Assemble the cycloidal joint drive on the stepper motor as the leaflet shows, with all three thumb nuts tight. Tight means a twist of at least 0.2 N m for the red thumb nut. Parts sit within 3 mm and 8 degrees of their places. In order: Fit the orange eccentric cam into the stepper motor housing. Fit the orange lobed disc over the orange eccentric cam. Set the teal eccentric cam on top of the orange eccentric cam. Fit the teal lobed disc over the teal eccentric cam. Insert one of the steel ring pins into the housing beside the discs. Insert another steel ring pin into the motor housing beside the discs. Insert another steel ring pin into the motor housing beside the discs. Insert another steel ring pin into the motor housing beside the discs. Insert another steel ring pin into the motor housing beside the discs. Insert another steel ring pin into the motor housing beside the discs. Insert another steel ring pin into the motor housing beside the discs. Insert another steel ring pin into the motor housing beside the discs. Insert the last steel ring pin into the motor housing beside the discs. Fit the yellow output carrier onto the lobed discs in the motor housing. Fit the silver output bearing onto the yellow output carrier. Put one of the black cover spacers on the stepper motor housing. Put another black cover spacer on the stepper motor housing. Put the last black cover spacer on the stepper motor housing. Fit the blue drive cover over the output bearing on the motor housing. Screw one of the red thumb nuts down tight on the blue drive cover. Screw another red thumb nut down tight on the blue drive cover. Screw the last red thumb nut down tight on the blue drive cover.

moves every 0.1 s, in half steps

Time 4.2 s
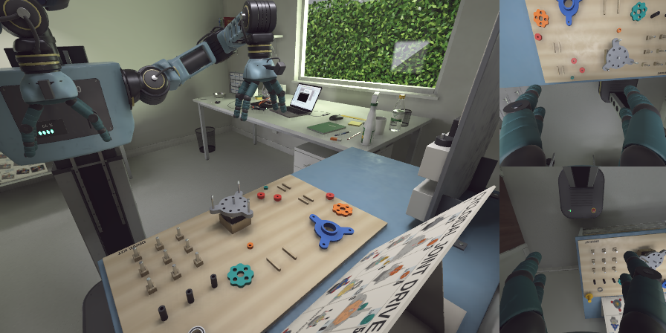C527 R405541370500600500584500554112t519434631i519566631m481566631r481434631e346498323 L506541418500600500416500446112t519566631i519434631m481434631r481566631e473500486

R497500502 L497498502
B500503500
B501510502
R498498501 B502520503
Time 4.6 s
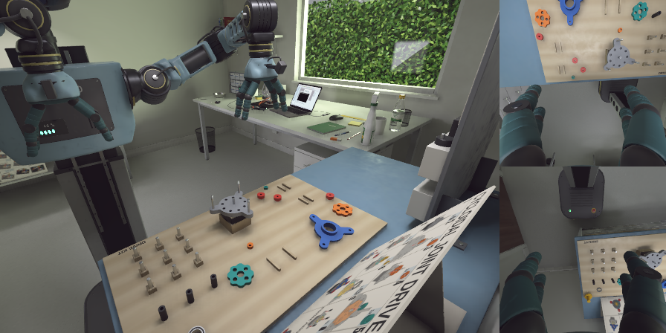C527 R406541371500600500584499555112t519434631i519566631m481566631r481434631e348498323 L508540419500600501416500445112t519566631i519434631m481434631r481566631e475500487

R504498503 B503530505
B503538506
L505502504 B504546507
B505552508
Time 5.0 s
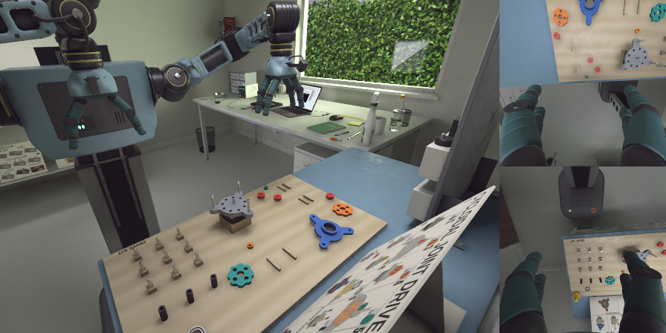C527 R423540380500600500583500556112t519434631i519566631m481566631r481434631e363498330 L523540430500600500417500444112t519566631i519434631m481434631r481566631e487500496

B505557509
B505559509
B505560509
B505559509
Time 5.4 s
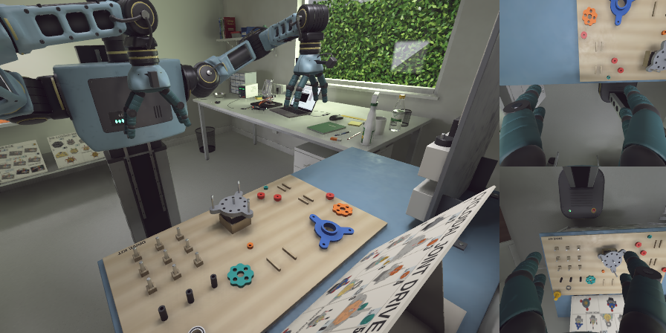C527 R447541394500600500581500558112t519434631i519566631m481566631r481434631e387498342 L546541446500600500419500442112t519566631i519434631m481434631r481566631e507500510

B505557509
B504552508
B504545507
B503538506
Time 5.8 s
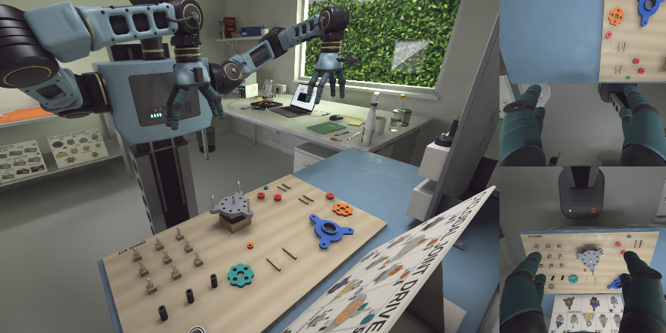C527 R466540406500600500580500560112t519434631i519566631m481566631r481434631e408498353 L564541461500600500420500440112t519566631i519434631m481434631r481566631e524500524

B503529505
B502519503
B501509501
hold
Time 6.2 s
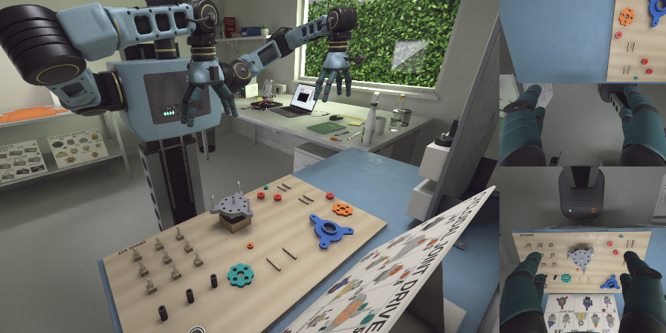C527 R472540410500600500579500561112t519434631i519566631m481566631r481434631e417498357 L570541465500600500421500439112t519566631i519434631m481434631r481566631e531500530

hold
hold
hold
hold
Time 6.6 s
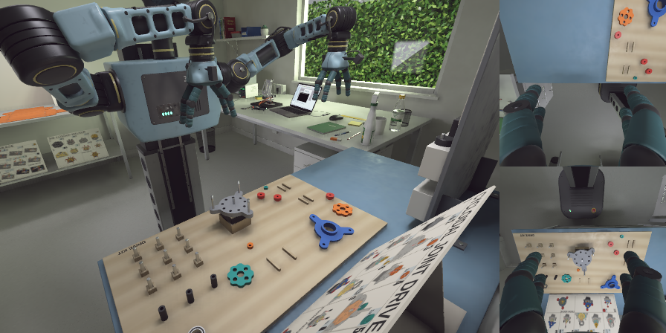C527 R472540409500600500579500561112t519434631i519566631m481566631r481434631e417498358 L569541465500600500420500439112t519566631i519434631m481434631r481566631e531500530

hold
hold
hold
hold
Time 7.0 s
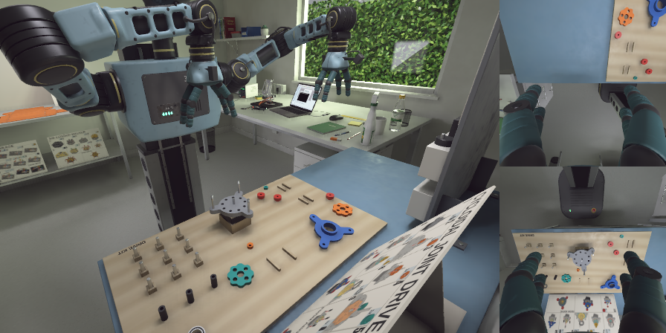C527 R472540409500600500579500561112t519434631i519566631m481566631r481434631e417498358 L569540465500600500421500439112t519566631i519434631m481434631r481566631e531500530

hold
E499500
E485501
E458504
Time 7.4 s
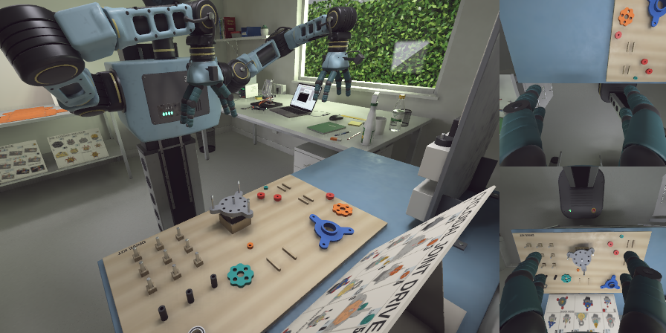C527 R472540409500600500579500561112t519434631i519566631m481566631r481434631e417498358 L569541465500600500421500439112t519566631i519434631m481434631r481566631e531500530

E427506
E406508
E406508
E429506
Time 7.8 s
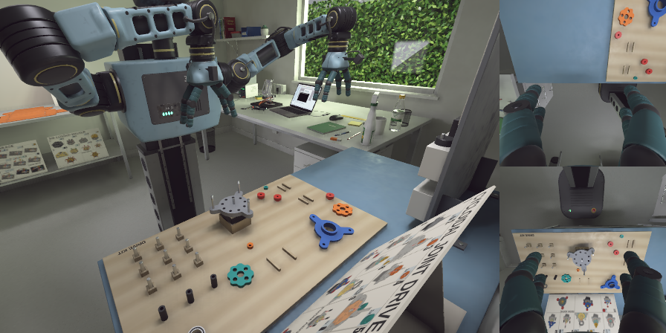C527 R472540409500600500579500561112t519434631i519566631m481566631r481434631e417498358 L569541465500600500421500439112t519566631i519434631m481434631r481566631e531500530

hold
hold
hold
hold
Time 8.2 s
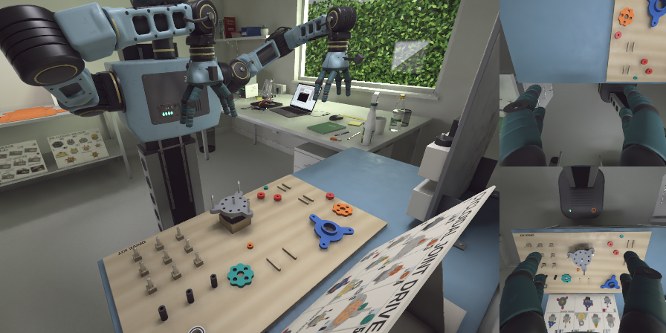C527 R472540409500600500579500561112t519434631i519566631m481566631r481434631e417498358 L569541465500600500421500439112t519566631i519434631m481434631r481566631e531500530

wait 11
R498502499t500501500i500499500m500499500r500501500
R504512488t500512500i500488500m500488500r500512500
R512526474
R520540460t500511500i500489500m500489500r500511500
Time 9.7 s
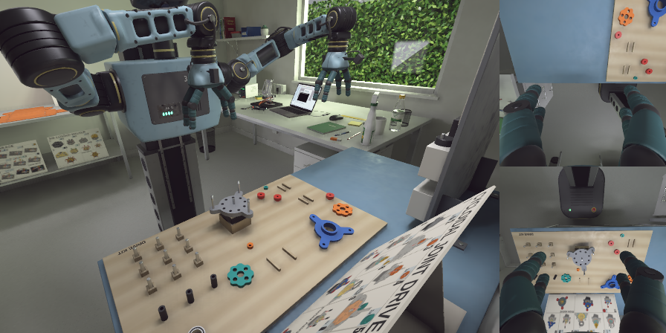C527 R473542408500600500579500561098t519443632i519558632m481558632r481442632e417499357 L569541465500600500421500439112t519566631i519434631m481434631r481566631e531500530

R526550452498500499500t500510499i500490499m500490499r500510499
R529554449t500511498i500490500m500490500r500510500
R529556449t500511493i500489495m500489495r500511495
R529554449498498499500t500515486i500488489m500488489r500512489
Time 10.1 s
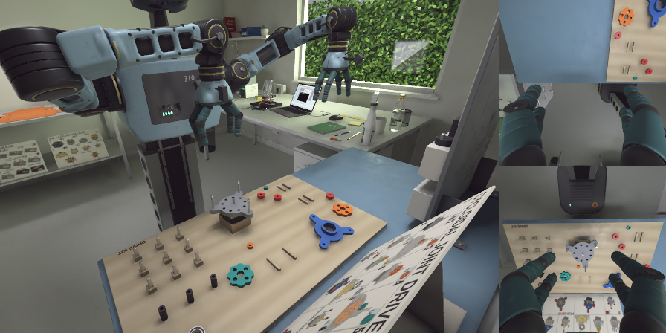C527 R478552399500600500579500561074t519456629i519546631m481546631r481454631e417505355 L569541465500600500421500439112t519566631i519434631m481434631r481566631e531500530

R527554448t500516483i500485484m500485484r500515484
R527554448497498498500t500513486i500485484m500485484r500515484
R529556449t500509490i500488487m500488487r500512487e502526494
R529556449t500508495i500491491m500491491r500509491e501520496
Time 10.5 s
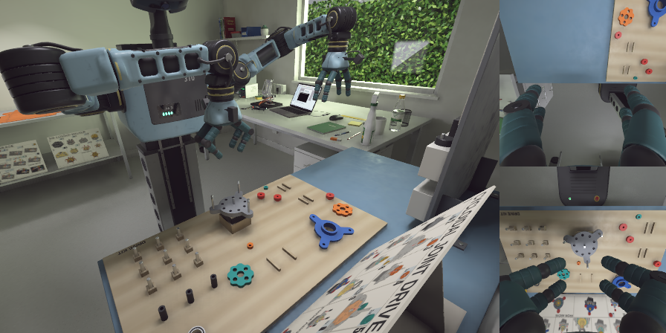C527 R484561390500600499579500562040t519473611i519529614m481529614r481471614e417511353 L569541465500600500421500439112t519566631i519434631m481434631r481566631e531500530

R530554447t500505498i500492495m500492495r500508495
R530554447t500504500i500496498m500496498r500504498
R530554447498500496500t500503500i500497499m500497499r500503499
R529556449t500502499i500498499m500498499r500502499
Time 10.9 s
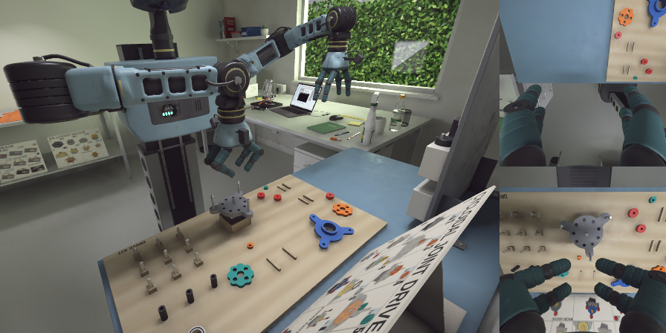C527 R490571381500600499579500562027t519479610i519523609m481523609r481477609e418515353 L569541465500600500421500439112t519566631i519434631m481434631r481566631e531500530

R530554447t500503498i500494497m500494497r500506497
R530554447497498498500t500501499i500498499m500498499r500502499
R529554449t500503499i500496498m500496498r500504498
R529556452t500499501i500500501m500500501r500500501
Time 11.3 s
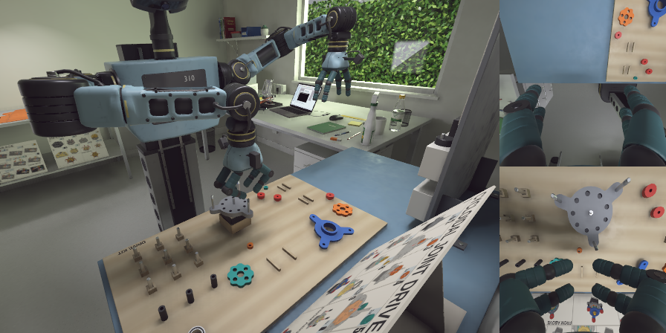C527 R495581371501600498578500562022t519482608i519519608m481519608r481481608e421520353 L569541465500600500421500439112t519566631i519434631m481434631r481566631e531500530

R526562457
R522566461
R516572469i500501501m500501501r500499501e520528510
R511576479e517532511
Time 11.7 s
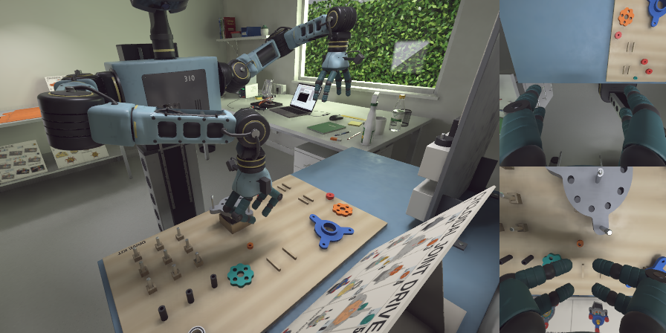C527 R500593364501600498578500562023t519481609i519519609m481519609r481481609e424526355 L569541465500600500421500439112t519566631i519434631m481434631r481566631e531500530

R507576488
R503568492
R500554497
R497532500
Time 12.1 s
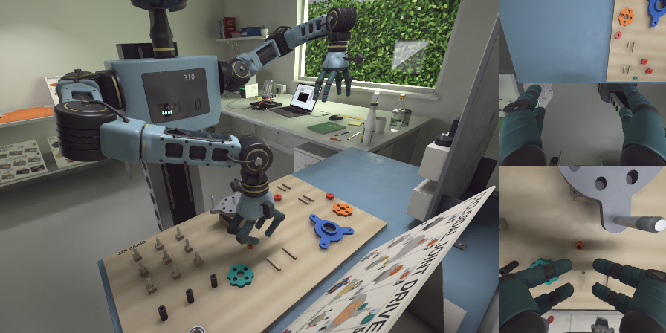C527 R501605362501600498578500562023t519480609i519519609m481519609r481481609e426532356 L569541465500600500421500439112t519566631i519434631m481434631r481566631e531499530

hold
hold
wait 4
R497498500
hold
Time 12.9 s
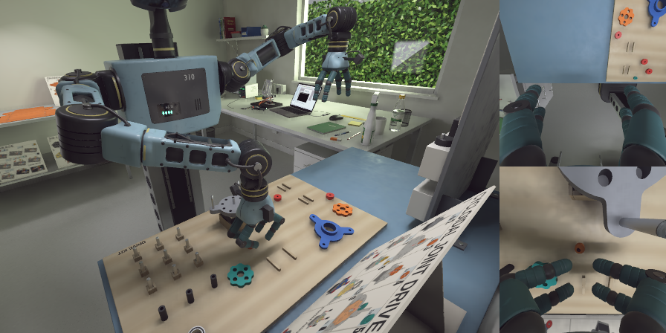C527 R501607362502600497578500562023t519480609i519519609m481519609r481481609e426533356 L569541465500600500421500439112t519566631i519434631m481434631r481566631e531499530

hold
R497498500
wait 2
R490506500498506499500
R486516499498510499500
R486530499498510499500
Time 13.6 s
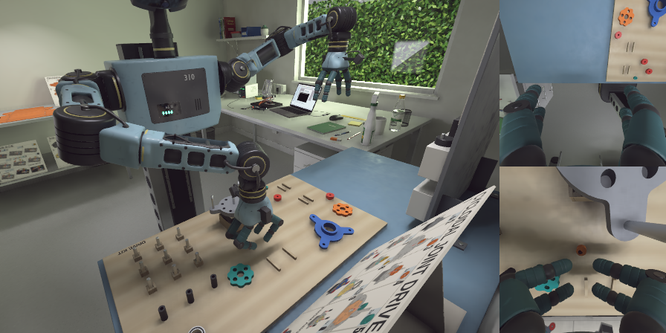C527 R500608362502600497580500560023t519480609i519519609m481519609r481481609e425533356 L569541465500600500421500439112t519566631i519434631m481434631r481566631e531499530

R491538498
R496538499
R497528500
R499516502
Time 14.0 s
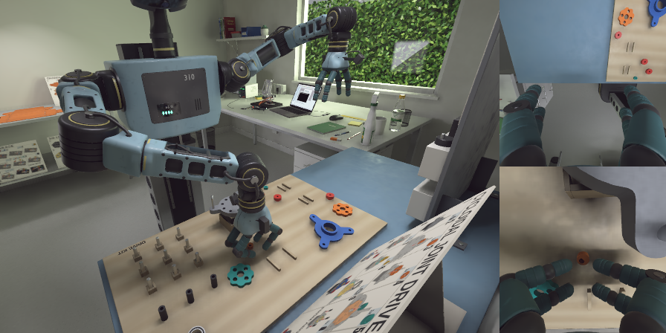C527 R499614362502600497581500558023t519480609i519519609m481519609r481481609e425536356 L569541465500600500421500439112t519566631i519434631m481434631r481566631e531499530

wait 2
R497498500
hold
Rt500505500i500495500m500495500r500505500
hold
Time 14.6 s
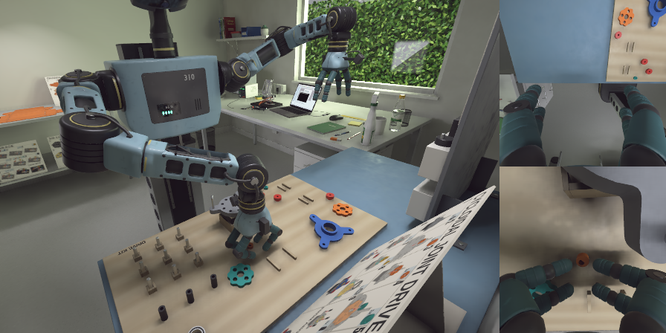C527 R499615362502600496581500558022t519481609i519519609m481519609r481481609e425537357 L569541465500600500421500439112t519566631i519434631m481434631r481566631e531499530

Rt500505500i500495500m500495500r500505500
Rt500505500i500495500m500495500r500505500
Rt500505500i500495500m500495500r500505500
Rt500505500i500495500m500495500r500505500
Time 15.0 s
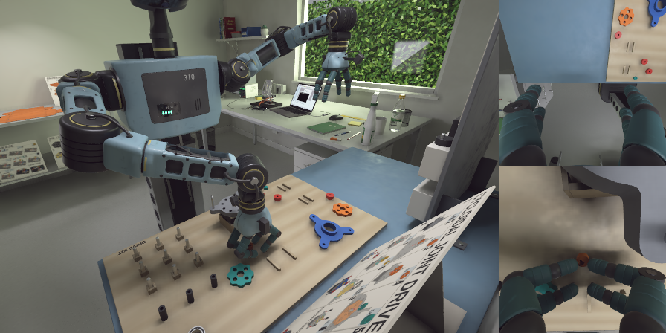C527 R499615362502600496581500558009t519488609i519513609m481513609r481487609e425537357 L569541465500600500421500439112t519566631i519434631m481434631r481566631e531499530

Rt500505500i500495500m500495500r500505500
Rt500501500i500499500m500495500r500505500
Rt500500499i500500499m500495500r500505500
Rt500502499i500498499m500500499r500500499
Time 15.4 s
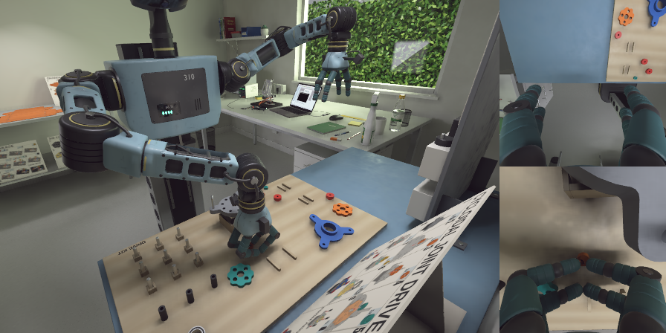C527 R499615362502600497581500558006t519490610i519512610m481507609r481493609e425537357 L569541465500600500421500439112t519566631i519434631m481434631r481566631e531499530

Rt500503498i500496497m500499498r500501498
Ri500496498
R497498500
R497486500
R497468500
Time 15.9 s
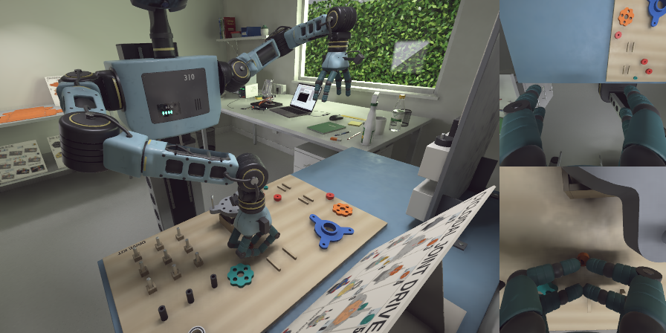C527 R499614362502600497581500558006t519490609i519512610m481507608r481493608e425537357 L569541465500600500421500439112t519566631i519434631m481434631r481566631e531499530

R497438500e494466491
R496414502500498500500e491454488
R493394510500480500500e487444487
R490388520502460501500
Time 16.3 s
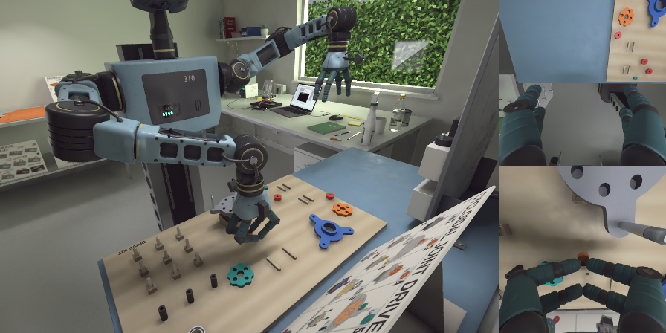C527 R499601362503600496580500561006t519490609i519512610m481507608r481493608e423530354 L569541465500600500421500439112t519566631i519434631m481434631r481566631e531500530

R484406531502436501500
R481438538502420501500
R478466541500410500500
R480480543499406502500e492490497 Le500500497
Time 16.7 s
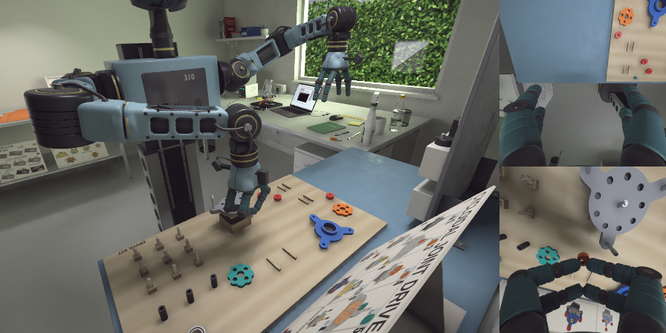C527 R496589368504600498547500589006t519490609i519512610m481507608r481493608e420524353 L569541465500600500421500439112t519566631i519434631m481434631r481566631e531499530

R480488543499406502500e494488498
R480490543500408503500
R480490543502408501500
R480490543502408501500
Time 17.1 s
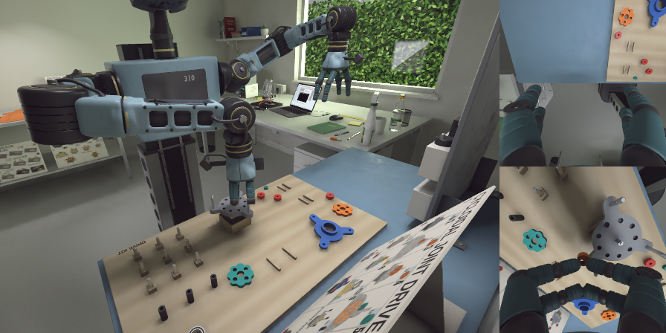C527 R493587376504600500492501600006t519490609i519512610m481507608r481493608e419523352 L569540465500600500421500439112t519566631i519434631m481434631r481566631e531499530

R480492543500408500500
R479492544500408500500
R480490543500408500500e502494501
R480490543500408500500e502490501
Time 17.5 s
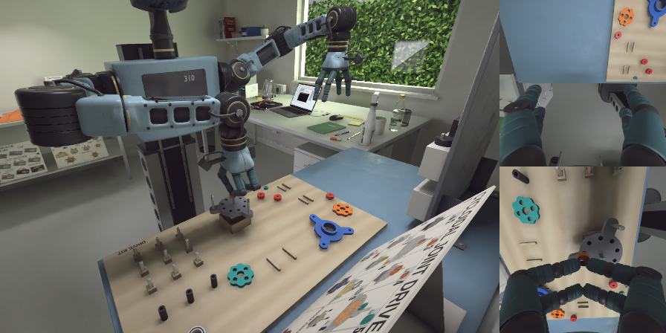C527 R490585383504600502440501580006t519490609i519512610m481507608r481493608e418523352 L569541465500600500421500439112t519566631i519434631m481434631r481566631e531499530

R480492543500408500500
R479496544500410503500
R480508540500418503500
R483524532500428500500
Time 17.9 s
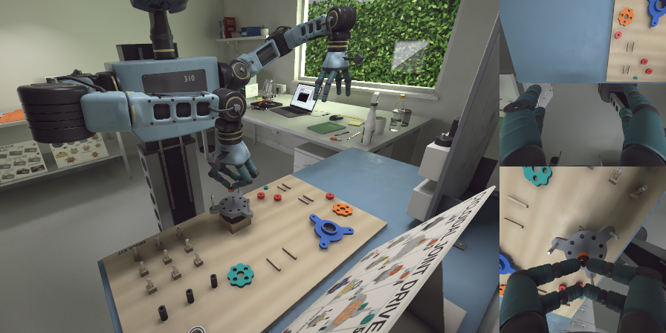C527 R487585391501600503407500537006t519490609i519512610m481507608r481493608e419522353 L569540465500600500421500439112t519566631i519434631m481434631r481566631e531499530

R489534521500452500500
R493536512500474500500
R496526505
hold
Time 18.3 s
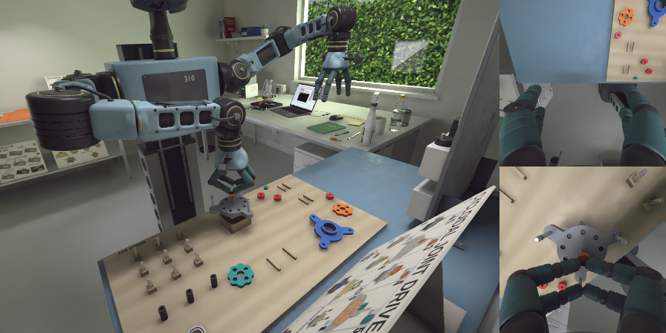C527 R486590394501600503401500515006t519490609i519512610m481507608r481493608e421525353 L569541465500600500421500439112t519566631i519434631m481434631r481566631e531499530

hold
R497500500501500498500
hold
hold
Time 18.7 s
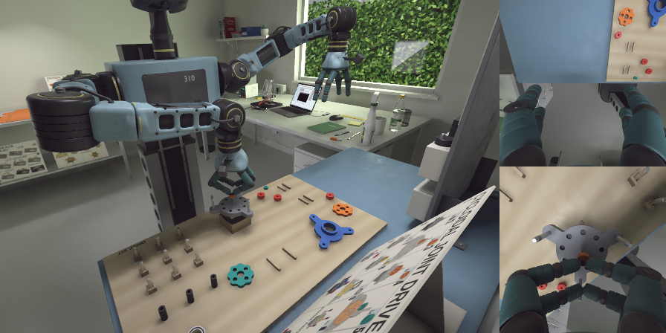C527 R486591394501600503401501515006t519490609i519512610m481507608r481493608e420526353 L569541465500600500421500439112t519566631i519434631m481434631r481566631e531499530

hold
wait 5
R500502500514516501500
R503506500528530503500
R502506497533528503500
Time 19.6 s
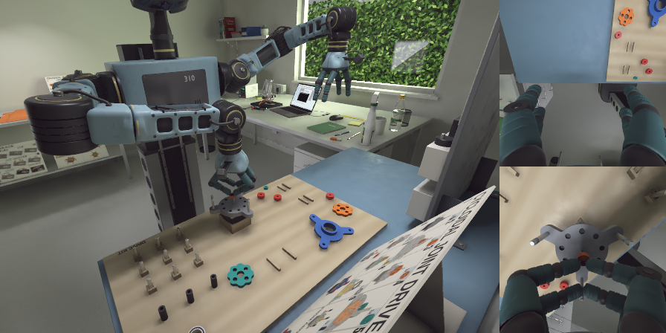C527 R486592394501599510403498523006t519490609i519512610m481507608r481493608e419528352 L569541465500600500421500439112t519566631i519434631m481434631r481566631e531499530

R501504496526516499500
R498502499514504498500
hold
R498500503
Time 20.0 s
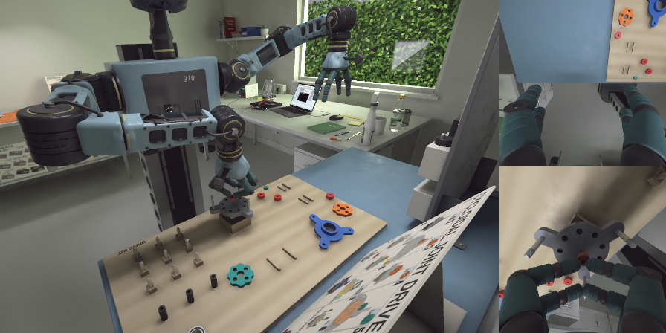C527 R487592394502598521404495529006t519490609i519512610m481507608r481493608e416531351 L569541465500600500421500439112t519566631i519434631m481434631r481566631e531499530

R499502504
R498502503492500501500e512490504
R498504503483500502500t500502500i500495497
R498504503478500503500
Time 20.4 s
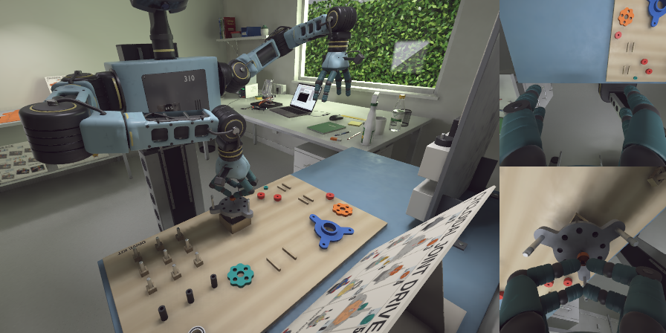C527 R487593394501598517404496529006t519490609i519512610m481507608r481493608e418530352 L569541465500600500421500439112t519566631i519434631m481434631r481566631e531499530

R496506502480500503500
R497504500486500502500
hold
hold
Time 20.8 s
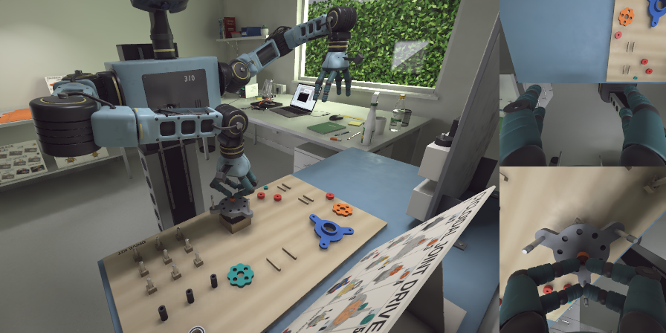C527 R487594394500600508404497529006t519490611i519511610m481507608r481493608e420528353 L569541465500600500421500439112t519566631i519434631m481434631r481566631e531499530

hold
hold
hold
R497508500
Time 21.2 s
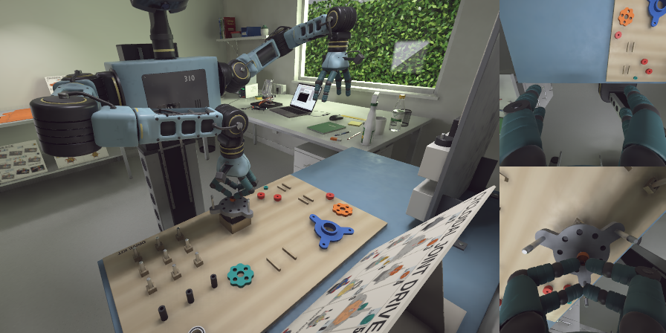C527 R487594394500600508404497529006t519489611i519511610m481507608r481493608e421528353 L569541465500600500421500439112t519566631i519434631m481434631r481566631e531499530

R497518500
R497522500
R497518500
R497510500t500503497
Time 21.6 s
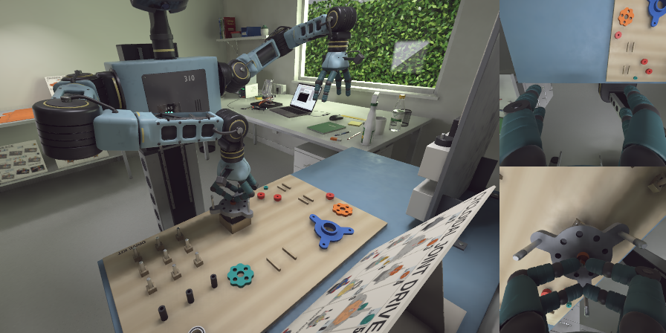C527 R487597394499600508404497529006t519490611i519511610m481507608r481493608e421529353 L569541465500600500421500439112t519566631i519434631m481434631r481566631e531499530

hold
hold
hold
Rt500502499i500497498
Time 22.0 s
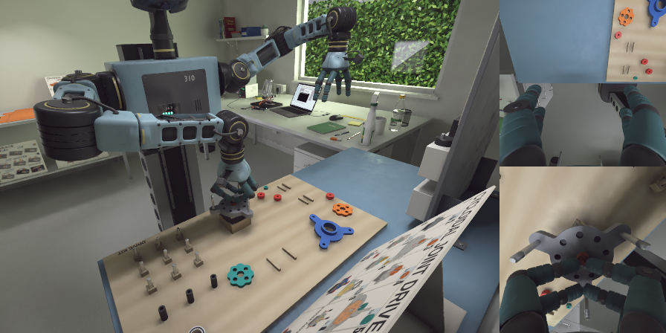C527 R487597394499600508404497529006t519490610i519511610m481507608r481493608e421530353 L569541465500600500421500439112t519566631i519434631m481434631r481566631e531499530

Rt500501500i500499500
Rt500499500i500501500m500501500r500499500
Rt500496500i500504500m500504500r500496500
Rt500494500i500506500m500506500r500494500
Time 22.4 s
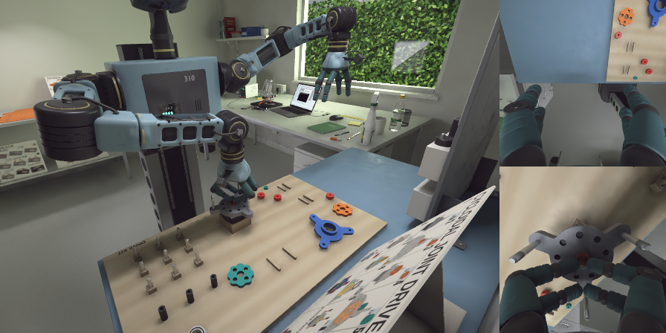C527 R487597394499600508404497529010t519487610i519513610m481509608r481491608e421530353 L569541465500600500421500439112t519566631i519434631m481434631r481566631e531499530

Rt500490500i500508500m500511501r500489501
Rt500494499
hold
Ri500501499
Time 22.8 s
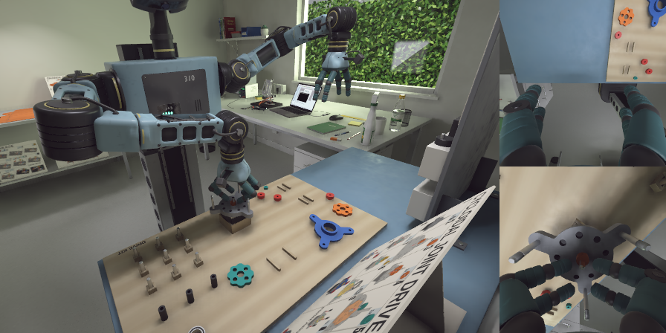C527 R487597394500600508404497529023t519480609i519519609m481519609r481481609e421530353 L569541465500600500421500439112t519566631i519434631m481434631r481566631e531499530

hold
Rm500501500r500499500
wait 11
Le511520499
Le524546498
Le534568496
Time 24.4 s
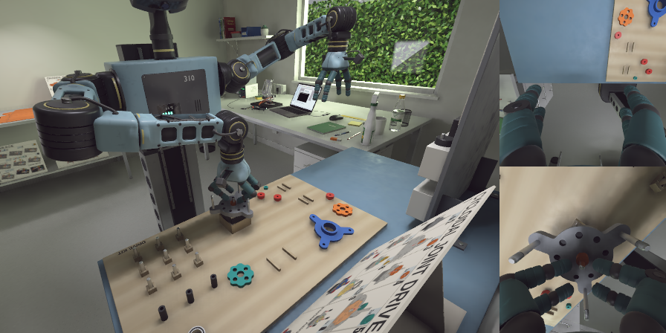C527 R487597394500600508404497529023t519480609i519519609m481520609r481481609e421530353 L569540465500600500420500439112t519566631i519434631m481434631r481566631e532502530

Le534574491
Le532568484
R497494500 L495504496t500492500i500508500m500508500r500492500e528560483
R496474499 L495516484501506498500t500488500i500512500m500512500r500488500
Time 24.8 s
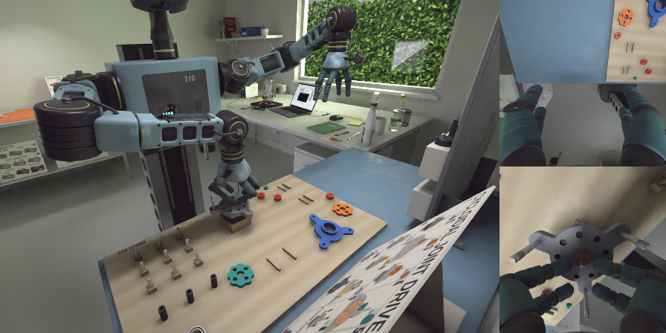C527 R487597394500600508404497529023t519480609i519519609m481520609r481481609e421530353 L569541465500600500421500439108t519562631i519437631m481437631r481563631e538514528

R490454493500502500500 L494534465500510500500t500488500i500512500m500512500r500488500
R468434473500506500500e462466481 L493554447500516500500t500489500i500511500m500511500r500489500
R442428451500512500500e429460471 L494568432500518500500t500489500i500511500m500511500r500489500e540574445
R418436427500518500500e397464467 L493576424500522500500t500489495i500511497m500511497r500489497e536580440
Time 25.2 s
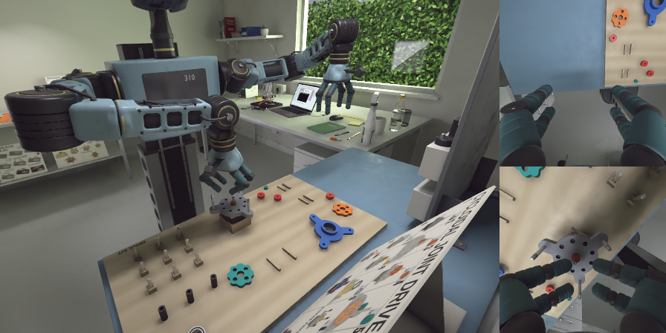C527 R481586389501600508406498534023t519480609i519519609m481520609r481480609e415524350 L569551455499600500415500447080t519547631i519451631m481451631r481549631e543523522

R403450416500522500500e376476471 L491578423500522500500t500489489i500511492m500511492r500489492e529576439
R395460410500524500500e367484479 L491576423500522497500t500484482i500513485m500513485r500487485e523556440
R392464407500524500500e363488491 L493576424500522497500t500486485i500515483m500515483r500485483e518546443
R391464409500524500500e365490502 L494576422498522499500t500495497i500507496m500507496r500493496e516550437
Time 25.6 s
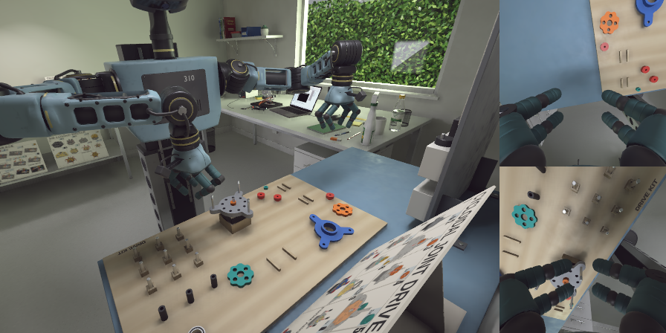C527 R463579373503600507412499547023t519480609i519519609m481520609r481480609e392521346 L568565441500600501409500459046t519529614i519467617m481467617r481533617e548534512

R392464407499524502500 L496578424498522499500t500497500i500509497m500509497r500491497
R392464407499524502500 L496578424498522499500t500498497i500504495m500504495r500496495
R394464409499522502500 L494578425498522499500t500495496i500507496m500507496r500493496
R395466410499522502500 L494578425498522499500t500491495i500513494m500513494r500487494
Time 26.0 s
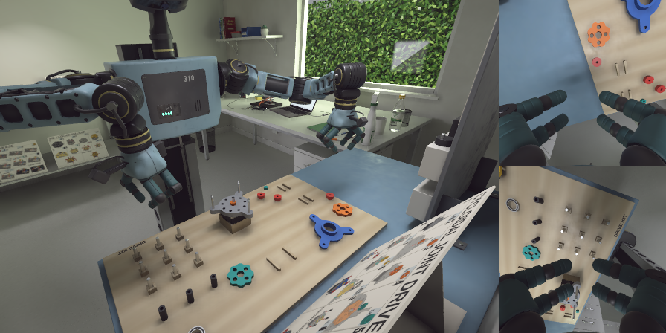C527 R445573357505600507419500559023t519480609i519519609m481520609r481480609e368520350 L567578428499600501404499471037t519526612i519474614m481474614r481526614e549543500

R404474419499520502500 L494578425497522498500t500501499i500499499m500499499r500501499
R425494437499516502500 L496578424497522498500t500498498i500504496m500504496r500496496
R450508460499512502500 L496578424497524498500t500505500i500494499m500494499r500506499
R475512481 L497578425498522499500
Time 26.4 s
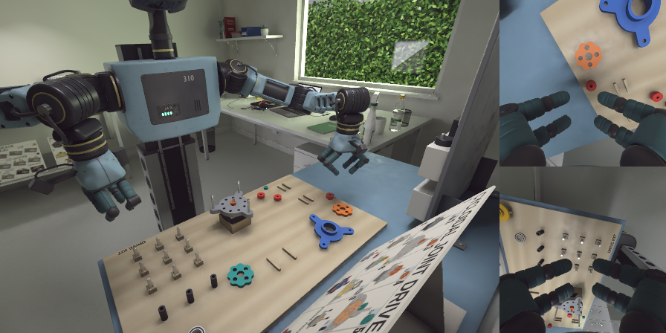C527 R433571346506600506425500566023t519480609i519519609m481520609r481480609e355522356 L566592414499600501401499485033t519526611i519476611m481476611r481524611e548550488

L497578425498522499500t500503501
L496578429498522499500
L497574438497520498500
L499562459
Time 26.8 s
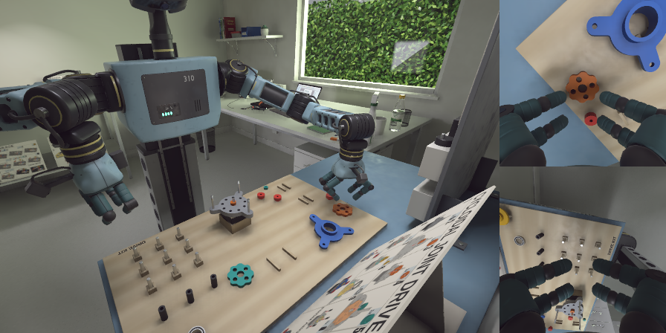C527 R432572345505600505425500566023t519480609i519519609m481520609r481480609e355522356 L566606402499600501400499498038t519527612i519473612m481473612r481527612e545555476

L500546477497506498500
R499498502 L500528493
L502512501
hold
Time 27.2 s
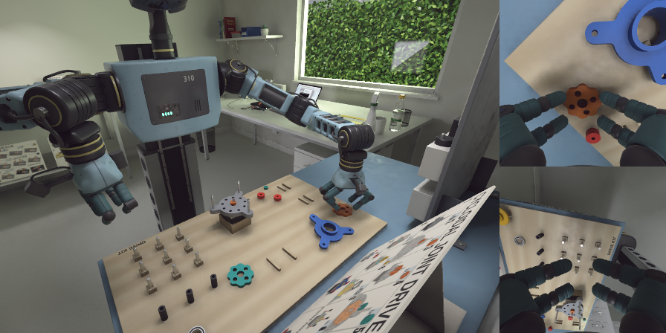C527 R432572345505600505425500566023t519480609i519519609m481520609r481480609e355522356 L566611400500600500400500499038t519527612i519473612m481473612r481527612e544556473

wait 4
R500500503
L499496504
hold
hold
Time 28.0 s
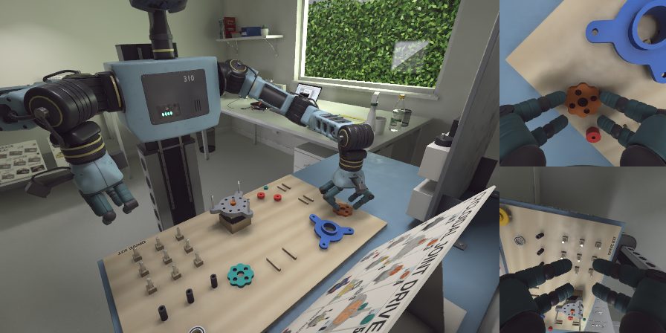C527 R433572345505600505425500566023t519480609i519519609m481520609r481480609e355522356 L566611400500600500400500499038t519527612i519473612m481473612r481527612e544556474

hold
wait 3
L499510504501502498500
L498520506
L498526506
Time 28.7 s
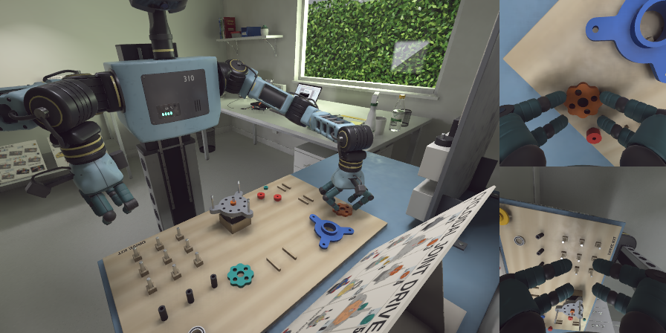C527 R433572346505600505425500566023t519480609i519519609m481520609r481480609e355522356 L566612401500600500400500500038t519527612i519473612m481473612r481527612e544557474

L499522504
L499514502
hold
L499502502
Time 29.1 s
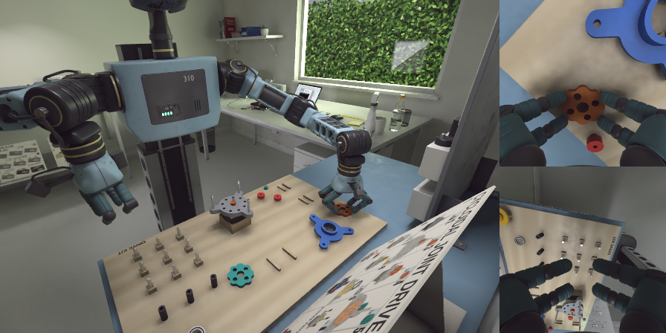C527 R432572346505600505425500566023t519480609i519519609m481520609r481480609e355522356 L566615401500600500400500500039t519527612i519473612m481473612r481527612e544557474

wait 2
Lt500497499i500505498m500505498r500495498
hold
L499494502t500496498i500505498m500505498
L499480502i500504498m500504498r500496498
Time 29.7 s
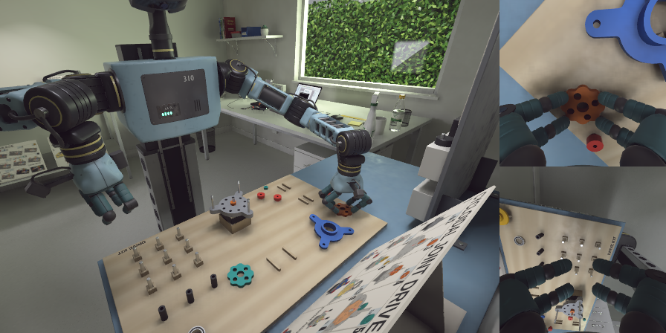C527 R433572345505600505425500566023t519480609i519519609m481520609r481480609e355522356 L566615401500600500400500500033t519525610i519476610m481476610r481524610e544557474

L483464499t500497498i500504498m500504498r500496498
L455452496500496500500i500505497m500505497r500495497
L419450491500492500500t500497498m500506497r500494497
L387454486500490500500t500496498i500506497r500493497
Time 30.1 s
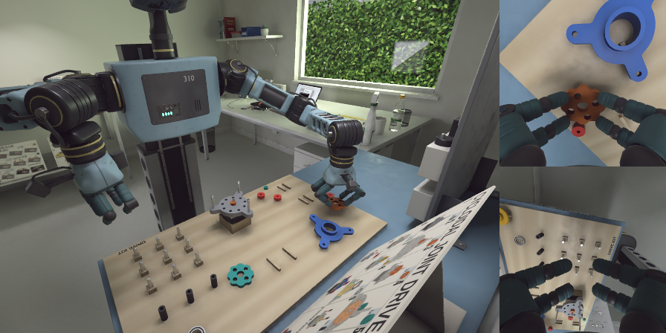C527 R433572346505600505425500566023t519480609i519519609m481520609r481480609e355522356 L557607400501600500400501497033t519525610i519476610m481476610r481524610e544556475

L367458483502488501500i500507497m500507497
L359462483500488503500t500495498i500508496m500508496r500492496
L358462482500486503500m500509496r500491496e488506463
L355462482500486503500t500494497i500509495m500509495r500490495e494486455
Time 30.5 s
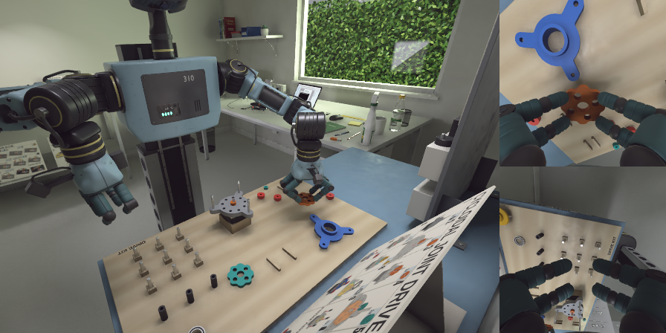C527 R433572345505600506425500566023t519480609i519519609m481520609r481480609e355522356 L533600396501600500401501489033t519525610i519476610m481476610r481524610e543558472

L355460482502486501500i500510495m500510495e500468444
L357460483502486501500t500493497i500511495m500511494r500489494e500454434
L357462483500488503500e493452427
L355462482500488503500e484452419
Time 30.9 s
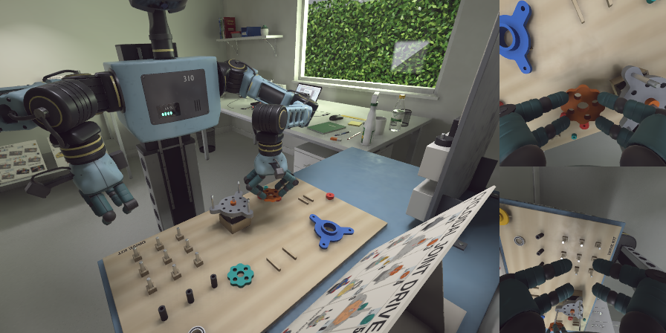C527 R433572345505600505425500566023t519480609i519519609m481520609r481480609e355522356 L508594393501600500402501482033t519525610i519476610m481476610r481524610e542552461

L362464483500488503500e473458417
L373470486500488503500e465468420
L400486489499490502500e469474438
L436506494e479482461
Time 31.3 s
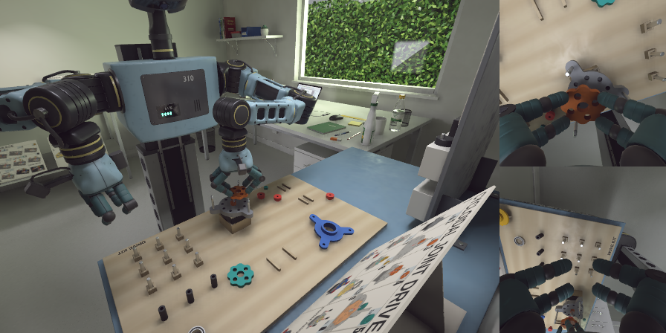C527 R432572345505600505425500566023t519480609i519519609m481520609r481480609e355522356 L487590390501600500403501475033t519525610i519476610m481476610r481524610e537546448

L468516498499496502500
hold
R502498504
L499500502
hold
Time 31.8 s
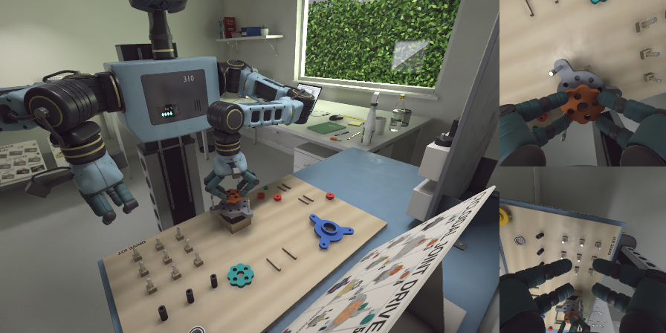C527 R433572345505600505425500566023t519480609i519519609m481520609r481480609e355522356 L485592389500600500403500474033t519525610i519476610m481476610r481524610e536545446

hold
L500500503
hold
hold
Li500512494m500512494r500488494
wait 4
L502502501504500501500
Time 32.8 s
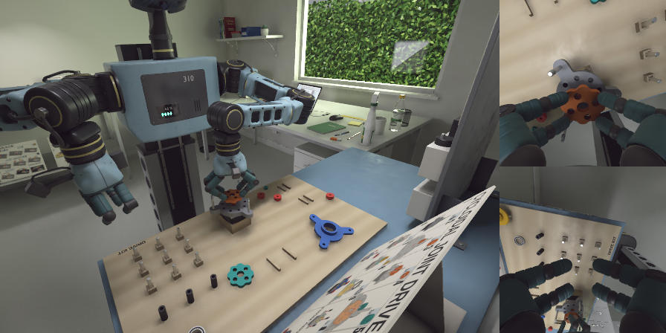C527 R433572345505600505425500566023t519480609i519519609m481520609r481480609e355522356 L485592389500600500403500474033t519525610i519476610m481476610r481524610e536545446

L503508500510500503500
L503514500513500503500
L502518501512500504500
L500516503510500503500
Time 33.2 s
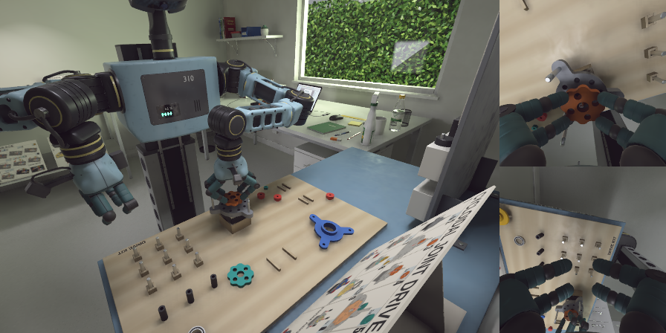C527 R433572345505600505425500566023t519480609i519519609m481520609r481480609e355522356 L485594389498600507403500474033t519525610i519476610m481476610r481524610e534546444

L500512503509500502500
hold
L500504503
hold
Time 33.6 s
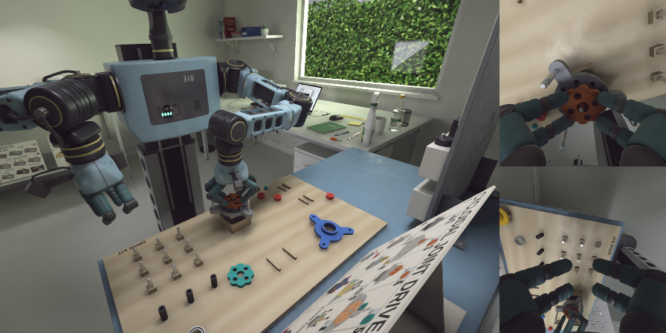C527 R433572345505600505425500566023t519480609i519519609m481520609r481480609e355522356 L485596389498599511403501474033t519525610i519476610m481476610r481524610e533546443

L501500506
L500500507
L500500507
L498500506496500499500
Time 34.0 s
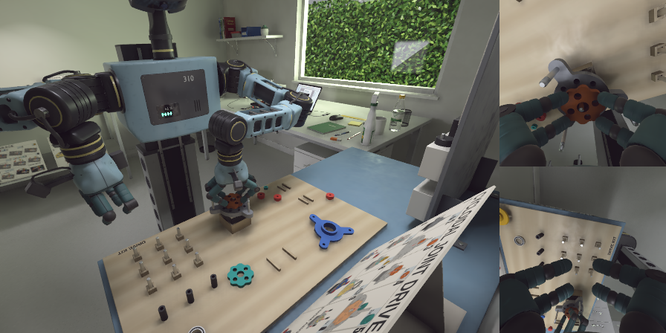C527 R433572345505600505425500566023t519480609i519519609m481520609r481480609e355522356 L485596390498599511403501474033t519525610i519476610m481476610r481524610e534546444

L498498506490500497500
L498500506485500496500
L499500504484500498500
L500502503488500499500
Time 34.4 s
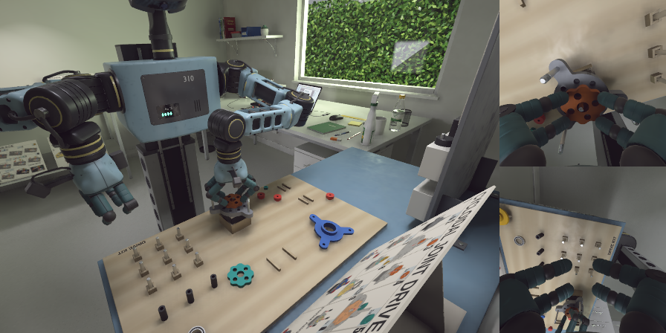C527 R433572345505600506425500566023t519480609i519519609m481520609r481480609e355522356 L485596390499600504403500474033t519525610i519476610m481476610r481524610e535546446

L502502501
hold
hold
hold
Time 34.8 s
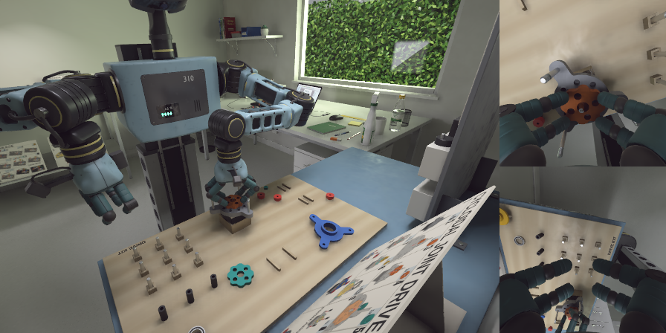C527 R433572345505600505425500566023t519480609i519519609m481520609r481480609e355522356 L485596389500600501403500474033t519525610i519476610m481476610r481524610e536547446

L500504503
L500508503
L500508503
hold
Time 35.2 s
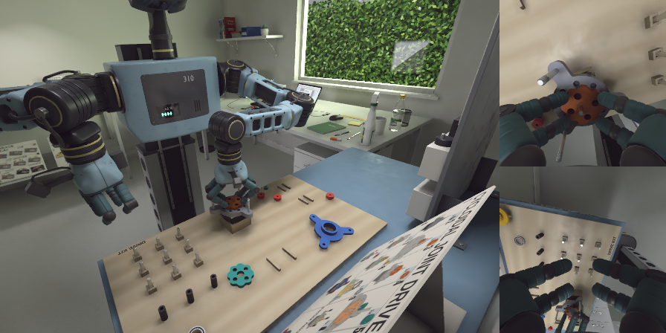C527 R433572346505600505425500566023t519480609i519519609m481520609r481480609e355522356 L485598389500600501403500474033t519525610i519476610m481476610r481524610e536547446

hold
L500500503
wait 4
L500502503
hold
hold
Lt500496499i500506497m500506497r500494497
Lt500499500i500499500m500500501r500500501
Lt500501501i500498500m500499501r500501501
Lt500502502i500497501m500498502r500502502
hold
hold
hold
Lt500501501m500499501
Lr500502502
Lt500501501
Lm500498502r500502502
hold
Lr500502501
hold
L500492503t500501500i500503498m500498500r500502500
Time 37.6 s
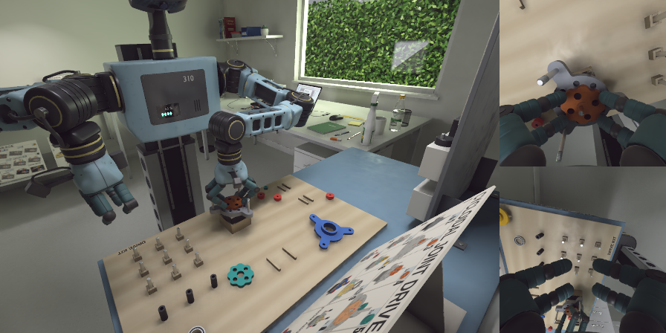C527 R433572346505600505425500566023t519480609i519519609m481520609r481480609e355522356 L485598389500600501403500474037t519527612i519473611m481473613r481527613e536547446

L500478503
L506456515500496500500i500503498
L514438534503490500500i500504499
L529440565504480501500i500502500
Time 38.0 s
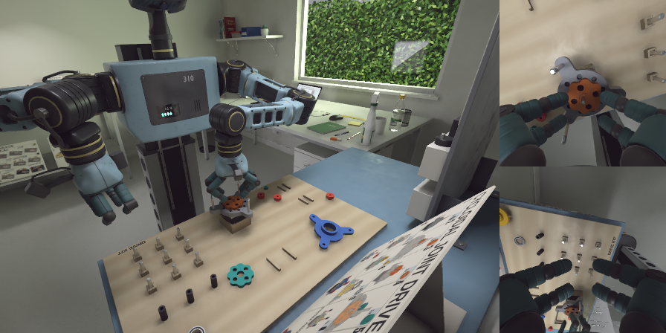C527 R433572345505600506425500566023t519480609i519519609m481520609r481480609e355522356 L486592391500600501404500472035t519528612i519476609m481471613r481529613e537545447

L542462593506472502500t500495498i500506497m500508497r500492497e549480570
L552490616509464504500t500498497i500503500m500503497r500497497e557478597
L555510625512462504500t500493497m500508496r500492496e555484615
L556524628512462504500t500497498i500506498
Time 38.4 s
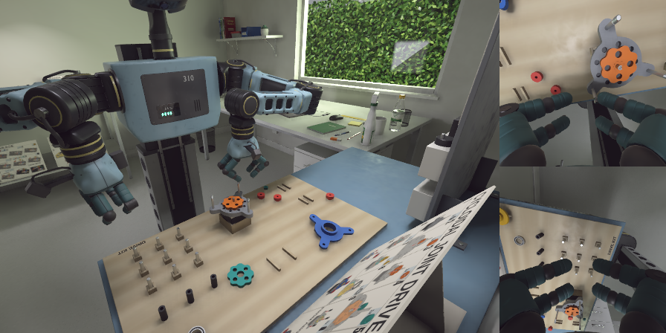C527 R433572346505600506425500566023t519480609i519519609m481520609r481480609e355522356 L494588409497600504411500454028t519524610i519480608m481476610r481524610e547541463

L554532627511462506500i500500501m500501499r500499499
L552544623511464506500t500497499i500503499m500504498r500496498
L550558616511464506500t500494497i500506497m500509495r500491495
L543572598509470504500t500499500i500501500m500503499r500497499
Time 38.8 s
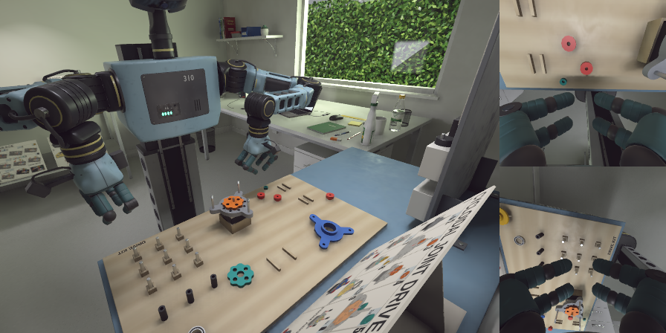C527 R433572346505600506425500566023t519480609i519519609m481520609r481480609e355522356 L503595430492599508423500436019t519519608i519484607m481481608r481519608e551541488

L529582570505480504500t500500501i500497501m500499501r500501501
L517576541503488502500i500495503
L507562518i500496502
L502538507m500499501r500501501
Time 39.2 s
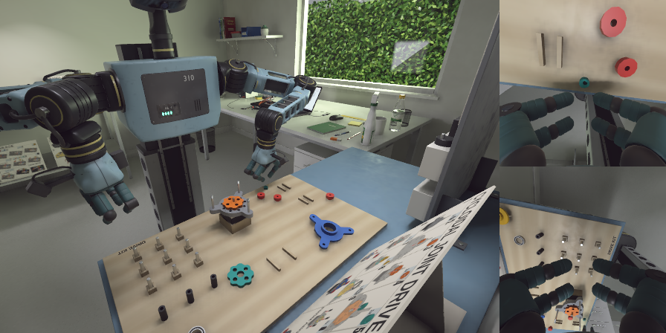C527 R433572346505600505425500566023t519480609i519519609m481520609r481480609e355522356 L507608439489599510430500428022t519519609i519482609m481481609r481519608e549542500

L500518503
hold
hold
L499500502
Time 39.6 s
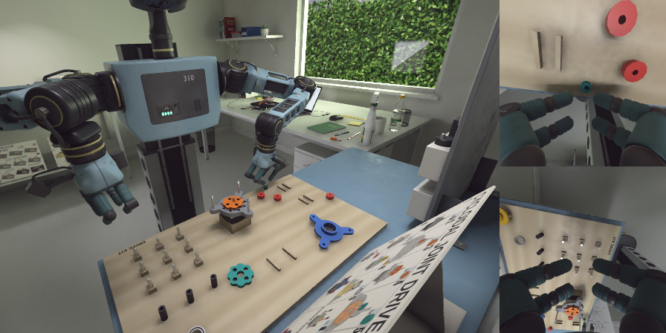C527 R433572346505600505425500566023t519480609i519519609m481520609r481480609e355522356 L507610440490599510430500428022t519519609i519481609m481480609r481520609e549543500

hold
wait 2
L497498500
hold
hold
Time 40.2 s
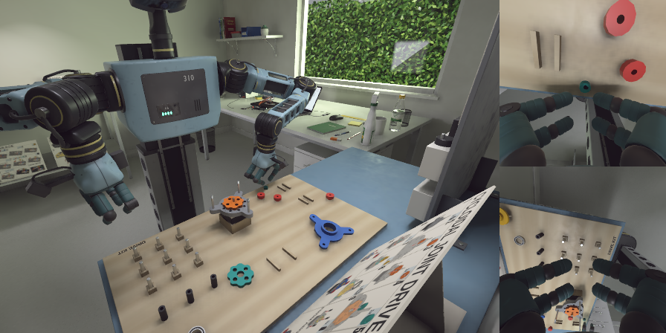C527 R433572346505600505425500566023t519480609i519519609m481520609r481480609e355522356 L507610439490599510430500428022t519519609i519481609m481480609r481520609e549543500

hold
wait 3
L498510499500504500500
L497518498498506499500
L496524499498506499500
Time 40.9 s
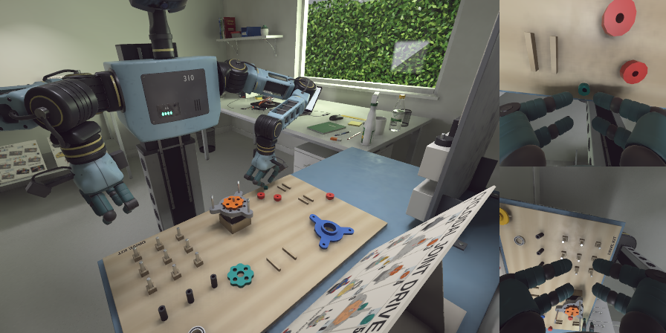C527 R433572346505600505425500566023t519480609i519519609m481520609r481480609e355522356 L507612439490599510429500430022t519519609i519481609m481480609r481520609e549544499

L497520500
L497514500
L499506502
hold
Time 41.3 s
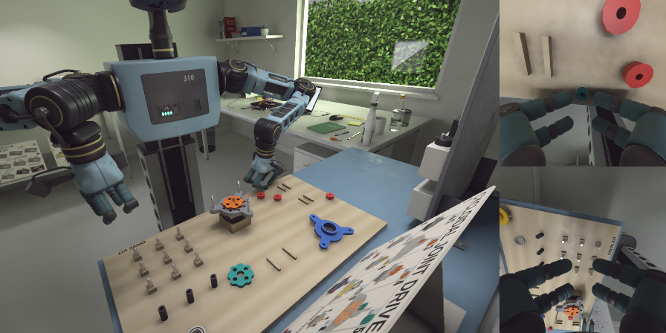C527 R433572346505600505425500566023t519480609i519519609m481520609r481480609e355522356 L507615439490599510428500431022t519519609i519481609m481480609r481520609e549545498

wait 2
Lt500495500i500505500m500505500r500495500
hold
Lt500495500i500505500m500505500r500495500
Lt500495500i500505500m500505500r500495500
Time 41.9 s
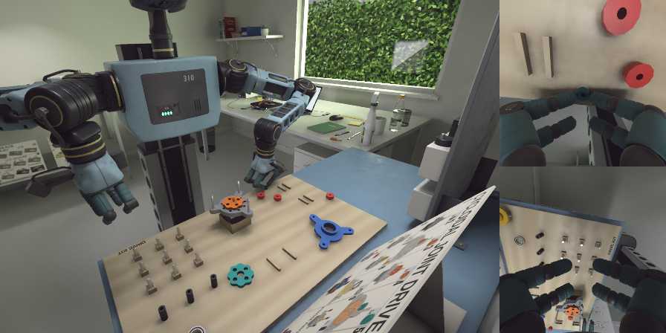C527 R433572346505600505425500566023t519480609i519519609m481520609r481480609e355522356 L507615439491599510428500431014t519515609i519485609m481485609r481515609e549545498

Lt500495500i500505500m500505500r500495500
Lt500495500i500505500m500505500r500495500
Lt500501500i500501500m500505500r500495500
Lt500501500i500499500m500505500r500495500
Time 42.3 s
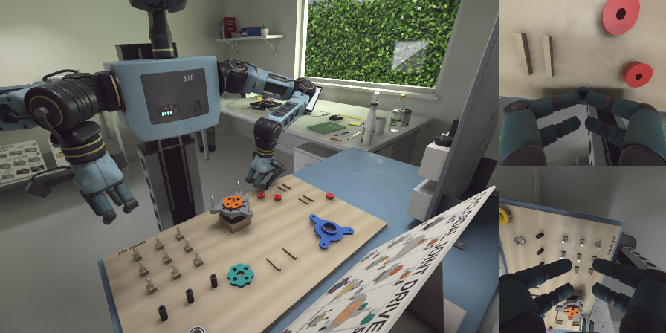C527 R433572346505600505425500566023t519480609i519519609m481520609r481480609e355522356 L507614439491599510428500431006t519511609i519489609m481490609r481510609e549545498

Lm500505500r500495500
Li500501500m500501500r500499500
Lt500498499i500504498m500502498r500499498
Lm500501498r500499498
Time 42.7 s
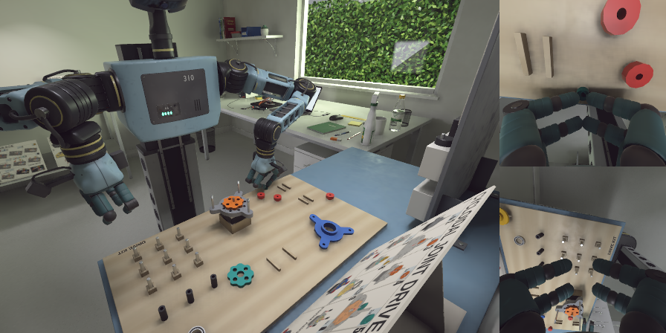C527 R433572346505600505425500566023t519480609i519519609m481520609r481480609e355522356 L507615439491599510428500431006t519511609i519489609m481493609r481507609e549545498

L499494502
L499480502i500503499
L499458502
L499434502
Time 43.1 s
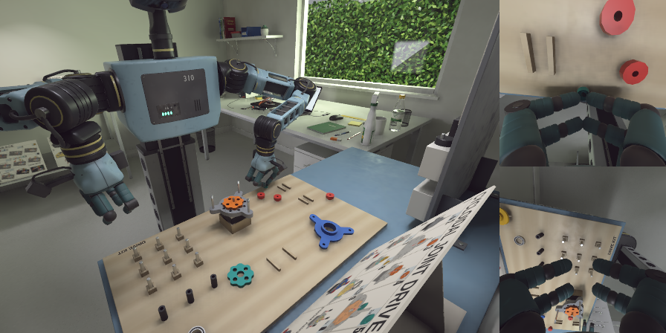C527 R433572346505600505425500566023t519480609i519519609m481520609r481480609e355522356 L506612439491599510428500431006t519511609i519489609m481493608r481507608e549544499

L496412492500506500500
L488396476500516500500
L475398448503534500500
L462416418503554500500t500498499i500503498
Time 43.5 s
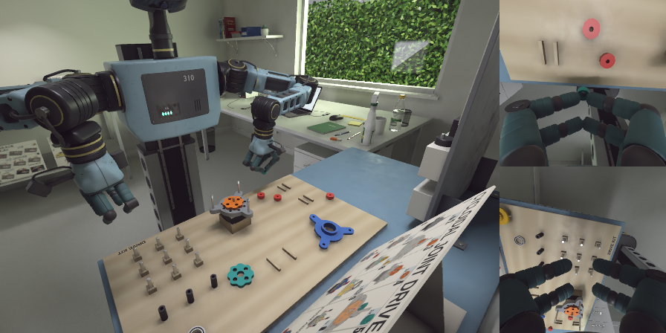C527 R433572346505600505425500566023t519480609i519519609m481520609r481480609e355522356 L505595435492599510422500437006t519511609i519489609m481493608r481507608e551540494

L450440394503570500500
L444460382500578500500
L440474378500582500500e463480338
L440482378499582502500e450462348
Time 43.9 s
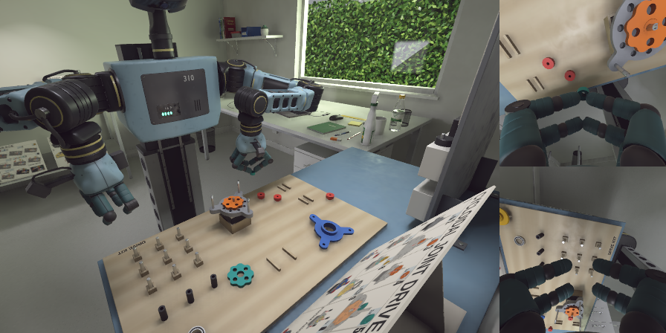C527 R433572345505600505425500566023t519480609i519519609m481520609r481480609e355522356 L496587415497599514403500476006t519511609i519489609m481493608r481507608e547541465

L444496386497578500500e446452370
L453512401497568500500e443466396
L468528427497550500500
L482534458497528500500
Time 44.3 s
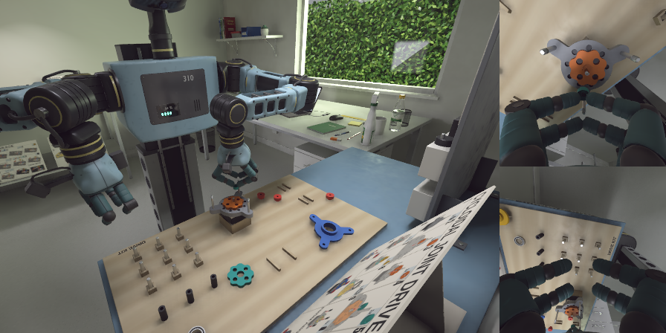C527 R432572345505600505425500566023t519480609i519519609m481520609r481480609e355522356 L488588397503599515402500518006t519511609i519489609m481493608r481507608e538535445

L493530482
L500518497497504500500
hold
hold
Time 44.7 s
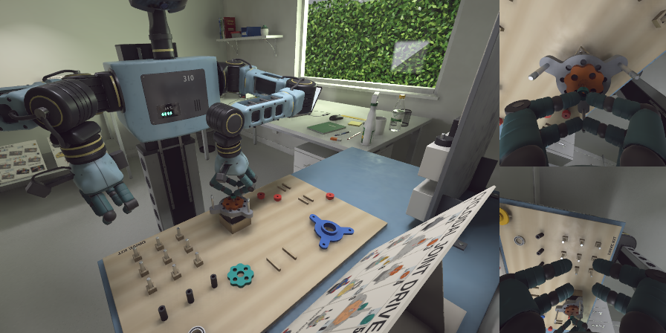C527 R433572346505600505425500566023t519480609i519519609m481520609r481480609e355522356 L487592395504599514403500524006t519511609i519489609m481493608r481507608e536536443

L499500502497500500500
hold
hold
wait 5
L502498504
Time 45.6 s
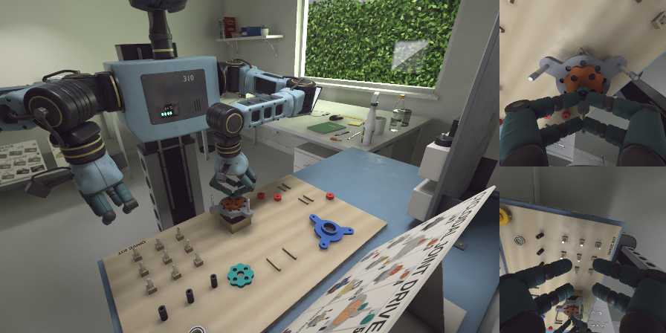C527 R433572345505600505425500566023t519480609i519519609m481520609r481480609e355522356 L487592395504599513403500524006t519511609i519489609m481493608r481507608e537536444

hold
hold
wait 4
L503500502505512496500
L504500501512520494500
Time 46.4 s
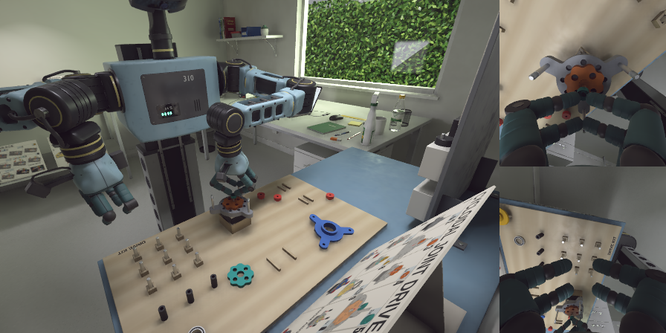C527 R433572346505600505425500566023t519480609i519519609m481520609r481480609e355522356 L487592395504599514403501525006t519511609i519489609m481493608r481507608e537536443

L503502500518520493500
L500502500516510495500e478486473
L499502502511504496500
L500502503e494480491
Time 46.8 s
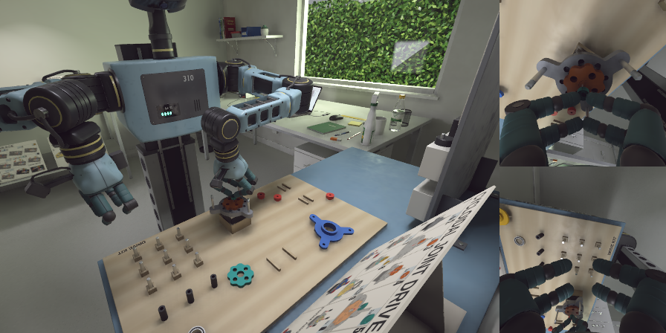C527 R432572345505600505425500566023t519480609i519519609m481520609r481480609e355522356 L487592395509597523406501533006t519511609i519489609m481493608r481507608e533534439

hold
L501500506497500500500
L501500506490500503500
L501502506482500504500
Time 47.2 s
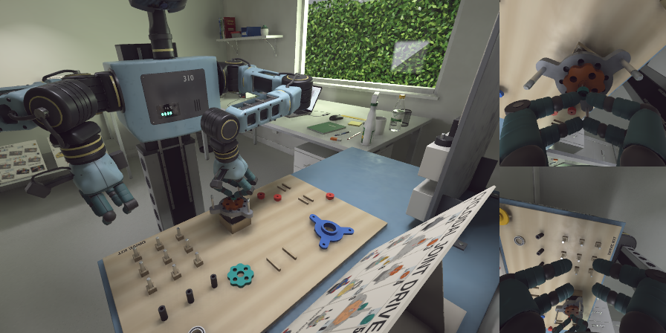C527 R433572345505600506425500566023t519480609i519519609m481520609r481480609e355522356 L488593395509597522406501534006t519511609i519489609m481493608r481507608e534532439

L502506504478500506500
L502506504481500505500
hold
L500502503
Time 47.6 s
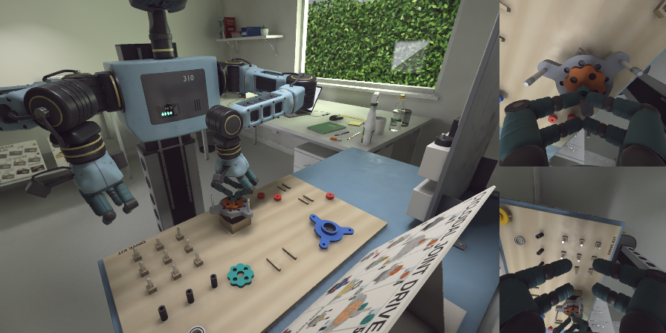C527 R433572346505600505425500566023t519480609i519519609m481520609r481480609e355522356 L488594395506599511406503533006t519511609i519489609m481493608r481507608e537533444

hold
hold
hold
L500506503
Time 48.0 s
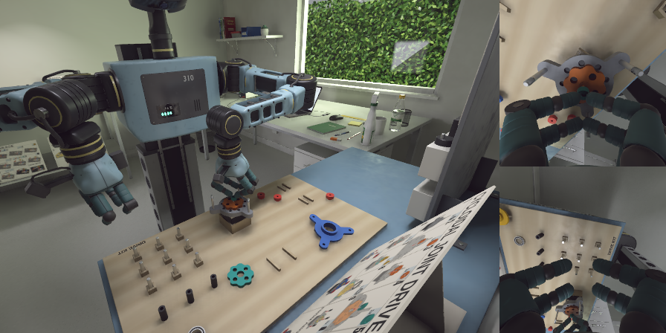C527 R432572345505600506425500566023t519480609i519519609m481520609r481480609e355522356 L488594395506599511406502533006t519511609i519489609m481493608r481507608e537533444

L500512503
L500512503
hold
hold
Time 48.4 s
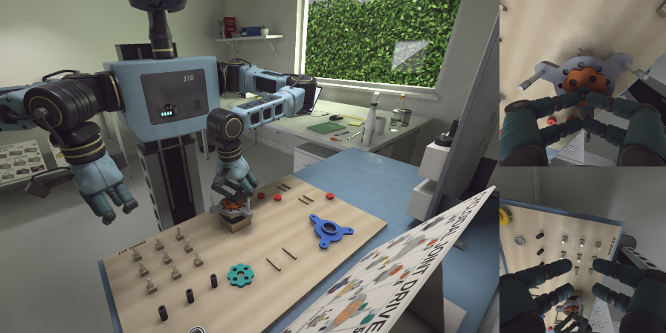C527 R433572345505600505425500566023t519480609i519519609m481520609r481480609e355522356 L488595395506599511406502533006t519511609i519489609m481493608r481507608e537534444

hold
Lt500499500i500502499
Lt500501500i500501500m500499500r500499500
Lt500502500i500498500m500498500r500502500
Lt500505500i500495500m500495500r500505500
Lt500510500i500490500m500489500r500512500
Lt500507500r500511501
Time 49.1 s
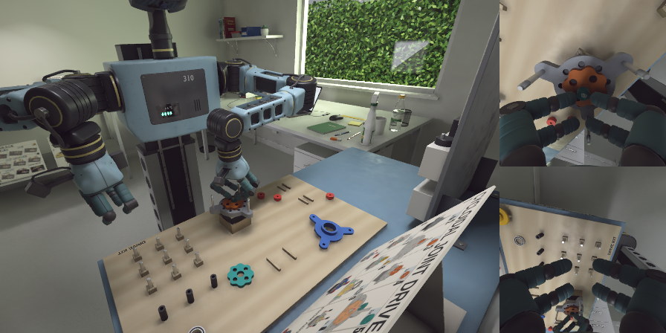C527 R433572346505600505425500566023t519480609i519519609m481520609r481480609e355522356 L488596395506599511406502533018t519518609i519484609m481486608r481514608e537534444

Li500495500m500492501
hold
hold
hold
R518510503500506500500t500492503i500508503m500508503r500492503 L500482503
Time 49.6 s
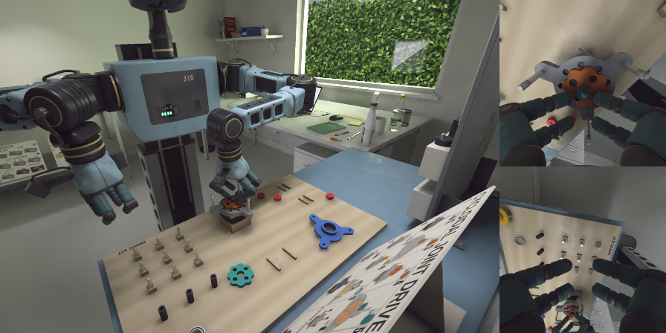C527 R433572345505600505425500567023t519480609i519519609m481520609r481480609e355522356 L488596395506599511406502533023t519520609i519480609m481481609r481519609e537534444

R539522502499514502500 L504464505
R572540502499524502500e566496467 L522442517
R596554500496534502500 L544432531
R616566500496542502500 L574434549
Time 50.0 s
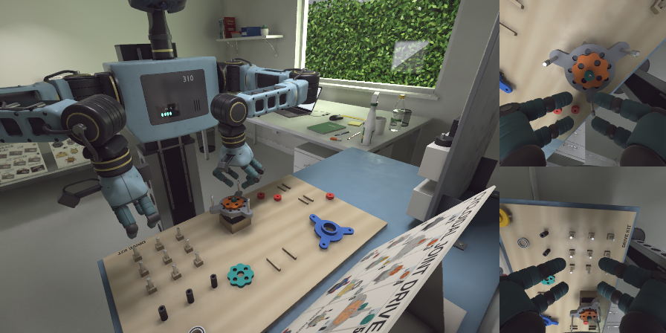C527 R445580345504600504436499577038t519473612i519527612m481527612r481473612e365522351 L492586398506599510406503533023t519520609i519480609m481481609r481519609e540530447

R627574502495546504500 L594446562
R633576501496546502500 L603458569502500501500
R633578501496548502500 L606464571
R633578501496548502500 L608468573502500501500
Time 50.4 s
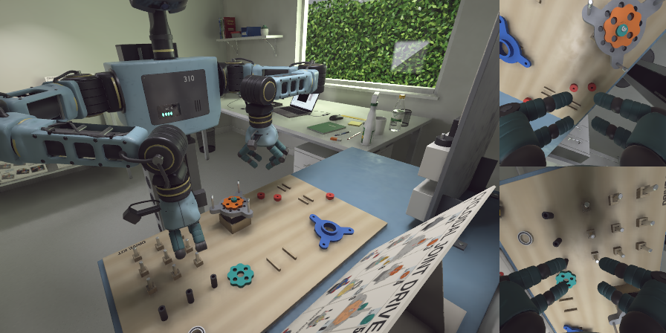C527 R468593344501600502461498592039t519473612i519527612m481527612r481473612e388526346 L510578409505599510406502533023t519520609i519480609m481481609r481519609e549527464

R630576501496548502500 L608468573
R621572500494544501500 L608468573503500502500
R606566500494538501500 L607468574
R573558500496528499500e588526532 L602470571
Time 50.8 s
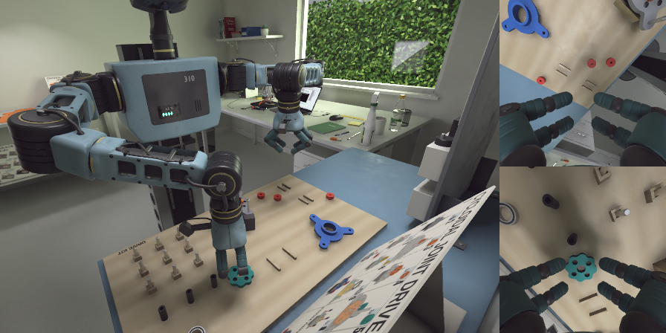C527 R488606344499600501485499599039t519473612i519527612m481527612r481473612e412533350 L529573421504599510406500533023t519520609i519480609m481481609r481519609e553525485

R542546502e555522524 L594474565
R516528499 L572490550
R503514500 L547506534
R498504499498502499500 L524512518
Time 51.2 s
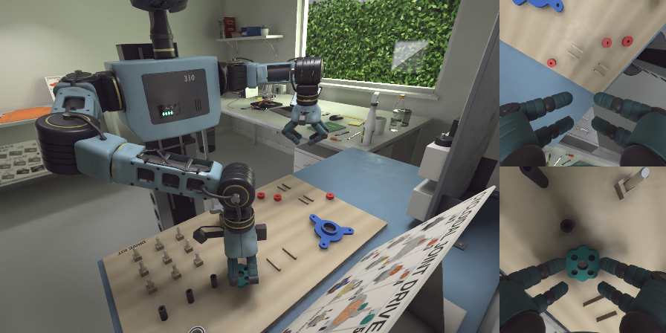C527 R492611344499600500489500599039t519473612i519527612m481527612r481473612e419536353 L541572430503599510406500533023t519520609i519480609m481481609r481519609e552524498

R498500499 L510508507
hold
hold
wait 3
R496498499 L496498499
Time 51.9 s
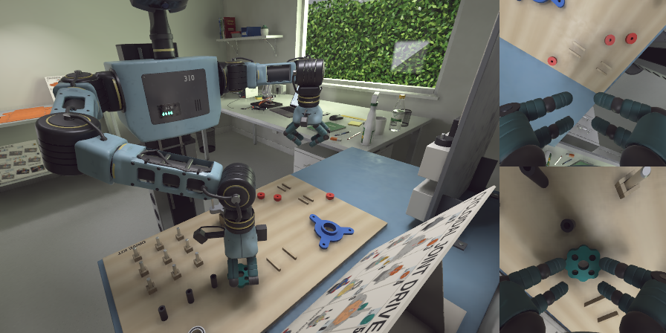C527 R492611344499600500490500599039t519473612i519527612m481527612r481473612e419536353 L542573430504599511406500533023t519520609i519480609m481481609r481519609e552525499

L494498498
hold
hold
hold
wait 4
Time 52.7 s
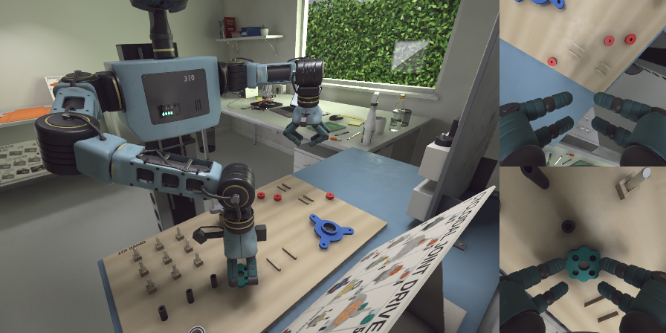C527 R492611344499600500490500599039t519473612i519527612m481527612r481473612e419536353 L542573430504599511406500533023t519520609i519480609m481481609r481519609e552525499

R493508502500502497500
R492516504500504497500
R492522504 L497498500
R495520504
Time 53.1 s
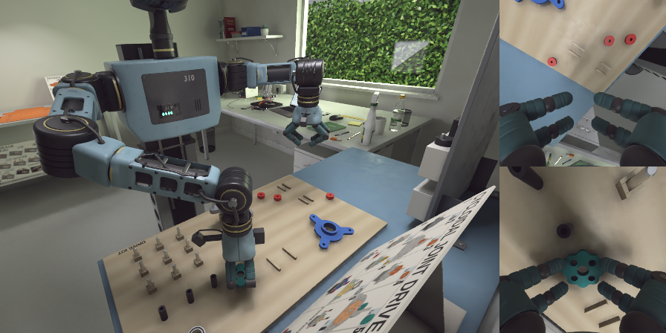C527 R491614344500600500492500600039t519473612i519527612m481527612r481473612e418537353 L541573430504599511406500533023t519520609i519480609m481481609r481519609e552525499

R497514500
hold
R497502500
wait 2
Rm500497498
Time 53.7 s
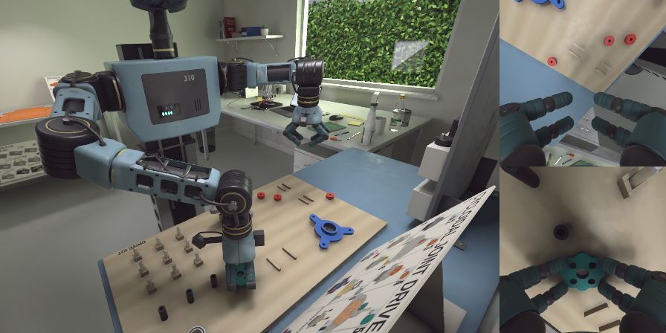C527 R491615344500600500492500600038t519473612i519527612m481527611r481473612e418538353 L541573430504599511406500533023t519520609i519480609m481481609r481519609e552525499

Rt500502499i500497499m500497499r500503499
R497498500t500504498i500495498m500495498r500506498
R497486500i500495498
R497468500m500496498r500505497
R497436508500502500500t500503498i500496497m500496497r500505497
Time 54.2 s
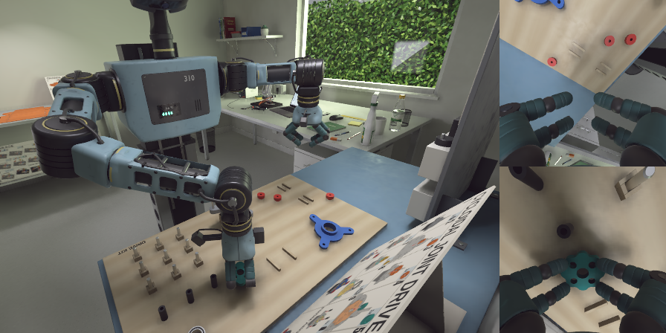C527 R491612344500600500492500600033t519475610i519524610m481524610r481476610e417537353 L542573430504599511406500533023t519520609i519480609m481481609r481519609e552525499

R494410521i500495497m500495497
R491398551500508500500t500504498i500494497m500494497r500506497e484450488
R487400583502512501500i500493497m500493497e487446490
R484412613502516501500i500492496m500492496r500507496
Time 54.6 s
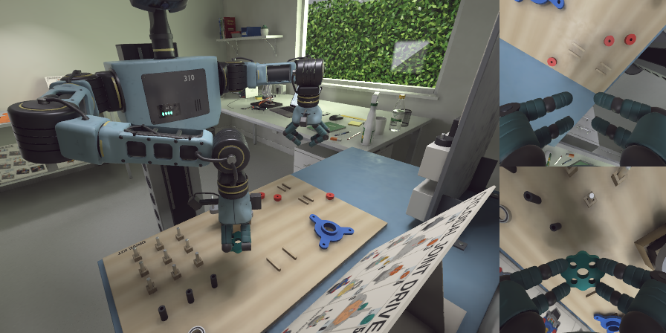C527 R490595354501600499497501600033t519476610i519524610m481524610r481476610e414529350 L541573430504599511406500533023t519520609i519480609m481481609r481519609e552524499

R480428631502516501500t500505498r500508496
R480444641502518501500t500506497i500491495m500491495r500509495
R479460643502518501500
R482488632502516501500i500490495m500489495r500510495
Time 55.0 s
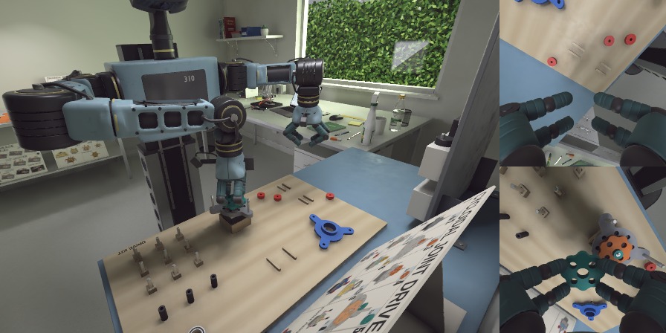C527 R487586378501600499507501600033t519476610i519524610m481524610r481476610e415524351 L541572430504599511406500533023t519520609i519480609m481481609r481519609e552525499

R482516612503514502500t500507496i500489494m500489494r500511494e536506515
R488536574e527512511
R492540540
R495528514
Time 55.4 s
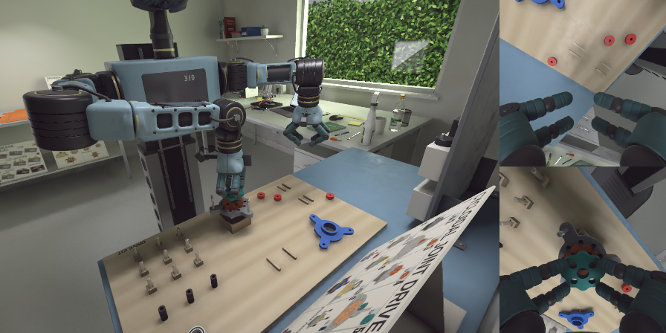C527 R486591390500600500512500599033t519476610i519524610m481524610r481476610e420525353 L542573430504599511406500533023t519520609i519480609m481481609r481519609e552525499

hold
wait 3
Ri500488493m500488493
hold
hold
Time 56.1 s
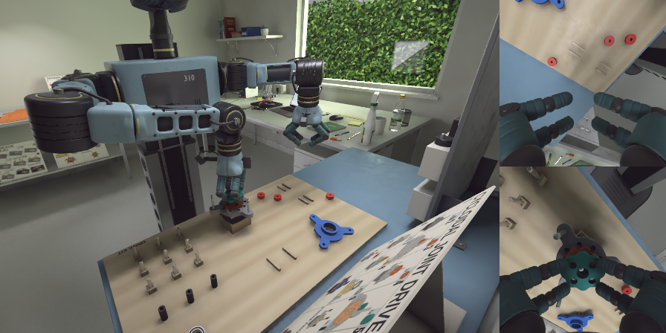C527 R485592390500600500512500599033t519476610i519524610m481524610r481476610e420526353 L542573430504599511406500533023t519520609i519480609m481481609r481519609e552525499

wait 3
R500496500500502500500
R501494498499504502500
hold
R500498500
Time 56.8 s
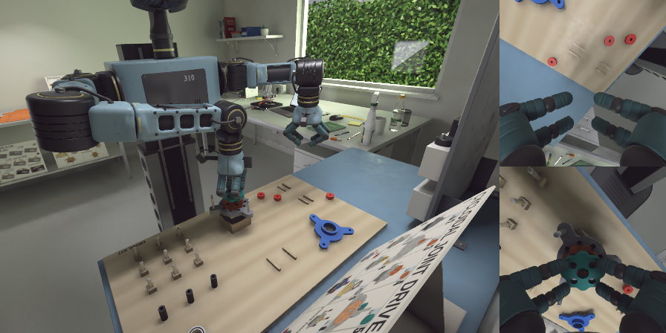C527 R486591390499600500514500599033t519476610i519524610m481524610r481476610e420526353 L542573430504599511406500533023t519520609i519480609m481481609r481519609e552525499

hold
hold
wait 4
R496502499499500492500
R493508500498498483500
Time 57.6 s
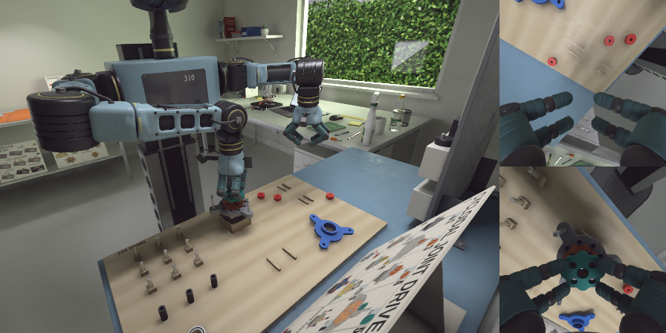C527 R486592390500600500514500599033t519476610i519524610m481524610r481476610e420526353 L542573430504599511406500533023t519520609i519480609m481481609r481519609e552525499

R493510500499498482500
R494508501499500484500
R497506500
hold
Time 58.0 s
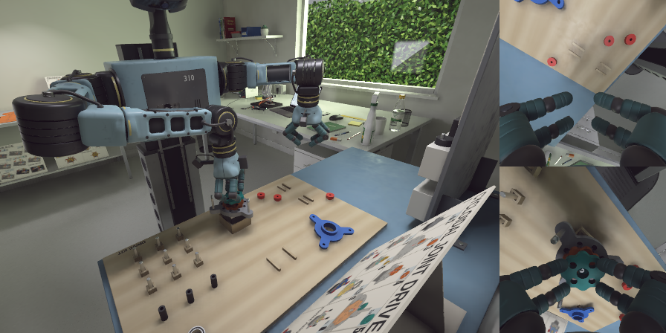C527 R486593390510600499514500599033t519476610i519524610m481524610r481476610e416527351 L541572430504599511406500533023t519520609i519480609m481481609r481519609e552525499

R500502500
R500500500
R503500500
hold
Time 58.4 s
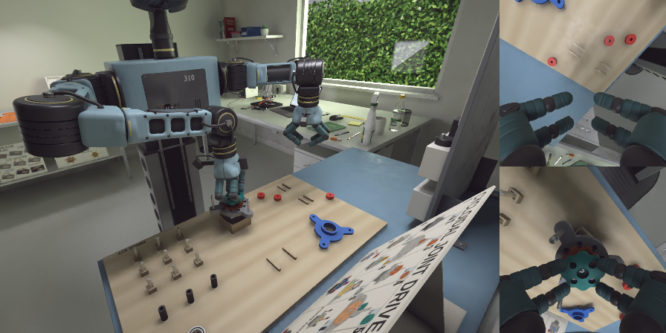C527 R486594390510600499514500599033t519476610i519524610m481524610r481476610e416527351 L542573430504599511406500533023t519520609i519480609m481481609r481519609e552525499

R501500498501500506500
R501500498501500511500
R500500500501500516500
R500500500501500516500
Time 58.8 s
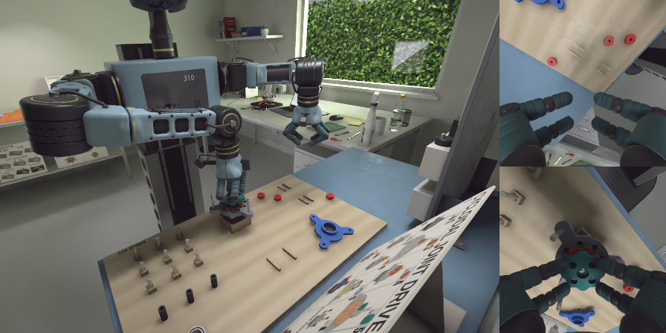C527 R486594390504600499514500599033t519476609i519524610m481524610r481476610e419527352 L541572430504599511406500533023t519520609i519480609m481481609r481519609e552525499

R497502500
hold
R494502501
hold
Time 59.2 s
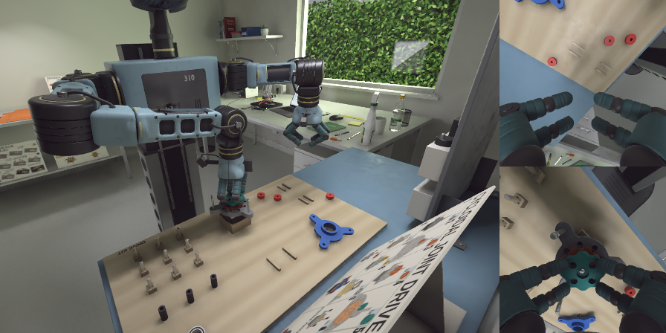C527 R486594390500600500514500599033t519476609i519524610m481524610r481476610e420527353 L542573430504599511406500533023t519520609i519480609m481481609r481519609e552525499

R497500500
hold
hold
R497504500
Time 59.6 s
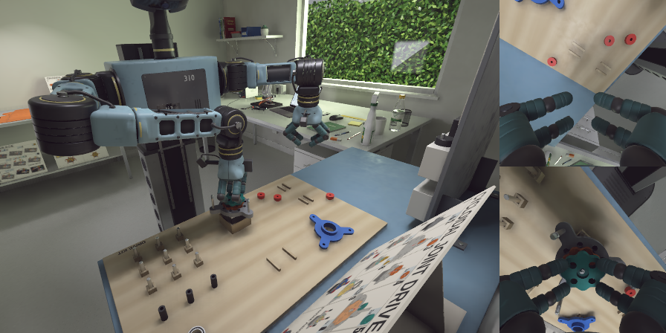C527 R486594390500600500514500599033t519476609i519524610m481524610r481476610e420527353 L542573430504599511406500533023t519520609i519480609m481481609r481519609e552525499

R497508500
hold
hold
hold
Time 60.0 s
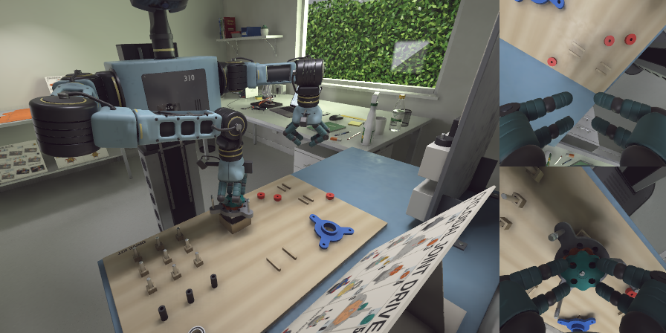C527 R486596390500600500514500599033t519476610i519524610m481524610r481476610e420528353 L542573430504599511406500533023t519520609i519480609m481481609r481519609e552525499

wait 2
Rt500505498i500491496m500491496r500508496
Rt500501499i500497499m500497499r500502499
Rt500499501i500501501m500501501r500499501
Rt500498502i500502502m500502502r500498502
Rt500498502
Ri500502502m500502502r500498502
hold
Ri500502501
Rm500501501r500499501
hold
Rm500501501
Ri500501501
R497498500
R497486500
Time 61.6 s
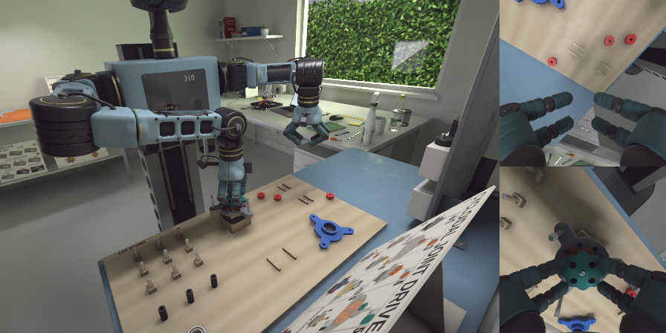C527 R486595390500600500514500599038t519473611i519527612m481527613r481473613e420528353 L542573430504599511406500533023t519520609i519480609m481481609r481519609e552525499

R497470500
R497450500t500499500m500500499r500501499
R497436500i500500499r500500499
R497440500
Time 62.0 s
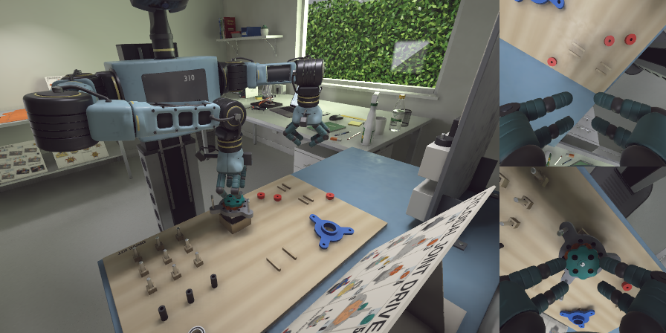C527 R486588390500600500514500599039t519473611i519528613m481527612r481473612e420525353 L542573430504599511406500533023t519520609i519480609m481481609r481519609e552525499

R497452500
R497472500e503484502
Re503488502
hold
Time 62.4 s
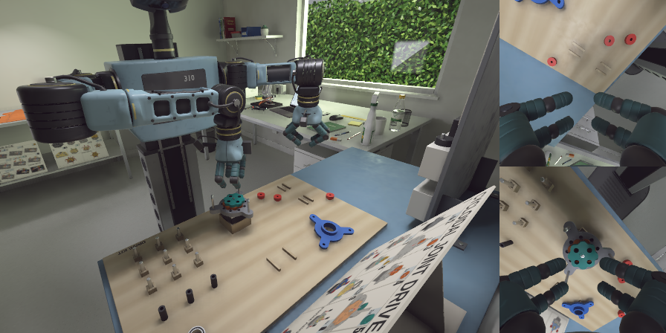C527 R486582390500600499514501599039t519473611i519528612m481527612r481473612e419521353 L542573430504599511406500533023t519520609i519480609m481481609r481519609e552525499

R496500502502500501500
hold
hold
Rt500499501m500501500r500499500
Rt500494507i500506507m500506507r500494507
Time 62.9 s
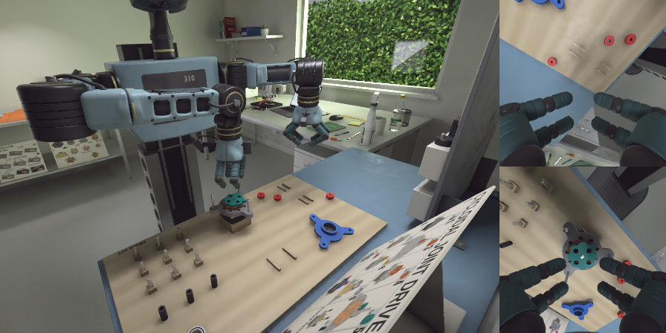C527 R486582390499600500514500599039t519473612i519528612m481527612r481473612e420521353 L542573430504599511406500533023t519520609i519480609m481481609r481519609e552525499

Rt500482516i500518516m500519516r500481516
Rt500470518i500531518m500531518r500469518
Rt500471513i500532513m500532513r500468513
Ri500522506
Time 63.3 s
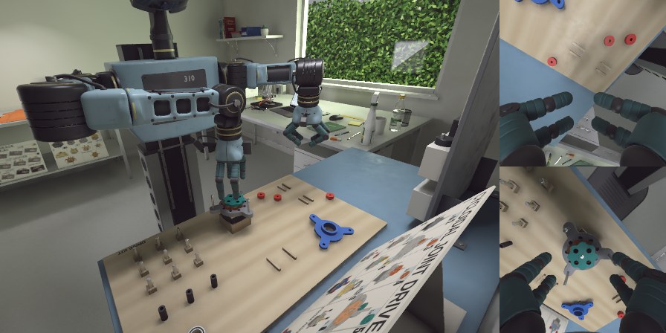C527 R486582390499600500514500599094t519444631i519554630m481554630r481446630e420521353 L542573430504599511406500533023t519520609i519480609m481481609r481519609e552525499

Rt500491501i500512501m500512501r500488501
Rt500495499
Rt500497499
R497496500t500506499i500493500m500493500r500507500
R494482495500500497500t500512500i500488500m500488500r500512500
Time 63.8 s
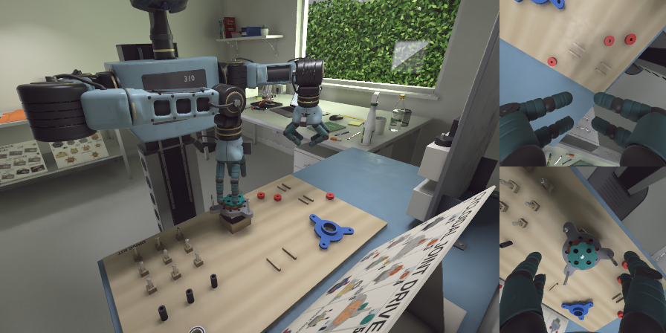C527 R486582390499600500514500599112t519435631i519565631m481565631r481435631e420521353 L542573430504599511406500533023t519520609i519480609m481481609r481519609e552525499

R487468490498500496500t500512500i500488500r500512500
R477460480499500492500t500511500i500489500m500489500r500511500
R467460470499500489500t500511500i500489500m500489500r500511500
R461468462498498486500t500511500i500489500m500489500r500511500
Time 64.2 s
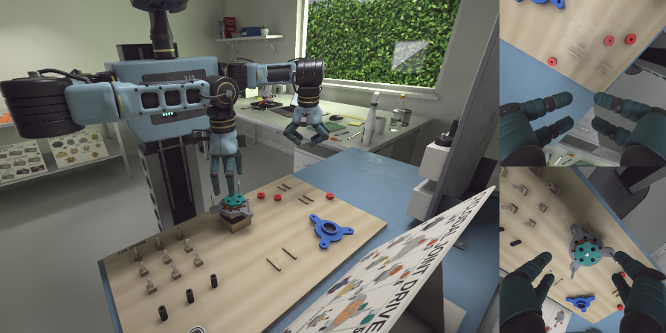C527 R483576387504600499514500599084t519451631i519551631m481551631r481449631e414519350 L542573430504599511406500533023t519520609i519480609m481481609r481519609e552525499

R457476457498498483500t500511500i500489500m500489500r500511500
R456482456498500483500t500511500i500489500m500489500r500511500
R454484455498500483500t500512500i500489500m500489500r500511500
R452488454498500483500t500512500i500489500m500489500r500511500
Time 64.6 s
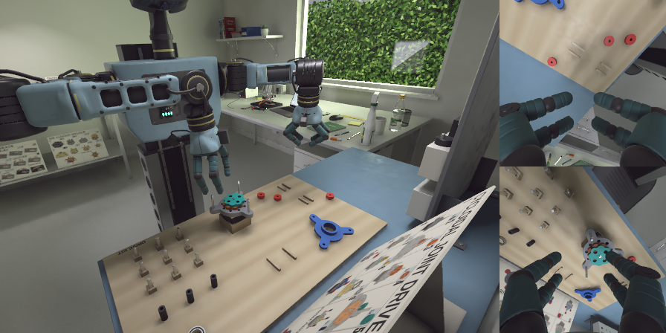C527 R476572379514599498513500599058t519465631i519538631m481539632r481462632e399519347 L541573430504599511406500533023t519520609i519480609m481481609r481519609e552525499

R452490454498500483500t500512500i500488500m500488500r500512500e408504495
R452494454498500483500t500512500i500488500m500488500r500512500e410502502
R454500455498500483500t500512500i500487500m500487500r500513500
R454510455497500485500t500506500i500488500m500487500r500512500
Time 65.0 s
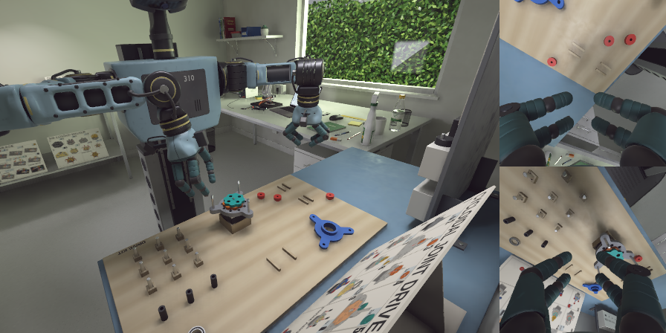C527 R468571371525597497513500599030t519479631i519525632m481525632r481475632e383520347 L541573430504599511406500533023t519520609i519480609m481481609r481519609e552525499

R457520457498500486500t500505499i500494499m500494499r500506499
R465532463497500488500
R472544474499500489500t500506499i500494498m500494498r500506498
R484554485t500499500i500499500m500499500r500501500
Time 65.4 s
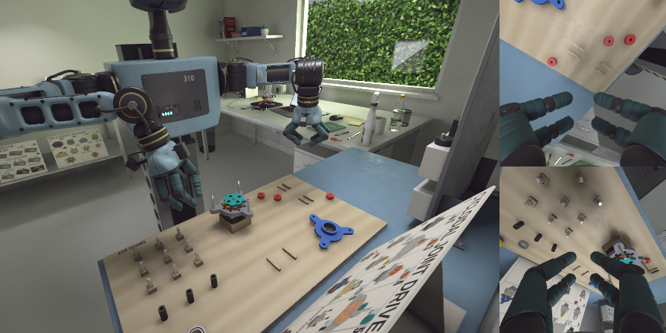C527 R462576364533594496513500599018t519485631i519518631m481518631r481482631e370524349 L541572430504599511406500533023t519520609i519480609m481481609r481519609e552525499

R490560493t500502499i500494498m500494498r500506498
R497564498t500498501i500500501m500500501r500500501
R497564500
R499564502t500499501
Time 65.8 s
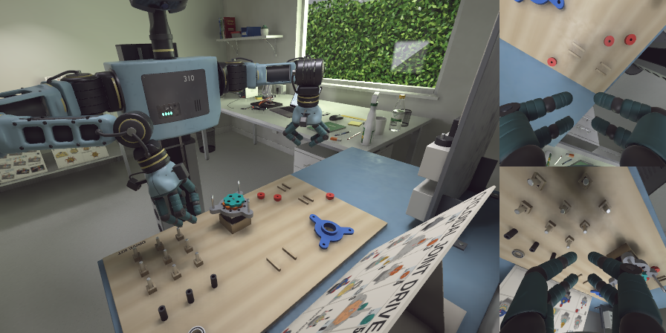C527 R461587363534594496513500599015t519484631i519515631m481516631r481485631e368528350 L541572430504599511406500533023t519520609i519480609m481481609r481519609e552525499

R498562503
R498562503
R499558502
R499550502
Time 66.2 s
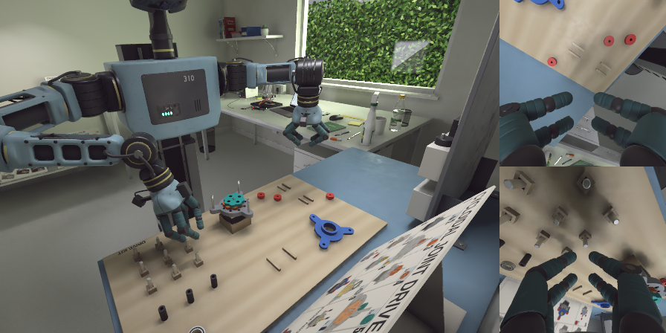C527 R461598363534594496513500599016t519484631i519516631m481516631r481484631e369532350 L541572430504599511406500533023t519520609i519480609m481481609r481519609e552525499

R499538502
R497522500
hold
hold
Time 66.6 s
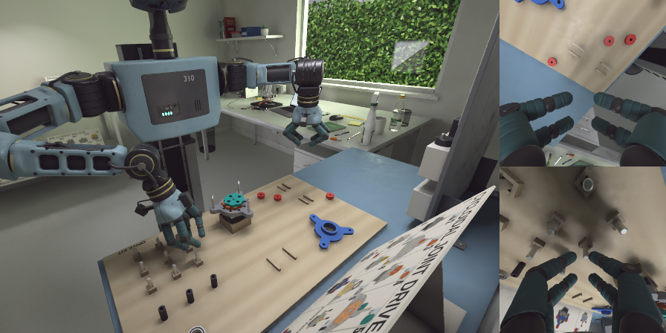C527 R461604363534594496513500599016t519484631i519516631m481516631r481484631e370534350 L541572430504599511406500533023t519520609i519480609m481481609r481519609e552525499

hold
hold
hold
hold
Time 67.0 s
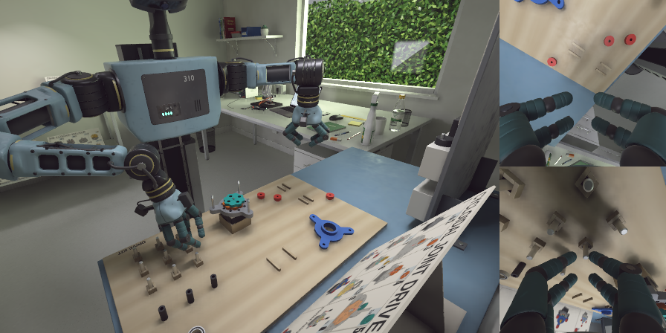C527 R461604363534594496513500599016t519484631i519516631m481516631r481484631e370534350 L541572430504599511406500533023t519520609i519480609m481481609r481519609e552525499

hold
R501498506e507496498
R501498511e508492496
Re507498498
hold
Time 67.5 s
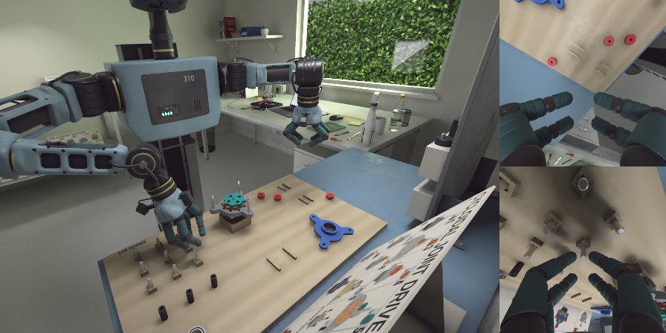C527 R462603364534594495513500599016t519484631i519516631m481516631r481484631e371533350 L541572430504599511406500533023t519520609i519480609m481481609r481519609e552525499

hold
hold
Rt500506500i500495500m500494500r500506500
hold
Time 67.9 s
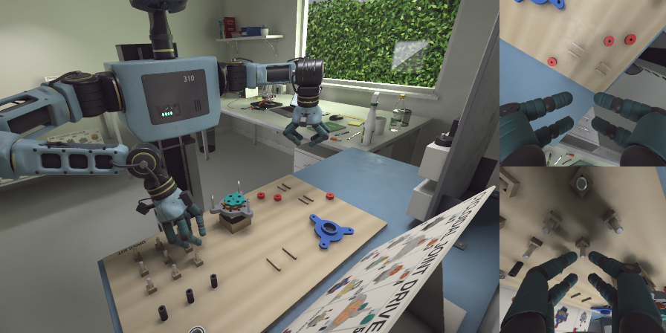C527 R462603364534594496513500599012t519487631i519514631m481514631r481486631e371534350 L541572430504599511406500533023t519520609i519480609m481481609r481519609e552525499

Ri500494500r500506500
Rt500506500i500494500m500494500r500506500
Rt500506500i500494500m500494500r500506500
Rt500501500i500499500m500494500r500506500
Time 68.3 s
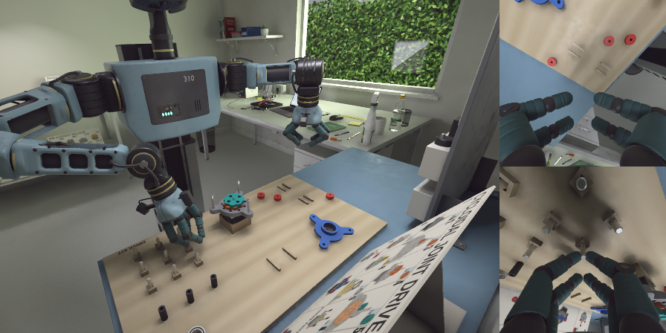C527 R462603364534594496513500599004t519491632i519511632m481508631r481493632e371534350 L541572430504599511406500533023t519520609i519480609m481481609r481519609e552525499

Rt500503499i500495498m500497499r500503499
Rt500503498i500494497m500498498r500502498
R499498502
R499486502
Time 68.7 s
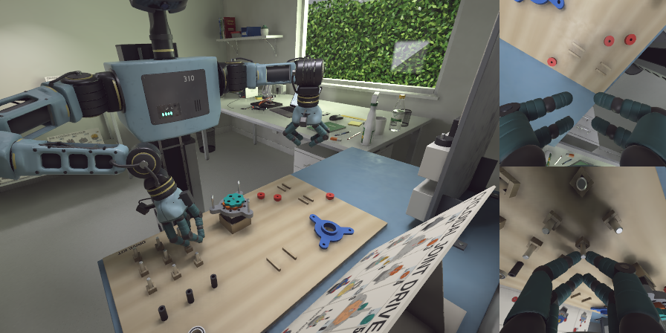C527 R462603364534594496513500599004t519491632i519511632m481507631r481493631e371534350 L541573430504599511406500533023t519520609i519480609m481481609r481519609e552525499

R500472503
R503448502
R511430509
R537424524503502500500
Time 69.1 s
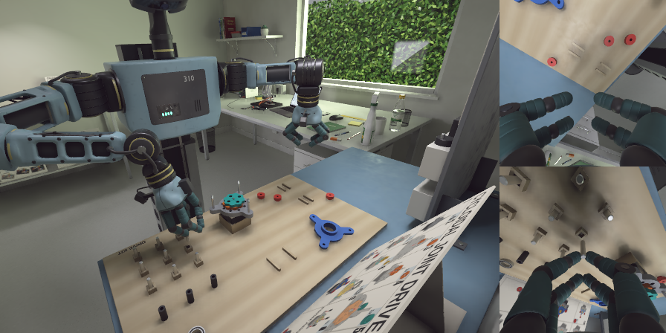C527 R463594365534594495513500599004t519491632i519511632m481507630r481493630e370531349 L541572430504599511406500533023t519520609i519480609m481481609r481519609e552525499

R567426541506506499500e576474480
R590432557508508499500
R597438561508510499500
R591448559507508498500
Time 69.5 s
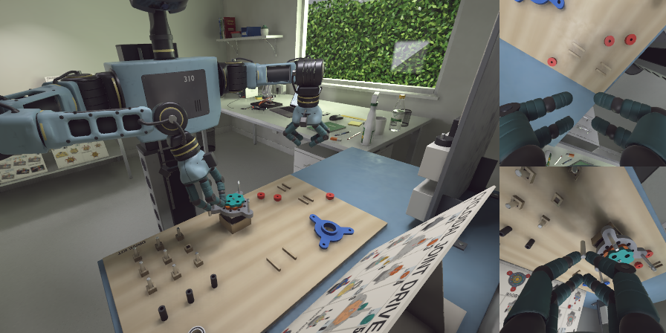C527 R478583374534594498518496598004t519491632i519511632m481507630r481493630e386527346 L542573430504599511406500533023t519520609i519480609m481481609r481519609e552525499

R577462551507508498500
R552486535
R530506520
R511514509
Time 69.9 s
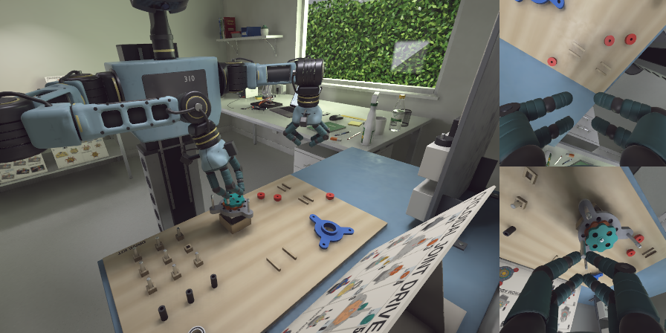C527 R487581380534594499521493598004t519491632i519511632m481507630r481493630e399527347 L542573430504599511406500533023t519520609i519480609m481481609r481519609e552525499

hold
hold
hold
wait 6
R498502499502502501500
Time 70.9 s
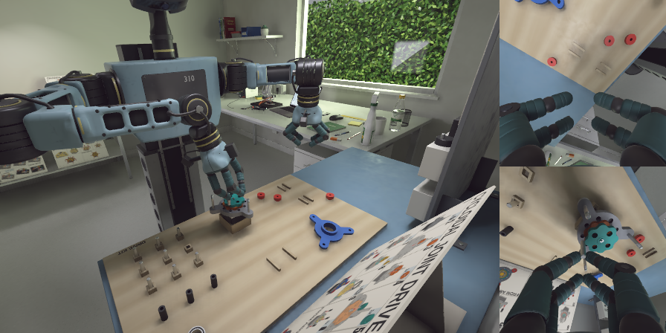C527 R488581380535594499521493598004t519491632i519511632m481507630r481493630e400527347 L541573430504599511406500533023t519520609i519480609m481481609r481519609e552525499

R500506497503502502500
R500514497
R500518500
R499518502
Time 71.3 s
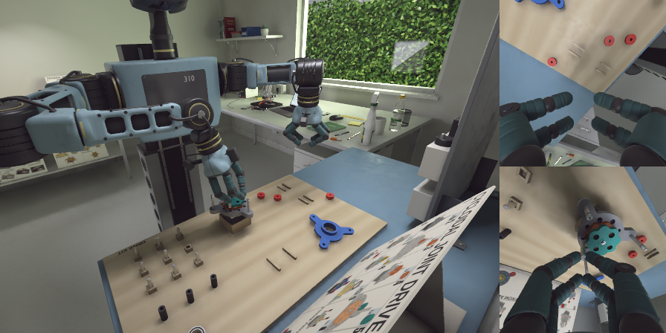C527 R488584379534594501521492597004t519491632i519511632m481507630r481493630e400528347 L541573430504599511406500533023t519520609i519480609m481481609r481519609e552525499

R498516503
R498514503
R498510503
R499508502
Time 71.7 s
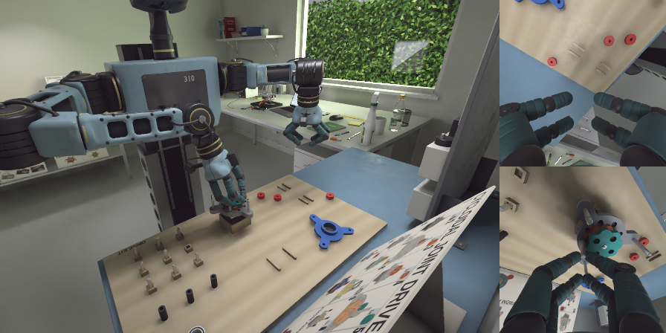C527 R488586380534594500521492597004t519491632i519511632m481507630r481493630e400530347 L541573430504599511406500533023t519520609i519480609m481481609r481519609e552525499

R497506500
R497504500
hold
hold
R499502502497500500500
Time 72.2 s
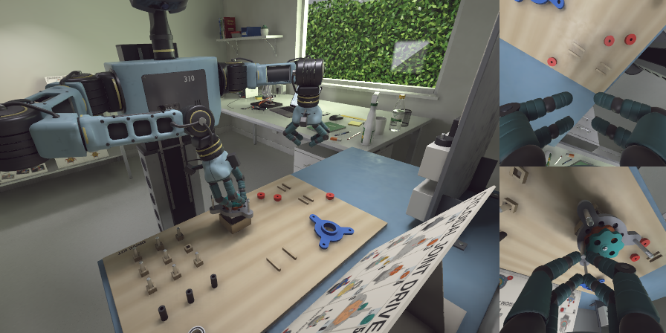C527 R488587380534594500521492597004t519491632i519511632m481507630r481493630e400530347 L541573430504599511406500533023t519520609i519480609m481481609r481519609e552525499

R499502504492500501500
R501504506489500501500
R500504507489500501500
Re512488501
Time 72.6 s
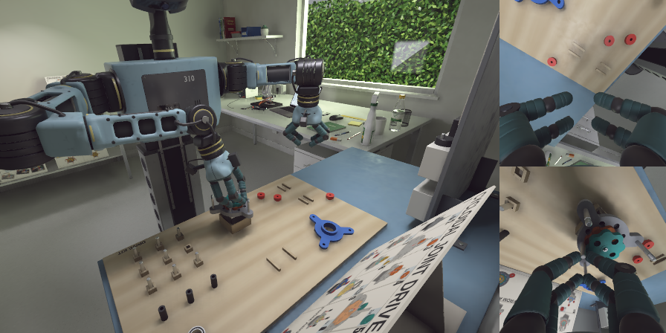C527 R488588380533594496522497598004t519491632i519511632m481507630r481493630e403530347 L541573430504599511406500533023t519520609i519480609m481481609r481519609e552525499

hold
hold
hold
Rt500502499i500496499
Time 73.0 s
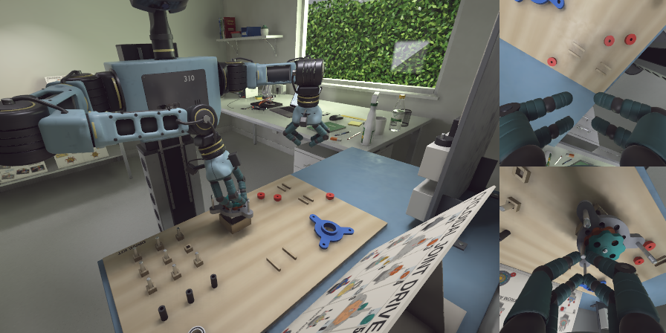C527 R488588381533594494522498598004t519491632i519511632m481507630r481493630e403528347 L541573430504599511406500533023t519520609i519480609m481481609r481519609e552525499

Rt500501500i500499500m500499500r500501500
Rt500499500i500501500m500501500r500499500
Rt500497500i500503500m500504500r500496500
Rt500495500i500505500m500506500r500494500
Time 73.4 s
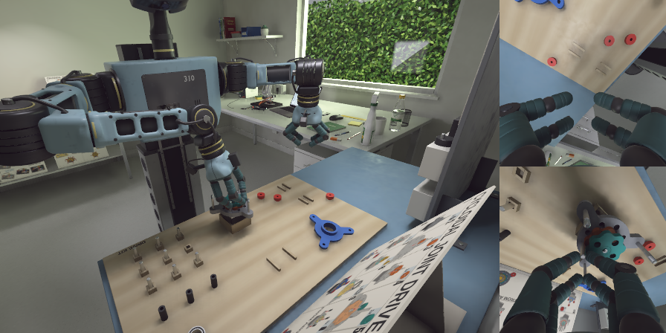C527 R488588381533594494522498598007t519489632i519512632m481508631r481492631e403528347 L541573430504599511406500533023t519520609i519480609m481481609r481519609e552525499

Rt500493499i500507499m500507500r500493500
Rt500495499i500507499r500494500
Rt500498499i500504499m500504500
Ri500499500
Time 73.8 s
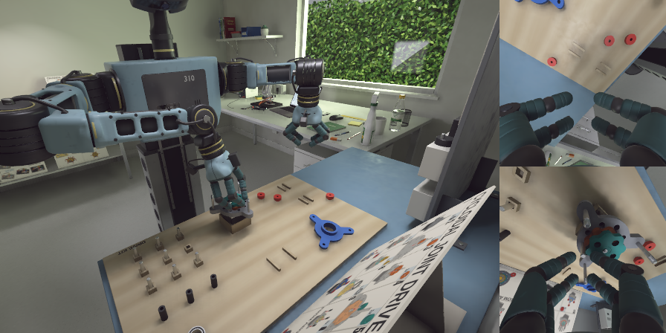C527 R488588381533594494522498598019t519483631i519518631m481515631r481485631e403528347 L541573430504599511406500533023t519520609i519480609m481481609r481519609e552525499

hold
hold
R497480500
R494466495500502500500
R477468467500512500500
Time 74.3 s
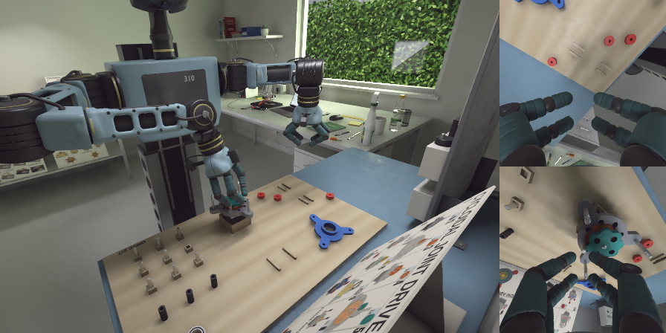C527 R488585380533594494522498597017t519483631i519516631m481516631r481484631e403527347 L542573430504599511406500533023t519520609i519480609m481481609r481519609e552525499

R457486437498522499500
R438510407498532499500
R427530394497536500500
R425548390497538500500
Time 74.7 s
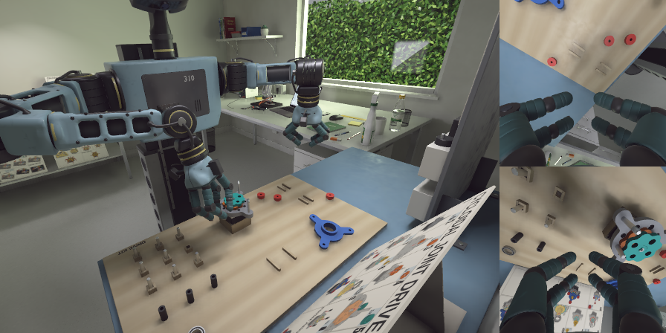C527 R478587364531594487540499592017t519484631i519516631m481516631r481484631e390527346 L541572430504599511406500533023t519520609i519480609m481481609r481519609e552525499

R431560399497536500500
R449570425497528500500
R468572456497516500500
R485562481497508500500
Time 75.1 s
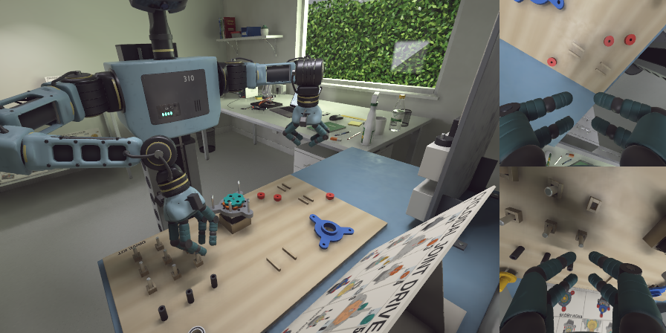C527 R470599351529594482553500585017t519484631i519516631m481516631r481484631e380532347 L541572430504599511406500533023t519520609i519480609m481481609r481519609e552525499

R494546495
R499524502
hold
R499502502
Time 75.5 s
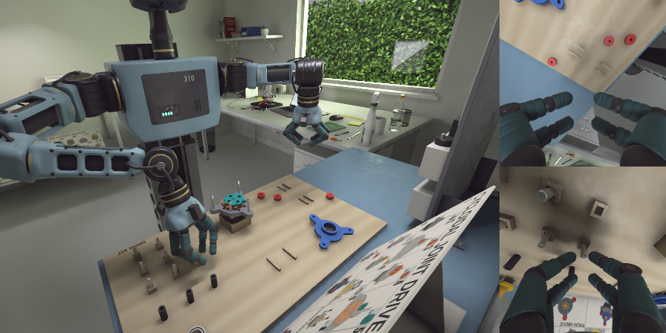C527 R469603351529594481554500584017t519484631i519516631m481516631r481484631e380534347 L541572430504599511406500533023t519520609i519480609m481481609r481519609e552525499

hold
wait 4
R498498503t500504500i500495500m500496500r500504500e501492498
R499498504502498501500
Rt500504500i500495500
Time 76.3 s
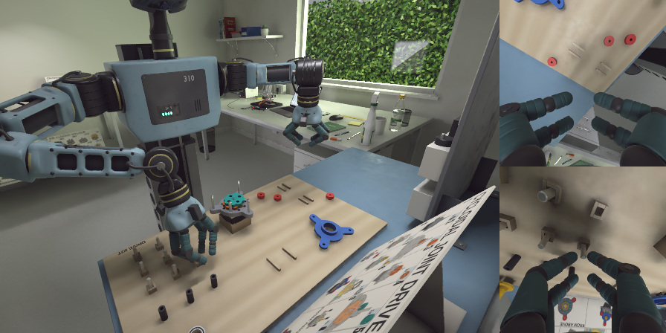C527 R469603351529594481554500584011t519486631i519513631m481514631r481487631e380533347 L541572430504599511406500533023t519520609i519480609m481481609r481519609e552525499

R499496502t500504500i500495500m500496500r500504500
R499486502t500504500i500495500m500496500r500504500
R499470502t500504500i500495500m500496500r500504500
R501446506501502498500t500499500i500500499m500496500r500504500
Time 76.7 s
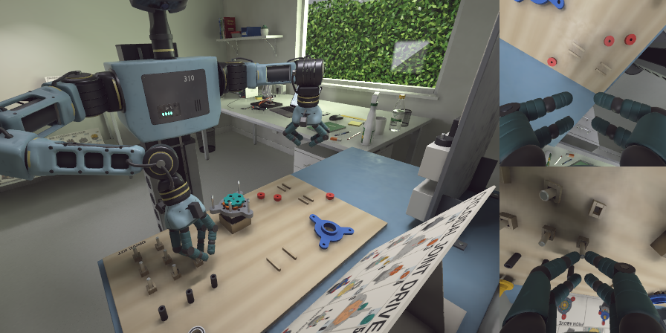C527 R469601352528594482553500585005t519489631i519510632m481510631r481491631e380533347 L541573430504599511406500533023t519520609i519480609m481481609r481519609e552525499

R503428515501504498500i500500499m500496500r500504500
R516424545502516497500m500496501r500504501
R530426579502526497500t500504499i500494498m500498499r500502499
R539434603505534496500
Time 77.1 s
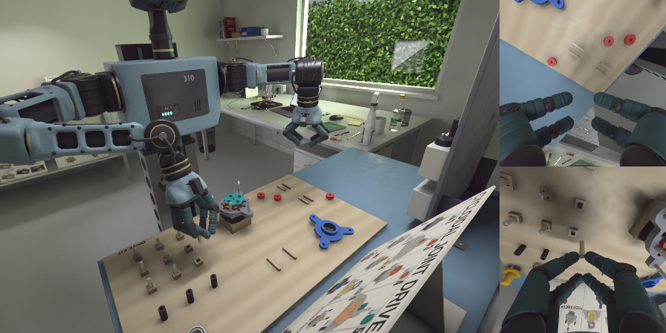C527 R472589358529594481560498580006t519488631i519510631m481507632r481493632e383529347 L541572430504599511406500533023t519520609i519480609m481481609r481519609e552525499

R542440613505538496500e600478498 Le501502498
R540450606506536495500
R533462591504530495500
R521488564504520495500
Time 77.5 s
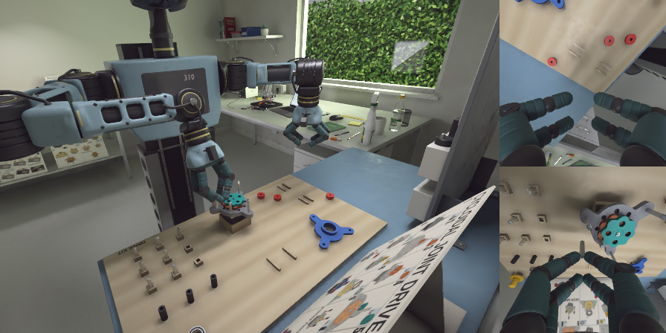C527 R479580376526594478575494565005t519489631i519509631m481507631r481493630e400526347 L542573430504599511406500533023t519520609i519480609m481481609r481519609e552525499

R512508537502512497500
R503514515
hold
hold
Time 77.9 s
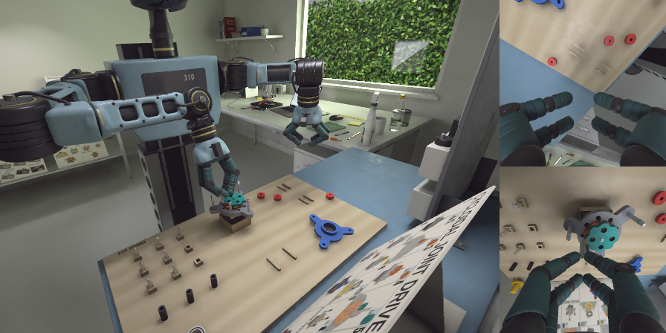C527 R481581381526594477579493561005t519489631i519509631m481507630r481493630e405527348 L541573430504599511406500533023t519520609i519480609m481481609r481519609e552525499

hold
hold
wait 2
R498504499503500502500
R501508498505500504500
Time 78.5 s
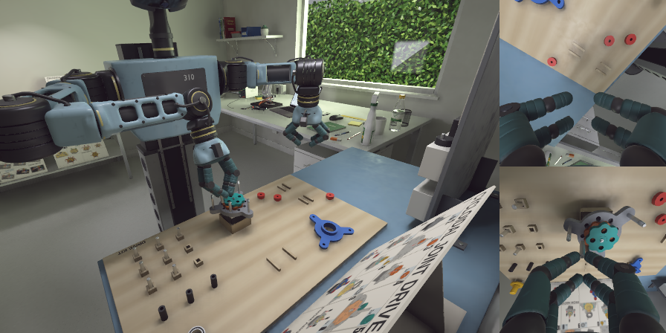C527 R481582381526594478579493561005t519489631i519509631m481507630r481493630e405527348 L541573430504599511406500533023t519520609i519480609m481481609r481519609e552525499

R501514498
R500516500
R499518502
R498516503
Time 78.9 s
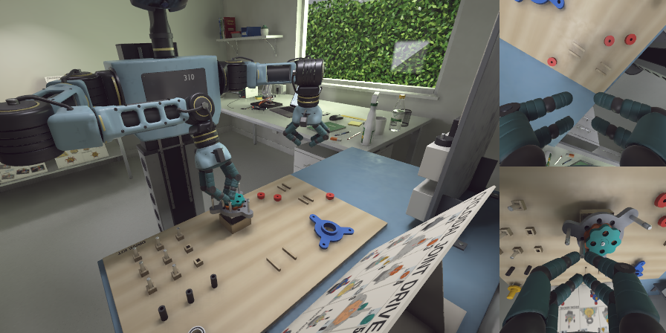C527 R481585381525595479579493561005t519489631i519509631m481507630r481493630e406528348 L541573430504599511406500533023t519520609i519480609m481481609r481519609e552525499

R499514502
R499510502500500500500
R499508502
R499506502
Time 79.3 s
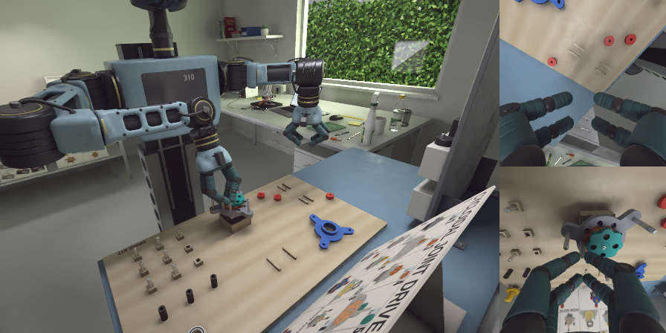C527 R481587381524595479579493561005t519489631i519509631m481507630r481493630e406530348 L542573430504599511406500533023t519520609i519480609m481481609r481519609e552525499

R497504500
R497502500
hold
hold
R499500502496500505500
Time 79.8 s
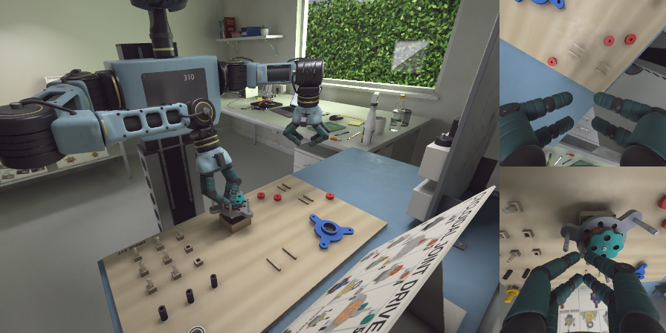C527 R481587381524595479579493561005t519489631i519509631m481507630r481493630e406530348 L541573430504599511406500533023t519520609i519480609m481481609r481519609e552525499

R500502503494500508500
R502504504493500510500
R502504504494500508500
hold
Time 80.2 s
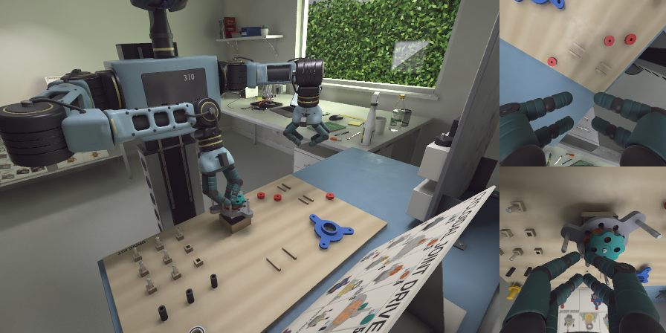C527 R482588381520595476579499561005t519489631i519509631m481507630r481493630e410529349 L542573430504599511406500533023t519520609i519480609m481481609r481519609e552525499

R499500502
hold
hold
Rt500501500i500498500m500499500r500501500
Rt500501500i500501500m500501500r500501500
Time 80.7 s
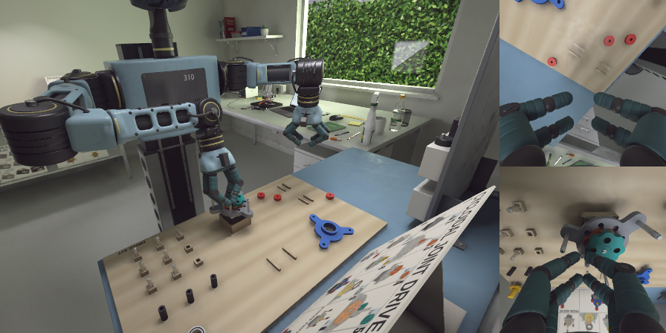C527 R482588381519595475579500561005t519489631i519510631m481507631r481493630e411529349 L541573430504599511406500533023t519520609i519480609m481481609r481519609e552525499

Rt500498500i500502500m500502500r500498500
Rt500496500i500504500m500504500r500495500
Rt500494499i500506499m500507500r500492500
Rt500496499
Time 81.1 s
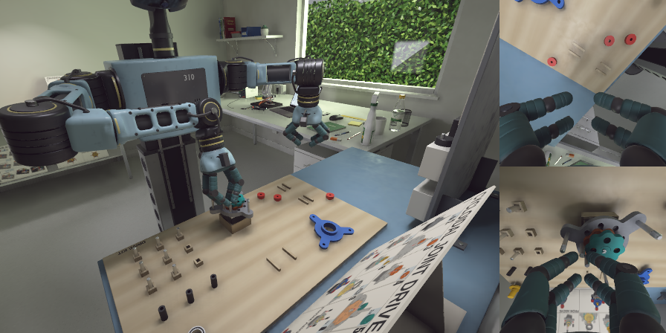C527 R482588381519595475579500561012t519485631i519513631m481511631r481489631e411529349 L542573430504599511406500533023t519520609i519480609m481481609r481519609e552525499

Ri500503499m500505500r500495500
Ri500501500
hold
hold
R497484500
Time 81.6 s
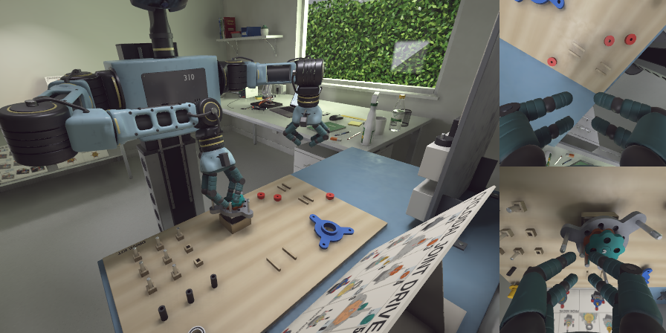C527 R482588381519595475579500561017t519483630i519516631m481516631r481485631e411529349 L542573430504599511406500533023t519520609i519480609m481481609r481519609e552525499

R493466500500502500500
R473450492498510499500
R447448484498520499500e461472488
R414466474498532499500e435478483 Le501494498
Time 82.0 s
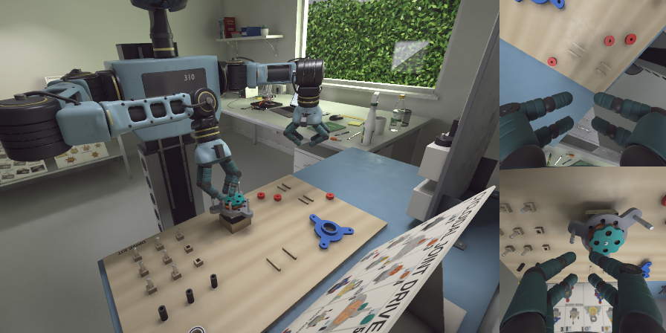C527 R478581380518595474582500557017t519483630i519516631m481516631r481484631e407526348 L542573430504599511406500533023t519520609i519480609m481481609r481519609e552525499

R389492468497542500500
R377520464497548500500
R378544465497548500500
R401570472497538500500
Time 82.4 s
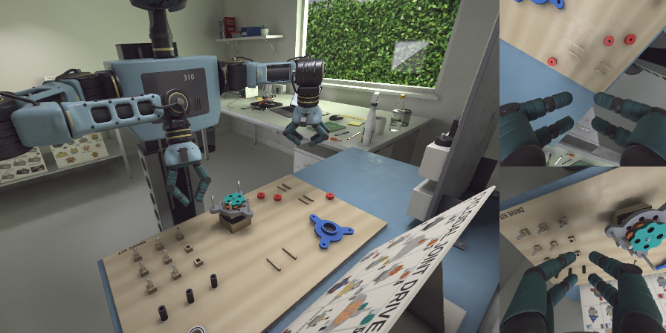C527 R459582374512594469594499534017t519483630i519516631m481516631r481484631e391527346 L541573430504599511406500533023t519520609i519480609m481481609r481519609e552524499

R426590481499528502500
R459594491499516502500
R481584498
R493562502
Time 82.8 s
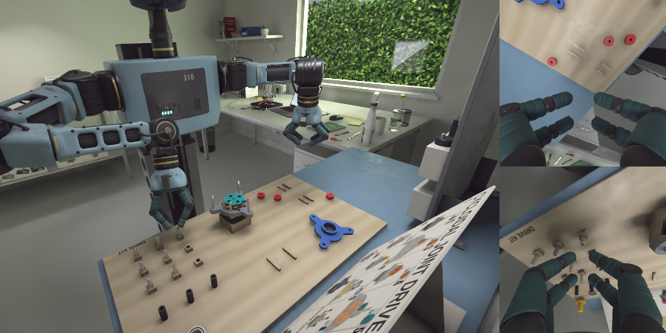C527 R450598371507594467598500522017t519483630i519516631m481516631r481484631e384534347 L541572430504599511406500533023t519520609i519480609m481481609r481519609e552524499

R496542502e504514501
R496522502
hold
hold
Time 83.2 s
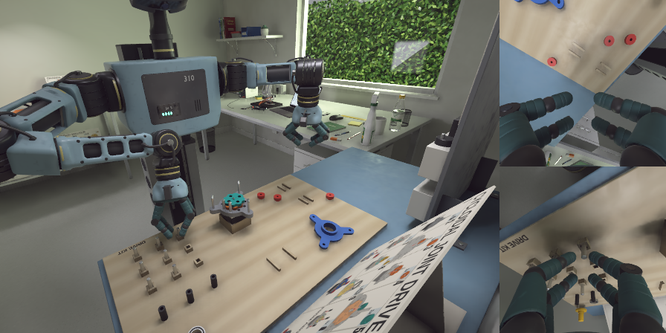C527 R449603371507594467598500522017t519483630i519516631m481516631r481484631e384536347 L541572430504599511406500533023t519520609i519480609m481481609r481519609e552525499

hold
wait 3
R502498501t500504500i500495500m500496500r500504500
hold
Ri500495500m500496500r500504500
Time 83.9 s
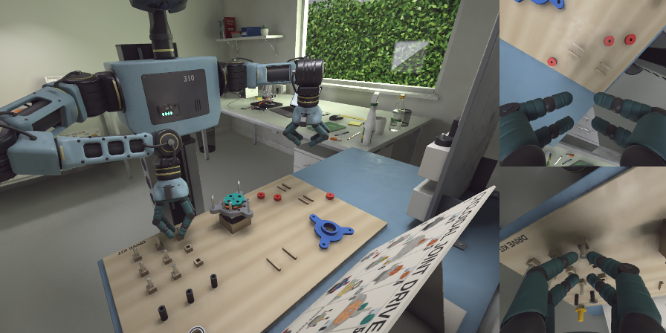C527 R450603372507594467598500522010t519487630i519513631m481513631r481487631e384536347 L541573430504599511406500533023t519520609i519480609m481481609r481519609e552525499

R500496500t500504500i500495500m500496500r500504500
R500484500i500495500m500496500r500504500
R502464501500502500500t500504500i500495500m500496500r500504500
R510434507498504499500t500499500i500500499m500496500r500504500
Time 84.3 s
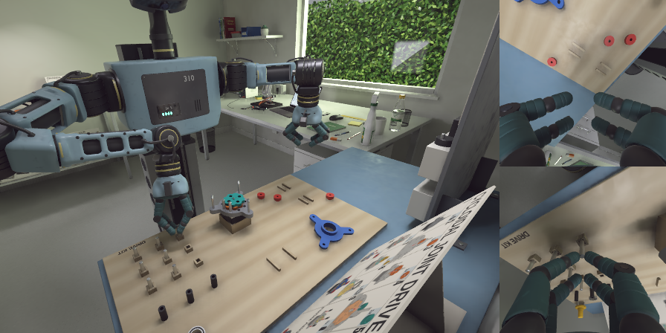C527 R450600371507594467598500521005t519489631i519510632m481509631r481491631e384535347 L541572430504599511406500533023t519520609i519480609m481481609r481519609e552525499

R522410514500508497500i500500499m500496500r500504500
R550396530501514496500t500501500i500497499m500498500r500502500e569460495
R576394543502522494500t500503499i500494498m500498499r500502499e609456503
R596396556500528493500e636438513 Le501502498
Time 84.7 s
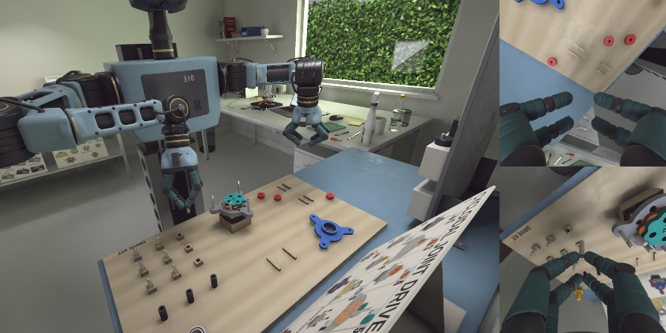C527 R459582376507594466599497512005t519488631i519509631m481507631r481493631e394528346 L541572430504599511406500533023t519520609i519480609m481481609r481519609e552525499

R603408559500530493500t500503499e637412529
R591456555500526493500e617434534 Le500494500
R572508545500520493500e590474534
R541542526501512496500
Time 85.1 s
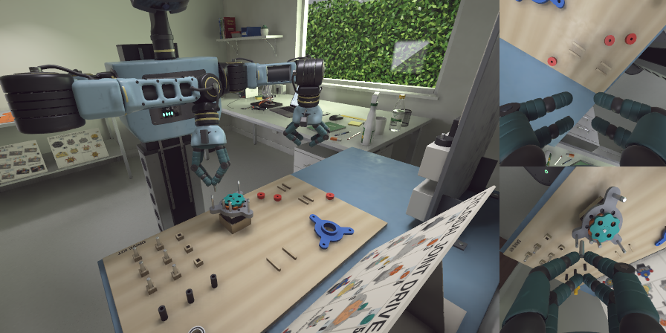C527 R475576385505594465600494497005t519489631i519509631m481507631r481493631e416518351 L542573430504599511406500533023t519520609i519480609m481481609r481519609e552524499

R517548511
R503532502
R497516500
hold
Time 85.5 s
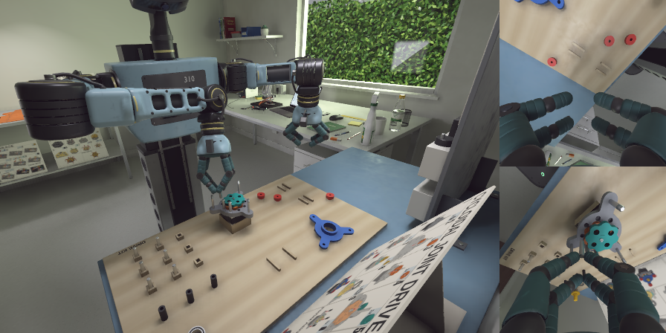C527 R476581386505594466600494496005t519489631i519509631m481507631r481493631e419521353 L541573430504599511406500533023t519520609i519480609m481481609r481519609e552524499

hold
hold
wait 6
R498502499501500498500
R498506496504500498500
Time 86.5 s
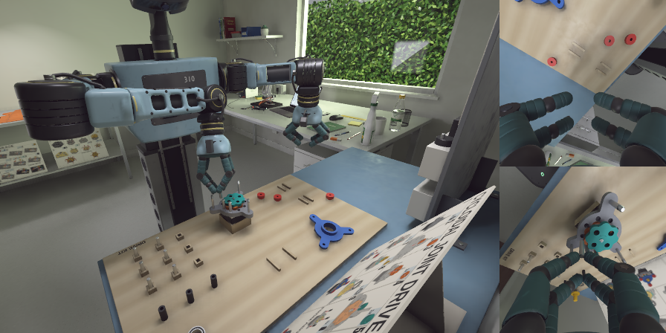C527 R476581386505594466600493496005t519489631i519509631m481507631r481493631e419521352 L542573430504599511406500533023t519520609i519480609m481481609r481519609e552524499

R500512497
R498516499
R499518502
R499518502
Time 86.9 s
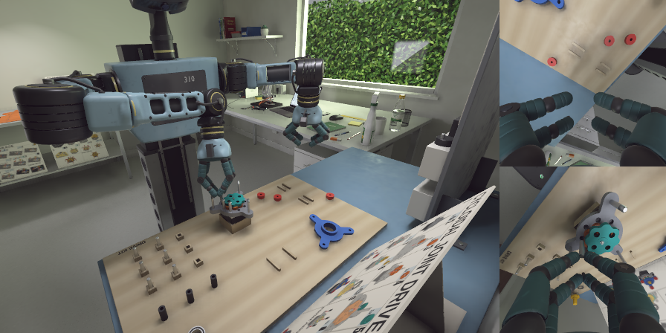C527 R477584385506594467600493496005t519489631i519509631m481507631r481493631e418522352 L542573430504599511406500533023t519520609i519480609m481481609r481519609e552524499

R499514502
R499510502
R497508500
R497506500
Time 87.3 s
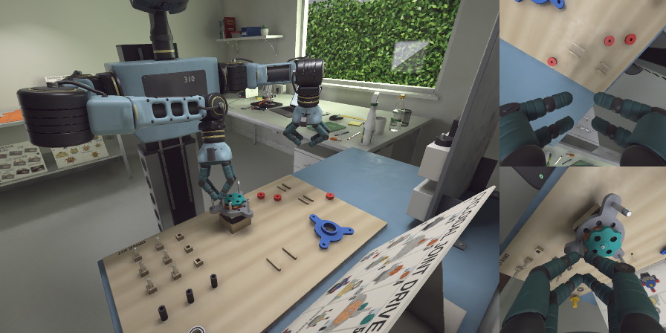C527 R477586386505594467600493496005t519489631i519509631m481507631r481493631e419523352 L542573430504599511406500533023t519520609i519480609m481481609r481519609e552524499

R497504500
hold
hold
hold
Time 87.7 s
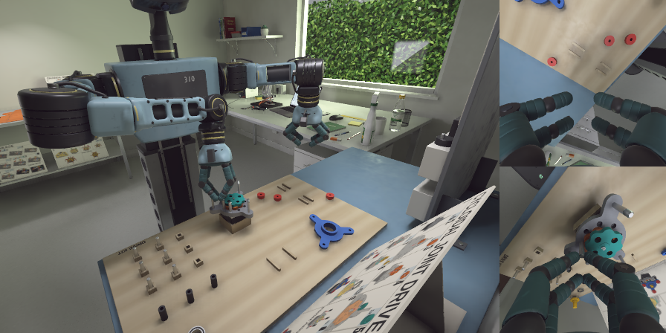C527 R477587386506594467600493496005t519489631i519509631m481507631r481493631e419524352 L542573430504599511406500533023t519520609i519480609m481481609r481519609e552524499

R500502500499500504500
R503504500501500508500
R503504500500500510500
R502504501500500510500
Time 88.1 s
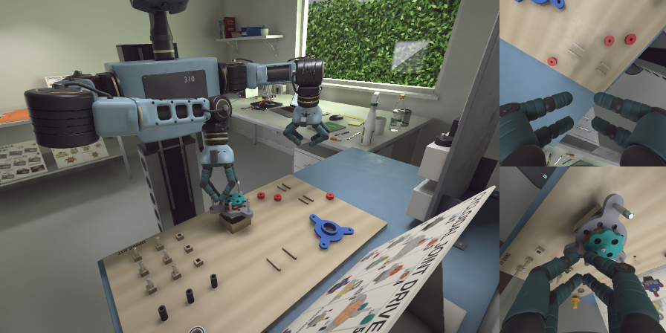C527 R478588385501595468600497496005t519489631i519509631m481507631r481493631e420524353 L542573430504599511406500533023t519520609i519480609m481481609r481519609e552524499

R500502500
hold
hold
hold
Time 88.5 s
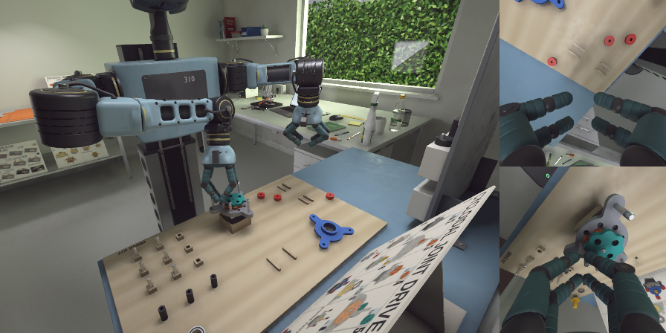C527 R478588385499595467600499496005t519489631i519509631m481507631r481493631e422524354 L542573430504599511406500533023t519520609i519480609m481481609r481519609e552524499

Rt500501500i500498500m500499500r500501500
Rt500500499i500500501m500501500r500501500
Rt500498500i500502500m500502500r500498500
Rt500496500i500504499m500504500r500495500
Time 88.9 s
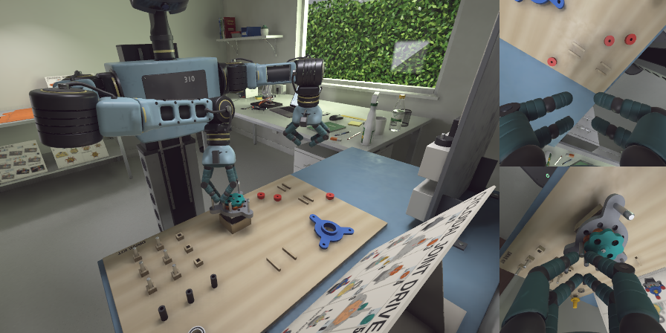C527 R478588385499595467600499496007t519487631i519510632m481508631r481492631e422524354 L542573430504599511406500533023t519520609i519480609m481481609r481519609e552524499

Rt500495500i500505499m500505500r500494500
Rt500497500i500505500m500506500r500493500
Rt500499500m500505500
Ri500502500m500504500
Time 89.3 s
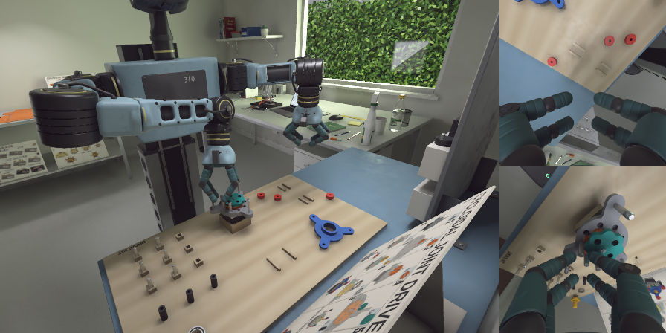C527 R478588385499595467600499496016t519484631i519515631m481515631r481485631e422524354 L542573430504599511406500533023t519520609i519480609m481481609r481519609e552524499

Rr500498500
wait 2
R497480500
R494462498
R476446479500502500500
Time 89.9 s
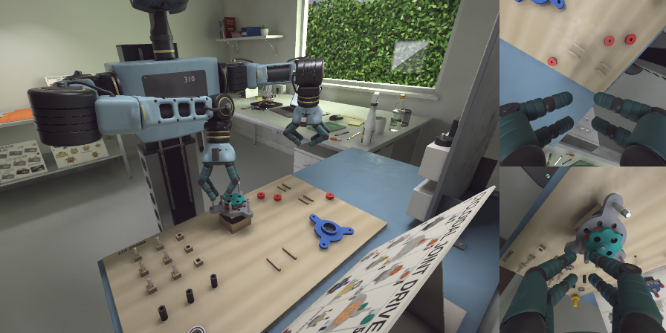C527 R478585385499595467600499496016t519484631i519516631m481516631r481484631e421523353 L542573430504599511406500533023t519520609i519480609m481481609r481519609e552524499

R454450455500504500500
R429478428500506500500
R412514410499506502500e389502468
R404544401496508502500e375512472
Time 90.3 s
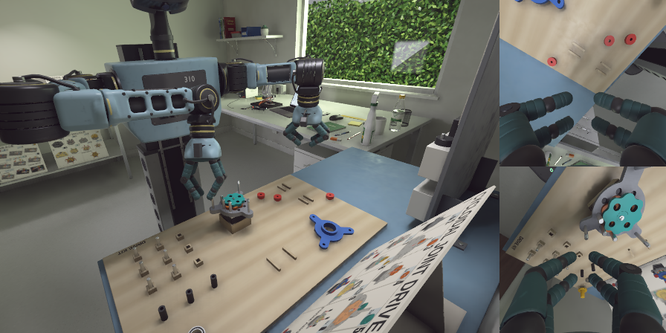C527 R468580375499595468600499493016t519484631i519516631m481516631r481484631e407521348 L541573430504599511406500533023t519520609i519480609m481481609r481519609e552524499

R404558401496508502500e375514482
R405564404497508500500
R410564411499508502500
R428570432
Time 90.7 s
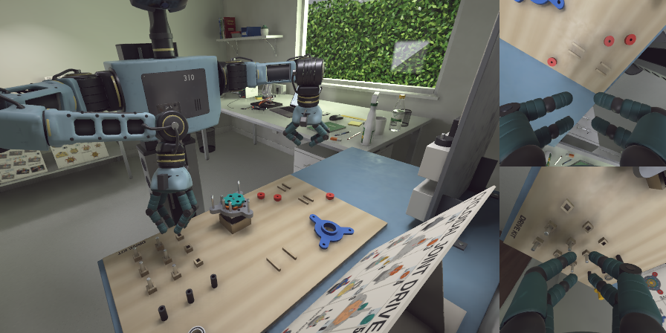C527 R452591358497594467599499489016t519484631i519516631m481516631r481484631e385524346 L541572430504599511406500533023t519520609i519480609m481481609r481519609e552523499

R451570455
R476560479
R489546491
R497526498
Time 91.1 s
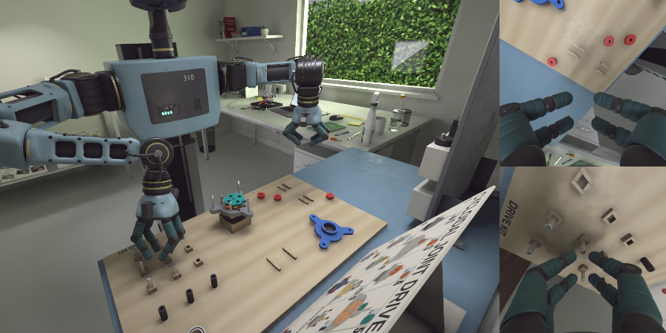C527 R446602352496594466599500487016t519484631i519516631m481516631r481484631e378529347 L541573430504599511406500533023t519520609i519480609m481481609r481519609e552523499

hold
hold
R499498502
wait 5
R500500503
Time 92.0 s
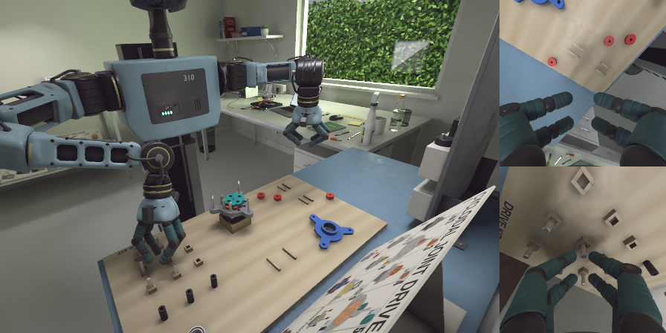C527 R446603352496594466599500487016t519484631i519516631m481516631r481484631e379529347 L541572430504599511406500533023t519520609i519480609m481481609r481519609e552523499

hold
hold
hold
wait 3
R499498502500502500500t500505500i500495500m500496500r500504500
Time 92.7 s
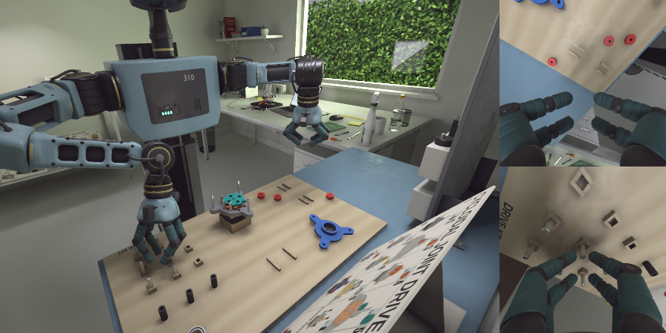C527 R446604352496594466599500487016t519484631i519516631m481516631r481484631e379529347 L541572430504599511406500533023t519520609i519480609m481481609r481519609e552523499

hold
Ri500495500m500496500r500504500
R499496502t500505500i500495500m500496500r500505500
R499484502t500505500i500495500m500496500
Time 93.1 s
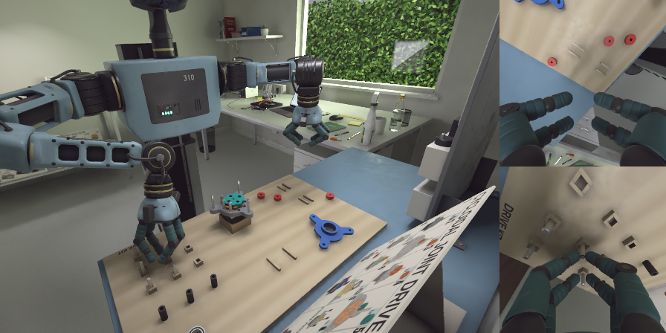C527 R446603352496594466599500487006t519490631i519511632m481511631r481489631e379529347 L541573430504599511406500533023t519520609i519480609m481481609r481519609e552523499

R499468502t500501500i500499500m500496500r500504500
R502444504t500499499m500496500r500505500
R510426510499502502500m500496500
R538418526499506502500t500501500i500497499r500502500e550464493 Le500500497
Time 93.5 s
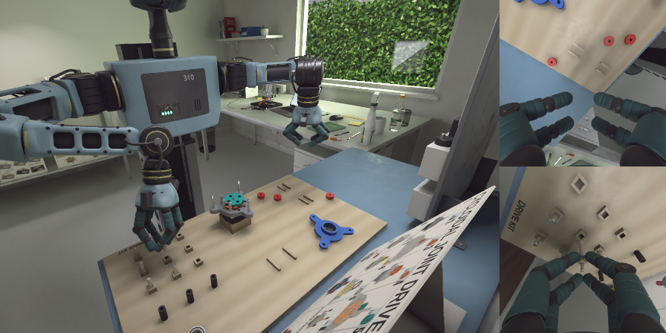C527 R447593353495594466599500486007t519489631i519511632m481508631r481493631e378526347 L541572430504599511406500533023t519520609i519480609m481481609r481519609e552523499

R569424545500512503500t500504499i500495498m500498499r500502499e596466493
R597438561501516506500e635470498
R609452571501518506500i500495498
R614460575501518506500m500498499
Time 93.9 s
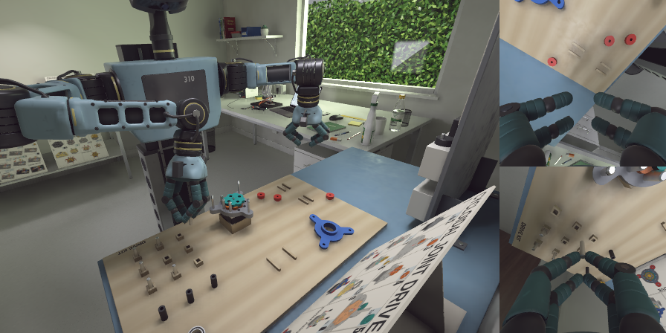C527 R464583363489594467597503477004t519490631i519510631m481507631r481493631e398521347 L542572430504599511406500533023t519520609i519480609m481481609r481519609e552524499

R611464575500518503500e646488539
R611466575500518503500e638472553
R608470573502516501500e625468563
R600486567502514501500
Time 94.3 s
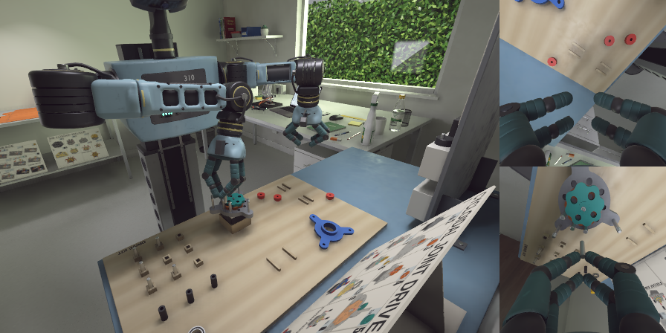C527 R483577376483593469594506466004t519490631i519510631m481507631r481493631e424517355 L541573430504599511406500533023t519520609i519480609m481481609r481519609e552524499

R584504554502512501500
R553522536
R525530517501504498500
R506524505
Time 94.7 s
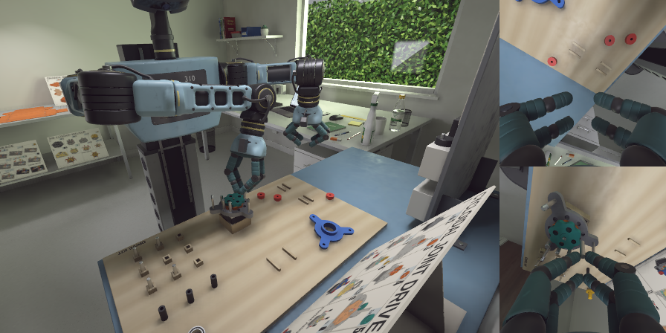C527 R493580382480593471592508462004t519490631i519510631m481507631r481493631e436519364 L542573430504599511406500533023t519520609i519480609m481481609r481519609e552524499

hold
hold
hold
hold
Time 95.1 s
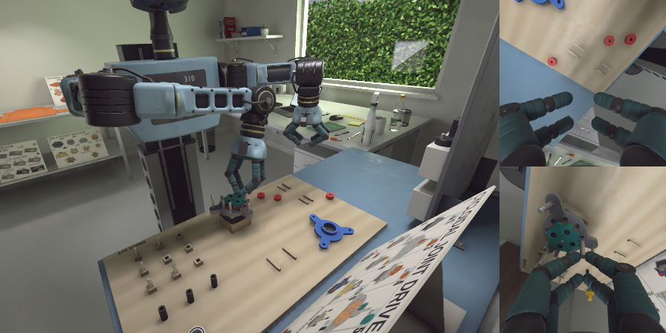C527 R493581382481594471592507462004t519490631i519510631m481507631r481493631e436520364 L542573430504599511406500533023t519520609i519480609m481481609r481519609e552524499

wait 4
R496500499
hold
hold
hold
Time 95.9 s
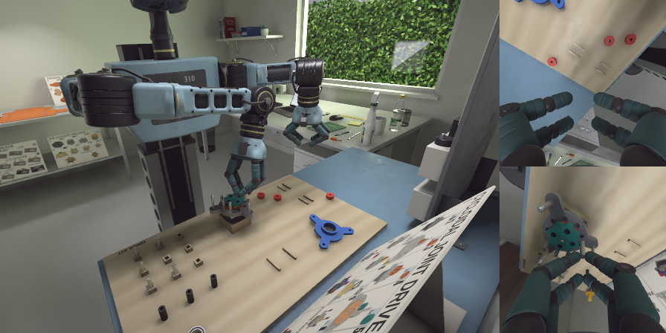C527 R493581382481594471592507462004t519490631i519510631m481507631r481493631e436520363 L542573430504599511406500533023t519520609i519480609m481481609r481519609e552524499

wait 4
R493502500501500496500
R493506500502500491500
R491512498
R493516500
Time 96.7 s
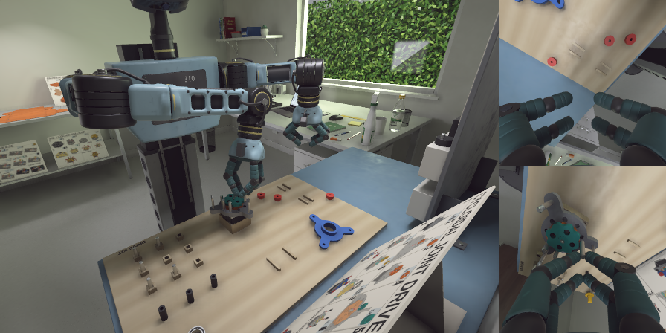C527 R492583382484594471592504462004t519490631i519510631m481507631r481493631e434520362 L542573430504599511406500533023t519520609i519480609m481481609r481519609e552524499

R494518501
R496516502
R497514500
R497510500
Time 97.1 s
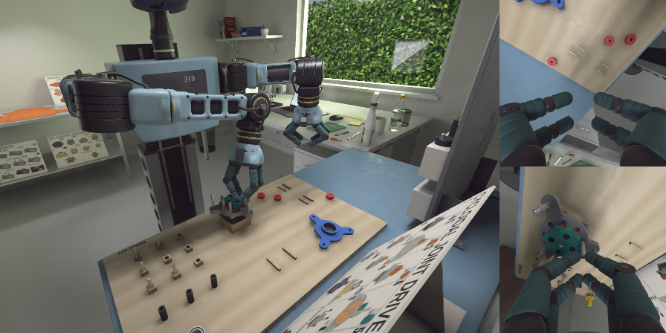C527 R492586382484595471592504462004t519490631i519510631m481507631r481493631e434522362 L542573430504599511406500533023t519520609i519480609m481481609r481519609e552524499

R497508500
R497506500
R497504500
R497502500
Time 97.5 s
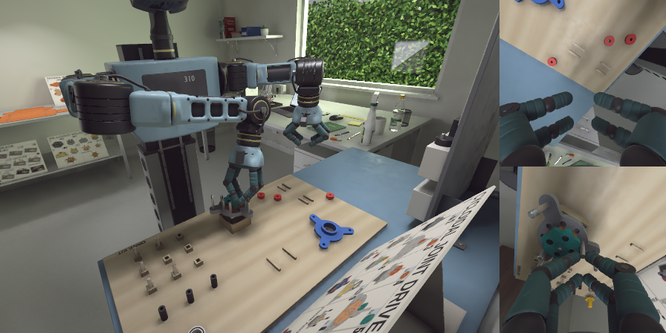C527 R492587382484595471592504462004t519490631i519510631m481507631r481493631e434522362 L542573430504599511406500533023t519520609i519480609m481481609r481519609e552524499

hold
hold
hold
R494500501499500494500
R493502502497500490500
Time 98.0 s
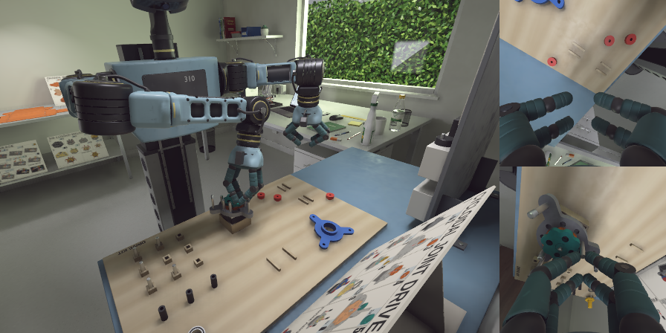C527 R492587382486595471592502462004t519490631i519510631m481507631r481493631e434523361 L542573430504599511406500533023t519520609i519480609m481481609r481519609e552524499

R492504504496500489500
R493504502496500492500
hold
R497502500500500497500
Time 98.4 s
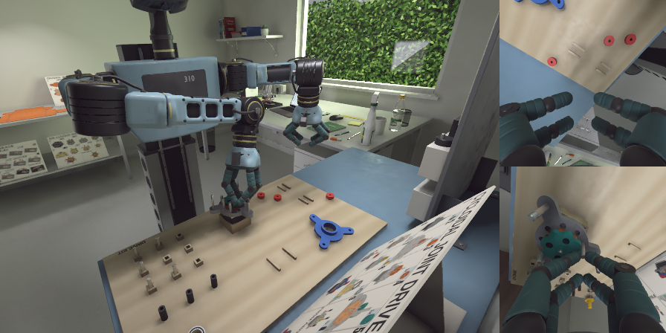C527 R491588382490595469592498462004t519490631i519510631m481507631r481493631e432522360 L541573430504599511406500533023t519520609i519480609m481481609r481519609e552524499

R497500500
hold
hold
Rt500501499i500498499m500499499r500501499
Rt500501500i500501500m500499500r500499500
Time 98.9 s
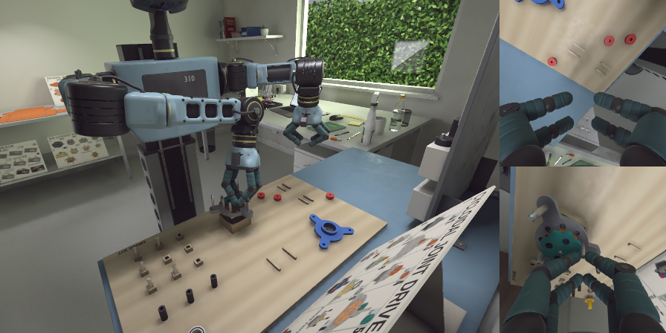C527 R491588382490595470592497462005t519490631i519510631m481507631r481493631e432523360 L542573430504599511406500533023t519520609i519480609m481481609r481519609e552524499

Rt500498500i500502500m500502500r500498500
Rt500496500i500504500m500505500r500496500
Rt500493500i500505500m500508500r500492500
Rt500495500
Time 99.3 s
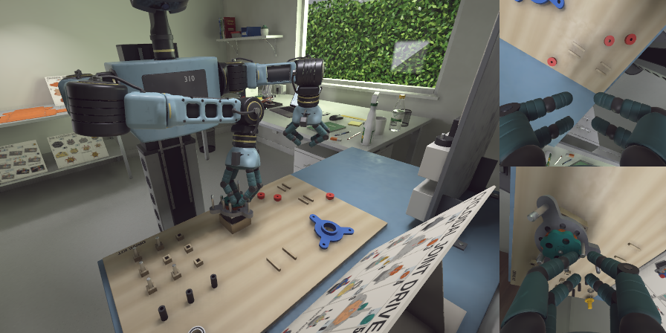C527 R491588382490595470592497462014t519485631i519515632m481512631r481488631e432523360 L542573430504599511406500533023t519520609i519480609m481481609r481519609e552524499

Rt500498500
hold
Ri500500499
Rm500501500
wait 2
R497482500
R492466497500502500500
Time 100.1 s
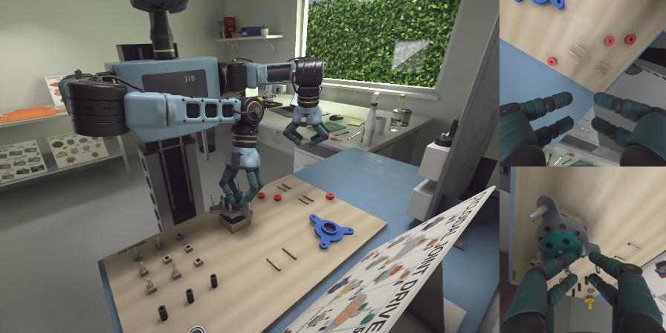C527 R491588382490595470592497462016t519484631i519516631m481516631r481484631e432522360 L542573430504599511406500533023t519520609i519480609m481481609r481519609e552524499

R476454479500508500500e480474487
R453458456499516502500e453470472
R431482432499526502500
R415510417499532502500
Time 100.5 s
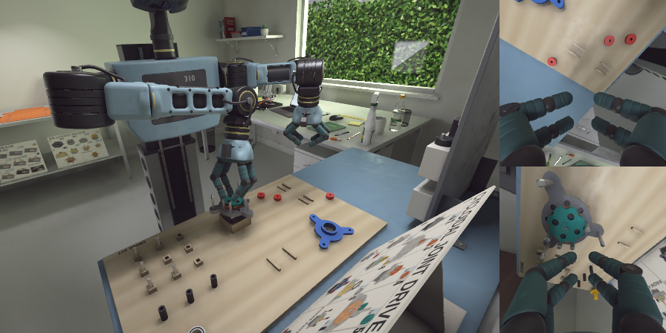C527 R485581376488595470589497455016t519484631i519516631m481516631r481484631e425518356 L542573430504599511406500533023t519520609i519480609m481481609r481519609e552524499

R407532408500536503500
R402540405499536504500
R402542405499536504500
R403542406499536504500e410512476
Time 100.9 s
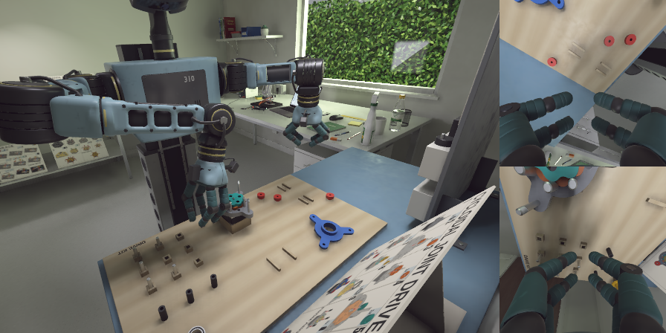C527 R469587360481594473577498437016t519484631i519516631m481516631r481484631e409521349 L541573430504599511406500533023t519520609i519480609m481481609r481519609e552524499

R405542410500536503500
R412544415500534503500
R431552435500526503500
R456558459499516502500
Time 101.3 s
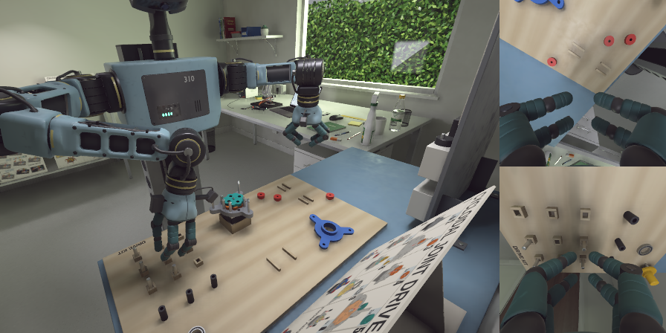C527 R453595345474594479563500422016t519484631i519516631m481516631r481484631e394524346 L541572430504599511406500533023t519520609i519480609m481481609r481519609e552524499

R479554481
R492540494
R497522500
hold
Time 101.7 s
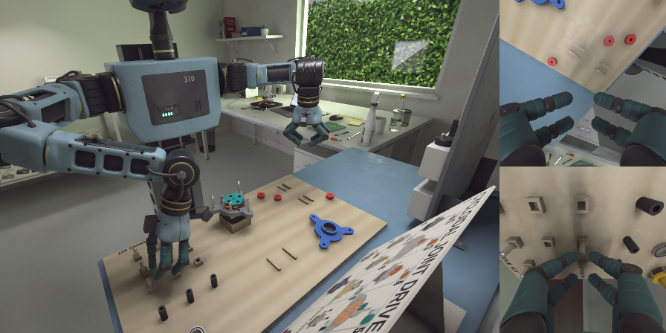C527 R451603342473594479561500421016t519484631i519516631m481516631r481484631e393527346 L541573430504599511406500533023t519520609i519480609m481481609r481519609e552524499

hold
R499500502
hold
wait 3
R500498503
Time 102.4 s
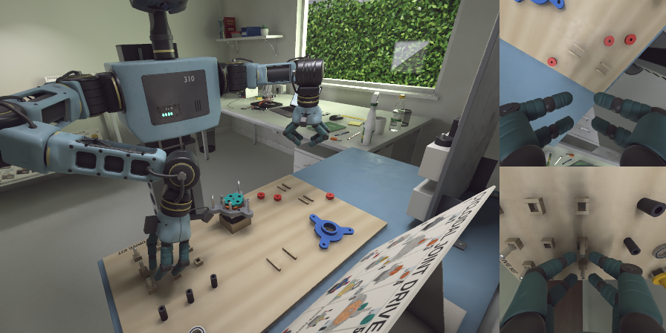C527 R451603343473594479561499421016t519484631i519516631m481516631r481484631e393528346 L541573430504599511406500533023t519520609i519480609m481481609r481519609e552524499

hold
hold
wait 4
R499500502t500504500i500496500m500496500r500505500
R499502502502500501500
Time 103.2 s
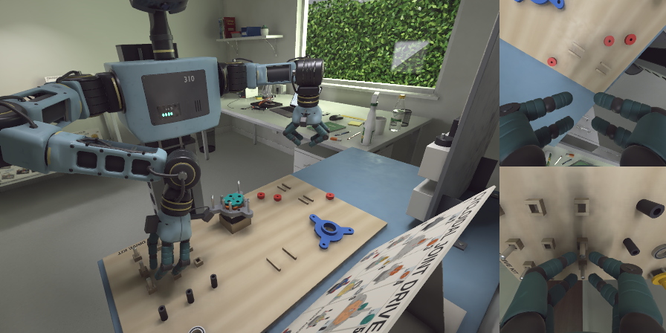C527 R451603343473594479561499421015t519485631i519516631m481516631r481485631e394528346 L541573430504599511406500533023t519520609i519480609m481481609r481519609e552524499

Rt500504500i500496500m500496500
R499498502t500504500i500496500m500496500r500505500
R499484502t500504500i500496500m500496500r500505500
R499466502t500504500i500496500m500496500
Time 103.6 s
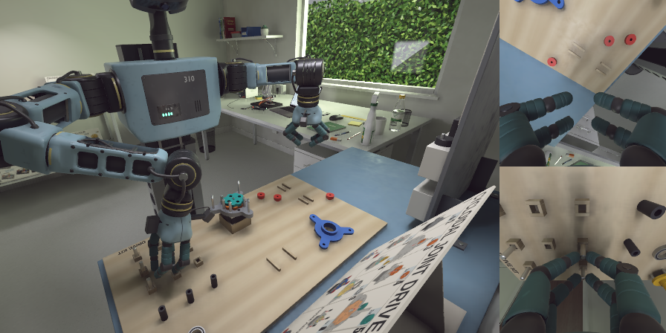C527 R451603343473594480561500421006t519490631i519511631m481511631r481491631e394528346 L541573430504599511406500533023t519520609i519480609m481481609r481519609e552524499

R504438505t500499500i500501500m500496500r500505500e497472500
R513418515500502500500t500499500m500496500e512462501
R540416543502506501500m500495500
R566428571503510502500t500504499i500495499m500497499r500502499
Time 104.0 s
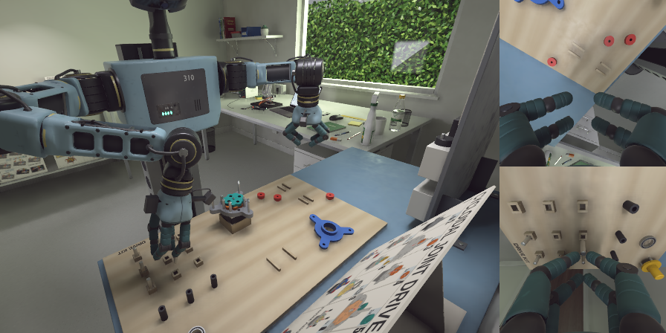C527 R454591345473594480560500420007t519489631i519512631m481508631r481494632e395522346 L541572430504599511406500533023t519520609i519480609m481481609r481519609e552524499

R588446592505512504500i500495499
R596458601505514504500i500495499m500498498r500503498
R598466605505514504500i500497499e619494538
R597468604505514504500t500501500e621474552
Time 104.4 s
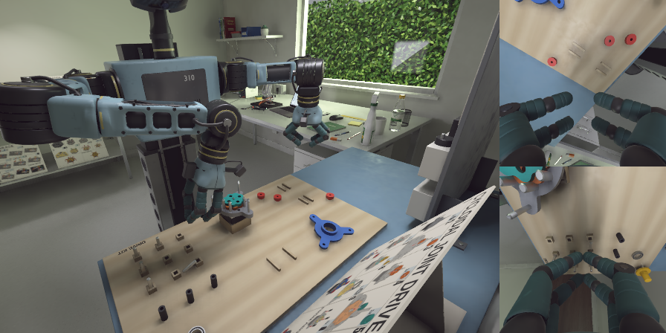C527 R470582362469594485553504416000t519493630i519508630m481508631r481494631e414521350 L542573430504599511406500533023t519520609i519480609m481481609r481519609e552524499

R590474597504514501500r500503499e607470557
R578482585504512501500m500497499
R554500561503508500500
R529516535
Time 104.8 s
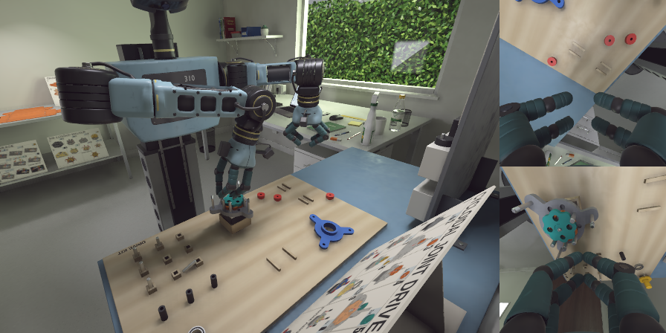C527 R485579378466593489547507412000t519493631i519508630m481508631r481494631e431517360 L542573430504599511406500533023t519520609i519480609m481481609r481519609e552524499

R510518513501502498500
hold
hold
hold
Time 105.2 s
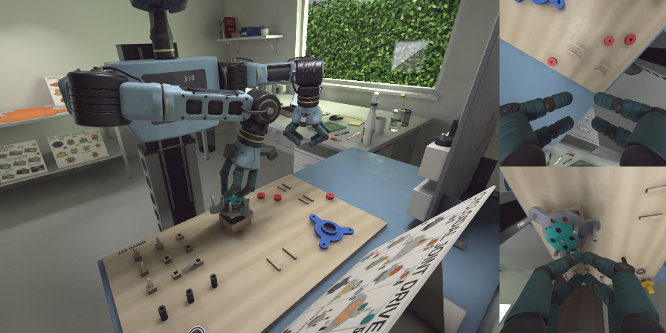C527 R486581379466594490546507412000t519493631i519508630m481508631r481494631e433519361 L541573430504599511406500533023t519520609i519480609m481481609r481519609e552524499

hold
hold
R497500500
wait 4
R496498499
hold
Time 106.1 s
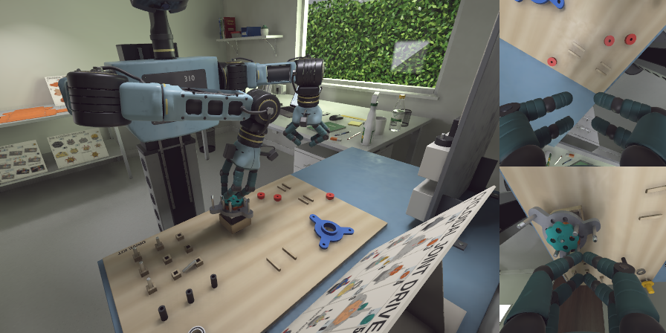C527 R486582379466594490546507412000t519493631i519508630m481508631r481494631e433519361 L542573430504599511406500533023t519520609i519480609m481481609r481519609e552524499

hold
hold
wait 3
R493482500
R485464493500500497500
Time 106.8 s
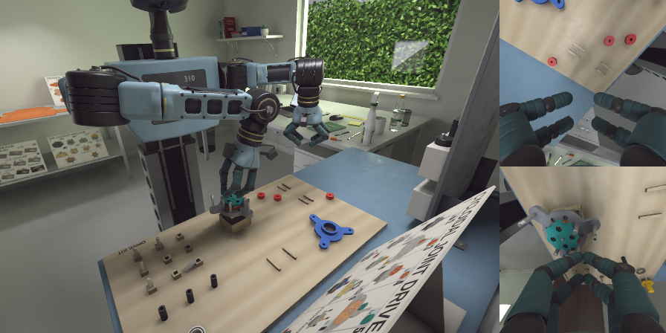C527 R486580379466594490546507412000t519493631i519508630m481508631r481494631e433519361 L542573430504599511406500533023t519520609i519480609m481481609r481519609e552524499

R459458471501500496500
R429464448500500493500
R402474427502502491500
R389478418501502488500e370484446
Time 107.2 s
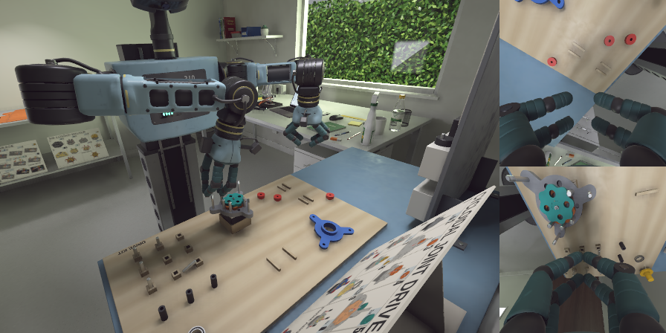C527 R474574370471595490546505412000t519493631i519508630m481508631r481494631e420515354 L542573430504599511406500533023t519520609i519480609m481481609r481519609e552524499

R386482415501502488500e362486457
R386484415501500488500
R386484415503500490500
R384486414502500491500
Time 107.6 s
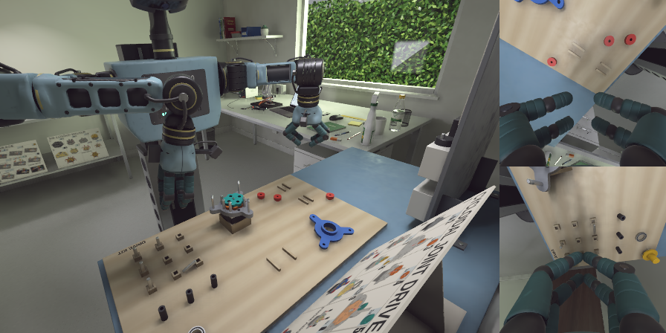C527 R455571355479597491547502412000t519493631i519508630m481508631r481494631e394514347 L541573430504599511406500533023t519520609i519480609m481481609r481519609e552524499

R388486416502500491500
R394492424502500491500
R417504441500500493500
R443516459
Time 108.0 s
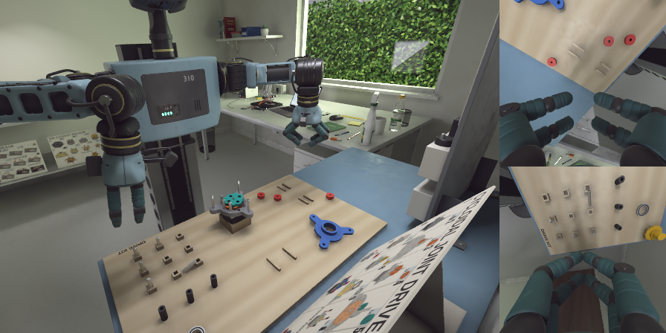C527 R438571343485599492547500412000t519493631i519508630m481508631r481494631e372517349 L541572430504599511406500533023t519520609i519480609m481481609r481519609e552524499

R470518480
R489510491
hold
hold
hold
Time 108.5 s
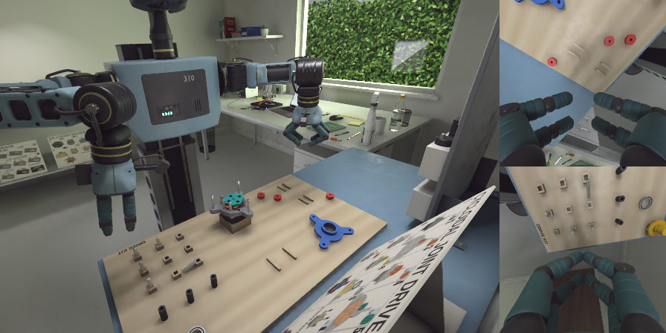C527 R436573341485598492547500412000t519493631i519508630m481508631r481494631e368518350 L541573430504599511406500533023t519520609i519480609m481481609r481519609e552524499

R510512507496500505500i500499500m500498499r500502499e519492495
R524530511494498511500t500496500i500503500m500502499r500497499
R547554518488494519500t500492500i500507501m500507500r500491500
R565574524485492526500t500491500i500509500m500509500r500490500
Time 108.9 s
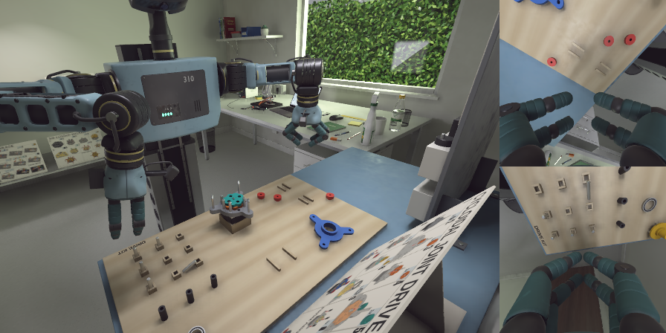C527 R440577342479597489548500412004t519490631i519510630m481509630r481492630e375518348 L541572430504599511406500533023t519520609i519480609m481481609r481519609e552524499

R580592531481488531500i500507501m500507501
R586602536479488534500
R582600535478488531500
R570590531481490525500
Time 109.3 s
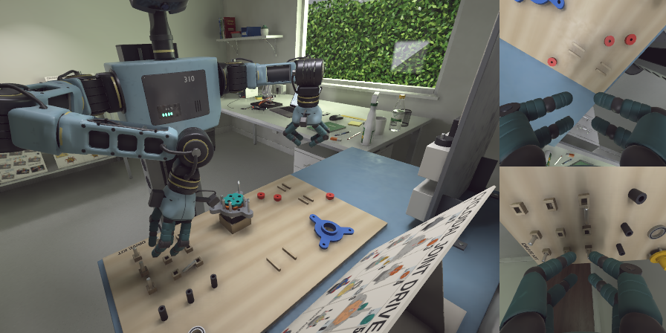C527 R454594347461589477553501415017t519484631i519516631m481516631r481484631e403523347 L542573430504599511406500533023t519520609i519480609m481481609r481519609e552524499

R547572521485492516500
R523552513e554526519
R506530505
hold
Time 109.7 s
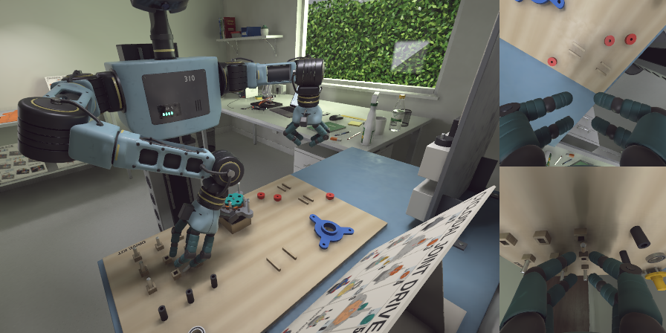C527 R460604349454584470555500417017t519483631i519516631m481516631r481484631e415529351 L542572430504599511406500533023t519520609i519480609m481481609r481519609e552524499

R497504500
hold
R499500502
hold
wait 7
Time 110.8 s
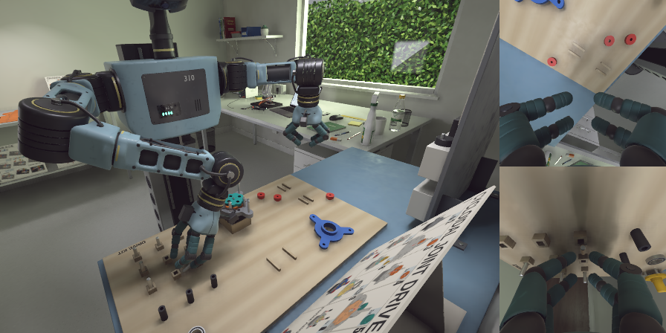C527 R460605349455584470556500417017t519483631i519516631m481516631r481484631e415529351 L541573430504599511406500533023t519520609i519480609m481481609r481519609e552524499

R497506500499498502500
R497514498
R497518498
R497514498
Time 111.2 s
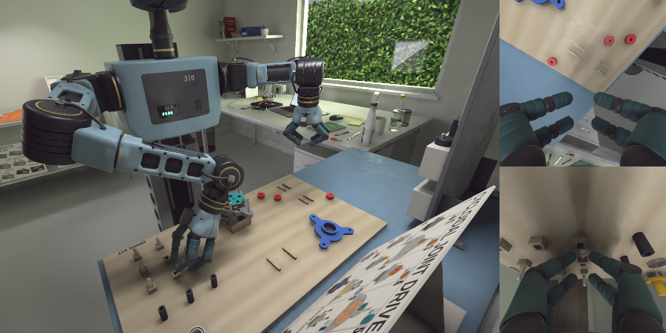C527 R460607349455584469556500417017t519483631i519516631m481516631r481484631e416530351 L542573430504599511406500533023t519520609i519480609m481481609r481519609e552524499

R497508500
hold
hold
hold
Rt500504500i500495500m500495500r500505500
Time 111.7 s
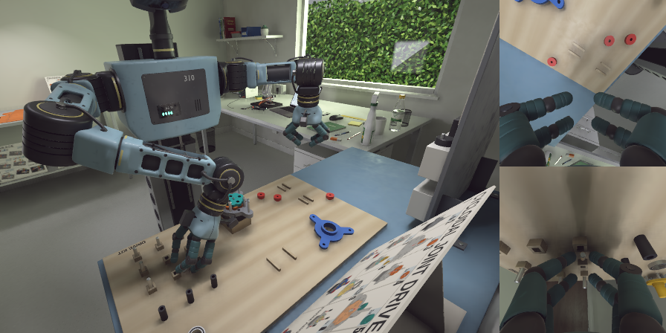C527 R460608349455584469556500417017t519484631i519516631m481516631r481484631e416531351 L541573430504599511406500533023t519520609i519480609m481481609r481519609e552524499

hold
Rt500504500i500494500m500495500
Rt500504500i500494500m500495500r500505500
Rt500504500i500494500m500495500r500505500
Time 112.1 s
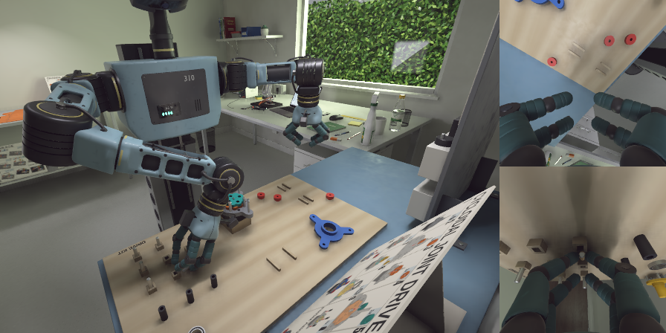C527 R460608349455584469556500417006t519488631i519510632m481510631r481490631e416531351 L541573430504599511406500533023t519520609i519480609m481481609r481519609e552524499

Rt500504500i500494500m500495500
Rt500499500i500500499m500495500r500505500
Rt500501499i500496498m500498499r500501499
Rt500504498i500492496m500496497r500504498
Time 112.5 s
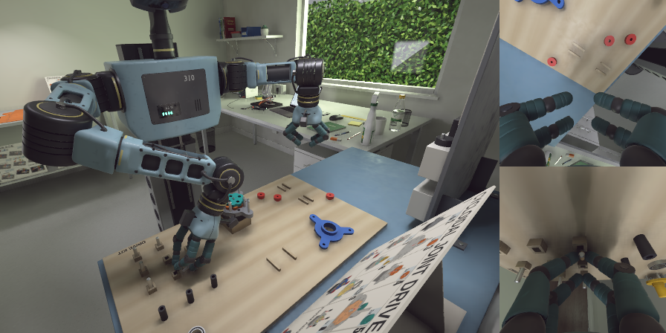C527 R460608349455584469556500417006t519488631i519510632m481507631r481492631e416530351 L542573430504599511406500533023t519520609i519480609m481481609r481519609e552524499

Ri500492497
R497494500i500493498m500496498
R497484500
R497476500507500490500
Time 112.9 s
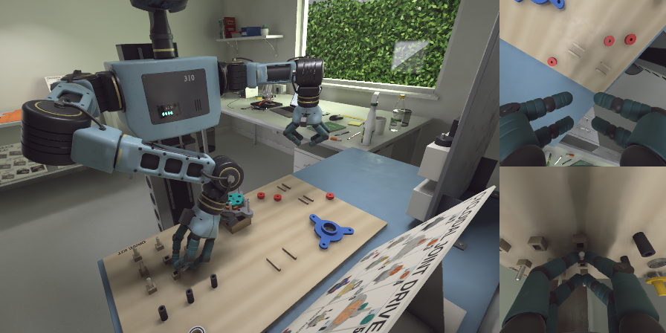C527 R460606349455584469556500417004t519489631i519509632m481506630r481493630e416530351 L542573430504599511406500533023t519520609i519480609m481481609r481519609e552524499

R497474500518500476500
R496478502529500459500
R496482502536500450500
R496484502538500444500e381496482
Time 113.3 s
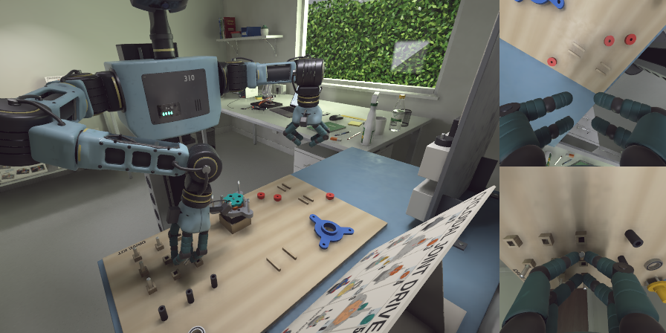C527 R460603349476596484557500418004t519489631i519509632m481506630r481493630e403528347 L541573430504599511406500533023t519520609i519480609m481481609r481519609e552524499

R497488500539500442500e383502491
R499494502539500442500
R500502503539500442500
R501508506541500443500
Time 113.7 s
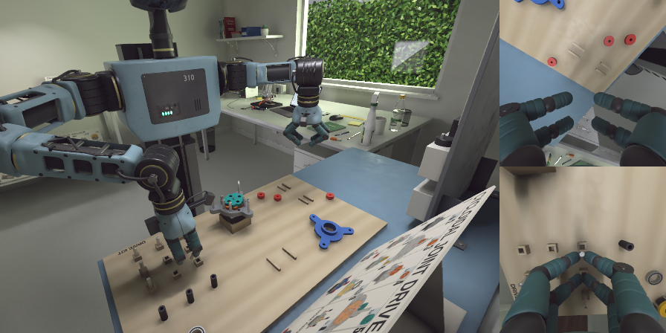C527 R461602350511599507557500418004t519489631i519509632m481506630r481493630e383529347 L541572430504599511406500533023t519520609i519480609m481481609r481519609e552524499

R501510506541500443500
R499512504535500451500
R499514502524502463500
R499512502514502478500
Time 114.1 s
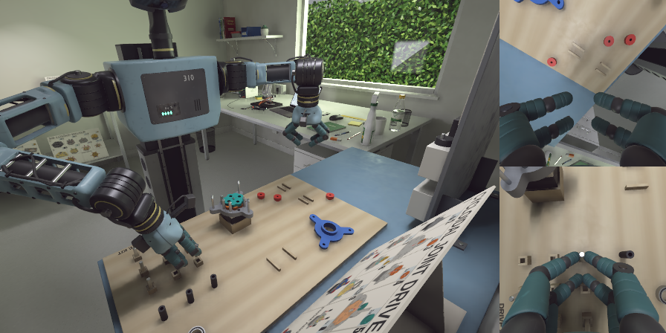C527 R462604351536590525557500418004t519489631i519509632m481506630r481493630e370534350 L541572430504599511406500533023t519520609i519480609m481481609r481519609e552524499

R500508500507500488500
hold
hold
hold
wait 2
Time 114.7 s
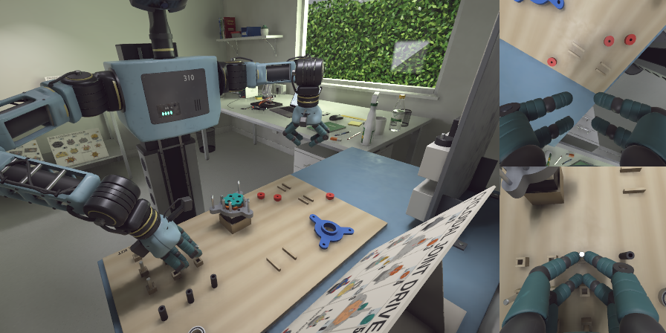C527 R462605351539588527557500418004t519489631i519509632m481506630r481493630e368535351 L541572430504599511406500533023t519520609i519480609m481481609r481519609e552524499

R500498503
hold
hold
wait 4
R497504500497502498500
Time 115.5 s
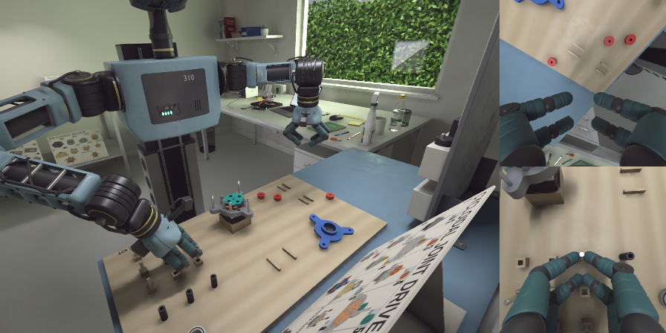C527 R462605351539588527557500418004t519489631i519509632m481506630r481493630e368535350 L541572430504599511406500533023t519520609i519480609m481481609r481519609e552524499

R498506499495504496500
R497508500
R497506500498502496500
R497508500
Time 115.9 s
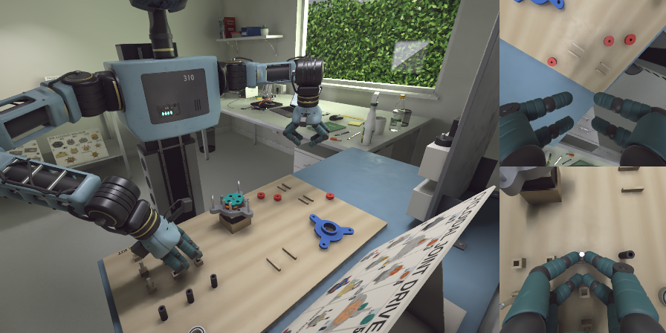C527 R462606351541588525555497417004t519489631i519509632m481506630r481493630e367535351 L541572430504599511406500533023t519520609i519480609m481481609r481519609e552524499

R498506499501500496500
R497506500
R497506500
R499506502501500498500
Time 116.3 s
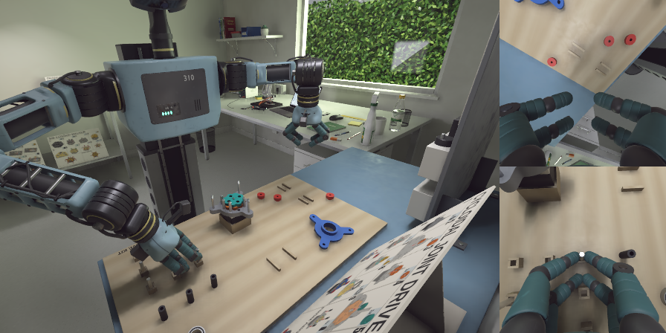C527 R462607351543587525555497417004t519489631i519509632m481506630r481493630e367536351 L541572430504599511406500533023t519520609i519480609m481481609r481519609e552524499

R499504502
R499502502
hold
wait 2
Rt500502499i500497498m500498499r500502499
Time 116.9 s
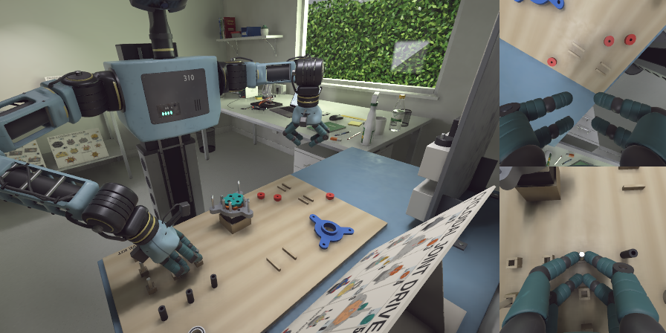C527 R462608351543587525555497417004t519489631i519509632m481506630r481493630e367536351 L541572430504599511406500533023t519520609i519480609m481481609r481519609e552524499

Rt500499500i500499500m500499500r500499500
Rt500498500i500502500m500502500r500498500
Rt500496500i500504500m500505500r500496500
Rt500494500i500508499m500508500r500493500
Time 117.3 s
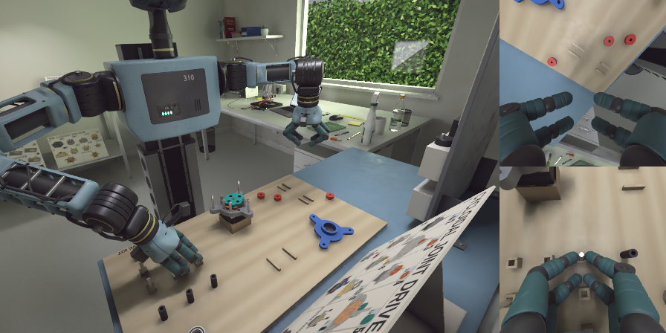C527 R462608351543587525555497417010t519486631i519511632m481509631r481490630e367536351 L541572430504599511406500533023t519520609i519480609m481481609r481519609e552524499

Rt500496500m500508500
Rt500499500i500504499
Ri500501500r500497500
hold
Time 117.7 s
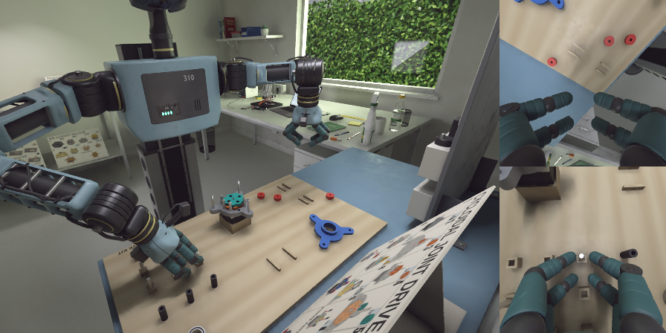C527 R462608351543587525555497417017t519484631i519517631m481515631r481485631e367536351 L541572430504599511406500533023t519520609i519480609m481481609r481519609e552524499

hold
hold
hold
R500496503493500512500
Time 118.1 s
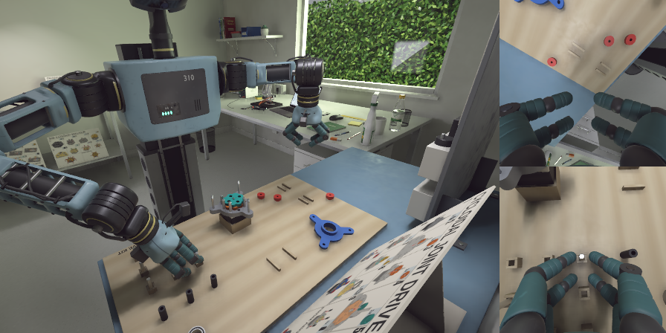C527 R462608351543587525555497417017t519484631i519516631m481516631r481484631e367536351 L541572430504599511406500533023t519520609i519480609m481481609r481519609e552524499

R500492503485500523500
R500490503480502533500e543480483
R500488503478502536500e552478482
R500488503478502536500e556476483
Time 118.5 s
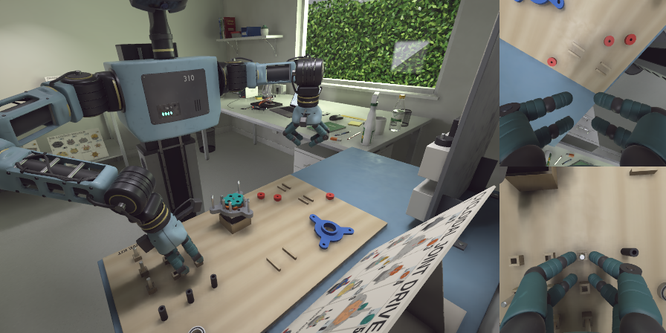C527 R462607351526595515555498417017t519484631i519516631m481516631r481484631e373534349 L541573430504599511406500533023t519520609i519480609m481481609r481519609e552524499

R500488503478502536500e562480485
R502490504478502536500e563484487
R502492504478502536500
R504492505478502536500
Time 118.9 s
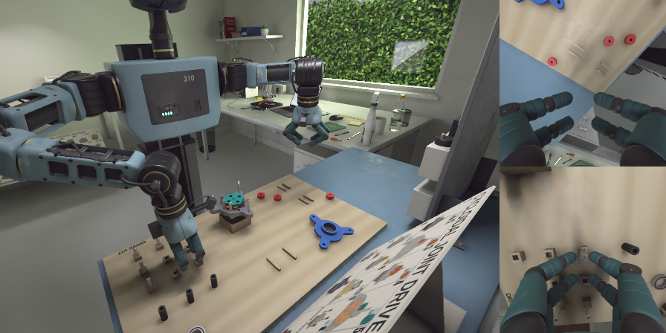C527 R462605351505600502555499416017t519484631i519516631m481516631r481484631e383531347 L541572430504599511406500533023t519520609i519480609m481481609r481519609e552524499

R504492505478502536500
R504492505478502536500
R504492505479500534500
R505492504479500534500
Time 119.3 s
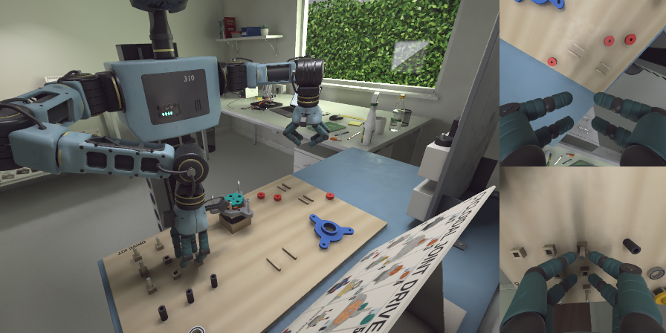C527 R462604351484598489554499416017t519484631i519516631m481516631r481484631e397529346 L541573430504599511406500533023t519520609i519480609m481481609r481519609e552524499

R505494504480500533500
R502496504486502525500
hold
R498498503
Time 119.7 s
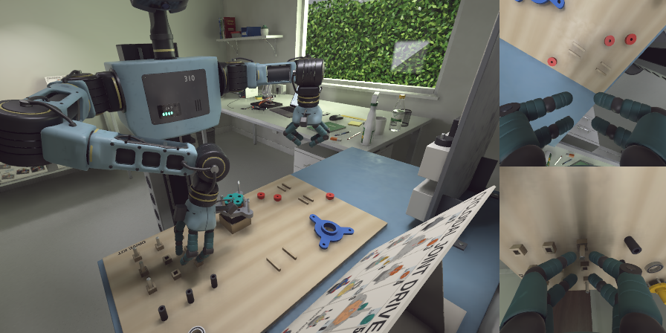C527 R462604352471594482553500415017t519484631i519516631m481516631r481484631e407529348 L542573430504599511406500533023t519520609i519480609m481481609r481519609e552524499

hold
hold
hold
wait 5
R497498500498498499500t500504500i500494499m500496500r500504500
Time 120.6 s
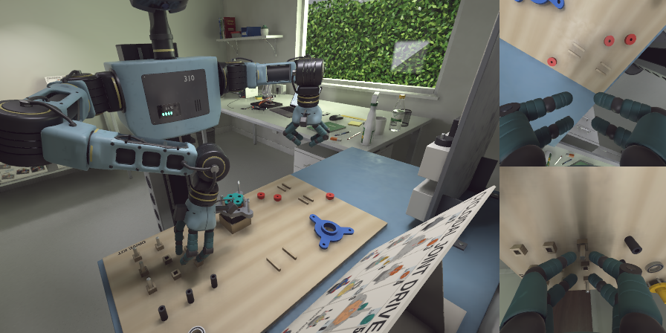C527 R462604352471594482553500415017t519484631i519516631m481516631r481484631e407529348 L541573430504599511406500533023t519520609i519480609m481481609r481519609e552524499

R496498499i500494499
Rt500505500i500495500
R497496500t500505500i500496500m500496500r500504500
R497484500t500504500i500496500m500496500r500504500
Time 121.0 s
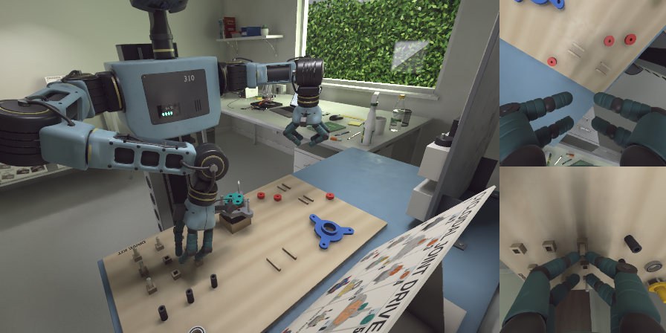C527 R462603352471594481554500416006t519489631i519511631m481511631r481489631e406529348 L541573430504599511406500533023t519520609i519480609m481481609r481519609e552524499

R499468502t500499500i500501500e503480500
R504444508t500499500i500500499m500496501r500504501
R515424519502502501500m500496501r500504501
R539422548503504502500m500496500r500504500
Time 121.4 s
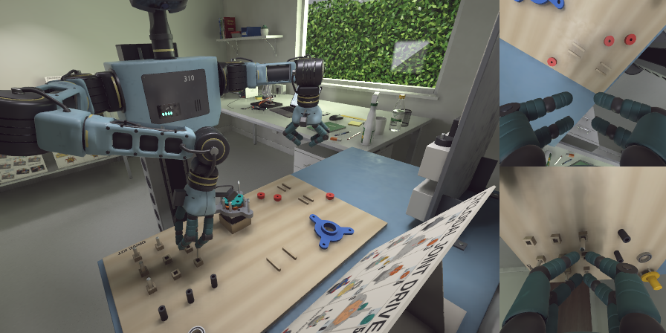C527 R464593353471594482554500416007t519488631i519511631m481507632r481492632e406524348 L541572430504599511406500533023t519520609i519480609m481481609r481519609e552524499

R564430574505506504500t500503499i500496499m500497498r500503498
R581440595506508505500r500503498
R586446601506510505500t500505500i500497501m500497500r500503500e599484545
R579454598508510503500i500497501r500503500e594472552
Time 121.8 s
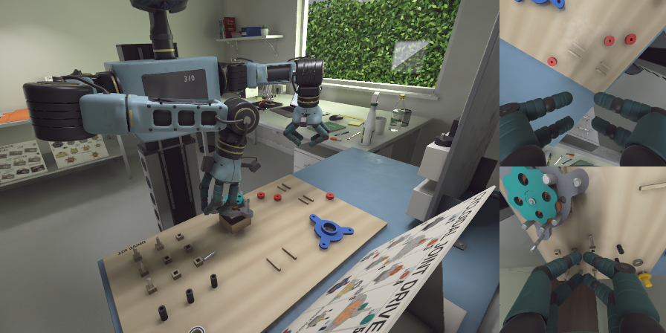C527 R478583369468594486549504413000t519492631i519508630m481507631r481493631e421521353 L542573430504599511406500533023t519520609i519480609m481481609r481519609e552524499

R567464584506508502500t500504500i500497501e581470552
R545486560t500501500i500499500m500497499e560484541
R526508535t500503499i500497499m500494498r500506498e536502525
R509516514i500496498m500494497e519508512
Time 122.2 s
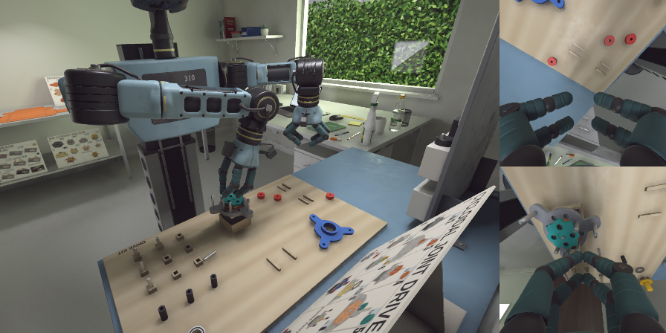C527 R486581379466593489547507412000t519494631i519507631m481506632r481493632e432518361 L542573430504599511406500533023t519520609i519480609m481481609r481519609e552524499

hold
hold
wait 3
Rm500495498
R497498498
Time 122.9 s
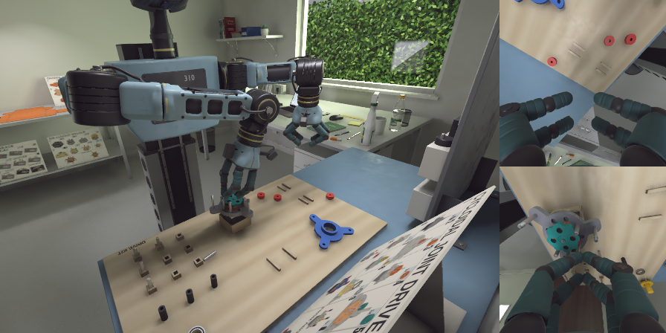C527 R486582379467594489547507412000t519494631i519507631m481506632r481494632e433518361 L542573430504599511406500533023t519520609i519480609m481481609r481519609e552524499

hold
Rr500505498
Rm500496498
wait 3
Rt500502499r500504498
hold
Ri500497499
Rr500504498
hold
hold
R494482498m500496498
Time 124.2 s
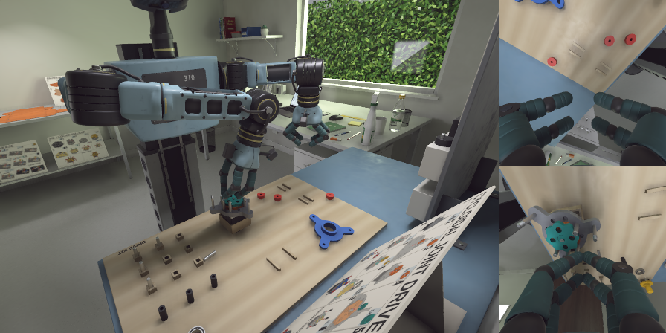C527 R486581379467594489547507412000t519494631i519507631m481506632r481494632e433518361 L542573430504599511406500533023t519520609i519480609m481481609r481519609e552524499

R486464492
R459456471501502496500
R427462447500502493500
R402472427502502491500
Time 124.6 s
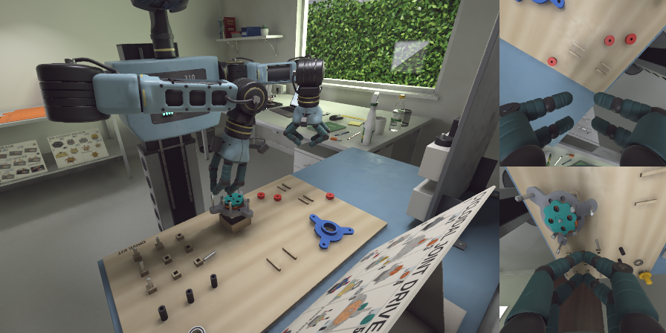C527 R479575373470595489547505412000t519494631i519507631m481506631r481494632e425515356 L542573430504599511406500533023t519520609i519480609m481481609r481519609e552524499

R389480418503500490500e366486445
R385484417503500490500e362490457
R383484416503500490500e355494469
R383484416502500491500r500503498e355502482
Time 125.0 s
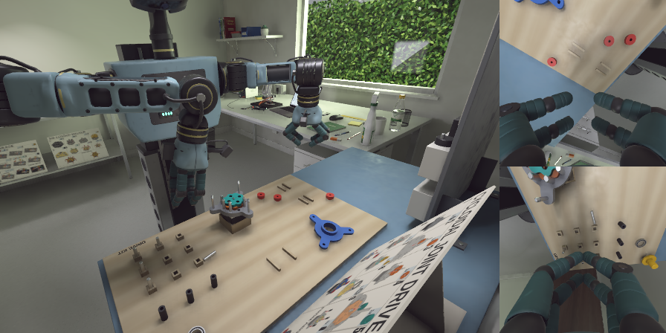C527 R460572359477597491547503412000t519494631i519507631m481506631r481494632e401513348 L541573430504599511406500533023t519520609i519480609m481481609r481519609e552524499

R384484414502502491500m500497498e360506496
R388486416502502491500e363510508
R394490424502500491500
R417504441500500493500
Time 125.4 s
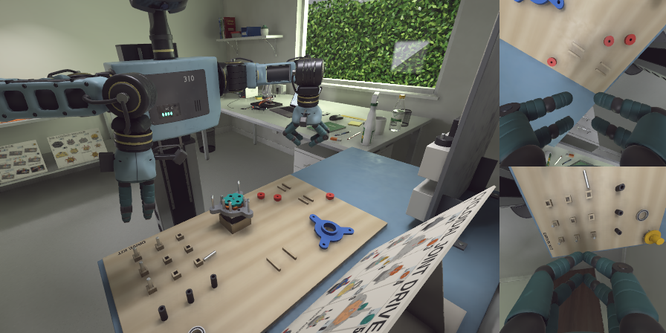C527 R441570345484598492547501412000t519494631i519507631m481507631r481494631e376515348 L541572430504599511406500533023t519520609i519480609m481481609r481519609e552524499

R444516462
R470518480
hold
hold
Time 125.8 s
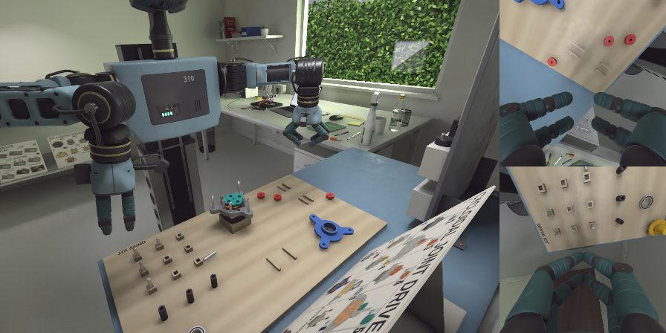C527 R436572341484598492547500412000t519494631i519507631m481507631r481494631e368517350 L541572430504599511406500533023t519520609i519480609m481481609r481519609e552524499

hold
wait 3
R500500503
hold
hold
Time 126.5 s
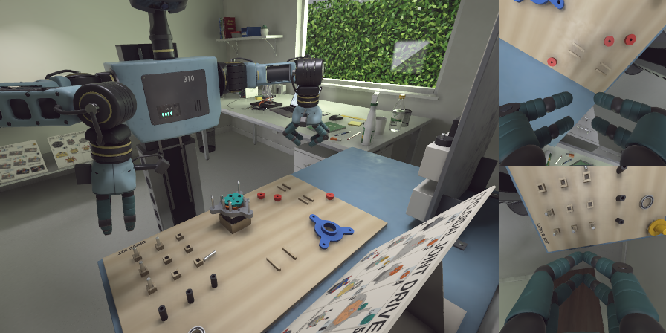C527 R436572341484598492547500412000t519494631i519507631m481507631r481494631e368517350 L541572430504599511406500533023t519520609i519480609m481481609r481519609e552524499

R499498502
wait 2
Rt500499500i500499500m500499500r500501500
Rt500485504i500514504m500515505r500485505
Rt500465506i500537505m500536506r500464506
Rt500448501i500545503m500555501r500445501
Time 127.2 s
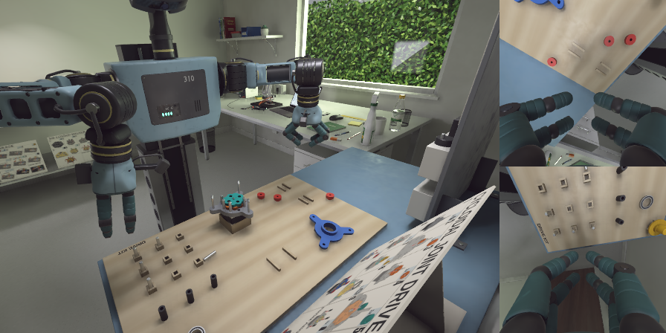C527 R436572341484598492547500412022t519480635i519518635m481518635r481482635e368517350 L541572430504599511406500533023t519520609i519480609m481481609r481519609e552524499

Rt500456497i500546497m500543498r500457498
Rt500471494i500532494m500532494r500467494
Rt500488496i500519495r500484495
hold
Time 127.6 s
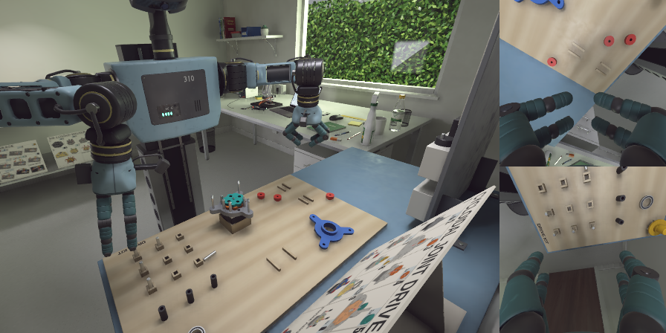C527 R436572341484598492547500412111t519435632i519562632m481563633r481436633e368517350 L541572430504599511406500533023t519520609i519480609m481481609r481519609e552524499

hold
R504504505500486500500t500511500i500489499m500489499r500511499
R511510509499470502500t500512500r500512500
R517516513498450503500t500511500i500489500
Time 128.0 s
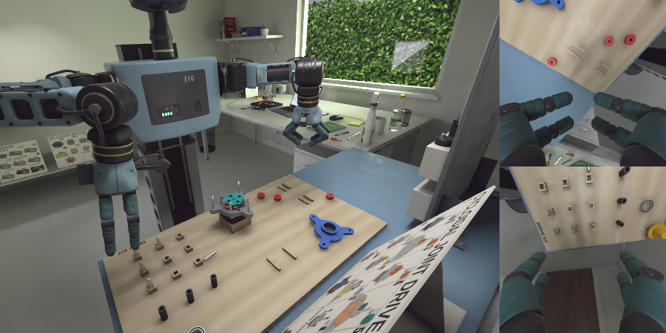C527 R437573341484598491553500415099t519443632i519558631m481558632r481441632e369518350 L541572430504599511406500533023t519520609i519480609m481481609r481519609e552524499

R522520517498436503500t500510499i500489499m500490499r500510499
R527524518495426504500t500511498i500488498m500489499r500510499e519498495
R528526519495422504500t500511493i500488494m500488496r500511498
R528524519495422504500t500514486i500486487m500488489r500512490
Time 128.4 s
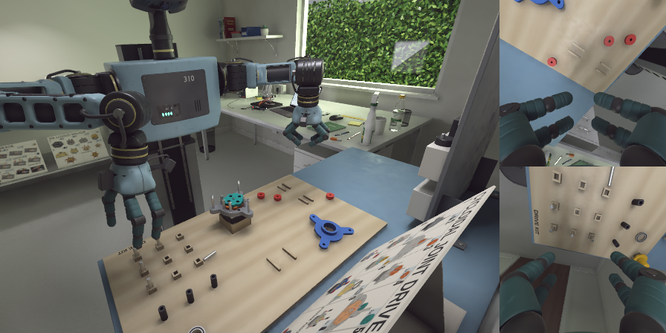C527 R441577344488598482583500444073t519456629i519545629m481546630r481453631e372518349 L541572430504599511406500533023t519520609i519480609m481481609r481519609e552524499

R525524519496424502500t500516483i500484483m500482483r500515485
R525526519494424501500t500513486i500486485m500485484r500516483
R525526519493422500500t500510491i500490489m500488488r500512487
R525526519493422500500t500509495i500491493m500492492r500509490
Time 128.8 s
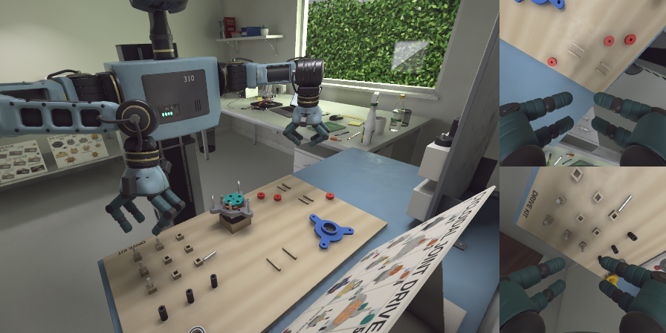C527 R447582347496597475599500488039t519473612i519528613m481529614r481470615e374519348 L541572430504599511406500533023t519520609i519480609m481481609r481519609e552524499

R524524518494422498500t500509497i500492496m500492495r500508494e499506502
R525524517494424498500t500508499i500491498m500491497r500508497e492504501
R525524517494424498500i500495500r500508499e492506501
R525526517495422496500t500502500i500496500e490508503
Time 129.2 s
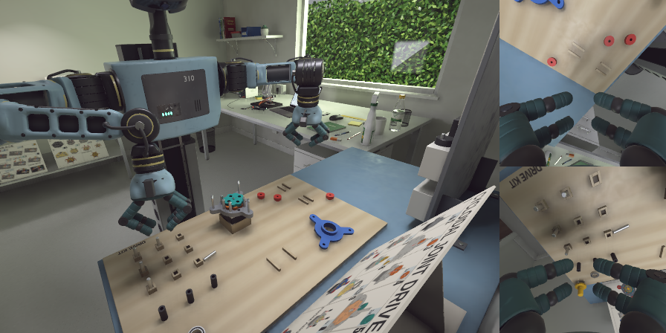C527 R452586350509596472594500534021t519482609i519519609m481520609r481479609e373520349 L541573430504599511406500533023t519520609i519480609m481481609r481519609e552524499

R525526517495422496500t500501499i500498499m500498499r500502499
R524526518496422495500t500500499i500499500m500499500r500502500
R525526517496422495500t500500501i500499500m500499500
R525524517495422494500t500500501
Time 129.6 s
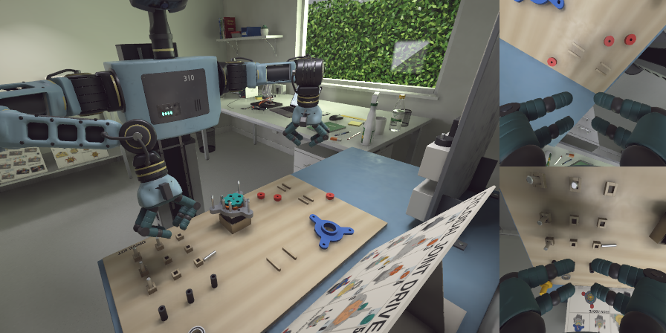C527 R457591352524595478568500573019t519483609i519518609m481518609r481482609e371522349 L541572430504599511406500533023t519520609i519480609m481481609r481519609e552524499

R526524515496422492500
R526524515498424493500
R526526515499424492500
R526526515499422492500
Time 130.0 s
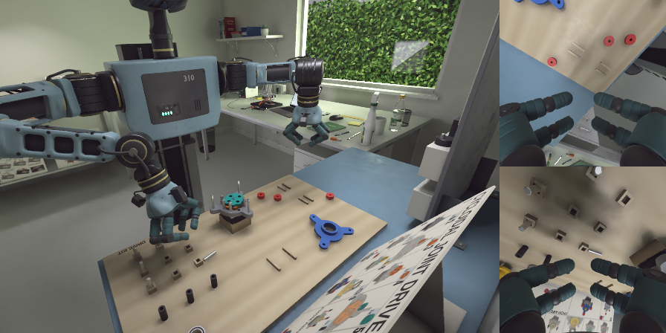C527 R462596355535593490527500596018t519483609i519517609m481517609r481483609e370524349 L541572430504599511406500533023t519520609i519480609m481481609r481519609e552524499

R526526515500422493500e514504495 Le500500497
R526524515500422493500e522502491
R527524513500422493500
R529524515502422491500
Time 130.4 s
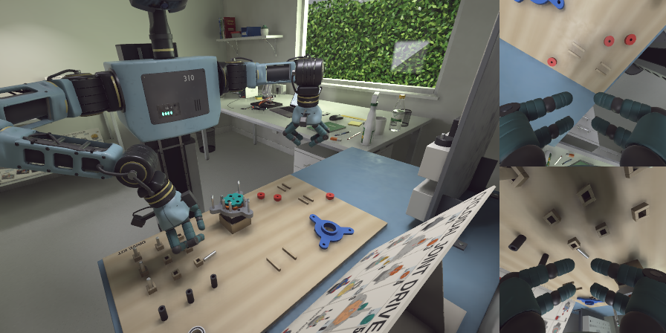C527 R467600358539592508480500598018t519483609i519517609m481517609r481483609e373525348 L541573430504599511406500533023t519520609i519480609m481481609r481519609e552524499

R529524515503422492500
R526524515503424492500
R525526514503430492500
R517530511502448494500
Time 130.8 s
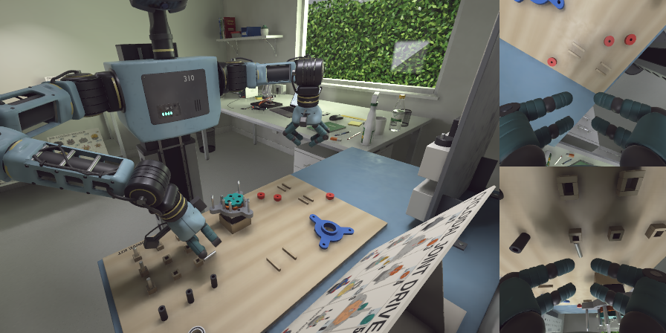C527 R472605361535590527439499579018t519483609i519517609m481517609r481483609e381530347 L541572430504599511406500533023t519520609i519480609m481481609r481519609e552524499

R510532507502468497500
R504524505
R500512503
hold
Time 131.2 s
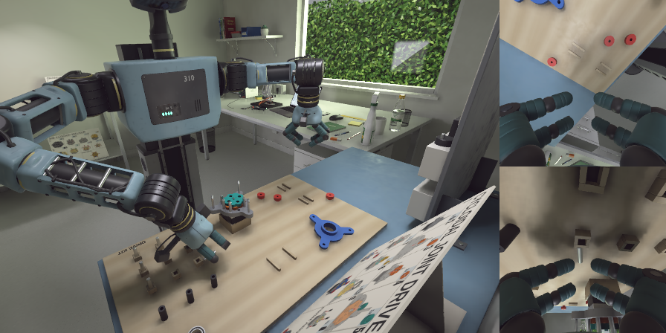C527 R474609362531589533428499570018t519483609i519517609m481517609r481483609e385533347 L541572430504599511406500533023t519520609i519480609m481481609r481519609e552524499

hold
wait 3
R502510501498498499500
R504520501e516504499
R504524501
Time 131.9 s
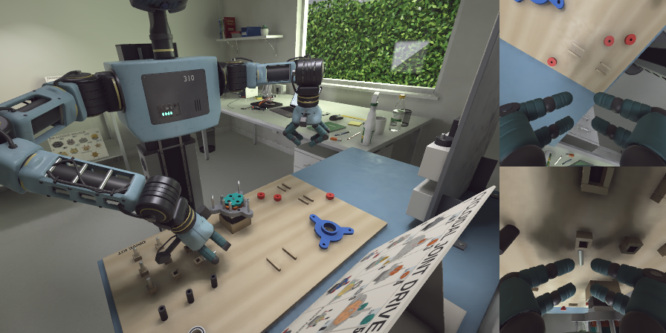C527 R474611362531589533428500569018t519483609i519517609m481517609r481483609e386533347 L541572430504599511406500533023t519520609i519480609m481481609r481519609e552524499

R503520500
R500512500
hold
hold
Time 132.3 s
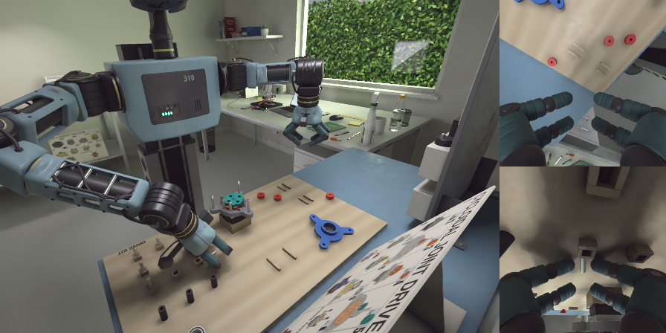C527 R475614361532589533428500569018t519483609i519517609m481517609r481483609e387534347 L541572430504599511406500533023t519520609i519480609m481481609r481519609e552524499

Rt500505500i500495500m500495500r500505500
hold
Rt500505500i500495500r500505500
Rt500505500i500495500m500495500r500505500
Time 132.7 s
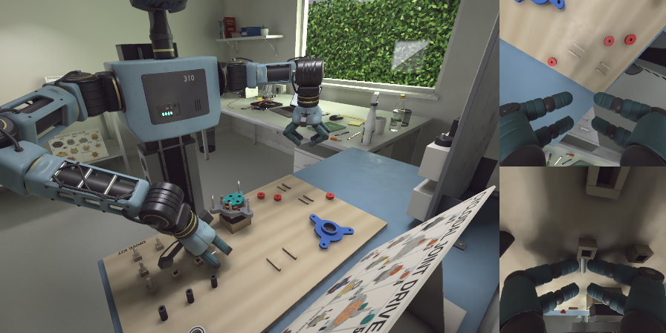C527 R474614361532589533428500569008t519489609i519512609m481513609r481488609e387534347 L541573430504599511406500533023t519520609i519480609m481481609r481519609e552524499

Rt500505500i500495500m500495500r500505500
Rt500505500i500495500r500505500
Ri500497500m500495500r500505500
Rt500499500i500501500m500495500r500505500
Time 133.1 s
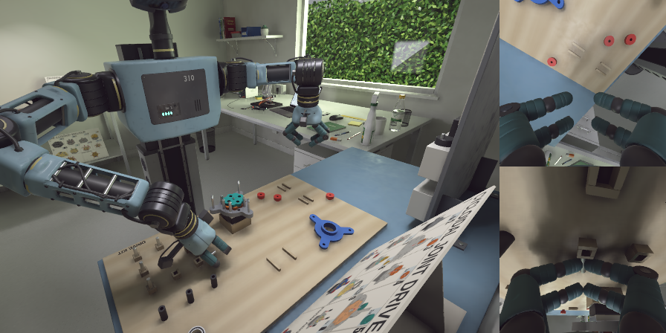C527 R474613361532589533428500569000t519493610i519509610m481508609r481493609e387534347 L541572430504599511406500533023t519520609i519480609m481481609r481519609e552524499

Rt500501499i500498499m500499500r500501499
Rt500503498i500495497m500498498r500503497
Ri500495497m500498497
R497492500i500495497m500497497
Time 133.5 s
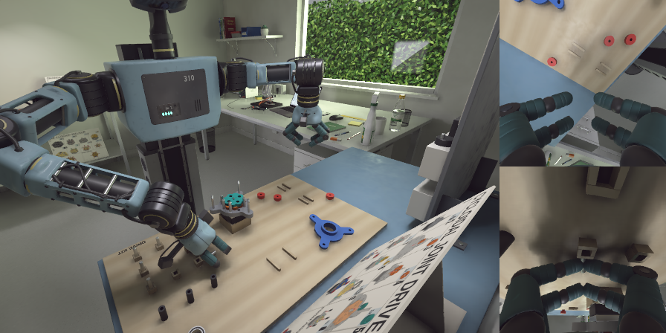C527 R474613361531589533428500569000t519493609i519508609m481507608r481494609e387534347 L541572430504599511406500533023t519520609i519480609m481481609r481519609e552524499

R497482500
R499474502t500503498r500503498
R497468500496500502500t500502499i500498499m500499499r500502499
R491466496486498512500r500501499
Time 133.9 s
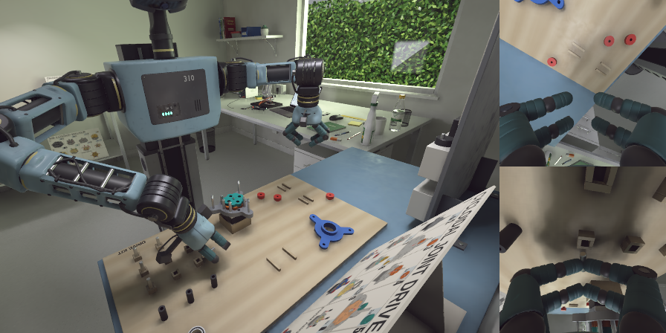C527 R474609361531590531428501569000t519493609i519508609m481507608r481494609e386532347 L541572430504599511406500533023t519520609i519480609m481481609r481519609e552524499

R483464487475496523500
R476474482463496535500
R471484478458496541500i500497498r500502499e551452499
R468492476454496543500m500498499e562452502
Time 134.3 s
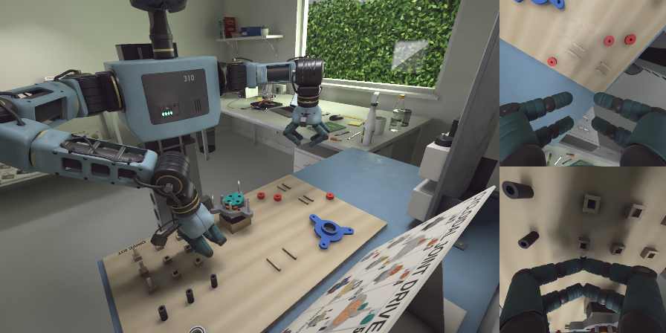C527 R470605358512599512426500567000t519493609i519508609m481507608r481494609e390526346 L541572430504599511406500533023t519520609i519480609m481481609r481519609e552524499

R468494476452494544500t500502498i500496497r500503498
R468496476450494542500t500503498m500497498
R468496476449494544500
R468496476450494542500
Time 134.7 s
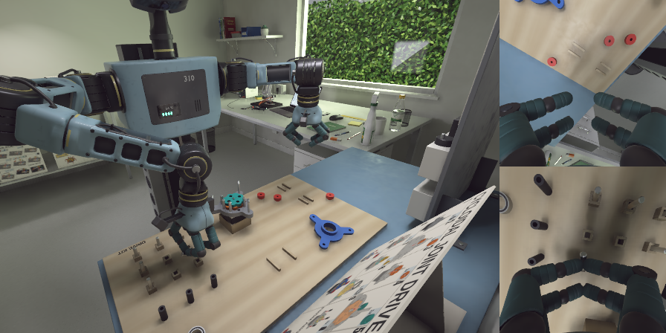C527 R464605353487598484424500565000t519494609i519508609m481507608r481494608e401519347 L541572430504599511406500533023t519520609i519480609m481481609r481519609e552524499

R468496476450494542500
R467498474450494542500e583490526
R467500477448494541500
R470508477451494538500
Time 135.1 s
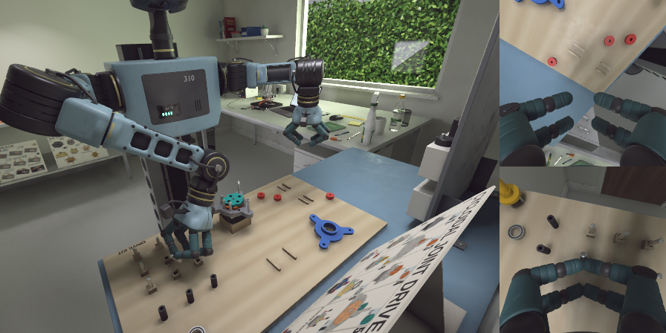C527 R458605348465583456422500562000t519494609i519508609m481507608r481494608e415517351 L541573430504599511406500533023t519520609i519480609m481481609r481519609e552524499

R472516481457496533500
R481522488470498523500
R489522494
R496516499t500502499i500496498m500498499
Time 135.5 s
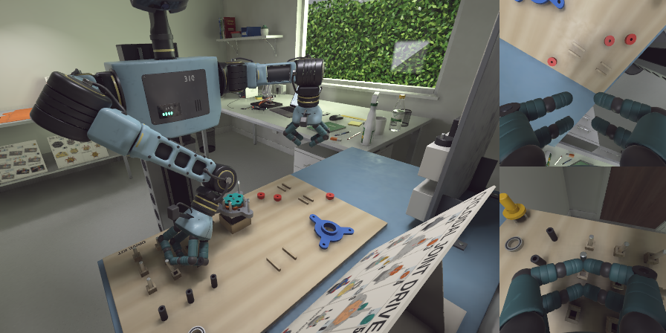C527 R455608345456569443421500561000t519494609i519508609m481507608r481494608e424521355 L542573430504599511406500533023t519520609i519480609m481481609r481519609e552524499

Rt500501499i500497498m500499499r500501499
R497502500
hold
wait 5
R499502504508498496500
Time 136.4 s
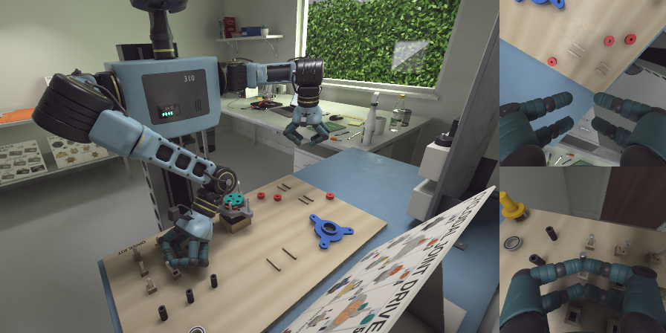C527 R455609345456569443421500561000t519493609i519508609m481507608r481494608e424522355 L542573430504599511406500533023t519520609i519480609m481481609r481519609e552524499

R502506507514498491500
R502508507514500491500
R499508504
R498508503
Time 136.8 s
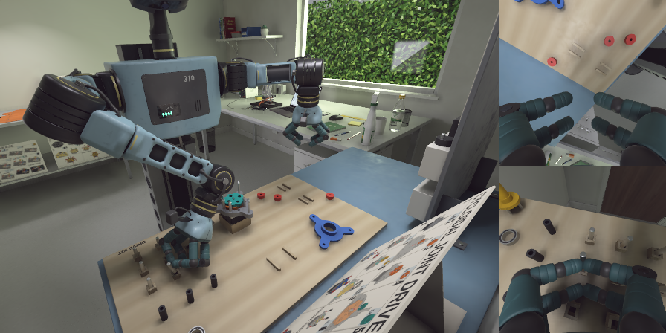C527 R455610346459575448421499561000t519493609i519508609m481507608r481494608e422521354 L541573430504599511406500533023t519520609i519480609m481481609r481519609e552524499

R497506500
R499504502
R499504502
Re497516498
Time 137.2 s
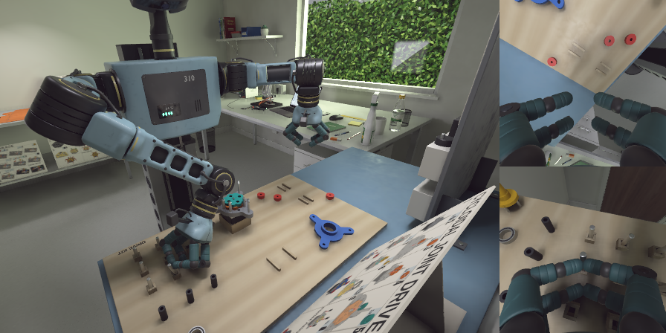C527 R455611346459575448421499561000t519493609i519508609m481507608r481494608e422522354 L542573430504599511406500533023t519520609i519480609m481481609r481519609e552524499

hold
R497502500
hold
hold
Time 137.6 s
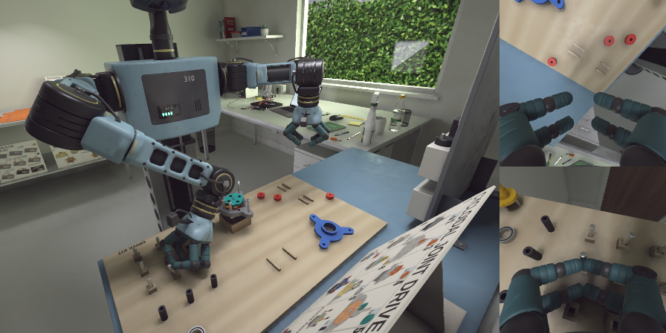C527 R455612346459575448421499561000t519493609i519508609m481507608r481494608e421524353 L541573430504599511406500533023t519520609i519480609m481481609r481519609e552524499

hold
R499498502
R500498503
hold
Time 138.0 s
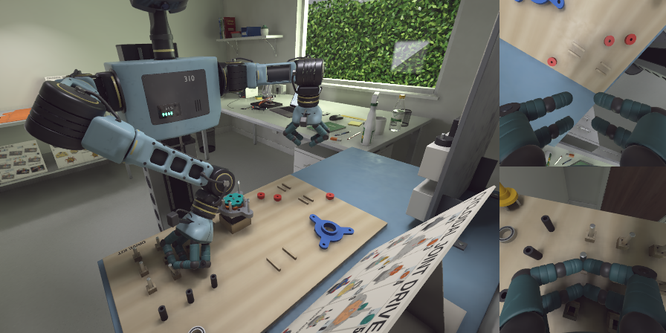C527 R456612347459575448421499561000t519493609i519508609m481507608r481494608e421524353 L541573430504599511406500533023t519520609i519480609m481481609r481519609e552524499

R500500503
R500500503
R499500504
R499500504
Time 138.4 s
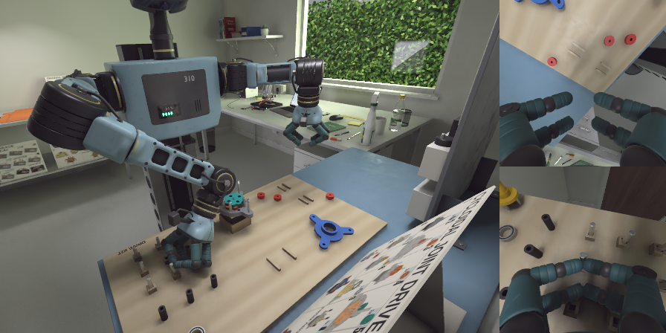C527 R456612347459575448421499561000t519493609i519508609m481507608r481494608e422524354 L542573430504599511406500533023t519520609i519480609m481481609r481519609e552524499

R499500504
hold
hold
Ri500498499
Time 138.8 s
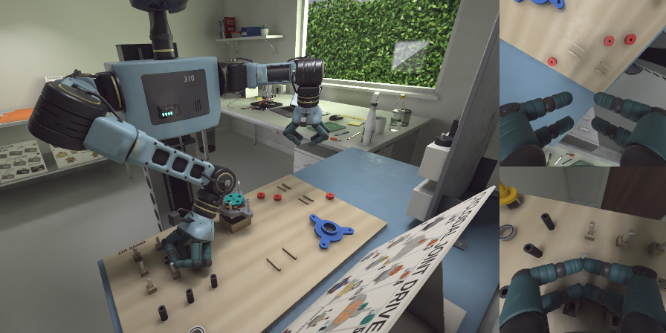C527 R456612347459575448421499561000t519493609i519508609m481507608r481494609e422524354 L541573430504599511406500533023t519520609i519480609m481481609r481519609e552524499

Rt500501500i500499500m500499500r500501500
Rt500499500i500501500m500501500r500499500
Rt500496500i500503500m500504500r500496500
Rt500494500i500506500m500506500r500494500
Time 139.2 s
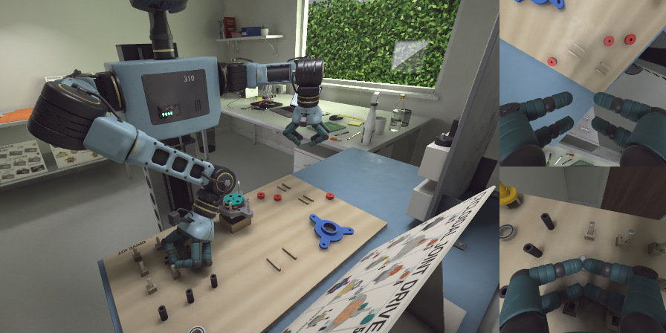C527 R456612347459575448421499561002t519491609i519509609m481509608r481492608e422524354 L541572430504599511406500533023t519520609i519480609m481481609r481519609e552524499

Rt500491500i500508500m500508500r500489500
Rr500488500
Rm500505501r500489501
Rr500492501
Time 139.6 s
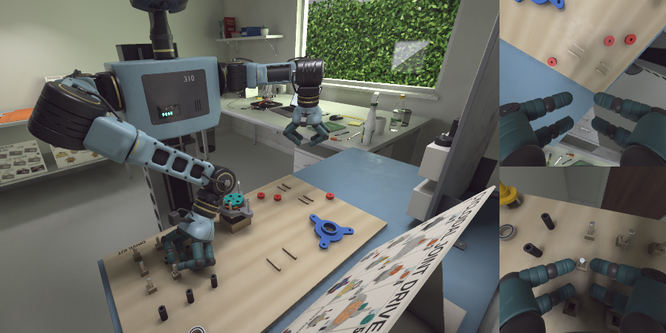C527 R456612347459575448421499561017t519484609i519516609m481516609r481481609e422524354 L541573430504599511406500533023t519520609i519480609m481481609r481519609e552524499

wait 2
Rr500501500
Rr500504500
Rr500505500
hold
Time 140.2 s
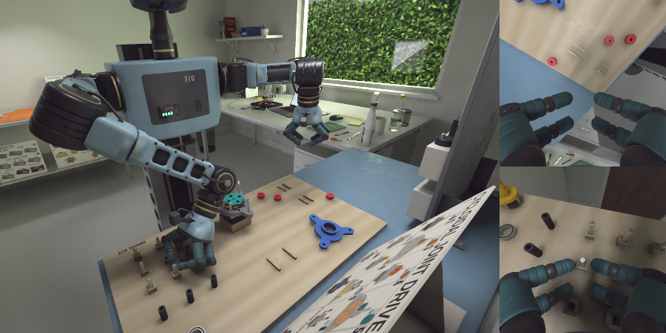C527 R456612347459575448421499561017t519483609i519517609m481517609r481481609e422524354 L542573430504599511406500533023t519520609i519480609m481481609r481519609e552524499

Rr500504500
R499496502501500498500r500503499
R501482498510500490500r500503499
R506466495522500481500
R514454488539500469500
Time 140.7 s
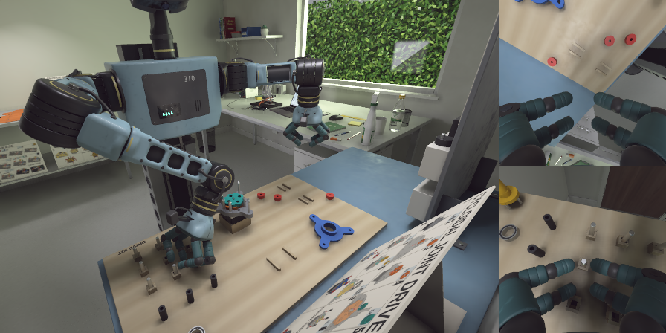C527 R457609347463580452421500561017t519483609i519517609m481517609r481484609e418522352 L542573430504599511406500533023t519520609i519480609m481481609r481519609e552524499

R519450482553500460500r500499500
R521452479561500453500
R520456477566500450500
R519460479566500450500
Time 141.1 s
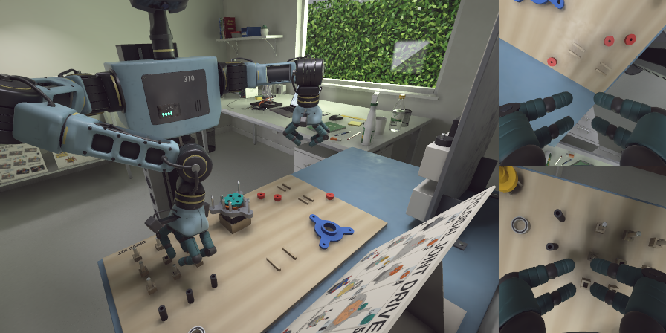C527 R461602345485597482420499561017t519483609i519517609m481517609r481483609e399519347 L541573430504599511406500533023t519520609i519480609m481481609r481519609e552524499

R515462481563500450500
R512468484553500457500
R507476488541500466500
R503486492526500479500
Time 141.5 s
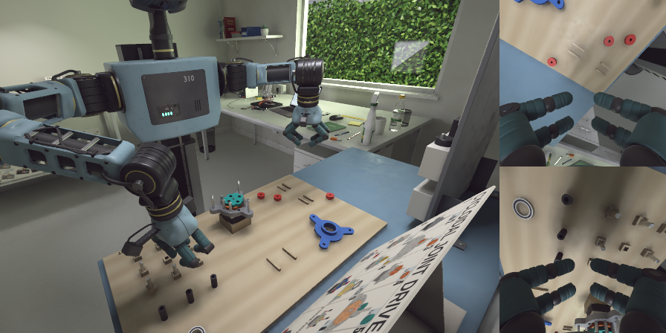C527 R464596342511598515420500560017t519483609i519517609m481517609r481483609e385523346 L541572430504599511406500533023t519520609i519480609m481481609r481519609e552524499

hold
hold
hold
Ri500501500
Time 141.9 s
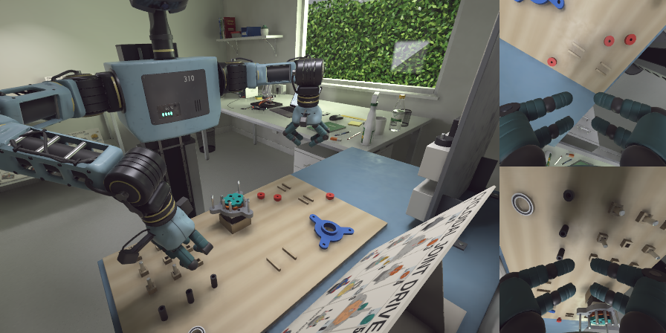C527 R465595342515597521420500560017t519483609i519517609m481517609r481483609e383524346 L541572430504599511406500533023t519520609i519480609m481481609r481519609e552524499

Rt500494507i500506507m500506507r500494507
Rt500480518i500521518m500520518r500479518
Rt500464522i500538522m500538522r500462522
Rt500459515i500539516m500539516r500461516
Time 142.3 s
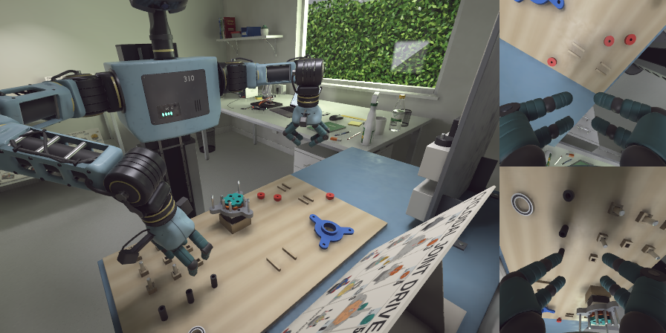C527 R465595342515597521420500560068t519457630i519541629m481541629r481459629e383524346 L541572430504599511406500533023t519520609i519480609m481481609r481519609e552524499

Rt500472505i500533506m500533506r500467506
Rt500487500i500518500
Rt500494499r500491499
hold
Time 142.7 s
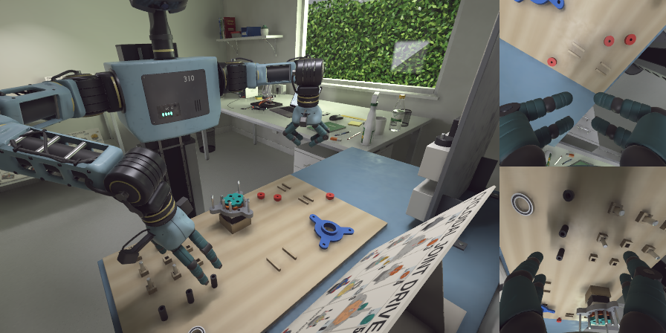C527 R465595342515597521420500560112t519435631i519565631m481566631r481434631e383524346 L541572430504599511406500533023t519520609i519480609m481481609r481519609e552524499

R498500503t500504500i500494500m500494500r500507500
R491500508501504498500t500512500i500488500m500488500r500513500
R485498513505506496500m500488500
R479498517506506495500t500510500i500489500m500489500r500511500
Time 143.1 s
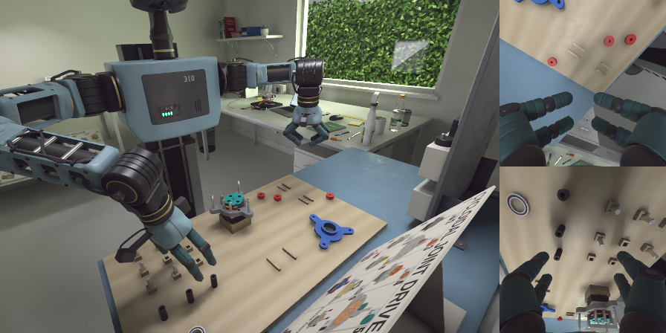C527 R463595343517596522421500562093t519446631i519555631m481555631r481445631e382524347 L541573430504599511406500533023t519520609i519480609m481481609r481519609e552524499

R478498519506506495500t500511500i500489500m500489500r500512500
R477498517505508496500t500511500i500489500m500489500r500512500e470494507
R477500517505508496500t500511500i500489500m500489500r500512500
R478504519505506496500t500511500i500489500m500489500r500512500
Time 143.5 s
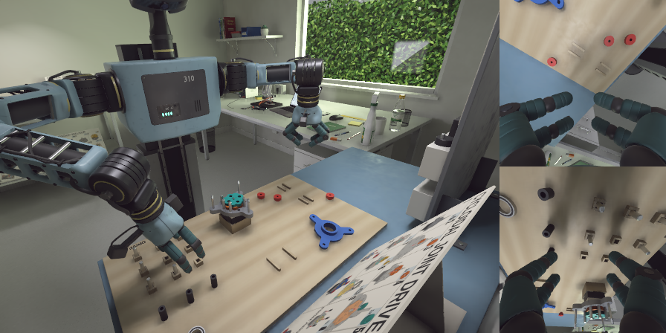C527 R460595346520595524424500565069t519458631i519543632m481543631r481458631e376524348 L541573430504599511406500533023t519520609i519480609m481481609r481519609e552524499

R481510515505506496500t500511500i500489500m500489500r500512500
R485516513t500511500i500489500m500489500r500512500
R488522509502502497500t500512500i500489500m500488500r500512500
R494524505t500512500i500488500m500488500r500512500
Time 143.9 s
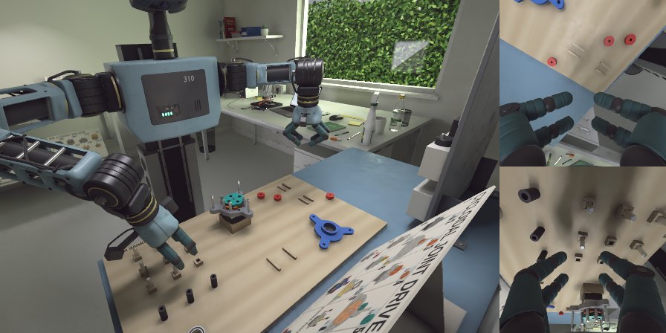C527 R457598348523594525426500567043t519472632i519531632m481531632r481472631e373525348 L541572430504599511406500533023t519520609i519480609m481481609r481519609e552524499

R496526502t500513500i500487500m500487500r500512500
R499526502t500506500i500487500m500487500r500508500
R499526502t500506500i500493500m500494500r500506500
Rt500502499i500498499m500498499r500502499
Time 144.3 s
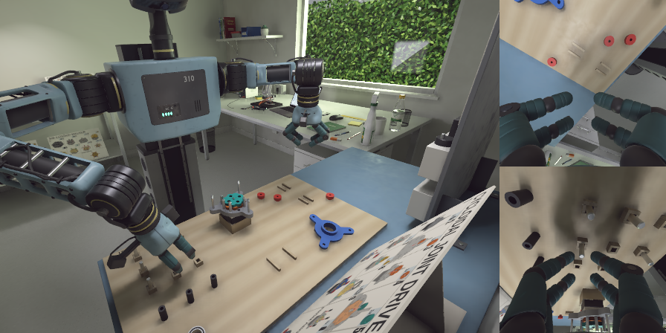C527 R457603348523594526426500567020t519482632i519518632m481519632r481481631e373527348 L541572430504599511406500533023t519520609i519480609m481481609r481519609e552524499

Rt500507498i500494498m500494498r500507498
Rt500501500i500498500m500497500r500502500
R499500502i500498500m500498500
hold
Rt500499500
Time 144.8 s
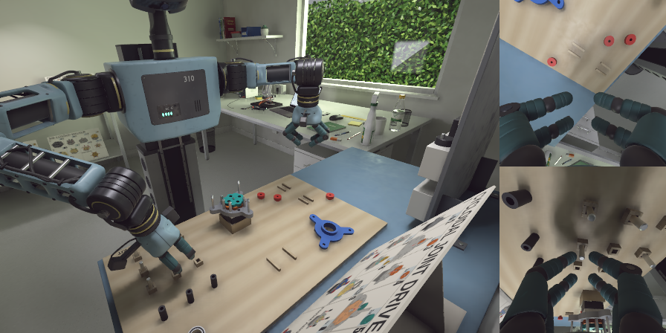C527 R457603348523594526426500567016t519484631i519516631m481516631r481484631e373528348 L541572430504599511406500533023t519520609i519480609m481481609r481519609e552524499

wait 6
R500498503
R502498501500502500500
hold
hold
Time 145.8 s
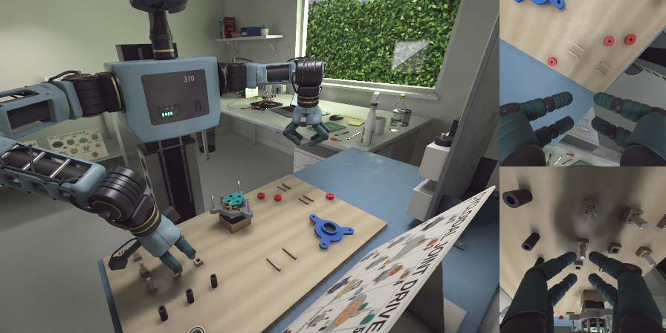C527 R458603348523594525426500568016t519484631i519516631m481516631r481484631e373528348 L541572430504599511406500533023t519520609i519480609m481481609r481519609e552524499

hold
Rt500505500i500495500m500495500r500505500
hold
Rt500505500i500495500r500505500
Rt500505500i500495500m500495500r500505500
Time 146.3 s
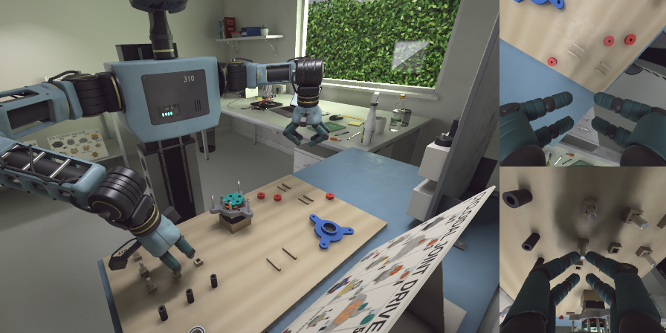C527 R458603348523594525426500568007t519489631i519512631m481512631r481488631e373528348 L541572430504599511406500533023t519520609i519480609m481481609r481519609e552524499

Rt500505500i500495500m500495500r500505500
Rt500500499i500499500m500495500r500505500
Rt500499499i500500499m500495500r500505500
Rt500504499i500495498m500498499r500503499
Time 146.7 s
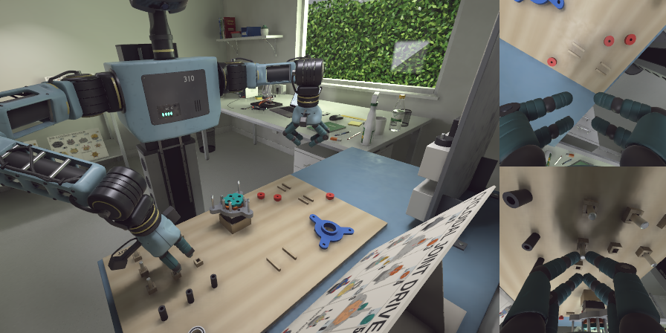C527 R458603348523594525426500568007t519489631i519511631m481507631r481493632e373528348 L541572430504599511406500533023t519520609i519480609m481481609r481519609e552524499

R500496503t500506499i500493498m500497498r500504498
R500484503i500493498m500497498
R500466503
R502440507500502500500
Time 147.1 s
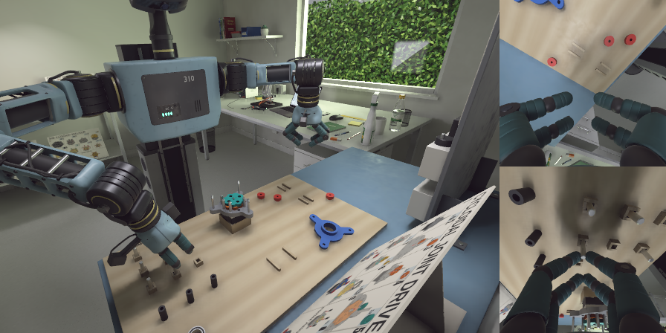C527 R458600349523594525426500568004t519491631i519511632m481507631r481494631e373527348 L541572430504599511406500533023t519520609i519480609m481481609r481519609e552524499

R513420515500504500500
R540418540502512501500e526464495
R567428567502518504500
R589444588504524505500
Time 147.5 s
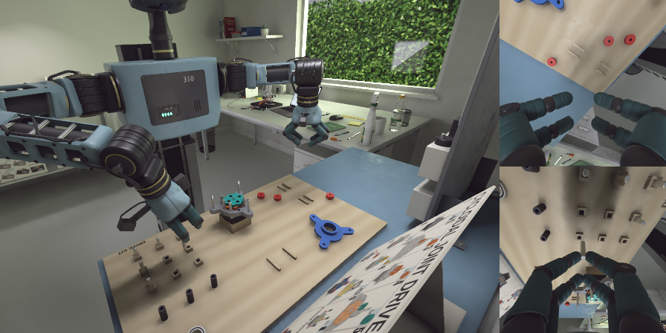C527 R466587356524594524432499573004t519491631i519511632m481507631r481494631e376522348 L541572430504599511406500533023t519520609i519480609m481481609r481519609e552524499

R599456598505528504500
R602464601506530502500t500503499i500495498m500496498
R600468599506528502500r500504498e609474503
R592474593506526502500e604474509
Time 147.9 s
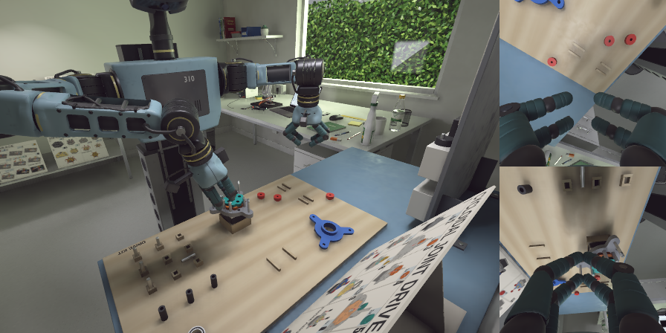C527 R484580373525594522445495584000t519494631i519507630m481507630r481494631e393517347 L541572430504599511406500533023t519520609i519480609m481481609r481519609e552524499

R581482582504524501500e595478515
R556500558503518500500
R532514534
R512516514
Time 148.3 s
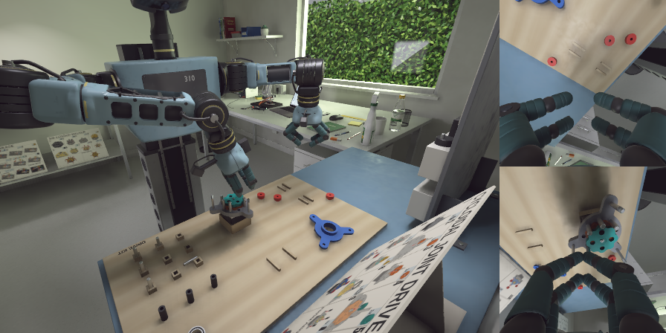C527 R493581383526594521454493588000t519494631i519507630m481507630r481494630e406515349 L542573430504599511406500533023t519520609i519480609m481481609r481519609e552524499

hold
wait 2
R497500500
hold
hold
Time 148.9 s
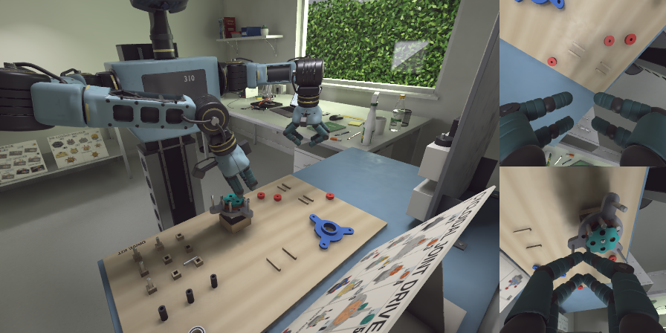C527 R494582383527594521454493588000t519494631i519507630m481507630r481494630e407516349 L542573430504599511406500533023t519520609i519480609m481481609r481519609e552524499

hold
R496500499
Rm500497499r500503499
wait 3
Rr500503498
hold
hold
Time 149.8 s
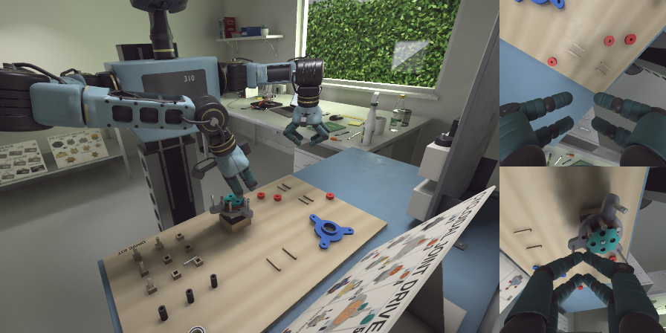C527 R493582383527594521454493588000t519494631i519507630m481507630r481494630e407516349 L541573430504599511406500533023t519520609i519480609m481481609r481519609e552524499

R496482499m500496499r500504499
R489466494
R464458475499500502500
R435464453496500505500
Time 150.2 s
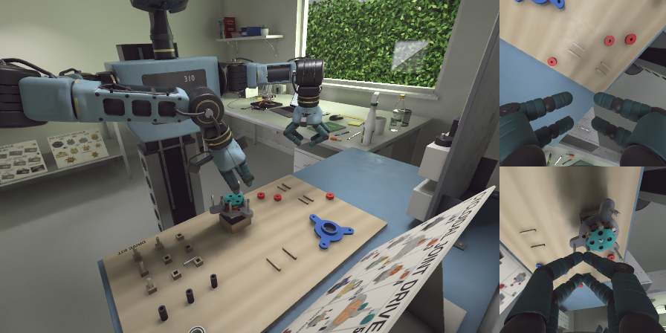C527 R490577380527594521454493589000t519494631i519507630m481507631r481494631e404514348 L542573430504599511406500533023t519520609i519480609m481481609r481519609e552524499

R410474434494500505500r500504498e410486492
R397480424492500507500m500496498
R392486420492500507500m500497498
R392486420494500508500
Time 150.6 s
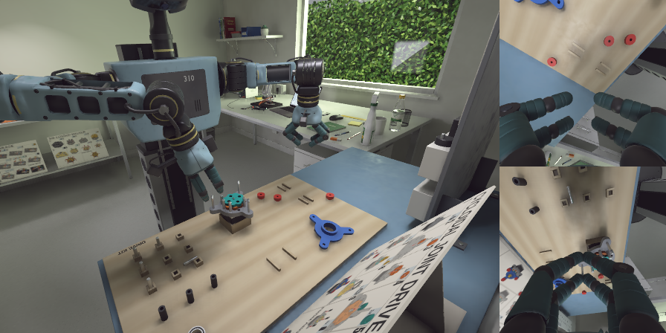C527 R473573367524596517454496589000t519494631i519507630m481507630r481494631e387513347 L541572430504599511406500533023t519520609i519480609m481481609r481519609e552524499

R392486420493498510500e402506513
R391486419491498508500e407506519
R391488419491498508500e411506525
R392488420491500508500
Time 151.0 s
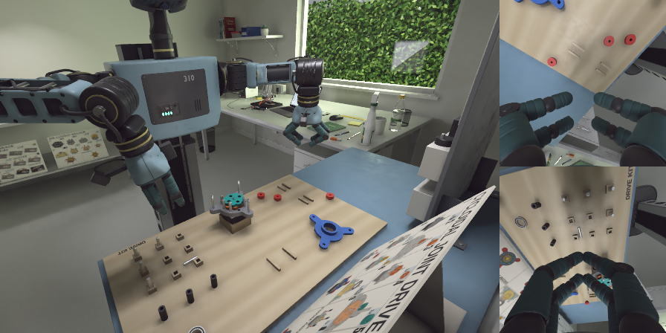C527 R454571353520597513454498589000t519494631i519507630m481507630r481494630e369514350 L541572430504599511406500533023t519520609i519480609m481481609r481519609e552524499

R396490423493500510500r500503499
R404494429493500510500
R426506446
R450518464496500505500
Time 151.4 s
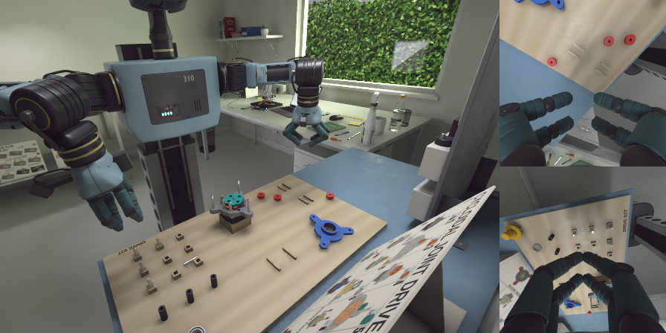C527 R439571341517598509454499589000t519494631i519507630m481507630r481494631e357518355 L541572430504599511406500533023t519520609i519480609m481481609r481519609e552524499

R473518482
hold
hold
hold
hold
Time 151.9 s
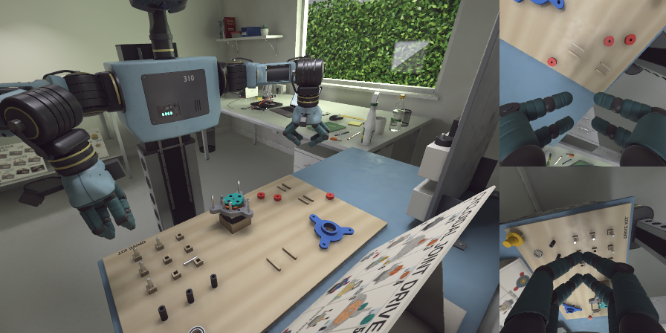C527 R437573339516598509454499589000t519494631i519507630m481507630r481494631e355519356 L541572430504599511406500533023t519520609i519480609m481481609r481519609e552524499

hold
R500498503
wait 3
Rm500497499
Rt500494502i500505502m500505502r500494502
Rt500481505i500525506m500525506r500477505
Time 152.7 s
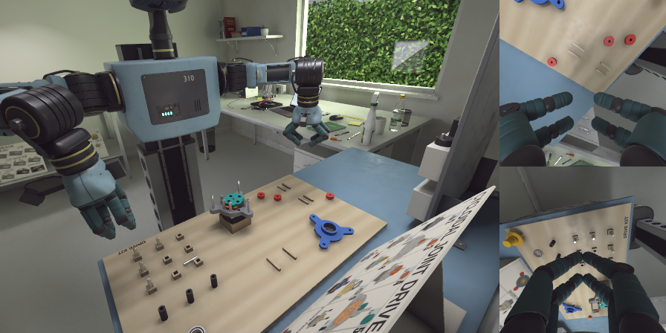C527 R437572340516598509454499589002t519491632i519509631m481509631r481492631e355519356 L541572430504599511406500533023t519520609i519480609m481481609r481519609e552524499

Rt500461505i500538505m500547504r500457504
Rt500453501i500550500m500544502r500455502
Rt500465498i500535497m500537496r500461497
Rt500475495i500527495m500524495r500474495
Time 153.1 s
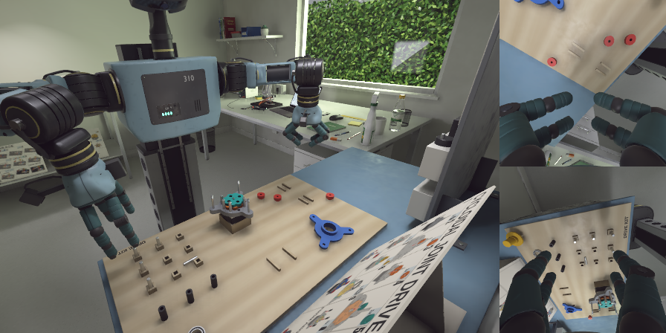C527 R437572340516598509454499589095t519444634i519555634m481555634r481445635e355519356 L541572430504599511406500533023t519520609i519480609m481481609r481519609e552524499

Rt500487496
hold
R500500503t500503499i500497499m500497499r500503499
R508506509500498497500t500511499i500490499m500489499r500510499
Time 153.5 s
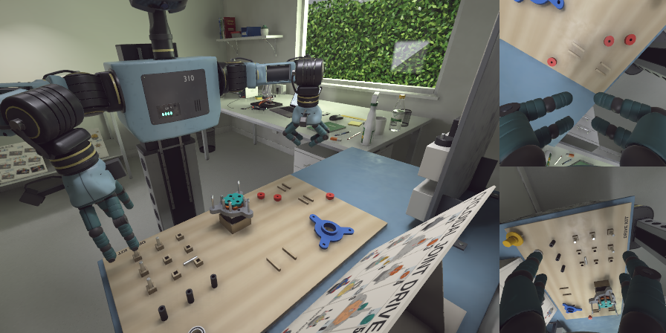C527 R437573340516598509454500589110t519437631i519563632m481563632r481437632e355519356 L541572430504599511406500533023t519520609i519480609m481481609r481519609e552524499

R518514516501496496500t500511499i500490499r500511499
R526520522502494494500t500511499i500490499m500490499r500510499
R530524523503494492500t500512500i500489500m500489500r500511500
R530526523504494491500t500513493i500488497m500488497r500512495
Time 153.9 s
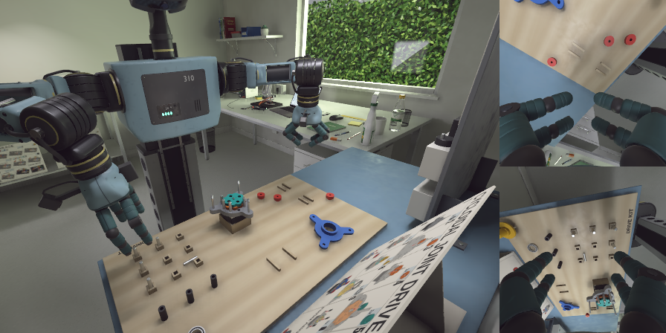C527 R442576343519598511451500587082t519452631i519550631m481550631r481451631e357519355 L541572430504599511406500533023t519520609i519480609m481481609r481519609e552524499

R530526523504494491500t500514488i500488492m500488492r500512491
R529526525504494491500t500517483i500486486m500486486r500515485
R529524525504494491500t500513486i500484483m500484483r500515484
R529524525504494491500t500510490i500487486m500487486r500513487e519496492
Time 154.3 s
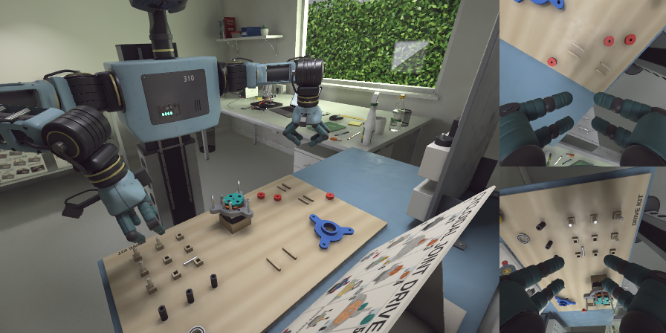C527 R448581347523596514448500585045t519472613i519532617m481532617r481468616e360520354 L541572430504599511406500533023t519520609i519480609m481481609r481519609e552524499

R530524523505492494500t500508494i500490490m500490490r500510491e524500488
R530524523505494494500t500509497i500492494m500492494r500509495e524502488
R532524524506494492500t500508499i500492497m500492497r500509497e527506488
R530526523504494491500i500491498m500491498r500508498
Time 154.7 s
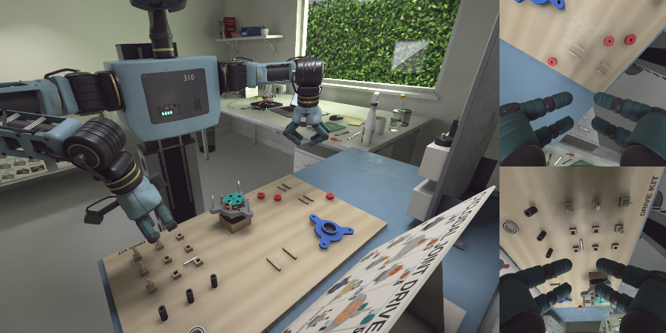C527 R453585351526595518444499583025t519481609i519522610m481522610r481479610e364520352 L541572430504599511406500533023t519520609i519480609m481481609r481519609e552524499

R530526523504494491500t500504498i500496497m500496497r500503497
R527528523503494492500t500501500i500496500m500496500r500503500
R526530522503494492500t500503498i500497498m500496498r500504498
R523534520503494492500t500499501i500500501m500500501r500500501
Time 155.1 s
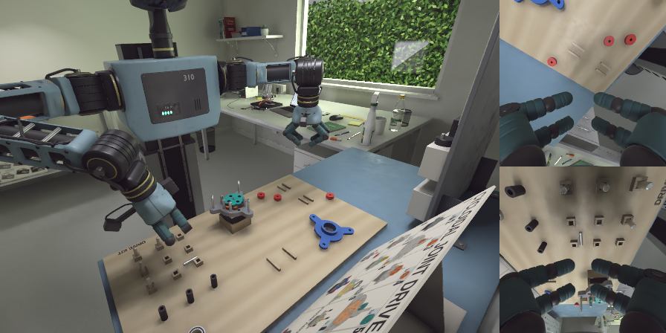C527 R459591355530593522441500581017t519484608i519517608m481517608r481483608e368522350 L541572430504599511406500533023t519520609i519480609m481481609r481519609e552524499

R522536517505496494500i500499501m500499501r500501501
R519538515504496495500t500499501i500500501
R516540512
R511542511501498496500
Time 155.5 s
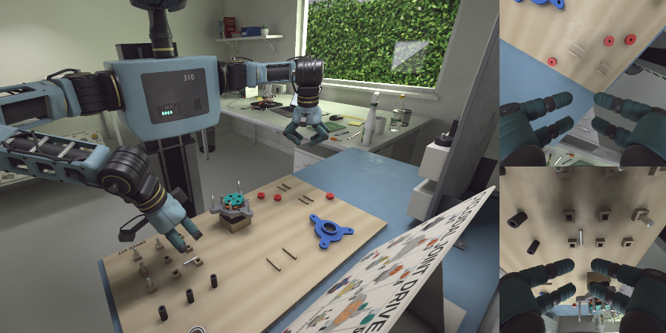C527 R462598357531592525439499579018t519483609i519517609m481517609r481483609e371525349 L541572430504599511406500533023t519520609i519480609m481481609r481519609e552524499

R508544509
R504544505e515514497
R502544504e515514497
R499542504e512510497
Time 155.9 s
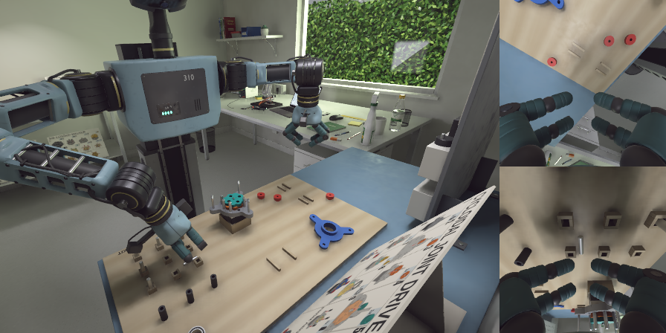C527 R463606358532591525439500579018t519483609i519517609m481517609r481483609e374527348 L541573430504599511406500533023t519520609i519480609m481481609r481519609e552524499

R499536502
R499522502
R499510502
hold
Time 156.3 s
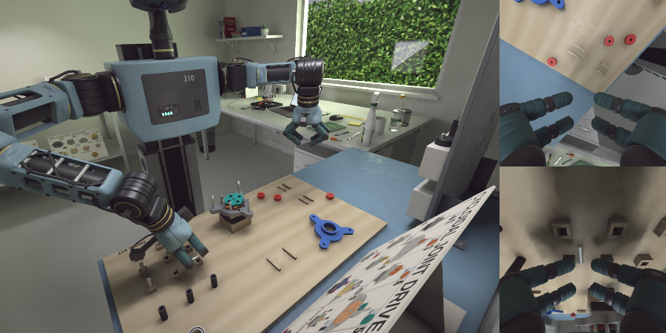C527 R463610358532591525439500579018t519483609i519517609m481517609r481483609e375529348 L541572430504599511406500533023t519520609i519480609m481481609r481519609e552524499

hold
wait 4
R500510500500498500500
R501520498500496500500
R501524498
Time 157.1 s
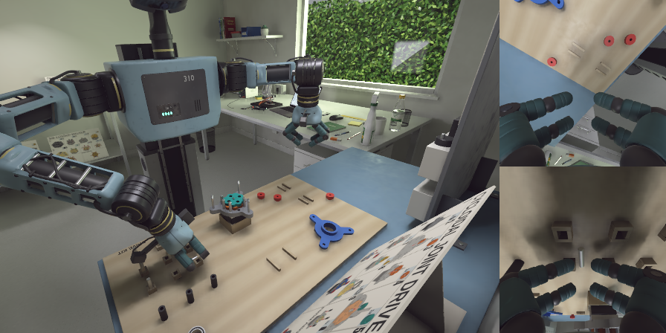C527 R464612358532591525438500578018t519483609i519517609m481517609r481483609e376530348 L541572430504599511406500533023t519520609i519480609m481481609r481519609e552524499

R501520498
hold
hold
hold
hold
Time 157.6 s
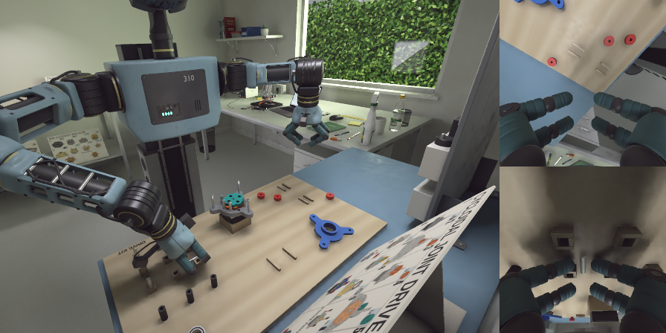C527 R464614358532591525438500578018t519483609i519517609m481517609r481483609e377531348 L541572430504599511406500533023t519520609i519480609m481481609r481519609e552524499

R499500502t500505500i500495500m500495500r500505500
hold
Rt500505500i500495500m500495500r500505500
Rt500505500i500495500m500495500r500505500
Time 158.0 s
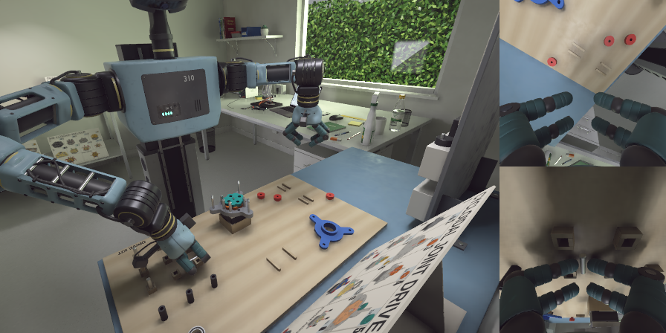C527 R464614358532591525438500578008t519488609i519513609m481512609r481488609e377531348 L541572430504599511406500533023t519520609i519480609m481481609r481519609e552524499

Rt500505500i500495500m500495500r500505500
Rt500505500i500495500m500495500r500505500
Rt500505500i500495500m500495500r500505500
Rt500501499i500499499m500499499r500501499
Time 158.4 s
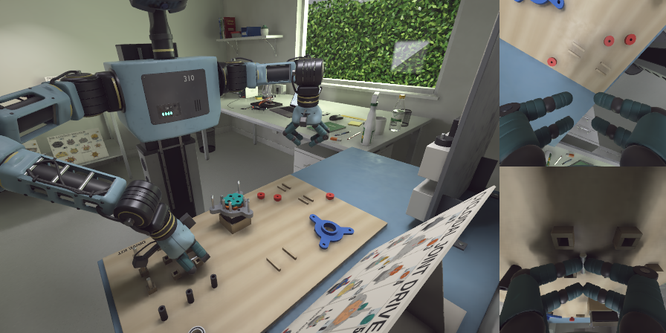C527 R464614358532591525438500578000t519493610i519509610m481507610r481493610e377531348 L541572430504599511406500533023t519520609i519480609m481481609r481519609e552524499

Rt500501498i500497497m500497497r500502497
Ri500496496
R499496502t500503498i500495497m500496497r500504497
R499486502
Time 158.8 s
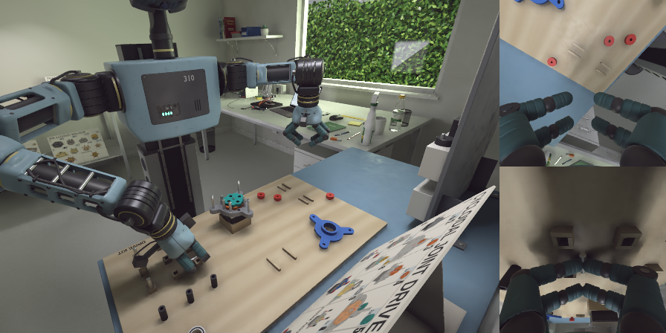C527 R464614358532591525438500578000t519493608i519508608m481506608r481494608e377531348 L541573430504599511406500533023t519520609i519480609m481481609r481519609e552524499

R497476500
R497470500t500502499i500497499m500498499r500503499
R497466498495498506500t500501500i500498499r500501500
R495464494484494521500
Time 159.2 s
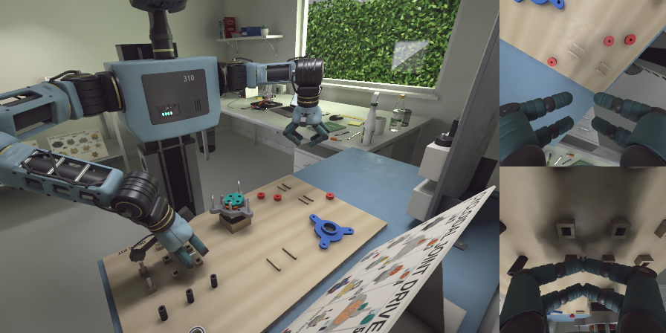C527 R463608357530592524437500578000t519493609i519508609m481506608r481494608e376529348 L541572430504599511406500533023t519520609i519480609m481481609r481519609e552524499

R491470488472490534500e550460491 Le500502497
R491480486463490542500m500498499r500502499e573456490
R489488484459490547500t500502499
R488494483456490547500i500497498r500503498
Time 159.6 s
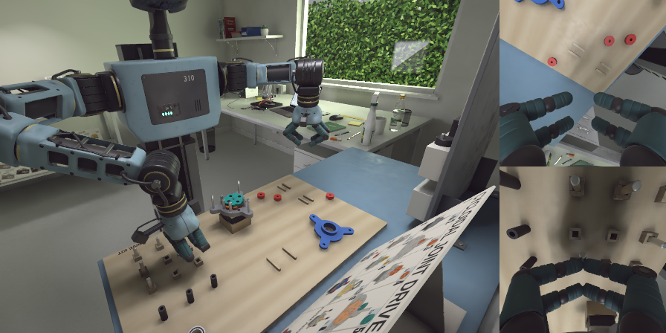C527 R461606354505600505433500574000t519493609i519508609m481506609r481493609e386523346 L541572430504599511406500533023t519520609i519480609m481481609r481519609e552524499

R486496482456490547500t500502498m500497498
R486496482455490546500t500503498i500496498m500496498r500504498
R488496483453488545500
R488496483452488546500e604486522
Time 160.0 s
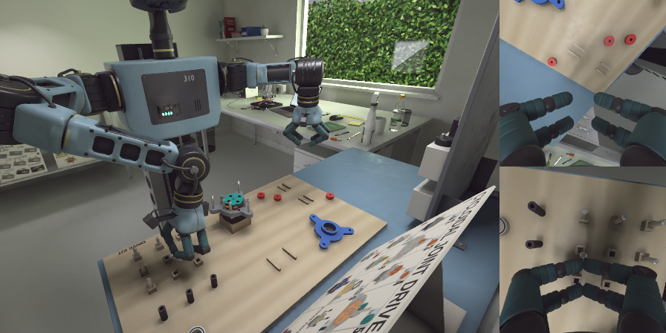C527 R458605350479595478428500569000t519494609i519508609m481506609r481494609e401519347 L541572430504599511406500533023t519520609i519480609m481481609r481519609e552524499

R488498483450488545500i500496497e602488528
R486498482452490544500
R487502485451490541500
R487512485456490537500
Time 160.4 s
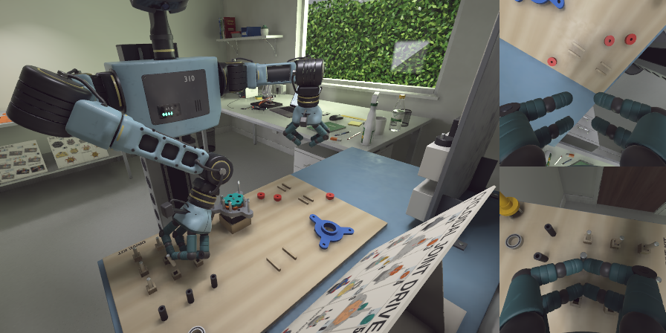C527 R456605347459577452424500565000t519494609i519508609m481506609r481494609e418518352 L542573430504599511406500533023t519520609i519480609m481481609r481519609e552524499

R489520489465492529500
R492524494479494517500
R496520499490498507500
Rt500502499m500498498r500502498
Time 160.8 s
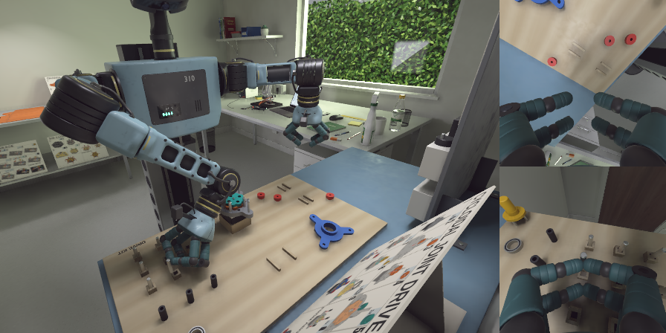C527 R455608345453566442422500563000t519494609i519508609m481506609r481494609e426522356 L542573430504599511406500533023t519520609i519480609m481481609r481519609e552524499

Ri500497498r500502499
hold
Rm500498499
Rt500501499
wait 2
R496500499
hold
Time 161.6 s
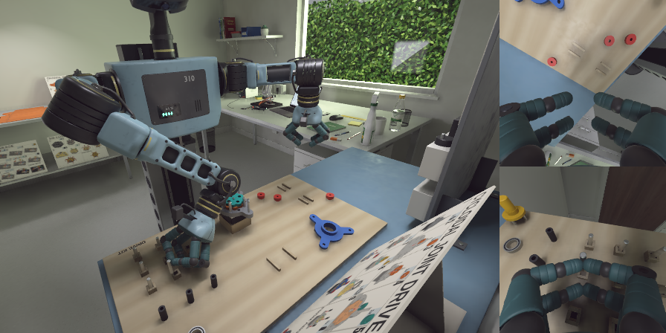C527 R455609345453566441422500563000t519493609i519508609m481506609r481494609e426523356 L542573430504599511406500533023t519520609i519480609m481481609r481519609e552524499

hold
hold
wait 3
R505490504501506498500
R513482510504516495500
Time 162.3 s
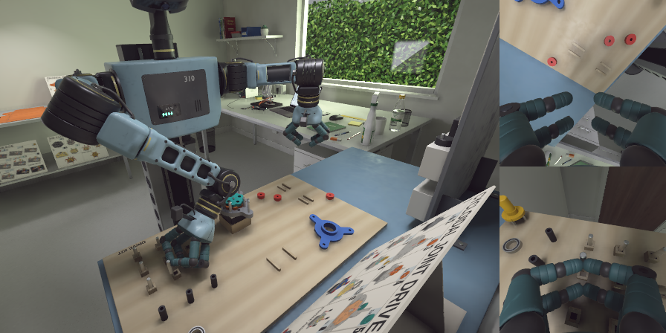C527 R455608345452566442423500563000t519493609i519508609m481506609r481494609e426523356 L542573430504599511406500533023t519520609i519480609m481481609r481519609e552524499

R525480517508528493500
R533484523509536492500
R538492526507542490500
R538500526505544494500
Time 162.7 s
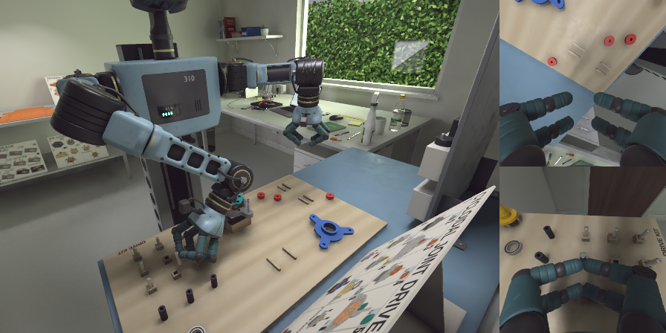C527 R460606349445571455436500577000t519493609i519508609m481506609r481494609e429524358 L542573430504599511406500533023t519520609i519480609m481481609r481519609e552524499

R539506528502546494500
R536512525501544498500e543534536
R527516521501532498500
R516516512500520500500
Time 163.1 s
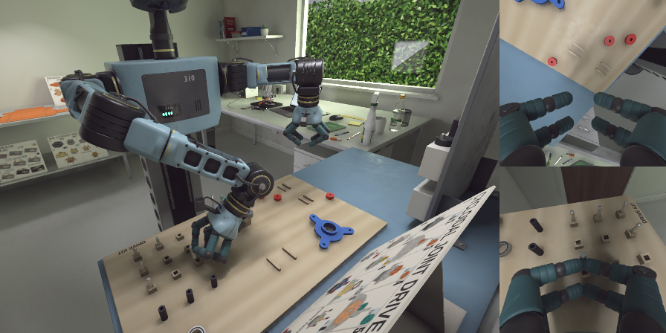C527 R467608354436572472459500591000t519493609i519508609m481506609r481494609e435530363 L542573430504599511406500533023t519520609i519480609m481481609r481519609e552524499

R505510506
R500504503
R499500502500500497500
hold
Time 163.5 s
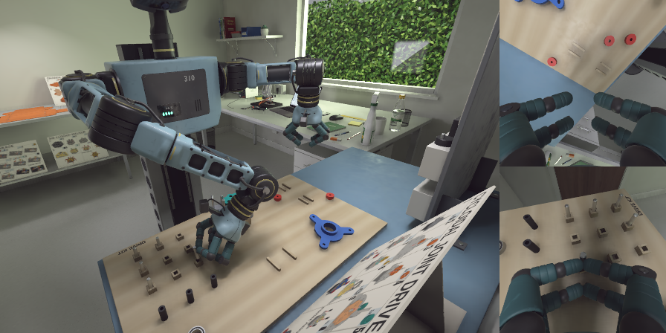C527 R468609354436572474462500593000t519493609i519508609m481506609r481494609e437532364 L541573430504599511406500533023t519520609i519480609m481481609r481519609e552524499

hold
hold
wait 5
R496502499
R493504500501502498500
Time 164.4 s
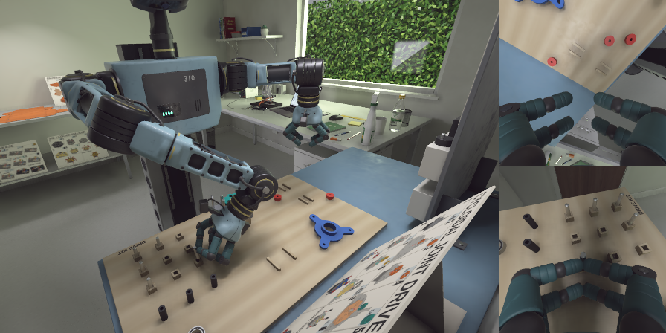C527 R468609354436572474462500593000t519493609i519508609m481506609r481494609e436532364 L542573430504599511406500533023t519520609i519480609m481481609r481519609e552524499

R493506500
R496506499
R496506499
R497504500
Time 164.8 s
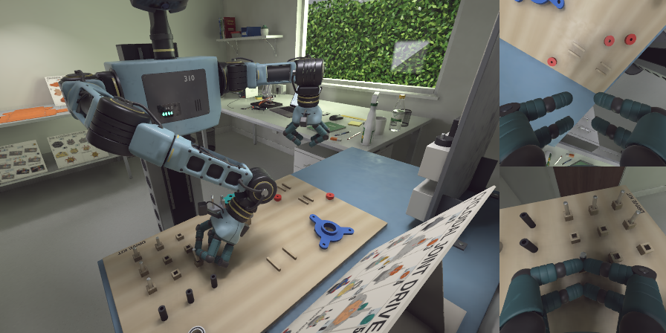C527 R468611354436573475463500593000t519493609i519508609m481506609r481494609e436532364 L542573430504599511406500533023t519520609i519480609m481481609r481519609e552524499

R497504500501500498500
R497504500
R497504500502500497500
R497504500
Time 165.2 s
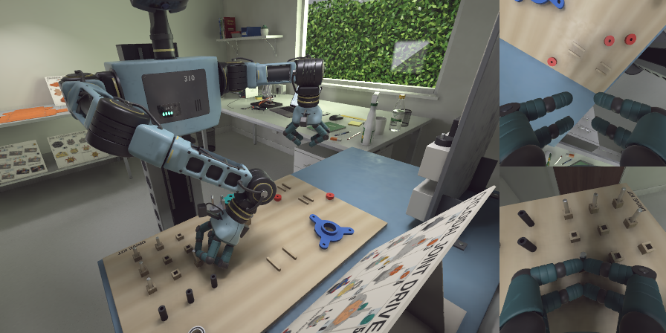C527 R468611354437574475463499593000t519493609i519508609m481506609r481494609e436533364 L542573430504599511406500533023t519520609i519480609m481481609r481519609e552524499

hold
hold
hold
R499500502
hold
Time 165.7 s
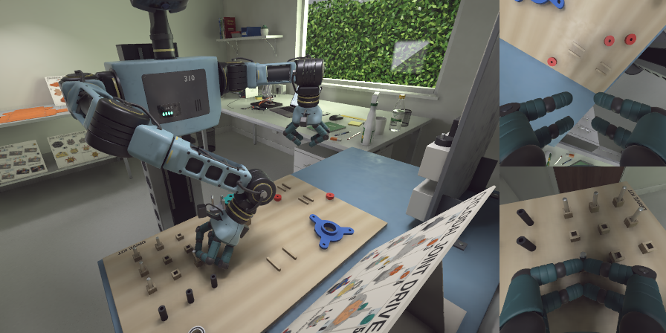C527 R468612354437574476463499593000t519493609i519508609m481506609r481494609e435533363 L542573430504599511406500533023t519520609i519480609m481481609r481519609e552524499

R500500503
hold
hold
R499498502
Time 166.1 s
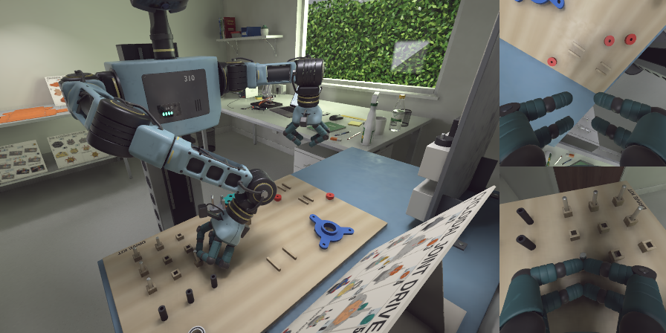C527 R468612355437574476463499593000t519493609i519508609m481506609r481494609e436533364 L542573430504599511406500533023t519520609i519480609m481481609r481519609e552524499

hold
hold
hold
Rt500501500i500498499m500499499r500501499
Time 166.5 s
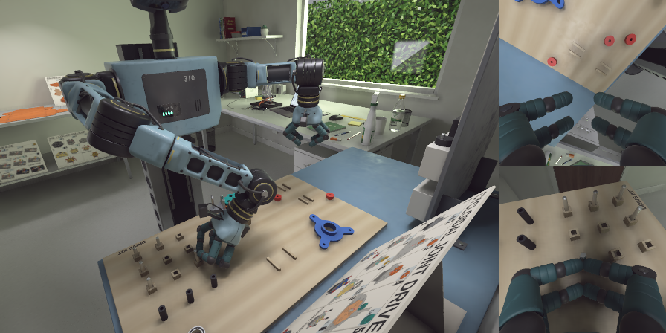C527 R468612355437574476463499593000t519493609i519508609m481506609r481494609e436533364 L542573430504599511406500533023t519520609i519480609m481481609r481519609e552524499

Rt500501500i500499500m500500499r500500499
Rt500498500i500502500m500502500r500498500
Rt500495500i500505500m500504500r500496500
Rt500490500i500510500m500510500r500490500
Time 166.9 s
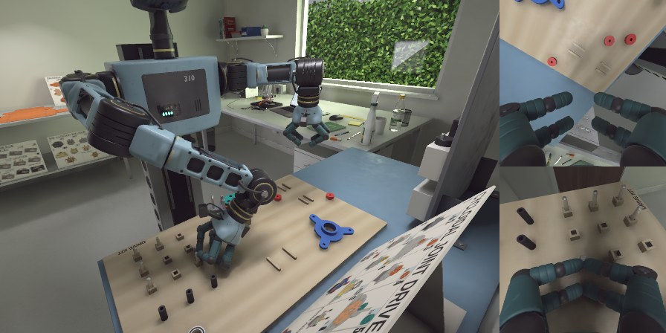C527 R468612355437574476463499593002t519491609i519509609m481508609r481492609e436533364 L542573430504599511406500533023t519520609i519480609m481481609r481519609e552524499

Ri500508500
hold
hold
hold
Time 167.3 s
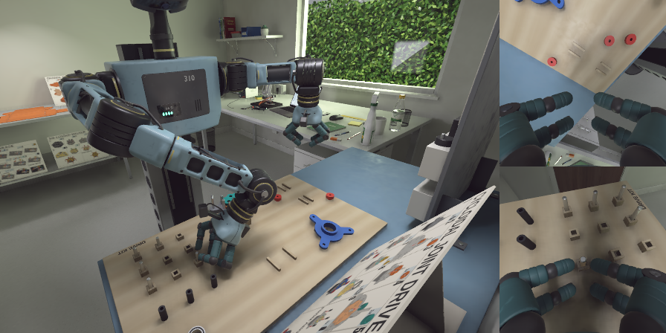C527 R468612355437574476463499593018t519483609i519517609m481517609r481483609e436533364 L542573430504599511406500533023t519520609i519480609m481481609r481519609e552524499

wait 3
R502482497504500485500
R508466493510500470500
R515452487518500451500
R522450484526500437500
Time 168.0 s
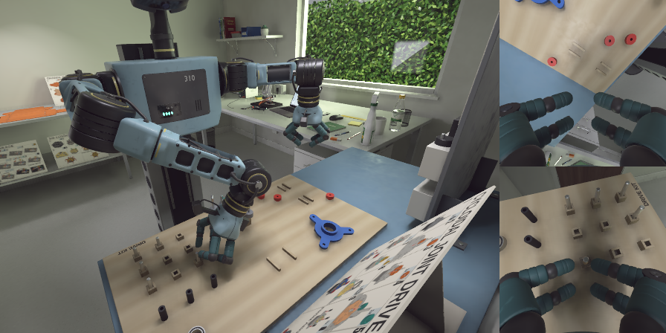C527 R470608354449583479463500593018t519483609i519517609m481517609r481483609e429528358 L542573430504599511406500533023t519520609i519480609m481481609r481519609e552524499

R525452481529500429500e385460440
R525454481532500426500e376474448
R522458481531500423500e369490457
R517462485530502425500e368502469
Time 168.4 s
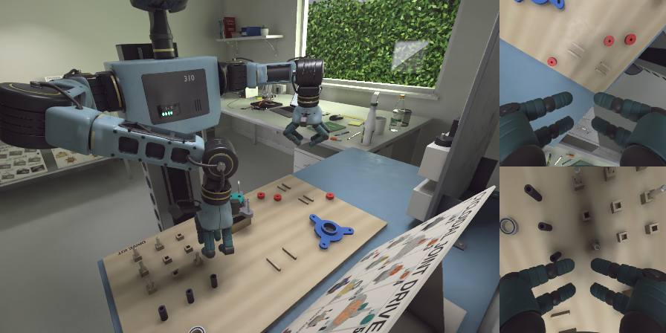C527 R476600351489599496462500593018t519483609i519517609m481517609r481483609e409522349 L542573430504599511406500533023t519520609i519480609m481481609r481519609e552524499

R513468487527502435500
R507476490522500449500
R505484494513500470500
R500494497507500485500
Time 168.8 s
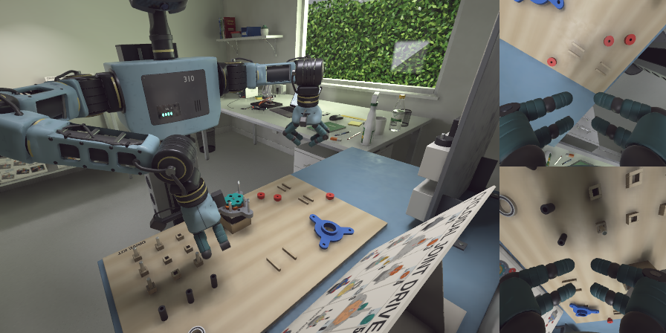C527 R478595349522597509463500593018t519483609i519517609m481517609r481483609e392524346 L541572430504599511406500533023t519520609i519480609m481481609r481519609e552524499

R500498500
hold
hold
hold
Rt500494507i500505507m500505507r500495507
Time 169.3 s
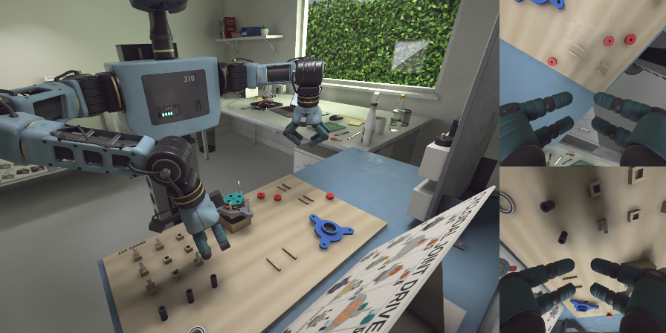C527 R479595349524597510463500593018t519483610i519517610m481517609r481483609e391525346 L541572430504599511406500533023t519520609i519480609m481481609r481519609e552524499

Rt500480518i500520518m500520519r500480519
Rt500464521i500538521m500538522r500462522
Rt500459514i500540516m500539516r500460516
Rt500472505i500533506m500533506r500467506
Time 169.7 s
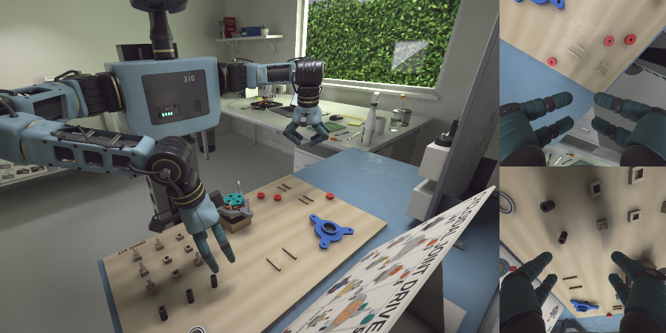C527 R479595349524597510463500593094t519444632i519553632m481553632r481447632e391525346 L541572430504599511406500533023t519520609i519480609m481481609r481519609e552524499

hold
Rt500494499
hold
R496498502t500504500i500494500m500495500r500506500
R488498506501500498500t500513500i500488500m500488500r500512500
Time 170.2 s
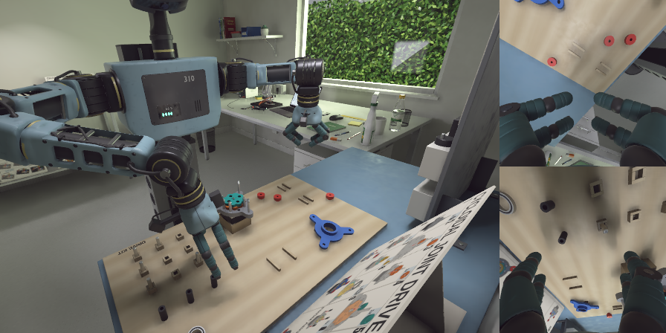C527 R478595349524597510463500593112t519435631i519565631m481565632r481435631e391525346 L541573430504599511406500533023t519520609i519480609m481481609r481519609e552524499

R479498511501500496500i500488500
R471500518502500494500t500511499i500489499m500490499r500510499
R467500520503498492500t500512500i500489500m500490500r500511500
R469502521503498492500t500512500i500489500m500489500r500511500
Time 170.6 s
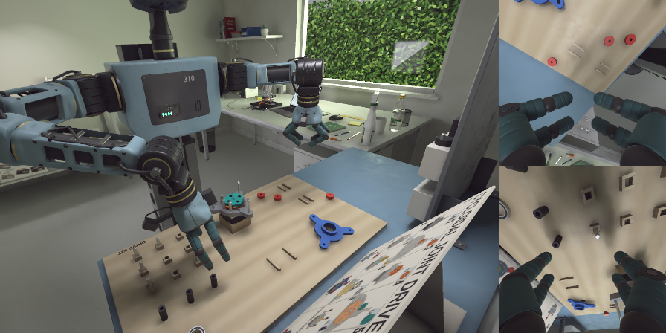C527 R475595352527596511463500593084t519451631i519551631m481552631r481449631e385525346 L541572430504599511406500533023t519520609i519480609m481481609r481519609e552524499

R470502520503498492500t500513500i500488500m500489500r500512500
R474510518502500494500t500512500i500488500m500489500r500511500
R479518514504500495500t500512500i500489500m500489500r500511500
R486528509t500512500i500488500m500489500r500512500
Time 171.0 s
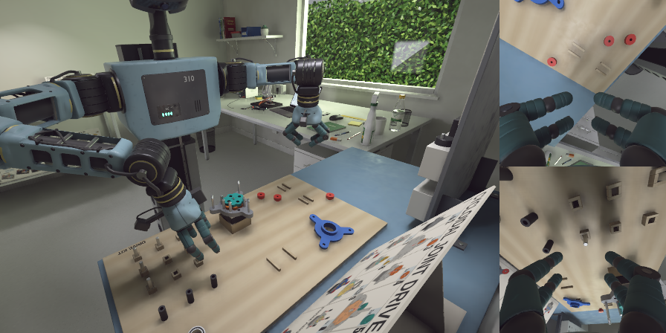C527 R470597355531594512462500593055t519466631i519538631m481540632r481461631e379526347 L541572430504599511406500533023t519520609i519480609m481481609r481519609e552524499

R492532504t500512500i500488500m500489500r500512500
R496534502t500512500i500488500m500488500r500512500
R498530503t500510500i500488500m500488500r500513500
R499520502t500505500i500488500m500487500r500512500
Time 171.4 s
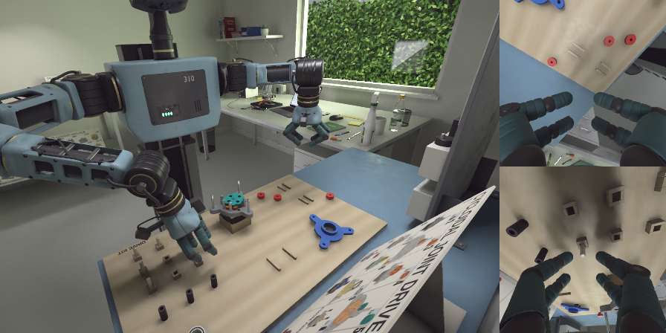C527 R469603355531594513462500592028t519481631i519524631m481527632r481475631e379529347 L541573430504599511406500533023t519520609i519480609m481481609r481519609e552524499

Rt500503500i500494500m500494500r500506500
R497502500i500495500m500493500r500505500
Rt500503499i500496498m500495498r500505498
Rt500507498i500491497m500490497r500510497
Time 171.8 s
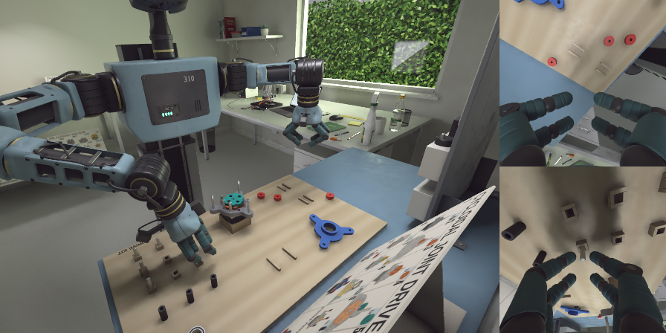C527 R469604355531594513462500592017t519484631i519517631m481518631r481483631e379529347 L541572430504599511406500533023t519520609i519480609m481481609r481519609e552524499

Rt500501500i500499500m500498500r500501500
Rt500498501
hold
hold
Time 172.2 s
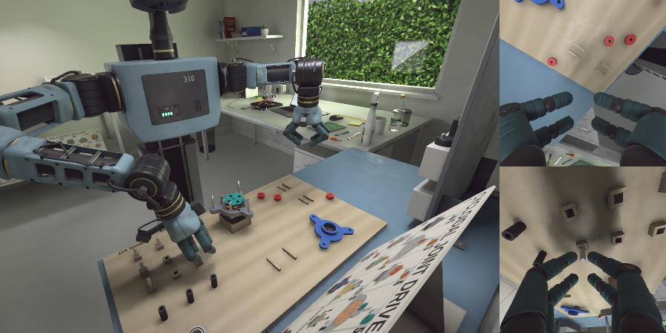C527 R469604355531594513462500592015t519484631i519515631m481515631r481485631e379529347 L541572430504599511406500533023t519520609i519480609m481481609r481519609e552524499

R500498503m500501500
R503498502500498497500i500501500
hold
hold
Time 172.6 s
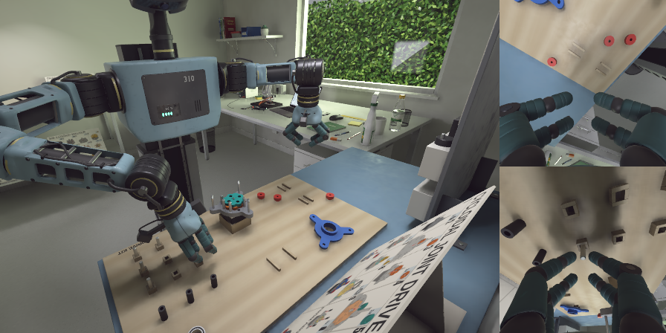C527 R470604355532594513461500592016t519484631i519516631m481516631r481484631e379529347 L541572430504599511406500533023t519520609i519480609m481481609r481519609e552524499

hold
Rt500505500i500495500m500495500r500505500
hold
Rt500505500i500495500m500495500r500505500
Rt500505500i500495500m500495500r500505500
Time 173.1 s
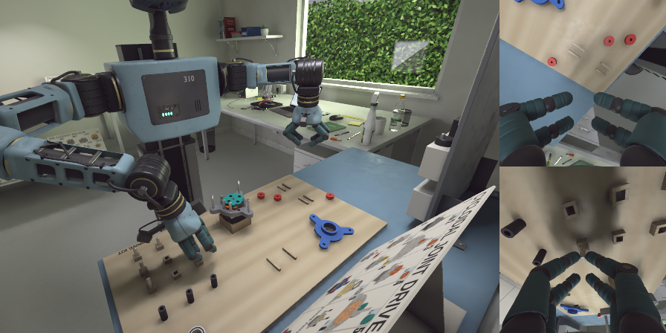C527 R470604355532594513461500592007t519489631i519512631m481511631r481489631e379529347 L541572430504599511406500533023t519520609i519480609m481481609r481519609e552524499

Rt500505500i500495500m500495500r500505500
Rt500501500i500499500m500495500r500505500
Rm500495500r500505500
Rt500505498i500493497m500496498r500504498
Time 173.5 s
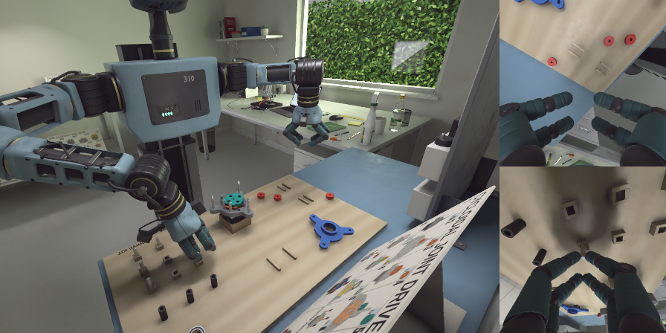C527 R470604355532594513461500592006t519490632i519511632m481507632r481493632e379529347 L541572430504599511406500533023t519520609i519480609m481481609r481519609e552524499

R499498502t500508497i500489496m500493496r500507496
R499492502
R499484502m500493497r500507497
R499474502e498482499
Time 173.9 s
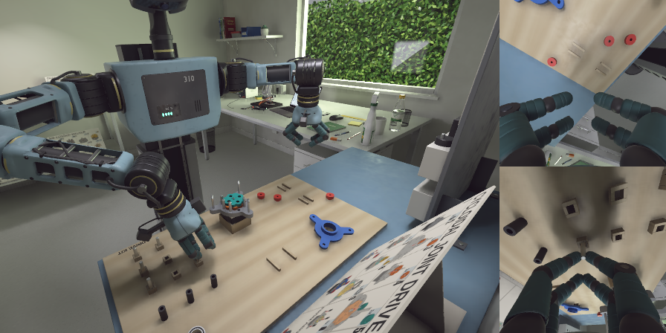C527 R470602355532594513461500592003t519491631i519510632m481506630r481494630e379529347 L541573430504599511406500533023t519520609i519480609m481481609r481519609e552524499

R499470502e500484500
R499468502e500486500
R498470503e497490500
R498480503
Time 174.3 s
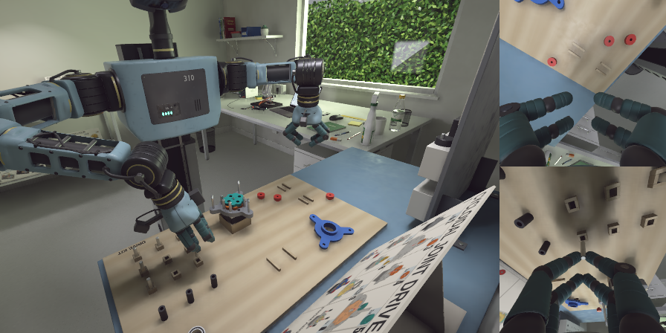C527 R470597356532594513461500592003t519491631i519510632m481506631r481494631e378526347 L541572430504599511406500533023t519520609i519480609m481481609r481519609e552524499

R499488502
hold
hold
hold
R499488502
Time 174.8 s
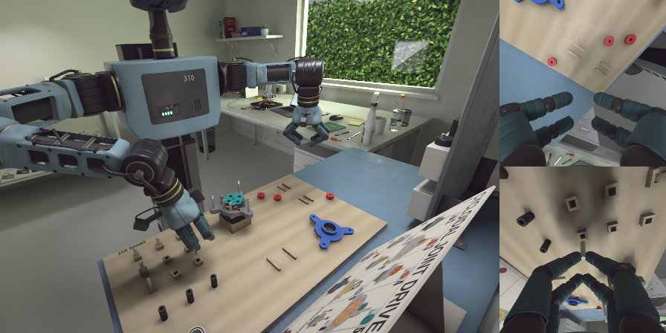C527 R470596355532594513461500592003t519491631i519510632m481506631r481494631e378526347 L541573430504599511406500533023t519520609i519480609m481481609r481519609e552524499

R502474507
R514462518502498501500
R527458533503498502500
R542460550503496502500
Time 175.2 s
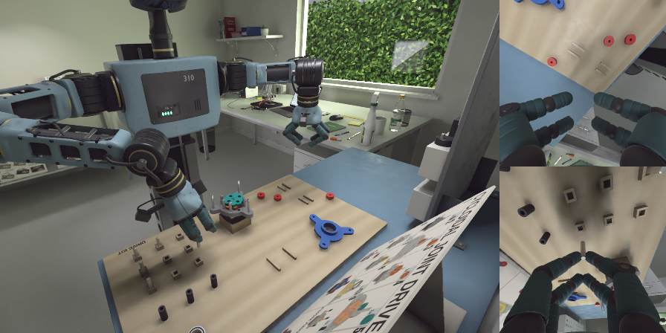C527 R472591358531594514461499592003t519491631i519510632m481506631r481494631e380524347 L541572430504599511406500533023t519520609i519480609m481481609r481519609e552524499

R553462563505494504500
R558464569505494504500e571480496
R559464571506494502500
R558464569506494502500
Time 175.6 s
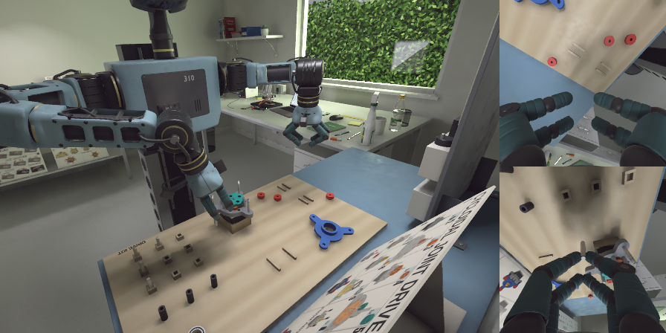C527 R482585369529594517458496591003t519491631i519510632m481506631r481494631e391521346 L541573430504599511406500533023t519520609i519480609m481481609r481519609e552524499

R556466568506492502500
R553474563506494502500
R546484555504494501500
R531502539
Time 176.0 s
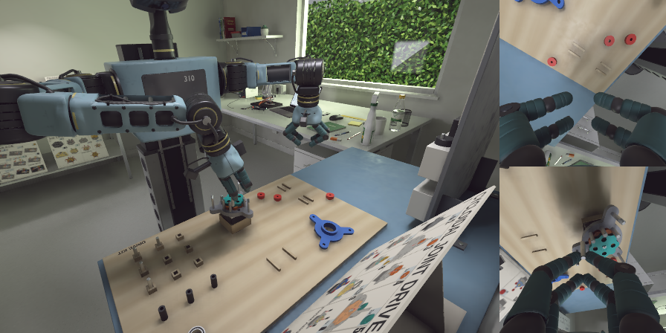C527 R491580380526594522454492589003t519491631i519510632m481506631r481494631e404520348 L542573430504599511406500533023t519520609i519480609m481481609r481519609e552524499

R516514522
R503514510500500500500
hold
R497500500
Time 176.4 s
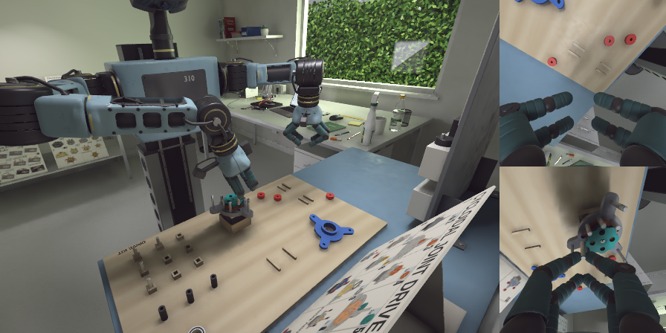C527 R494582383526594522454492588003t519491631i519510632m481506631r481494631e407521348 L541573430504599511406500533023t519520609i519480609m481481609r481519609e552524499

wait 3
R497500500
Re500496500
hold
hold
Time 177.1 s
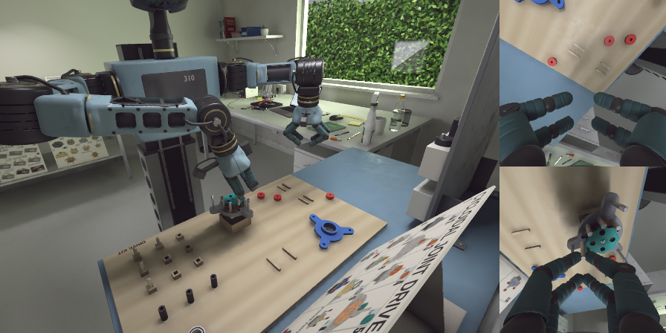C527 R494582383526594522454492588003t519491631i519510632m481506631r481494631e407520348 L542572430504599511406500533023t519520609i519480609m481481609r481519609e552524499

hold
hold
R499502502503500500500
R499504502
R499512502i500489496
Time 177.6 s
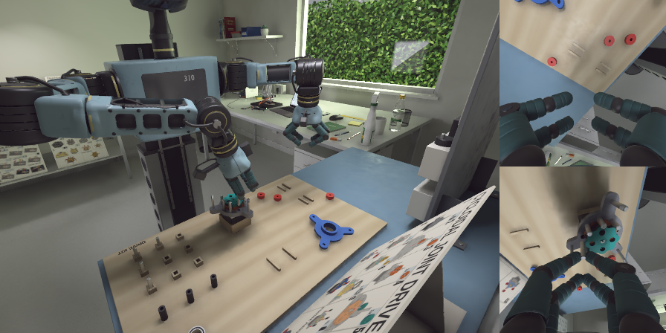C527 R494583383526594523454491588003t519491631i519510632m481506631r481494631e407521348 L541573430504599511406500533023t519520609i519480609m481481609r481519609e552524499

R498516503
R498518503
R496516505
R496514502
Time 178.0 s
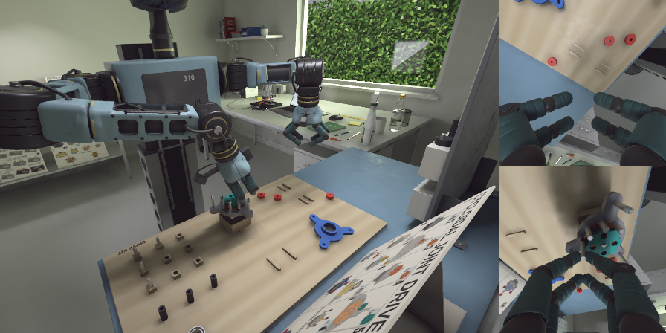C527 R494586384526594523454491588003t519491631i519510632m481506631r481494631e407522348 L542573430504599511406500533023t519520609i519480609m481481609r481519609e552524499

R496510502
R497508500
R497506500
hold
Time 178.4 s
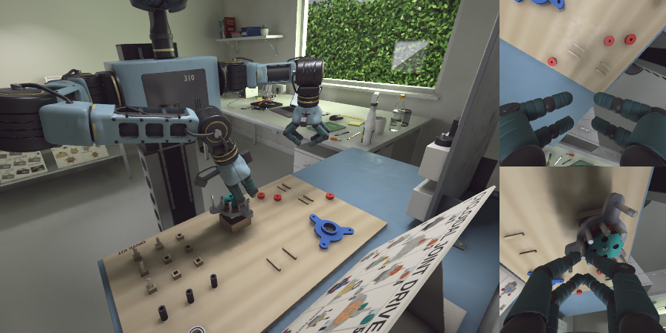C527 R494587384526594523454491588003t519491631i519510632m481506631r481494631e407523348 L541573430504599511406500533023t519520609i519480609m481481609r481519609e552524499

hold
hold
R498502503496500499500
R496502505492500497500
R495504506489500494500
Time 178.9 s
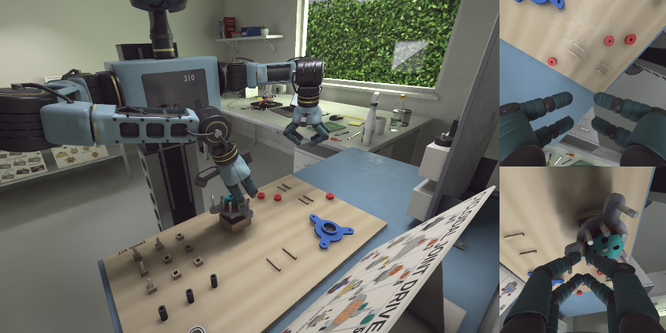C527 R494588384526594521454493588003t519491631i519510632m481506631r481494631e408523348 L541573430504599511406500533023t519520609i519480609m481481609r481519609e552524499

R496502505491500496500
R496502502
Rt500505498i500490495m500495497r500505497
Rt500504499i500492497m500497499r500503499
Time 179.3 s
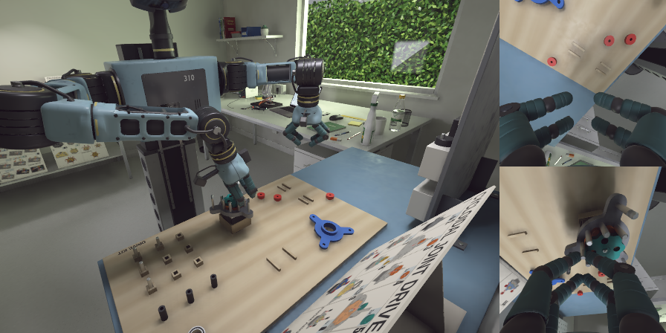C527 R493588384528594518454497589003t519491631i519510632m481506631r481494631e408522348 L541572430504599511406500533023t519520609i519480609m481481609r481519609e552524499

Rm500496498r500504498
Rt500505498i500491496m500495498r500505498
Rt500504498i500493497m500496498r500504498
Rt500501499i500498499m500499499r500501499
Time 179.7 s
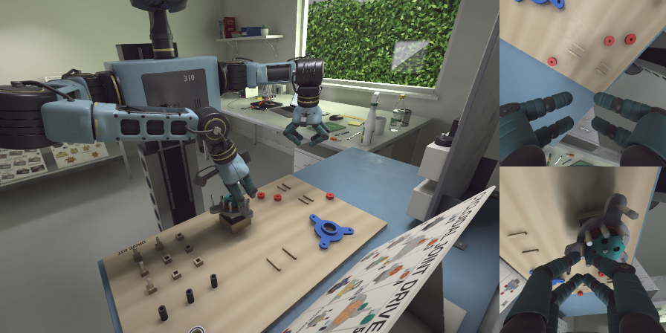C527 R493588384528594518454497589004t519491632i519510631m481507631r481494631e408522348 L541573430504599511406500533023t519520609i519480609m481481609r481519609e552524499

Rt500499500i500501500m500501500r500499500
Rt500497500i500504500m500503500r500497500
Rt500495500i500506500m500505500r500495500
Rt500493499i500508500m500508500r500492500
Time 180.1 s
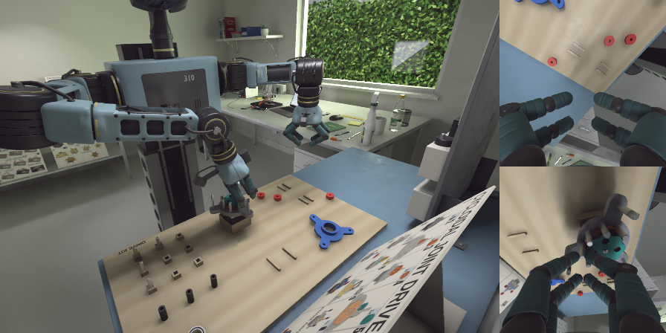C527 R493588384528594518454497589009t519487632i519512631m481509631r481491631e408522348 L542573430504599511406500533023t519520609i519480609m481481609r481519609e552524499

Rt500496499i500508500
Ri500502500
hold
Rt500501500i500498500
hold
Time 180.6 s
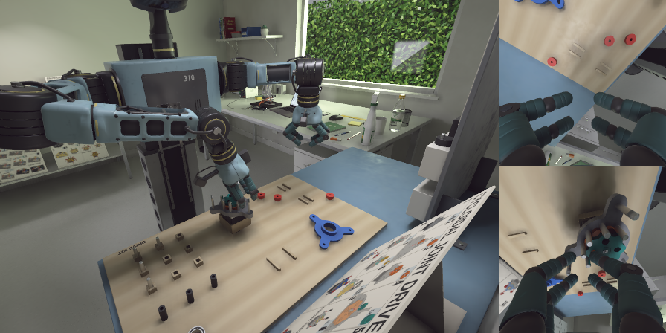C527 R493588384528594518454497589017t519484631i519517631m481516631r481485631e408522348 L541573430504599511406500533023t519520609i519480609m481481609r481519609e552524499

hold
R497482500
R493464500e493478500
R468450493498498499500
R438450485498494499500
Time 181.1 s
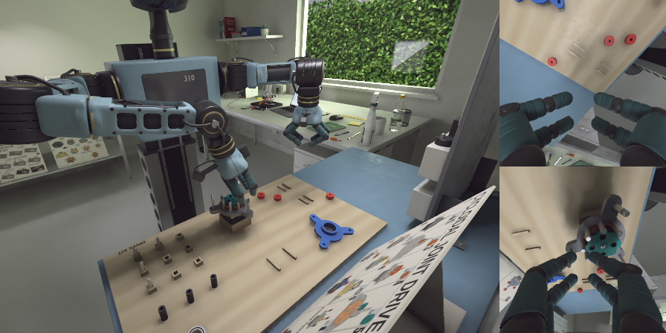C527 R492584384528594518453497588016t519484631i519516631m481516631r481484631e406519348 L542573430504599511406500533023t519520609i519480609m481481609r481519609e552524499

R404472474500490497500
R380496466501488498500
R366516461500488500500e360514501
R364524461500486500500e355516515
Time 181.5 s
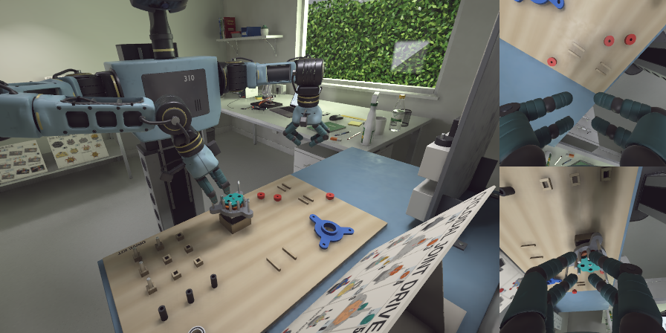C527 R474581379529594519448499585016t519484631i519516631m481516631r481484631e385520346 L541572430504599511406500533023t519520609i519480609m481481609r481519609e552524499

R364530464500486500500
R367538463500486500500
R376554468499488502500
R391570472499490502500
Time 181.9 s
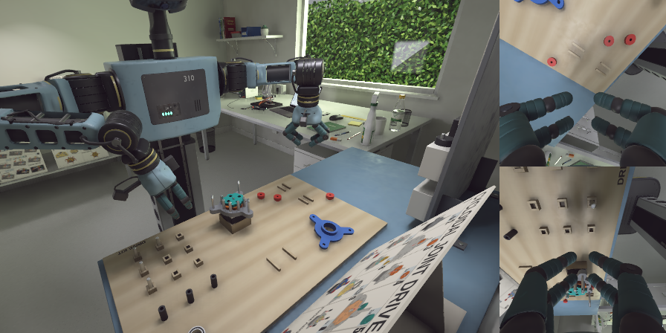C527 R451587372529594521442500581016t519484631i519516631m481516631r481484631e360524353 L541572430504599511406500533023t519520609i519480609m481481609r481519609e552524499

R425580480
R457578490500496503500
R482562497
R494544501
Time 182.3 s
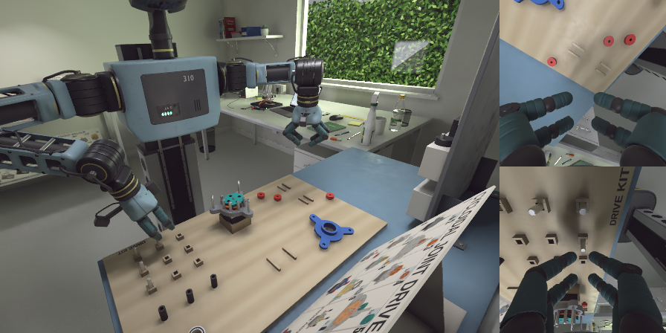C527 R441601369527594522439499579016t519484631i519516631m481516631r481484631e353528357 L541572430504599511406500533023t519520609i519480609m481481609r481519609e552524499

R497524500
R498510503498500499500
hold
hold
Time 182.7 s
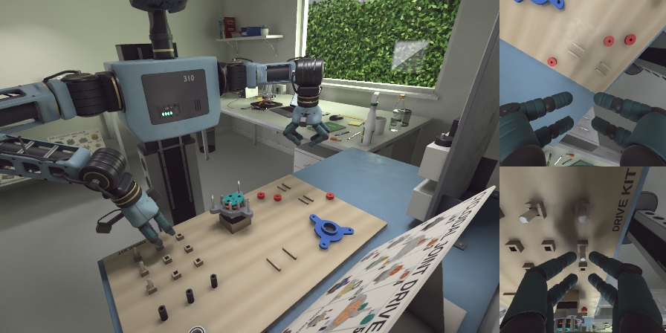C527 R441604369527594521439500579016t519484631i519516631m481516631r481484631e353529357 L541572430504599511406500533023t519520609i519480609m481481609r481519609e552524499

hold
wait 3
R502498501
hold
hold
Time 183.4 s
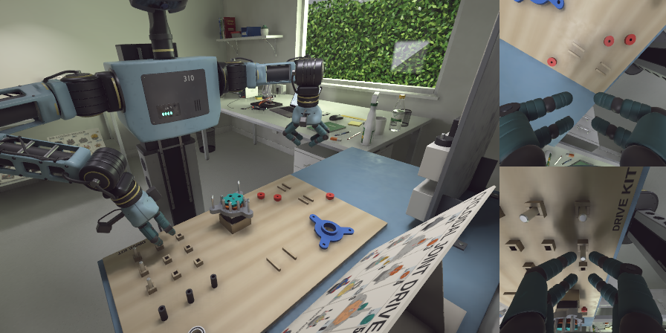C527 R441604369527594521439500579016t519484631i519516631m481516631r481484631e353529357 L541572430504599511406500533023t519520609i519480609m481481609r481519609e552524499

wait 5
R498500503
R499500504499500502500
hold
hold
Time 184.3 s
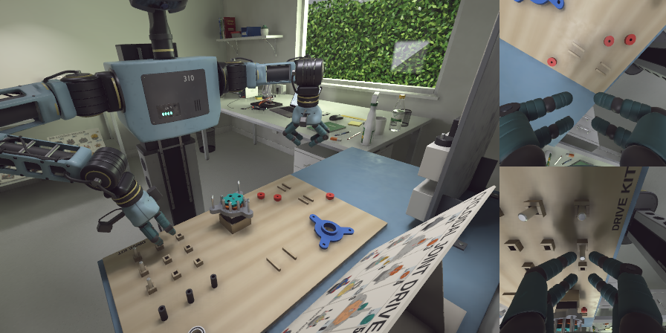C527 R441604370527594521439500579016t519484631i519516631m481516631r481484631e354529357 L541572430504599511406500533023t519520609i519480609m481481609r481519609e552524499

R499498502
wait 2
Rt500504500i500495500m500496500r500504500
hold
Rt500504500i500495500m500496500r500504500
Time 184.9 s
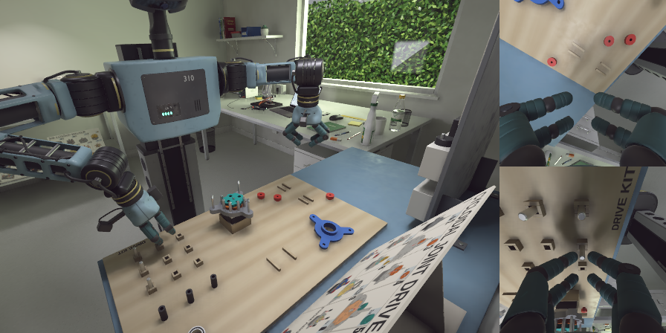C527 R441604370527594521439500579011t519487631i519513631m481514631r481487631e354529357 L541572430504599511406500533023t519520609i519480609m481481609r481519609e552524499

Rt500504500i500495500m500496500r500504500
Rt500504500i500495500m500496500r500504500
Rt500502500i500497500m500496500r500504500
Rt500499500i500500499m500496500r500504500
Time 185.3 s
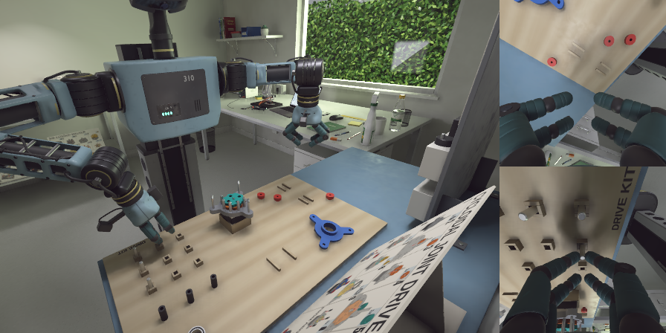C527 R441604370527594521439500579005t519489631i519511632m481509631r481491631e354529357 L541572430504599511406500533023t519520609i519480609m481481609r481519609e552524499

Ri500500499m500496500r500504500
Rm500496500r500504500
Rt500505498i500493497m500497498r500503498
Ri500493498m500497498r500503498
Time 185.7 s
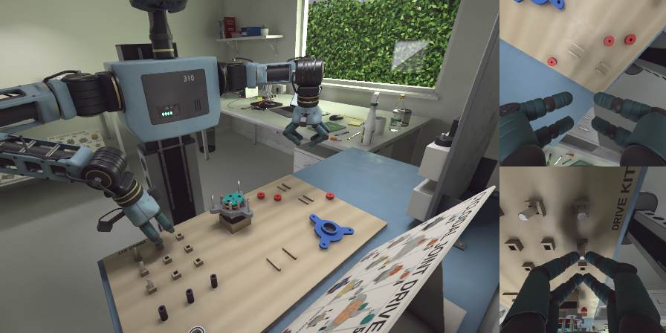C527 R441604370527594521439500579006t519489631i519511631m481507631r481493631e354529357 L541572430504599511406500533023t519520609i519480609m481481609r481519609e552524499

hold
R499496502
R499488502t500503499
R499480502
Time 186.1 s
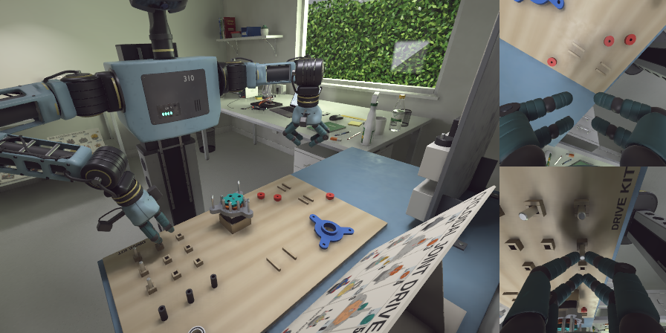C527 R441603370527594521439500579004t519490631i519510631m481507630r481493630e354529357 L541572430504599511406500533023t519520609i519480609m481481609r481519609e552524499

R499472502
R499468502
R499464502
R500462503
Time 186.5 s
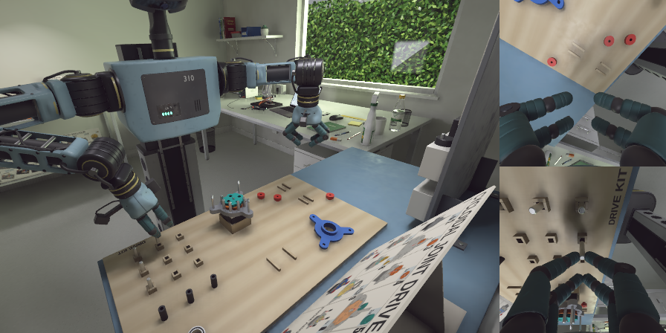C527 R441598370527594521439500579004t519489631i519510631m481507630r481493630e352528358 L541572430504599511406500533023t519520609i519480609m481481609r481519609e552524499

R505458504
R521456516500498500500e518484486
R546452535498494499500e546480472
R570454554497490498500t500504499i500494498e577474458
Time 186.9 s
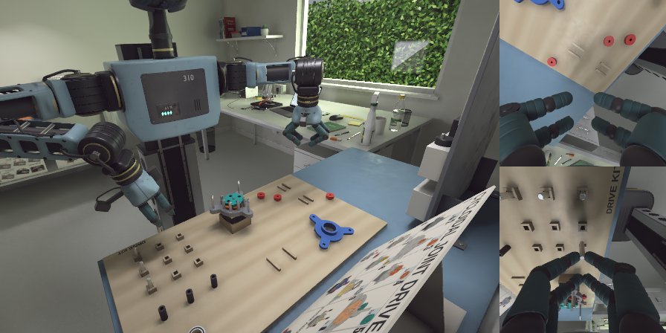C527 R445590372527594521438500579004t519489631i519510631m481507630r481493630e355525356 L541572430504599511406500533023t519520609i519480609m481481609r481519609e552524499

R584456564498490496500m500497499r500504499
R590460567498488496500i500493497m500496498r500504498
R592460568498488496500t500505499i500492497m500495498r500505498
R592460571496488495500t500506498i500490496m500494497r500506497
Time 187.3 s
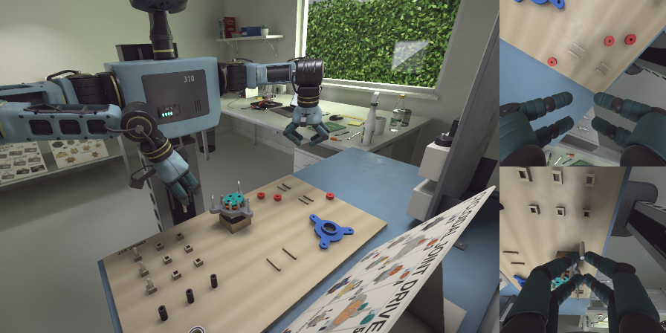C527 R460583383526594521433502574004t519490631i519509631m481507630r481494630e373521348 L541572430504599511406500533023t519520609i519480609m481481609r481519609e552524499

R592460571496488495500
R591470569496490495500e620478494
R586488566498490496500e616484503
R568508552499492494500e594496509
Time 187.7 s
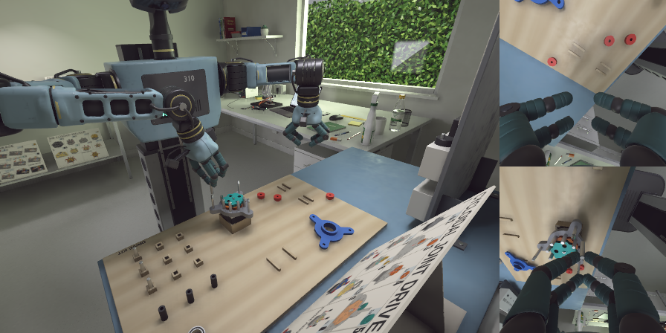C527 R476578395526594520428505569003t519490631i519509631m481506630r481494630e395517347 L541572430504599511406500533023t519520609i519480609m481481609r481519609e552524499

R541524532
R516526515
hold
hold
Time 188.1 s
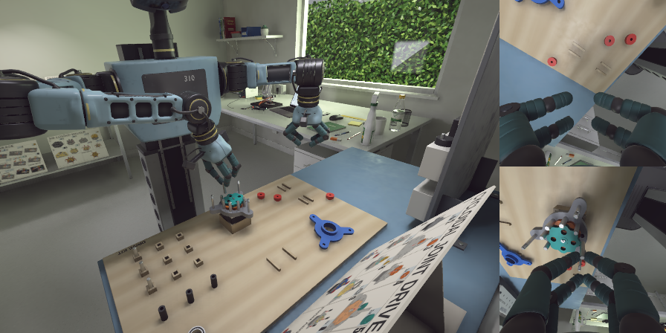C527 R482582399528594521427506568003t519490631i519509631m481506630r481494630e402518347 L541573430504599511406500533023t519520609i519480609m481481609r481519609e552524499

hold
hold
hold
hold
R497500500
hold
R497500500
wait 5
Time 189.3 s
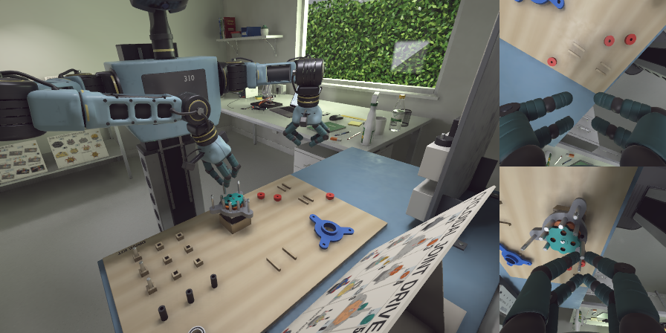C527 R482582399528594521427507568003t519490631i519509631m481506630r481494630e402518347 L541573430504599511406500533023t519520609i519480609m481481609r481519609e552524499

R499502502496498502500
R499506502493498502500
R499512502
R499516502496500499500
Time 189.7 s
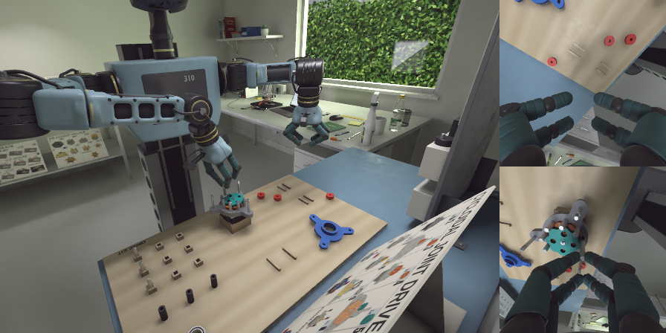C527 R482583399527595519426508567003t519490631i519509631m481506630r481494630e404518348 L542573430504599511406500533023t519520609i519480609m481481609r481519609e552524499

R500518500
R498516499
R498514499
R498510499
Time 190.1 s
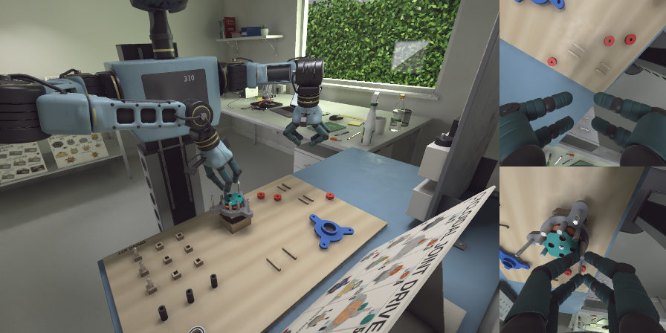C527 R482586399527595518426509567003t519490631i519509631m481506630r481494630e404520348 L541573430504599511406500533023t519520609i519480609m481481609r481519609e552524499

R497508500
R497506500
R497504500
hold
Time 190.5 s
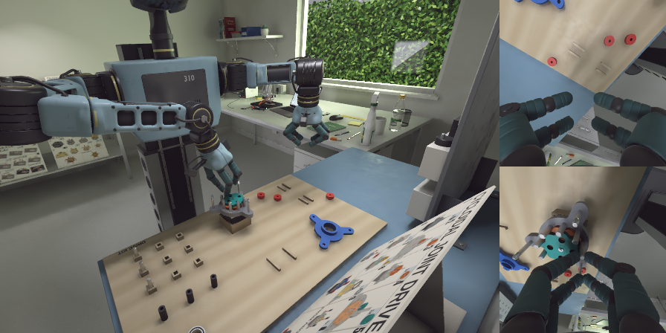C527 R482587399527595518426509567003t519490631i519509631m481506630r481494630e404520348 L541573430504599511406500533023t519520609i519480609m481481609r481519609e552524499

hold
hold
R500502500503500502500
R501502498507500508500
R501504498508500509500
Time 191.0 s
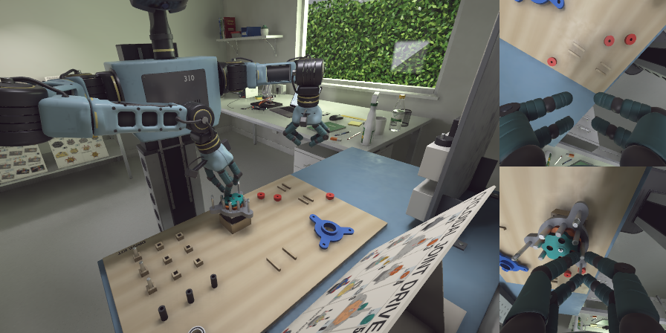C527 R482588399526595519426506567003t519490631i519509631m481506630r481494630e405521348 L541572430504599511406500533023t519520609i519480609m481481609r481519609e552524499

R501502498507500508500
hold
R498500499502500501500
R497500500
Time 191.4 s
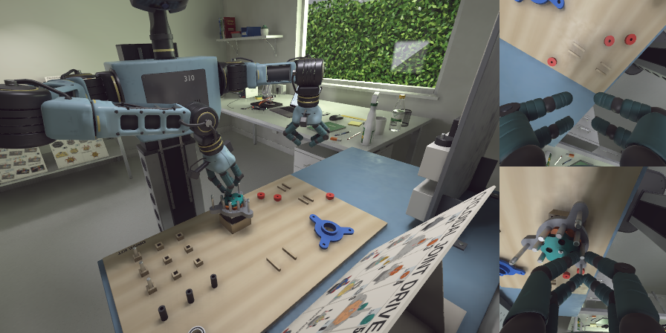C527 R483588398522595522426502567003t519490631i519509631m481506630r481494630e406522348 L541573430504599511406500533023t519520609i519480609m481481609r481519609e552524499

hold
hold
Rt500503499i500495498m500497499r500503499
Rt500501500i500501500m500499500r500499500
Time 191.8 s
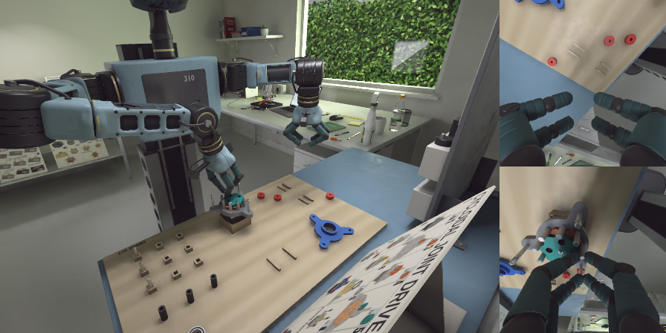C527 R482588398522595522426502567003t518490631i519509631m481507630r481494630e406522348 L542573430504599511406500533023t519520609i519480609m481481609r481519609e552524499

Rt500498500i500502500m500502500r500498500
Rt500495500i500504500m500504500r500496500
Rt500493500i500505500m500507500r500493500
Rt500493500m500507501
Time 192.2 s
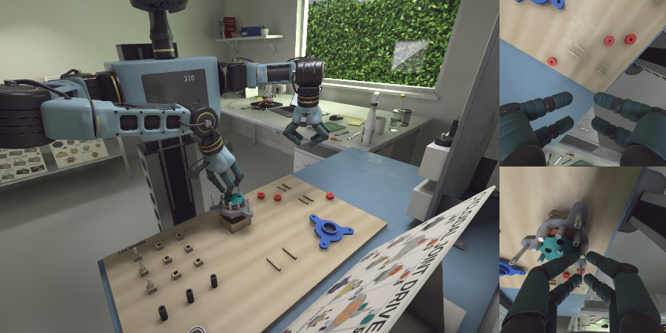C527 R482588398522595522426502567011t518486631i519513631m481510630r481490630e406522348 L541573430504599511406500533023t519520609i519480609m481481609r481519609e552524499

Rt500497500r500494501
hold
Rt500501500m500502500
hold
hold
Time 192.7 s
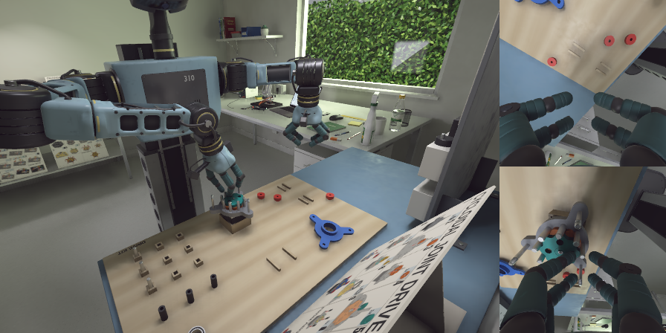C527 R482588398522595522426502567017t518484631i519516632m481515631r481485631e406522348 L541573430504599511406500533023t519520609i519480609m481481609r481519609e552524499

R497478500
R492460497500502500500
R467448477500506500500e452470494
R434454455500512500500
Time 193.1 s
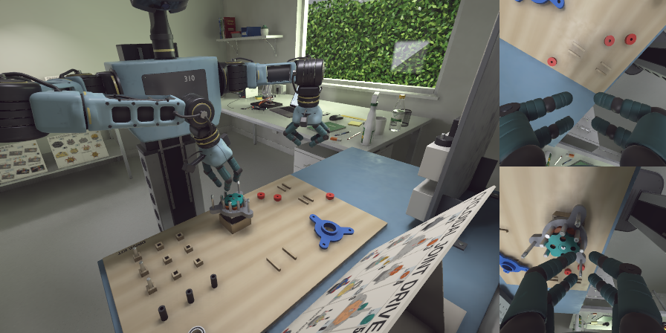C527 R480582396523595522427502569017t518484631i519516632m481516631r481485631e403519347 L542573430504599511406500533023t519520609i519480609m481481609r481519609e552524499

R402474430503518500500
R384498418503522500500
R374516411503524500500
R372524410502524501500e330524538
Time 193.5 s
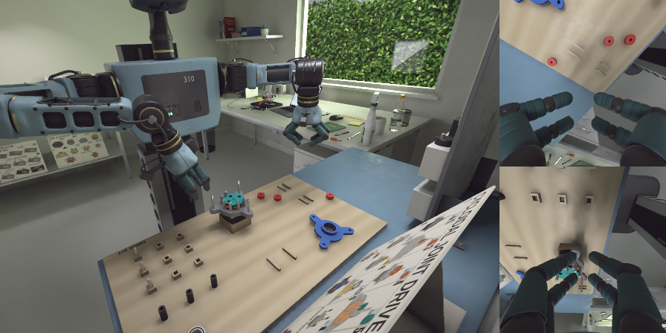C527 R461581382527594520437502578017t518484631i519516632m481516631r481485631e377520348 L541572430504599511406500533023t519520609i519480609m481481609r481519609e552525499

R372526410502522501500
R374530411500522503500
R379546415500522503500
R388562422502522501500
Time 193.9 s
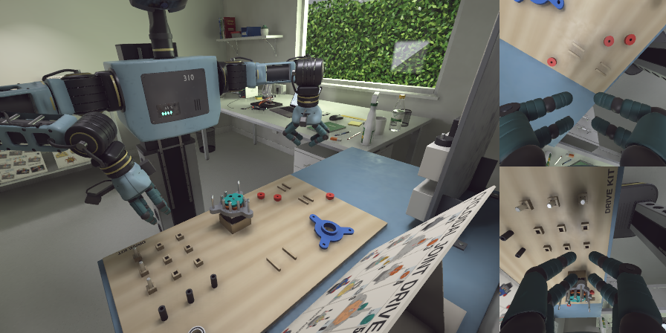C527 R440587366530594517448501585017t518484631i519516632m481516631r481485631e350525359 L541572430504599511406500533023t519520609i519480609m481481609r481519609e552524499

R417580444502516501500
R447586464499510502500
R475574486
R491552496
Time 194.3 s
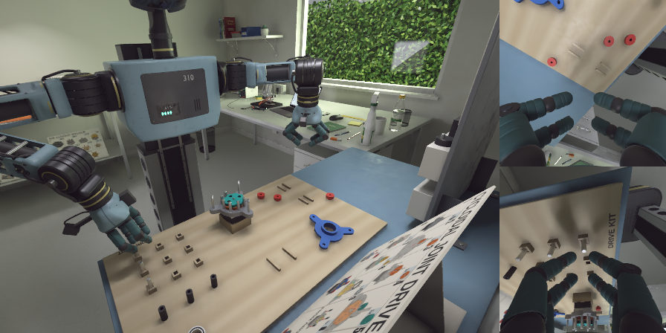C527 R431601360531594516453500588017t518484631i519516632m481516631r481485631e342527366 L541572430504599511406500533023t519520609i519480609m481481609r481519609e552524499

R497528500
hold
hold
hold
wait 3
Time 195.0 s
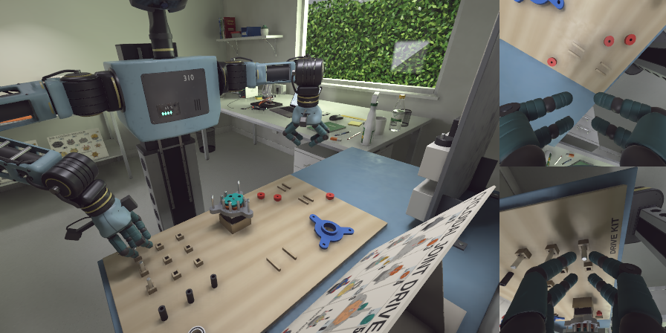C527 R431603360530594515453501588017t518484631i519516632m481516631r481485631e343528365 L541572430504599511406500533023t519520609i519480609m481481609r481519609e552524499

hold
R500498503
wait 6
R499500504502500501500
R500502507503502500500
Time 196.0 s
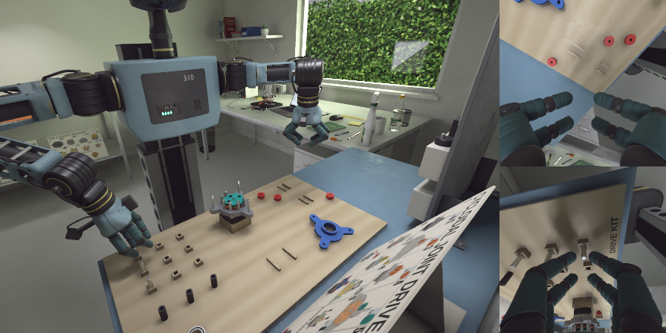C527 R431603360530594516453500588017t518484631i519516632m481516631r481485631e343528365 L541572430504599511406500533023t519520609i519480609m481481609r481519609e552524499

hold
hold
hold
Rt500505500i500494499m500495500r500505500
hold
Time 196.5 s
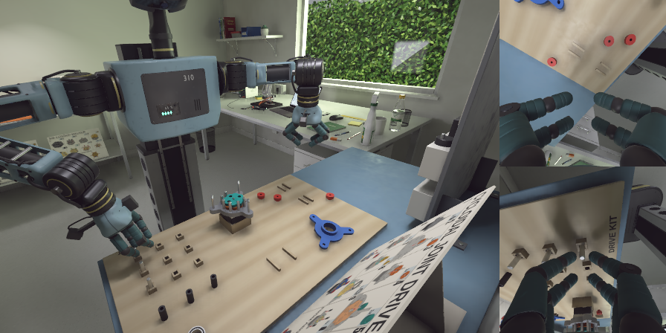C527 R431604361530594516454500589015t518485631i519516632m481515631r481485631e343528365 L541572430504599511406500533023t519520609i519480609m481481609r481519609e552524499

Rt500505500i500494500r500505500
Rt500505500i500495500m500495500r500506500
Rt500505500i500495500m500495500r500505500
Rt500500499i500500499r500506500
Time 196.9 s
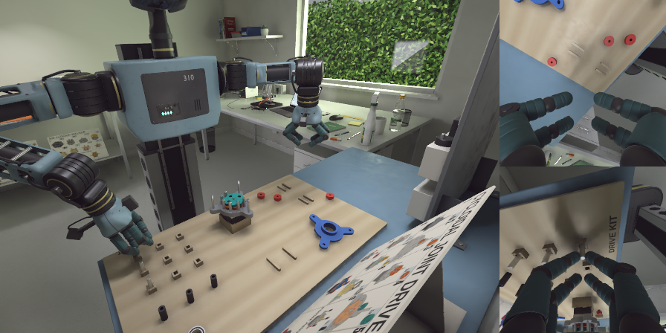C527 R431604361530594516454500589005t518490632i519511632m481509631r481492631e343528365 L541572430504599511406500533023t519520609i519480609m481481609r481519609e552524499

Rt500499499i500500499m500495500
Rt500504499i500494498m500497499r500503499
Rt500508498i500489497m500493497r500508496
R499498502i500489497m500493496
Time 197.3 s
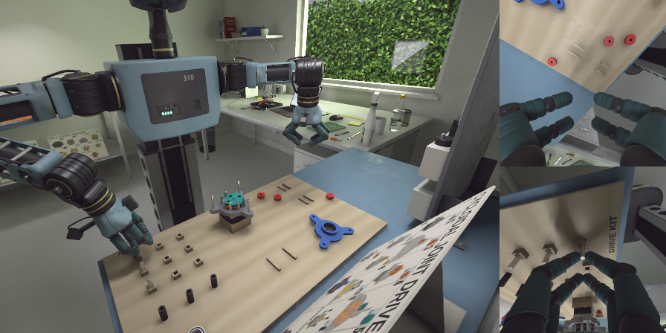C527 R431604361530594516454500589004t518490631i519510631m481507631r481494631e343528365 L541572430504599511406500533023t519520609i519480609m481481609r481519609e552524499

Rt500507497i500490496
R499492502
R499484502
R499474502t500506498i500491496m500495497r500505497
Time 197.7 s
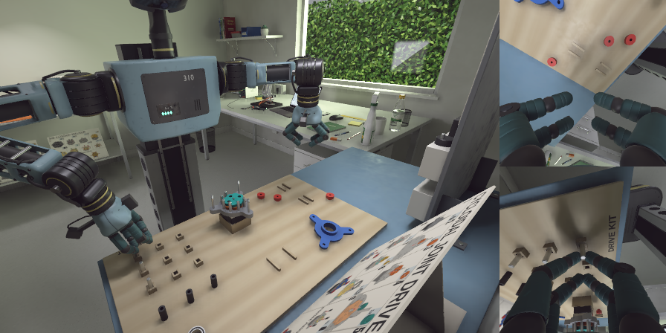C527 R431603361530594516454499589003t518491631i519510632m481507631r481495631e342528366 L541572430504599511406500533023t519520609i519480609m481481609r481519609e552524499

R499470502t500504498i500493497m500497498r500503498
R500466500t500504499
R500464503
R505460504m500496499
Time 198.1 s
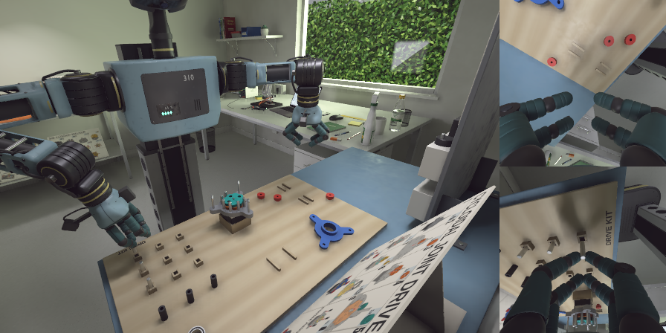C527 R431597361530594516454500589004t518491632i519510632m481507630r481494630e341527367 L541572430504599511406500533023t519520609i519480609m481481609r481519609e552524499

R511456509500502500500
R535454524498506499500
R558454542498510499500
R580458556497514500500
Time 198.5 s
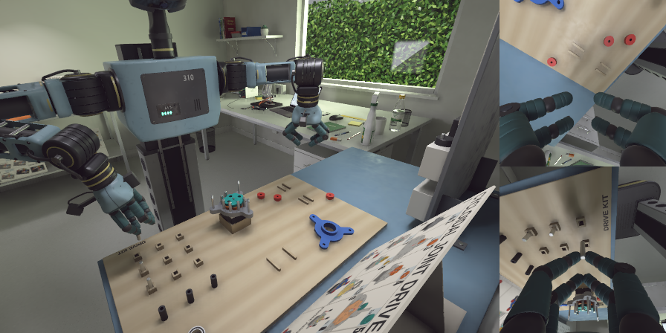C527 R436589364531594514457500590004t518491632i519510632m481507631r481494631e344526364 L541572430504599511406500533023t519520609i519480609m481481609r481519609e552524499

R591462565497516500500
R596464569497516498500
R596464569497516498500e615462439
R596464569498516496500t500505498i500492497m500496498r500505498
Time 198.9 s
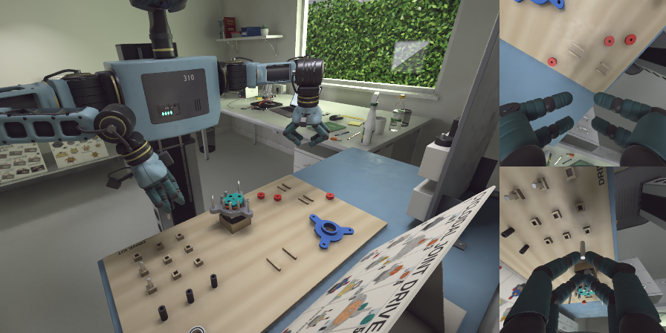C527 R452583375532594510466502594004t518491632i519510632m481507631r481494631e361524353 L541573430504599511406500533023t519520609i519480609m481481609r481519609e552524499

R595464567497516498500t500506498m500495498r500506498
R596464569497518498500t500506497i500491496m500494497r500506497
R596464569497518498500t500507497i500490496m500493497r500507497e641462484
R597470567497518498500
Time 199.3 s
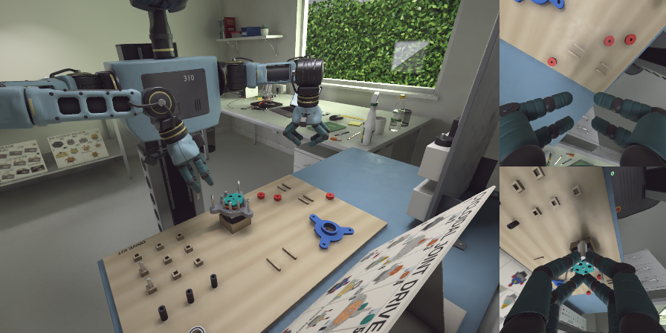C527 R469577387533594504476504597003t518491631i519510632m481507630r481494630e385516347 L541573430504599511406500533023t519520609i519480609m481481609r481519609e552524499

R596480569497516498500
R588502562498514496500
R574524554498512496500
R549538535500508497500
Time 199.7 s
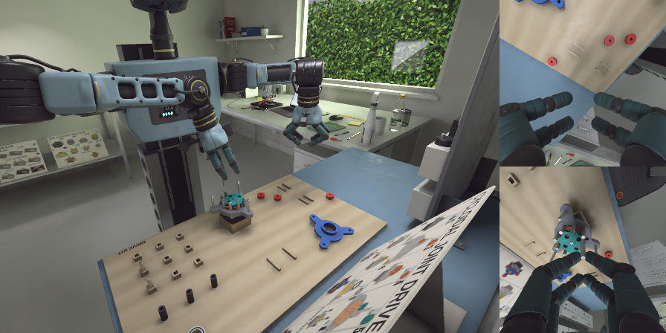C527 R485576398534594499485506599003t518491631i519510632m481507630r481495630e409513350 L542573430504599511406500533023t519520609i519480609m481481609r481519609e552524499

R524538518
R506528505500502497500
hold
Rt500504498i500492497m500496498r500504498
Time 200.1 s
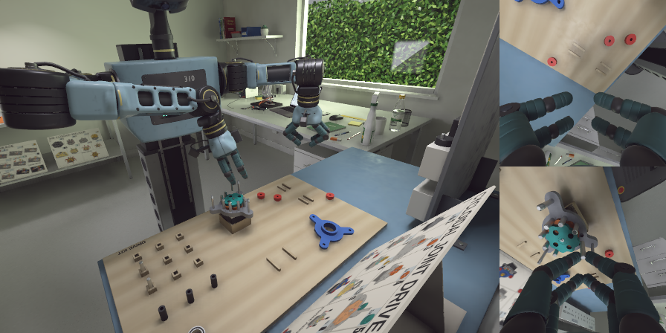C527 R489582400534594498487507599003t518491631i519510632m481507630r481495630e414516351 L541573430504599511406500533023t519520609i519480609m481481609r481519609e552524499

Rt500504499i500493498m500497499
R497500500
Ri500493497
hold
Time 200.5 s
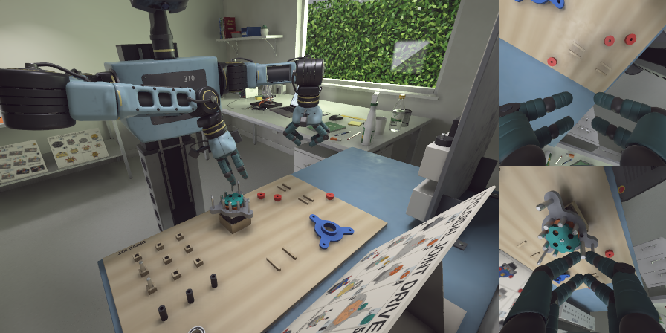C527 R489582400535594498487507599004t518491632i519510632m481507631r481494630e414516351 L542573430504599511406500533023t519520609i519480609m481481609r481519609e552524499

R496500499
R494500498
hold
hold
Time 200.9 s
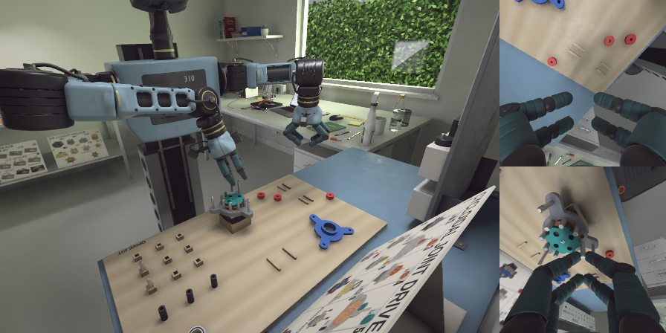C527 R488582399535594498487507599004t518491632i519510632m481507631r481494630e413516351 L542573430504599511406500533023t519520609i519480609m481481609r481519609e552524499

hold
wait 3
R500502500500500503500
R502504501
R501512498500500503500
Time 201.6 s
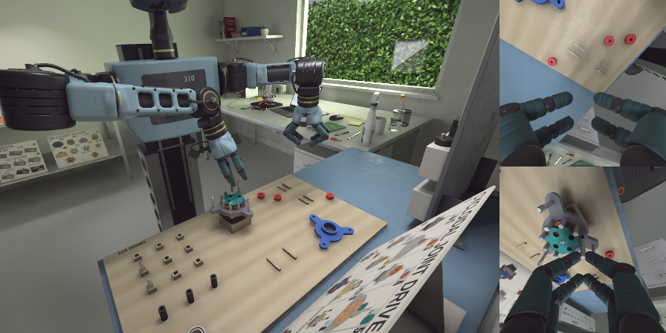C527 R489582399533594499487506599004t518491632i519510632m481507631r481494630e414516351 L542573430504599511406500533023t519520609i519480609m481481609r481519609e552524499

R500516497
R497518498
R498516499500500500500
R497514500
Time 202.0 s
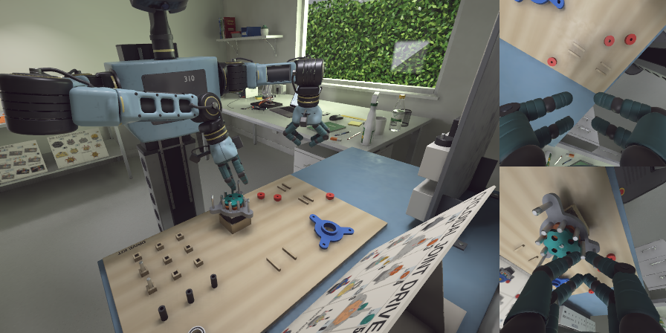C527 R489586399533594499487506599004t518491632i519510632m481507631r481494630e414518351 L541573430504599511406500533023t519520609i519480609m481481609r481519609e552524499

R498510499
R497508500
R497506500
hold
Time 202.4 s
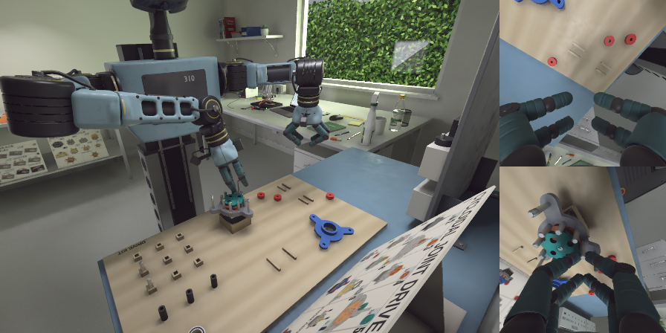C527 R489587399533594499487506599004t518491632i519510632m481507631r481494630e415519351 L542573430504599511406500533023t519520609i519480609m481481609r481519609e552524499

R497502500
hold
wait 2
R497500498504500501500
R498502496509500502500
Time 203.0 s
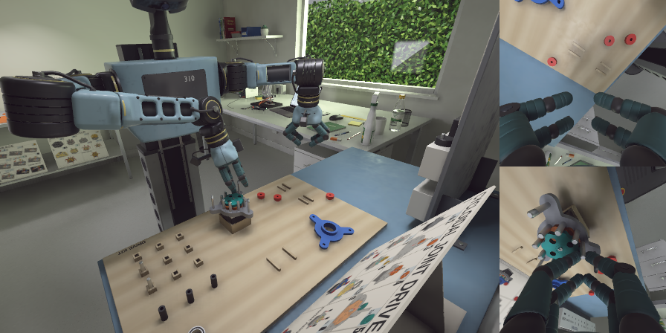C527 R489587399533594499487506599004t518491632i519510632m481507631r481494630e414519351 L542573430504599511406500533023t519520609i519480609m481481609r481519609e552524499

R496504495512500501500
R498502496510500500500e488502496
R497502498507500500500
R498500499
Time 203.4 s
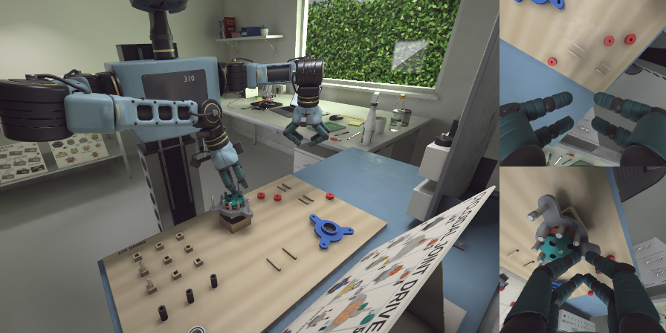C527 R489588398532595505487500599003t518491632i519510632m481507631r481494630e412520350 L541573430504599511406500533023t519520609i519480609m481481609r481519609e552524499

hold
hold
Rt500503499i500494498m500497499r500503499
Rt500501500i500498500m500499500r500501500
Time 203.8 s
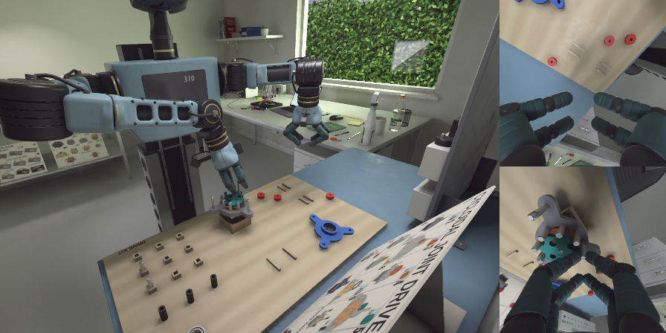C527 R489588398532595505487499599004t518491632i519510632m481507631r481494630e412520350 L542573430504599511406500533023t519520609i519480609m481481609r481519609e552524499

Rt500499500i500501500m500501500r500499500
Rt500496500i500503500m500503500r500497500
Rt500494500i500505499m500505500r500495500
Rt500491500i500507499m500507500r500492500
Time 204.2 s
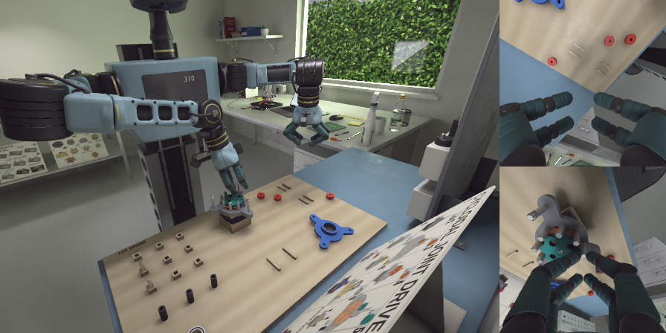C527 R489588398532595505487499599009t518489631i519513632m481510631r481492631e412520350 L542573430504599511406500533023t519520609i519480609m481481609r481519609e552524499

Rt500492499i500503499r500493500
Rm500504500
Rr500497500
Rt500502500
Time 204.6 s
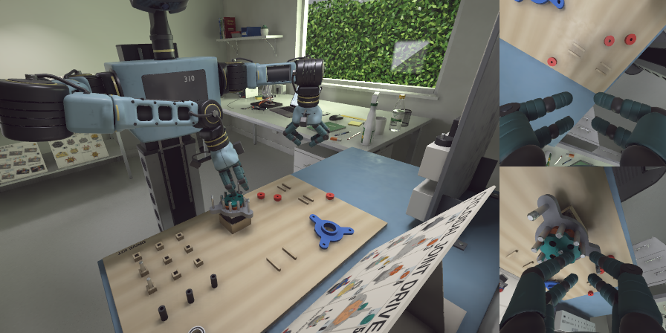C527 R489588398532595505487499599020t518481631i519517631m481515631r481485631e412520350 L542573430504599511406500533023t519520609i519480609m481481609r481519609e552524499

hold
hold
hold
hold
R497482500
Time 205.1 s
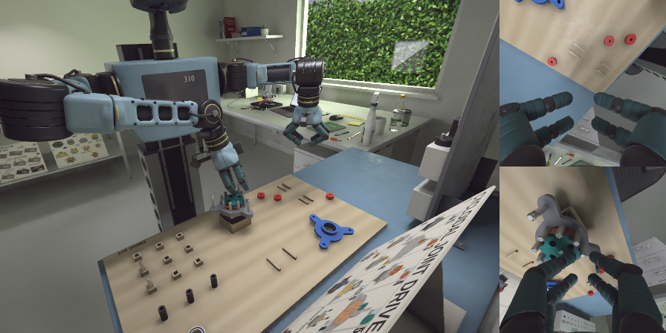C527 R489588398532595505487499599018t518483631i519517631m481516631r481484631e412520350 L542573430504599511406500533023t519520609i519480609m481481609r481519609e552524499

R494462498
R477442480500502500500
R458438460500506500500
R431460432500510500500
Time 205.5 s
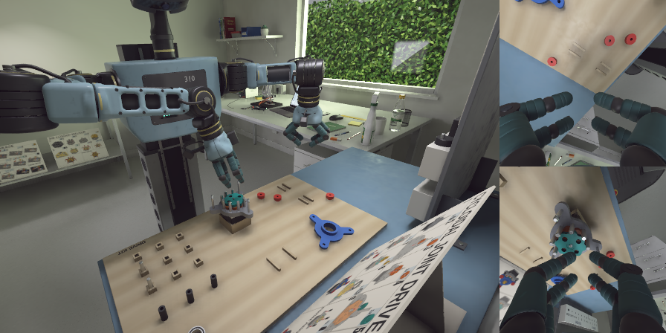C527 R485579394532595505489499599017t518483631i519517631m481516631r481484631e407516349 L542573430504599511406500533023t519520609i519480609m481481609r481519609e552524499

R413492413498514499500
R401520402498516499500e360514491
R397536401500516500500e356524503
R397540401500514500500e358524517
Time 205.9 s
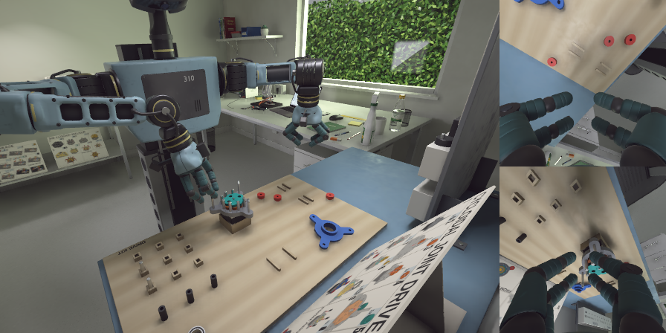C527 R469582377534594502497499600017t518483631i519517631m481516631r481484631e384518347 L541572430504599511406500533023t519520609i519480609m481481609r481519609e552524499

R399544402499514502500
R399544402499516502500
R399546402499516502500
R399546402499516502500
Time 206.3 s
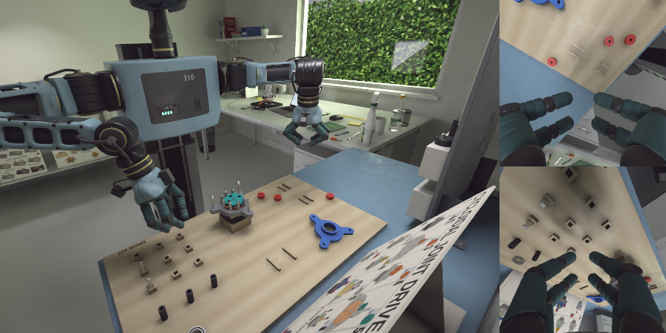C527 R452589360534594499506499600017t518483631i519517631m481516631r481484631e360523353 L541572430504599511406500533023t519520609i519480609m481481609r481519609e552524499

R405548407497514500500
R426554428497512500500
R451560455
R475556481
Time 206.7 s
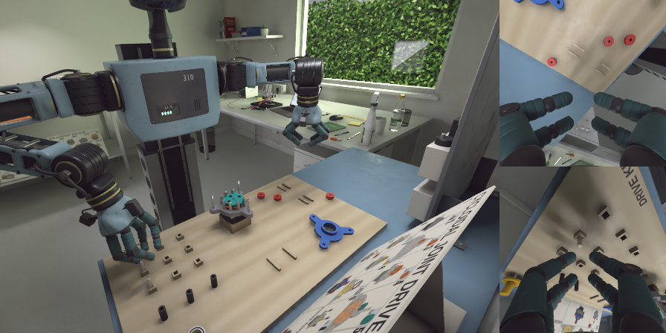C527 R440599348534594496512500599017t518483631i519517631m481516631r481484631e348527361 L541572430504599511406500533023t519520609i519480609m481481609r481519609e552524499

R489544491
R496524499
R499510502
hold
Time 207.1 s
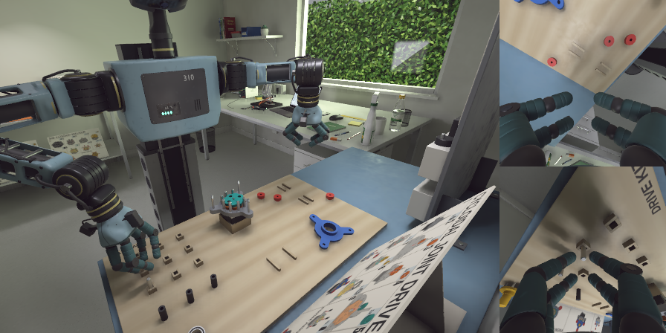C527 R439603347534594496512500599017t518483631i519517631m481516631r481484631e348528360 L541572430504599511406500533023t519520609i519480609m481481609r481519609e552524499

hold
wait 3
R502498501
hold
hold
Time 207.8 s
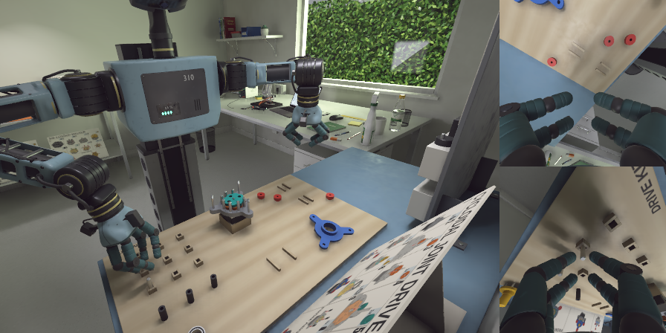C527 R439603347534594496512500599017t518483631i519517631m481516631r481484631e349528360 L541572430504599511406500533023t519520609i519480609m481481609r481519609e552524499

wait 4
R500498503
R503500502501502498500
hold
hold
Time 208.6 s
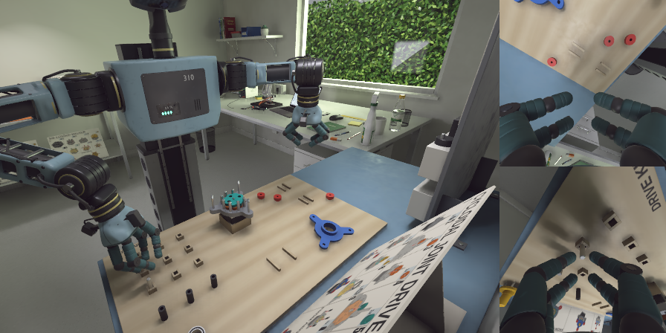C527 R440603347534594496513500599017t518483631i519517631m481516631r481484631e349528360 L541572430504599511406500533023t519520609i519480609m481481609r481519609e552524499

R499498502500500500500
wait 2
R499500502t500504500i500495500m500495500r500505500
hold
Rt500504500i500495500
Rt500504500i500495500m500495500r500505500
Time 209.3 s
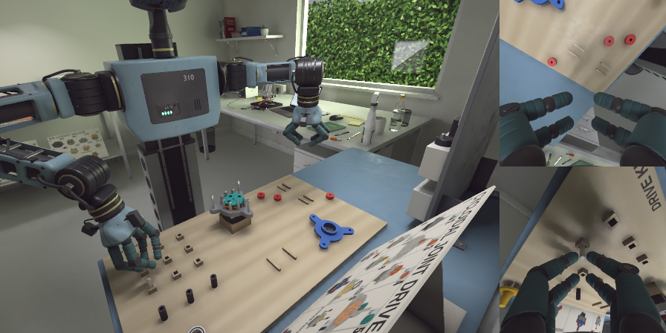C527 R440604347534594496513500599010t518487631i519513631m481512631r481488631e349528360 L541572430504599511406500533023t519520609i519480609m481481609r481519609e552524499

Rt500504500i500495500m500495500r500505500
Rt500504500i500495500
Rt500499500i500500499m500495500r500505500
Rt500502499i500496498m500498499r500502499
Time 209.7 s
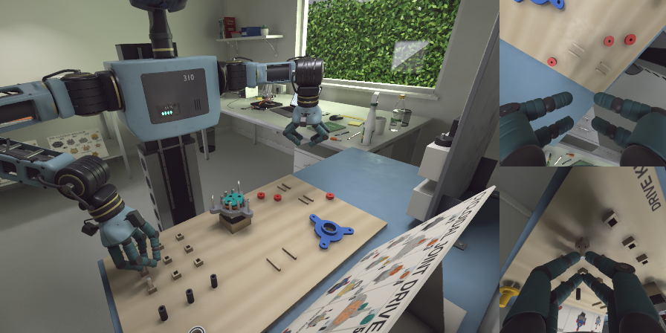C527 R440603347534594496513500599005t518489631i519510632m481507631r481493631e349528360 L541572430504599511406500533023t519520609i519480609m481481609r481519609e552524499

Rt500505498i500491496m500494497r500506497
Ri500490496m500493496r500507496
R499498502t500506498
R499490502
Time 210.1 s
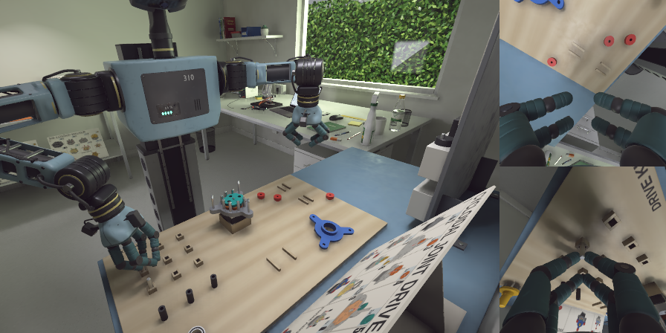C527 R440603347534594496513500599004t518490631i519509631m481506630r481494630e349528360 L541572430504599511406500533023t519520609i519480609m481481609r481519609e552524499

R499482502
R499474502
R499472502
R499468502
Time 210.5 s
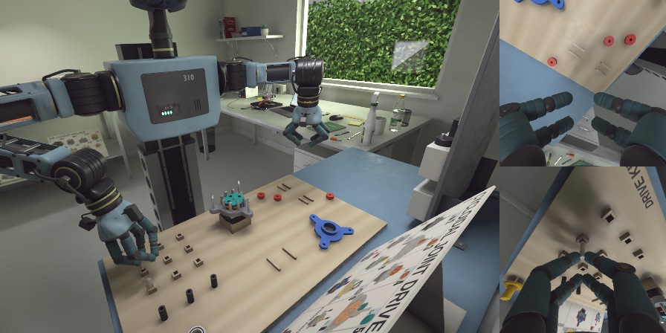C527 R440599347534594496513500599003t518490631i519509631m481506630r481494630e348527361 L541572430504599511406500533023t519520609i519480609m481481609r481519609e552524499

R500464503
R502460504
R505456506
R521448519500506500500
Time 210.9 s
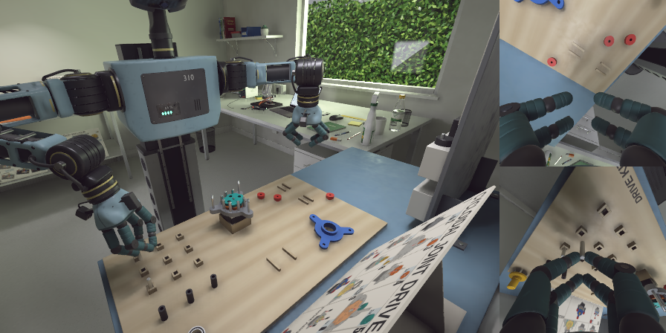C527 R440592348534594496513500599003t518490631i519509631m481506630r481494630e347526361 L541572430504599511406500533023t519520609i519480609m481481609r481519609e552524499

R540442536499510502500
R561446555497514500500e556478463
R575456567497516500500e578474451
R580466574497518500500e597470449
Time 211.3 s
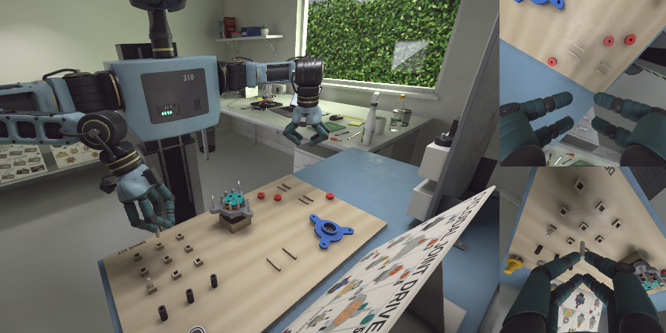C527 R451583357533594491522501598003t518490631i519509631m481506630r481494630e355523356 L541573430504599511406500533023t519520609i519480609m481481609r481519609e552524499

R583470576497518500500e613470451
R583472576497520500500e626468458
R583472576497520500500
R582472578498520499500
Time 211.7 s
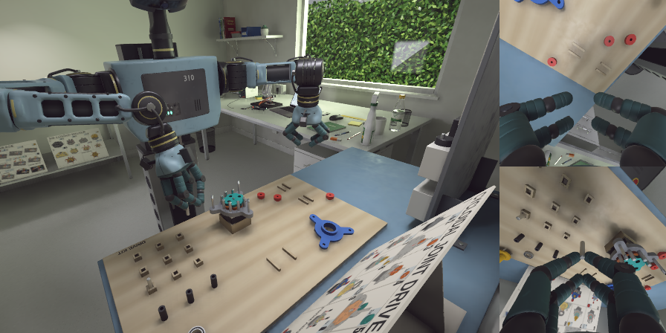C527 R466579370530594486534504594003t518490631i519509631m481506630r481494630e377517348 L541572430504599511406500533023t519520609i519480609m481481609r481519609e552524499

R583470579498518499500
R583472579498518499500
R583474576497518500500e638470520
R583480576497518500500
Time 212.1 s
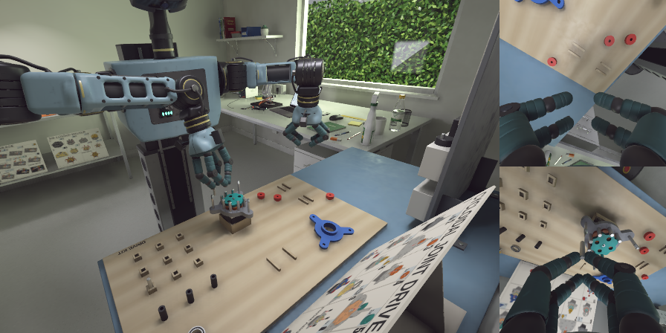C527 R481574383528594481544505590003t518490631i519509631m481506630r481494630e401513348 L541573430504599511406500533023t519520609i519480609m481481609r481519609e552524499

R581492575497518500500
R572512568498516499500
R557534557498514499500
R536542535
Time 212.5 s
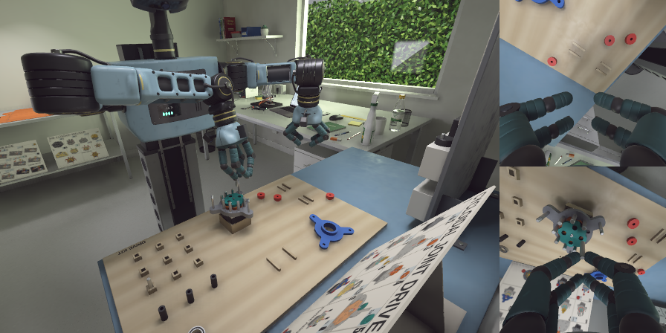C527 R493577394524594477553507585003t518490631i519509631m481506630r481494630e422512355 L542573430504599511406500533023t519520609i519480609m481481609r481519609e552524499

R517540518500504497500
R502526504
hold
hold
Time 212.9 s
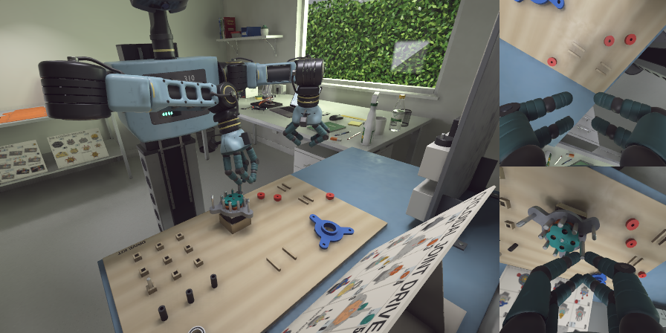C527 R494581395525594476554507584003t518490631i519509631m481506630r481494630e426515357 L541572430504599511406500533023t519520609i519480609m481481609r481519609e552524499

hold
hold
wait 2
R496500499
hold
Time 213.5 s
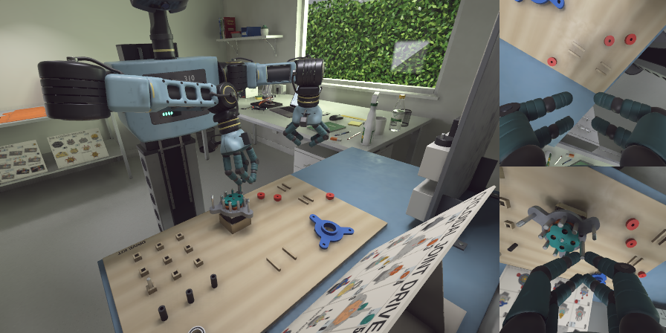C527 R494581395525594476554507584003t518490631i519509631m481506630r481494630e426515357 L542573430504599511406500533023t519520609i519480609m481481609r481519609e552524499

Ri500492497
hold
hold
hold
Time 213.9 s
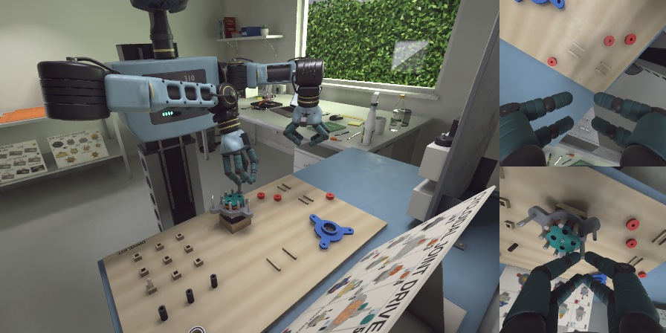C527 R494581395525594476554507584004t518490631i519509631m481506630r481494630e426515357 L542573430504599511406500533023t519520609i519480609m481481609r481519609e552524499

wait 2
R496502499499500502500
R496508499500500503500
R497514498
R497518498
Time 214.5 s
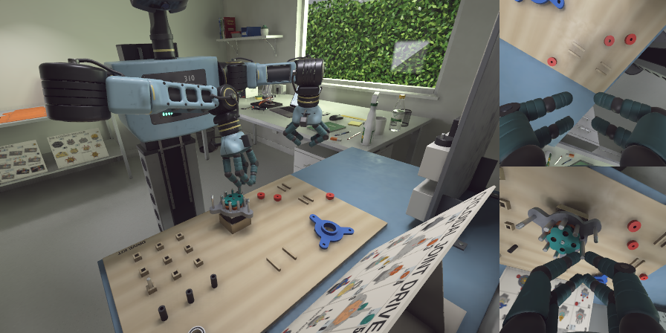C527 R494583395524594477554507584004t518490631i519509631m481506630r481494630e426515357 L542573430504599511406500533023t519520609i519480609m481481609r481519609e552524499

R497520498
R496518499
R496514499
R496510499
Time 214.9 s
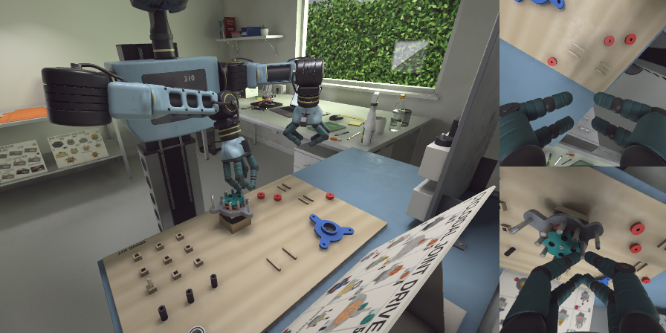C527 R494586395524594477554507584004t518490631i519509631m481506630r481494630e426517357 L542573430504599511406500533023t519520609i519480609m481481609r481519609e552524499

R497508500
R497506500
hold
hold
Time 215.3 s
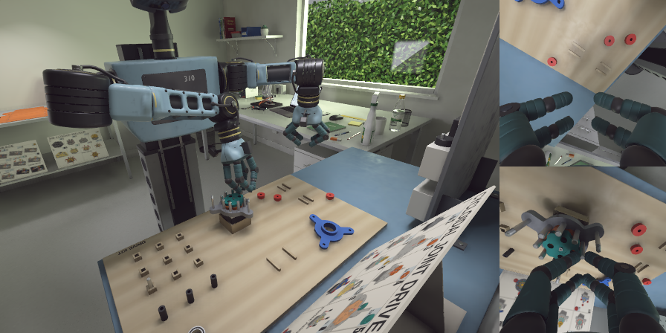C527 R494587395524594477554507584004t518490631i519509631m481506630r481494630e426518357 L542573430504599511406500533023t519520609i519480609m481481609r481519609e552524499

hold
R496500499504500498500
R495502496508500496500
R494504495509500494500
R495504496509500494500
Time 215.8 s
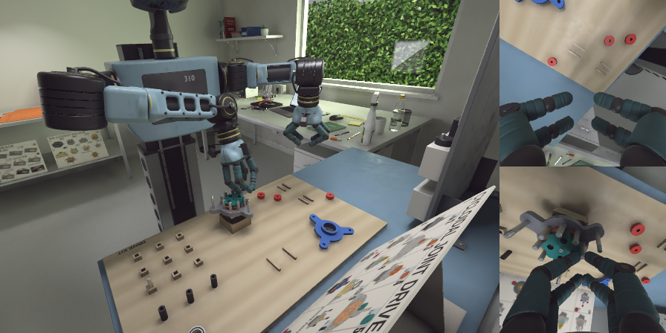C527 R494588394526595480554503584004t518490631i519509631m481506630r481494630e424519355 L542573430504599511406500533023t519520609i519480609m481481609r481519609e552524499

hold
R497500500
hold
hold
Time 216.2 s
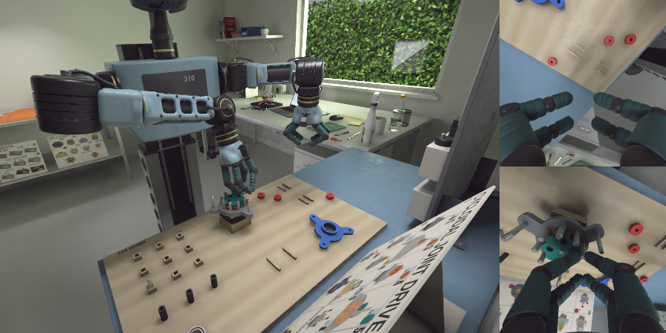C527 R494588394527595482554500584004t518490631i519509631m481506630r481494630e423519354 L542573430504599511406500533023t519520609i519480609m481481609r481519609e552524499

Rt500503499i500496499m500497499r500503499
Rt500499500i500499500m500499500r500499500
Rt500498500i500502500m500502500r500498500
Rt500496500i500504500m500504500r500496500
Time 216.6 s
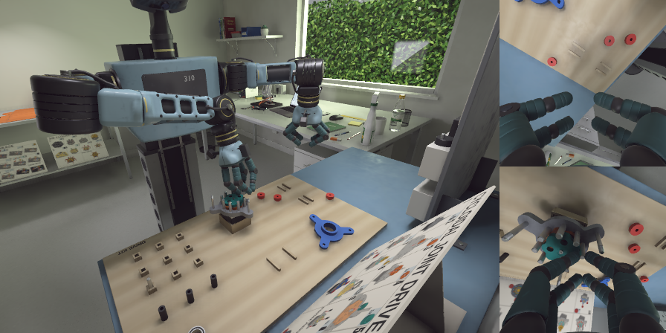C527 R493588394527595482554500584007t518488631i519511632m481507631r481492631e423519354 L542573430504599511406500533023t519520609i519480609m481481609r481519609e552524499

Rt500494500i500506499m500508500r500493500
R497498500t500496500
Rm500506500r500495500
Ri500501500r500497500
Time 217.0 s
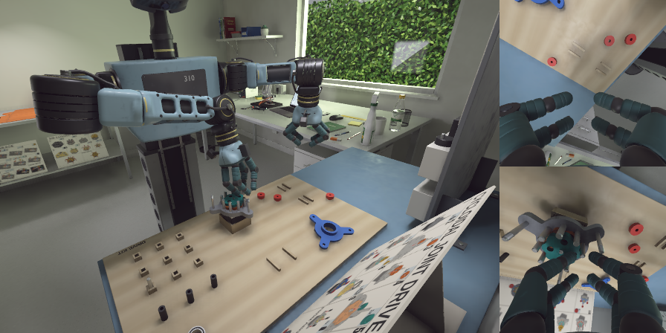C527 R493588394527595482554501584016t518484631i519516631m481515631r481485631e423519354 L542573430504599511406500533023t519520609i519480609m481481609r481519609e552524499

hold
hold
R497480500
R494462495e490476497
R476452472501502498500
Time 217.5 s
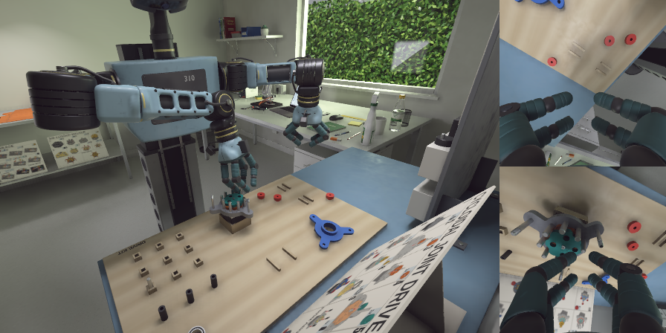C527 R493584393527595482554501584016t518484631i519516631m481516631r481484631e422518354 L542573430504599511406500533023t519520609i519480609m481481609r481519609e552524499

R453458444501506498500
R429480415500510500500
R415506397498514499500
R410526388498516499500
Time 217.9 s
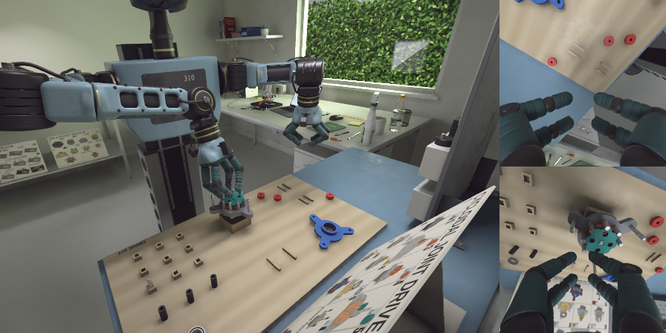C527 R482581379527594481559500581016t518484631i519516631m481516631r481484631e407516349 L541573430504599511406500533023t519520609i519480609m481481609r481519609e552524499

R408534387500516500500e368516482
R406534385499514502500e371512494
R408532387499514502500
R408532387497514500500
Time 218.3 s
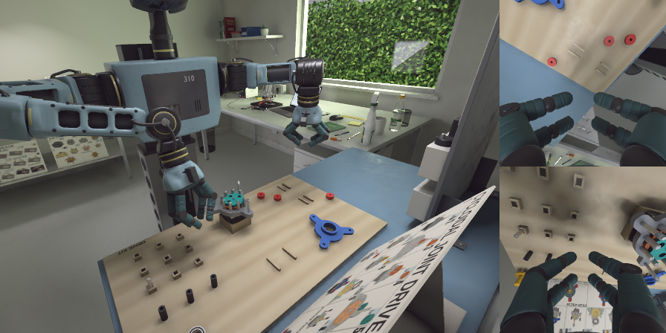C527 R466587359526594479565499576016t518484631i519516631m481516631r481484631e383518347 L541572430504599511406500533023t519520609i519480609m481481609r481519609e552524499

R408534387499516502500
R408536387499516502500
R410538393499514502500
R430548417497512500500
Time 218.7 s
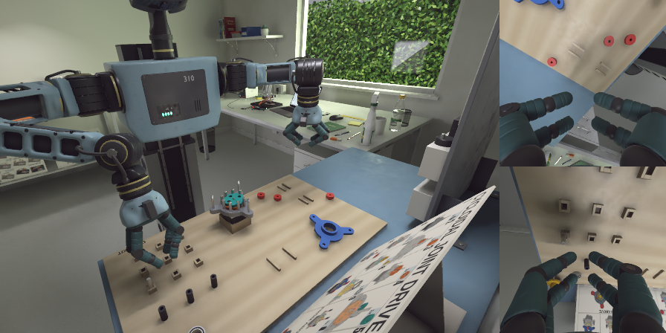C527 R450594339524594476572499570016t518484631i519516631m481516631r481484631e365523351 L541572430504599511406500533023t519520609i519480609m481481609r481519609e552524499

R453556444
R475554473
R490542490e505506496
R497524500
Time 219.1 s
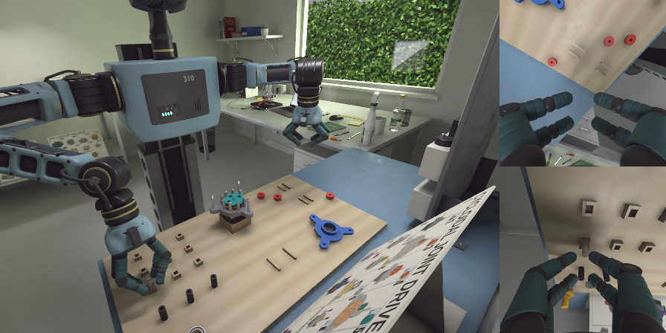C527 R446603334523594475573500568016t518484631i519516631m481516631r481484631e361526353 L541572430504599511406500533023t519520609i519480609m481481609r481519609e552524499

hold
hold
hold
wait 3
R502498501
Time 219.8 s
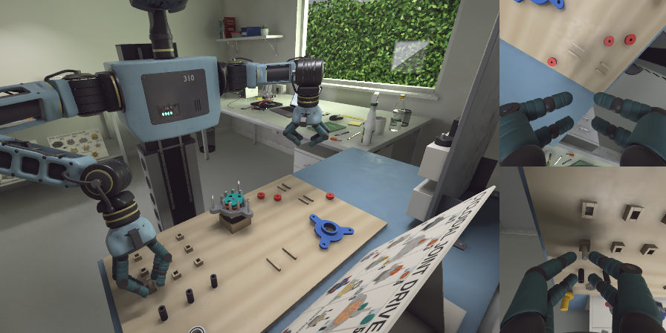C527 R446604334523594475573500568016t518484631i519516631m481516631r481484631e361526353 L541572430504599511406500533023t519520609i519480609m481481609r481519609e552524499

hold
hold
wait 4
R500500503
R502500504501502498500
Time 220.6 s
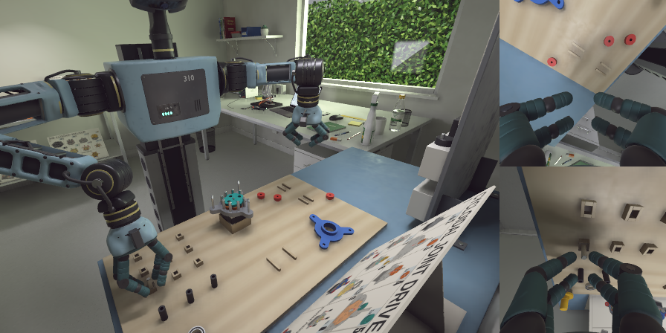C527 R446604334523594475573500568016t518484631i519516631m481516631r481484631e362526352 L541572430504599511406500533023t519520609i519480609m481481609r481519609e552524499

hold
hold
hold
Rt500505500i500495500m500496500r500504500
hold
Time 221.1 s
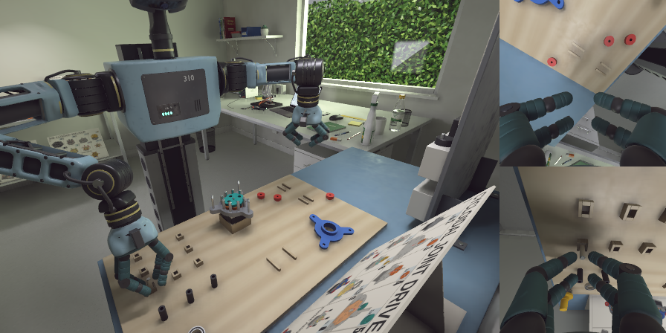C527 R447604334523594475574499567012t518486631i519514631m481514631r481486631e362526352 L541572430504599511406500533023t519520609i519480609m481481609r481519609e552524499

Rt500505500
Rt500505500i500495500m500496500r500504500
Rt500505500i500495500m500496500r500504500
Rt501500500i500499500
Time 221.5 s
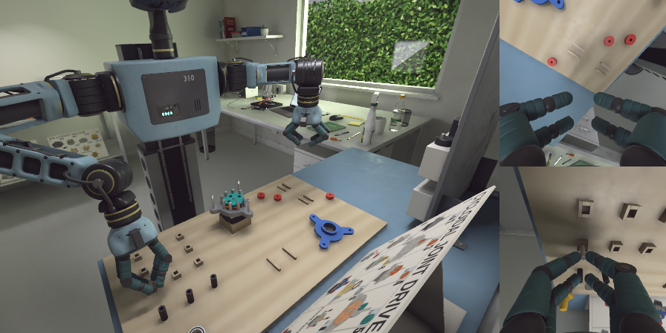C527 R447604334523594475574499567005t518490632i519511632m481510631r481490631e362526352 L541572430504599511406500533023t519520609i519480609m481481609r481519609e552524499

Rt500499499i500500499m500496500r500504500
Rt500499499i500500499m500496500r500504500
hold
Rt500502499i500497499m500499499r500501499
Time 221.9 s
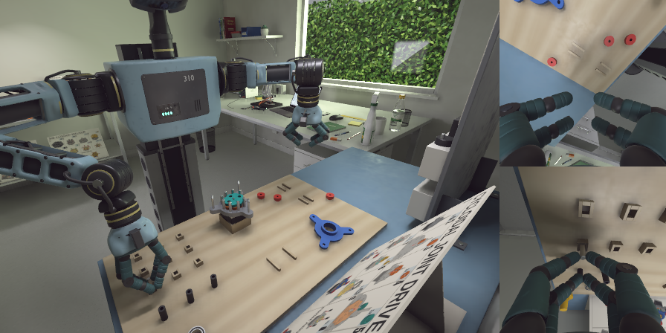C527 R447604334523594475574499567007t519489631i519512631m481507631r481493631e362526352 L541572430504599511406500533023t519520609i519480609m481481609r481519609e552524499

Rt500505498i500492497m500495497r500506497
Rt500506498i500491496m500493496r500507496
Rm500494497
R499492502i500492497
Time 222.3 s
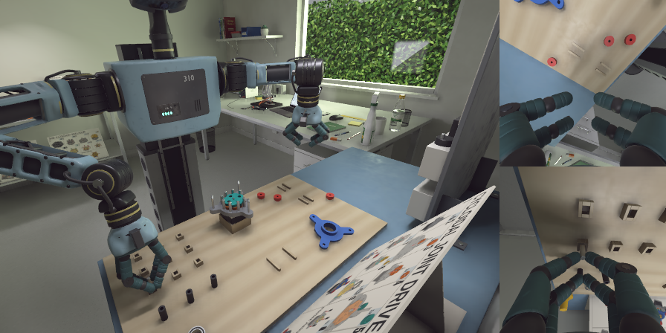C527 R447604334523594475574499567004t519490630i519510630m481506630r481494630e362526352 L541572430504599511406500533023t519520609i519480609m481481609r481519609e552524499

R499484502
R499474502
R500470500
R500466500
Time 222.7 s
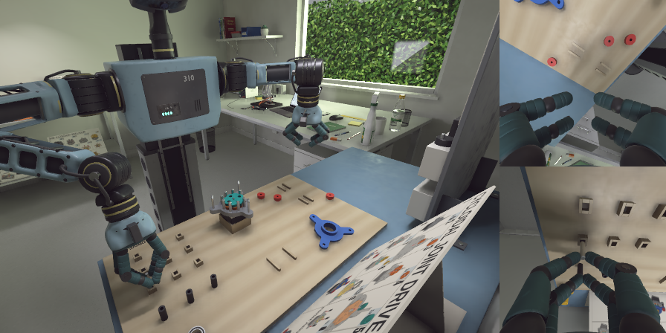C527 R447599334524594475574499567004t519490630i519510631m481506630r481494630e361525353 L541572430504599511406500533023t519520609i519480609m481481609r481519609e552524499

R500464503
R500460503
R504456508
R519450522499504502500
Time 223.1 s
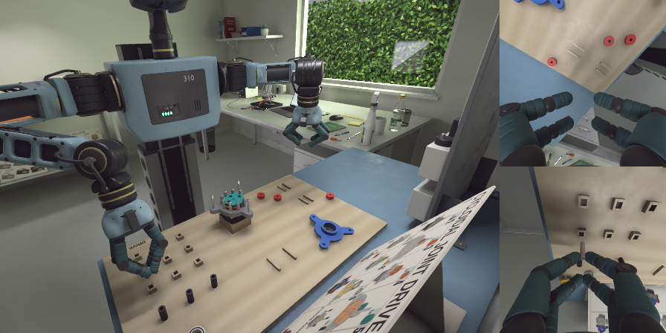C527 R447592335523594475574499567004t519490630i519510631m481506630r481494630e360523353 L541572430504599511406500533023t519520609i519480609m481481609r481519609e552524499

R536446542499510502500
R555452563499514502500e569472475
R566462575499518502500
R571470582498518503500
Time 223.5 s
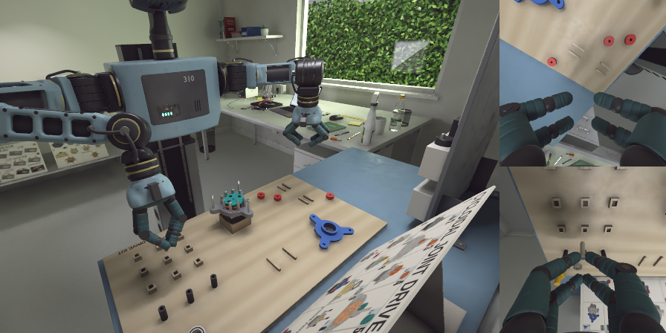C527 R457585345520594472580501561004t519490630i519510631m481506630r481494630e369519350 L541573430504599511406500533023t519520609i519480609m481481609r481519609e552525499

R574476584498518503500
R574478584499518502500
R574480584499518502500
R573480586499518502500e626480506
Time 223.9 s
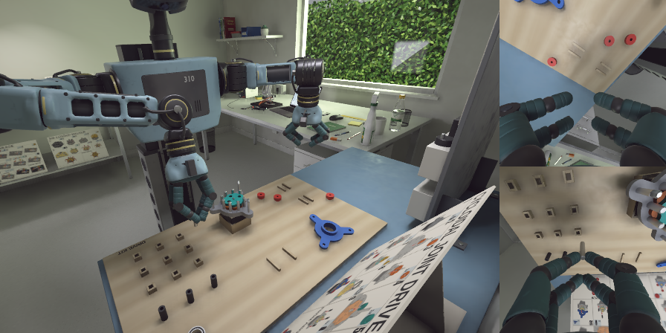C527 R470581359515594469586504551004t519490630i519510631m481506630r481494630e390516347 L541572430504599511406500533023t519520609i519480609m481481609r481519609e552525499

R574478584499518502500e626480516
R573478586499518502500e623482526
R573478586499518502500e619488536
R573480586499518502500e613490544
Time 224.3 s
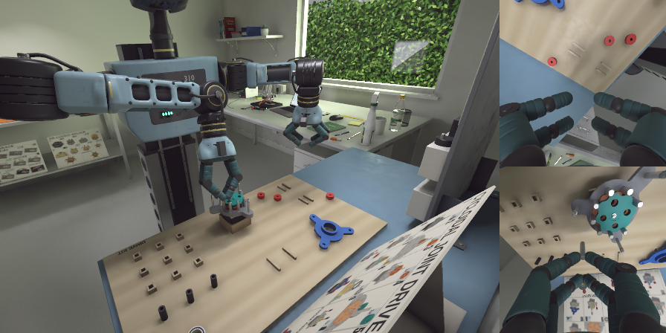C527 R483577374509594467591506541004t519490630i519510631m481506630r481494630e412513351 L542573430504599511406500533023t519520609i519480609m481481609r481519609e552524499

R572484583500518500500
R566500575500518500500
R556516565500514500500
R536528542500510500500
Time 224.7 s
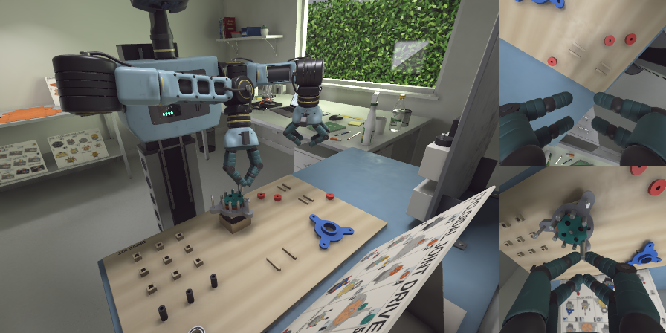C527 R495578387504594466595507531004t519490630i519510631m481506630r481494630e430513360 L542573430504599511406500533023t519520609i519480609m481481609r481519609e552524499

R517532523
R502524507
hold
hold
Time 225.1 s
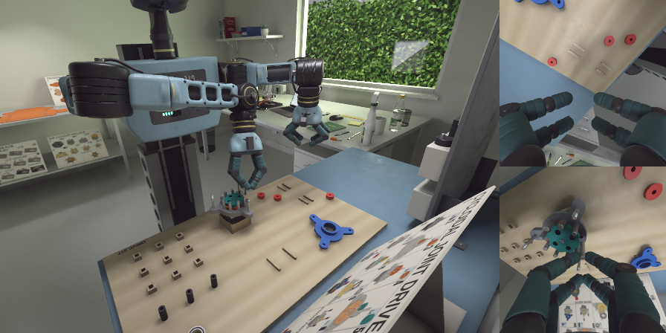C527 R496581389504594466595507530004t519490630i519510631m481506630r481494630e434516362 L541573430504599511406500533023t519520609i519480609m481481609r481519609e552524499

hold
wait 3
R496498499
hold
hold
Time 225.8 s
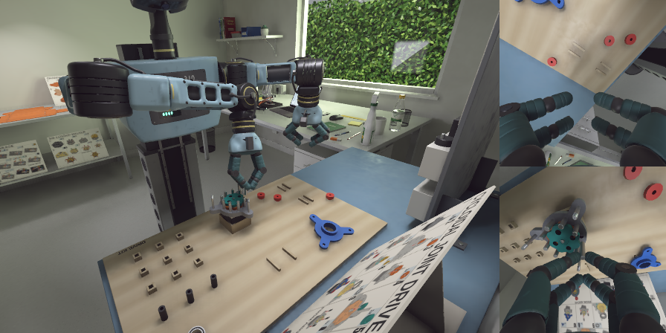C527 R496581389504594466595507530004t519490630i519510631m481506630r481494630e434516362 L542573430504599511406500533023t519520609i519480609m481481609r481519609e552524499

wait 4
R496504499
R494510498503500500500
R494516498
R494518498
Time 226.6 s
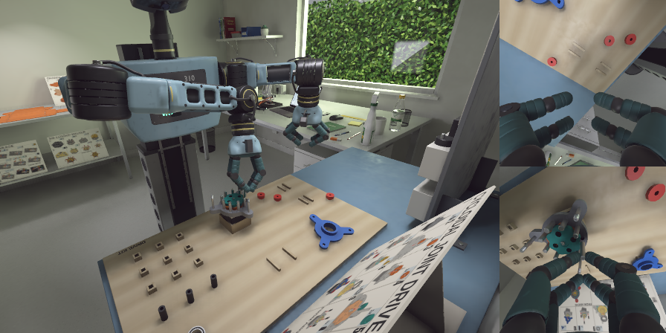C527 R495583388504594467595506530004t519490630i519510631m481506630r481494630e433516362 L542573430504599511406500533023t519520609i519480609m481481609r481519609e552524499

R496518499
R496518499
R496514499
R496510499
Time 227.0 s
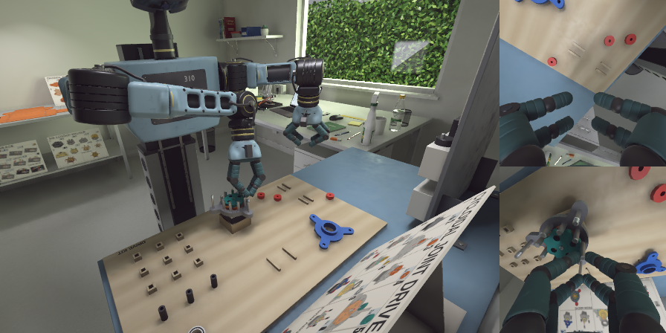C527 R495586388504594467595506530004t519490630i519510631m481506630r481494630e433518361 L542573430504599511406500533023t519520609i519480609m481481609r481519609e552524499

R497508500
R497506500
R497504500
hold
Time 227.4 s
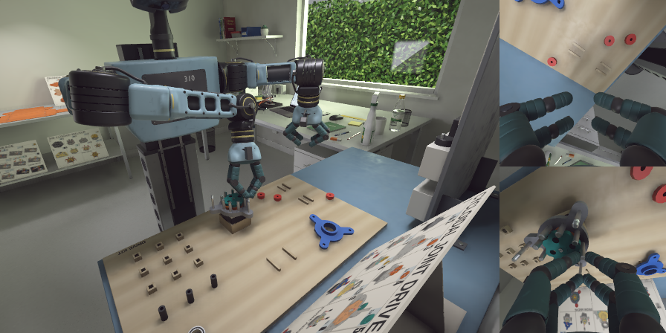C527 R495588388504594467595506530004t519490630i519510631m481506630r481494630e433519361 L542573430504599511406500533023t519520609i519480609m481481609r481519609e552524499

hold
hold
R496500499501500496500
R493502500502500491500
R493504500504498488500
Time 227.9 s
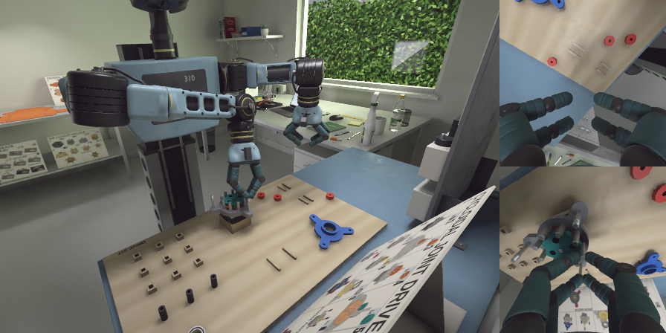C527 R495588388506594467595504530004t519490630i519510631m481506630r481494630e432519361 L542573430504599511406500533023t519520609i519480609m481481609r481519609e552524499

R493504500503498490500
R496502499502500494500
hold
R497500500
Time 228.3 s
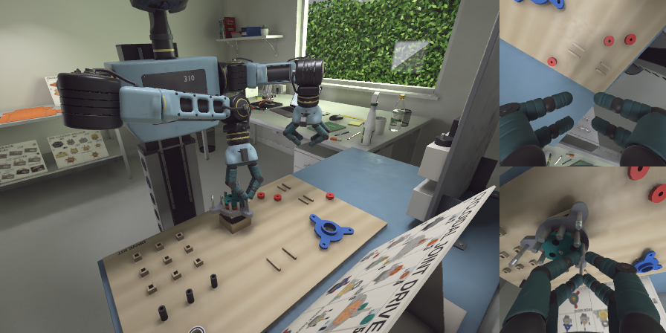C527 R494588388510594469595500530004t518490630i519510631m481506630r481494630e430519359 L541573430504599511406500533023t519520609i519480609m481481609r481519609e552524499

hold
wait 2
Rt500502499i500496499m500497499r500503499
Rt500501500i500499500m500499500r500501500
Rt500498500i500502500m500502500r500498500
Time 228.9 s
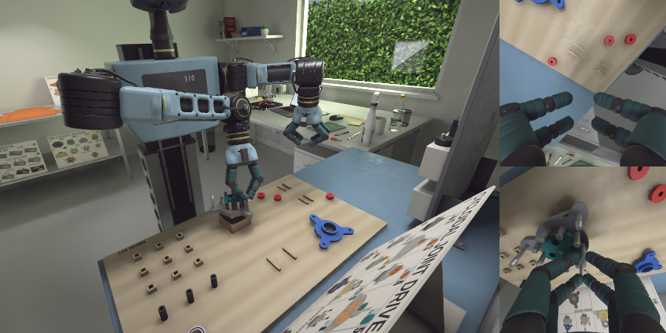C527 R494588388510594469595500530005t518490630i519511631m481507630r481493630e430519359 L542573430504599511406500533023t519520609i519480609m481481609r481519609e552524499

Rt500496500i500504500m500504500r500496500
Rt500495500i500504499m500505499r500495499
Rm500504500r500496500
Rt500496501i500501500
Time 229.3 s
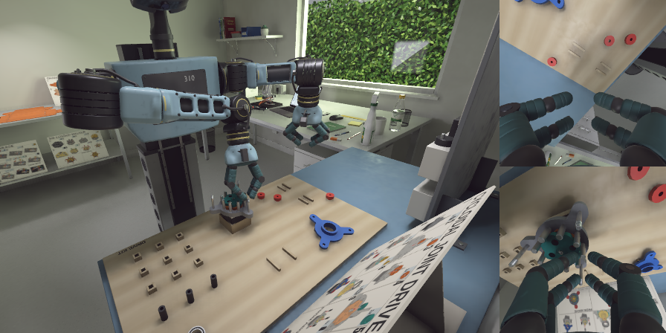C527 R494588388510594469595500530013t518486630i519515631m481512630r481489630e430519359 L542573430504599511406500533023t519520609i519480609m481481609r481519609e552524499

hold
Rt500497500
Rt500497500
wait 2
R497480500t500494501i500505500m500507501r500493501
R495462494t500491501i500507500m500510501r500490501e491478496
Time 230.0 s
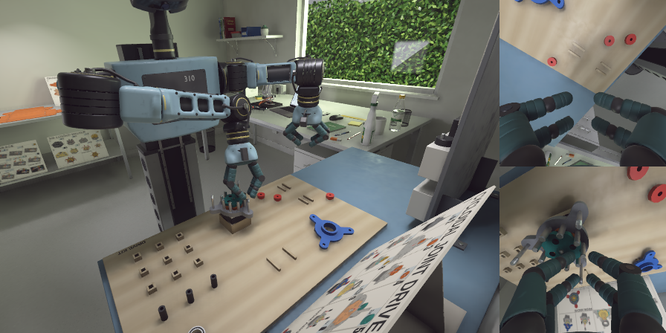C527 R494587388510594469595500530020t518481631i519517631m481514631r481486631e430519359 L542573430504599511406500533023t519520609i519480609m481481609r481519609e552524499

R487448465t500494501i500507500e468470483
R476450429t500498500m500506500r500494500e443472469
R465472395503500500500t500501500e419486458
R458494370504500501500r500498500
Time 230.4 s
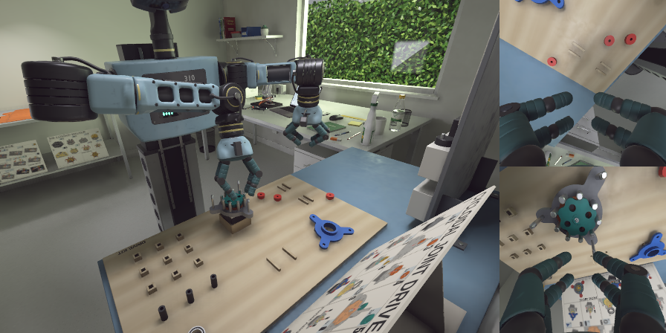C527 R491580375511595470595499531029t518477631i519522631m481522631r481478631e422514354 L542573430504599511406500533023t519520609i519480609m481481609r481519609e552524499

R454514359
R454520356
R453522358502500501500
R453522358
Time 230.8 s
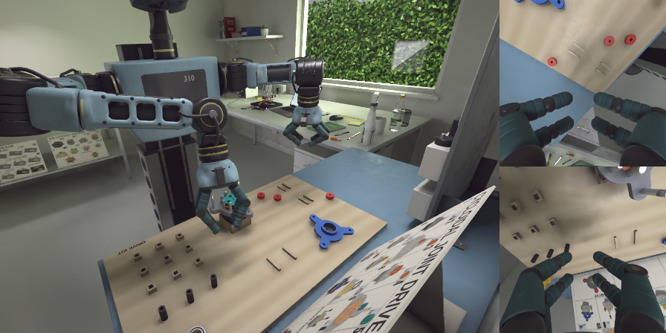C527 R483583350510595472595499531029t518477631i519522631m481522631r481478631e406517348 L541573430504599511406500533023t519520609i519480609m481481609r481519609e552524499

R453522358503500502500e439514488
R454522356e455510493
R454520356
R453520358502502501500
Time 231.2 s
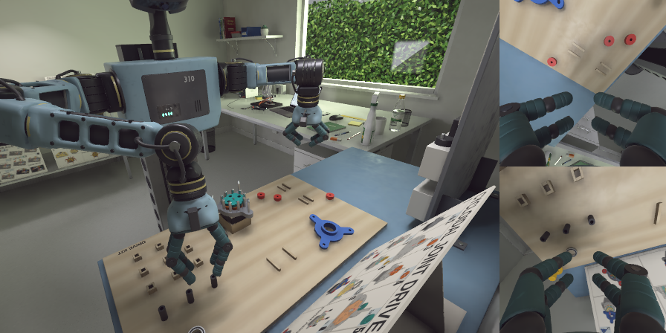C527 R475587325509596474595499531029t518477631i519522631m481522631r481478631e396520347 L541573430504599511406500533023t519520609i519480609m481481609r481519609e552525499

R453520358
R454522359502500501500
R458522367
R462524385
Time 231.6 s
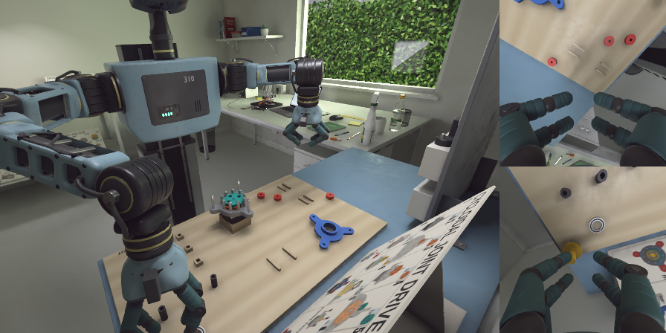C527 R467592300508597476595500531029t518477631i519522631m481522631r481478631e394524346 L541572430504599511406500533023t519520609i519480609m481481609r481519609e552525499

R474526419
R484528452e526512499
R495520481499500502500e518508503
Re513502503
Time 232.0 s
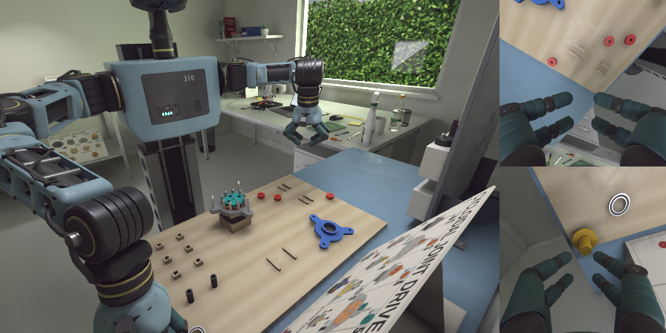C527 R464596291508597476595500531029t518477631i519522631m481522631r481478631e397526346 L541573430504599511406500533023t519520609i519480609m481481609r481519609e552524499

hold
hold
R499500502
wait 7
R500498503
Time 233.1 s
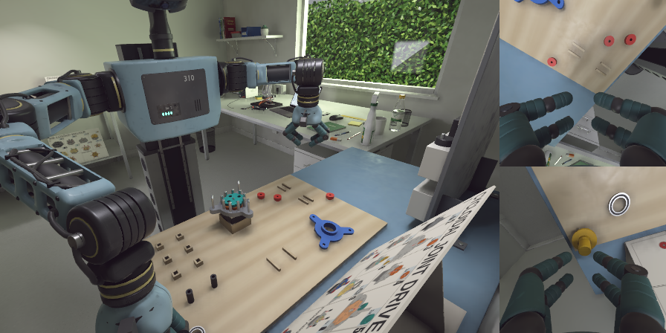C527 R465596291508597475595500531029t518477631i519522631m481522631r481478631e398527346 L541572430504599511406500533023t519520609i519480609m481481609r481519609e552524499

hold
hold
R498498503
hold
hold
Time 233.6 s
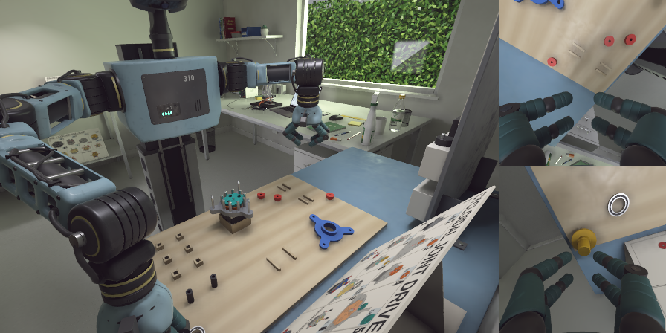C527 R465596292508597475595500531029t518477631i519522631m481522631r481478631e398527346 L541572430504599511406500533023t519520609i519480609m481481609r481519609e552524499

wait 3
R502510501
R503522500500502497500
R503528500
R501524498
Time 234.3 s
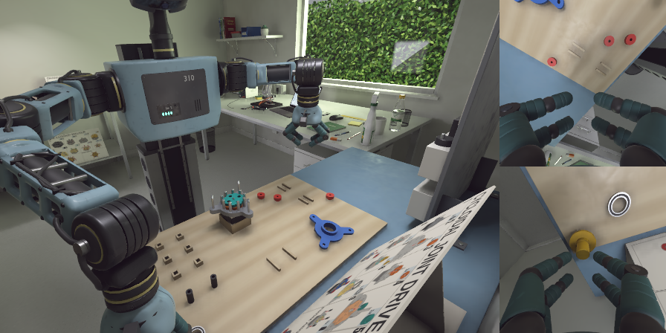C527 R465599291508597475595500530029t518477631i519522631m481522631r481478631e399528347 L541572430504599511406500533023t519520609i519480609m481481609r481519609e552524499

R499514502
R499506502
hold
hold
Rt500505500i500495500m500496500r500505500
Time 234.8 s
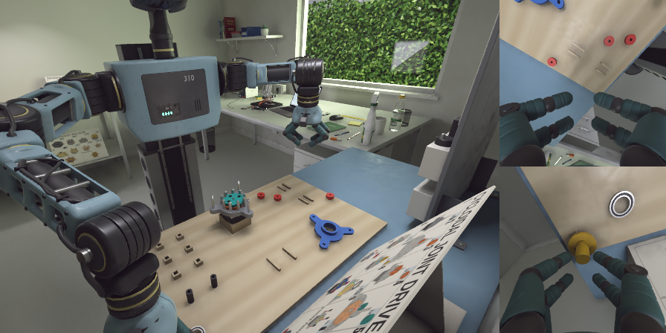C527 R465601291508596475595499530029t518477631i519522631m481522631r481478631e399529347 L541572430504599511406500533023t519520609i519480609m481481609r481519609e552524499

hold
Rt500505500i500495500m500496500
Rt500505500i500495500m500496500r500505500
Rt500505500i500495500m500496500r500505500
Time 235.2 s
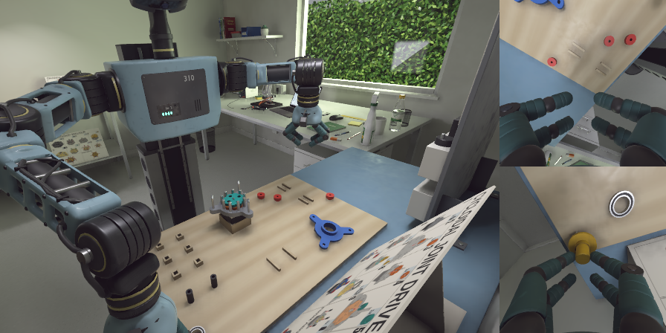C527 R466601291508596475595499530019t518483631i519517631m481518631r481483631e399529347 L541572430504599511406500533023t519520609i519480609m481481609r481519609e552524499

Rt500501500i500498500m500496500r500505500
Ri500500499m500496500r500505500
Ri500500499m500496500r500505500
Rm500496500r500505500
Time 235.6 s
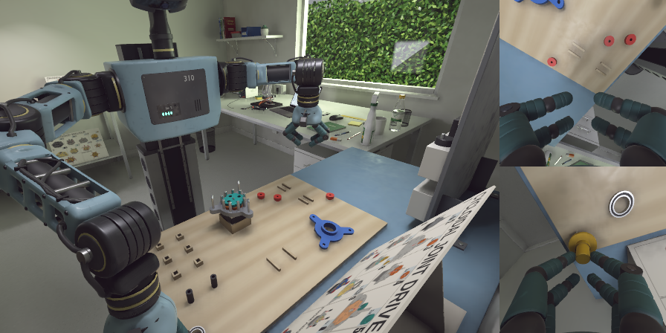C527 R466601291508596475595499530018t518483632i519518631m481514631r481488631e399529347 L541572430504599511406500533023t519520609i519480609m481481609r481519609e552524499

Rm500496500r500505500
Rm500496500r500505500
Rm500496500r500505500
Rm500498500
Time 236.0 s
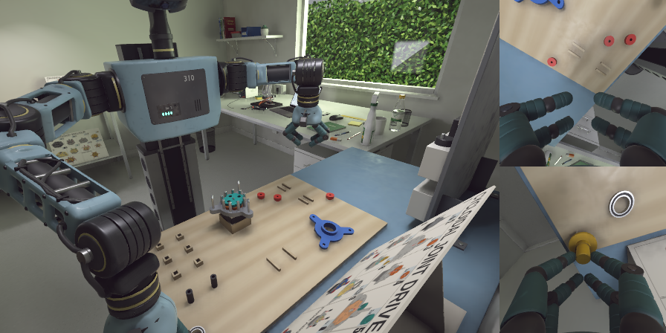C527 R466601291508596475595499530018t518484631i519518631m481509631r481494631e399529347 L541572430504599511406500533023t519520609i519480609m481481609r481519609e552524499

Rt500504498i500495498m500497498r500504498
Rt500508497i500490496m500492496r500508495
hold
R499496502t500506498i500490497
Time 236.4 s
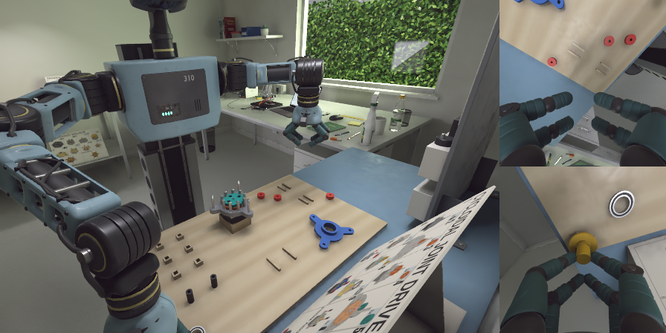C527 R466601291508596475595499530015t518485630i519517630m481508630r481496630e399529347 L541572430504599511406500533023t519520609i519480609m481481609r481519609e552524499

R499486502
R499474504
R499460514
R504452531
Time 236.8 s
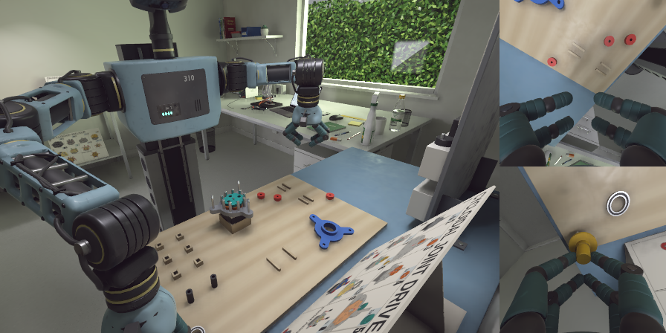C527 R466598292509596475595499530015t518485630i519517631m481508630r481496630e398528347 L541573430504599511406500533023t519520609i519480609m481481609r481519609e552524499

R509452560500502500500
R518458589502504501500e483468499
R523466608502506501500
R524470617502506501500
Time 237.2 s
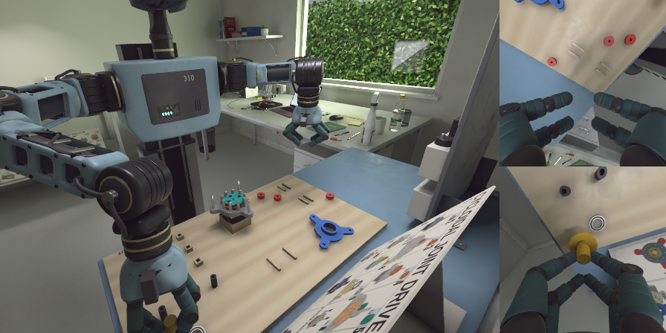C527 R469590305508596475596499528015t518485630i519517631m481508630r481496630e394522346 L541572430504599511406500533023t519520609i519480609m481481609r481519609e552524499

R524470619502506501500
R524470619502506501500
R524470619502508501500
R524470619
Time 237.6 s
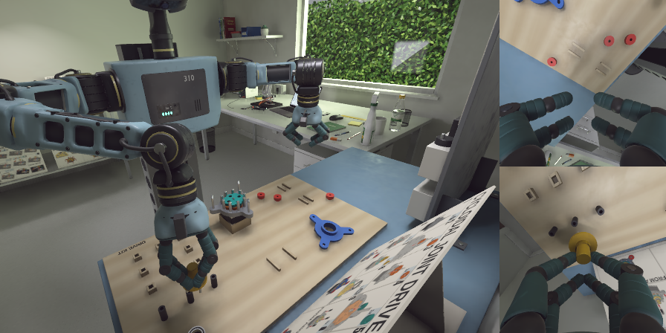C527 R473585325507596474597500524015t518485630i519517631m481508630r481496630e394519346 L541572430504599511406500533023t519520609i519480609m481481609r481519609e552524499

R523470621503506500500e529478505
R525470622503506500500
R525470622502508501500
R526470621500508500500
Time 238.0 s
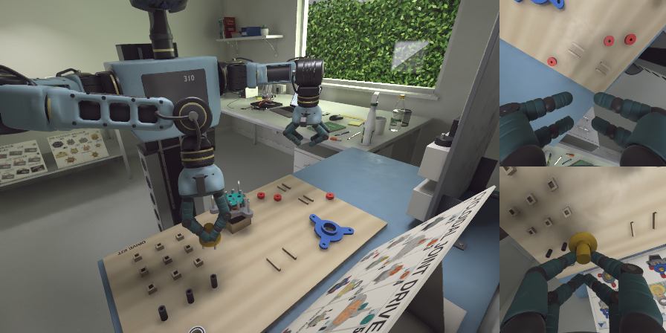C527 R478580346506596474598499520015t518485630i519517631m481508630r481496630e400516347 L541572430504599511406500533023t519520609i519480609m481481609r481519609e552524499

R524472619500506500500
R524472619502506501500e564480519
R524472619503506500500e566478523
R523474618503506500500
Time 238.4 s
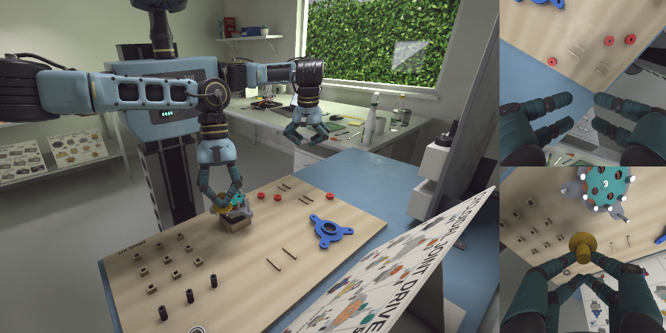C527 R482575366505596474599500516015t518485630i519517631m481508630r481496630e410512350 L541573430504599511406500533023t519520609i519480609m481481609r481519609e552524499

R520490611501506498500
R519508597
R513524565500504500500
R506530535
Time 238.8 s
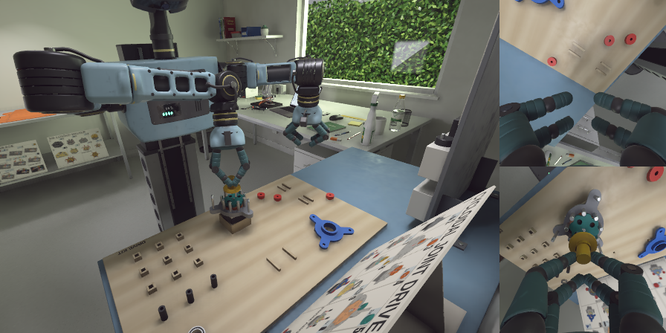C527 R486575384504596473599499514015t518485630i519517631m481508630r481496630e422511355 L542573430504599511406500533023t519520609i519480609m481481609r481519609e552524499

R499522512
hold
R497502500
hold
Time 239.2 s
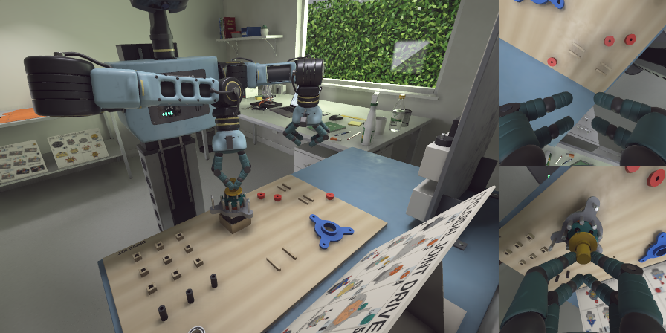C527 R486578385504596474599500513015t518485630i519517631m481508630r481496630e423513356 L541573430504599511406500533023t519520609i519480609m481481609r481519609e552524499

hold
hold
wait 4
R496500499
hold
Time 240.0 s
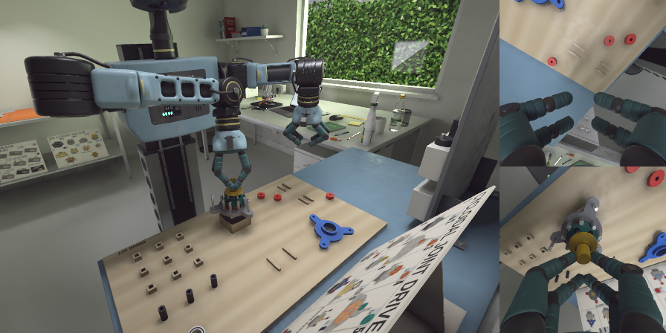C527 R486578385504596474599500513015t518485630i519517631m481508630r481496630e423513356 L542573430504599511406500533023t519520609i519480609m481481609r481519609e552524499

hold
hold
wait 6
R497502500504500498500
R494506501507498498500
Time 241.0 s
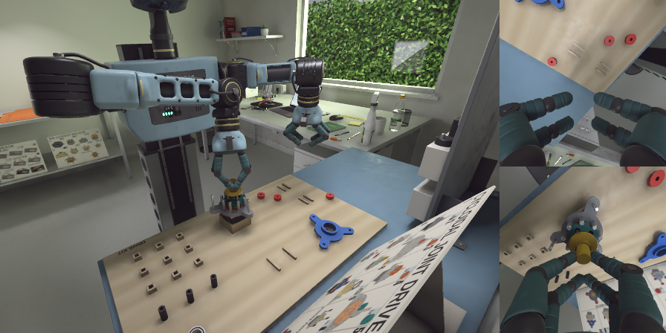C527 R486578385504597475599499513015t518485630i519517631m481508630r481496630e423513355 L542573430504599511406500533023t519520609i519480609m481481609r481519609e552524499

R494510501
R496510499
R497510500
R497508500
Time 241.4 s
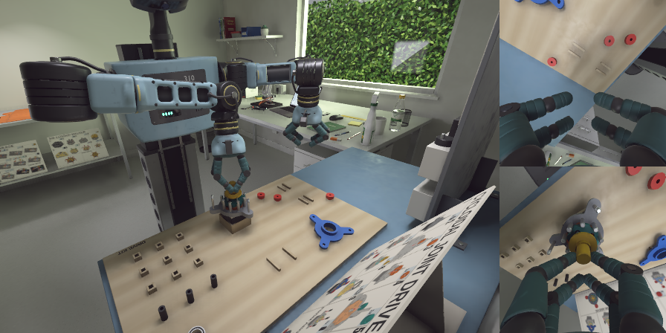C527 R486580385505597477599498514015t518485630i519517631m481508630r481496630e422514354 L542573430504599511406500533023t519520609i519480609m481481609r481519609e552524499

hold
R497502500
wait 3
R497502500
R496504499
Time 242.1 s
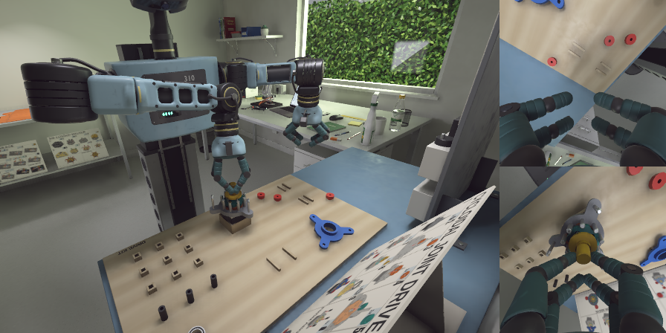C527 R486581385505597477599498514015t518485630i519517631m481508630r481496630e422515354 L542573430504599511406500533023t519520609i519480609m481481609r481519609e552524499

R496506499
R496506499
R497506500t500505499i500489496
R497506500
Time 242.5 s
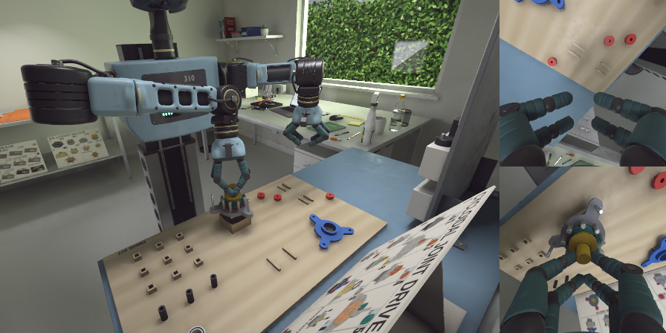C527 R486582385505597477599498514015t518485631i519516631m481508630r481496630e422516354 L542573430504599511406500533023t519520609i519480609m481481609r481519609e552524499

hold
R497502500
hold
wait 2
R497502500
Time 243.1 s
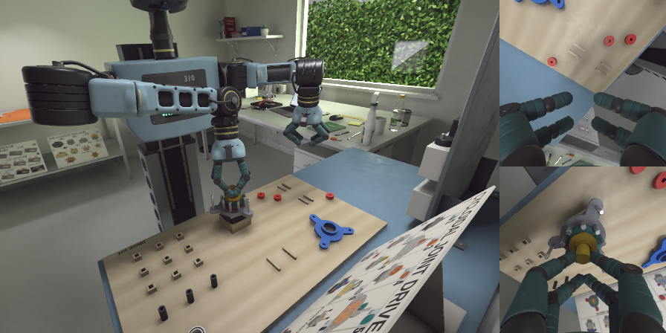C527 R486583385505597477599498514015t518485631i519516630m481508630r481496630e422516354 L542573430504599511406500533023t519520609i519480609m481481609r481519609e552524499

R497506500
hold
hold
R497500500
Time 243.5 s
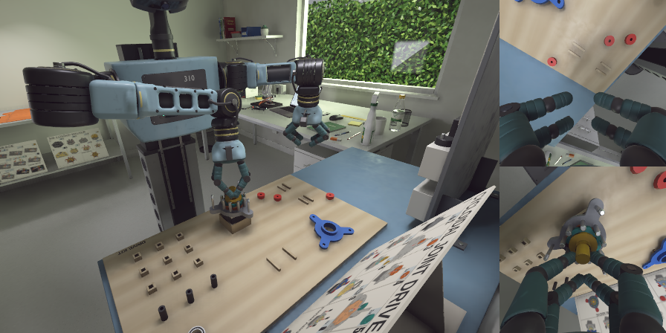C527 R486584385505597477599498514015t518485631i519516630m481508630r481496630e422516354 L542573430504599511406500533023t519520609i519480609m481481609r481519609e552524499

hold
hold
Rt500503499i500495498m500496498r500503498
Rt500499500i500499500m500501500r500501500
Rt500498500i500502500m500502500r500498500
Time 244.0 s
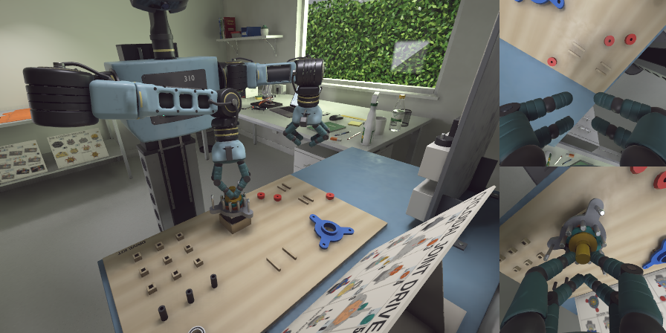C527 R486584385505597477599498514017t518484631i519517631m481509630r481495630e422516354 L542573430504599511406500533023t519520609i519480609m481481609r481519609e552524499

Rt500496500i500504500m500504500r500496500
Rt500492500i500509500m500511500r500485500
Rt500494500i500509500m500512501r500485501
Rt500497500i500504500r500487501
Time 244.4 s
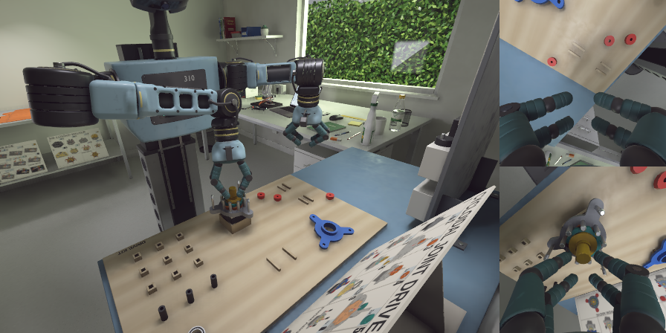C527 R486584385505597477599498514032t518477631i519525631m481518631r481483631e422516354 L542573430504599511406500533023t519520609i519480609m481481609r481519609e552524499

Ri500499500
hold
Rr500498500
Rm500501500
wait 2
R497488500
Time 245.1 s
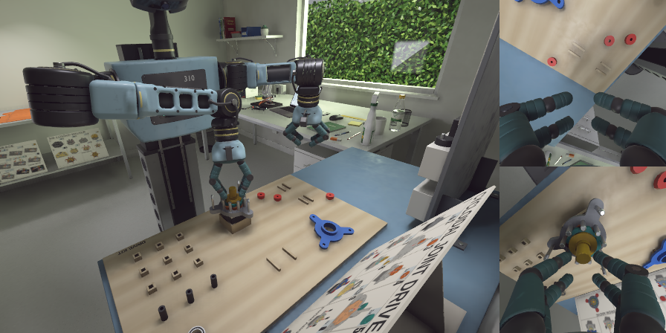C527 R486584385505597477599498514030t518477631i519523631m481522631r481478631e422516354 L542573430504599511406500533023t519520609i519480609m481481609r481519609e552524499

R496478502
R496470502
R499470502e497484500
R497478500e500486503
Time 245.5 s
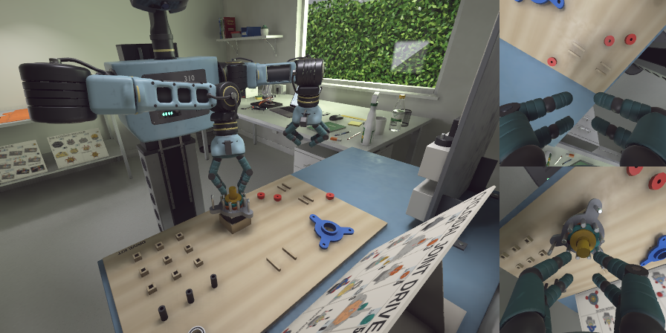C527 R486580385505597477599498514029t518477631i519522631m481522631r481477631e421514354 L542573430504599511406500533023t519520609i519480609m481481609r481519609e552524499

Re499490502
hold
hold
hold
Rm500501500
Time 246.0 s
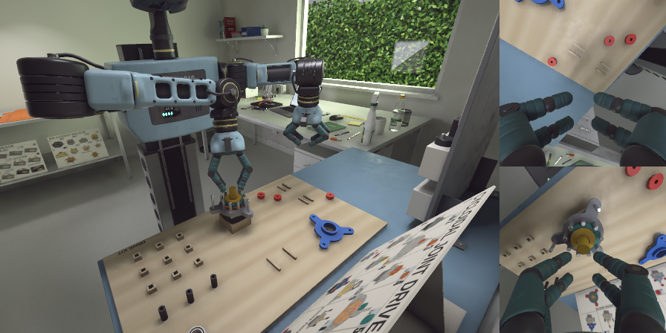C527 R486579385505597477599498514029t518477631i519522631m481522631r481477631e421513354 L542573430504599511406500533023t519520609i519480609m481481609r481519609e552524499

Rt500494502i500506502m500507502r500494502
Rt500480504i500520504m500521504r500480504
Rt500466502i500531503m500534502r500465502
Rt500465498i500538499m500534499r500464499
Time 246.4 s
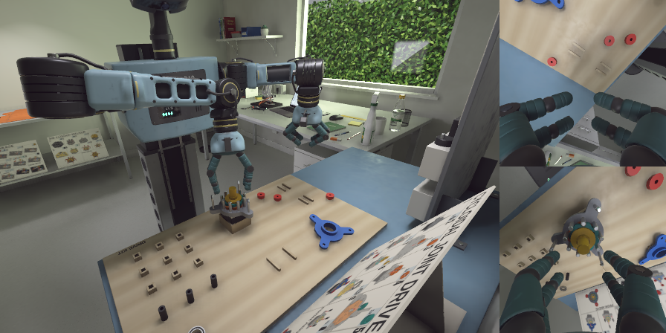C527 R486579385505597477599498514075t518453635i519543635m481545635r481455635e421513354 L542573430504599511406500533023t519520609i519480609m481481609r481519609e552524499

Rt500475496m500527497r500472497
Rm500516497
Rm500508498r500493498
Ri500503499
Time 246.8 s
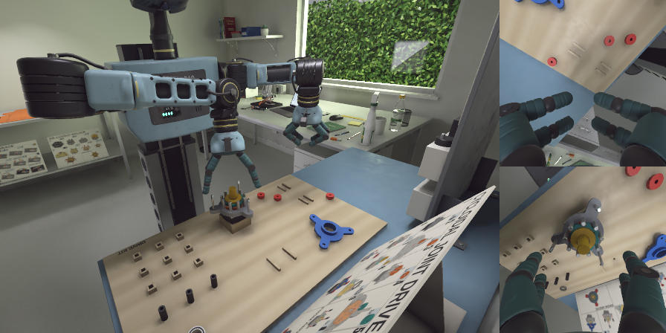C527 R486579385505597477599498514112t518435631i519565632m481565632r481435632e421513354 L542573430504599511406500533023t519520609i519480609m481481609r481519609e552524499

R498498499t500505500i500495499m500495499r500505499
R497492488t500511499i500489499m500489499r500512499
R493486472501498498500t500511500m500489500
R489496449503494500500t500511500i500490500m500489500r500511500
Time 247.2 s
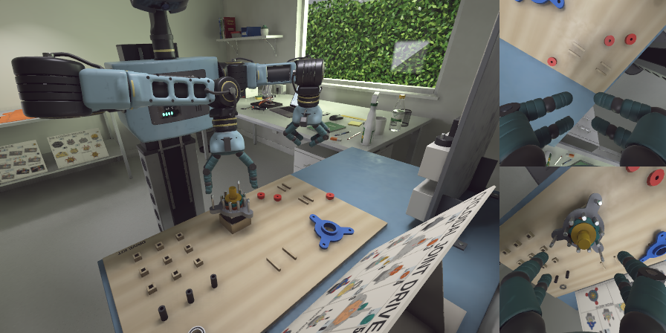C527 R485577382505597477599498514095t518445631i519556631m481556631r481445631e420513354 L542573430504599511406500533023t519520609i519480609m481481609r481519609e552524499

R486510429503490500500t500512500i500489500m500489500r500512500
R485524418503488502500t500511497i500488498m500489499r500512496
R484530415502488501500t500511490i500489494m500489493r500511492
R486530416502490501500t500516483i500488487m500488487r500515485
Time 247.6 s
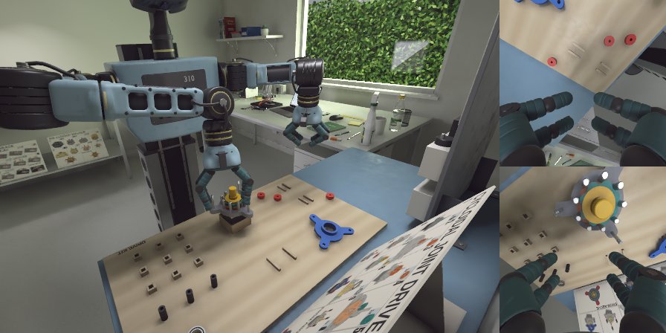C527 R483581368506598480598498521067t518460626i519543628m481543629r481458627e411516350 L541573430504599511406500533023t519520609i519480609m481481609r481519609e552524499

R486530416503490500500t500515484i500484483m500484483r500515484
R484530415502490501500t501511488i500486485m500486485r500513486
R484532415502490501500t500504495i500490489m500489489r500509490e469514491
R484530415502488501500t500502497i500496495m500496495r500503496e470514493
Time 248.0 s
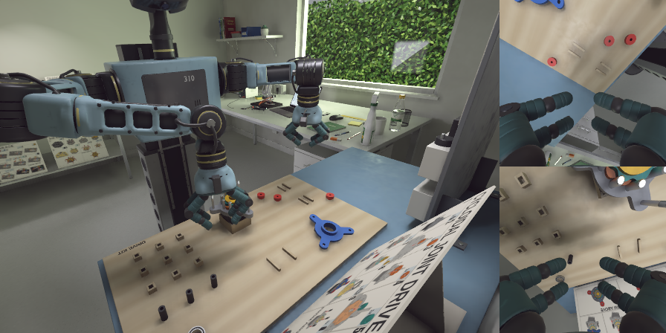C527 R481587353506598482596499527038t519473611i519527612m481527612r481474611e405519348 L541572430504599511406500533023t519520609i519480609m481481609r481519609e552524499

R486530416502488501500t500502498i500498497m500498497r500502497e476514495
R486530416502488501500t500501500i500499500m500499500r500501500e481518495
R486530416502490501500t500504498i500494497m500494497r500506497e482518497
R483530417502490501500t500501499i500498499m500498499r500502499e487518497
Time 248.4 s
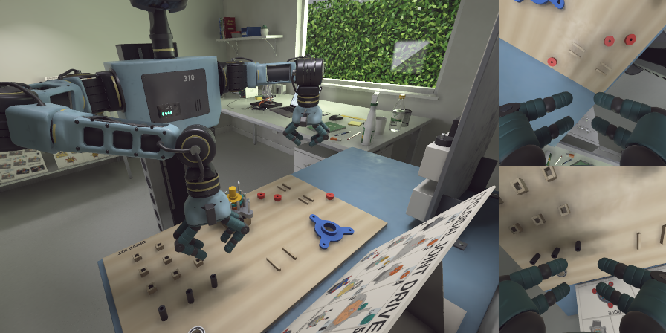C527 R479592338506599484594499534032t519476610i519524610m481524610r481477609e401522347 L541572430504599511406500533023t519520609i519480609m481481609r481519609e552524499

R485530418503490500500t500503498i500495498m500495498r500505498e494520498
R486532416502490501500t500499500i500502500m500502500r500498501e500520500
R486532416502488501500e507518500
R486532416502488501500r500497501e510520503
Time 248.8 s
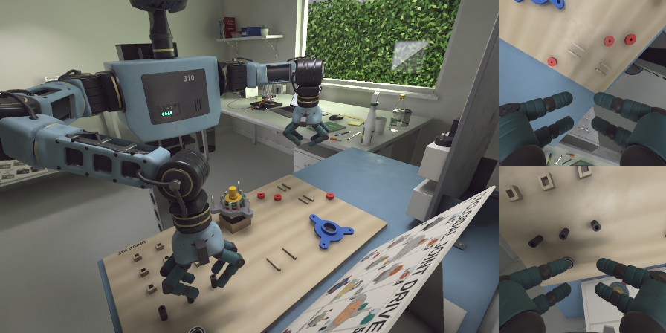C527 R477598323506599487591500541033t519476609i519524609m481524610r481476610e400525347 L541573430504599511406500533023t519520609i519480609m481481609r481519609e552524499

R486534419502490501500
R489542426500490500500
R489550436500492500500
R491550456
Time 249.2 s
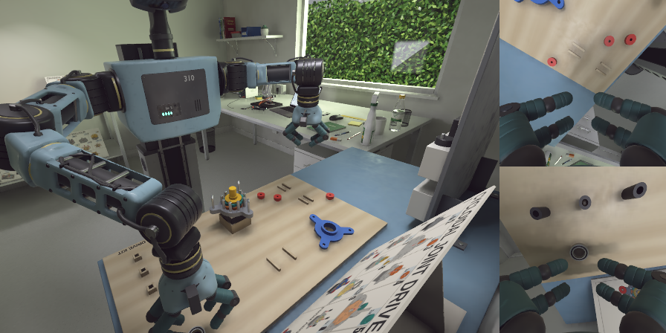C527 R475606310506599489589499546034t519475609i519525610m481525610r481475610e403530347 L541572430504599511406500533023t519520609i519480609m481481609r481519609e552524499

R497542475
R499526492498498499500
hold
hold
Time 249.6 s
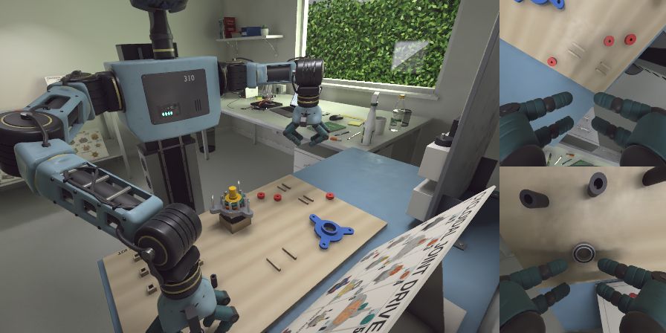C527 R475611308507599488588499547034t519475609i519525610m481525610r481475610e406534348 L541572430504599511406500533023t519520609i519480609m481481609r481519609e552524499

hold
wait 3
R500498503
hold
hold
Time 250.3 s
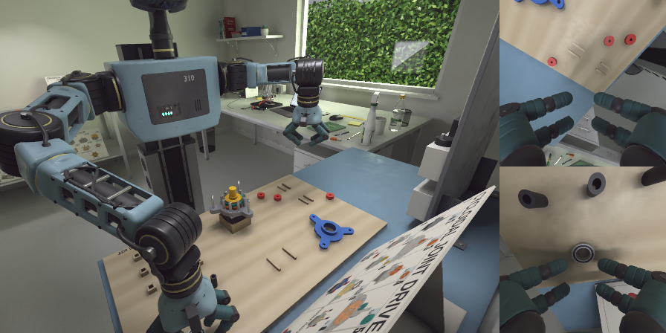C527 R475611308507599488588499547034t519475609i519525610m481525610r481475610e406533348 L541572430504599511406500533023t519520609i519480609m481481609r481519609e552524499

hold
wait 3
R499508502499500502500
R498516503
R498522503499502502500
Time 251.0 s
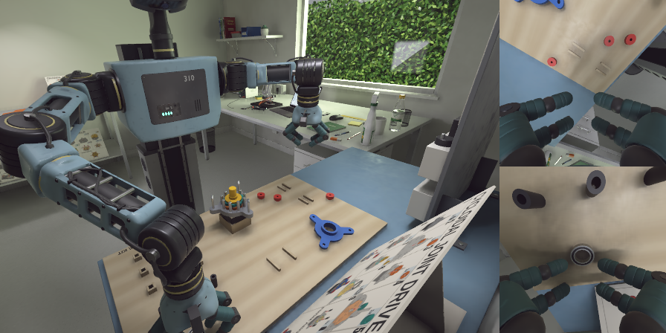C527 R475612308506599488588500547034t519475609i519525610m481525610r481475610e406534349 L541572430504599511406500533023t519520609i519480609m481481609r481519609e552524499

R496518502
R496512502
hold
R499500502
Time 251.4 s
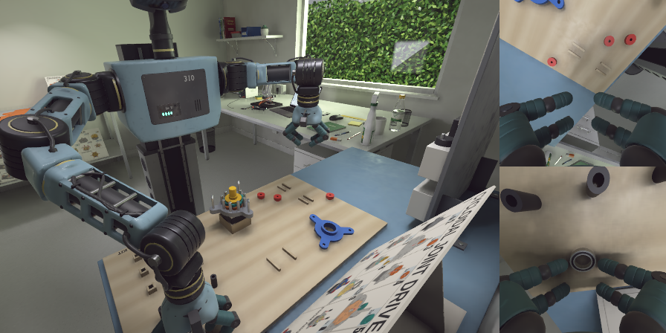C527 R475615308506599488589500546034t519475609i519525610m481525610r481475610e407535349 L541572430504599511406500533023t519520609i519480609m481481609r481519609e552524499

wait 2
Rt500505500i500496500m500496500r500504500
hold
Rt500505500i500496500m500496500r500504500
Rt500505500i500495500m500494500r500506500
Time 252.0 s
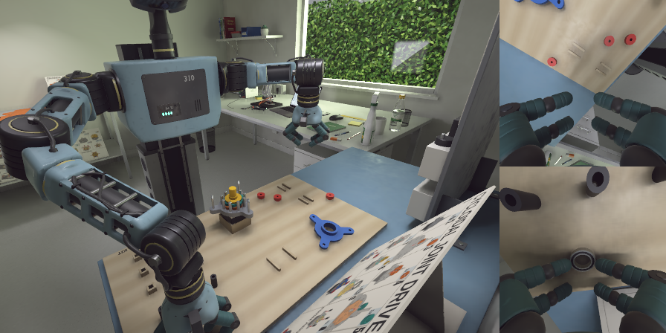C527 R475615308506599488589500546026t519480609i519522609m481522610r481479610e407535349 L541572430504599511406500533023t519520609i519480609m481481609r481519609e552524499

Rt500505500i500495500
Rt500501500i500495500m500494500r500506500
Rt500499500i500500499m500494500r500506500
Rm500495499r500506499
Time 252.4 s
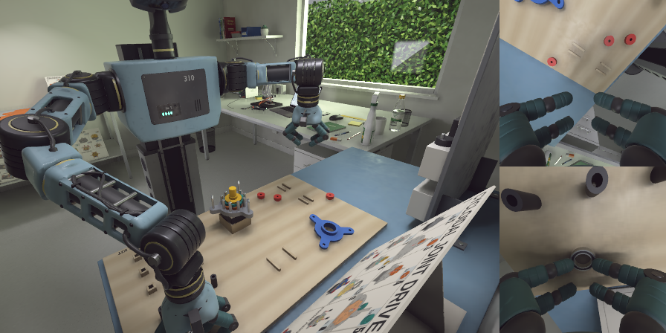C527 R475614308506599488589500546020t519482610i519518609m481515610r481485610e407535349 L541572430504599511406500533023t519520609i519480609m481481609r481519609e552524499

Rm500495500r500506500
Rm500495500r500505500
Rm500495500r500505500
Rm500495500r500505500
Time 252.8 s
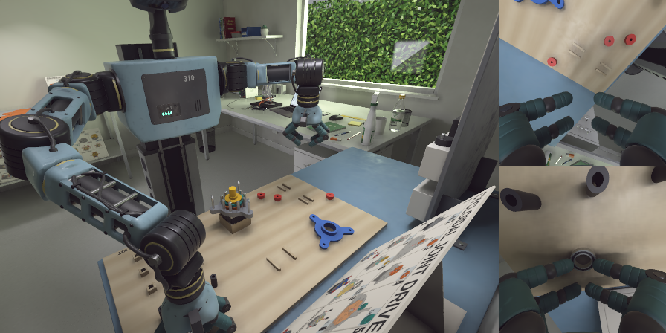C527 R475615308506599488589500546021t519482609i519519609m481510609r481491609e407535349 L541573430504599511406500533023t519520609i519480609m481481609r481519609e552524499

Rm500495500r500505500
Rt500501500i500498500m500499499r500501499
R497498500t500503499i500497499m500498498r500502498
R497488500
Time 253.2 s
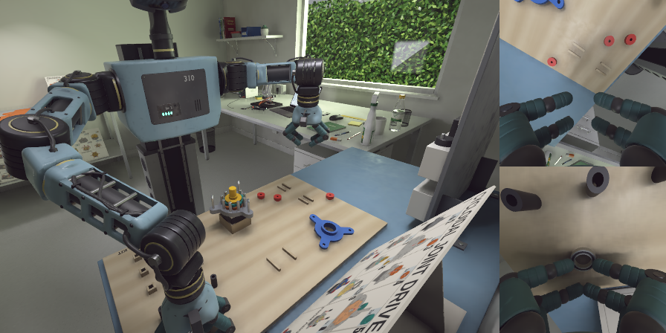C527 R475614308506599488589501546020t519483609i519519609m481507609r481494609e407535349 L541572430504599511406500533023t519520609i519480609m481481609r481519609e552524499

R499474504
R501458518500498500500i500497499
R504450538
R511448569500496500500e483466492
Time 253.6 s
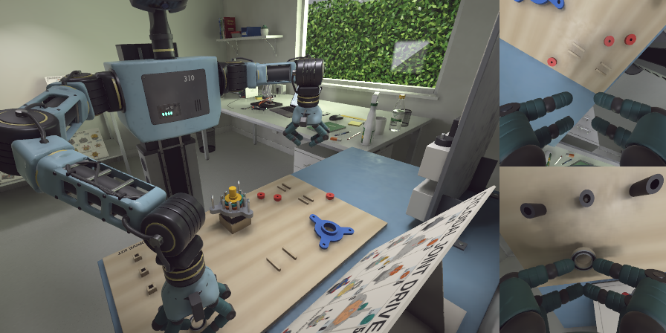C527 R476608312506599487588501547020t519483609i519519609m481507609r481494609e405532348 L541573430504599511406500533023t519520609i519480609m481481609r481519609e552524499

R515450595500494500500e482466494
R518454612500492500500e488466496
R519454620503492500500
R519454620503492500500i500496497
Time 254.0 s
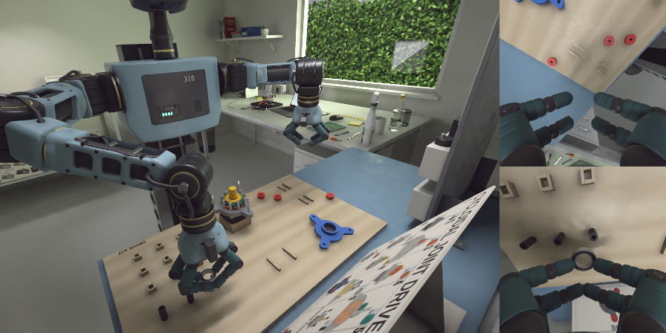C527 R479599331507599487586500551020t519483609i519519609m481507609r481494609e401526347 L541572430504599511406500533023t519520609i519480609m481481609r481519609e552524499

R520454621503492500500i500495497m500497498r500503498
R519456620502492501500
R520456621502492501500
R520456621502492501500i500496498e534474508
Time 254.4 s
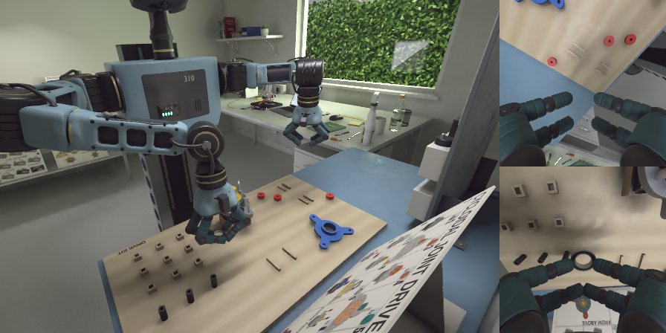C527 R483592352508599487584500555020t519483609i519519609m481507608r481494609e404523347 L541573430504599511406500533023t519520609i519480609m481481609r481519609e552524499

R520454621502492501500
R519454620502492501500
R519456620502492501500
R518460615503492500500
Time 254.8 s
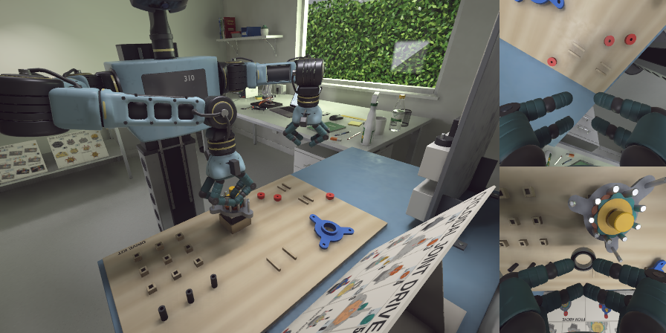C527 R487584373508599488581501559020t519483609i519519609m481507608r481494609e411518350 L541573430504599511406500533023t519520609i519480609m481481609r481519609e552524499

R517470603503494500500
R510490576
R505510546500498500500e530500513
R500514520500498500500e517502508
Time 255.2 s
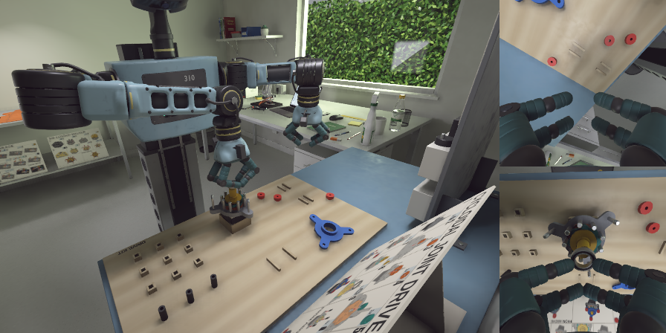C527 R489583385508599488580501560020t519483609i519519609m481507608r481494609e419517353 L542573430504599511406500533023t519520609i519480609m481481609r481519609e552524499

Re508502503
hold
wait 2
R499500502
hold
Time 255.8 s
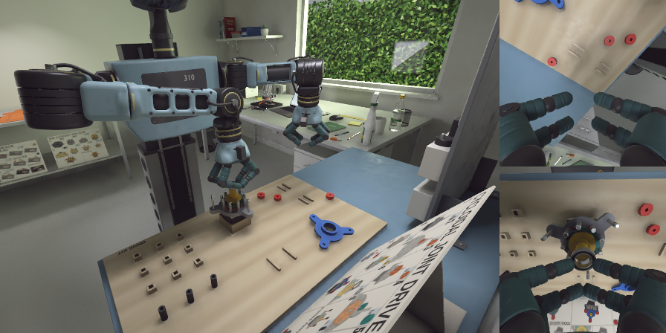C527 R489583386508599489579501561020t519483609i519519609m481507608r481494609e420517353 L542573430504599511406500533023t519520609i519480609m481481609r481519609e552524499

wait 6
R496500499
hold
hold
hold
hold
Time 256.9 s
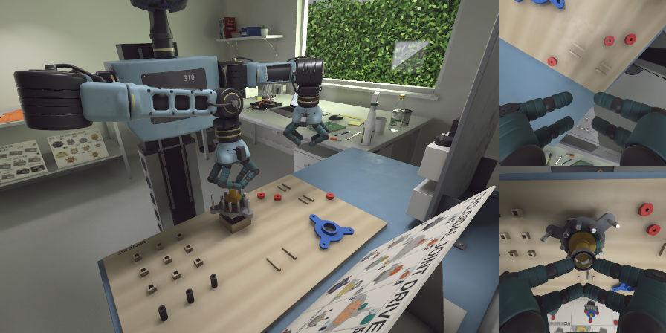C527 R489584385508599489579501561020t519483609i519519609m481507608r481494609e419517353 L542573430504599511406500533023t519520609i519480609m481481609r481519609e552524499

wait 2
R494500501
R494500501503500500500
R494502501
R496504499
R496508499
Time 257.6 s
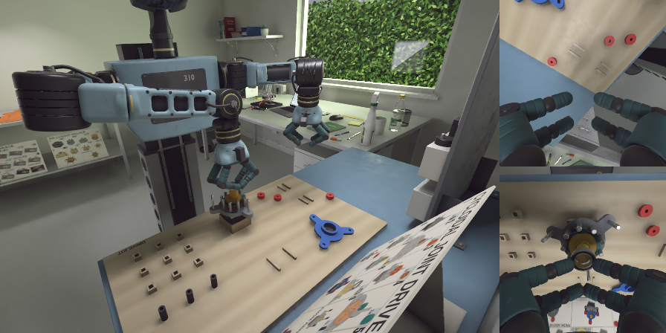C527 R488584385508599490579500561020t519483609i519519609m481507608r481494609e419517353 L542573430504599511406500533023t519520609i519480609m481481609r481519609e552524499

R497508500
hold
hold
hold
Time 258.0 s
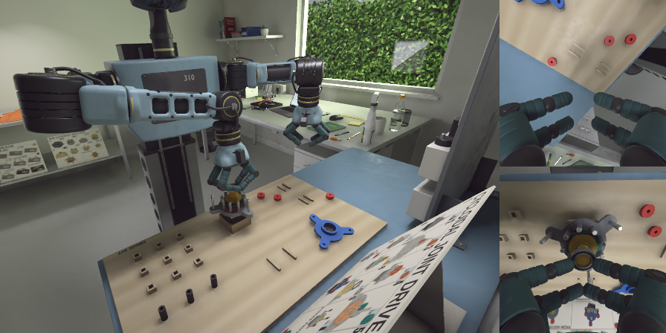C527 R488585385508599490579500561020t519483609i519519609m481507608r481494609e419518353 L542573430504599511406500533023t519520609i519480609m481481609r481519609e552524499

R497512500
R497524500
R497530500
R497524500
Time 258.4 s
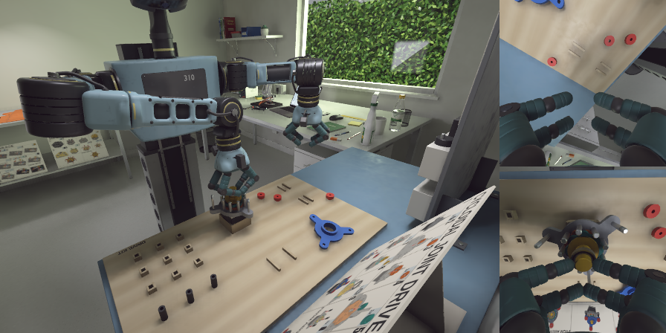C527 R488589385508599490579500561020t519483609i519519609m481507608r481494609e419520353 L542573430504599511406500533023t519520609i519480609m481481609r481519609e552524499

R497514500
hold
hold
hold
Ri500497498m500498499r500502499
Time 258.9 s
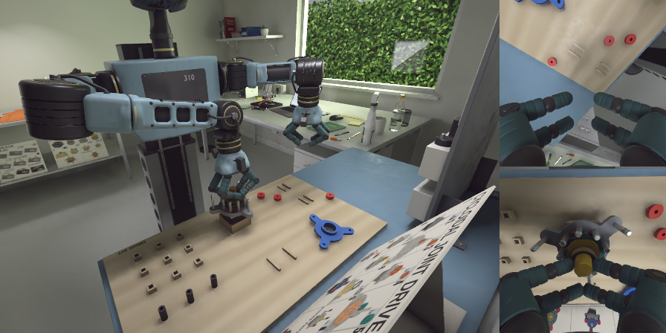C527 R488590385508599490579500561020t519483609i519519609m481507609r481494609e420521353 L542573430504599511406500533023t519520609i519480609m481481609r481519609e552524499

Rt500501500i500499500m500499500r500501500
Rt500499500i500501500m500501500r500499500
Rt500496500i500504500m500503500r500497500
Rt500494500i500506500m500505500r500495500
Rt500492501i500507502m500517500r500482500
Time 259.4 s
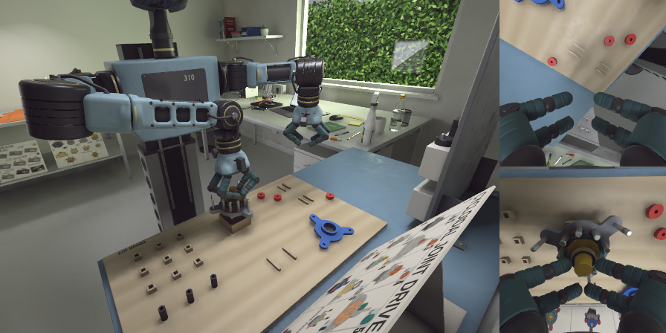C527 R488590385508599490579500561028t519479609i519523609m481510609r481491609e419521353 L542573430504599511406500533023t519520609i519480609m481481609r481519609e552524499

Rt500495500i500504500
Rr500487500
Rm500506500
hold
hold
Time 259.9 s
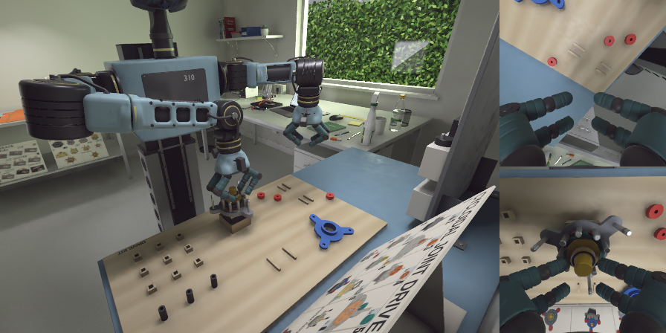C527 R488590385508599490579500561034t519475609i519525609m481525609r481475609e419521353 L542573430504599511406500533023t519520609i519480609m481481609r481519609e552524499

hold
R497482500
R497466500
R497454500
R497456500e496472502
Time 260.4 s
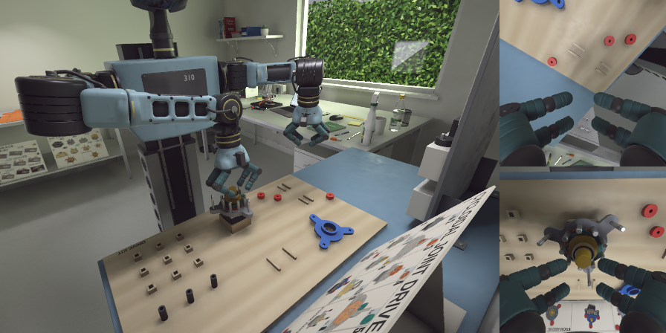C527 R488586385508599490579500561034t519475609i519525609m481525609r481475609e419519353 L542573430504599511406500533023t519520609i519480609m481481609r481519609e552524499

R497468500e502482504
Re499486502
R497494500
hold
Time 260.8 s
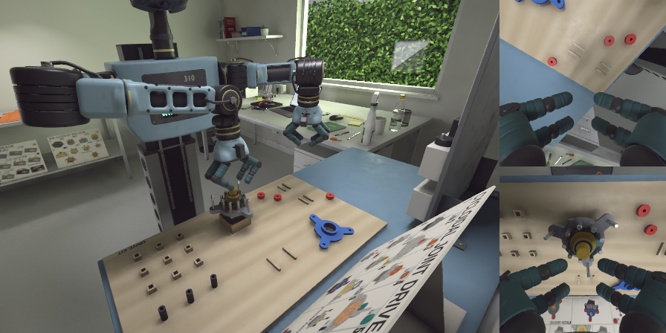C527 R488582385508599490579500561034t519475609i519525609m481525609r481475609e419516353 L542572430504599511406500533023t519520609i519480609m481481609r481519609e552524499

hold
Rt500498503i500502503m500502503r500498503
Rt500490512i500511512m500510512r500489512
Rt500476519i500525520m500525520r500474520
Rt500468519i500534519m500535519r500465519
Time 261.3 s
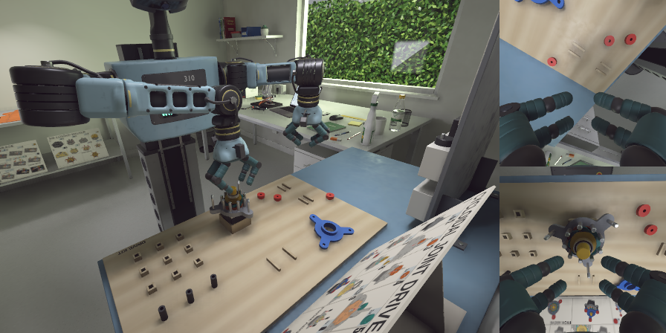C527 R488582385508599490579500561054t519465621i519534620m481534620r481466620e419516353 L542573430504599511406500533023t519520609i519480609m481481609r481519609e552524499

Rt500470511i500530512m500531512r500470512
Rt500482503i500517504m500517504r500483504
Rt500492499i500510500m500509500r500491500
hold
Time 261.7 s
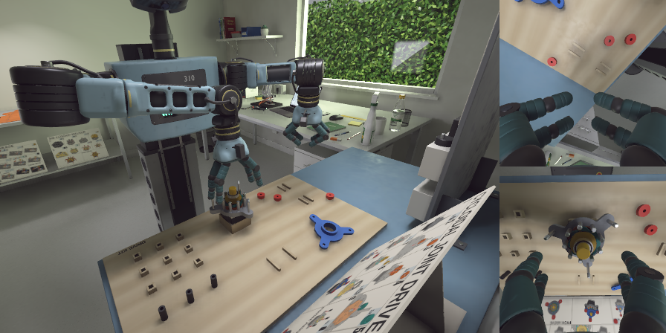C527 R488582385508599490579500561112t519435631i519563631m481563632r481437632e419516353 L542573430504599511406500533023t519520609i519480609m481481609r481519609e552524499

hold
R496488489498498499500t500512500i500488500m500488500r500512500
R494480475t500513500m500488500r500512500
R490480457497496498500t500512500i500488500m500489500r500511500
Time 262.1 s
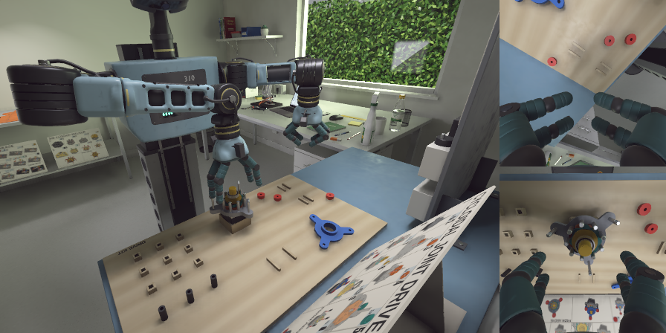C527 R488580384508599489579500561098t519444631i519558632m481557632r481442632e417515352 L542573430504599511406500533023t519520609i519480609m481481609r481519609e552524499

R488490443497494498500t500511499i500489499m500490499r500510499
R487500435495492496500t500512500i500489500m500489500r500511500
R488506433495492496500t500512500i500489500m500489500r500511500
R488506433495494496500t500513500i500488500m500489500r500511500
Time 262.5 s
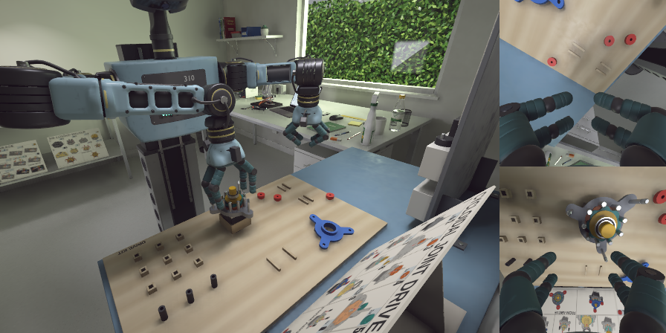C527 R487580373511599488576500565073t519457631i519545631m481546631r481454631e411515350 L541573430504599511406500533023t519520609i519480609m481481609r481519609e552524499

R488506433495494496500t500512500i500488500m500489500r500511500
R487506432495494496500t500512500i500488500m500489500r500511500
R487508432495494496500t500512500i500488500m500489500r500511500
R487508432495494496500t500512500i500488500m500488500r500512500
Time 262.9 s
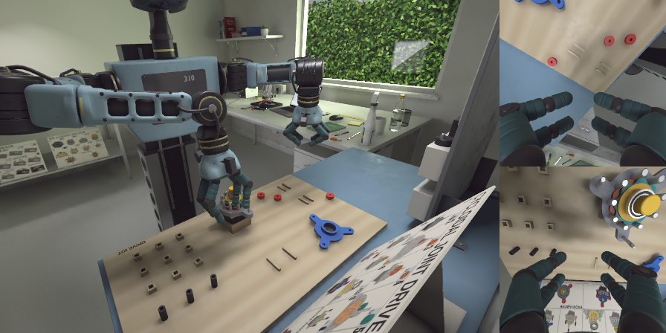C527 R485581361513598486574500568045t519472631i519532631m481534631r481466632e404517348 L541573430504599511406500533023t519520609i519480609m481481609r481519609e552524499

R487510435495494496500t500507500i500488500m500488500r500512500
R487512435495492496500t500505500i500493500m500488500r500512500
R487516435495492496500t500503500i500494500m500494500r500506500
R487522437t500501500i500498499m500498499r500502499
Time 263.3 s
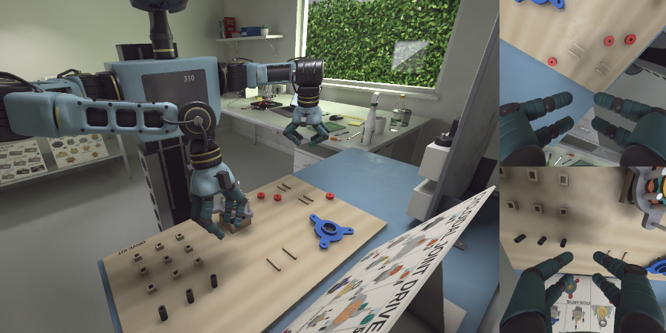C527 R483583349516597484571500571026t519480631i519522631m481521632r481479632e399519347 L541573430504599511406500533023t519520609i519480609m481481609r481519609e552524499

R488528440497494498500t500505499i500492498m500494498r500507498
R490536444497494498500t499500500i500499500m500498500r500502500e487516497
R492544451496494495500t500503499i500495499m500494499r500506499e491514498
R494552465t500499501i500501501m500500501r500499501e498520499
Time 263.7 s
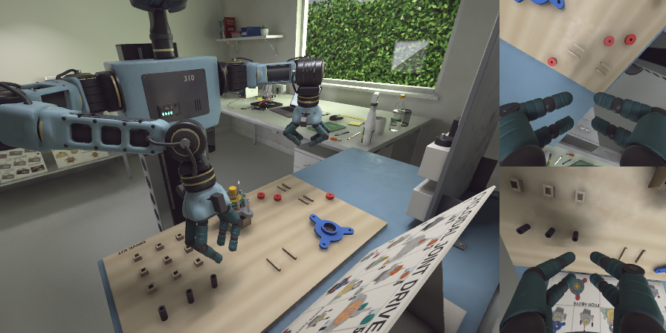C527 R482589339518597484568500573020t518482631i519518631m481518631r481482631e397522346 L541572430504599511406500533023t519520609i519480609m481481609r481519609e552524499

R494560478
R494564491
R497564498m500501500r500499500
R497554500
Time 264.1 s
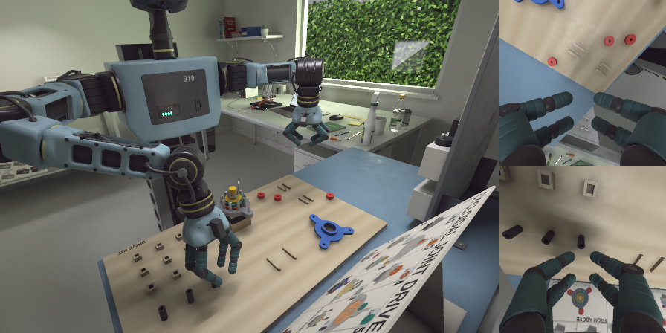C527 R481600336519597483567499574021t518481631i519518631m481518631r481482631e397527346 L541572430504599511406500533023t519520609i519480609m481481609r481519609e552524499

R499540502
R498524503
R498510503
hold
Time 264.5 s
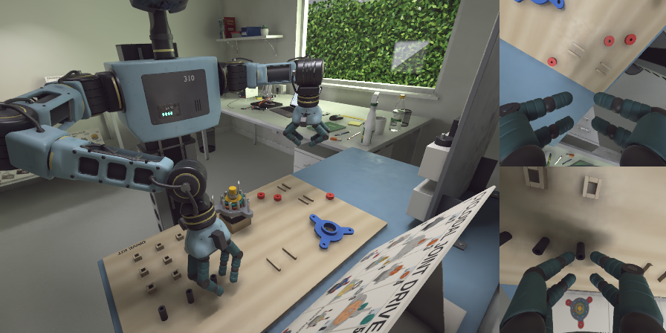C527 R481606336519597483567499574021t518481631i519518631m481518631r481481631e398529347 L541572430504599511406500533023t519520609i519480609m481481609r481519609e552524499

hold
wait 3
R496498499497500500500
R493496500
R493496500
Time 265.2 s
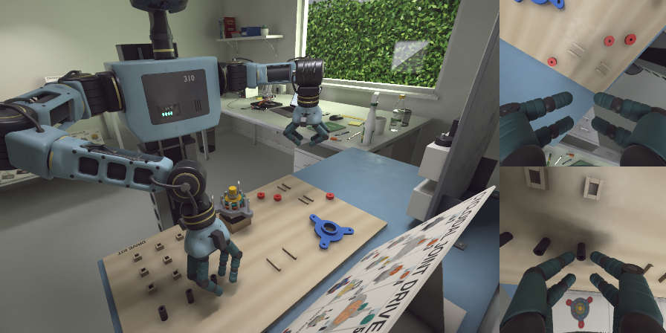C527 R481606336519597482567500574021t518481631i519518631m481518631r481481631e397529346 L541573430504599511406500533023t519520609i519480609m481481609r481519609e552524499

hold
hold
hold
Rt500506500i500495500m500495500r500505500
hold
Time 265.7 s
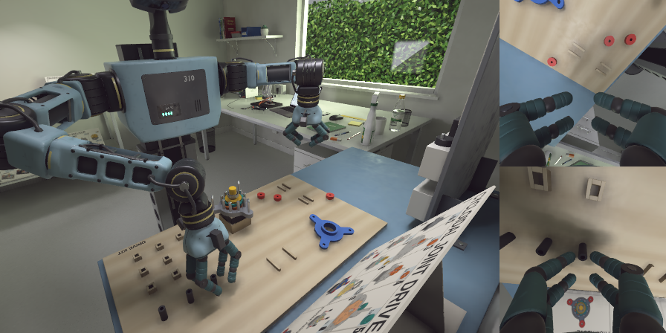C527 R480606336519597482567500574017t518484632i519517631m481517631r481483631e397529346 L541573430504599511406500533023t519520609i519480609m481481609r481519609e552524499

Rt500506500i500495500m500495500r500505500
Rt500506500i500495500m500495500r500505500
Rt500506500i500495500m500495500r500505500
Rt500501499i500499500m500495500r500505500
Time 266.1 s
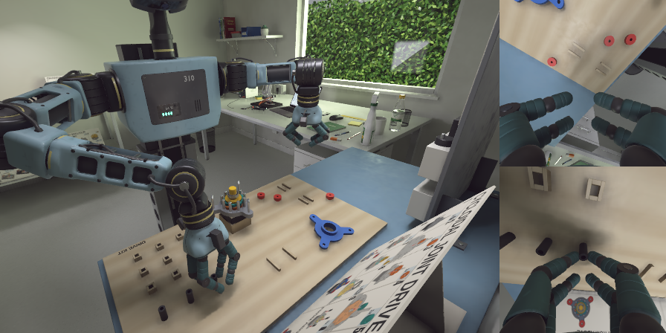C527 R480606336519597482567500574009t518489632i519514632m481511631r481489631e397529346 L541572430504599511406500533023t519520609i519480609m481481609r481519609e552524499

Rm500495500r500505500
Rm500495500r500505500
Ri500499499m500495500r500505500
Rt500505498i500492497m500496498r500504498
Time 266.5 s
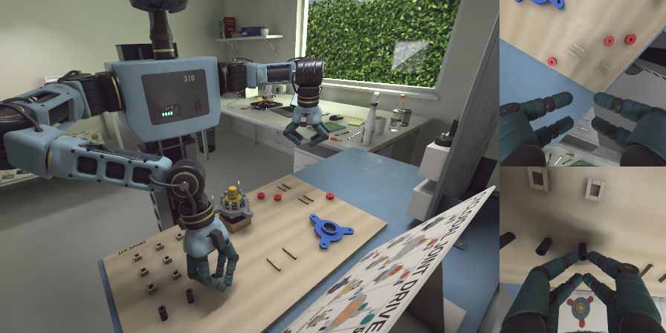C527 R480606336519597482567500574010t518488631i519514632m481507632r481493632e397529346 L541573430504599511406500533023t519520609i519480609m481481609r481519609e552524499

Rt500506498i500491497m500495497r500505497
Ri500491497
R497494500
R497488500
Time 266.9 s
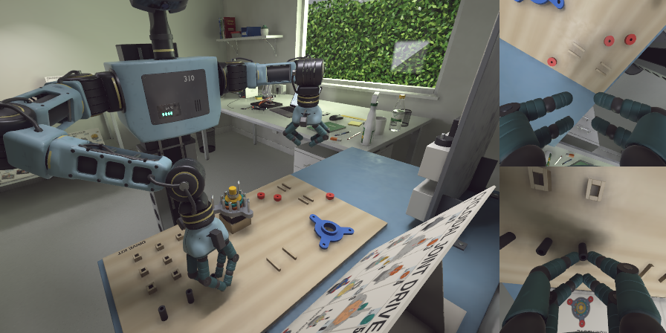C527 R480605336519597482567500574008t518489631i519513631m481506630r481494630e397529346 L541573430504599511406500533023t519520609i519480609m481481609r481519609e552524499

R499478502
R499472502
R499468502
R497466500
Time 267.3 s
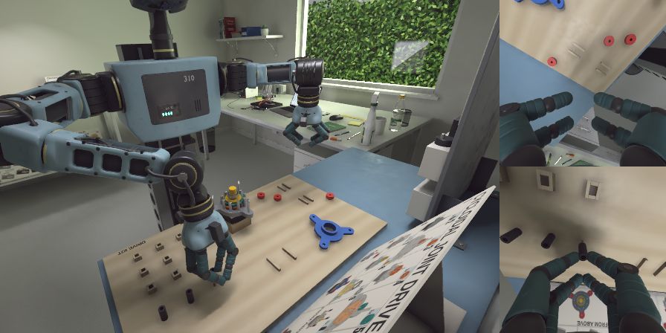C527 R480601336519596482567500574008t518489631i519513631m481506630r481494630e396527346 L541573430504599511406500533023t519520609i519480609m481481609r481519609e552524499

R499462502e498480499
R501458506e500478500
R507454520e507476500 Le500496497
R519452545
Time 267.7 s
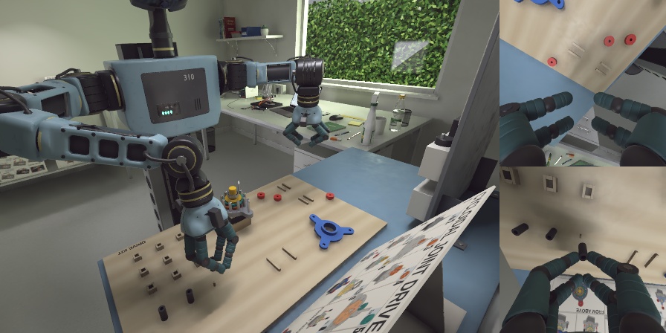C527 R481593338519596482567500574008t518489631i519513631m481506630r481494630e396524346 L541573430504599511406500533023t519520609i519480609m481481609r481519609e552524499

R531448569
R538448585
R541450594
R541454597e557474514
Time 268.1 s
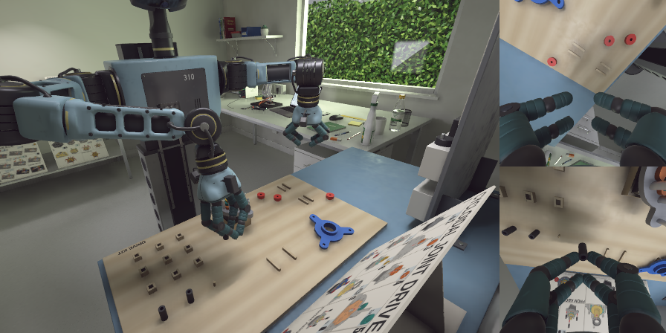C527 R488585352519596482568501574008t518489631i519513631m481506630r481494630e402520347 L541573430504599511406500533023t519520609i519480609m481481609r481519609e552524499

R541454597
R541454597
R541456594
R538462589
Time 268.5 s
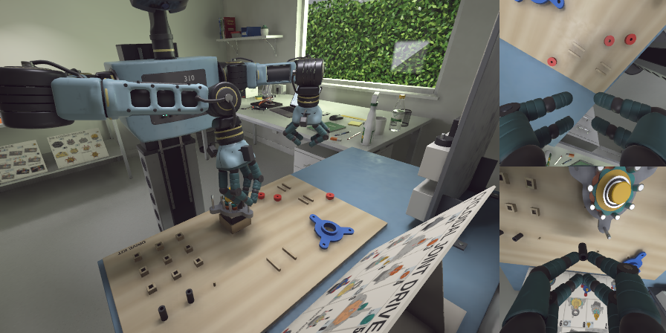C527 R496577369519596482568501574008t518489631i519513631m481506630r481494630e413515351 L542572430504599511406500533023t519520609i519480609m481481609r481519609e552524499

R531480572
R519500547
R509512524
R500512510
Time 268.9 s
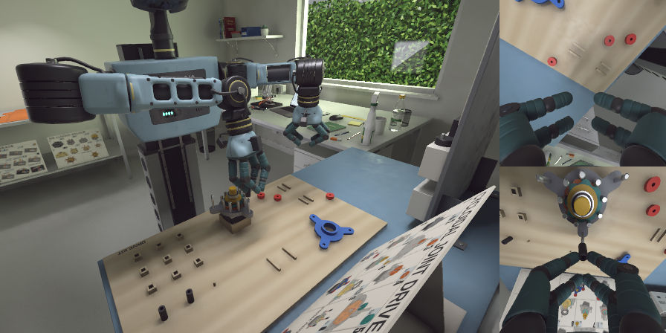C527 R500577377519597482568501574008t518489631i519513631m481506630r481494630e420515354 L542573430504599511406500533023t519520609i519480609m481481609r481519609e552524499

hold
hold
hold
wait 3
R496502495505498496500
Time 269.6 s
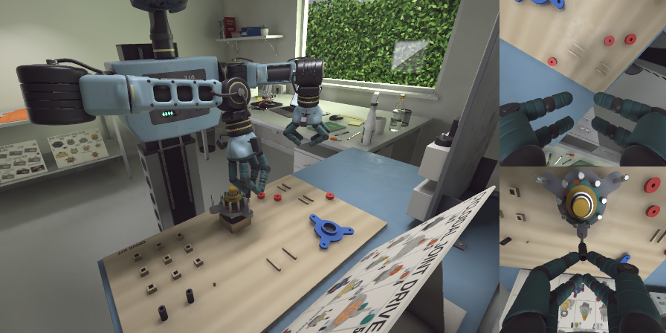C527 R499577377519597482567500574008t518489631i519513631m481506630r481494630e421515354 L542573430504599511406500533023t519520609i519480609m481481609r481519609e552524499

R496506492510498493500
R496508492
R497508498505500496500
R497506500
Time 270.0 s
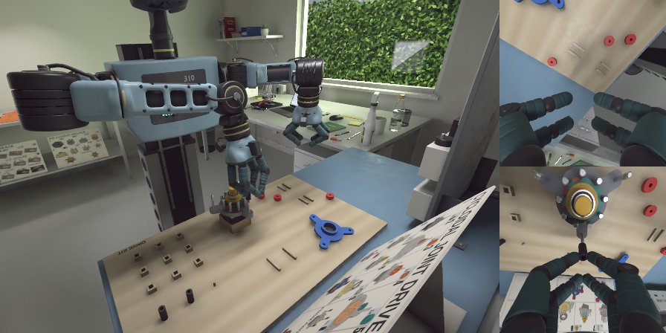C527 R499578376522597487567495574008t518489631i519513631m481506630r481494630e418517352 L541572430504599511406500533023t519520609i519480609m481481609r481519609e552524499

R499508502
hold
hold
hold
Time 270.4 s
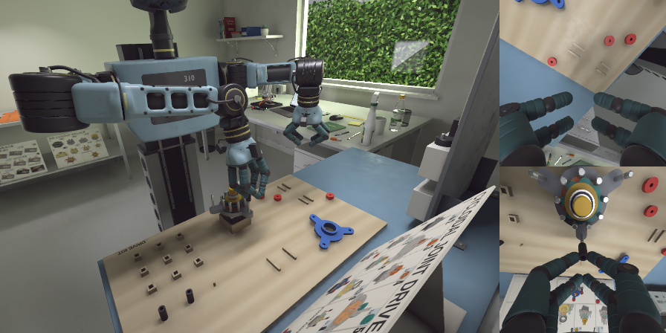C527 R500580376522597487567495574008t518489631i519513631m481506630r481494630e418518352 L542573430504599511406500533023t519520609i519480609m481481609r481519609e552524499

hold
R496512502e500500500
R496526502e504508501
R497538500e503516500
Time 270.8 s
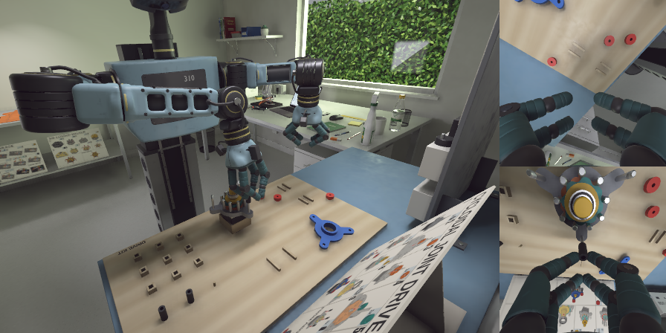C527 R499581376522597487567495574008t518489631i519513631m481506630r481494630e418518352 L541572430504599511406500533023t519520609i519480609m481481609r481519609e552524499

R497542500e503516500
R497538500
R497528500
R497516500
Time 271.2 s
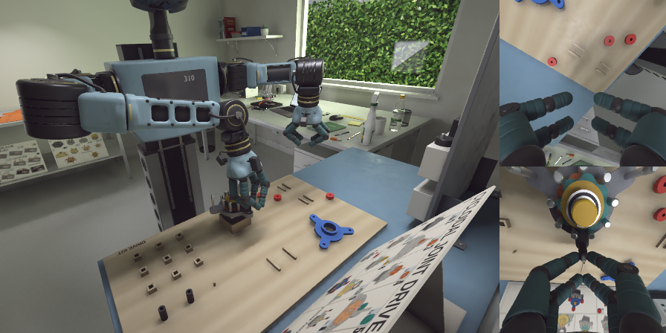C527 R499588376522597487567495574008t518489631i519513631m481506630r481494630e419521352 L542572430504599511406500533023t519520609i519480609m481481609r481519609e552524499

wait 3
Rt500504499i500493498m500496498r500504498
Rt500502499i500497499m500498499r500502499
Rt500499500i500501500m500501500r500499500
Rt500497500i500503500m500503500r500497500
Rt500495500i500505500m500505500r500495500
Rt500492500i500507499m500510500r500490500
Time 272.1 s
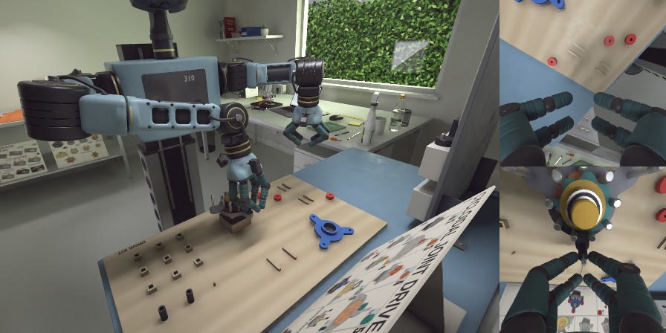C527 R499589376522597487567495574014t518486631i519516632m481509630r481491630e419521352 L542573430504599511406500533023t519520609i519480609m481481609r481519609e552524499

Rt500495500i500504500
Ri500501500m500507501
Rr500496500
hold
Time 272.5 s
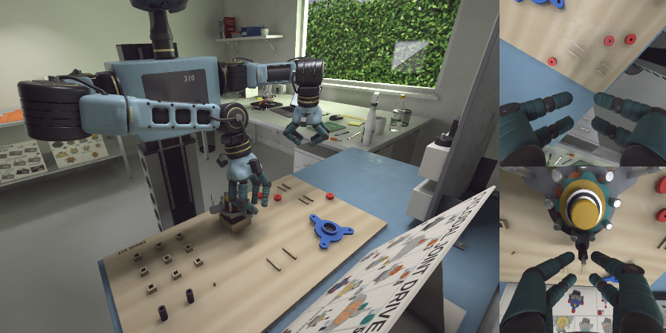C527 R499589376522597487567495574022t518481631i519519631m481518631r481482631e419521352 L542573430504599511406500533023t519520609i519480609m481481609r481519609e552524499

Rm500501500
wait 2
R497480500
R495458496500502500500
R485434481500510500500
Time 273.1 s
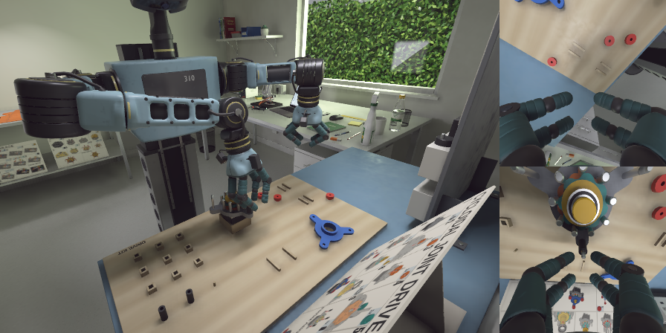C527 R499585376522597487567495574022t518481631i519519631m481518631r481481631e419520352 L542573430504599511406500533023t519520609i519480609m481481609r481519609e552524499

R469432458499520502500
R449462425499536502500
R432504398498550503500
R422538382498558503500e430508479
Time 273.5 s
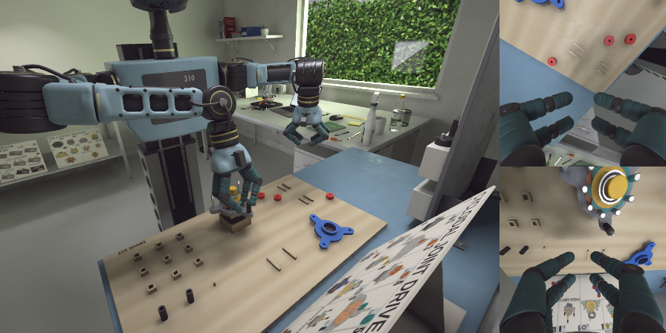C527 R491580363518597482582496557022t518481631i519519631m481518631r481481631e410517349 L541573430504599511406500533023t519520609i519480609m481481609r481519609e552524499

R418550377498562503500
R418554380498562503500
R418554380498562503500
R418556380496560505500
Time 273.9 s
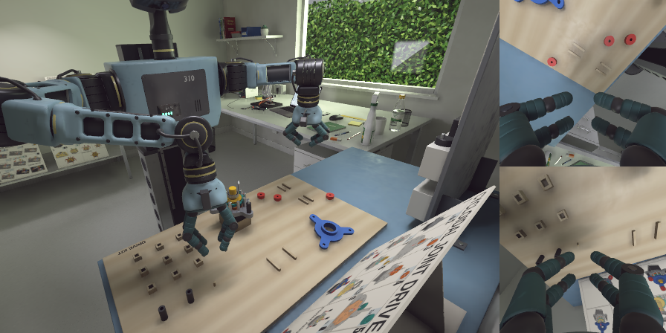C527 R477589341508597476597498523022t518481631i519519631m481518631r481481631e399520347 L541572430504599511406500533023t519520609i519480609m481481609r481519609e552524499

R422556385496556505500
R438564410498544503500e484524498
R459570441499530502500
R479564471499516502500
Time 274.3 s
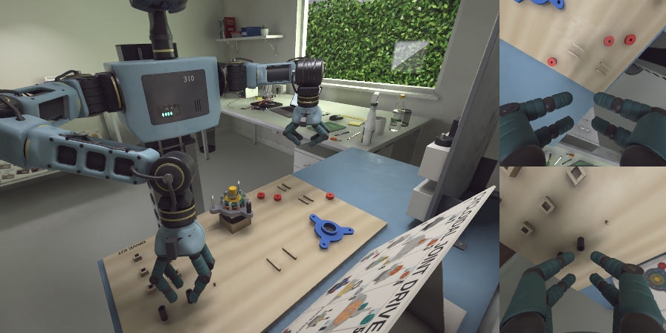C527 R467601326500597475600500498022t518481631i519519631m481518631r481481631e393525346 L541572430504599511406500533023t519520609i519480609m481481609r481519609e552524499

R492548491
R497528500
hold
hold
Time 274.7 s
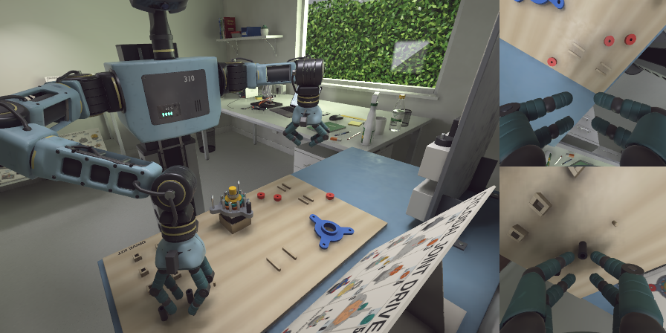C527 R466606325499597474600500496022t518481631i519519631m481518631r481481631e394527346 L541572430504599511406500533023t519520609i519480609m481481609r481519609e552524499

hold
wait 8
R499498504
R500498507
R500498507498500499500
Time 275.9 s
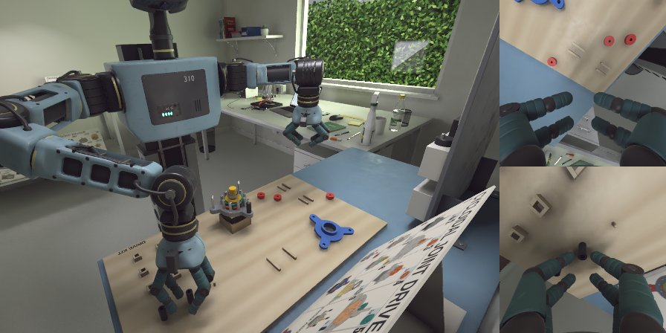C527 R466606326499597474600500496022t518481631i519519631m481518631r481481631e395527346 L541572430504599511406500533023t519520609i519480609m481481609r481519609e552524499

hold
hold
hold
Rt500505500i500494500m500495500r500504501
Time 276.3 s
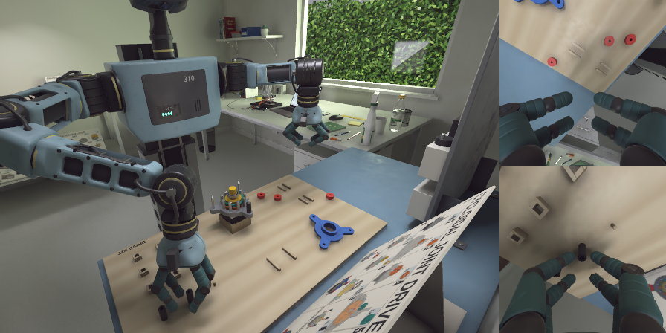C527 R466606326499597474600500496022t518481631i519519631m481518631r481481631e394527346 L541572430504599511406500533023t519520609i519480609m481481609r481519609e552524499

hold
Rt500505500i500494500m500495500r500504500
Rt500505500i500494500m500495500r500506500
Rt500505500i500494500m500495500r500506500
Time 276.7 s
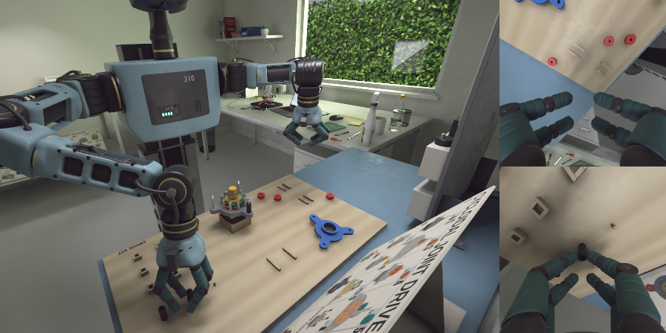C527 R466606326499597474600500496010t518487631i519513632m481512631r481487631e394527346 L541572430504599511406500533023t519520609i519480609m481481609r481519609e552524499

Rt501500500i500499500m500495500
Rt500499500m500495500r500505500
Rm500495500r500506500
Ri500499499m500495500r500506500
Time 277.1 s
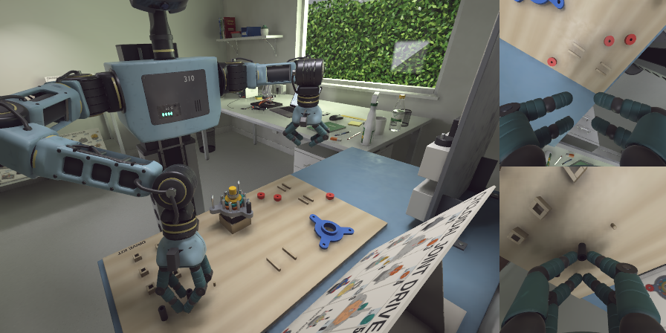C527 R466606326499597474600500496011t519486632i519513632m481507631r481492632e394527346 L541573430504599511406500533023t519520609i519480609m481481609r481519609e552524499

Rt500505498i500492497m500496498r500504498
hold
Rt500506498m500496497r500504497
R499494502i500493498
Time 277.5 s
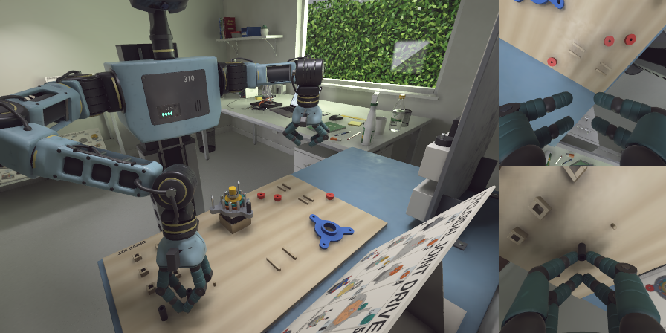C527 R466606326499597474600500496009t519487631i519512631m481506631r481493631e394527346 L541572430504599511406500533023t519520609i519480609m481481609r481519609e552524499

R499486502
R499478502i500492498
R499472502
R497468500
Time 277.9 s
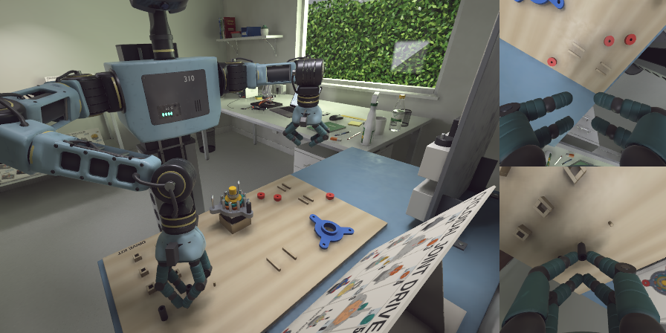C527 R466602326500596474600500496008t519488631i519512632m481506630r481493631e394526346 L541572430504599511406500533023t519520609i519480609m481481609r481519609e552524499

R497466500
R498462503500502500500
R498458506
R500456523500512500500
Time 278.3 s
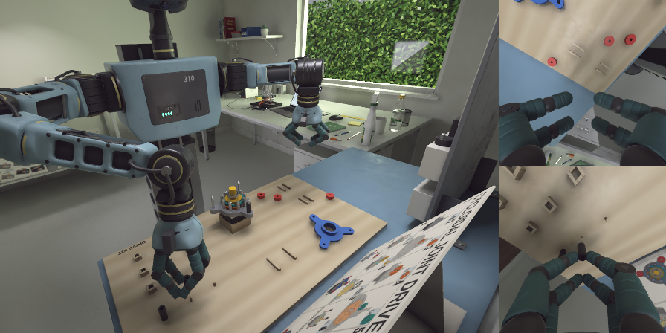C527 R466595327500596474600499495008t519488631i519512632m481506630r481493631e392524346 L541572430504599511406500533023t519520609i519480609m481481609r481519609e552524499

R501454551500526500500
R504454581500538500500e526478502
R505456599500546500500e535474504
R506460608502552501500i499491496m500495498r500505498
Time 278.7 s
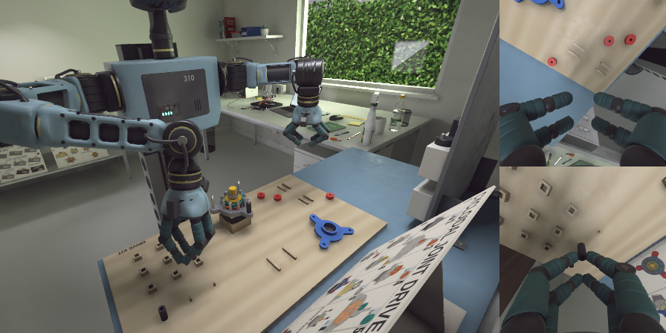C527 R467588340494596474596499473008t519488631i519512632m481506630r481493631e395520346 L541572430504599511406500533023t519520609i519480609m481481609r481519609e552524499

R505462609502554501500i499490496
R503462611502554501500
R503462611502554501500
R503462611502554501500i499491496
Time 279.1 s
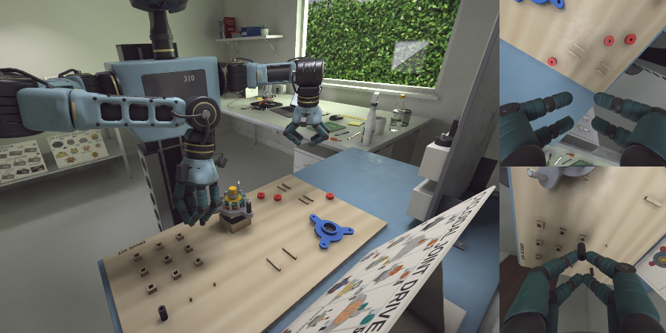C527 R468581359486597478583499444008t519487631i519511632m481506630r481494631e402517348 L541573430504599511406500533023t519520609i519480609m481481609r481519609e552524499

R503460611500554500500
R503464608500552500500e555484517
R502472602502550501500e555484520
R502486582502542501500
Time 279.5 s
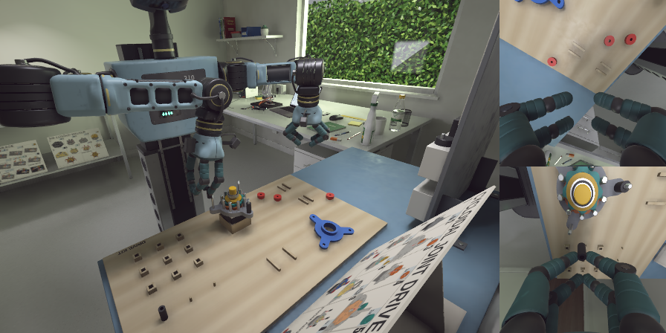C527 R469575378480596483562499421008t519487631i519511632m481506630r481494631e412515350 L542573430504599511406500533023t519520609i519480609m481481609r481519609e552524499

R500506556502528501500
R498514529
R497514510
R498506503501502498500
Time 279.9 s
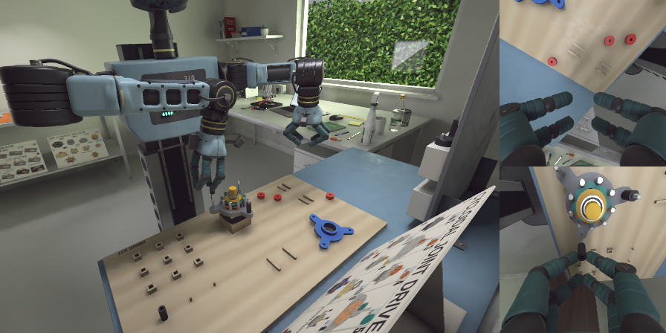C527 R469577383478596485554500416008t519487631i519511632m481506630r481494631e416515352 L542573430504599511406500533023t519520609i519480609m481481609r481519609e552524499

hold
hold
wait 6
R496500499
Ri499491497
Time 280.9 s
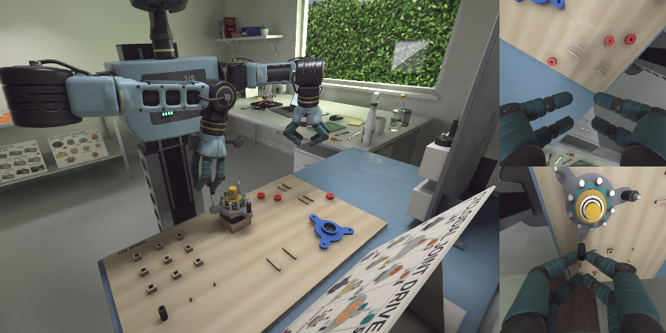C527 R469577383478597486554500416008t519487631i519511632m481506630r481494631e416515352 L542573430504599511406500533023t519520609i519480609m481481609r481519609e552524499

Ri499491497
Ri499491497
Ri499491496
Ri499491496
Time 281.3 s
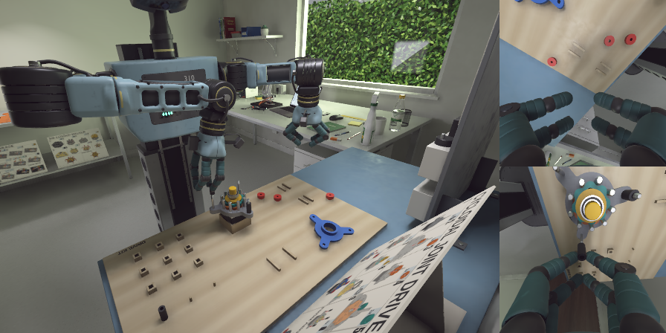C527 R469577383478597486554500416008t519487631i519511632m481506630r481494631e416515352 L542573430504599511406500533023t519520609i519480609m481481609r481519609e552524499

Ri499491496
Ri499491497
Ri498491497
Ri498491497
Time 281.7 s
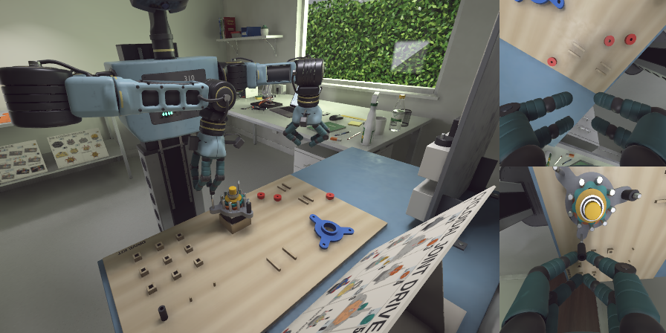C527 R469577383478597486554500416008t519487631i519511632m481506630r481494631e416515352 L542573430504599511406500533023t519520609i519480609m481481609r481519609e552524499

Ri498491496
Ri498491496
Ri498491496
Ri498491497
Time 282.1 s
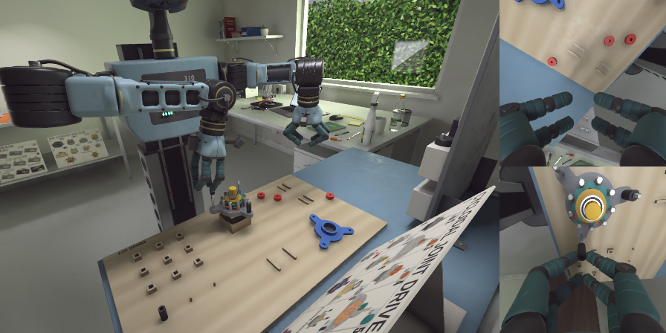C527 R469577383478597486554500416008t519487631i519511632m481506630r481494631e416515352 L542573430504599511406500533023t519520609i519480609m481481609r481519609e552524499

Ri498491497
R494500501495500496500i498491497
R492502501493500492500i498491496
R492504501i498491496
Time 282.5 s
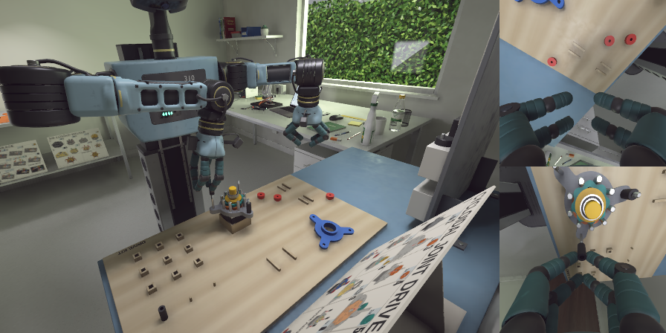C527 R468578383481597483554496416008t519487631i519511632m481506630r481494631e415515351 L542573430504599511406500533023t519520609i519480609m481481609r481519609e552524499

R493506500i498491496
R496508499i498491496
R497508500i498491497
Ri498491497
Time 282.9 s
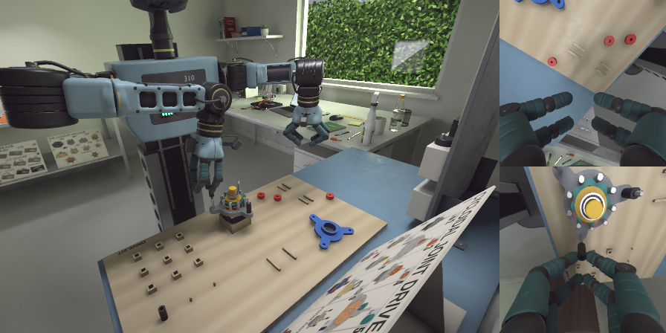C527 R468579383481597483554496416008t519487631i519511632m481506630r481494631e414516351 L542573430504599511406500533023t519520609i519480609m481481609r481519609e552524499

R497502500i498491497
Ri498491496
Ri498491496
Ri498491496
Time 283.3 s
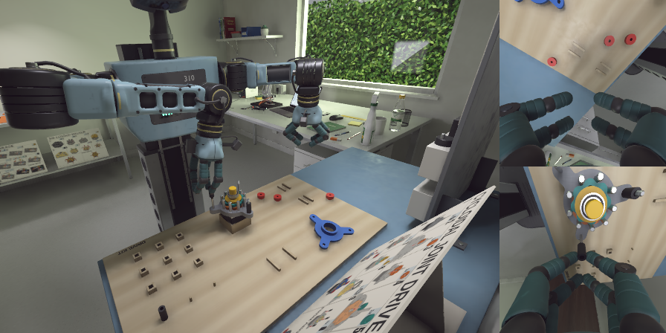C527 R468579383481597483554496416008t519487631i519511632m481506630r481494631e414516351 L541573430504599511406500533023t519520609i519480609m481481609r481519609e552524499

Ri498491497
R497504500i498491497
R497518500i498491497
R497532500i498491496
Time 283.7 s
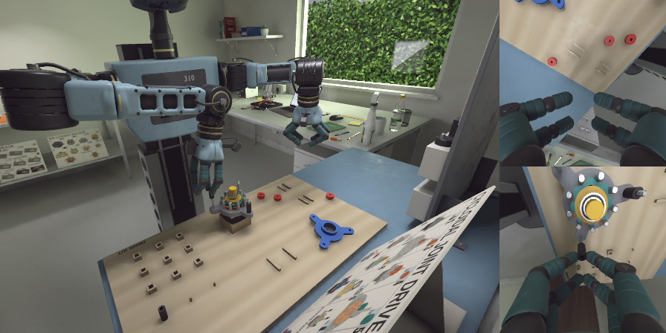C527 R468581383481597483554496416008t519487631i519511632m481506630r481494631e415516351 L542573430504599511406500533023t519520609i519480609m481481609r481519609e552524499

R497540500i498491496
R497540500i498491496
R497534500i498491496
R497524500i498491497
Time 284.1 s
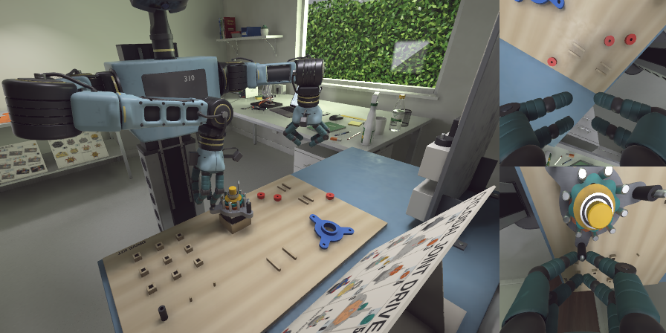C527 R468588383481597483554496416008t519487631i519511632m481506630r481494631e415520351 L542573430504599511406500533023t519520609i519480609m481481609r481519609e552524499

Ri498491497
Ri498491497
Ri498491496
R497500500i497490496
Ri497490496
Rt500503499i499495498m500497499r500503499
Rt500501500i500499500m500499500r500501500
Rt500498500i500502500m500502500r500498500
Rt500496500i500504500m500504500r500496500
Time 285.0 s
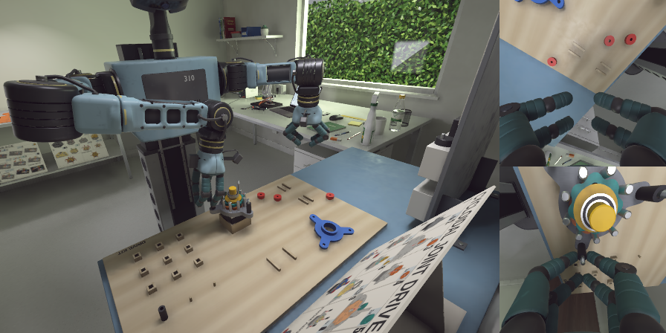C527 R468589383482597483554496416010t519487631i519512632m481507631r481493631e415521351 L542573430504599511406500533023t519520609i519480609m481481609r481519609e552524499

Rt500492500i500508499m500510500r500490500
Rm500510500r500490500
Rt500498500i500504499
hold
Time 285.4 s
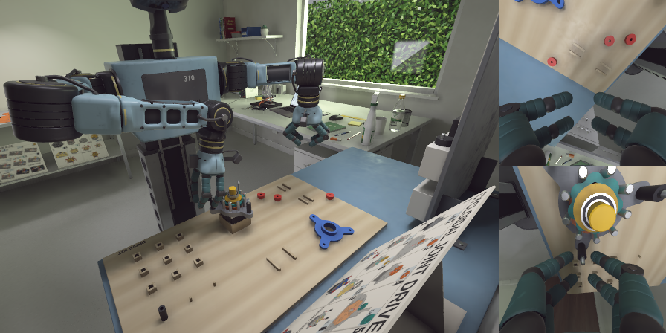C527 R468589383481597483554496416024t519480631i519519631m481516631r481483631e415521351 L542573430504599511406500533023t519520609i519480609m481481609r481519609e552524499

hold
hold
R499482502
R498462499500498500500
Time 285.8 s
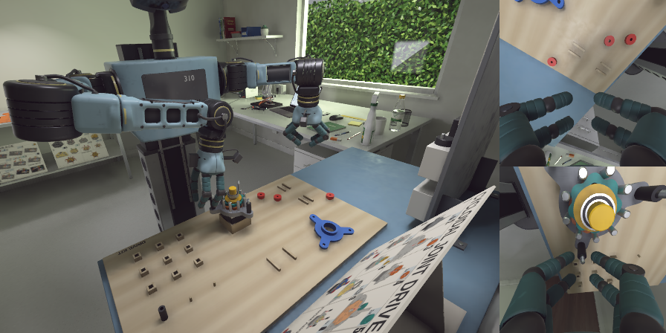C527 R468587383482597483554495416022t519481631i519519631m481518631r481482631e415520351 L542573430504599511406500533023t519520609i519480609m481481609r481519609e552524499

R495444486500486500500
R492440471500472500500
R489462446500448500500m500501500e456476489
R484494425500428503500e445490486
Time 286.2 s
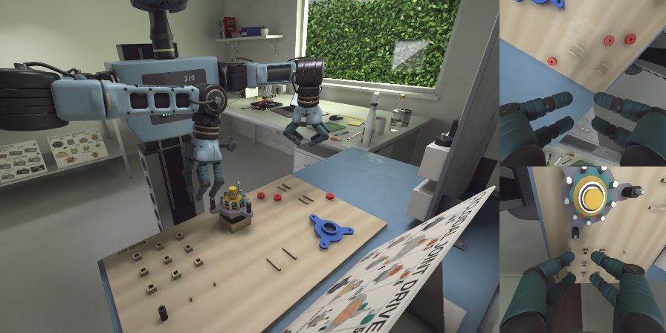C527 R467579377486597480570495429022t519481631i519519631m481518631r481482631e411516350 L542573430504599511406500533023t519520609i519480609m481481609r481519609e552524499

R482518411500416503500e432502483
R481528407500410503500e428512485
R482528405500408503500e420514486
R482528405499408502500e420510492
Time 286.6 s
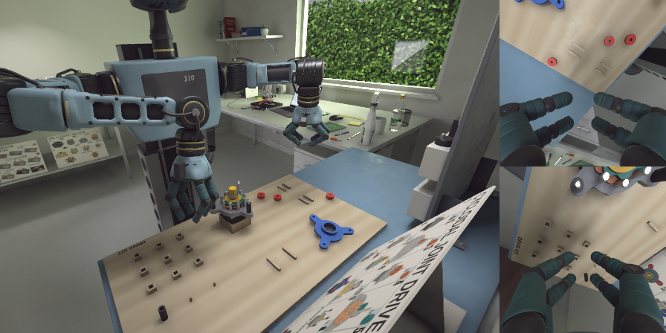C527 R465584360496597476597497475022t519481631i519519631m481519631r481482631e398517347 L541573430504599511406500533023t519520609i519480609m481481609r481519609e552524499

R482528405499410502500
R482530405499410502500
R482528405499410502500
R482530405497408500500
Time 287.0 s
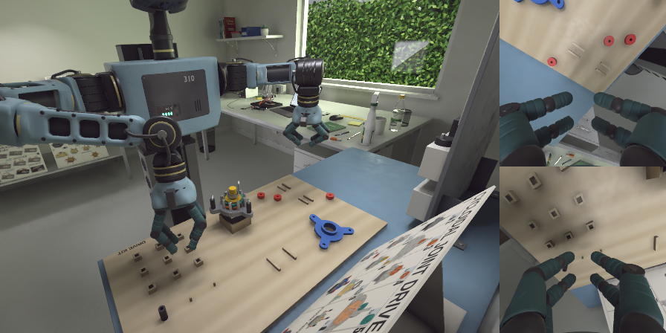C527 R462589343509597477596498529022t519481631i519519631m481519631r481482631e385520347 L541572430504599511406500533023t519520609i519480609m481481609r481519609e552525499

R482528405497408500500
R483528407497408500500e460510507
R483530407497410500500 Le500494497
R485534411497416500500
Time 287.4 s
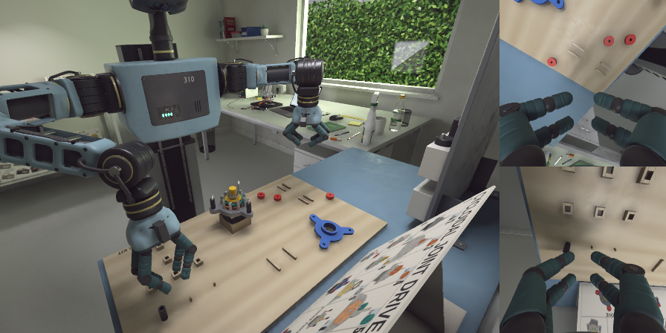C527 R460594327519597484566499575022t519481631i519519631m481519631r481482631e376522348 L541572430504599511406500533023t519520609i519480609m481481609r481519609e552525499

R488546433497436500500
R492558458498460499500
R496556482498480499500
R499542494
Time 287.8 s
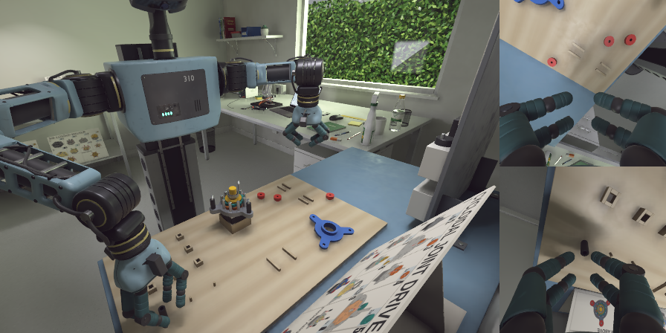C527 R459604319523597489546499589022t519481631i519519631m481519631r481482631e377525347 L541572430504599511406500533023t519520609i519480609m481481609r481519609e552524499

R499524502
R499510504
hold
hold
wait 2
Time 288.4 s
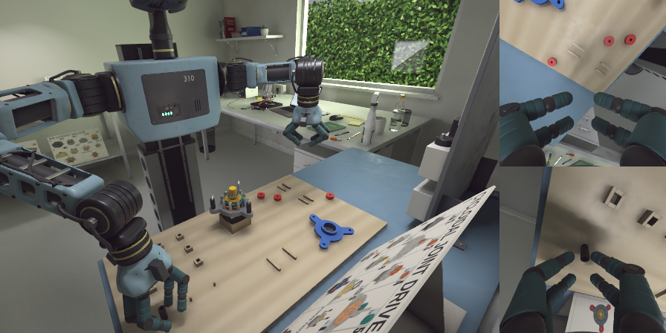C527 R459606320523597488546500589022t519481631i519519631m481519631r481482631e377527347 L541572430504599511406500533023t519520609i519480609m481481609r481519609e552524499

hold
R502498501
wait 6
R499498504
R500498507
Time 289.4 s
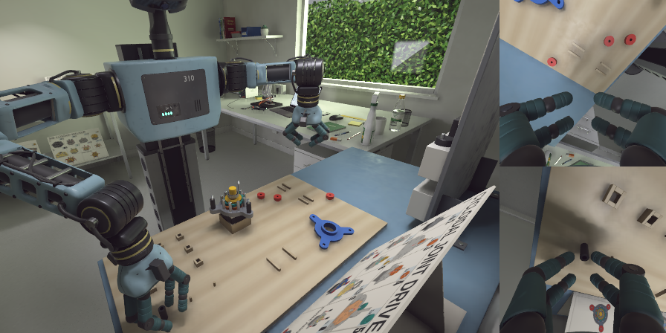C527 R459606320523597488546500589022t519481631i519519631m481519631r481482631e377527347 L541572430504599511406500533023t519520609i519480609m481481609r481519609e552524499

hold
hold
hold
Rt500505500i500495500m500496500r500504500
hold
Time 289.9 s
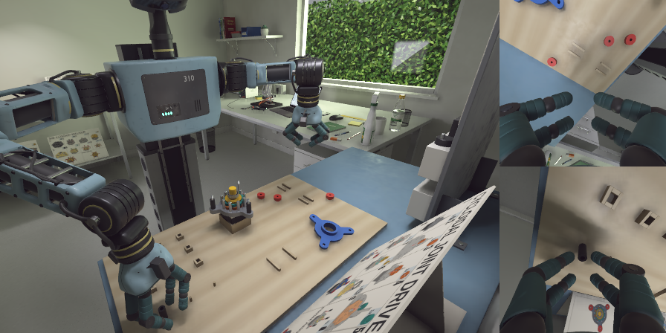C527 R459606320523597488546500589021t519482631i519519631m481518631r481482631e377527347 L541572430504599511406500533023t519520609i519480609m481481609r481519609e552524499

Rt500506500r500504500
Rt500506500i500495500m500496500r500505500
Rt500506500i500495500m500496500
Rt500503500i500498500m500496500r500504500
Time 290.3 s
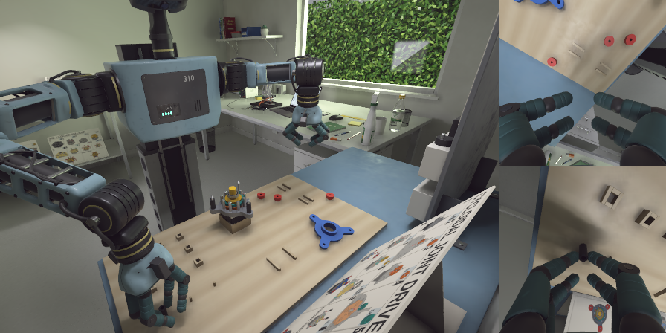C527 R459606320523597488546500589010t519488632i519514631m481514631r481488631e377527347 L541572430504599511406500533023t519520609i519480609m481481609r481519609e552524499

Rt500500499i500500499m500496500r500505500
Ri500500499m500496500
Rm500496500r500505500
Rm500496500r500505500
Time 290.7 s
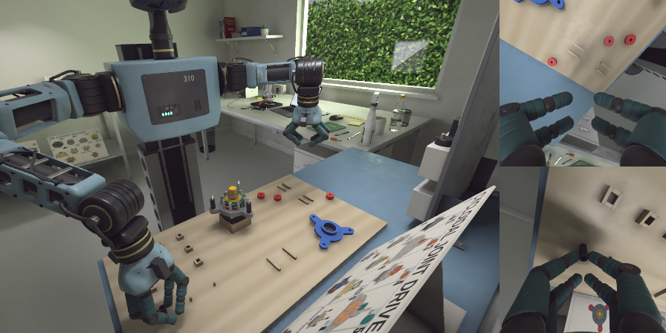C527 R459606320523597488546500589011t519488631i519515631m481509631r481492631e377527347 L541572430504599511406500533023t519520609i519480609m481481609r481519609e552524499

Rm500496500
Rm500498500r500501500
Rt500503499i500494498m500496498r500505497
Rt500504499i500493498m500494497r500506497
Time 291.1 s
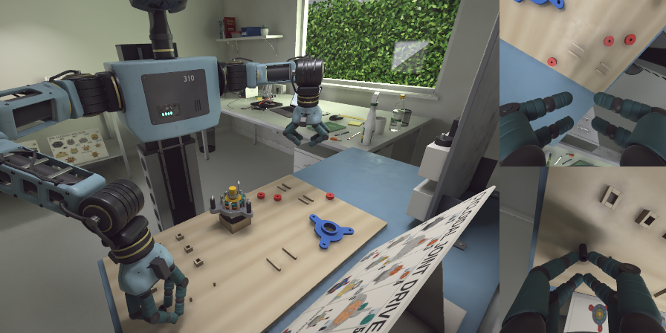C527 R459606320523597488546500589010t519488631i519514631m481507631r481494631e377527347 L541572430504599511406500533023t519520609i519480609m481481609r481519609e552524499

R499498502t500505498r500507497
R499492502
R499482502
R499474502t500504499i500494498
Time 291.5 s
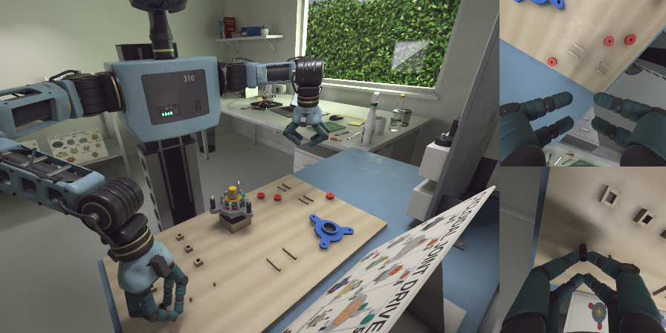C527 R459604320523597488546500589009t519489630i519514631m481507631r481495631e377526347 L541572430504599511406500533023t519520609i519480609m481481609r481519609e552524499

R499470502
R499468502
R499464502
R499458504
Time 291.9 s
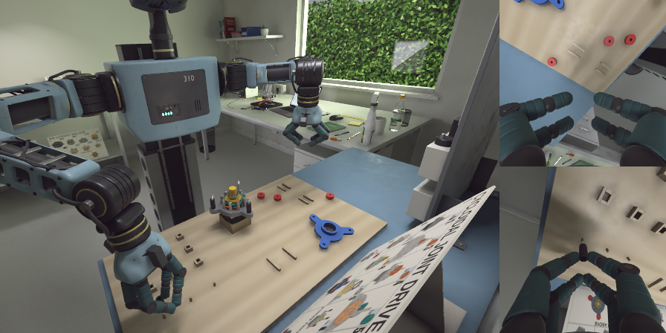C527 R459598320523597488546500589009t519489631i519514631m481507631r481495631e376525348 L541572430504599511406500533023t519520609i519480609m481481609r481519609e552524499

R504452511500496500500
R512444534500484500500
R521442561500468500500
R530448589500454500500
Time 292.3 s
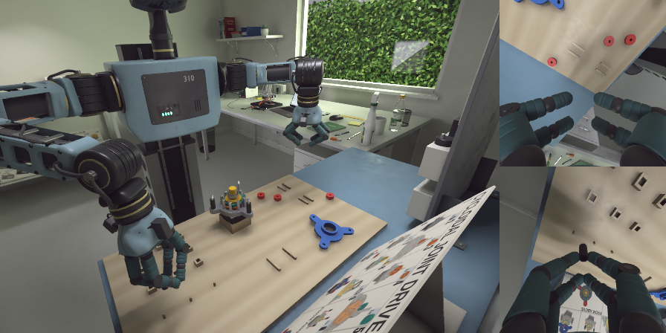C527 R462589327524597491535500594009t519489631i519514631m481507631r481495631e375522348 L541572430504599511406500533023t519520609i519480609m481481609r481519609e552524499

R535458602500446500500
R538468612500442500500e528484496
R538472615502440501500
R540474616502440501500
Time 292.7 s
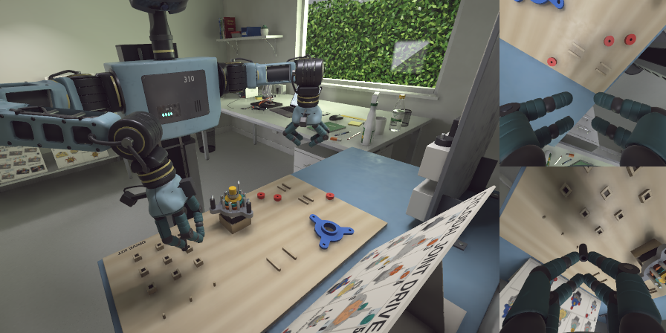C527 R468583346526597499501501600009t519489631i519514631m481507631r481495631e378519348 L541573430504599511406500533023t519520609i519480609m481481609r481519609e552524499

R541474614502440501500
R540474616501440498500
R540474616501440498500
R540474616503440500500e567488498
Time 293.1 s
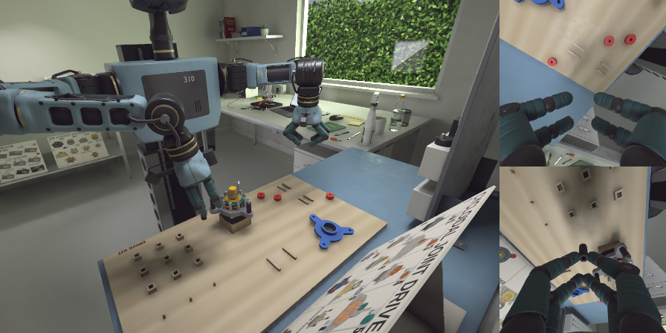C527 R476579366524597508466501594009t519489631i519514631m481507631r481495631e386518347 L541572430504599511406500533023t519520609i519480609m481481609r481519609e552524499

R541474614502440501500e574482502
R541474614502440501500
R541474614501440498500
R538474615501440498500
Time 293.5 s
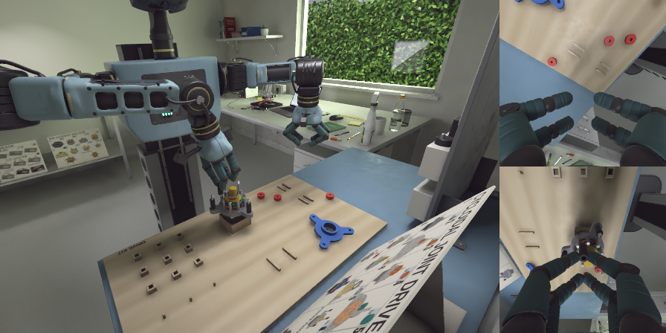C527 R483574386519597516435500576009t519489631i519514631m481507631r481495631e400515348 L541573430504599511406500533023t519520609i519480609m481481609r481519609e552524499

R538478615501442498500
R536492608503444500500e592500528
R533508596503450500500e585506530
R522522567501466498500
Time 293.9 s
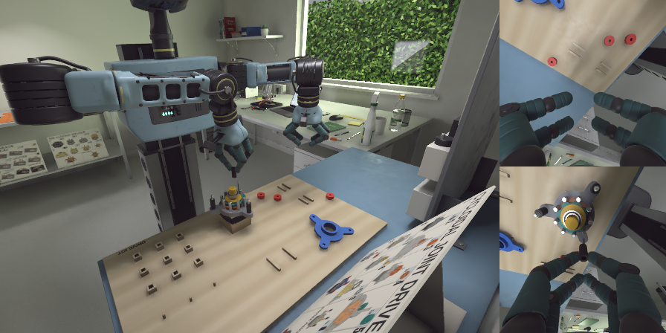C527 R490573404512597522414500551009t519489631i519514631m481507631r481495631e416514352 L542573430504599511406500533023t519520609i519480609m481481609r481519609e552524499

R510530536501482498500
R502524514
R498512503501498498500
hold
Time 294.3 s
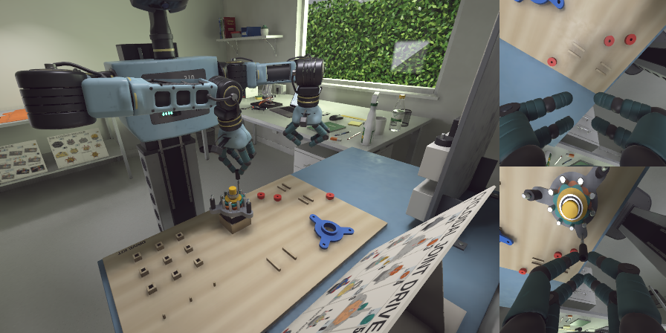C527 R491577407512597523411500546009t519489631i519514631m481507631r481495631e420517353 L541573430504599511406500533023t519520609i519480609m481481609r481519609e552524499

hold
hold
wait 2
R496500499
hold
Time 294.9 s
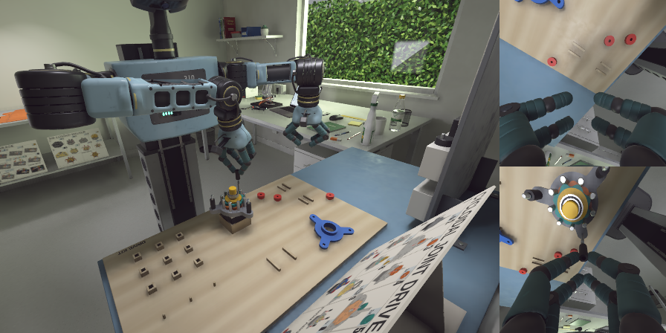C527 R491577407512597523411500546009t519489631i519514631m481507631r481495631e420517353 L542573430504599511406500533023t519520609i519480609m481481609r481519609e552524499

R496500499
hold
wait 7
R500502500500500503500
R502506501501500506500
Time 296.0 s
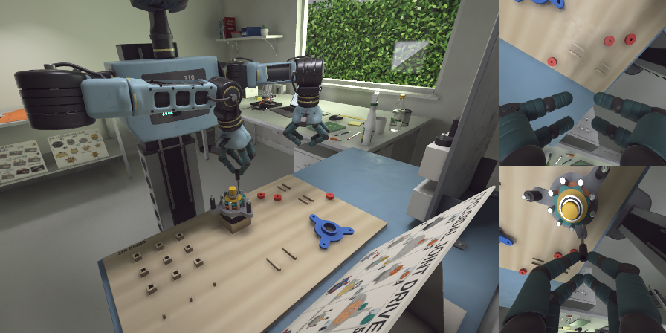C527 R491577407511597523411499546009t519489631i519514631m481507631r481495631e420517353 L541573430504599511406500533023t519520609i519480609m481481609r481519609e552524499

R502508501
R500508500
R497506500
R497506500
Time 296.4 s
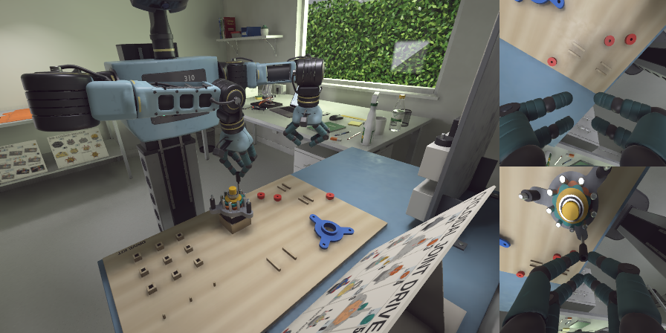C527 R491579407509597523411498546009t519489631i519514631m481507631r481495631e421518354 L542573430504599511406500533023t519520609i519480609m481481609r481519609e552524499

R497504500
hold
hold
hold
R497512500
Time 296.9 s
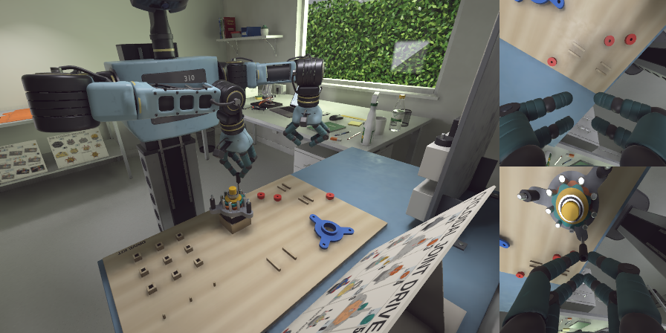C527 R491580407509597523411498546009t519489631i519514631m481507631r481495631e421518354 L542573430504599511406500533023t519520609i519480609m481481609r481519609e552524499

R497526500
R497540500
R497542500
R497538500
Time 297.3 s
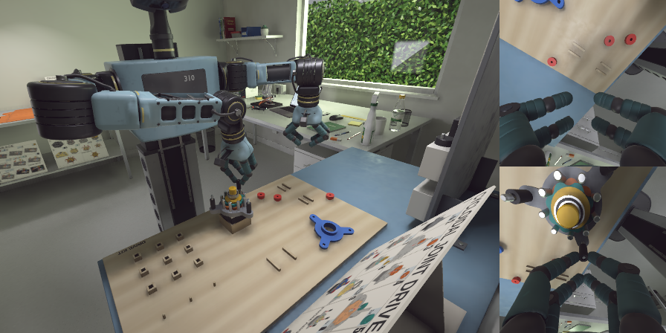C527 R491586407509597523411497546009t519489631i519514631m481507631r481495631e422521354 L542573430504599511406500533023t519520609i519480609m481481609r481519609e552524499

R497528500e508510503
R497518500e503502502 Le502504497
hold
hold
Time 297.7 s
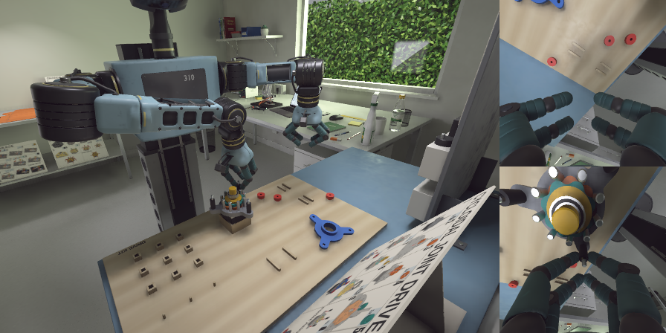C527 R491589407509597523411498546008t519489631i519513631m481507631r481495631e422522354 L541573430504599511406500533023t519520609i519480609m481481609r481519609e552524499

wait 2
Rt500503499i500495498m500496498r500504498
Rt500501499i500498499m500499499r500501499
Rt500499500i500501500m500501500r500499500
Rt500497500i500503500m500503500r500497500
R497498500t500495500i500505500m500505500r500495500
Rt500491500i500508500m500509500r500488500
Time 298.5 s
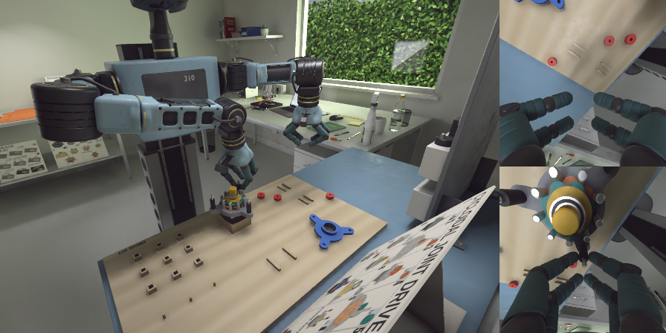C527 R491589407509597523411498546014t519486631i519516631m481510631r481492631e422522354 L542573430504599511406500533023t519520609i519480609m481481609r481519609e552524499

Rt500495500i500504500m500508500
Ri500501500
Ri500498500m500503500
R497500500
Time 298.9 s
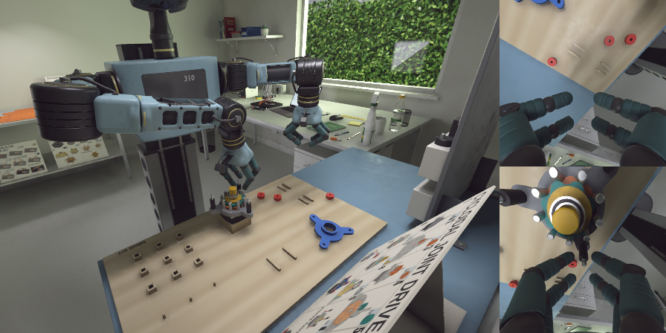C527 R491589407509597523411498546022t519481631i519519631m481518631r481482631e422522354 L542573430504599511406500533023t519520609i519480609m481481609r481519609e552524499

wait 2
Lt500501503i500498503m500498503r500502503
Lt500511513i500489513m500488513r500512513
Lt500526521i500472521m500471521r500529521
Lt500536519i500461519m500460519r500540519
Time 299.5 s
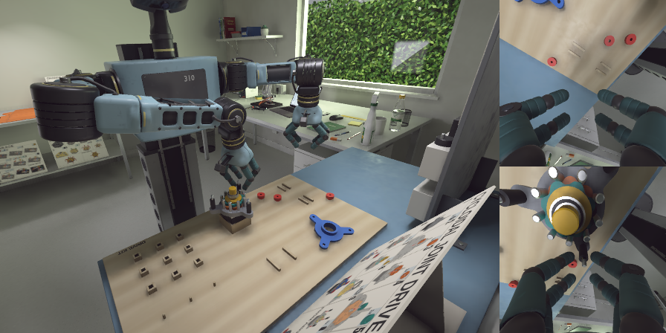C527 R491589407509597523411498546021t519481631i519519631m481518631r481481631e422522354 L542573430504599511406500533044t519531622i519471621m481471621r481529620e552524499

Lt500535510i500465511m500465511r500535511
Li500479503m500480503r500521503
Lt500510499i500488500m500489500r500511500
Li500495499m500495499
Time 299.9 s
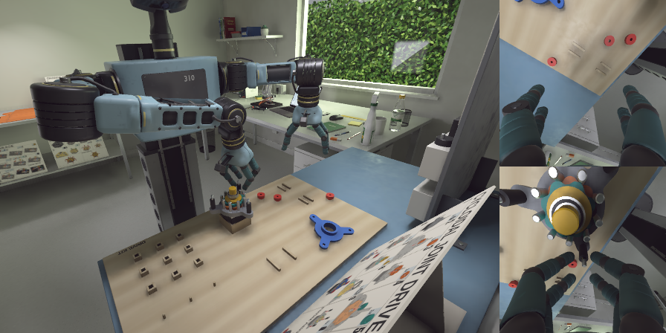C527 R491589407509597523411498546021t519481631i519519631m481518631r481481631e422522354 L542573430504599511406500533112t519565632i519437632m481437632r481563631e552524499

hold
R497488500 L499504492t500489500i500511500m500511500r500489500
R497470500 L501514473499500502500t500488500i500512500m500512500
R489446491 L505526451496500502500t500489500i500511500m500511500
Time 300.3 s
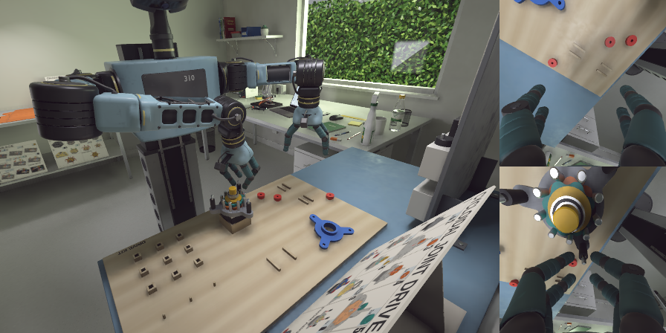C527 R491587407510597523411498546021t519481631i519519631m481518631r481481631e422521354 L542573428504599511406500533099t519557632i519442632m481442632r481558632e552524497

R472430474499502502500 L507536432t500490499i500510499m500510499r500491499
R449432448499506502500 L508540420494500501500t500489500i500511500m500511500r500490500
R423452423497508500500e403476469 L507544415494500501500t500489500i500511500m500511500r500489500
R406470405496510502500e379482468 L508544413493502500500t500488500i500512500m500512500r500489500
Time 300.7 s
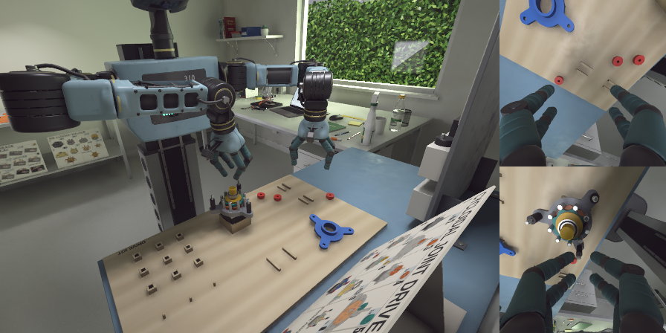C527 R484576400510597522413498549021t519481631i519518631m481518631r481481631e412517350 L544580415502600509406499533075t519545631i519454631m481454631r481547632e553527486

R398482399496512502500e368492475 L508546413493502500500t500489500i500511500m500511500r500489500
R398486397498512503500e365498485 L508544413492502501500t500489500i500511500m500511500r500489500
R398486397496512502500 L511544413492500501500t500490500i500512500m500511500r500489500
R398486397495512504500 L510546414492500501500t500495500i500505500m500505500r500489500
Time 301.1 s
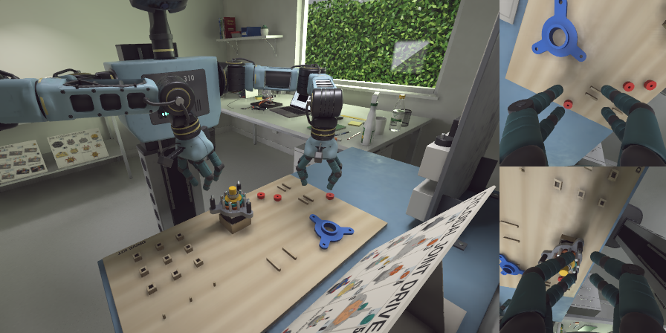C527 R467574381512597519416499555021t519481631i519518631m481518631r481481631e388516347 L545589400501600506406499534049t519532631i519466631m481466631r481535632e551530473

R397486398495512504500 L512546416493500500500t500496500i500505500m500505500r500495500
R398486397496512505500 L510546414493502500500i500502499m500502499r500499499
R398486397496512505500 L512546416493502500500t500495499i500508499m500507499r500495499
R399488398496512505500 L509546429493502500500t500499500i500501500m500501500r500499500
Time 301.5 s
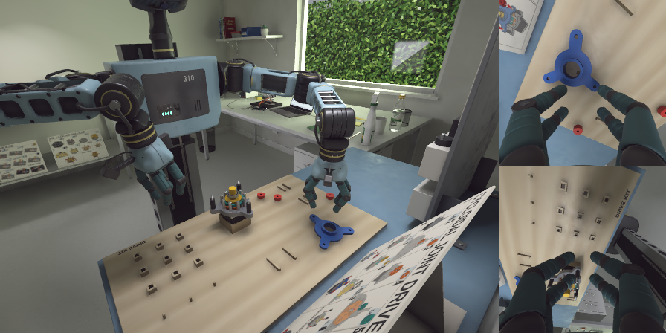C527 R450571363512598516421500561021t519481631i519518631m481518631r481481631e366518351 L548597385500600503406498534040t519527631i519471631m481471631r481530631e547534459

R401488402495510504500 L506546452493500500500i500501500m500502500r500498500
R415498417496508502500 L503536477
R438512440496506502500
R464518465498504503500
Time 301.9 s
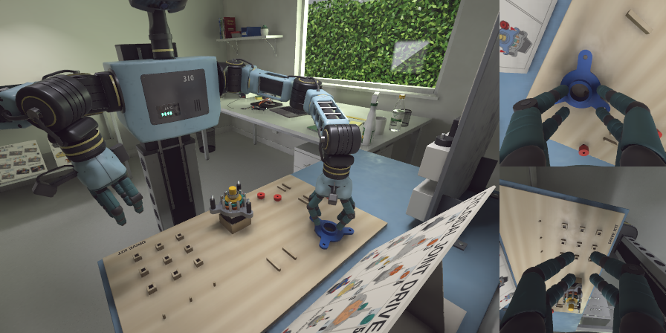C527 R435571348513598514424501565021t519481631i519518631m481518631r481481631e353521357 L548604378499600501406499534038t519527631i519473631m481472631r481528631e543537454

R482514484 L502500501
hold
hold
hold
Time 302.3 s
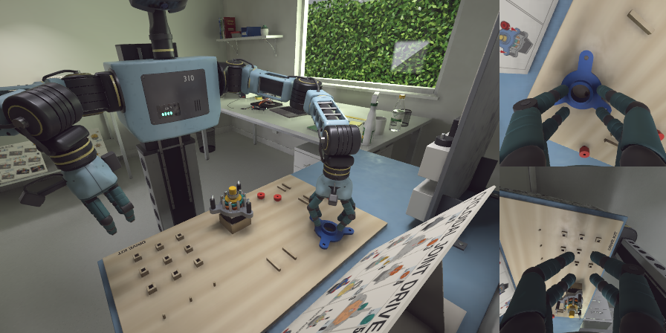C527 R432573345512598513425500566021t519481631i519518631m481518631r481481631e352522358 L548604378500600500406500534038t519527631i519473631m481472631r481528631e543537454

hold
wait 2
R504498505 L502500504
hold
hold
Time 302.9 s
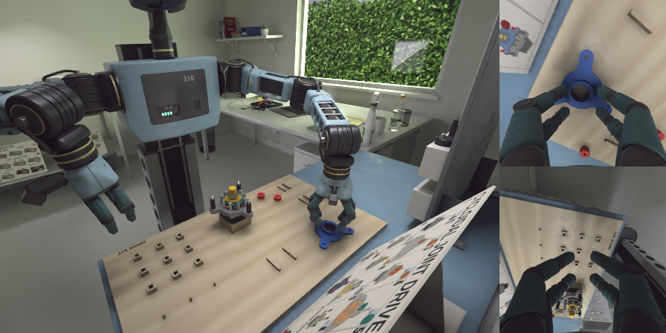C527 R433572346511599513425500566021t519481631i519518631m481518631r481481631e352522358 L549604378500600500406500534038t519527631i519473631m481472631r481528631e543537454

hold
L500498503
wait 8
L498510499498496499500
L496520495498494499500
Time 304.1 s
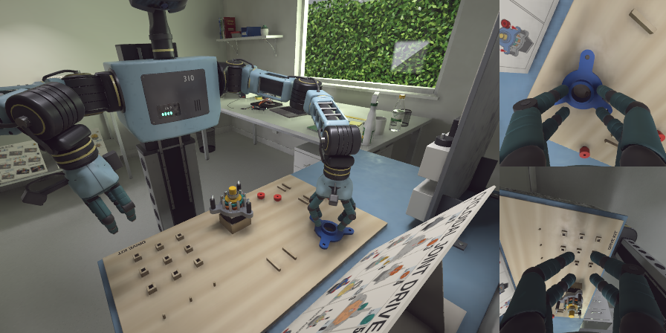C527 R433572346511598513425500566021t519481631i519518631m481518631r481481631e352522358 L549605378500600500406500533038t519527631i519473631m481472631r481528631e543537454

L496526495
L500522497500496500500
L502514501500498500500
L500506503
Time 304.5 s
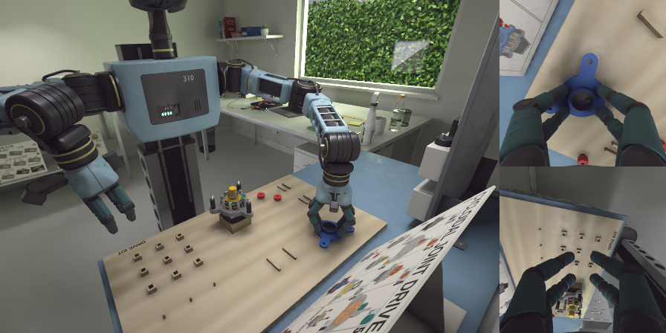C527 R433572346512598513425500566021t519481631i519518631m481518631r481481631e352522358 L549608377500600500405500531039t519527631i519473631m481472631r481528631e542539452

hold
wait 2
Lt500495500i500505500m500505500r500495500
hold
Lt500495500
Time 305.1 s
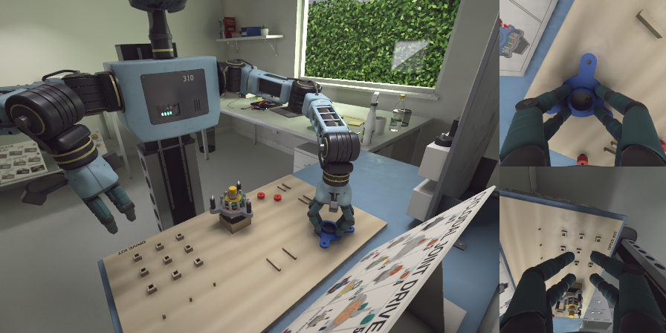C527 R433572346512598513425500566021t519481631i519518631m481518631r481481631e352522358 L548608377500600500405500531032t519524631i519476631m481476631r481525631e542539452

Lt500495500i500505500m500505500r500495500
Lt500495500i500505500m500505500r500495500
Lt500499500i500499500
Lt500501500i500499500m500499500r500495500
Lm500499500
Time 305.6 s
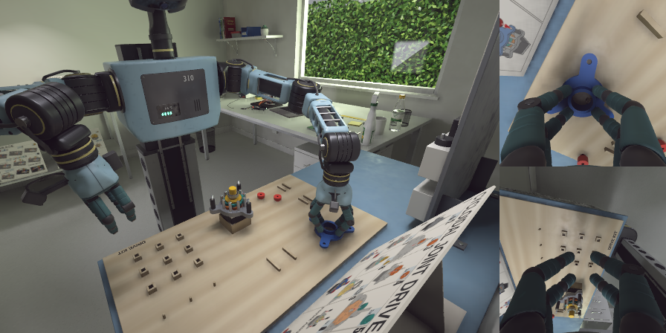C527 R433572346512598513425500566021t519481631i519518631m481518631r481481631e352522358 L549608377500600500405500531028t519521631i519477631m481478631r481520631e542539452

Lr500495500
Lt500499500i500503500m500502500r500499500
Lt500495499i500508498m500508498r500494498
Lt500492497i500513496m500513496r500489496
L500500503t500493498
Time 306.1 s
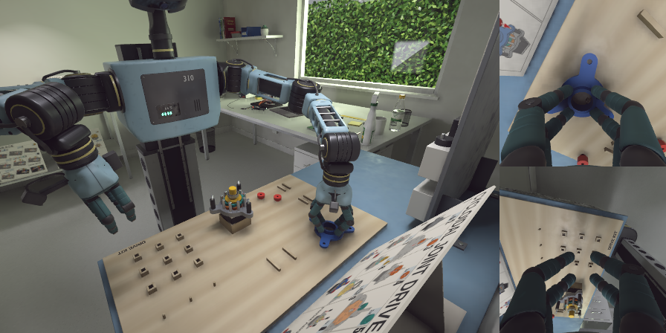C527 R433572346511598513425500566021t519481631i519518631m481518631r481481631e352522358 L549608377500600500405500531023t519519630i519479631m481480631r481518630e542539452

L500488503
L499470504
L498450503
L488432506500504500500
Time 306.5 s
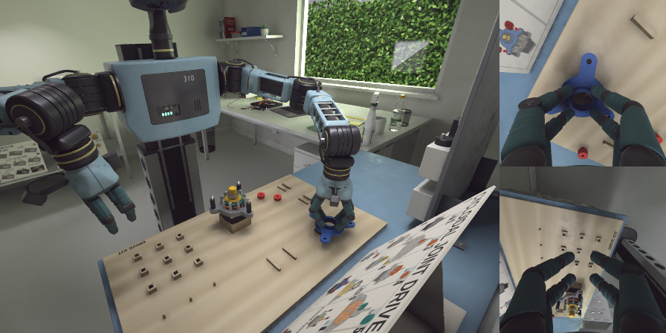C527 R433572346511598513425500566021t519481631i519518631m481518631r481481631e352522358 L549603377500600500405500531023t519519630i519479630m481481630r481518630e543537453

L468418508500510500500
L445416513500520500500
L423422519500528500500
L405434523502534501500
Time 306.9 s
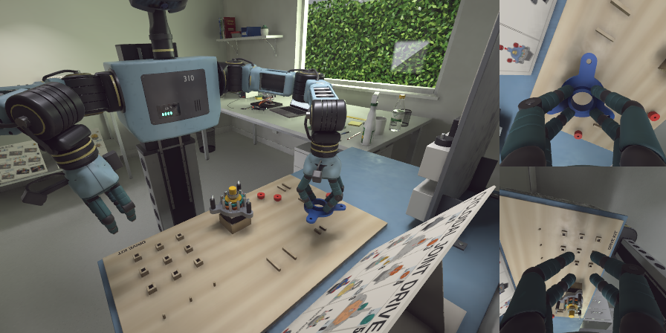C527 R433572346511598513425500566021t519481631i519518631m481518631r481481631e352522358 L539589379501600499410501543023t519519630i519479630m481481630r481518630e545532456

L392448526502538501500
L387458526502540501500e497480490
Re503494500 L384466527502540501500e494480485
L384470527502540501500
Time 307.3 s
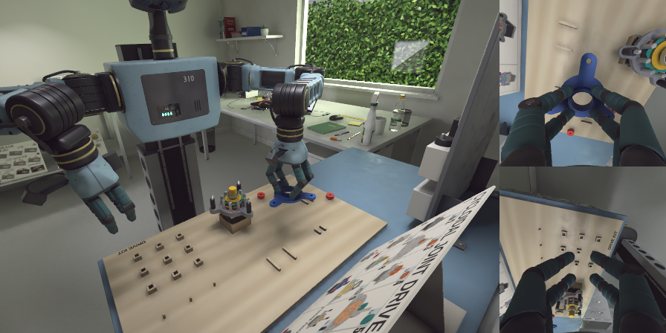C527 R433572346511598513425500566021t519481631i519518631m481518631r481481631e352522358 L519581383501600499422501563023t519519630i519479630m481481630r481518630e546528456

L384470527502540501500
L384470527502542501500
L382470526502542501500
L385480525502540501500
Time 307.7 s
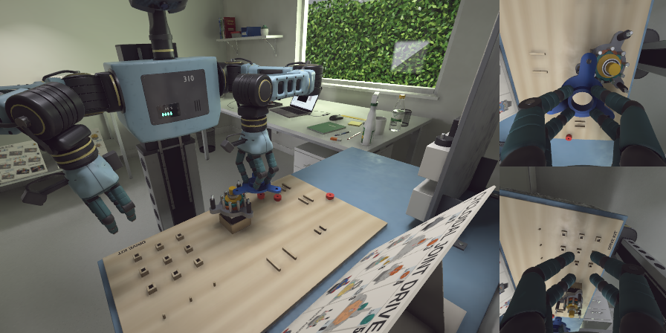C527 R433572346511598513425500566021t519481631i519518631m481518631r481481631e352521358 L499576387501600499440501580023t519519630i519479630m481481630r481518630e543526451

L396496524502536501500
L419514521502528501500
L449528514500518503500
L478528509
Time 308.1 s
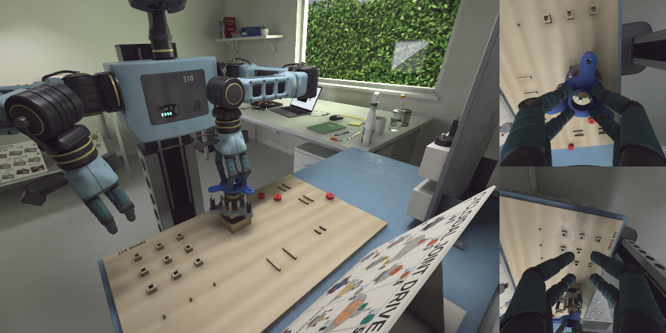C527 R433572346512598513425500566021t519481631i519518631m481518631r481481631e352521358 L486579390501600500453501588023t519519630i519479630m481481630r481518630e539526445

L494518505
hold
hold
hold
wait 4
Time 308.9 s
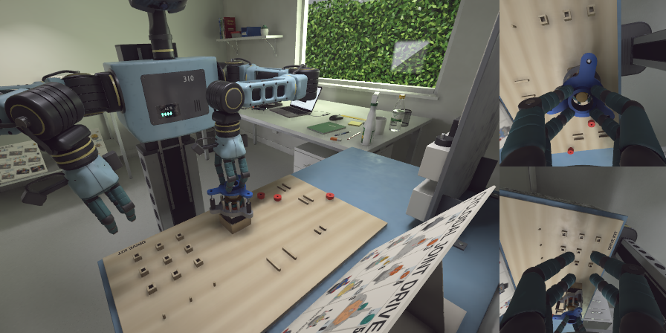C527 R433572346511598513425500566021t519481631i519518631m481518631r481481631e352521358 L485580390500600500453500588023t519519630i519479630m481481630r481518630e539528445

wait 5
L500502500500504500500
L498504499501506498500
hold
L499504502
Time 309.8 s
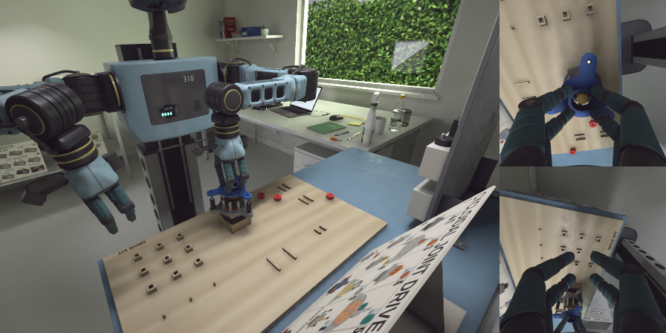C527 R433572346511598513425500566021t519481631i519518631m481518631r481481631e352521358 L485581390501600500456500590023t519519630i519479630m481481630r481518630e538528444

L500506503
L500508503
hold
L500502503
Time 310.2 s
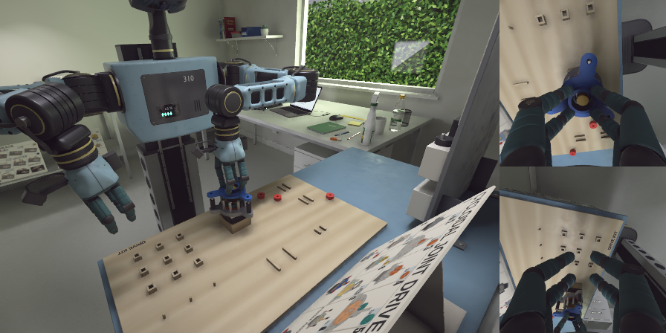C527 R433572346511598513425500566021t519481631i519518631m481518631r481481631e352521358 L485582390501600500456500590023t519519630i519480630m481481630r481518630e538528444

hold
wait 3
L499502502501502496500
L496502502502502491500
L496504502
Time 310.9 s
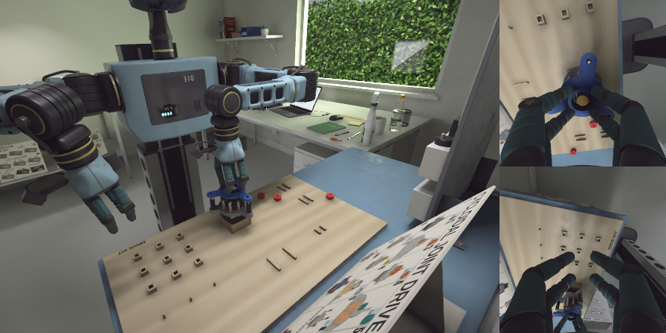C527 R433572346511598513425500566021t519481631i519518631m481518631r481481631e352521358 L485582390502600501456500590023t519519630i519480630m481481630r481518630e538528443

L499506502
hold
L502508504
L502508504499498502500
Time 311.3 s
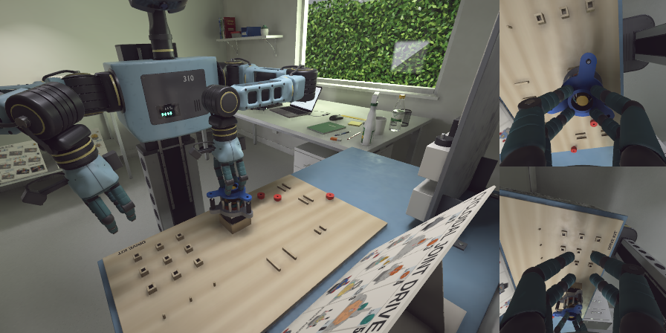C527 R433572346512598513425500566021t519481631i519518631m481518631r481481631e352521358 L485582390504600501457501590023t519518630i519479630m481480630r481518630e537528443

L503510502498498506500
L503512502498500506500
L500514503
L499516502
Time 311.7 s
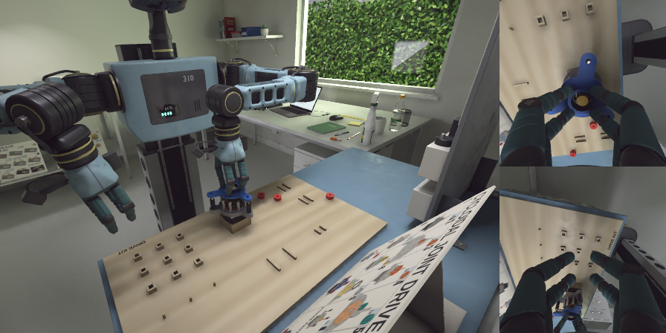C527 R433572346512598513425500566021t519481631i519518631m481518631r481481631e353521358 L485582390500600500456500590023t519518630i519479630m481481630r481518630e538529445

hold
L500516500
hold
L502518501
hold
L502518504
hold
L499518504
hold
L499518502
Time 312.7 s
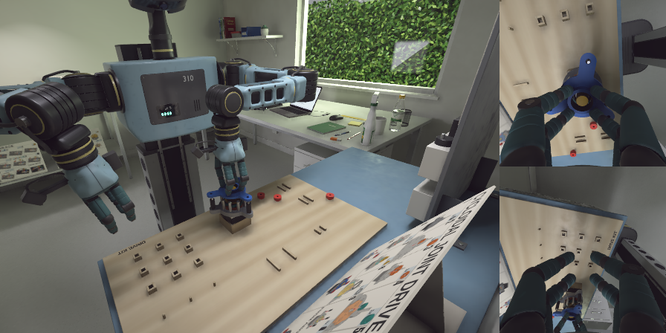C527 R433572346512598513425500566021t519481631i519518631m481518631r481481631e353521358 L485582390500600499456501590023t519518630i519479630m481480630r481517630e538529445

hold
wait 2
L500510503
L500502503
L500496503
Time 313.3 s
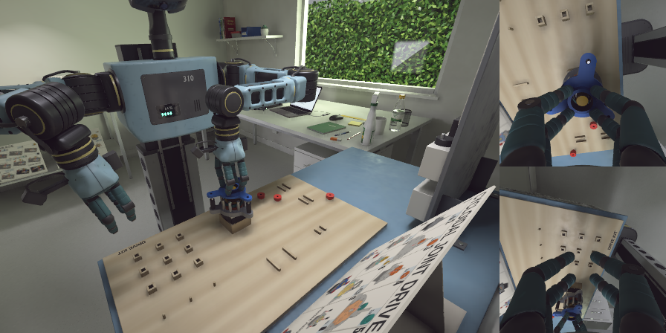C527 R433572346511598513425500566021t519481631i519518631m481518631r481481631e353521358 L485582390500600500456500590023t519518630i519479630m481481630r481518630e538529444

L500492503
hold
hold
hold
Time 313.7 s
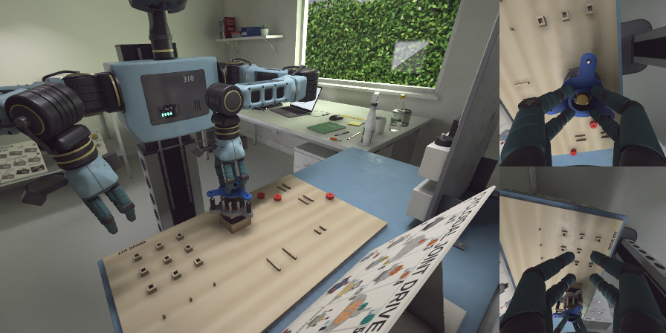C527 R433572346512598513425500566021t519481631i519518631m481518631r481481631e352521358 L485582390500600500456500590023t519519630i519480630m481481630r481518630e538528444

hold
hold
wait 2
L500502503500506500500
L502504501500512500500
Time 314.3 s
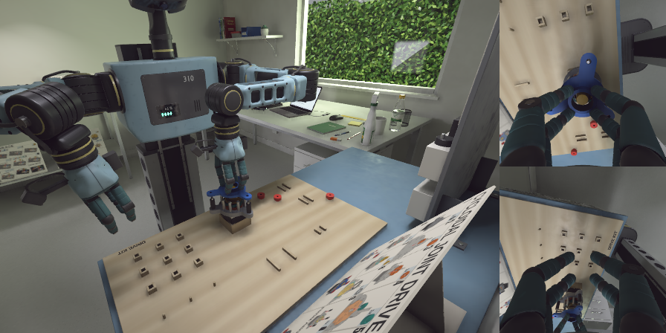C527 R433572346512598513425500566021t519481631i519518631m481518631r481481631e352521358 L485582390501600500458500591023t519519630i519480630m481481630r481518630e538528445

L502504501500512500500
hold
hold
hold
L500502503503500502500
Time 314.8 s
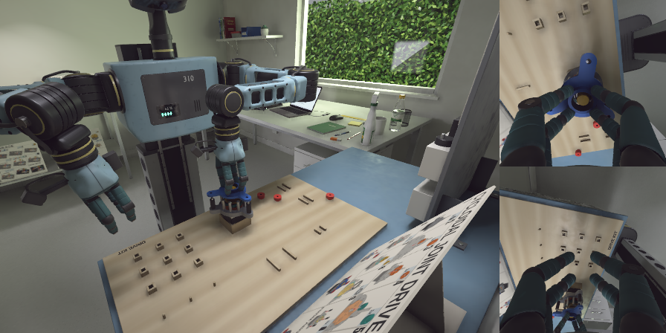C527 R433572346511598513425500566021t519481631i519518631m481518631r481481631e352521358 L485582390501600500462500592023t519519630i519480630m481481630r481518630e538528444

L502502501506500505500
L503504500506500505500
L502506501
Lt500494498i500508498m500508498
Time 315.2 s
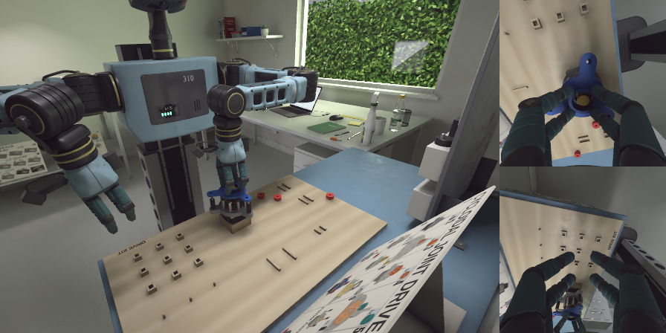C527 R433572346512598513425500566021t519481631i519518631m481518631r481481631e352521358 L485582389498600503462497592023t519519631i519480630m481482630r481518630e538529444

L499506504
L499508504497500498500
L498508506495500496500
L499510504495500496500
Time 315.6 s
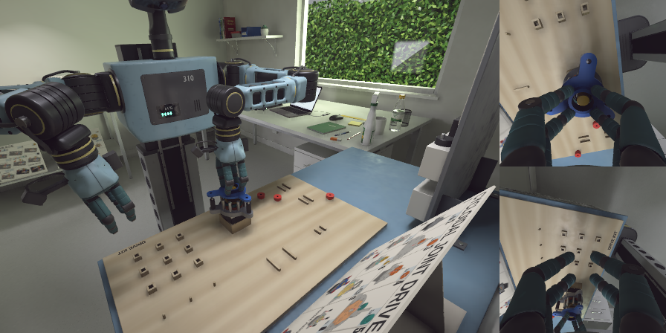C527 R433572346512598513425500566021t519481631i519518631m481518631r481481631e353521358 L485582389500600501462499592023t519519630i519480630m481481630r481518630e538529444

L500514503
hold
L502516501
L503516502i500510497m500510497
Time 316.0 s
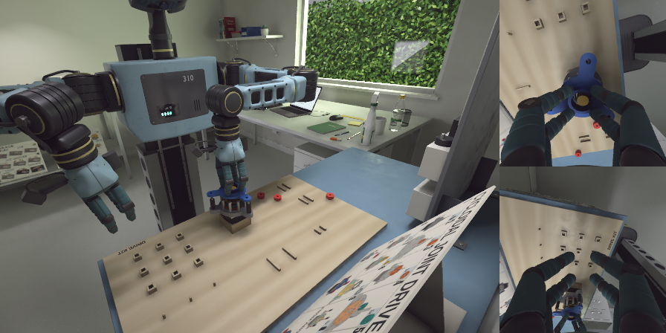C527 R433572346512598513425500566021t519481631i519518631m481518631r481481631e353521358 L485582390500600500462501592022t519518630i519480630m481481630r481518630e538529444

hold
L502516504
L501518506
L499518504
hold
L499518502
L500518500
hold
L500518503
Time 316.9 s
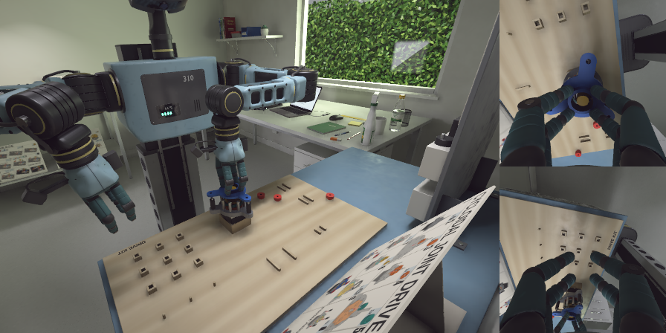C527 R433572346512598513425500566021t519481631i519518631m481518631r481481631e353521358 L485582390501600500462501592022t519518630i519480630m481481630r481518630e538529444

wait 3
L500510503
L500502503
L500496503
L500492503
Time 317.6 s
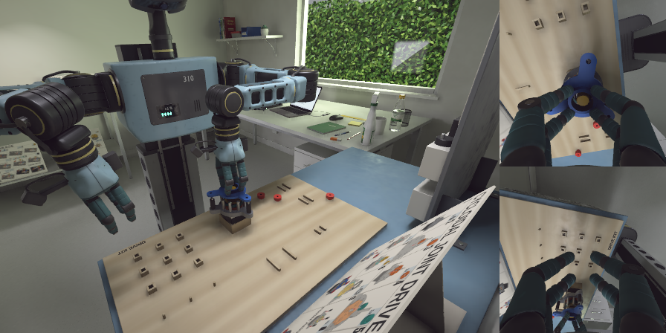C527 R433573346511598513425500566021t519481631i519518631m481518631r481481631e353521358 L485582390500600500462500592022t519518630i519480630m481481630r481518630e538529444

hold
hold
hold
hold
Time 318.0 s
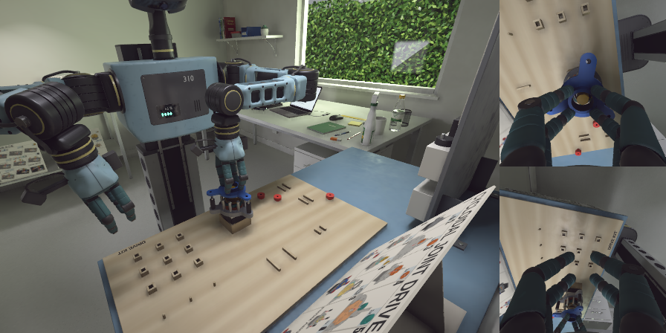C527 R433572346512598513425500566021t519481631i519518631m481518631r481481631e352521358 L485581390500600500462500592023t519519630i519480630m481481630r481518630e538528444

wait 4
L502502504
L502504504500502500500
hold
L500502503
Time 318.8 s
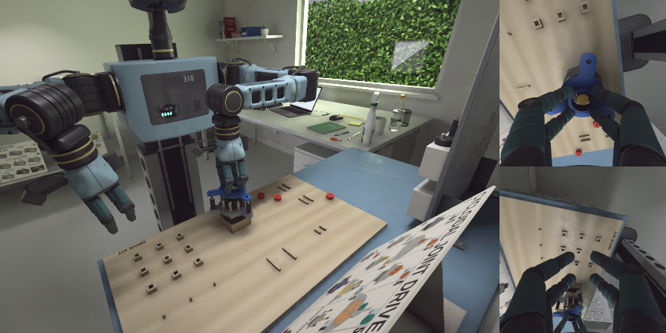C527 R433572346511598513425500566021t519481631i519518631m481518631r481481631e352521358 L485582390500600500463500593023t519519630i519480630m481481630r481518630e539528445

hold
hold
L502502504496500502500
L501502506494500505500
L501504506494500505500
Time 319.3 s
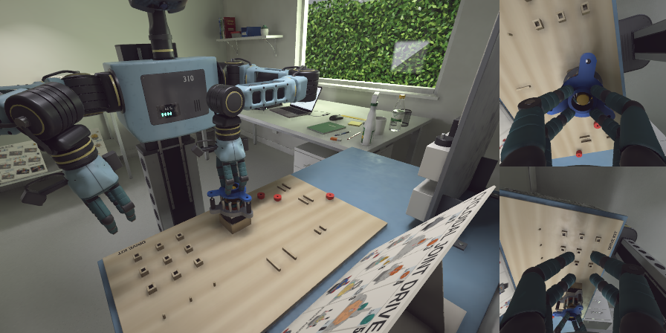C527 R433572346512598513425500566021t519481631i519518631m481518631r481481631e352521358 L486582390500600499463501593023t519518630i519479630m481481630r481518630e539529446

L502506504
L500506503
L499506502
L499508502501500498500
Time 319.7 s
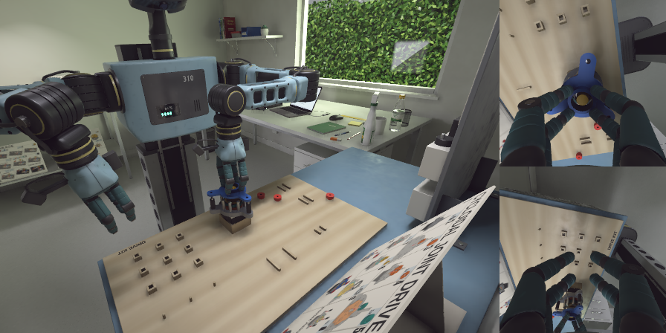C527 R433572346512598513425500566021t519481631i519518631m481518631r481481631e352521358 L485582390499600497463502593023t519518630i519479630m481481630r481517630e540529446

L498508499505500496500
L499510502505500496500
L499514502
L500514503
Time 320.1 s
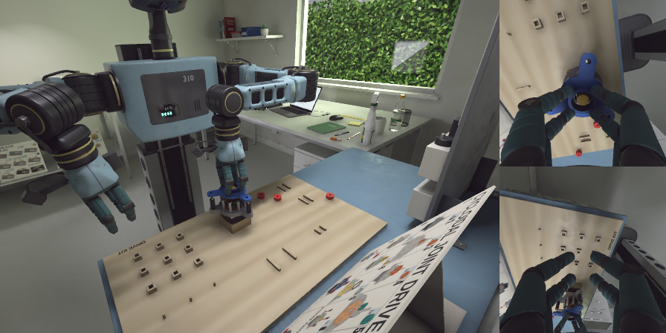C527 R433572346512598513425500566021t519481631i519518631m481518631r481481631e353521358 L485582390501600500463501593022t519518630i519480630m481481630r481518630e538529445

L502516504
L500516503
L499516504
L498516503
L499516502
hold
L500516500
L502516501
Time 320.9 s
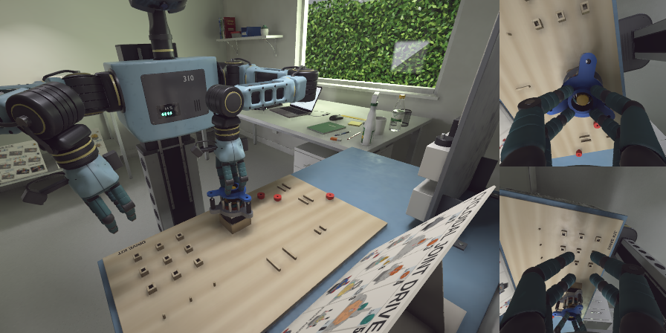C527 R433572346512598513425500566021t519481631i519518631m481518631r481481631e353521358 L485582390501600500463501593022t519518630i519480630m481481630r481518630e538529444

hold
L500518503
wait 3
L500510503
L500502503
L500496503
L500492503
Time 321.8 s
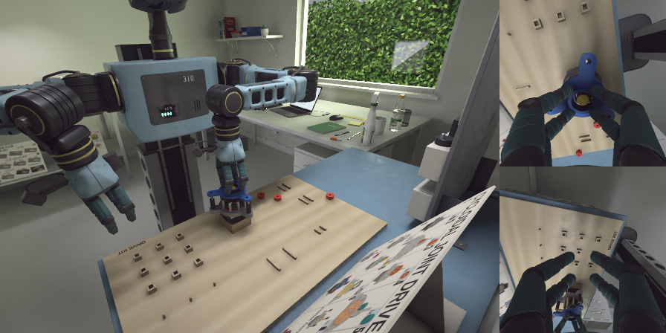C527 R433573346511598513425500566021t519481631i519518631m481518631r481481631e353521358 L485582390500600500463500593023t519518630i519480630m481481630r481518630e538529445

hold
hold
L499496504
hold
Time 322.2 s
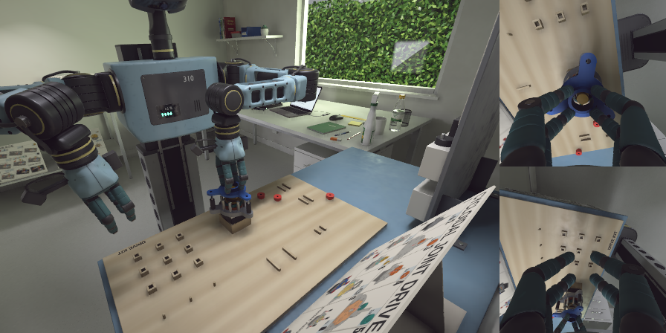C527 R433572346512598513425500566021t519481631i519518631m481518631r481481631e352521358 L485581390501600500463500593023t519519630i519480630m481481630r481518630e538528445

hold
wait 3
L499504502500498500500
L500506500
L500506500
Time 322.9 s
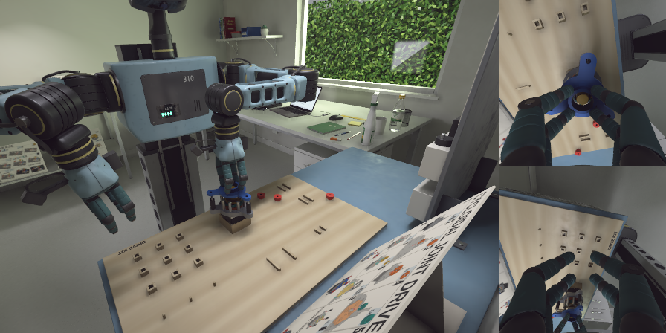C527 R433572346511598513425500566021t519481631i519518631m481518631r481481631e352521358 L485582390501600500462500592023t519519630i519480630m481481630r481518630e538528444

hold
hold
hold
L499500504496500495500
L496502505495500494500
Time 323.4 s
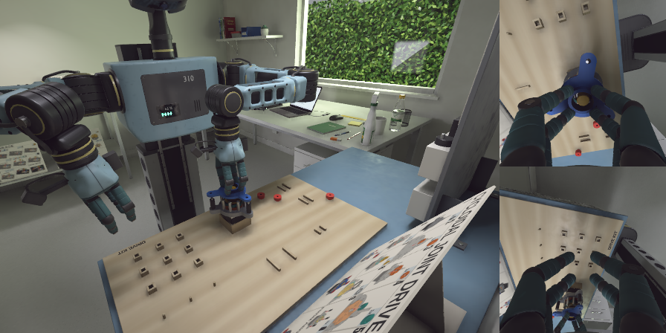C527 R433572346511598513425500566021t519481631i519518631m481518631r481481631e352521358 L485582389501600500462501592023t519519630i519480630m481481630r481518630e538528444

L496504505495500494500
L499506504
hold
L502508501
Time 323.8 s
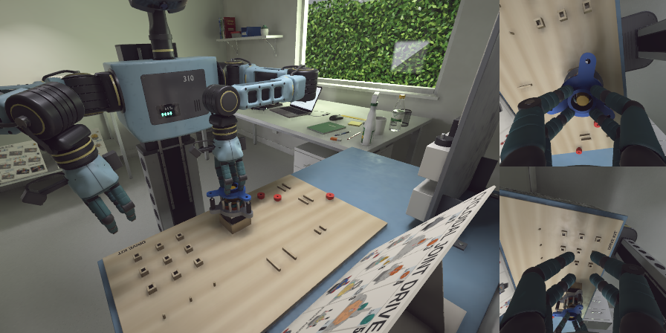C527 R433572346512598513425500566021t519481631i519518631m481518631r481481631e352521358 L485582390504600498462504592022t519518630i519479630m481481630r481517630e538528444

L503508500503500502500
L503510500504500505500
L502512501504500505500
L502514501
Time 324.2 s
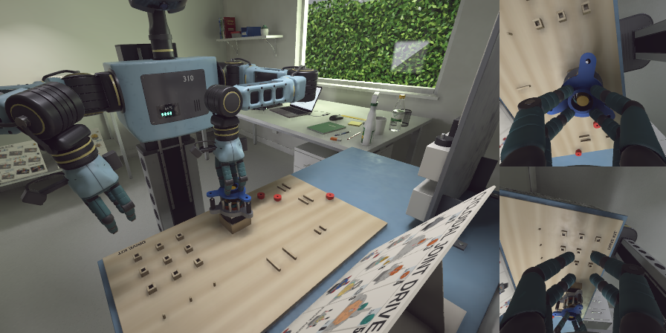C527 R433572346512598513425500566021t519481631i519518631m481518631r481481631e353521358 L485582390501600500462501592022t519518630i519480630m481481630r481517630e538528444

L500516503
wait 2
L500516500
L502518501
hold
L503518502
hold
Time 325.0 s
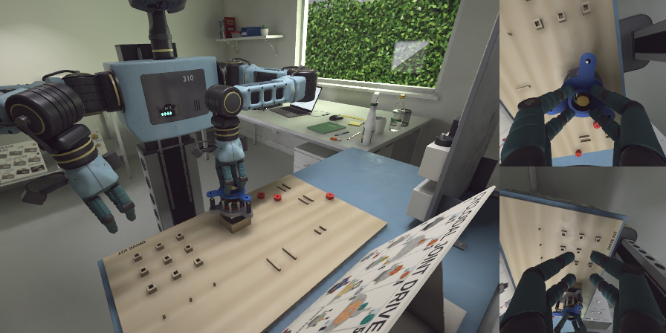C527 R433572346512598513425500566021t519481631i519518631m481518631r481481631e353521358 L485582389501600500462501592022t519518630i519480630m481481630r481518630e538529444

L502518504
hold
hold
L500518503
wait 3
L500510503
L500502503
L500498503
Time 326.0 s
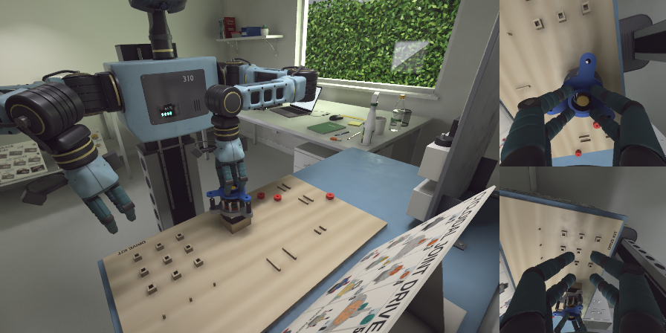C527 R433572346512598513425500566021t519481631i519518631m481518631r481481631e353521358 L485582389501600500462501592022t519518630i519480630m481481630r481518630e538529444

L500494503
L500492503
hold
hold
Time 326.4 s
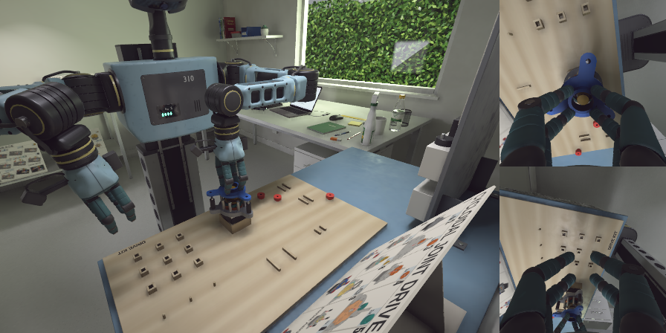C527 R433572346512598513425500566021t519481631i519518631m481518631r481481631e352521358 L485582389501600500462500592023t519519630i519480630m481481630r481518630e538528444

hold
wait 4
L502504504
L502506504
hold
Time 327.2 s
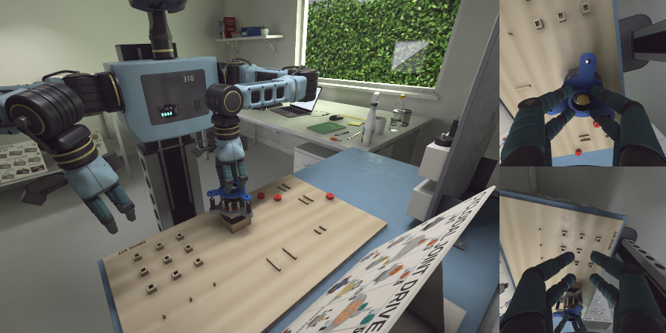C527 R433572346512598513425500566021t519481631i519518631m481518631r481481631e352521358 L485582390501600500462500592023t519519630i519480630m481481630r481518630e538528444

hold
hold
L499502502506500499500
L499502502510502497500
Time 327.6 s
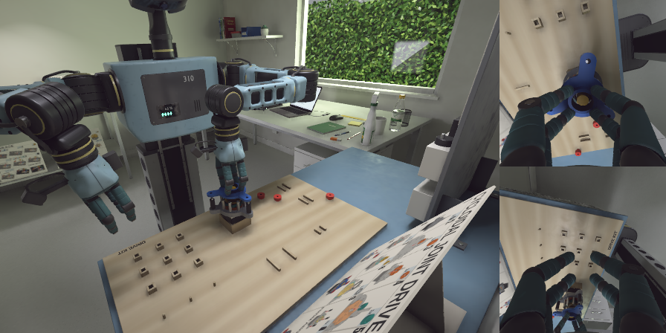C527 R433572346511598513425500566021t519481631i519518631m481518631r481481631e352521358 L485582390501600502462499592022t519518630i519480630m481481630r481518630e538528444

L497504500
L499506502504500498500
L500508503
L501508506
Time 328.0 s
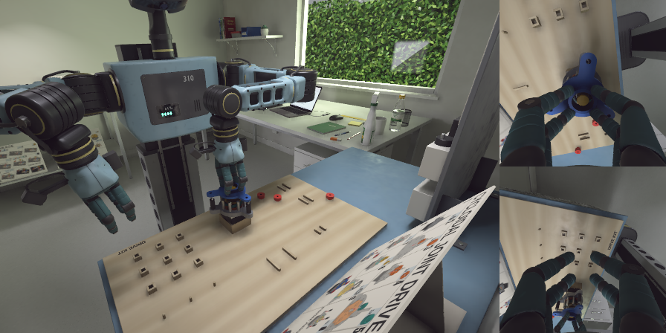C527 R433572346512598513425500566021t519481631i519518631m481518631r481481631e352521358 L485582389502600503462497593022t519519630i519480630m481481630r481518630e537528443

L501508506497500500500
L502510507493500502500
L501512506
L502514504
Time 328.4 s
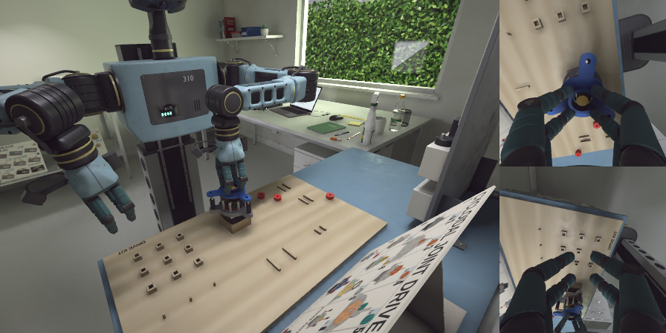C527 R433572346512598513425500566021t519481631i519518631m481518631r481481631e352521358 L485582390501600500462500593022t519518630i519480630m481481630r481518630e538529444

L502516501
hold
hold
hold
L503518502
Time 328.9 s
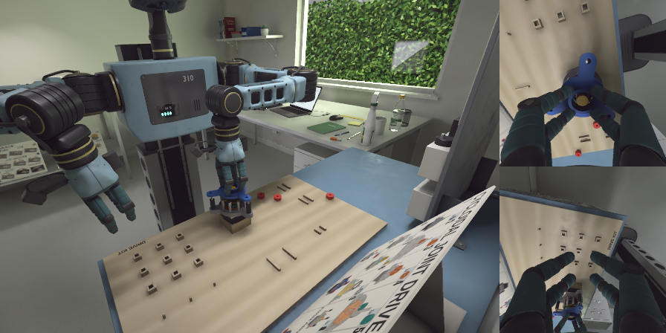C527 R433572346512598513425500566021t519481631i519518631m481518631r481481631e353521358 L485583390501600500462500593022t519519630i519480630m481482630r481518630e538529444

L502518504
L502518504500500500500
L499516504
hold
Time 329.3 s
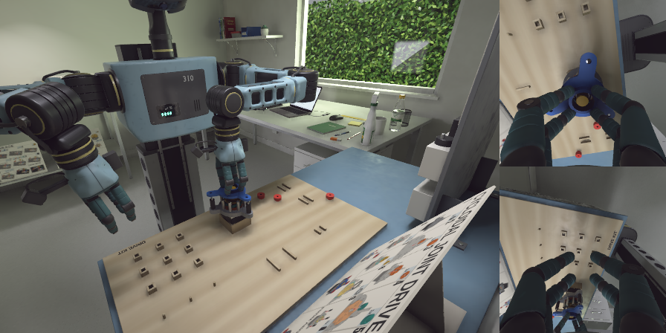C527 R433572346512598513425500566021t519481631i519518631m481518631r481481631e353521358 L485583390500600499462501593022t519519630i519481629m481482630r481519631e539529445

L499516502
hold
L500516503
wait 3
L500508503
L500502503
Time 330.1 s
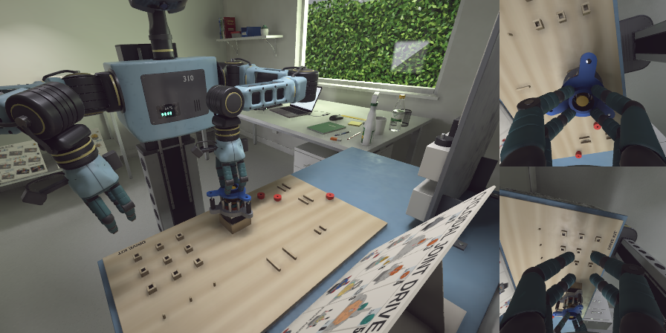C527 R433572346512598513425500566021t519481631i519518631m481518631r481481631e353521358 L485583390500600499462501593022t519519630i519481629m481482630r481519631e539529445

L500496503
L500494503
L500494503
hold
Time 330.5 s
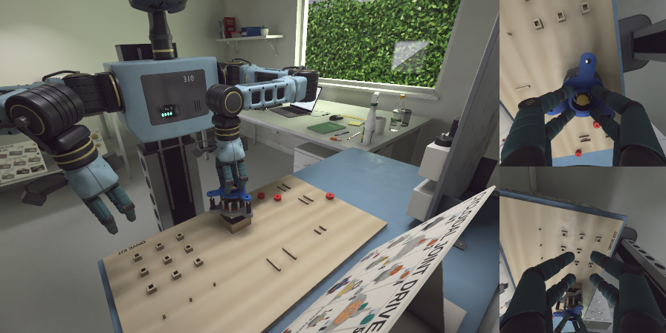C527 R433572346511598513425500566021t519481631i519518631m481518631r481481631e352521358 L485582390500600500462500593022t519519630i519480630m481482630r481518630e538529445

hold
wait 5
L499500502
L499502502502500501500
hold
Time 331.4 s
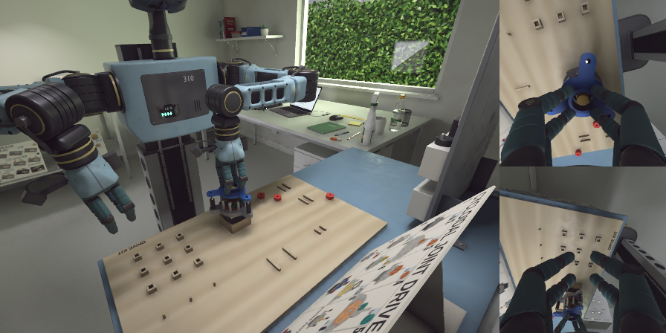C527 R433572346511598513425500566021t519481631i519518631m481518631r481481631e352521358 L485582390500600501462499593022t519519630i519480630m481482630r481518630e538528444

Lt499495499i500511497r500491497
hold
hold
L503500502499500504500
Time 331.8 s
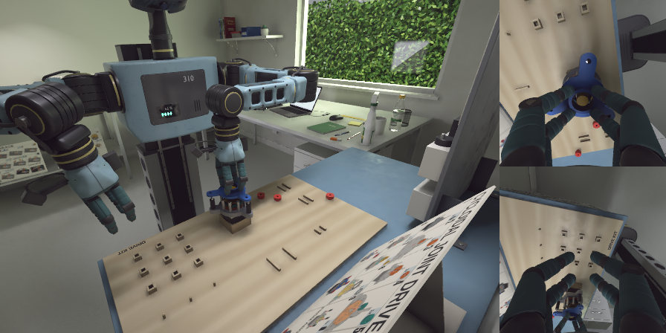C527 R433572346511598513425500566021t519481631i519518631m481518631r481481631e352521358 L485582390500600501462499593022t519519630i519481630m481482630r481518630e538529444

L504502501501500508500
L504504501
L503506502
L500506503
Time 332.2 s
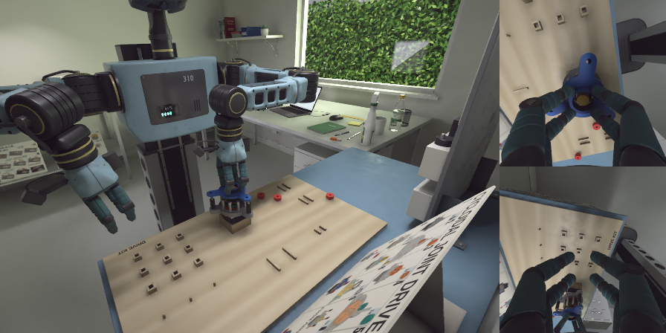C527 R433572346512598513425500566021t519481631i519518631m481518631r481481631e352521358 L485582389497600501462498593022t519520631i519481630m481483630r481519631e539529445

hold
L498506503500500497500
L498508503500500493500i500509497m500507498
L498510503
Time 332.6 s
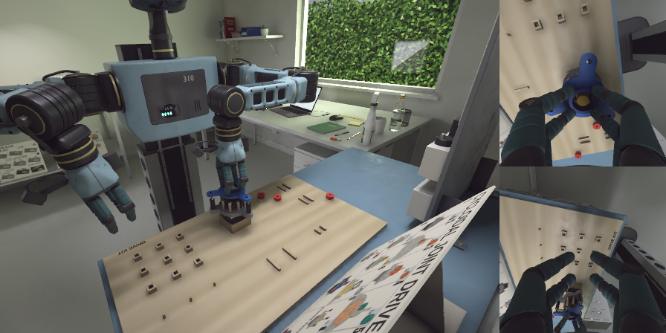C527 R433572346511598513425500566021t519481631i519518631m481518631r481481631e353521358 L485583389499600501462499593022t519520631i519481629m481482630r481519631e539529445

L500512503501500496500
L502514501
L503514502
hold
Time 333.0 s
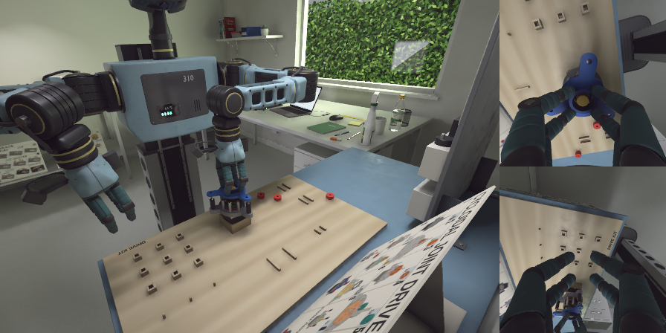C527 R433572346512598513425500566021t519481631i519518631m481518631r481481631e353521358 L485583390500600500462500593022t519520631i519482629m481482630r481519631e538529444

L502514504
L499514504
L498514503
Li500508499m500508498r500489496
L499514502
L500514500
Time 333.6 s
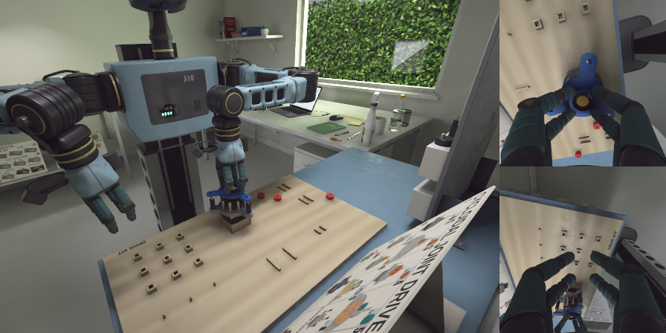C527 R433572346511599513425500566021t519481631i519518631m481518631r481481631e353521358 L485583389500600499462500592022t519520631i519482629m481482630r481519631e538529445

hold
L502516501
L500516503
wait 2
L500508503
L500500503
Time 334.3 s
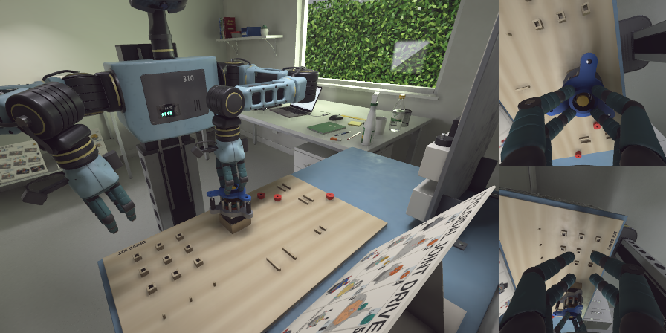C527 R433572346511598513425500566021t519481631i519518631m481518631r481481631e353521358 L485583390500600500462500593022t519520631i519482629m481483630r481520631e538529445

L500496503
L500494503
L500494503
hold
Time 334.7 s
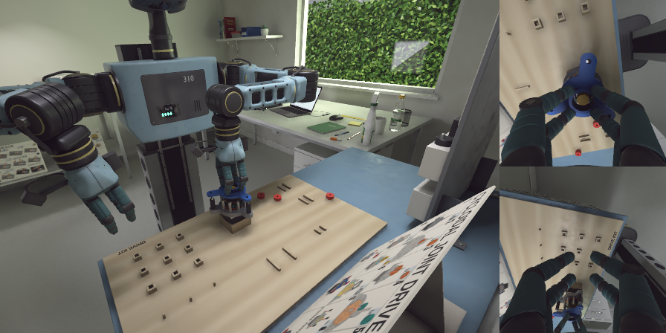C527 R433572346511598513425500566021t519481631i519518631m481518631r481481631e352521358 L485582389500600501462499593022t519519631i519481630m481482630r481519630e538529444

Li500510497r500490497
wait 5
L499500502
L499502502499500502500
L499502502
hold
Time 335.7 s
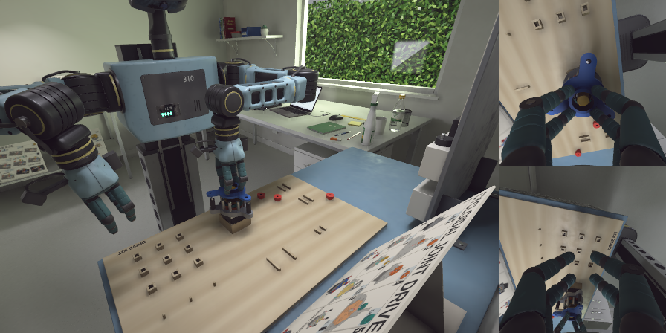C527 R433572346512598513425500566021t519481631i519518631m481518631r481481631e352521358 L485582389500600501462499593022t519519631i519481630m481482630r481519630e538529444

hold
L501500506494500501500
L500502507490500500500i500511496m500509497r500491498
L501504506
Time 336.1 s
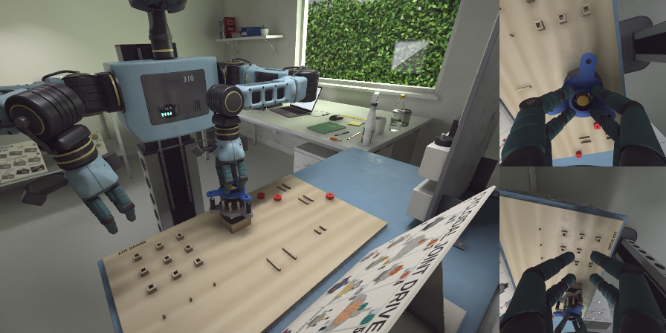C527 R433572346512598513425500566021t519481631i519518631m481518631r481481631e352521358 L485582390500600497462502593022t519519631i519481630m481482630r481519631e539529445

hold
L502504501
hold
L500504500504500501500
L500504500508500499500
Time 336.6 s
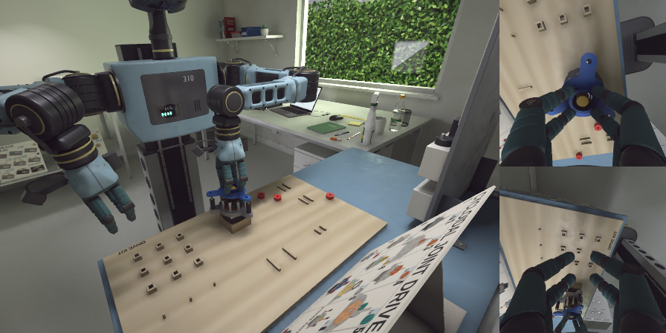C527 R433572346512598513425500566021t519481631i519518631m481518631r481481631e352521358 L485583390499600497462503592022t519520631i519482630m481482630r481519631e539529446

L500508500
L500510500
L500512503503500500500
hold
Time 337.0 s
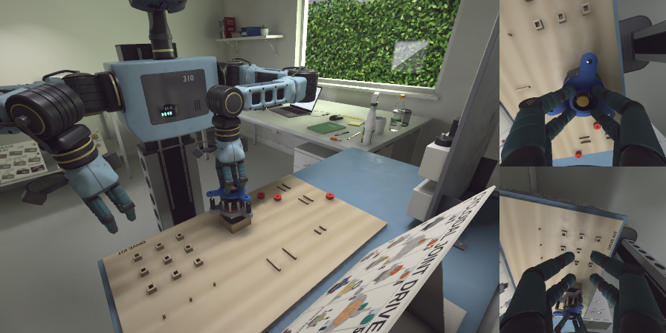C527 R433572346512598513425500566021t519481631i519518631m481518631r481481631e353521358 L485583389500600499462501593022t519520631i519482629m481483630r481520631e538529445

L500514503
hold
L499514502
Li500507499r500488496
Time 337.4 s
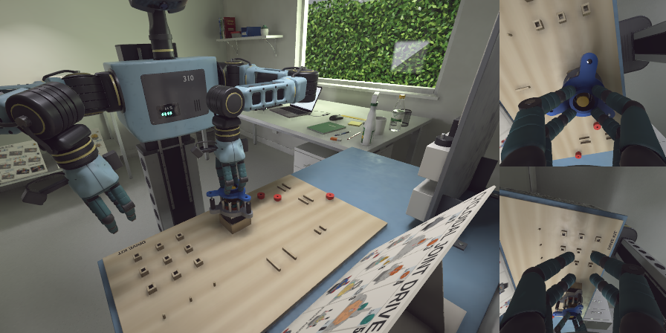C527 R433572346512598513425500566021t519481631i519518631m481518631r481481631e353521358 L485583389500600499462501592021t519520631i519483628m481483630r481520631e539529445

L500512500
L502512501
hold
L502514504
L500514503
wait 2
L499506502
L499500502
L499496502
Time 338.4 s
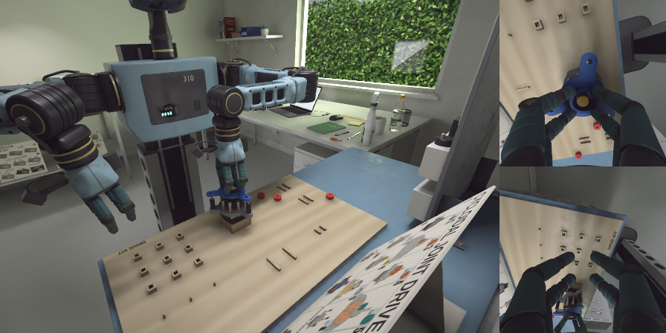C527 R433572346511598513425500566021t519481631i519518631m481518631r481481631e353521358 L485583389499600499462500593022t519520631i519482629m481483630r481520631e538529445

L500492503
hold
hold
Li500509497r500490496
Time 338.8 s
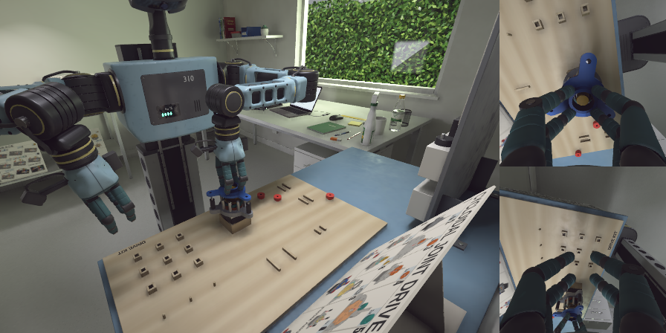C527 R433572346512598513425500566021t519481631i519518631m481518631r481481631e352521358 L485582389500600500462499593022t519520631i519481630m481482630r481519631e538529444

hold
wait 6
Li500511496r500491497
hold
hold
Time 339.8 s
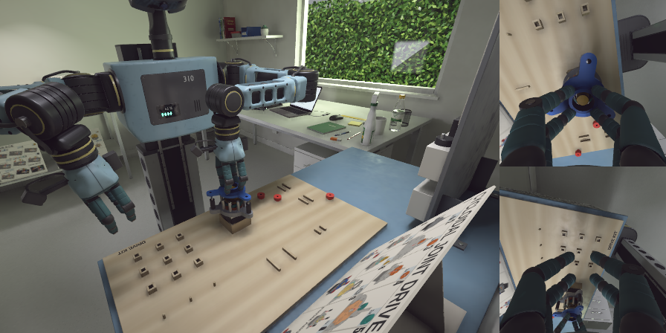C527 R433572346511598513425500566021t519481631i519518631m481518631r481481631e352521358 L485582389500600501462499593022t519520631i519481630m481482630r481519631e538528444

L502498501502496501500
L504498501503492502500
L504500501
hold
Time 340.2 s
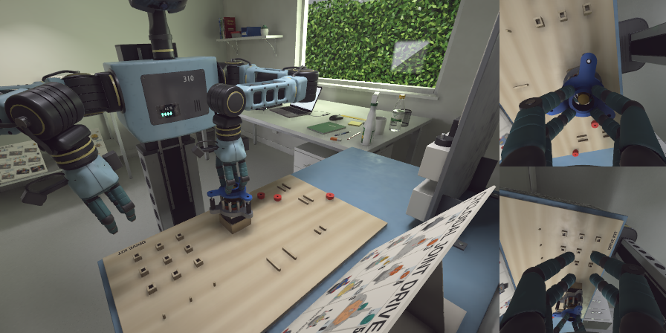C527 R433572346512598513425500566021t519481631i519518631m481518631r481481631e352521358 L486582389499600502459498591022t519520631i519481630m481482630r481519631e538529444

L500502503
L499502504
L499504504
L500504503
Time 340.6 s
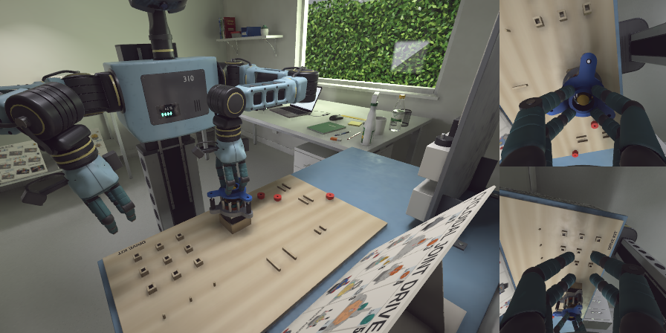C527 R433572346512598513425500566021t519481631i519518631m481518631r481481631e352521358 L486583389499600502459498591022t519520631i519481630m481482630r481519631e538529444

L500504503
L500504503
hold
Lr500492498
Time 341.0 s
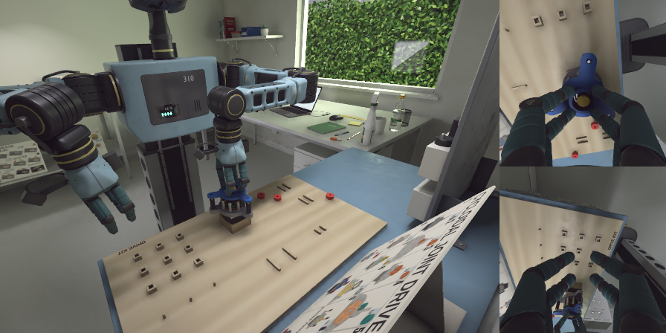C527 R433572346511598513425500566021t519481631i519518631m481518631r481481631e352521358 L486583389499600502459498591022t519520631i519481630m481482630r481519631e538529444

hold
hold
L499500502501500496500
L497502500503500492500
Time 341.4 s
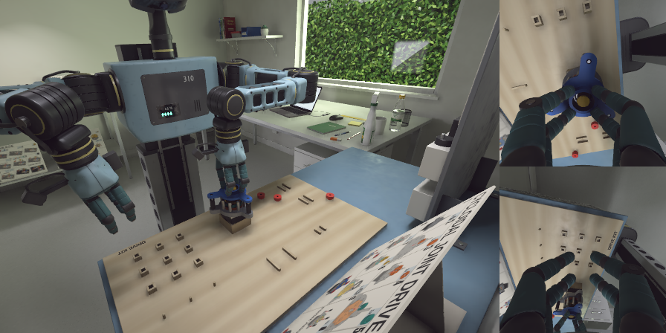C527 R433572346511598513425500566021t519481631i519518631m481518631r481481631e352521358 L486583389500600503459498591022t519520631i519482630m481482630r481519631e538529444

L497502500503500492500
L499502502
L500502503
hold
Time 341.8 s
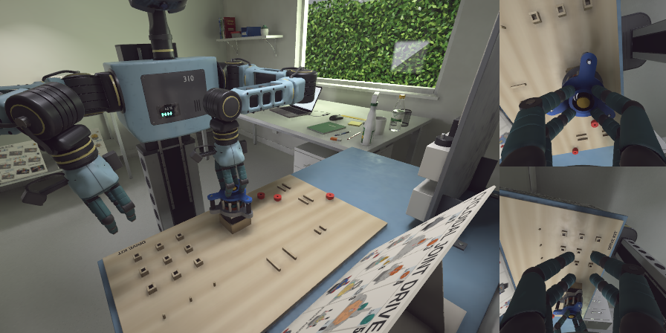C527 R433572346511598513425500566021t519481631i519518631m481518631r481481631e352521358 L485584389503600504459498591022t519520631i519482630m481482630r481519631e537529442

L502502504498500503500
L502502504497500508500
L502504504497500508500
L500508503
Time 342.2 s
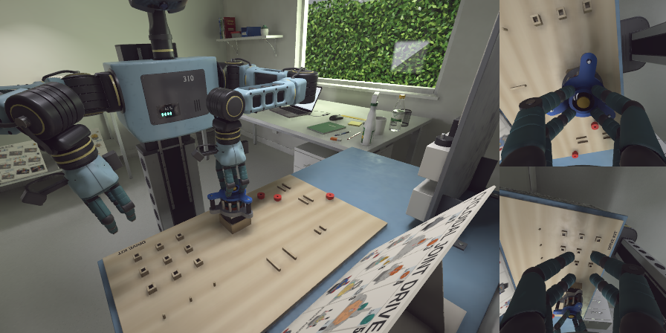C527 R433572346512598513425500566021t519481631i519518631m481518631r481481631e352521358 L486584389499600502459498591022t519520631i519482630m481483630r481519631e538529444

L499510502499500502500
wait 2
L502510501
hold
L503512502
L502512504
L501512506
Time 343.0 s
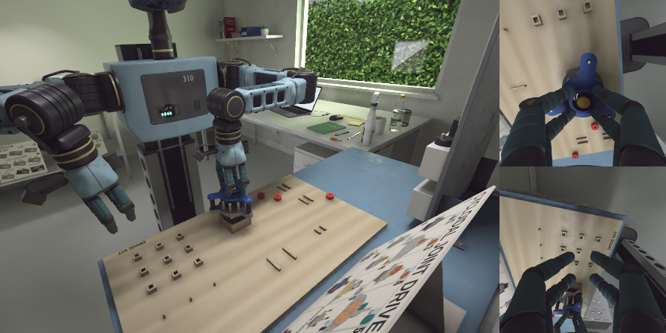C527 R433572346512598513425500566021t519481631i519518631m481518631r481481631e353521358 L486584389499600502459498591022t519520631i519482630m481483630r481519631e538530444

L499512504i500508498m500508498r500489497
hold
hold
L500512503
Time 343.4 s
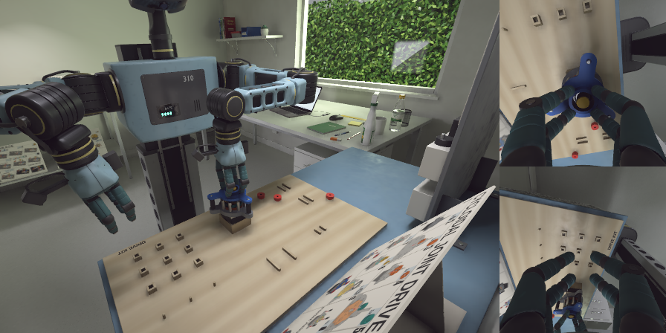C527 R433572346512598513425500566021t519481631i519518631m481518631r481481631e353521358 L485584389500600502459498591022t519519630i519481630m481482630r481519630e538530444

L502512501
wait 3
L500508503500500500500
L500502503501500498500
L499500502502500497500
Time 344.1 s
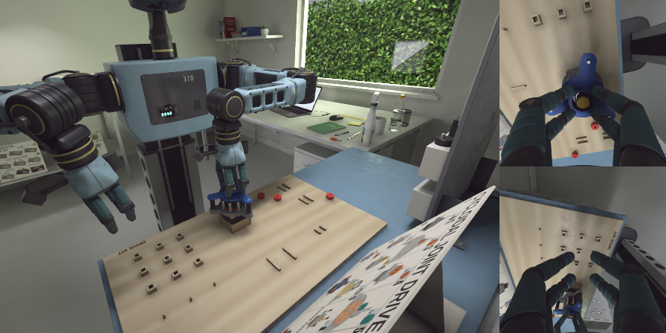C527 R433572346512598513425500566021t519481631i519518631m481518631r481481631e353521358 L485584389500600503459498591022t519519630i519481630m481482630r481519630e538530444

L499498502
L500498503501500498500
hold
L502500504
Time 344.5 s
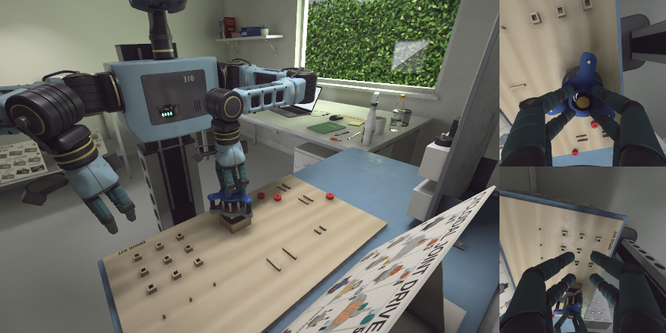C527 R433572346511598513425500566021t519481631i519518631m481518631r481481631e352521358 L486584389501600504459497591022t519519630i519481630m481482630r481518631e537529443

hold
L504500505498500503500
L502500504
L502500504496500505500
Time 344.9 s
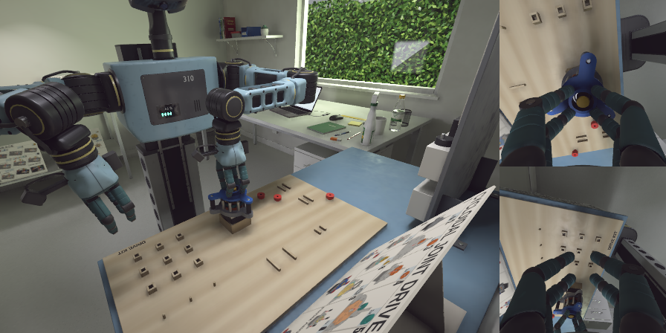C527 R433572346512598513425500566021t519481631i519518631m481518631r481481631e352521358 L486584389500600503459497591022t519519630i519481630m481482630r481518631e538529444

L500502503
hold
L499502502
hold
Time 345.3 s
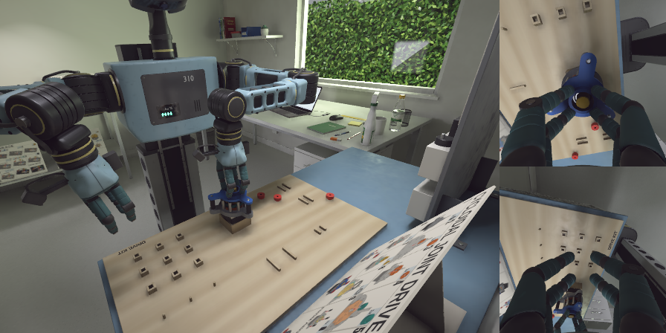C527 R433572346511598513425500566021t519481631i519518631m481518631r481481631e352521358 L486585389499600502459498591022t519519630i519481630m481482630r481518631e538530444

hold
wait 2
L500500503
L500502503
L499504502
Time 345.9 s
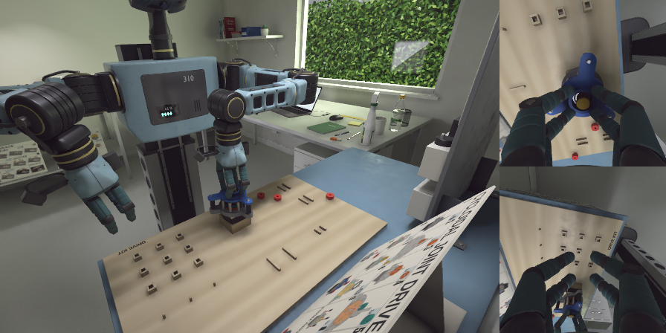C527 R433572346512598513425500566021t519481631i519518631m481518631r481481631e352521358 L486585389499600502459498591022t519519630i519481630m481482630r481518631e538530444

L499504502
hold
L502500501
L503500502
hold
L501500506
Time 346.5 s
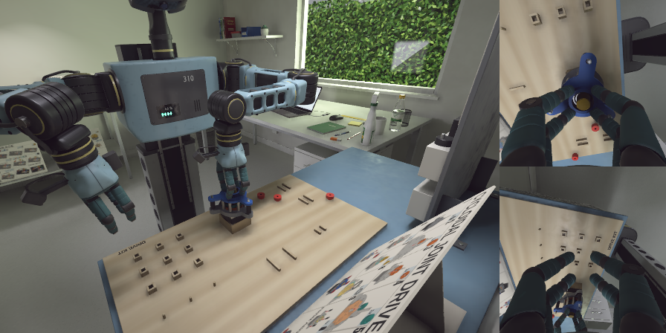C527 R433572346512598513425500566021t519481631i519518631m481518631r481481631e352521358 L486585389499600502459498591022t519519631i519481630m481482630r481518631e538530444

hold
L499500504
L498500503
L499500502
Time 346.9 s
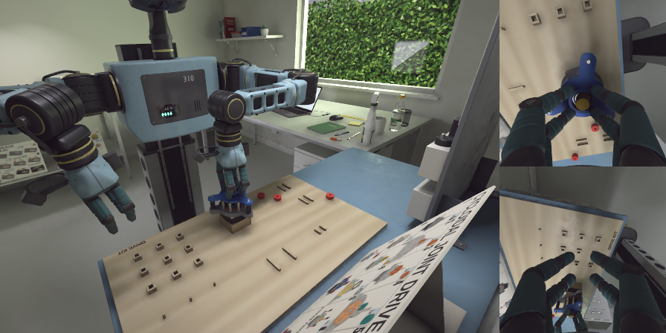C527 R433572346511598513425500566021t519481631i519518631m481518631r481481631e352521358 L486586390499600502459498591022t519519631i519481630m481482630r481518631e538530444

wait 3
Lt500497499i500505498m500505498r500495498
Lt500499500i500499500m500501500r500499500
Lt500502500i500498500m500498500r500502500
Lt500504500i500496500m500495500r500504500
Lt500506500i500494500m500493500r500507500
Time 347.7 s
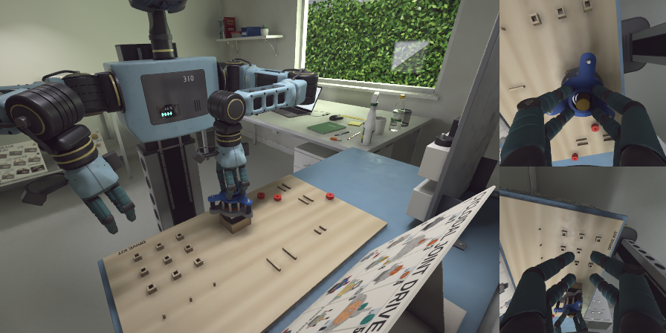C527 R433572346511598513425500566021t519481631i519518631m481518631r481481631e352521358 L486586389499600502459498591028t519522631i519478630m481479630r481521631e538530444

Lt500507500i500493501m500492501r500508500
Lt500504500i500493501m500493501r500505500
Li500494501m500494501r500502500
Lm500495500
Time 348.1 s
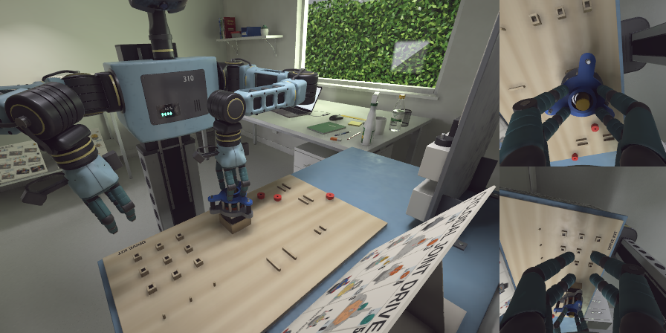C527 R433572346512598513425500566021t519481631i519518631m481518631r481481631e352521358 L486585389499600502459498591039t519527631i519472631m481473631r481527631e538530444

L502502501m500496500
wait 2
Lm500500501
hold
L500492503t500499500i500502500m500501500r500497500
L500474503t500495499i500509498m500508498r500491498
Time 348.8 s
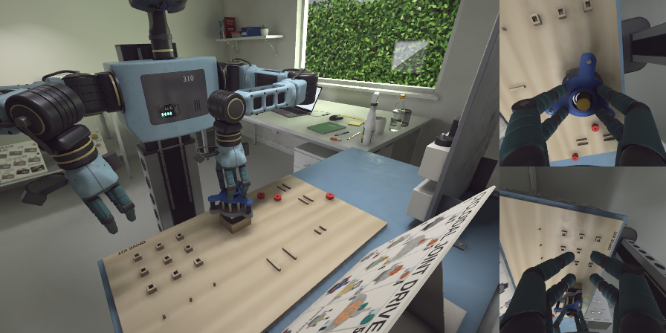C527 R433572346512598513425500566021t519481631i519518631m481518631r481481631e352521358 L486585389499600502459498591040t519527631i519471631m481471631r481527631e538530444

L503456510501486498500t500490498i500517496m500516496r500484496
L508446519501462496500t500488497i500519495m500519495r500482495
L511456531505438494500t500503501i500497501m500498501r500505501
L516476538506420492500r500511503
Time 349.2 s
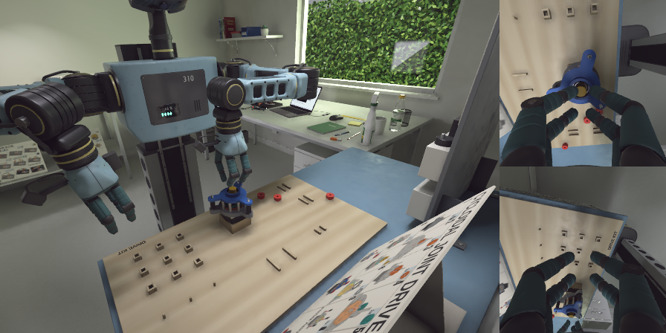C527 R433572346512598513425500566021t519481631i519518631m481518631r481481631e352521358 L487577392501600503443498582015t519517629i519486628m481486628r481512628e539527445

L518496542509412492500
L521506541509408492500
L520508543510406493500i500497501
L520508543512406494500e518498526
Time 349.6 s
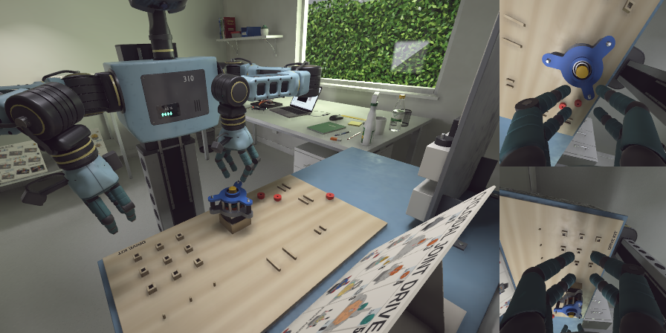C527 R433572346512598513425500566021t519481631i519518631m481518631r481481631e352521358 L490577399502600509408498540034t519525631i519475631m481475631r481525631e542526449

L522508544512406497500
L522508544513406500500
L522510544514406501500
L523510543513406503500
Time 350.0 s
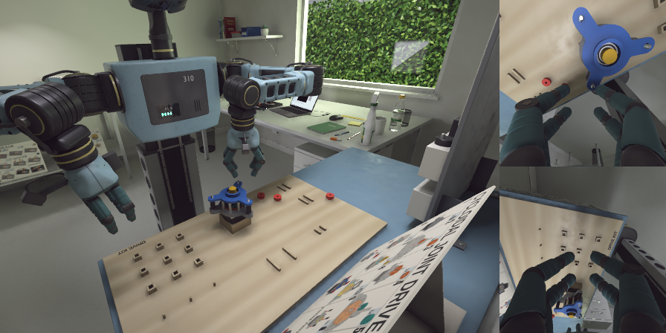C527 R433572346512598513425500566021t519481631i519518631m481518631r481481631e352521358 L494579406496599516401498484035t519526631i519474631m481475631r481525631e546527456

L523510543512408504500
L523508543512408504500
L522510544512408507500
L522514544511406509500
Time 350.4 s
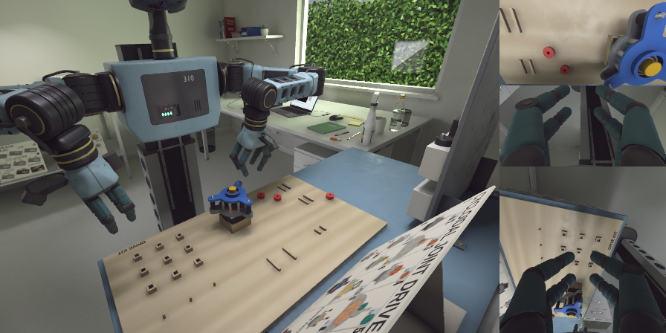C527 R433572346512598513425500566021t519481631i519518631m481518631r481481631e352521358 L497581413483597517425499433035t519526631i519474631m481475631r481525631e550529467

L522532544510408510500
L520558543507410510500e513520595
L516586535506428509500e506526580
L510602523502456507500e499530547
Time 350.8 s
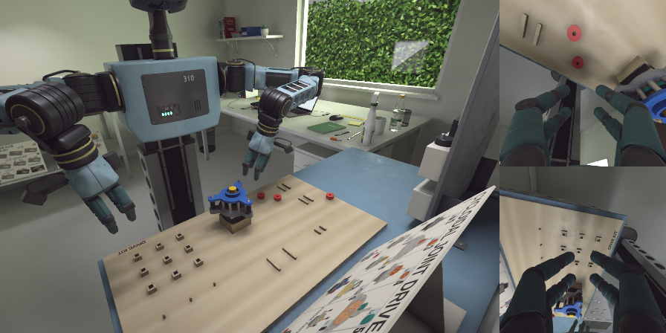C527 R433572346512598513425500566021t519481631i519518631m481518631r481481631e352521358 L500590420470595509470500405035t519526631i519474631m481475631r481525631e552532483

L504596511
L500576503
L499548502
hold
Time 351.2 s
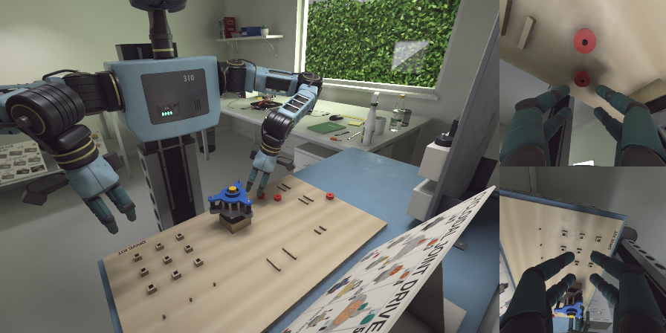C527 R433572346511598513425500566021t519481631i519518631m481518631r481481631e352521358 L501604421468594507478500402035t519526631i519474631m481475631r481525631e552537485

L500506503498500499500
hold
hold
hold
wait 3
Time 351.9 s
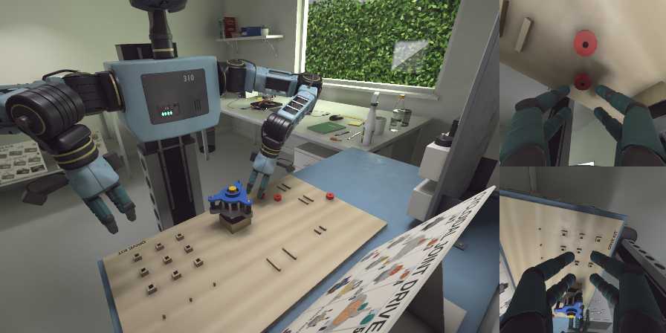C527 R433572346511598513425500566021t519481631i519518631m481518631r481481631e352521358 L501605421468595507478500402035t519526631i519474631m481475631r481525631e552538485

L499508502
L499516502
L499520502
L500518503
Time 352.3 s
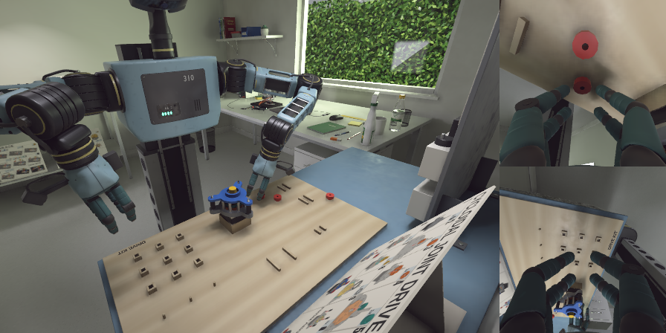C527 R433572346511598513425500566021t519481631i519518631m481518631r481481631e352521358 L501608421468595507478500402035t519526631i519474631m481475631r481525631e552538484

hold
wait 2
L500500500
hold
Lt499495500i500505500m500504500r500495500
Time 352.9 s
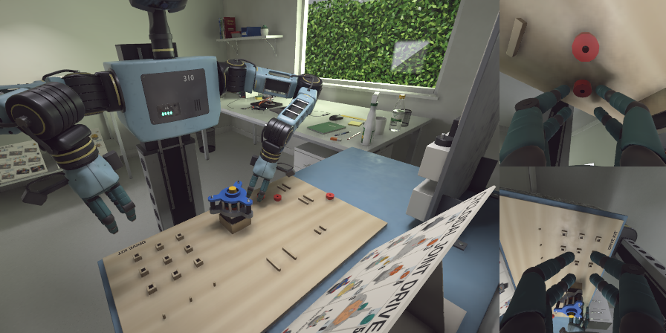C527 R433572346511598513425500566021t519481631i519518631m481518631r481481631e352521358 L501609421468595507478500402035t519526631i519474631m481475631r481525631e551539484

hold
Li500505500m500504500r500495500
Lt500495500i500505500m500504500r500495500
Li500505500m500504500r500496500
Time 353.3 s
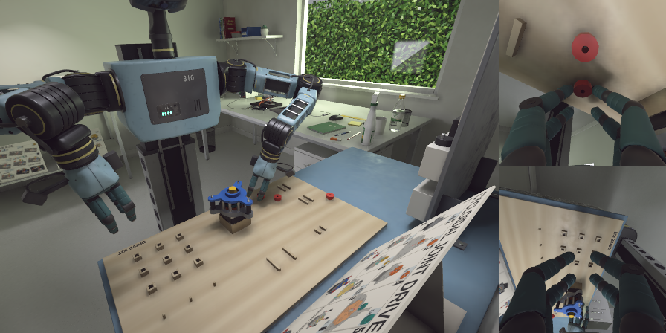C527 R433572346511598513425500566021t519481631i519518631m481518631r481481631e352521358 L501609421468595507478500402025t518520631i519479631m481479631r481520631e551539484

Lt500496500m500504500
Lt500498499i500505498m500503499r500496498
Lt500495498i500509496m500506498r500493497
L499498502
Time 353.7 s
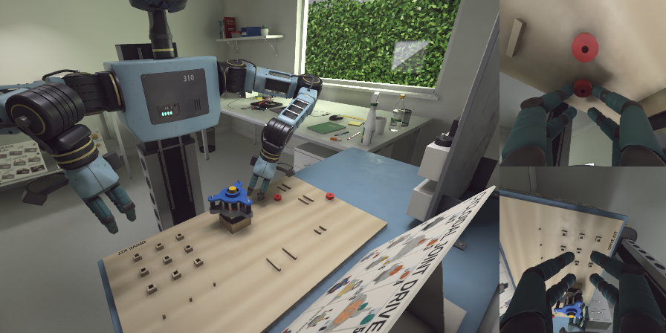C527 R433572346511598513425500566021t519481631i519518631m481518631r481481631e352521358 L501609421468595507478500402022t518519631i519481631m481485630r481514629e551539484

L499488502t500494498i500510497m500506498r500494498
L499474502m500503499
L500456503i500509498r500498500
L500442500500496500500t500495499i500508498m500499501r500500501
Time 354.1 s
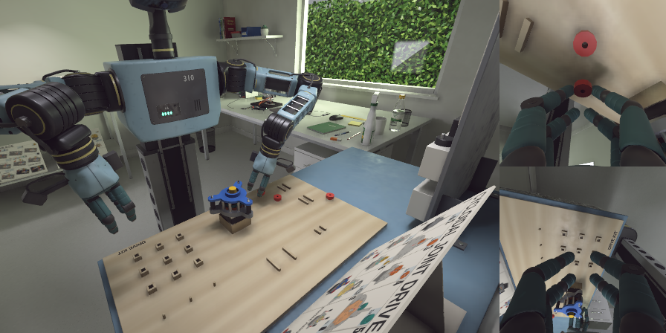C527 R433572346511598513425500566021t519481631i519518631m481518631r481481631e352521358 L501604421468595507478499402021t518519631i519481631m481488628r481510628e552538485

L499424489500478500500t500496499i500507498r500501501
L497412475502456501500t500495499i500508498
L495418461502434501500i500509498m500501500r500499500
L496436452502418501500t500494498i500509497m500502499
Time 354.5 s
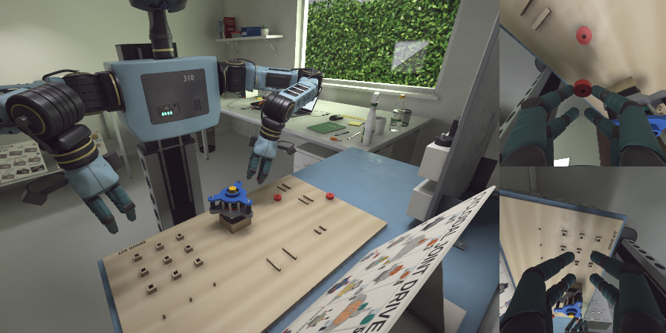C527 R433572346511598513425500566021t519481631i519518631m481518631r481481631e352521358 L501590416468595498506500400021t518519631i519481631m481487629r481510629e552533486

L496456446500410500500e501480486
L494468445499408502500
L494474445499408502500
L494476445499408502500
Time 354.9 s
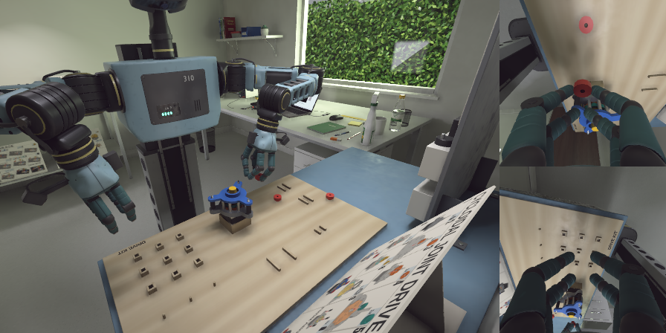C527 R433572346511599513425500566021t519481631i519518631m481518631r481481631e352521358 L500584406474595481558500418021t518518631i519481631m481489628r481509629e553530483

L494478445500408500500
L493478444500408500500
L494478442498408499500
L494478442497408500500
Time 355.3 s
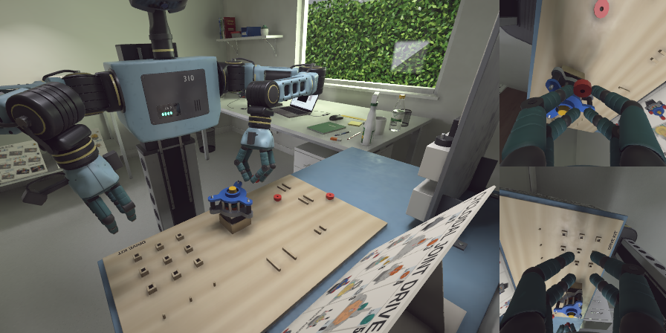C527 R433572346511599513425500566021t519481631i519518631m481518631r481481631e352521358 L500580395488595471592500461021t518518631i519481631m481489628r481509629e552529474

L493478444497408500500e484486429
L493478444497406500500e478480423
L493478444498406499500
L494480445498408499500
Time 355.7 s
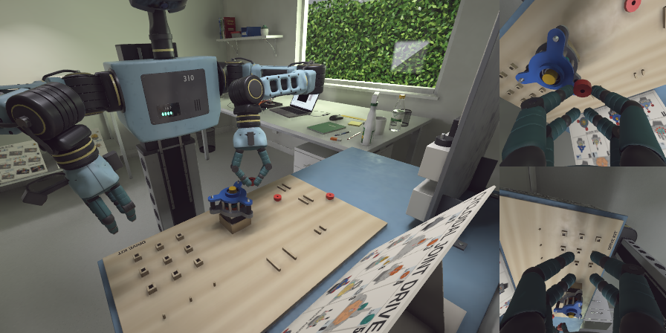C527 R433572346511599513425500566021t519481631i519518631m481518631r481481631e352521358 L499577385506595468599500516021t518518631i519481631m481489628r481509629e548526461

L495482448499414502500
L495490454497424500500
L496504466497446500500e466536449
L496518482498468499500e476568472
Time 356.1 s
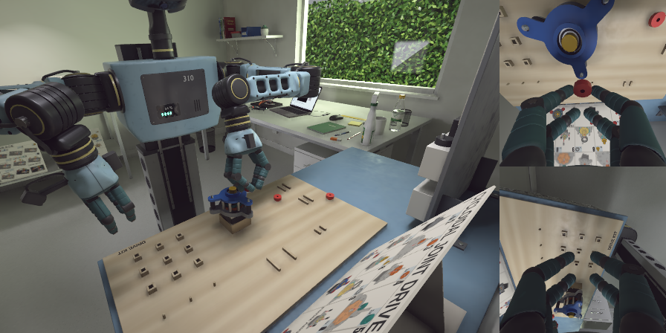C527 R433572346511598513425500566021t519481631i519518631m481518631r481481631e352521358 L498576377518595473583500555021t518518631i519481631m481489628r481509629e541526448

L499518494e487568490
Le494538498
hold
hold
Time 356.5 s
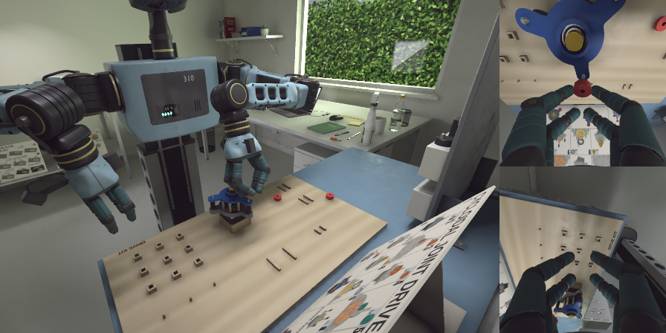C527 R433572346511598513425500566021t519481631i519518631m481518631r481481631e352521358 L498578376519595474581500558021t518518631i519481631m481489628r481509629e539535447

hold
L500500503
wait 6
L502508504499498502500
L504516505498498503500
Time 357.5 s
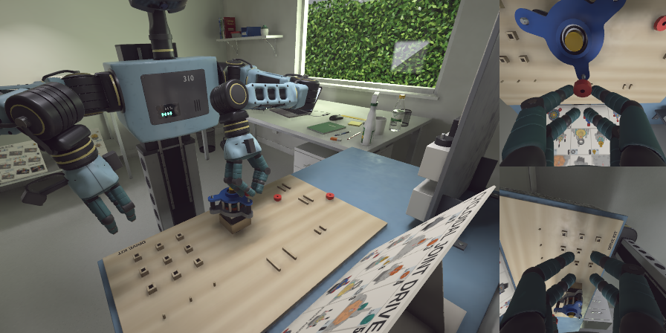C527 R433572346512598513425500566021t519481631i519518631m481518631r481481631e352521358 L498578376519594474581500558021t518518631i519481631m481489628r481509629e539535447

L504518505
L502514504
L500510503
L500508503
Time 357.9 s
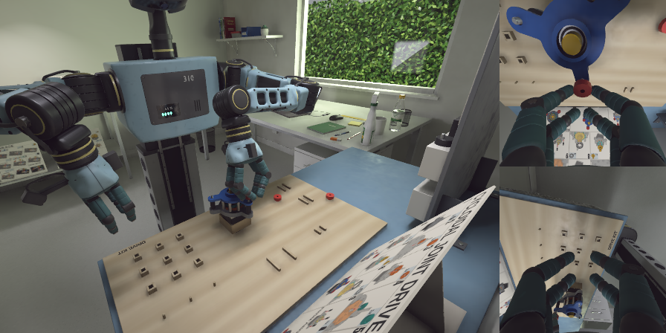C527 R433572346511598513425500566021t519481631i519518631m481518631r481481631e352521358 L499581376518595473581501559021t518518631i519481631m481489628r481509629e540537448

L500506503
L500506503
hold
hold
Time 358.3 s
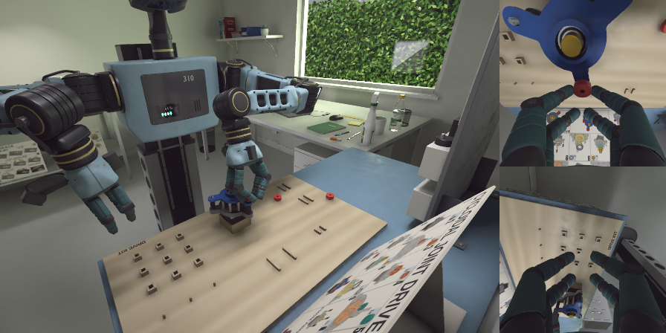C527 R433572346512598513425500566021t519481631i519518631m481518631r481481631e352521358 L499582376518595473581501559021t518518630i519481631m481489628r481509629e540537448

hold
L494500501500550500500
L490500497500598500500i501513496m500502500r500498499
L486500499500634500500t500494498m500503499
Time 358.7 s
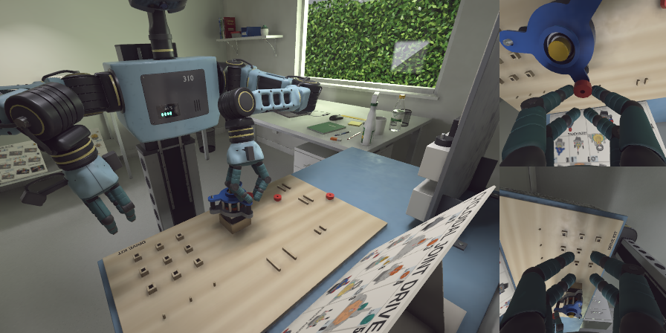C527 R433572346512598513425500566021t519481631i519518631m481518631r481481631e352521358 L497582376508595469596501528021t518518630i519481631m481490628r481509629e541537450

L484500501500642500500t500493498r500497498
L484500505499646502500r500498499
L484500508499646502500
L487500513499646502500
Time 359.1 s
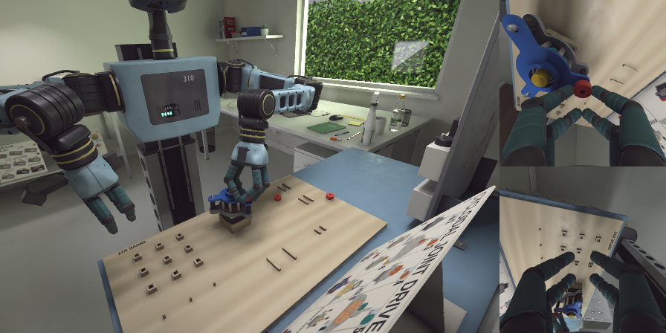C527 R433572346512598513425500566021t519481631i519518631m481518631r481481631e352521358 L494582376481595474583501444021t518518630i519481631m481491628r481507627e544537455

L489500514497646500500
L492500517499646502500
L495500519499646502500
L500500520499646502500t500494498i501512496m500499500r500501500
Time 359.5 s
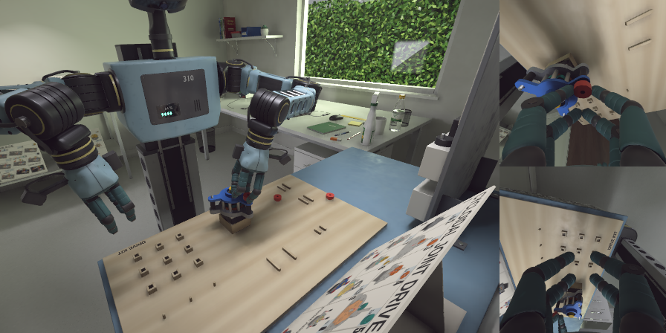C527 R433572346512598513425500566021t519481631i519518631m481518631r481481631e352521358 L492582379467594498510502400021t518518630i519481631m481491628r481507627e542537451

L503500520497646500500
L505500519498646499500
L509500517498646499500
L511500516500646500500t500492498i501513495m500501499r500499499e459466448
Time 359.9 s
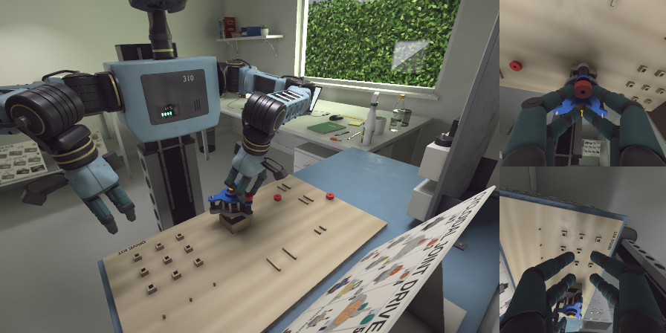C527 R433572346511599513425500566021t519481631i519518631m481518631r481481631e352521358 L493583383477594524429501429021t518519630i519482631m481490628r481508627e535536442

L513500513500644500500i501514495m500503499r500497499e464440455
L516498509498644499500i501514495e466432459
L518498506498644499500t500492498i501515495e470438470
L519498502500646500500i501514495e477460480
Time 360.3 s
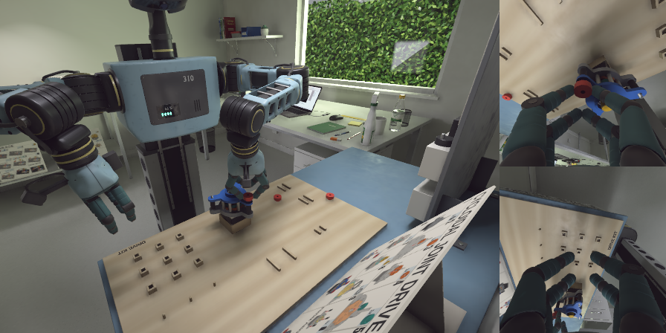C527 R433572346511598513425500566021t519481631i519518631m481518631r481481631e352521358 L496583384504595532400501509020t518518631i519482631m481492627r481506627e530525435

L518500499500646500500i501513495m500501500r500499500e487470490
L516500495500646500500t500493498i501512496m500499500r500501500
L513500493500644500500i501511496
L511500489500644500500t500494498i501511496m500499500r500501500
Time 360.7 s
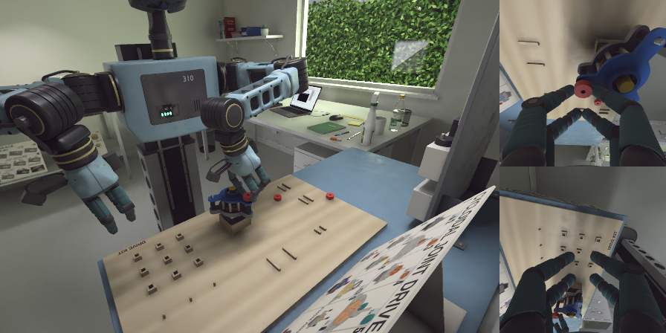C527 R433572346512598513425500566021t519481631i519518631m481518631r481481631e352521358 L500583382527595517444501583020t518518631i519482631m481491627r481507627e529521434

L508500486500644500500i501510497m500499501r500501501
L505500486498646499500i501511496
L501500486498638499500t500492498i501512496m500501500r500499500
L499498492501596498500
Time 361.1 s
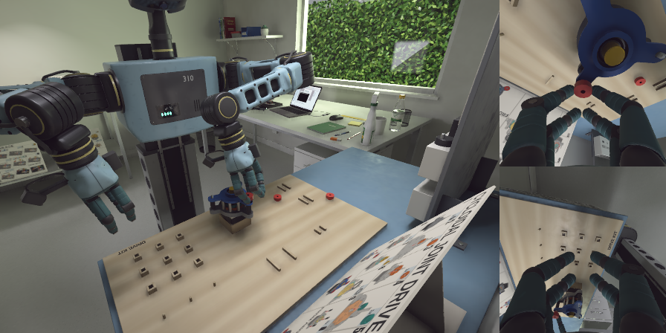C527 R433572346512598513425500566021t519481631i519518631m481518631r481481631e352521358 L500583379531595490526502597020t519518631i519482631m481491628r481507628e533518439

L500500497501548498500i501512496
Lt500493498i501512496
L502500501t500494498i501512496m500499500r500501500
Li501511496
L503500502499500502500t500496499i501508497
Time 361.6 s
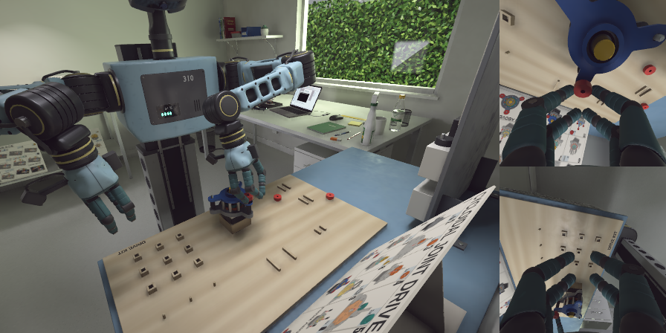C527 R433572346512598513425500566021t519481631i519518631m481518631r481481631e352521358 L500583378530594487537501593021t519518631i519481631m481491628r481507628e535517441

Lt500499500i500503499
Lt500501500i500499500
L500500503t500503500i500497500m500497500r500503500
L500500503500490500500t500505500i500495500m500495500r500505500
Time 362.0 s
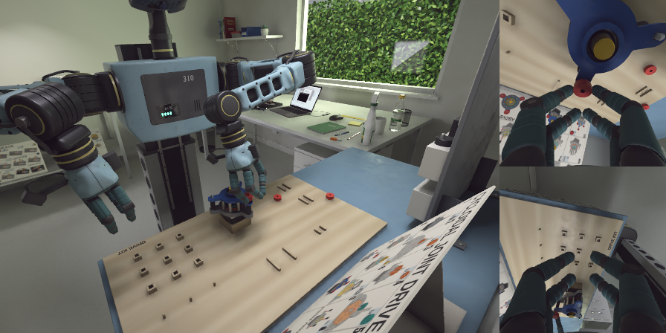C527 R433572346511598513425500566021t519481631i519518631m481518631r481481631e352521358 L500583378530595487537501593024t519520631i519480631m481490628r481508628e535517441

L501496508500450500500t500506500i500495500m500490502r500512502
L500494513500404500500t500503500i500497500m500490503r500512503
L498494516502370501500i500499500m500491503r500510503
L495496516503358500500r500507502
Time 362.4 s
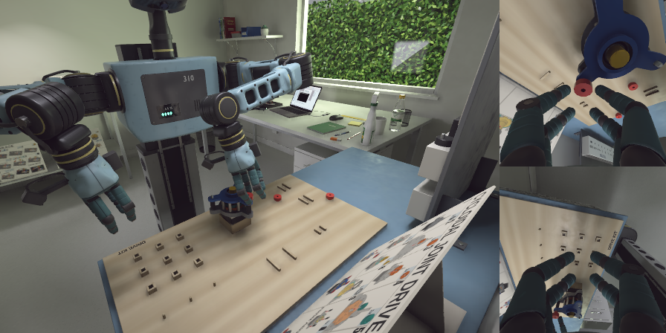C527 R433572346511598513425500566021t519481631i519518631m481518631r481481631e352521358 L501582380532595502492501600033t519525631i519475631m481480630r481519630e532518437

L492498517502356501500
L491498518501356498500m500498500e479506481
L489498514500356500500i500501500e489496491
L487498510500356500500e497494498
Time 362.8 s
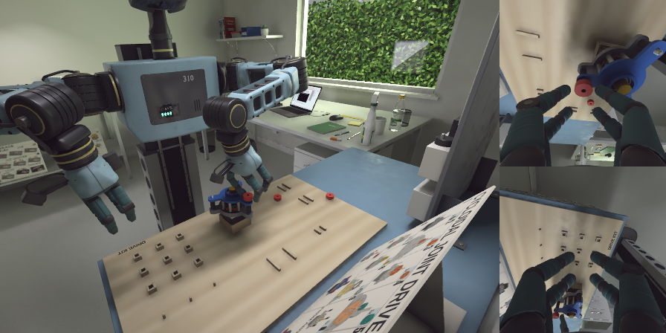C527 R433572346511598513425500566021t519481631i519518631m481518631r481481631e352521358 L499582383519595527418500558033t519524631i519476631m481477631r481523631e528520434

L485498506500356500500e508504506
L485498503500356500500e523514520
L486500502500354500500e531512526
L487500497500354500500e538508536
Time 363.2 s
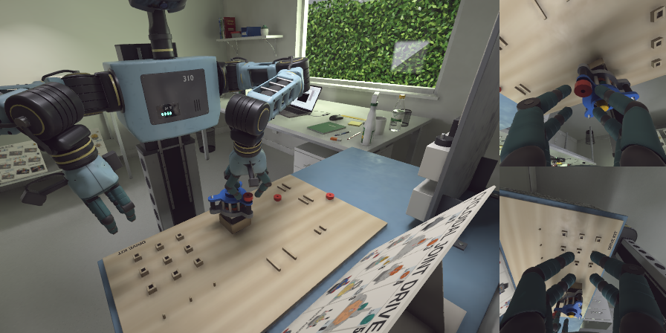C527 R433572346512598513425500566021t519481631i519518631m481518631r481481631e352521358 L495582383492595531403500474032t519524631i519476631m481476631r481523631e531521436

L488500496500354500500e543514543
L489498491499356502500
L492498491499356502500
L496498489500356503500
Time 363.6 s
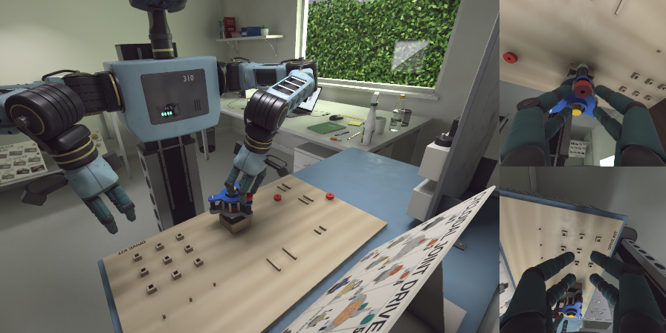C527 R433572346512598513425500566021t519481631i519518631m481518631r481481631e352521358 L493582381471595513459500409032t519524631i519476631m481476631r481523631e539523445

L500498487500354503500
L503498487500354503500
L506498489500354500500
L507498490500356500500
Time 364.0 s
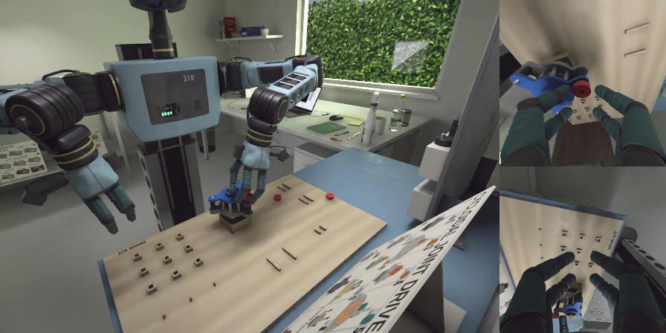C527 R433572346512598513425500566021t519481631i519518631m481518631r481481631e352521358 L493582378471595486544500410032t519524631i519476631m481476631r481523631e544520453

L510498493499356502500
L512498494499356502500e493458500
L514500498500354503500e480460480
L513500500500362503500e475462471
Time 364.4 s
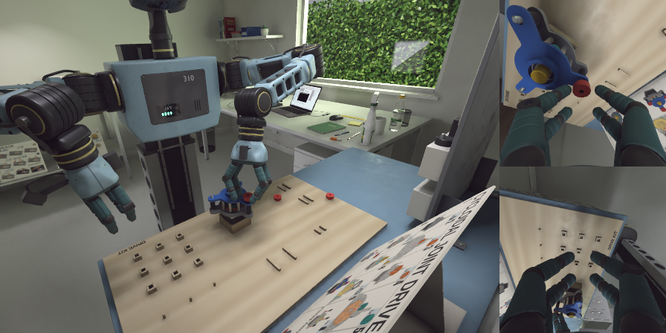C527 R433572346511598513425500566021t519481631i519518631m481518631r481481631e352521358 L496582376492595469597500476032t519524631i519476631m481476631r481523631e543513454

L512500501499394502500e476478469
L508500503498434499500
L505500504500462500500
L502500504500474500500
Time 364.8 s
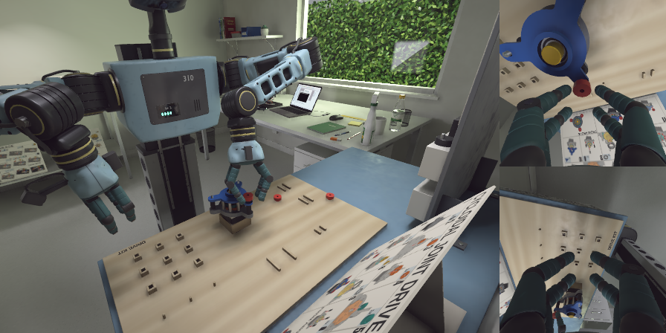C527 R433572346511598513425500566021t519481631i519518631m481518631r481481631e352521358 L497582376508595468597500526032t519524631i519476631m481476631r481523631e540509450

L502500504500476500500
L502500504500478500500
L502500504500478500500
L503500502500476500500
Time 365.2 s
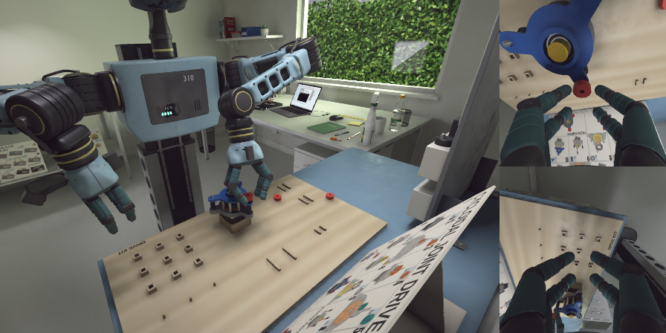C527 R433572346511598513425500566021t519481631i519518631m481518631r481481631e352521358 L498582376513595470592500540032t519524631i519476631m481476631r481523631e539509449

L493500502500480500500e498536486
L490500500500482500500e514628491
L502500504500478500500e511674499
L515502507500472500500e500658503
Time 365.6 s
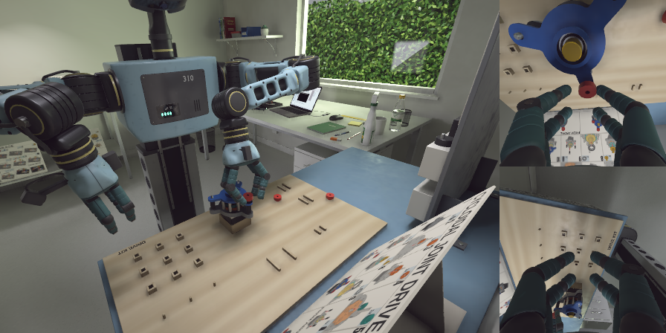C527 R433572346512598513425500566021t519481631i519518631m481518631r481481631e352521358 L497582376516595472587500550033t519526631i519476631m481476631r481523631e540525447

L515502507498476499500t500498500e492592501
L506502505
hold
hold
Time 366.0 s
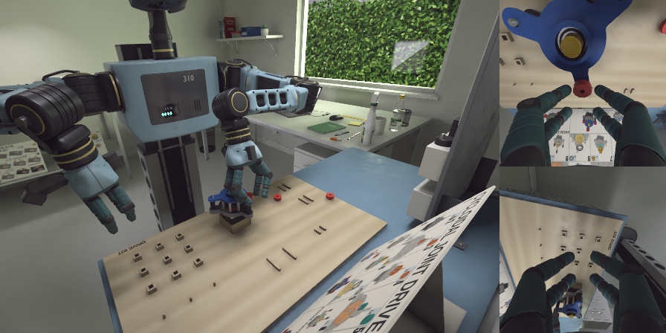C527 R433572346512598513425500566021t519481631i519518631m481518631r481481631e352521358 L499582377519595474581500559031t519524631i519476631m481476631r481523631e540536447

hold
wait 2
Lt500495500i500506500m500505500r500495500
hold
L500498503500502500500t500495500r500495500
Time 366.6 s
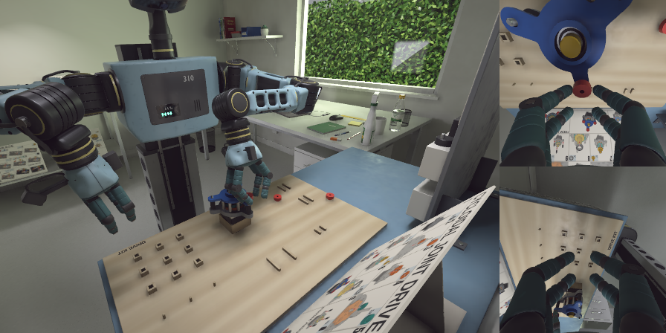C527 R433572346512598513425500566021t519481631i519518631m481518631r481481631e352521358 L499583377519595474581500559025t519520631i519479631m481479631r481520631e540536447

L498498503500510500500t500498500i500502499r500499500
L494500501500550500500t500497499i500507498m500504499r500496499
L490500500500596500500t500494498i500512496m500509497r500490497
L487500500500630500500t500491496i500516494m500513495r500486495
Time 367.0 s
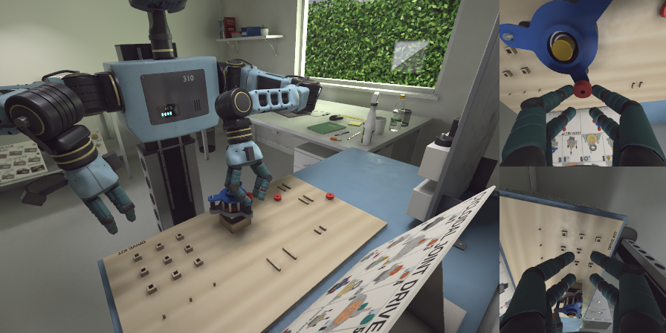C527 R433572346512598513425500566021t519481631i519518631m481518631r481481631e352521358 L498583376512595470593500537021t519518631i519481631m481484630r481516630e541536450

L486498502499642502500
L485498506499646502500t500490497i500516494m500508497r500492497
L486498509499646502500m500503499r500497499
L489498511500646500500
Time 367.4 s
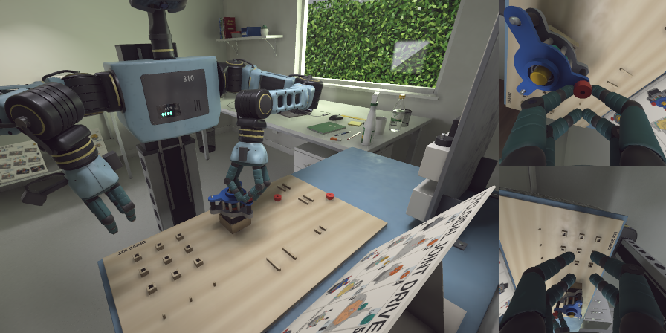C527 R433572346512598513425500566021t519481631i519518631m481518631r481481631e352521358 L494583376485595472588500453020t519518630i519482631m481493627r481506627e545537456

L492498514500646500500t500491498i500515495m500501500r500499500
L493498515499646502500t500492497i500514495r500499500
L497498518499646502500t500493498i500513496m500499501r500501501
L499498517499646502500t500494498i500511497m500498501r500502501
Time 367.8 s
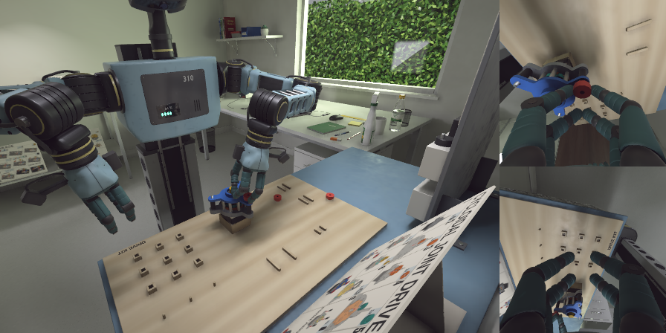C527 R433572346512598513425500566021t519481631i519518631m481518631r481481631e352521358 L492583379468595494520500402020t519517631i519481631m481492627r481507628e542537452

L503498520500644500500t500495499i500510497m500497501r500503501
L507500518500644500500t500496499m500497501r500503501
L509500517498646499500i500509497m500497501r500504501
L512500514498646499500i500508498m500497501e459472448
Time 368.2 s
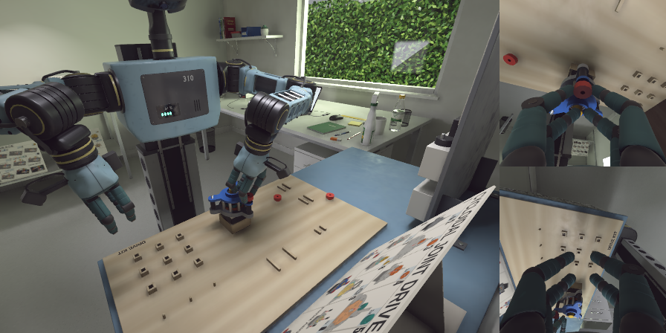C527 R433572346511598513425500566021t519481631i519518631m481518631r481481631e352521358 L493583382474594521437500422021t519518631i519481631m481489628r481510629e536535442

L514498511498646499500i500507498e462448454
L515498507500644500500i500508497m500499500e463438456
Re501502498 L516498505500644500500t500494498i500509497m500501500r500499500e467436467
L517500501500644500500i500510497m500502500e476452479
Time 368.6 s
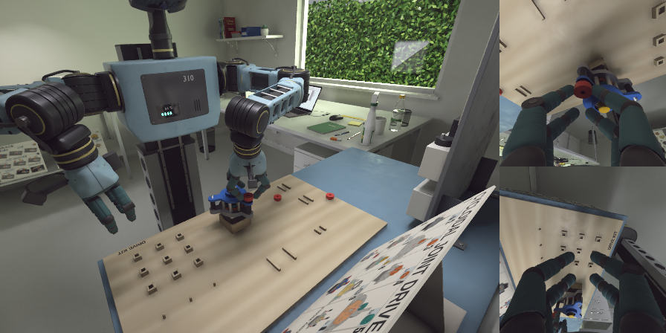C527 R433572346511599513425500566021t519481631i519518631m481518631r481481631e353521358 L496583384499595533400500499021t519518631i519482631m481488629r481512629e530526435

L517500498498646499500t500493498m500502499r500498499e486462489
L515500494498646499500r500498499e492472494
L512498491500646500500e505480506
L509500489500644500500e513484513
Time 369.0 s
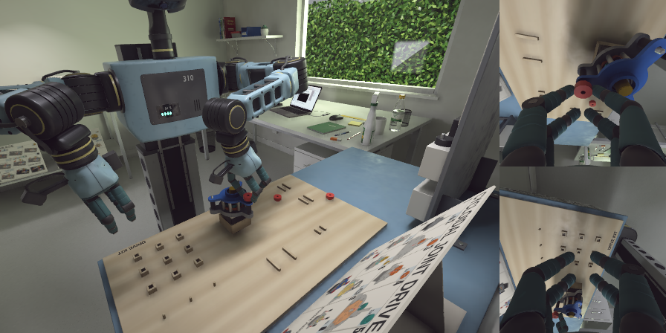C527 R433572346511598513425500566021t519481631i519518631m481518631r481481631e353521358 L499583382525595521436500576020t519519631i519482631m481490628r481510628e528520434

L507500488500644500500
L503500487500644500500
L500500487500638500500
L499498492500596500500
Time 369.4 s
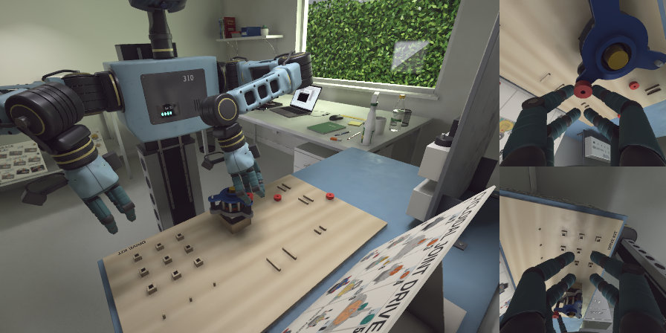C527 R433572346512598513425500566021t519481631i519518631m481518631r481481631e352521358 L500583379532595494517500599020t519519631i519482631m481490628r481509628e533518439

L500498497500550500500
hold
L500500503
hold
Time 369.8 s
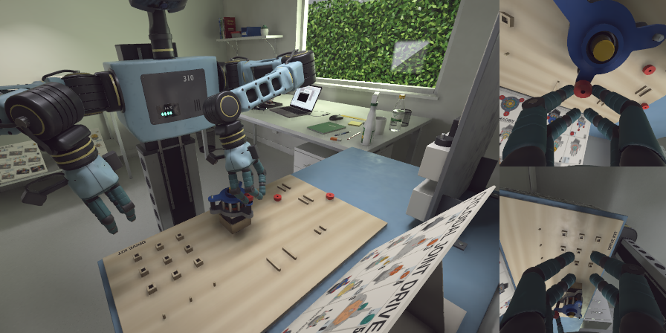C527 R433572346512598513425500566021t519481631i519518631m481518631r481481631e352521358 L500583378530595488538500592020t519518631i519482631m481490628r481509628e535517441

L500500503t499494498i500509497m500499501r500501501
Lt500497499i500505498r500501500
Lt500499500i500501500m500501500r500500499
L500500503498498499500t500502500i500498500m500499500r500502500
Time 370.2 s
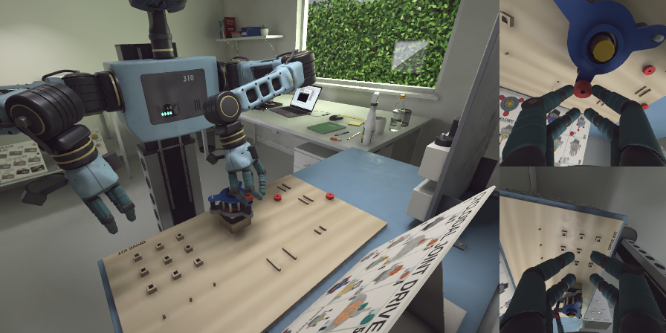C527 R433572346512598513425500566021t519481631i519518631m481518631r481481631e352521358 L500583378530595488538500593022t519519631i519481632m481489629r481510628e535517441

Lt500504500i500496500m500496500r500504500
L501498506500476500500t500506500i500495500m500492501r500509502
L503496510500432500500m500491502r500510502
L502494514500388500500t500502500m500492502r500509502
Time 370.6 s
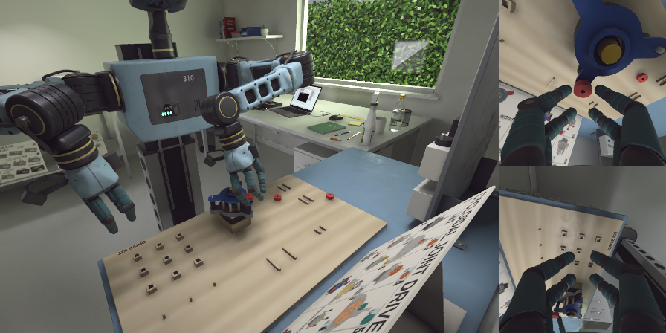C527 R433572346511598513425500566021t519481631i519518631m481518631r481481631e352521358 L500583379532595495515500599032t519525631i519476632m481482630r481518629e533517439

L499494517500364500500m500494502r500507502
L495496516500356500500m500496501
L492498517500356500500
L491500516500356500500i500500499m500498500
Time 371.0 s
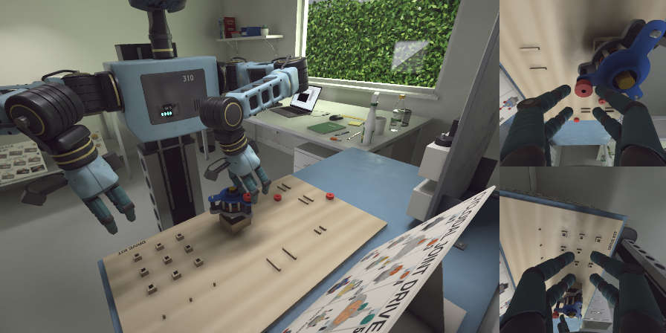C527 R433572346511598513425500566021t519481631i519518631m481518631r481481631e352521358 L499582382524595521434500576033t519525631i519476632m481478631r481523631e529520434

L487498513500356500500r500501500
L487498510500356500500
L485498506500354500500
Re500500500 L485500503500354500500e524510521
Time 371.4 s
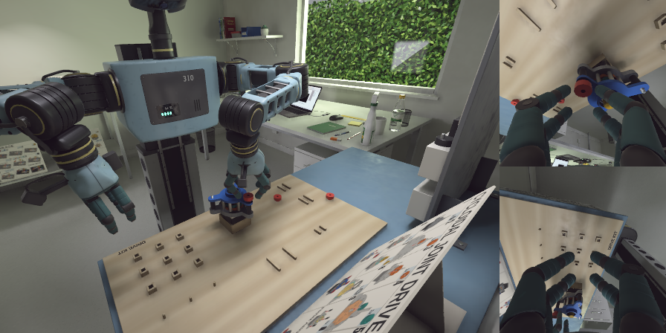C527 R433572346512598513425500566021t519481631i519518631m481518631r481481631e352521358 L496582384499595532400500498032t519524631i519476631m481476631r481524631e529524435

L486500499500356500500
L488498496500356500500
L489498494500356500500
L492498491502354501500
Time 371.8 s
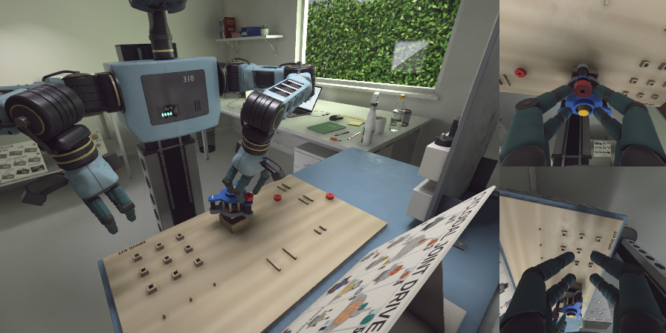C527 R433572346512598513425500566021t519481631i519518631m481518631r481481631e352521358 L493582382475595520438500422033t519524631i519476631m481476631r481524631e535525441

L494500491500354503500
L497498488499354502500
L501498488499356502500
L503498487499356502500
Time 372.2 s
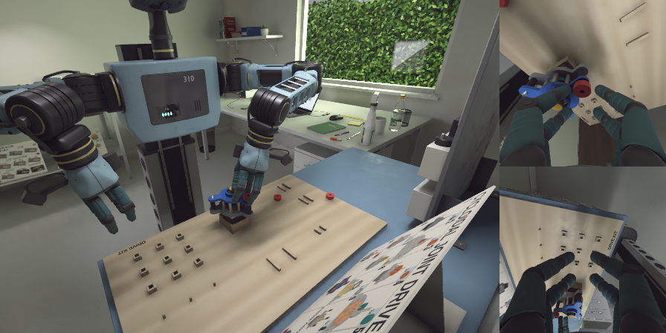C527 R433572346512598513425500566021t519481631i519518631m481518631r481481631e352521358 L493582379469595493521500402033t519524631i519476631m481476631r481524631e543525451

L506498489500356503500e517468533
L509498492500354503500e510464523
L512498494500354503500
L514498495499354502500
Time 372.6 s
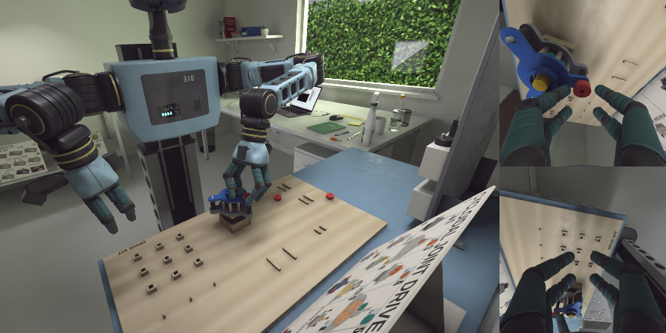C527 R433572346511598513425500566021t519481631i519518631m481518631r481481631e352521358 L495582377485595471589500454033t519524631i519476631m481476631r481524631e545519455

L514500498500356500500
L513500500500370500500
L509500502500402500500
L508500503500432500500
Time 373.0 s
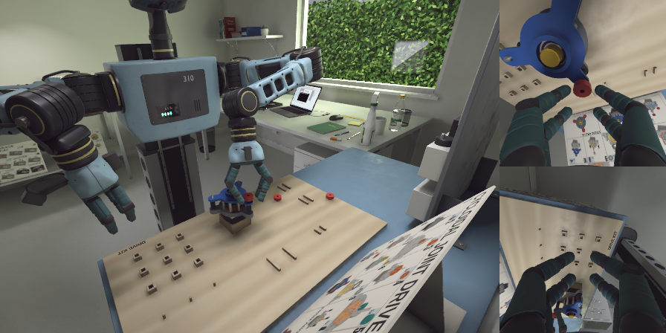C527 R433572346511598513425500566021t519481631i519518631m481518631r481481631e352521358 L497582376508595469597500524033t519524631i519476631m481476631r481524631e542515451

L506500505500450500500
L506502505500456500500
L499502504500460500500e497556485
Re501504498 L499500502498460499500e494646488
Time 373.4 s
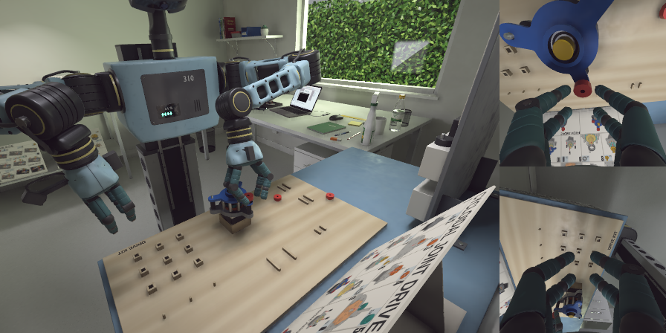C527 R433572346512598513425500566021t519481631i519518631m481518631r481481631e352521358 L498582376516595472587500549033t519524631i519476631m481476631r481524631e540517448

L504502505500468500500e494660498
L509502504500478500500
hold
hold
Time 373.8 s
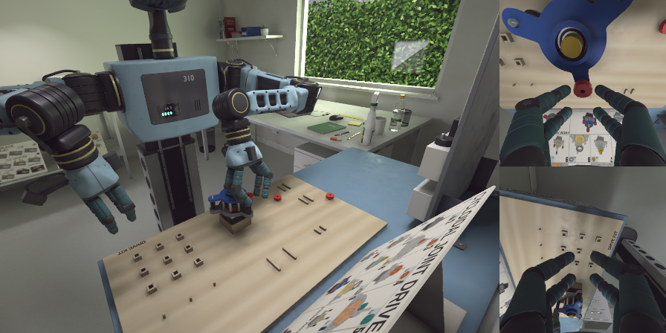C527 R433572346511598513425500566021t519481631i519518631m481518631r481481631e352522358 L499583377519595474581500559033t519524631i519476631m481476631r481524631e539537447

hold
L502500504t500497500i500501500m500502500r500498500
Lt500495500i500504500m500505500r500495500
L504500505t500495500
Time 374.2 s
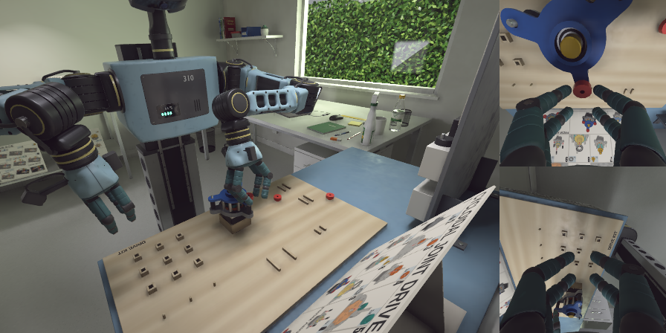C527 R433572346511598513425500566021t519481631i519518631m481518631r481481631e352522358 L499583377519595474581500559027t519521631i519477631m481479631r481521631e539537448

L500498503500510500500t500495500i500504500m500505500r500495500
L496498502500550500500i500504500m500504500r500496500
L491498498500596500500t500498499i500502499m500502499r500498499
L487500500499630502500t500495498i500508498m500507498r500493498
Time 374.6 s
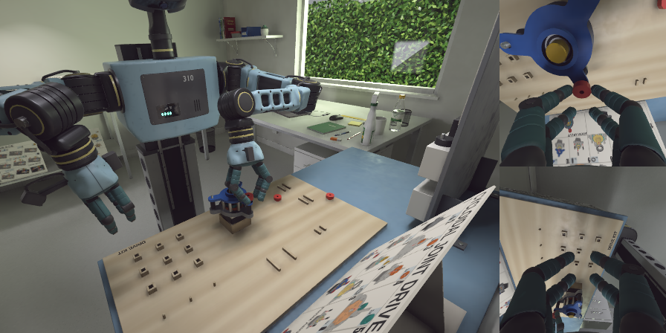C527 R433572346512598513425500566021t519481631i519518631m481518631r481481631e352522358 L498583376509595470596500527023t519518631i519479631m481483630r481517631e541537450

L486500502499642502500t500492497i500513496m500511496r500489496
L485498506499646502500t500492497i500515495m500512495r500488495
L487498507499646502500t500491497i500516495m500510496r500490496
L487498510499646502500i500515495m500505498r500495498
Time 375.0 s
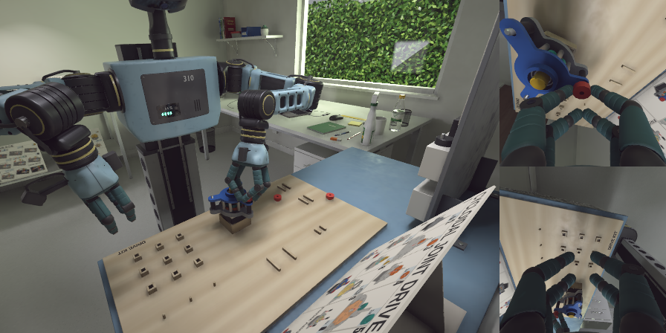C527 R433572346512598513425500566021t519481631i519518631m481518631r481481631e352522358 L494583377482595474583500444020t519517630i519480631m481493627r481507627e545537456

L489498514499646502500i500514496m500502500r500498500
L492498517499646502500t500492498i500513496m500501500r500499500
L495498519499646502500t500493498i500512496m500500501
L498500519499646502500i500511496m500499500r500501500
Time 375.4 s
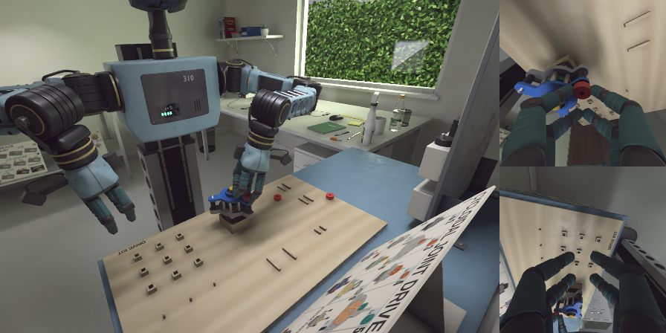C527 R433572346511598513425500566021t519481631i519518631m481518631r481481631e352522358 L493583380467595498509501400020t519517631i519481631m481493628r481507627e542537452

L503500520497646500500t499494498i500509497m500498501r500502501
L507500518498646499500t499495499i500508498m500498501r500503501
L509500517498644499500i500507498m500497501
L512498514500644500500m500498501e457470444
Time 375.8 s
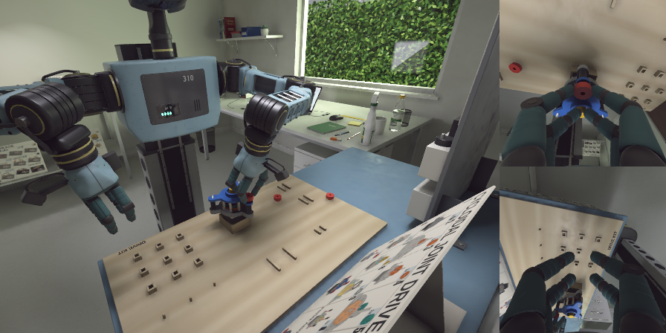C527 R433572346511598513425500566021t519481631i519518631m481518631r481481631e352522358 L494583383477595523429500430021t518518631i519481631m481490628r481509628e536536442

L513500513500644500500i500506498e460450450
L516500509498646499500e466436459
L518500506498646499500e469434468
L518498503498646499500i500505498m500499500r500501501
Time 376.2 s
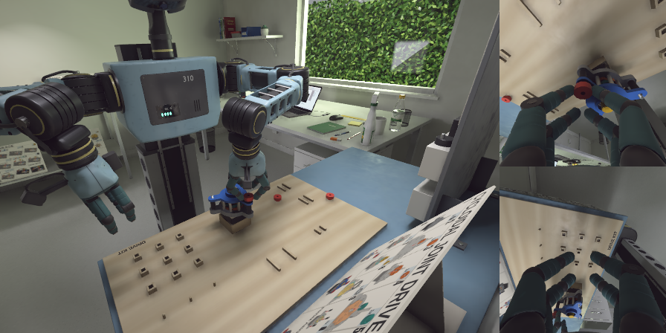C527 R433572346511598513425500566021t519481631i519518631m481518631r481481631e353522358 L497583384503595532401500510021t518519631i519482631m481490629r481510628e530526435

L518498499500644500500
L516500495500644500500t500494498
L513500493500644500500
L510500490498644499500
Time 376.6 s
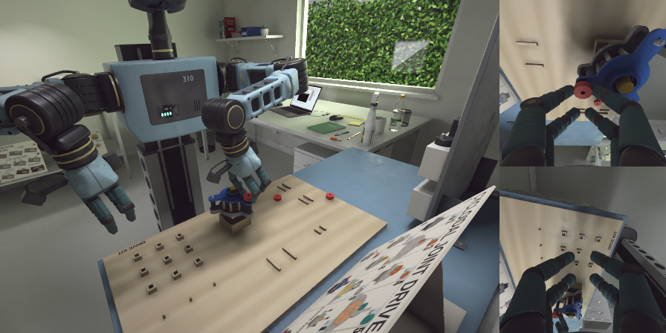C527 R433572346512598513425500566021t519481631i519518631m481518631r481481631e353522358 L500583382526595518444499583021t518518631i519481630m481489629r481511629e529521434

L509500489498644499500
L505500486498646499500t500494498i499507498m500502499r500498499
L503500487500638500500t500493498i499508498
L499498492500596500500i499509497m500503499
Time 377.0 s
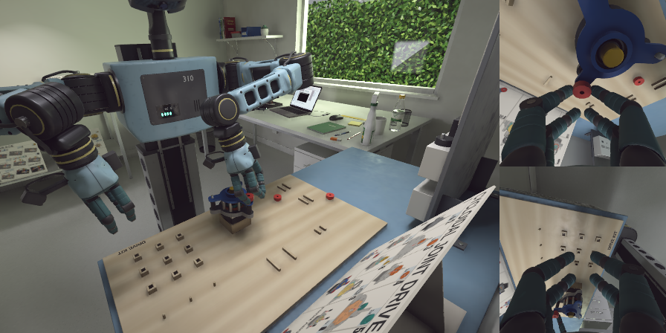C527 R433572346512598513425500566021t519481631i519518631m481518631r481481631e353522358 L500583379531595492526500597021t519517631i519480631m481490628r481510629e533518439

L500498497500550500500i499510497r500498499
Li499510497
hold
Lt500495498i499509497m500499500r500501500
hold
Lt500497499i500505498
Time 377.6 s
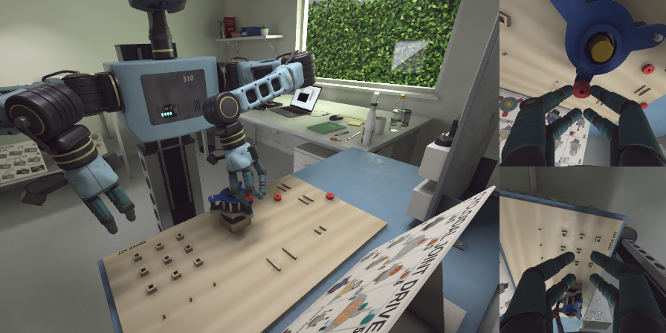C527 R433572346512598513425500566021t519481631i519518631m481518631r481481631e353522358 L500583379530595488538499592021t519517630i519480631m481491628r481509628e535518441

Lt500499500i500501500m500501500r500499500
L502500501499498502500t500502500i500498500m500499500r500501500
Lt500504500i500496500m500496500r500503500
L500498503499474502500t500506500i500494500m500491501r500509501
L500496510499430502500t500506500m500489502r500511502
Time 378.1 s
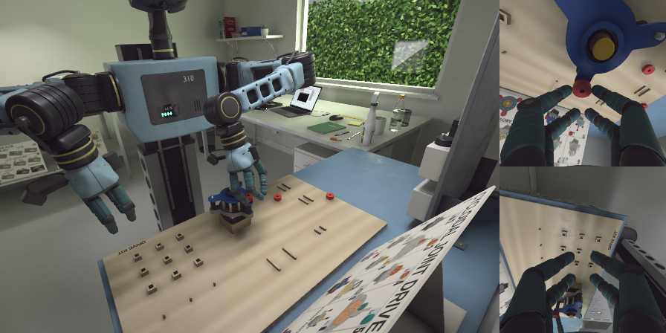C527 R433572346511598513425500566021t519481631i519518631m481518631r481481631e353522358 L501583379530595489535499594028t519521631i519476631m481488628r481512628e535518441

L499494514499388502500t500503500i500499500m500490502r500510502
L497494518500364500500i500502500m500493502r500508502
L495496516500356500500i500502500
L492498517501356498500m500497501
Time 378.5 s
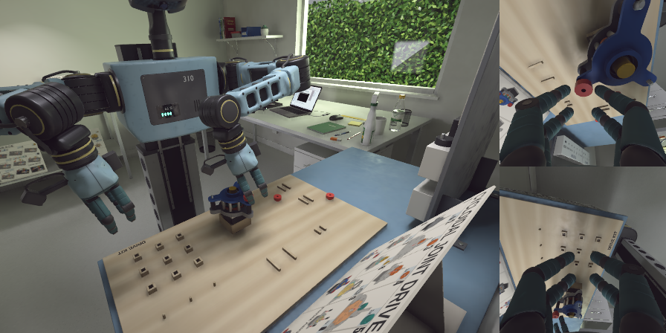C527 R433572346511598513425500566021t519481631i519518631m481518631r481481631e352522358 L500582381529595512463499593032t519524631i519476631m481478630r481522630e530520435

L491498516501356498500e482508484
L489498511500356500500e492494494
L488498509498354499500e503496502
L486498505498354499500e516504515
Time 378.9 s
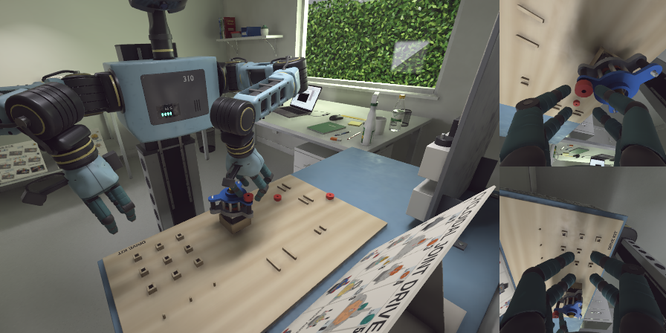C527 R433572346511598513425500566021t519481631i519518631m481518631r481481631e352522358 L498582383509595531405499530032t519524631i519476631m481476631r481523631e528521434

L485498503500356500500e524508521
L486500499500356500500e533512530
L487500497500356500500
L489498494500354500500
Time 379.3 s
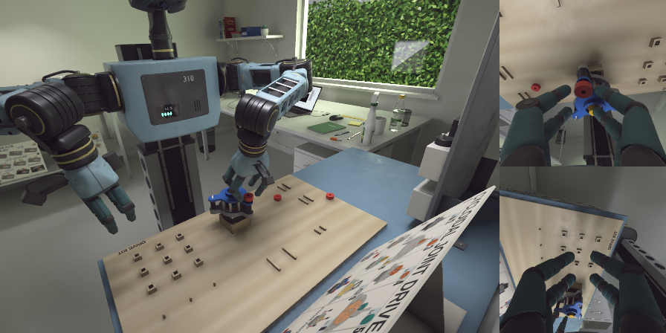C527 R433572346512598513425500566021t519481631i519518631m481518631r481481631e352522358 L494582383483595527416500446032t519524631i519476631m481476631r481523631e533522439

L492498491500354503500
L494498488500354503500
L497498488500356503500
L500498487500356500500
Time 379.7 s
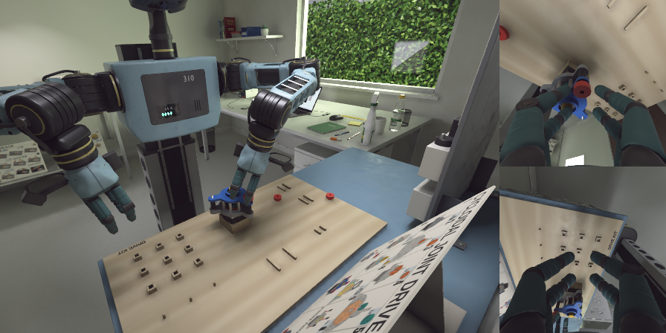C527 R433572346512598513425500566021t519481631i519518631m481518631r481481631e352522358 L493582380468595504488500401032t519524631i519476631m481476631r481523631e541522448

L503498490500356500500
L506498489499354502500
L509498492499354502500
L510498493499356502500
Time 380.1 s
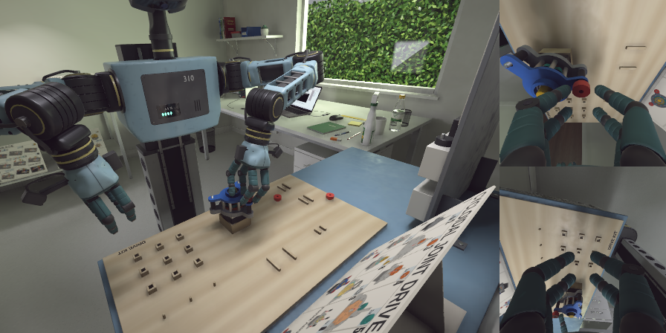C527 R433572346512598513425500566021t519481631i519518631m481518631r481481631e352522358 L494582377477595477569499428032t519524631i519476631m481476631r481523631e545517455

L514500495500356503500
L514500498500354503500
L514500501499372502500
L509500502498410499500
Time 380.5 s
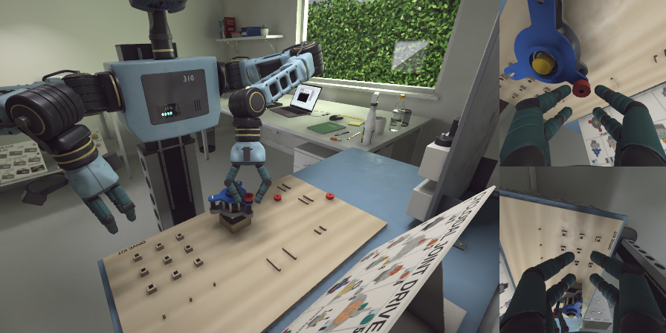C527 R433572346511598513425500566021t519481631i519518631m481518631r481481631e352522358 L497583376501595468600500504032t519524631i519476631m481476631r481523631e542512452

L505500504498446499500
L504500505500466500500
L504500505500472500500
L504500505500474500500
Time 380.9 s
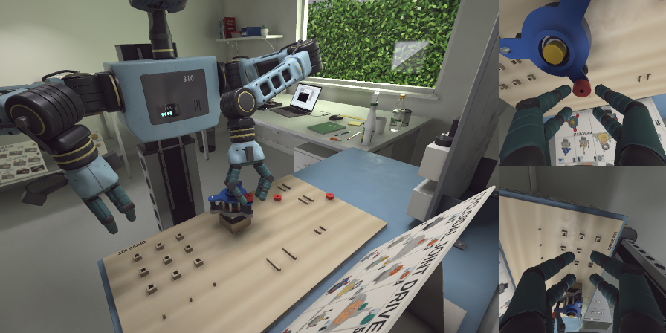C527 R433572346511598513425500566021t519481631i519518631m481518631r481481631e352522358 L498583376511594469595500532032t519524631i519476631m481476631r481523631e540511450

L503500502500474500500
L502500504500474500500
L489502501500478500500e504560488
Re501502498 L496500502500476500500e511646496
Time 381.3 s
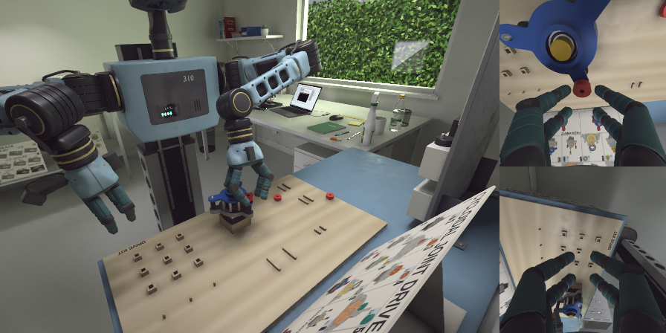C527 R433572346512598513425500566021t519481631i519518631m481518631r481481631e352522358 L498583376515595471589500546032t519524631i519476631m481476631r481523631e539512448

L506500502500472500500e507674500
L516502505500474500500e498636506
hold
L502500504498494499500
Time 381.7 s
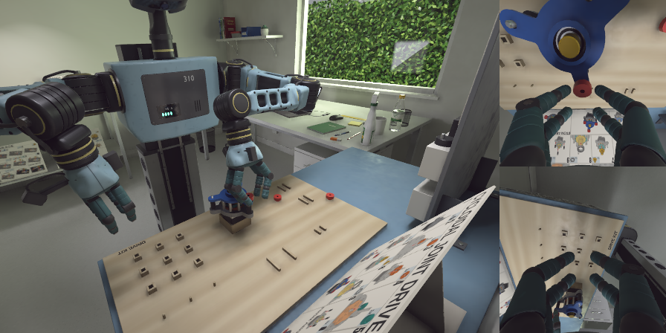C527 R433572346511598513425500566021t519481631i519518631m481518631r481481631e352522358 L499583377518595474581500558032t519524631i519476631m481476631r481523631e540536448

L500498503
hold
hold
hold
Lt500496500i500505500m500505500r500496500
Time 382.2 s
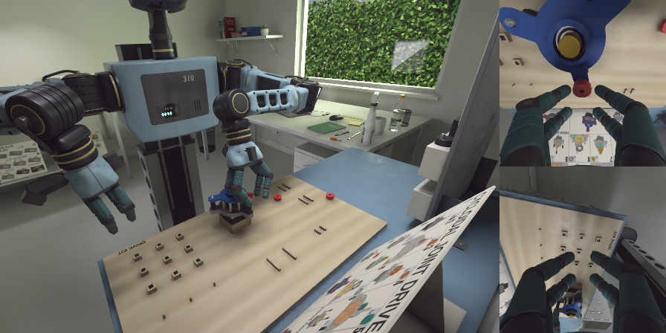C527 R433572346511598513425500566021t519481631i519518631m481518631r481481631e352522358 L499583377519595474581500559032t519524631i519476631m481476631r481523631e540536448

hold
Lt500496500r500496500
L498500503500508500500t500496500i500505500m500504500r500496500
L494500501500550500500t499500500i500501500m500501500r500499500
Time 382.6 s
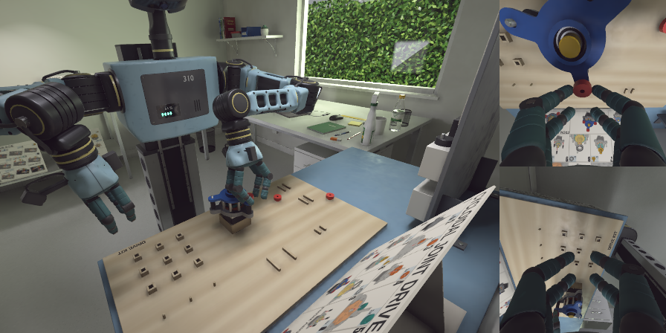C527 R433572346512598513425500566021t519481631i519518631m481518631r481481631e352522358 L499583377519595473582500558024t519520631i519480631m481481631r481519631e540536448

L490500500500596500500t500497499i500506498m500506498r500495498
L487500500500630500500t500494498i500511496m500510496r500490496
L486498502500642500500t500491497i500515494m500513495r500487495
L486498505499646502500i500514495r500490497
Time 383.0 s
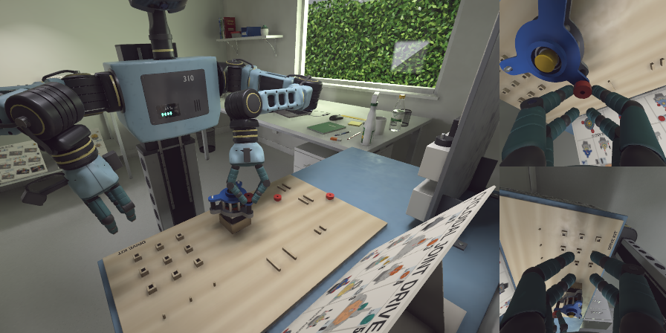C527 R433572346512598513425500566021t519481631i519518631m481518631r481481631e352522358 L496583376499595468600500495021t519518630i519481631m481490628r481511628e544536454

L488498509499646502500t500492498i500515495m500507498r500493498
L490498513499646502500
L492498514497646500500
L493498515499646502500r500498499
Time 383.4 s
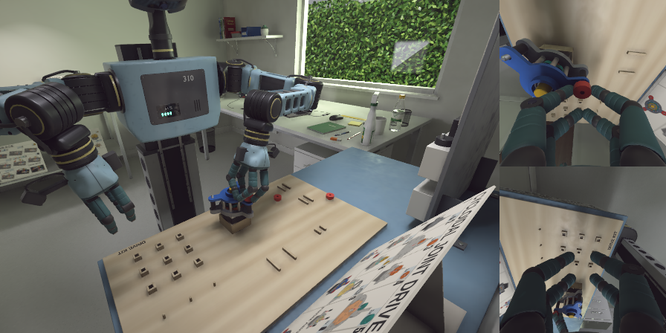C527 R433572346512598513425500566021t519481631i519518631m481518631r481481631e352522358 L493583378474595481560500420020t519517630i519481631m481494627r481507627e544537455

L497498518500646500500t500493498i500514496m500501500r500499500
L501498518500646500500t500494498i500513496r500500501
L504500518500646500500t500495498i500512496m500499500r500501500
L507500518500646500500i500511496m500499500r500501500
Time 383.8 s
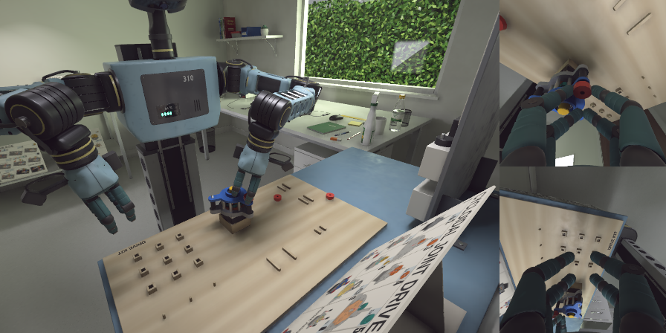C527 R433572346511598513425500566021t519481631i519518631m481518631r481481631e352522358 L493583381468595508476500403020t519518630i519481631m481493628r481508628e539537447

L511498516500646500500t500495499i500510497m500498501r500502501
L512498514500646500500r500501501e457472447
L514498511498644499500t500493498i500511496m500501500r500499500e462454454
L514500508498644499500e466444462
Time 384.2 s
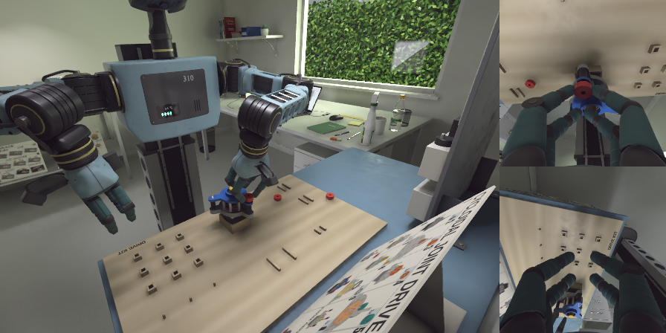C527 R433572346511599513425500566021t519481631i519518631m481518631r481481631e353522358 L495583383485594529410500457021t519519631i519482631m481492628r481509628e532532438

Re503496500 L516500505498644499500t500494498i500510497m500501500r500499500e469436468
L517498501500646500500i500509497m500499500r500501500e474446475
L517498498500646500500i500508497e486460489
L515498494500646500500t500495498m500498500r500502500e492472494
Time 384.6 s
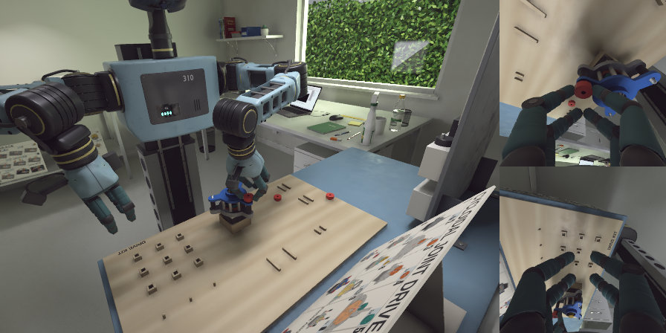C527 R433572346511598513425500566021t519481631i519518631m481518631r481481631e353521358 L498583384513595529409500542021t519519631i519482631m481492628r481509628e528523434

L513500493500644500500t500494498m500499500r500501500
L510500490498644499500
L507500488498644499500t500491497i500512496m500504498r500496498
L503498487500646500500t500490497i500513495m500505498r500495498
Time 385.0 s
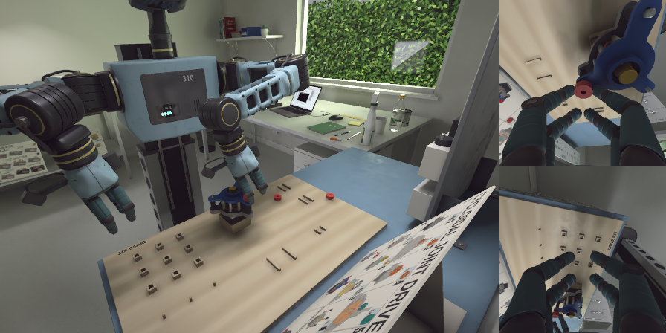C527 R433572346512598513425500566021t519481631i519518631m481518631r481481631e352521358 L500583381531595508474500597021t519519630i519482631m481491628r481509628e530519436

L501498488500636500500i500514495m500506498r500494498
L500498493501596498500m500504499r500496499
Lm500503499r500497499
L500500500500514500500t499492498i500514495m500502499r500498499
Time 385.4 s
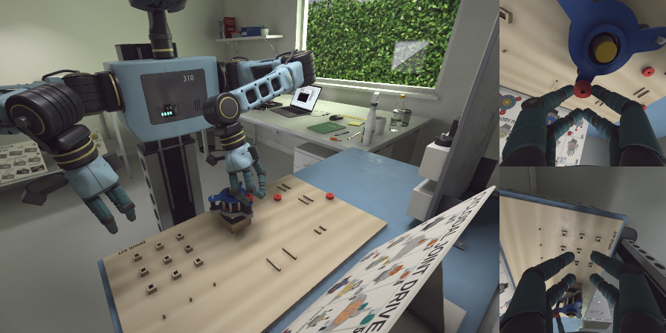C527 R433572346512598513425500566021t519481631i519518631m481518631r481481631e352521358 L500583379530594488537500593020t519518630i519482631m481494627r481507627e534517440

Li500513496m500501500r500499500
Lt499493498i500512496
Lt500493498i500511496m500499500r500501500
Lt500496499i500506498
Lt500499500i500501500m500501500r500499500
Lt500502500i500498500m500499500r500501500
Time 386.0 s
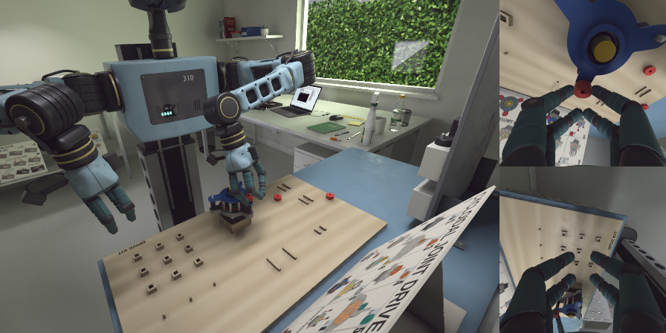C527 R433572346512598513425500566021t519481631i519518631m481518631r481481631e352521358 L500583378530595488537500593022t519519631i519481631m481493628r481508628e535517441

Lt500504500i500496500m500496500r500504500
L501498506500476500500t500506500i500495500m500490501r500510501
L501496511500432500500t500506500m500488502r500512502
L501494516500388500500t500501500i500498500m500489503r500511503
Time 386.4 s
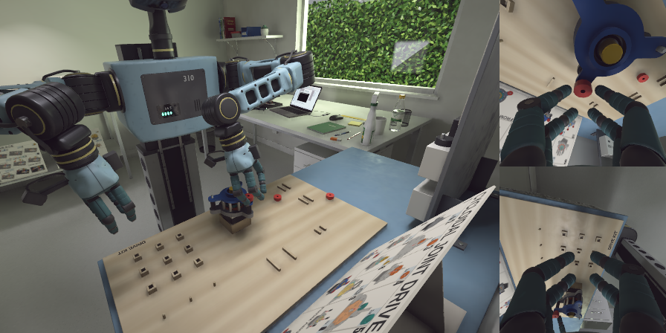C527 R433572346511598513425500566021t519481631i519518631m481518631r481481631e352521358 L501583379532595495515500599033t519525631i519476631m481484629r481517629e534517439

L499494517500364500500t500499500m500492502r500508502
L497496518500358500500m500494501
L494496518500356500500
L491498516500356500500m500498501
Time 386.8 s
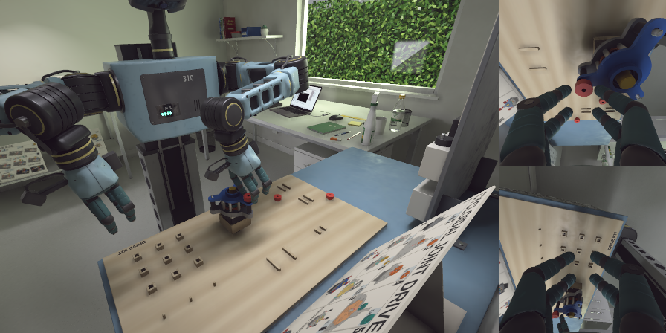C527 R433572346511598513425500566021t519481631i519518631m481518631r481481631e352521358 L500582382524595521435500576031t519524631i519476631m481477630r481523631e529520435

L487498513500356500500
L487500510500356500500
L487500507500356500500
Re501502498 L488500503500356500500e523510520
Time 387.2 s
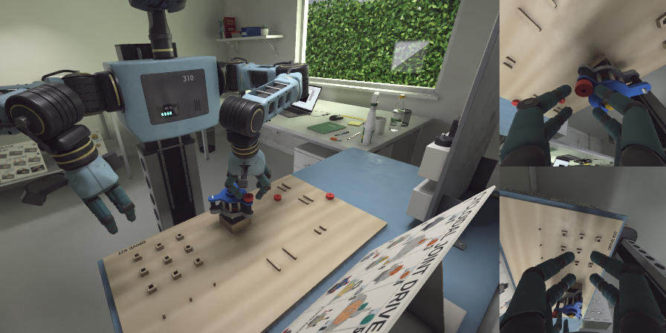C527 R433572346512598513425500566021t519481631i519518631m481518631r481481631e352521358 L497583384499595532400500499031t519523631i519476631m481476631r481523631e529524435

L486498499500356500500
L487498497500356500500
L488498493500356500500
L492498491502356501500
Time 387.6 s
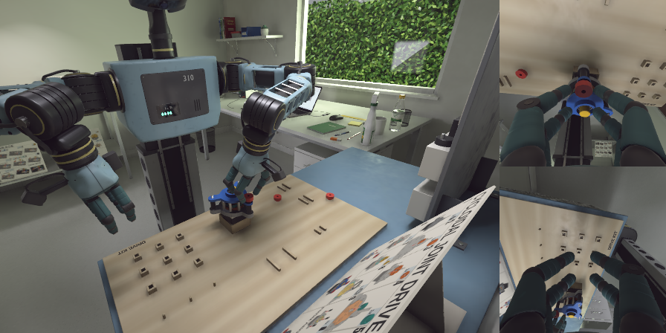C527 R433572346512598513425500566021t519481631i519518631m481518631r481481631e352521358 L494582382475595520437500422031t519523631i519476631m481476631r481523631e536525441

L493498490500356503500
L496498489499356502500
L500498490499356502500
L503500490499356502500e528478546
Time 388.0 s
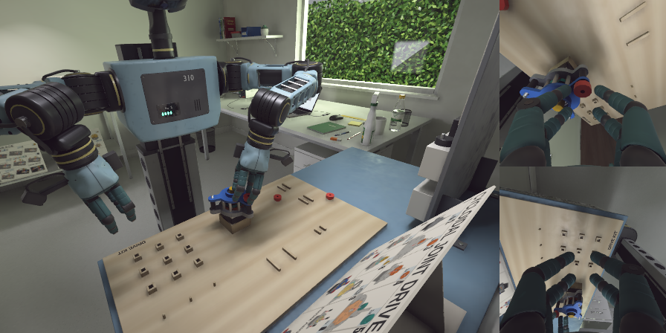C527 R433572346512598513425500566021t519481631i519518631m481518631r481481631e352521358 L493582379469595493519500402031t519523631i519476631m481476631r481523631e543525451

L506500489500356503500e517468533
L509498489500356503500e510466523
L512498491500356503500e501466508
L514498495499356502500
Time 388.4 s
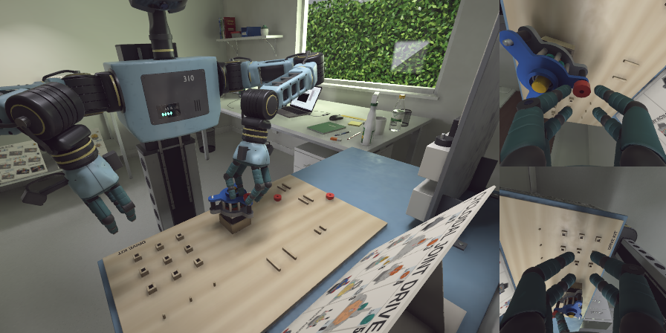C527 R433572346511598513425500566021t519481631i519518631m481518631r481481631e352522358 L495583377484595472587500452031t519523631i519476631m481476631r481523631e545519456

L514498498500354500500
L513498500500370500500
L509500502500404500500
L506502505499436502500
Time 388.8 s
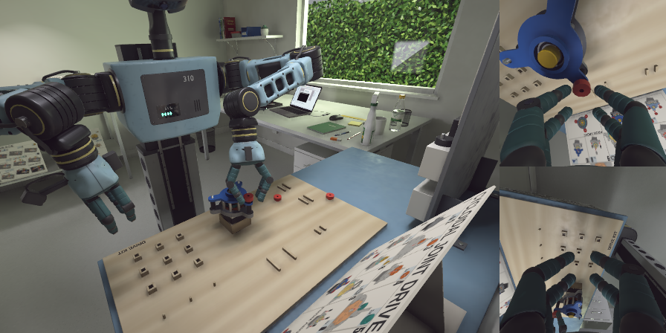C527 R433572346511598513425500566021t519481631i519518631m481518631r481481631e352522358 L497583376507595468598500521031t519523631i519476631m481476631r481523631e542515452

L504502505500454500500
L505502506500458500500
L504500505500460500500e491510483
L499500502500462500500e500570487
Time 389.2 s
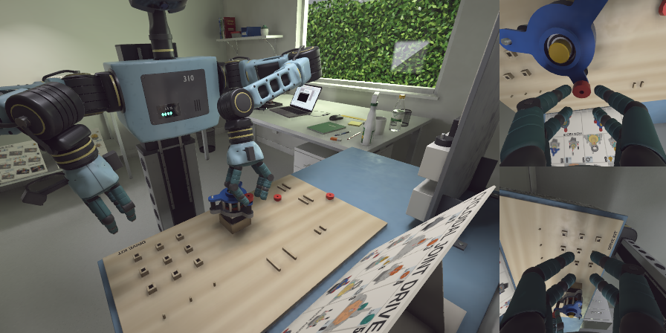C527 R433572346511598513425500566021t519481631i519518631m481518631r481481631e352522358 L498583377514595471589500545031t519523631i519476631m481476631r481523631e541515449

Re501502498 L502500501500466500500e499636492
L505502504500476500500e498628499
hold
hold
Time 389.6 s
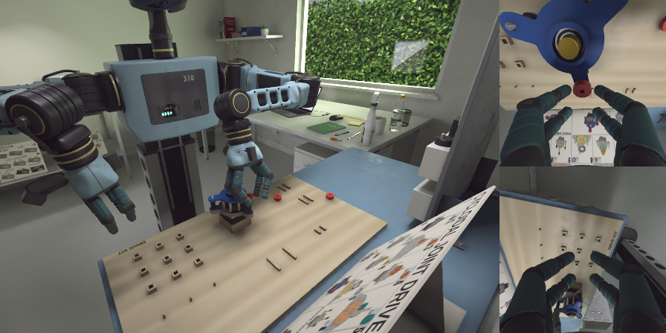C527 R433572346511598513425500566021t519481631i519518631m481518631r481481631e352522358 L499583377518595473583500556031t519523631i519476631m481476631r481523631e540533448

hold
hold
L502500504t500496501i500505500m500506500r500496501
hold
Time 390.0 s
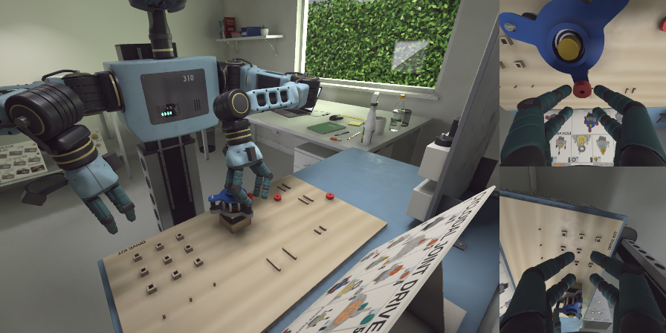C527 R433572346512598513425500566021t519481631i519518631m481518631r481481631e352522358 L499583377518595473583500556028t519522631i519478631m481479631r481522631e540534448

Lt500495500i500505500m500506500r500496500
L500498503500508500500t500498499i500502499m500502499r500499499
L497498500500548500500t500496498i500507498m500506498r500494498
L493500500500594500500t500494498i500512496m500510496r500490497
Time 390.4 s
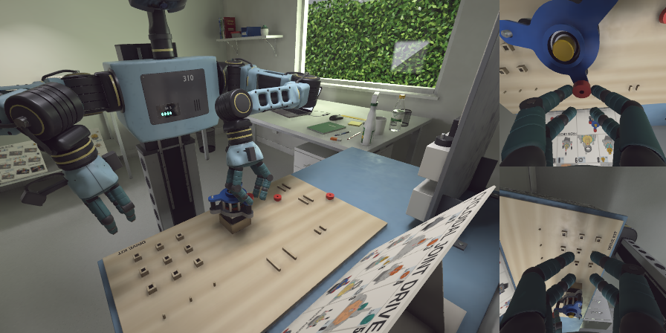C527 R433573346512598513425500566021t519481631i519518631m481518631r481481631e352522358 L498583377514595471590500543022t519518630i519479631m481484630r481517630e541533449

L487500500500628500500t500492497i500516494m500513495r500487495
L488498503499642502500r500490496
L487498507499644502500t500492497i500516494m500507497r500493497
L487498510499644502500m500503499r500497499
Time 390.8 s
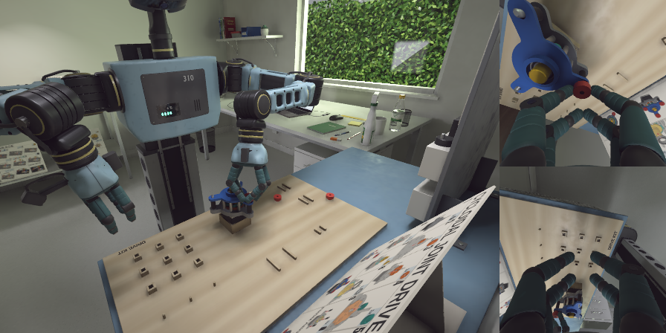C527 R433572346512598513425500566021t519481631i519518631m481518631r481481631e352522358 L495583377488595471593500462020t519517630i519481631m481494627r481508627e545534456

L489498511497644500500t500492498i500515495
L490498513497644500500r500498500
L493498515499644502500
L497498518500644500500i500514496m500501500r500499500
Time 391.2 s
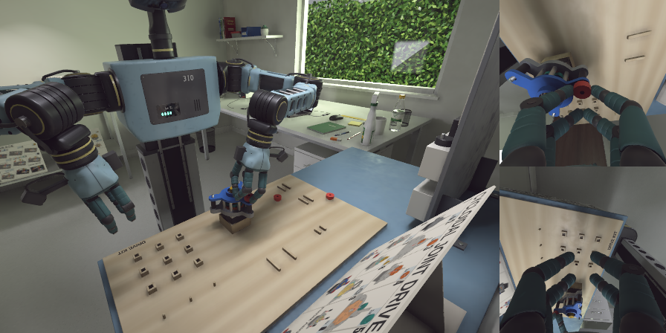C527 R433572346512598513425500566021t519481631i519518631m481518631r481481631e352522358 L493583379469595490531500405020t519517631i519481631m481494627r481508627e544535454

L499500517500644500500t500493498i500512496m500500501
L501500518499644502500t500494498i500511496m500499500r500501500
L507500518499644502500i500510497m500498501r500502501
L509498517500644500500t500495499i500509497m500498501r500503501
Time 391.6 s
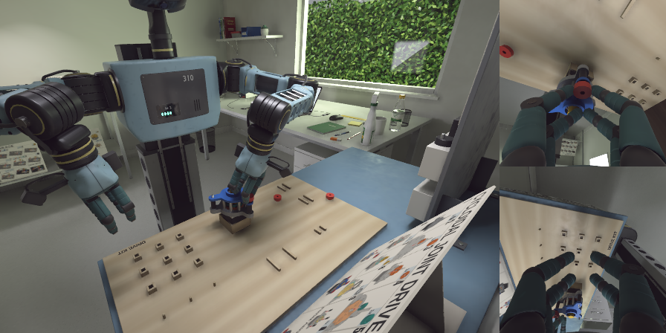C527 R433572346511598513425500566021t519481631i519518631m481518631r481481631e352521358 L493583382472594517447500415021t519518631i519481631m481492628r481509628e538535445

L512498514498644499500m500498501
L513500513498642499500e461466452
L514500508498642499500t500494498e464444458
Re500496500 L516500505500634500500i500507498e471446465
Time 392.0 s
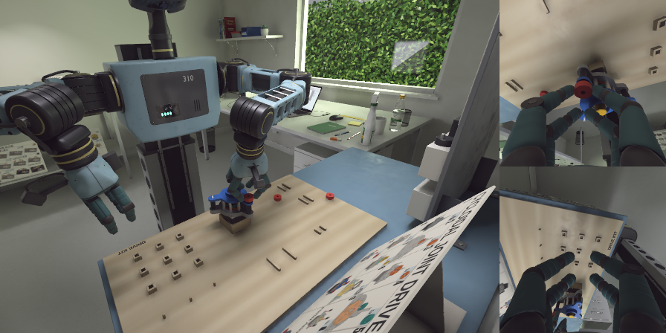C527 R433573346511598513425500566021t519481631i519518631m481518631r481481631e353522358 L496583384495595532401499485021t519519631i519482631m481491628r481511628e532529437

L514498505501596498500t500494498m500499500e479464481
hold
Lt500493498i500508498m500501500r500499500
Li500509497m500502499r500498499
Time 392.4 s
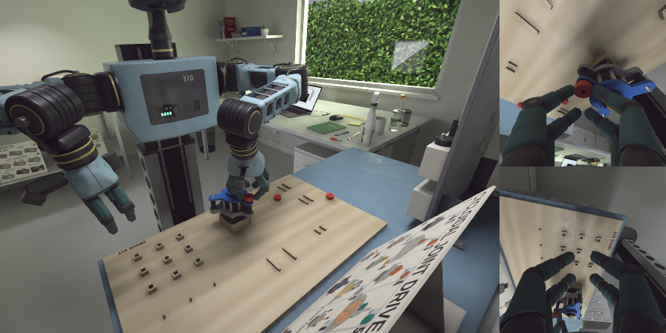C527 R433572346511598513425500566021t519481631i519518631m481518631r481481631e353521358 L497583384505594533401500517021t519519631i519482631m481491628r481510628e529525435

Lt500492497
Lt500489497i500512496m500505498r500496499
Lt499482493i500523490m500514493r500486494
L502500501499508502500t499476489i500532483m500522487r500478487
L506500499499546502500i500532482m500520487
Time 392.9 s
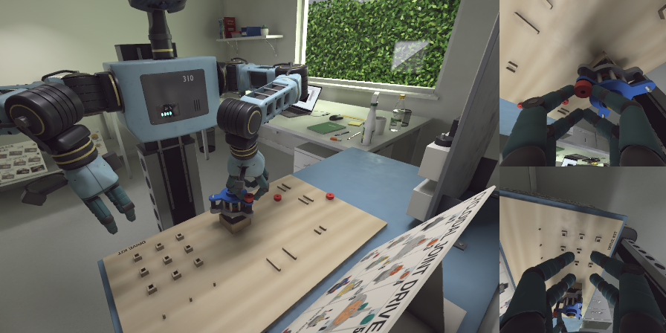C527 R433572346512598513425500566021t519481631i519518631m481518631r481481631e353521358 L497583384506594533402500518019t519518631i519483631m481495627r481506627e529525435

L508500499497582500500t500475489i500533482m500521487r500479487e490470493
L508498499498576499500t500476489
Lm500520487
L503498502500514500500
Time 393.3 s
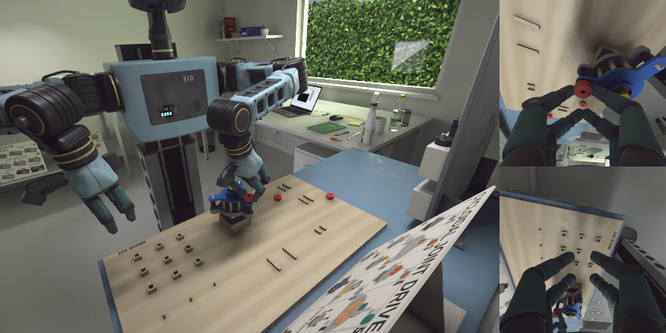C527 R433572346512598513425500566021t519481631i519518631m481518631r481481631e353521358 L499583384518594528416500554019t519518630i519483631m481496627r481506627e528521434

hold
hold
L504498501500522500500
L506498499500542500500
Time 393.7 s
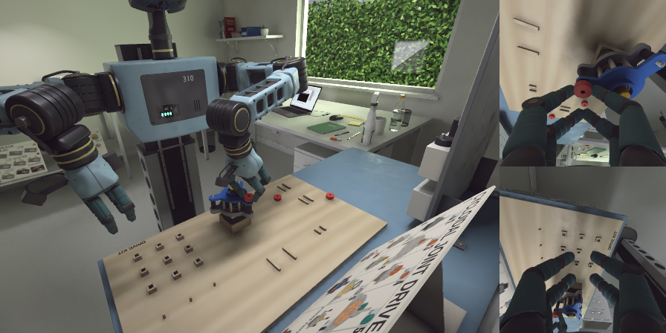C527 R433572346512598513425500566021t519481631i519518631m481518631r481481631e353521358 L499583384519594527418500558019t519518630i519483631m481496627r481506627e528521434

L506498499499540502500
hold
hold
hold
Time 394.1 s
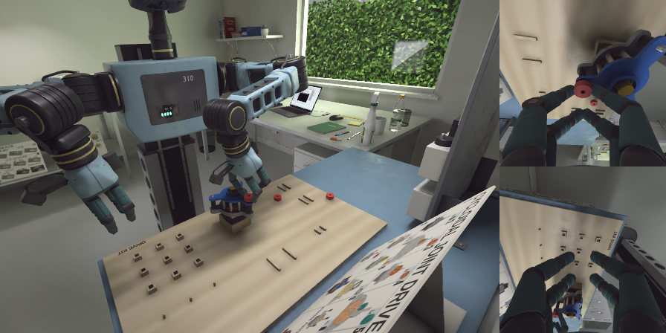C527 R433572346512598513425500566021t519481631i519518631m481518631r481481631e353521358 L500583383523595523430499571019t519518630i519483631m481496627r481506627e528520434

L503500500498524499500
L504500498498542499500
L504498498500540500500
L503498500499522502500
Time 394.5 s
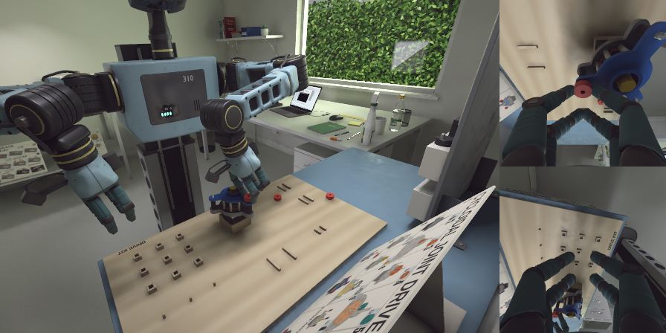C527 R433572346512598513425500566021t519481631i519518631m481518631r481481631e353521358 L500583382527594519444500583019t519518630i519483631m481496627r481506627e528519434

hold
hold
hold
L503498500500534500500
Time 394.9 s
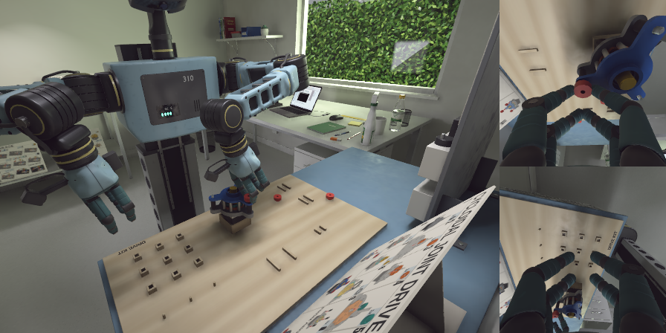C527 R433572346512598513425500566021t519481631i519518631m481518631r481481631e353521358 L500583382527595518446500584019t519518630i519483631m481496627r481506627e529519435

L505498496500570500500
L505498494499596502500
L503498492497596500500
L499498494499568502500
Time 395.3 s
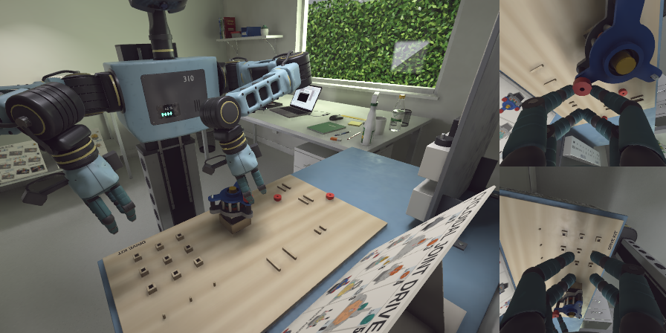C527 R433572346511598513425500566021t519481631i519518631m481518631r481481631e353521358 L502583381533595503490500599014t519514629i519483631m481496627r481506627e531517437

L494500498500536500500t500483492i500530484m500517490r500482490
L489500501m500519489r500481489
Lt501493498i500517491m500518490r500481490
Lt500494499i500514493m500516492r500484492
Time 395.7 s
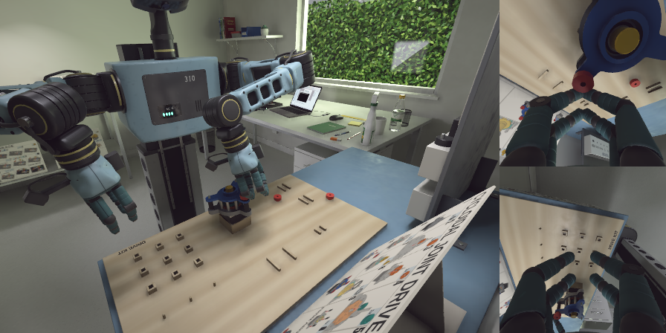C527 R433572346511599513425500566021t519481631i519518631m481518631r481481631e352521358 L503583380533594498506500600000t518504626i519497626m481495627r481506627e532517438

Lt500495499i500511494m500514493r500486493
Lt500496499i500510496m500512495r500488495
Lt501498500i500507498m500509497r500491497
Lt501499500i500505498m500507497r500493497
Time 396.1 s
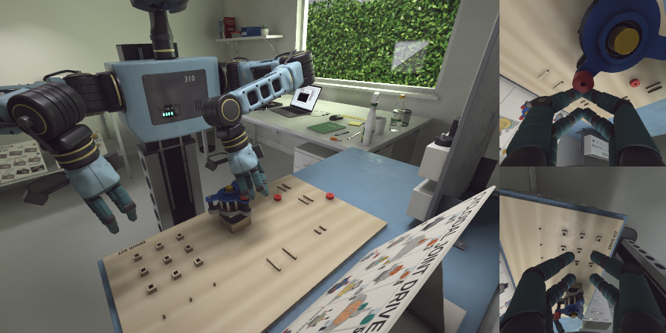C527 R433572346511599513425500566021t519481631i519518631m481518631r481481631e352521358 L503583380533594498506500600000t518504628i519496628m481495628r481506629e532517438

Lt501503501i500500499m500502498r500497498
Lt501511503i500490502m500492501r500507501
Lt501518503i500482503m500483502r500516502
Lt501518503i500480504m500482503r500517503
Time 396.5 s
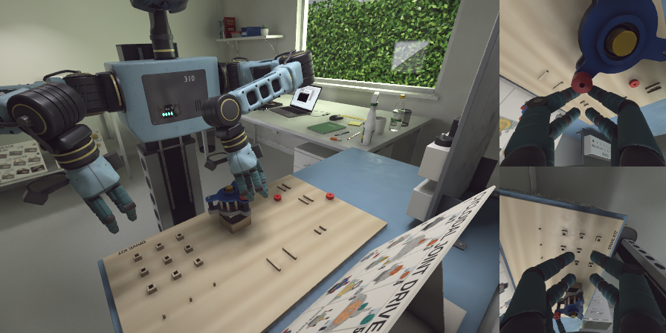C527 R433572346511599513425500566021t519481631i519518631m481518631r481481631e352521358 L502583380533594498506500600014t519517631i519486630m481486630r481515630e532517438

Lt500512501i500481503r500513502
Lt500505500i500487501
Li500496500
Li500501500
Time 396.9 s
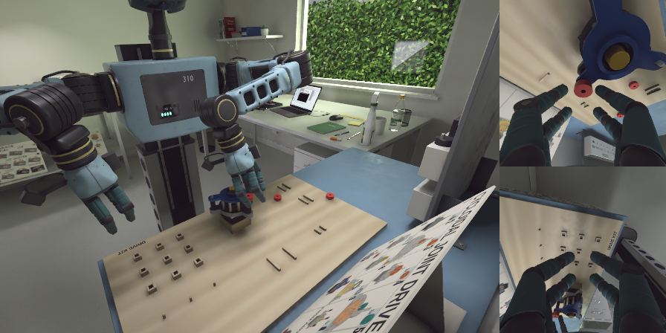C527 R433572346512598513425500566021t519481631i519518631m481518631r481481631e352521358 L501583380533594498506500600037t519525631i519472632m481476631r481524631e532517438

hold
Li500503499
hold
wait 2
L500498507499474502500
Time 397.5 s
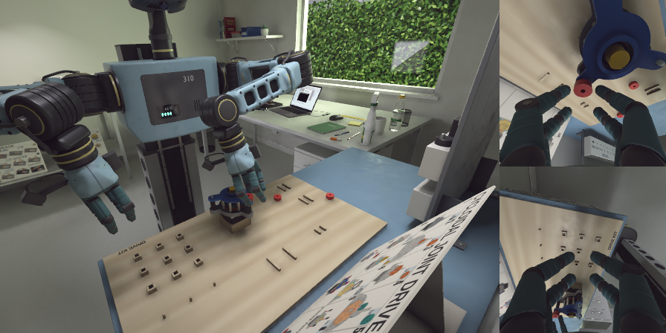C527 R433572346512598513425500566021t519481631i519518631m481518631r481481631e352521358 L501583380533595498506500600033t519525631i519475631m481476631r481524631e532517438

L497498510499448502500
L496498512499430502500
L496500512500426500500
L497500510500424500500
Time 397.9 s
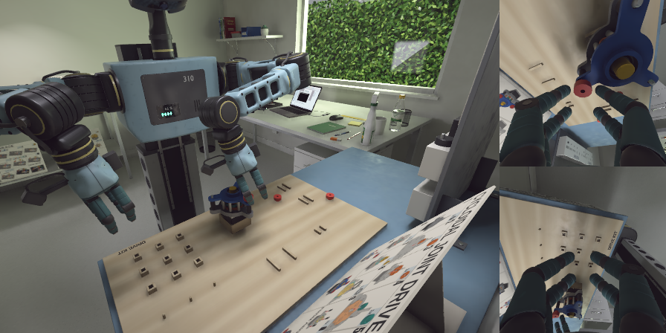C527 R433572346511598513425500566021t519481631i519518631m481518631r481481631e352521358 L500583381531595509471500596033t519525631i519475631m481476631r481524631e530518436

L497500510500428500500
L498498509500450500500
L498500506500474500500
hold
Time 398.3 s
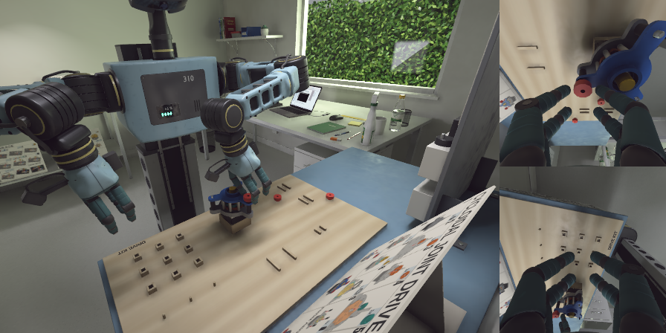C527 R433572346511598513425500566021t519481631i519518631m481518631r481481631e352521358 L500583383526595519441500581033t519525631i519475631m481476631r481524631e529520435

hold
L500498503
hold
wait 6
Lt500488500i500511500m500512500r500488500
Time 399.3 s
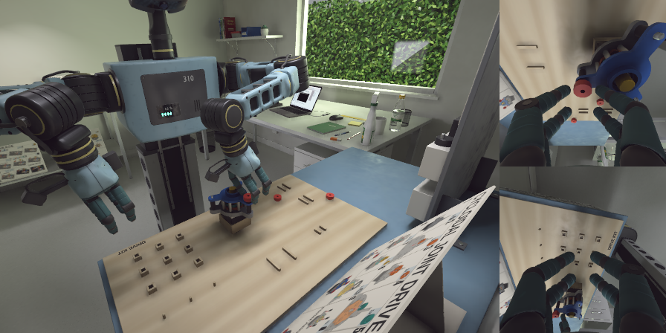C527 R433572346511598513425500566021t519481631i519518631m481518631r481481631e352521358 L499583383526595519440500580033t519525631i519475631m481476631r481524631e529520434

hold
Lt500489500i500511500
Lt500496498i500507498m500508497r500493497
Lt500488494i500521491m500517491r500483491
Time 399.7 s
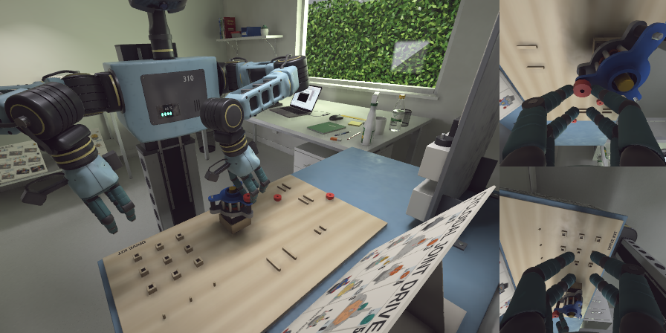C527 R433572346512598513425500566021t519481631i519518631m481518631r481481631e352521358 L499583383526595519440500580021t519518632i519481632m481488630r481512630e529520434

Lt500482491i500529485m500523486r500477486
L502500501500508500500t500483491i500527486m500518489r500482489
L502498501500524500500t500481491i500529485m500517490r500483490
L500498500500528500500t500480490i500530483m500518489r500482489
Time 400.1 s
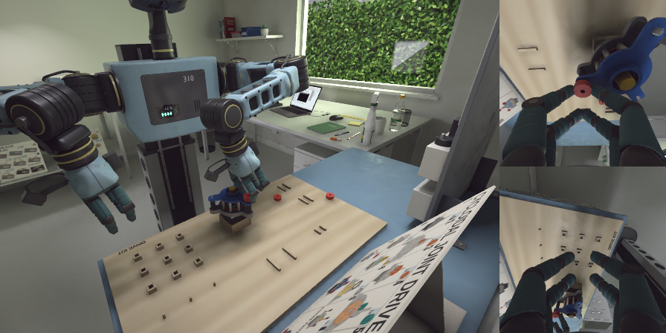C527 R433572346511598513425500566021t519481631i519518631m481518631r481481631e352521358 L500583382527595517447500585019t519517630i519482631m481495627r481505626e529520435

L500498500500522500500i500531483
Li500531482m500518488
L500498503
hold
hold
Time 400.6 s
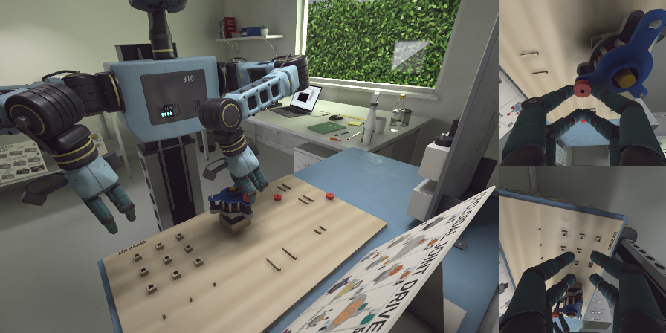C527 R433572346512598513425500566021t519481631i519518631m481518631r481481631e352521358 L500583382528595516452500588019t520517630i519482631m481495626r481505626e529519435

hold
L500498503500510500500
L500498500500518500500
L500498500500518500500
hold
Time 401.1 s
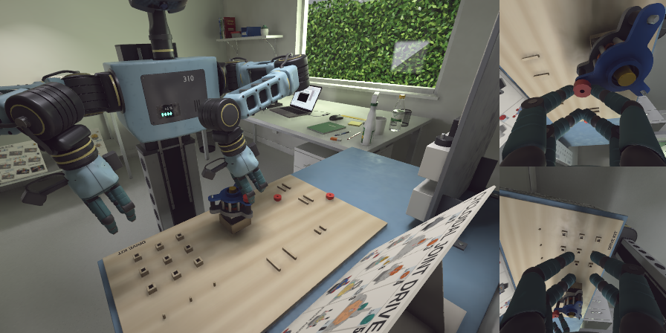C527 R433572346511598513425500566021t519481631i519518631m481518631r481481631e352521358 L500583382530595514458500591019t520517630i519482631m481495626r481505626e529519435

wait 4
Lt499481492i501532482
hold
L499498502499506502500i501532482
L499498502499514502500i501532482
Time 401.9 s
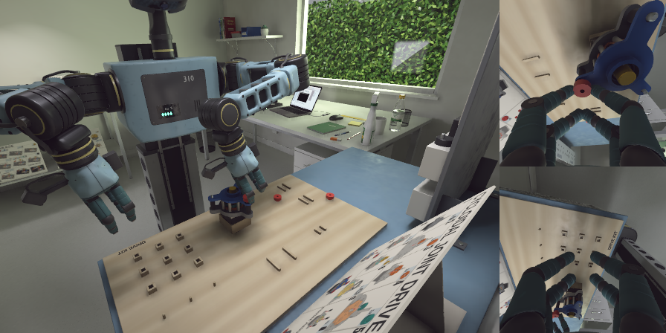C527 R433572346511598513425500566021t519481631i519518631m481518631r481481631e352521358 L500583382530595513460500592019t520517630i519482631m481495626r481505626e529519435

L499498502500518500500i501532481
L499498502500514500500i501532481
Li501532481
Li501532482
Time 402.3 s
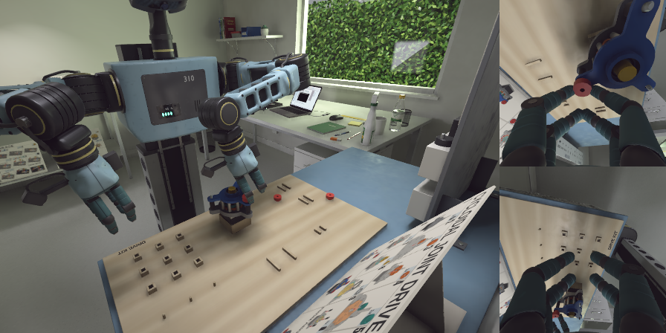C527 R433572346511598513425500566021t519481631i519518631m481518631r481481631e352521358 L500583381530595511467500594018t519517630i519482630m481495626r481505626e530519435

Li502532482
L498498503500502500500i502532482
Li502532481
Lt499484493i501528485m500516490r500484490
Lt500493498i501512496m500507497r500493497
Lt500501500i500499500m500499500r500501500
Lt500503500i500497500m500497500r500503500
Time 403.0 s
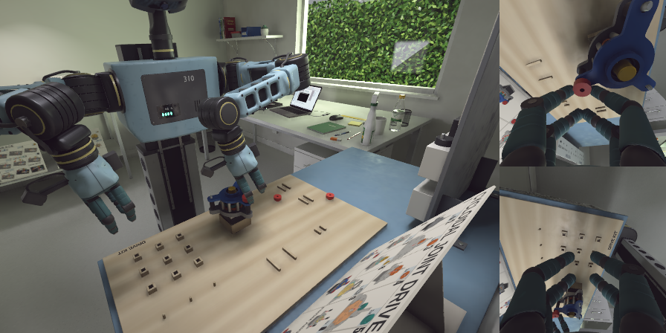C527 R433572346511598513425500566021t519481631i519518631m481518631r481481631e352521358 L500583381531595510468500595020t519517630i519481631m481494627r481506627e529519435

Lt500505500i500496500m500496500r500504500
Lm500496500r500504500
L500500503
Lt500500501m500492502r500508502
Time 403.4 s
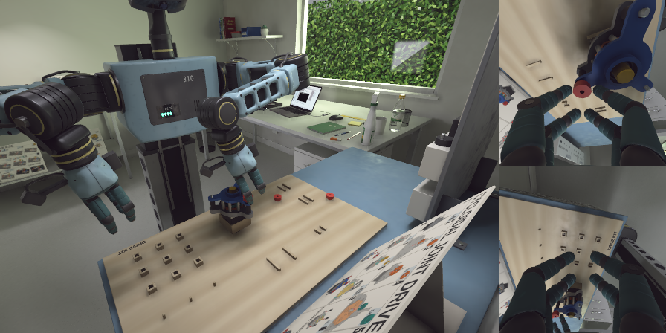C527 R433572346512598513425500566021t519481631i519518631m481518631r481481631e352521358 L499583381531595510468500595028t519522630i519477631m481490627r481510627e529519435

Lt500501501m500490503r500510503
Li500499500m500490503r500510503
Lm500492502r500508502
Lt500501500
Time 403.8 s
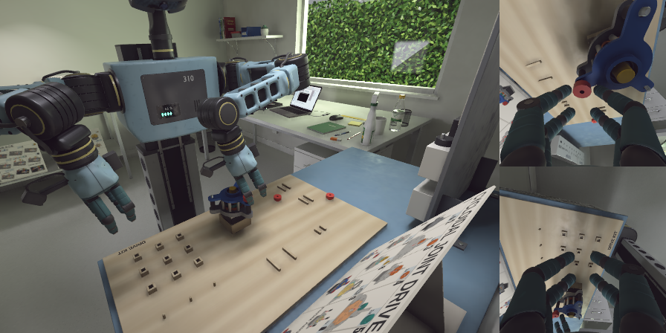C527 R433572346511598513425500566021t519481631i519518631m481518631r481481631e352521358 L500583381531595510468500595030t519523631i519477631m481480630r481520630e529519435

Lm500496501r500503501
Lt500501500r500502501
L500498503t500502500i500498500m500497501r500503501
L500484503t500502500
L501464506500498500500
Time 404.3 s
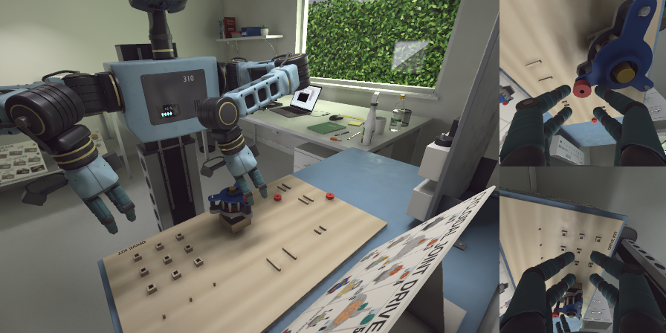C527 R433572346511598513425500566021t519481631i519518631m481518631r481481631e352521358 L500583381531595510468500595033t519525631i519475631m481476631r481524631e529518435

L505462514500476500500
L511474526500448500500m500499500r500501500
L518494539500424500500e515500514
L522510544500410500500e521508519
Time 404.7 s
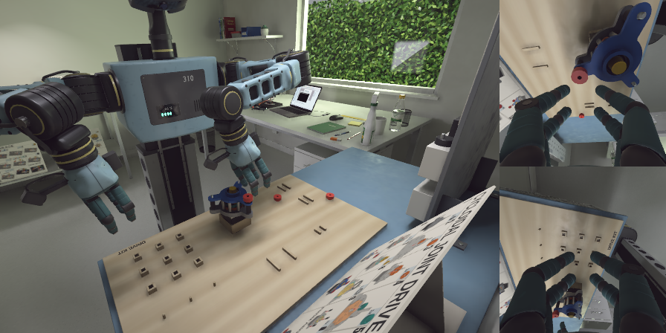C527 R433572346512598513425500566021t519481631i519518631m481518631r481481631e352521358 L501578385527595517446500584035t519525631i519474631m481475631r481525631e531517437

L522520547500404500500e528514526
L521524549502402501500e531516532
L522524550502402501500e535520537
L522522550502402501500
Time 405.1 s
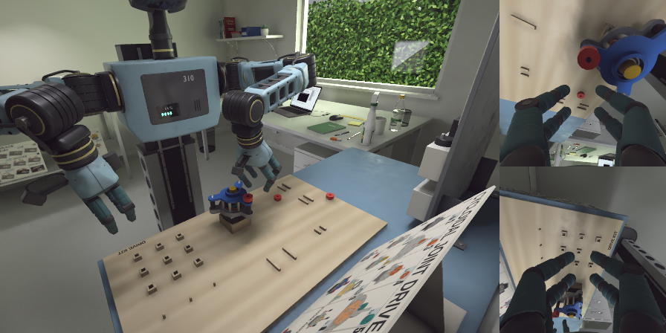C527 R433572346512598513425500566021t519481631i519518631m481518631r481481631e352521358 L504582393513595529408500540035t519525631i519474631m481474631r481526631e536519442

L522522550500402500500
L522522550500402500500
L522522550500402500500
L522524550502402501500
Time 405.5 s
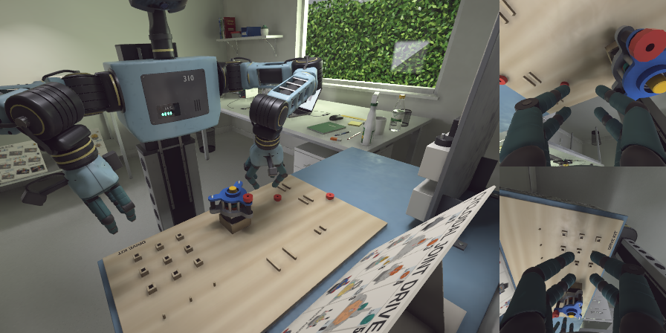C527 R433572346512598513425500566021t519481631i519518631m481518631r481481631e352521358 L508586401494595531402500481035t519525631i519474631m481474631r481526631e544522453

L523524553502404501500
L523524553502404501500
L523526553502402501500e531510592
L521532551500402500500e524508597
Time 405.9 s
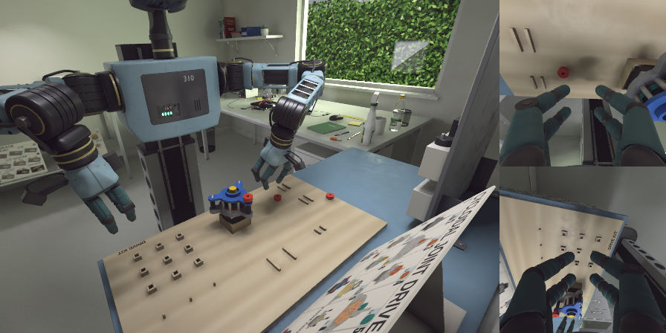C527 R433572346512598513425500566021t519481631i519518631m481518631r481481631e352521358 L511590410477595523429500430035t519525631i519474631m481474631r481526631e550525468

L519548547500410500500e516512588
L516566542502422501500
L510568530502446501500
L507558518500470500500
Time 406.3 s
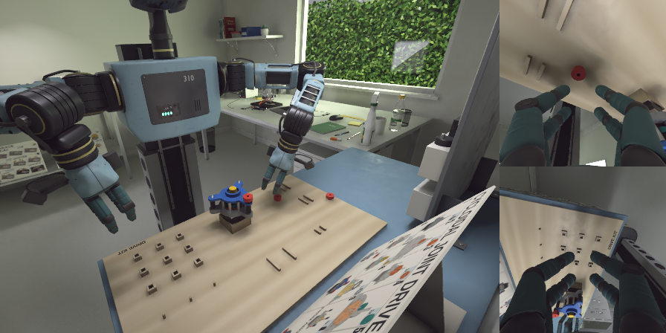C527 R433572346512598513425500566021t519481631i519518631m481518631r481481631e352521358 L514600417469594510470500404035t519525631i519474631m481474631r481526631e553528482

L502536507500488500500
hold
hold
hold
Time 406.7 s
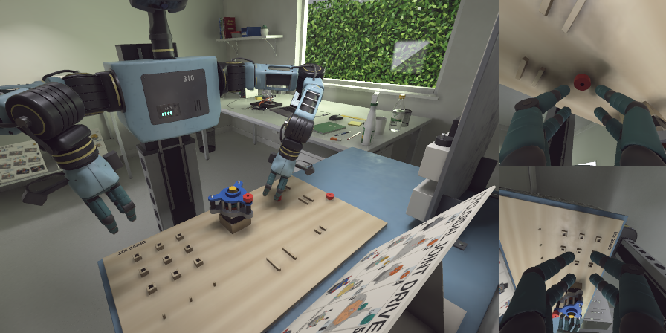C527 R433572346511598513425500566021t519481631i519518631m481518631r481481631e352521358 L515605418468594508476500403035t519525631i519474631m481474631r481526631e553530483

hold
L499500502
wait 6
L500508503
L500514503
L500520503498500499500
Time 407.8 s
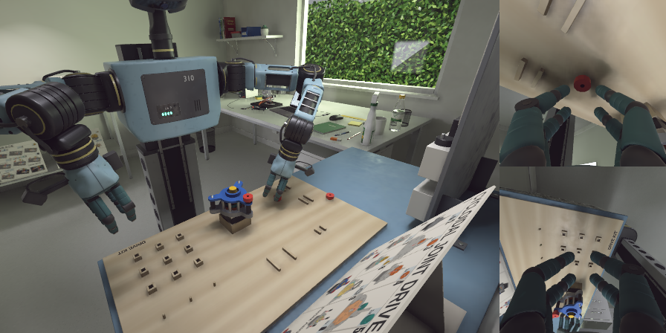C527 R433572346511598513425500566021t519481631i519518631m481518631r481481631e352521358 L515606418468594508475500403035t519525631i519474631m481474631r481526631e553530483

L500516503
L500512503
hold
hold
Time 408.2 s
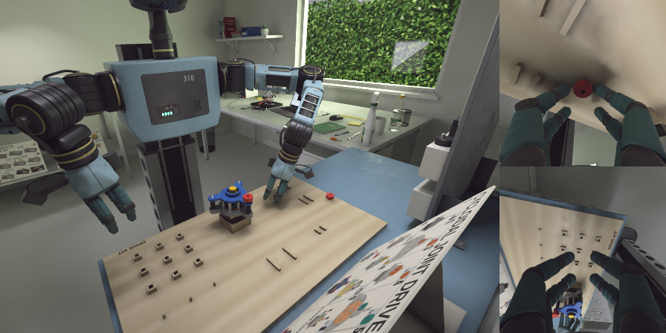C527 R433572346511598513425500566021t519481631i519518631m481518631r481481631e352521358 L515609418469595508475500403035t519525631i519474631m481474631r481526631e553531483

hold
L499498502t500495500i500505500m500505500r500495500
hold
Li500505500m500505500r500495500
Lt500495500i500505500m500505500r500495500
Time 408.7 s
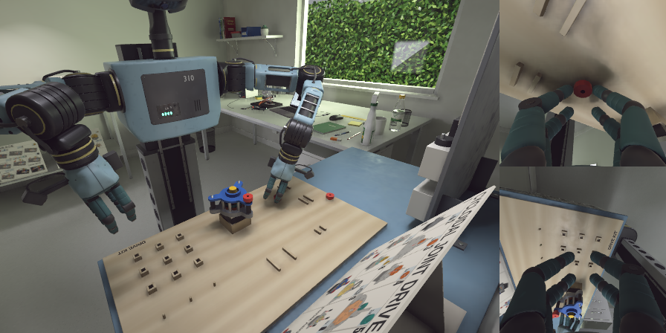C527 R433572346511598513425500566021t519481631i519518631m481518631r481481631e352521358 L515609418469595508475500403025t519520631i519479631m481479631r481521631e553531483

Lt500498500i500502500m500502500r500498500
Lt500497499i500506498m500506498r500494498
L499498502t500495498i500509497m500508497r500492497
L499488502
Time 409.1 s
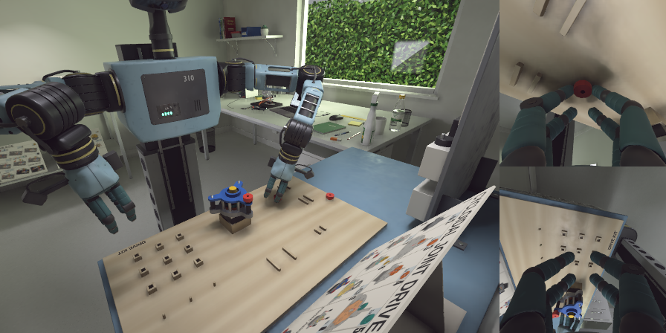C527 R433572346511598513425500566021t519481631i519518631m481518631r481481631e352521358 L515609418469595508475500403021t519519630i519481631m481485629r481515629e553531483

L499472502500498500500t500495499r500494499
L494452498500488500500
L486438495500476500500r500499500
L475434486500450500500m500501500
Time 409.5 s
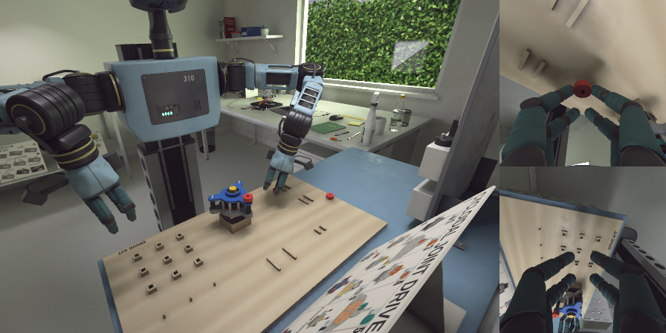C527 R433572346511598513425500566021t519481631i519518631m481518631r481481631e352521358 L513600417468595504484499401021t519518631i519481631m481488628r481511629e553529485

L465436480500426500500
L457442474502410501500e502480514
L452448474500404503500e500478507
L452454474500404503500e500476497
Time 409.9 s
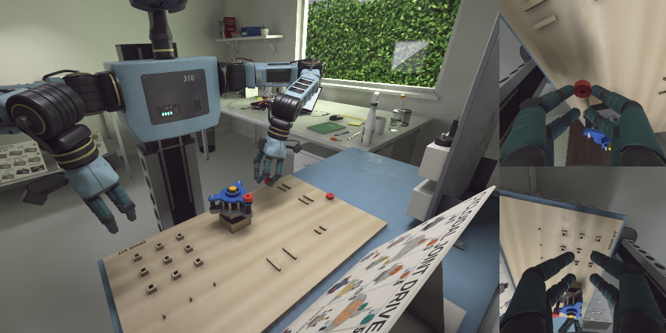C527 R433572346511598513425500566021t519481631i519518631m481518631r481481631e352521358 L506590412471595488537500407021t519518631i519481631m481489628r481511629e553525487

L453454472499402502500
L452454471499402502500
L452454471499402502500
L449456471499402502500
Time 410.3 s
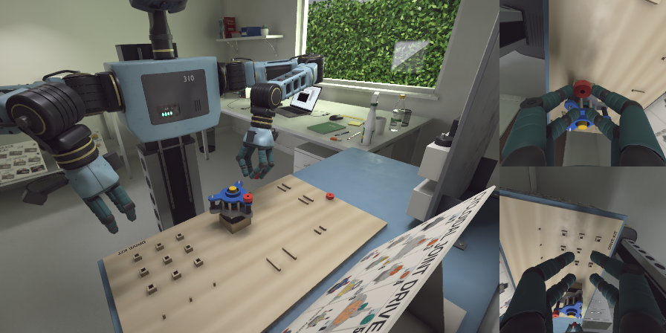C527 R433572346511599513425500566021t519481631i519518631m481518631r481481631e353521358 L498583406482595473582499443021t519518631i519481631m481489628r481511629e553521483

L451456472499404502500
L453460472499408502500e483466417
L458470476499416502500e477468415
L469490481499438502500e479480431
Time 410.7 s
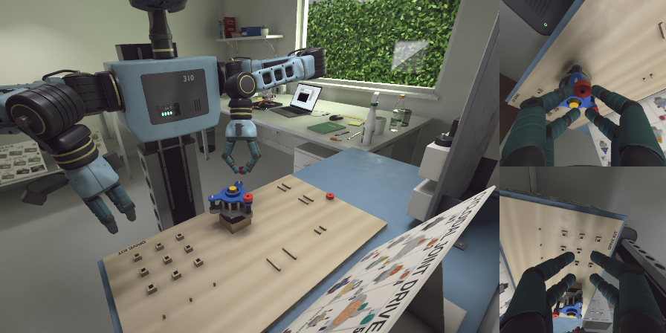C527 R433572346511599513425500566021t519481631i519518631m481518631r481481631e353521358 L491576401499595468600499494021t519518631i519481631m481489628r481511629e550516470

L480510490499462502500
L491514498
L498510503499494502500
hold
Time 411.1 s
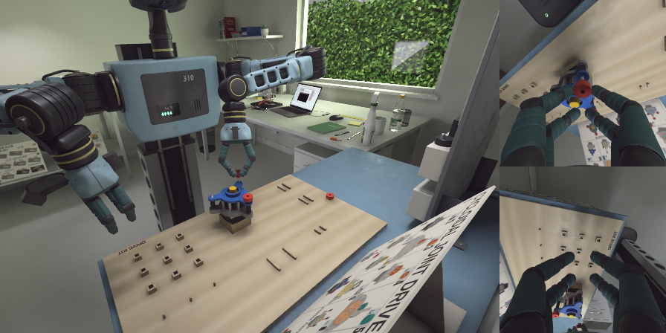C527 R433572346511598513425500566021t519481631i519518631m481518631r481481631e352521358 L489578400502594467600500505021t519518631i519481631m481489628r481511629e548515464

hold
hold
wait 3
L500504500501500498500
L500508497501498496500
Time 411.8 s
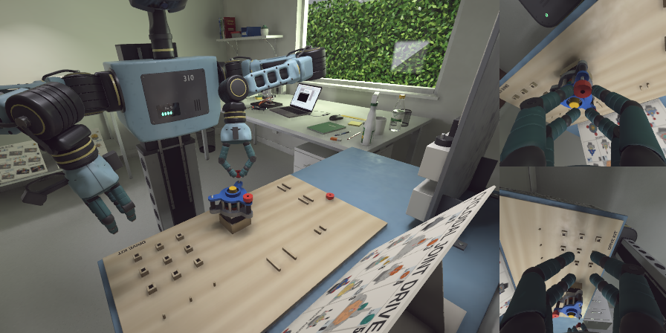C527 R433572346511598513425500566021t519481631i519518631m481518631r481481631e352521358 L489579400502595467600500505021t519518631i519481631m481489628r481511629e548516464

L500512497
L498512499
L500510500500500500500
L500508503
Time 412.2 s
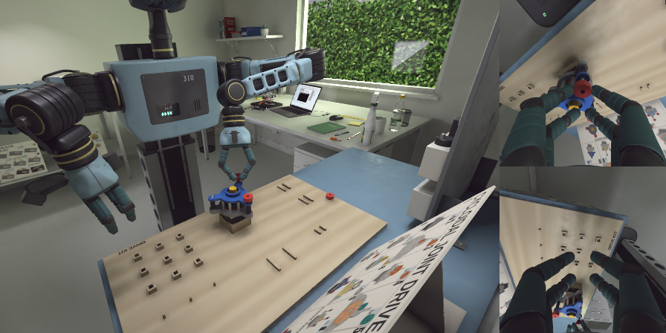C527 R433572346511598513425500566021t519481631i519518631m481518631r481481631e352521358 L489581399504595468600498506021t519518631i519481631m481489628r481511629e548516462

L500506503
L500506503
L500506503
L500506503
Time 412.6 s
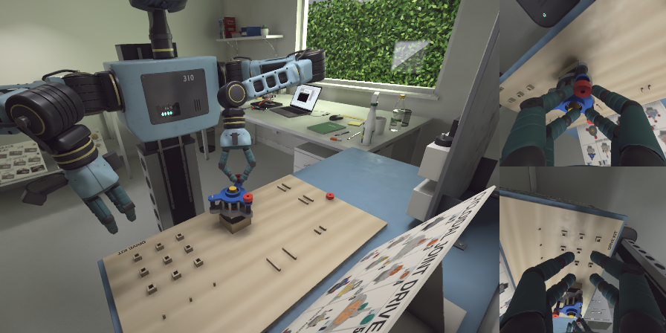C527 R433572346511598513425500566021t519481631i519518631m481518631r481481631e352521358 L489582399503595468600498506021t519518631i519481631m481489628r481511629e548517462

hold
hold
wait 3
L495500504500546500500t500494498i500510497m500502499r500498499
L489500504500594500500t500492497i500512496m500504498r500496498
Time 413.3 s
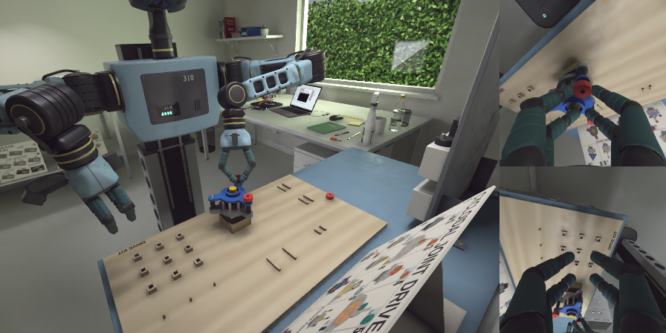C527 R433572346512598513425500566021t519481631i519518631m481518631r481481631e352521358 L489582399502595468600498500021t519518631i519481631m481489628r481511629e548517463

L488500506500628500500e514506541
L488500509499636502500t500491497i500513496m500504499r500495499e508508529
L490500513499638502500i500514496
L492500514499638502500m500503500
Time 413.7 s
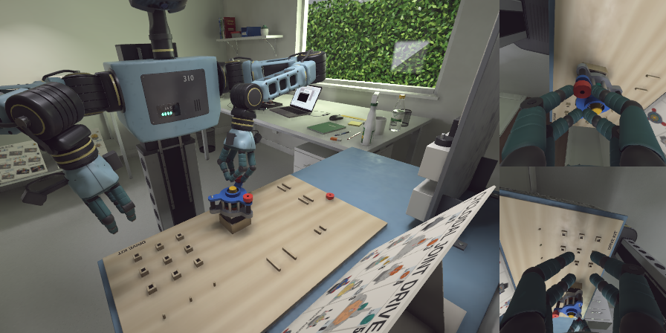C527 R433572346512598513425500566021t519481631i519518631m481518631r481481631e352521358 L486582401478595477571499429020t519517630i519481631m481493627r481507627e550519468

L495500516499638502500m500502500
L498500516500640500500t500493498i500513496m500501500r500499500
L499500517500640500500t500494498i500512496m500499500r500501500
L502500517500640500500i500510497
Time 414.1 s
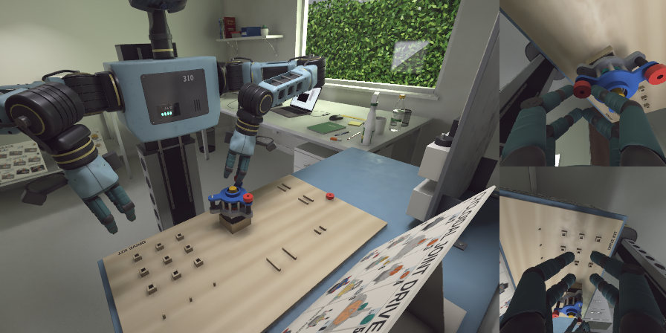C527 R433572346512598513425500566021t519481631i519518631m481518631r481481631e352521358 L485582404468595501494499400020t519517630i519481631m481493628r481507628e549522464

L508500516500638500500t500495499m500498501r500502501e475506441
L509500514500638500500i500509498m500498501r500502501e472498441
L513500513500638500500
L514500511500640500500r500502500
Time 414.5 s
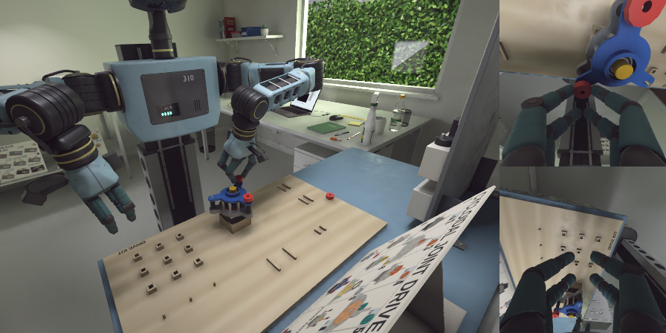C527 R433573346511599513425500566021t519481631i519518631m481518631r481481631e353521358 L486582406479595525422499437021t519518631i519481631m481491628r481509629e544523453

L515500507500640500500t500495498i500508497m500498500r500502500
L518500503500640500500t500495499i500507498m500498501
L516500499498638499500t500496499i500506498m500498501r500502501
L515500497498638499500t500494499i500507498m500501500r500499500e476484469
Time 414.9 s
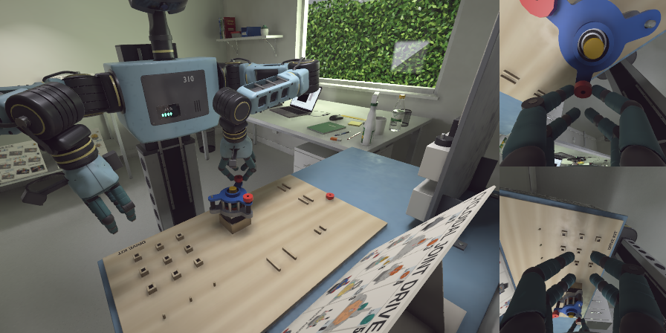C527 R433572346511598513425500566021t519481631i519518631m481518631r481481631e353522358 L490582407504595532401498516021t519519631i519482631m481489629r481511629e539523445

L514500495498638499500t500493498i500508498e481478478
L513500493500638500500
L510500490501638498500t500494498i500507498m500500499r500501500
L507500488501638498500i500506498m500499500
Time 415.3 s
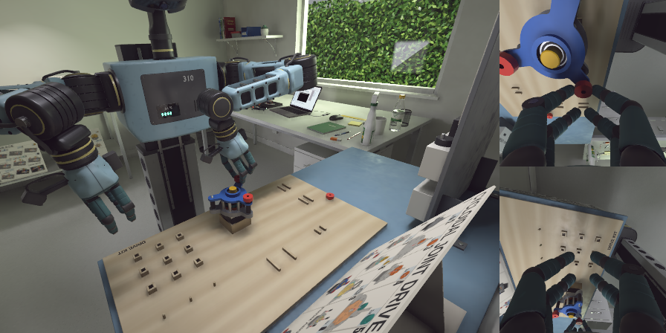C527 R433572346511598513425500566021t519481631i519518631m481518631r481481631e353521358 L492582405526595519446498584021t519519631i519482631m481490629r481510629e537519443

L504500488500638500500t500495498i500505498m500498500r500502500
L503500487500638500500
L500500487500638500500t500493498i500507498m500501500r500499500
L496500489500630500500t499491498i500510497m500504499r500496499
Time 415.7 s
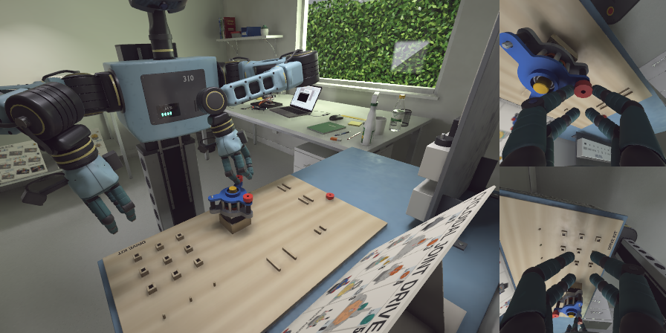C527 R433572346512598513425500566021t519481631i519518631m481518631r481481631e353521358 L493582402532595493527498596021t519519631i519482631m481489629r481512629e539517446

L496500492500592500500t499490497i500512496m500506498r500493498
Lr500495498
L500500500t500492497i500511496m500502499r500498499
L500500500500502500500t500493498i500509497m500499500r500502500
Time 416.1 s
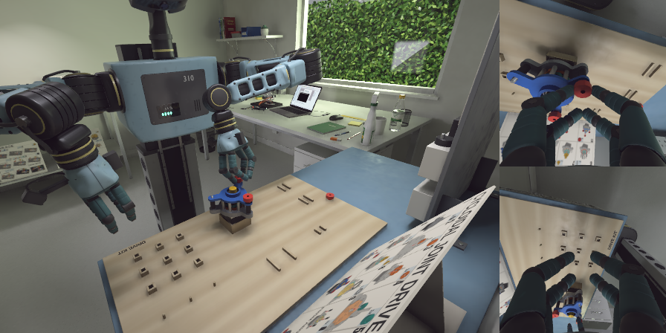C527 R433572346512598513425500566021t519481631i519518631m481518631r481481631e352521358 L492582401526595481563498578020t518518631i519482631m481493628r481507628e542516450

Lt500494498i500508497m500497501r500503501
Li500507498r500503501
Lt500496499i500505499m500498501
Lt500498500i500502500m500501500r500499500
Lt500501500i500499500m500501499r500499499
L502500501500496500500t500503500i500497500m500498500r500502500
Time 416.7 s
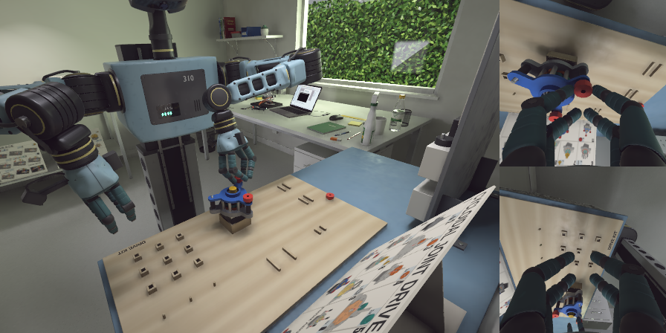C527 R433572346512598513425500566021t519481631i519518631m481518631r481481631e353521358 L492582401526595481563498577023t519520631i519481631m481491628r481509628e542516450

L502500504500488500500t500505500i500495500m500495500r500505500
L504498508500450500500t500505500i500495500m500489502r500511502
L503496512499408502500t500503500i500497500m500489502r500511502
L503496515497376500500t500500499m500491502r500509502
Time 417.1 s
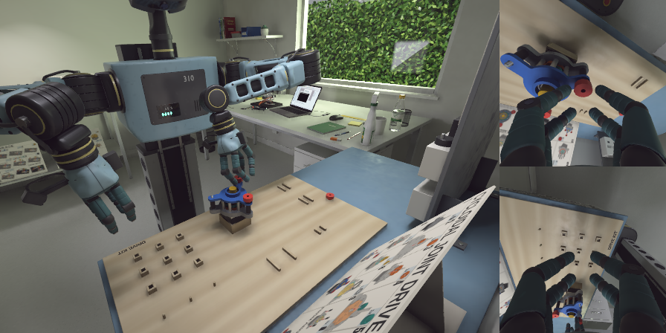C527 R433572346511598513425500566021t519481631i519518631m481518631r481481631e352521358 L493582402531595491533499594032t519525631i519476631m481481630r481519630e540517448

L502496517498366499500t500499500m500494502r500506502e476508466
L499498517498362499500e479500474
L497498518498362499500e485486483
L494498518498362499500m500499500r500501500e490490490
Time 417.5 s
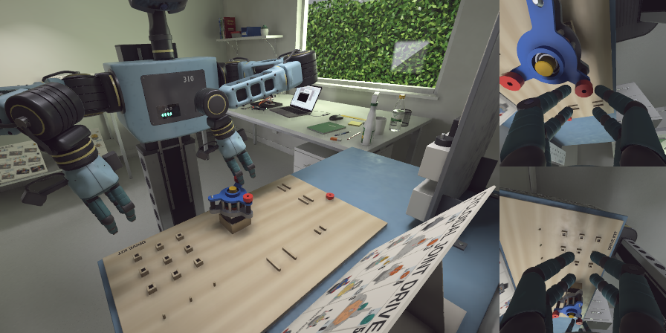C527 R433572346511598513425500566021t519481631i519518631m481518631r481481631e352521358 L492582405528595516452499588032t519524631i519476631m481477631r481523631e536517443

L491498516498362499500m500499500r500501500
L489500511498362499500
L488500509500362500500
L486500505500364500500
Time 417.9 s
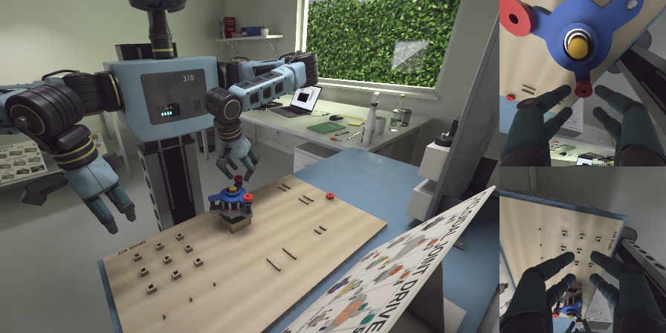C527 R433572346512598513425500566021t519481631i519518631m481518631r481481631e352521358 L490582407508594532403500523032t519524631i519476631m481476631r481524631e537518444

L486500505500364500500e528506536
L486500502500362500500e532508544
L487498497500362500500e532512547
L488498493500362500500e533512553
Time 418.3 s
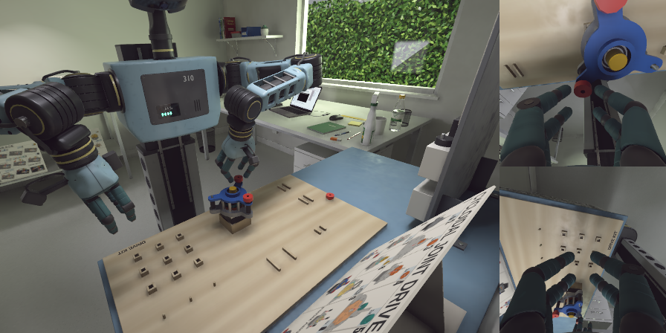C527 R433572346512598513425500566021t519481631i519518631m481518631r481481631e352521358 L487582406482595527417500444032t519524631i519476631m481476631r481524631e542520451

L490498493500362500500e530504556
L492500491500362500500e529496560
L496498489499362502500
L499500489499362502500
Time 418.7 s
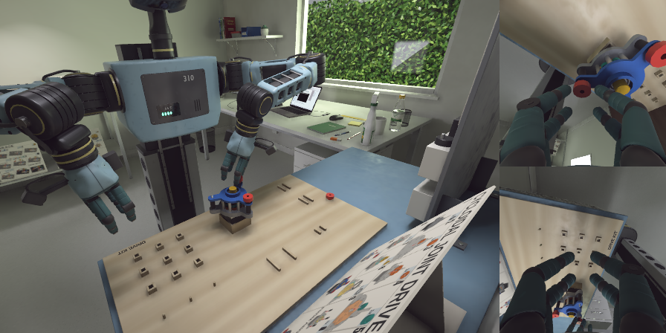C527 R433572346512598513425500566021t519481631i519518631m481518631r481481631e352521358 L485582404468595504487500401032t519524631i519476631m481476631r481524631e548519461

L501498488499362502500
L504498488500364500500
L506498489500364500500e505472524
L509500492500362500500e496472505
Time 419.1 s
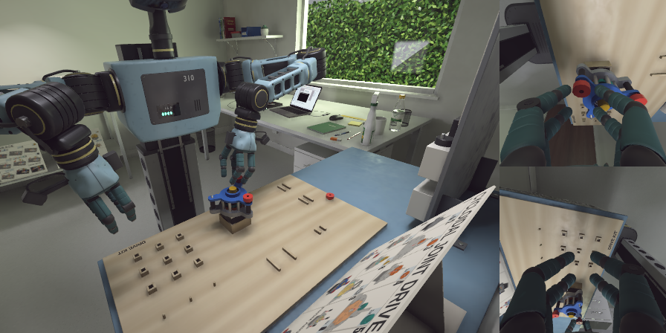C527 R433572346511598513425500566021t519481631i519518631m481518631r481481631e352521358 L486582401476595479564500423032t519524631i519476631m481476631r481524631e550516468

L510500493499362502500e492472491
L511502496499362502500
L511502499499370502500
L508502499500408500500
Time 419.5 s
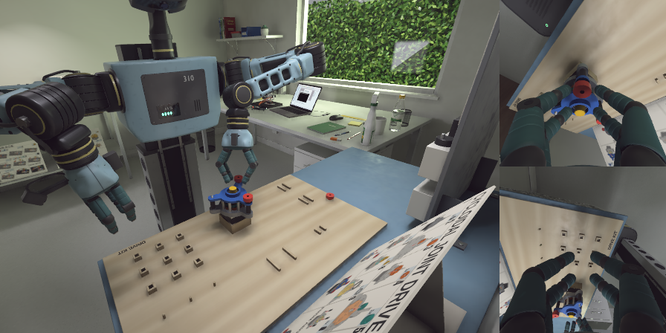C527 R433572346511598513425500566021t519481631i519518631m481518631r481481631e352521358 L489582399498595468600500493032t519524631i519476631m481476631r481524631e548512465

L506500499498452499500
hold
hold
hold
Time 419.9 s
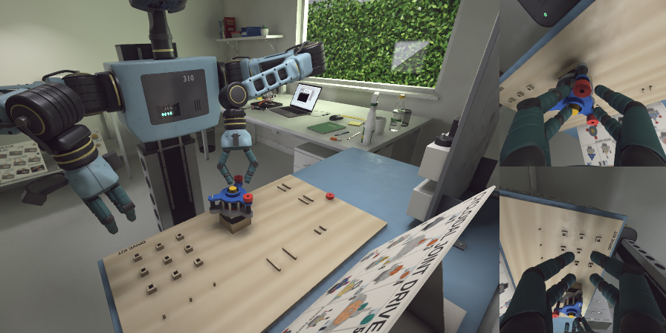C527 R433572346511598513425500566021t519481631i519518631m481518631r481481631e352521358 L489582399502595467600499506032t519524631i519476631m481476631r481524631e547512462

Lt500495500i500506500m500505500r500495500
L499500504
Lt500495500m500505500r500495500
L499500504500508500500t500499499i500502499m500501499r500498499
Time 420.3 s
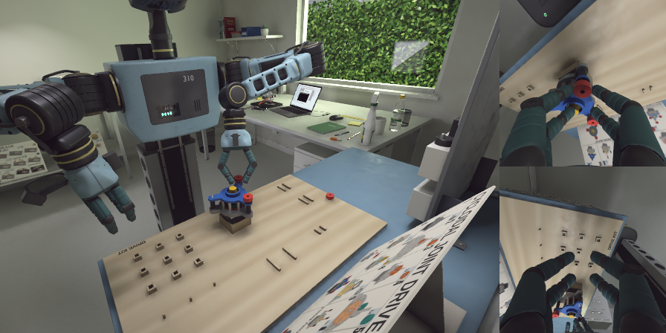C527 R433572346512598513425500566021t519481631i519518631m481518631r481481631e352521358 L489582399502595468600499505023t519519631i519480632m481481631r481519631e547512462

L496500505502548501500t500496498i500507497m500505498r500494498
L491500506502592501500t500493497i500513495m500510496r500489496e515504537
L490498507500624500500t500491497i500515494m500513495r500487495
L488498509499634502500i500514495
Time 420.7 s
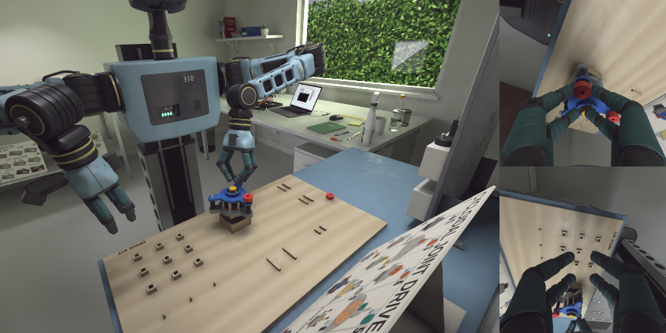C527 R433572346512598513425500566021t519481631i519518631m481518631r481481631e352521358 L487583400486595472589500454020t519518630i519481631m481490627r481509627e549513466

L489498511499638502500t500492498i500515495m500506498r500494498
L492498514499638502500
L495498516500640500500
L498498516500640500500r500499500
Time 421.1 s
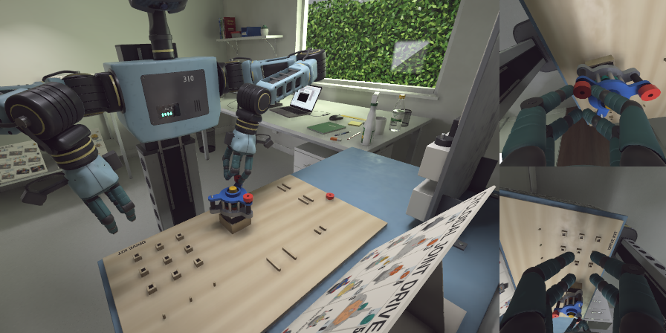C527 R433572346512598513425500566021t519481631i519518631m481518631r481481631e352521358 L485583402469595492525500403020t519518630i519481631m481493627r481507627e549517467

L499498517500640500500e483514449
L502498517502638501500t500493498i500514495m500501500r500499500e480512444
L506498515500638500500i500513496m500500501r500501500e475508441
L509498514500638500500t500493498i500512496m500499501e471504440
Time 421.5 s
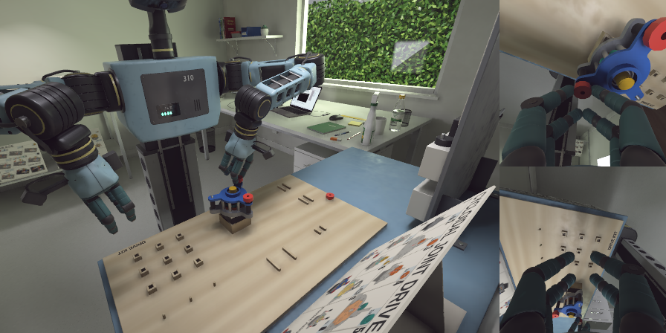C527 R433572346511599513425500566021t519481631i519518631m481518631r481481631e352521358 L486583405473595518445500416020t519518631i519481631m481492627r481507627e546520458

L512498514500638500500t500494498
L514498511500638500500i500511496m500499500r500501500
L514500508500638500500m500499500
L516500505500638500500i500510497r500501501
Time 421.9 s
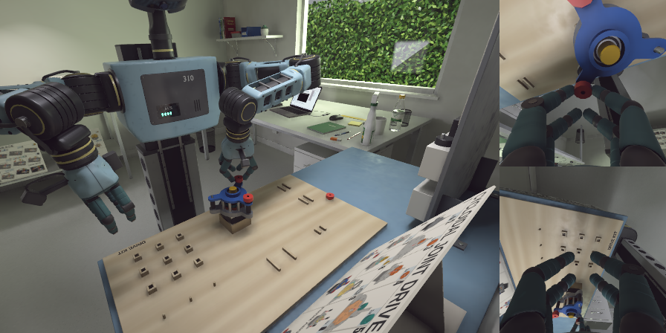C527 R433572346511598513425500566021t519481631i519518631m481518631r481481631e353521358 L488583407495595532401500485020t519519631i519482631m481491628r481508627e541520448

L516500502500638500500e471488463
L514498498500638500500t500492498i500511496m500501500r500499500
L514498495500638500500
L513498493500638500500
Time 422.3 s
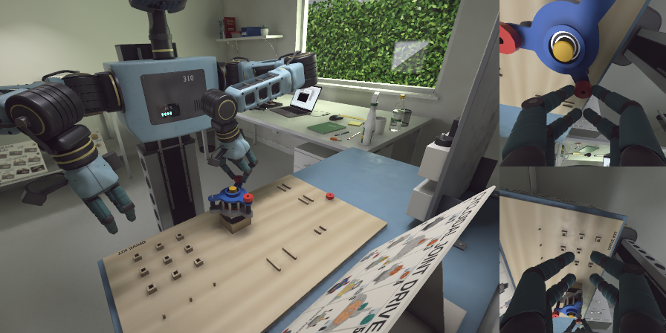C527 R433572346511598513425500566021t519481631i519518631m481518631r481481631e353521358 L491583406520595525423499564020t519519631i519482631m481492628r481508628e537518443

L510498490498638499500
L509498489498638499500t500493498i500509497m500499500r500501500
L504500488500638500500m500498500
L503500487500638500500t500494498i500508498m500498501r500502501e516482525
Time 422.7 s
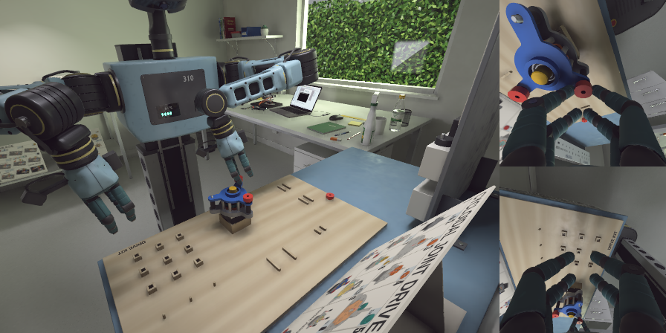C527 R433572346512598513425500566021t519481631i519518631m481518631r481481631e353521358 L493583404532595501496500600020t519519631i519482631m481491628r481509628e537516444

L499498489500638500500e520478536
L496498489500630500500i500509497e526482542
L496498495500590500500e520494533
L500498497500546500500
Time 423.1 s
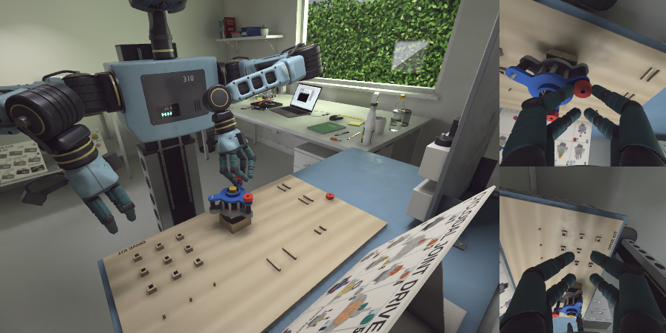C527 R433572346512598513425500566021t519481631i519518631m481518631r481481631e352521358 L492583401526595481560500580021t519518631i519481631m481490629r481510628e541513450

hold
hold
hold
L500500503
Lt500497499i500505498
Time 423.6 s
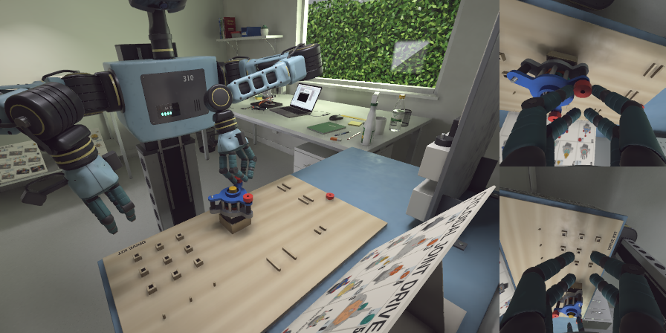C527 R433572346512598513425500566021t519481631i519518631m481518631r481481631e352521358 L492583401525595480563500578021t519518631i519481631m481490629r481510628e542513451

Lt500499500i500501500
Lt500502500i500498500m500498500r500502500
Lt500504500i500496500m500496500r500504500
L502498504500478500500t500505500i500495500m500494500r500506500
L504496508500434500500m500494501r500506501
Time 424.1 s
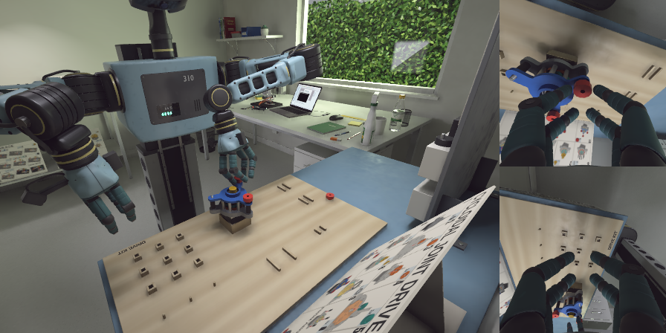C527 R433572346511598513425500566021t519481631i519518631m481518631r481481631e352521358 L492583401526595482557500582030t519523631i519477631m481486629r481514628e541513451

L505494514500394500500t500501500i500498500m500492502r500508502
L502496517500370500500t499500500m500493502r500508502
L499498517500364500500m500494501
L498498516500362497500m500496501r500504501
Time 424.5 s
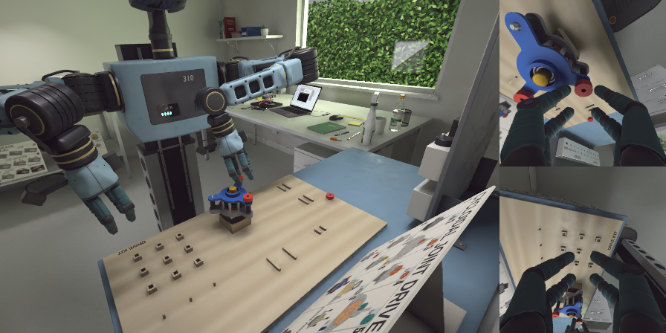C527 R433572346511598513425500566021t519481631i519518631m481518631r481481631e352521358 L493582404532595505484500599031t519523631i519476631m481479630r481521630e538515444

L495498516500362497500r500503501
L493498515498362499500e498510496
L489500514500362500500m500499500
L489500511500362500500m500499500
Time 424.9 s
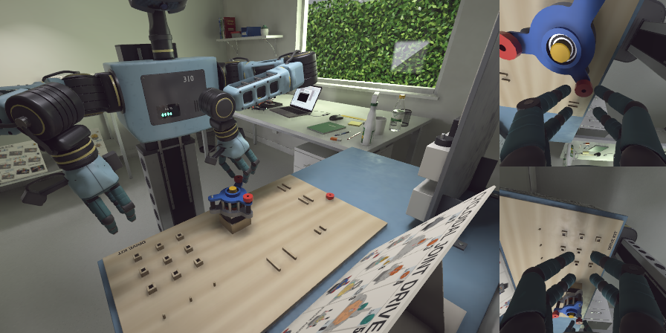C527 R433572346512598513425500566021t519481631i519518631m481518631r481481631e352521358 L491582407518594528416500554031t518523631i519476631m481477631r481524631e537518443

L488500509500362500500
L488500506498364499500
L486500502500364500500
L486498499500362500500e528500542
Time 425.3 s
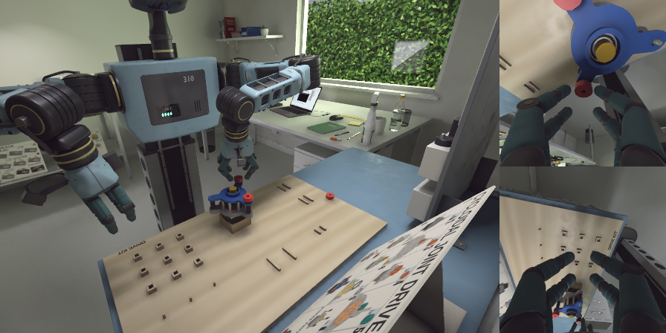C527 R433572346512598513425500566021t519481631i519518631m481518631r481481631e352521358 L488582407492594532403500474031t518523631i519476631m481476631r481524631e540520447

L488498496500362500500
L489498494500362500500
L490500493499362502500
L493498490499362502500
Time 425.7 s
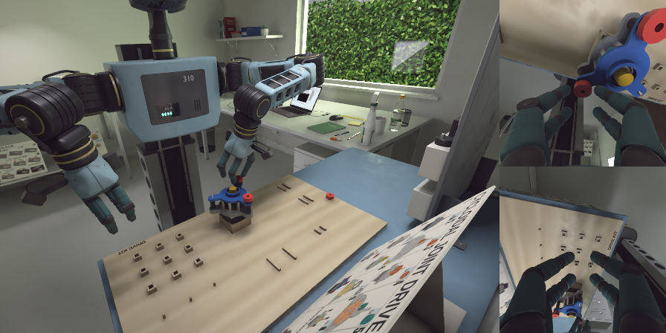C527 R433572346512598513425500566021t519481631i519518631m481518631r481481631e352521358 L486582405471595515455500411031t518523631i519476631m481476631r481524631e546520457

L497498488500362500500
L500498487500362500500
L501498488500362500500e511476541
L504498491499362502500e506474532
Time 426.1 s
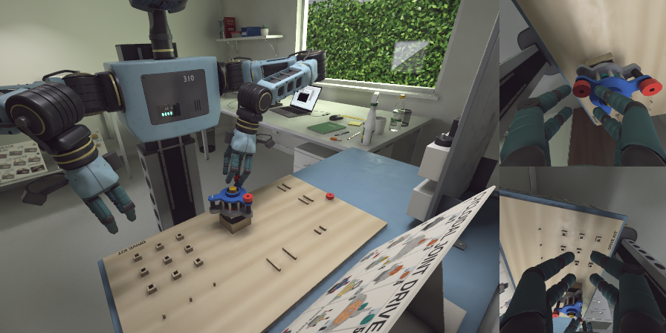C527 R433572346512598513425500566021t519481631i519518631m481518631r481481631e352521358 L486582402471595489536500407031t518523631i519476631m481476631r481524631e549517466

L507498490499364502500e501470518
L509500492499362502500
L510502493499362502500
L512504497500362500500
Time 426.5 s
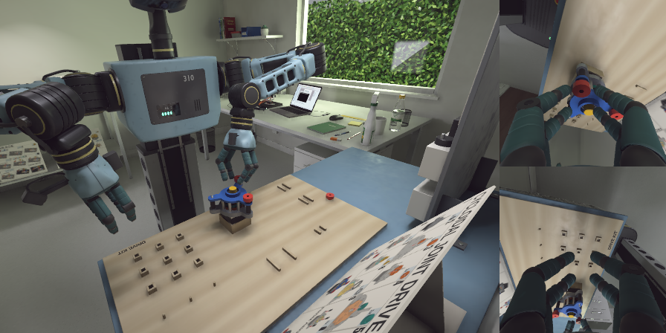C527 R433572346511598513425500566021t519481631i519518631m481518631r481481631e352521358 L488582400488595470593500464031t518523631i519476631m481476631r481524631e549513467

L511502499500382500500
L507500500498426499500e487490470
hold
hold
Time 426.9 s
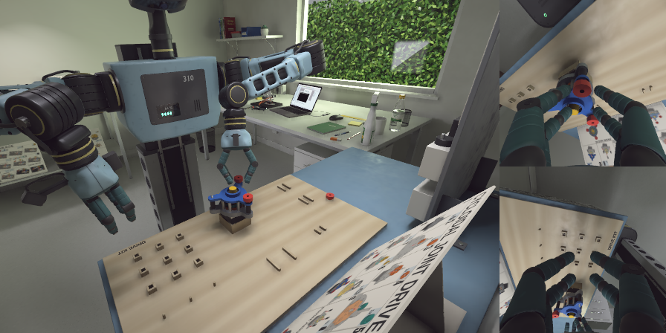C527 R433573346511598513425500566021t519481631i519518631m481518631r481481631e352521358 L489582399502595468600499506031t518523631i519476631m481476631r481524631e547511462

L500500503
hold
Lt500496500i500506500m500505500r500495500
hold
L499502504t500496500i500506500r500495500
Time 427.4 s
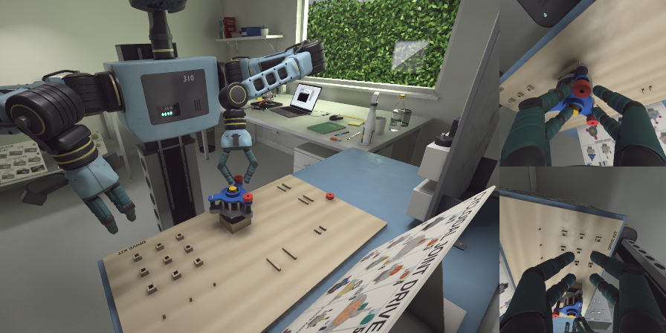C527 R433572346511598513425500566021t519481631i519518631m481518631r481481631e352521358 L489583399502595468600499506026t518521631i519479632m481479631r481521631e547511462

Li500502499r500498500
L498500503500522500500t500498500i500507498m500504499r500495499
L495500504502566501500t500494498i500512496m500509497r500490497
L491500506502608501500t500491497i500516494m500513495r500486495e515510537
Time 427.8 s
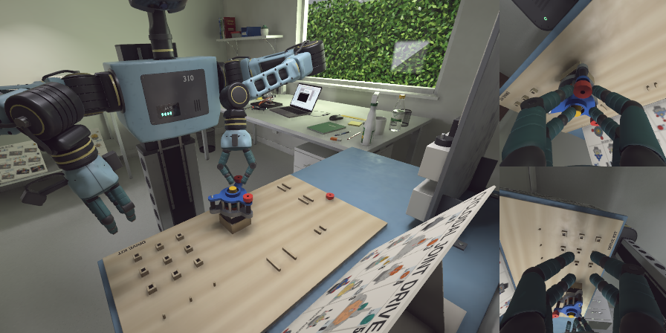C527 R433572346512598513425500566021t519481631i519518631m481518631r481481631e352521358 L489583399498595468600499492022t518519631i519481631m481484630r481516630e547512463

L488500509499630502500e513514535
L489498511499636502500t500491497i500517494m500508497r500492496
L490498513499638502500i500516494m500504499r500496498
L493498515499640502500i500515495m500502500r500498500
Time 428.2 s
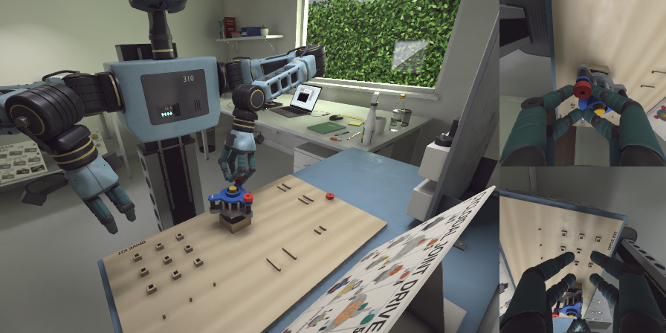C527 R433572346512598513425500566021t519481631i519518631m481518631r481481631e352521358 L486583401476595480564500423020t518518630i519482631m481493627r481506627e549515468

L495498516499640502500t500492498i500514495m500501500r500499500
L498498516500640500500t500493498
L502500517500638500500i500513496m500500501r500501500e483514449
L505500516500638500500t500494498i500512496m500499500e477508442
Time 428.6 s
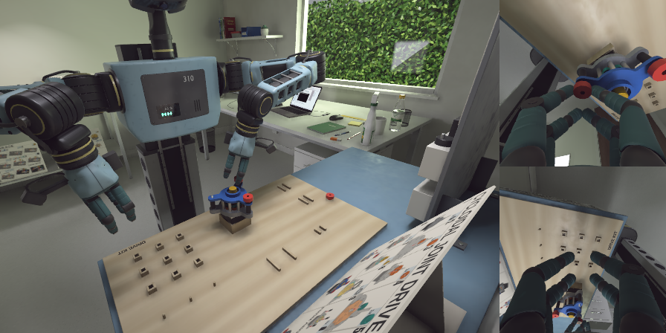C527 R433572346512598513425500566021t519481631i519518631m481518631r481481631e352521358 L485583404468595505486500401020t518518631i519481631m481492627r481507627e548519462

L508498516500638500500i500511497m500498501r500502501
L509498514500640500500t500495499
L513498513500640500500i500510497m500498501
L514500508500640500500
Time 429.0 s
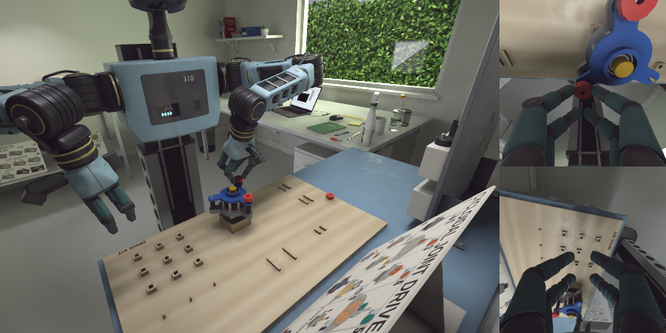C527 R433572346511599513425500566021t519481631i519518631m481518631r481481631e353521358 L487583407482595527417500445021t518519631i519482631m481491628r481508628e543520452

L515500507500638500500i500509497r500501500
L515500504501638498500t500495498i500508497m500498500r500502500e470488460
L514500501501638498500i500507498r500503501
L514500498501638498500m500498501
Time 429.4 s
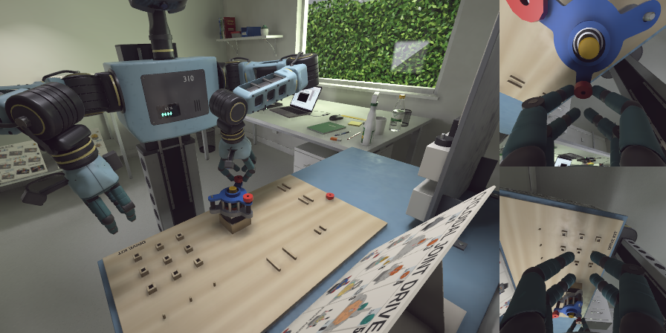C527 R433572346511598513425500566021t519481631i519518631m481518631r481481631e353521358 L490583407508595532403500525021t518519631i519482631m481489629r481510628e538519444

L512498494500638500500t500493498i500509497m500501500r500499500
L512498491500638500500t500492497i500513495m500504498r500495498
L510500490500638500500m500505498
L506500489500638500500i500512496e506478512
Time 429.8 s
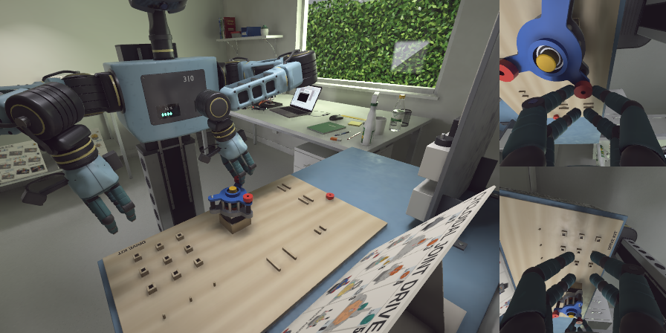C527 R433572346511598513425500566021t519481631i519518631m481518631r481481631e353521358 L492583405529595515454500589020t518519630i519482631m481491628r481508628e536517443

L503498487500636500500t500492498
L500498487500636500500
L497498488500636500500
L496500492500618500500
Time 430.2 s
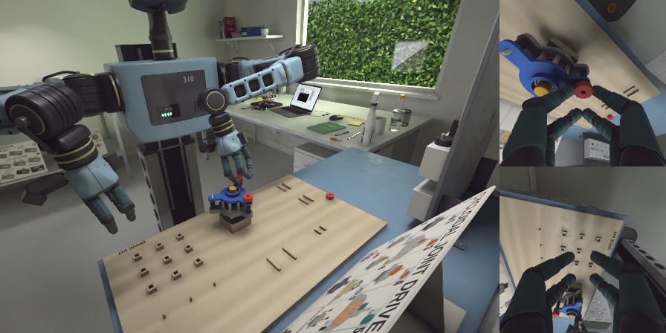C527 R433572346512598513425500566021t519481631i519518631m481518631r481481631e352521358 L493583402530595489534500594020t518519631i519482631m481492627r481507627e539514447

L498498496501574498500
Lt500493498i500511496m500499500r500501500
hold
Lt500494498i500510497m500498501r500502501
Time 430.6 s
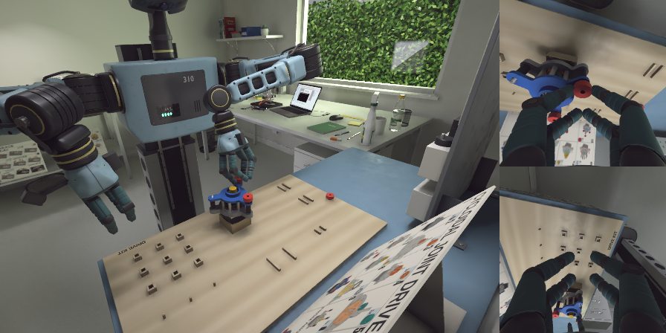C527 R433572346512598513425500566021t519481631i519518631m481518631r481481631e352521358 L492583401526594480563499578020t519518631i519482631m481492627r481508627e541513451

hold
Lt500497499i500505498
Lt500499500i500501500m500501500r500499500
Lt500502500i500498500m500499500r500501500
Lt500504500i500496500m500497500r500503500
L502498504499478502500t500506500i500495500m500491501r500509501
L503496510499434502500i500496499m500489502r500511502
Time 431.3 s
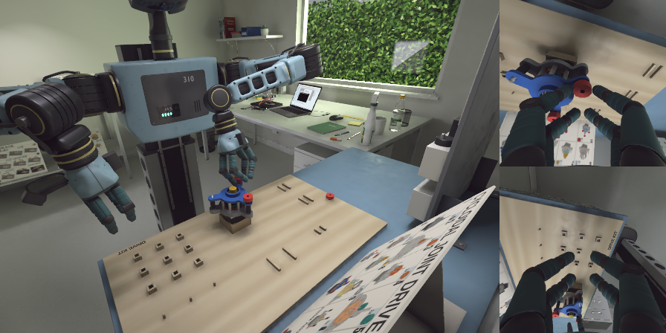C527 R433572346511598513425500566021t519481631i519518631m481518631r481481631e353521358 L492583401526595481560500580028t519522631i519478632m481488628r481511628e541513450

L505496514500392500500t500502500i500498499m500490502r500511502
L502496517500370500500m500493502r500508502
L501498516500364500500m500495501r500505501
L497498518498364499500m500497501r500503501
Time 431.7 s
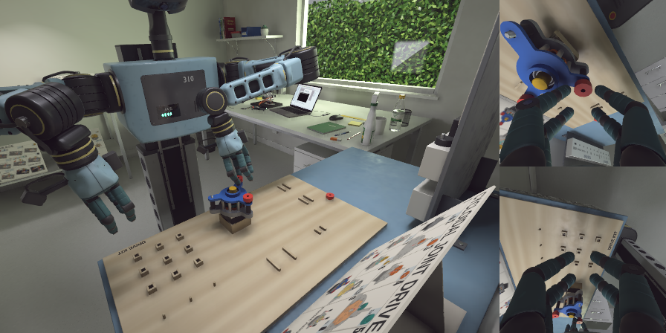C527 R433572346511598513425500566021t519481631i519518631m481518631r481481631e353521358 L493582404532595502494500600032t519524631i519476631m481478631r481522631e537515444

L495498516500362497500e491514483
L493498515501362498500e496510492
L490500513500362500500r500501500
L489500511500362500500
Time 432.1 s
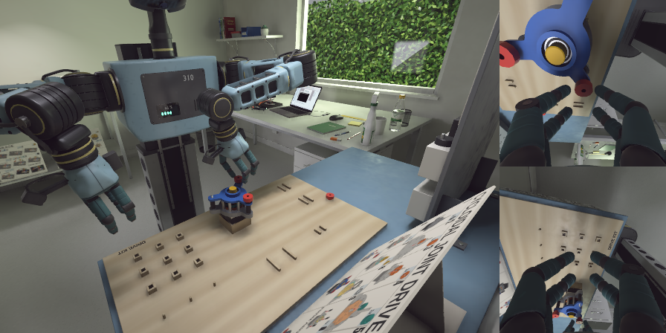C527 R433573346511598513425500566021t519481631i519518631m481518631r481481631e352521358 L491582406520594526422500563032t519524631i519476631m481477631r481523631e536517443

L487500507498362499500
L486498505498362499500
L486500502498364499500e526506535
L487498500500364500500e532500547
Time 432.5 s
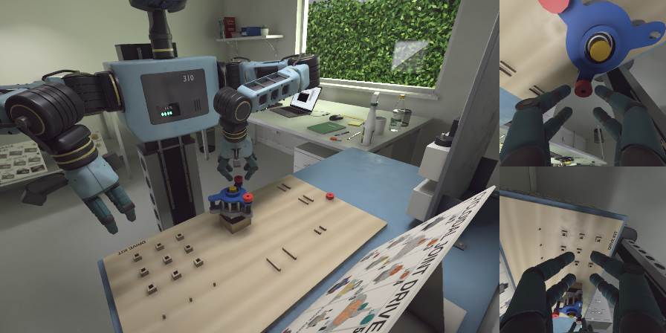C527 R433572346512598513425500566021t519481631i519518631m481518631r481481631e352521358 L488582407495595532401501484032t519524631i519476631m481477631r481524631e540520447

L487498497499362502500
L489498494499362502500
L492498491499362502500
L494500491500362500500
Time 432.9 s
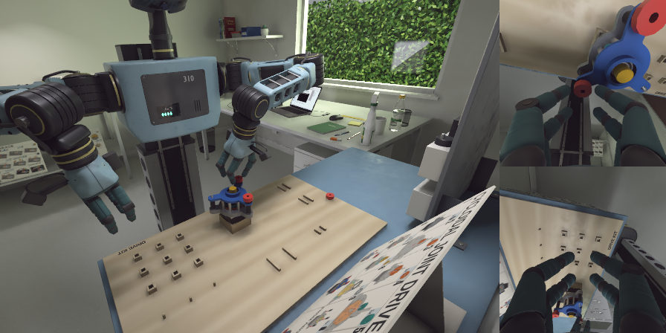C527 R433572346512598513425500566021t519481631i519518631m481518631r481481631e352521358 L486582405473595517446500416032t519524631i519476631m481477631r481524631e546519457

L496500489500362500500e521488554
L499498489500362500500e517478551
L501498488499364502500e513474545
L504498488499362502500
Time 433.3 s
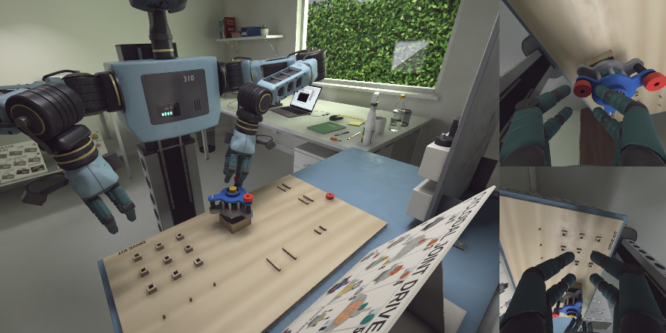C527 R433572346512598513425500566021t519481631i519518631m481518631r481481631e352521358 L485582402470595492526500403032t519524631i519476631m481477631r481524631e549516466

L507498490499362502500
L509500492499362502500
L512502494499362502500
L512502497499362502500e482482464
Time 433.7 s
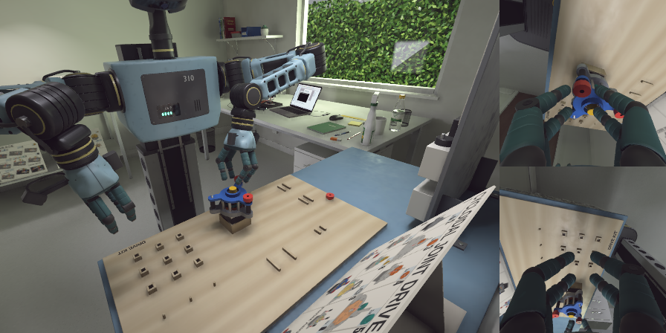C527 R433572346511598513425500566021t519481631i519518631m481518631r481481631e352521358 L487582400486595471589500454032t519524631i519476631m481477631r481524631e549512467

L511502499499382502500e482480461
L507502500500426500500e486488469
hold
L502500501500492500500
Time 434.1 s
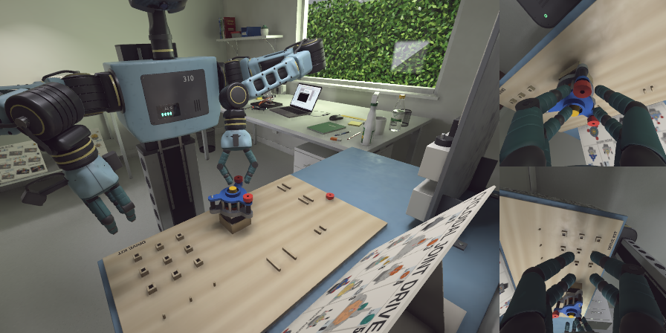C527 R433572346511598513425500566021t519481631i519518631m481518631r481481631e352521358 L489583399502595468600500505032t519524631i519476631m481477631r481524631e547510462

hold
hold
Lt500496500i500504500m500505500r500495500
hold
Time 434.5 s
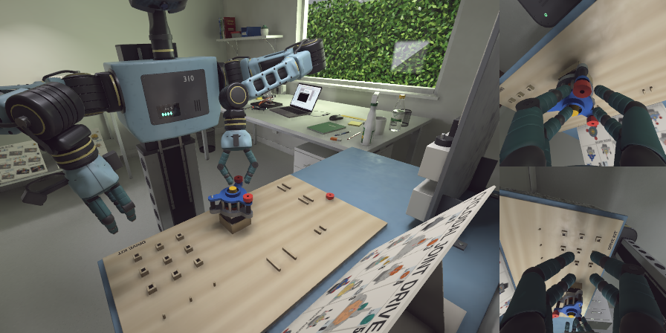C527 R433572346511598513425500566021t519481631i519518631m481518631r481481631e352521358 L489583399502595468600500506029t519522631i519477631m481478631r481522631e547510462

Lt500496500i500504500m500505500
L498498503500510500500t500496500i500504500m500504500r500496500
L495498504500548500500t500496500i500504500
L491500506500592500500t500499499i500503499m500503499r500497499
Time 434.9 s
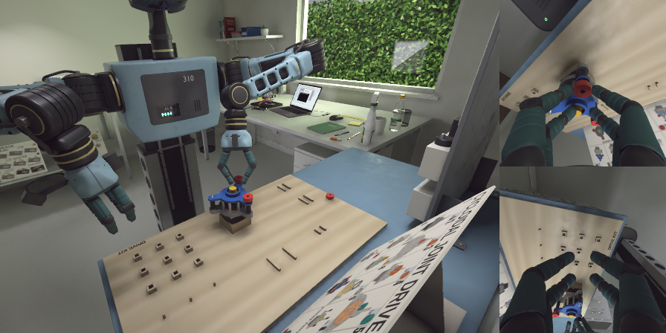C527 R433572346512598513425500566021t519481631i519518631m481518631r481481631e352521358 L489583399497595468600500490023t519519631i519480631m481483631r481518631e547511463

L490500507500624500500t500495498i500508497m500508497r500492497e516512538
L488500509500634500500t500492497i500513495m500513495r500488495
L489498511500638500500i500514495r500489495
L490498513499638502500t500492498i500515495m500509497r500491497
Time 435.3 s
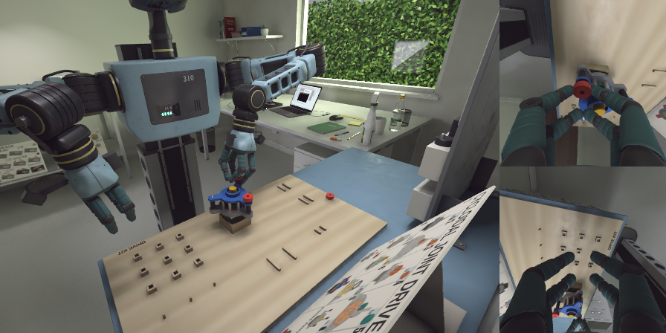C527 R433572346512598513425500566021t519481631i519518631m481518631r481481631e352521358 L486583401475595480562500422021t519517630i519481630m481493627r481507627e549513468

L493498515499638502500t500492498
L497498518499638502500r500497500
L499498517500640500500i500514496m500503499
L502498517500640500500t500493498i500512496m500501499r500499500
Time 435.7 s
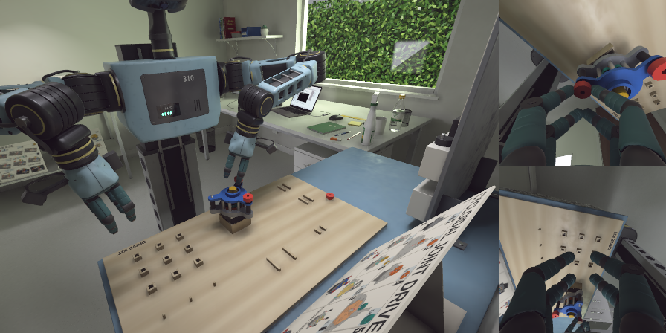C527 R433572346511599513425500566021t519481631i519518631m481518631r481481631e352521358 L485583404468595506484500401020t519518631i519481631m481494628r481507628e548518463

L505500516500640500500t500494498i500510497m500499500r500501500e475508441
L508500516500638500500t500495498i500509497e471502440
L510500513500638500500t500496499i500508498m500498501r500502501e466498439
L513498510500638500500i500507498r500502501
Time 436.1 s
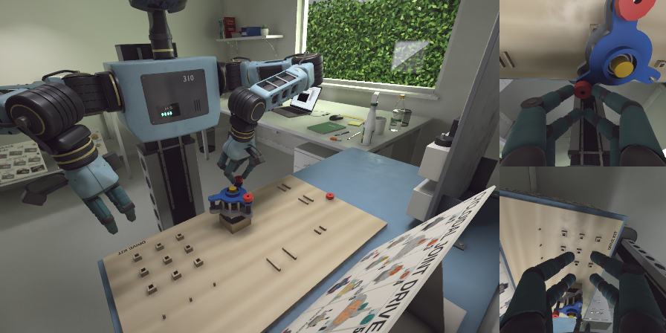C527 R433572346511599513425500566021t519481631i519518631m481518631r481481631e352521358 L487583407483595528416500446021t519518631i519481631m481492628r481508628e544519452

L514498508500638500500t500494498i500508497m500499500r500501500
L516498505500638500500i500509497
L516500502500638500500
L516500499500638500500m500501500r500499500e476486472
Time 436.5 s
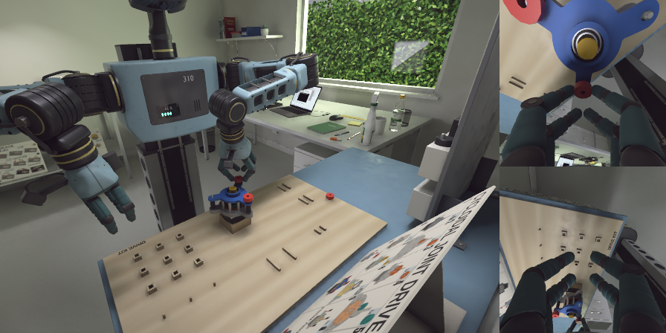C527 R433572346511598513425500566021t519481631i519518631m481518631r481481631e352521358 L490583407509594532404500527021t519519631i519482631m481491628r481509628e538519445

L514498495500638500500t500492497i500510496m500503499r500497499
L512498494500638500500i500511496m500504499
L510500490500638500500r500497499
L509500489500638500500t499492498m500502499
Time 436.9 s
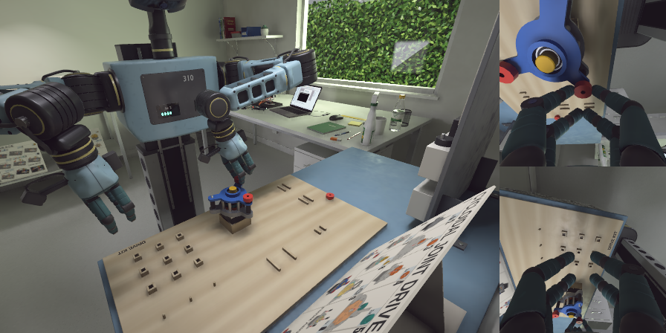C527 R433572346512598513425500566021t519481631i519518631m481518631r481481631e353521358 L492583405529595515456500590020t519519630i519482631m481494628r481507628e536516442

L504498488500638500500
L501498488500636500500r500499500
L499498489500636500500
L496498489500630500500t500493498i500509497m500501500
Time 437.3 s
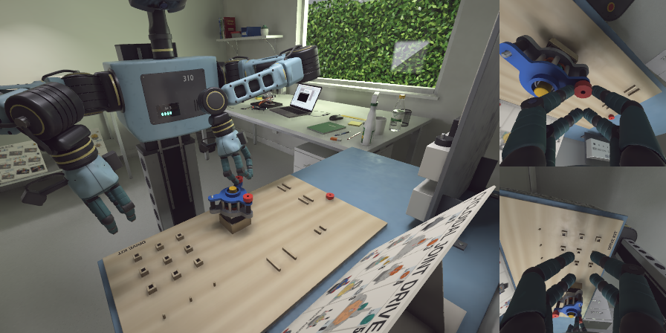C527 R433572346512598513425500566021t519481631i519518631m481518631r481481631e353521358 L492583402530595488536500593020t518518631i519482631m481493627r481508628e539514446

L498498493500592500500m500499500r500500499
Lt500494498i500508497r500501500
L500498500500514500500m500499500
hold
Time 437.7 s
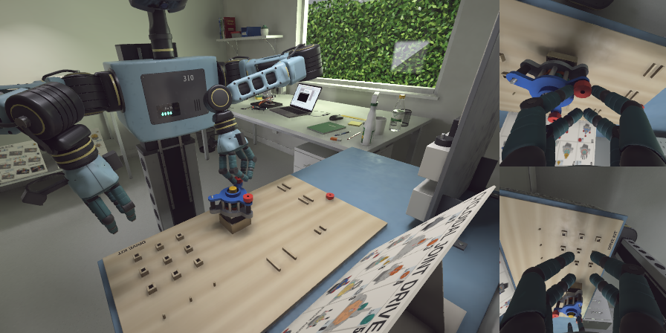C527 R433572346512598513425500566021t519481631i519518631m481518631r481481631e352521358 L492583401526595480563500578021t519518631i519481631m481492628r481508628e542514451

Li500510497m500501500
Lt500493498r500499500
Lt500496499i500506498
Lt500499500i500501500m500499500r500499500
Lt500502500i500498500m500497500r500502500
L500500503500498500500t500504500i500496500m500495500r500505500
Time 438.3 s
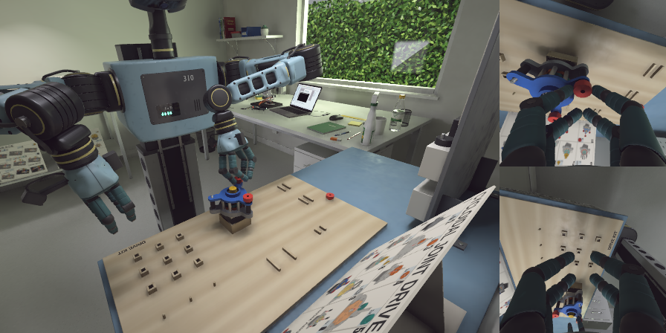C527 R433572346512598513425500566021t519481631i519518631m481518631r481481631e352521358 L492583401526595480563499578024t519520631i519480631m481491628r481509628e542514451

L502500504500476500500t500505500i500495500m500495501r500506501e493496490
L504498508500430500500i500497500m500496500r500504500
L505494514500388500500t500501500i500499500m500492502r500508502
L502494517500364500500m500491502r500509502
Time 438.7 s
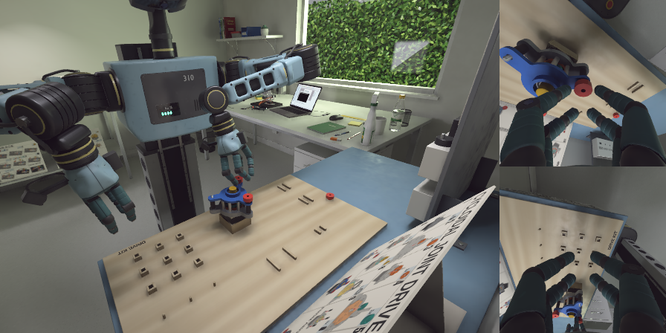C527 R433572346511598513425500566021t519481631i519518631m481518631r481481631e352521358 L493582402531595493523499597031t519524631i519476631m481485629r481515629e539514447

L501498518498356499500m500491502r500509502
L498500519498354499500t500501500e484514478
L495500516498354499500t500501500m500496501r500504501e493510490
L491500516500356500500
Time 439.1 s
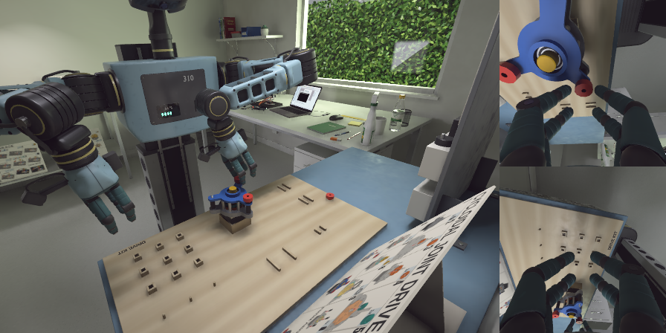C527 R433573346511598513425500566021t519481631i519518631m481518631r481481631e352521358 L492582406526595520440500580031t519524631i519476631m481478630r481523631e536516443

L487500513500356500500m500498501
L487498510500356500500
L487498507498356499500
L486500505500354500500
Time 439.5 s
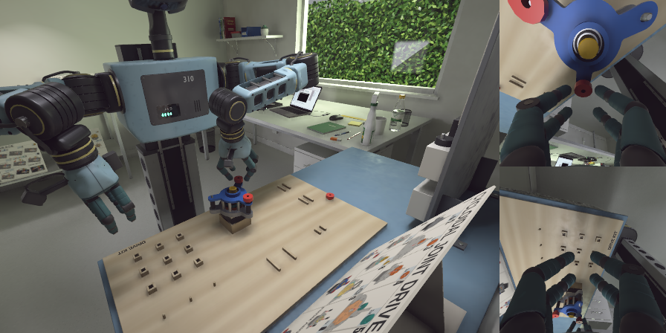C527 R433572346512598513425500566021t519481631i519518631m481518631r481481631e352521358 L489582407502595532400500505032t519524631i519476631m481476631r481524631e538519445

L486500499500354500500e532502544
L487500497500354500500
L488498493500356500500
L489500491500356500500
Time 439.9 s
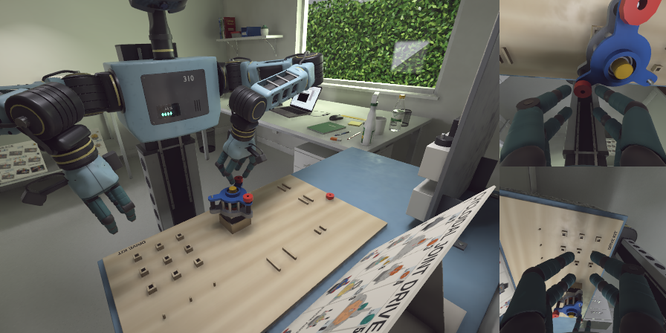C527 R433572346512598513425500566021t519481631i519518631m481518631r481481631e352521358 L486582406476595522433500426032t519524631i519476631m481476631r481524631e544519453

L493500490500356500500
L496502489500354500500
L499504489499376502500
L499502494499422502500
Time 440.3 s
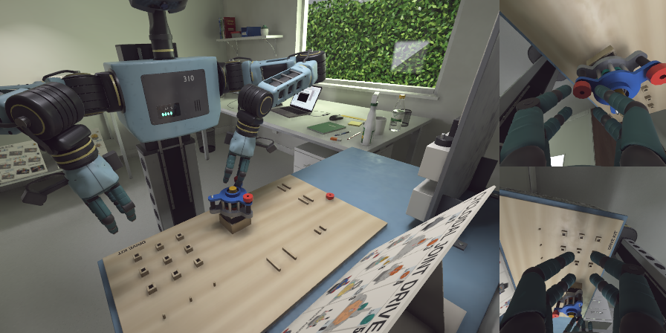C527 R433572346512598513425500566021t519481631i519518631m481518631r481481631e352521358 L485583403468595497508500400032t519524631i519476631m481476631r481524631e548518463

hold
hold
hold
hold
Lt500495500i500505500m500505500r500495500
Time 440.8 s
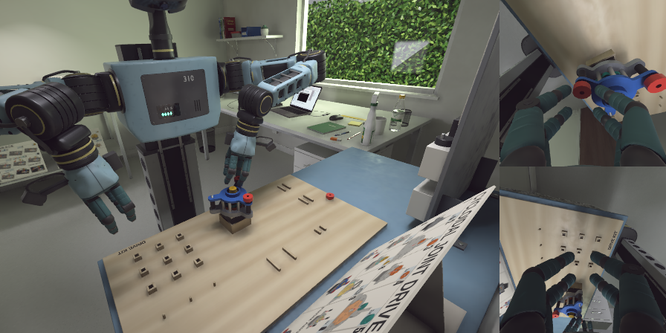C527 R433572346511598513425500566021t519481631i519518631m481518631r481481631e352521358 L485583403468595495516500401031t519524631i519477631m481476631r481524631e549518465

L498498503
L498498503500502500500m500505500
L499500504500510500500t500498500i500501500m500502500r500498500
L500500507500550500500t500497499i500505498m500505498r500496498e493502480
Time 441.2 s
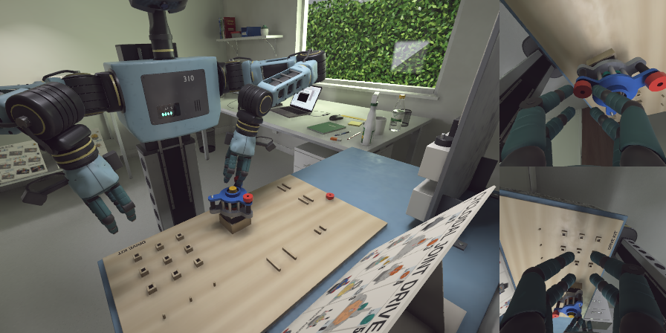C527 R433572346511598513425500566021t519481631i519518631m481518631r481481631e352521358 L485583403468595496512500401024t519520631i519480631m481481631r481519631e549518465

L500500513500596500500t500494498i500511497m500510497r500491497
L503500515500630500500t500491497i500515495m500513495r500487495
L505500516500642500500
L509500514500646500500t500490497i500514495m500508497r500492497
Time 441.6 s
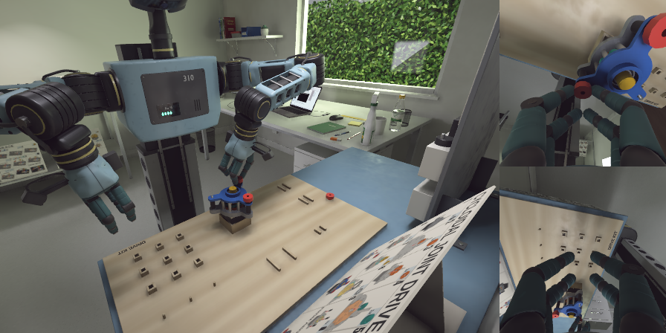C527 R433572346511599513425500566021t519481631i519518631m481518631r481481631e352521358 L486583406474595519441500419020t519518630i519482631m481493627r481508627e546520457

L510498513500646500500m500504499r500496499e465500438
L513498510500646500500e464496442
L515500507500646500500t500491497e466490452
L515500504500646500500
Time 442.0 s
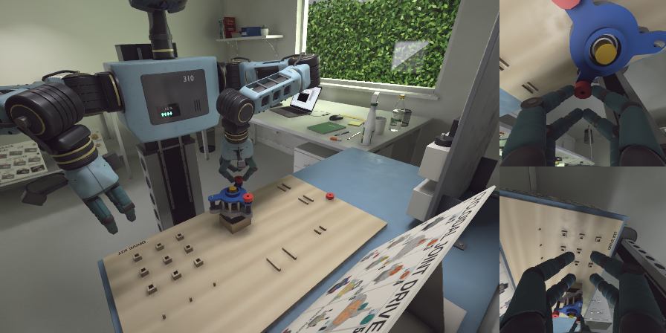C527 R433572346511598513425500566021t519481631i519518631m481518631r481481631e352521358 L489583407498595532400500495020t519518630i519482631m481493627r481507627e540519447

L516500499500646500500t500492498i500513496m500501500r500499500
L515498497500644500500
L512500494500644500500t500493498i500512496m500500499r500500501
L512500491500644500500i500511496m500499500e492482494
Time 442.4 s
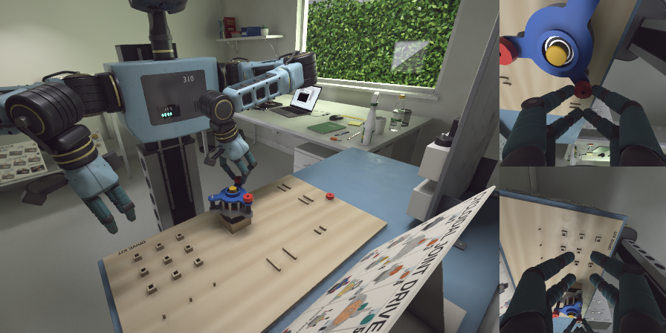C527 R433572346512598513425500566021t519481631i519518631m481518631r481481631e353521358 L492583406524595522432500573020t519518631i519482631m481493627r481508628e536518443

L509500489500646500500t500493498i500510497r500501500e499476504
L504500488500646500500t500494498i500509497m500498501r500502500e507478513
L503500487501646498500i500508497
L500500487501644498500
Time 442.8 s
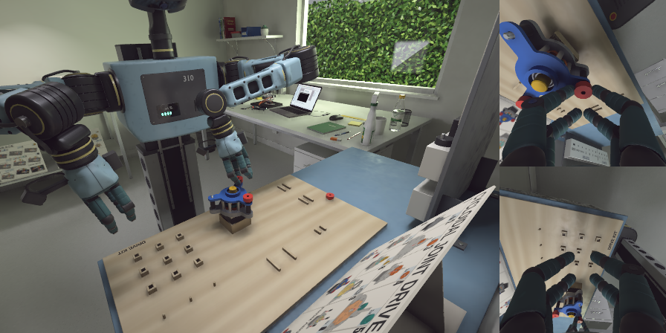C527 R433572346512598513425500566021t519481631i519518631m481518631r481481631e353521358 L493583403532595496514500599021t519519631i519482631m481491628r481509628e537514444

L496500489500636500500i500509497m500501500
L496500492500596500500t499492497i500511496m500502499r500498499
Li500512496m500503499r500497499
hold
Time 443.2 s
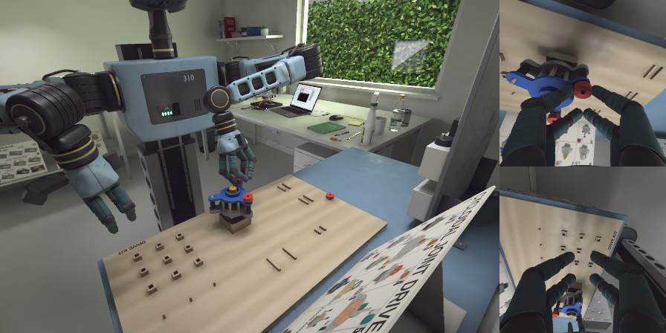C527 R433572346511598513425500566021t519481631i519518631m481518631r481481631e352521358 L492583401526595480562500578020t519518630i519482631m481493627r481508627e541513450

L502498501500502500500t500492498
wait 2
L500500503t500494498i500509497
Lt500498499i500503499
Lt500501500i500499500m500499500r500501500
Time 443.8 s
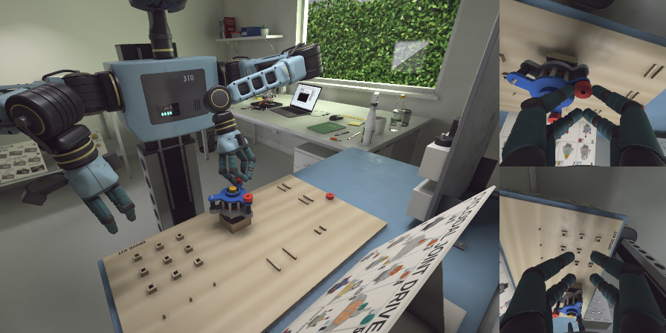C527 R433572346512598513425500566021t519481631i519518631m481518631r481481631e352521358 L492583401525595480563500578021t519519631i519481631m481493627r481508627e541513450

L500500503500490500500t500503500i500497500m500497500r500503500
L502498507500452500500t500505500i500495500m500495500r500505500
L504496511500410500500i500496500
L505494514500380500500t500501500i500498500m500491502r500508502
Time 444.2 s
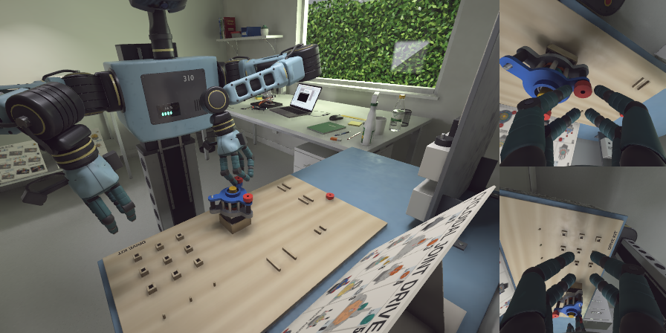C527 R433572346511599513425500566021t519481631i519518631m481518631r481481631e352521358 L492583402530595489534500594030t519524631i519477631m481489627r481512627e540514448

L503494515498370499500i500499500m500490502r500509502
L499498517498368499500t499500500m500490503r500509503
L497498518498366499500t500501500m500493502r500507502e486512482
L495500516500366500500m500495502r500505502e493512490
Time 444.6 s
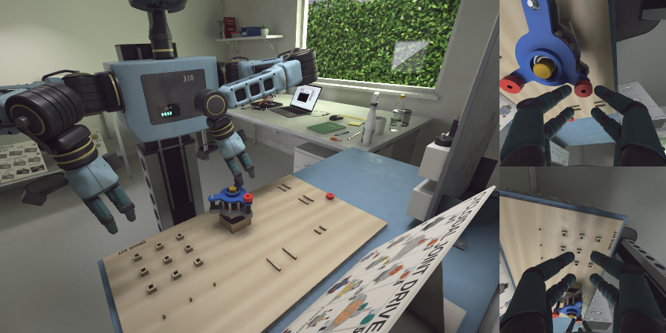C527 R433573346511598513425500566021t519481631i519518631m481518631r481481631e352521358 L492583405529595515455500590031t519524631i519477631m481479630r481521630e536516443

L492498514500366500500m500497501
L490498513500366500500
L487500510500366500500r500501500
L487500507500368500500
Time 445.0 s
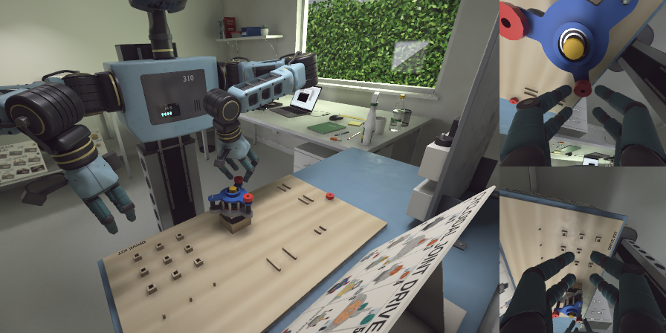C527 R433572346512598513425500566021t519481631i519518631m481518631r481481631e352521358 L490583407509594531404500529031t519524631i519477631m481477631r481523631e537518443

L486500505500368500500
L486502502500368500500e528502539
L487504500500374500500
L493504500500410500500
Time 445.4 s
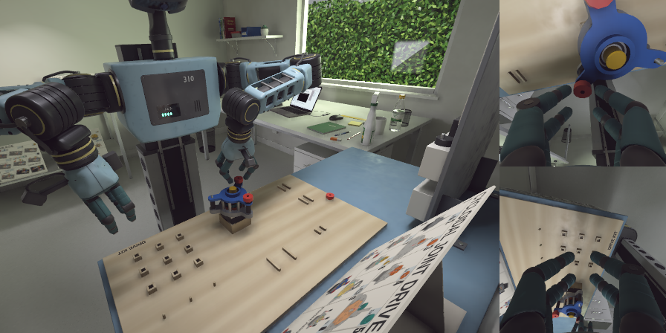C527 R433572346512598513425500566021t519481631i519518631m481518631r481481631e352521358 L487583407485594529411500453031t519524631i519477631m481477631r481524631e542520449

hold
L499500502
hold
hold
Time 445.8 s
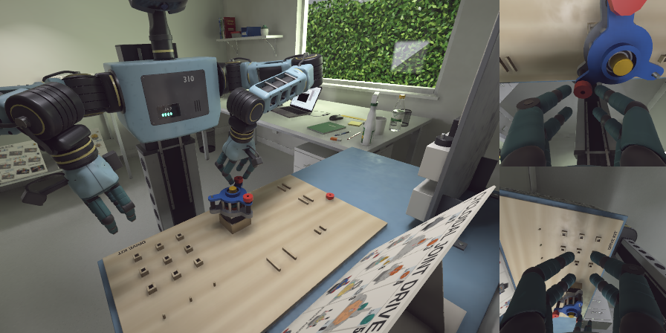C527 R433572346512598513425500566021t519481631i519518631m481518631r481481631e352521358 L487583407482594527418500443031t519524631i519477631m481477631r481524631e543520452

Lt500496500i500504500m500505500r500496500
hold
Lt500496500i500504500m500505500r500496500
L500498503500510500500t500496500i500504500m500504500r500496500
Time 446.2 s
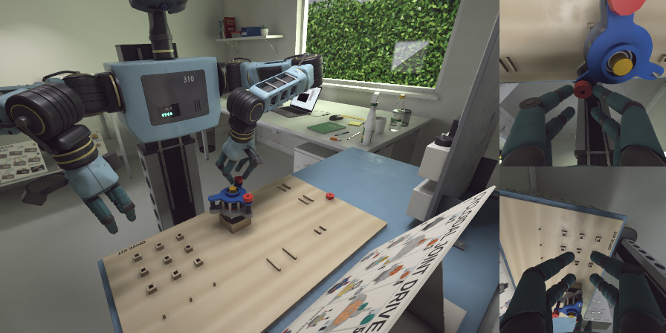C527 R433572346511598513425500566021t519481631i519518631m481518631r481481631e352521358 L487583407482594527417500444024t519520631i519480631m481481631r481520631e543520452

L505498504500550500500t500501500i500501500m500501500r500499500
L508500506500596500500t500497499i500506498m500506498r500495498
L514500505500628500500t500494498i500512496m500510496r500490497
L515500504500640500500t500491497i500514495m500513495r500487495
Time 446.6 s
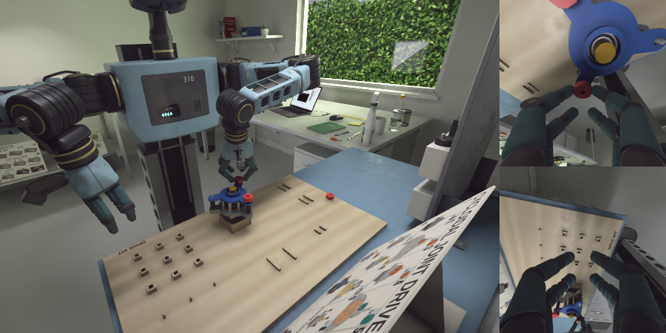C527 R433572346511598513425500566021t519481631i519518631m481518631r481481631e352521358 L489583407499594533400500496021t519519630i519481631m481488629r481513629e540520447

L516498499500644500500i500514495e473486467
L512498497500636500500t500491498i500515495m500507498r500493498
L508498499500596500500
L503498500498550499500
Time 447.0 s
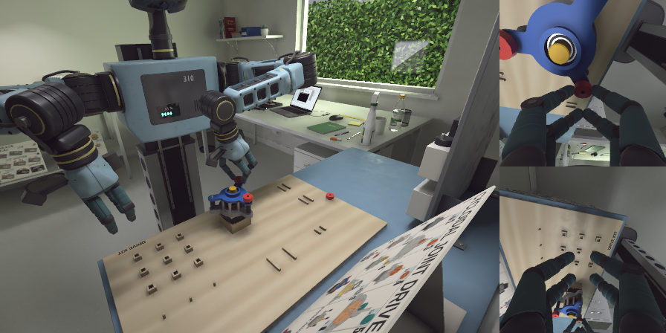C527 R433572346511598513425500566021t519481631i519518631m481518631r481481631e352521358 L491583407520594526422500563020t519518631i519482631m481494627r481507627e536518443

hold
Lt499493498i500513496m500501500r500499500
L500500503500500500500t499494498i500511496m500499500r500501500
Lt499493497i500514495m500501499r500499499
Lt500486494i500524489m500512494r500488494
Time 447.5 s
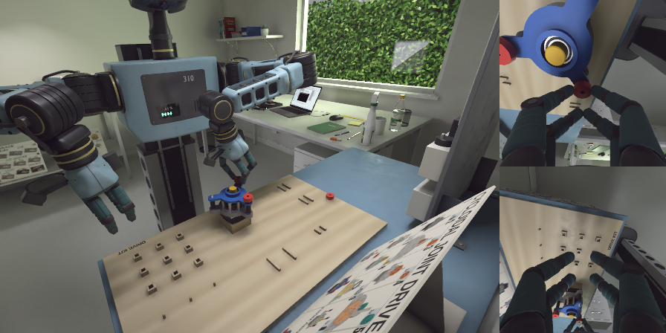C527 R433572346512598513425500566021t519481631i519518631m481518631r481481631e352521358 L491583406522594525425500566021t519518630i519481631m481493627r481508627e536518442

Lt500479490i500534481m500522487r500479487
Li500534481m500521487r500479487
L500498503500504500500t500478491i500535481m500521487r500479487
L502498501500522500500m500520487
L503498500500538500500
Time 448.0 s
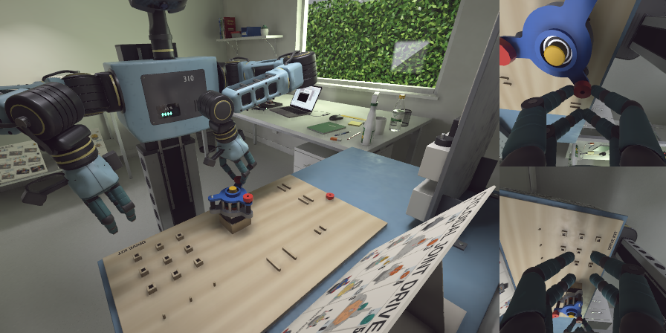C527 R433572346511598513425500566021t519481631i519518631m481518631r481481631e352521358 L491583406523594524427500568019t519517630i519482631m481496627r481506627e536518442

L503498500500534500500
L502498501500520500500
hold
hold
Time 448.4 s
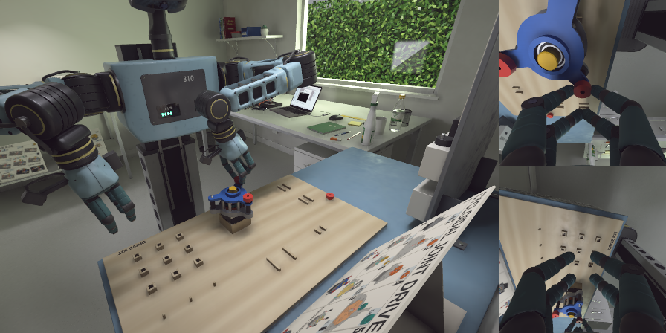C527 R433572346511598513425500566021t519481631i519518631m481518631r481481631e352521358 L492583406526594521438500578019t519517630i519482631m481496627r481506627e536517442

hold
L502500501499522502500
L501500498499540502500
L501498498500538500500
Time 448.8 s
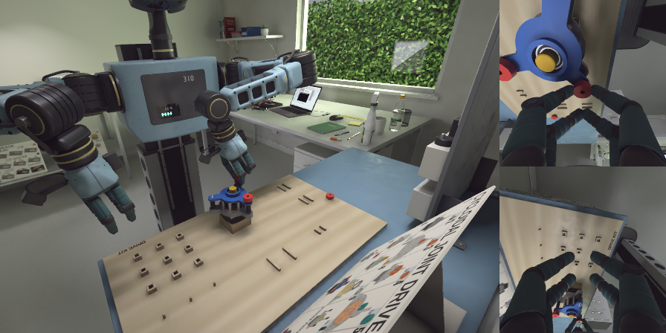C527 R433572346511598513425500566021t519481631i519518631m481518631r481481631e352521358 L492583406528594518446500584019t519517630i519482631m481496627r481506627e536517442

hold
hold
hold
L502500501499520502500
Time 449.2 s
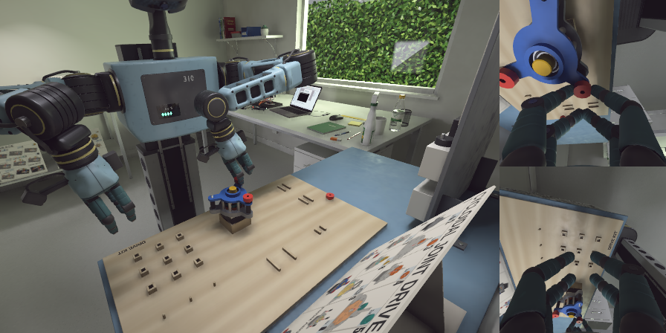C527 R433572346511598513425500566021t519481631i519518631m481518631r481481631e352521358 L492583405529594516454500589019t519517630i519482631m481496627r481506627e536517442

L501500498499538502500
L501498498500536500500
hold
hold
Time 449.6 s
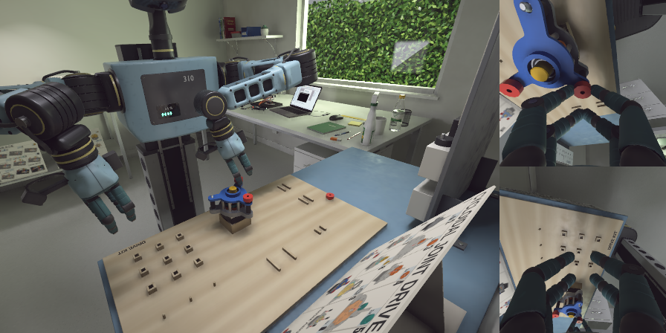C527 R433572346512598513425500566021t519481631i519518631m481518631r481481631e352521358 L492583405531594510470500595019t520517630i519482631m481496627r481506627e536516443

hold
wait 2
Lt499481492i501532483m500518489r500481489
Lt499491497i500516494m500509496r500491496
Lt500501500i500499500m500499500r500501500
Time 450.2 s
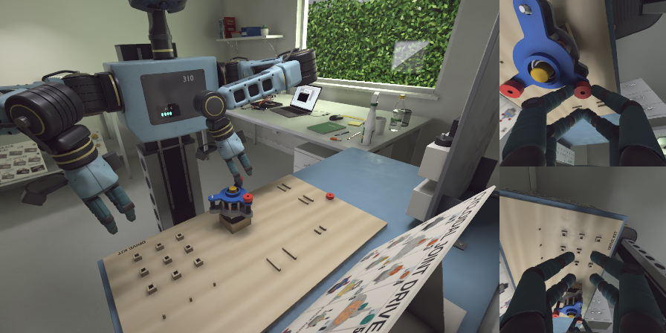C527 R433572346512598513425500566021t519481631i519518631m481518631r481481631e352521358 L492583405532594510471500596020t519518630i519482631m481495627r481506627e536516443

Lt500503500i500497500m500497500r500502500
Lt500504500i500496500m500496500r500504500
Lt500506500i500495500m500489502r500510502
Lt499506501m500487503r500512503
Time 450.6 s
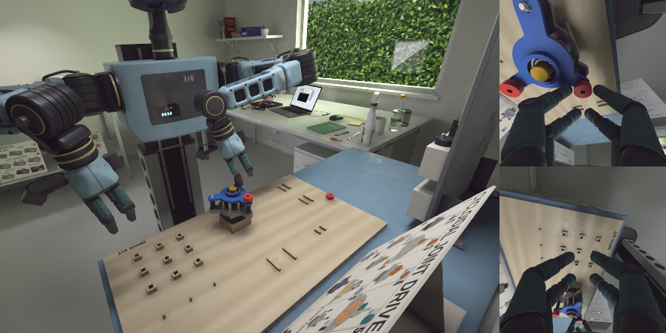C527 R433572346511598513425500566021t519481631i519518631m481518631r481481631e353521358 L493583405532594510470500596030t519523631i519477631m481488628r481512628e536516443

L500500503t499502500i500498500m500487503r500512503
Lm500491502r500508502
Lr500505501
Lm500497501
hold
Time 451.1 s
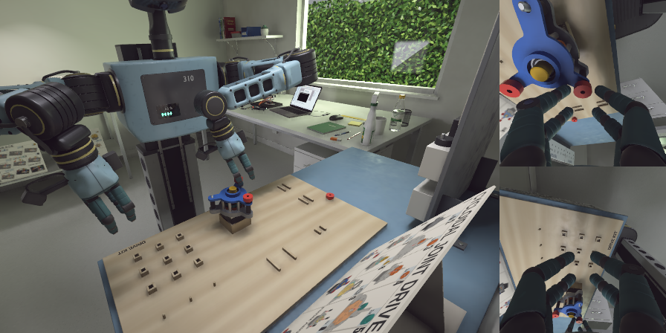C527 R433572346512598513425500566021t519481631i519518631m481518631r481481631e352521358 L493583405532594510470500596032t518524631i519476631m481477631r481523631e536516443

hold
L501500506499486502500m500499500r500501500
L500500507499472502500
L500500507499460502500
L500500507500460500500
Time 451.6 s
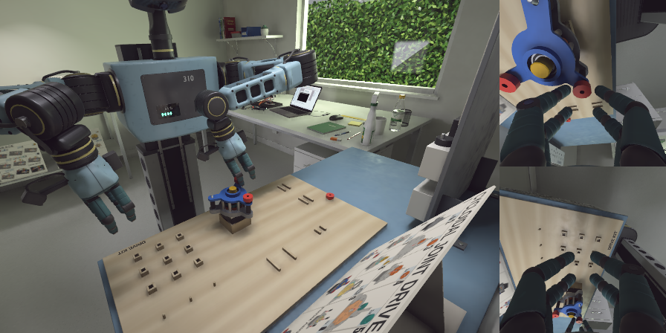C527 R433572346512598513425500566021t519481631i519518631m481518631r481481631e352521358 L492583405529595514458500591032t518524631i519476631m481476631r481523631e536517443

L499500504500472500500
hold
L500498503
hold
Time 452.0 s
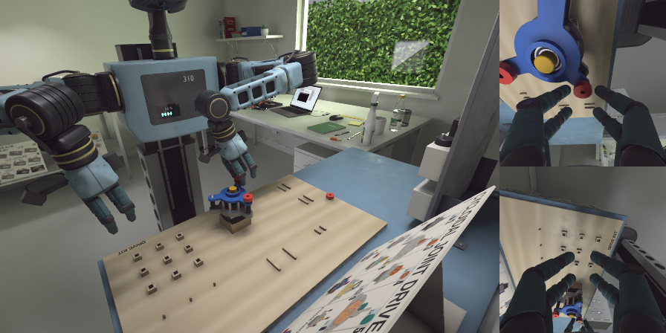C527 R433572346512598513425500566021t519481631i519518631m481518631r481481631e352521358 L492583406527595517447500585032t518524631i519476631m481476631r481523631e536517443

hold
hold
L500500503
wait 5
Lt500489500i500512499m500512500r500489500
Li500512499
Lt500492500i500508500m500508500r500492500
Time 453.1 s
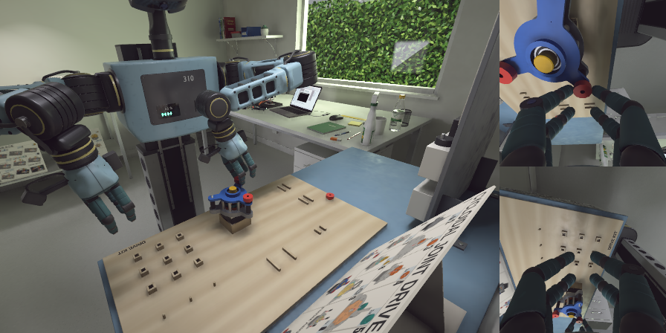C527 R433572346512598513425500566021t519481631i519518631m481518631r481481631e352521358 L492583406527595517447500585021t518518631i519481631m481483631r481517631e536517443

Lt500496498i500509496m500507497r500493497
Lt500488494i500523489m500517491r500483491
Lt500481490i500533482m500526484r500475485
L500500503500508500500
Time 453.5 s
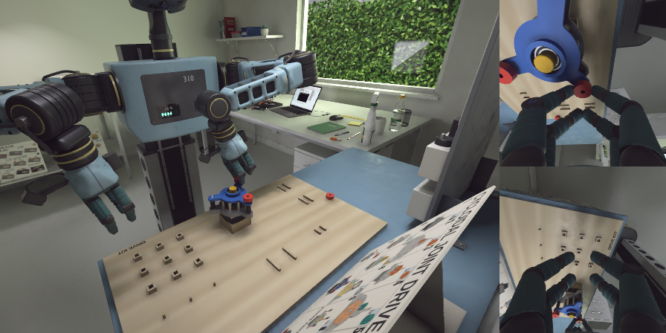C527 R433572346511598513425500566021t519481631i519518631m481518631r481481631e352521358 L492583406527595517447500585019t518518630i519482631m481495627r481506626e536517443

L500498500500526500500t500477490i500534481m500520488r500480488
L501498498500532500500t500478490
L500498500498524499500i500535481m500520488
hold
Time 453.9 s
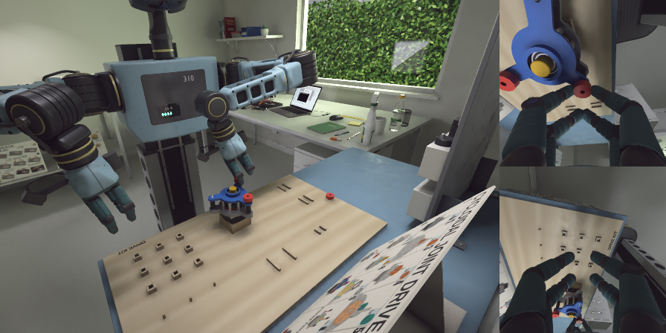C527 R433572346511598513425500566021t519481631i519518631m481518631r481481631e352521358 L493583405530595513460500592019t519517630i519482631m481495626r481505626e536517443

hold
hold
L500498500500514503500
L500498500502526501500
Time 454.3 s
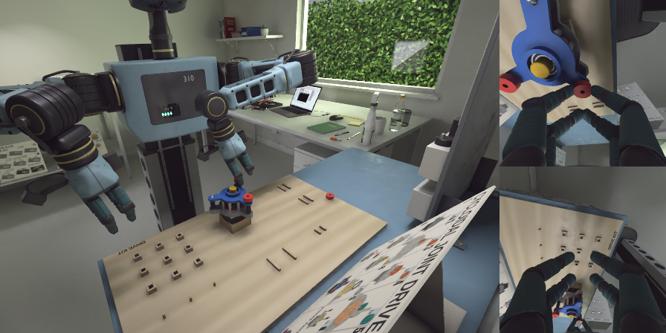C527 R433572346511598513425500566021t519481631i519518631m481518631r481481631e352521358 L493583405530595512464500593019t519517630i519482631m481495626r481505626e536517443

L500498500500524500500
hold
hold
hold
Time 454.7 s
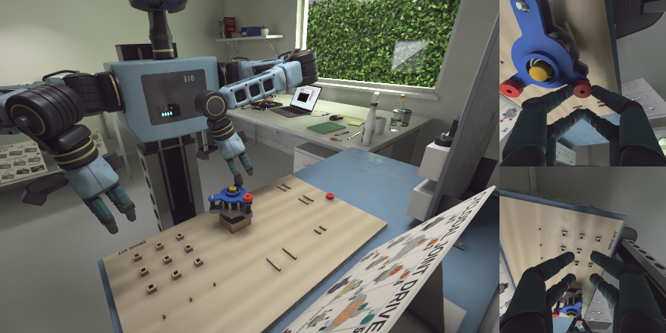C527 R433572346511598513425500566021t519481631i519518631m481518631r481481631e352521358 L493583405532594509472500596019t519517630i519482631m481495626r481505626e537517443

L500498503500508500500
L500498500500514500500
hold
hold
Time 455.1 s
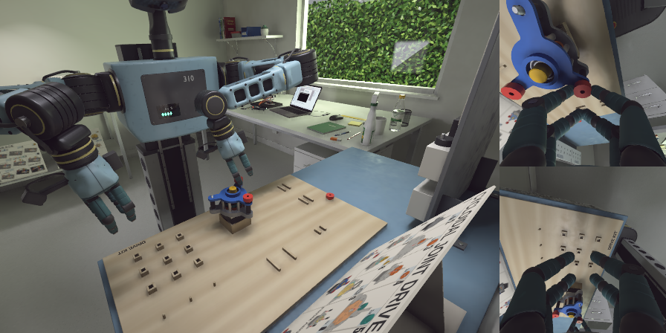C527 R433572346511598513425500566021t519481631i519518631m481518631r481481631e352521358 L493583405532594507477500597019t519517630i519482631m481495626r481505626e537516443

hold
hold
L500498503499508502500
L500498500499514502500
Li501535480r500480488
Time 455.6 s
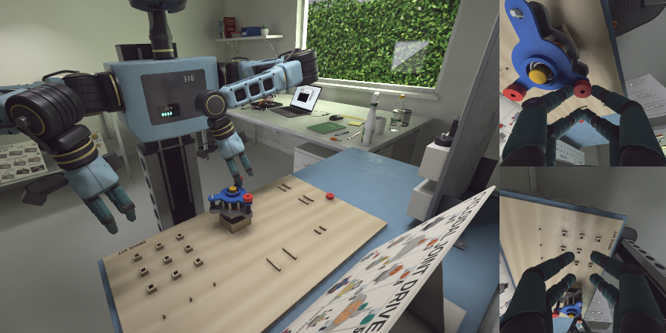C527 R433572346511598513425500566021t519481631i519518631m481518631r481481631e352521358 L493583404532595506481500598019t519517630i519482631m481495626r481505626e537516444

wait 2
Lt499483493i501528486m500515491r500485491
Lt500494498i500510496m500505497r500495497
Lt500501500i500499500m500499500r500501500
Lt500503500i500497500m500497500r500503500
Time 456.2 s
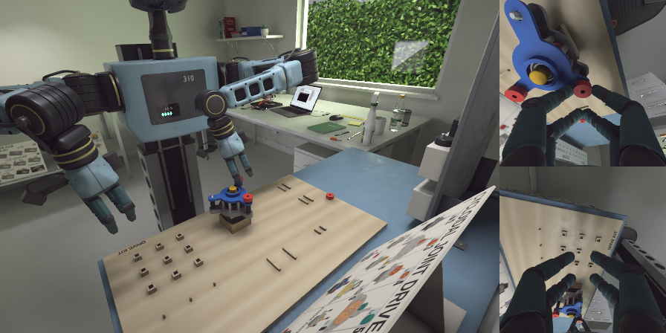C527 R433572346511598513425500566021t519481631i519518631m481518631r481481631e352521358 L493583404532595505483500599022t519519630i519481631m481493627r481507627e537516444

Lt500505500i500495500m500495500r500505500
L500500503t499506500i500495499m500488502r500511502
Lt499505501i500496500m500487504r500513504
Lt499501501i500498500m500488504r500511504
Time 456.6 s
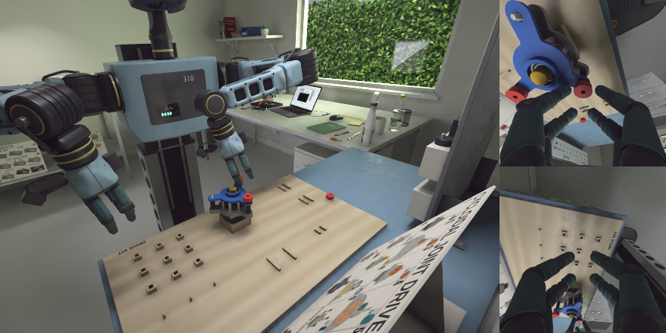C527 R433572346511598513425500566021t519481631i519518631m481518631r481481631e352521358 L493583404532595505483500599033t519525631i519476631m481483629r481517629e537516444

Lr500508502
Lm500495501r500505501
hold
hold
L500480503t500502500i500499500m500497500r500503500
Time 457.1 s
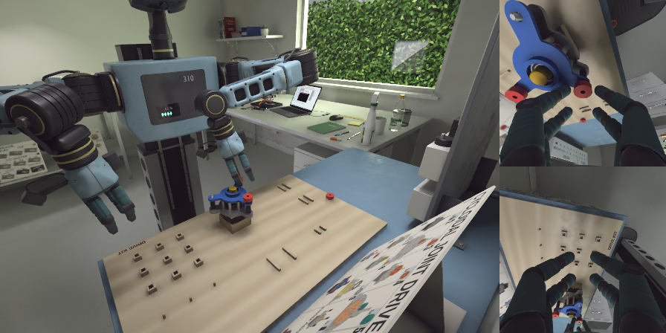C527 R433572346512598513425500566021t519481631i519518631m481518631r481481631e352521358 L493583404532595505483500599032t518524631i519476631m481477631r481523631e537516444

L505466504500496500500m500498500
L527466508500474500500
L555484514500448500500e520492530
L579506518500426500500
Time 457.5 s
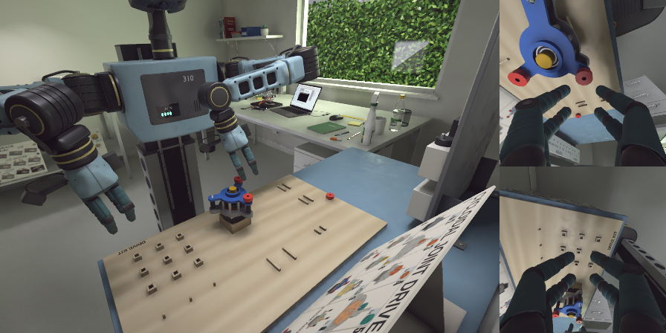C527 R433572346512598513425500566021t519481631i519518631m481518631r481481631e352521358 L497579405531595509470500595035t518526631i519475631m481475631r481526631e539514447

L591524522500414500500
L596532523501408498500
L596536523501406498500
L597536521501406498500
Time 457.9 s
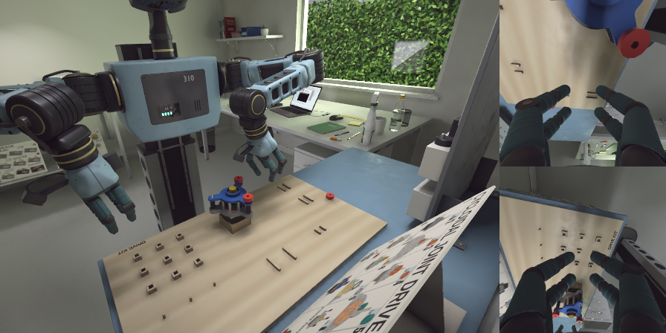C527 R433572346512598513425500566021t519481631i519518631m481518631r481481631e352521358 L513584409521595524425500567035t518526631i519475631m481475631r481526631e545517456

L597536524500408500500
L599536523498408499500
L597536524500408497500
L597536524500406497500e515516547
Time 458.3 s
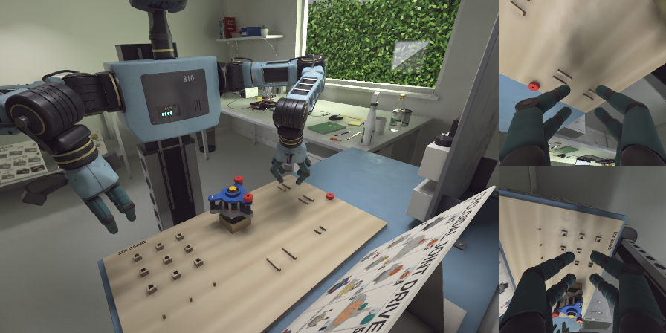C527 R433572346512598513425500566021t519481631i519518631m481518631r481481631e352521358 L530590413505594532401500516035t518526631i519475631m481475631r481526631e550522466

L597536524500406497500
L599536525498408499500
L596536526498410499500
L589536525500416500500
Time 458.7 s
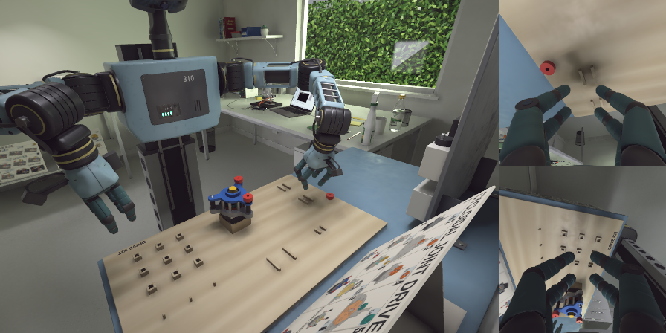C527 R433572346512598513425500566021t519481631i519518631m481518631r481481631e352521358 L546597416487594530408500460035t518526631i519475631m481475631r481526631e552525474

L579536522498424499500
L556536515500446497500
L534534508500466497500
L515522504
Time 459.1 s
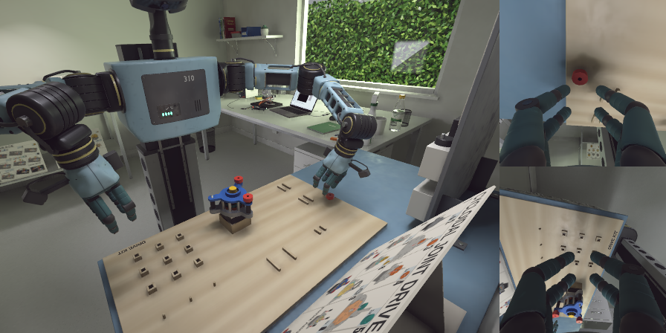C527 R433572346511599513425500566021t519481631i519518631m481518631r481481631e352521358 L557603419477594524430500429035t518526631i519475631m481475631r481526631e552529477

L503512502
hold
hold
L499498502
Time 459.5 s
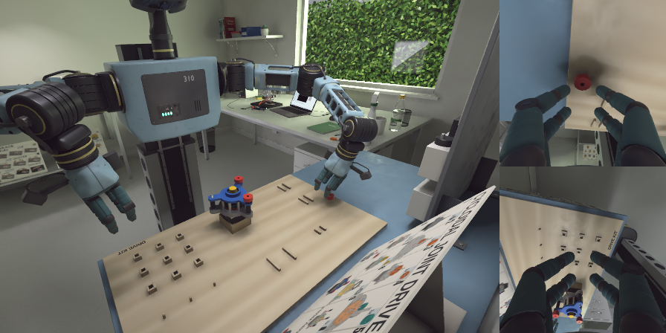C527 R433572346511598513425500566021t519481631i519518631m481518631r481481631e352521358 L558605419477594523431501428035t518526631i519475631m481475631r481526631e552529477

hold
hold
L497498500
hold
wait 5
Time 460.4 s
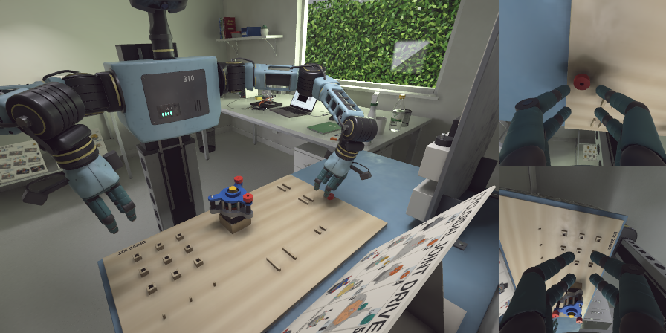C527 R433572346511598513425500566021t519481631i519518631m481518631r481481631e352521358 L558605419477595523431501428035t518526631i519475631m481475631r481526631e552529477

L499508502
L500518503499498502500
L500522503
L500520503
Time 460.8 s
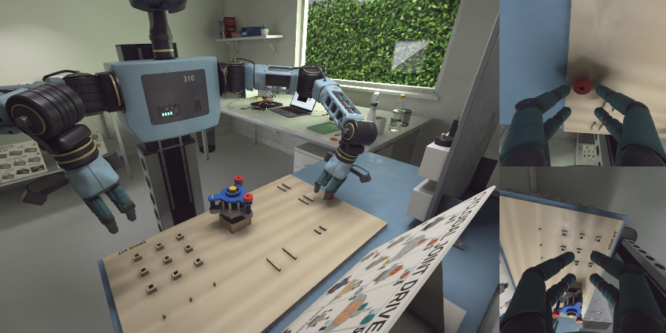C527 R433572346511598513425500566021t519481631i519518631m481518631r481481631e352521358 L558608419476594522432500427035t518526631i519475631m481475631r481526631e552530477

L499512502
hold
hold
hold
Lt500495500i500505500m500505500r500491500
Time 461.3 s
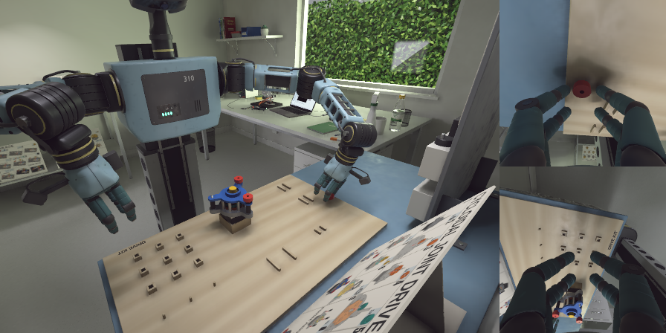C527 R433572346511598513425500566021t519481631i519518631m481518631r481481631e352521358 L558609419476594522432500427035t518526631i519475631m481475631r481526631e552531477

hold
Lt500495500i500505500m500505500r500496500
Lt500495500i500505500m500505500r500496500
Lt500499500i500502500m500502500r500499500
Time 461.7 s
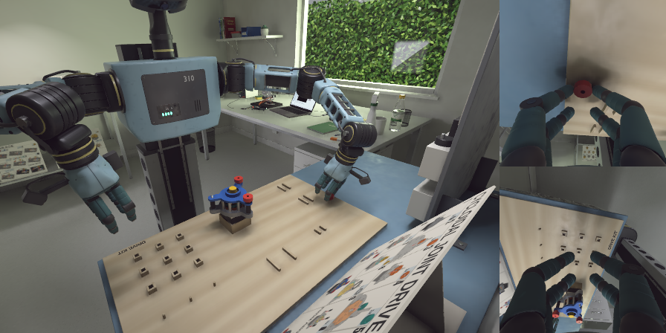C527 R433572346511598513425500566021t519481631i519518631m481518631r481481631e352521358 L558609419476594522432500427024t518520631i519480631m481481631r481519631e552531477

Lt500496498i500507498m500507498r500493498
Lt500495498i500509497m500507498r500492498
Lt500494498m500507498r500492498
L499492502
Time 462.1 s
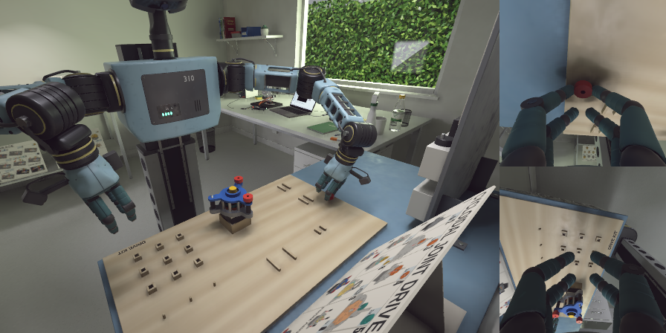C527 R433572346511598513425500566021t519481631i519518631m481518631r481481631e352521358 L558609419476594522432500427021t518519630i519481631m481487629r481511629e552531477

L498482503
L493468500498494499500
L479456494500482500500
L455452483500460500500
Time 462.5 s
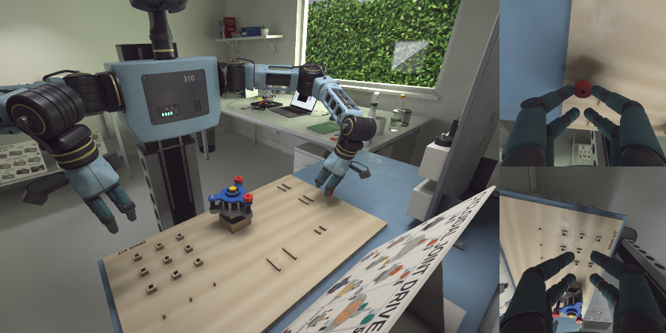C527 R433572346511598513425500566021t519481631i519518631m481518631r481481631e352521358 L556603418475595521436500423021t518519630i519481631m481488629r481510629e552529478

L429452471500436500500e503480512
L410456464500418500500e503480520
L399458461500410503500e503482520
L395460460500406503500
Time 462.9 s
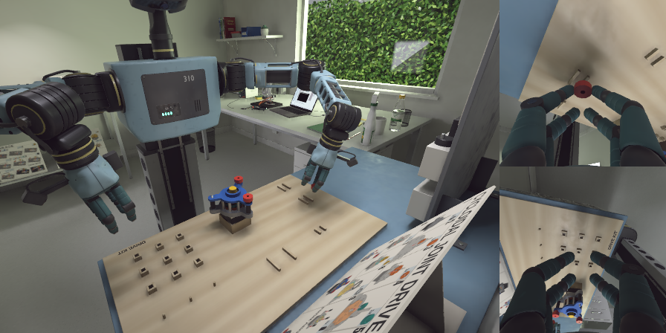C527 R433572346511598513425500566021t519481631i519518631m481518631r481481631e352521358 L541596412469595507479500402021t518519630i519481631m481488629r481509629e553526482

L394460457500404503500
L392460457499404502500
L392458457498404503500
L392458457498404503500
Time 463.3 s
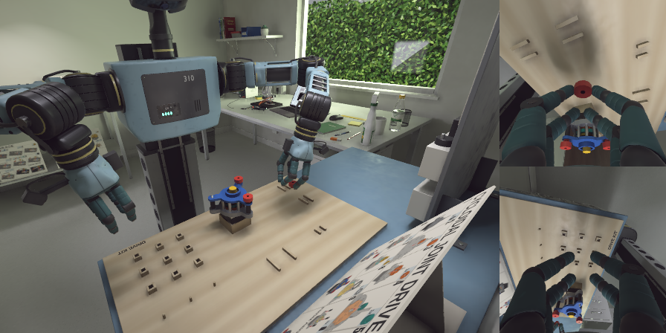C527 R433572346511598513425500566021t519481631i519518631m481518631r481481631e352521358 L522589403471595488536500407021t518519630i519481631m481488629r481509629e553523484

L392458457498404503500e496470472
L392460457500404503500
L390460456500404503500
L390460456499404502500
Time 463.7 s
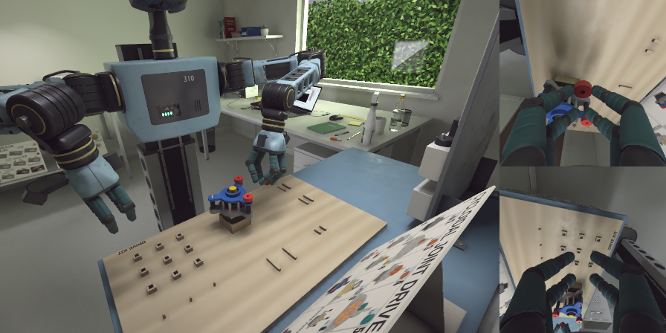C527 R433572346511599513425500566021t519481631i519518631m481518631r481481631e353521358 L504582395482595474581500442021t518519630i519481631m481488629r481509629e552518477

L390458456498406503500
L390458456498406503500
L392460457499404502500
L407470464499418502500e430458388
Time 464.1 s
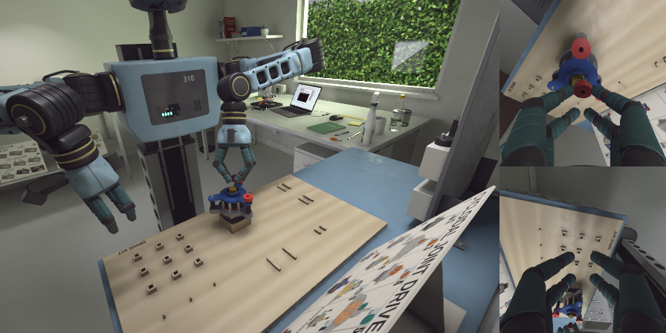C527 R433572346511599513425500566021t519481631i519518631m481518631r481481631e353521358 L485575387499595468600500495021t518519630i519481631m481488629r481509629e544510457

L434484475497442500500
L461494485497464500500
L475500493499476502500
L479502494499480502500
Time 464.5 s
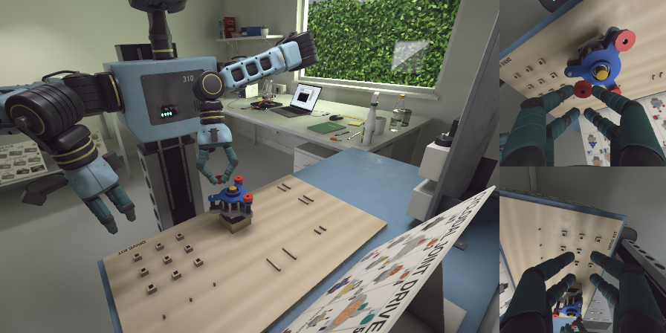C527 R433572346511599513425500566021t519481631i519518631m481518631r481481631e353521358 L478574384506595468598500519021t518519630i519481631m481488629r481509629e536506446

L475504493499482502500e480514470
L466504492498486499500e489598459
Re502502497 L475506493499484502500e495686464
L491516496499482502500e494686478
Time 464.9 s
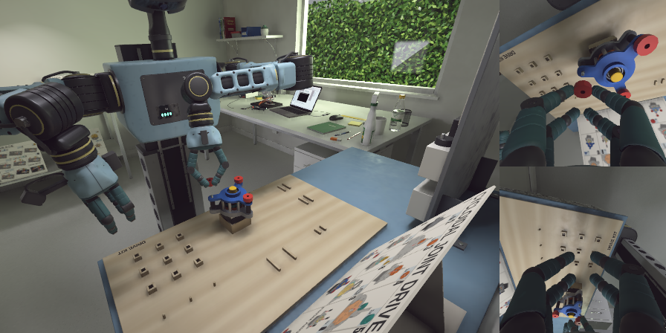C527 R432572346512598513425500566021t519481631i519518631m481518631r481481631e352521358 L473574382509595469596500528021t518519630i519481631m481488629r481509629e533519439

L502526497499484502500e490620493
Le488554496
L498510503
hold
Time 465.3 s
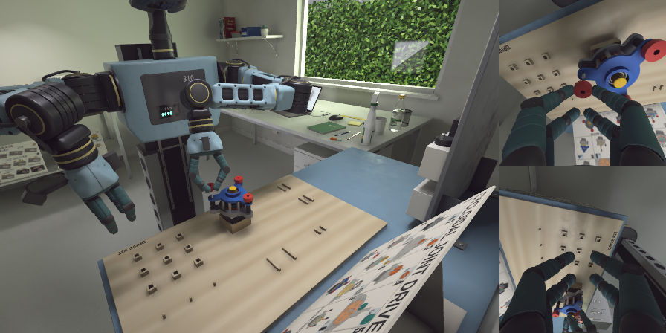C527 R433572346512598513425500566021t519481631i519518631m481518631r481481631e352522358 L473578381511595469594500533021t518519630i519481631m481488629r481509629e532535438

hold
hold
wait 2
L502500504
hold
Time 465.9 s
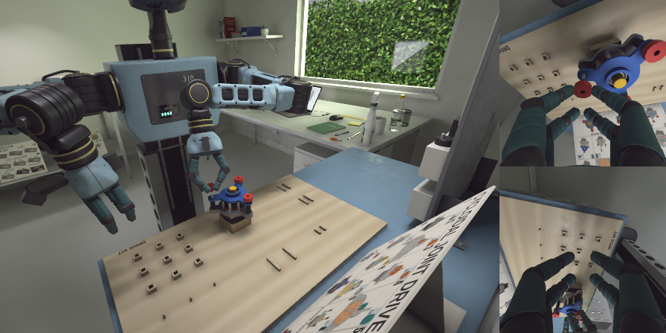C527 R433572346512598513425500566021t519481631i519518631m481518631r481481631e353522358 L473578382511594469594500533021t518519630i519481631m481488629r481509629e532535438

hold
hold
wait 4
L502506504499500502500
L502514504
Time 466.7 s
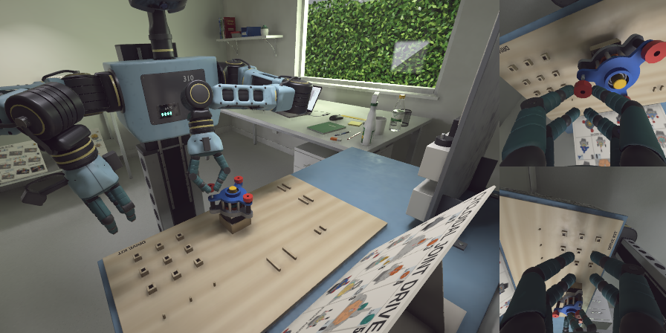C527 R433572346512598513425500566021t519481631i519518631m481518631r481481631e352522358 L473579382510594469594501533021t518519630i519481631m481488629r481509629e532535438

L502516504
L500514503499498502500
L500512503
L500510503
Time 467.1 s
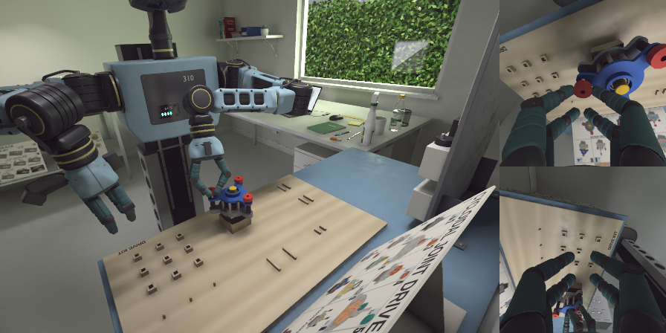C527 R433572346512598513425500566021t519481631i519518631m481518631r481481631e353522358 L473581382510594468594502534021t518519630i519481631m481488629r481509629e533537439

L500508503
L500506503
L500504503
hold
hold
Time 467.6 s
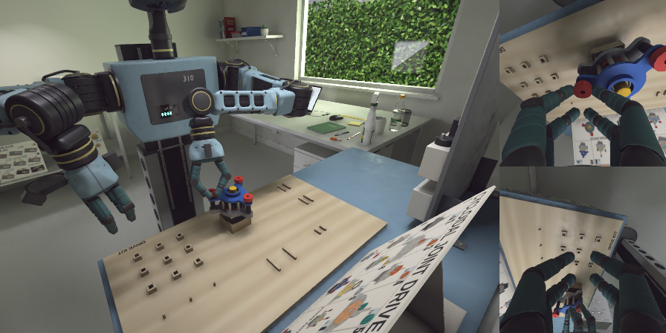C527 R433572346512598513425500566021t519481631i519518631m481518631r481481631e352522358 L473582382510594468594502534021t518519630i519481631m481488629r481509629e533537439

L496500502500550500500t500493498i500513495m500505498r500496498
L490500503500598500500t500492498i500515494m500506497r500494497
L488500503500636500500t500491497i500516494m500507497r500494497
L487500507500644500500t500491498r500496499
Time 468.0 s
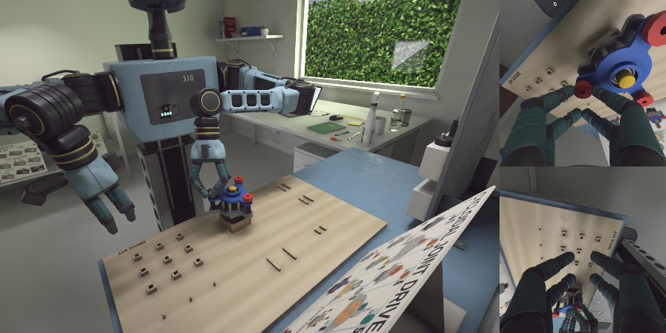C527 R433572346512598513425500566021t519481631i519518631m481518631r481481631e353522358 L472582382495595468599501489020t518518630i519482630m481492627r481506627e536537443

L487500510499646502500i500515495m500503499
L489500511499646502500
L492500514499646502500t500492498i500514496m500501500r500499500
L495500516499646502500t500494498i500513496m500501500r500501500
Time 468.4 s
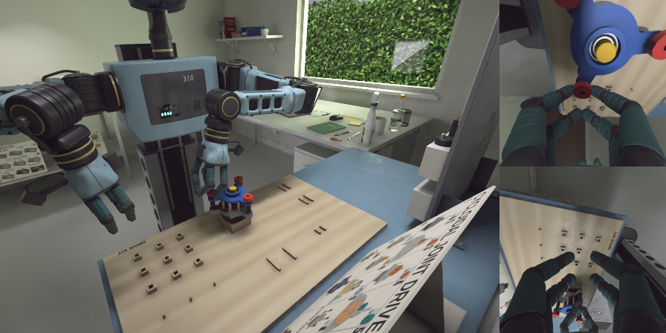C527 R433572346512598513425500566021t519481631i519518631m481518631r481481631e352522358 L469582383472595483555502417020t518518631i519481631m481492627r481506627e538537446

L498500519500646500500i500511496m500499500r500502500
L501500518500646500500t501496499i500510497m500498501r500503501
L504500518500648500500i500509497m500497501
L508500516500648500500
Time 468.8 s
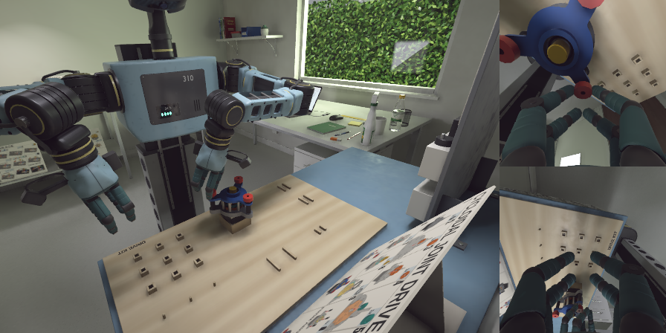C527 R433572346511598513425500566021t519481631i519518631m481518631r481481631e353522358 L468582387469595511471502404021t519519631i519482631m481491628r481508628e533537440

L511500516500646500500m500499500
L513500513500646500500
L514500511500646500500e453452456
L515500507500646500500e453436459
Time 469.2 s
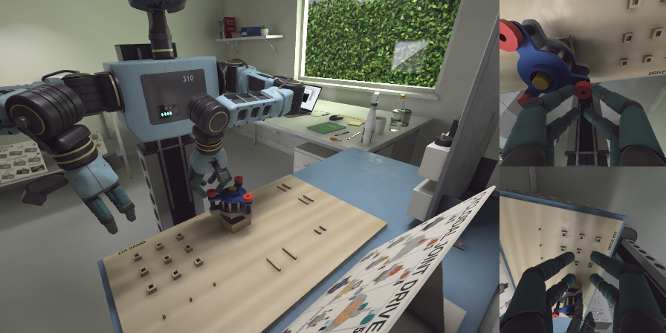C527 R433572346511599513425500566021t519481631i519518631m481518631r481481631e353522358 L471583389489594531407501463021t519519631i519482631m481490628r481509628e525533432

Re500500500 L516500502500644500500t500494498i500509497r500499500e457422467
L516500499500644500500m500501500e463438476
L515500497500644500500e469442484
L515500494498646499500i500510497e480452493
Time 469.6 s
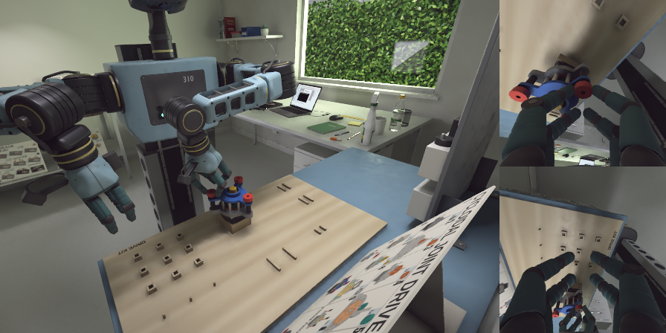C527 R433572346511598513425500566021t519481631i519518631m481518631r481481631e353522358 L474583389516594528412501547021t519519631i519482631m481490628r481508628e519521427

L512500491498646499500t500493498r500499499e493462500
L509500489500646500500m500501499e504474505
L506500489501644498500e516480512
L503500487501644498500m500501500e524480518
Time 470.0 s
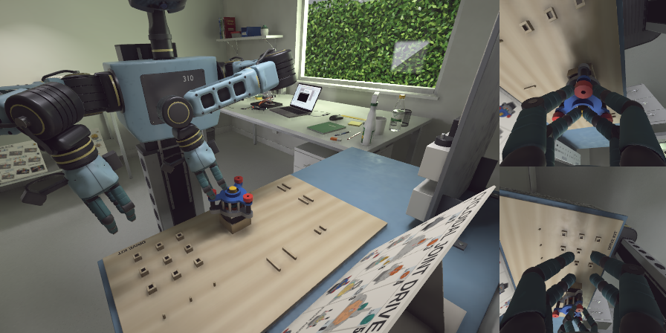C527 R433572346511598513425500566021t519481631i519518631m481518631r481481631e353521358 L476583386532595505481501598021t519519631i519482631m481491628r481507628e519515428

L499500489500644500500
L496500489500638500500i501511496r500499500
L496500495500596500500i501511496m500501500
L498500499500550500500i501511496
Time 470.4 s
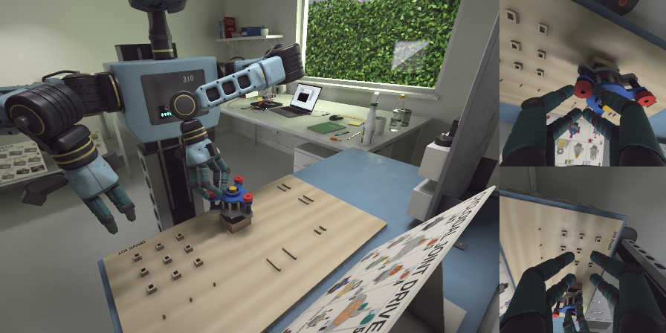C527 R433572346512598513425500566021t519481631i519518631m481518631r481481631e353522358 L475583383526594480557502582021t519518631i519482631m481491628r481507628e525513433

Li501511496m500500499r500501500
Lt500495499i501511496m500499500
Li501510496
Lt500496499i501508497
Lt500499499i500503499
Lt500501500i500499500r500501500
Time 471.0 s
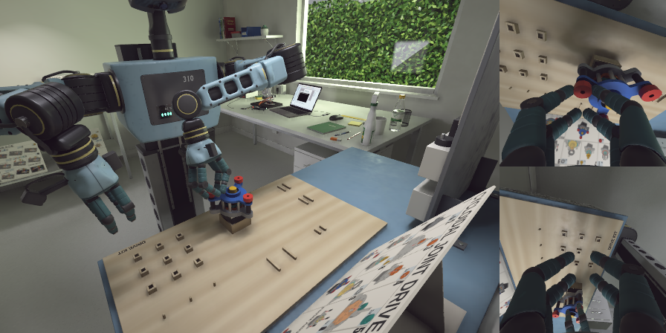C527 R433572346512598513425500566021t519481631i519518631m481518631r481481631e353522358 L475583383524595478563502578022t519519631i519481631m481491628r481508628e526513433

L500500503500498500500t500503500i500497500m500497500r500503500
L500498503500490500500t500505500i500495500m500495500r500505500
L502496507500450500500t500506500i500495500m500490502r500511502
L506494512500404500500t500502500i500498500m500489502r500512502
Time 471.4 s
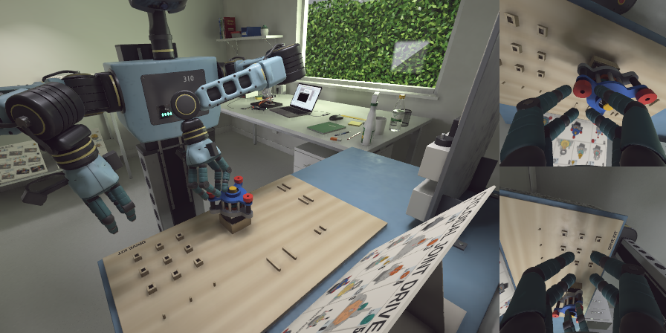C527 R433572346511598513425500566021t519481631i519518631m481518631r481481631e353522358 L476582384527595483549501587032t519524631i519476631m481485629r481514628e525513432

L503494515501370498500m500491502r500510502
L502496517501358498500m500494502r500507502
L498498519501356498500m500496501
L497498518500356500500
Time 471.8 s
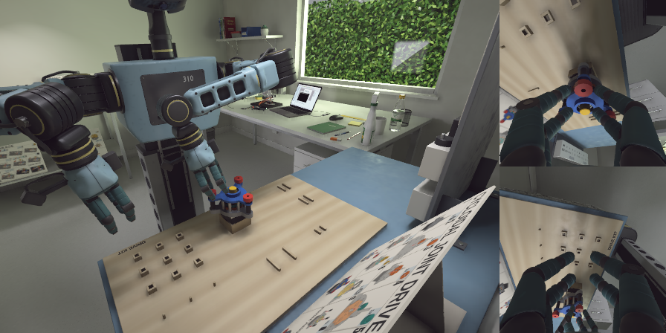C527 R433572346511598513425500566021t519481631i519518631m481518631r481481631e353522358 L476582387531594511467500594031t519523631i519476631m481477631r481523631e518515428

L492500517500356500500
L490500513500356500500
L489500511500356500500
L487498507500356500500
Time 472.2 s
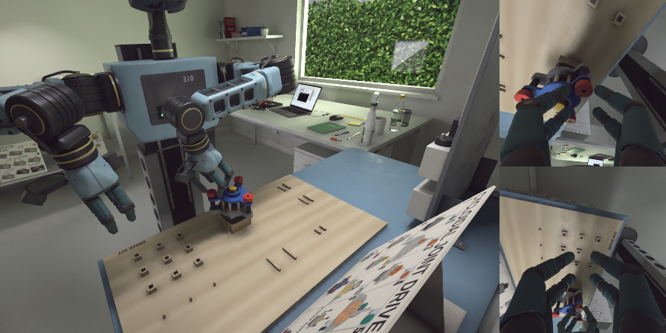C527 R433572346512598513425500566021t519481631i519518631m481518631r481481631e353522358 L474582389512594531406500535031t519523631i519476631m481476631r481523631e519519427

L485498506499356502500e536506522
L486498502499354502500
L487500497500354500500
L488498496500354500500
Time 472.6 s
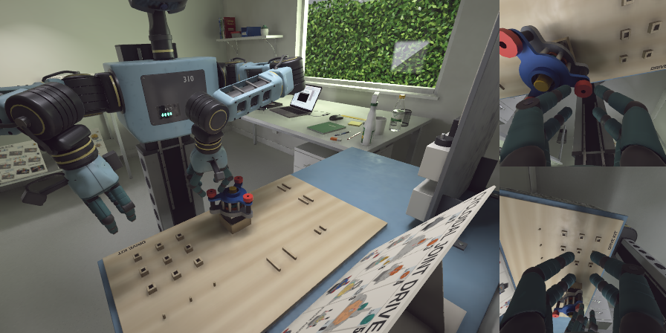C527 R433572346512598513425500566021t519481631i519518631m481518631r481481631e352522358 L470582389484595528413500450031t519523631i519476631m481476631r481523631e526520432

L490500493500356500500
L492498491500356500500
L494498488500356503500
L497498488500354503500
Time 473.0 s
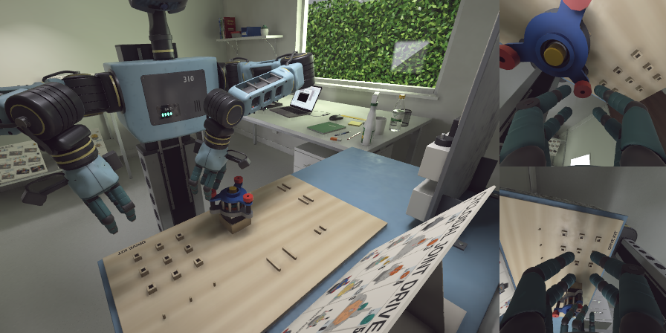C527 R433572346512598513425500566021t519481631i519518631m481518631r481481631e352522358 L468582386468595505483500401031t519523631i519476631m481476631r481523631e534518440

L501498488499354502500e522456534
L504498488500354500500e509438527
L507498490500356500500
L509498492500356503500
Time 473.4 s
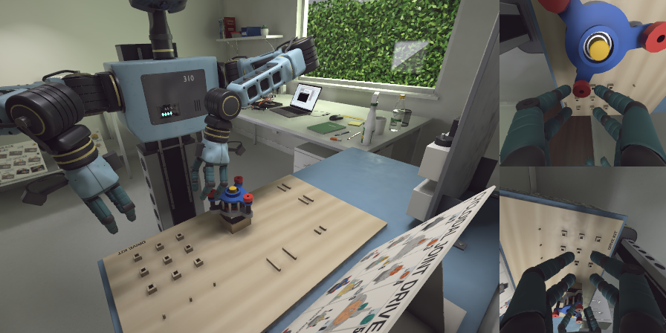C527 R433572346511598513425500566021t519481631i519518631m481518631r481481631e352522358 L469582383476595479565500424031t519523631i519476631m481476631r481523631e536509445

L512500494499356502500
L512500497499362502500
L511500499500394500500
L507500500500434500500
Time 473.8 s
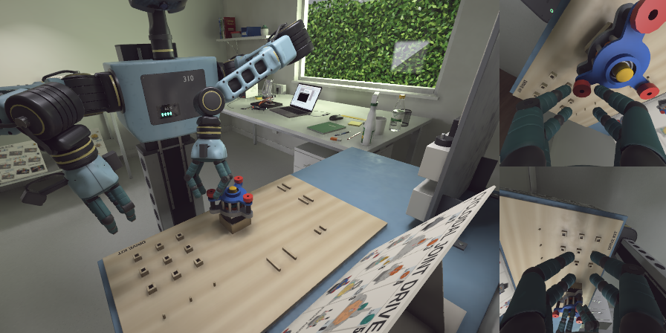C527 R433572346511598513425500566021t519481631i519518631m481518631r481481631e353522358 L472582381497595468599500489031t519523631i519476631m481476631r481523631e530500442

L506500502500462500500
L505500504500474500500
L505500504500476500500
L502500504500476500500
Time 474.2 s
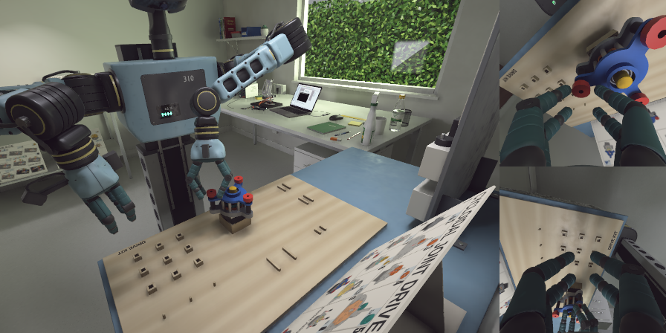C527 R433572346511598513425500566021t519481631i519518631m481518631r481481631e353522358 L473582381502595468600500507031t519523631i519476631m481476631r481523631e528499441

L500500503500478500500
L500500503500478500500e500516490
L495500504500480500500e523568487
L490500503499482502500e545666487
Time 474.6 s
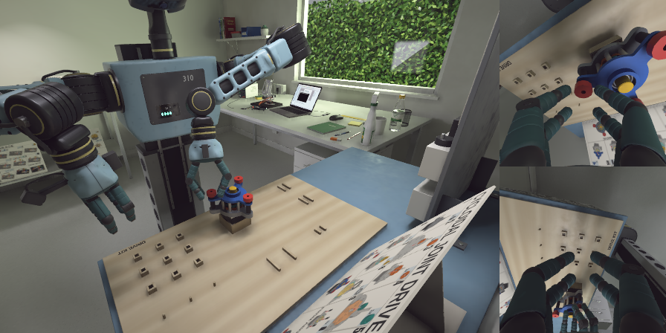C527 R433572346512598513425500566021t519481631i519518631m481518631r481481631e353521358 L472582382506595469598500519031t519523631i519476631m481476631r481523631e528502439

Re500496500 L503500502497476500500e541714496
L514502501498472499500e520690503
L516504502498476499500e499618504
Le496552502
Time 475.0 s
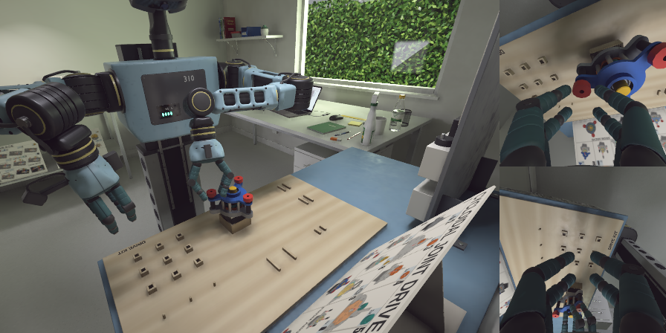C527 R433572346512598513425500566021t519481631i519518631m481518631r481481631e352521358 L474583382510595470595500532031t519524631i519476631m481476631r481523631e533532439

hold
hold
L500498503
Lt500498500i500502500m500502500r500498500
Lt500496500i500505500m500504500r500496500
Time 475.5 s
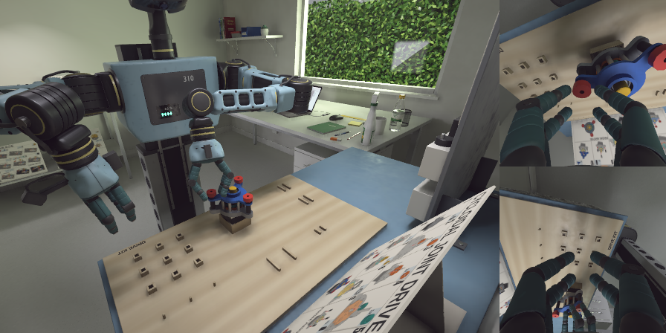C527 R433572346511598513425500566021t519481631i519518631m481518631r481481631e353521358 L474583382511595469594500533031t519523631i519476631m481476631r481523631e533534439

L498498503t500496500r500496500
Lt500496500i500505500m500504500r500496500
L499498504500502500500t500496500i500504500m500504500r500496500
L498498503500536500500t500498499i500503499m500503499r500497499
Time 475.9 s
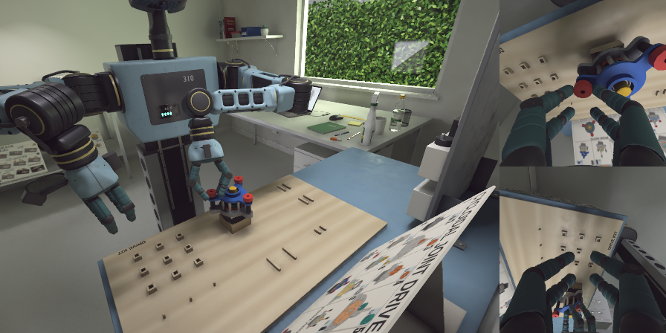C527 R433572346512598513425500566021t519481631i519518631m481518631r481481631e352521358 L473583382511595469594500533023t519520631i519480631m481481631r481519631e532534439

L490498503500584500500t500495498i500509497m500507498r500492498
L488500503500622500500t500492497i500515495m500512496r500488496
L485498506500640500500t500491497i500515495m500511496r500489496
L487498510500644500500t500490497i500515495m500509497r500491497
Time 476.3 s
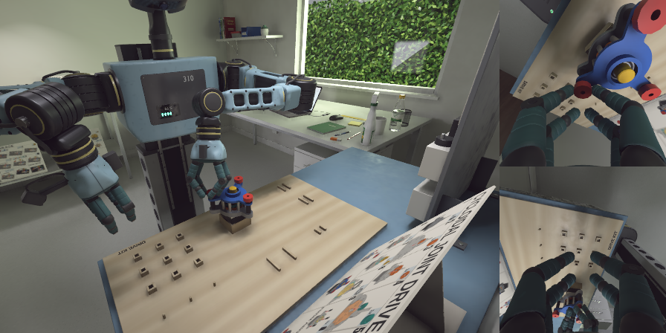C527 R433572346512598513425500566021t519481631i519518631m481518631r481481631e352521358 L471583382492595469596500473021t519519630i519482631m481491628r481509628e537534444

L489498511499646502500
L490498513499646502500m500502499r500498499
L493498515499646502500m500501500
L497498518500646500500t499492498i500514495r500500499
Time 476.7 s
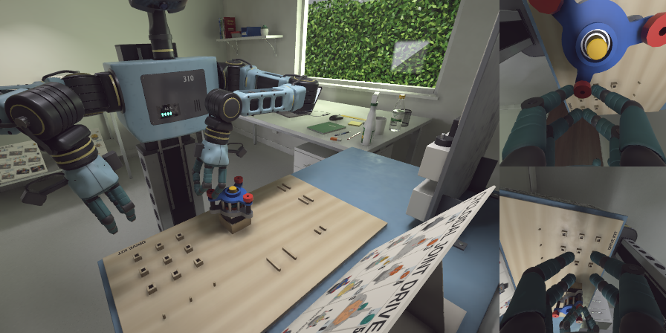C527 R433572346512598513425500566021t519481631i519518631m481518631r481481631e352521358 L468583384471595487541500409021t519518630i519481631m481493627r481506627e538535445

L498500519500646500500t499493498i500513495m500500501r500501500
L501500518500646500500
L505498516499646502500t500493498i500512496m500499500
L508498516499646502500
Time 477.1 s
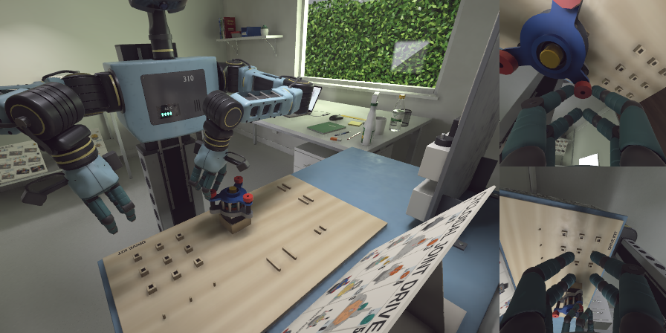C527 R433572346511598513425500566021t519481631i519518631m481518631r481481631e352521358 L469583387471595515455500411021t518518631i519481631m481492628r481508627e532535439

L512498514500644500500i500511496m500499500r500501501
L513500513500644500500e450476457
L514500508500646500500e452444458
L516498505498646499500e457434464
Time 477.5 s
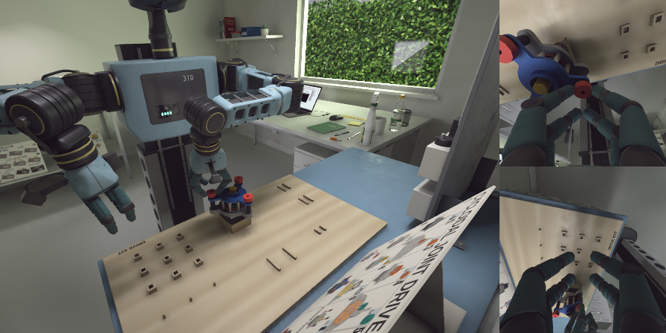C527 R433572346511598513425500566021t519481631i519518631m481518631r481481631e353521358 L471583389492594532403500477021t519518631i519481631m481491628r481508628e524531431

L517498501498646499500e459430471
L517498498500644500500e467450480
L515500494500644500500e477464487
L513500493500644500500e490472497
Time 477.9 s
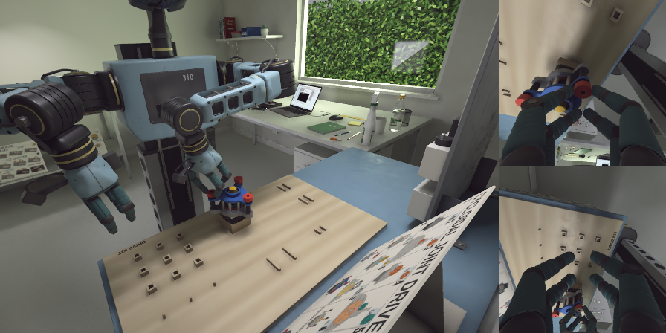C527 R433572346512598513425500566021t519481631i519518631m481518631r481481631e353520358 L474583389520594526421500561021t519518631i519481631m481491628r481509628e518521427

L510500490500646500500
L507498488500646500500
L503498487500644500500
L500500487500644500500
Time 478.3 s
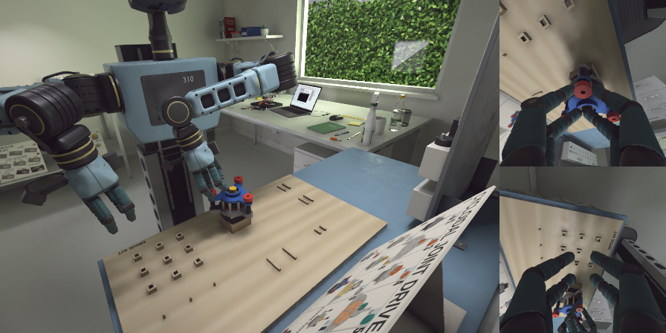C527 R433572346512598513425500566021t519481631i519518631m481518631r481481631e353521358 L476583386532595501497500600021t519518631i519481631m481491628r481509628e520517428

L497500488500642500500
L496498492500610500500
L497498498500562500500
hold
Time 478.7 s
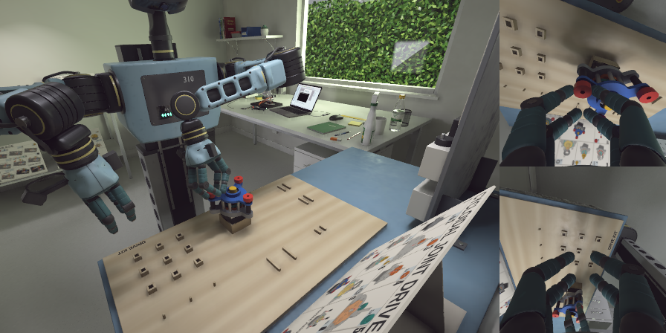C527 R433572346512598513425500566021t519481631i519518631m481518631r481481631e353521358 L475583383526595480561500579021t519518631i519481631m481491628r481509628e525515433

hold
hold
Lt500495498i499510497m500499500
Lt500498499i500504499
Lt500501500i500499500
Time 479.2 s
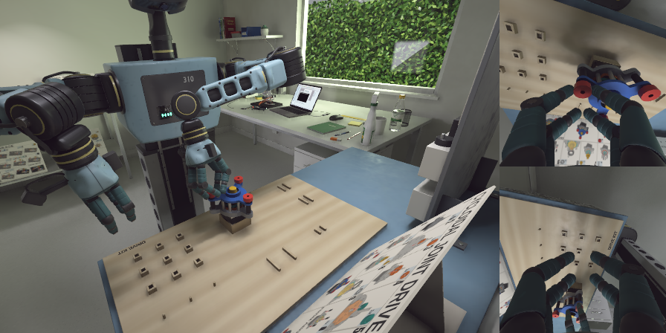C527 R433572346512598513425500566021t519481631i519518631m481518631r481481631e353521358 L475583383525595480562500578022t519519631i519481631m481491628r481509628e525515433

L502498504500492500500t500502500i500497500m500498500r500503500
L504498508500450500500t500504500i500496500m500496500r500505500
L504496511500404500500t500504500i500496500m500495500r500505500
L503494515500370500500t500502500
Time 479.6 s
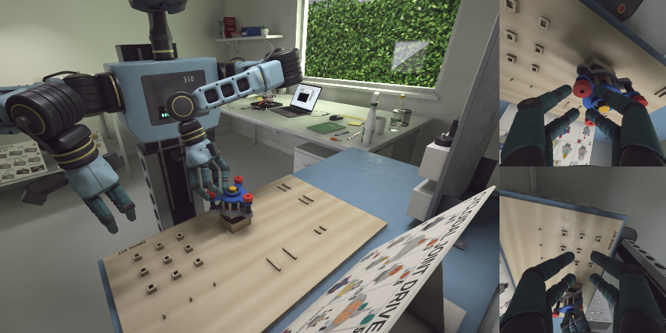C527 R433572346511599513425500566021t519481631i519518631m481518631r481481631e353521358 L476582384531595490531500595030t519523631i519477631m481487628r481513628e523515431

L501496516500358500500t500501500i500499500m500493502r500508502
L498498519500356500500m500492502r500509502
L497500518500356500500m500492502r500508502
L492498517500356500500m500494502r500506502
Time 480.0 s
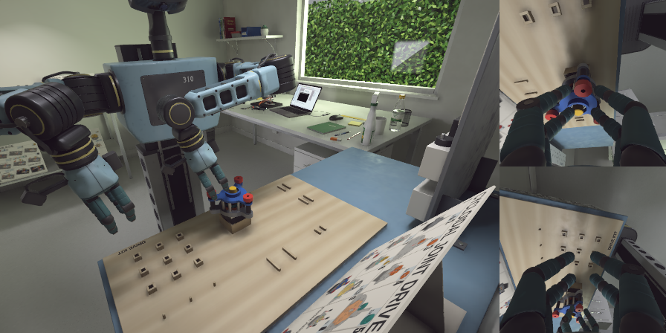C527 R433572346511598513425500566021t519481631i519518631m481518631r481481631e353521358 L475582387527595517447499585031t519523631i519476631m481479630r481521630e518519427

L489498514500356500500
L487498510500354497500
L488500509501354498500r500501500
L486500505500356500500
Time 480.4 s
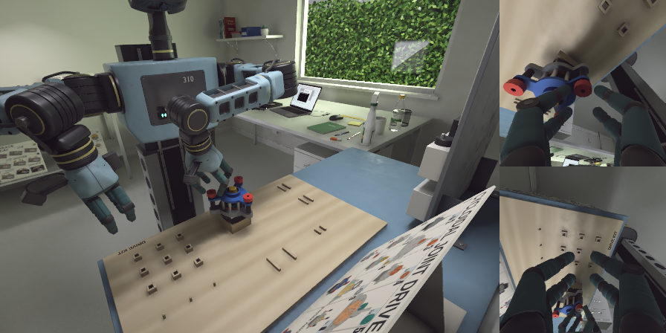C527 R433572346512598513425500566021t519481631i519518631m481518631r481481631e353521358 L472582389504594532401500513031t519523631i519476631m481477631r481523631e520522428

L486500502500356500500
L486498499500356500500
L488498496500354500500
L489498491500354500500e550490543
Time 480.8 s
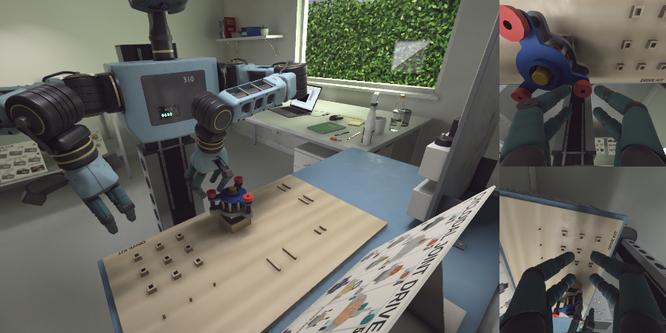C527 R433572346512598513425500566021t519481631i519518631m481518631r481481631e352521358 L469582388478595524426500432031t519523631i519476631m481477631r481524631e528524434

L492500491500354500500
L496498489499356502500
L499498489499356502500
L501498488499356502500
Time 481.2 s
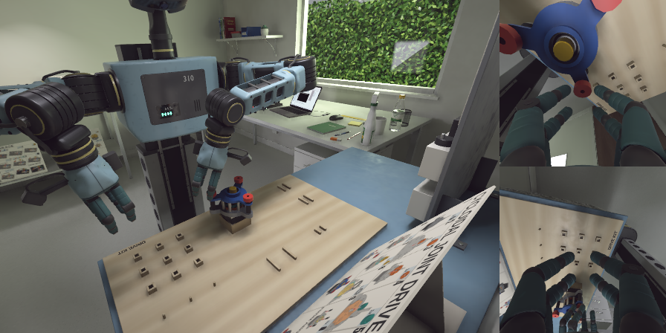C527 R433572346512598513425500566021t519481631i519518631m481518631r481481631e352521358 L468582385468595498505500400031t519523631i519476631m481477631r481524631e536520442

L504498488500354503500
L506500489500354503500
L509498492500354503500
L512498494500356500500
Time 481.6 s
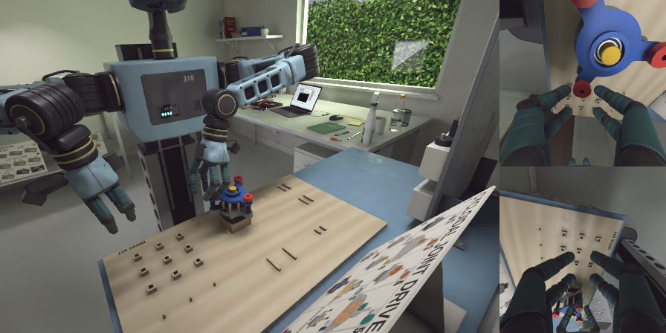C527 R433572346511598513425500566021t519481631i519518631m481518631r481481631e352521358 L470582382481595474580500441031t519523631i519476631m481477631r481524631e537513445

L512498497500362500500
L511500499500394500500
L507500500499430502500
L506500502499456502500e484488488
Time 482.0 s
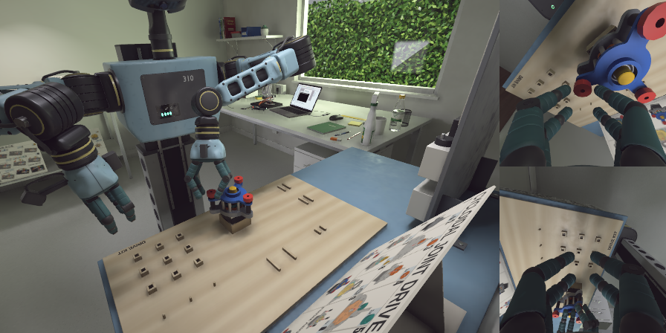C527 R433572346512598513425500566021t519481631i519518631m481518631r481481631e352521358 L472582381499595468600500497031t519523631i519476631m481477631r481524631e533508441

L505502504500468500500
L502502504500470500500
L502500504500470500500
L499500504500472500500e494520488
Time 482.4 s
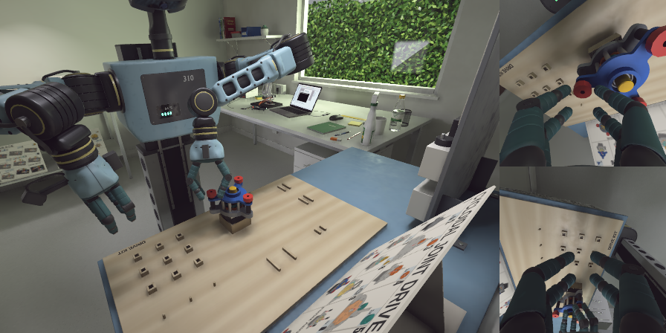C527 R433572346511598513425500566021t519481631i519518631m481518631r481481631e352521358 L473583382505595468599500516031t519523631i519476631m481477631r481524631e531507440

L496500502500474500500e513612487
Re501504498 L500502503500472500500e516682492
L509502502500472500500e506684499
L513502503498480499500e495616504
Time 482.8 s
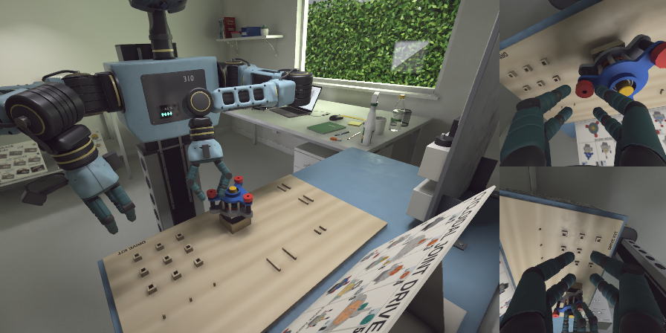C527 R433572346511598513425500566021t519481631i519518631m481518631r481481631e352521358 L473583382509595470595501531032t519524631i519476631m481477631r481524631e533530438

Le495550504
hold
hold
hold
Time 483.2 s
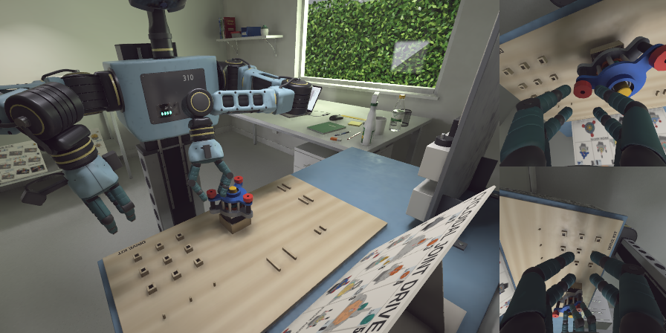C527 R433572346512598513425500566021t519481631i519518631m481518631r481481631e352521358 L473583382511595469594500533032t519524631i519476631m481477631r481524631e532536439

Lt500496500i500505500m500505500r500495500
hold
Lt500496500i500505500m500505500
L500498503500508500500t500496500i500505500m500504500r500496500
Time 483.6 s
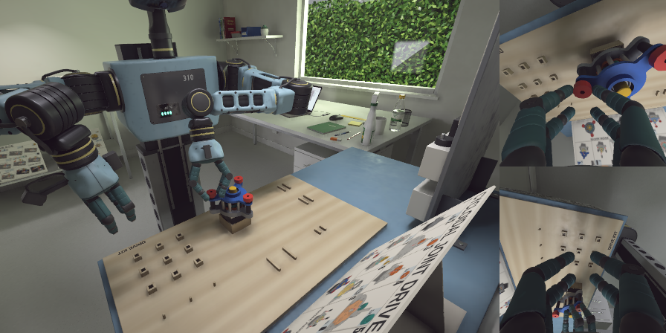C527 R433572346511598513425500566021t519481631i519518631m481518631r481481631e352521358 L473583382511595469594500533024t519520631i519480631m481481631r481519631e532536439

L496498502500550500500t500499500i500505499m500504499r500497499
L490498503500596500500t500495498i500510496m500509497r500492497
L486500505500630500500t500492497i500515494m500513495r500487495
L487500507500642500500
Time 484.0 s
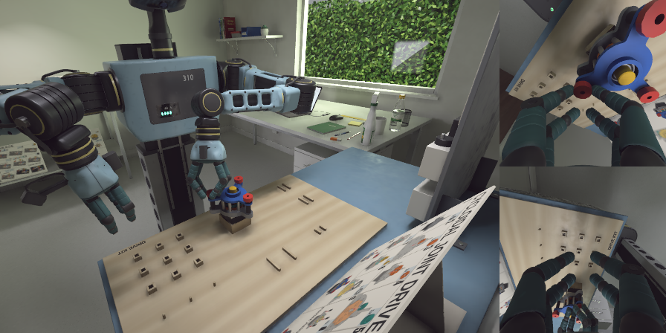C527 R433572346512598513425500566021t519481631i519518631m481518631r481481631e352521358 L471583382493595469597500478020t519518630i519481631m481491628r481510628e536535443

L487498510499646502500t500491497i500516494m500509496r500491497
L489498511499646502500i500515495m500504499r500496499
L492498514499646502500
L493498515499646502500i500514495m500502499r500498499
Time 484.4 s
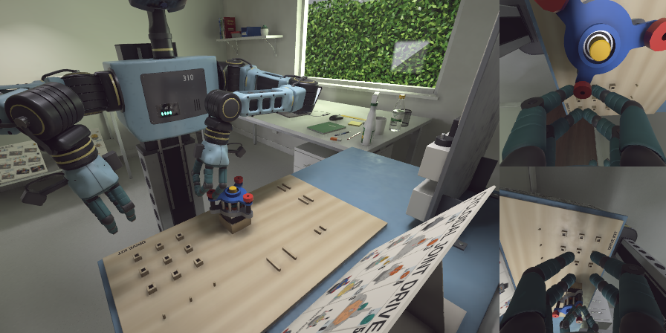C527 R433572346512598513425500566021t519481631i519518631m481518631r481481631e352521358 L469583384471595486545500411020t519518630i519481631m481494627r481507627e539536446

L497498518500646500500t500493498r500499499
L501498518500646500500i500513496m500501500r500499500
L504498518500646500500
L508498516500646500500i500512496r500499500
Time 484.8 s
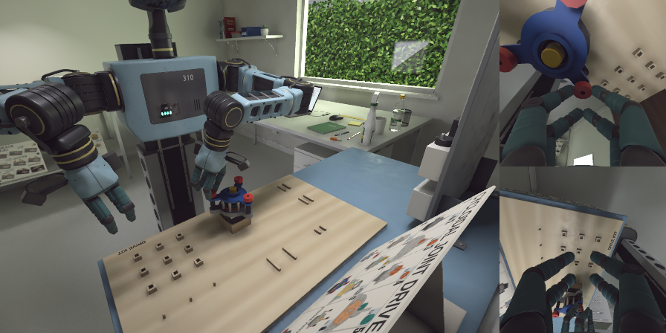C527 R433572346511598513425500566021t519481631i519518631m481518631r481481631e352521358 L468583387471595513460500409020t519518630i519482631m481493628r481508628e534536440

L511500516500646500500t500493498m500500499
L513500513500646500500t500494498i500511496m500499500r500501500
L514500511500646500500i500510496e450466454
L515498507500646500500i500509497e453440459
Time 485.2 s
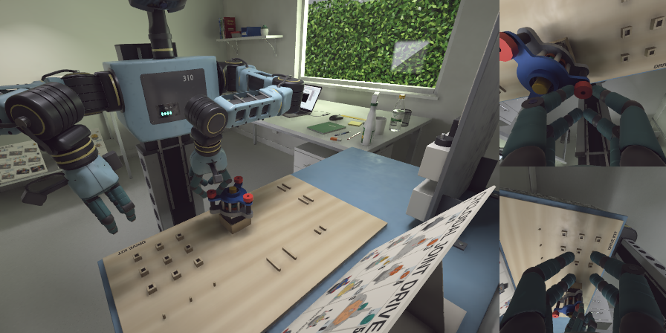C527 R433572346511599513425500566021t519481631i519518631m481518631r481481631e353521358 L471583389491594532404500474020t519519630i519482631m481492628r481508628e525533432

L516498502500644500500i500510497e457432467
L517498501500644500500t500492498i500511497m500501500r500499500e464432478
Re503498500 L515500497500644500500i500512496m500502499r500498499e471454483
L514500495500646500500e482468491
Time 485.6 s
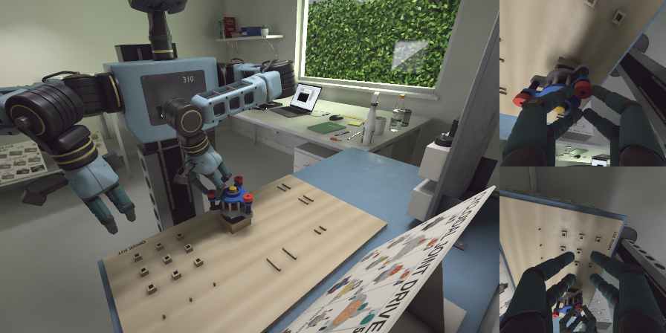C527 R433572346511598513425500566021t519481631i519518631m481518631r481481631e353522358 L474583389519595527418500557020t519519631i519482631m481493628r481508628e519522427

L512498491500646500500t500493498i500511496r500499500
L510500490500646500500m500501500
L506500489500644500500i500510496m500499500r500501500
L503500487500644500500
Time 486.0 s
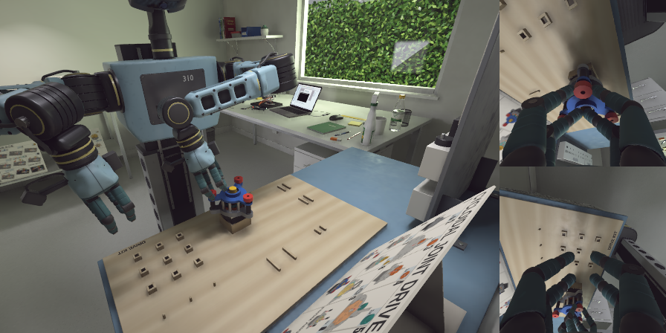C527 R433572346512598513425500566021t519481631i519518631m481518631r481481631e353521358 L476583386532595503492500600020t519518631i519482631m481493628r481508628e519518428

L499500489500644500500t500494498i500510497m500499500r500501500
L496500489500636500500
L498498493500596500500t500493498i500512496m500501500r500499500
L498498499500550500500i500513496m500502500r500498500
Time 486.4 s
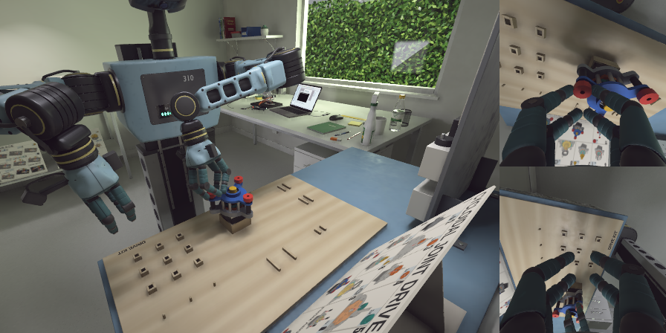C527 R433572346512598513425500566021t519481631i519518631m481518631r481481631e353521358 L475583383526595480560500580020t519518630i519481631m481492627r481508628e525515432

Lm500502499
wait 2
Lt499494498i500511496m500499500r500501500
L500500503t500497499i500507498
Lt500499500i500501500m500500501r500500499
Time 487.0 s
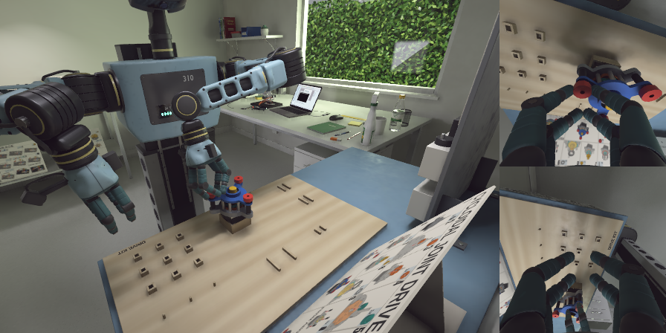C527 R433572346512598513425500566021t519481631i519518631m481518631r481481631e353521358 L475583383525595480563500578022t519519631i519480632m481492628r481508628e526515433

Lt500502500i500498500m500499500r500501500
L500500503500498500500t500504500i500496500m500497500r500504500
L502498504500480500500t500506500i500495500m500491501r500510502
L504496508500436500500m500488502r500512502
L505494514500392500500t500502501i500498500m500488503r500511503
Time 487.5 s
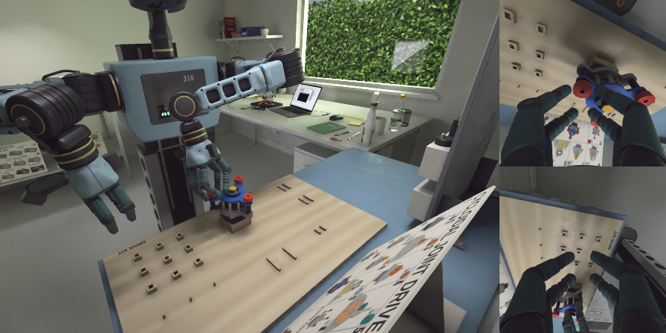C527 R433572346511598513425500566021t519481631i519518631m481518631r481481631e353521358 L476583384529595486544500590032t519524631i519476632m481484629r481517629e524515432

L502494517500366500500m500491502
L499496517500356500500r500505501
L498498519500356500500m500497501
L495500519500356500500
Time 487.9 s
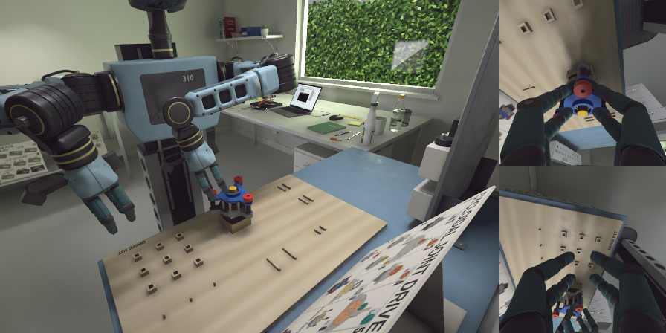C527 R433572346511598513425500566021t519481631i519518631m481518631r481481631e353521358 L476582387529595513461499592032t519524631i519476632m481477631r481523631e519518428

L492498517498356499500
L489498514500356500500
L487498510501354498500
L487500507500354500500
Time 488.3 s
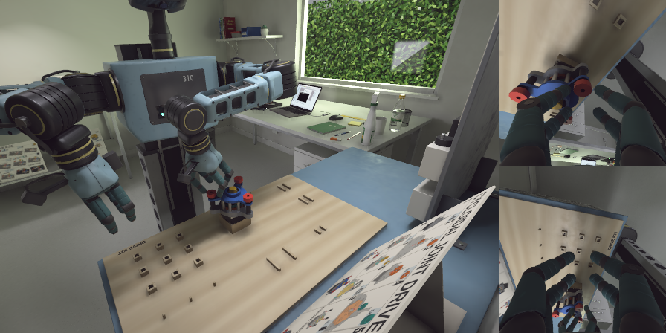C527 R433572346512598513425500566021t519481631i519518631m481518631r481481631e353521358 L473582389509595531404500528032t519524631i519476632m481477631r481524631e520522428

L486500502500354500500
L486500499500356500500e541506529
L487498497500356500500
L488498496500356500500
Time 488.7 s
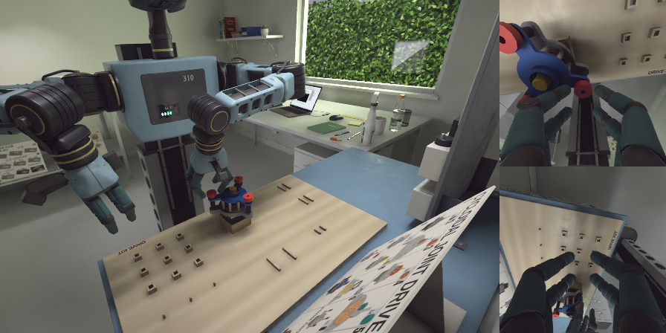C527 R433572346512598513425500566021t519481631i519518631m481518631r481481631e352521358 L470582389482595527417500444032t519524631i519476632m481477631r481524631e526524432

L490498493500356500500
L493498490502354501500
L494498488500354503500
L499500489499354502500
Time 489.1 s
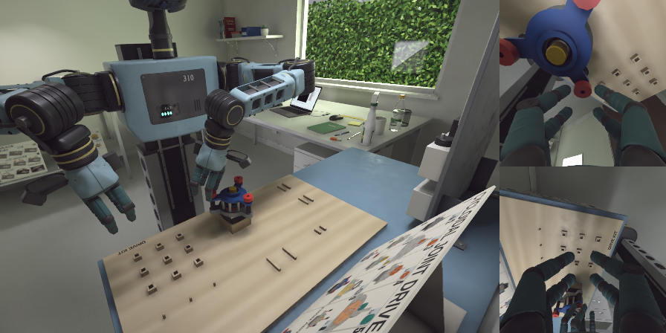C527 R433572346512598513425500566021t519481631i519518631m481518631r481481631e352521358 L468582386468595503490500400032t519524631i519476632m481477631r481524631e535522440

L501498488499356502500e524462534
L506498489500356500500
L509498489500356503500
L510498493500354503500
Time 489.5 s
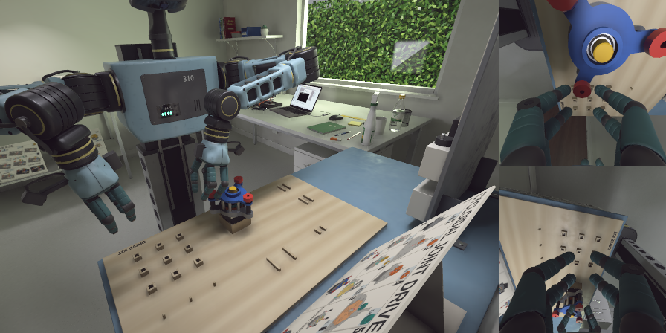C527 R433572346512598513425500566021t519481631i519518631m481518631r481481631e352521358 L470582383477595477570500429032t519524631i519476632m481477631r481524631e538515445

L512500494499354502500
L512500497500368500500
L510500500500404500500
L506498502500438500500e481486483
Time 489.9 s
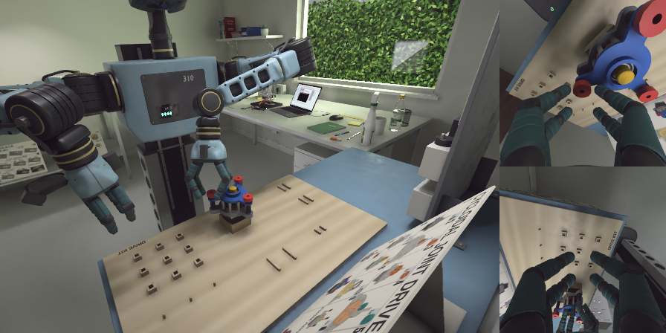C527 R433572346512598513425500566021t519481631i519518631m481518631r481481631e352521358 L472583382498595468600500493032t519524631i519476632m481477631r481524631e534509442

L505500504500460500500
L505500504500466500500
L505502504500468500500
L500502503500470500500
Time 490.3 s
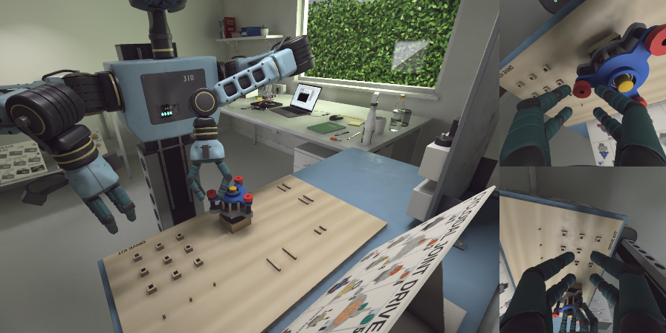C527 R433572346511598513425500566021t519481631i519518631m481518631r481481631e353521358 L473583382504595468599500514032t519524631i519476632m481477631r481524631e532508440

L496500502500472500500e511592489
Re503496500 L499500502498470499500e515670494
L509500502500470500500e510686500
L513504503498478499500e495624504
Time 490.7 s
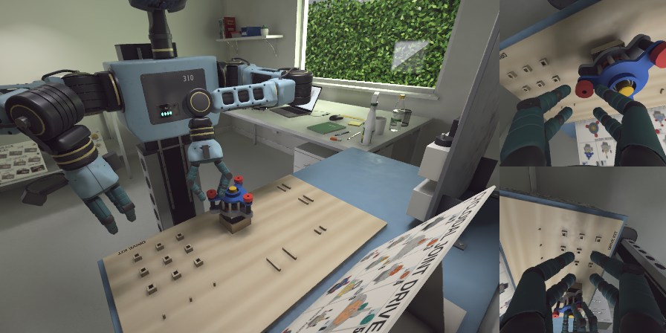C527 R433573346512598513425500566021t519481631i519518631m481518631r481481631e352521358 L473583382509595470595500531032t519524632i519476632m481477631r481524631e533529438

L508502503
L500500503498496499500
hold
hold
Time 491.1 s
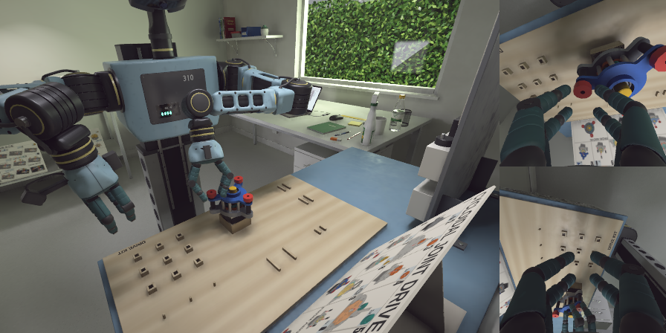C527 R433572346512598513425500566021t519481631i519518631m481518631r481481631e352521358 L473583382511595470594500534032t519524632i519476632m481477631r481524631e532536439

Lt500494499i500506499m500505500r500496500
L502498504500502500500
Lt500494500i500506500m500505500
L499498504500510500500i500504500m500504500r500496500
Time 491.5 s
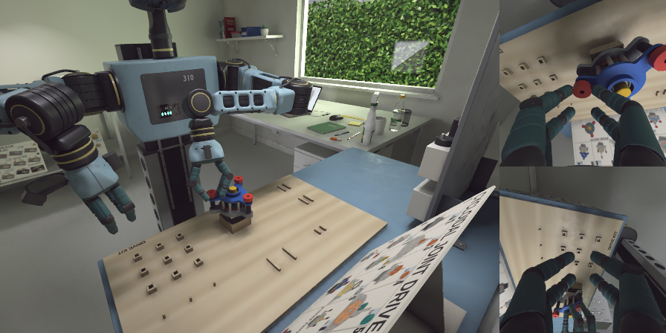C527 R433572346511598513425500566021t519481631i519518631m481518631r481481631e352521358 L474583382511595470594500533023t519519631i519479631m481481631r481520631e532536439

L493498502500550500500t500501500i500500499r500496501
L489498501500596500500t500497499i500506498m500504499r500497499
L488498503499630502500t500493497i500511496m500509497r500492497
L488498506499642502500t499489496i500515495m500513495r500489495
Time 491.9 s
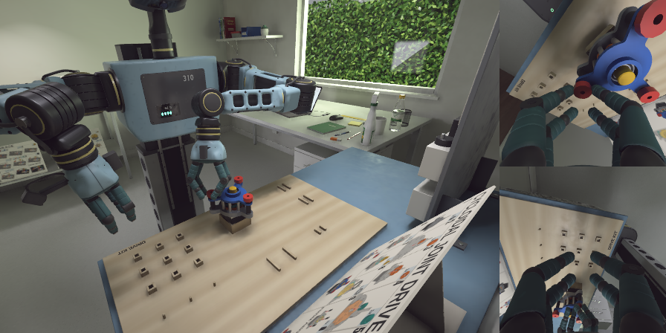C527 R433572346512598513425500566021t519481631i519518631m481518631r481481631e352521358 L471583382493595469597500477021t519518631i519481631m481487630r481514629e536535443

L488500509499644502500
L487498510499646502500t500490497i500515495r500493498
L489498514499646502500r500497499
L492498517499646502500t500491498i500514496m500501500r500499500
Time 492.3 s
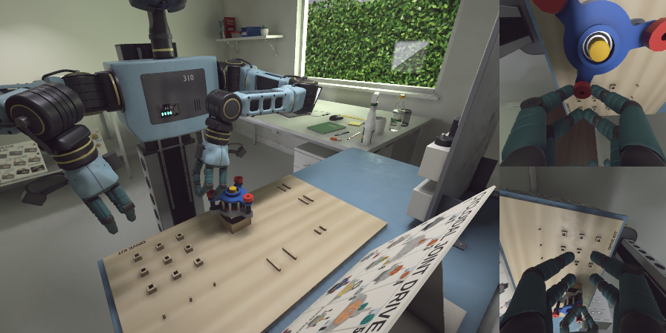C527 R433572346512598513425500566021t519481631i519518631m481518631r481481631e352521358 L469583384471595486545501410020t519517631i519481631m481494627r481508627e538536446

L497500518499646502500t500492497i500513496m500499500r500500501
L501500518497646500500t500493498i500511497m500499501r500501501
L504500518497646500500t500494498i500509497m500497501r500503501
L507498518498646499500i500508497m500497501r500503501
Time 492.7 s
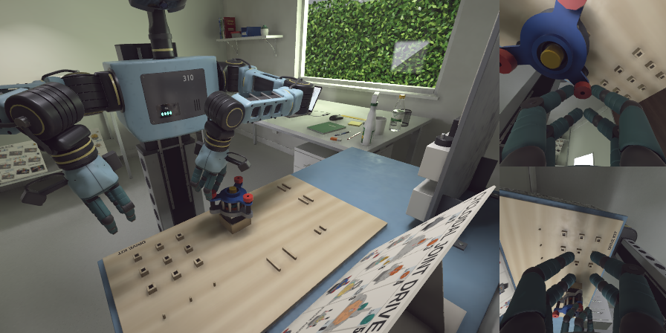C527 R433572346511598513425500566021t519481631i519518631m481518631r481481631e352520358 L469583387470594513459500409020t519518631i519481631m481492628r481510628e534536440

L508500516500644500500t500495499i500507498m500497501r500504501
L512500514500644500500
L514500511500646500500t500494498i500508497r500501500e450466454
L516500509498646499500t500493498m500501500e456440462
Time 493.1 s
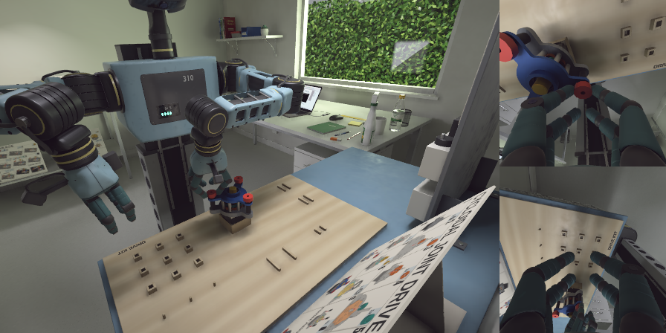C527 R433573346511598513425500566021t519481631i519518631m481518631r481481631e353521358 L471583389491594532404500473021t519518631i519482631m481490628r481512629e525533432

L516498505498646499500i500508498m500501500r500499500e460436467
L517498501500644500500i500509498r500498500e464432478
L517500498500644500500m500501499e469452481
L515500494500644500500i500509497e480466490
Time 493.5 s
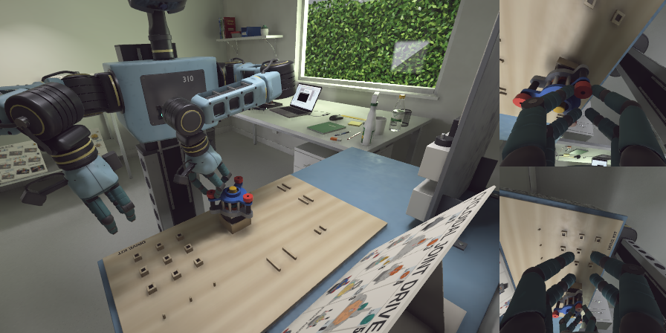C527 R433572346512598513425500566021t519481631i519518631m481518631r481481631e353521358 L474583389518595527418500557021t519518631i519482631m481491628r481511629e519522427

L512500491500646500500i500508497m500499500r500501500e492478497
L510500490500646500500t499494498i500507498e500476503
L507500488500644500500m500498501r500502500e514478511
L504500488500644500500
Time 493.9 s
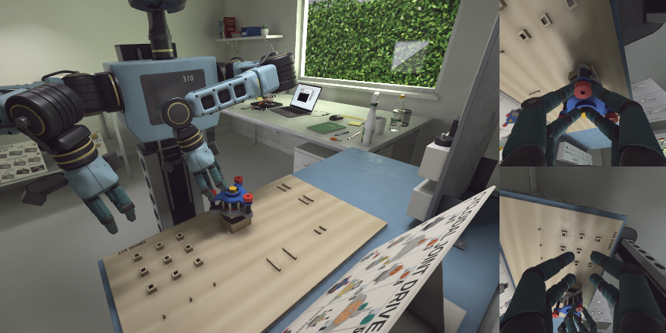C527 R433572346512598513425500566021t519481631i519518631m481518631r481481631e353521358 L476583386532595503492500600021t519518631i519481631m481490628r481512629e519518428

L500500487500644500500
L499500489500638500500t500493498i500509497m500501500r500499500
L498500493500596500500i500510497m500502500r500498500
L500500497500550500500m500503499r500497499
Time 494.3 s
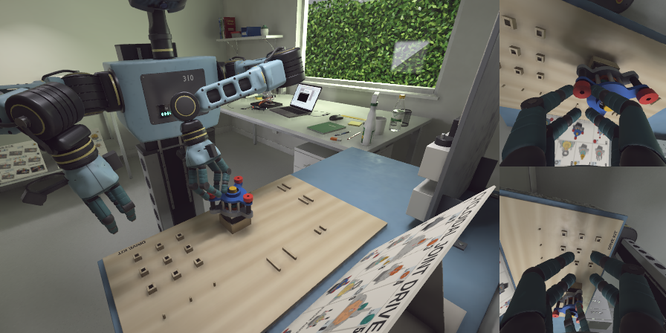C527 R433572346512598513425500566021t519481631i519518631m481518631r481481631e353521358 L475583383526595481560500580020t519517631i519481631m481491629r481511629e525515432

Lm500502499r500499499
L502500501500502500500i500510497m500499500
Lt500495499i500509498r500502501
Lm500497501
Lt500497499i500505498m500499500
Lt500499500i500501500m500501500r500499500
Lt500502500i500498500m500500499r500500499
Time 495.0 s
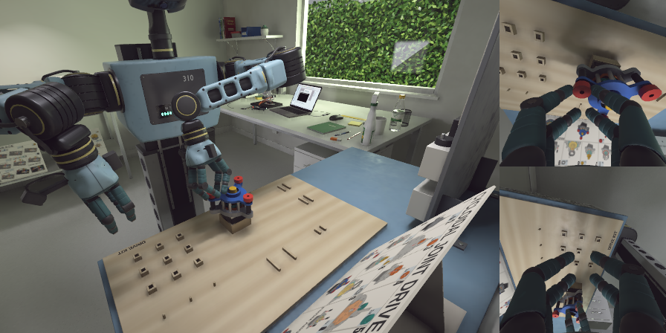C527 R433572346512598513425500566021t519481631i519518631m481518631r481481631e353521358 L475583383525595480563500578022t519518631i519480631m481491628r481512629e525515433

Lt500504500i500496500m500497500r500503499
L502498504500480500500t500506500i500495500m500491501r500506500
L503496510500438500500m500489502r500509502
L503494512500396500500i500499499m500490502r500508502
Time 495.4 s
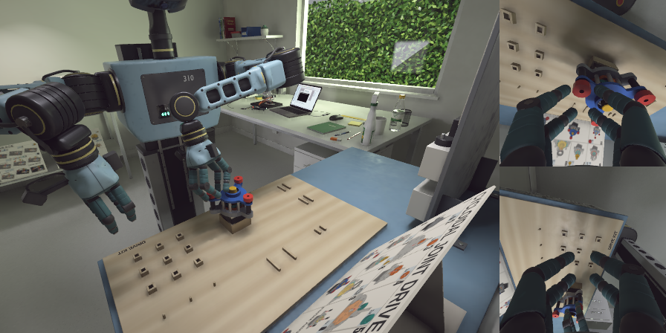C527 R433572346511598513425500566021t519481631i519518631m481518631r481481631e353521358 L476583384529595486546500589032t519524631i519475632m481483629r481517629e524515432

L502496517500372500500t499501500m500493502r500507502
L501496516500364500500m500495502
L499498517498364499500m500497501r500503501
L495498516498364499500
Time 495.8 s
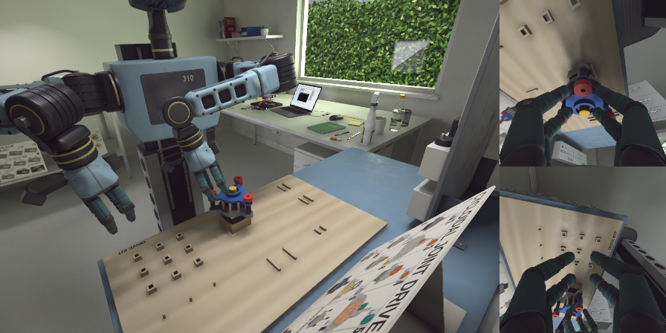C527 R433572346511598513425500566021t519481631i519518631m481518631r481481631e353521358 L476583387530595511466499594032t518524631i519476631m481477631r481523631e519518428

L492498517498364499500
L489498514500364500500
L489500511500362500500
L488500509500362500500
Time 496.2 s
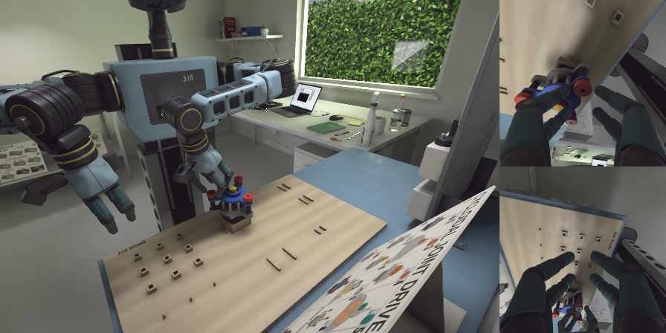C527 R433572346512598513425500566021t519481631i519518631m481518631r481481631e353521358 L473582389512595530408500538032t518524631i519476631m481477631r481523631e519522427

L488500506500362500500
L488498503500364500500
L487500500500364500500
Re500500500 L487498497500364500500e546500535
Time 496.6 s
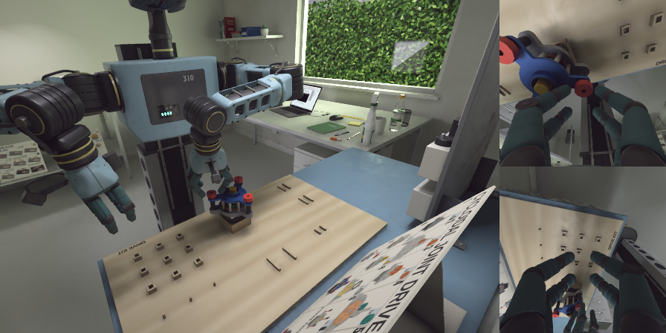C527 R433572346512598513425500566021t519481631i519518631m481518631r481481631e352521358 L471583389486595529409500458032t518524631i519476631m481476631r481523631e525524431

L489498494500362500500
L492498491500362500500
L493500490499364502500
L496500489499364502500
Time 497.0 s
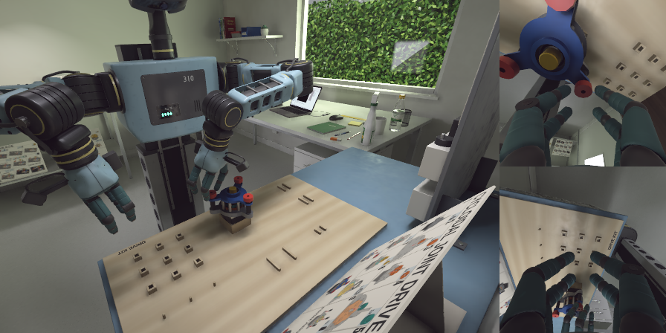C527 R433572346512598513425500566021t519481631i519518631m481518631r481481631e352521358 L468583386470595509470500405032t518524631i519476631m481476631r481523631e533523439

L499498489499364502500
L501498488500362503500
L504498491500362503500
L507498490500362503500
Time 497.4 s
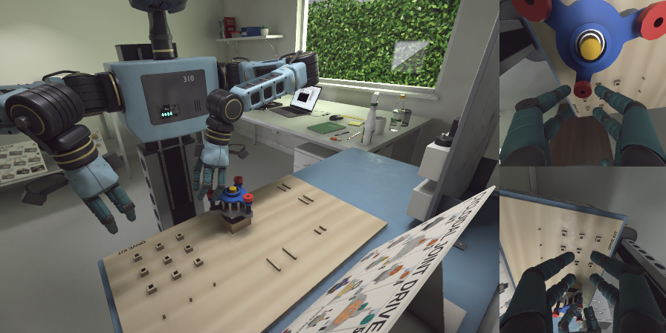C527 R433572346512598513425500566021t519481631i519518631m481518631r481481631e352521358 L469583383472595483551500414032t518524631i519476631m481476631r481523631e538518445

L509498492502364501500e488452496
L512500494500364500500e475452483
L512502497500362500500
L513504500499380502500
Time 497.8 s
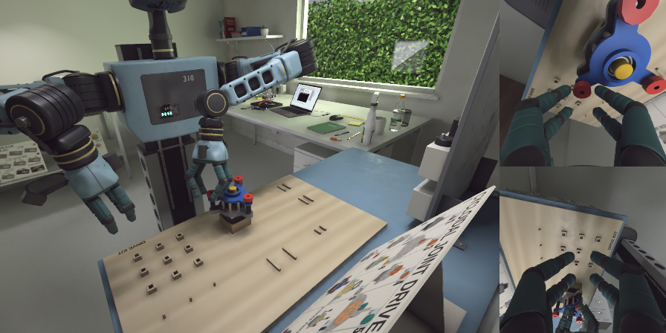C527 R433573346511598513425500566021t519481631i519518631m481518631r481481631e352521358 L471583382493595469598500478032t518524631i519476631m481476631r481523631e535510443

L507502500499422502500
L504500501500464500500
L503500502
hold
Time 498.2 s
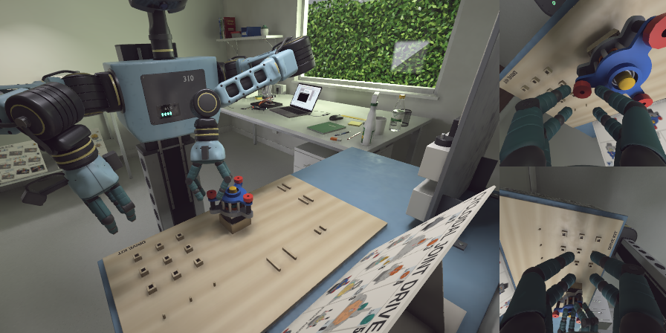C527 R433572346511598513425500566021t519481631i519518631m481518631r481481631e353521358 L472583381501595468600500503032t518524631i519476631m481476631r481523631e532509440

hold
L500498503t500495500i500504500m500505500r500495500
L499498502
Lt500495500m500505500
L499498502500510500500t500496500i500504500m500504500r500496500
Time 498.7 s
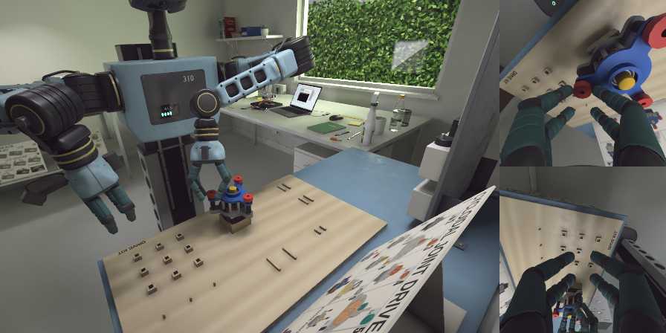C527 R433572346512598513425500566021t519481631i519518631m481518631r481481631e352521358 L472583381501595468600500503025t518520631i519479631m481481631r481519631e532509440

L496500502500548500500t500499500i500504500
L492500504500590500500t500498500i500501500
L490500507499620502500t500495498i500507498m500507498r500494498
L490498510499632502500t500491497i500512496m500512496r500489496
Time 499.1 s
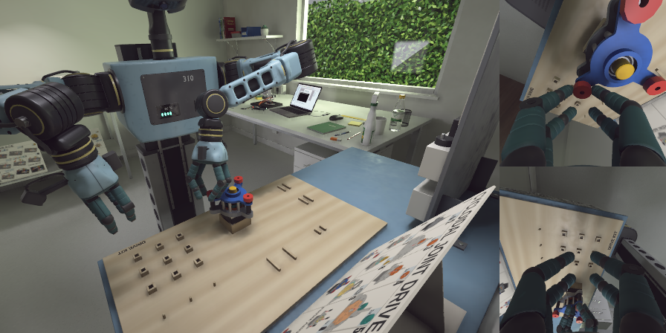C527 R433572346512598513425500566021t519481631i519518631m481518631r481481631e352521358 L471583382488595471592500461023t518518631i519480631m481484631r481516631e536511443

L489498511499636502500
L490498513499636502500i500513496
L493498515499636502500i500511496m500502499r500498499
L497498518499636502500t500494498i500509497m500499500r500501500
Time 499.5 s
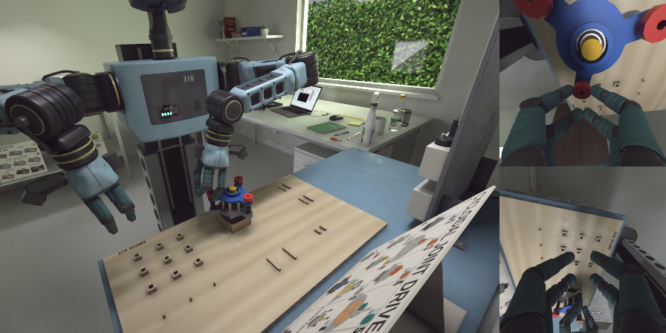C527 R433572346512598513425500566021t519481631i519518631m481518631r481481631e352521358 L469583384470595490535501406021t518517631i519480631m481493628r481508628e538519444

L499498517497636500500t500496499i500508498m500497501r500503501
L502498517499636502500i500507498m500496501
L505498516500636500500r500503501e457514454
Re501504498 L508498516500636500500t500496499r500502501e452504454
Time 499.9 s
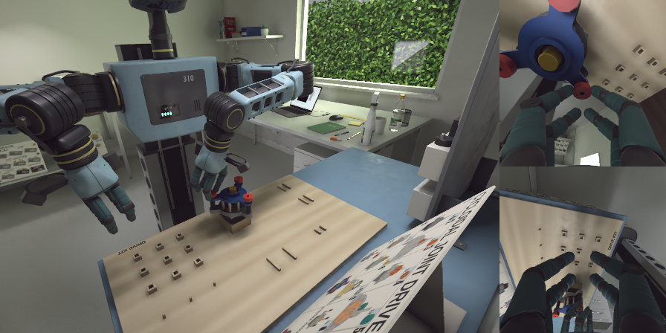C527 R433572346511598513425500566021t519481631i519518631m481518631r481481631e352520358 L469583387471594515455500411021t518518631i519480631m481490629r481510628e533524438

L509500514498636499500i500506498
L511500511497636500500
L513498510500636500500
L515498507500636500500
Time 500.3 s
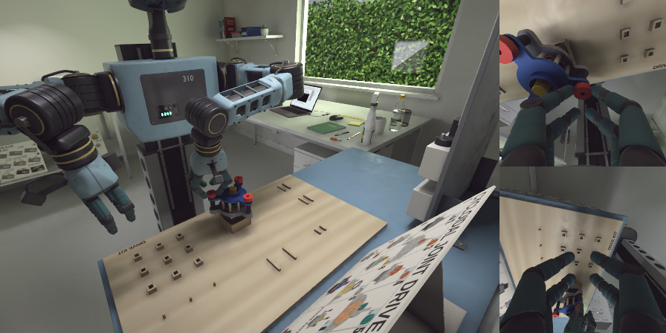C527 R433572346511598513425500566021t519481631i519518631m481518631r481481631e352521358 L471583389491594531404500473021t518518631i519481631m481489629r481511629e524524431

L516500505500636500500
L517500501498636499500
L515500497498636499500
L514500495498628499500t500494498i500506498m500501500r500499500
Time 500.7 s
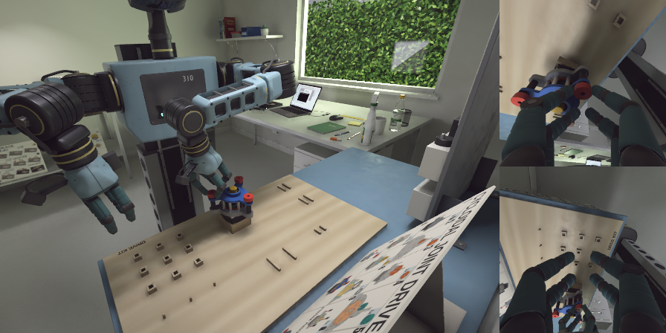C527 R433572346512598513425500566021t519481631i519518631m481518631r481481631e353521358 L474583388517595528415500552021t519519631i519481631m481489629r481511629e519522427

L510500497500590500500t500493498m500502500
Lr500498500
Li500507498
Li500506498r500499500
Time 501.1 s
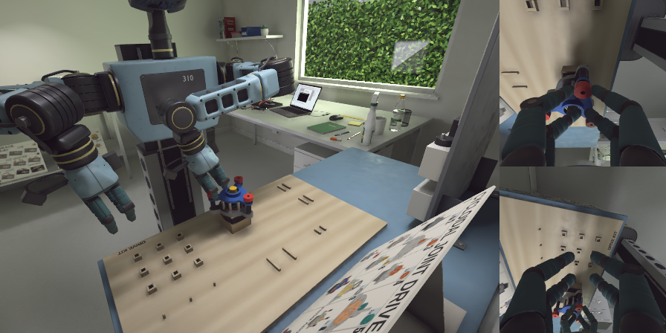C527 R433572346512598513425500566021t519481631i519518631m481518631r481481631e353521358 L475583388526595519442500581021t519518631i519481631m481491629r481510629e518520427

Lt500494498m500499500r500501500
Lt499495499i501505499
Li501504499m500498501r500503501
Li501504499m500498501
Li501504499
Li501504499
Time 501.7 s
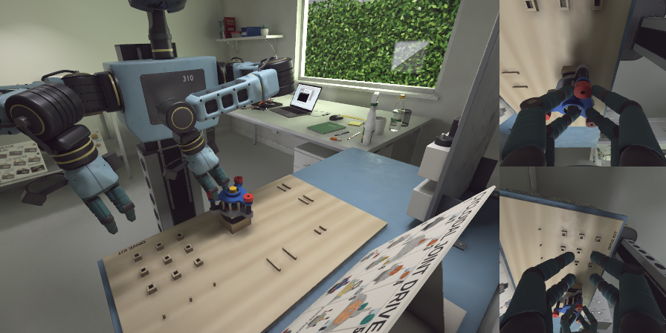C527 R433572346512598513425500566021t519481631i519518631m481518631r481481631e353521358 L475583388526595519442500581021t518518631i519481631m481489630r481512630e518520427

Li501505499r500499500
Lt500488496i501515495m500510496r500490496
L502498501500500500500t500480492i501526488m500521489r500479489
Lt500476488i501532483m500526484r500474484
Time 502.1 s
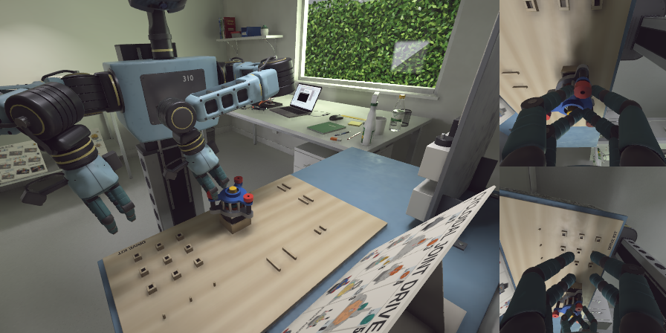C527 R433572346512598513425500566021t519481631i519518631m481518631r481481631e353521358 L475583387526594519442499582019t519517631i519482631m481495627r481506627e518520427

L502498501500502500500t500477489i501531483m500520487r500480487
L503500502498512499500i501532483r500480488
L504500501498528499500i501532483m500519488
L506498499499542502500i501532483
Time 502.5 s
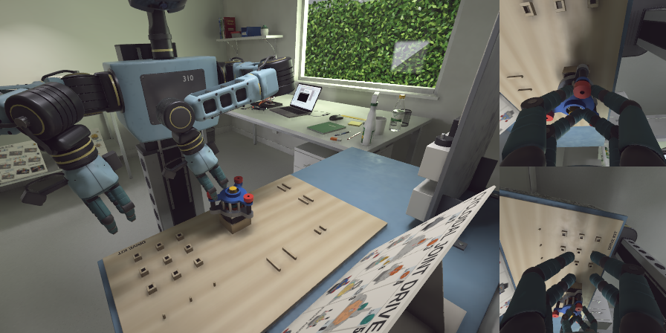C527 R433572346512598513425500566021t519481631i519518631m481518631r481481631e353521358 L476583387529594516451500587018t519516631i519482631m481495627r481505627e518520427

L504498498499546502500
L504500498499536502500
L503500500500520500500
hold
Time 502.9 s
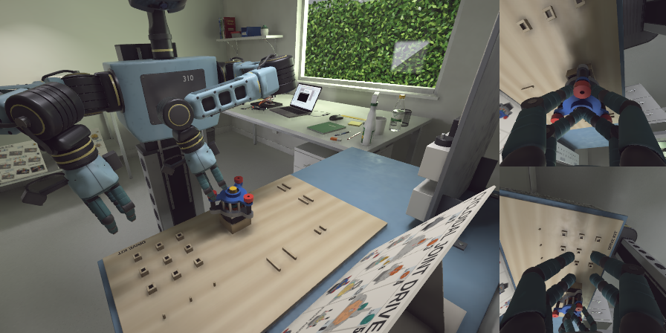C527 R433572346512598513425500566021t519481631i519518631m481518631r481481631e353521358 L476583386531594510469500595018t519516631i519482631m481495627r481505627e519519427

Lt499478490i501532483
Li501532483
Li501532483
Li502532483
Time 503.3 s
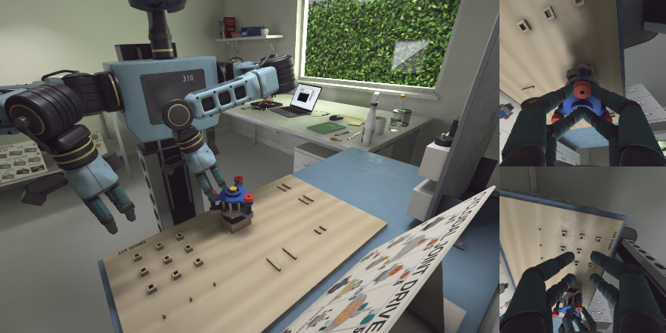C527 R433572346512598513425500566021t519481631i519518631m481518631r481481631e353521358 L476583386531594510470500595018t519516631i519482631m481495627r481505627e518519427

Li502532483
L502500504499502502500i502532483
L502500501500514500500i502532483
L503498500500526500500i502532483
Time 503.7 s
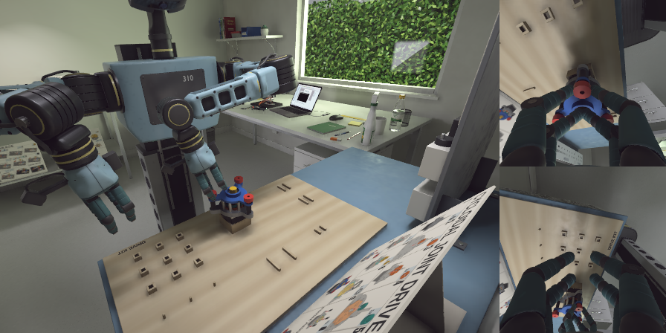C527 R433572346512598513425500566021t519481631i519518631m481518631r481481631e353521358 L476583386532594509474499597018t519516631i519482631m481495627r481505627e519519427

L504498498500536500500i502532483
L503500500499536502500i502532483
L503500500499524502500i502532483
Li502532483
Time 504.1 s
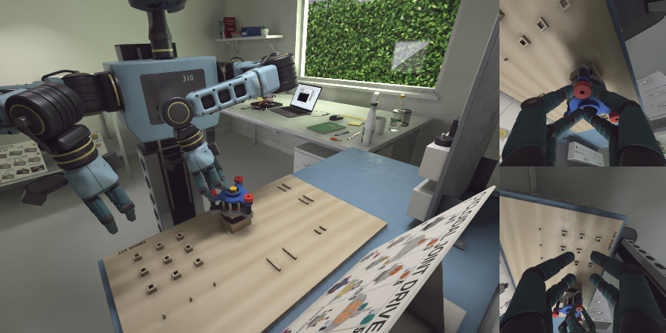C527 R433572346512598513425500566021t519481631i519518631m481518631r481481631e353521358 L476583386533595503493499600018t519516631i519482631m481495627r481505627e520518428

Li502532483
Li502532483
Li502532483
Li502532483
Li502532483
Lt499479491i502532483
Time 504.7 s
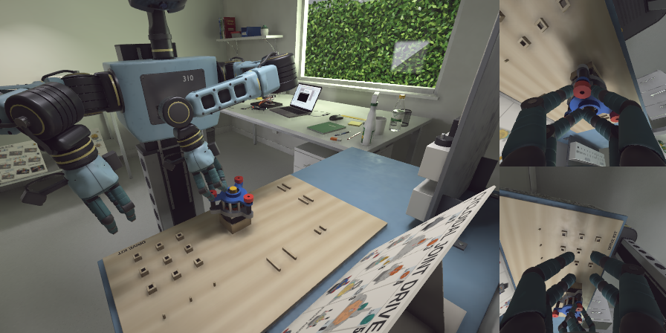C527 R433572346512598513425500566021t519481631i519518631m481518631r481481631e353521358 L476583386533595503493499600018t519516631i519482631m481495627r481505627e520518428

Li502532483
L502498501500502500500i502532483
L502498501500512500500i502532483
L501500498498526499500i502532483m500519489r500481489
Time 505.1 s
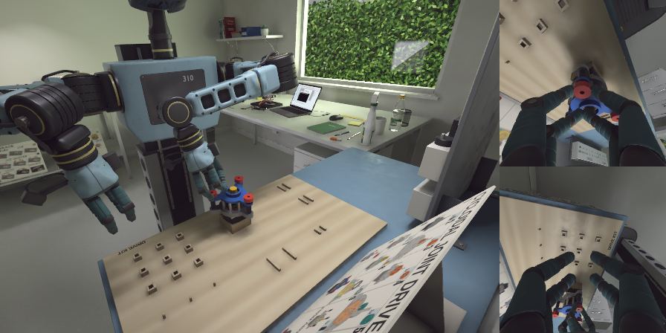C527 R433572346512598513425500566021t519481631i519518631m481518631r481481631e353521358 L476583385533594502498499600019t518516631i519482631m481495627r481505627e520518428

L501500498497536500500i502532483
L501500498499538502500t500479491i502532483
L503498500500528500500i502532483
Li502532483
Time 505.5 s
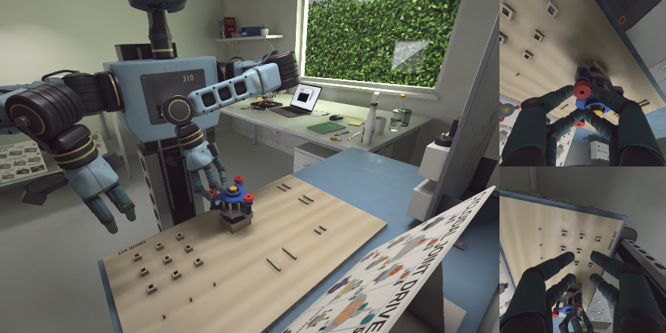C527 R433572346512598513425500566021t519481631i519518631m481518631r481481631e353521358 L476583385533594495517499598019t519516631i519482631m481495627r481506627e521517429

Li502532483
L502500501499502502500i502531483m500518489
Li503531483
Li503531483
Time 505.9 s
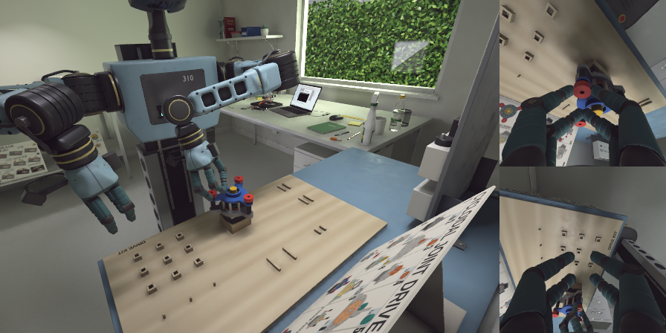C527 R433572346512598513425500566021t519481631i519518631m481518631r481481631e353521358 L476583385533594494519500598019t519516631i519482631m481495627r481506627e521517429

Li503531483
Li503531483r500482489
L502500501500510500500i503531483
L500500500500522500500i503531483
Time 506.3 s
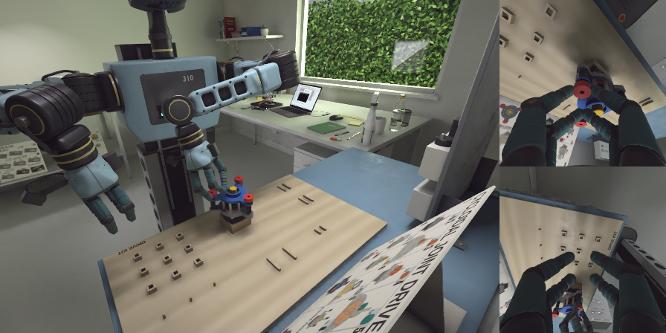C527 R433572346512598513425500566021t519481631i519518631m481518631r481481631e353521358 L476583384533594493522499598019t519516631i519482631m481495627r481506627e521517429

L500498497500532500500i503531483
L500498497499534502500i503531483
L501500498499524502500i503531483
Li503531483
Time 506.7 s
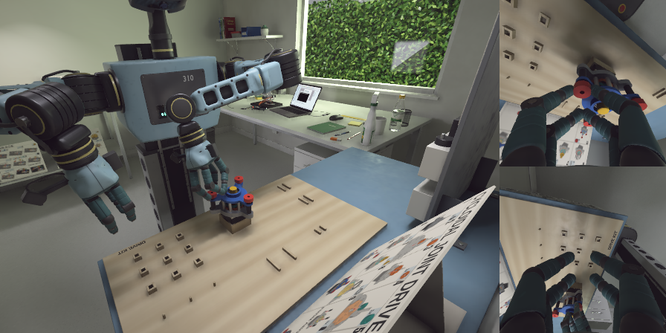C527 R433572346512598513425500566021t519481631i519518631m481518631r481481631e353521358 L476583384531594488539500592019t519516631i519482631m481495627r481506627e523516430

Li503532483
Li503532483
Li504532483
Li504532483
Li504532483
Li504532483
Li504532483
L502498501500502500500i504532483
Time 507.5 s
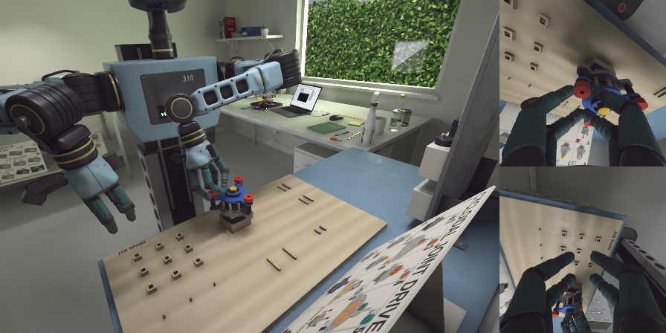C527 R433572346512598513425500566021t519481631i519518631m481518631r481481631e353521358 L476583384531594487539499592019t519516631i519482631m481495627r481506627e523516430

L500498500500514500500i504532483
L498500499500526500500t498480492i504532483
L500500500499524502500i504532483
Li504532483
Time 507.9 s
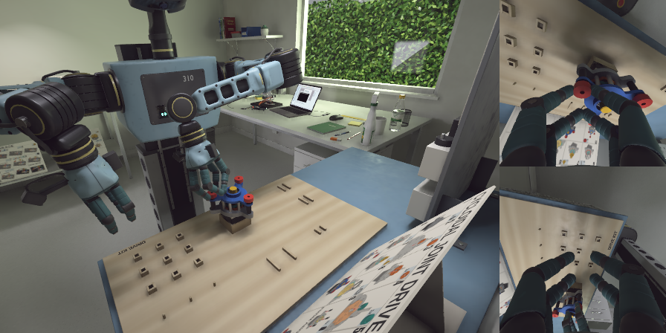C527 R433572346512598513425500566021t519481631i519518631m481518631r481481631e353521358 L476583383530594484549499587019t519517631i519482631m481495627r481506627e523515431

L502500501499506502500i505532483
Li505531483
Li505531483
Li505531483
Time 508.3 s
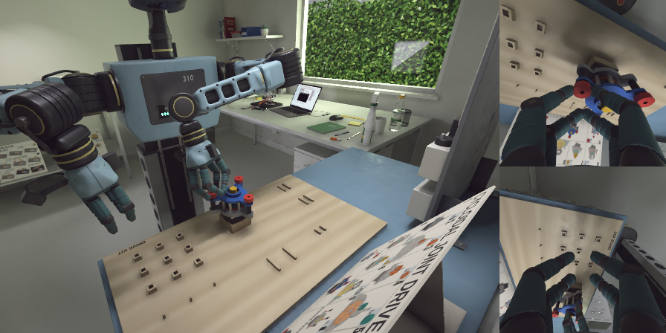C527 R433572346512598513425500566021t519481631i519518631m481518631r481481631e353521358 L476583383529594483551500586019t519517631i519482631m481495627r481506627e524515431

Li505531483
Li505531483
Li505531483
Li505531483
Li505531483
Li505531483
Li505531483
Li505531483
Li505531483
Li505531483
Li505531483
Li505531483
Li505531483
Li505531483
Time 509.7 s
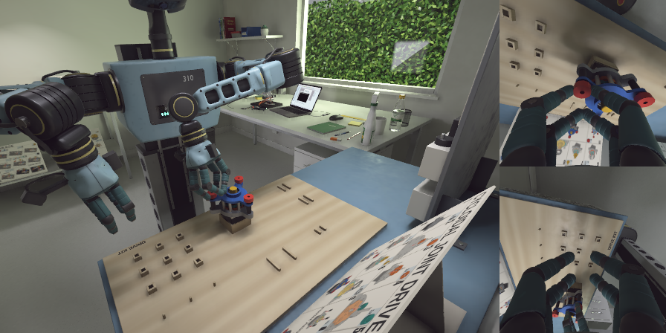C527 R433572346512598513425500566021t519481631i519518631m481518631r481481631e353521358 L476583383529594483551500586019t519517631i519482631m481495627r481506627e524515431

Li505531483
Li505531483
Li505531483
Li505531483
Li505531483
Li505531483
Li505531483
Li505532483
Li505532483
Li505532483
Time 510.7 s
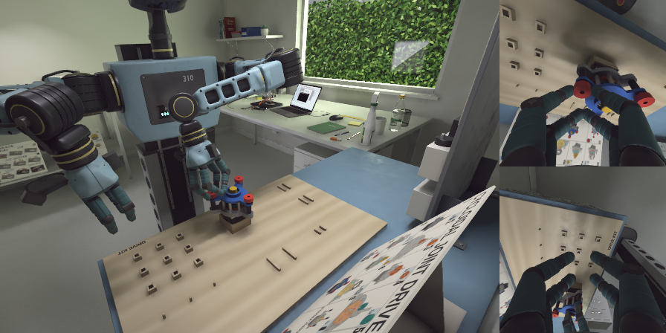C527 R433572346512598513425500566021t519481631i519518631m481518631r481481631e353521358 L476583383529594483551500586019t519517631i519482631m481495627r481506627e524515431

L500500500500510500500t499480492i505531483
L498500499500526500500i505531483
L498500499500528500500i505531483
Li505531483
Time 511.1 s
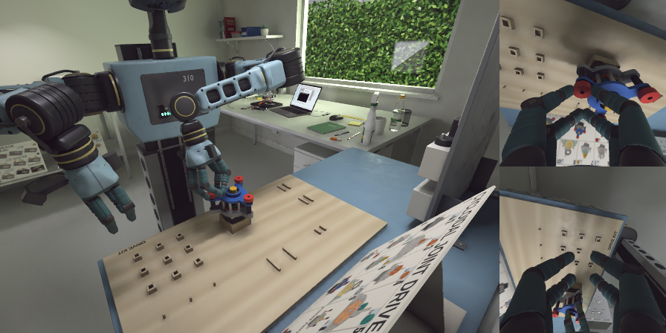C527 R433572346512598513425500566021t519481631i519518631m481518631r481481631e353521358 L475583383527594480561499579019t519517631i519482631m481495627r481506627e525515432

Li505531483
Li505531483
Li505531483
Li506531483
Li506531483
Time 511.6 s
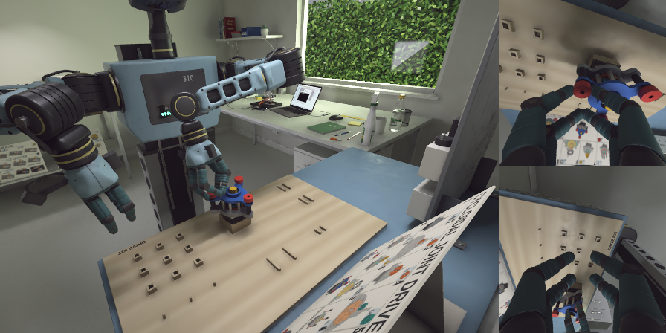C527 R433572346512598513425500566021t519481631i519518631m481518631r481481631e353521358 L475583383527594480562499579019t519517631i519482631m481495627r481506627e525515432

Li506531483
Li506531483
Li506531483
Li506531483
Li506531483
Li506531483
Li506531483
Li506531483
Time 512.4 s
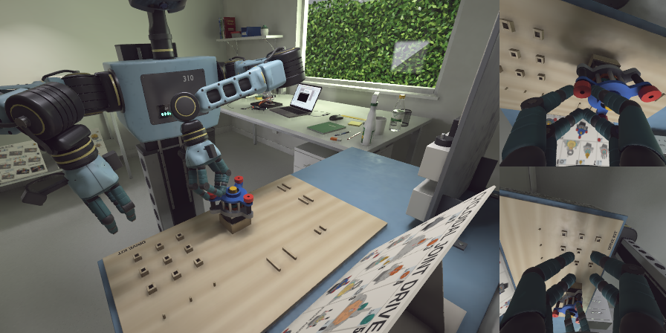C527 R433572346512598513425500566021t519481631i519518631m481518631r481481631e353521358 L475583383527594480562499579019t519517631i519482631m481495627r481506627e525515432

Li506531483
Lt499489496i503519492m500510495r500490495
Lt500499500i500502500m500501500r500499500
Lt500502500i500498500m500498500r500502500
Lt500504500i500496500m500496500r500504500
Lt500506500i500493500m500489501r500510501
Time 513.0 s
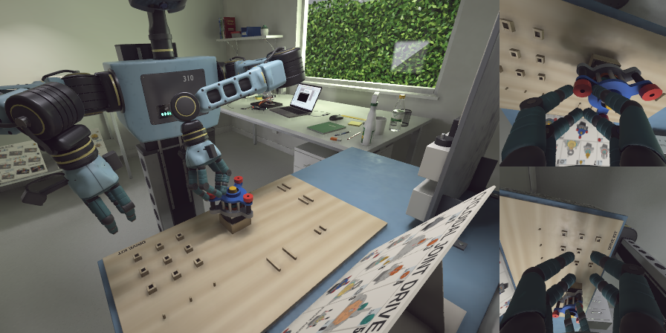C527 R433572346511598513425500566021t519481631i519518631m481518631r481481631e353521358 L476583383527594480562499578024t519520631i519479631m481493628r481508628e525515432

Lt500506500i500493500m500487502r500512502
Lt500503500i500498500m500487503r500512503
Li500501500m500491502r500509502
Lt500499500
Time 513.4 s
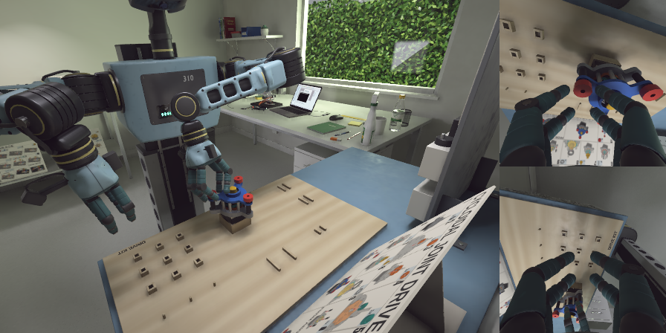C527 R433572346512598513425500566021t519481631i519518631m481518631r481481631e352521358 L475583383527594480562499578034t519525631i519475631m481480630r481520630e525515432

Lm500497501
hold
Lr500501500
L500498503m500499500
hold
L501498506499482502500
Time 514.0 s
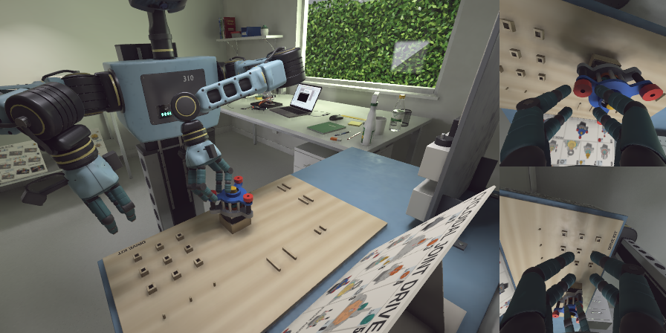C527 R433572346512598513425500566021t519481631i519518631m481518631r481481631e352521358 L475583383526594480562499579032t519524631i519476631m481476631r481523631e525515432

L503498510500446503500
L502500514500410503500
L502500517502390501500
L502500514500402500500
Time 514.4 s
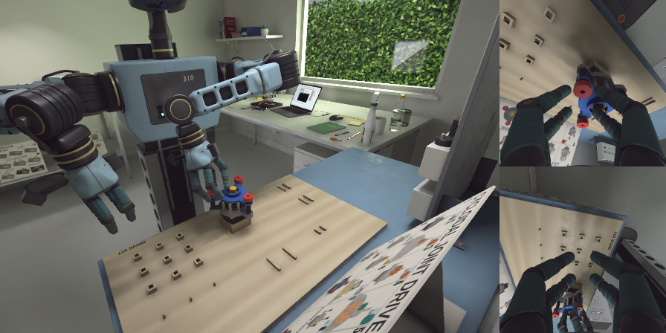C527 R433572346511598513425500566021t519481631i519518631m481518631r481481631e353521358 L476583385532595496515499599032t519524631i519476631m481476631r481522630e522517430

L501498508498440499500r500502501
L501498506498474499500
hold
hold
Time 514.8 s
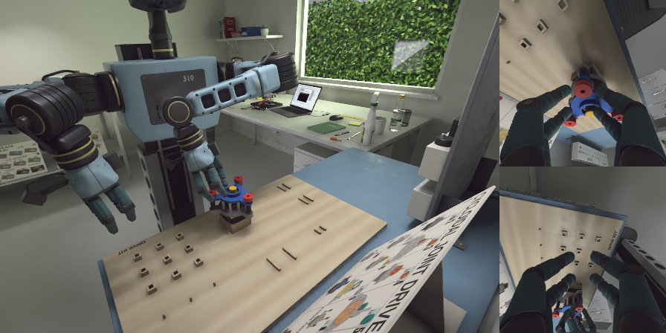C527 R433572346511598513425500566021t519481631i519518631m481518631r481481631e353521358 L476583386532595502496500600032t519524631i519476631m481476631r481524631e520517428

L500500503
hold
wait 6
Lt500488500i500512500m500512500r500488500
Lt500494499i500509498m500509498r500491498
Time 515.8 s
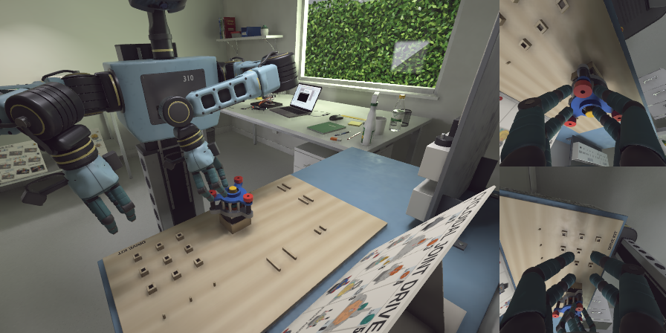C527 R433572346511598513425500566021t519481631i519518631m481518631r481481631e353521358 L476583386532595501496500600023t519519632i519480631m481480631r481520631e520517428

Lt500496500i500504500m500504500r500496500
Lt500500499i500500499m500505500r500495500
Lm500503501
hold
Lt500492497i500512496m500508496r500491496
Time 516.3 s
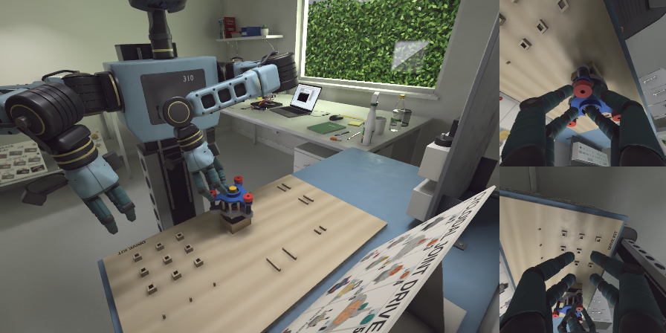C527 R433572346511598513425500566021t519481631i519518631m481518631r481481631e353521358 L476583386533595501496500600023t519519631i519480631m481486631r481514631e520518428

Lt500483493i500524490m500520489r500480489
Lt500476489i500534482m500529481r500471481
Lm500523485r500477485
L499498504i500533482
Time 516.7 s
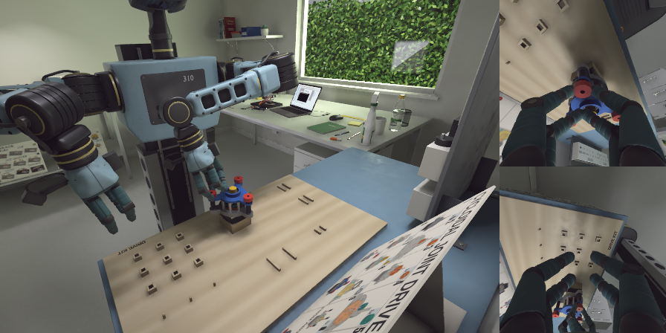C527 R433572346511598513425500566021t519481631i519518631m481518631r481481631e353521358 L476583386533595501496500600019t519517630i519482630m481495627r481505627e520518428

L500498507m500521487r500479487
L500498510
L499498512
L499498512
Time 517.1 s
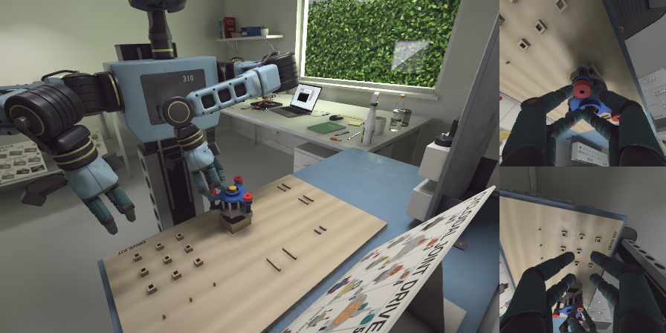C527 R433573346512598513425500566021t519481631i519518631m481518631r481481631e352521358 L476583386533595501496500600018t519516630i519482631m481495627r481505627e520517429

L500498510
hold
hold
hold
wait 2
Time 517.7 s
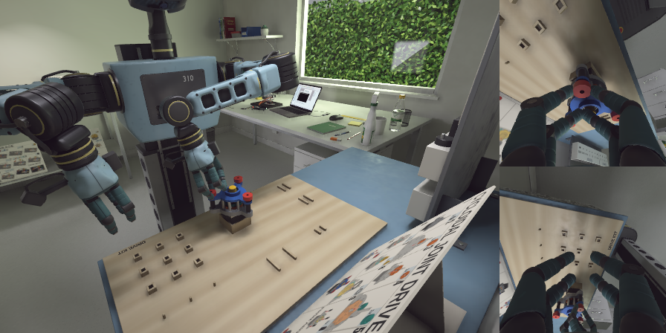C527 R433573346512598513425500566021t519481631i519518631m481518631r481481631e352521358 L476583387532595501496500600018t519516630i519482631m481495627r481505627e520517429

hold
hold
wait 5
L502498504502524501500
L502498501502542501500
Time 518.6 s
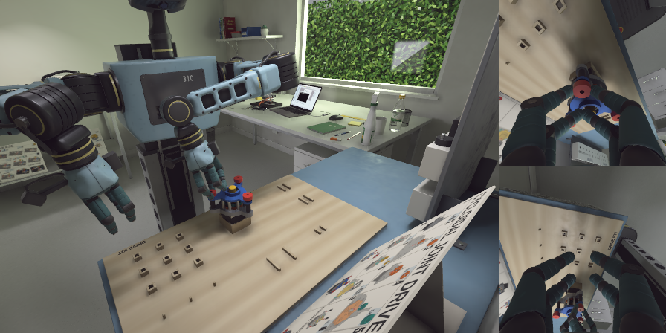C527 R433573346512598513425500566021t519481631i519518631m481518631r481481631e352521358 L476583387532595500499500600018t519516630i519482631m481495627r481505627e521517429

L503498502500542500500t500480491i500534481
hold
hold
hold
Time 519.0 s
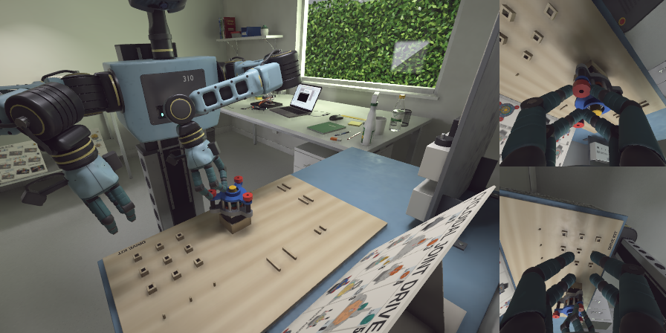C527 R433572346512598513425500566021t519481631i519518631m481518631r481481631e352521358 L476583386532595494516501599019t520516630i519481631m481495627r481505627e522516430

hold
hold
L502500504503510500500
L500500503503518500500
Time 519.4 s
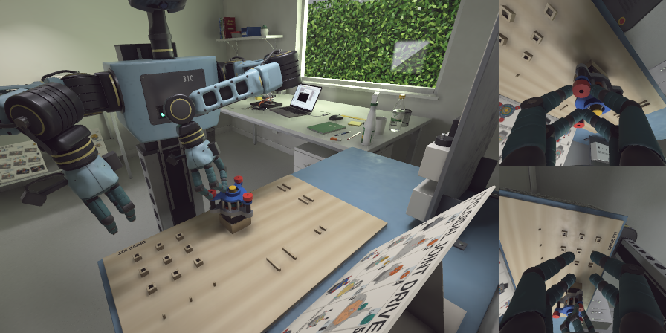C527 R433572346512598513425500566021t519481631i519518631m481518631r481481631e352521358 L476583386532595494518500598019t520516630i519481631m481495627r481505627e522516430

hold
L501498506500512500500
Li501535480
L498498506
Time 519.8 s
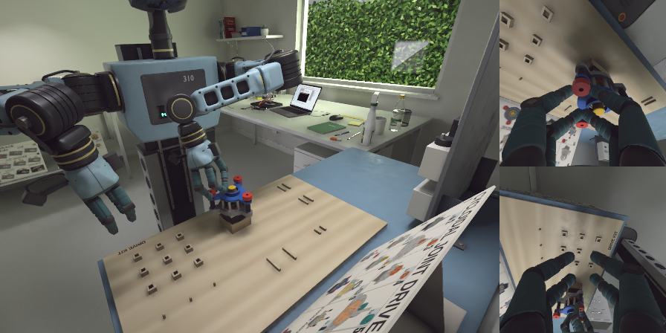C527 R433573346511598513425500566021t519481631i519518631m481518631r481481631e352521358 L476583385531595492524500597018t519515630i519481631m481495627r481505627e523516430

hold
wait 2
Lt499484493i501531484m500518489r500482489
Lt500493498i500514495m500508496r500492496
Lt500501500i500499500m500499500r500501500
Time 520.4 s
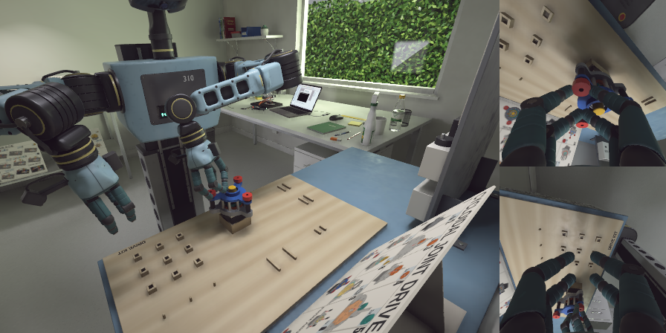C527 R433573346511598513425500566021t519481631i519518631m481518631r481481631e352521358 L476583385531595492524500597018t519515630i519481631m481494627r481505627e523516430

Lt500503500i500497500m500497500r500503500
Lt500505500i500496500m500496500r500504500
Lt500508501i500495500m500488502r500512502
Lt500506501i500496499m500487503r500514503
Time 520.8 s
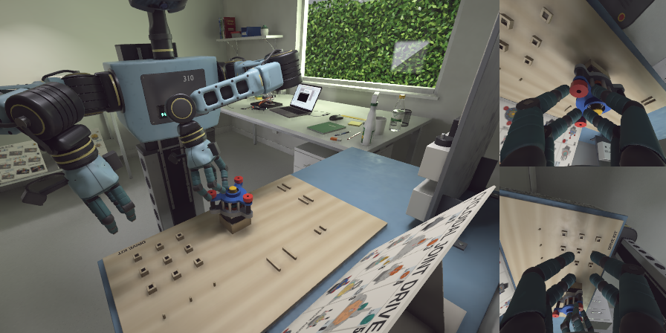C527 R433572346512598513425500566021t519481631i519518631m481518631r481481631e352521358 L476583386531595492525500597030t519520630i519474632m481490627r481510628e522516430

Lm500488503r500513503
Li500500499m500492502r500509502
Lt500501500i500503500m500495501
hold
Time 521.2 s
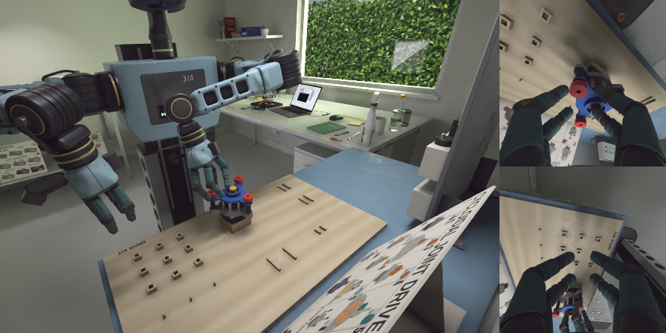C527 R433572346512598513425500566021t519481631i519518631m481518631r481481631e353521358 L476583386531595492525500597034t519524631i519474631m481477630r481522630e523516430

Lr500503501
Lr500503501
Lr500503501
L500500503500498500500i500502500r500504501
L500500500500488500500m500499501
L500502497500472500500
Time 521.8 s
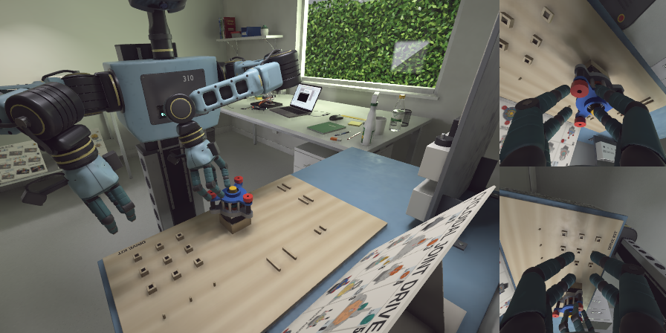C527 R433572346511598513425500566021t519481631i519518631m481518631r481481631e353521358 L476583386532595494521500598033t519524631i519475631m481476631r481525631e522516430

L500502500498460499500
L500500503498456499500
L499498504498468499500i500499500r500499500
L499498504500482500500
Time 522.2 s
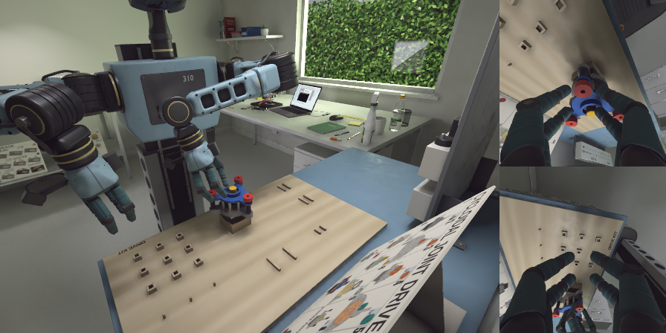C527 R433572346511598513425500566021t519481631i519518631m481518631r481481631e353521358 L476583386533594501499500600032t519524631i519476631m481475631r481526632e520517428

Lr500498500
hold
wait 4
Lt500489500i500512500m500512500r500487500
hold
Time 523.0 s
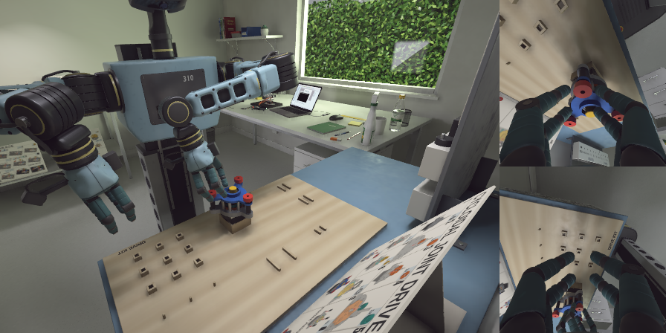C527 R433572346512598513425500566021t519481631i519518631m481518631r481481631e353521358 L476583386533594501497500600030t519523631i519477631m481477632r481523632e520517428

Lt500492500i500509500m500509499r500491499
Lt500495498i500509496m500509496r500491496
Lt500487493i500522489m500518490r500482490
Lt500481490i500530483m500525485r500475485
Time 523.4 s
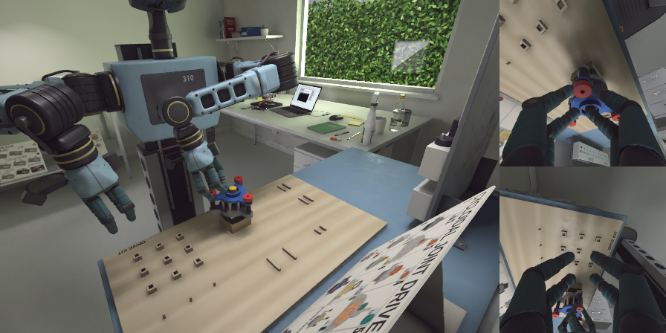C527 R433572346512598513425500566021t519481631i519518631m481518631r481481631e353521358 L476583386533594501497500600020t519518631i519482631m481491628r481509628e520517428

L502500501499510502500i500530484
L500498500499526502500t500480491i500531483m500519489r500482489
L500498500500530500500r500482489
Lt499480491m500519489
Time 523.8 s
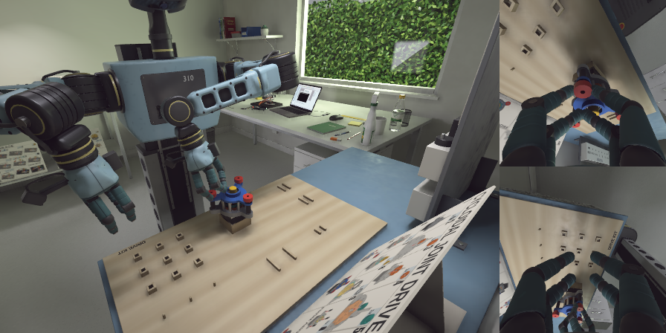C527 R433572346511598513425500566021t519481631i519518631m481518631r481481631e353521358 L476583385532595497508500600019t519517630i519482631m481495626r481505626e521517429

L499498502500510500500r500481488
hold
L500498503
hold
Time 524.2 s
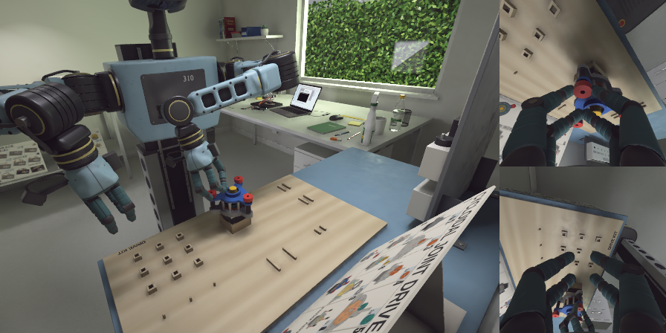C527 R433572346511598513425500566021t519481631i519518631m481518631r481481631e352521358 L476583385532595496512500599019t519517630i519482631m481495626r481505626e521517429

L500498503500504500500
L499498502500510500500
L499498502500512500500
hold
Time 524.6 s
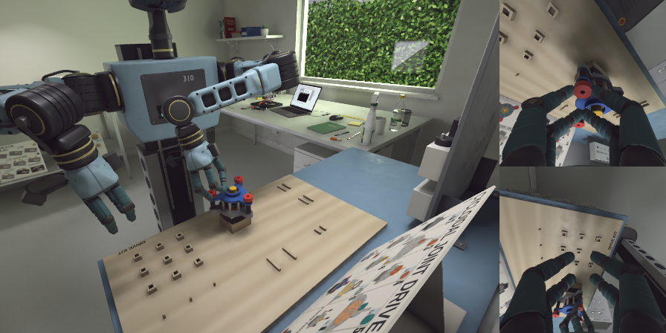C527 R433572346511598513425500566021t519481631i519518631m481518631r481481631e352521358 L476583385532595495516500599019t519517630i519482631m481495626r481505626e521517429

L500498503
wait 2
Lt500490496i500517493m500510495r500490495
Lt500501500i500501500m500501500r500501500
Lt500502500i500498500m500498500r500502500
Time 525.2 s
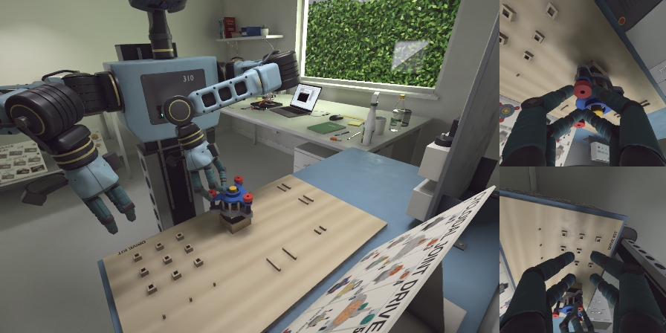C527 R433572346512598513425500566021t519481631i519518631m481518631r481481631e352521358 L476583385532595495517500599020t519518630i519481631m481494627r481506627e521517429

Lt500504500i500496500m500496500r500504500
Lt500504500i500496500m500495500r500503500
Lr500503500
Lt500501501m500492502r500508502
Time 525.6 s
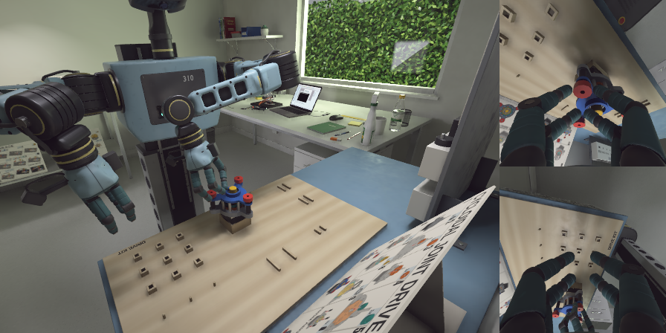C527 R433572346512598513425500566021t519481631i519518631m481518631r481481631e352521358 L476583385532595495517500599029t519522630i519477631m481490627r481510627e521517429

Lt499500501m500490503r500510503
Lt499500501m500490503r500511503
Lt499501500m500492502r500508502
Lr500506502
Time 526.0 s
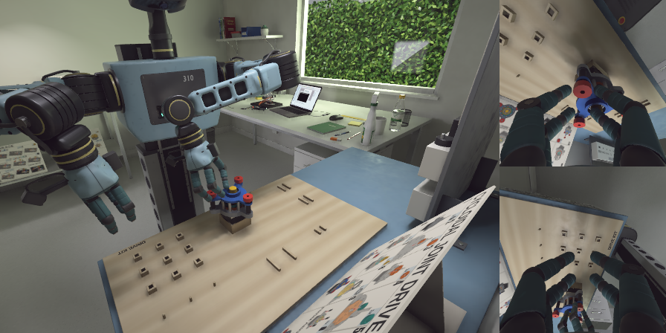C527 R433572346511598513425500566021t519481631i519518631m481518631r481481631e353521358 L476583385532595495517500599030t519523631i519477631m481480630r481520630e521517429

Lt500501500m500496501
Lm500498501
Lr500503501
L500500503500494500500
L502500504499484502500
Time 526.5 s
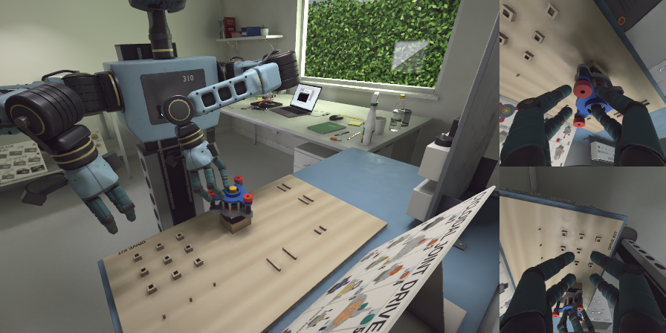C527 R433572346512598513425500566021t519481631i519518631m481518631r481481631e353521358 L476583385532595495515500599031t518524631i519477631m481477631r481522631e521517429

L501500506499476502500
L501498506497472500500r500503500
L501498506498476499500r500501500
L499498504500484500500
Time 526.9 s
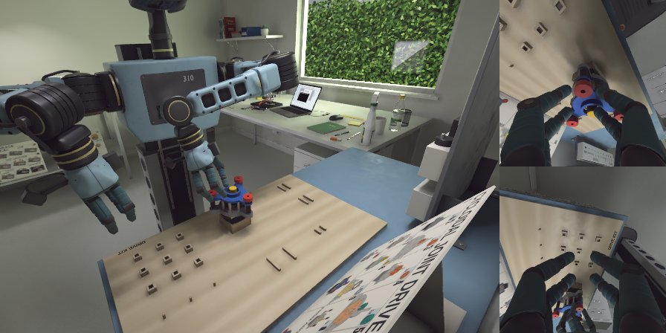C527 R433572346511598513425500566021t519481631i519518631m481518631r481481631e353521358 L476583386533595499500501600031t518524631i519477631m481477631r481525631e520517429

Lr500499500
hold
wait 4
Lt500489501i500507501
Lt500482496i500513496
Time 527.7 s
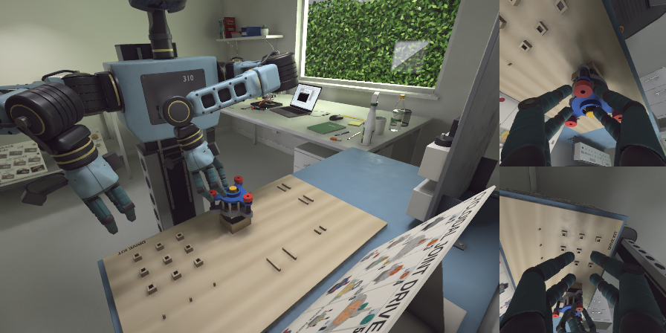C527 R433572346512598513425500566021t519481631i519518631m481518631r481481631e353521358 L476583386532595500498500600024t518519632i519479632m481477631r481524631e520517428

Lt500478491i500513496
Lt500491499i500513496
Lt500482494i500513496
Lt500479489
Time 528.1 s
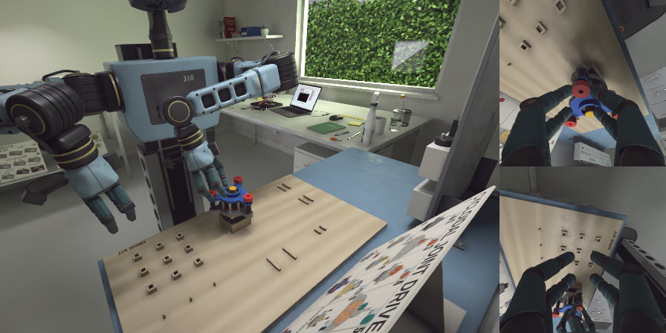C527 R433572346512598513425500566021t519481631i519518631m481518631r481481631e353521358 L476583386532595501499500600020t519515632i519479632m481477631r481524631e520517428

Lt500479489
Li500516495
Lt500484492i500519494
Li500520494
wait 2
L501498506
L500498510500504500500
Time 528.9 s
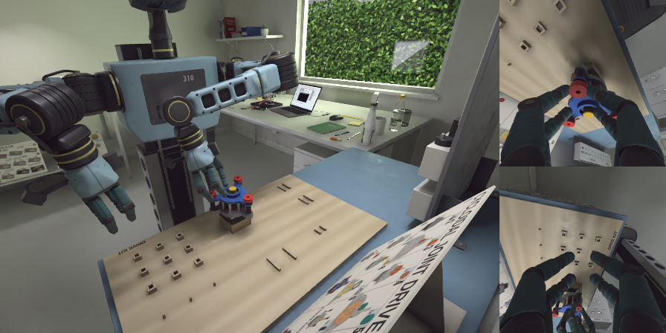C527 R433572346511598513425500566021t519481631i519518631m481518631r481481631e353521358 L476583386532595500499500600019t518511629i519476632m481477631r481524631e520517429

L501498508500522500500
L500498503500542500500
L501498498500538500500
L500498500500522500500
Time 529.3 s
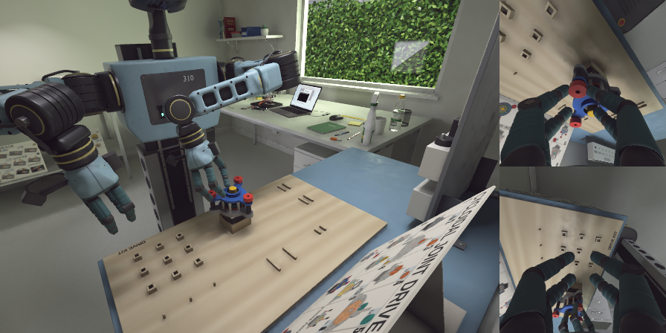C527 R433572346512598513425500566021t519481631i519518631m481518631r481481631e352521358 L476583386532595494516500599019t519511629i519475632m481477631r481524631e522516430

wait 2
Lt499488495i500516496
Lt500496498i500505499
Lt500501500i500499500m500499500r500501500
Lt500503500i500497500m500496500r500504500
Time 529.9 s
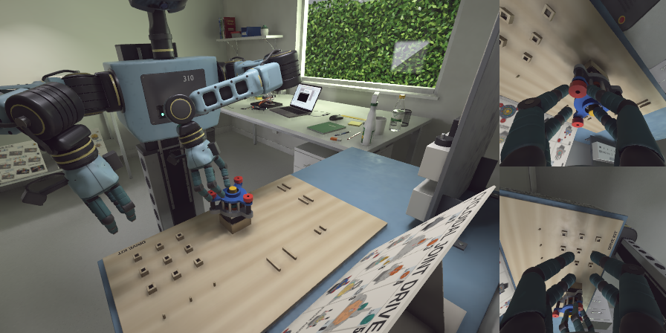C527 R433572346511598513425500566021t519481631i519518631m481518631r481481631e352521358 L476583386532595493519500598022t519512630i519474633m481477631r481524631e522516430

Lt500505500i500495500m500494500r500506500
Lt499516501i500491499m500492500r500508500
Lt499517501i500496499m500497500r500503500
Lt499512501i500500499
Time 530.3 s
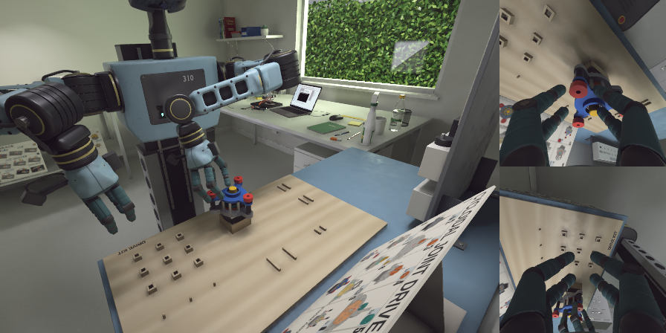C527 R433572346511598513425500566021t519481631i519518631m481518631r481481631e352521358 L476583386532595494519500598042t519525631i519468632m481470631r481531631e522516430

Lt500504500
hold
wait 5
L500480503
L507460508
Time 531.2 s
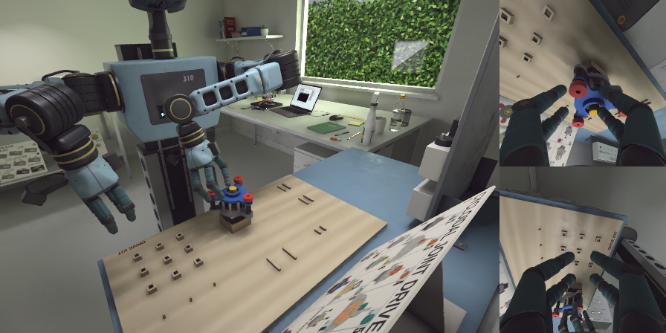C527 R433572346511598513425500566021t519481631i519518631m481518631r481481631e353521358 L476583386532595494519500598044t519529631i519470632m481471631r481530631e522516430

L533446526500494503500
L565444547501488508500
L597448567503484512500
L615454580503480515500
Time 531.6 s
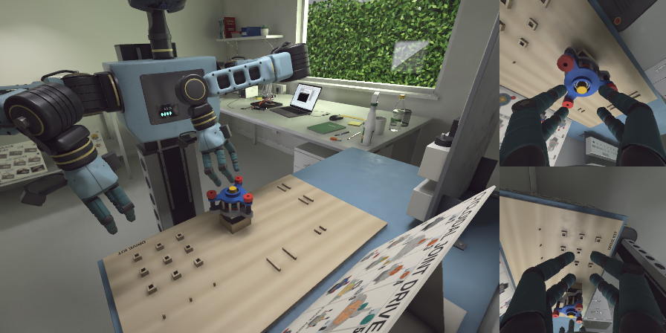C527 R433572346512598513425500566021t519481631i519518631m481518631r481481631e353521358 L485573392528596495514501599043t519529631i519470632m481471631r481530631e532512439

L623460586503478515500
L623462586503478515500
L618466583502480514500
L609472578503480512500
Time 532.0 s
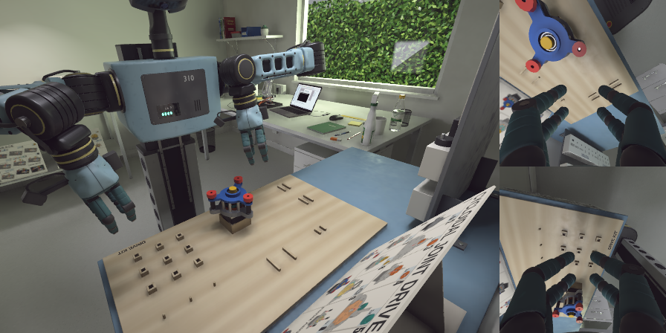C527 R433572346512598513425500566021t519481631i519518631m481518631r481481631e352521358 L506566406519598498502501600043t519529631i519470632m481471631r481530631e548512463

L585490563503484510500
L558506542502488507500
L530512523
hold
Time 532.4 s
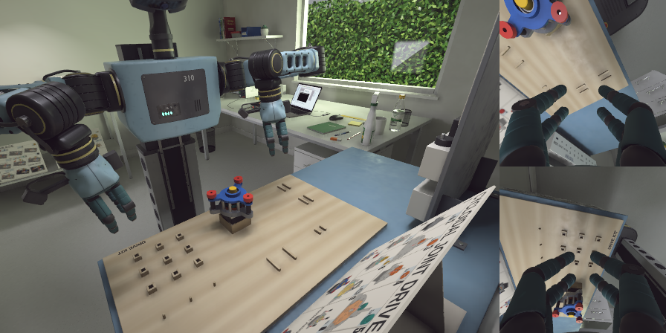C527 R433572346512598513425500566021t519481631i519518631m481518631r481481631e352521358 L518566415514599500494501600043t519529631i519470632m481471631r481530631e552515479

hold
hold
hold
hold
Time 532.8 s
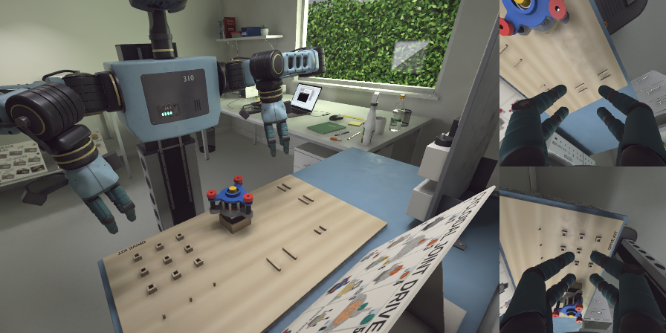C527 R433572346511598513425500566021t519481631i519518631m481518631r481481631e352521358 L518566415514599501494500600043t519529631i519470632m481471631r481530631e552515479

hold
hold
hold
hold
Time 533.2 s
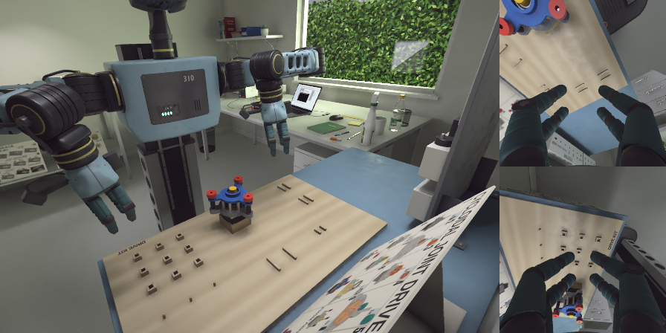C527 R433572346511598513425500566021t519481631i519518631m481518631r481481631e352521358 L518566415514599501494500600043t519529631i519470632m481471631r481530631e552515479

hold
hold
hold
hold
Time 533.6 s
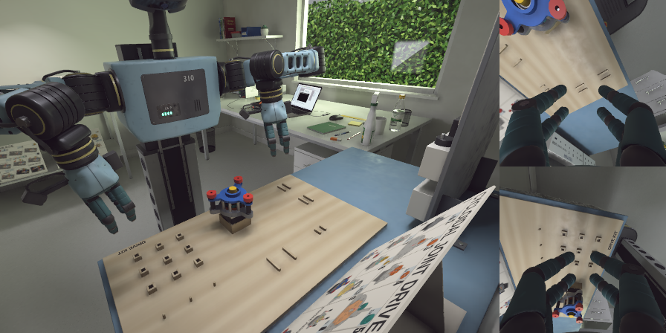C527 R433572346511598513425500566021t519481631i519518631m481518631r481481631e352521358 L518566415514599501494500600043t519529631i519470632m481471631r481530631e552515479

done
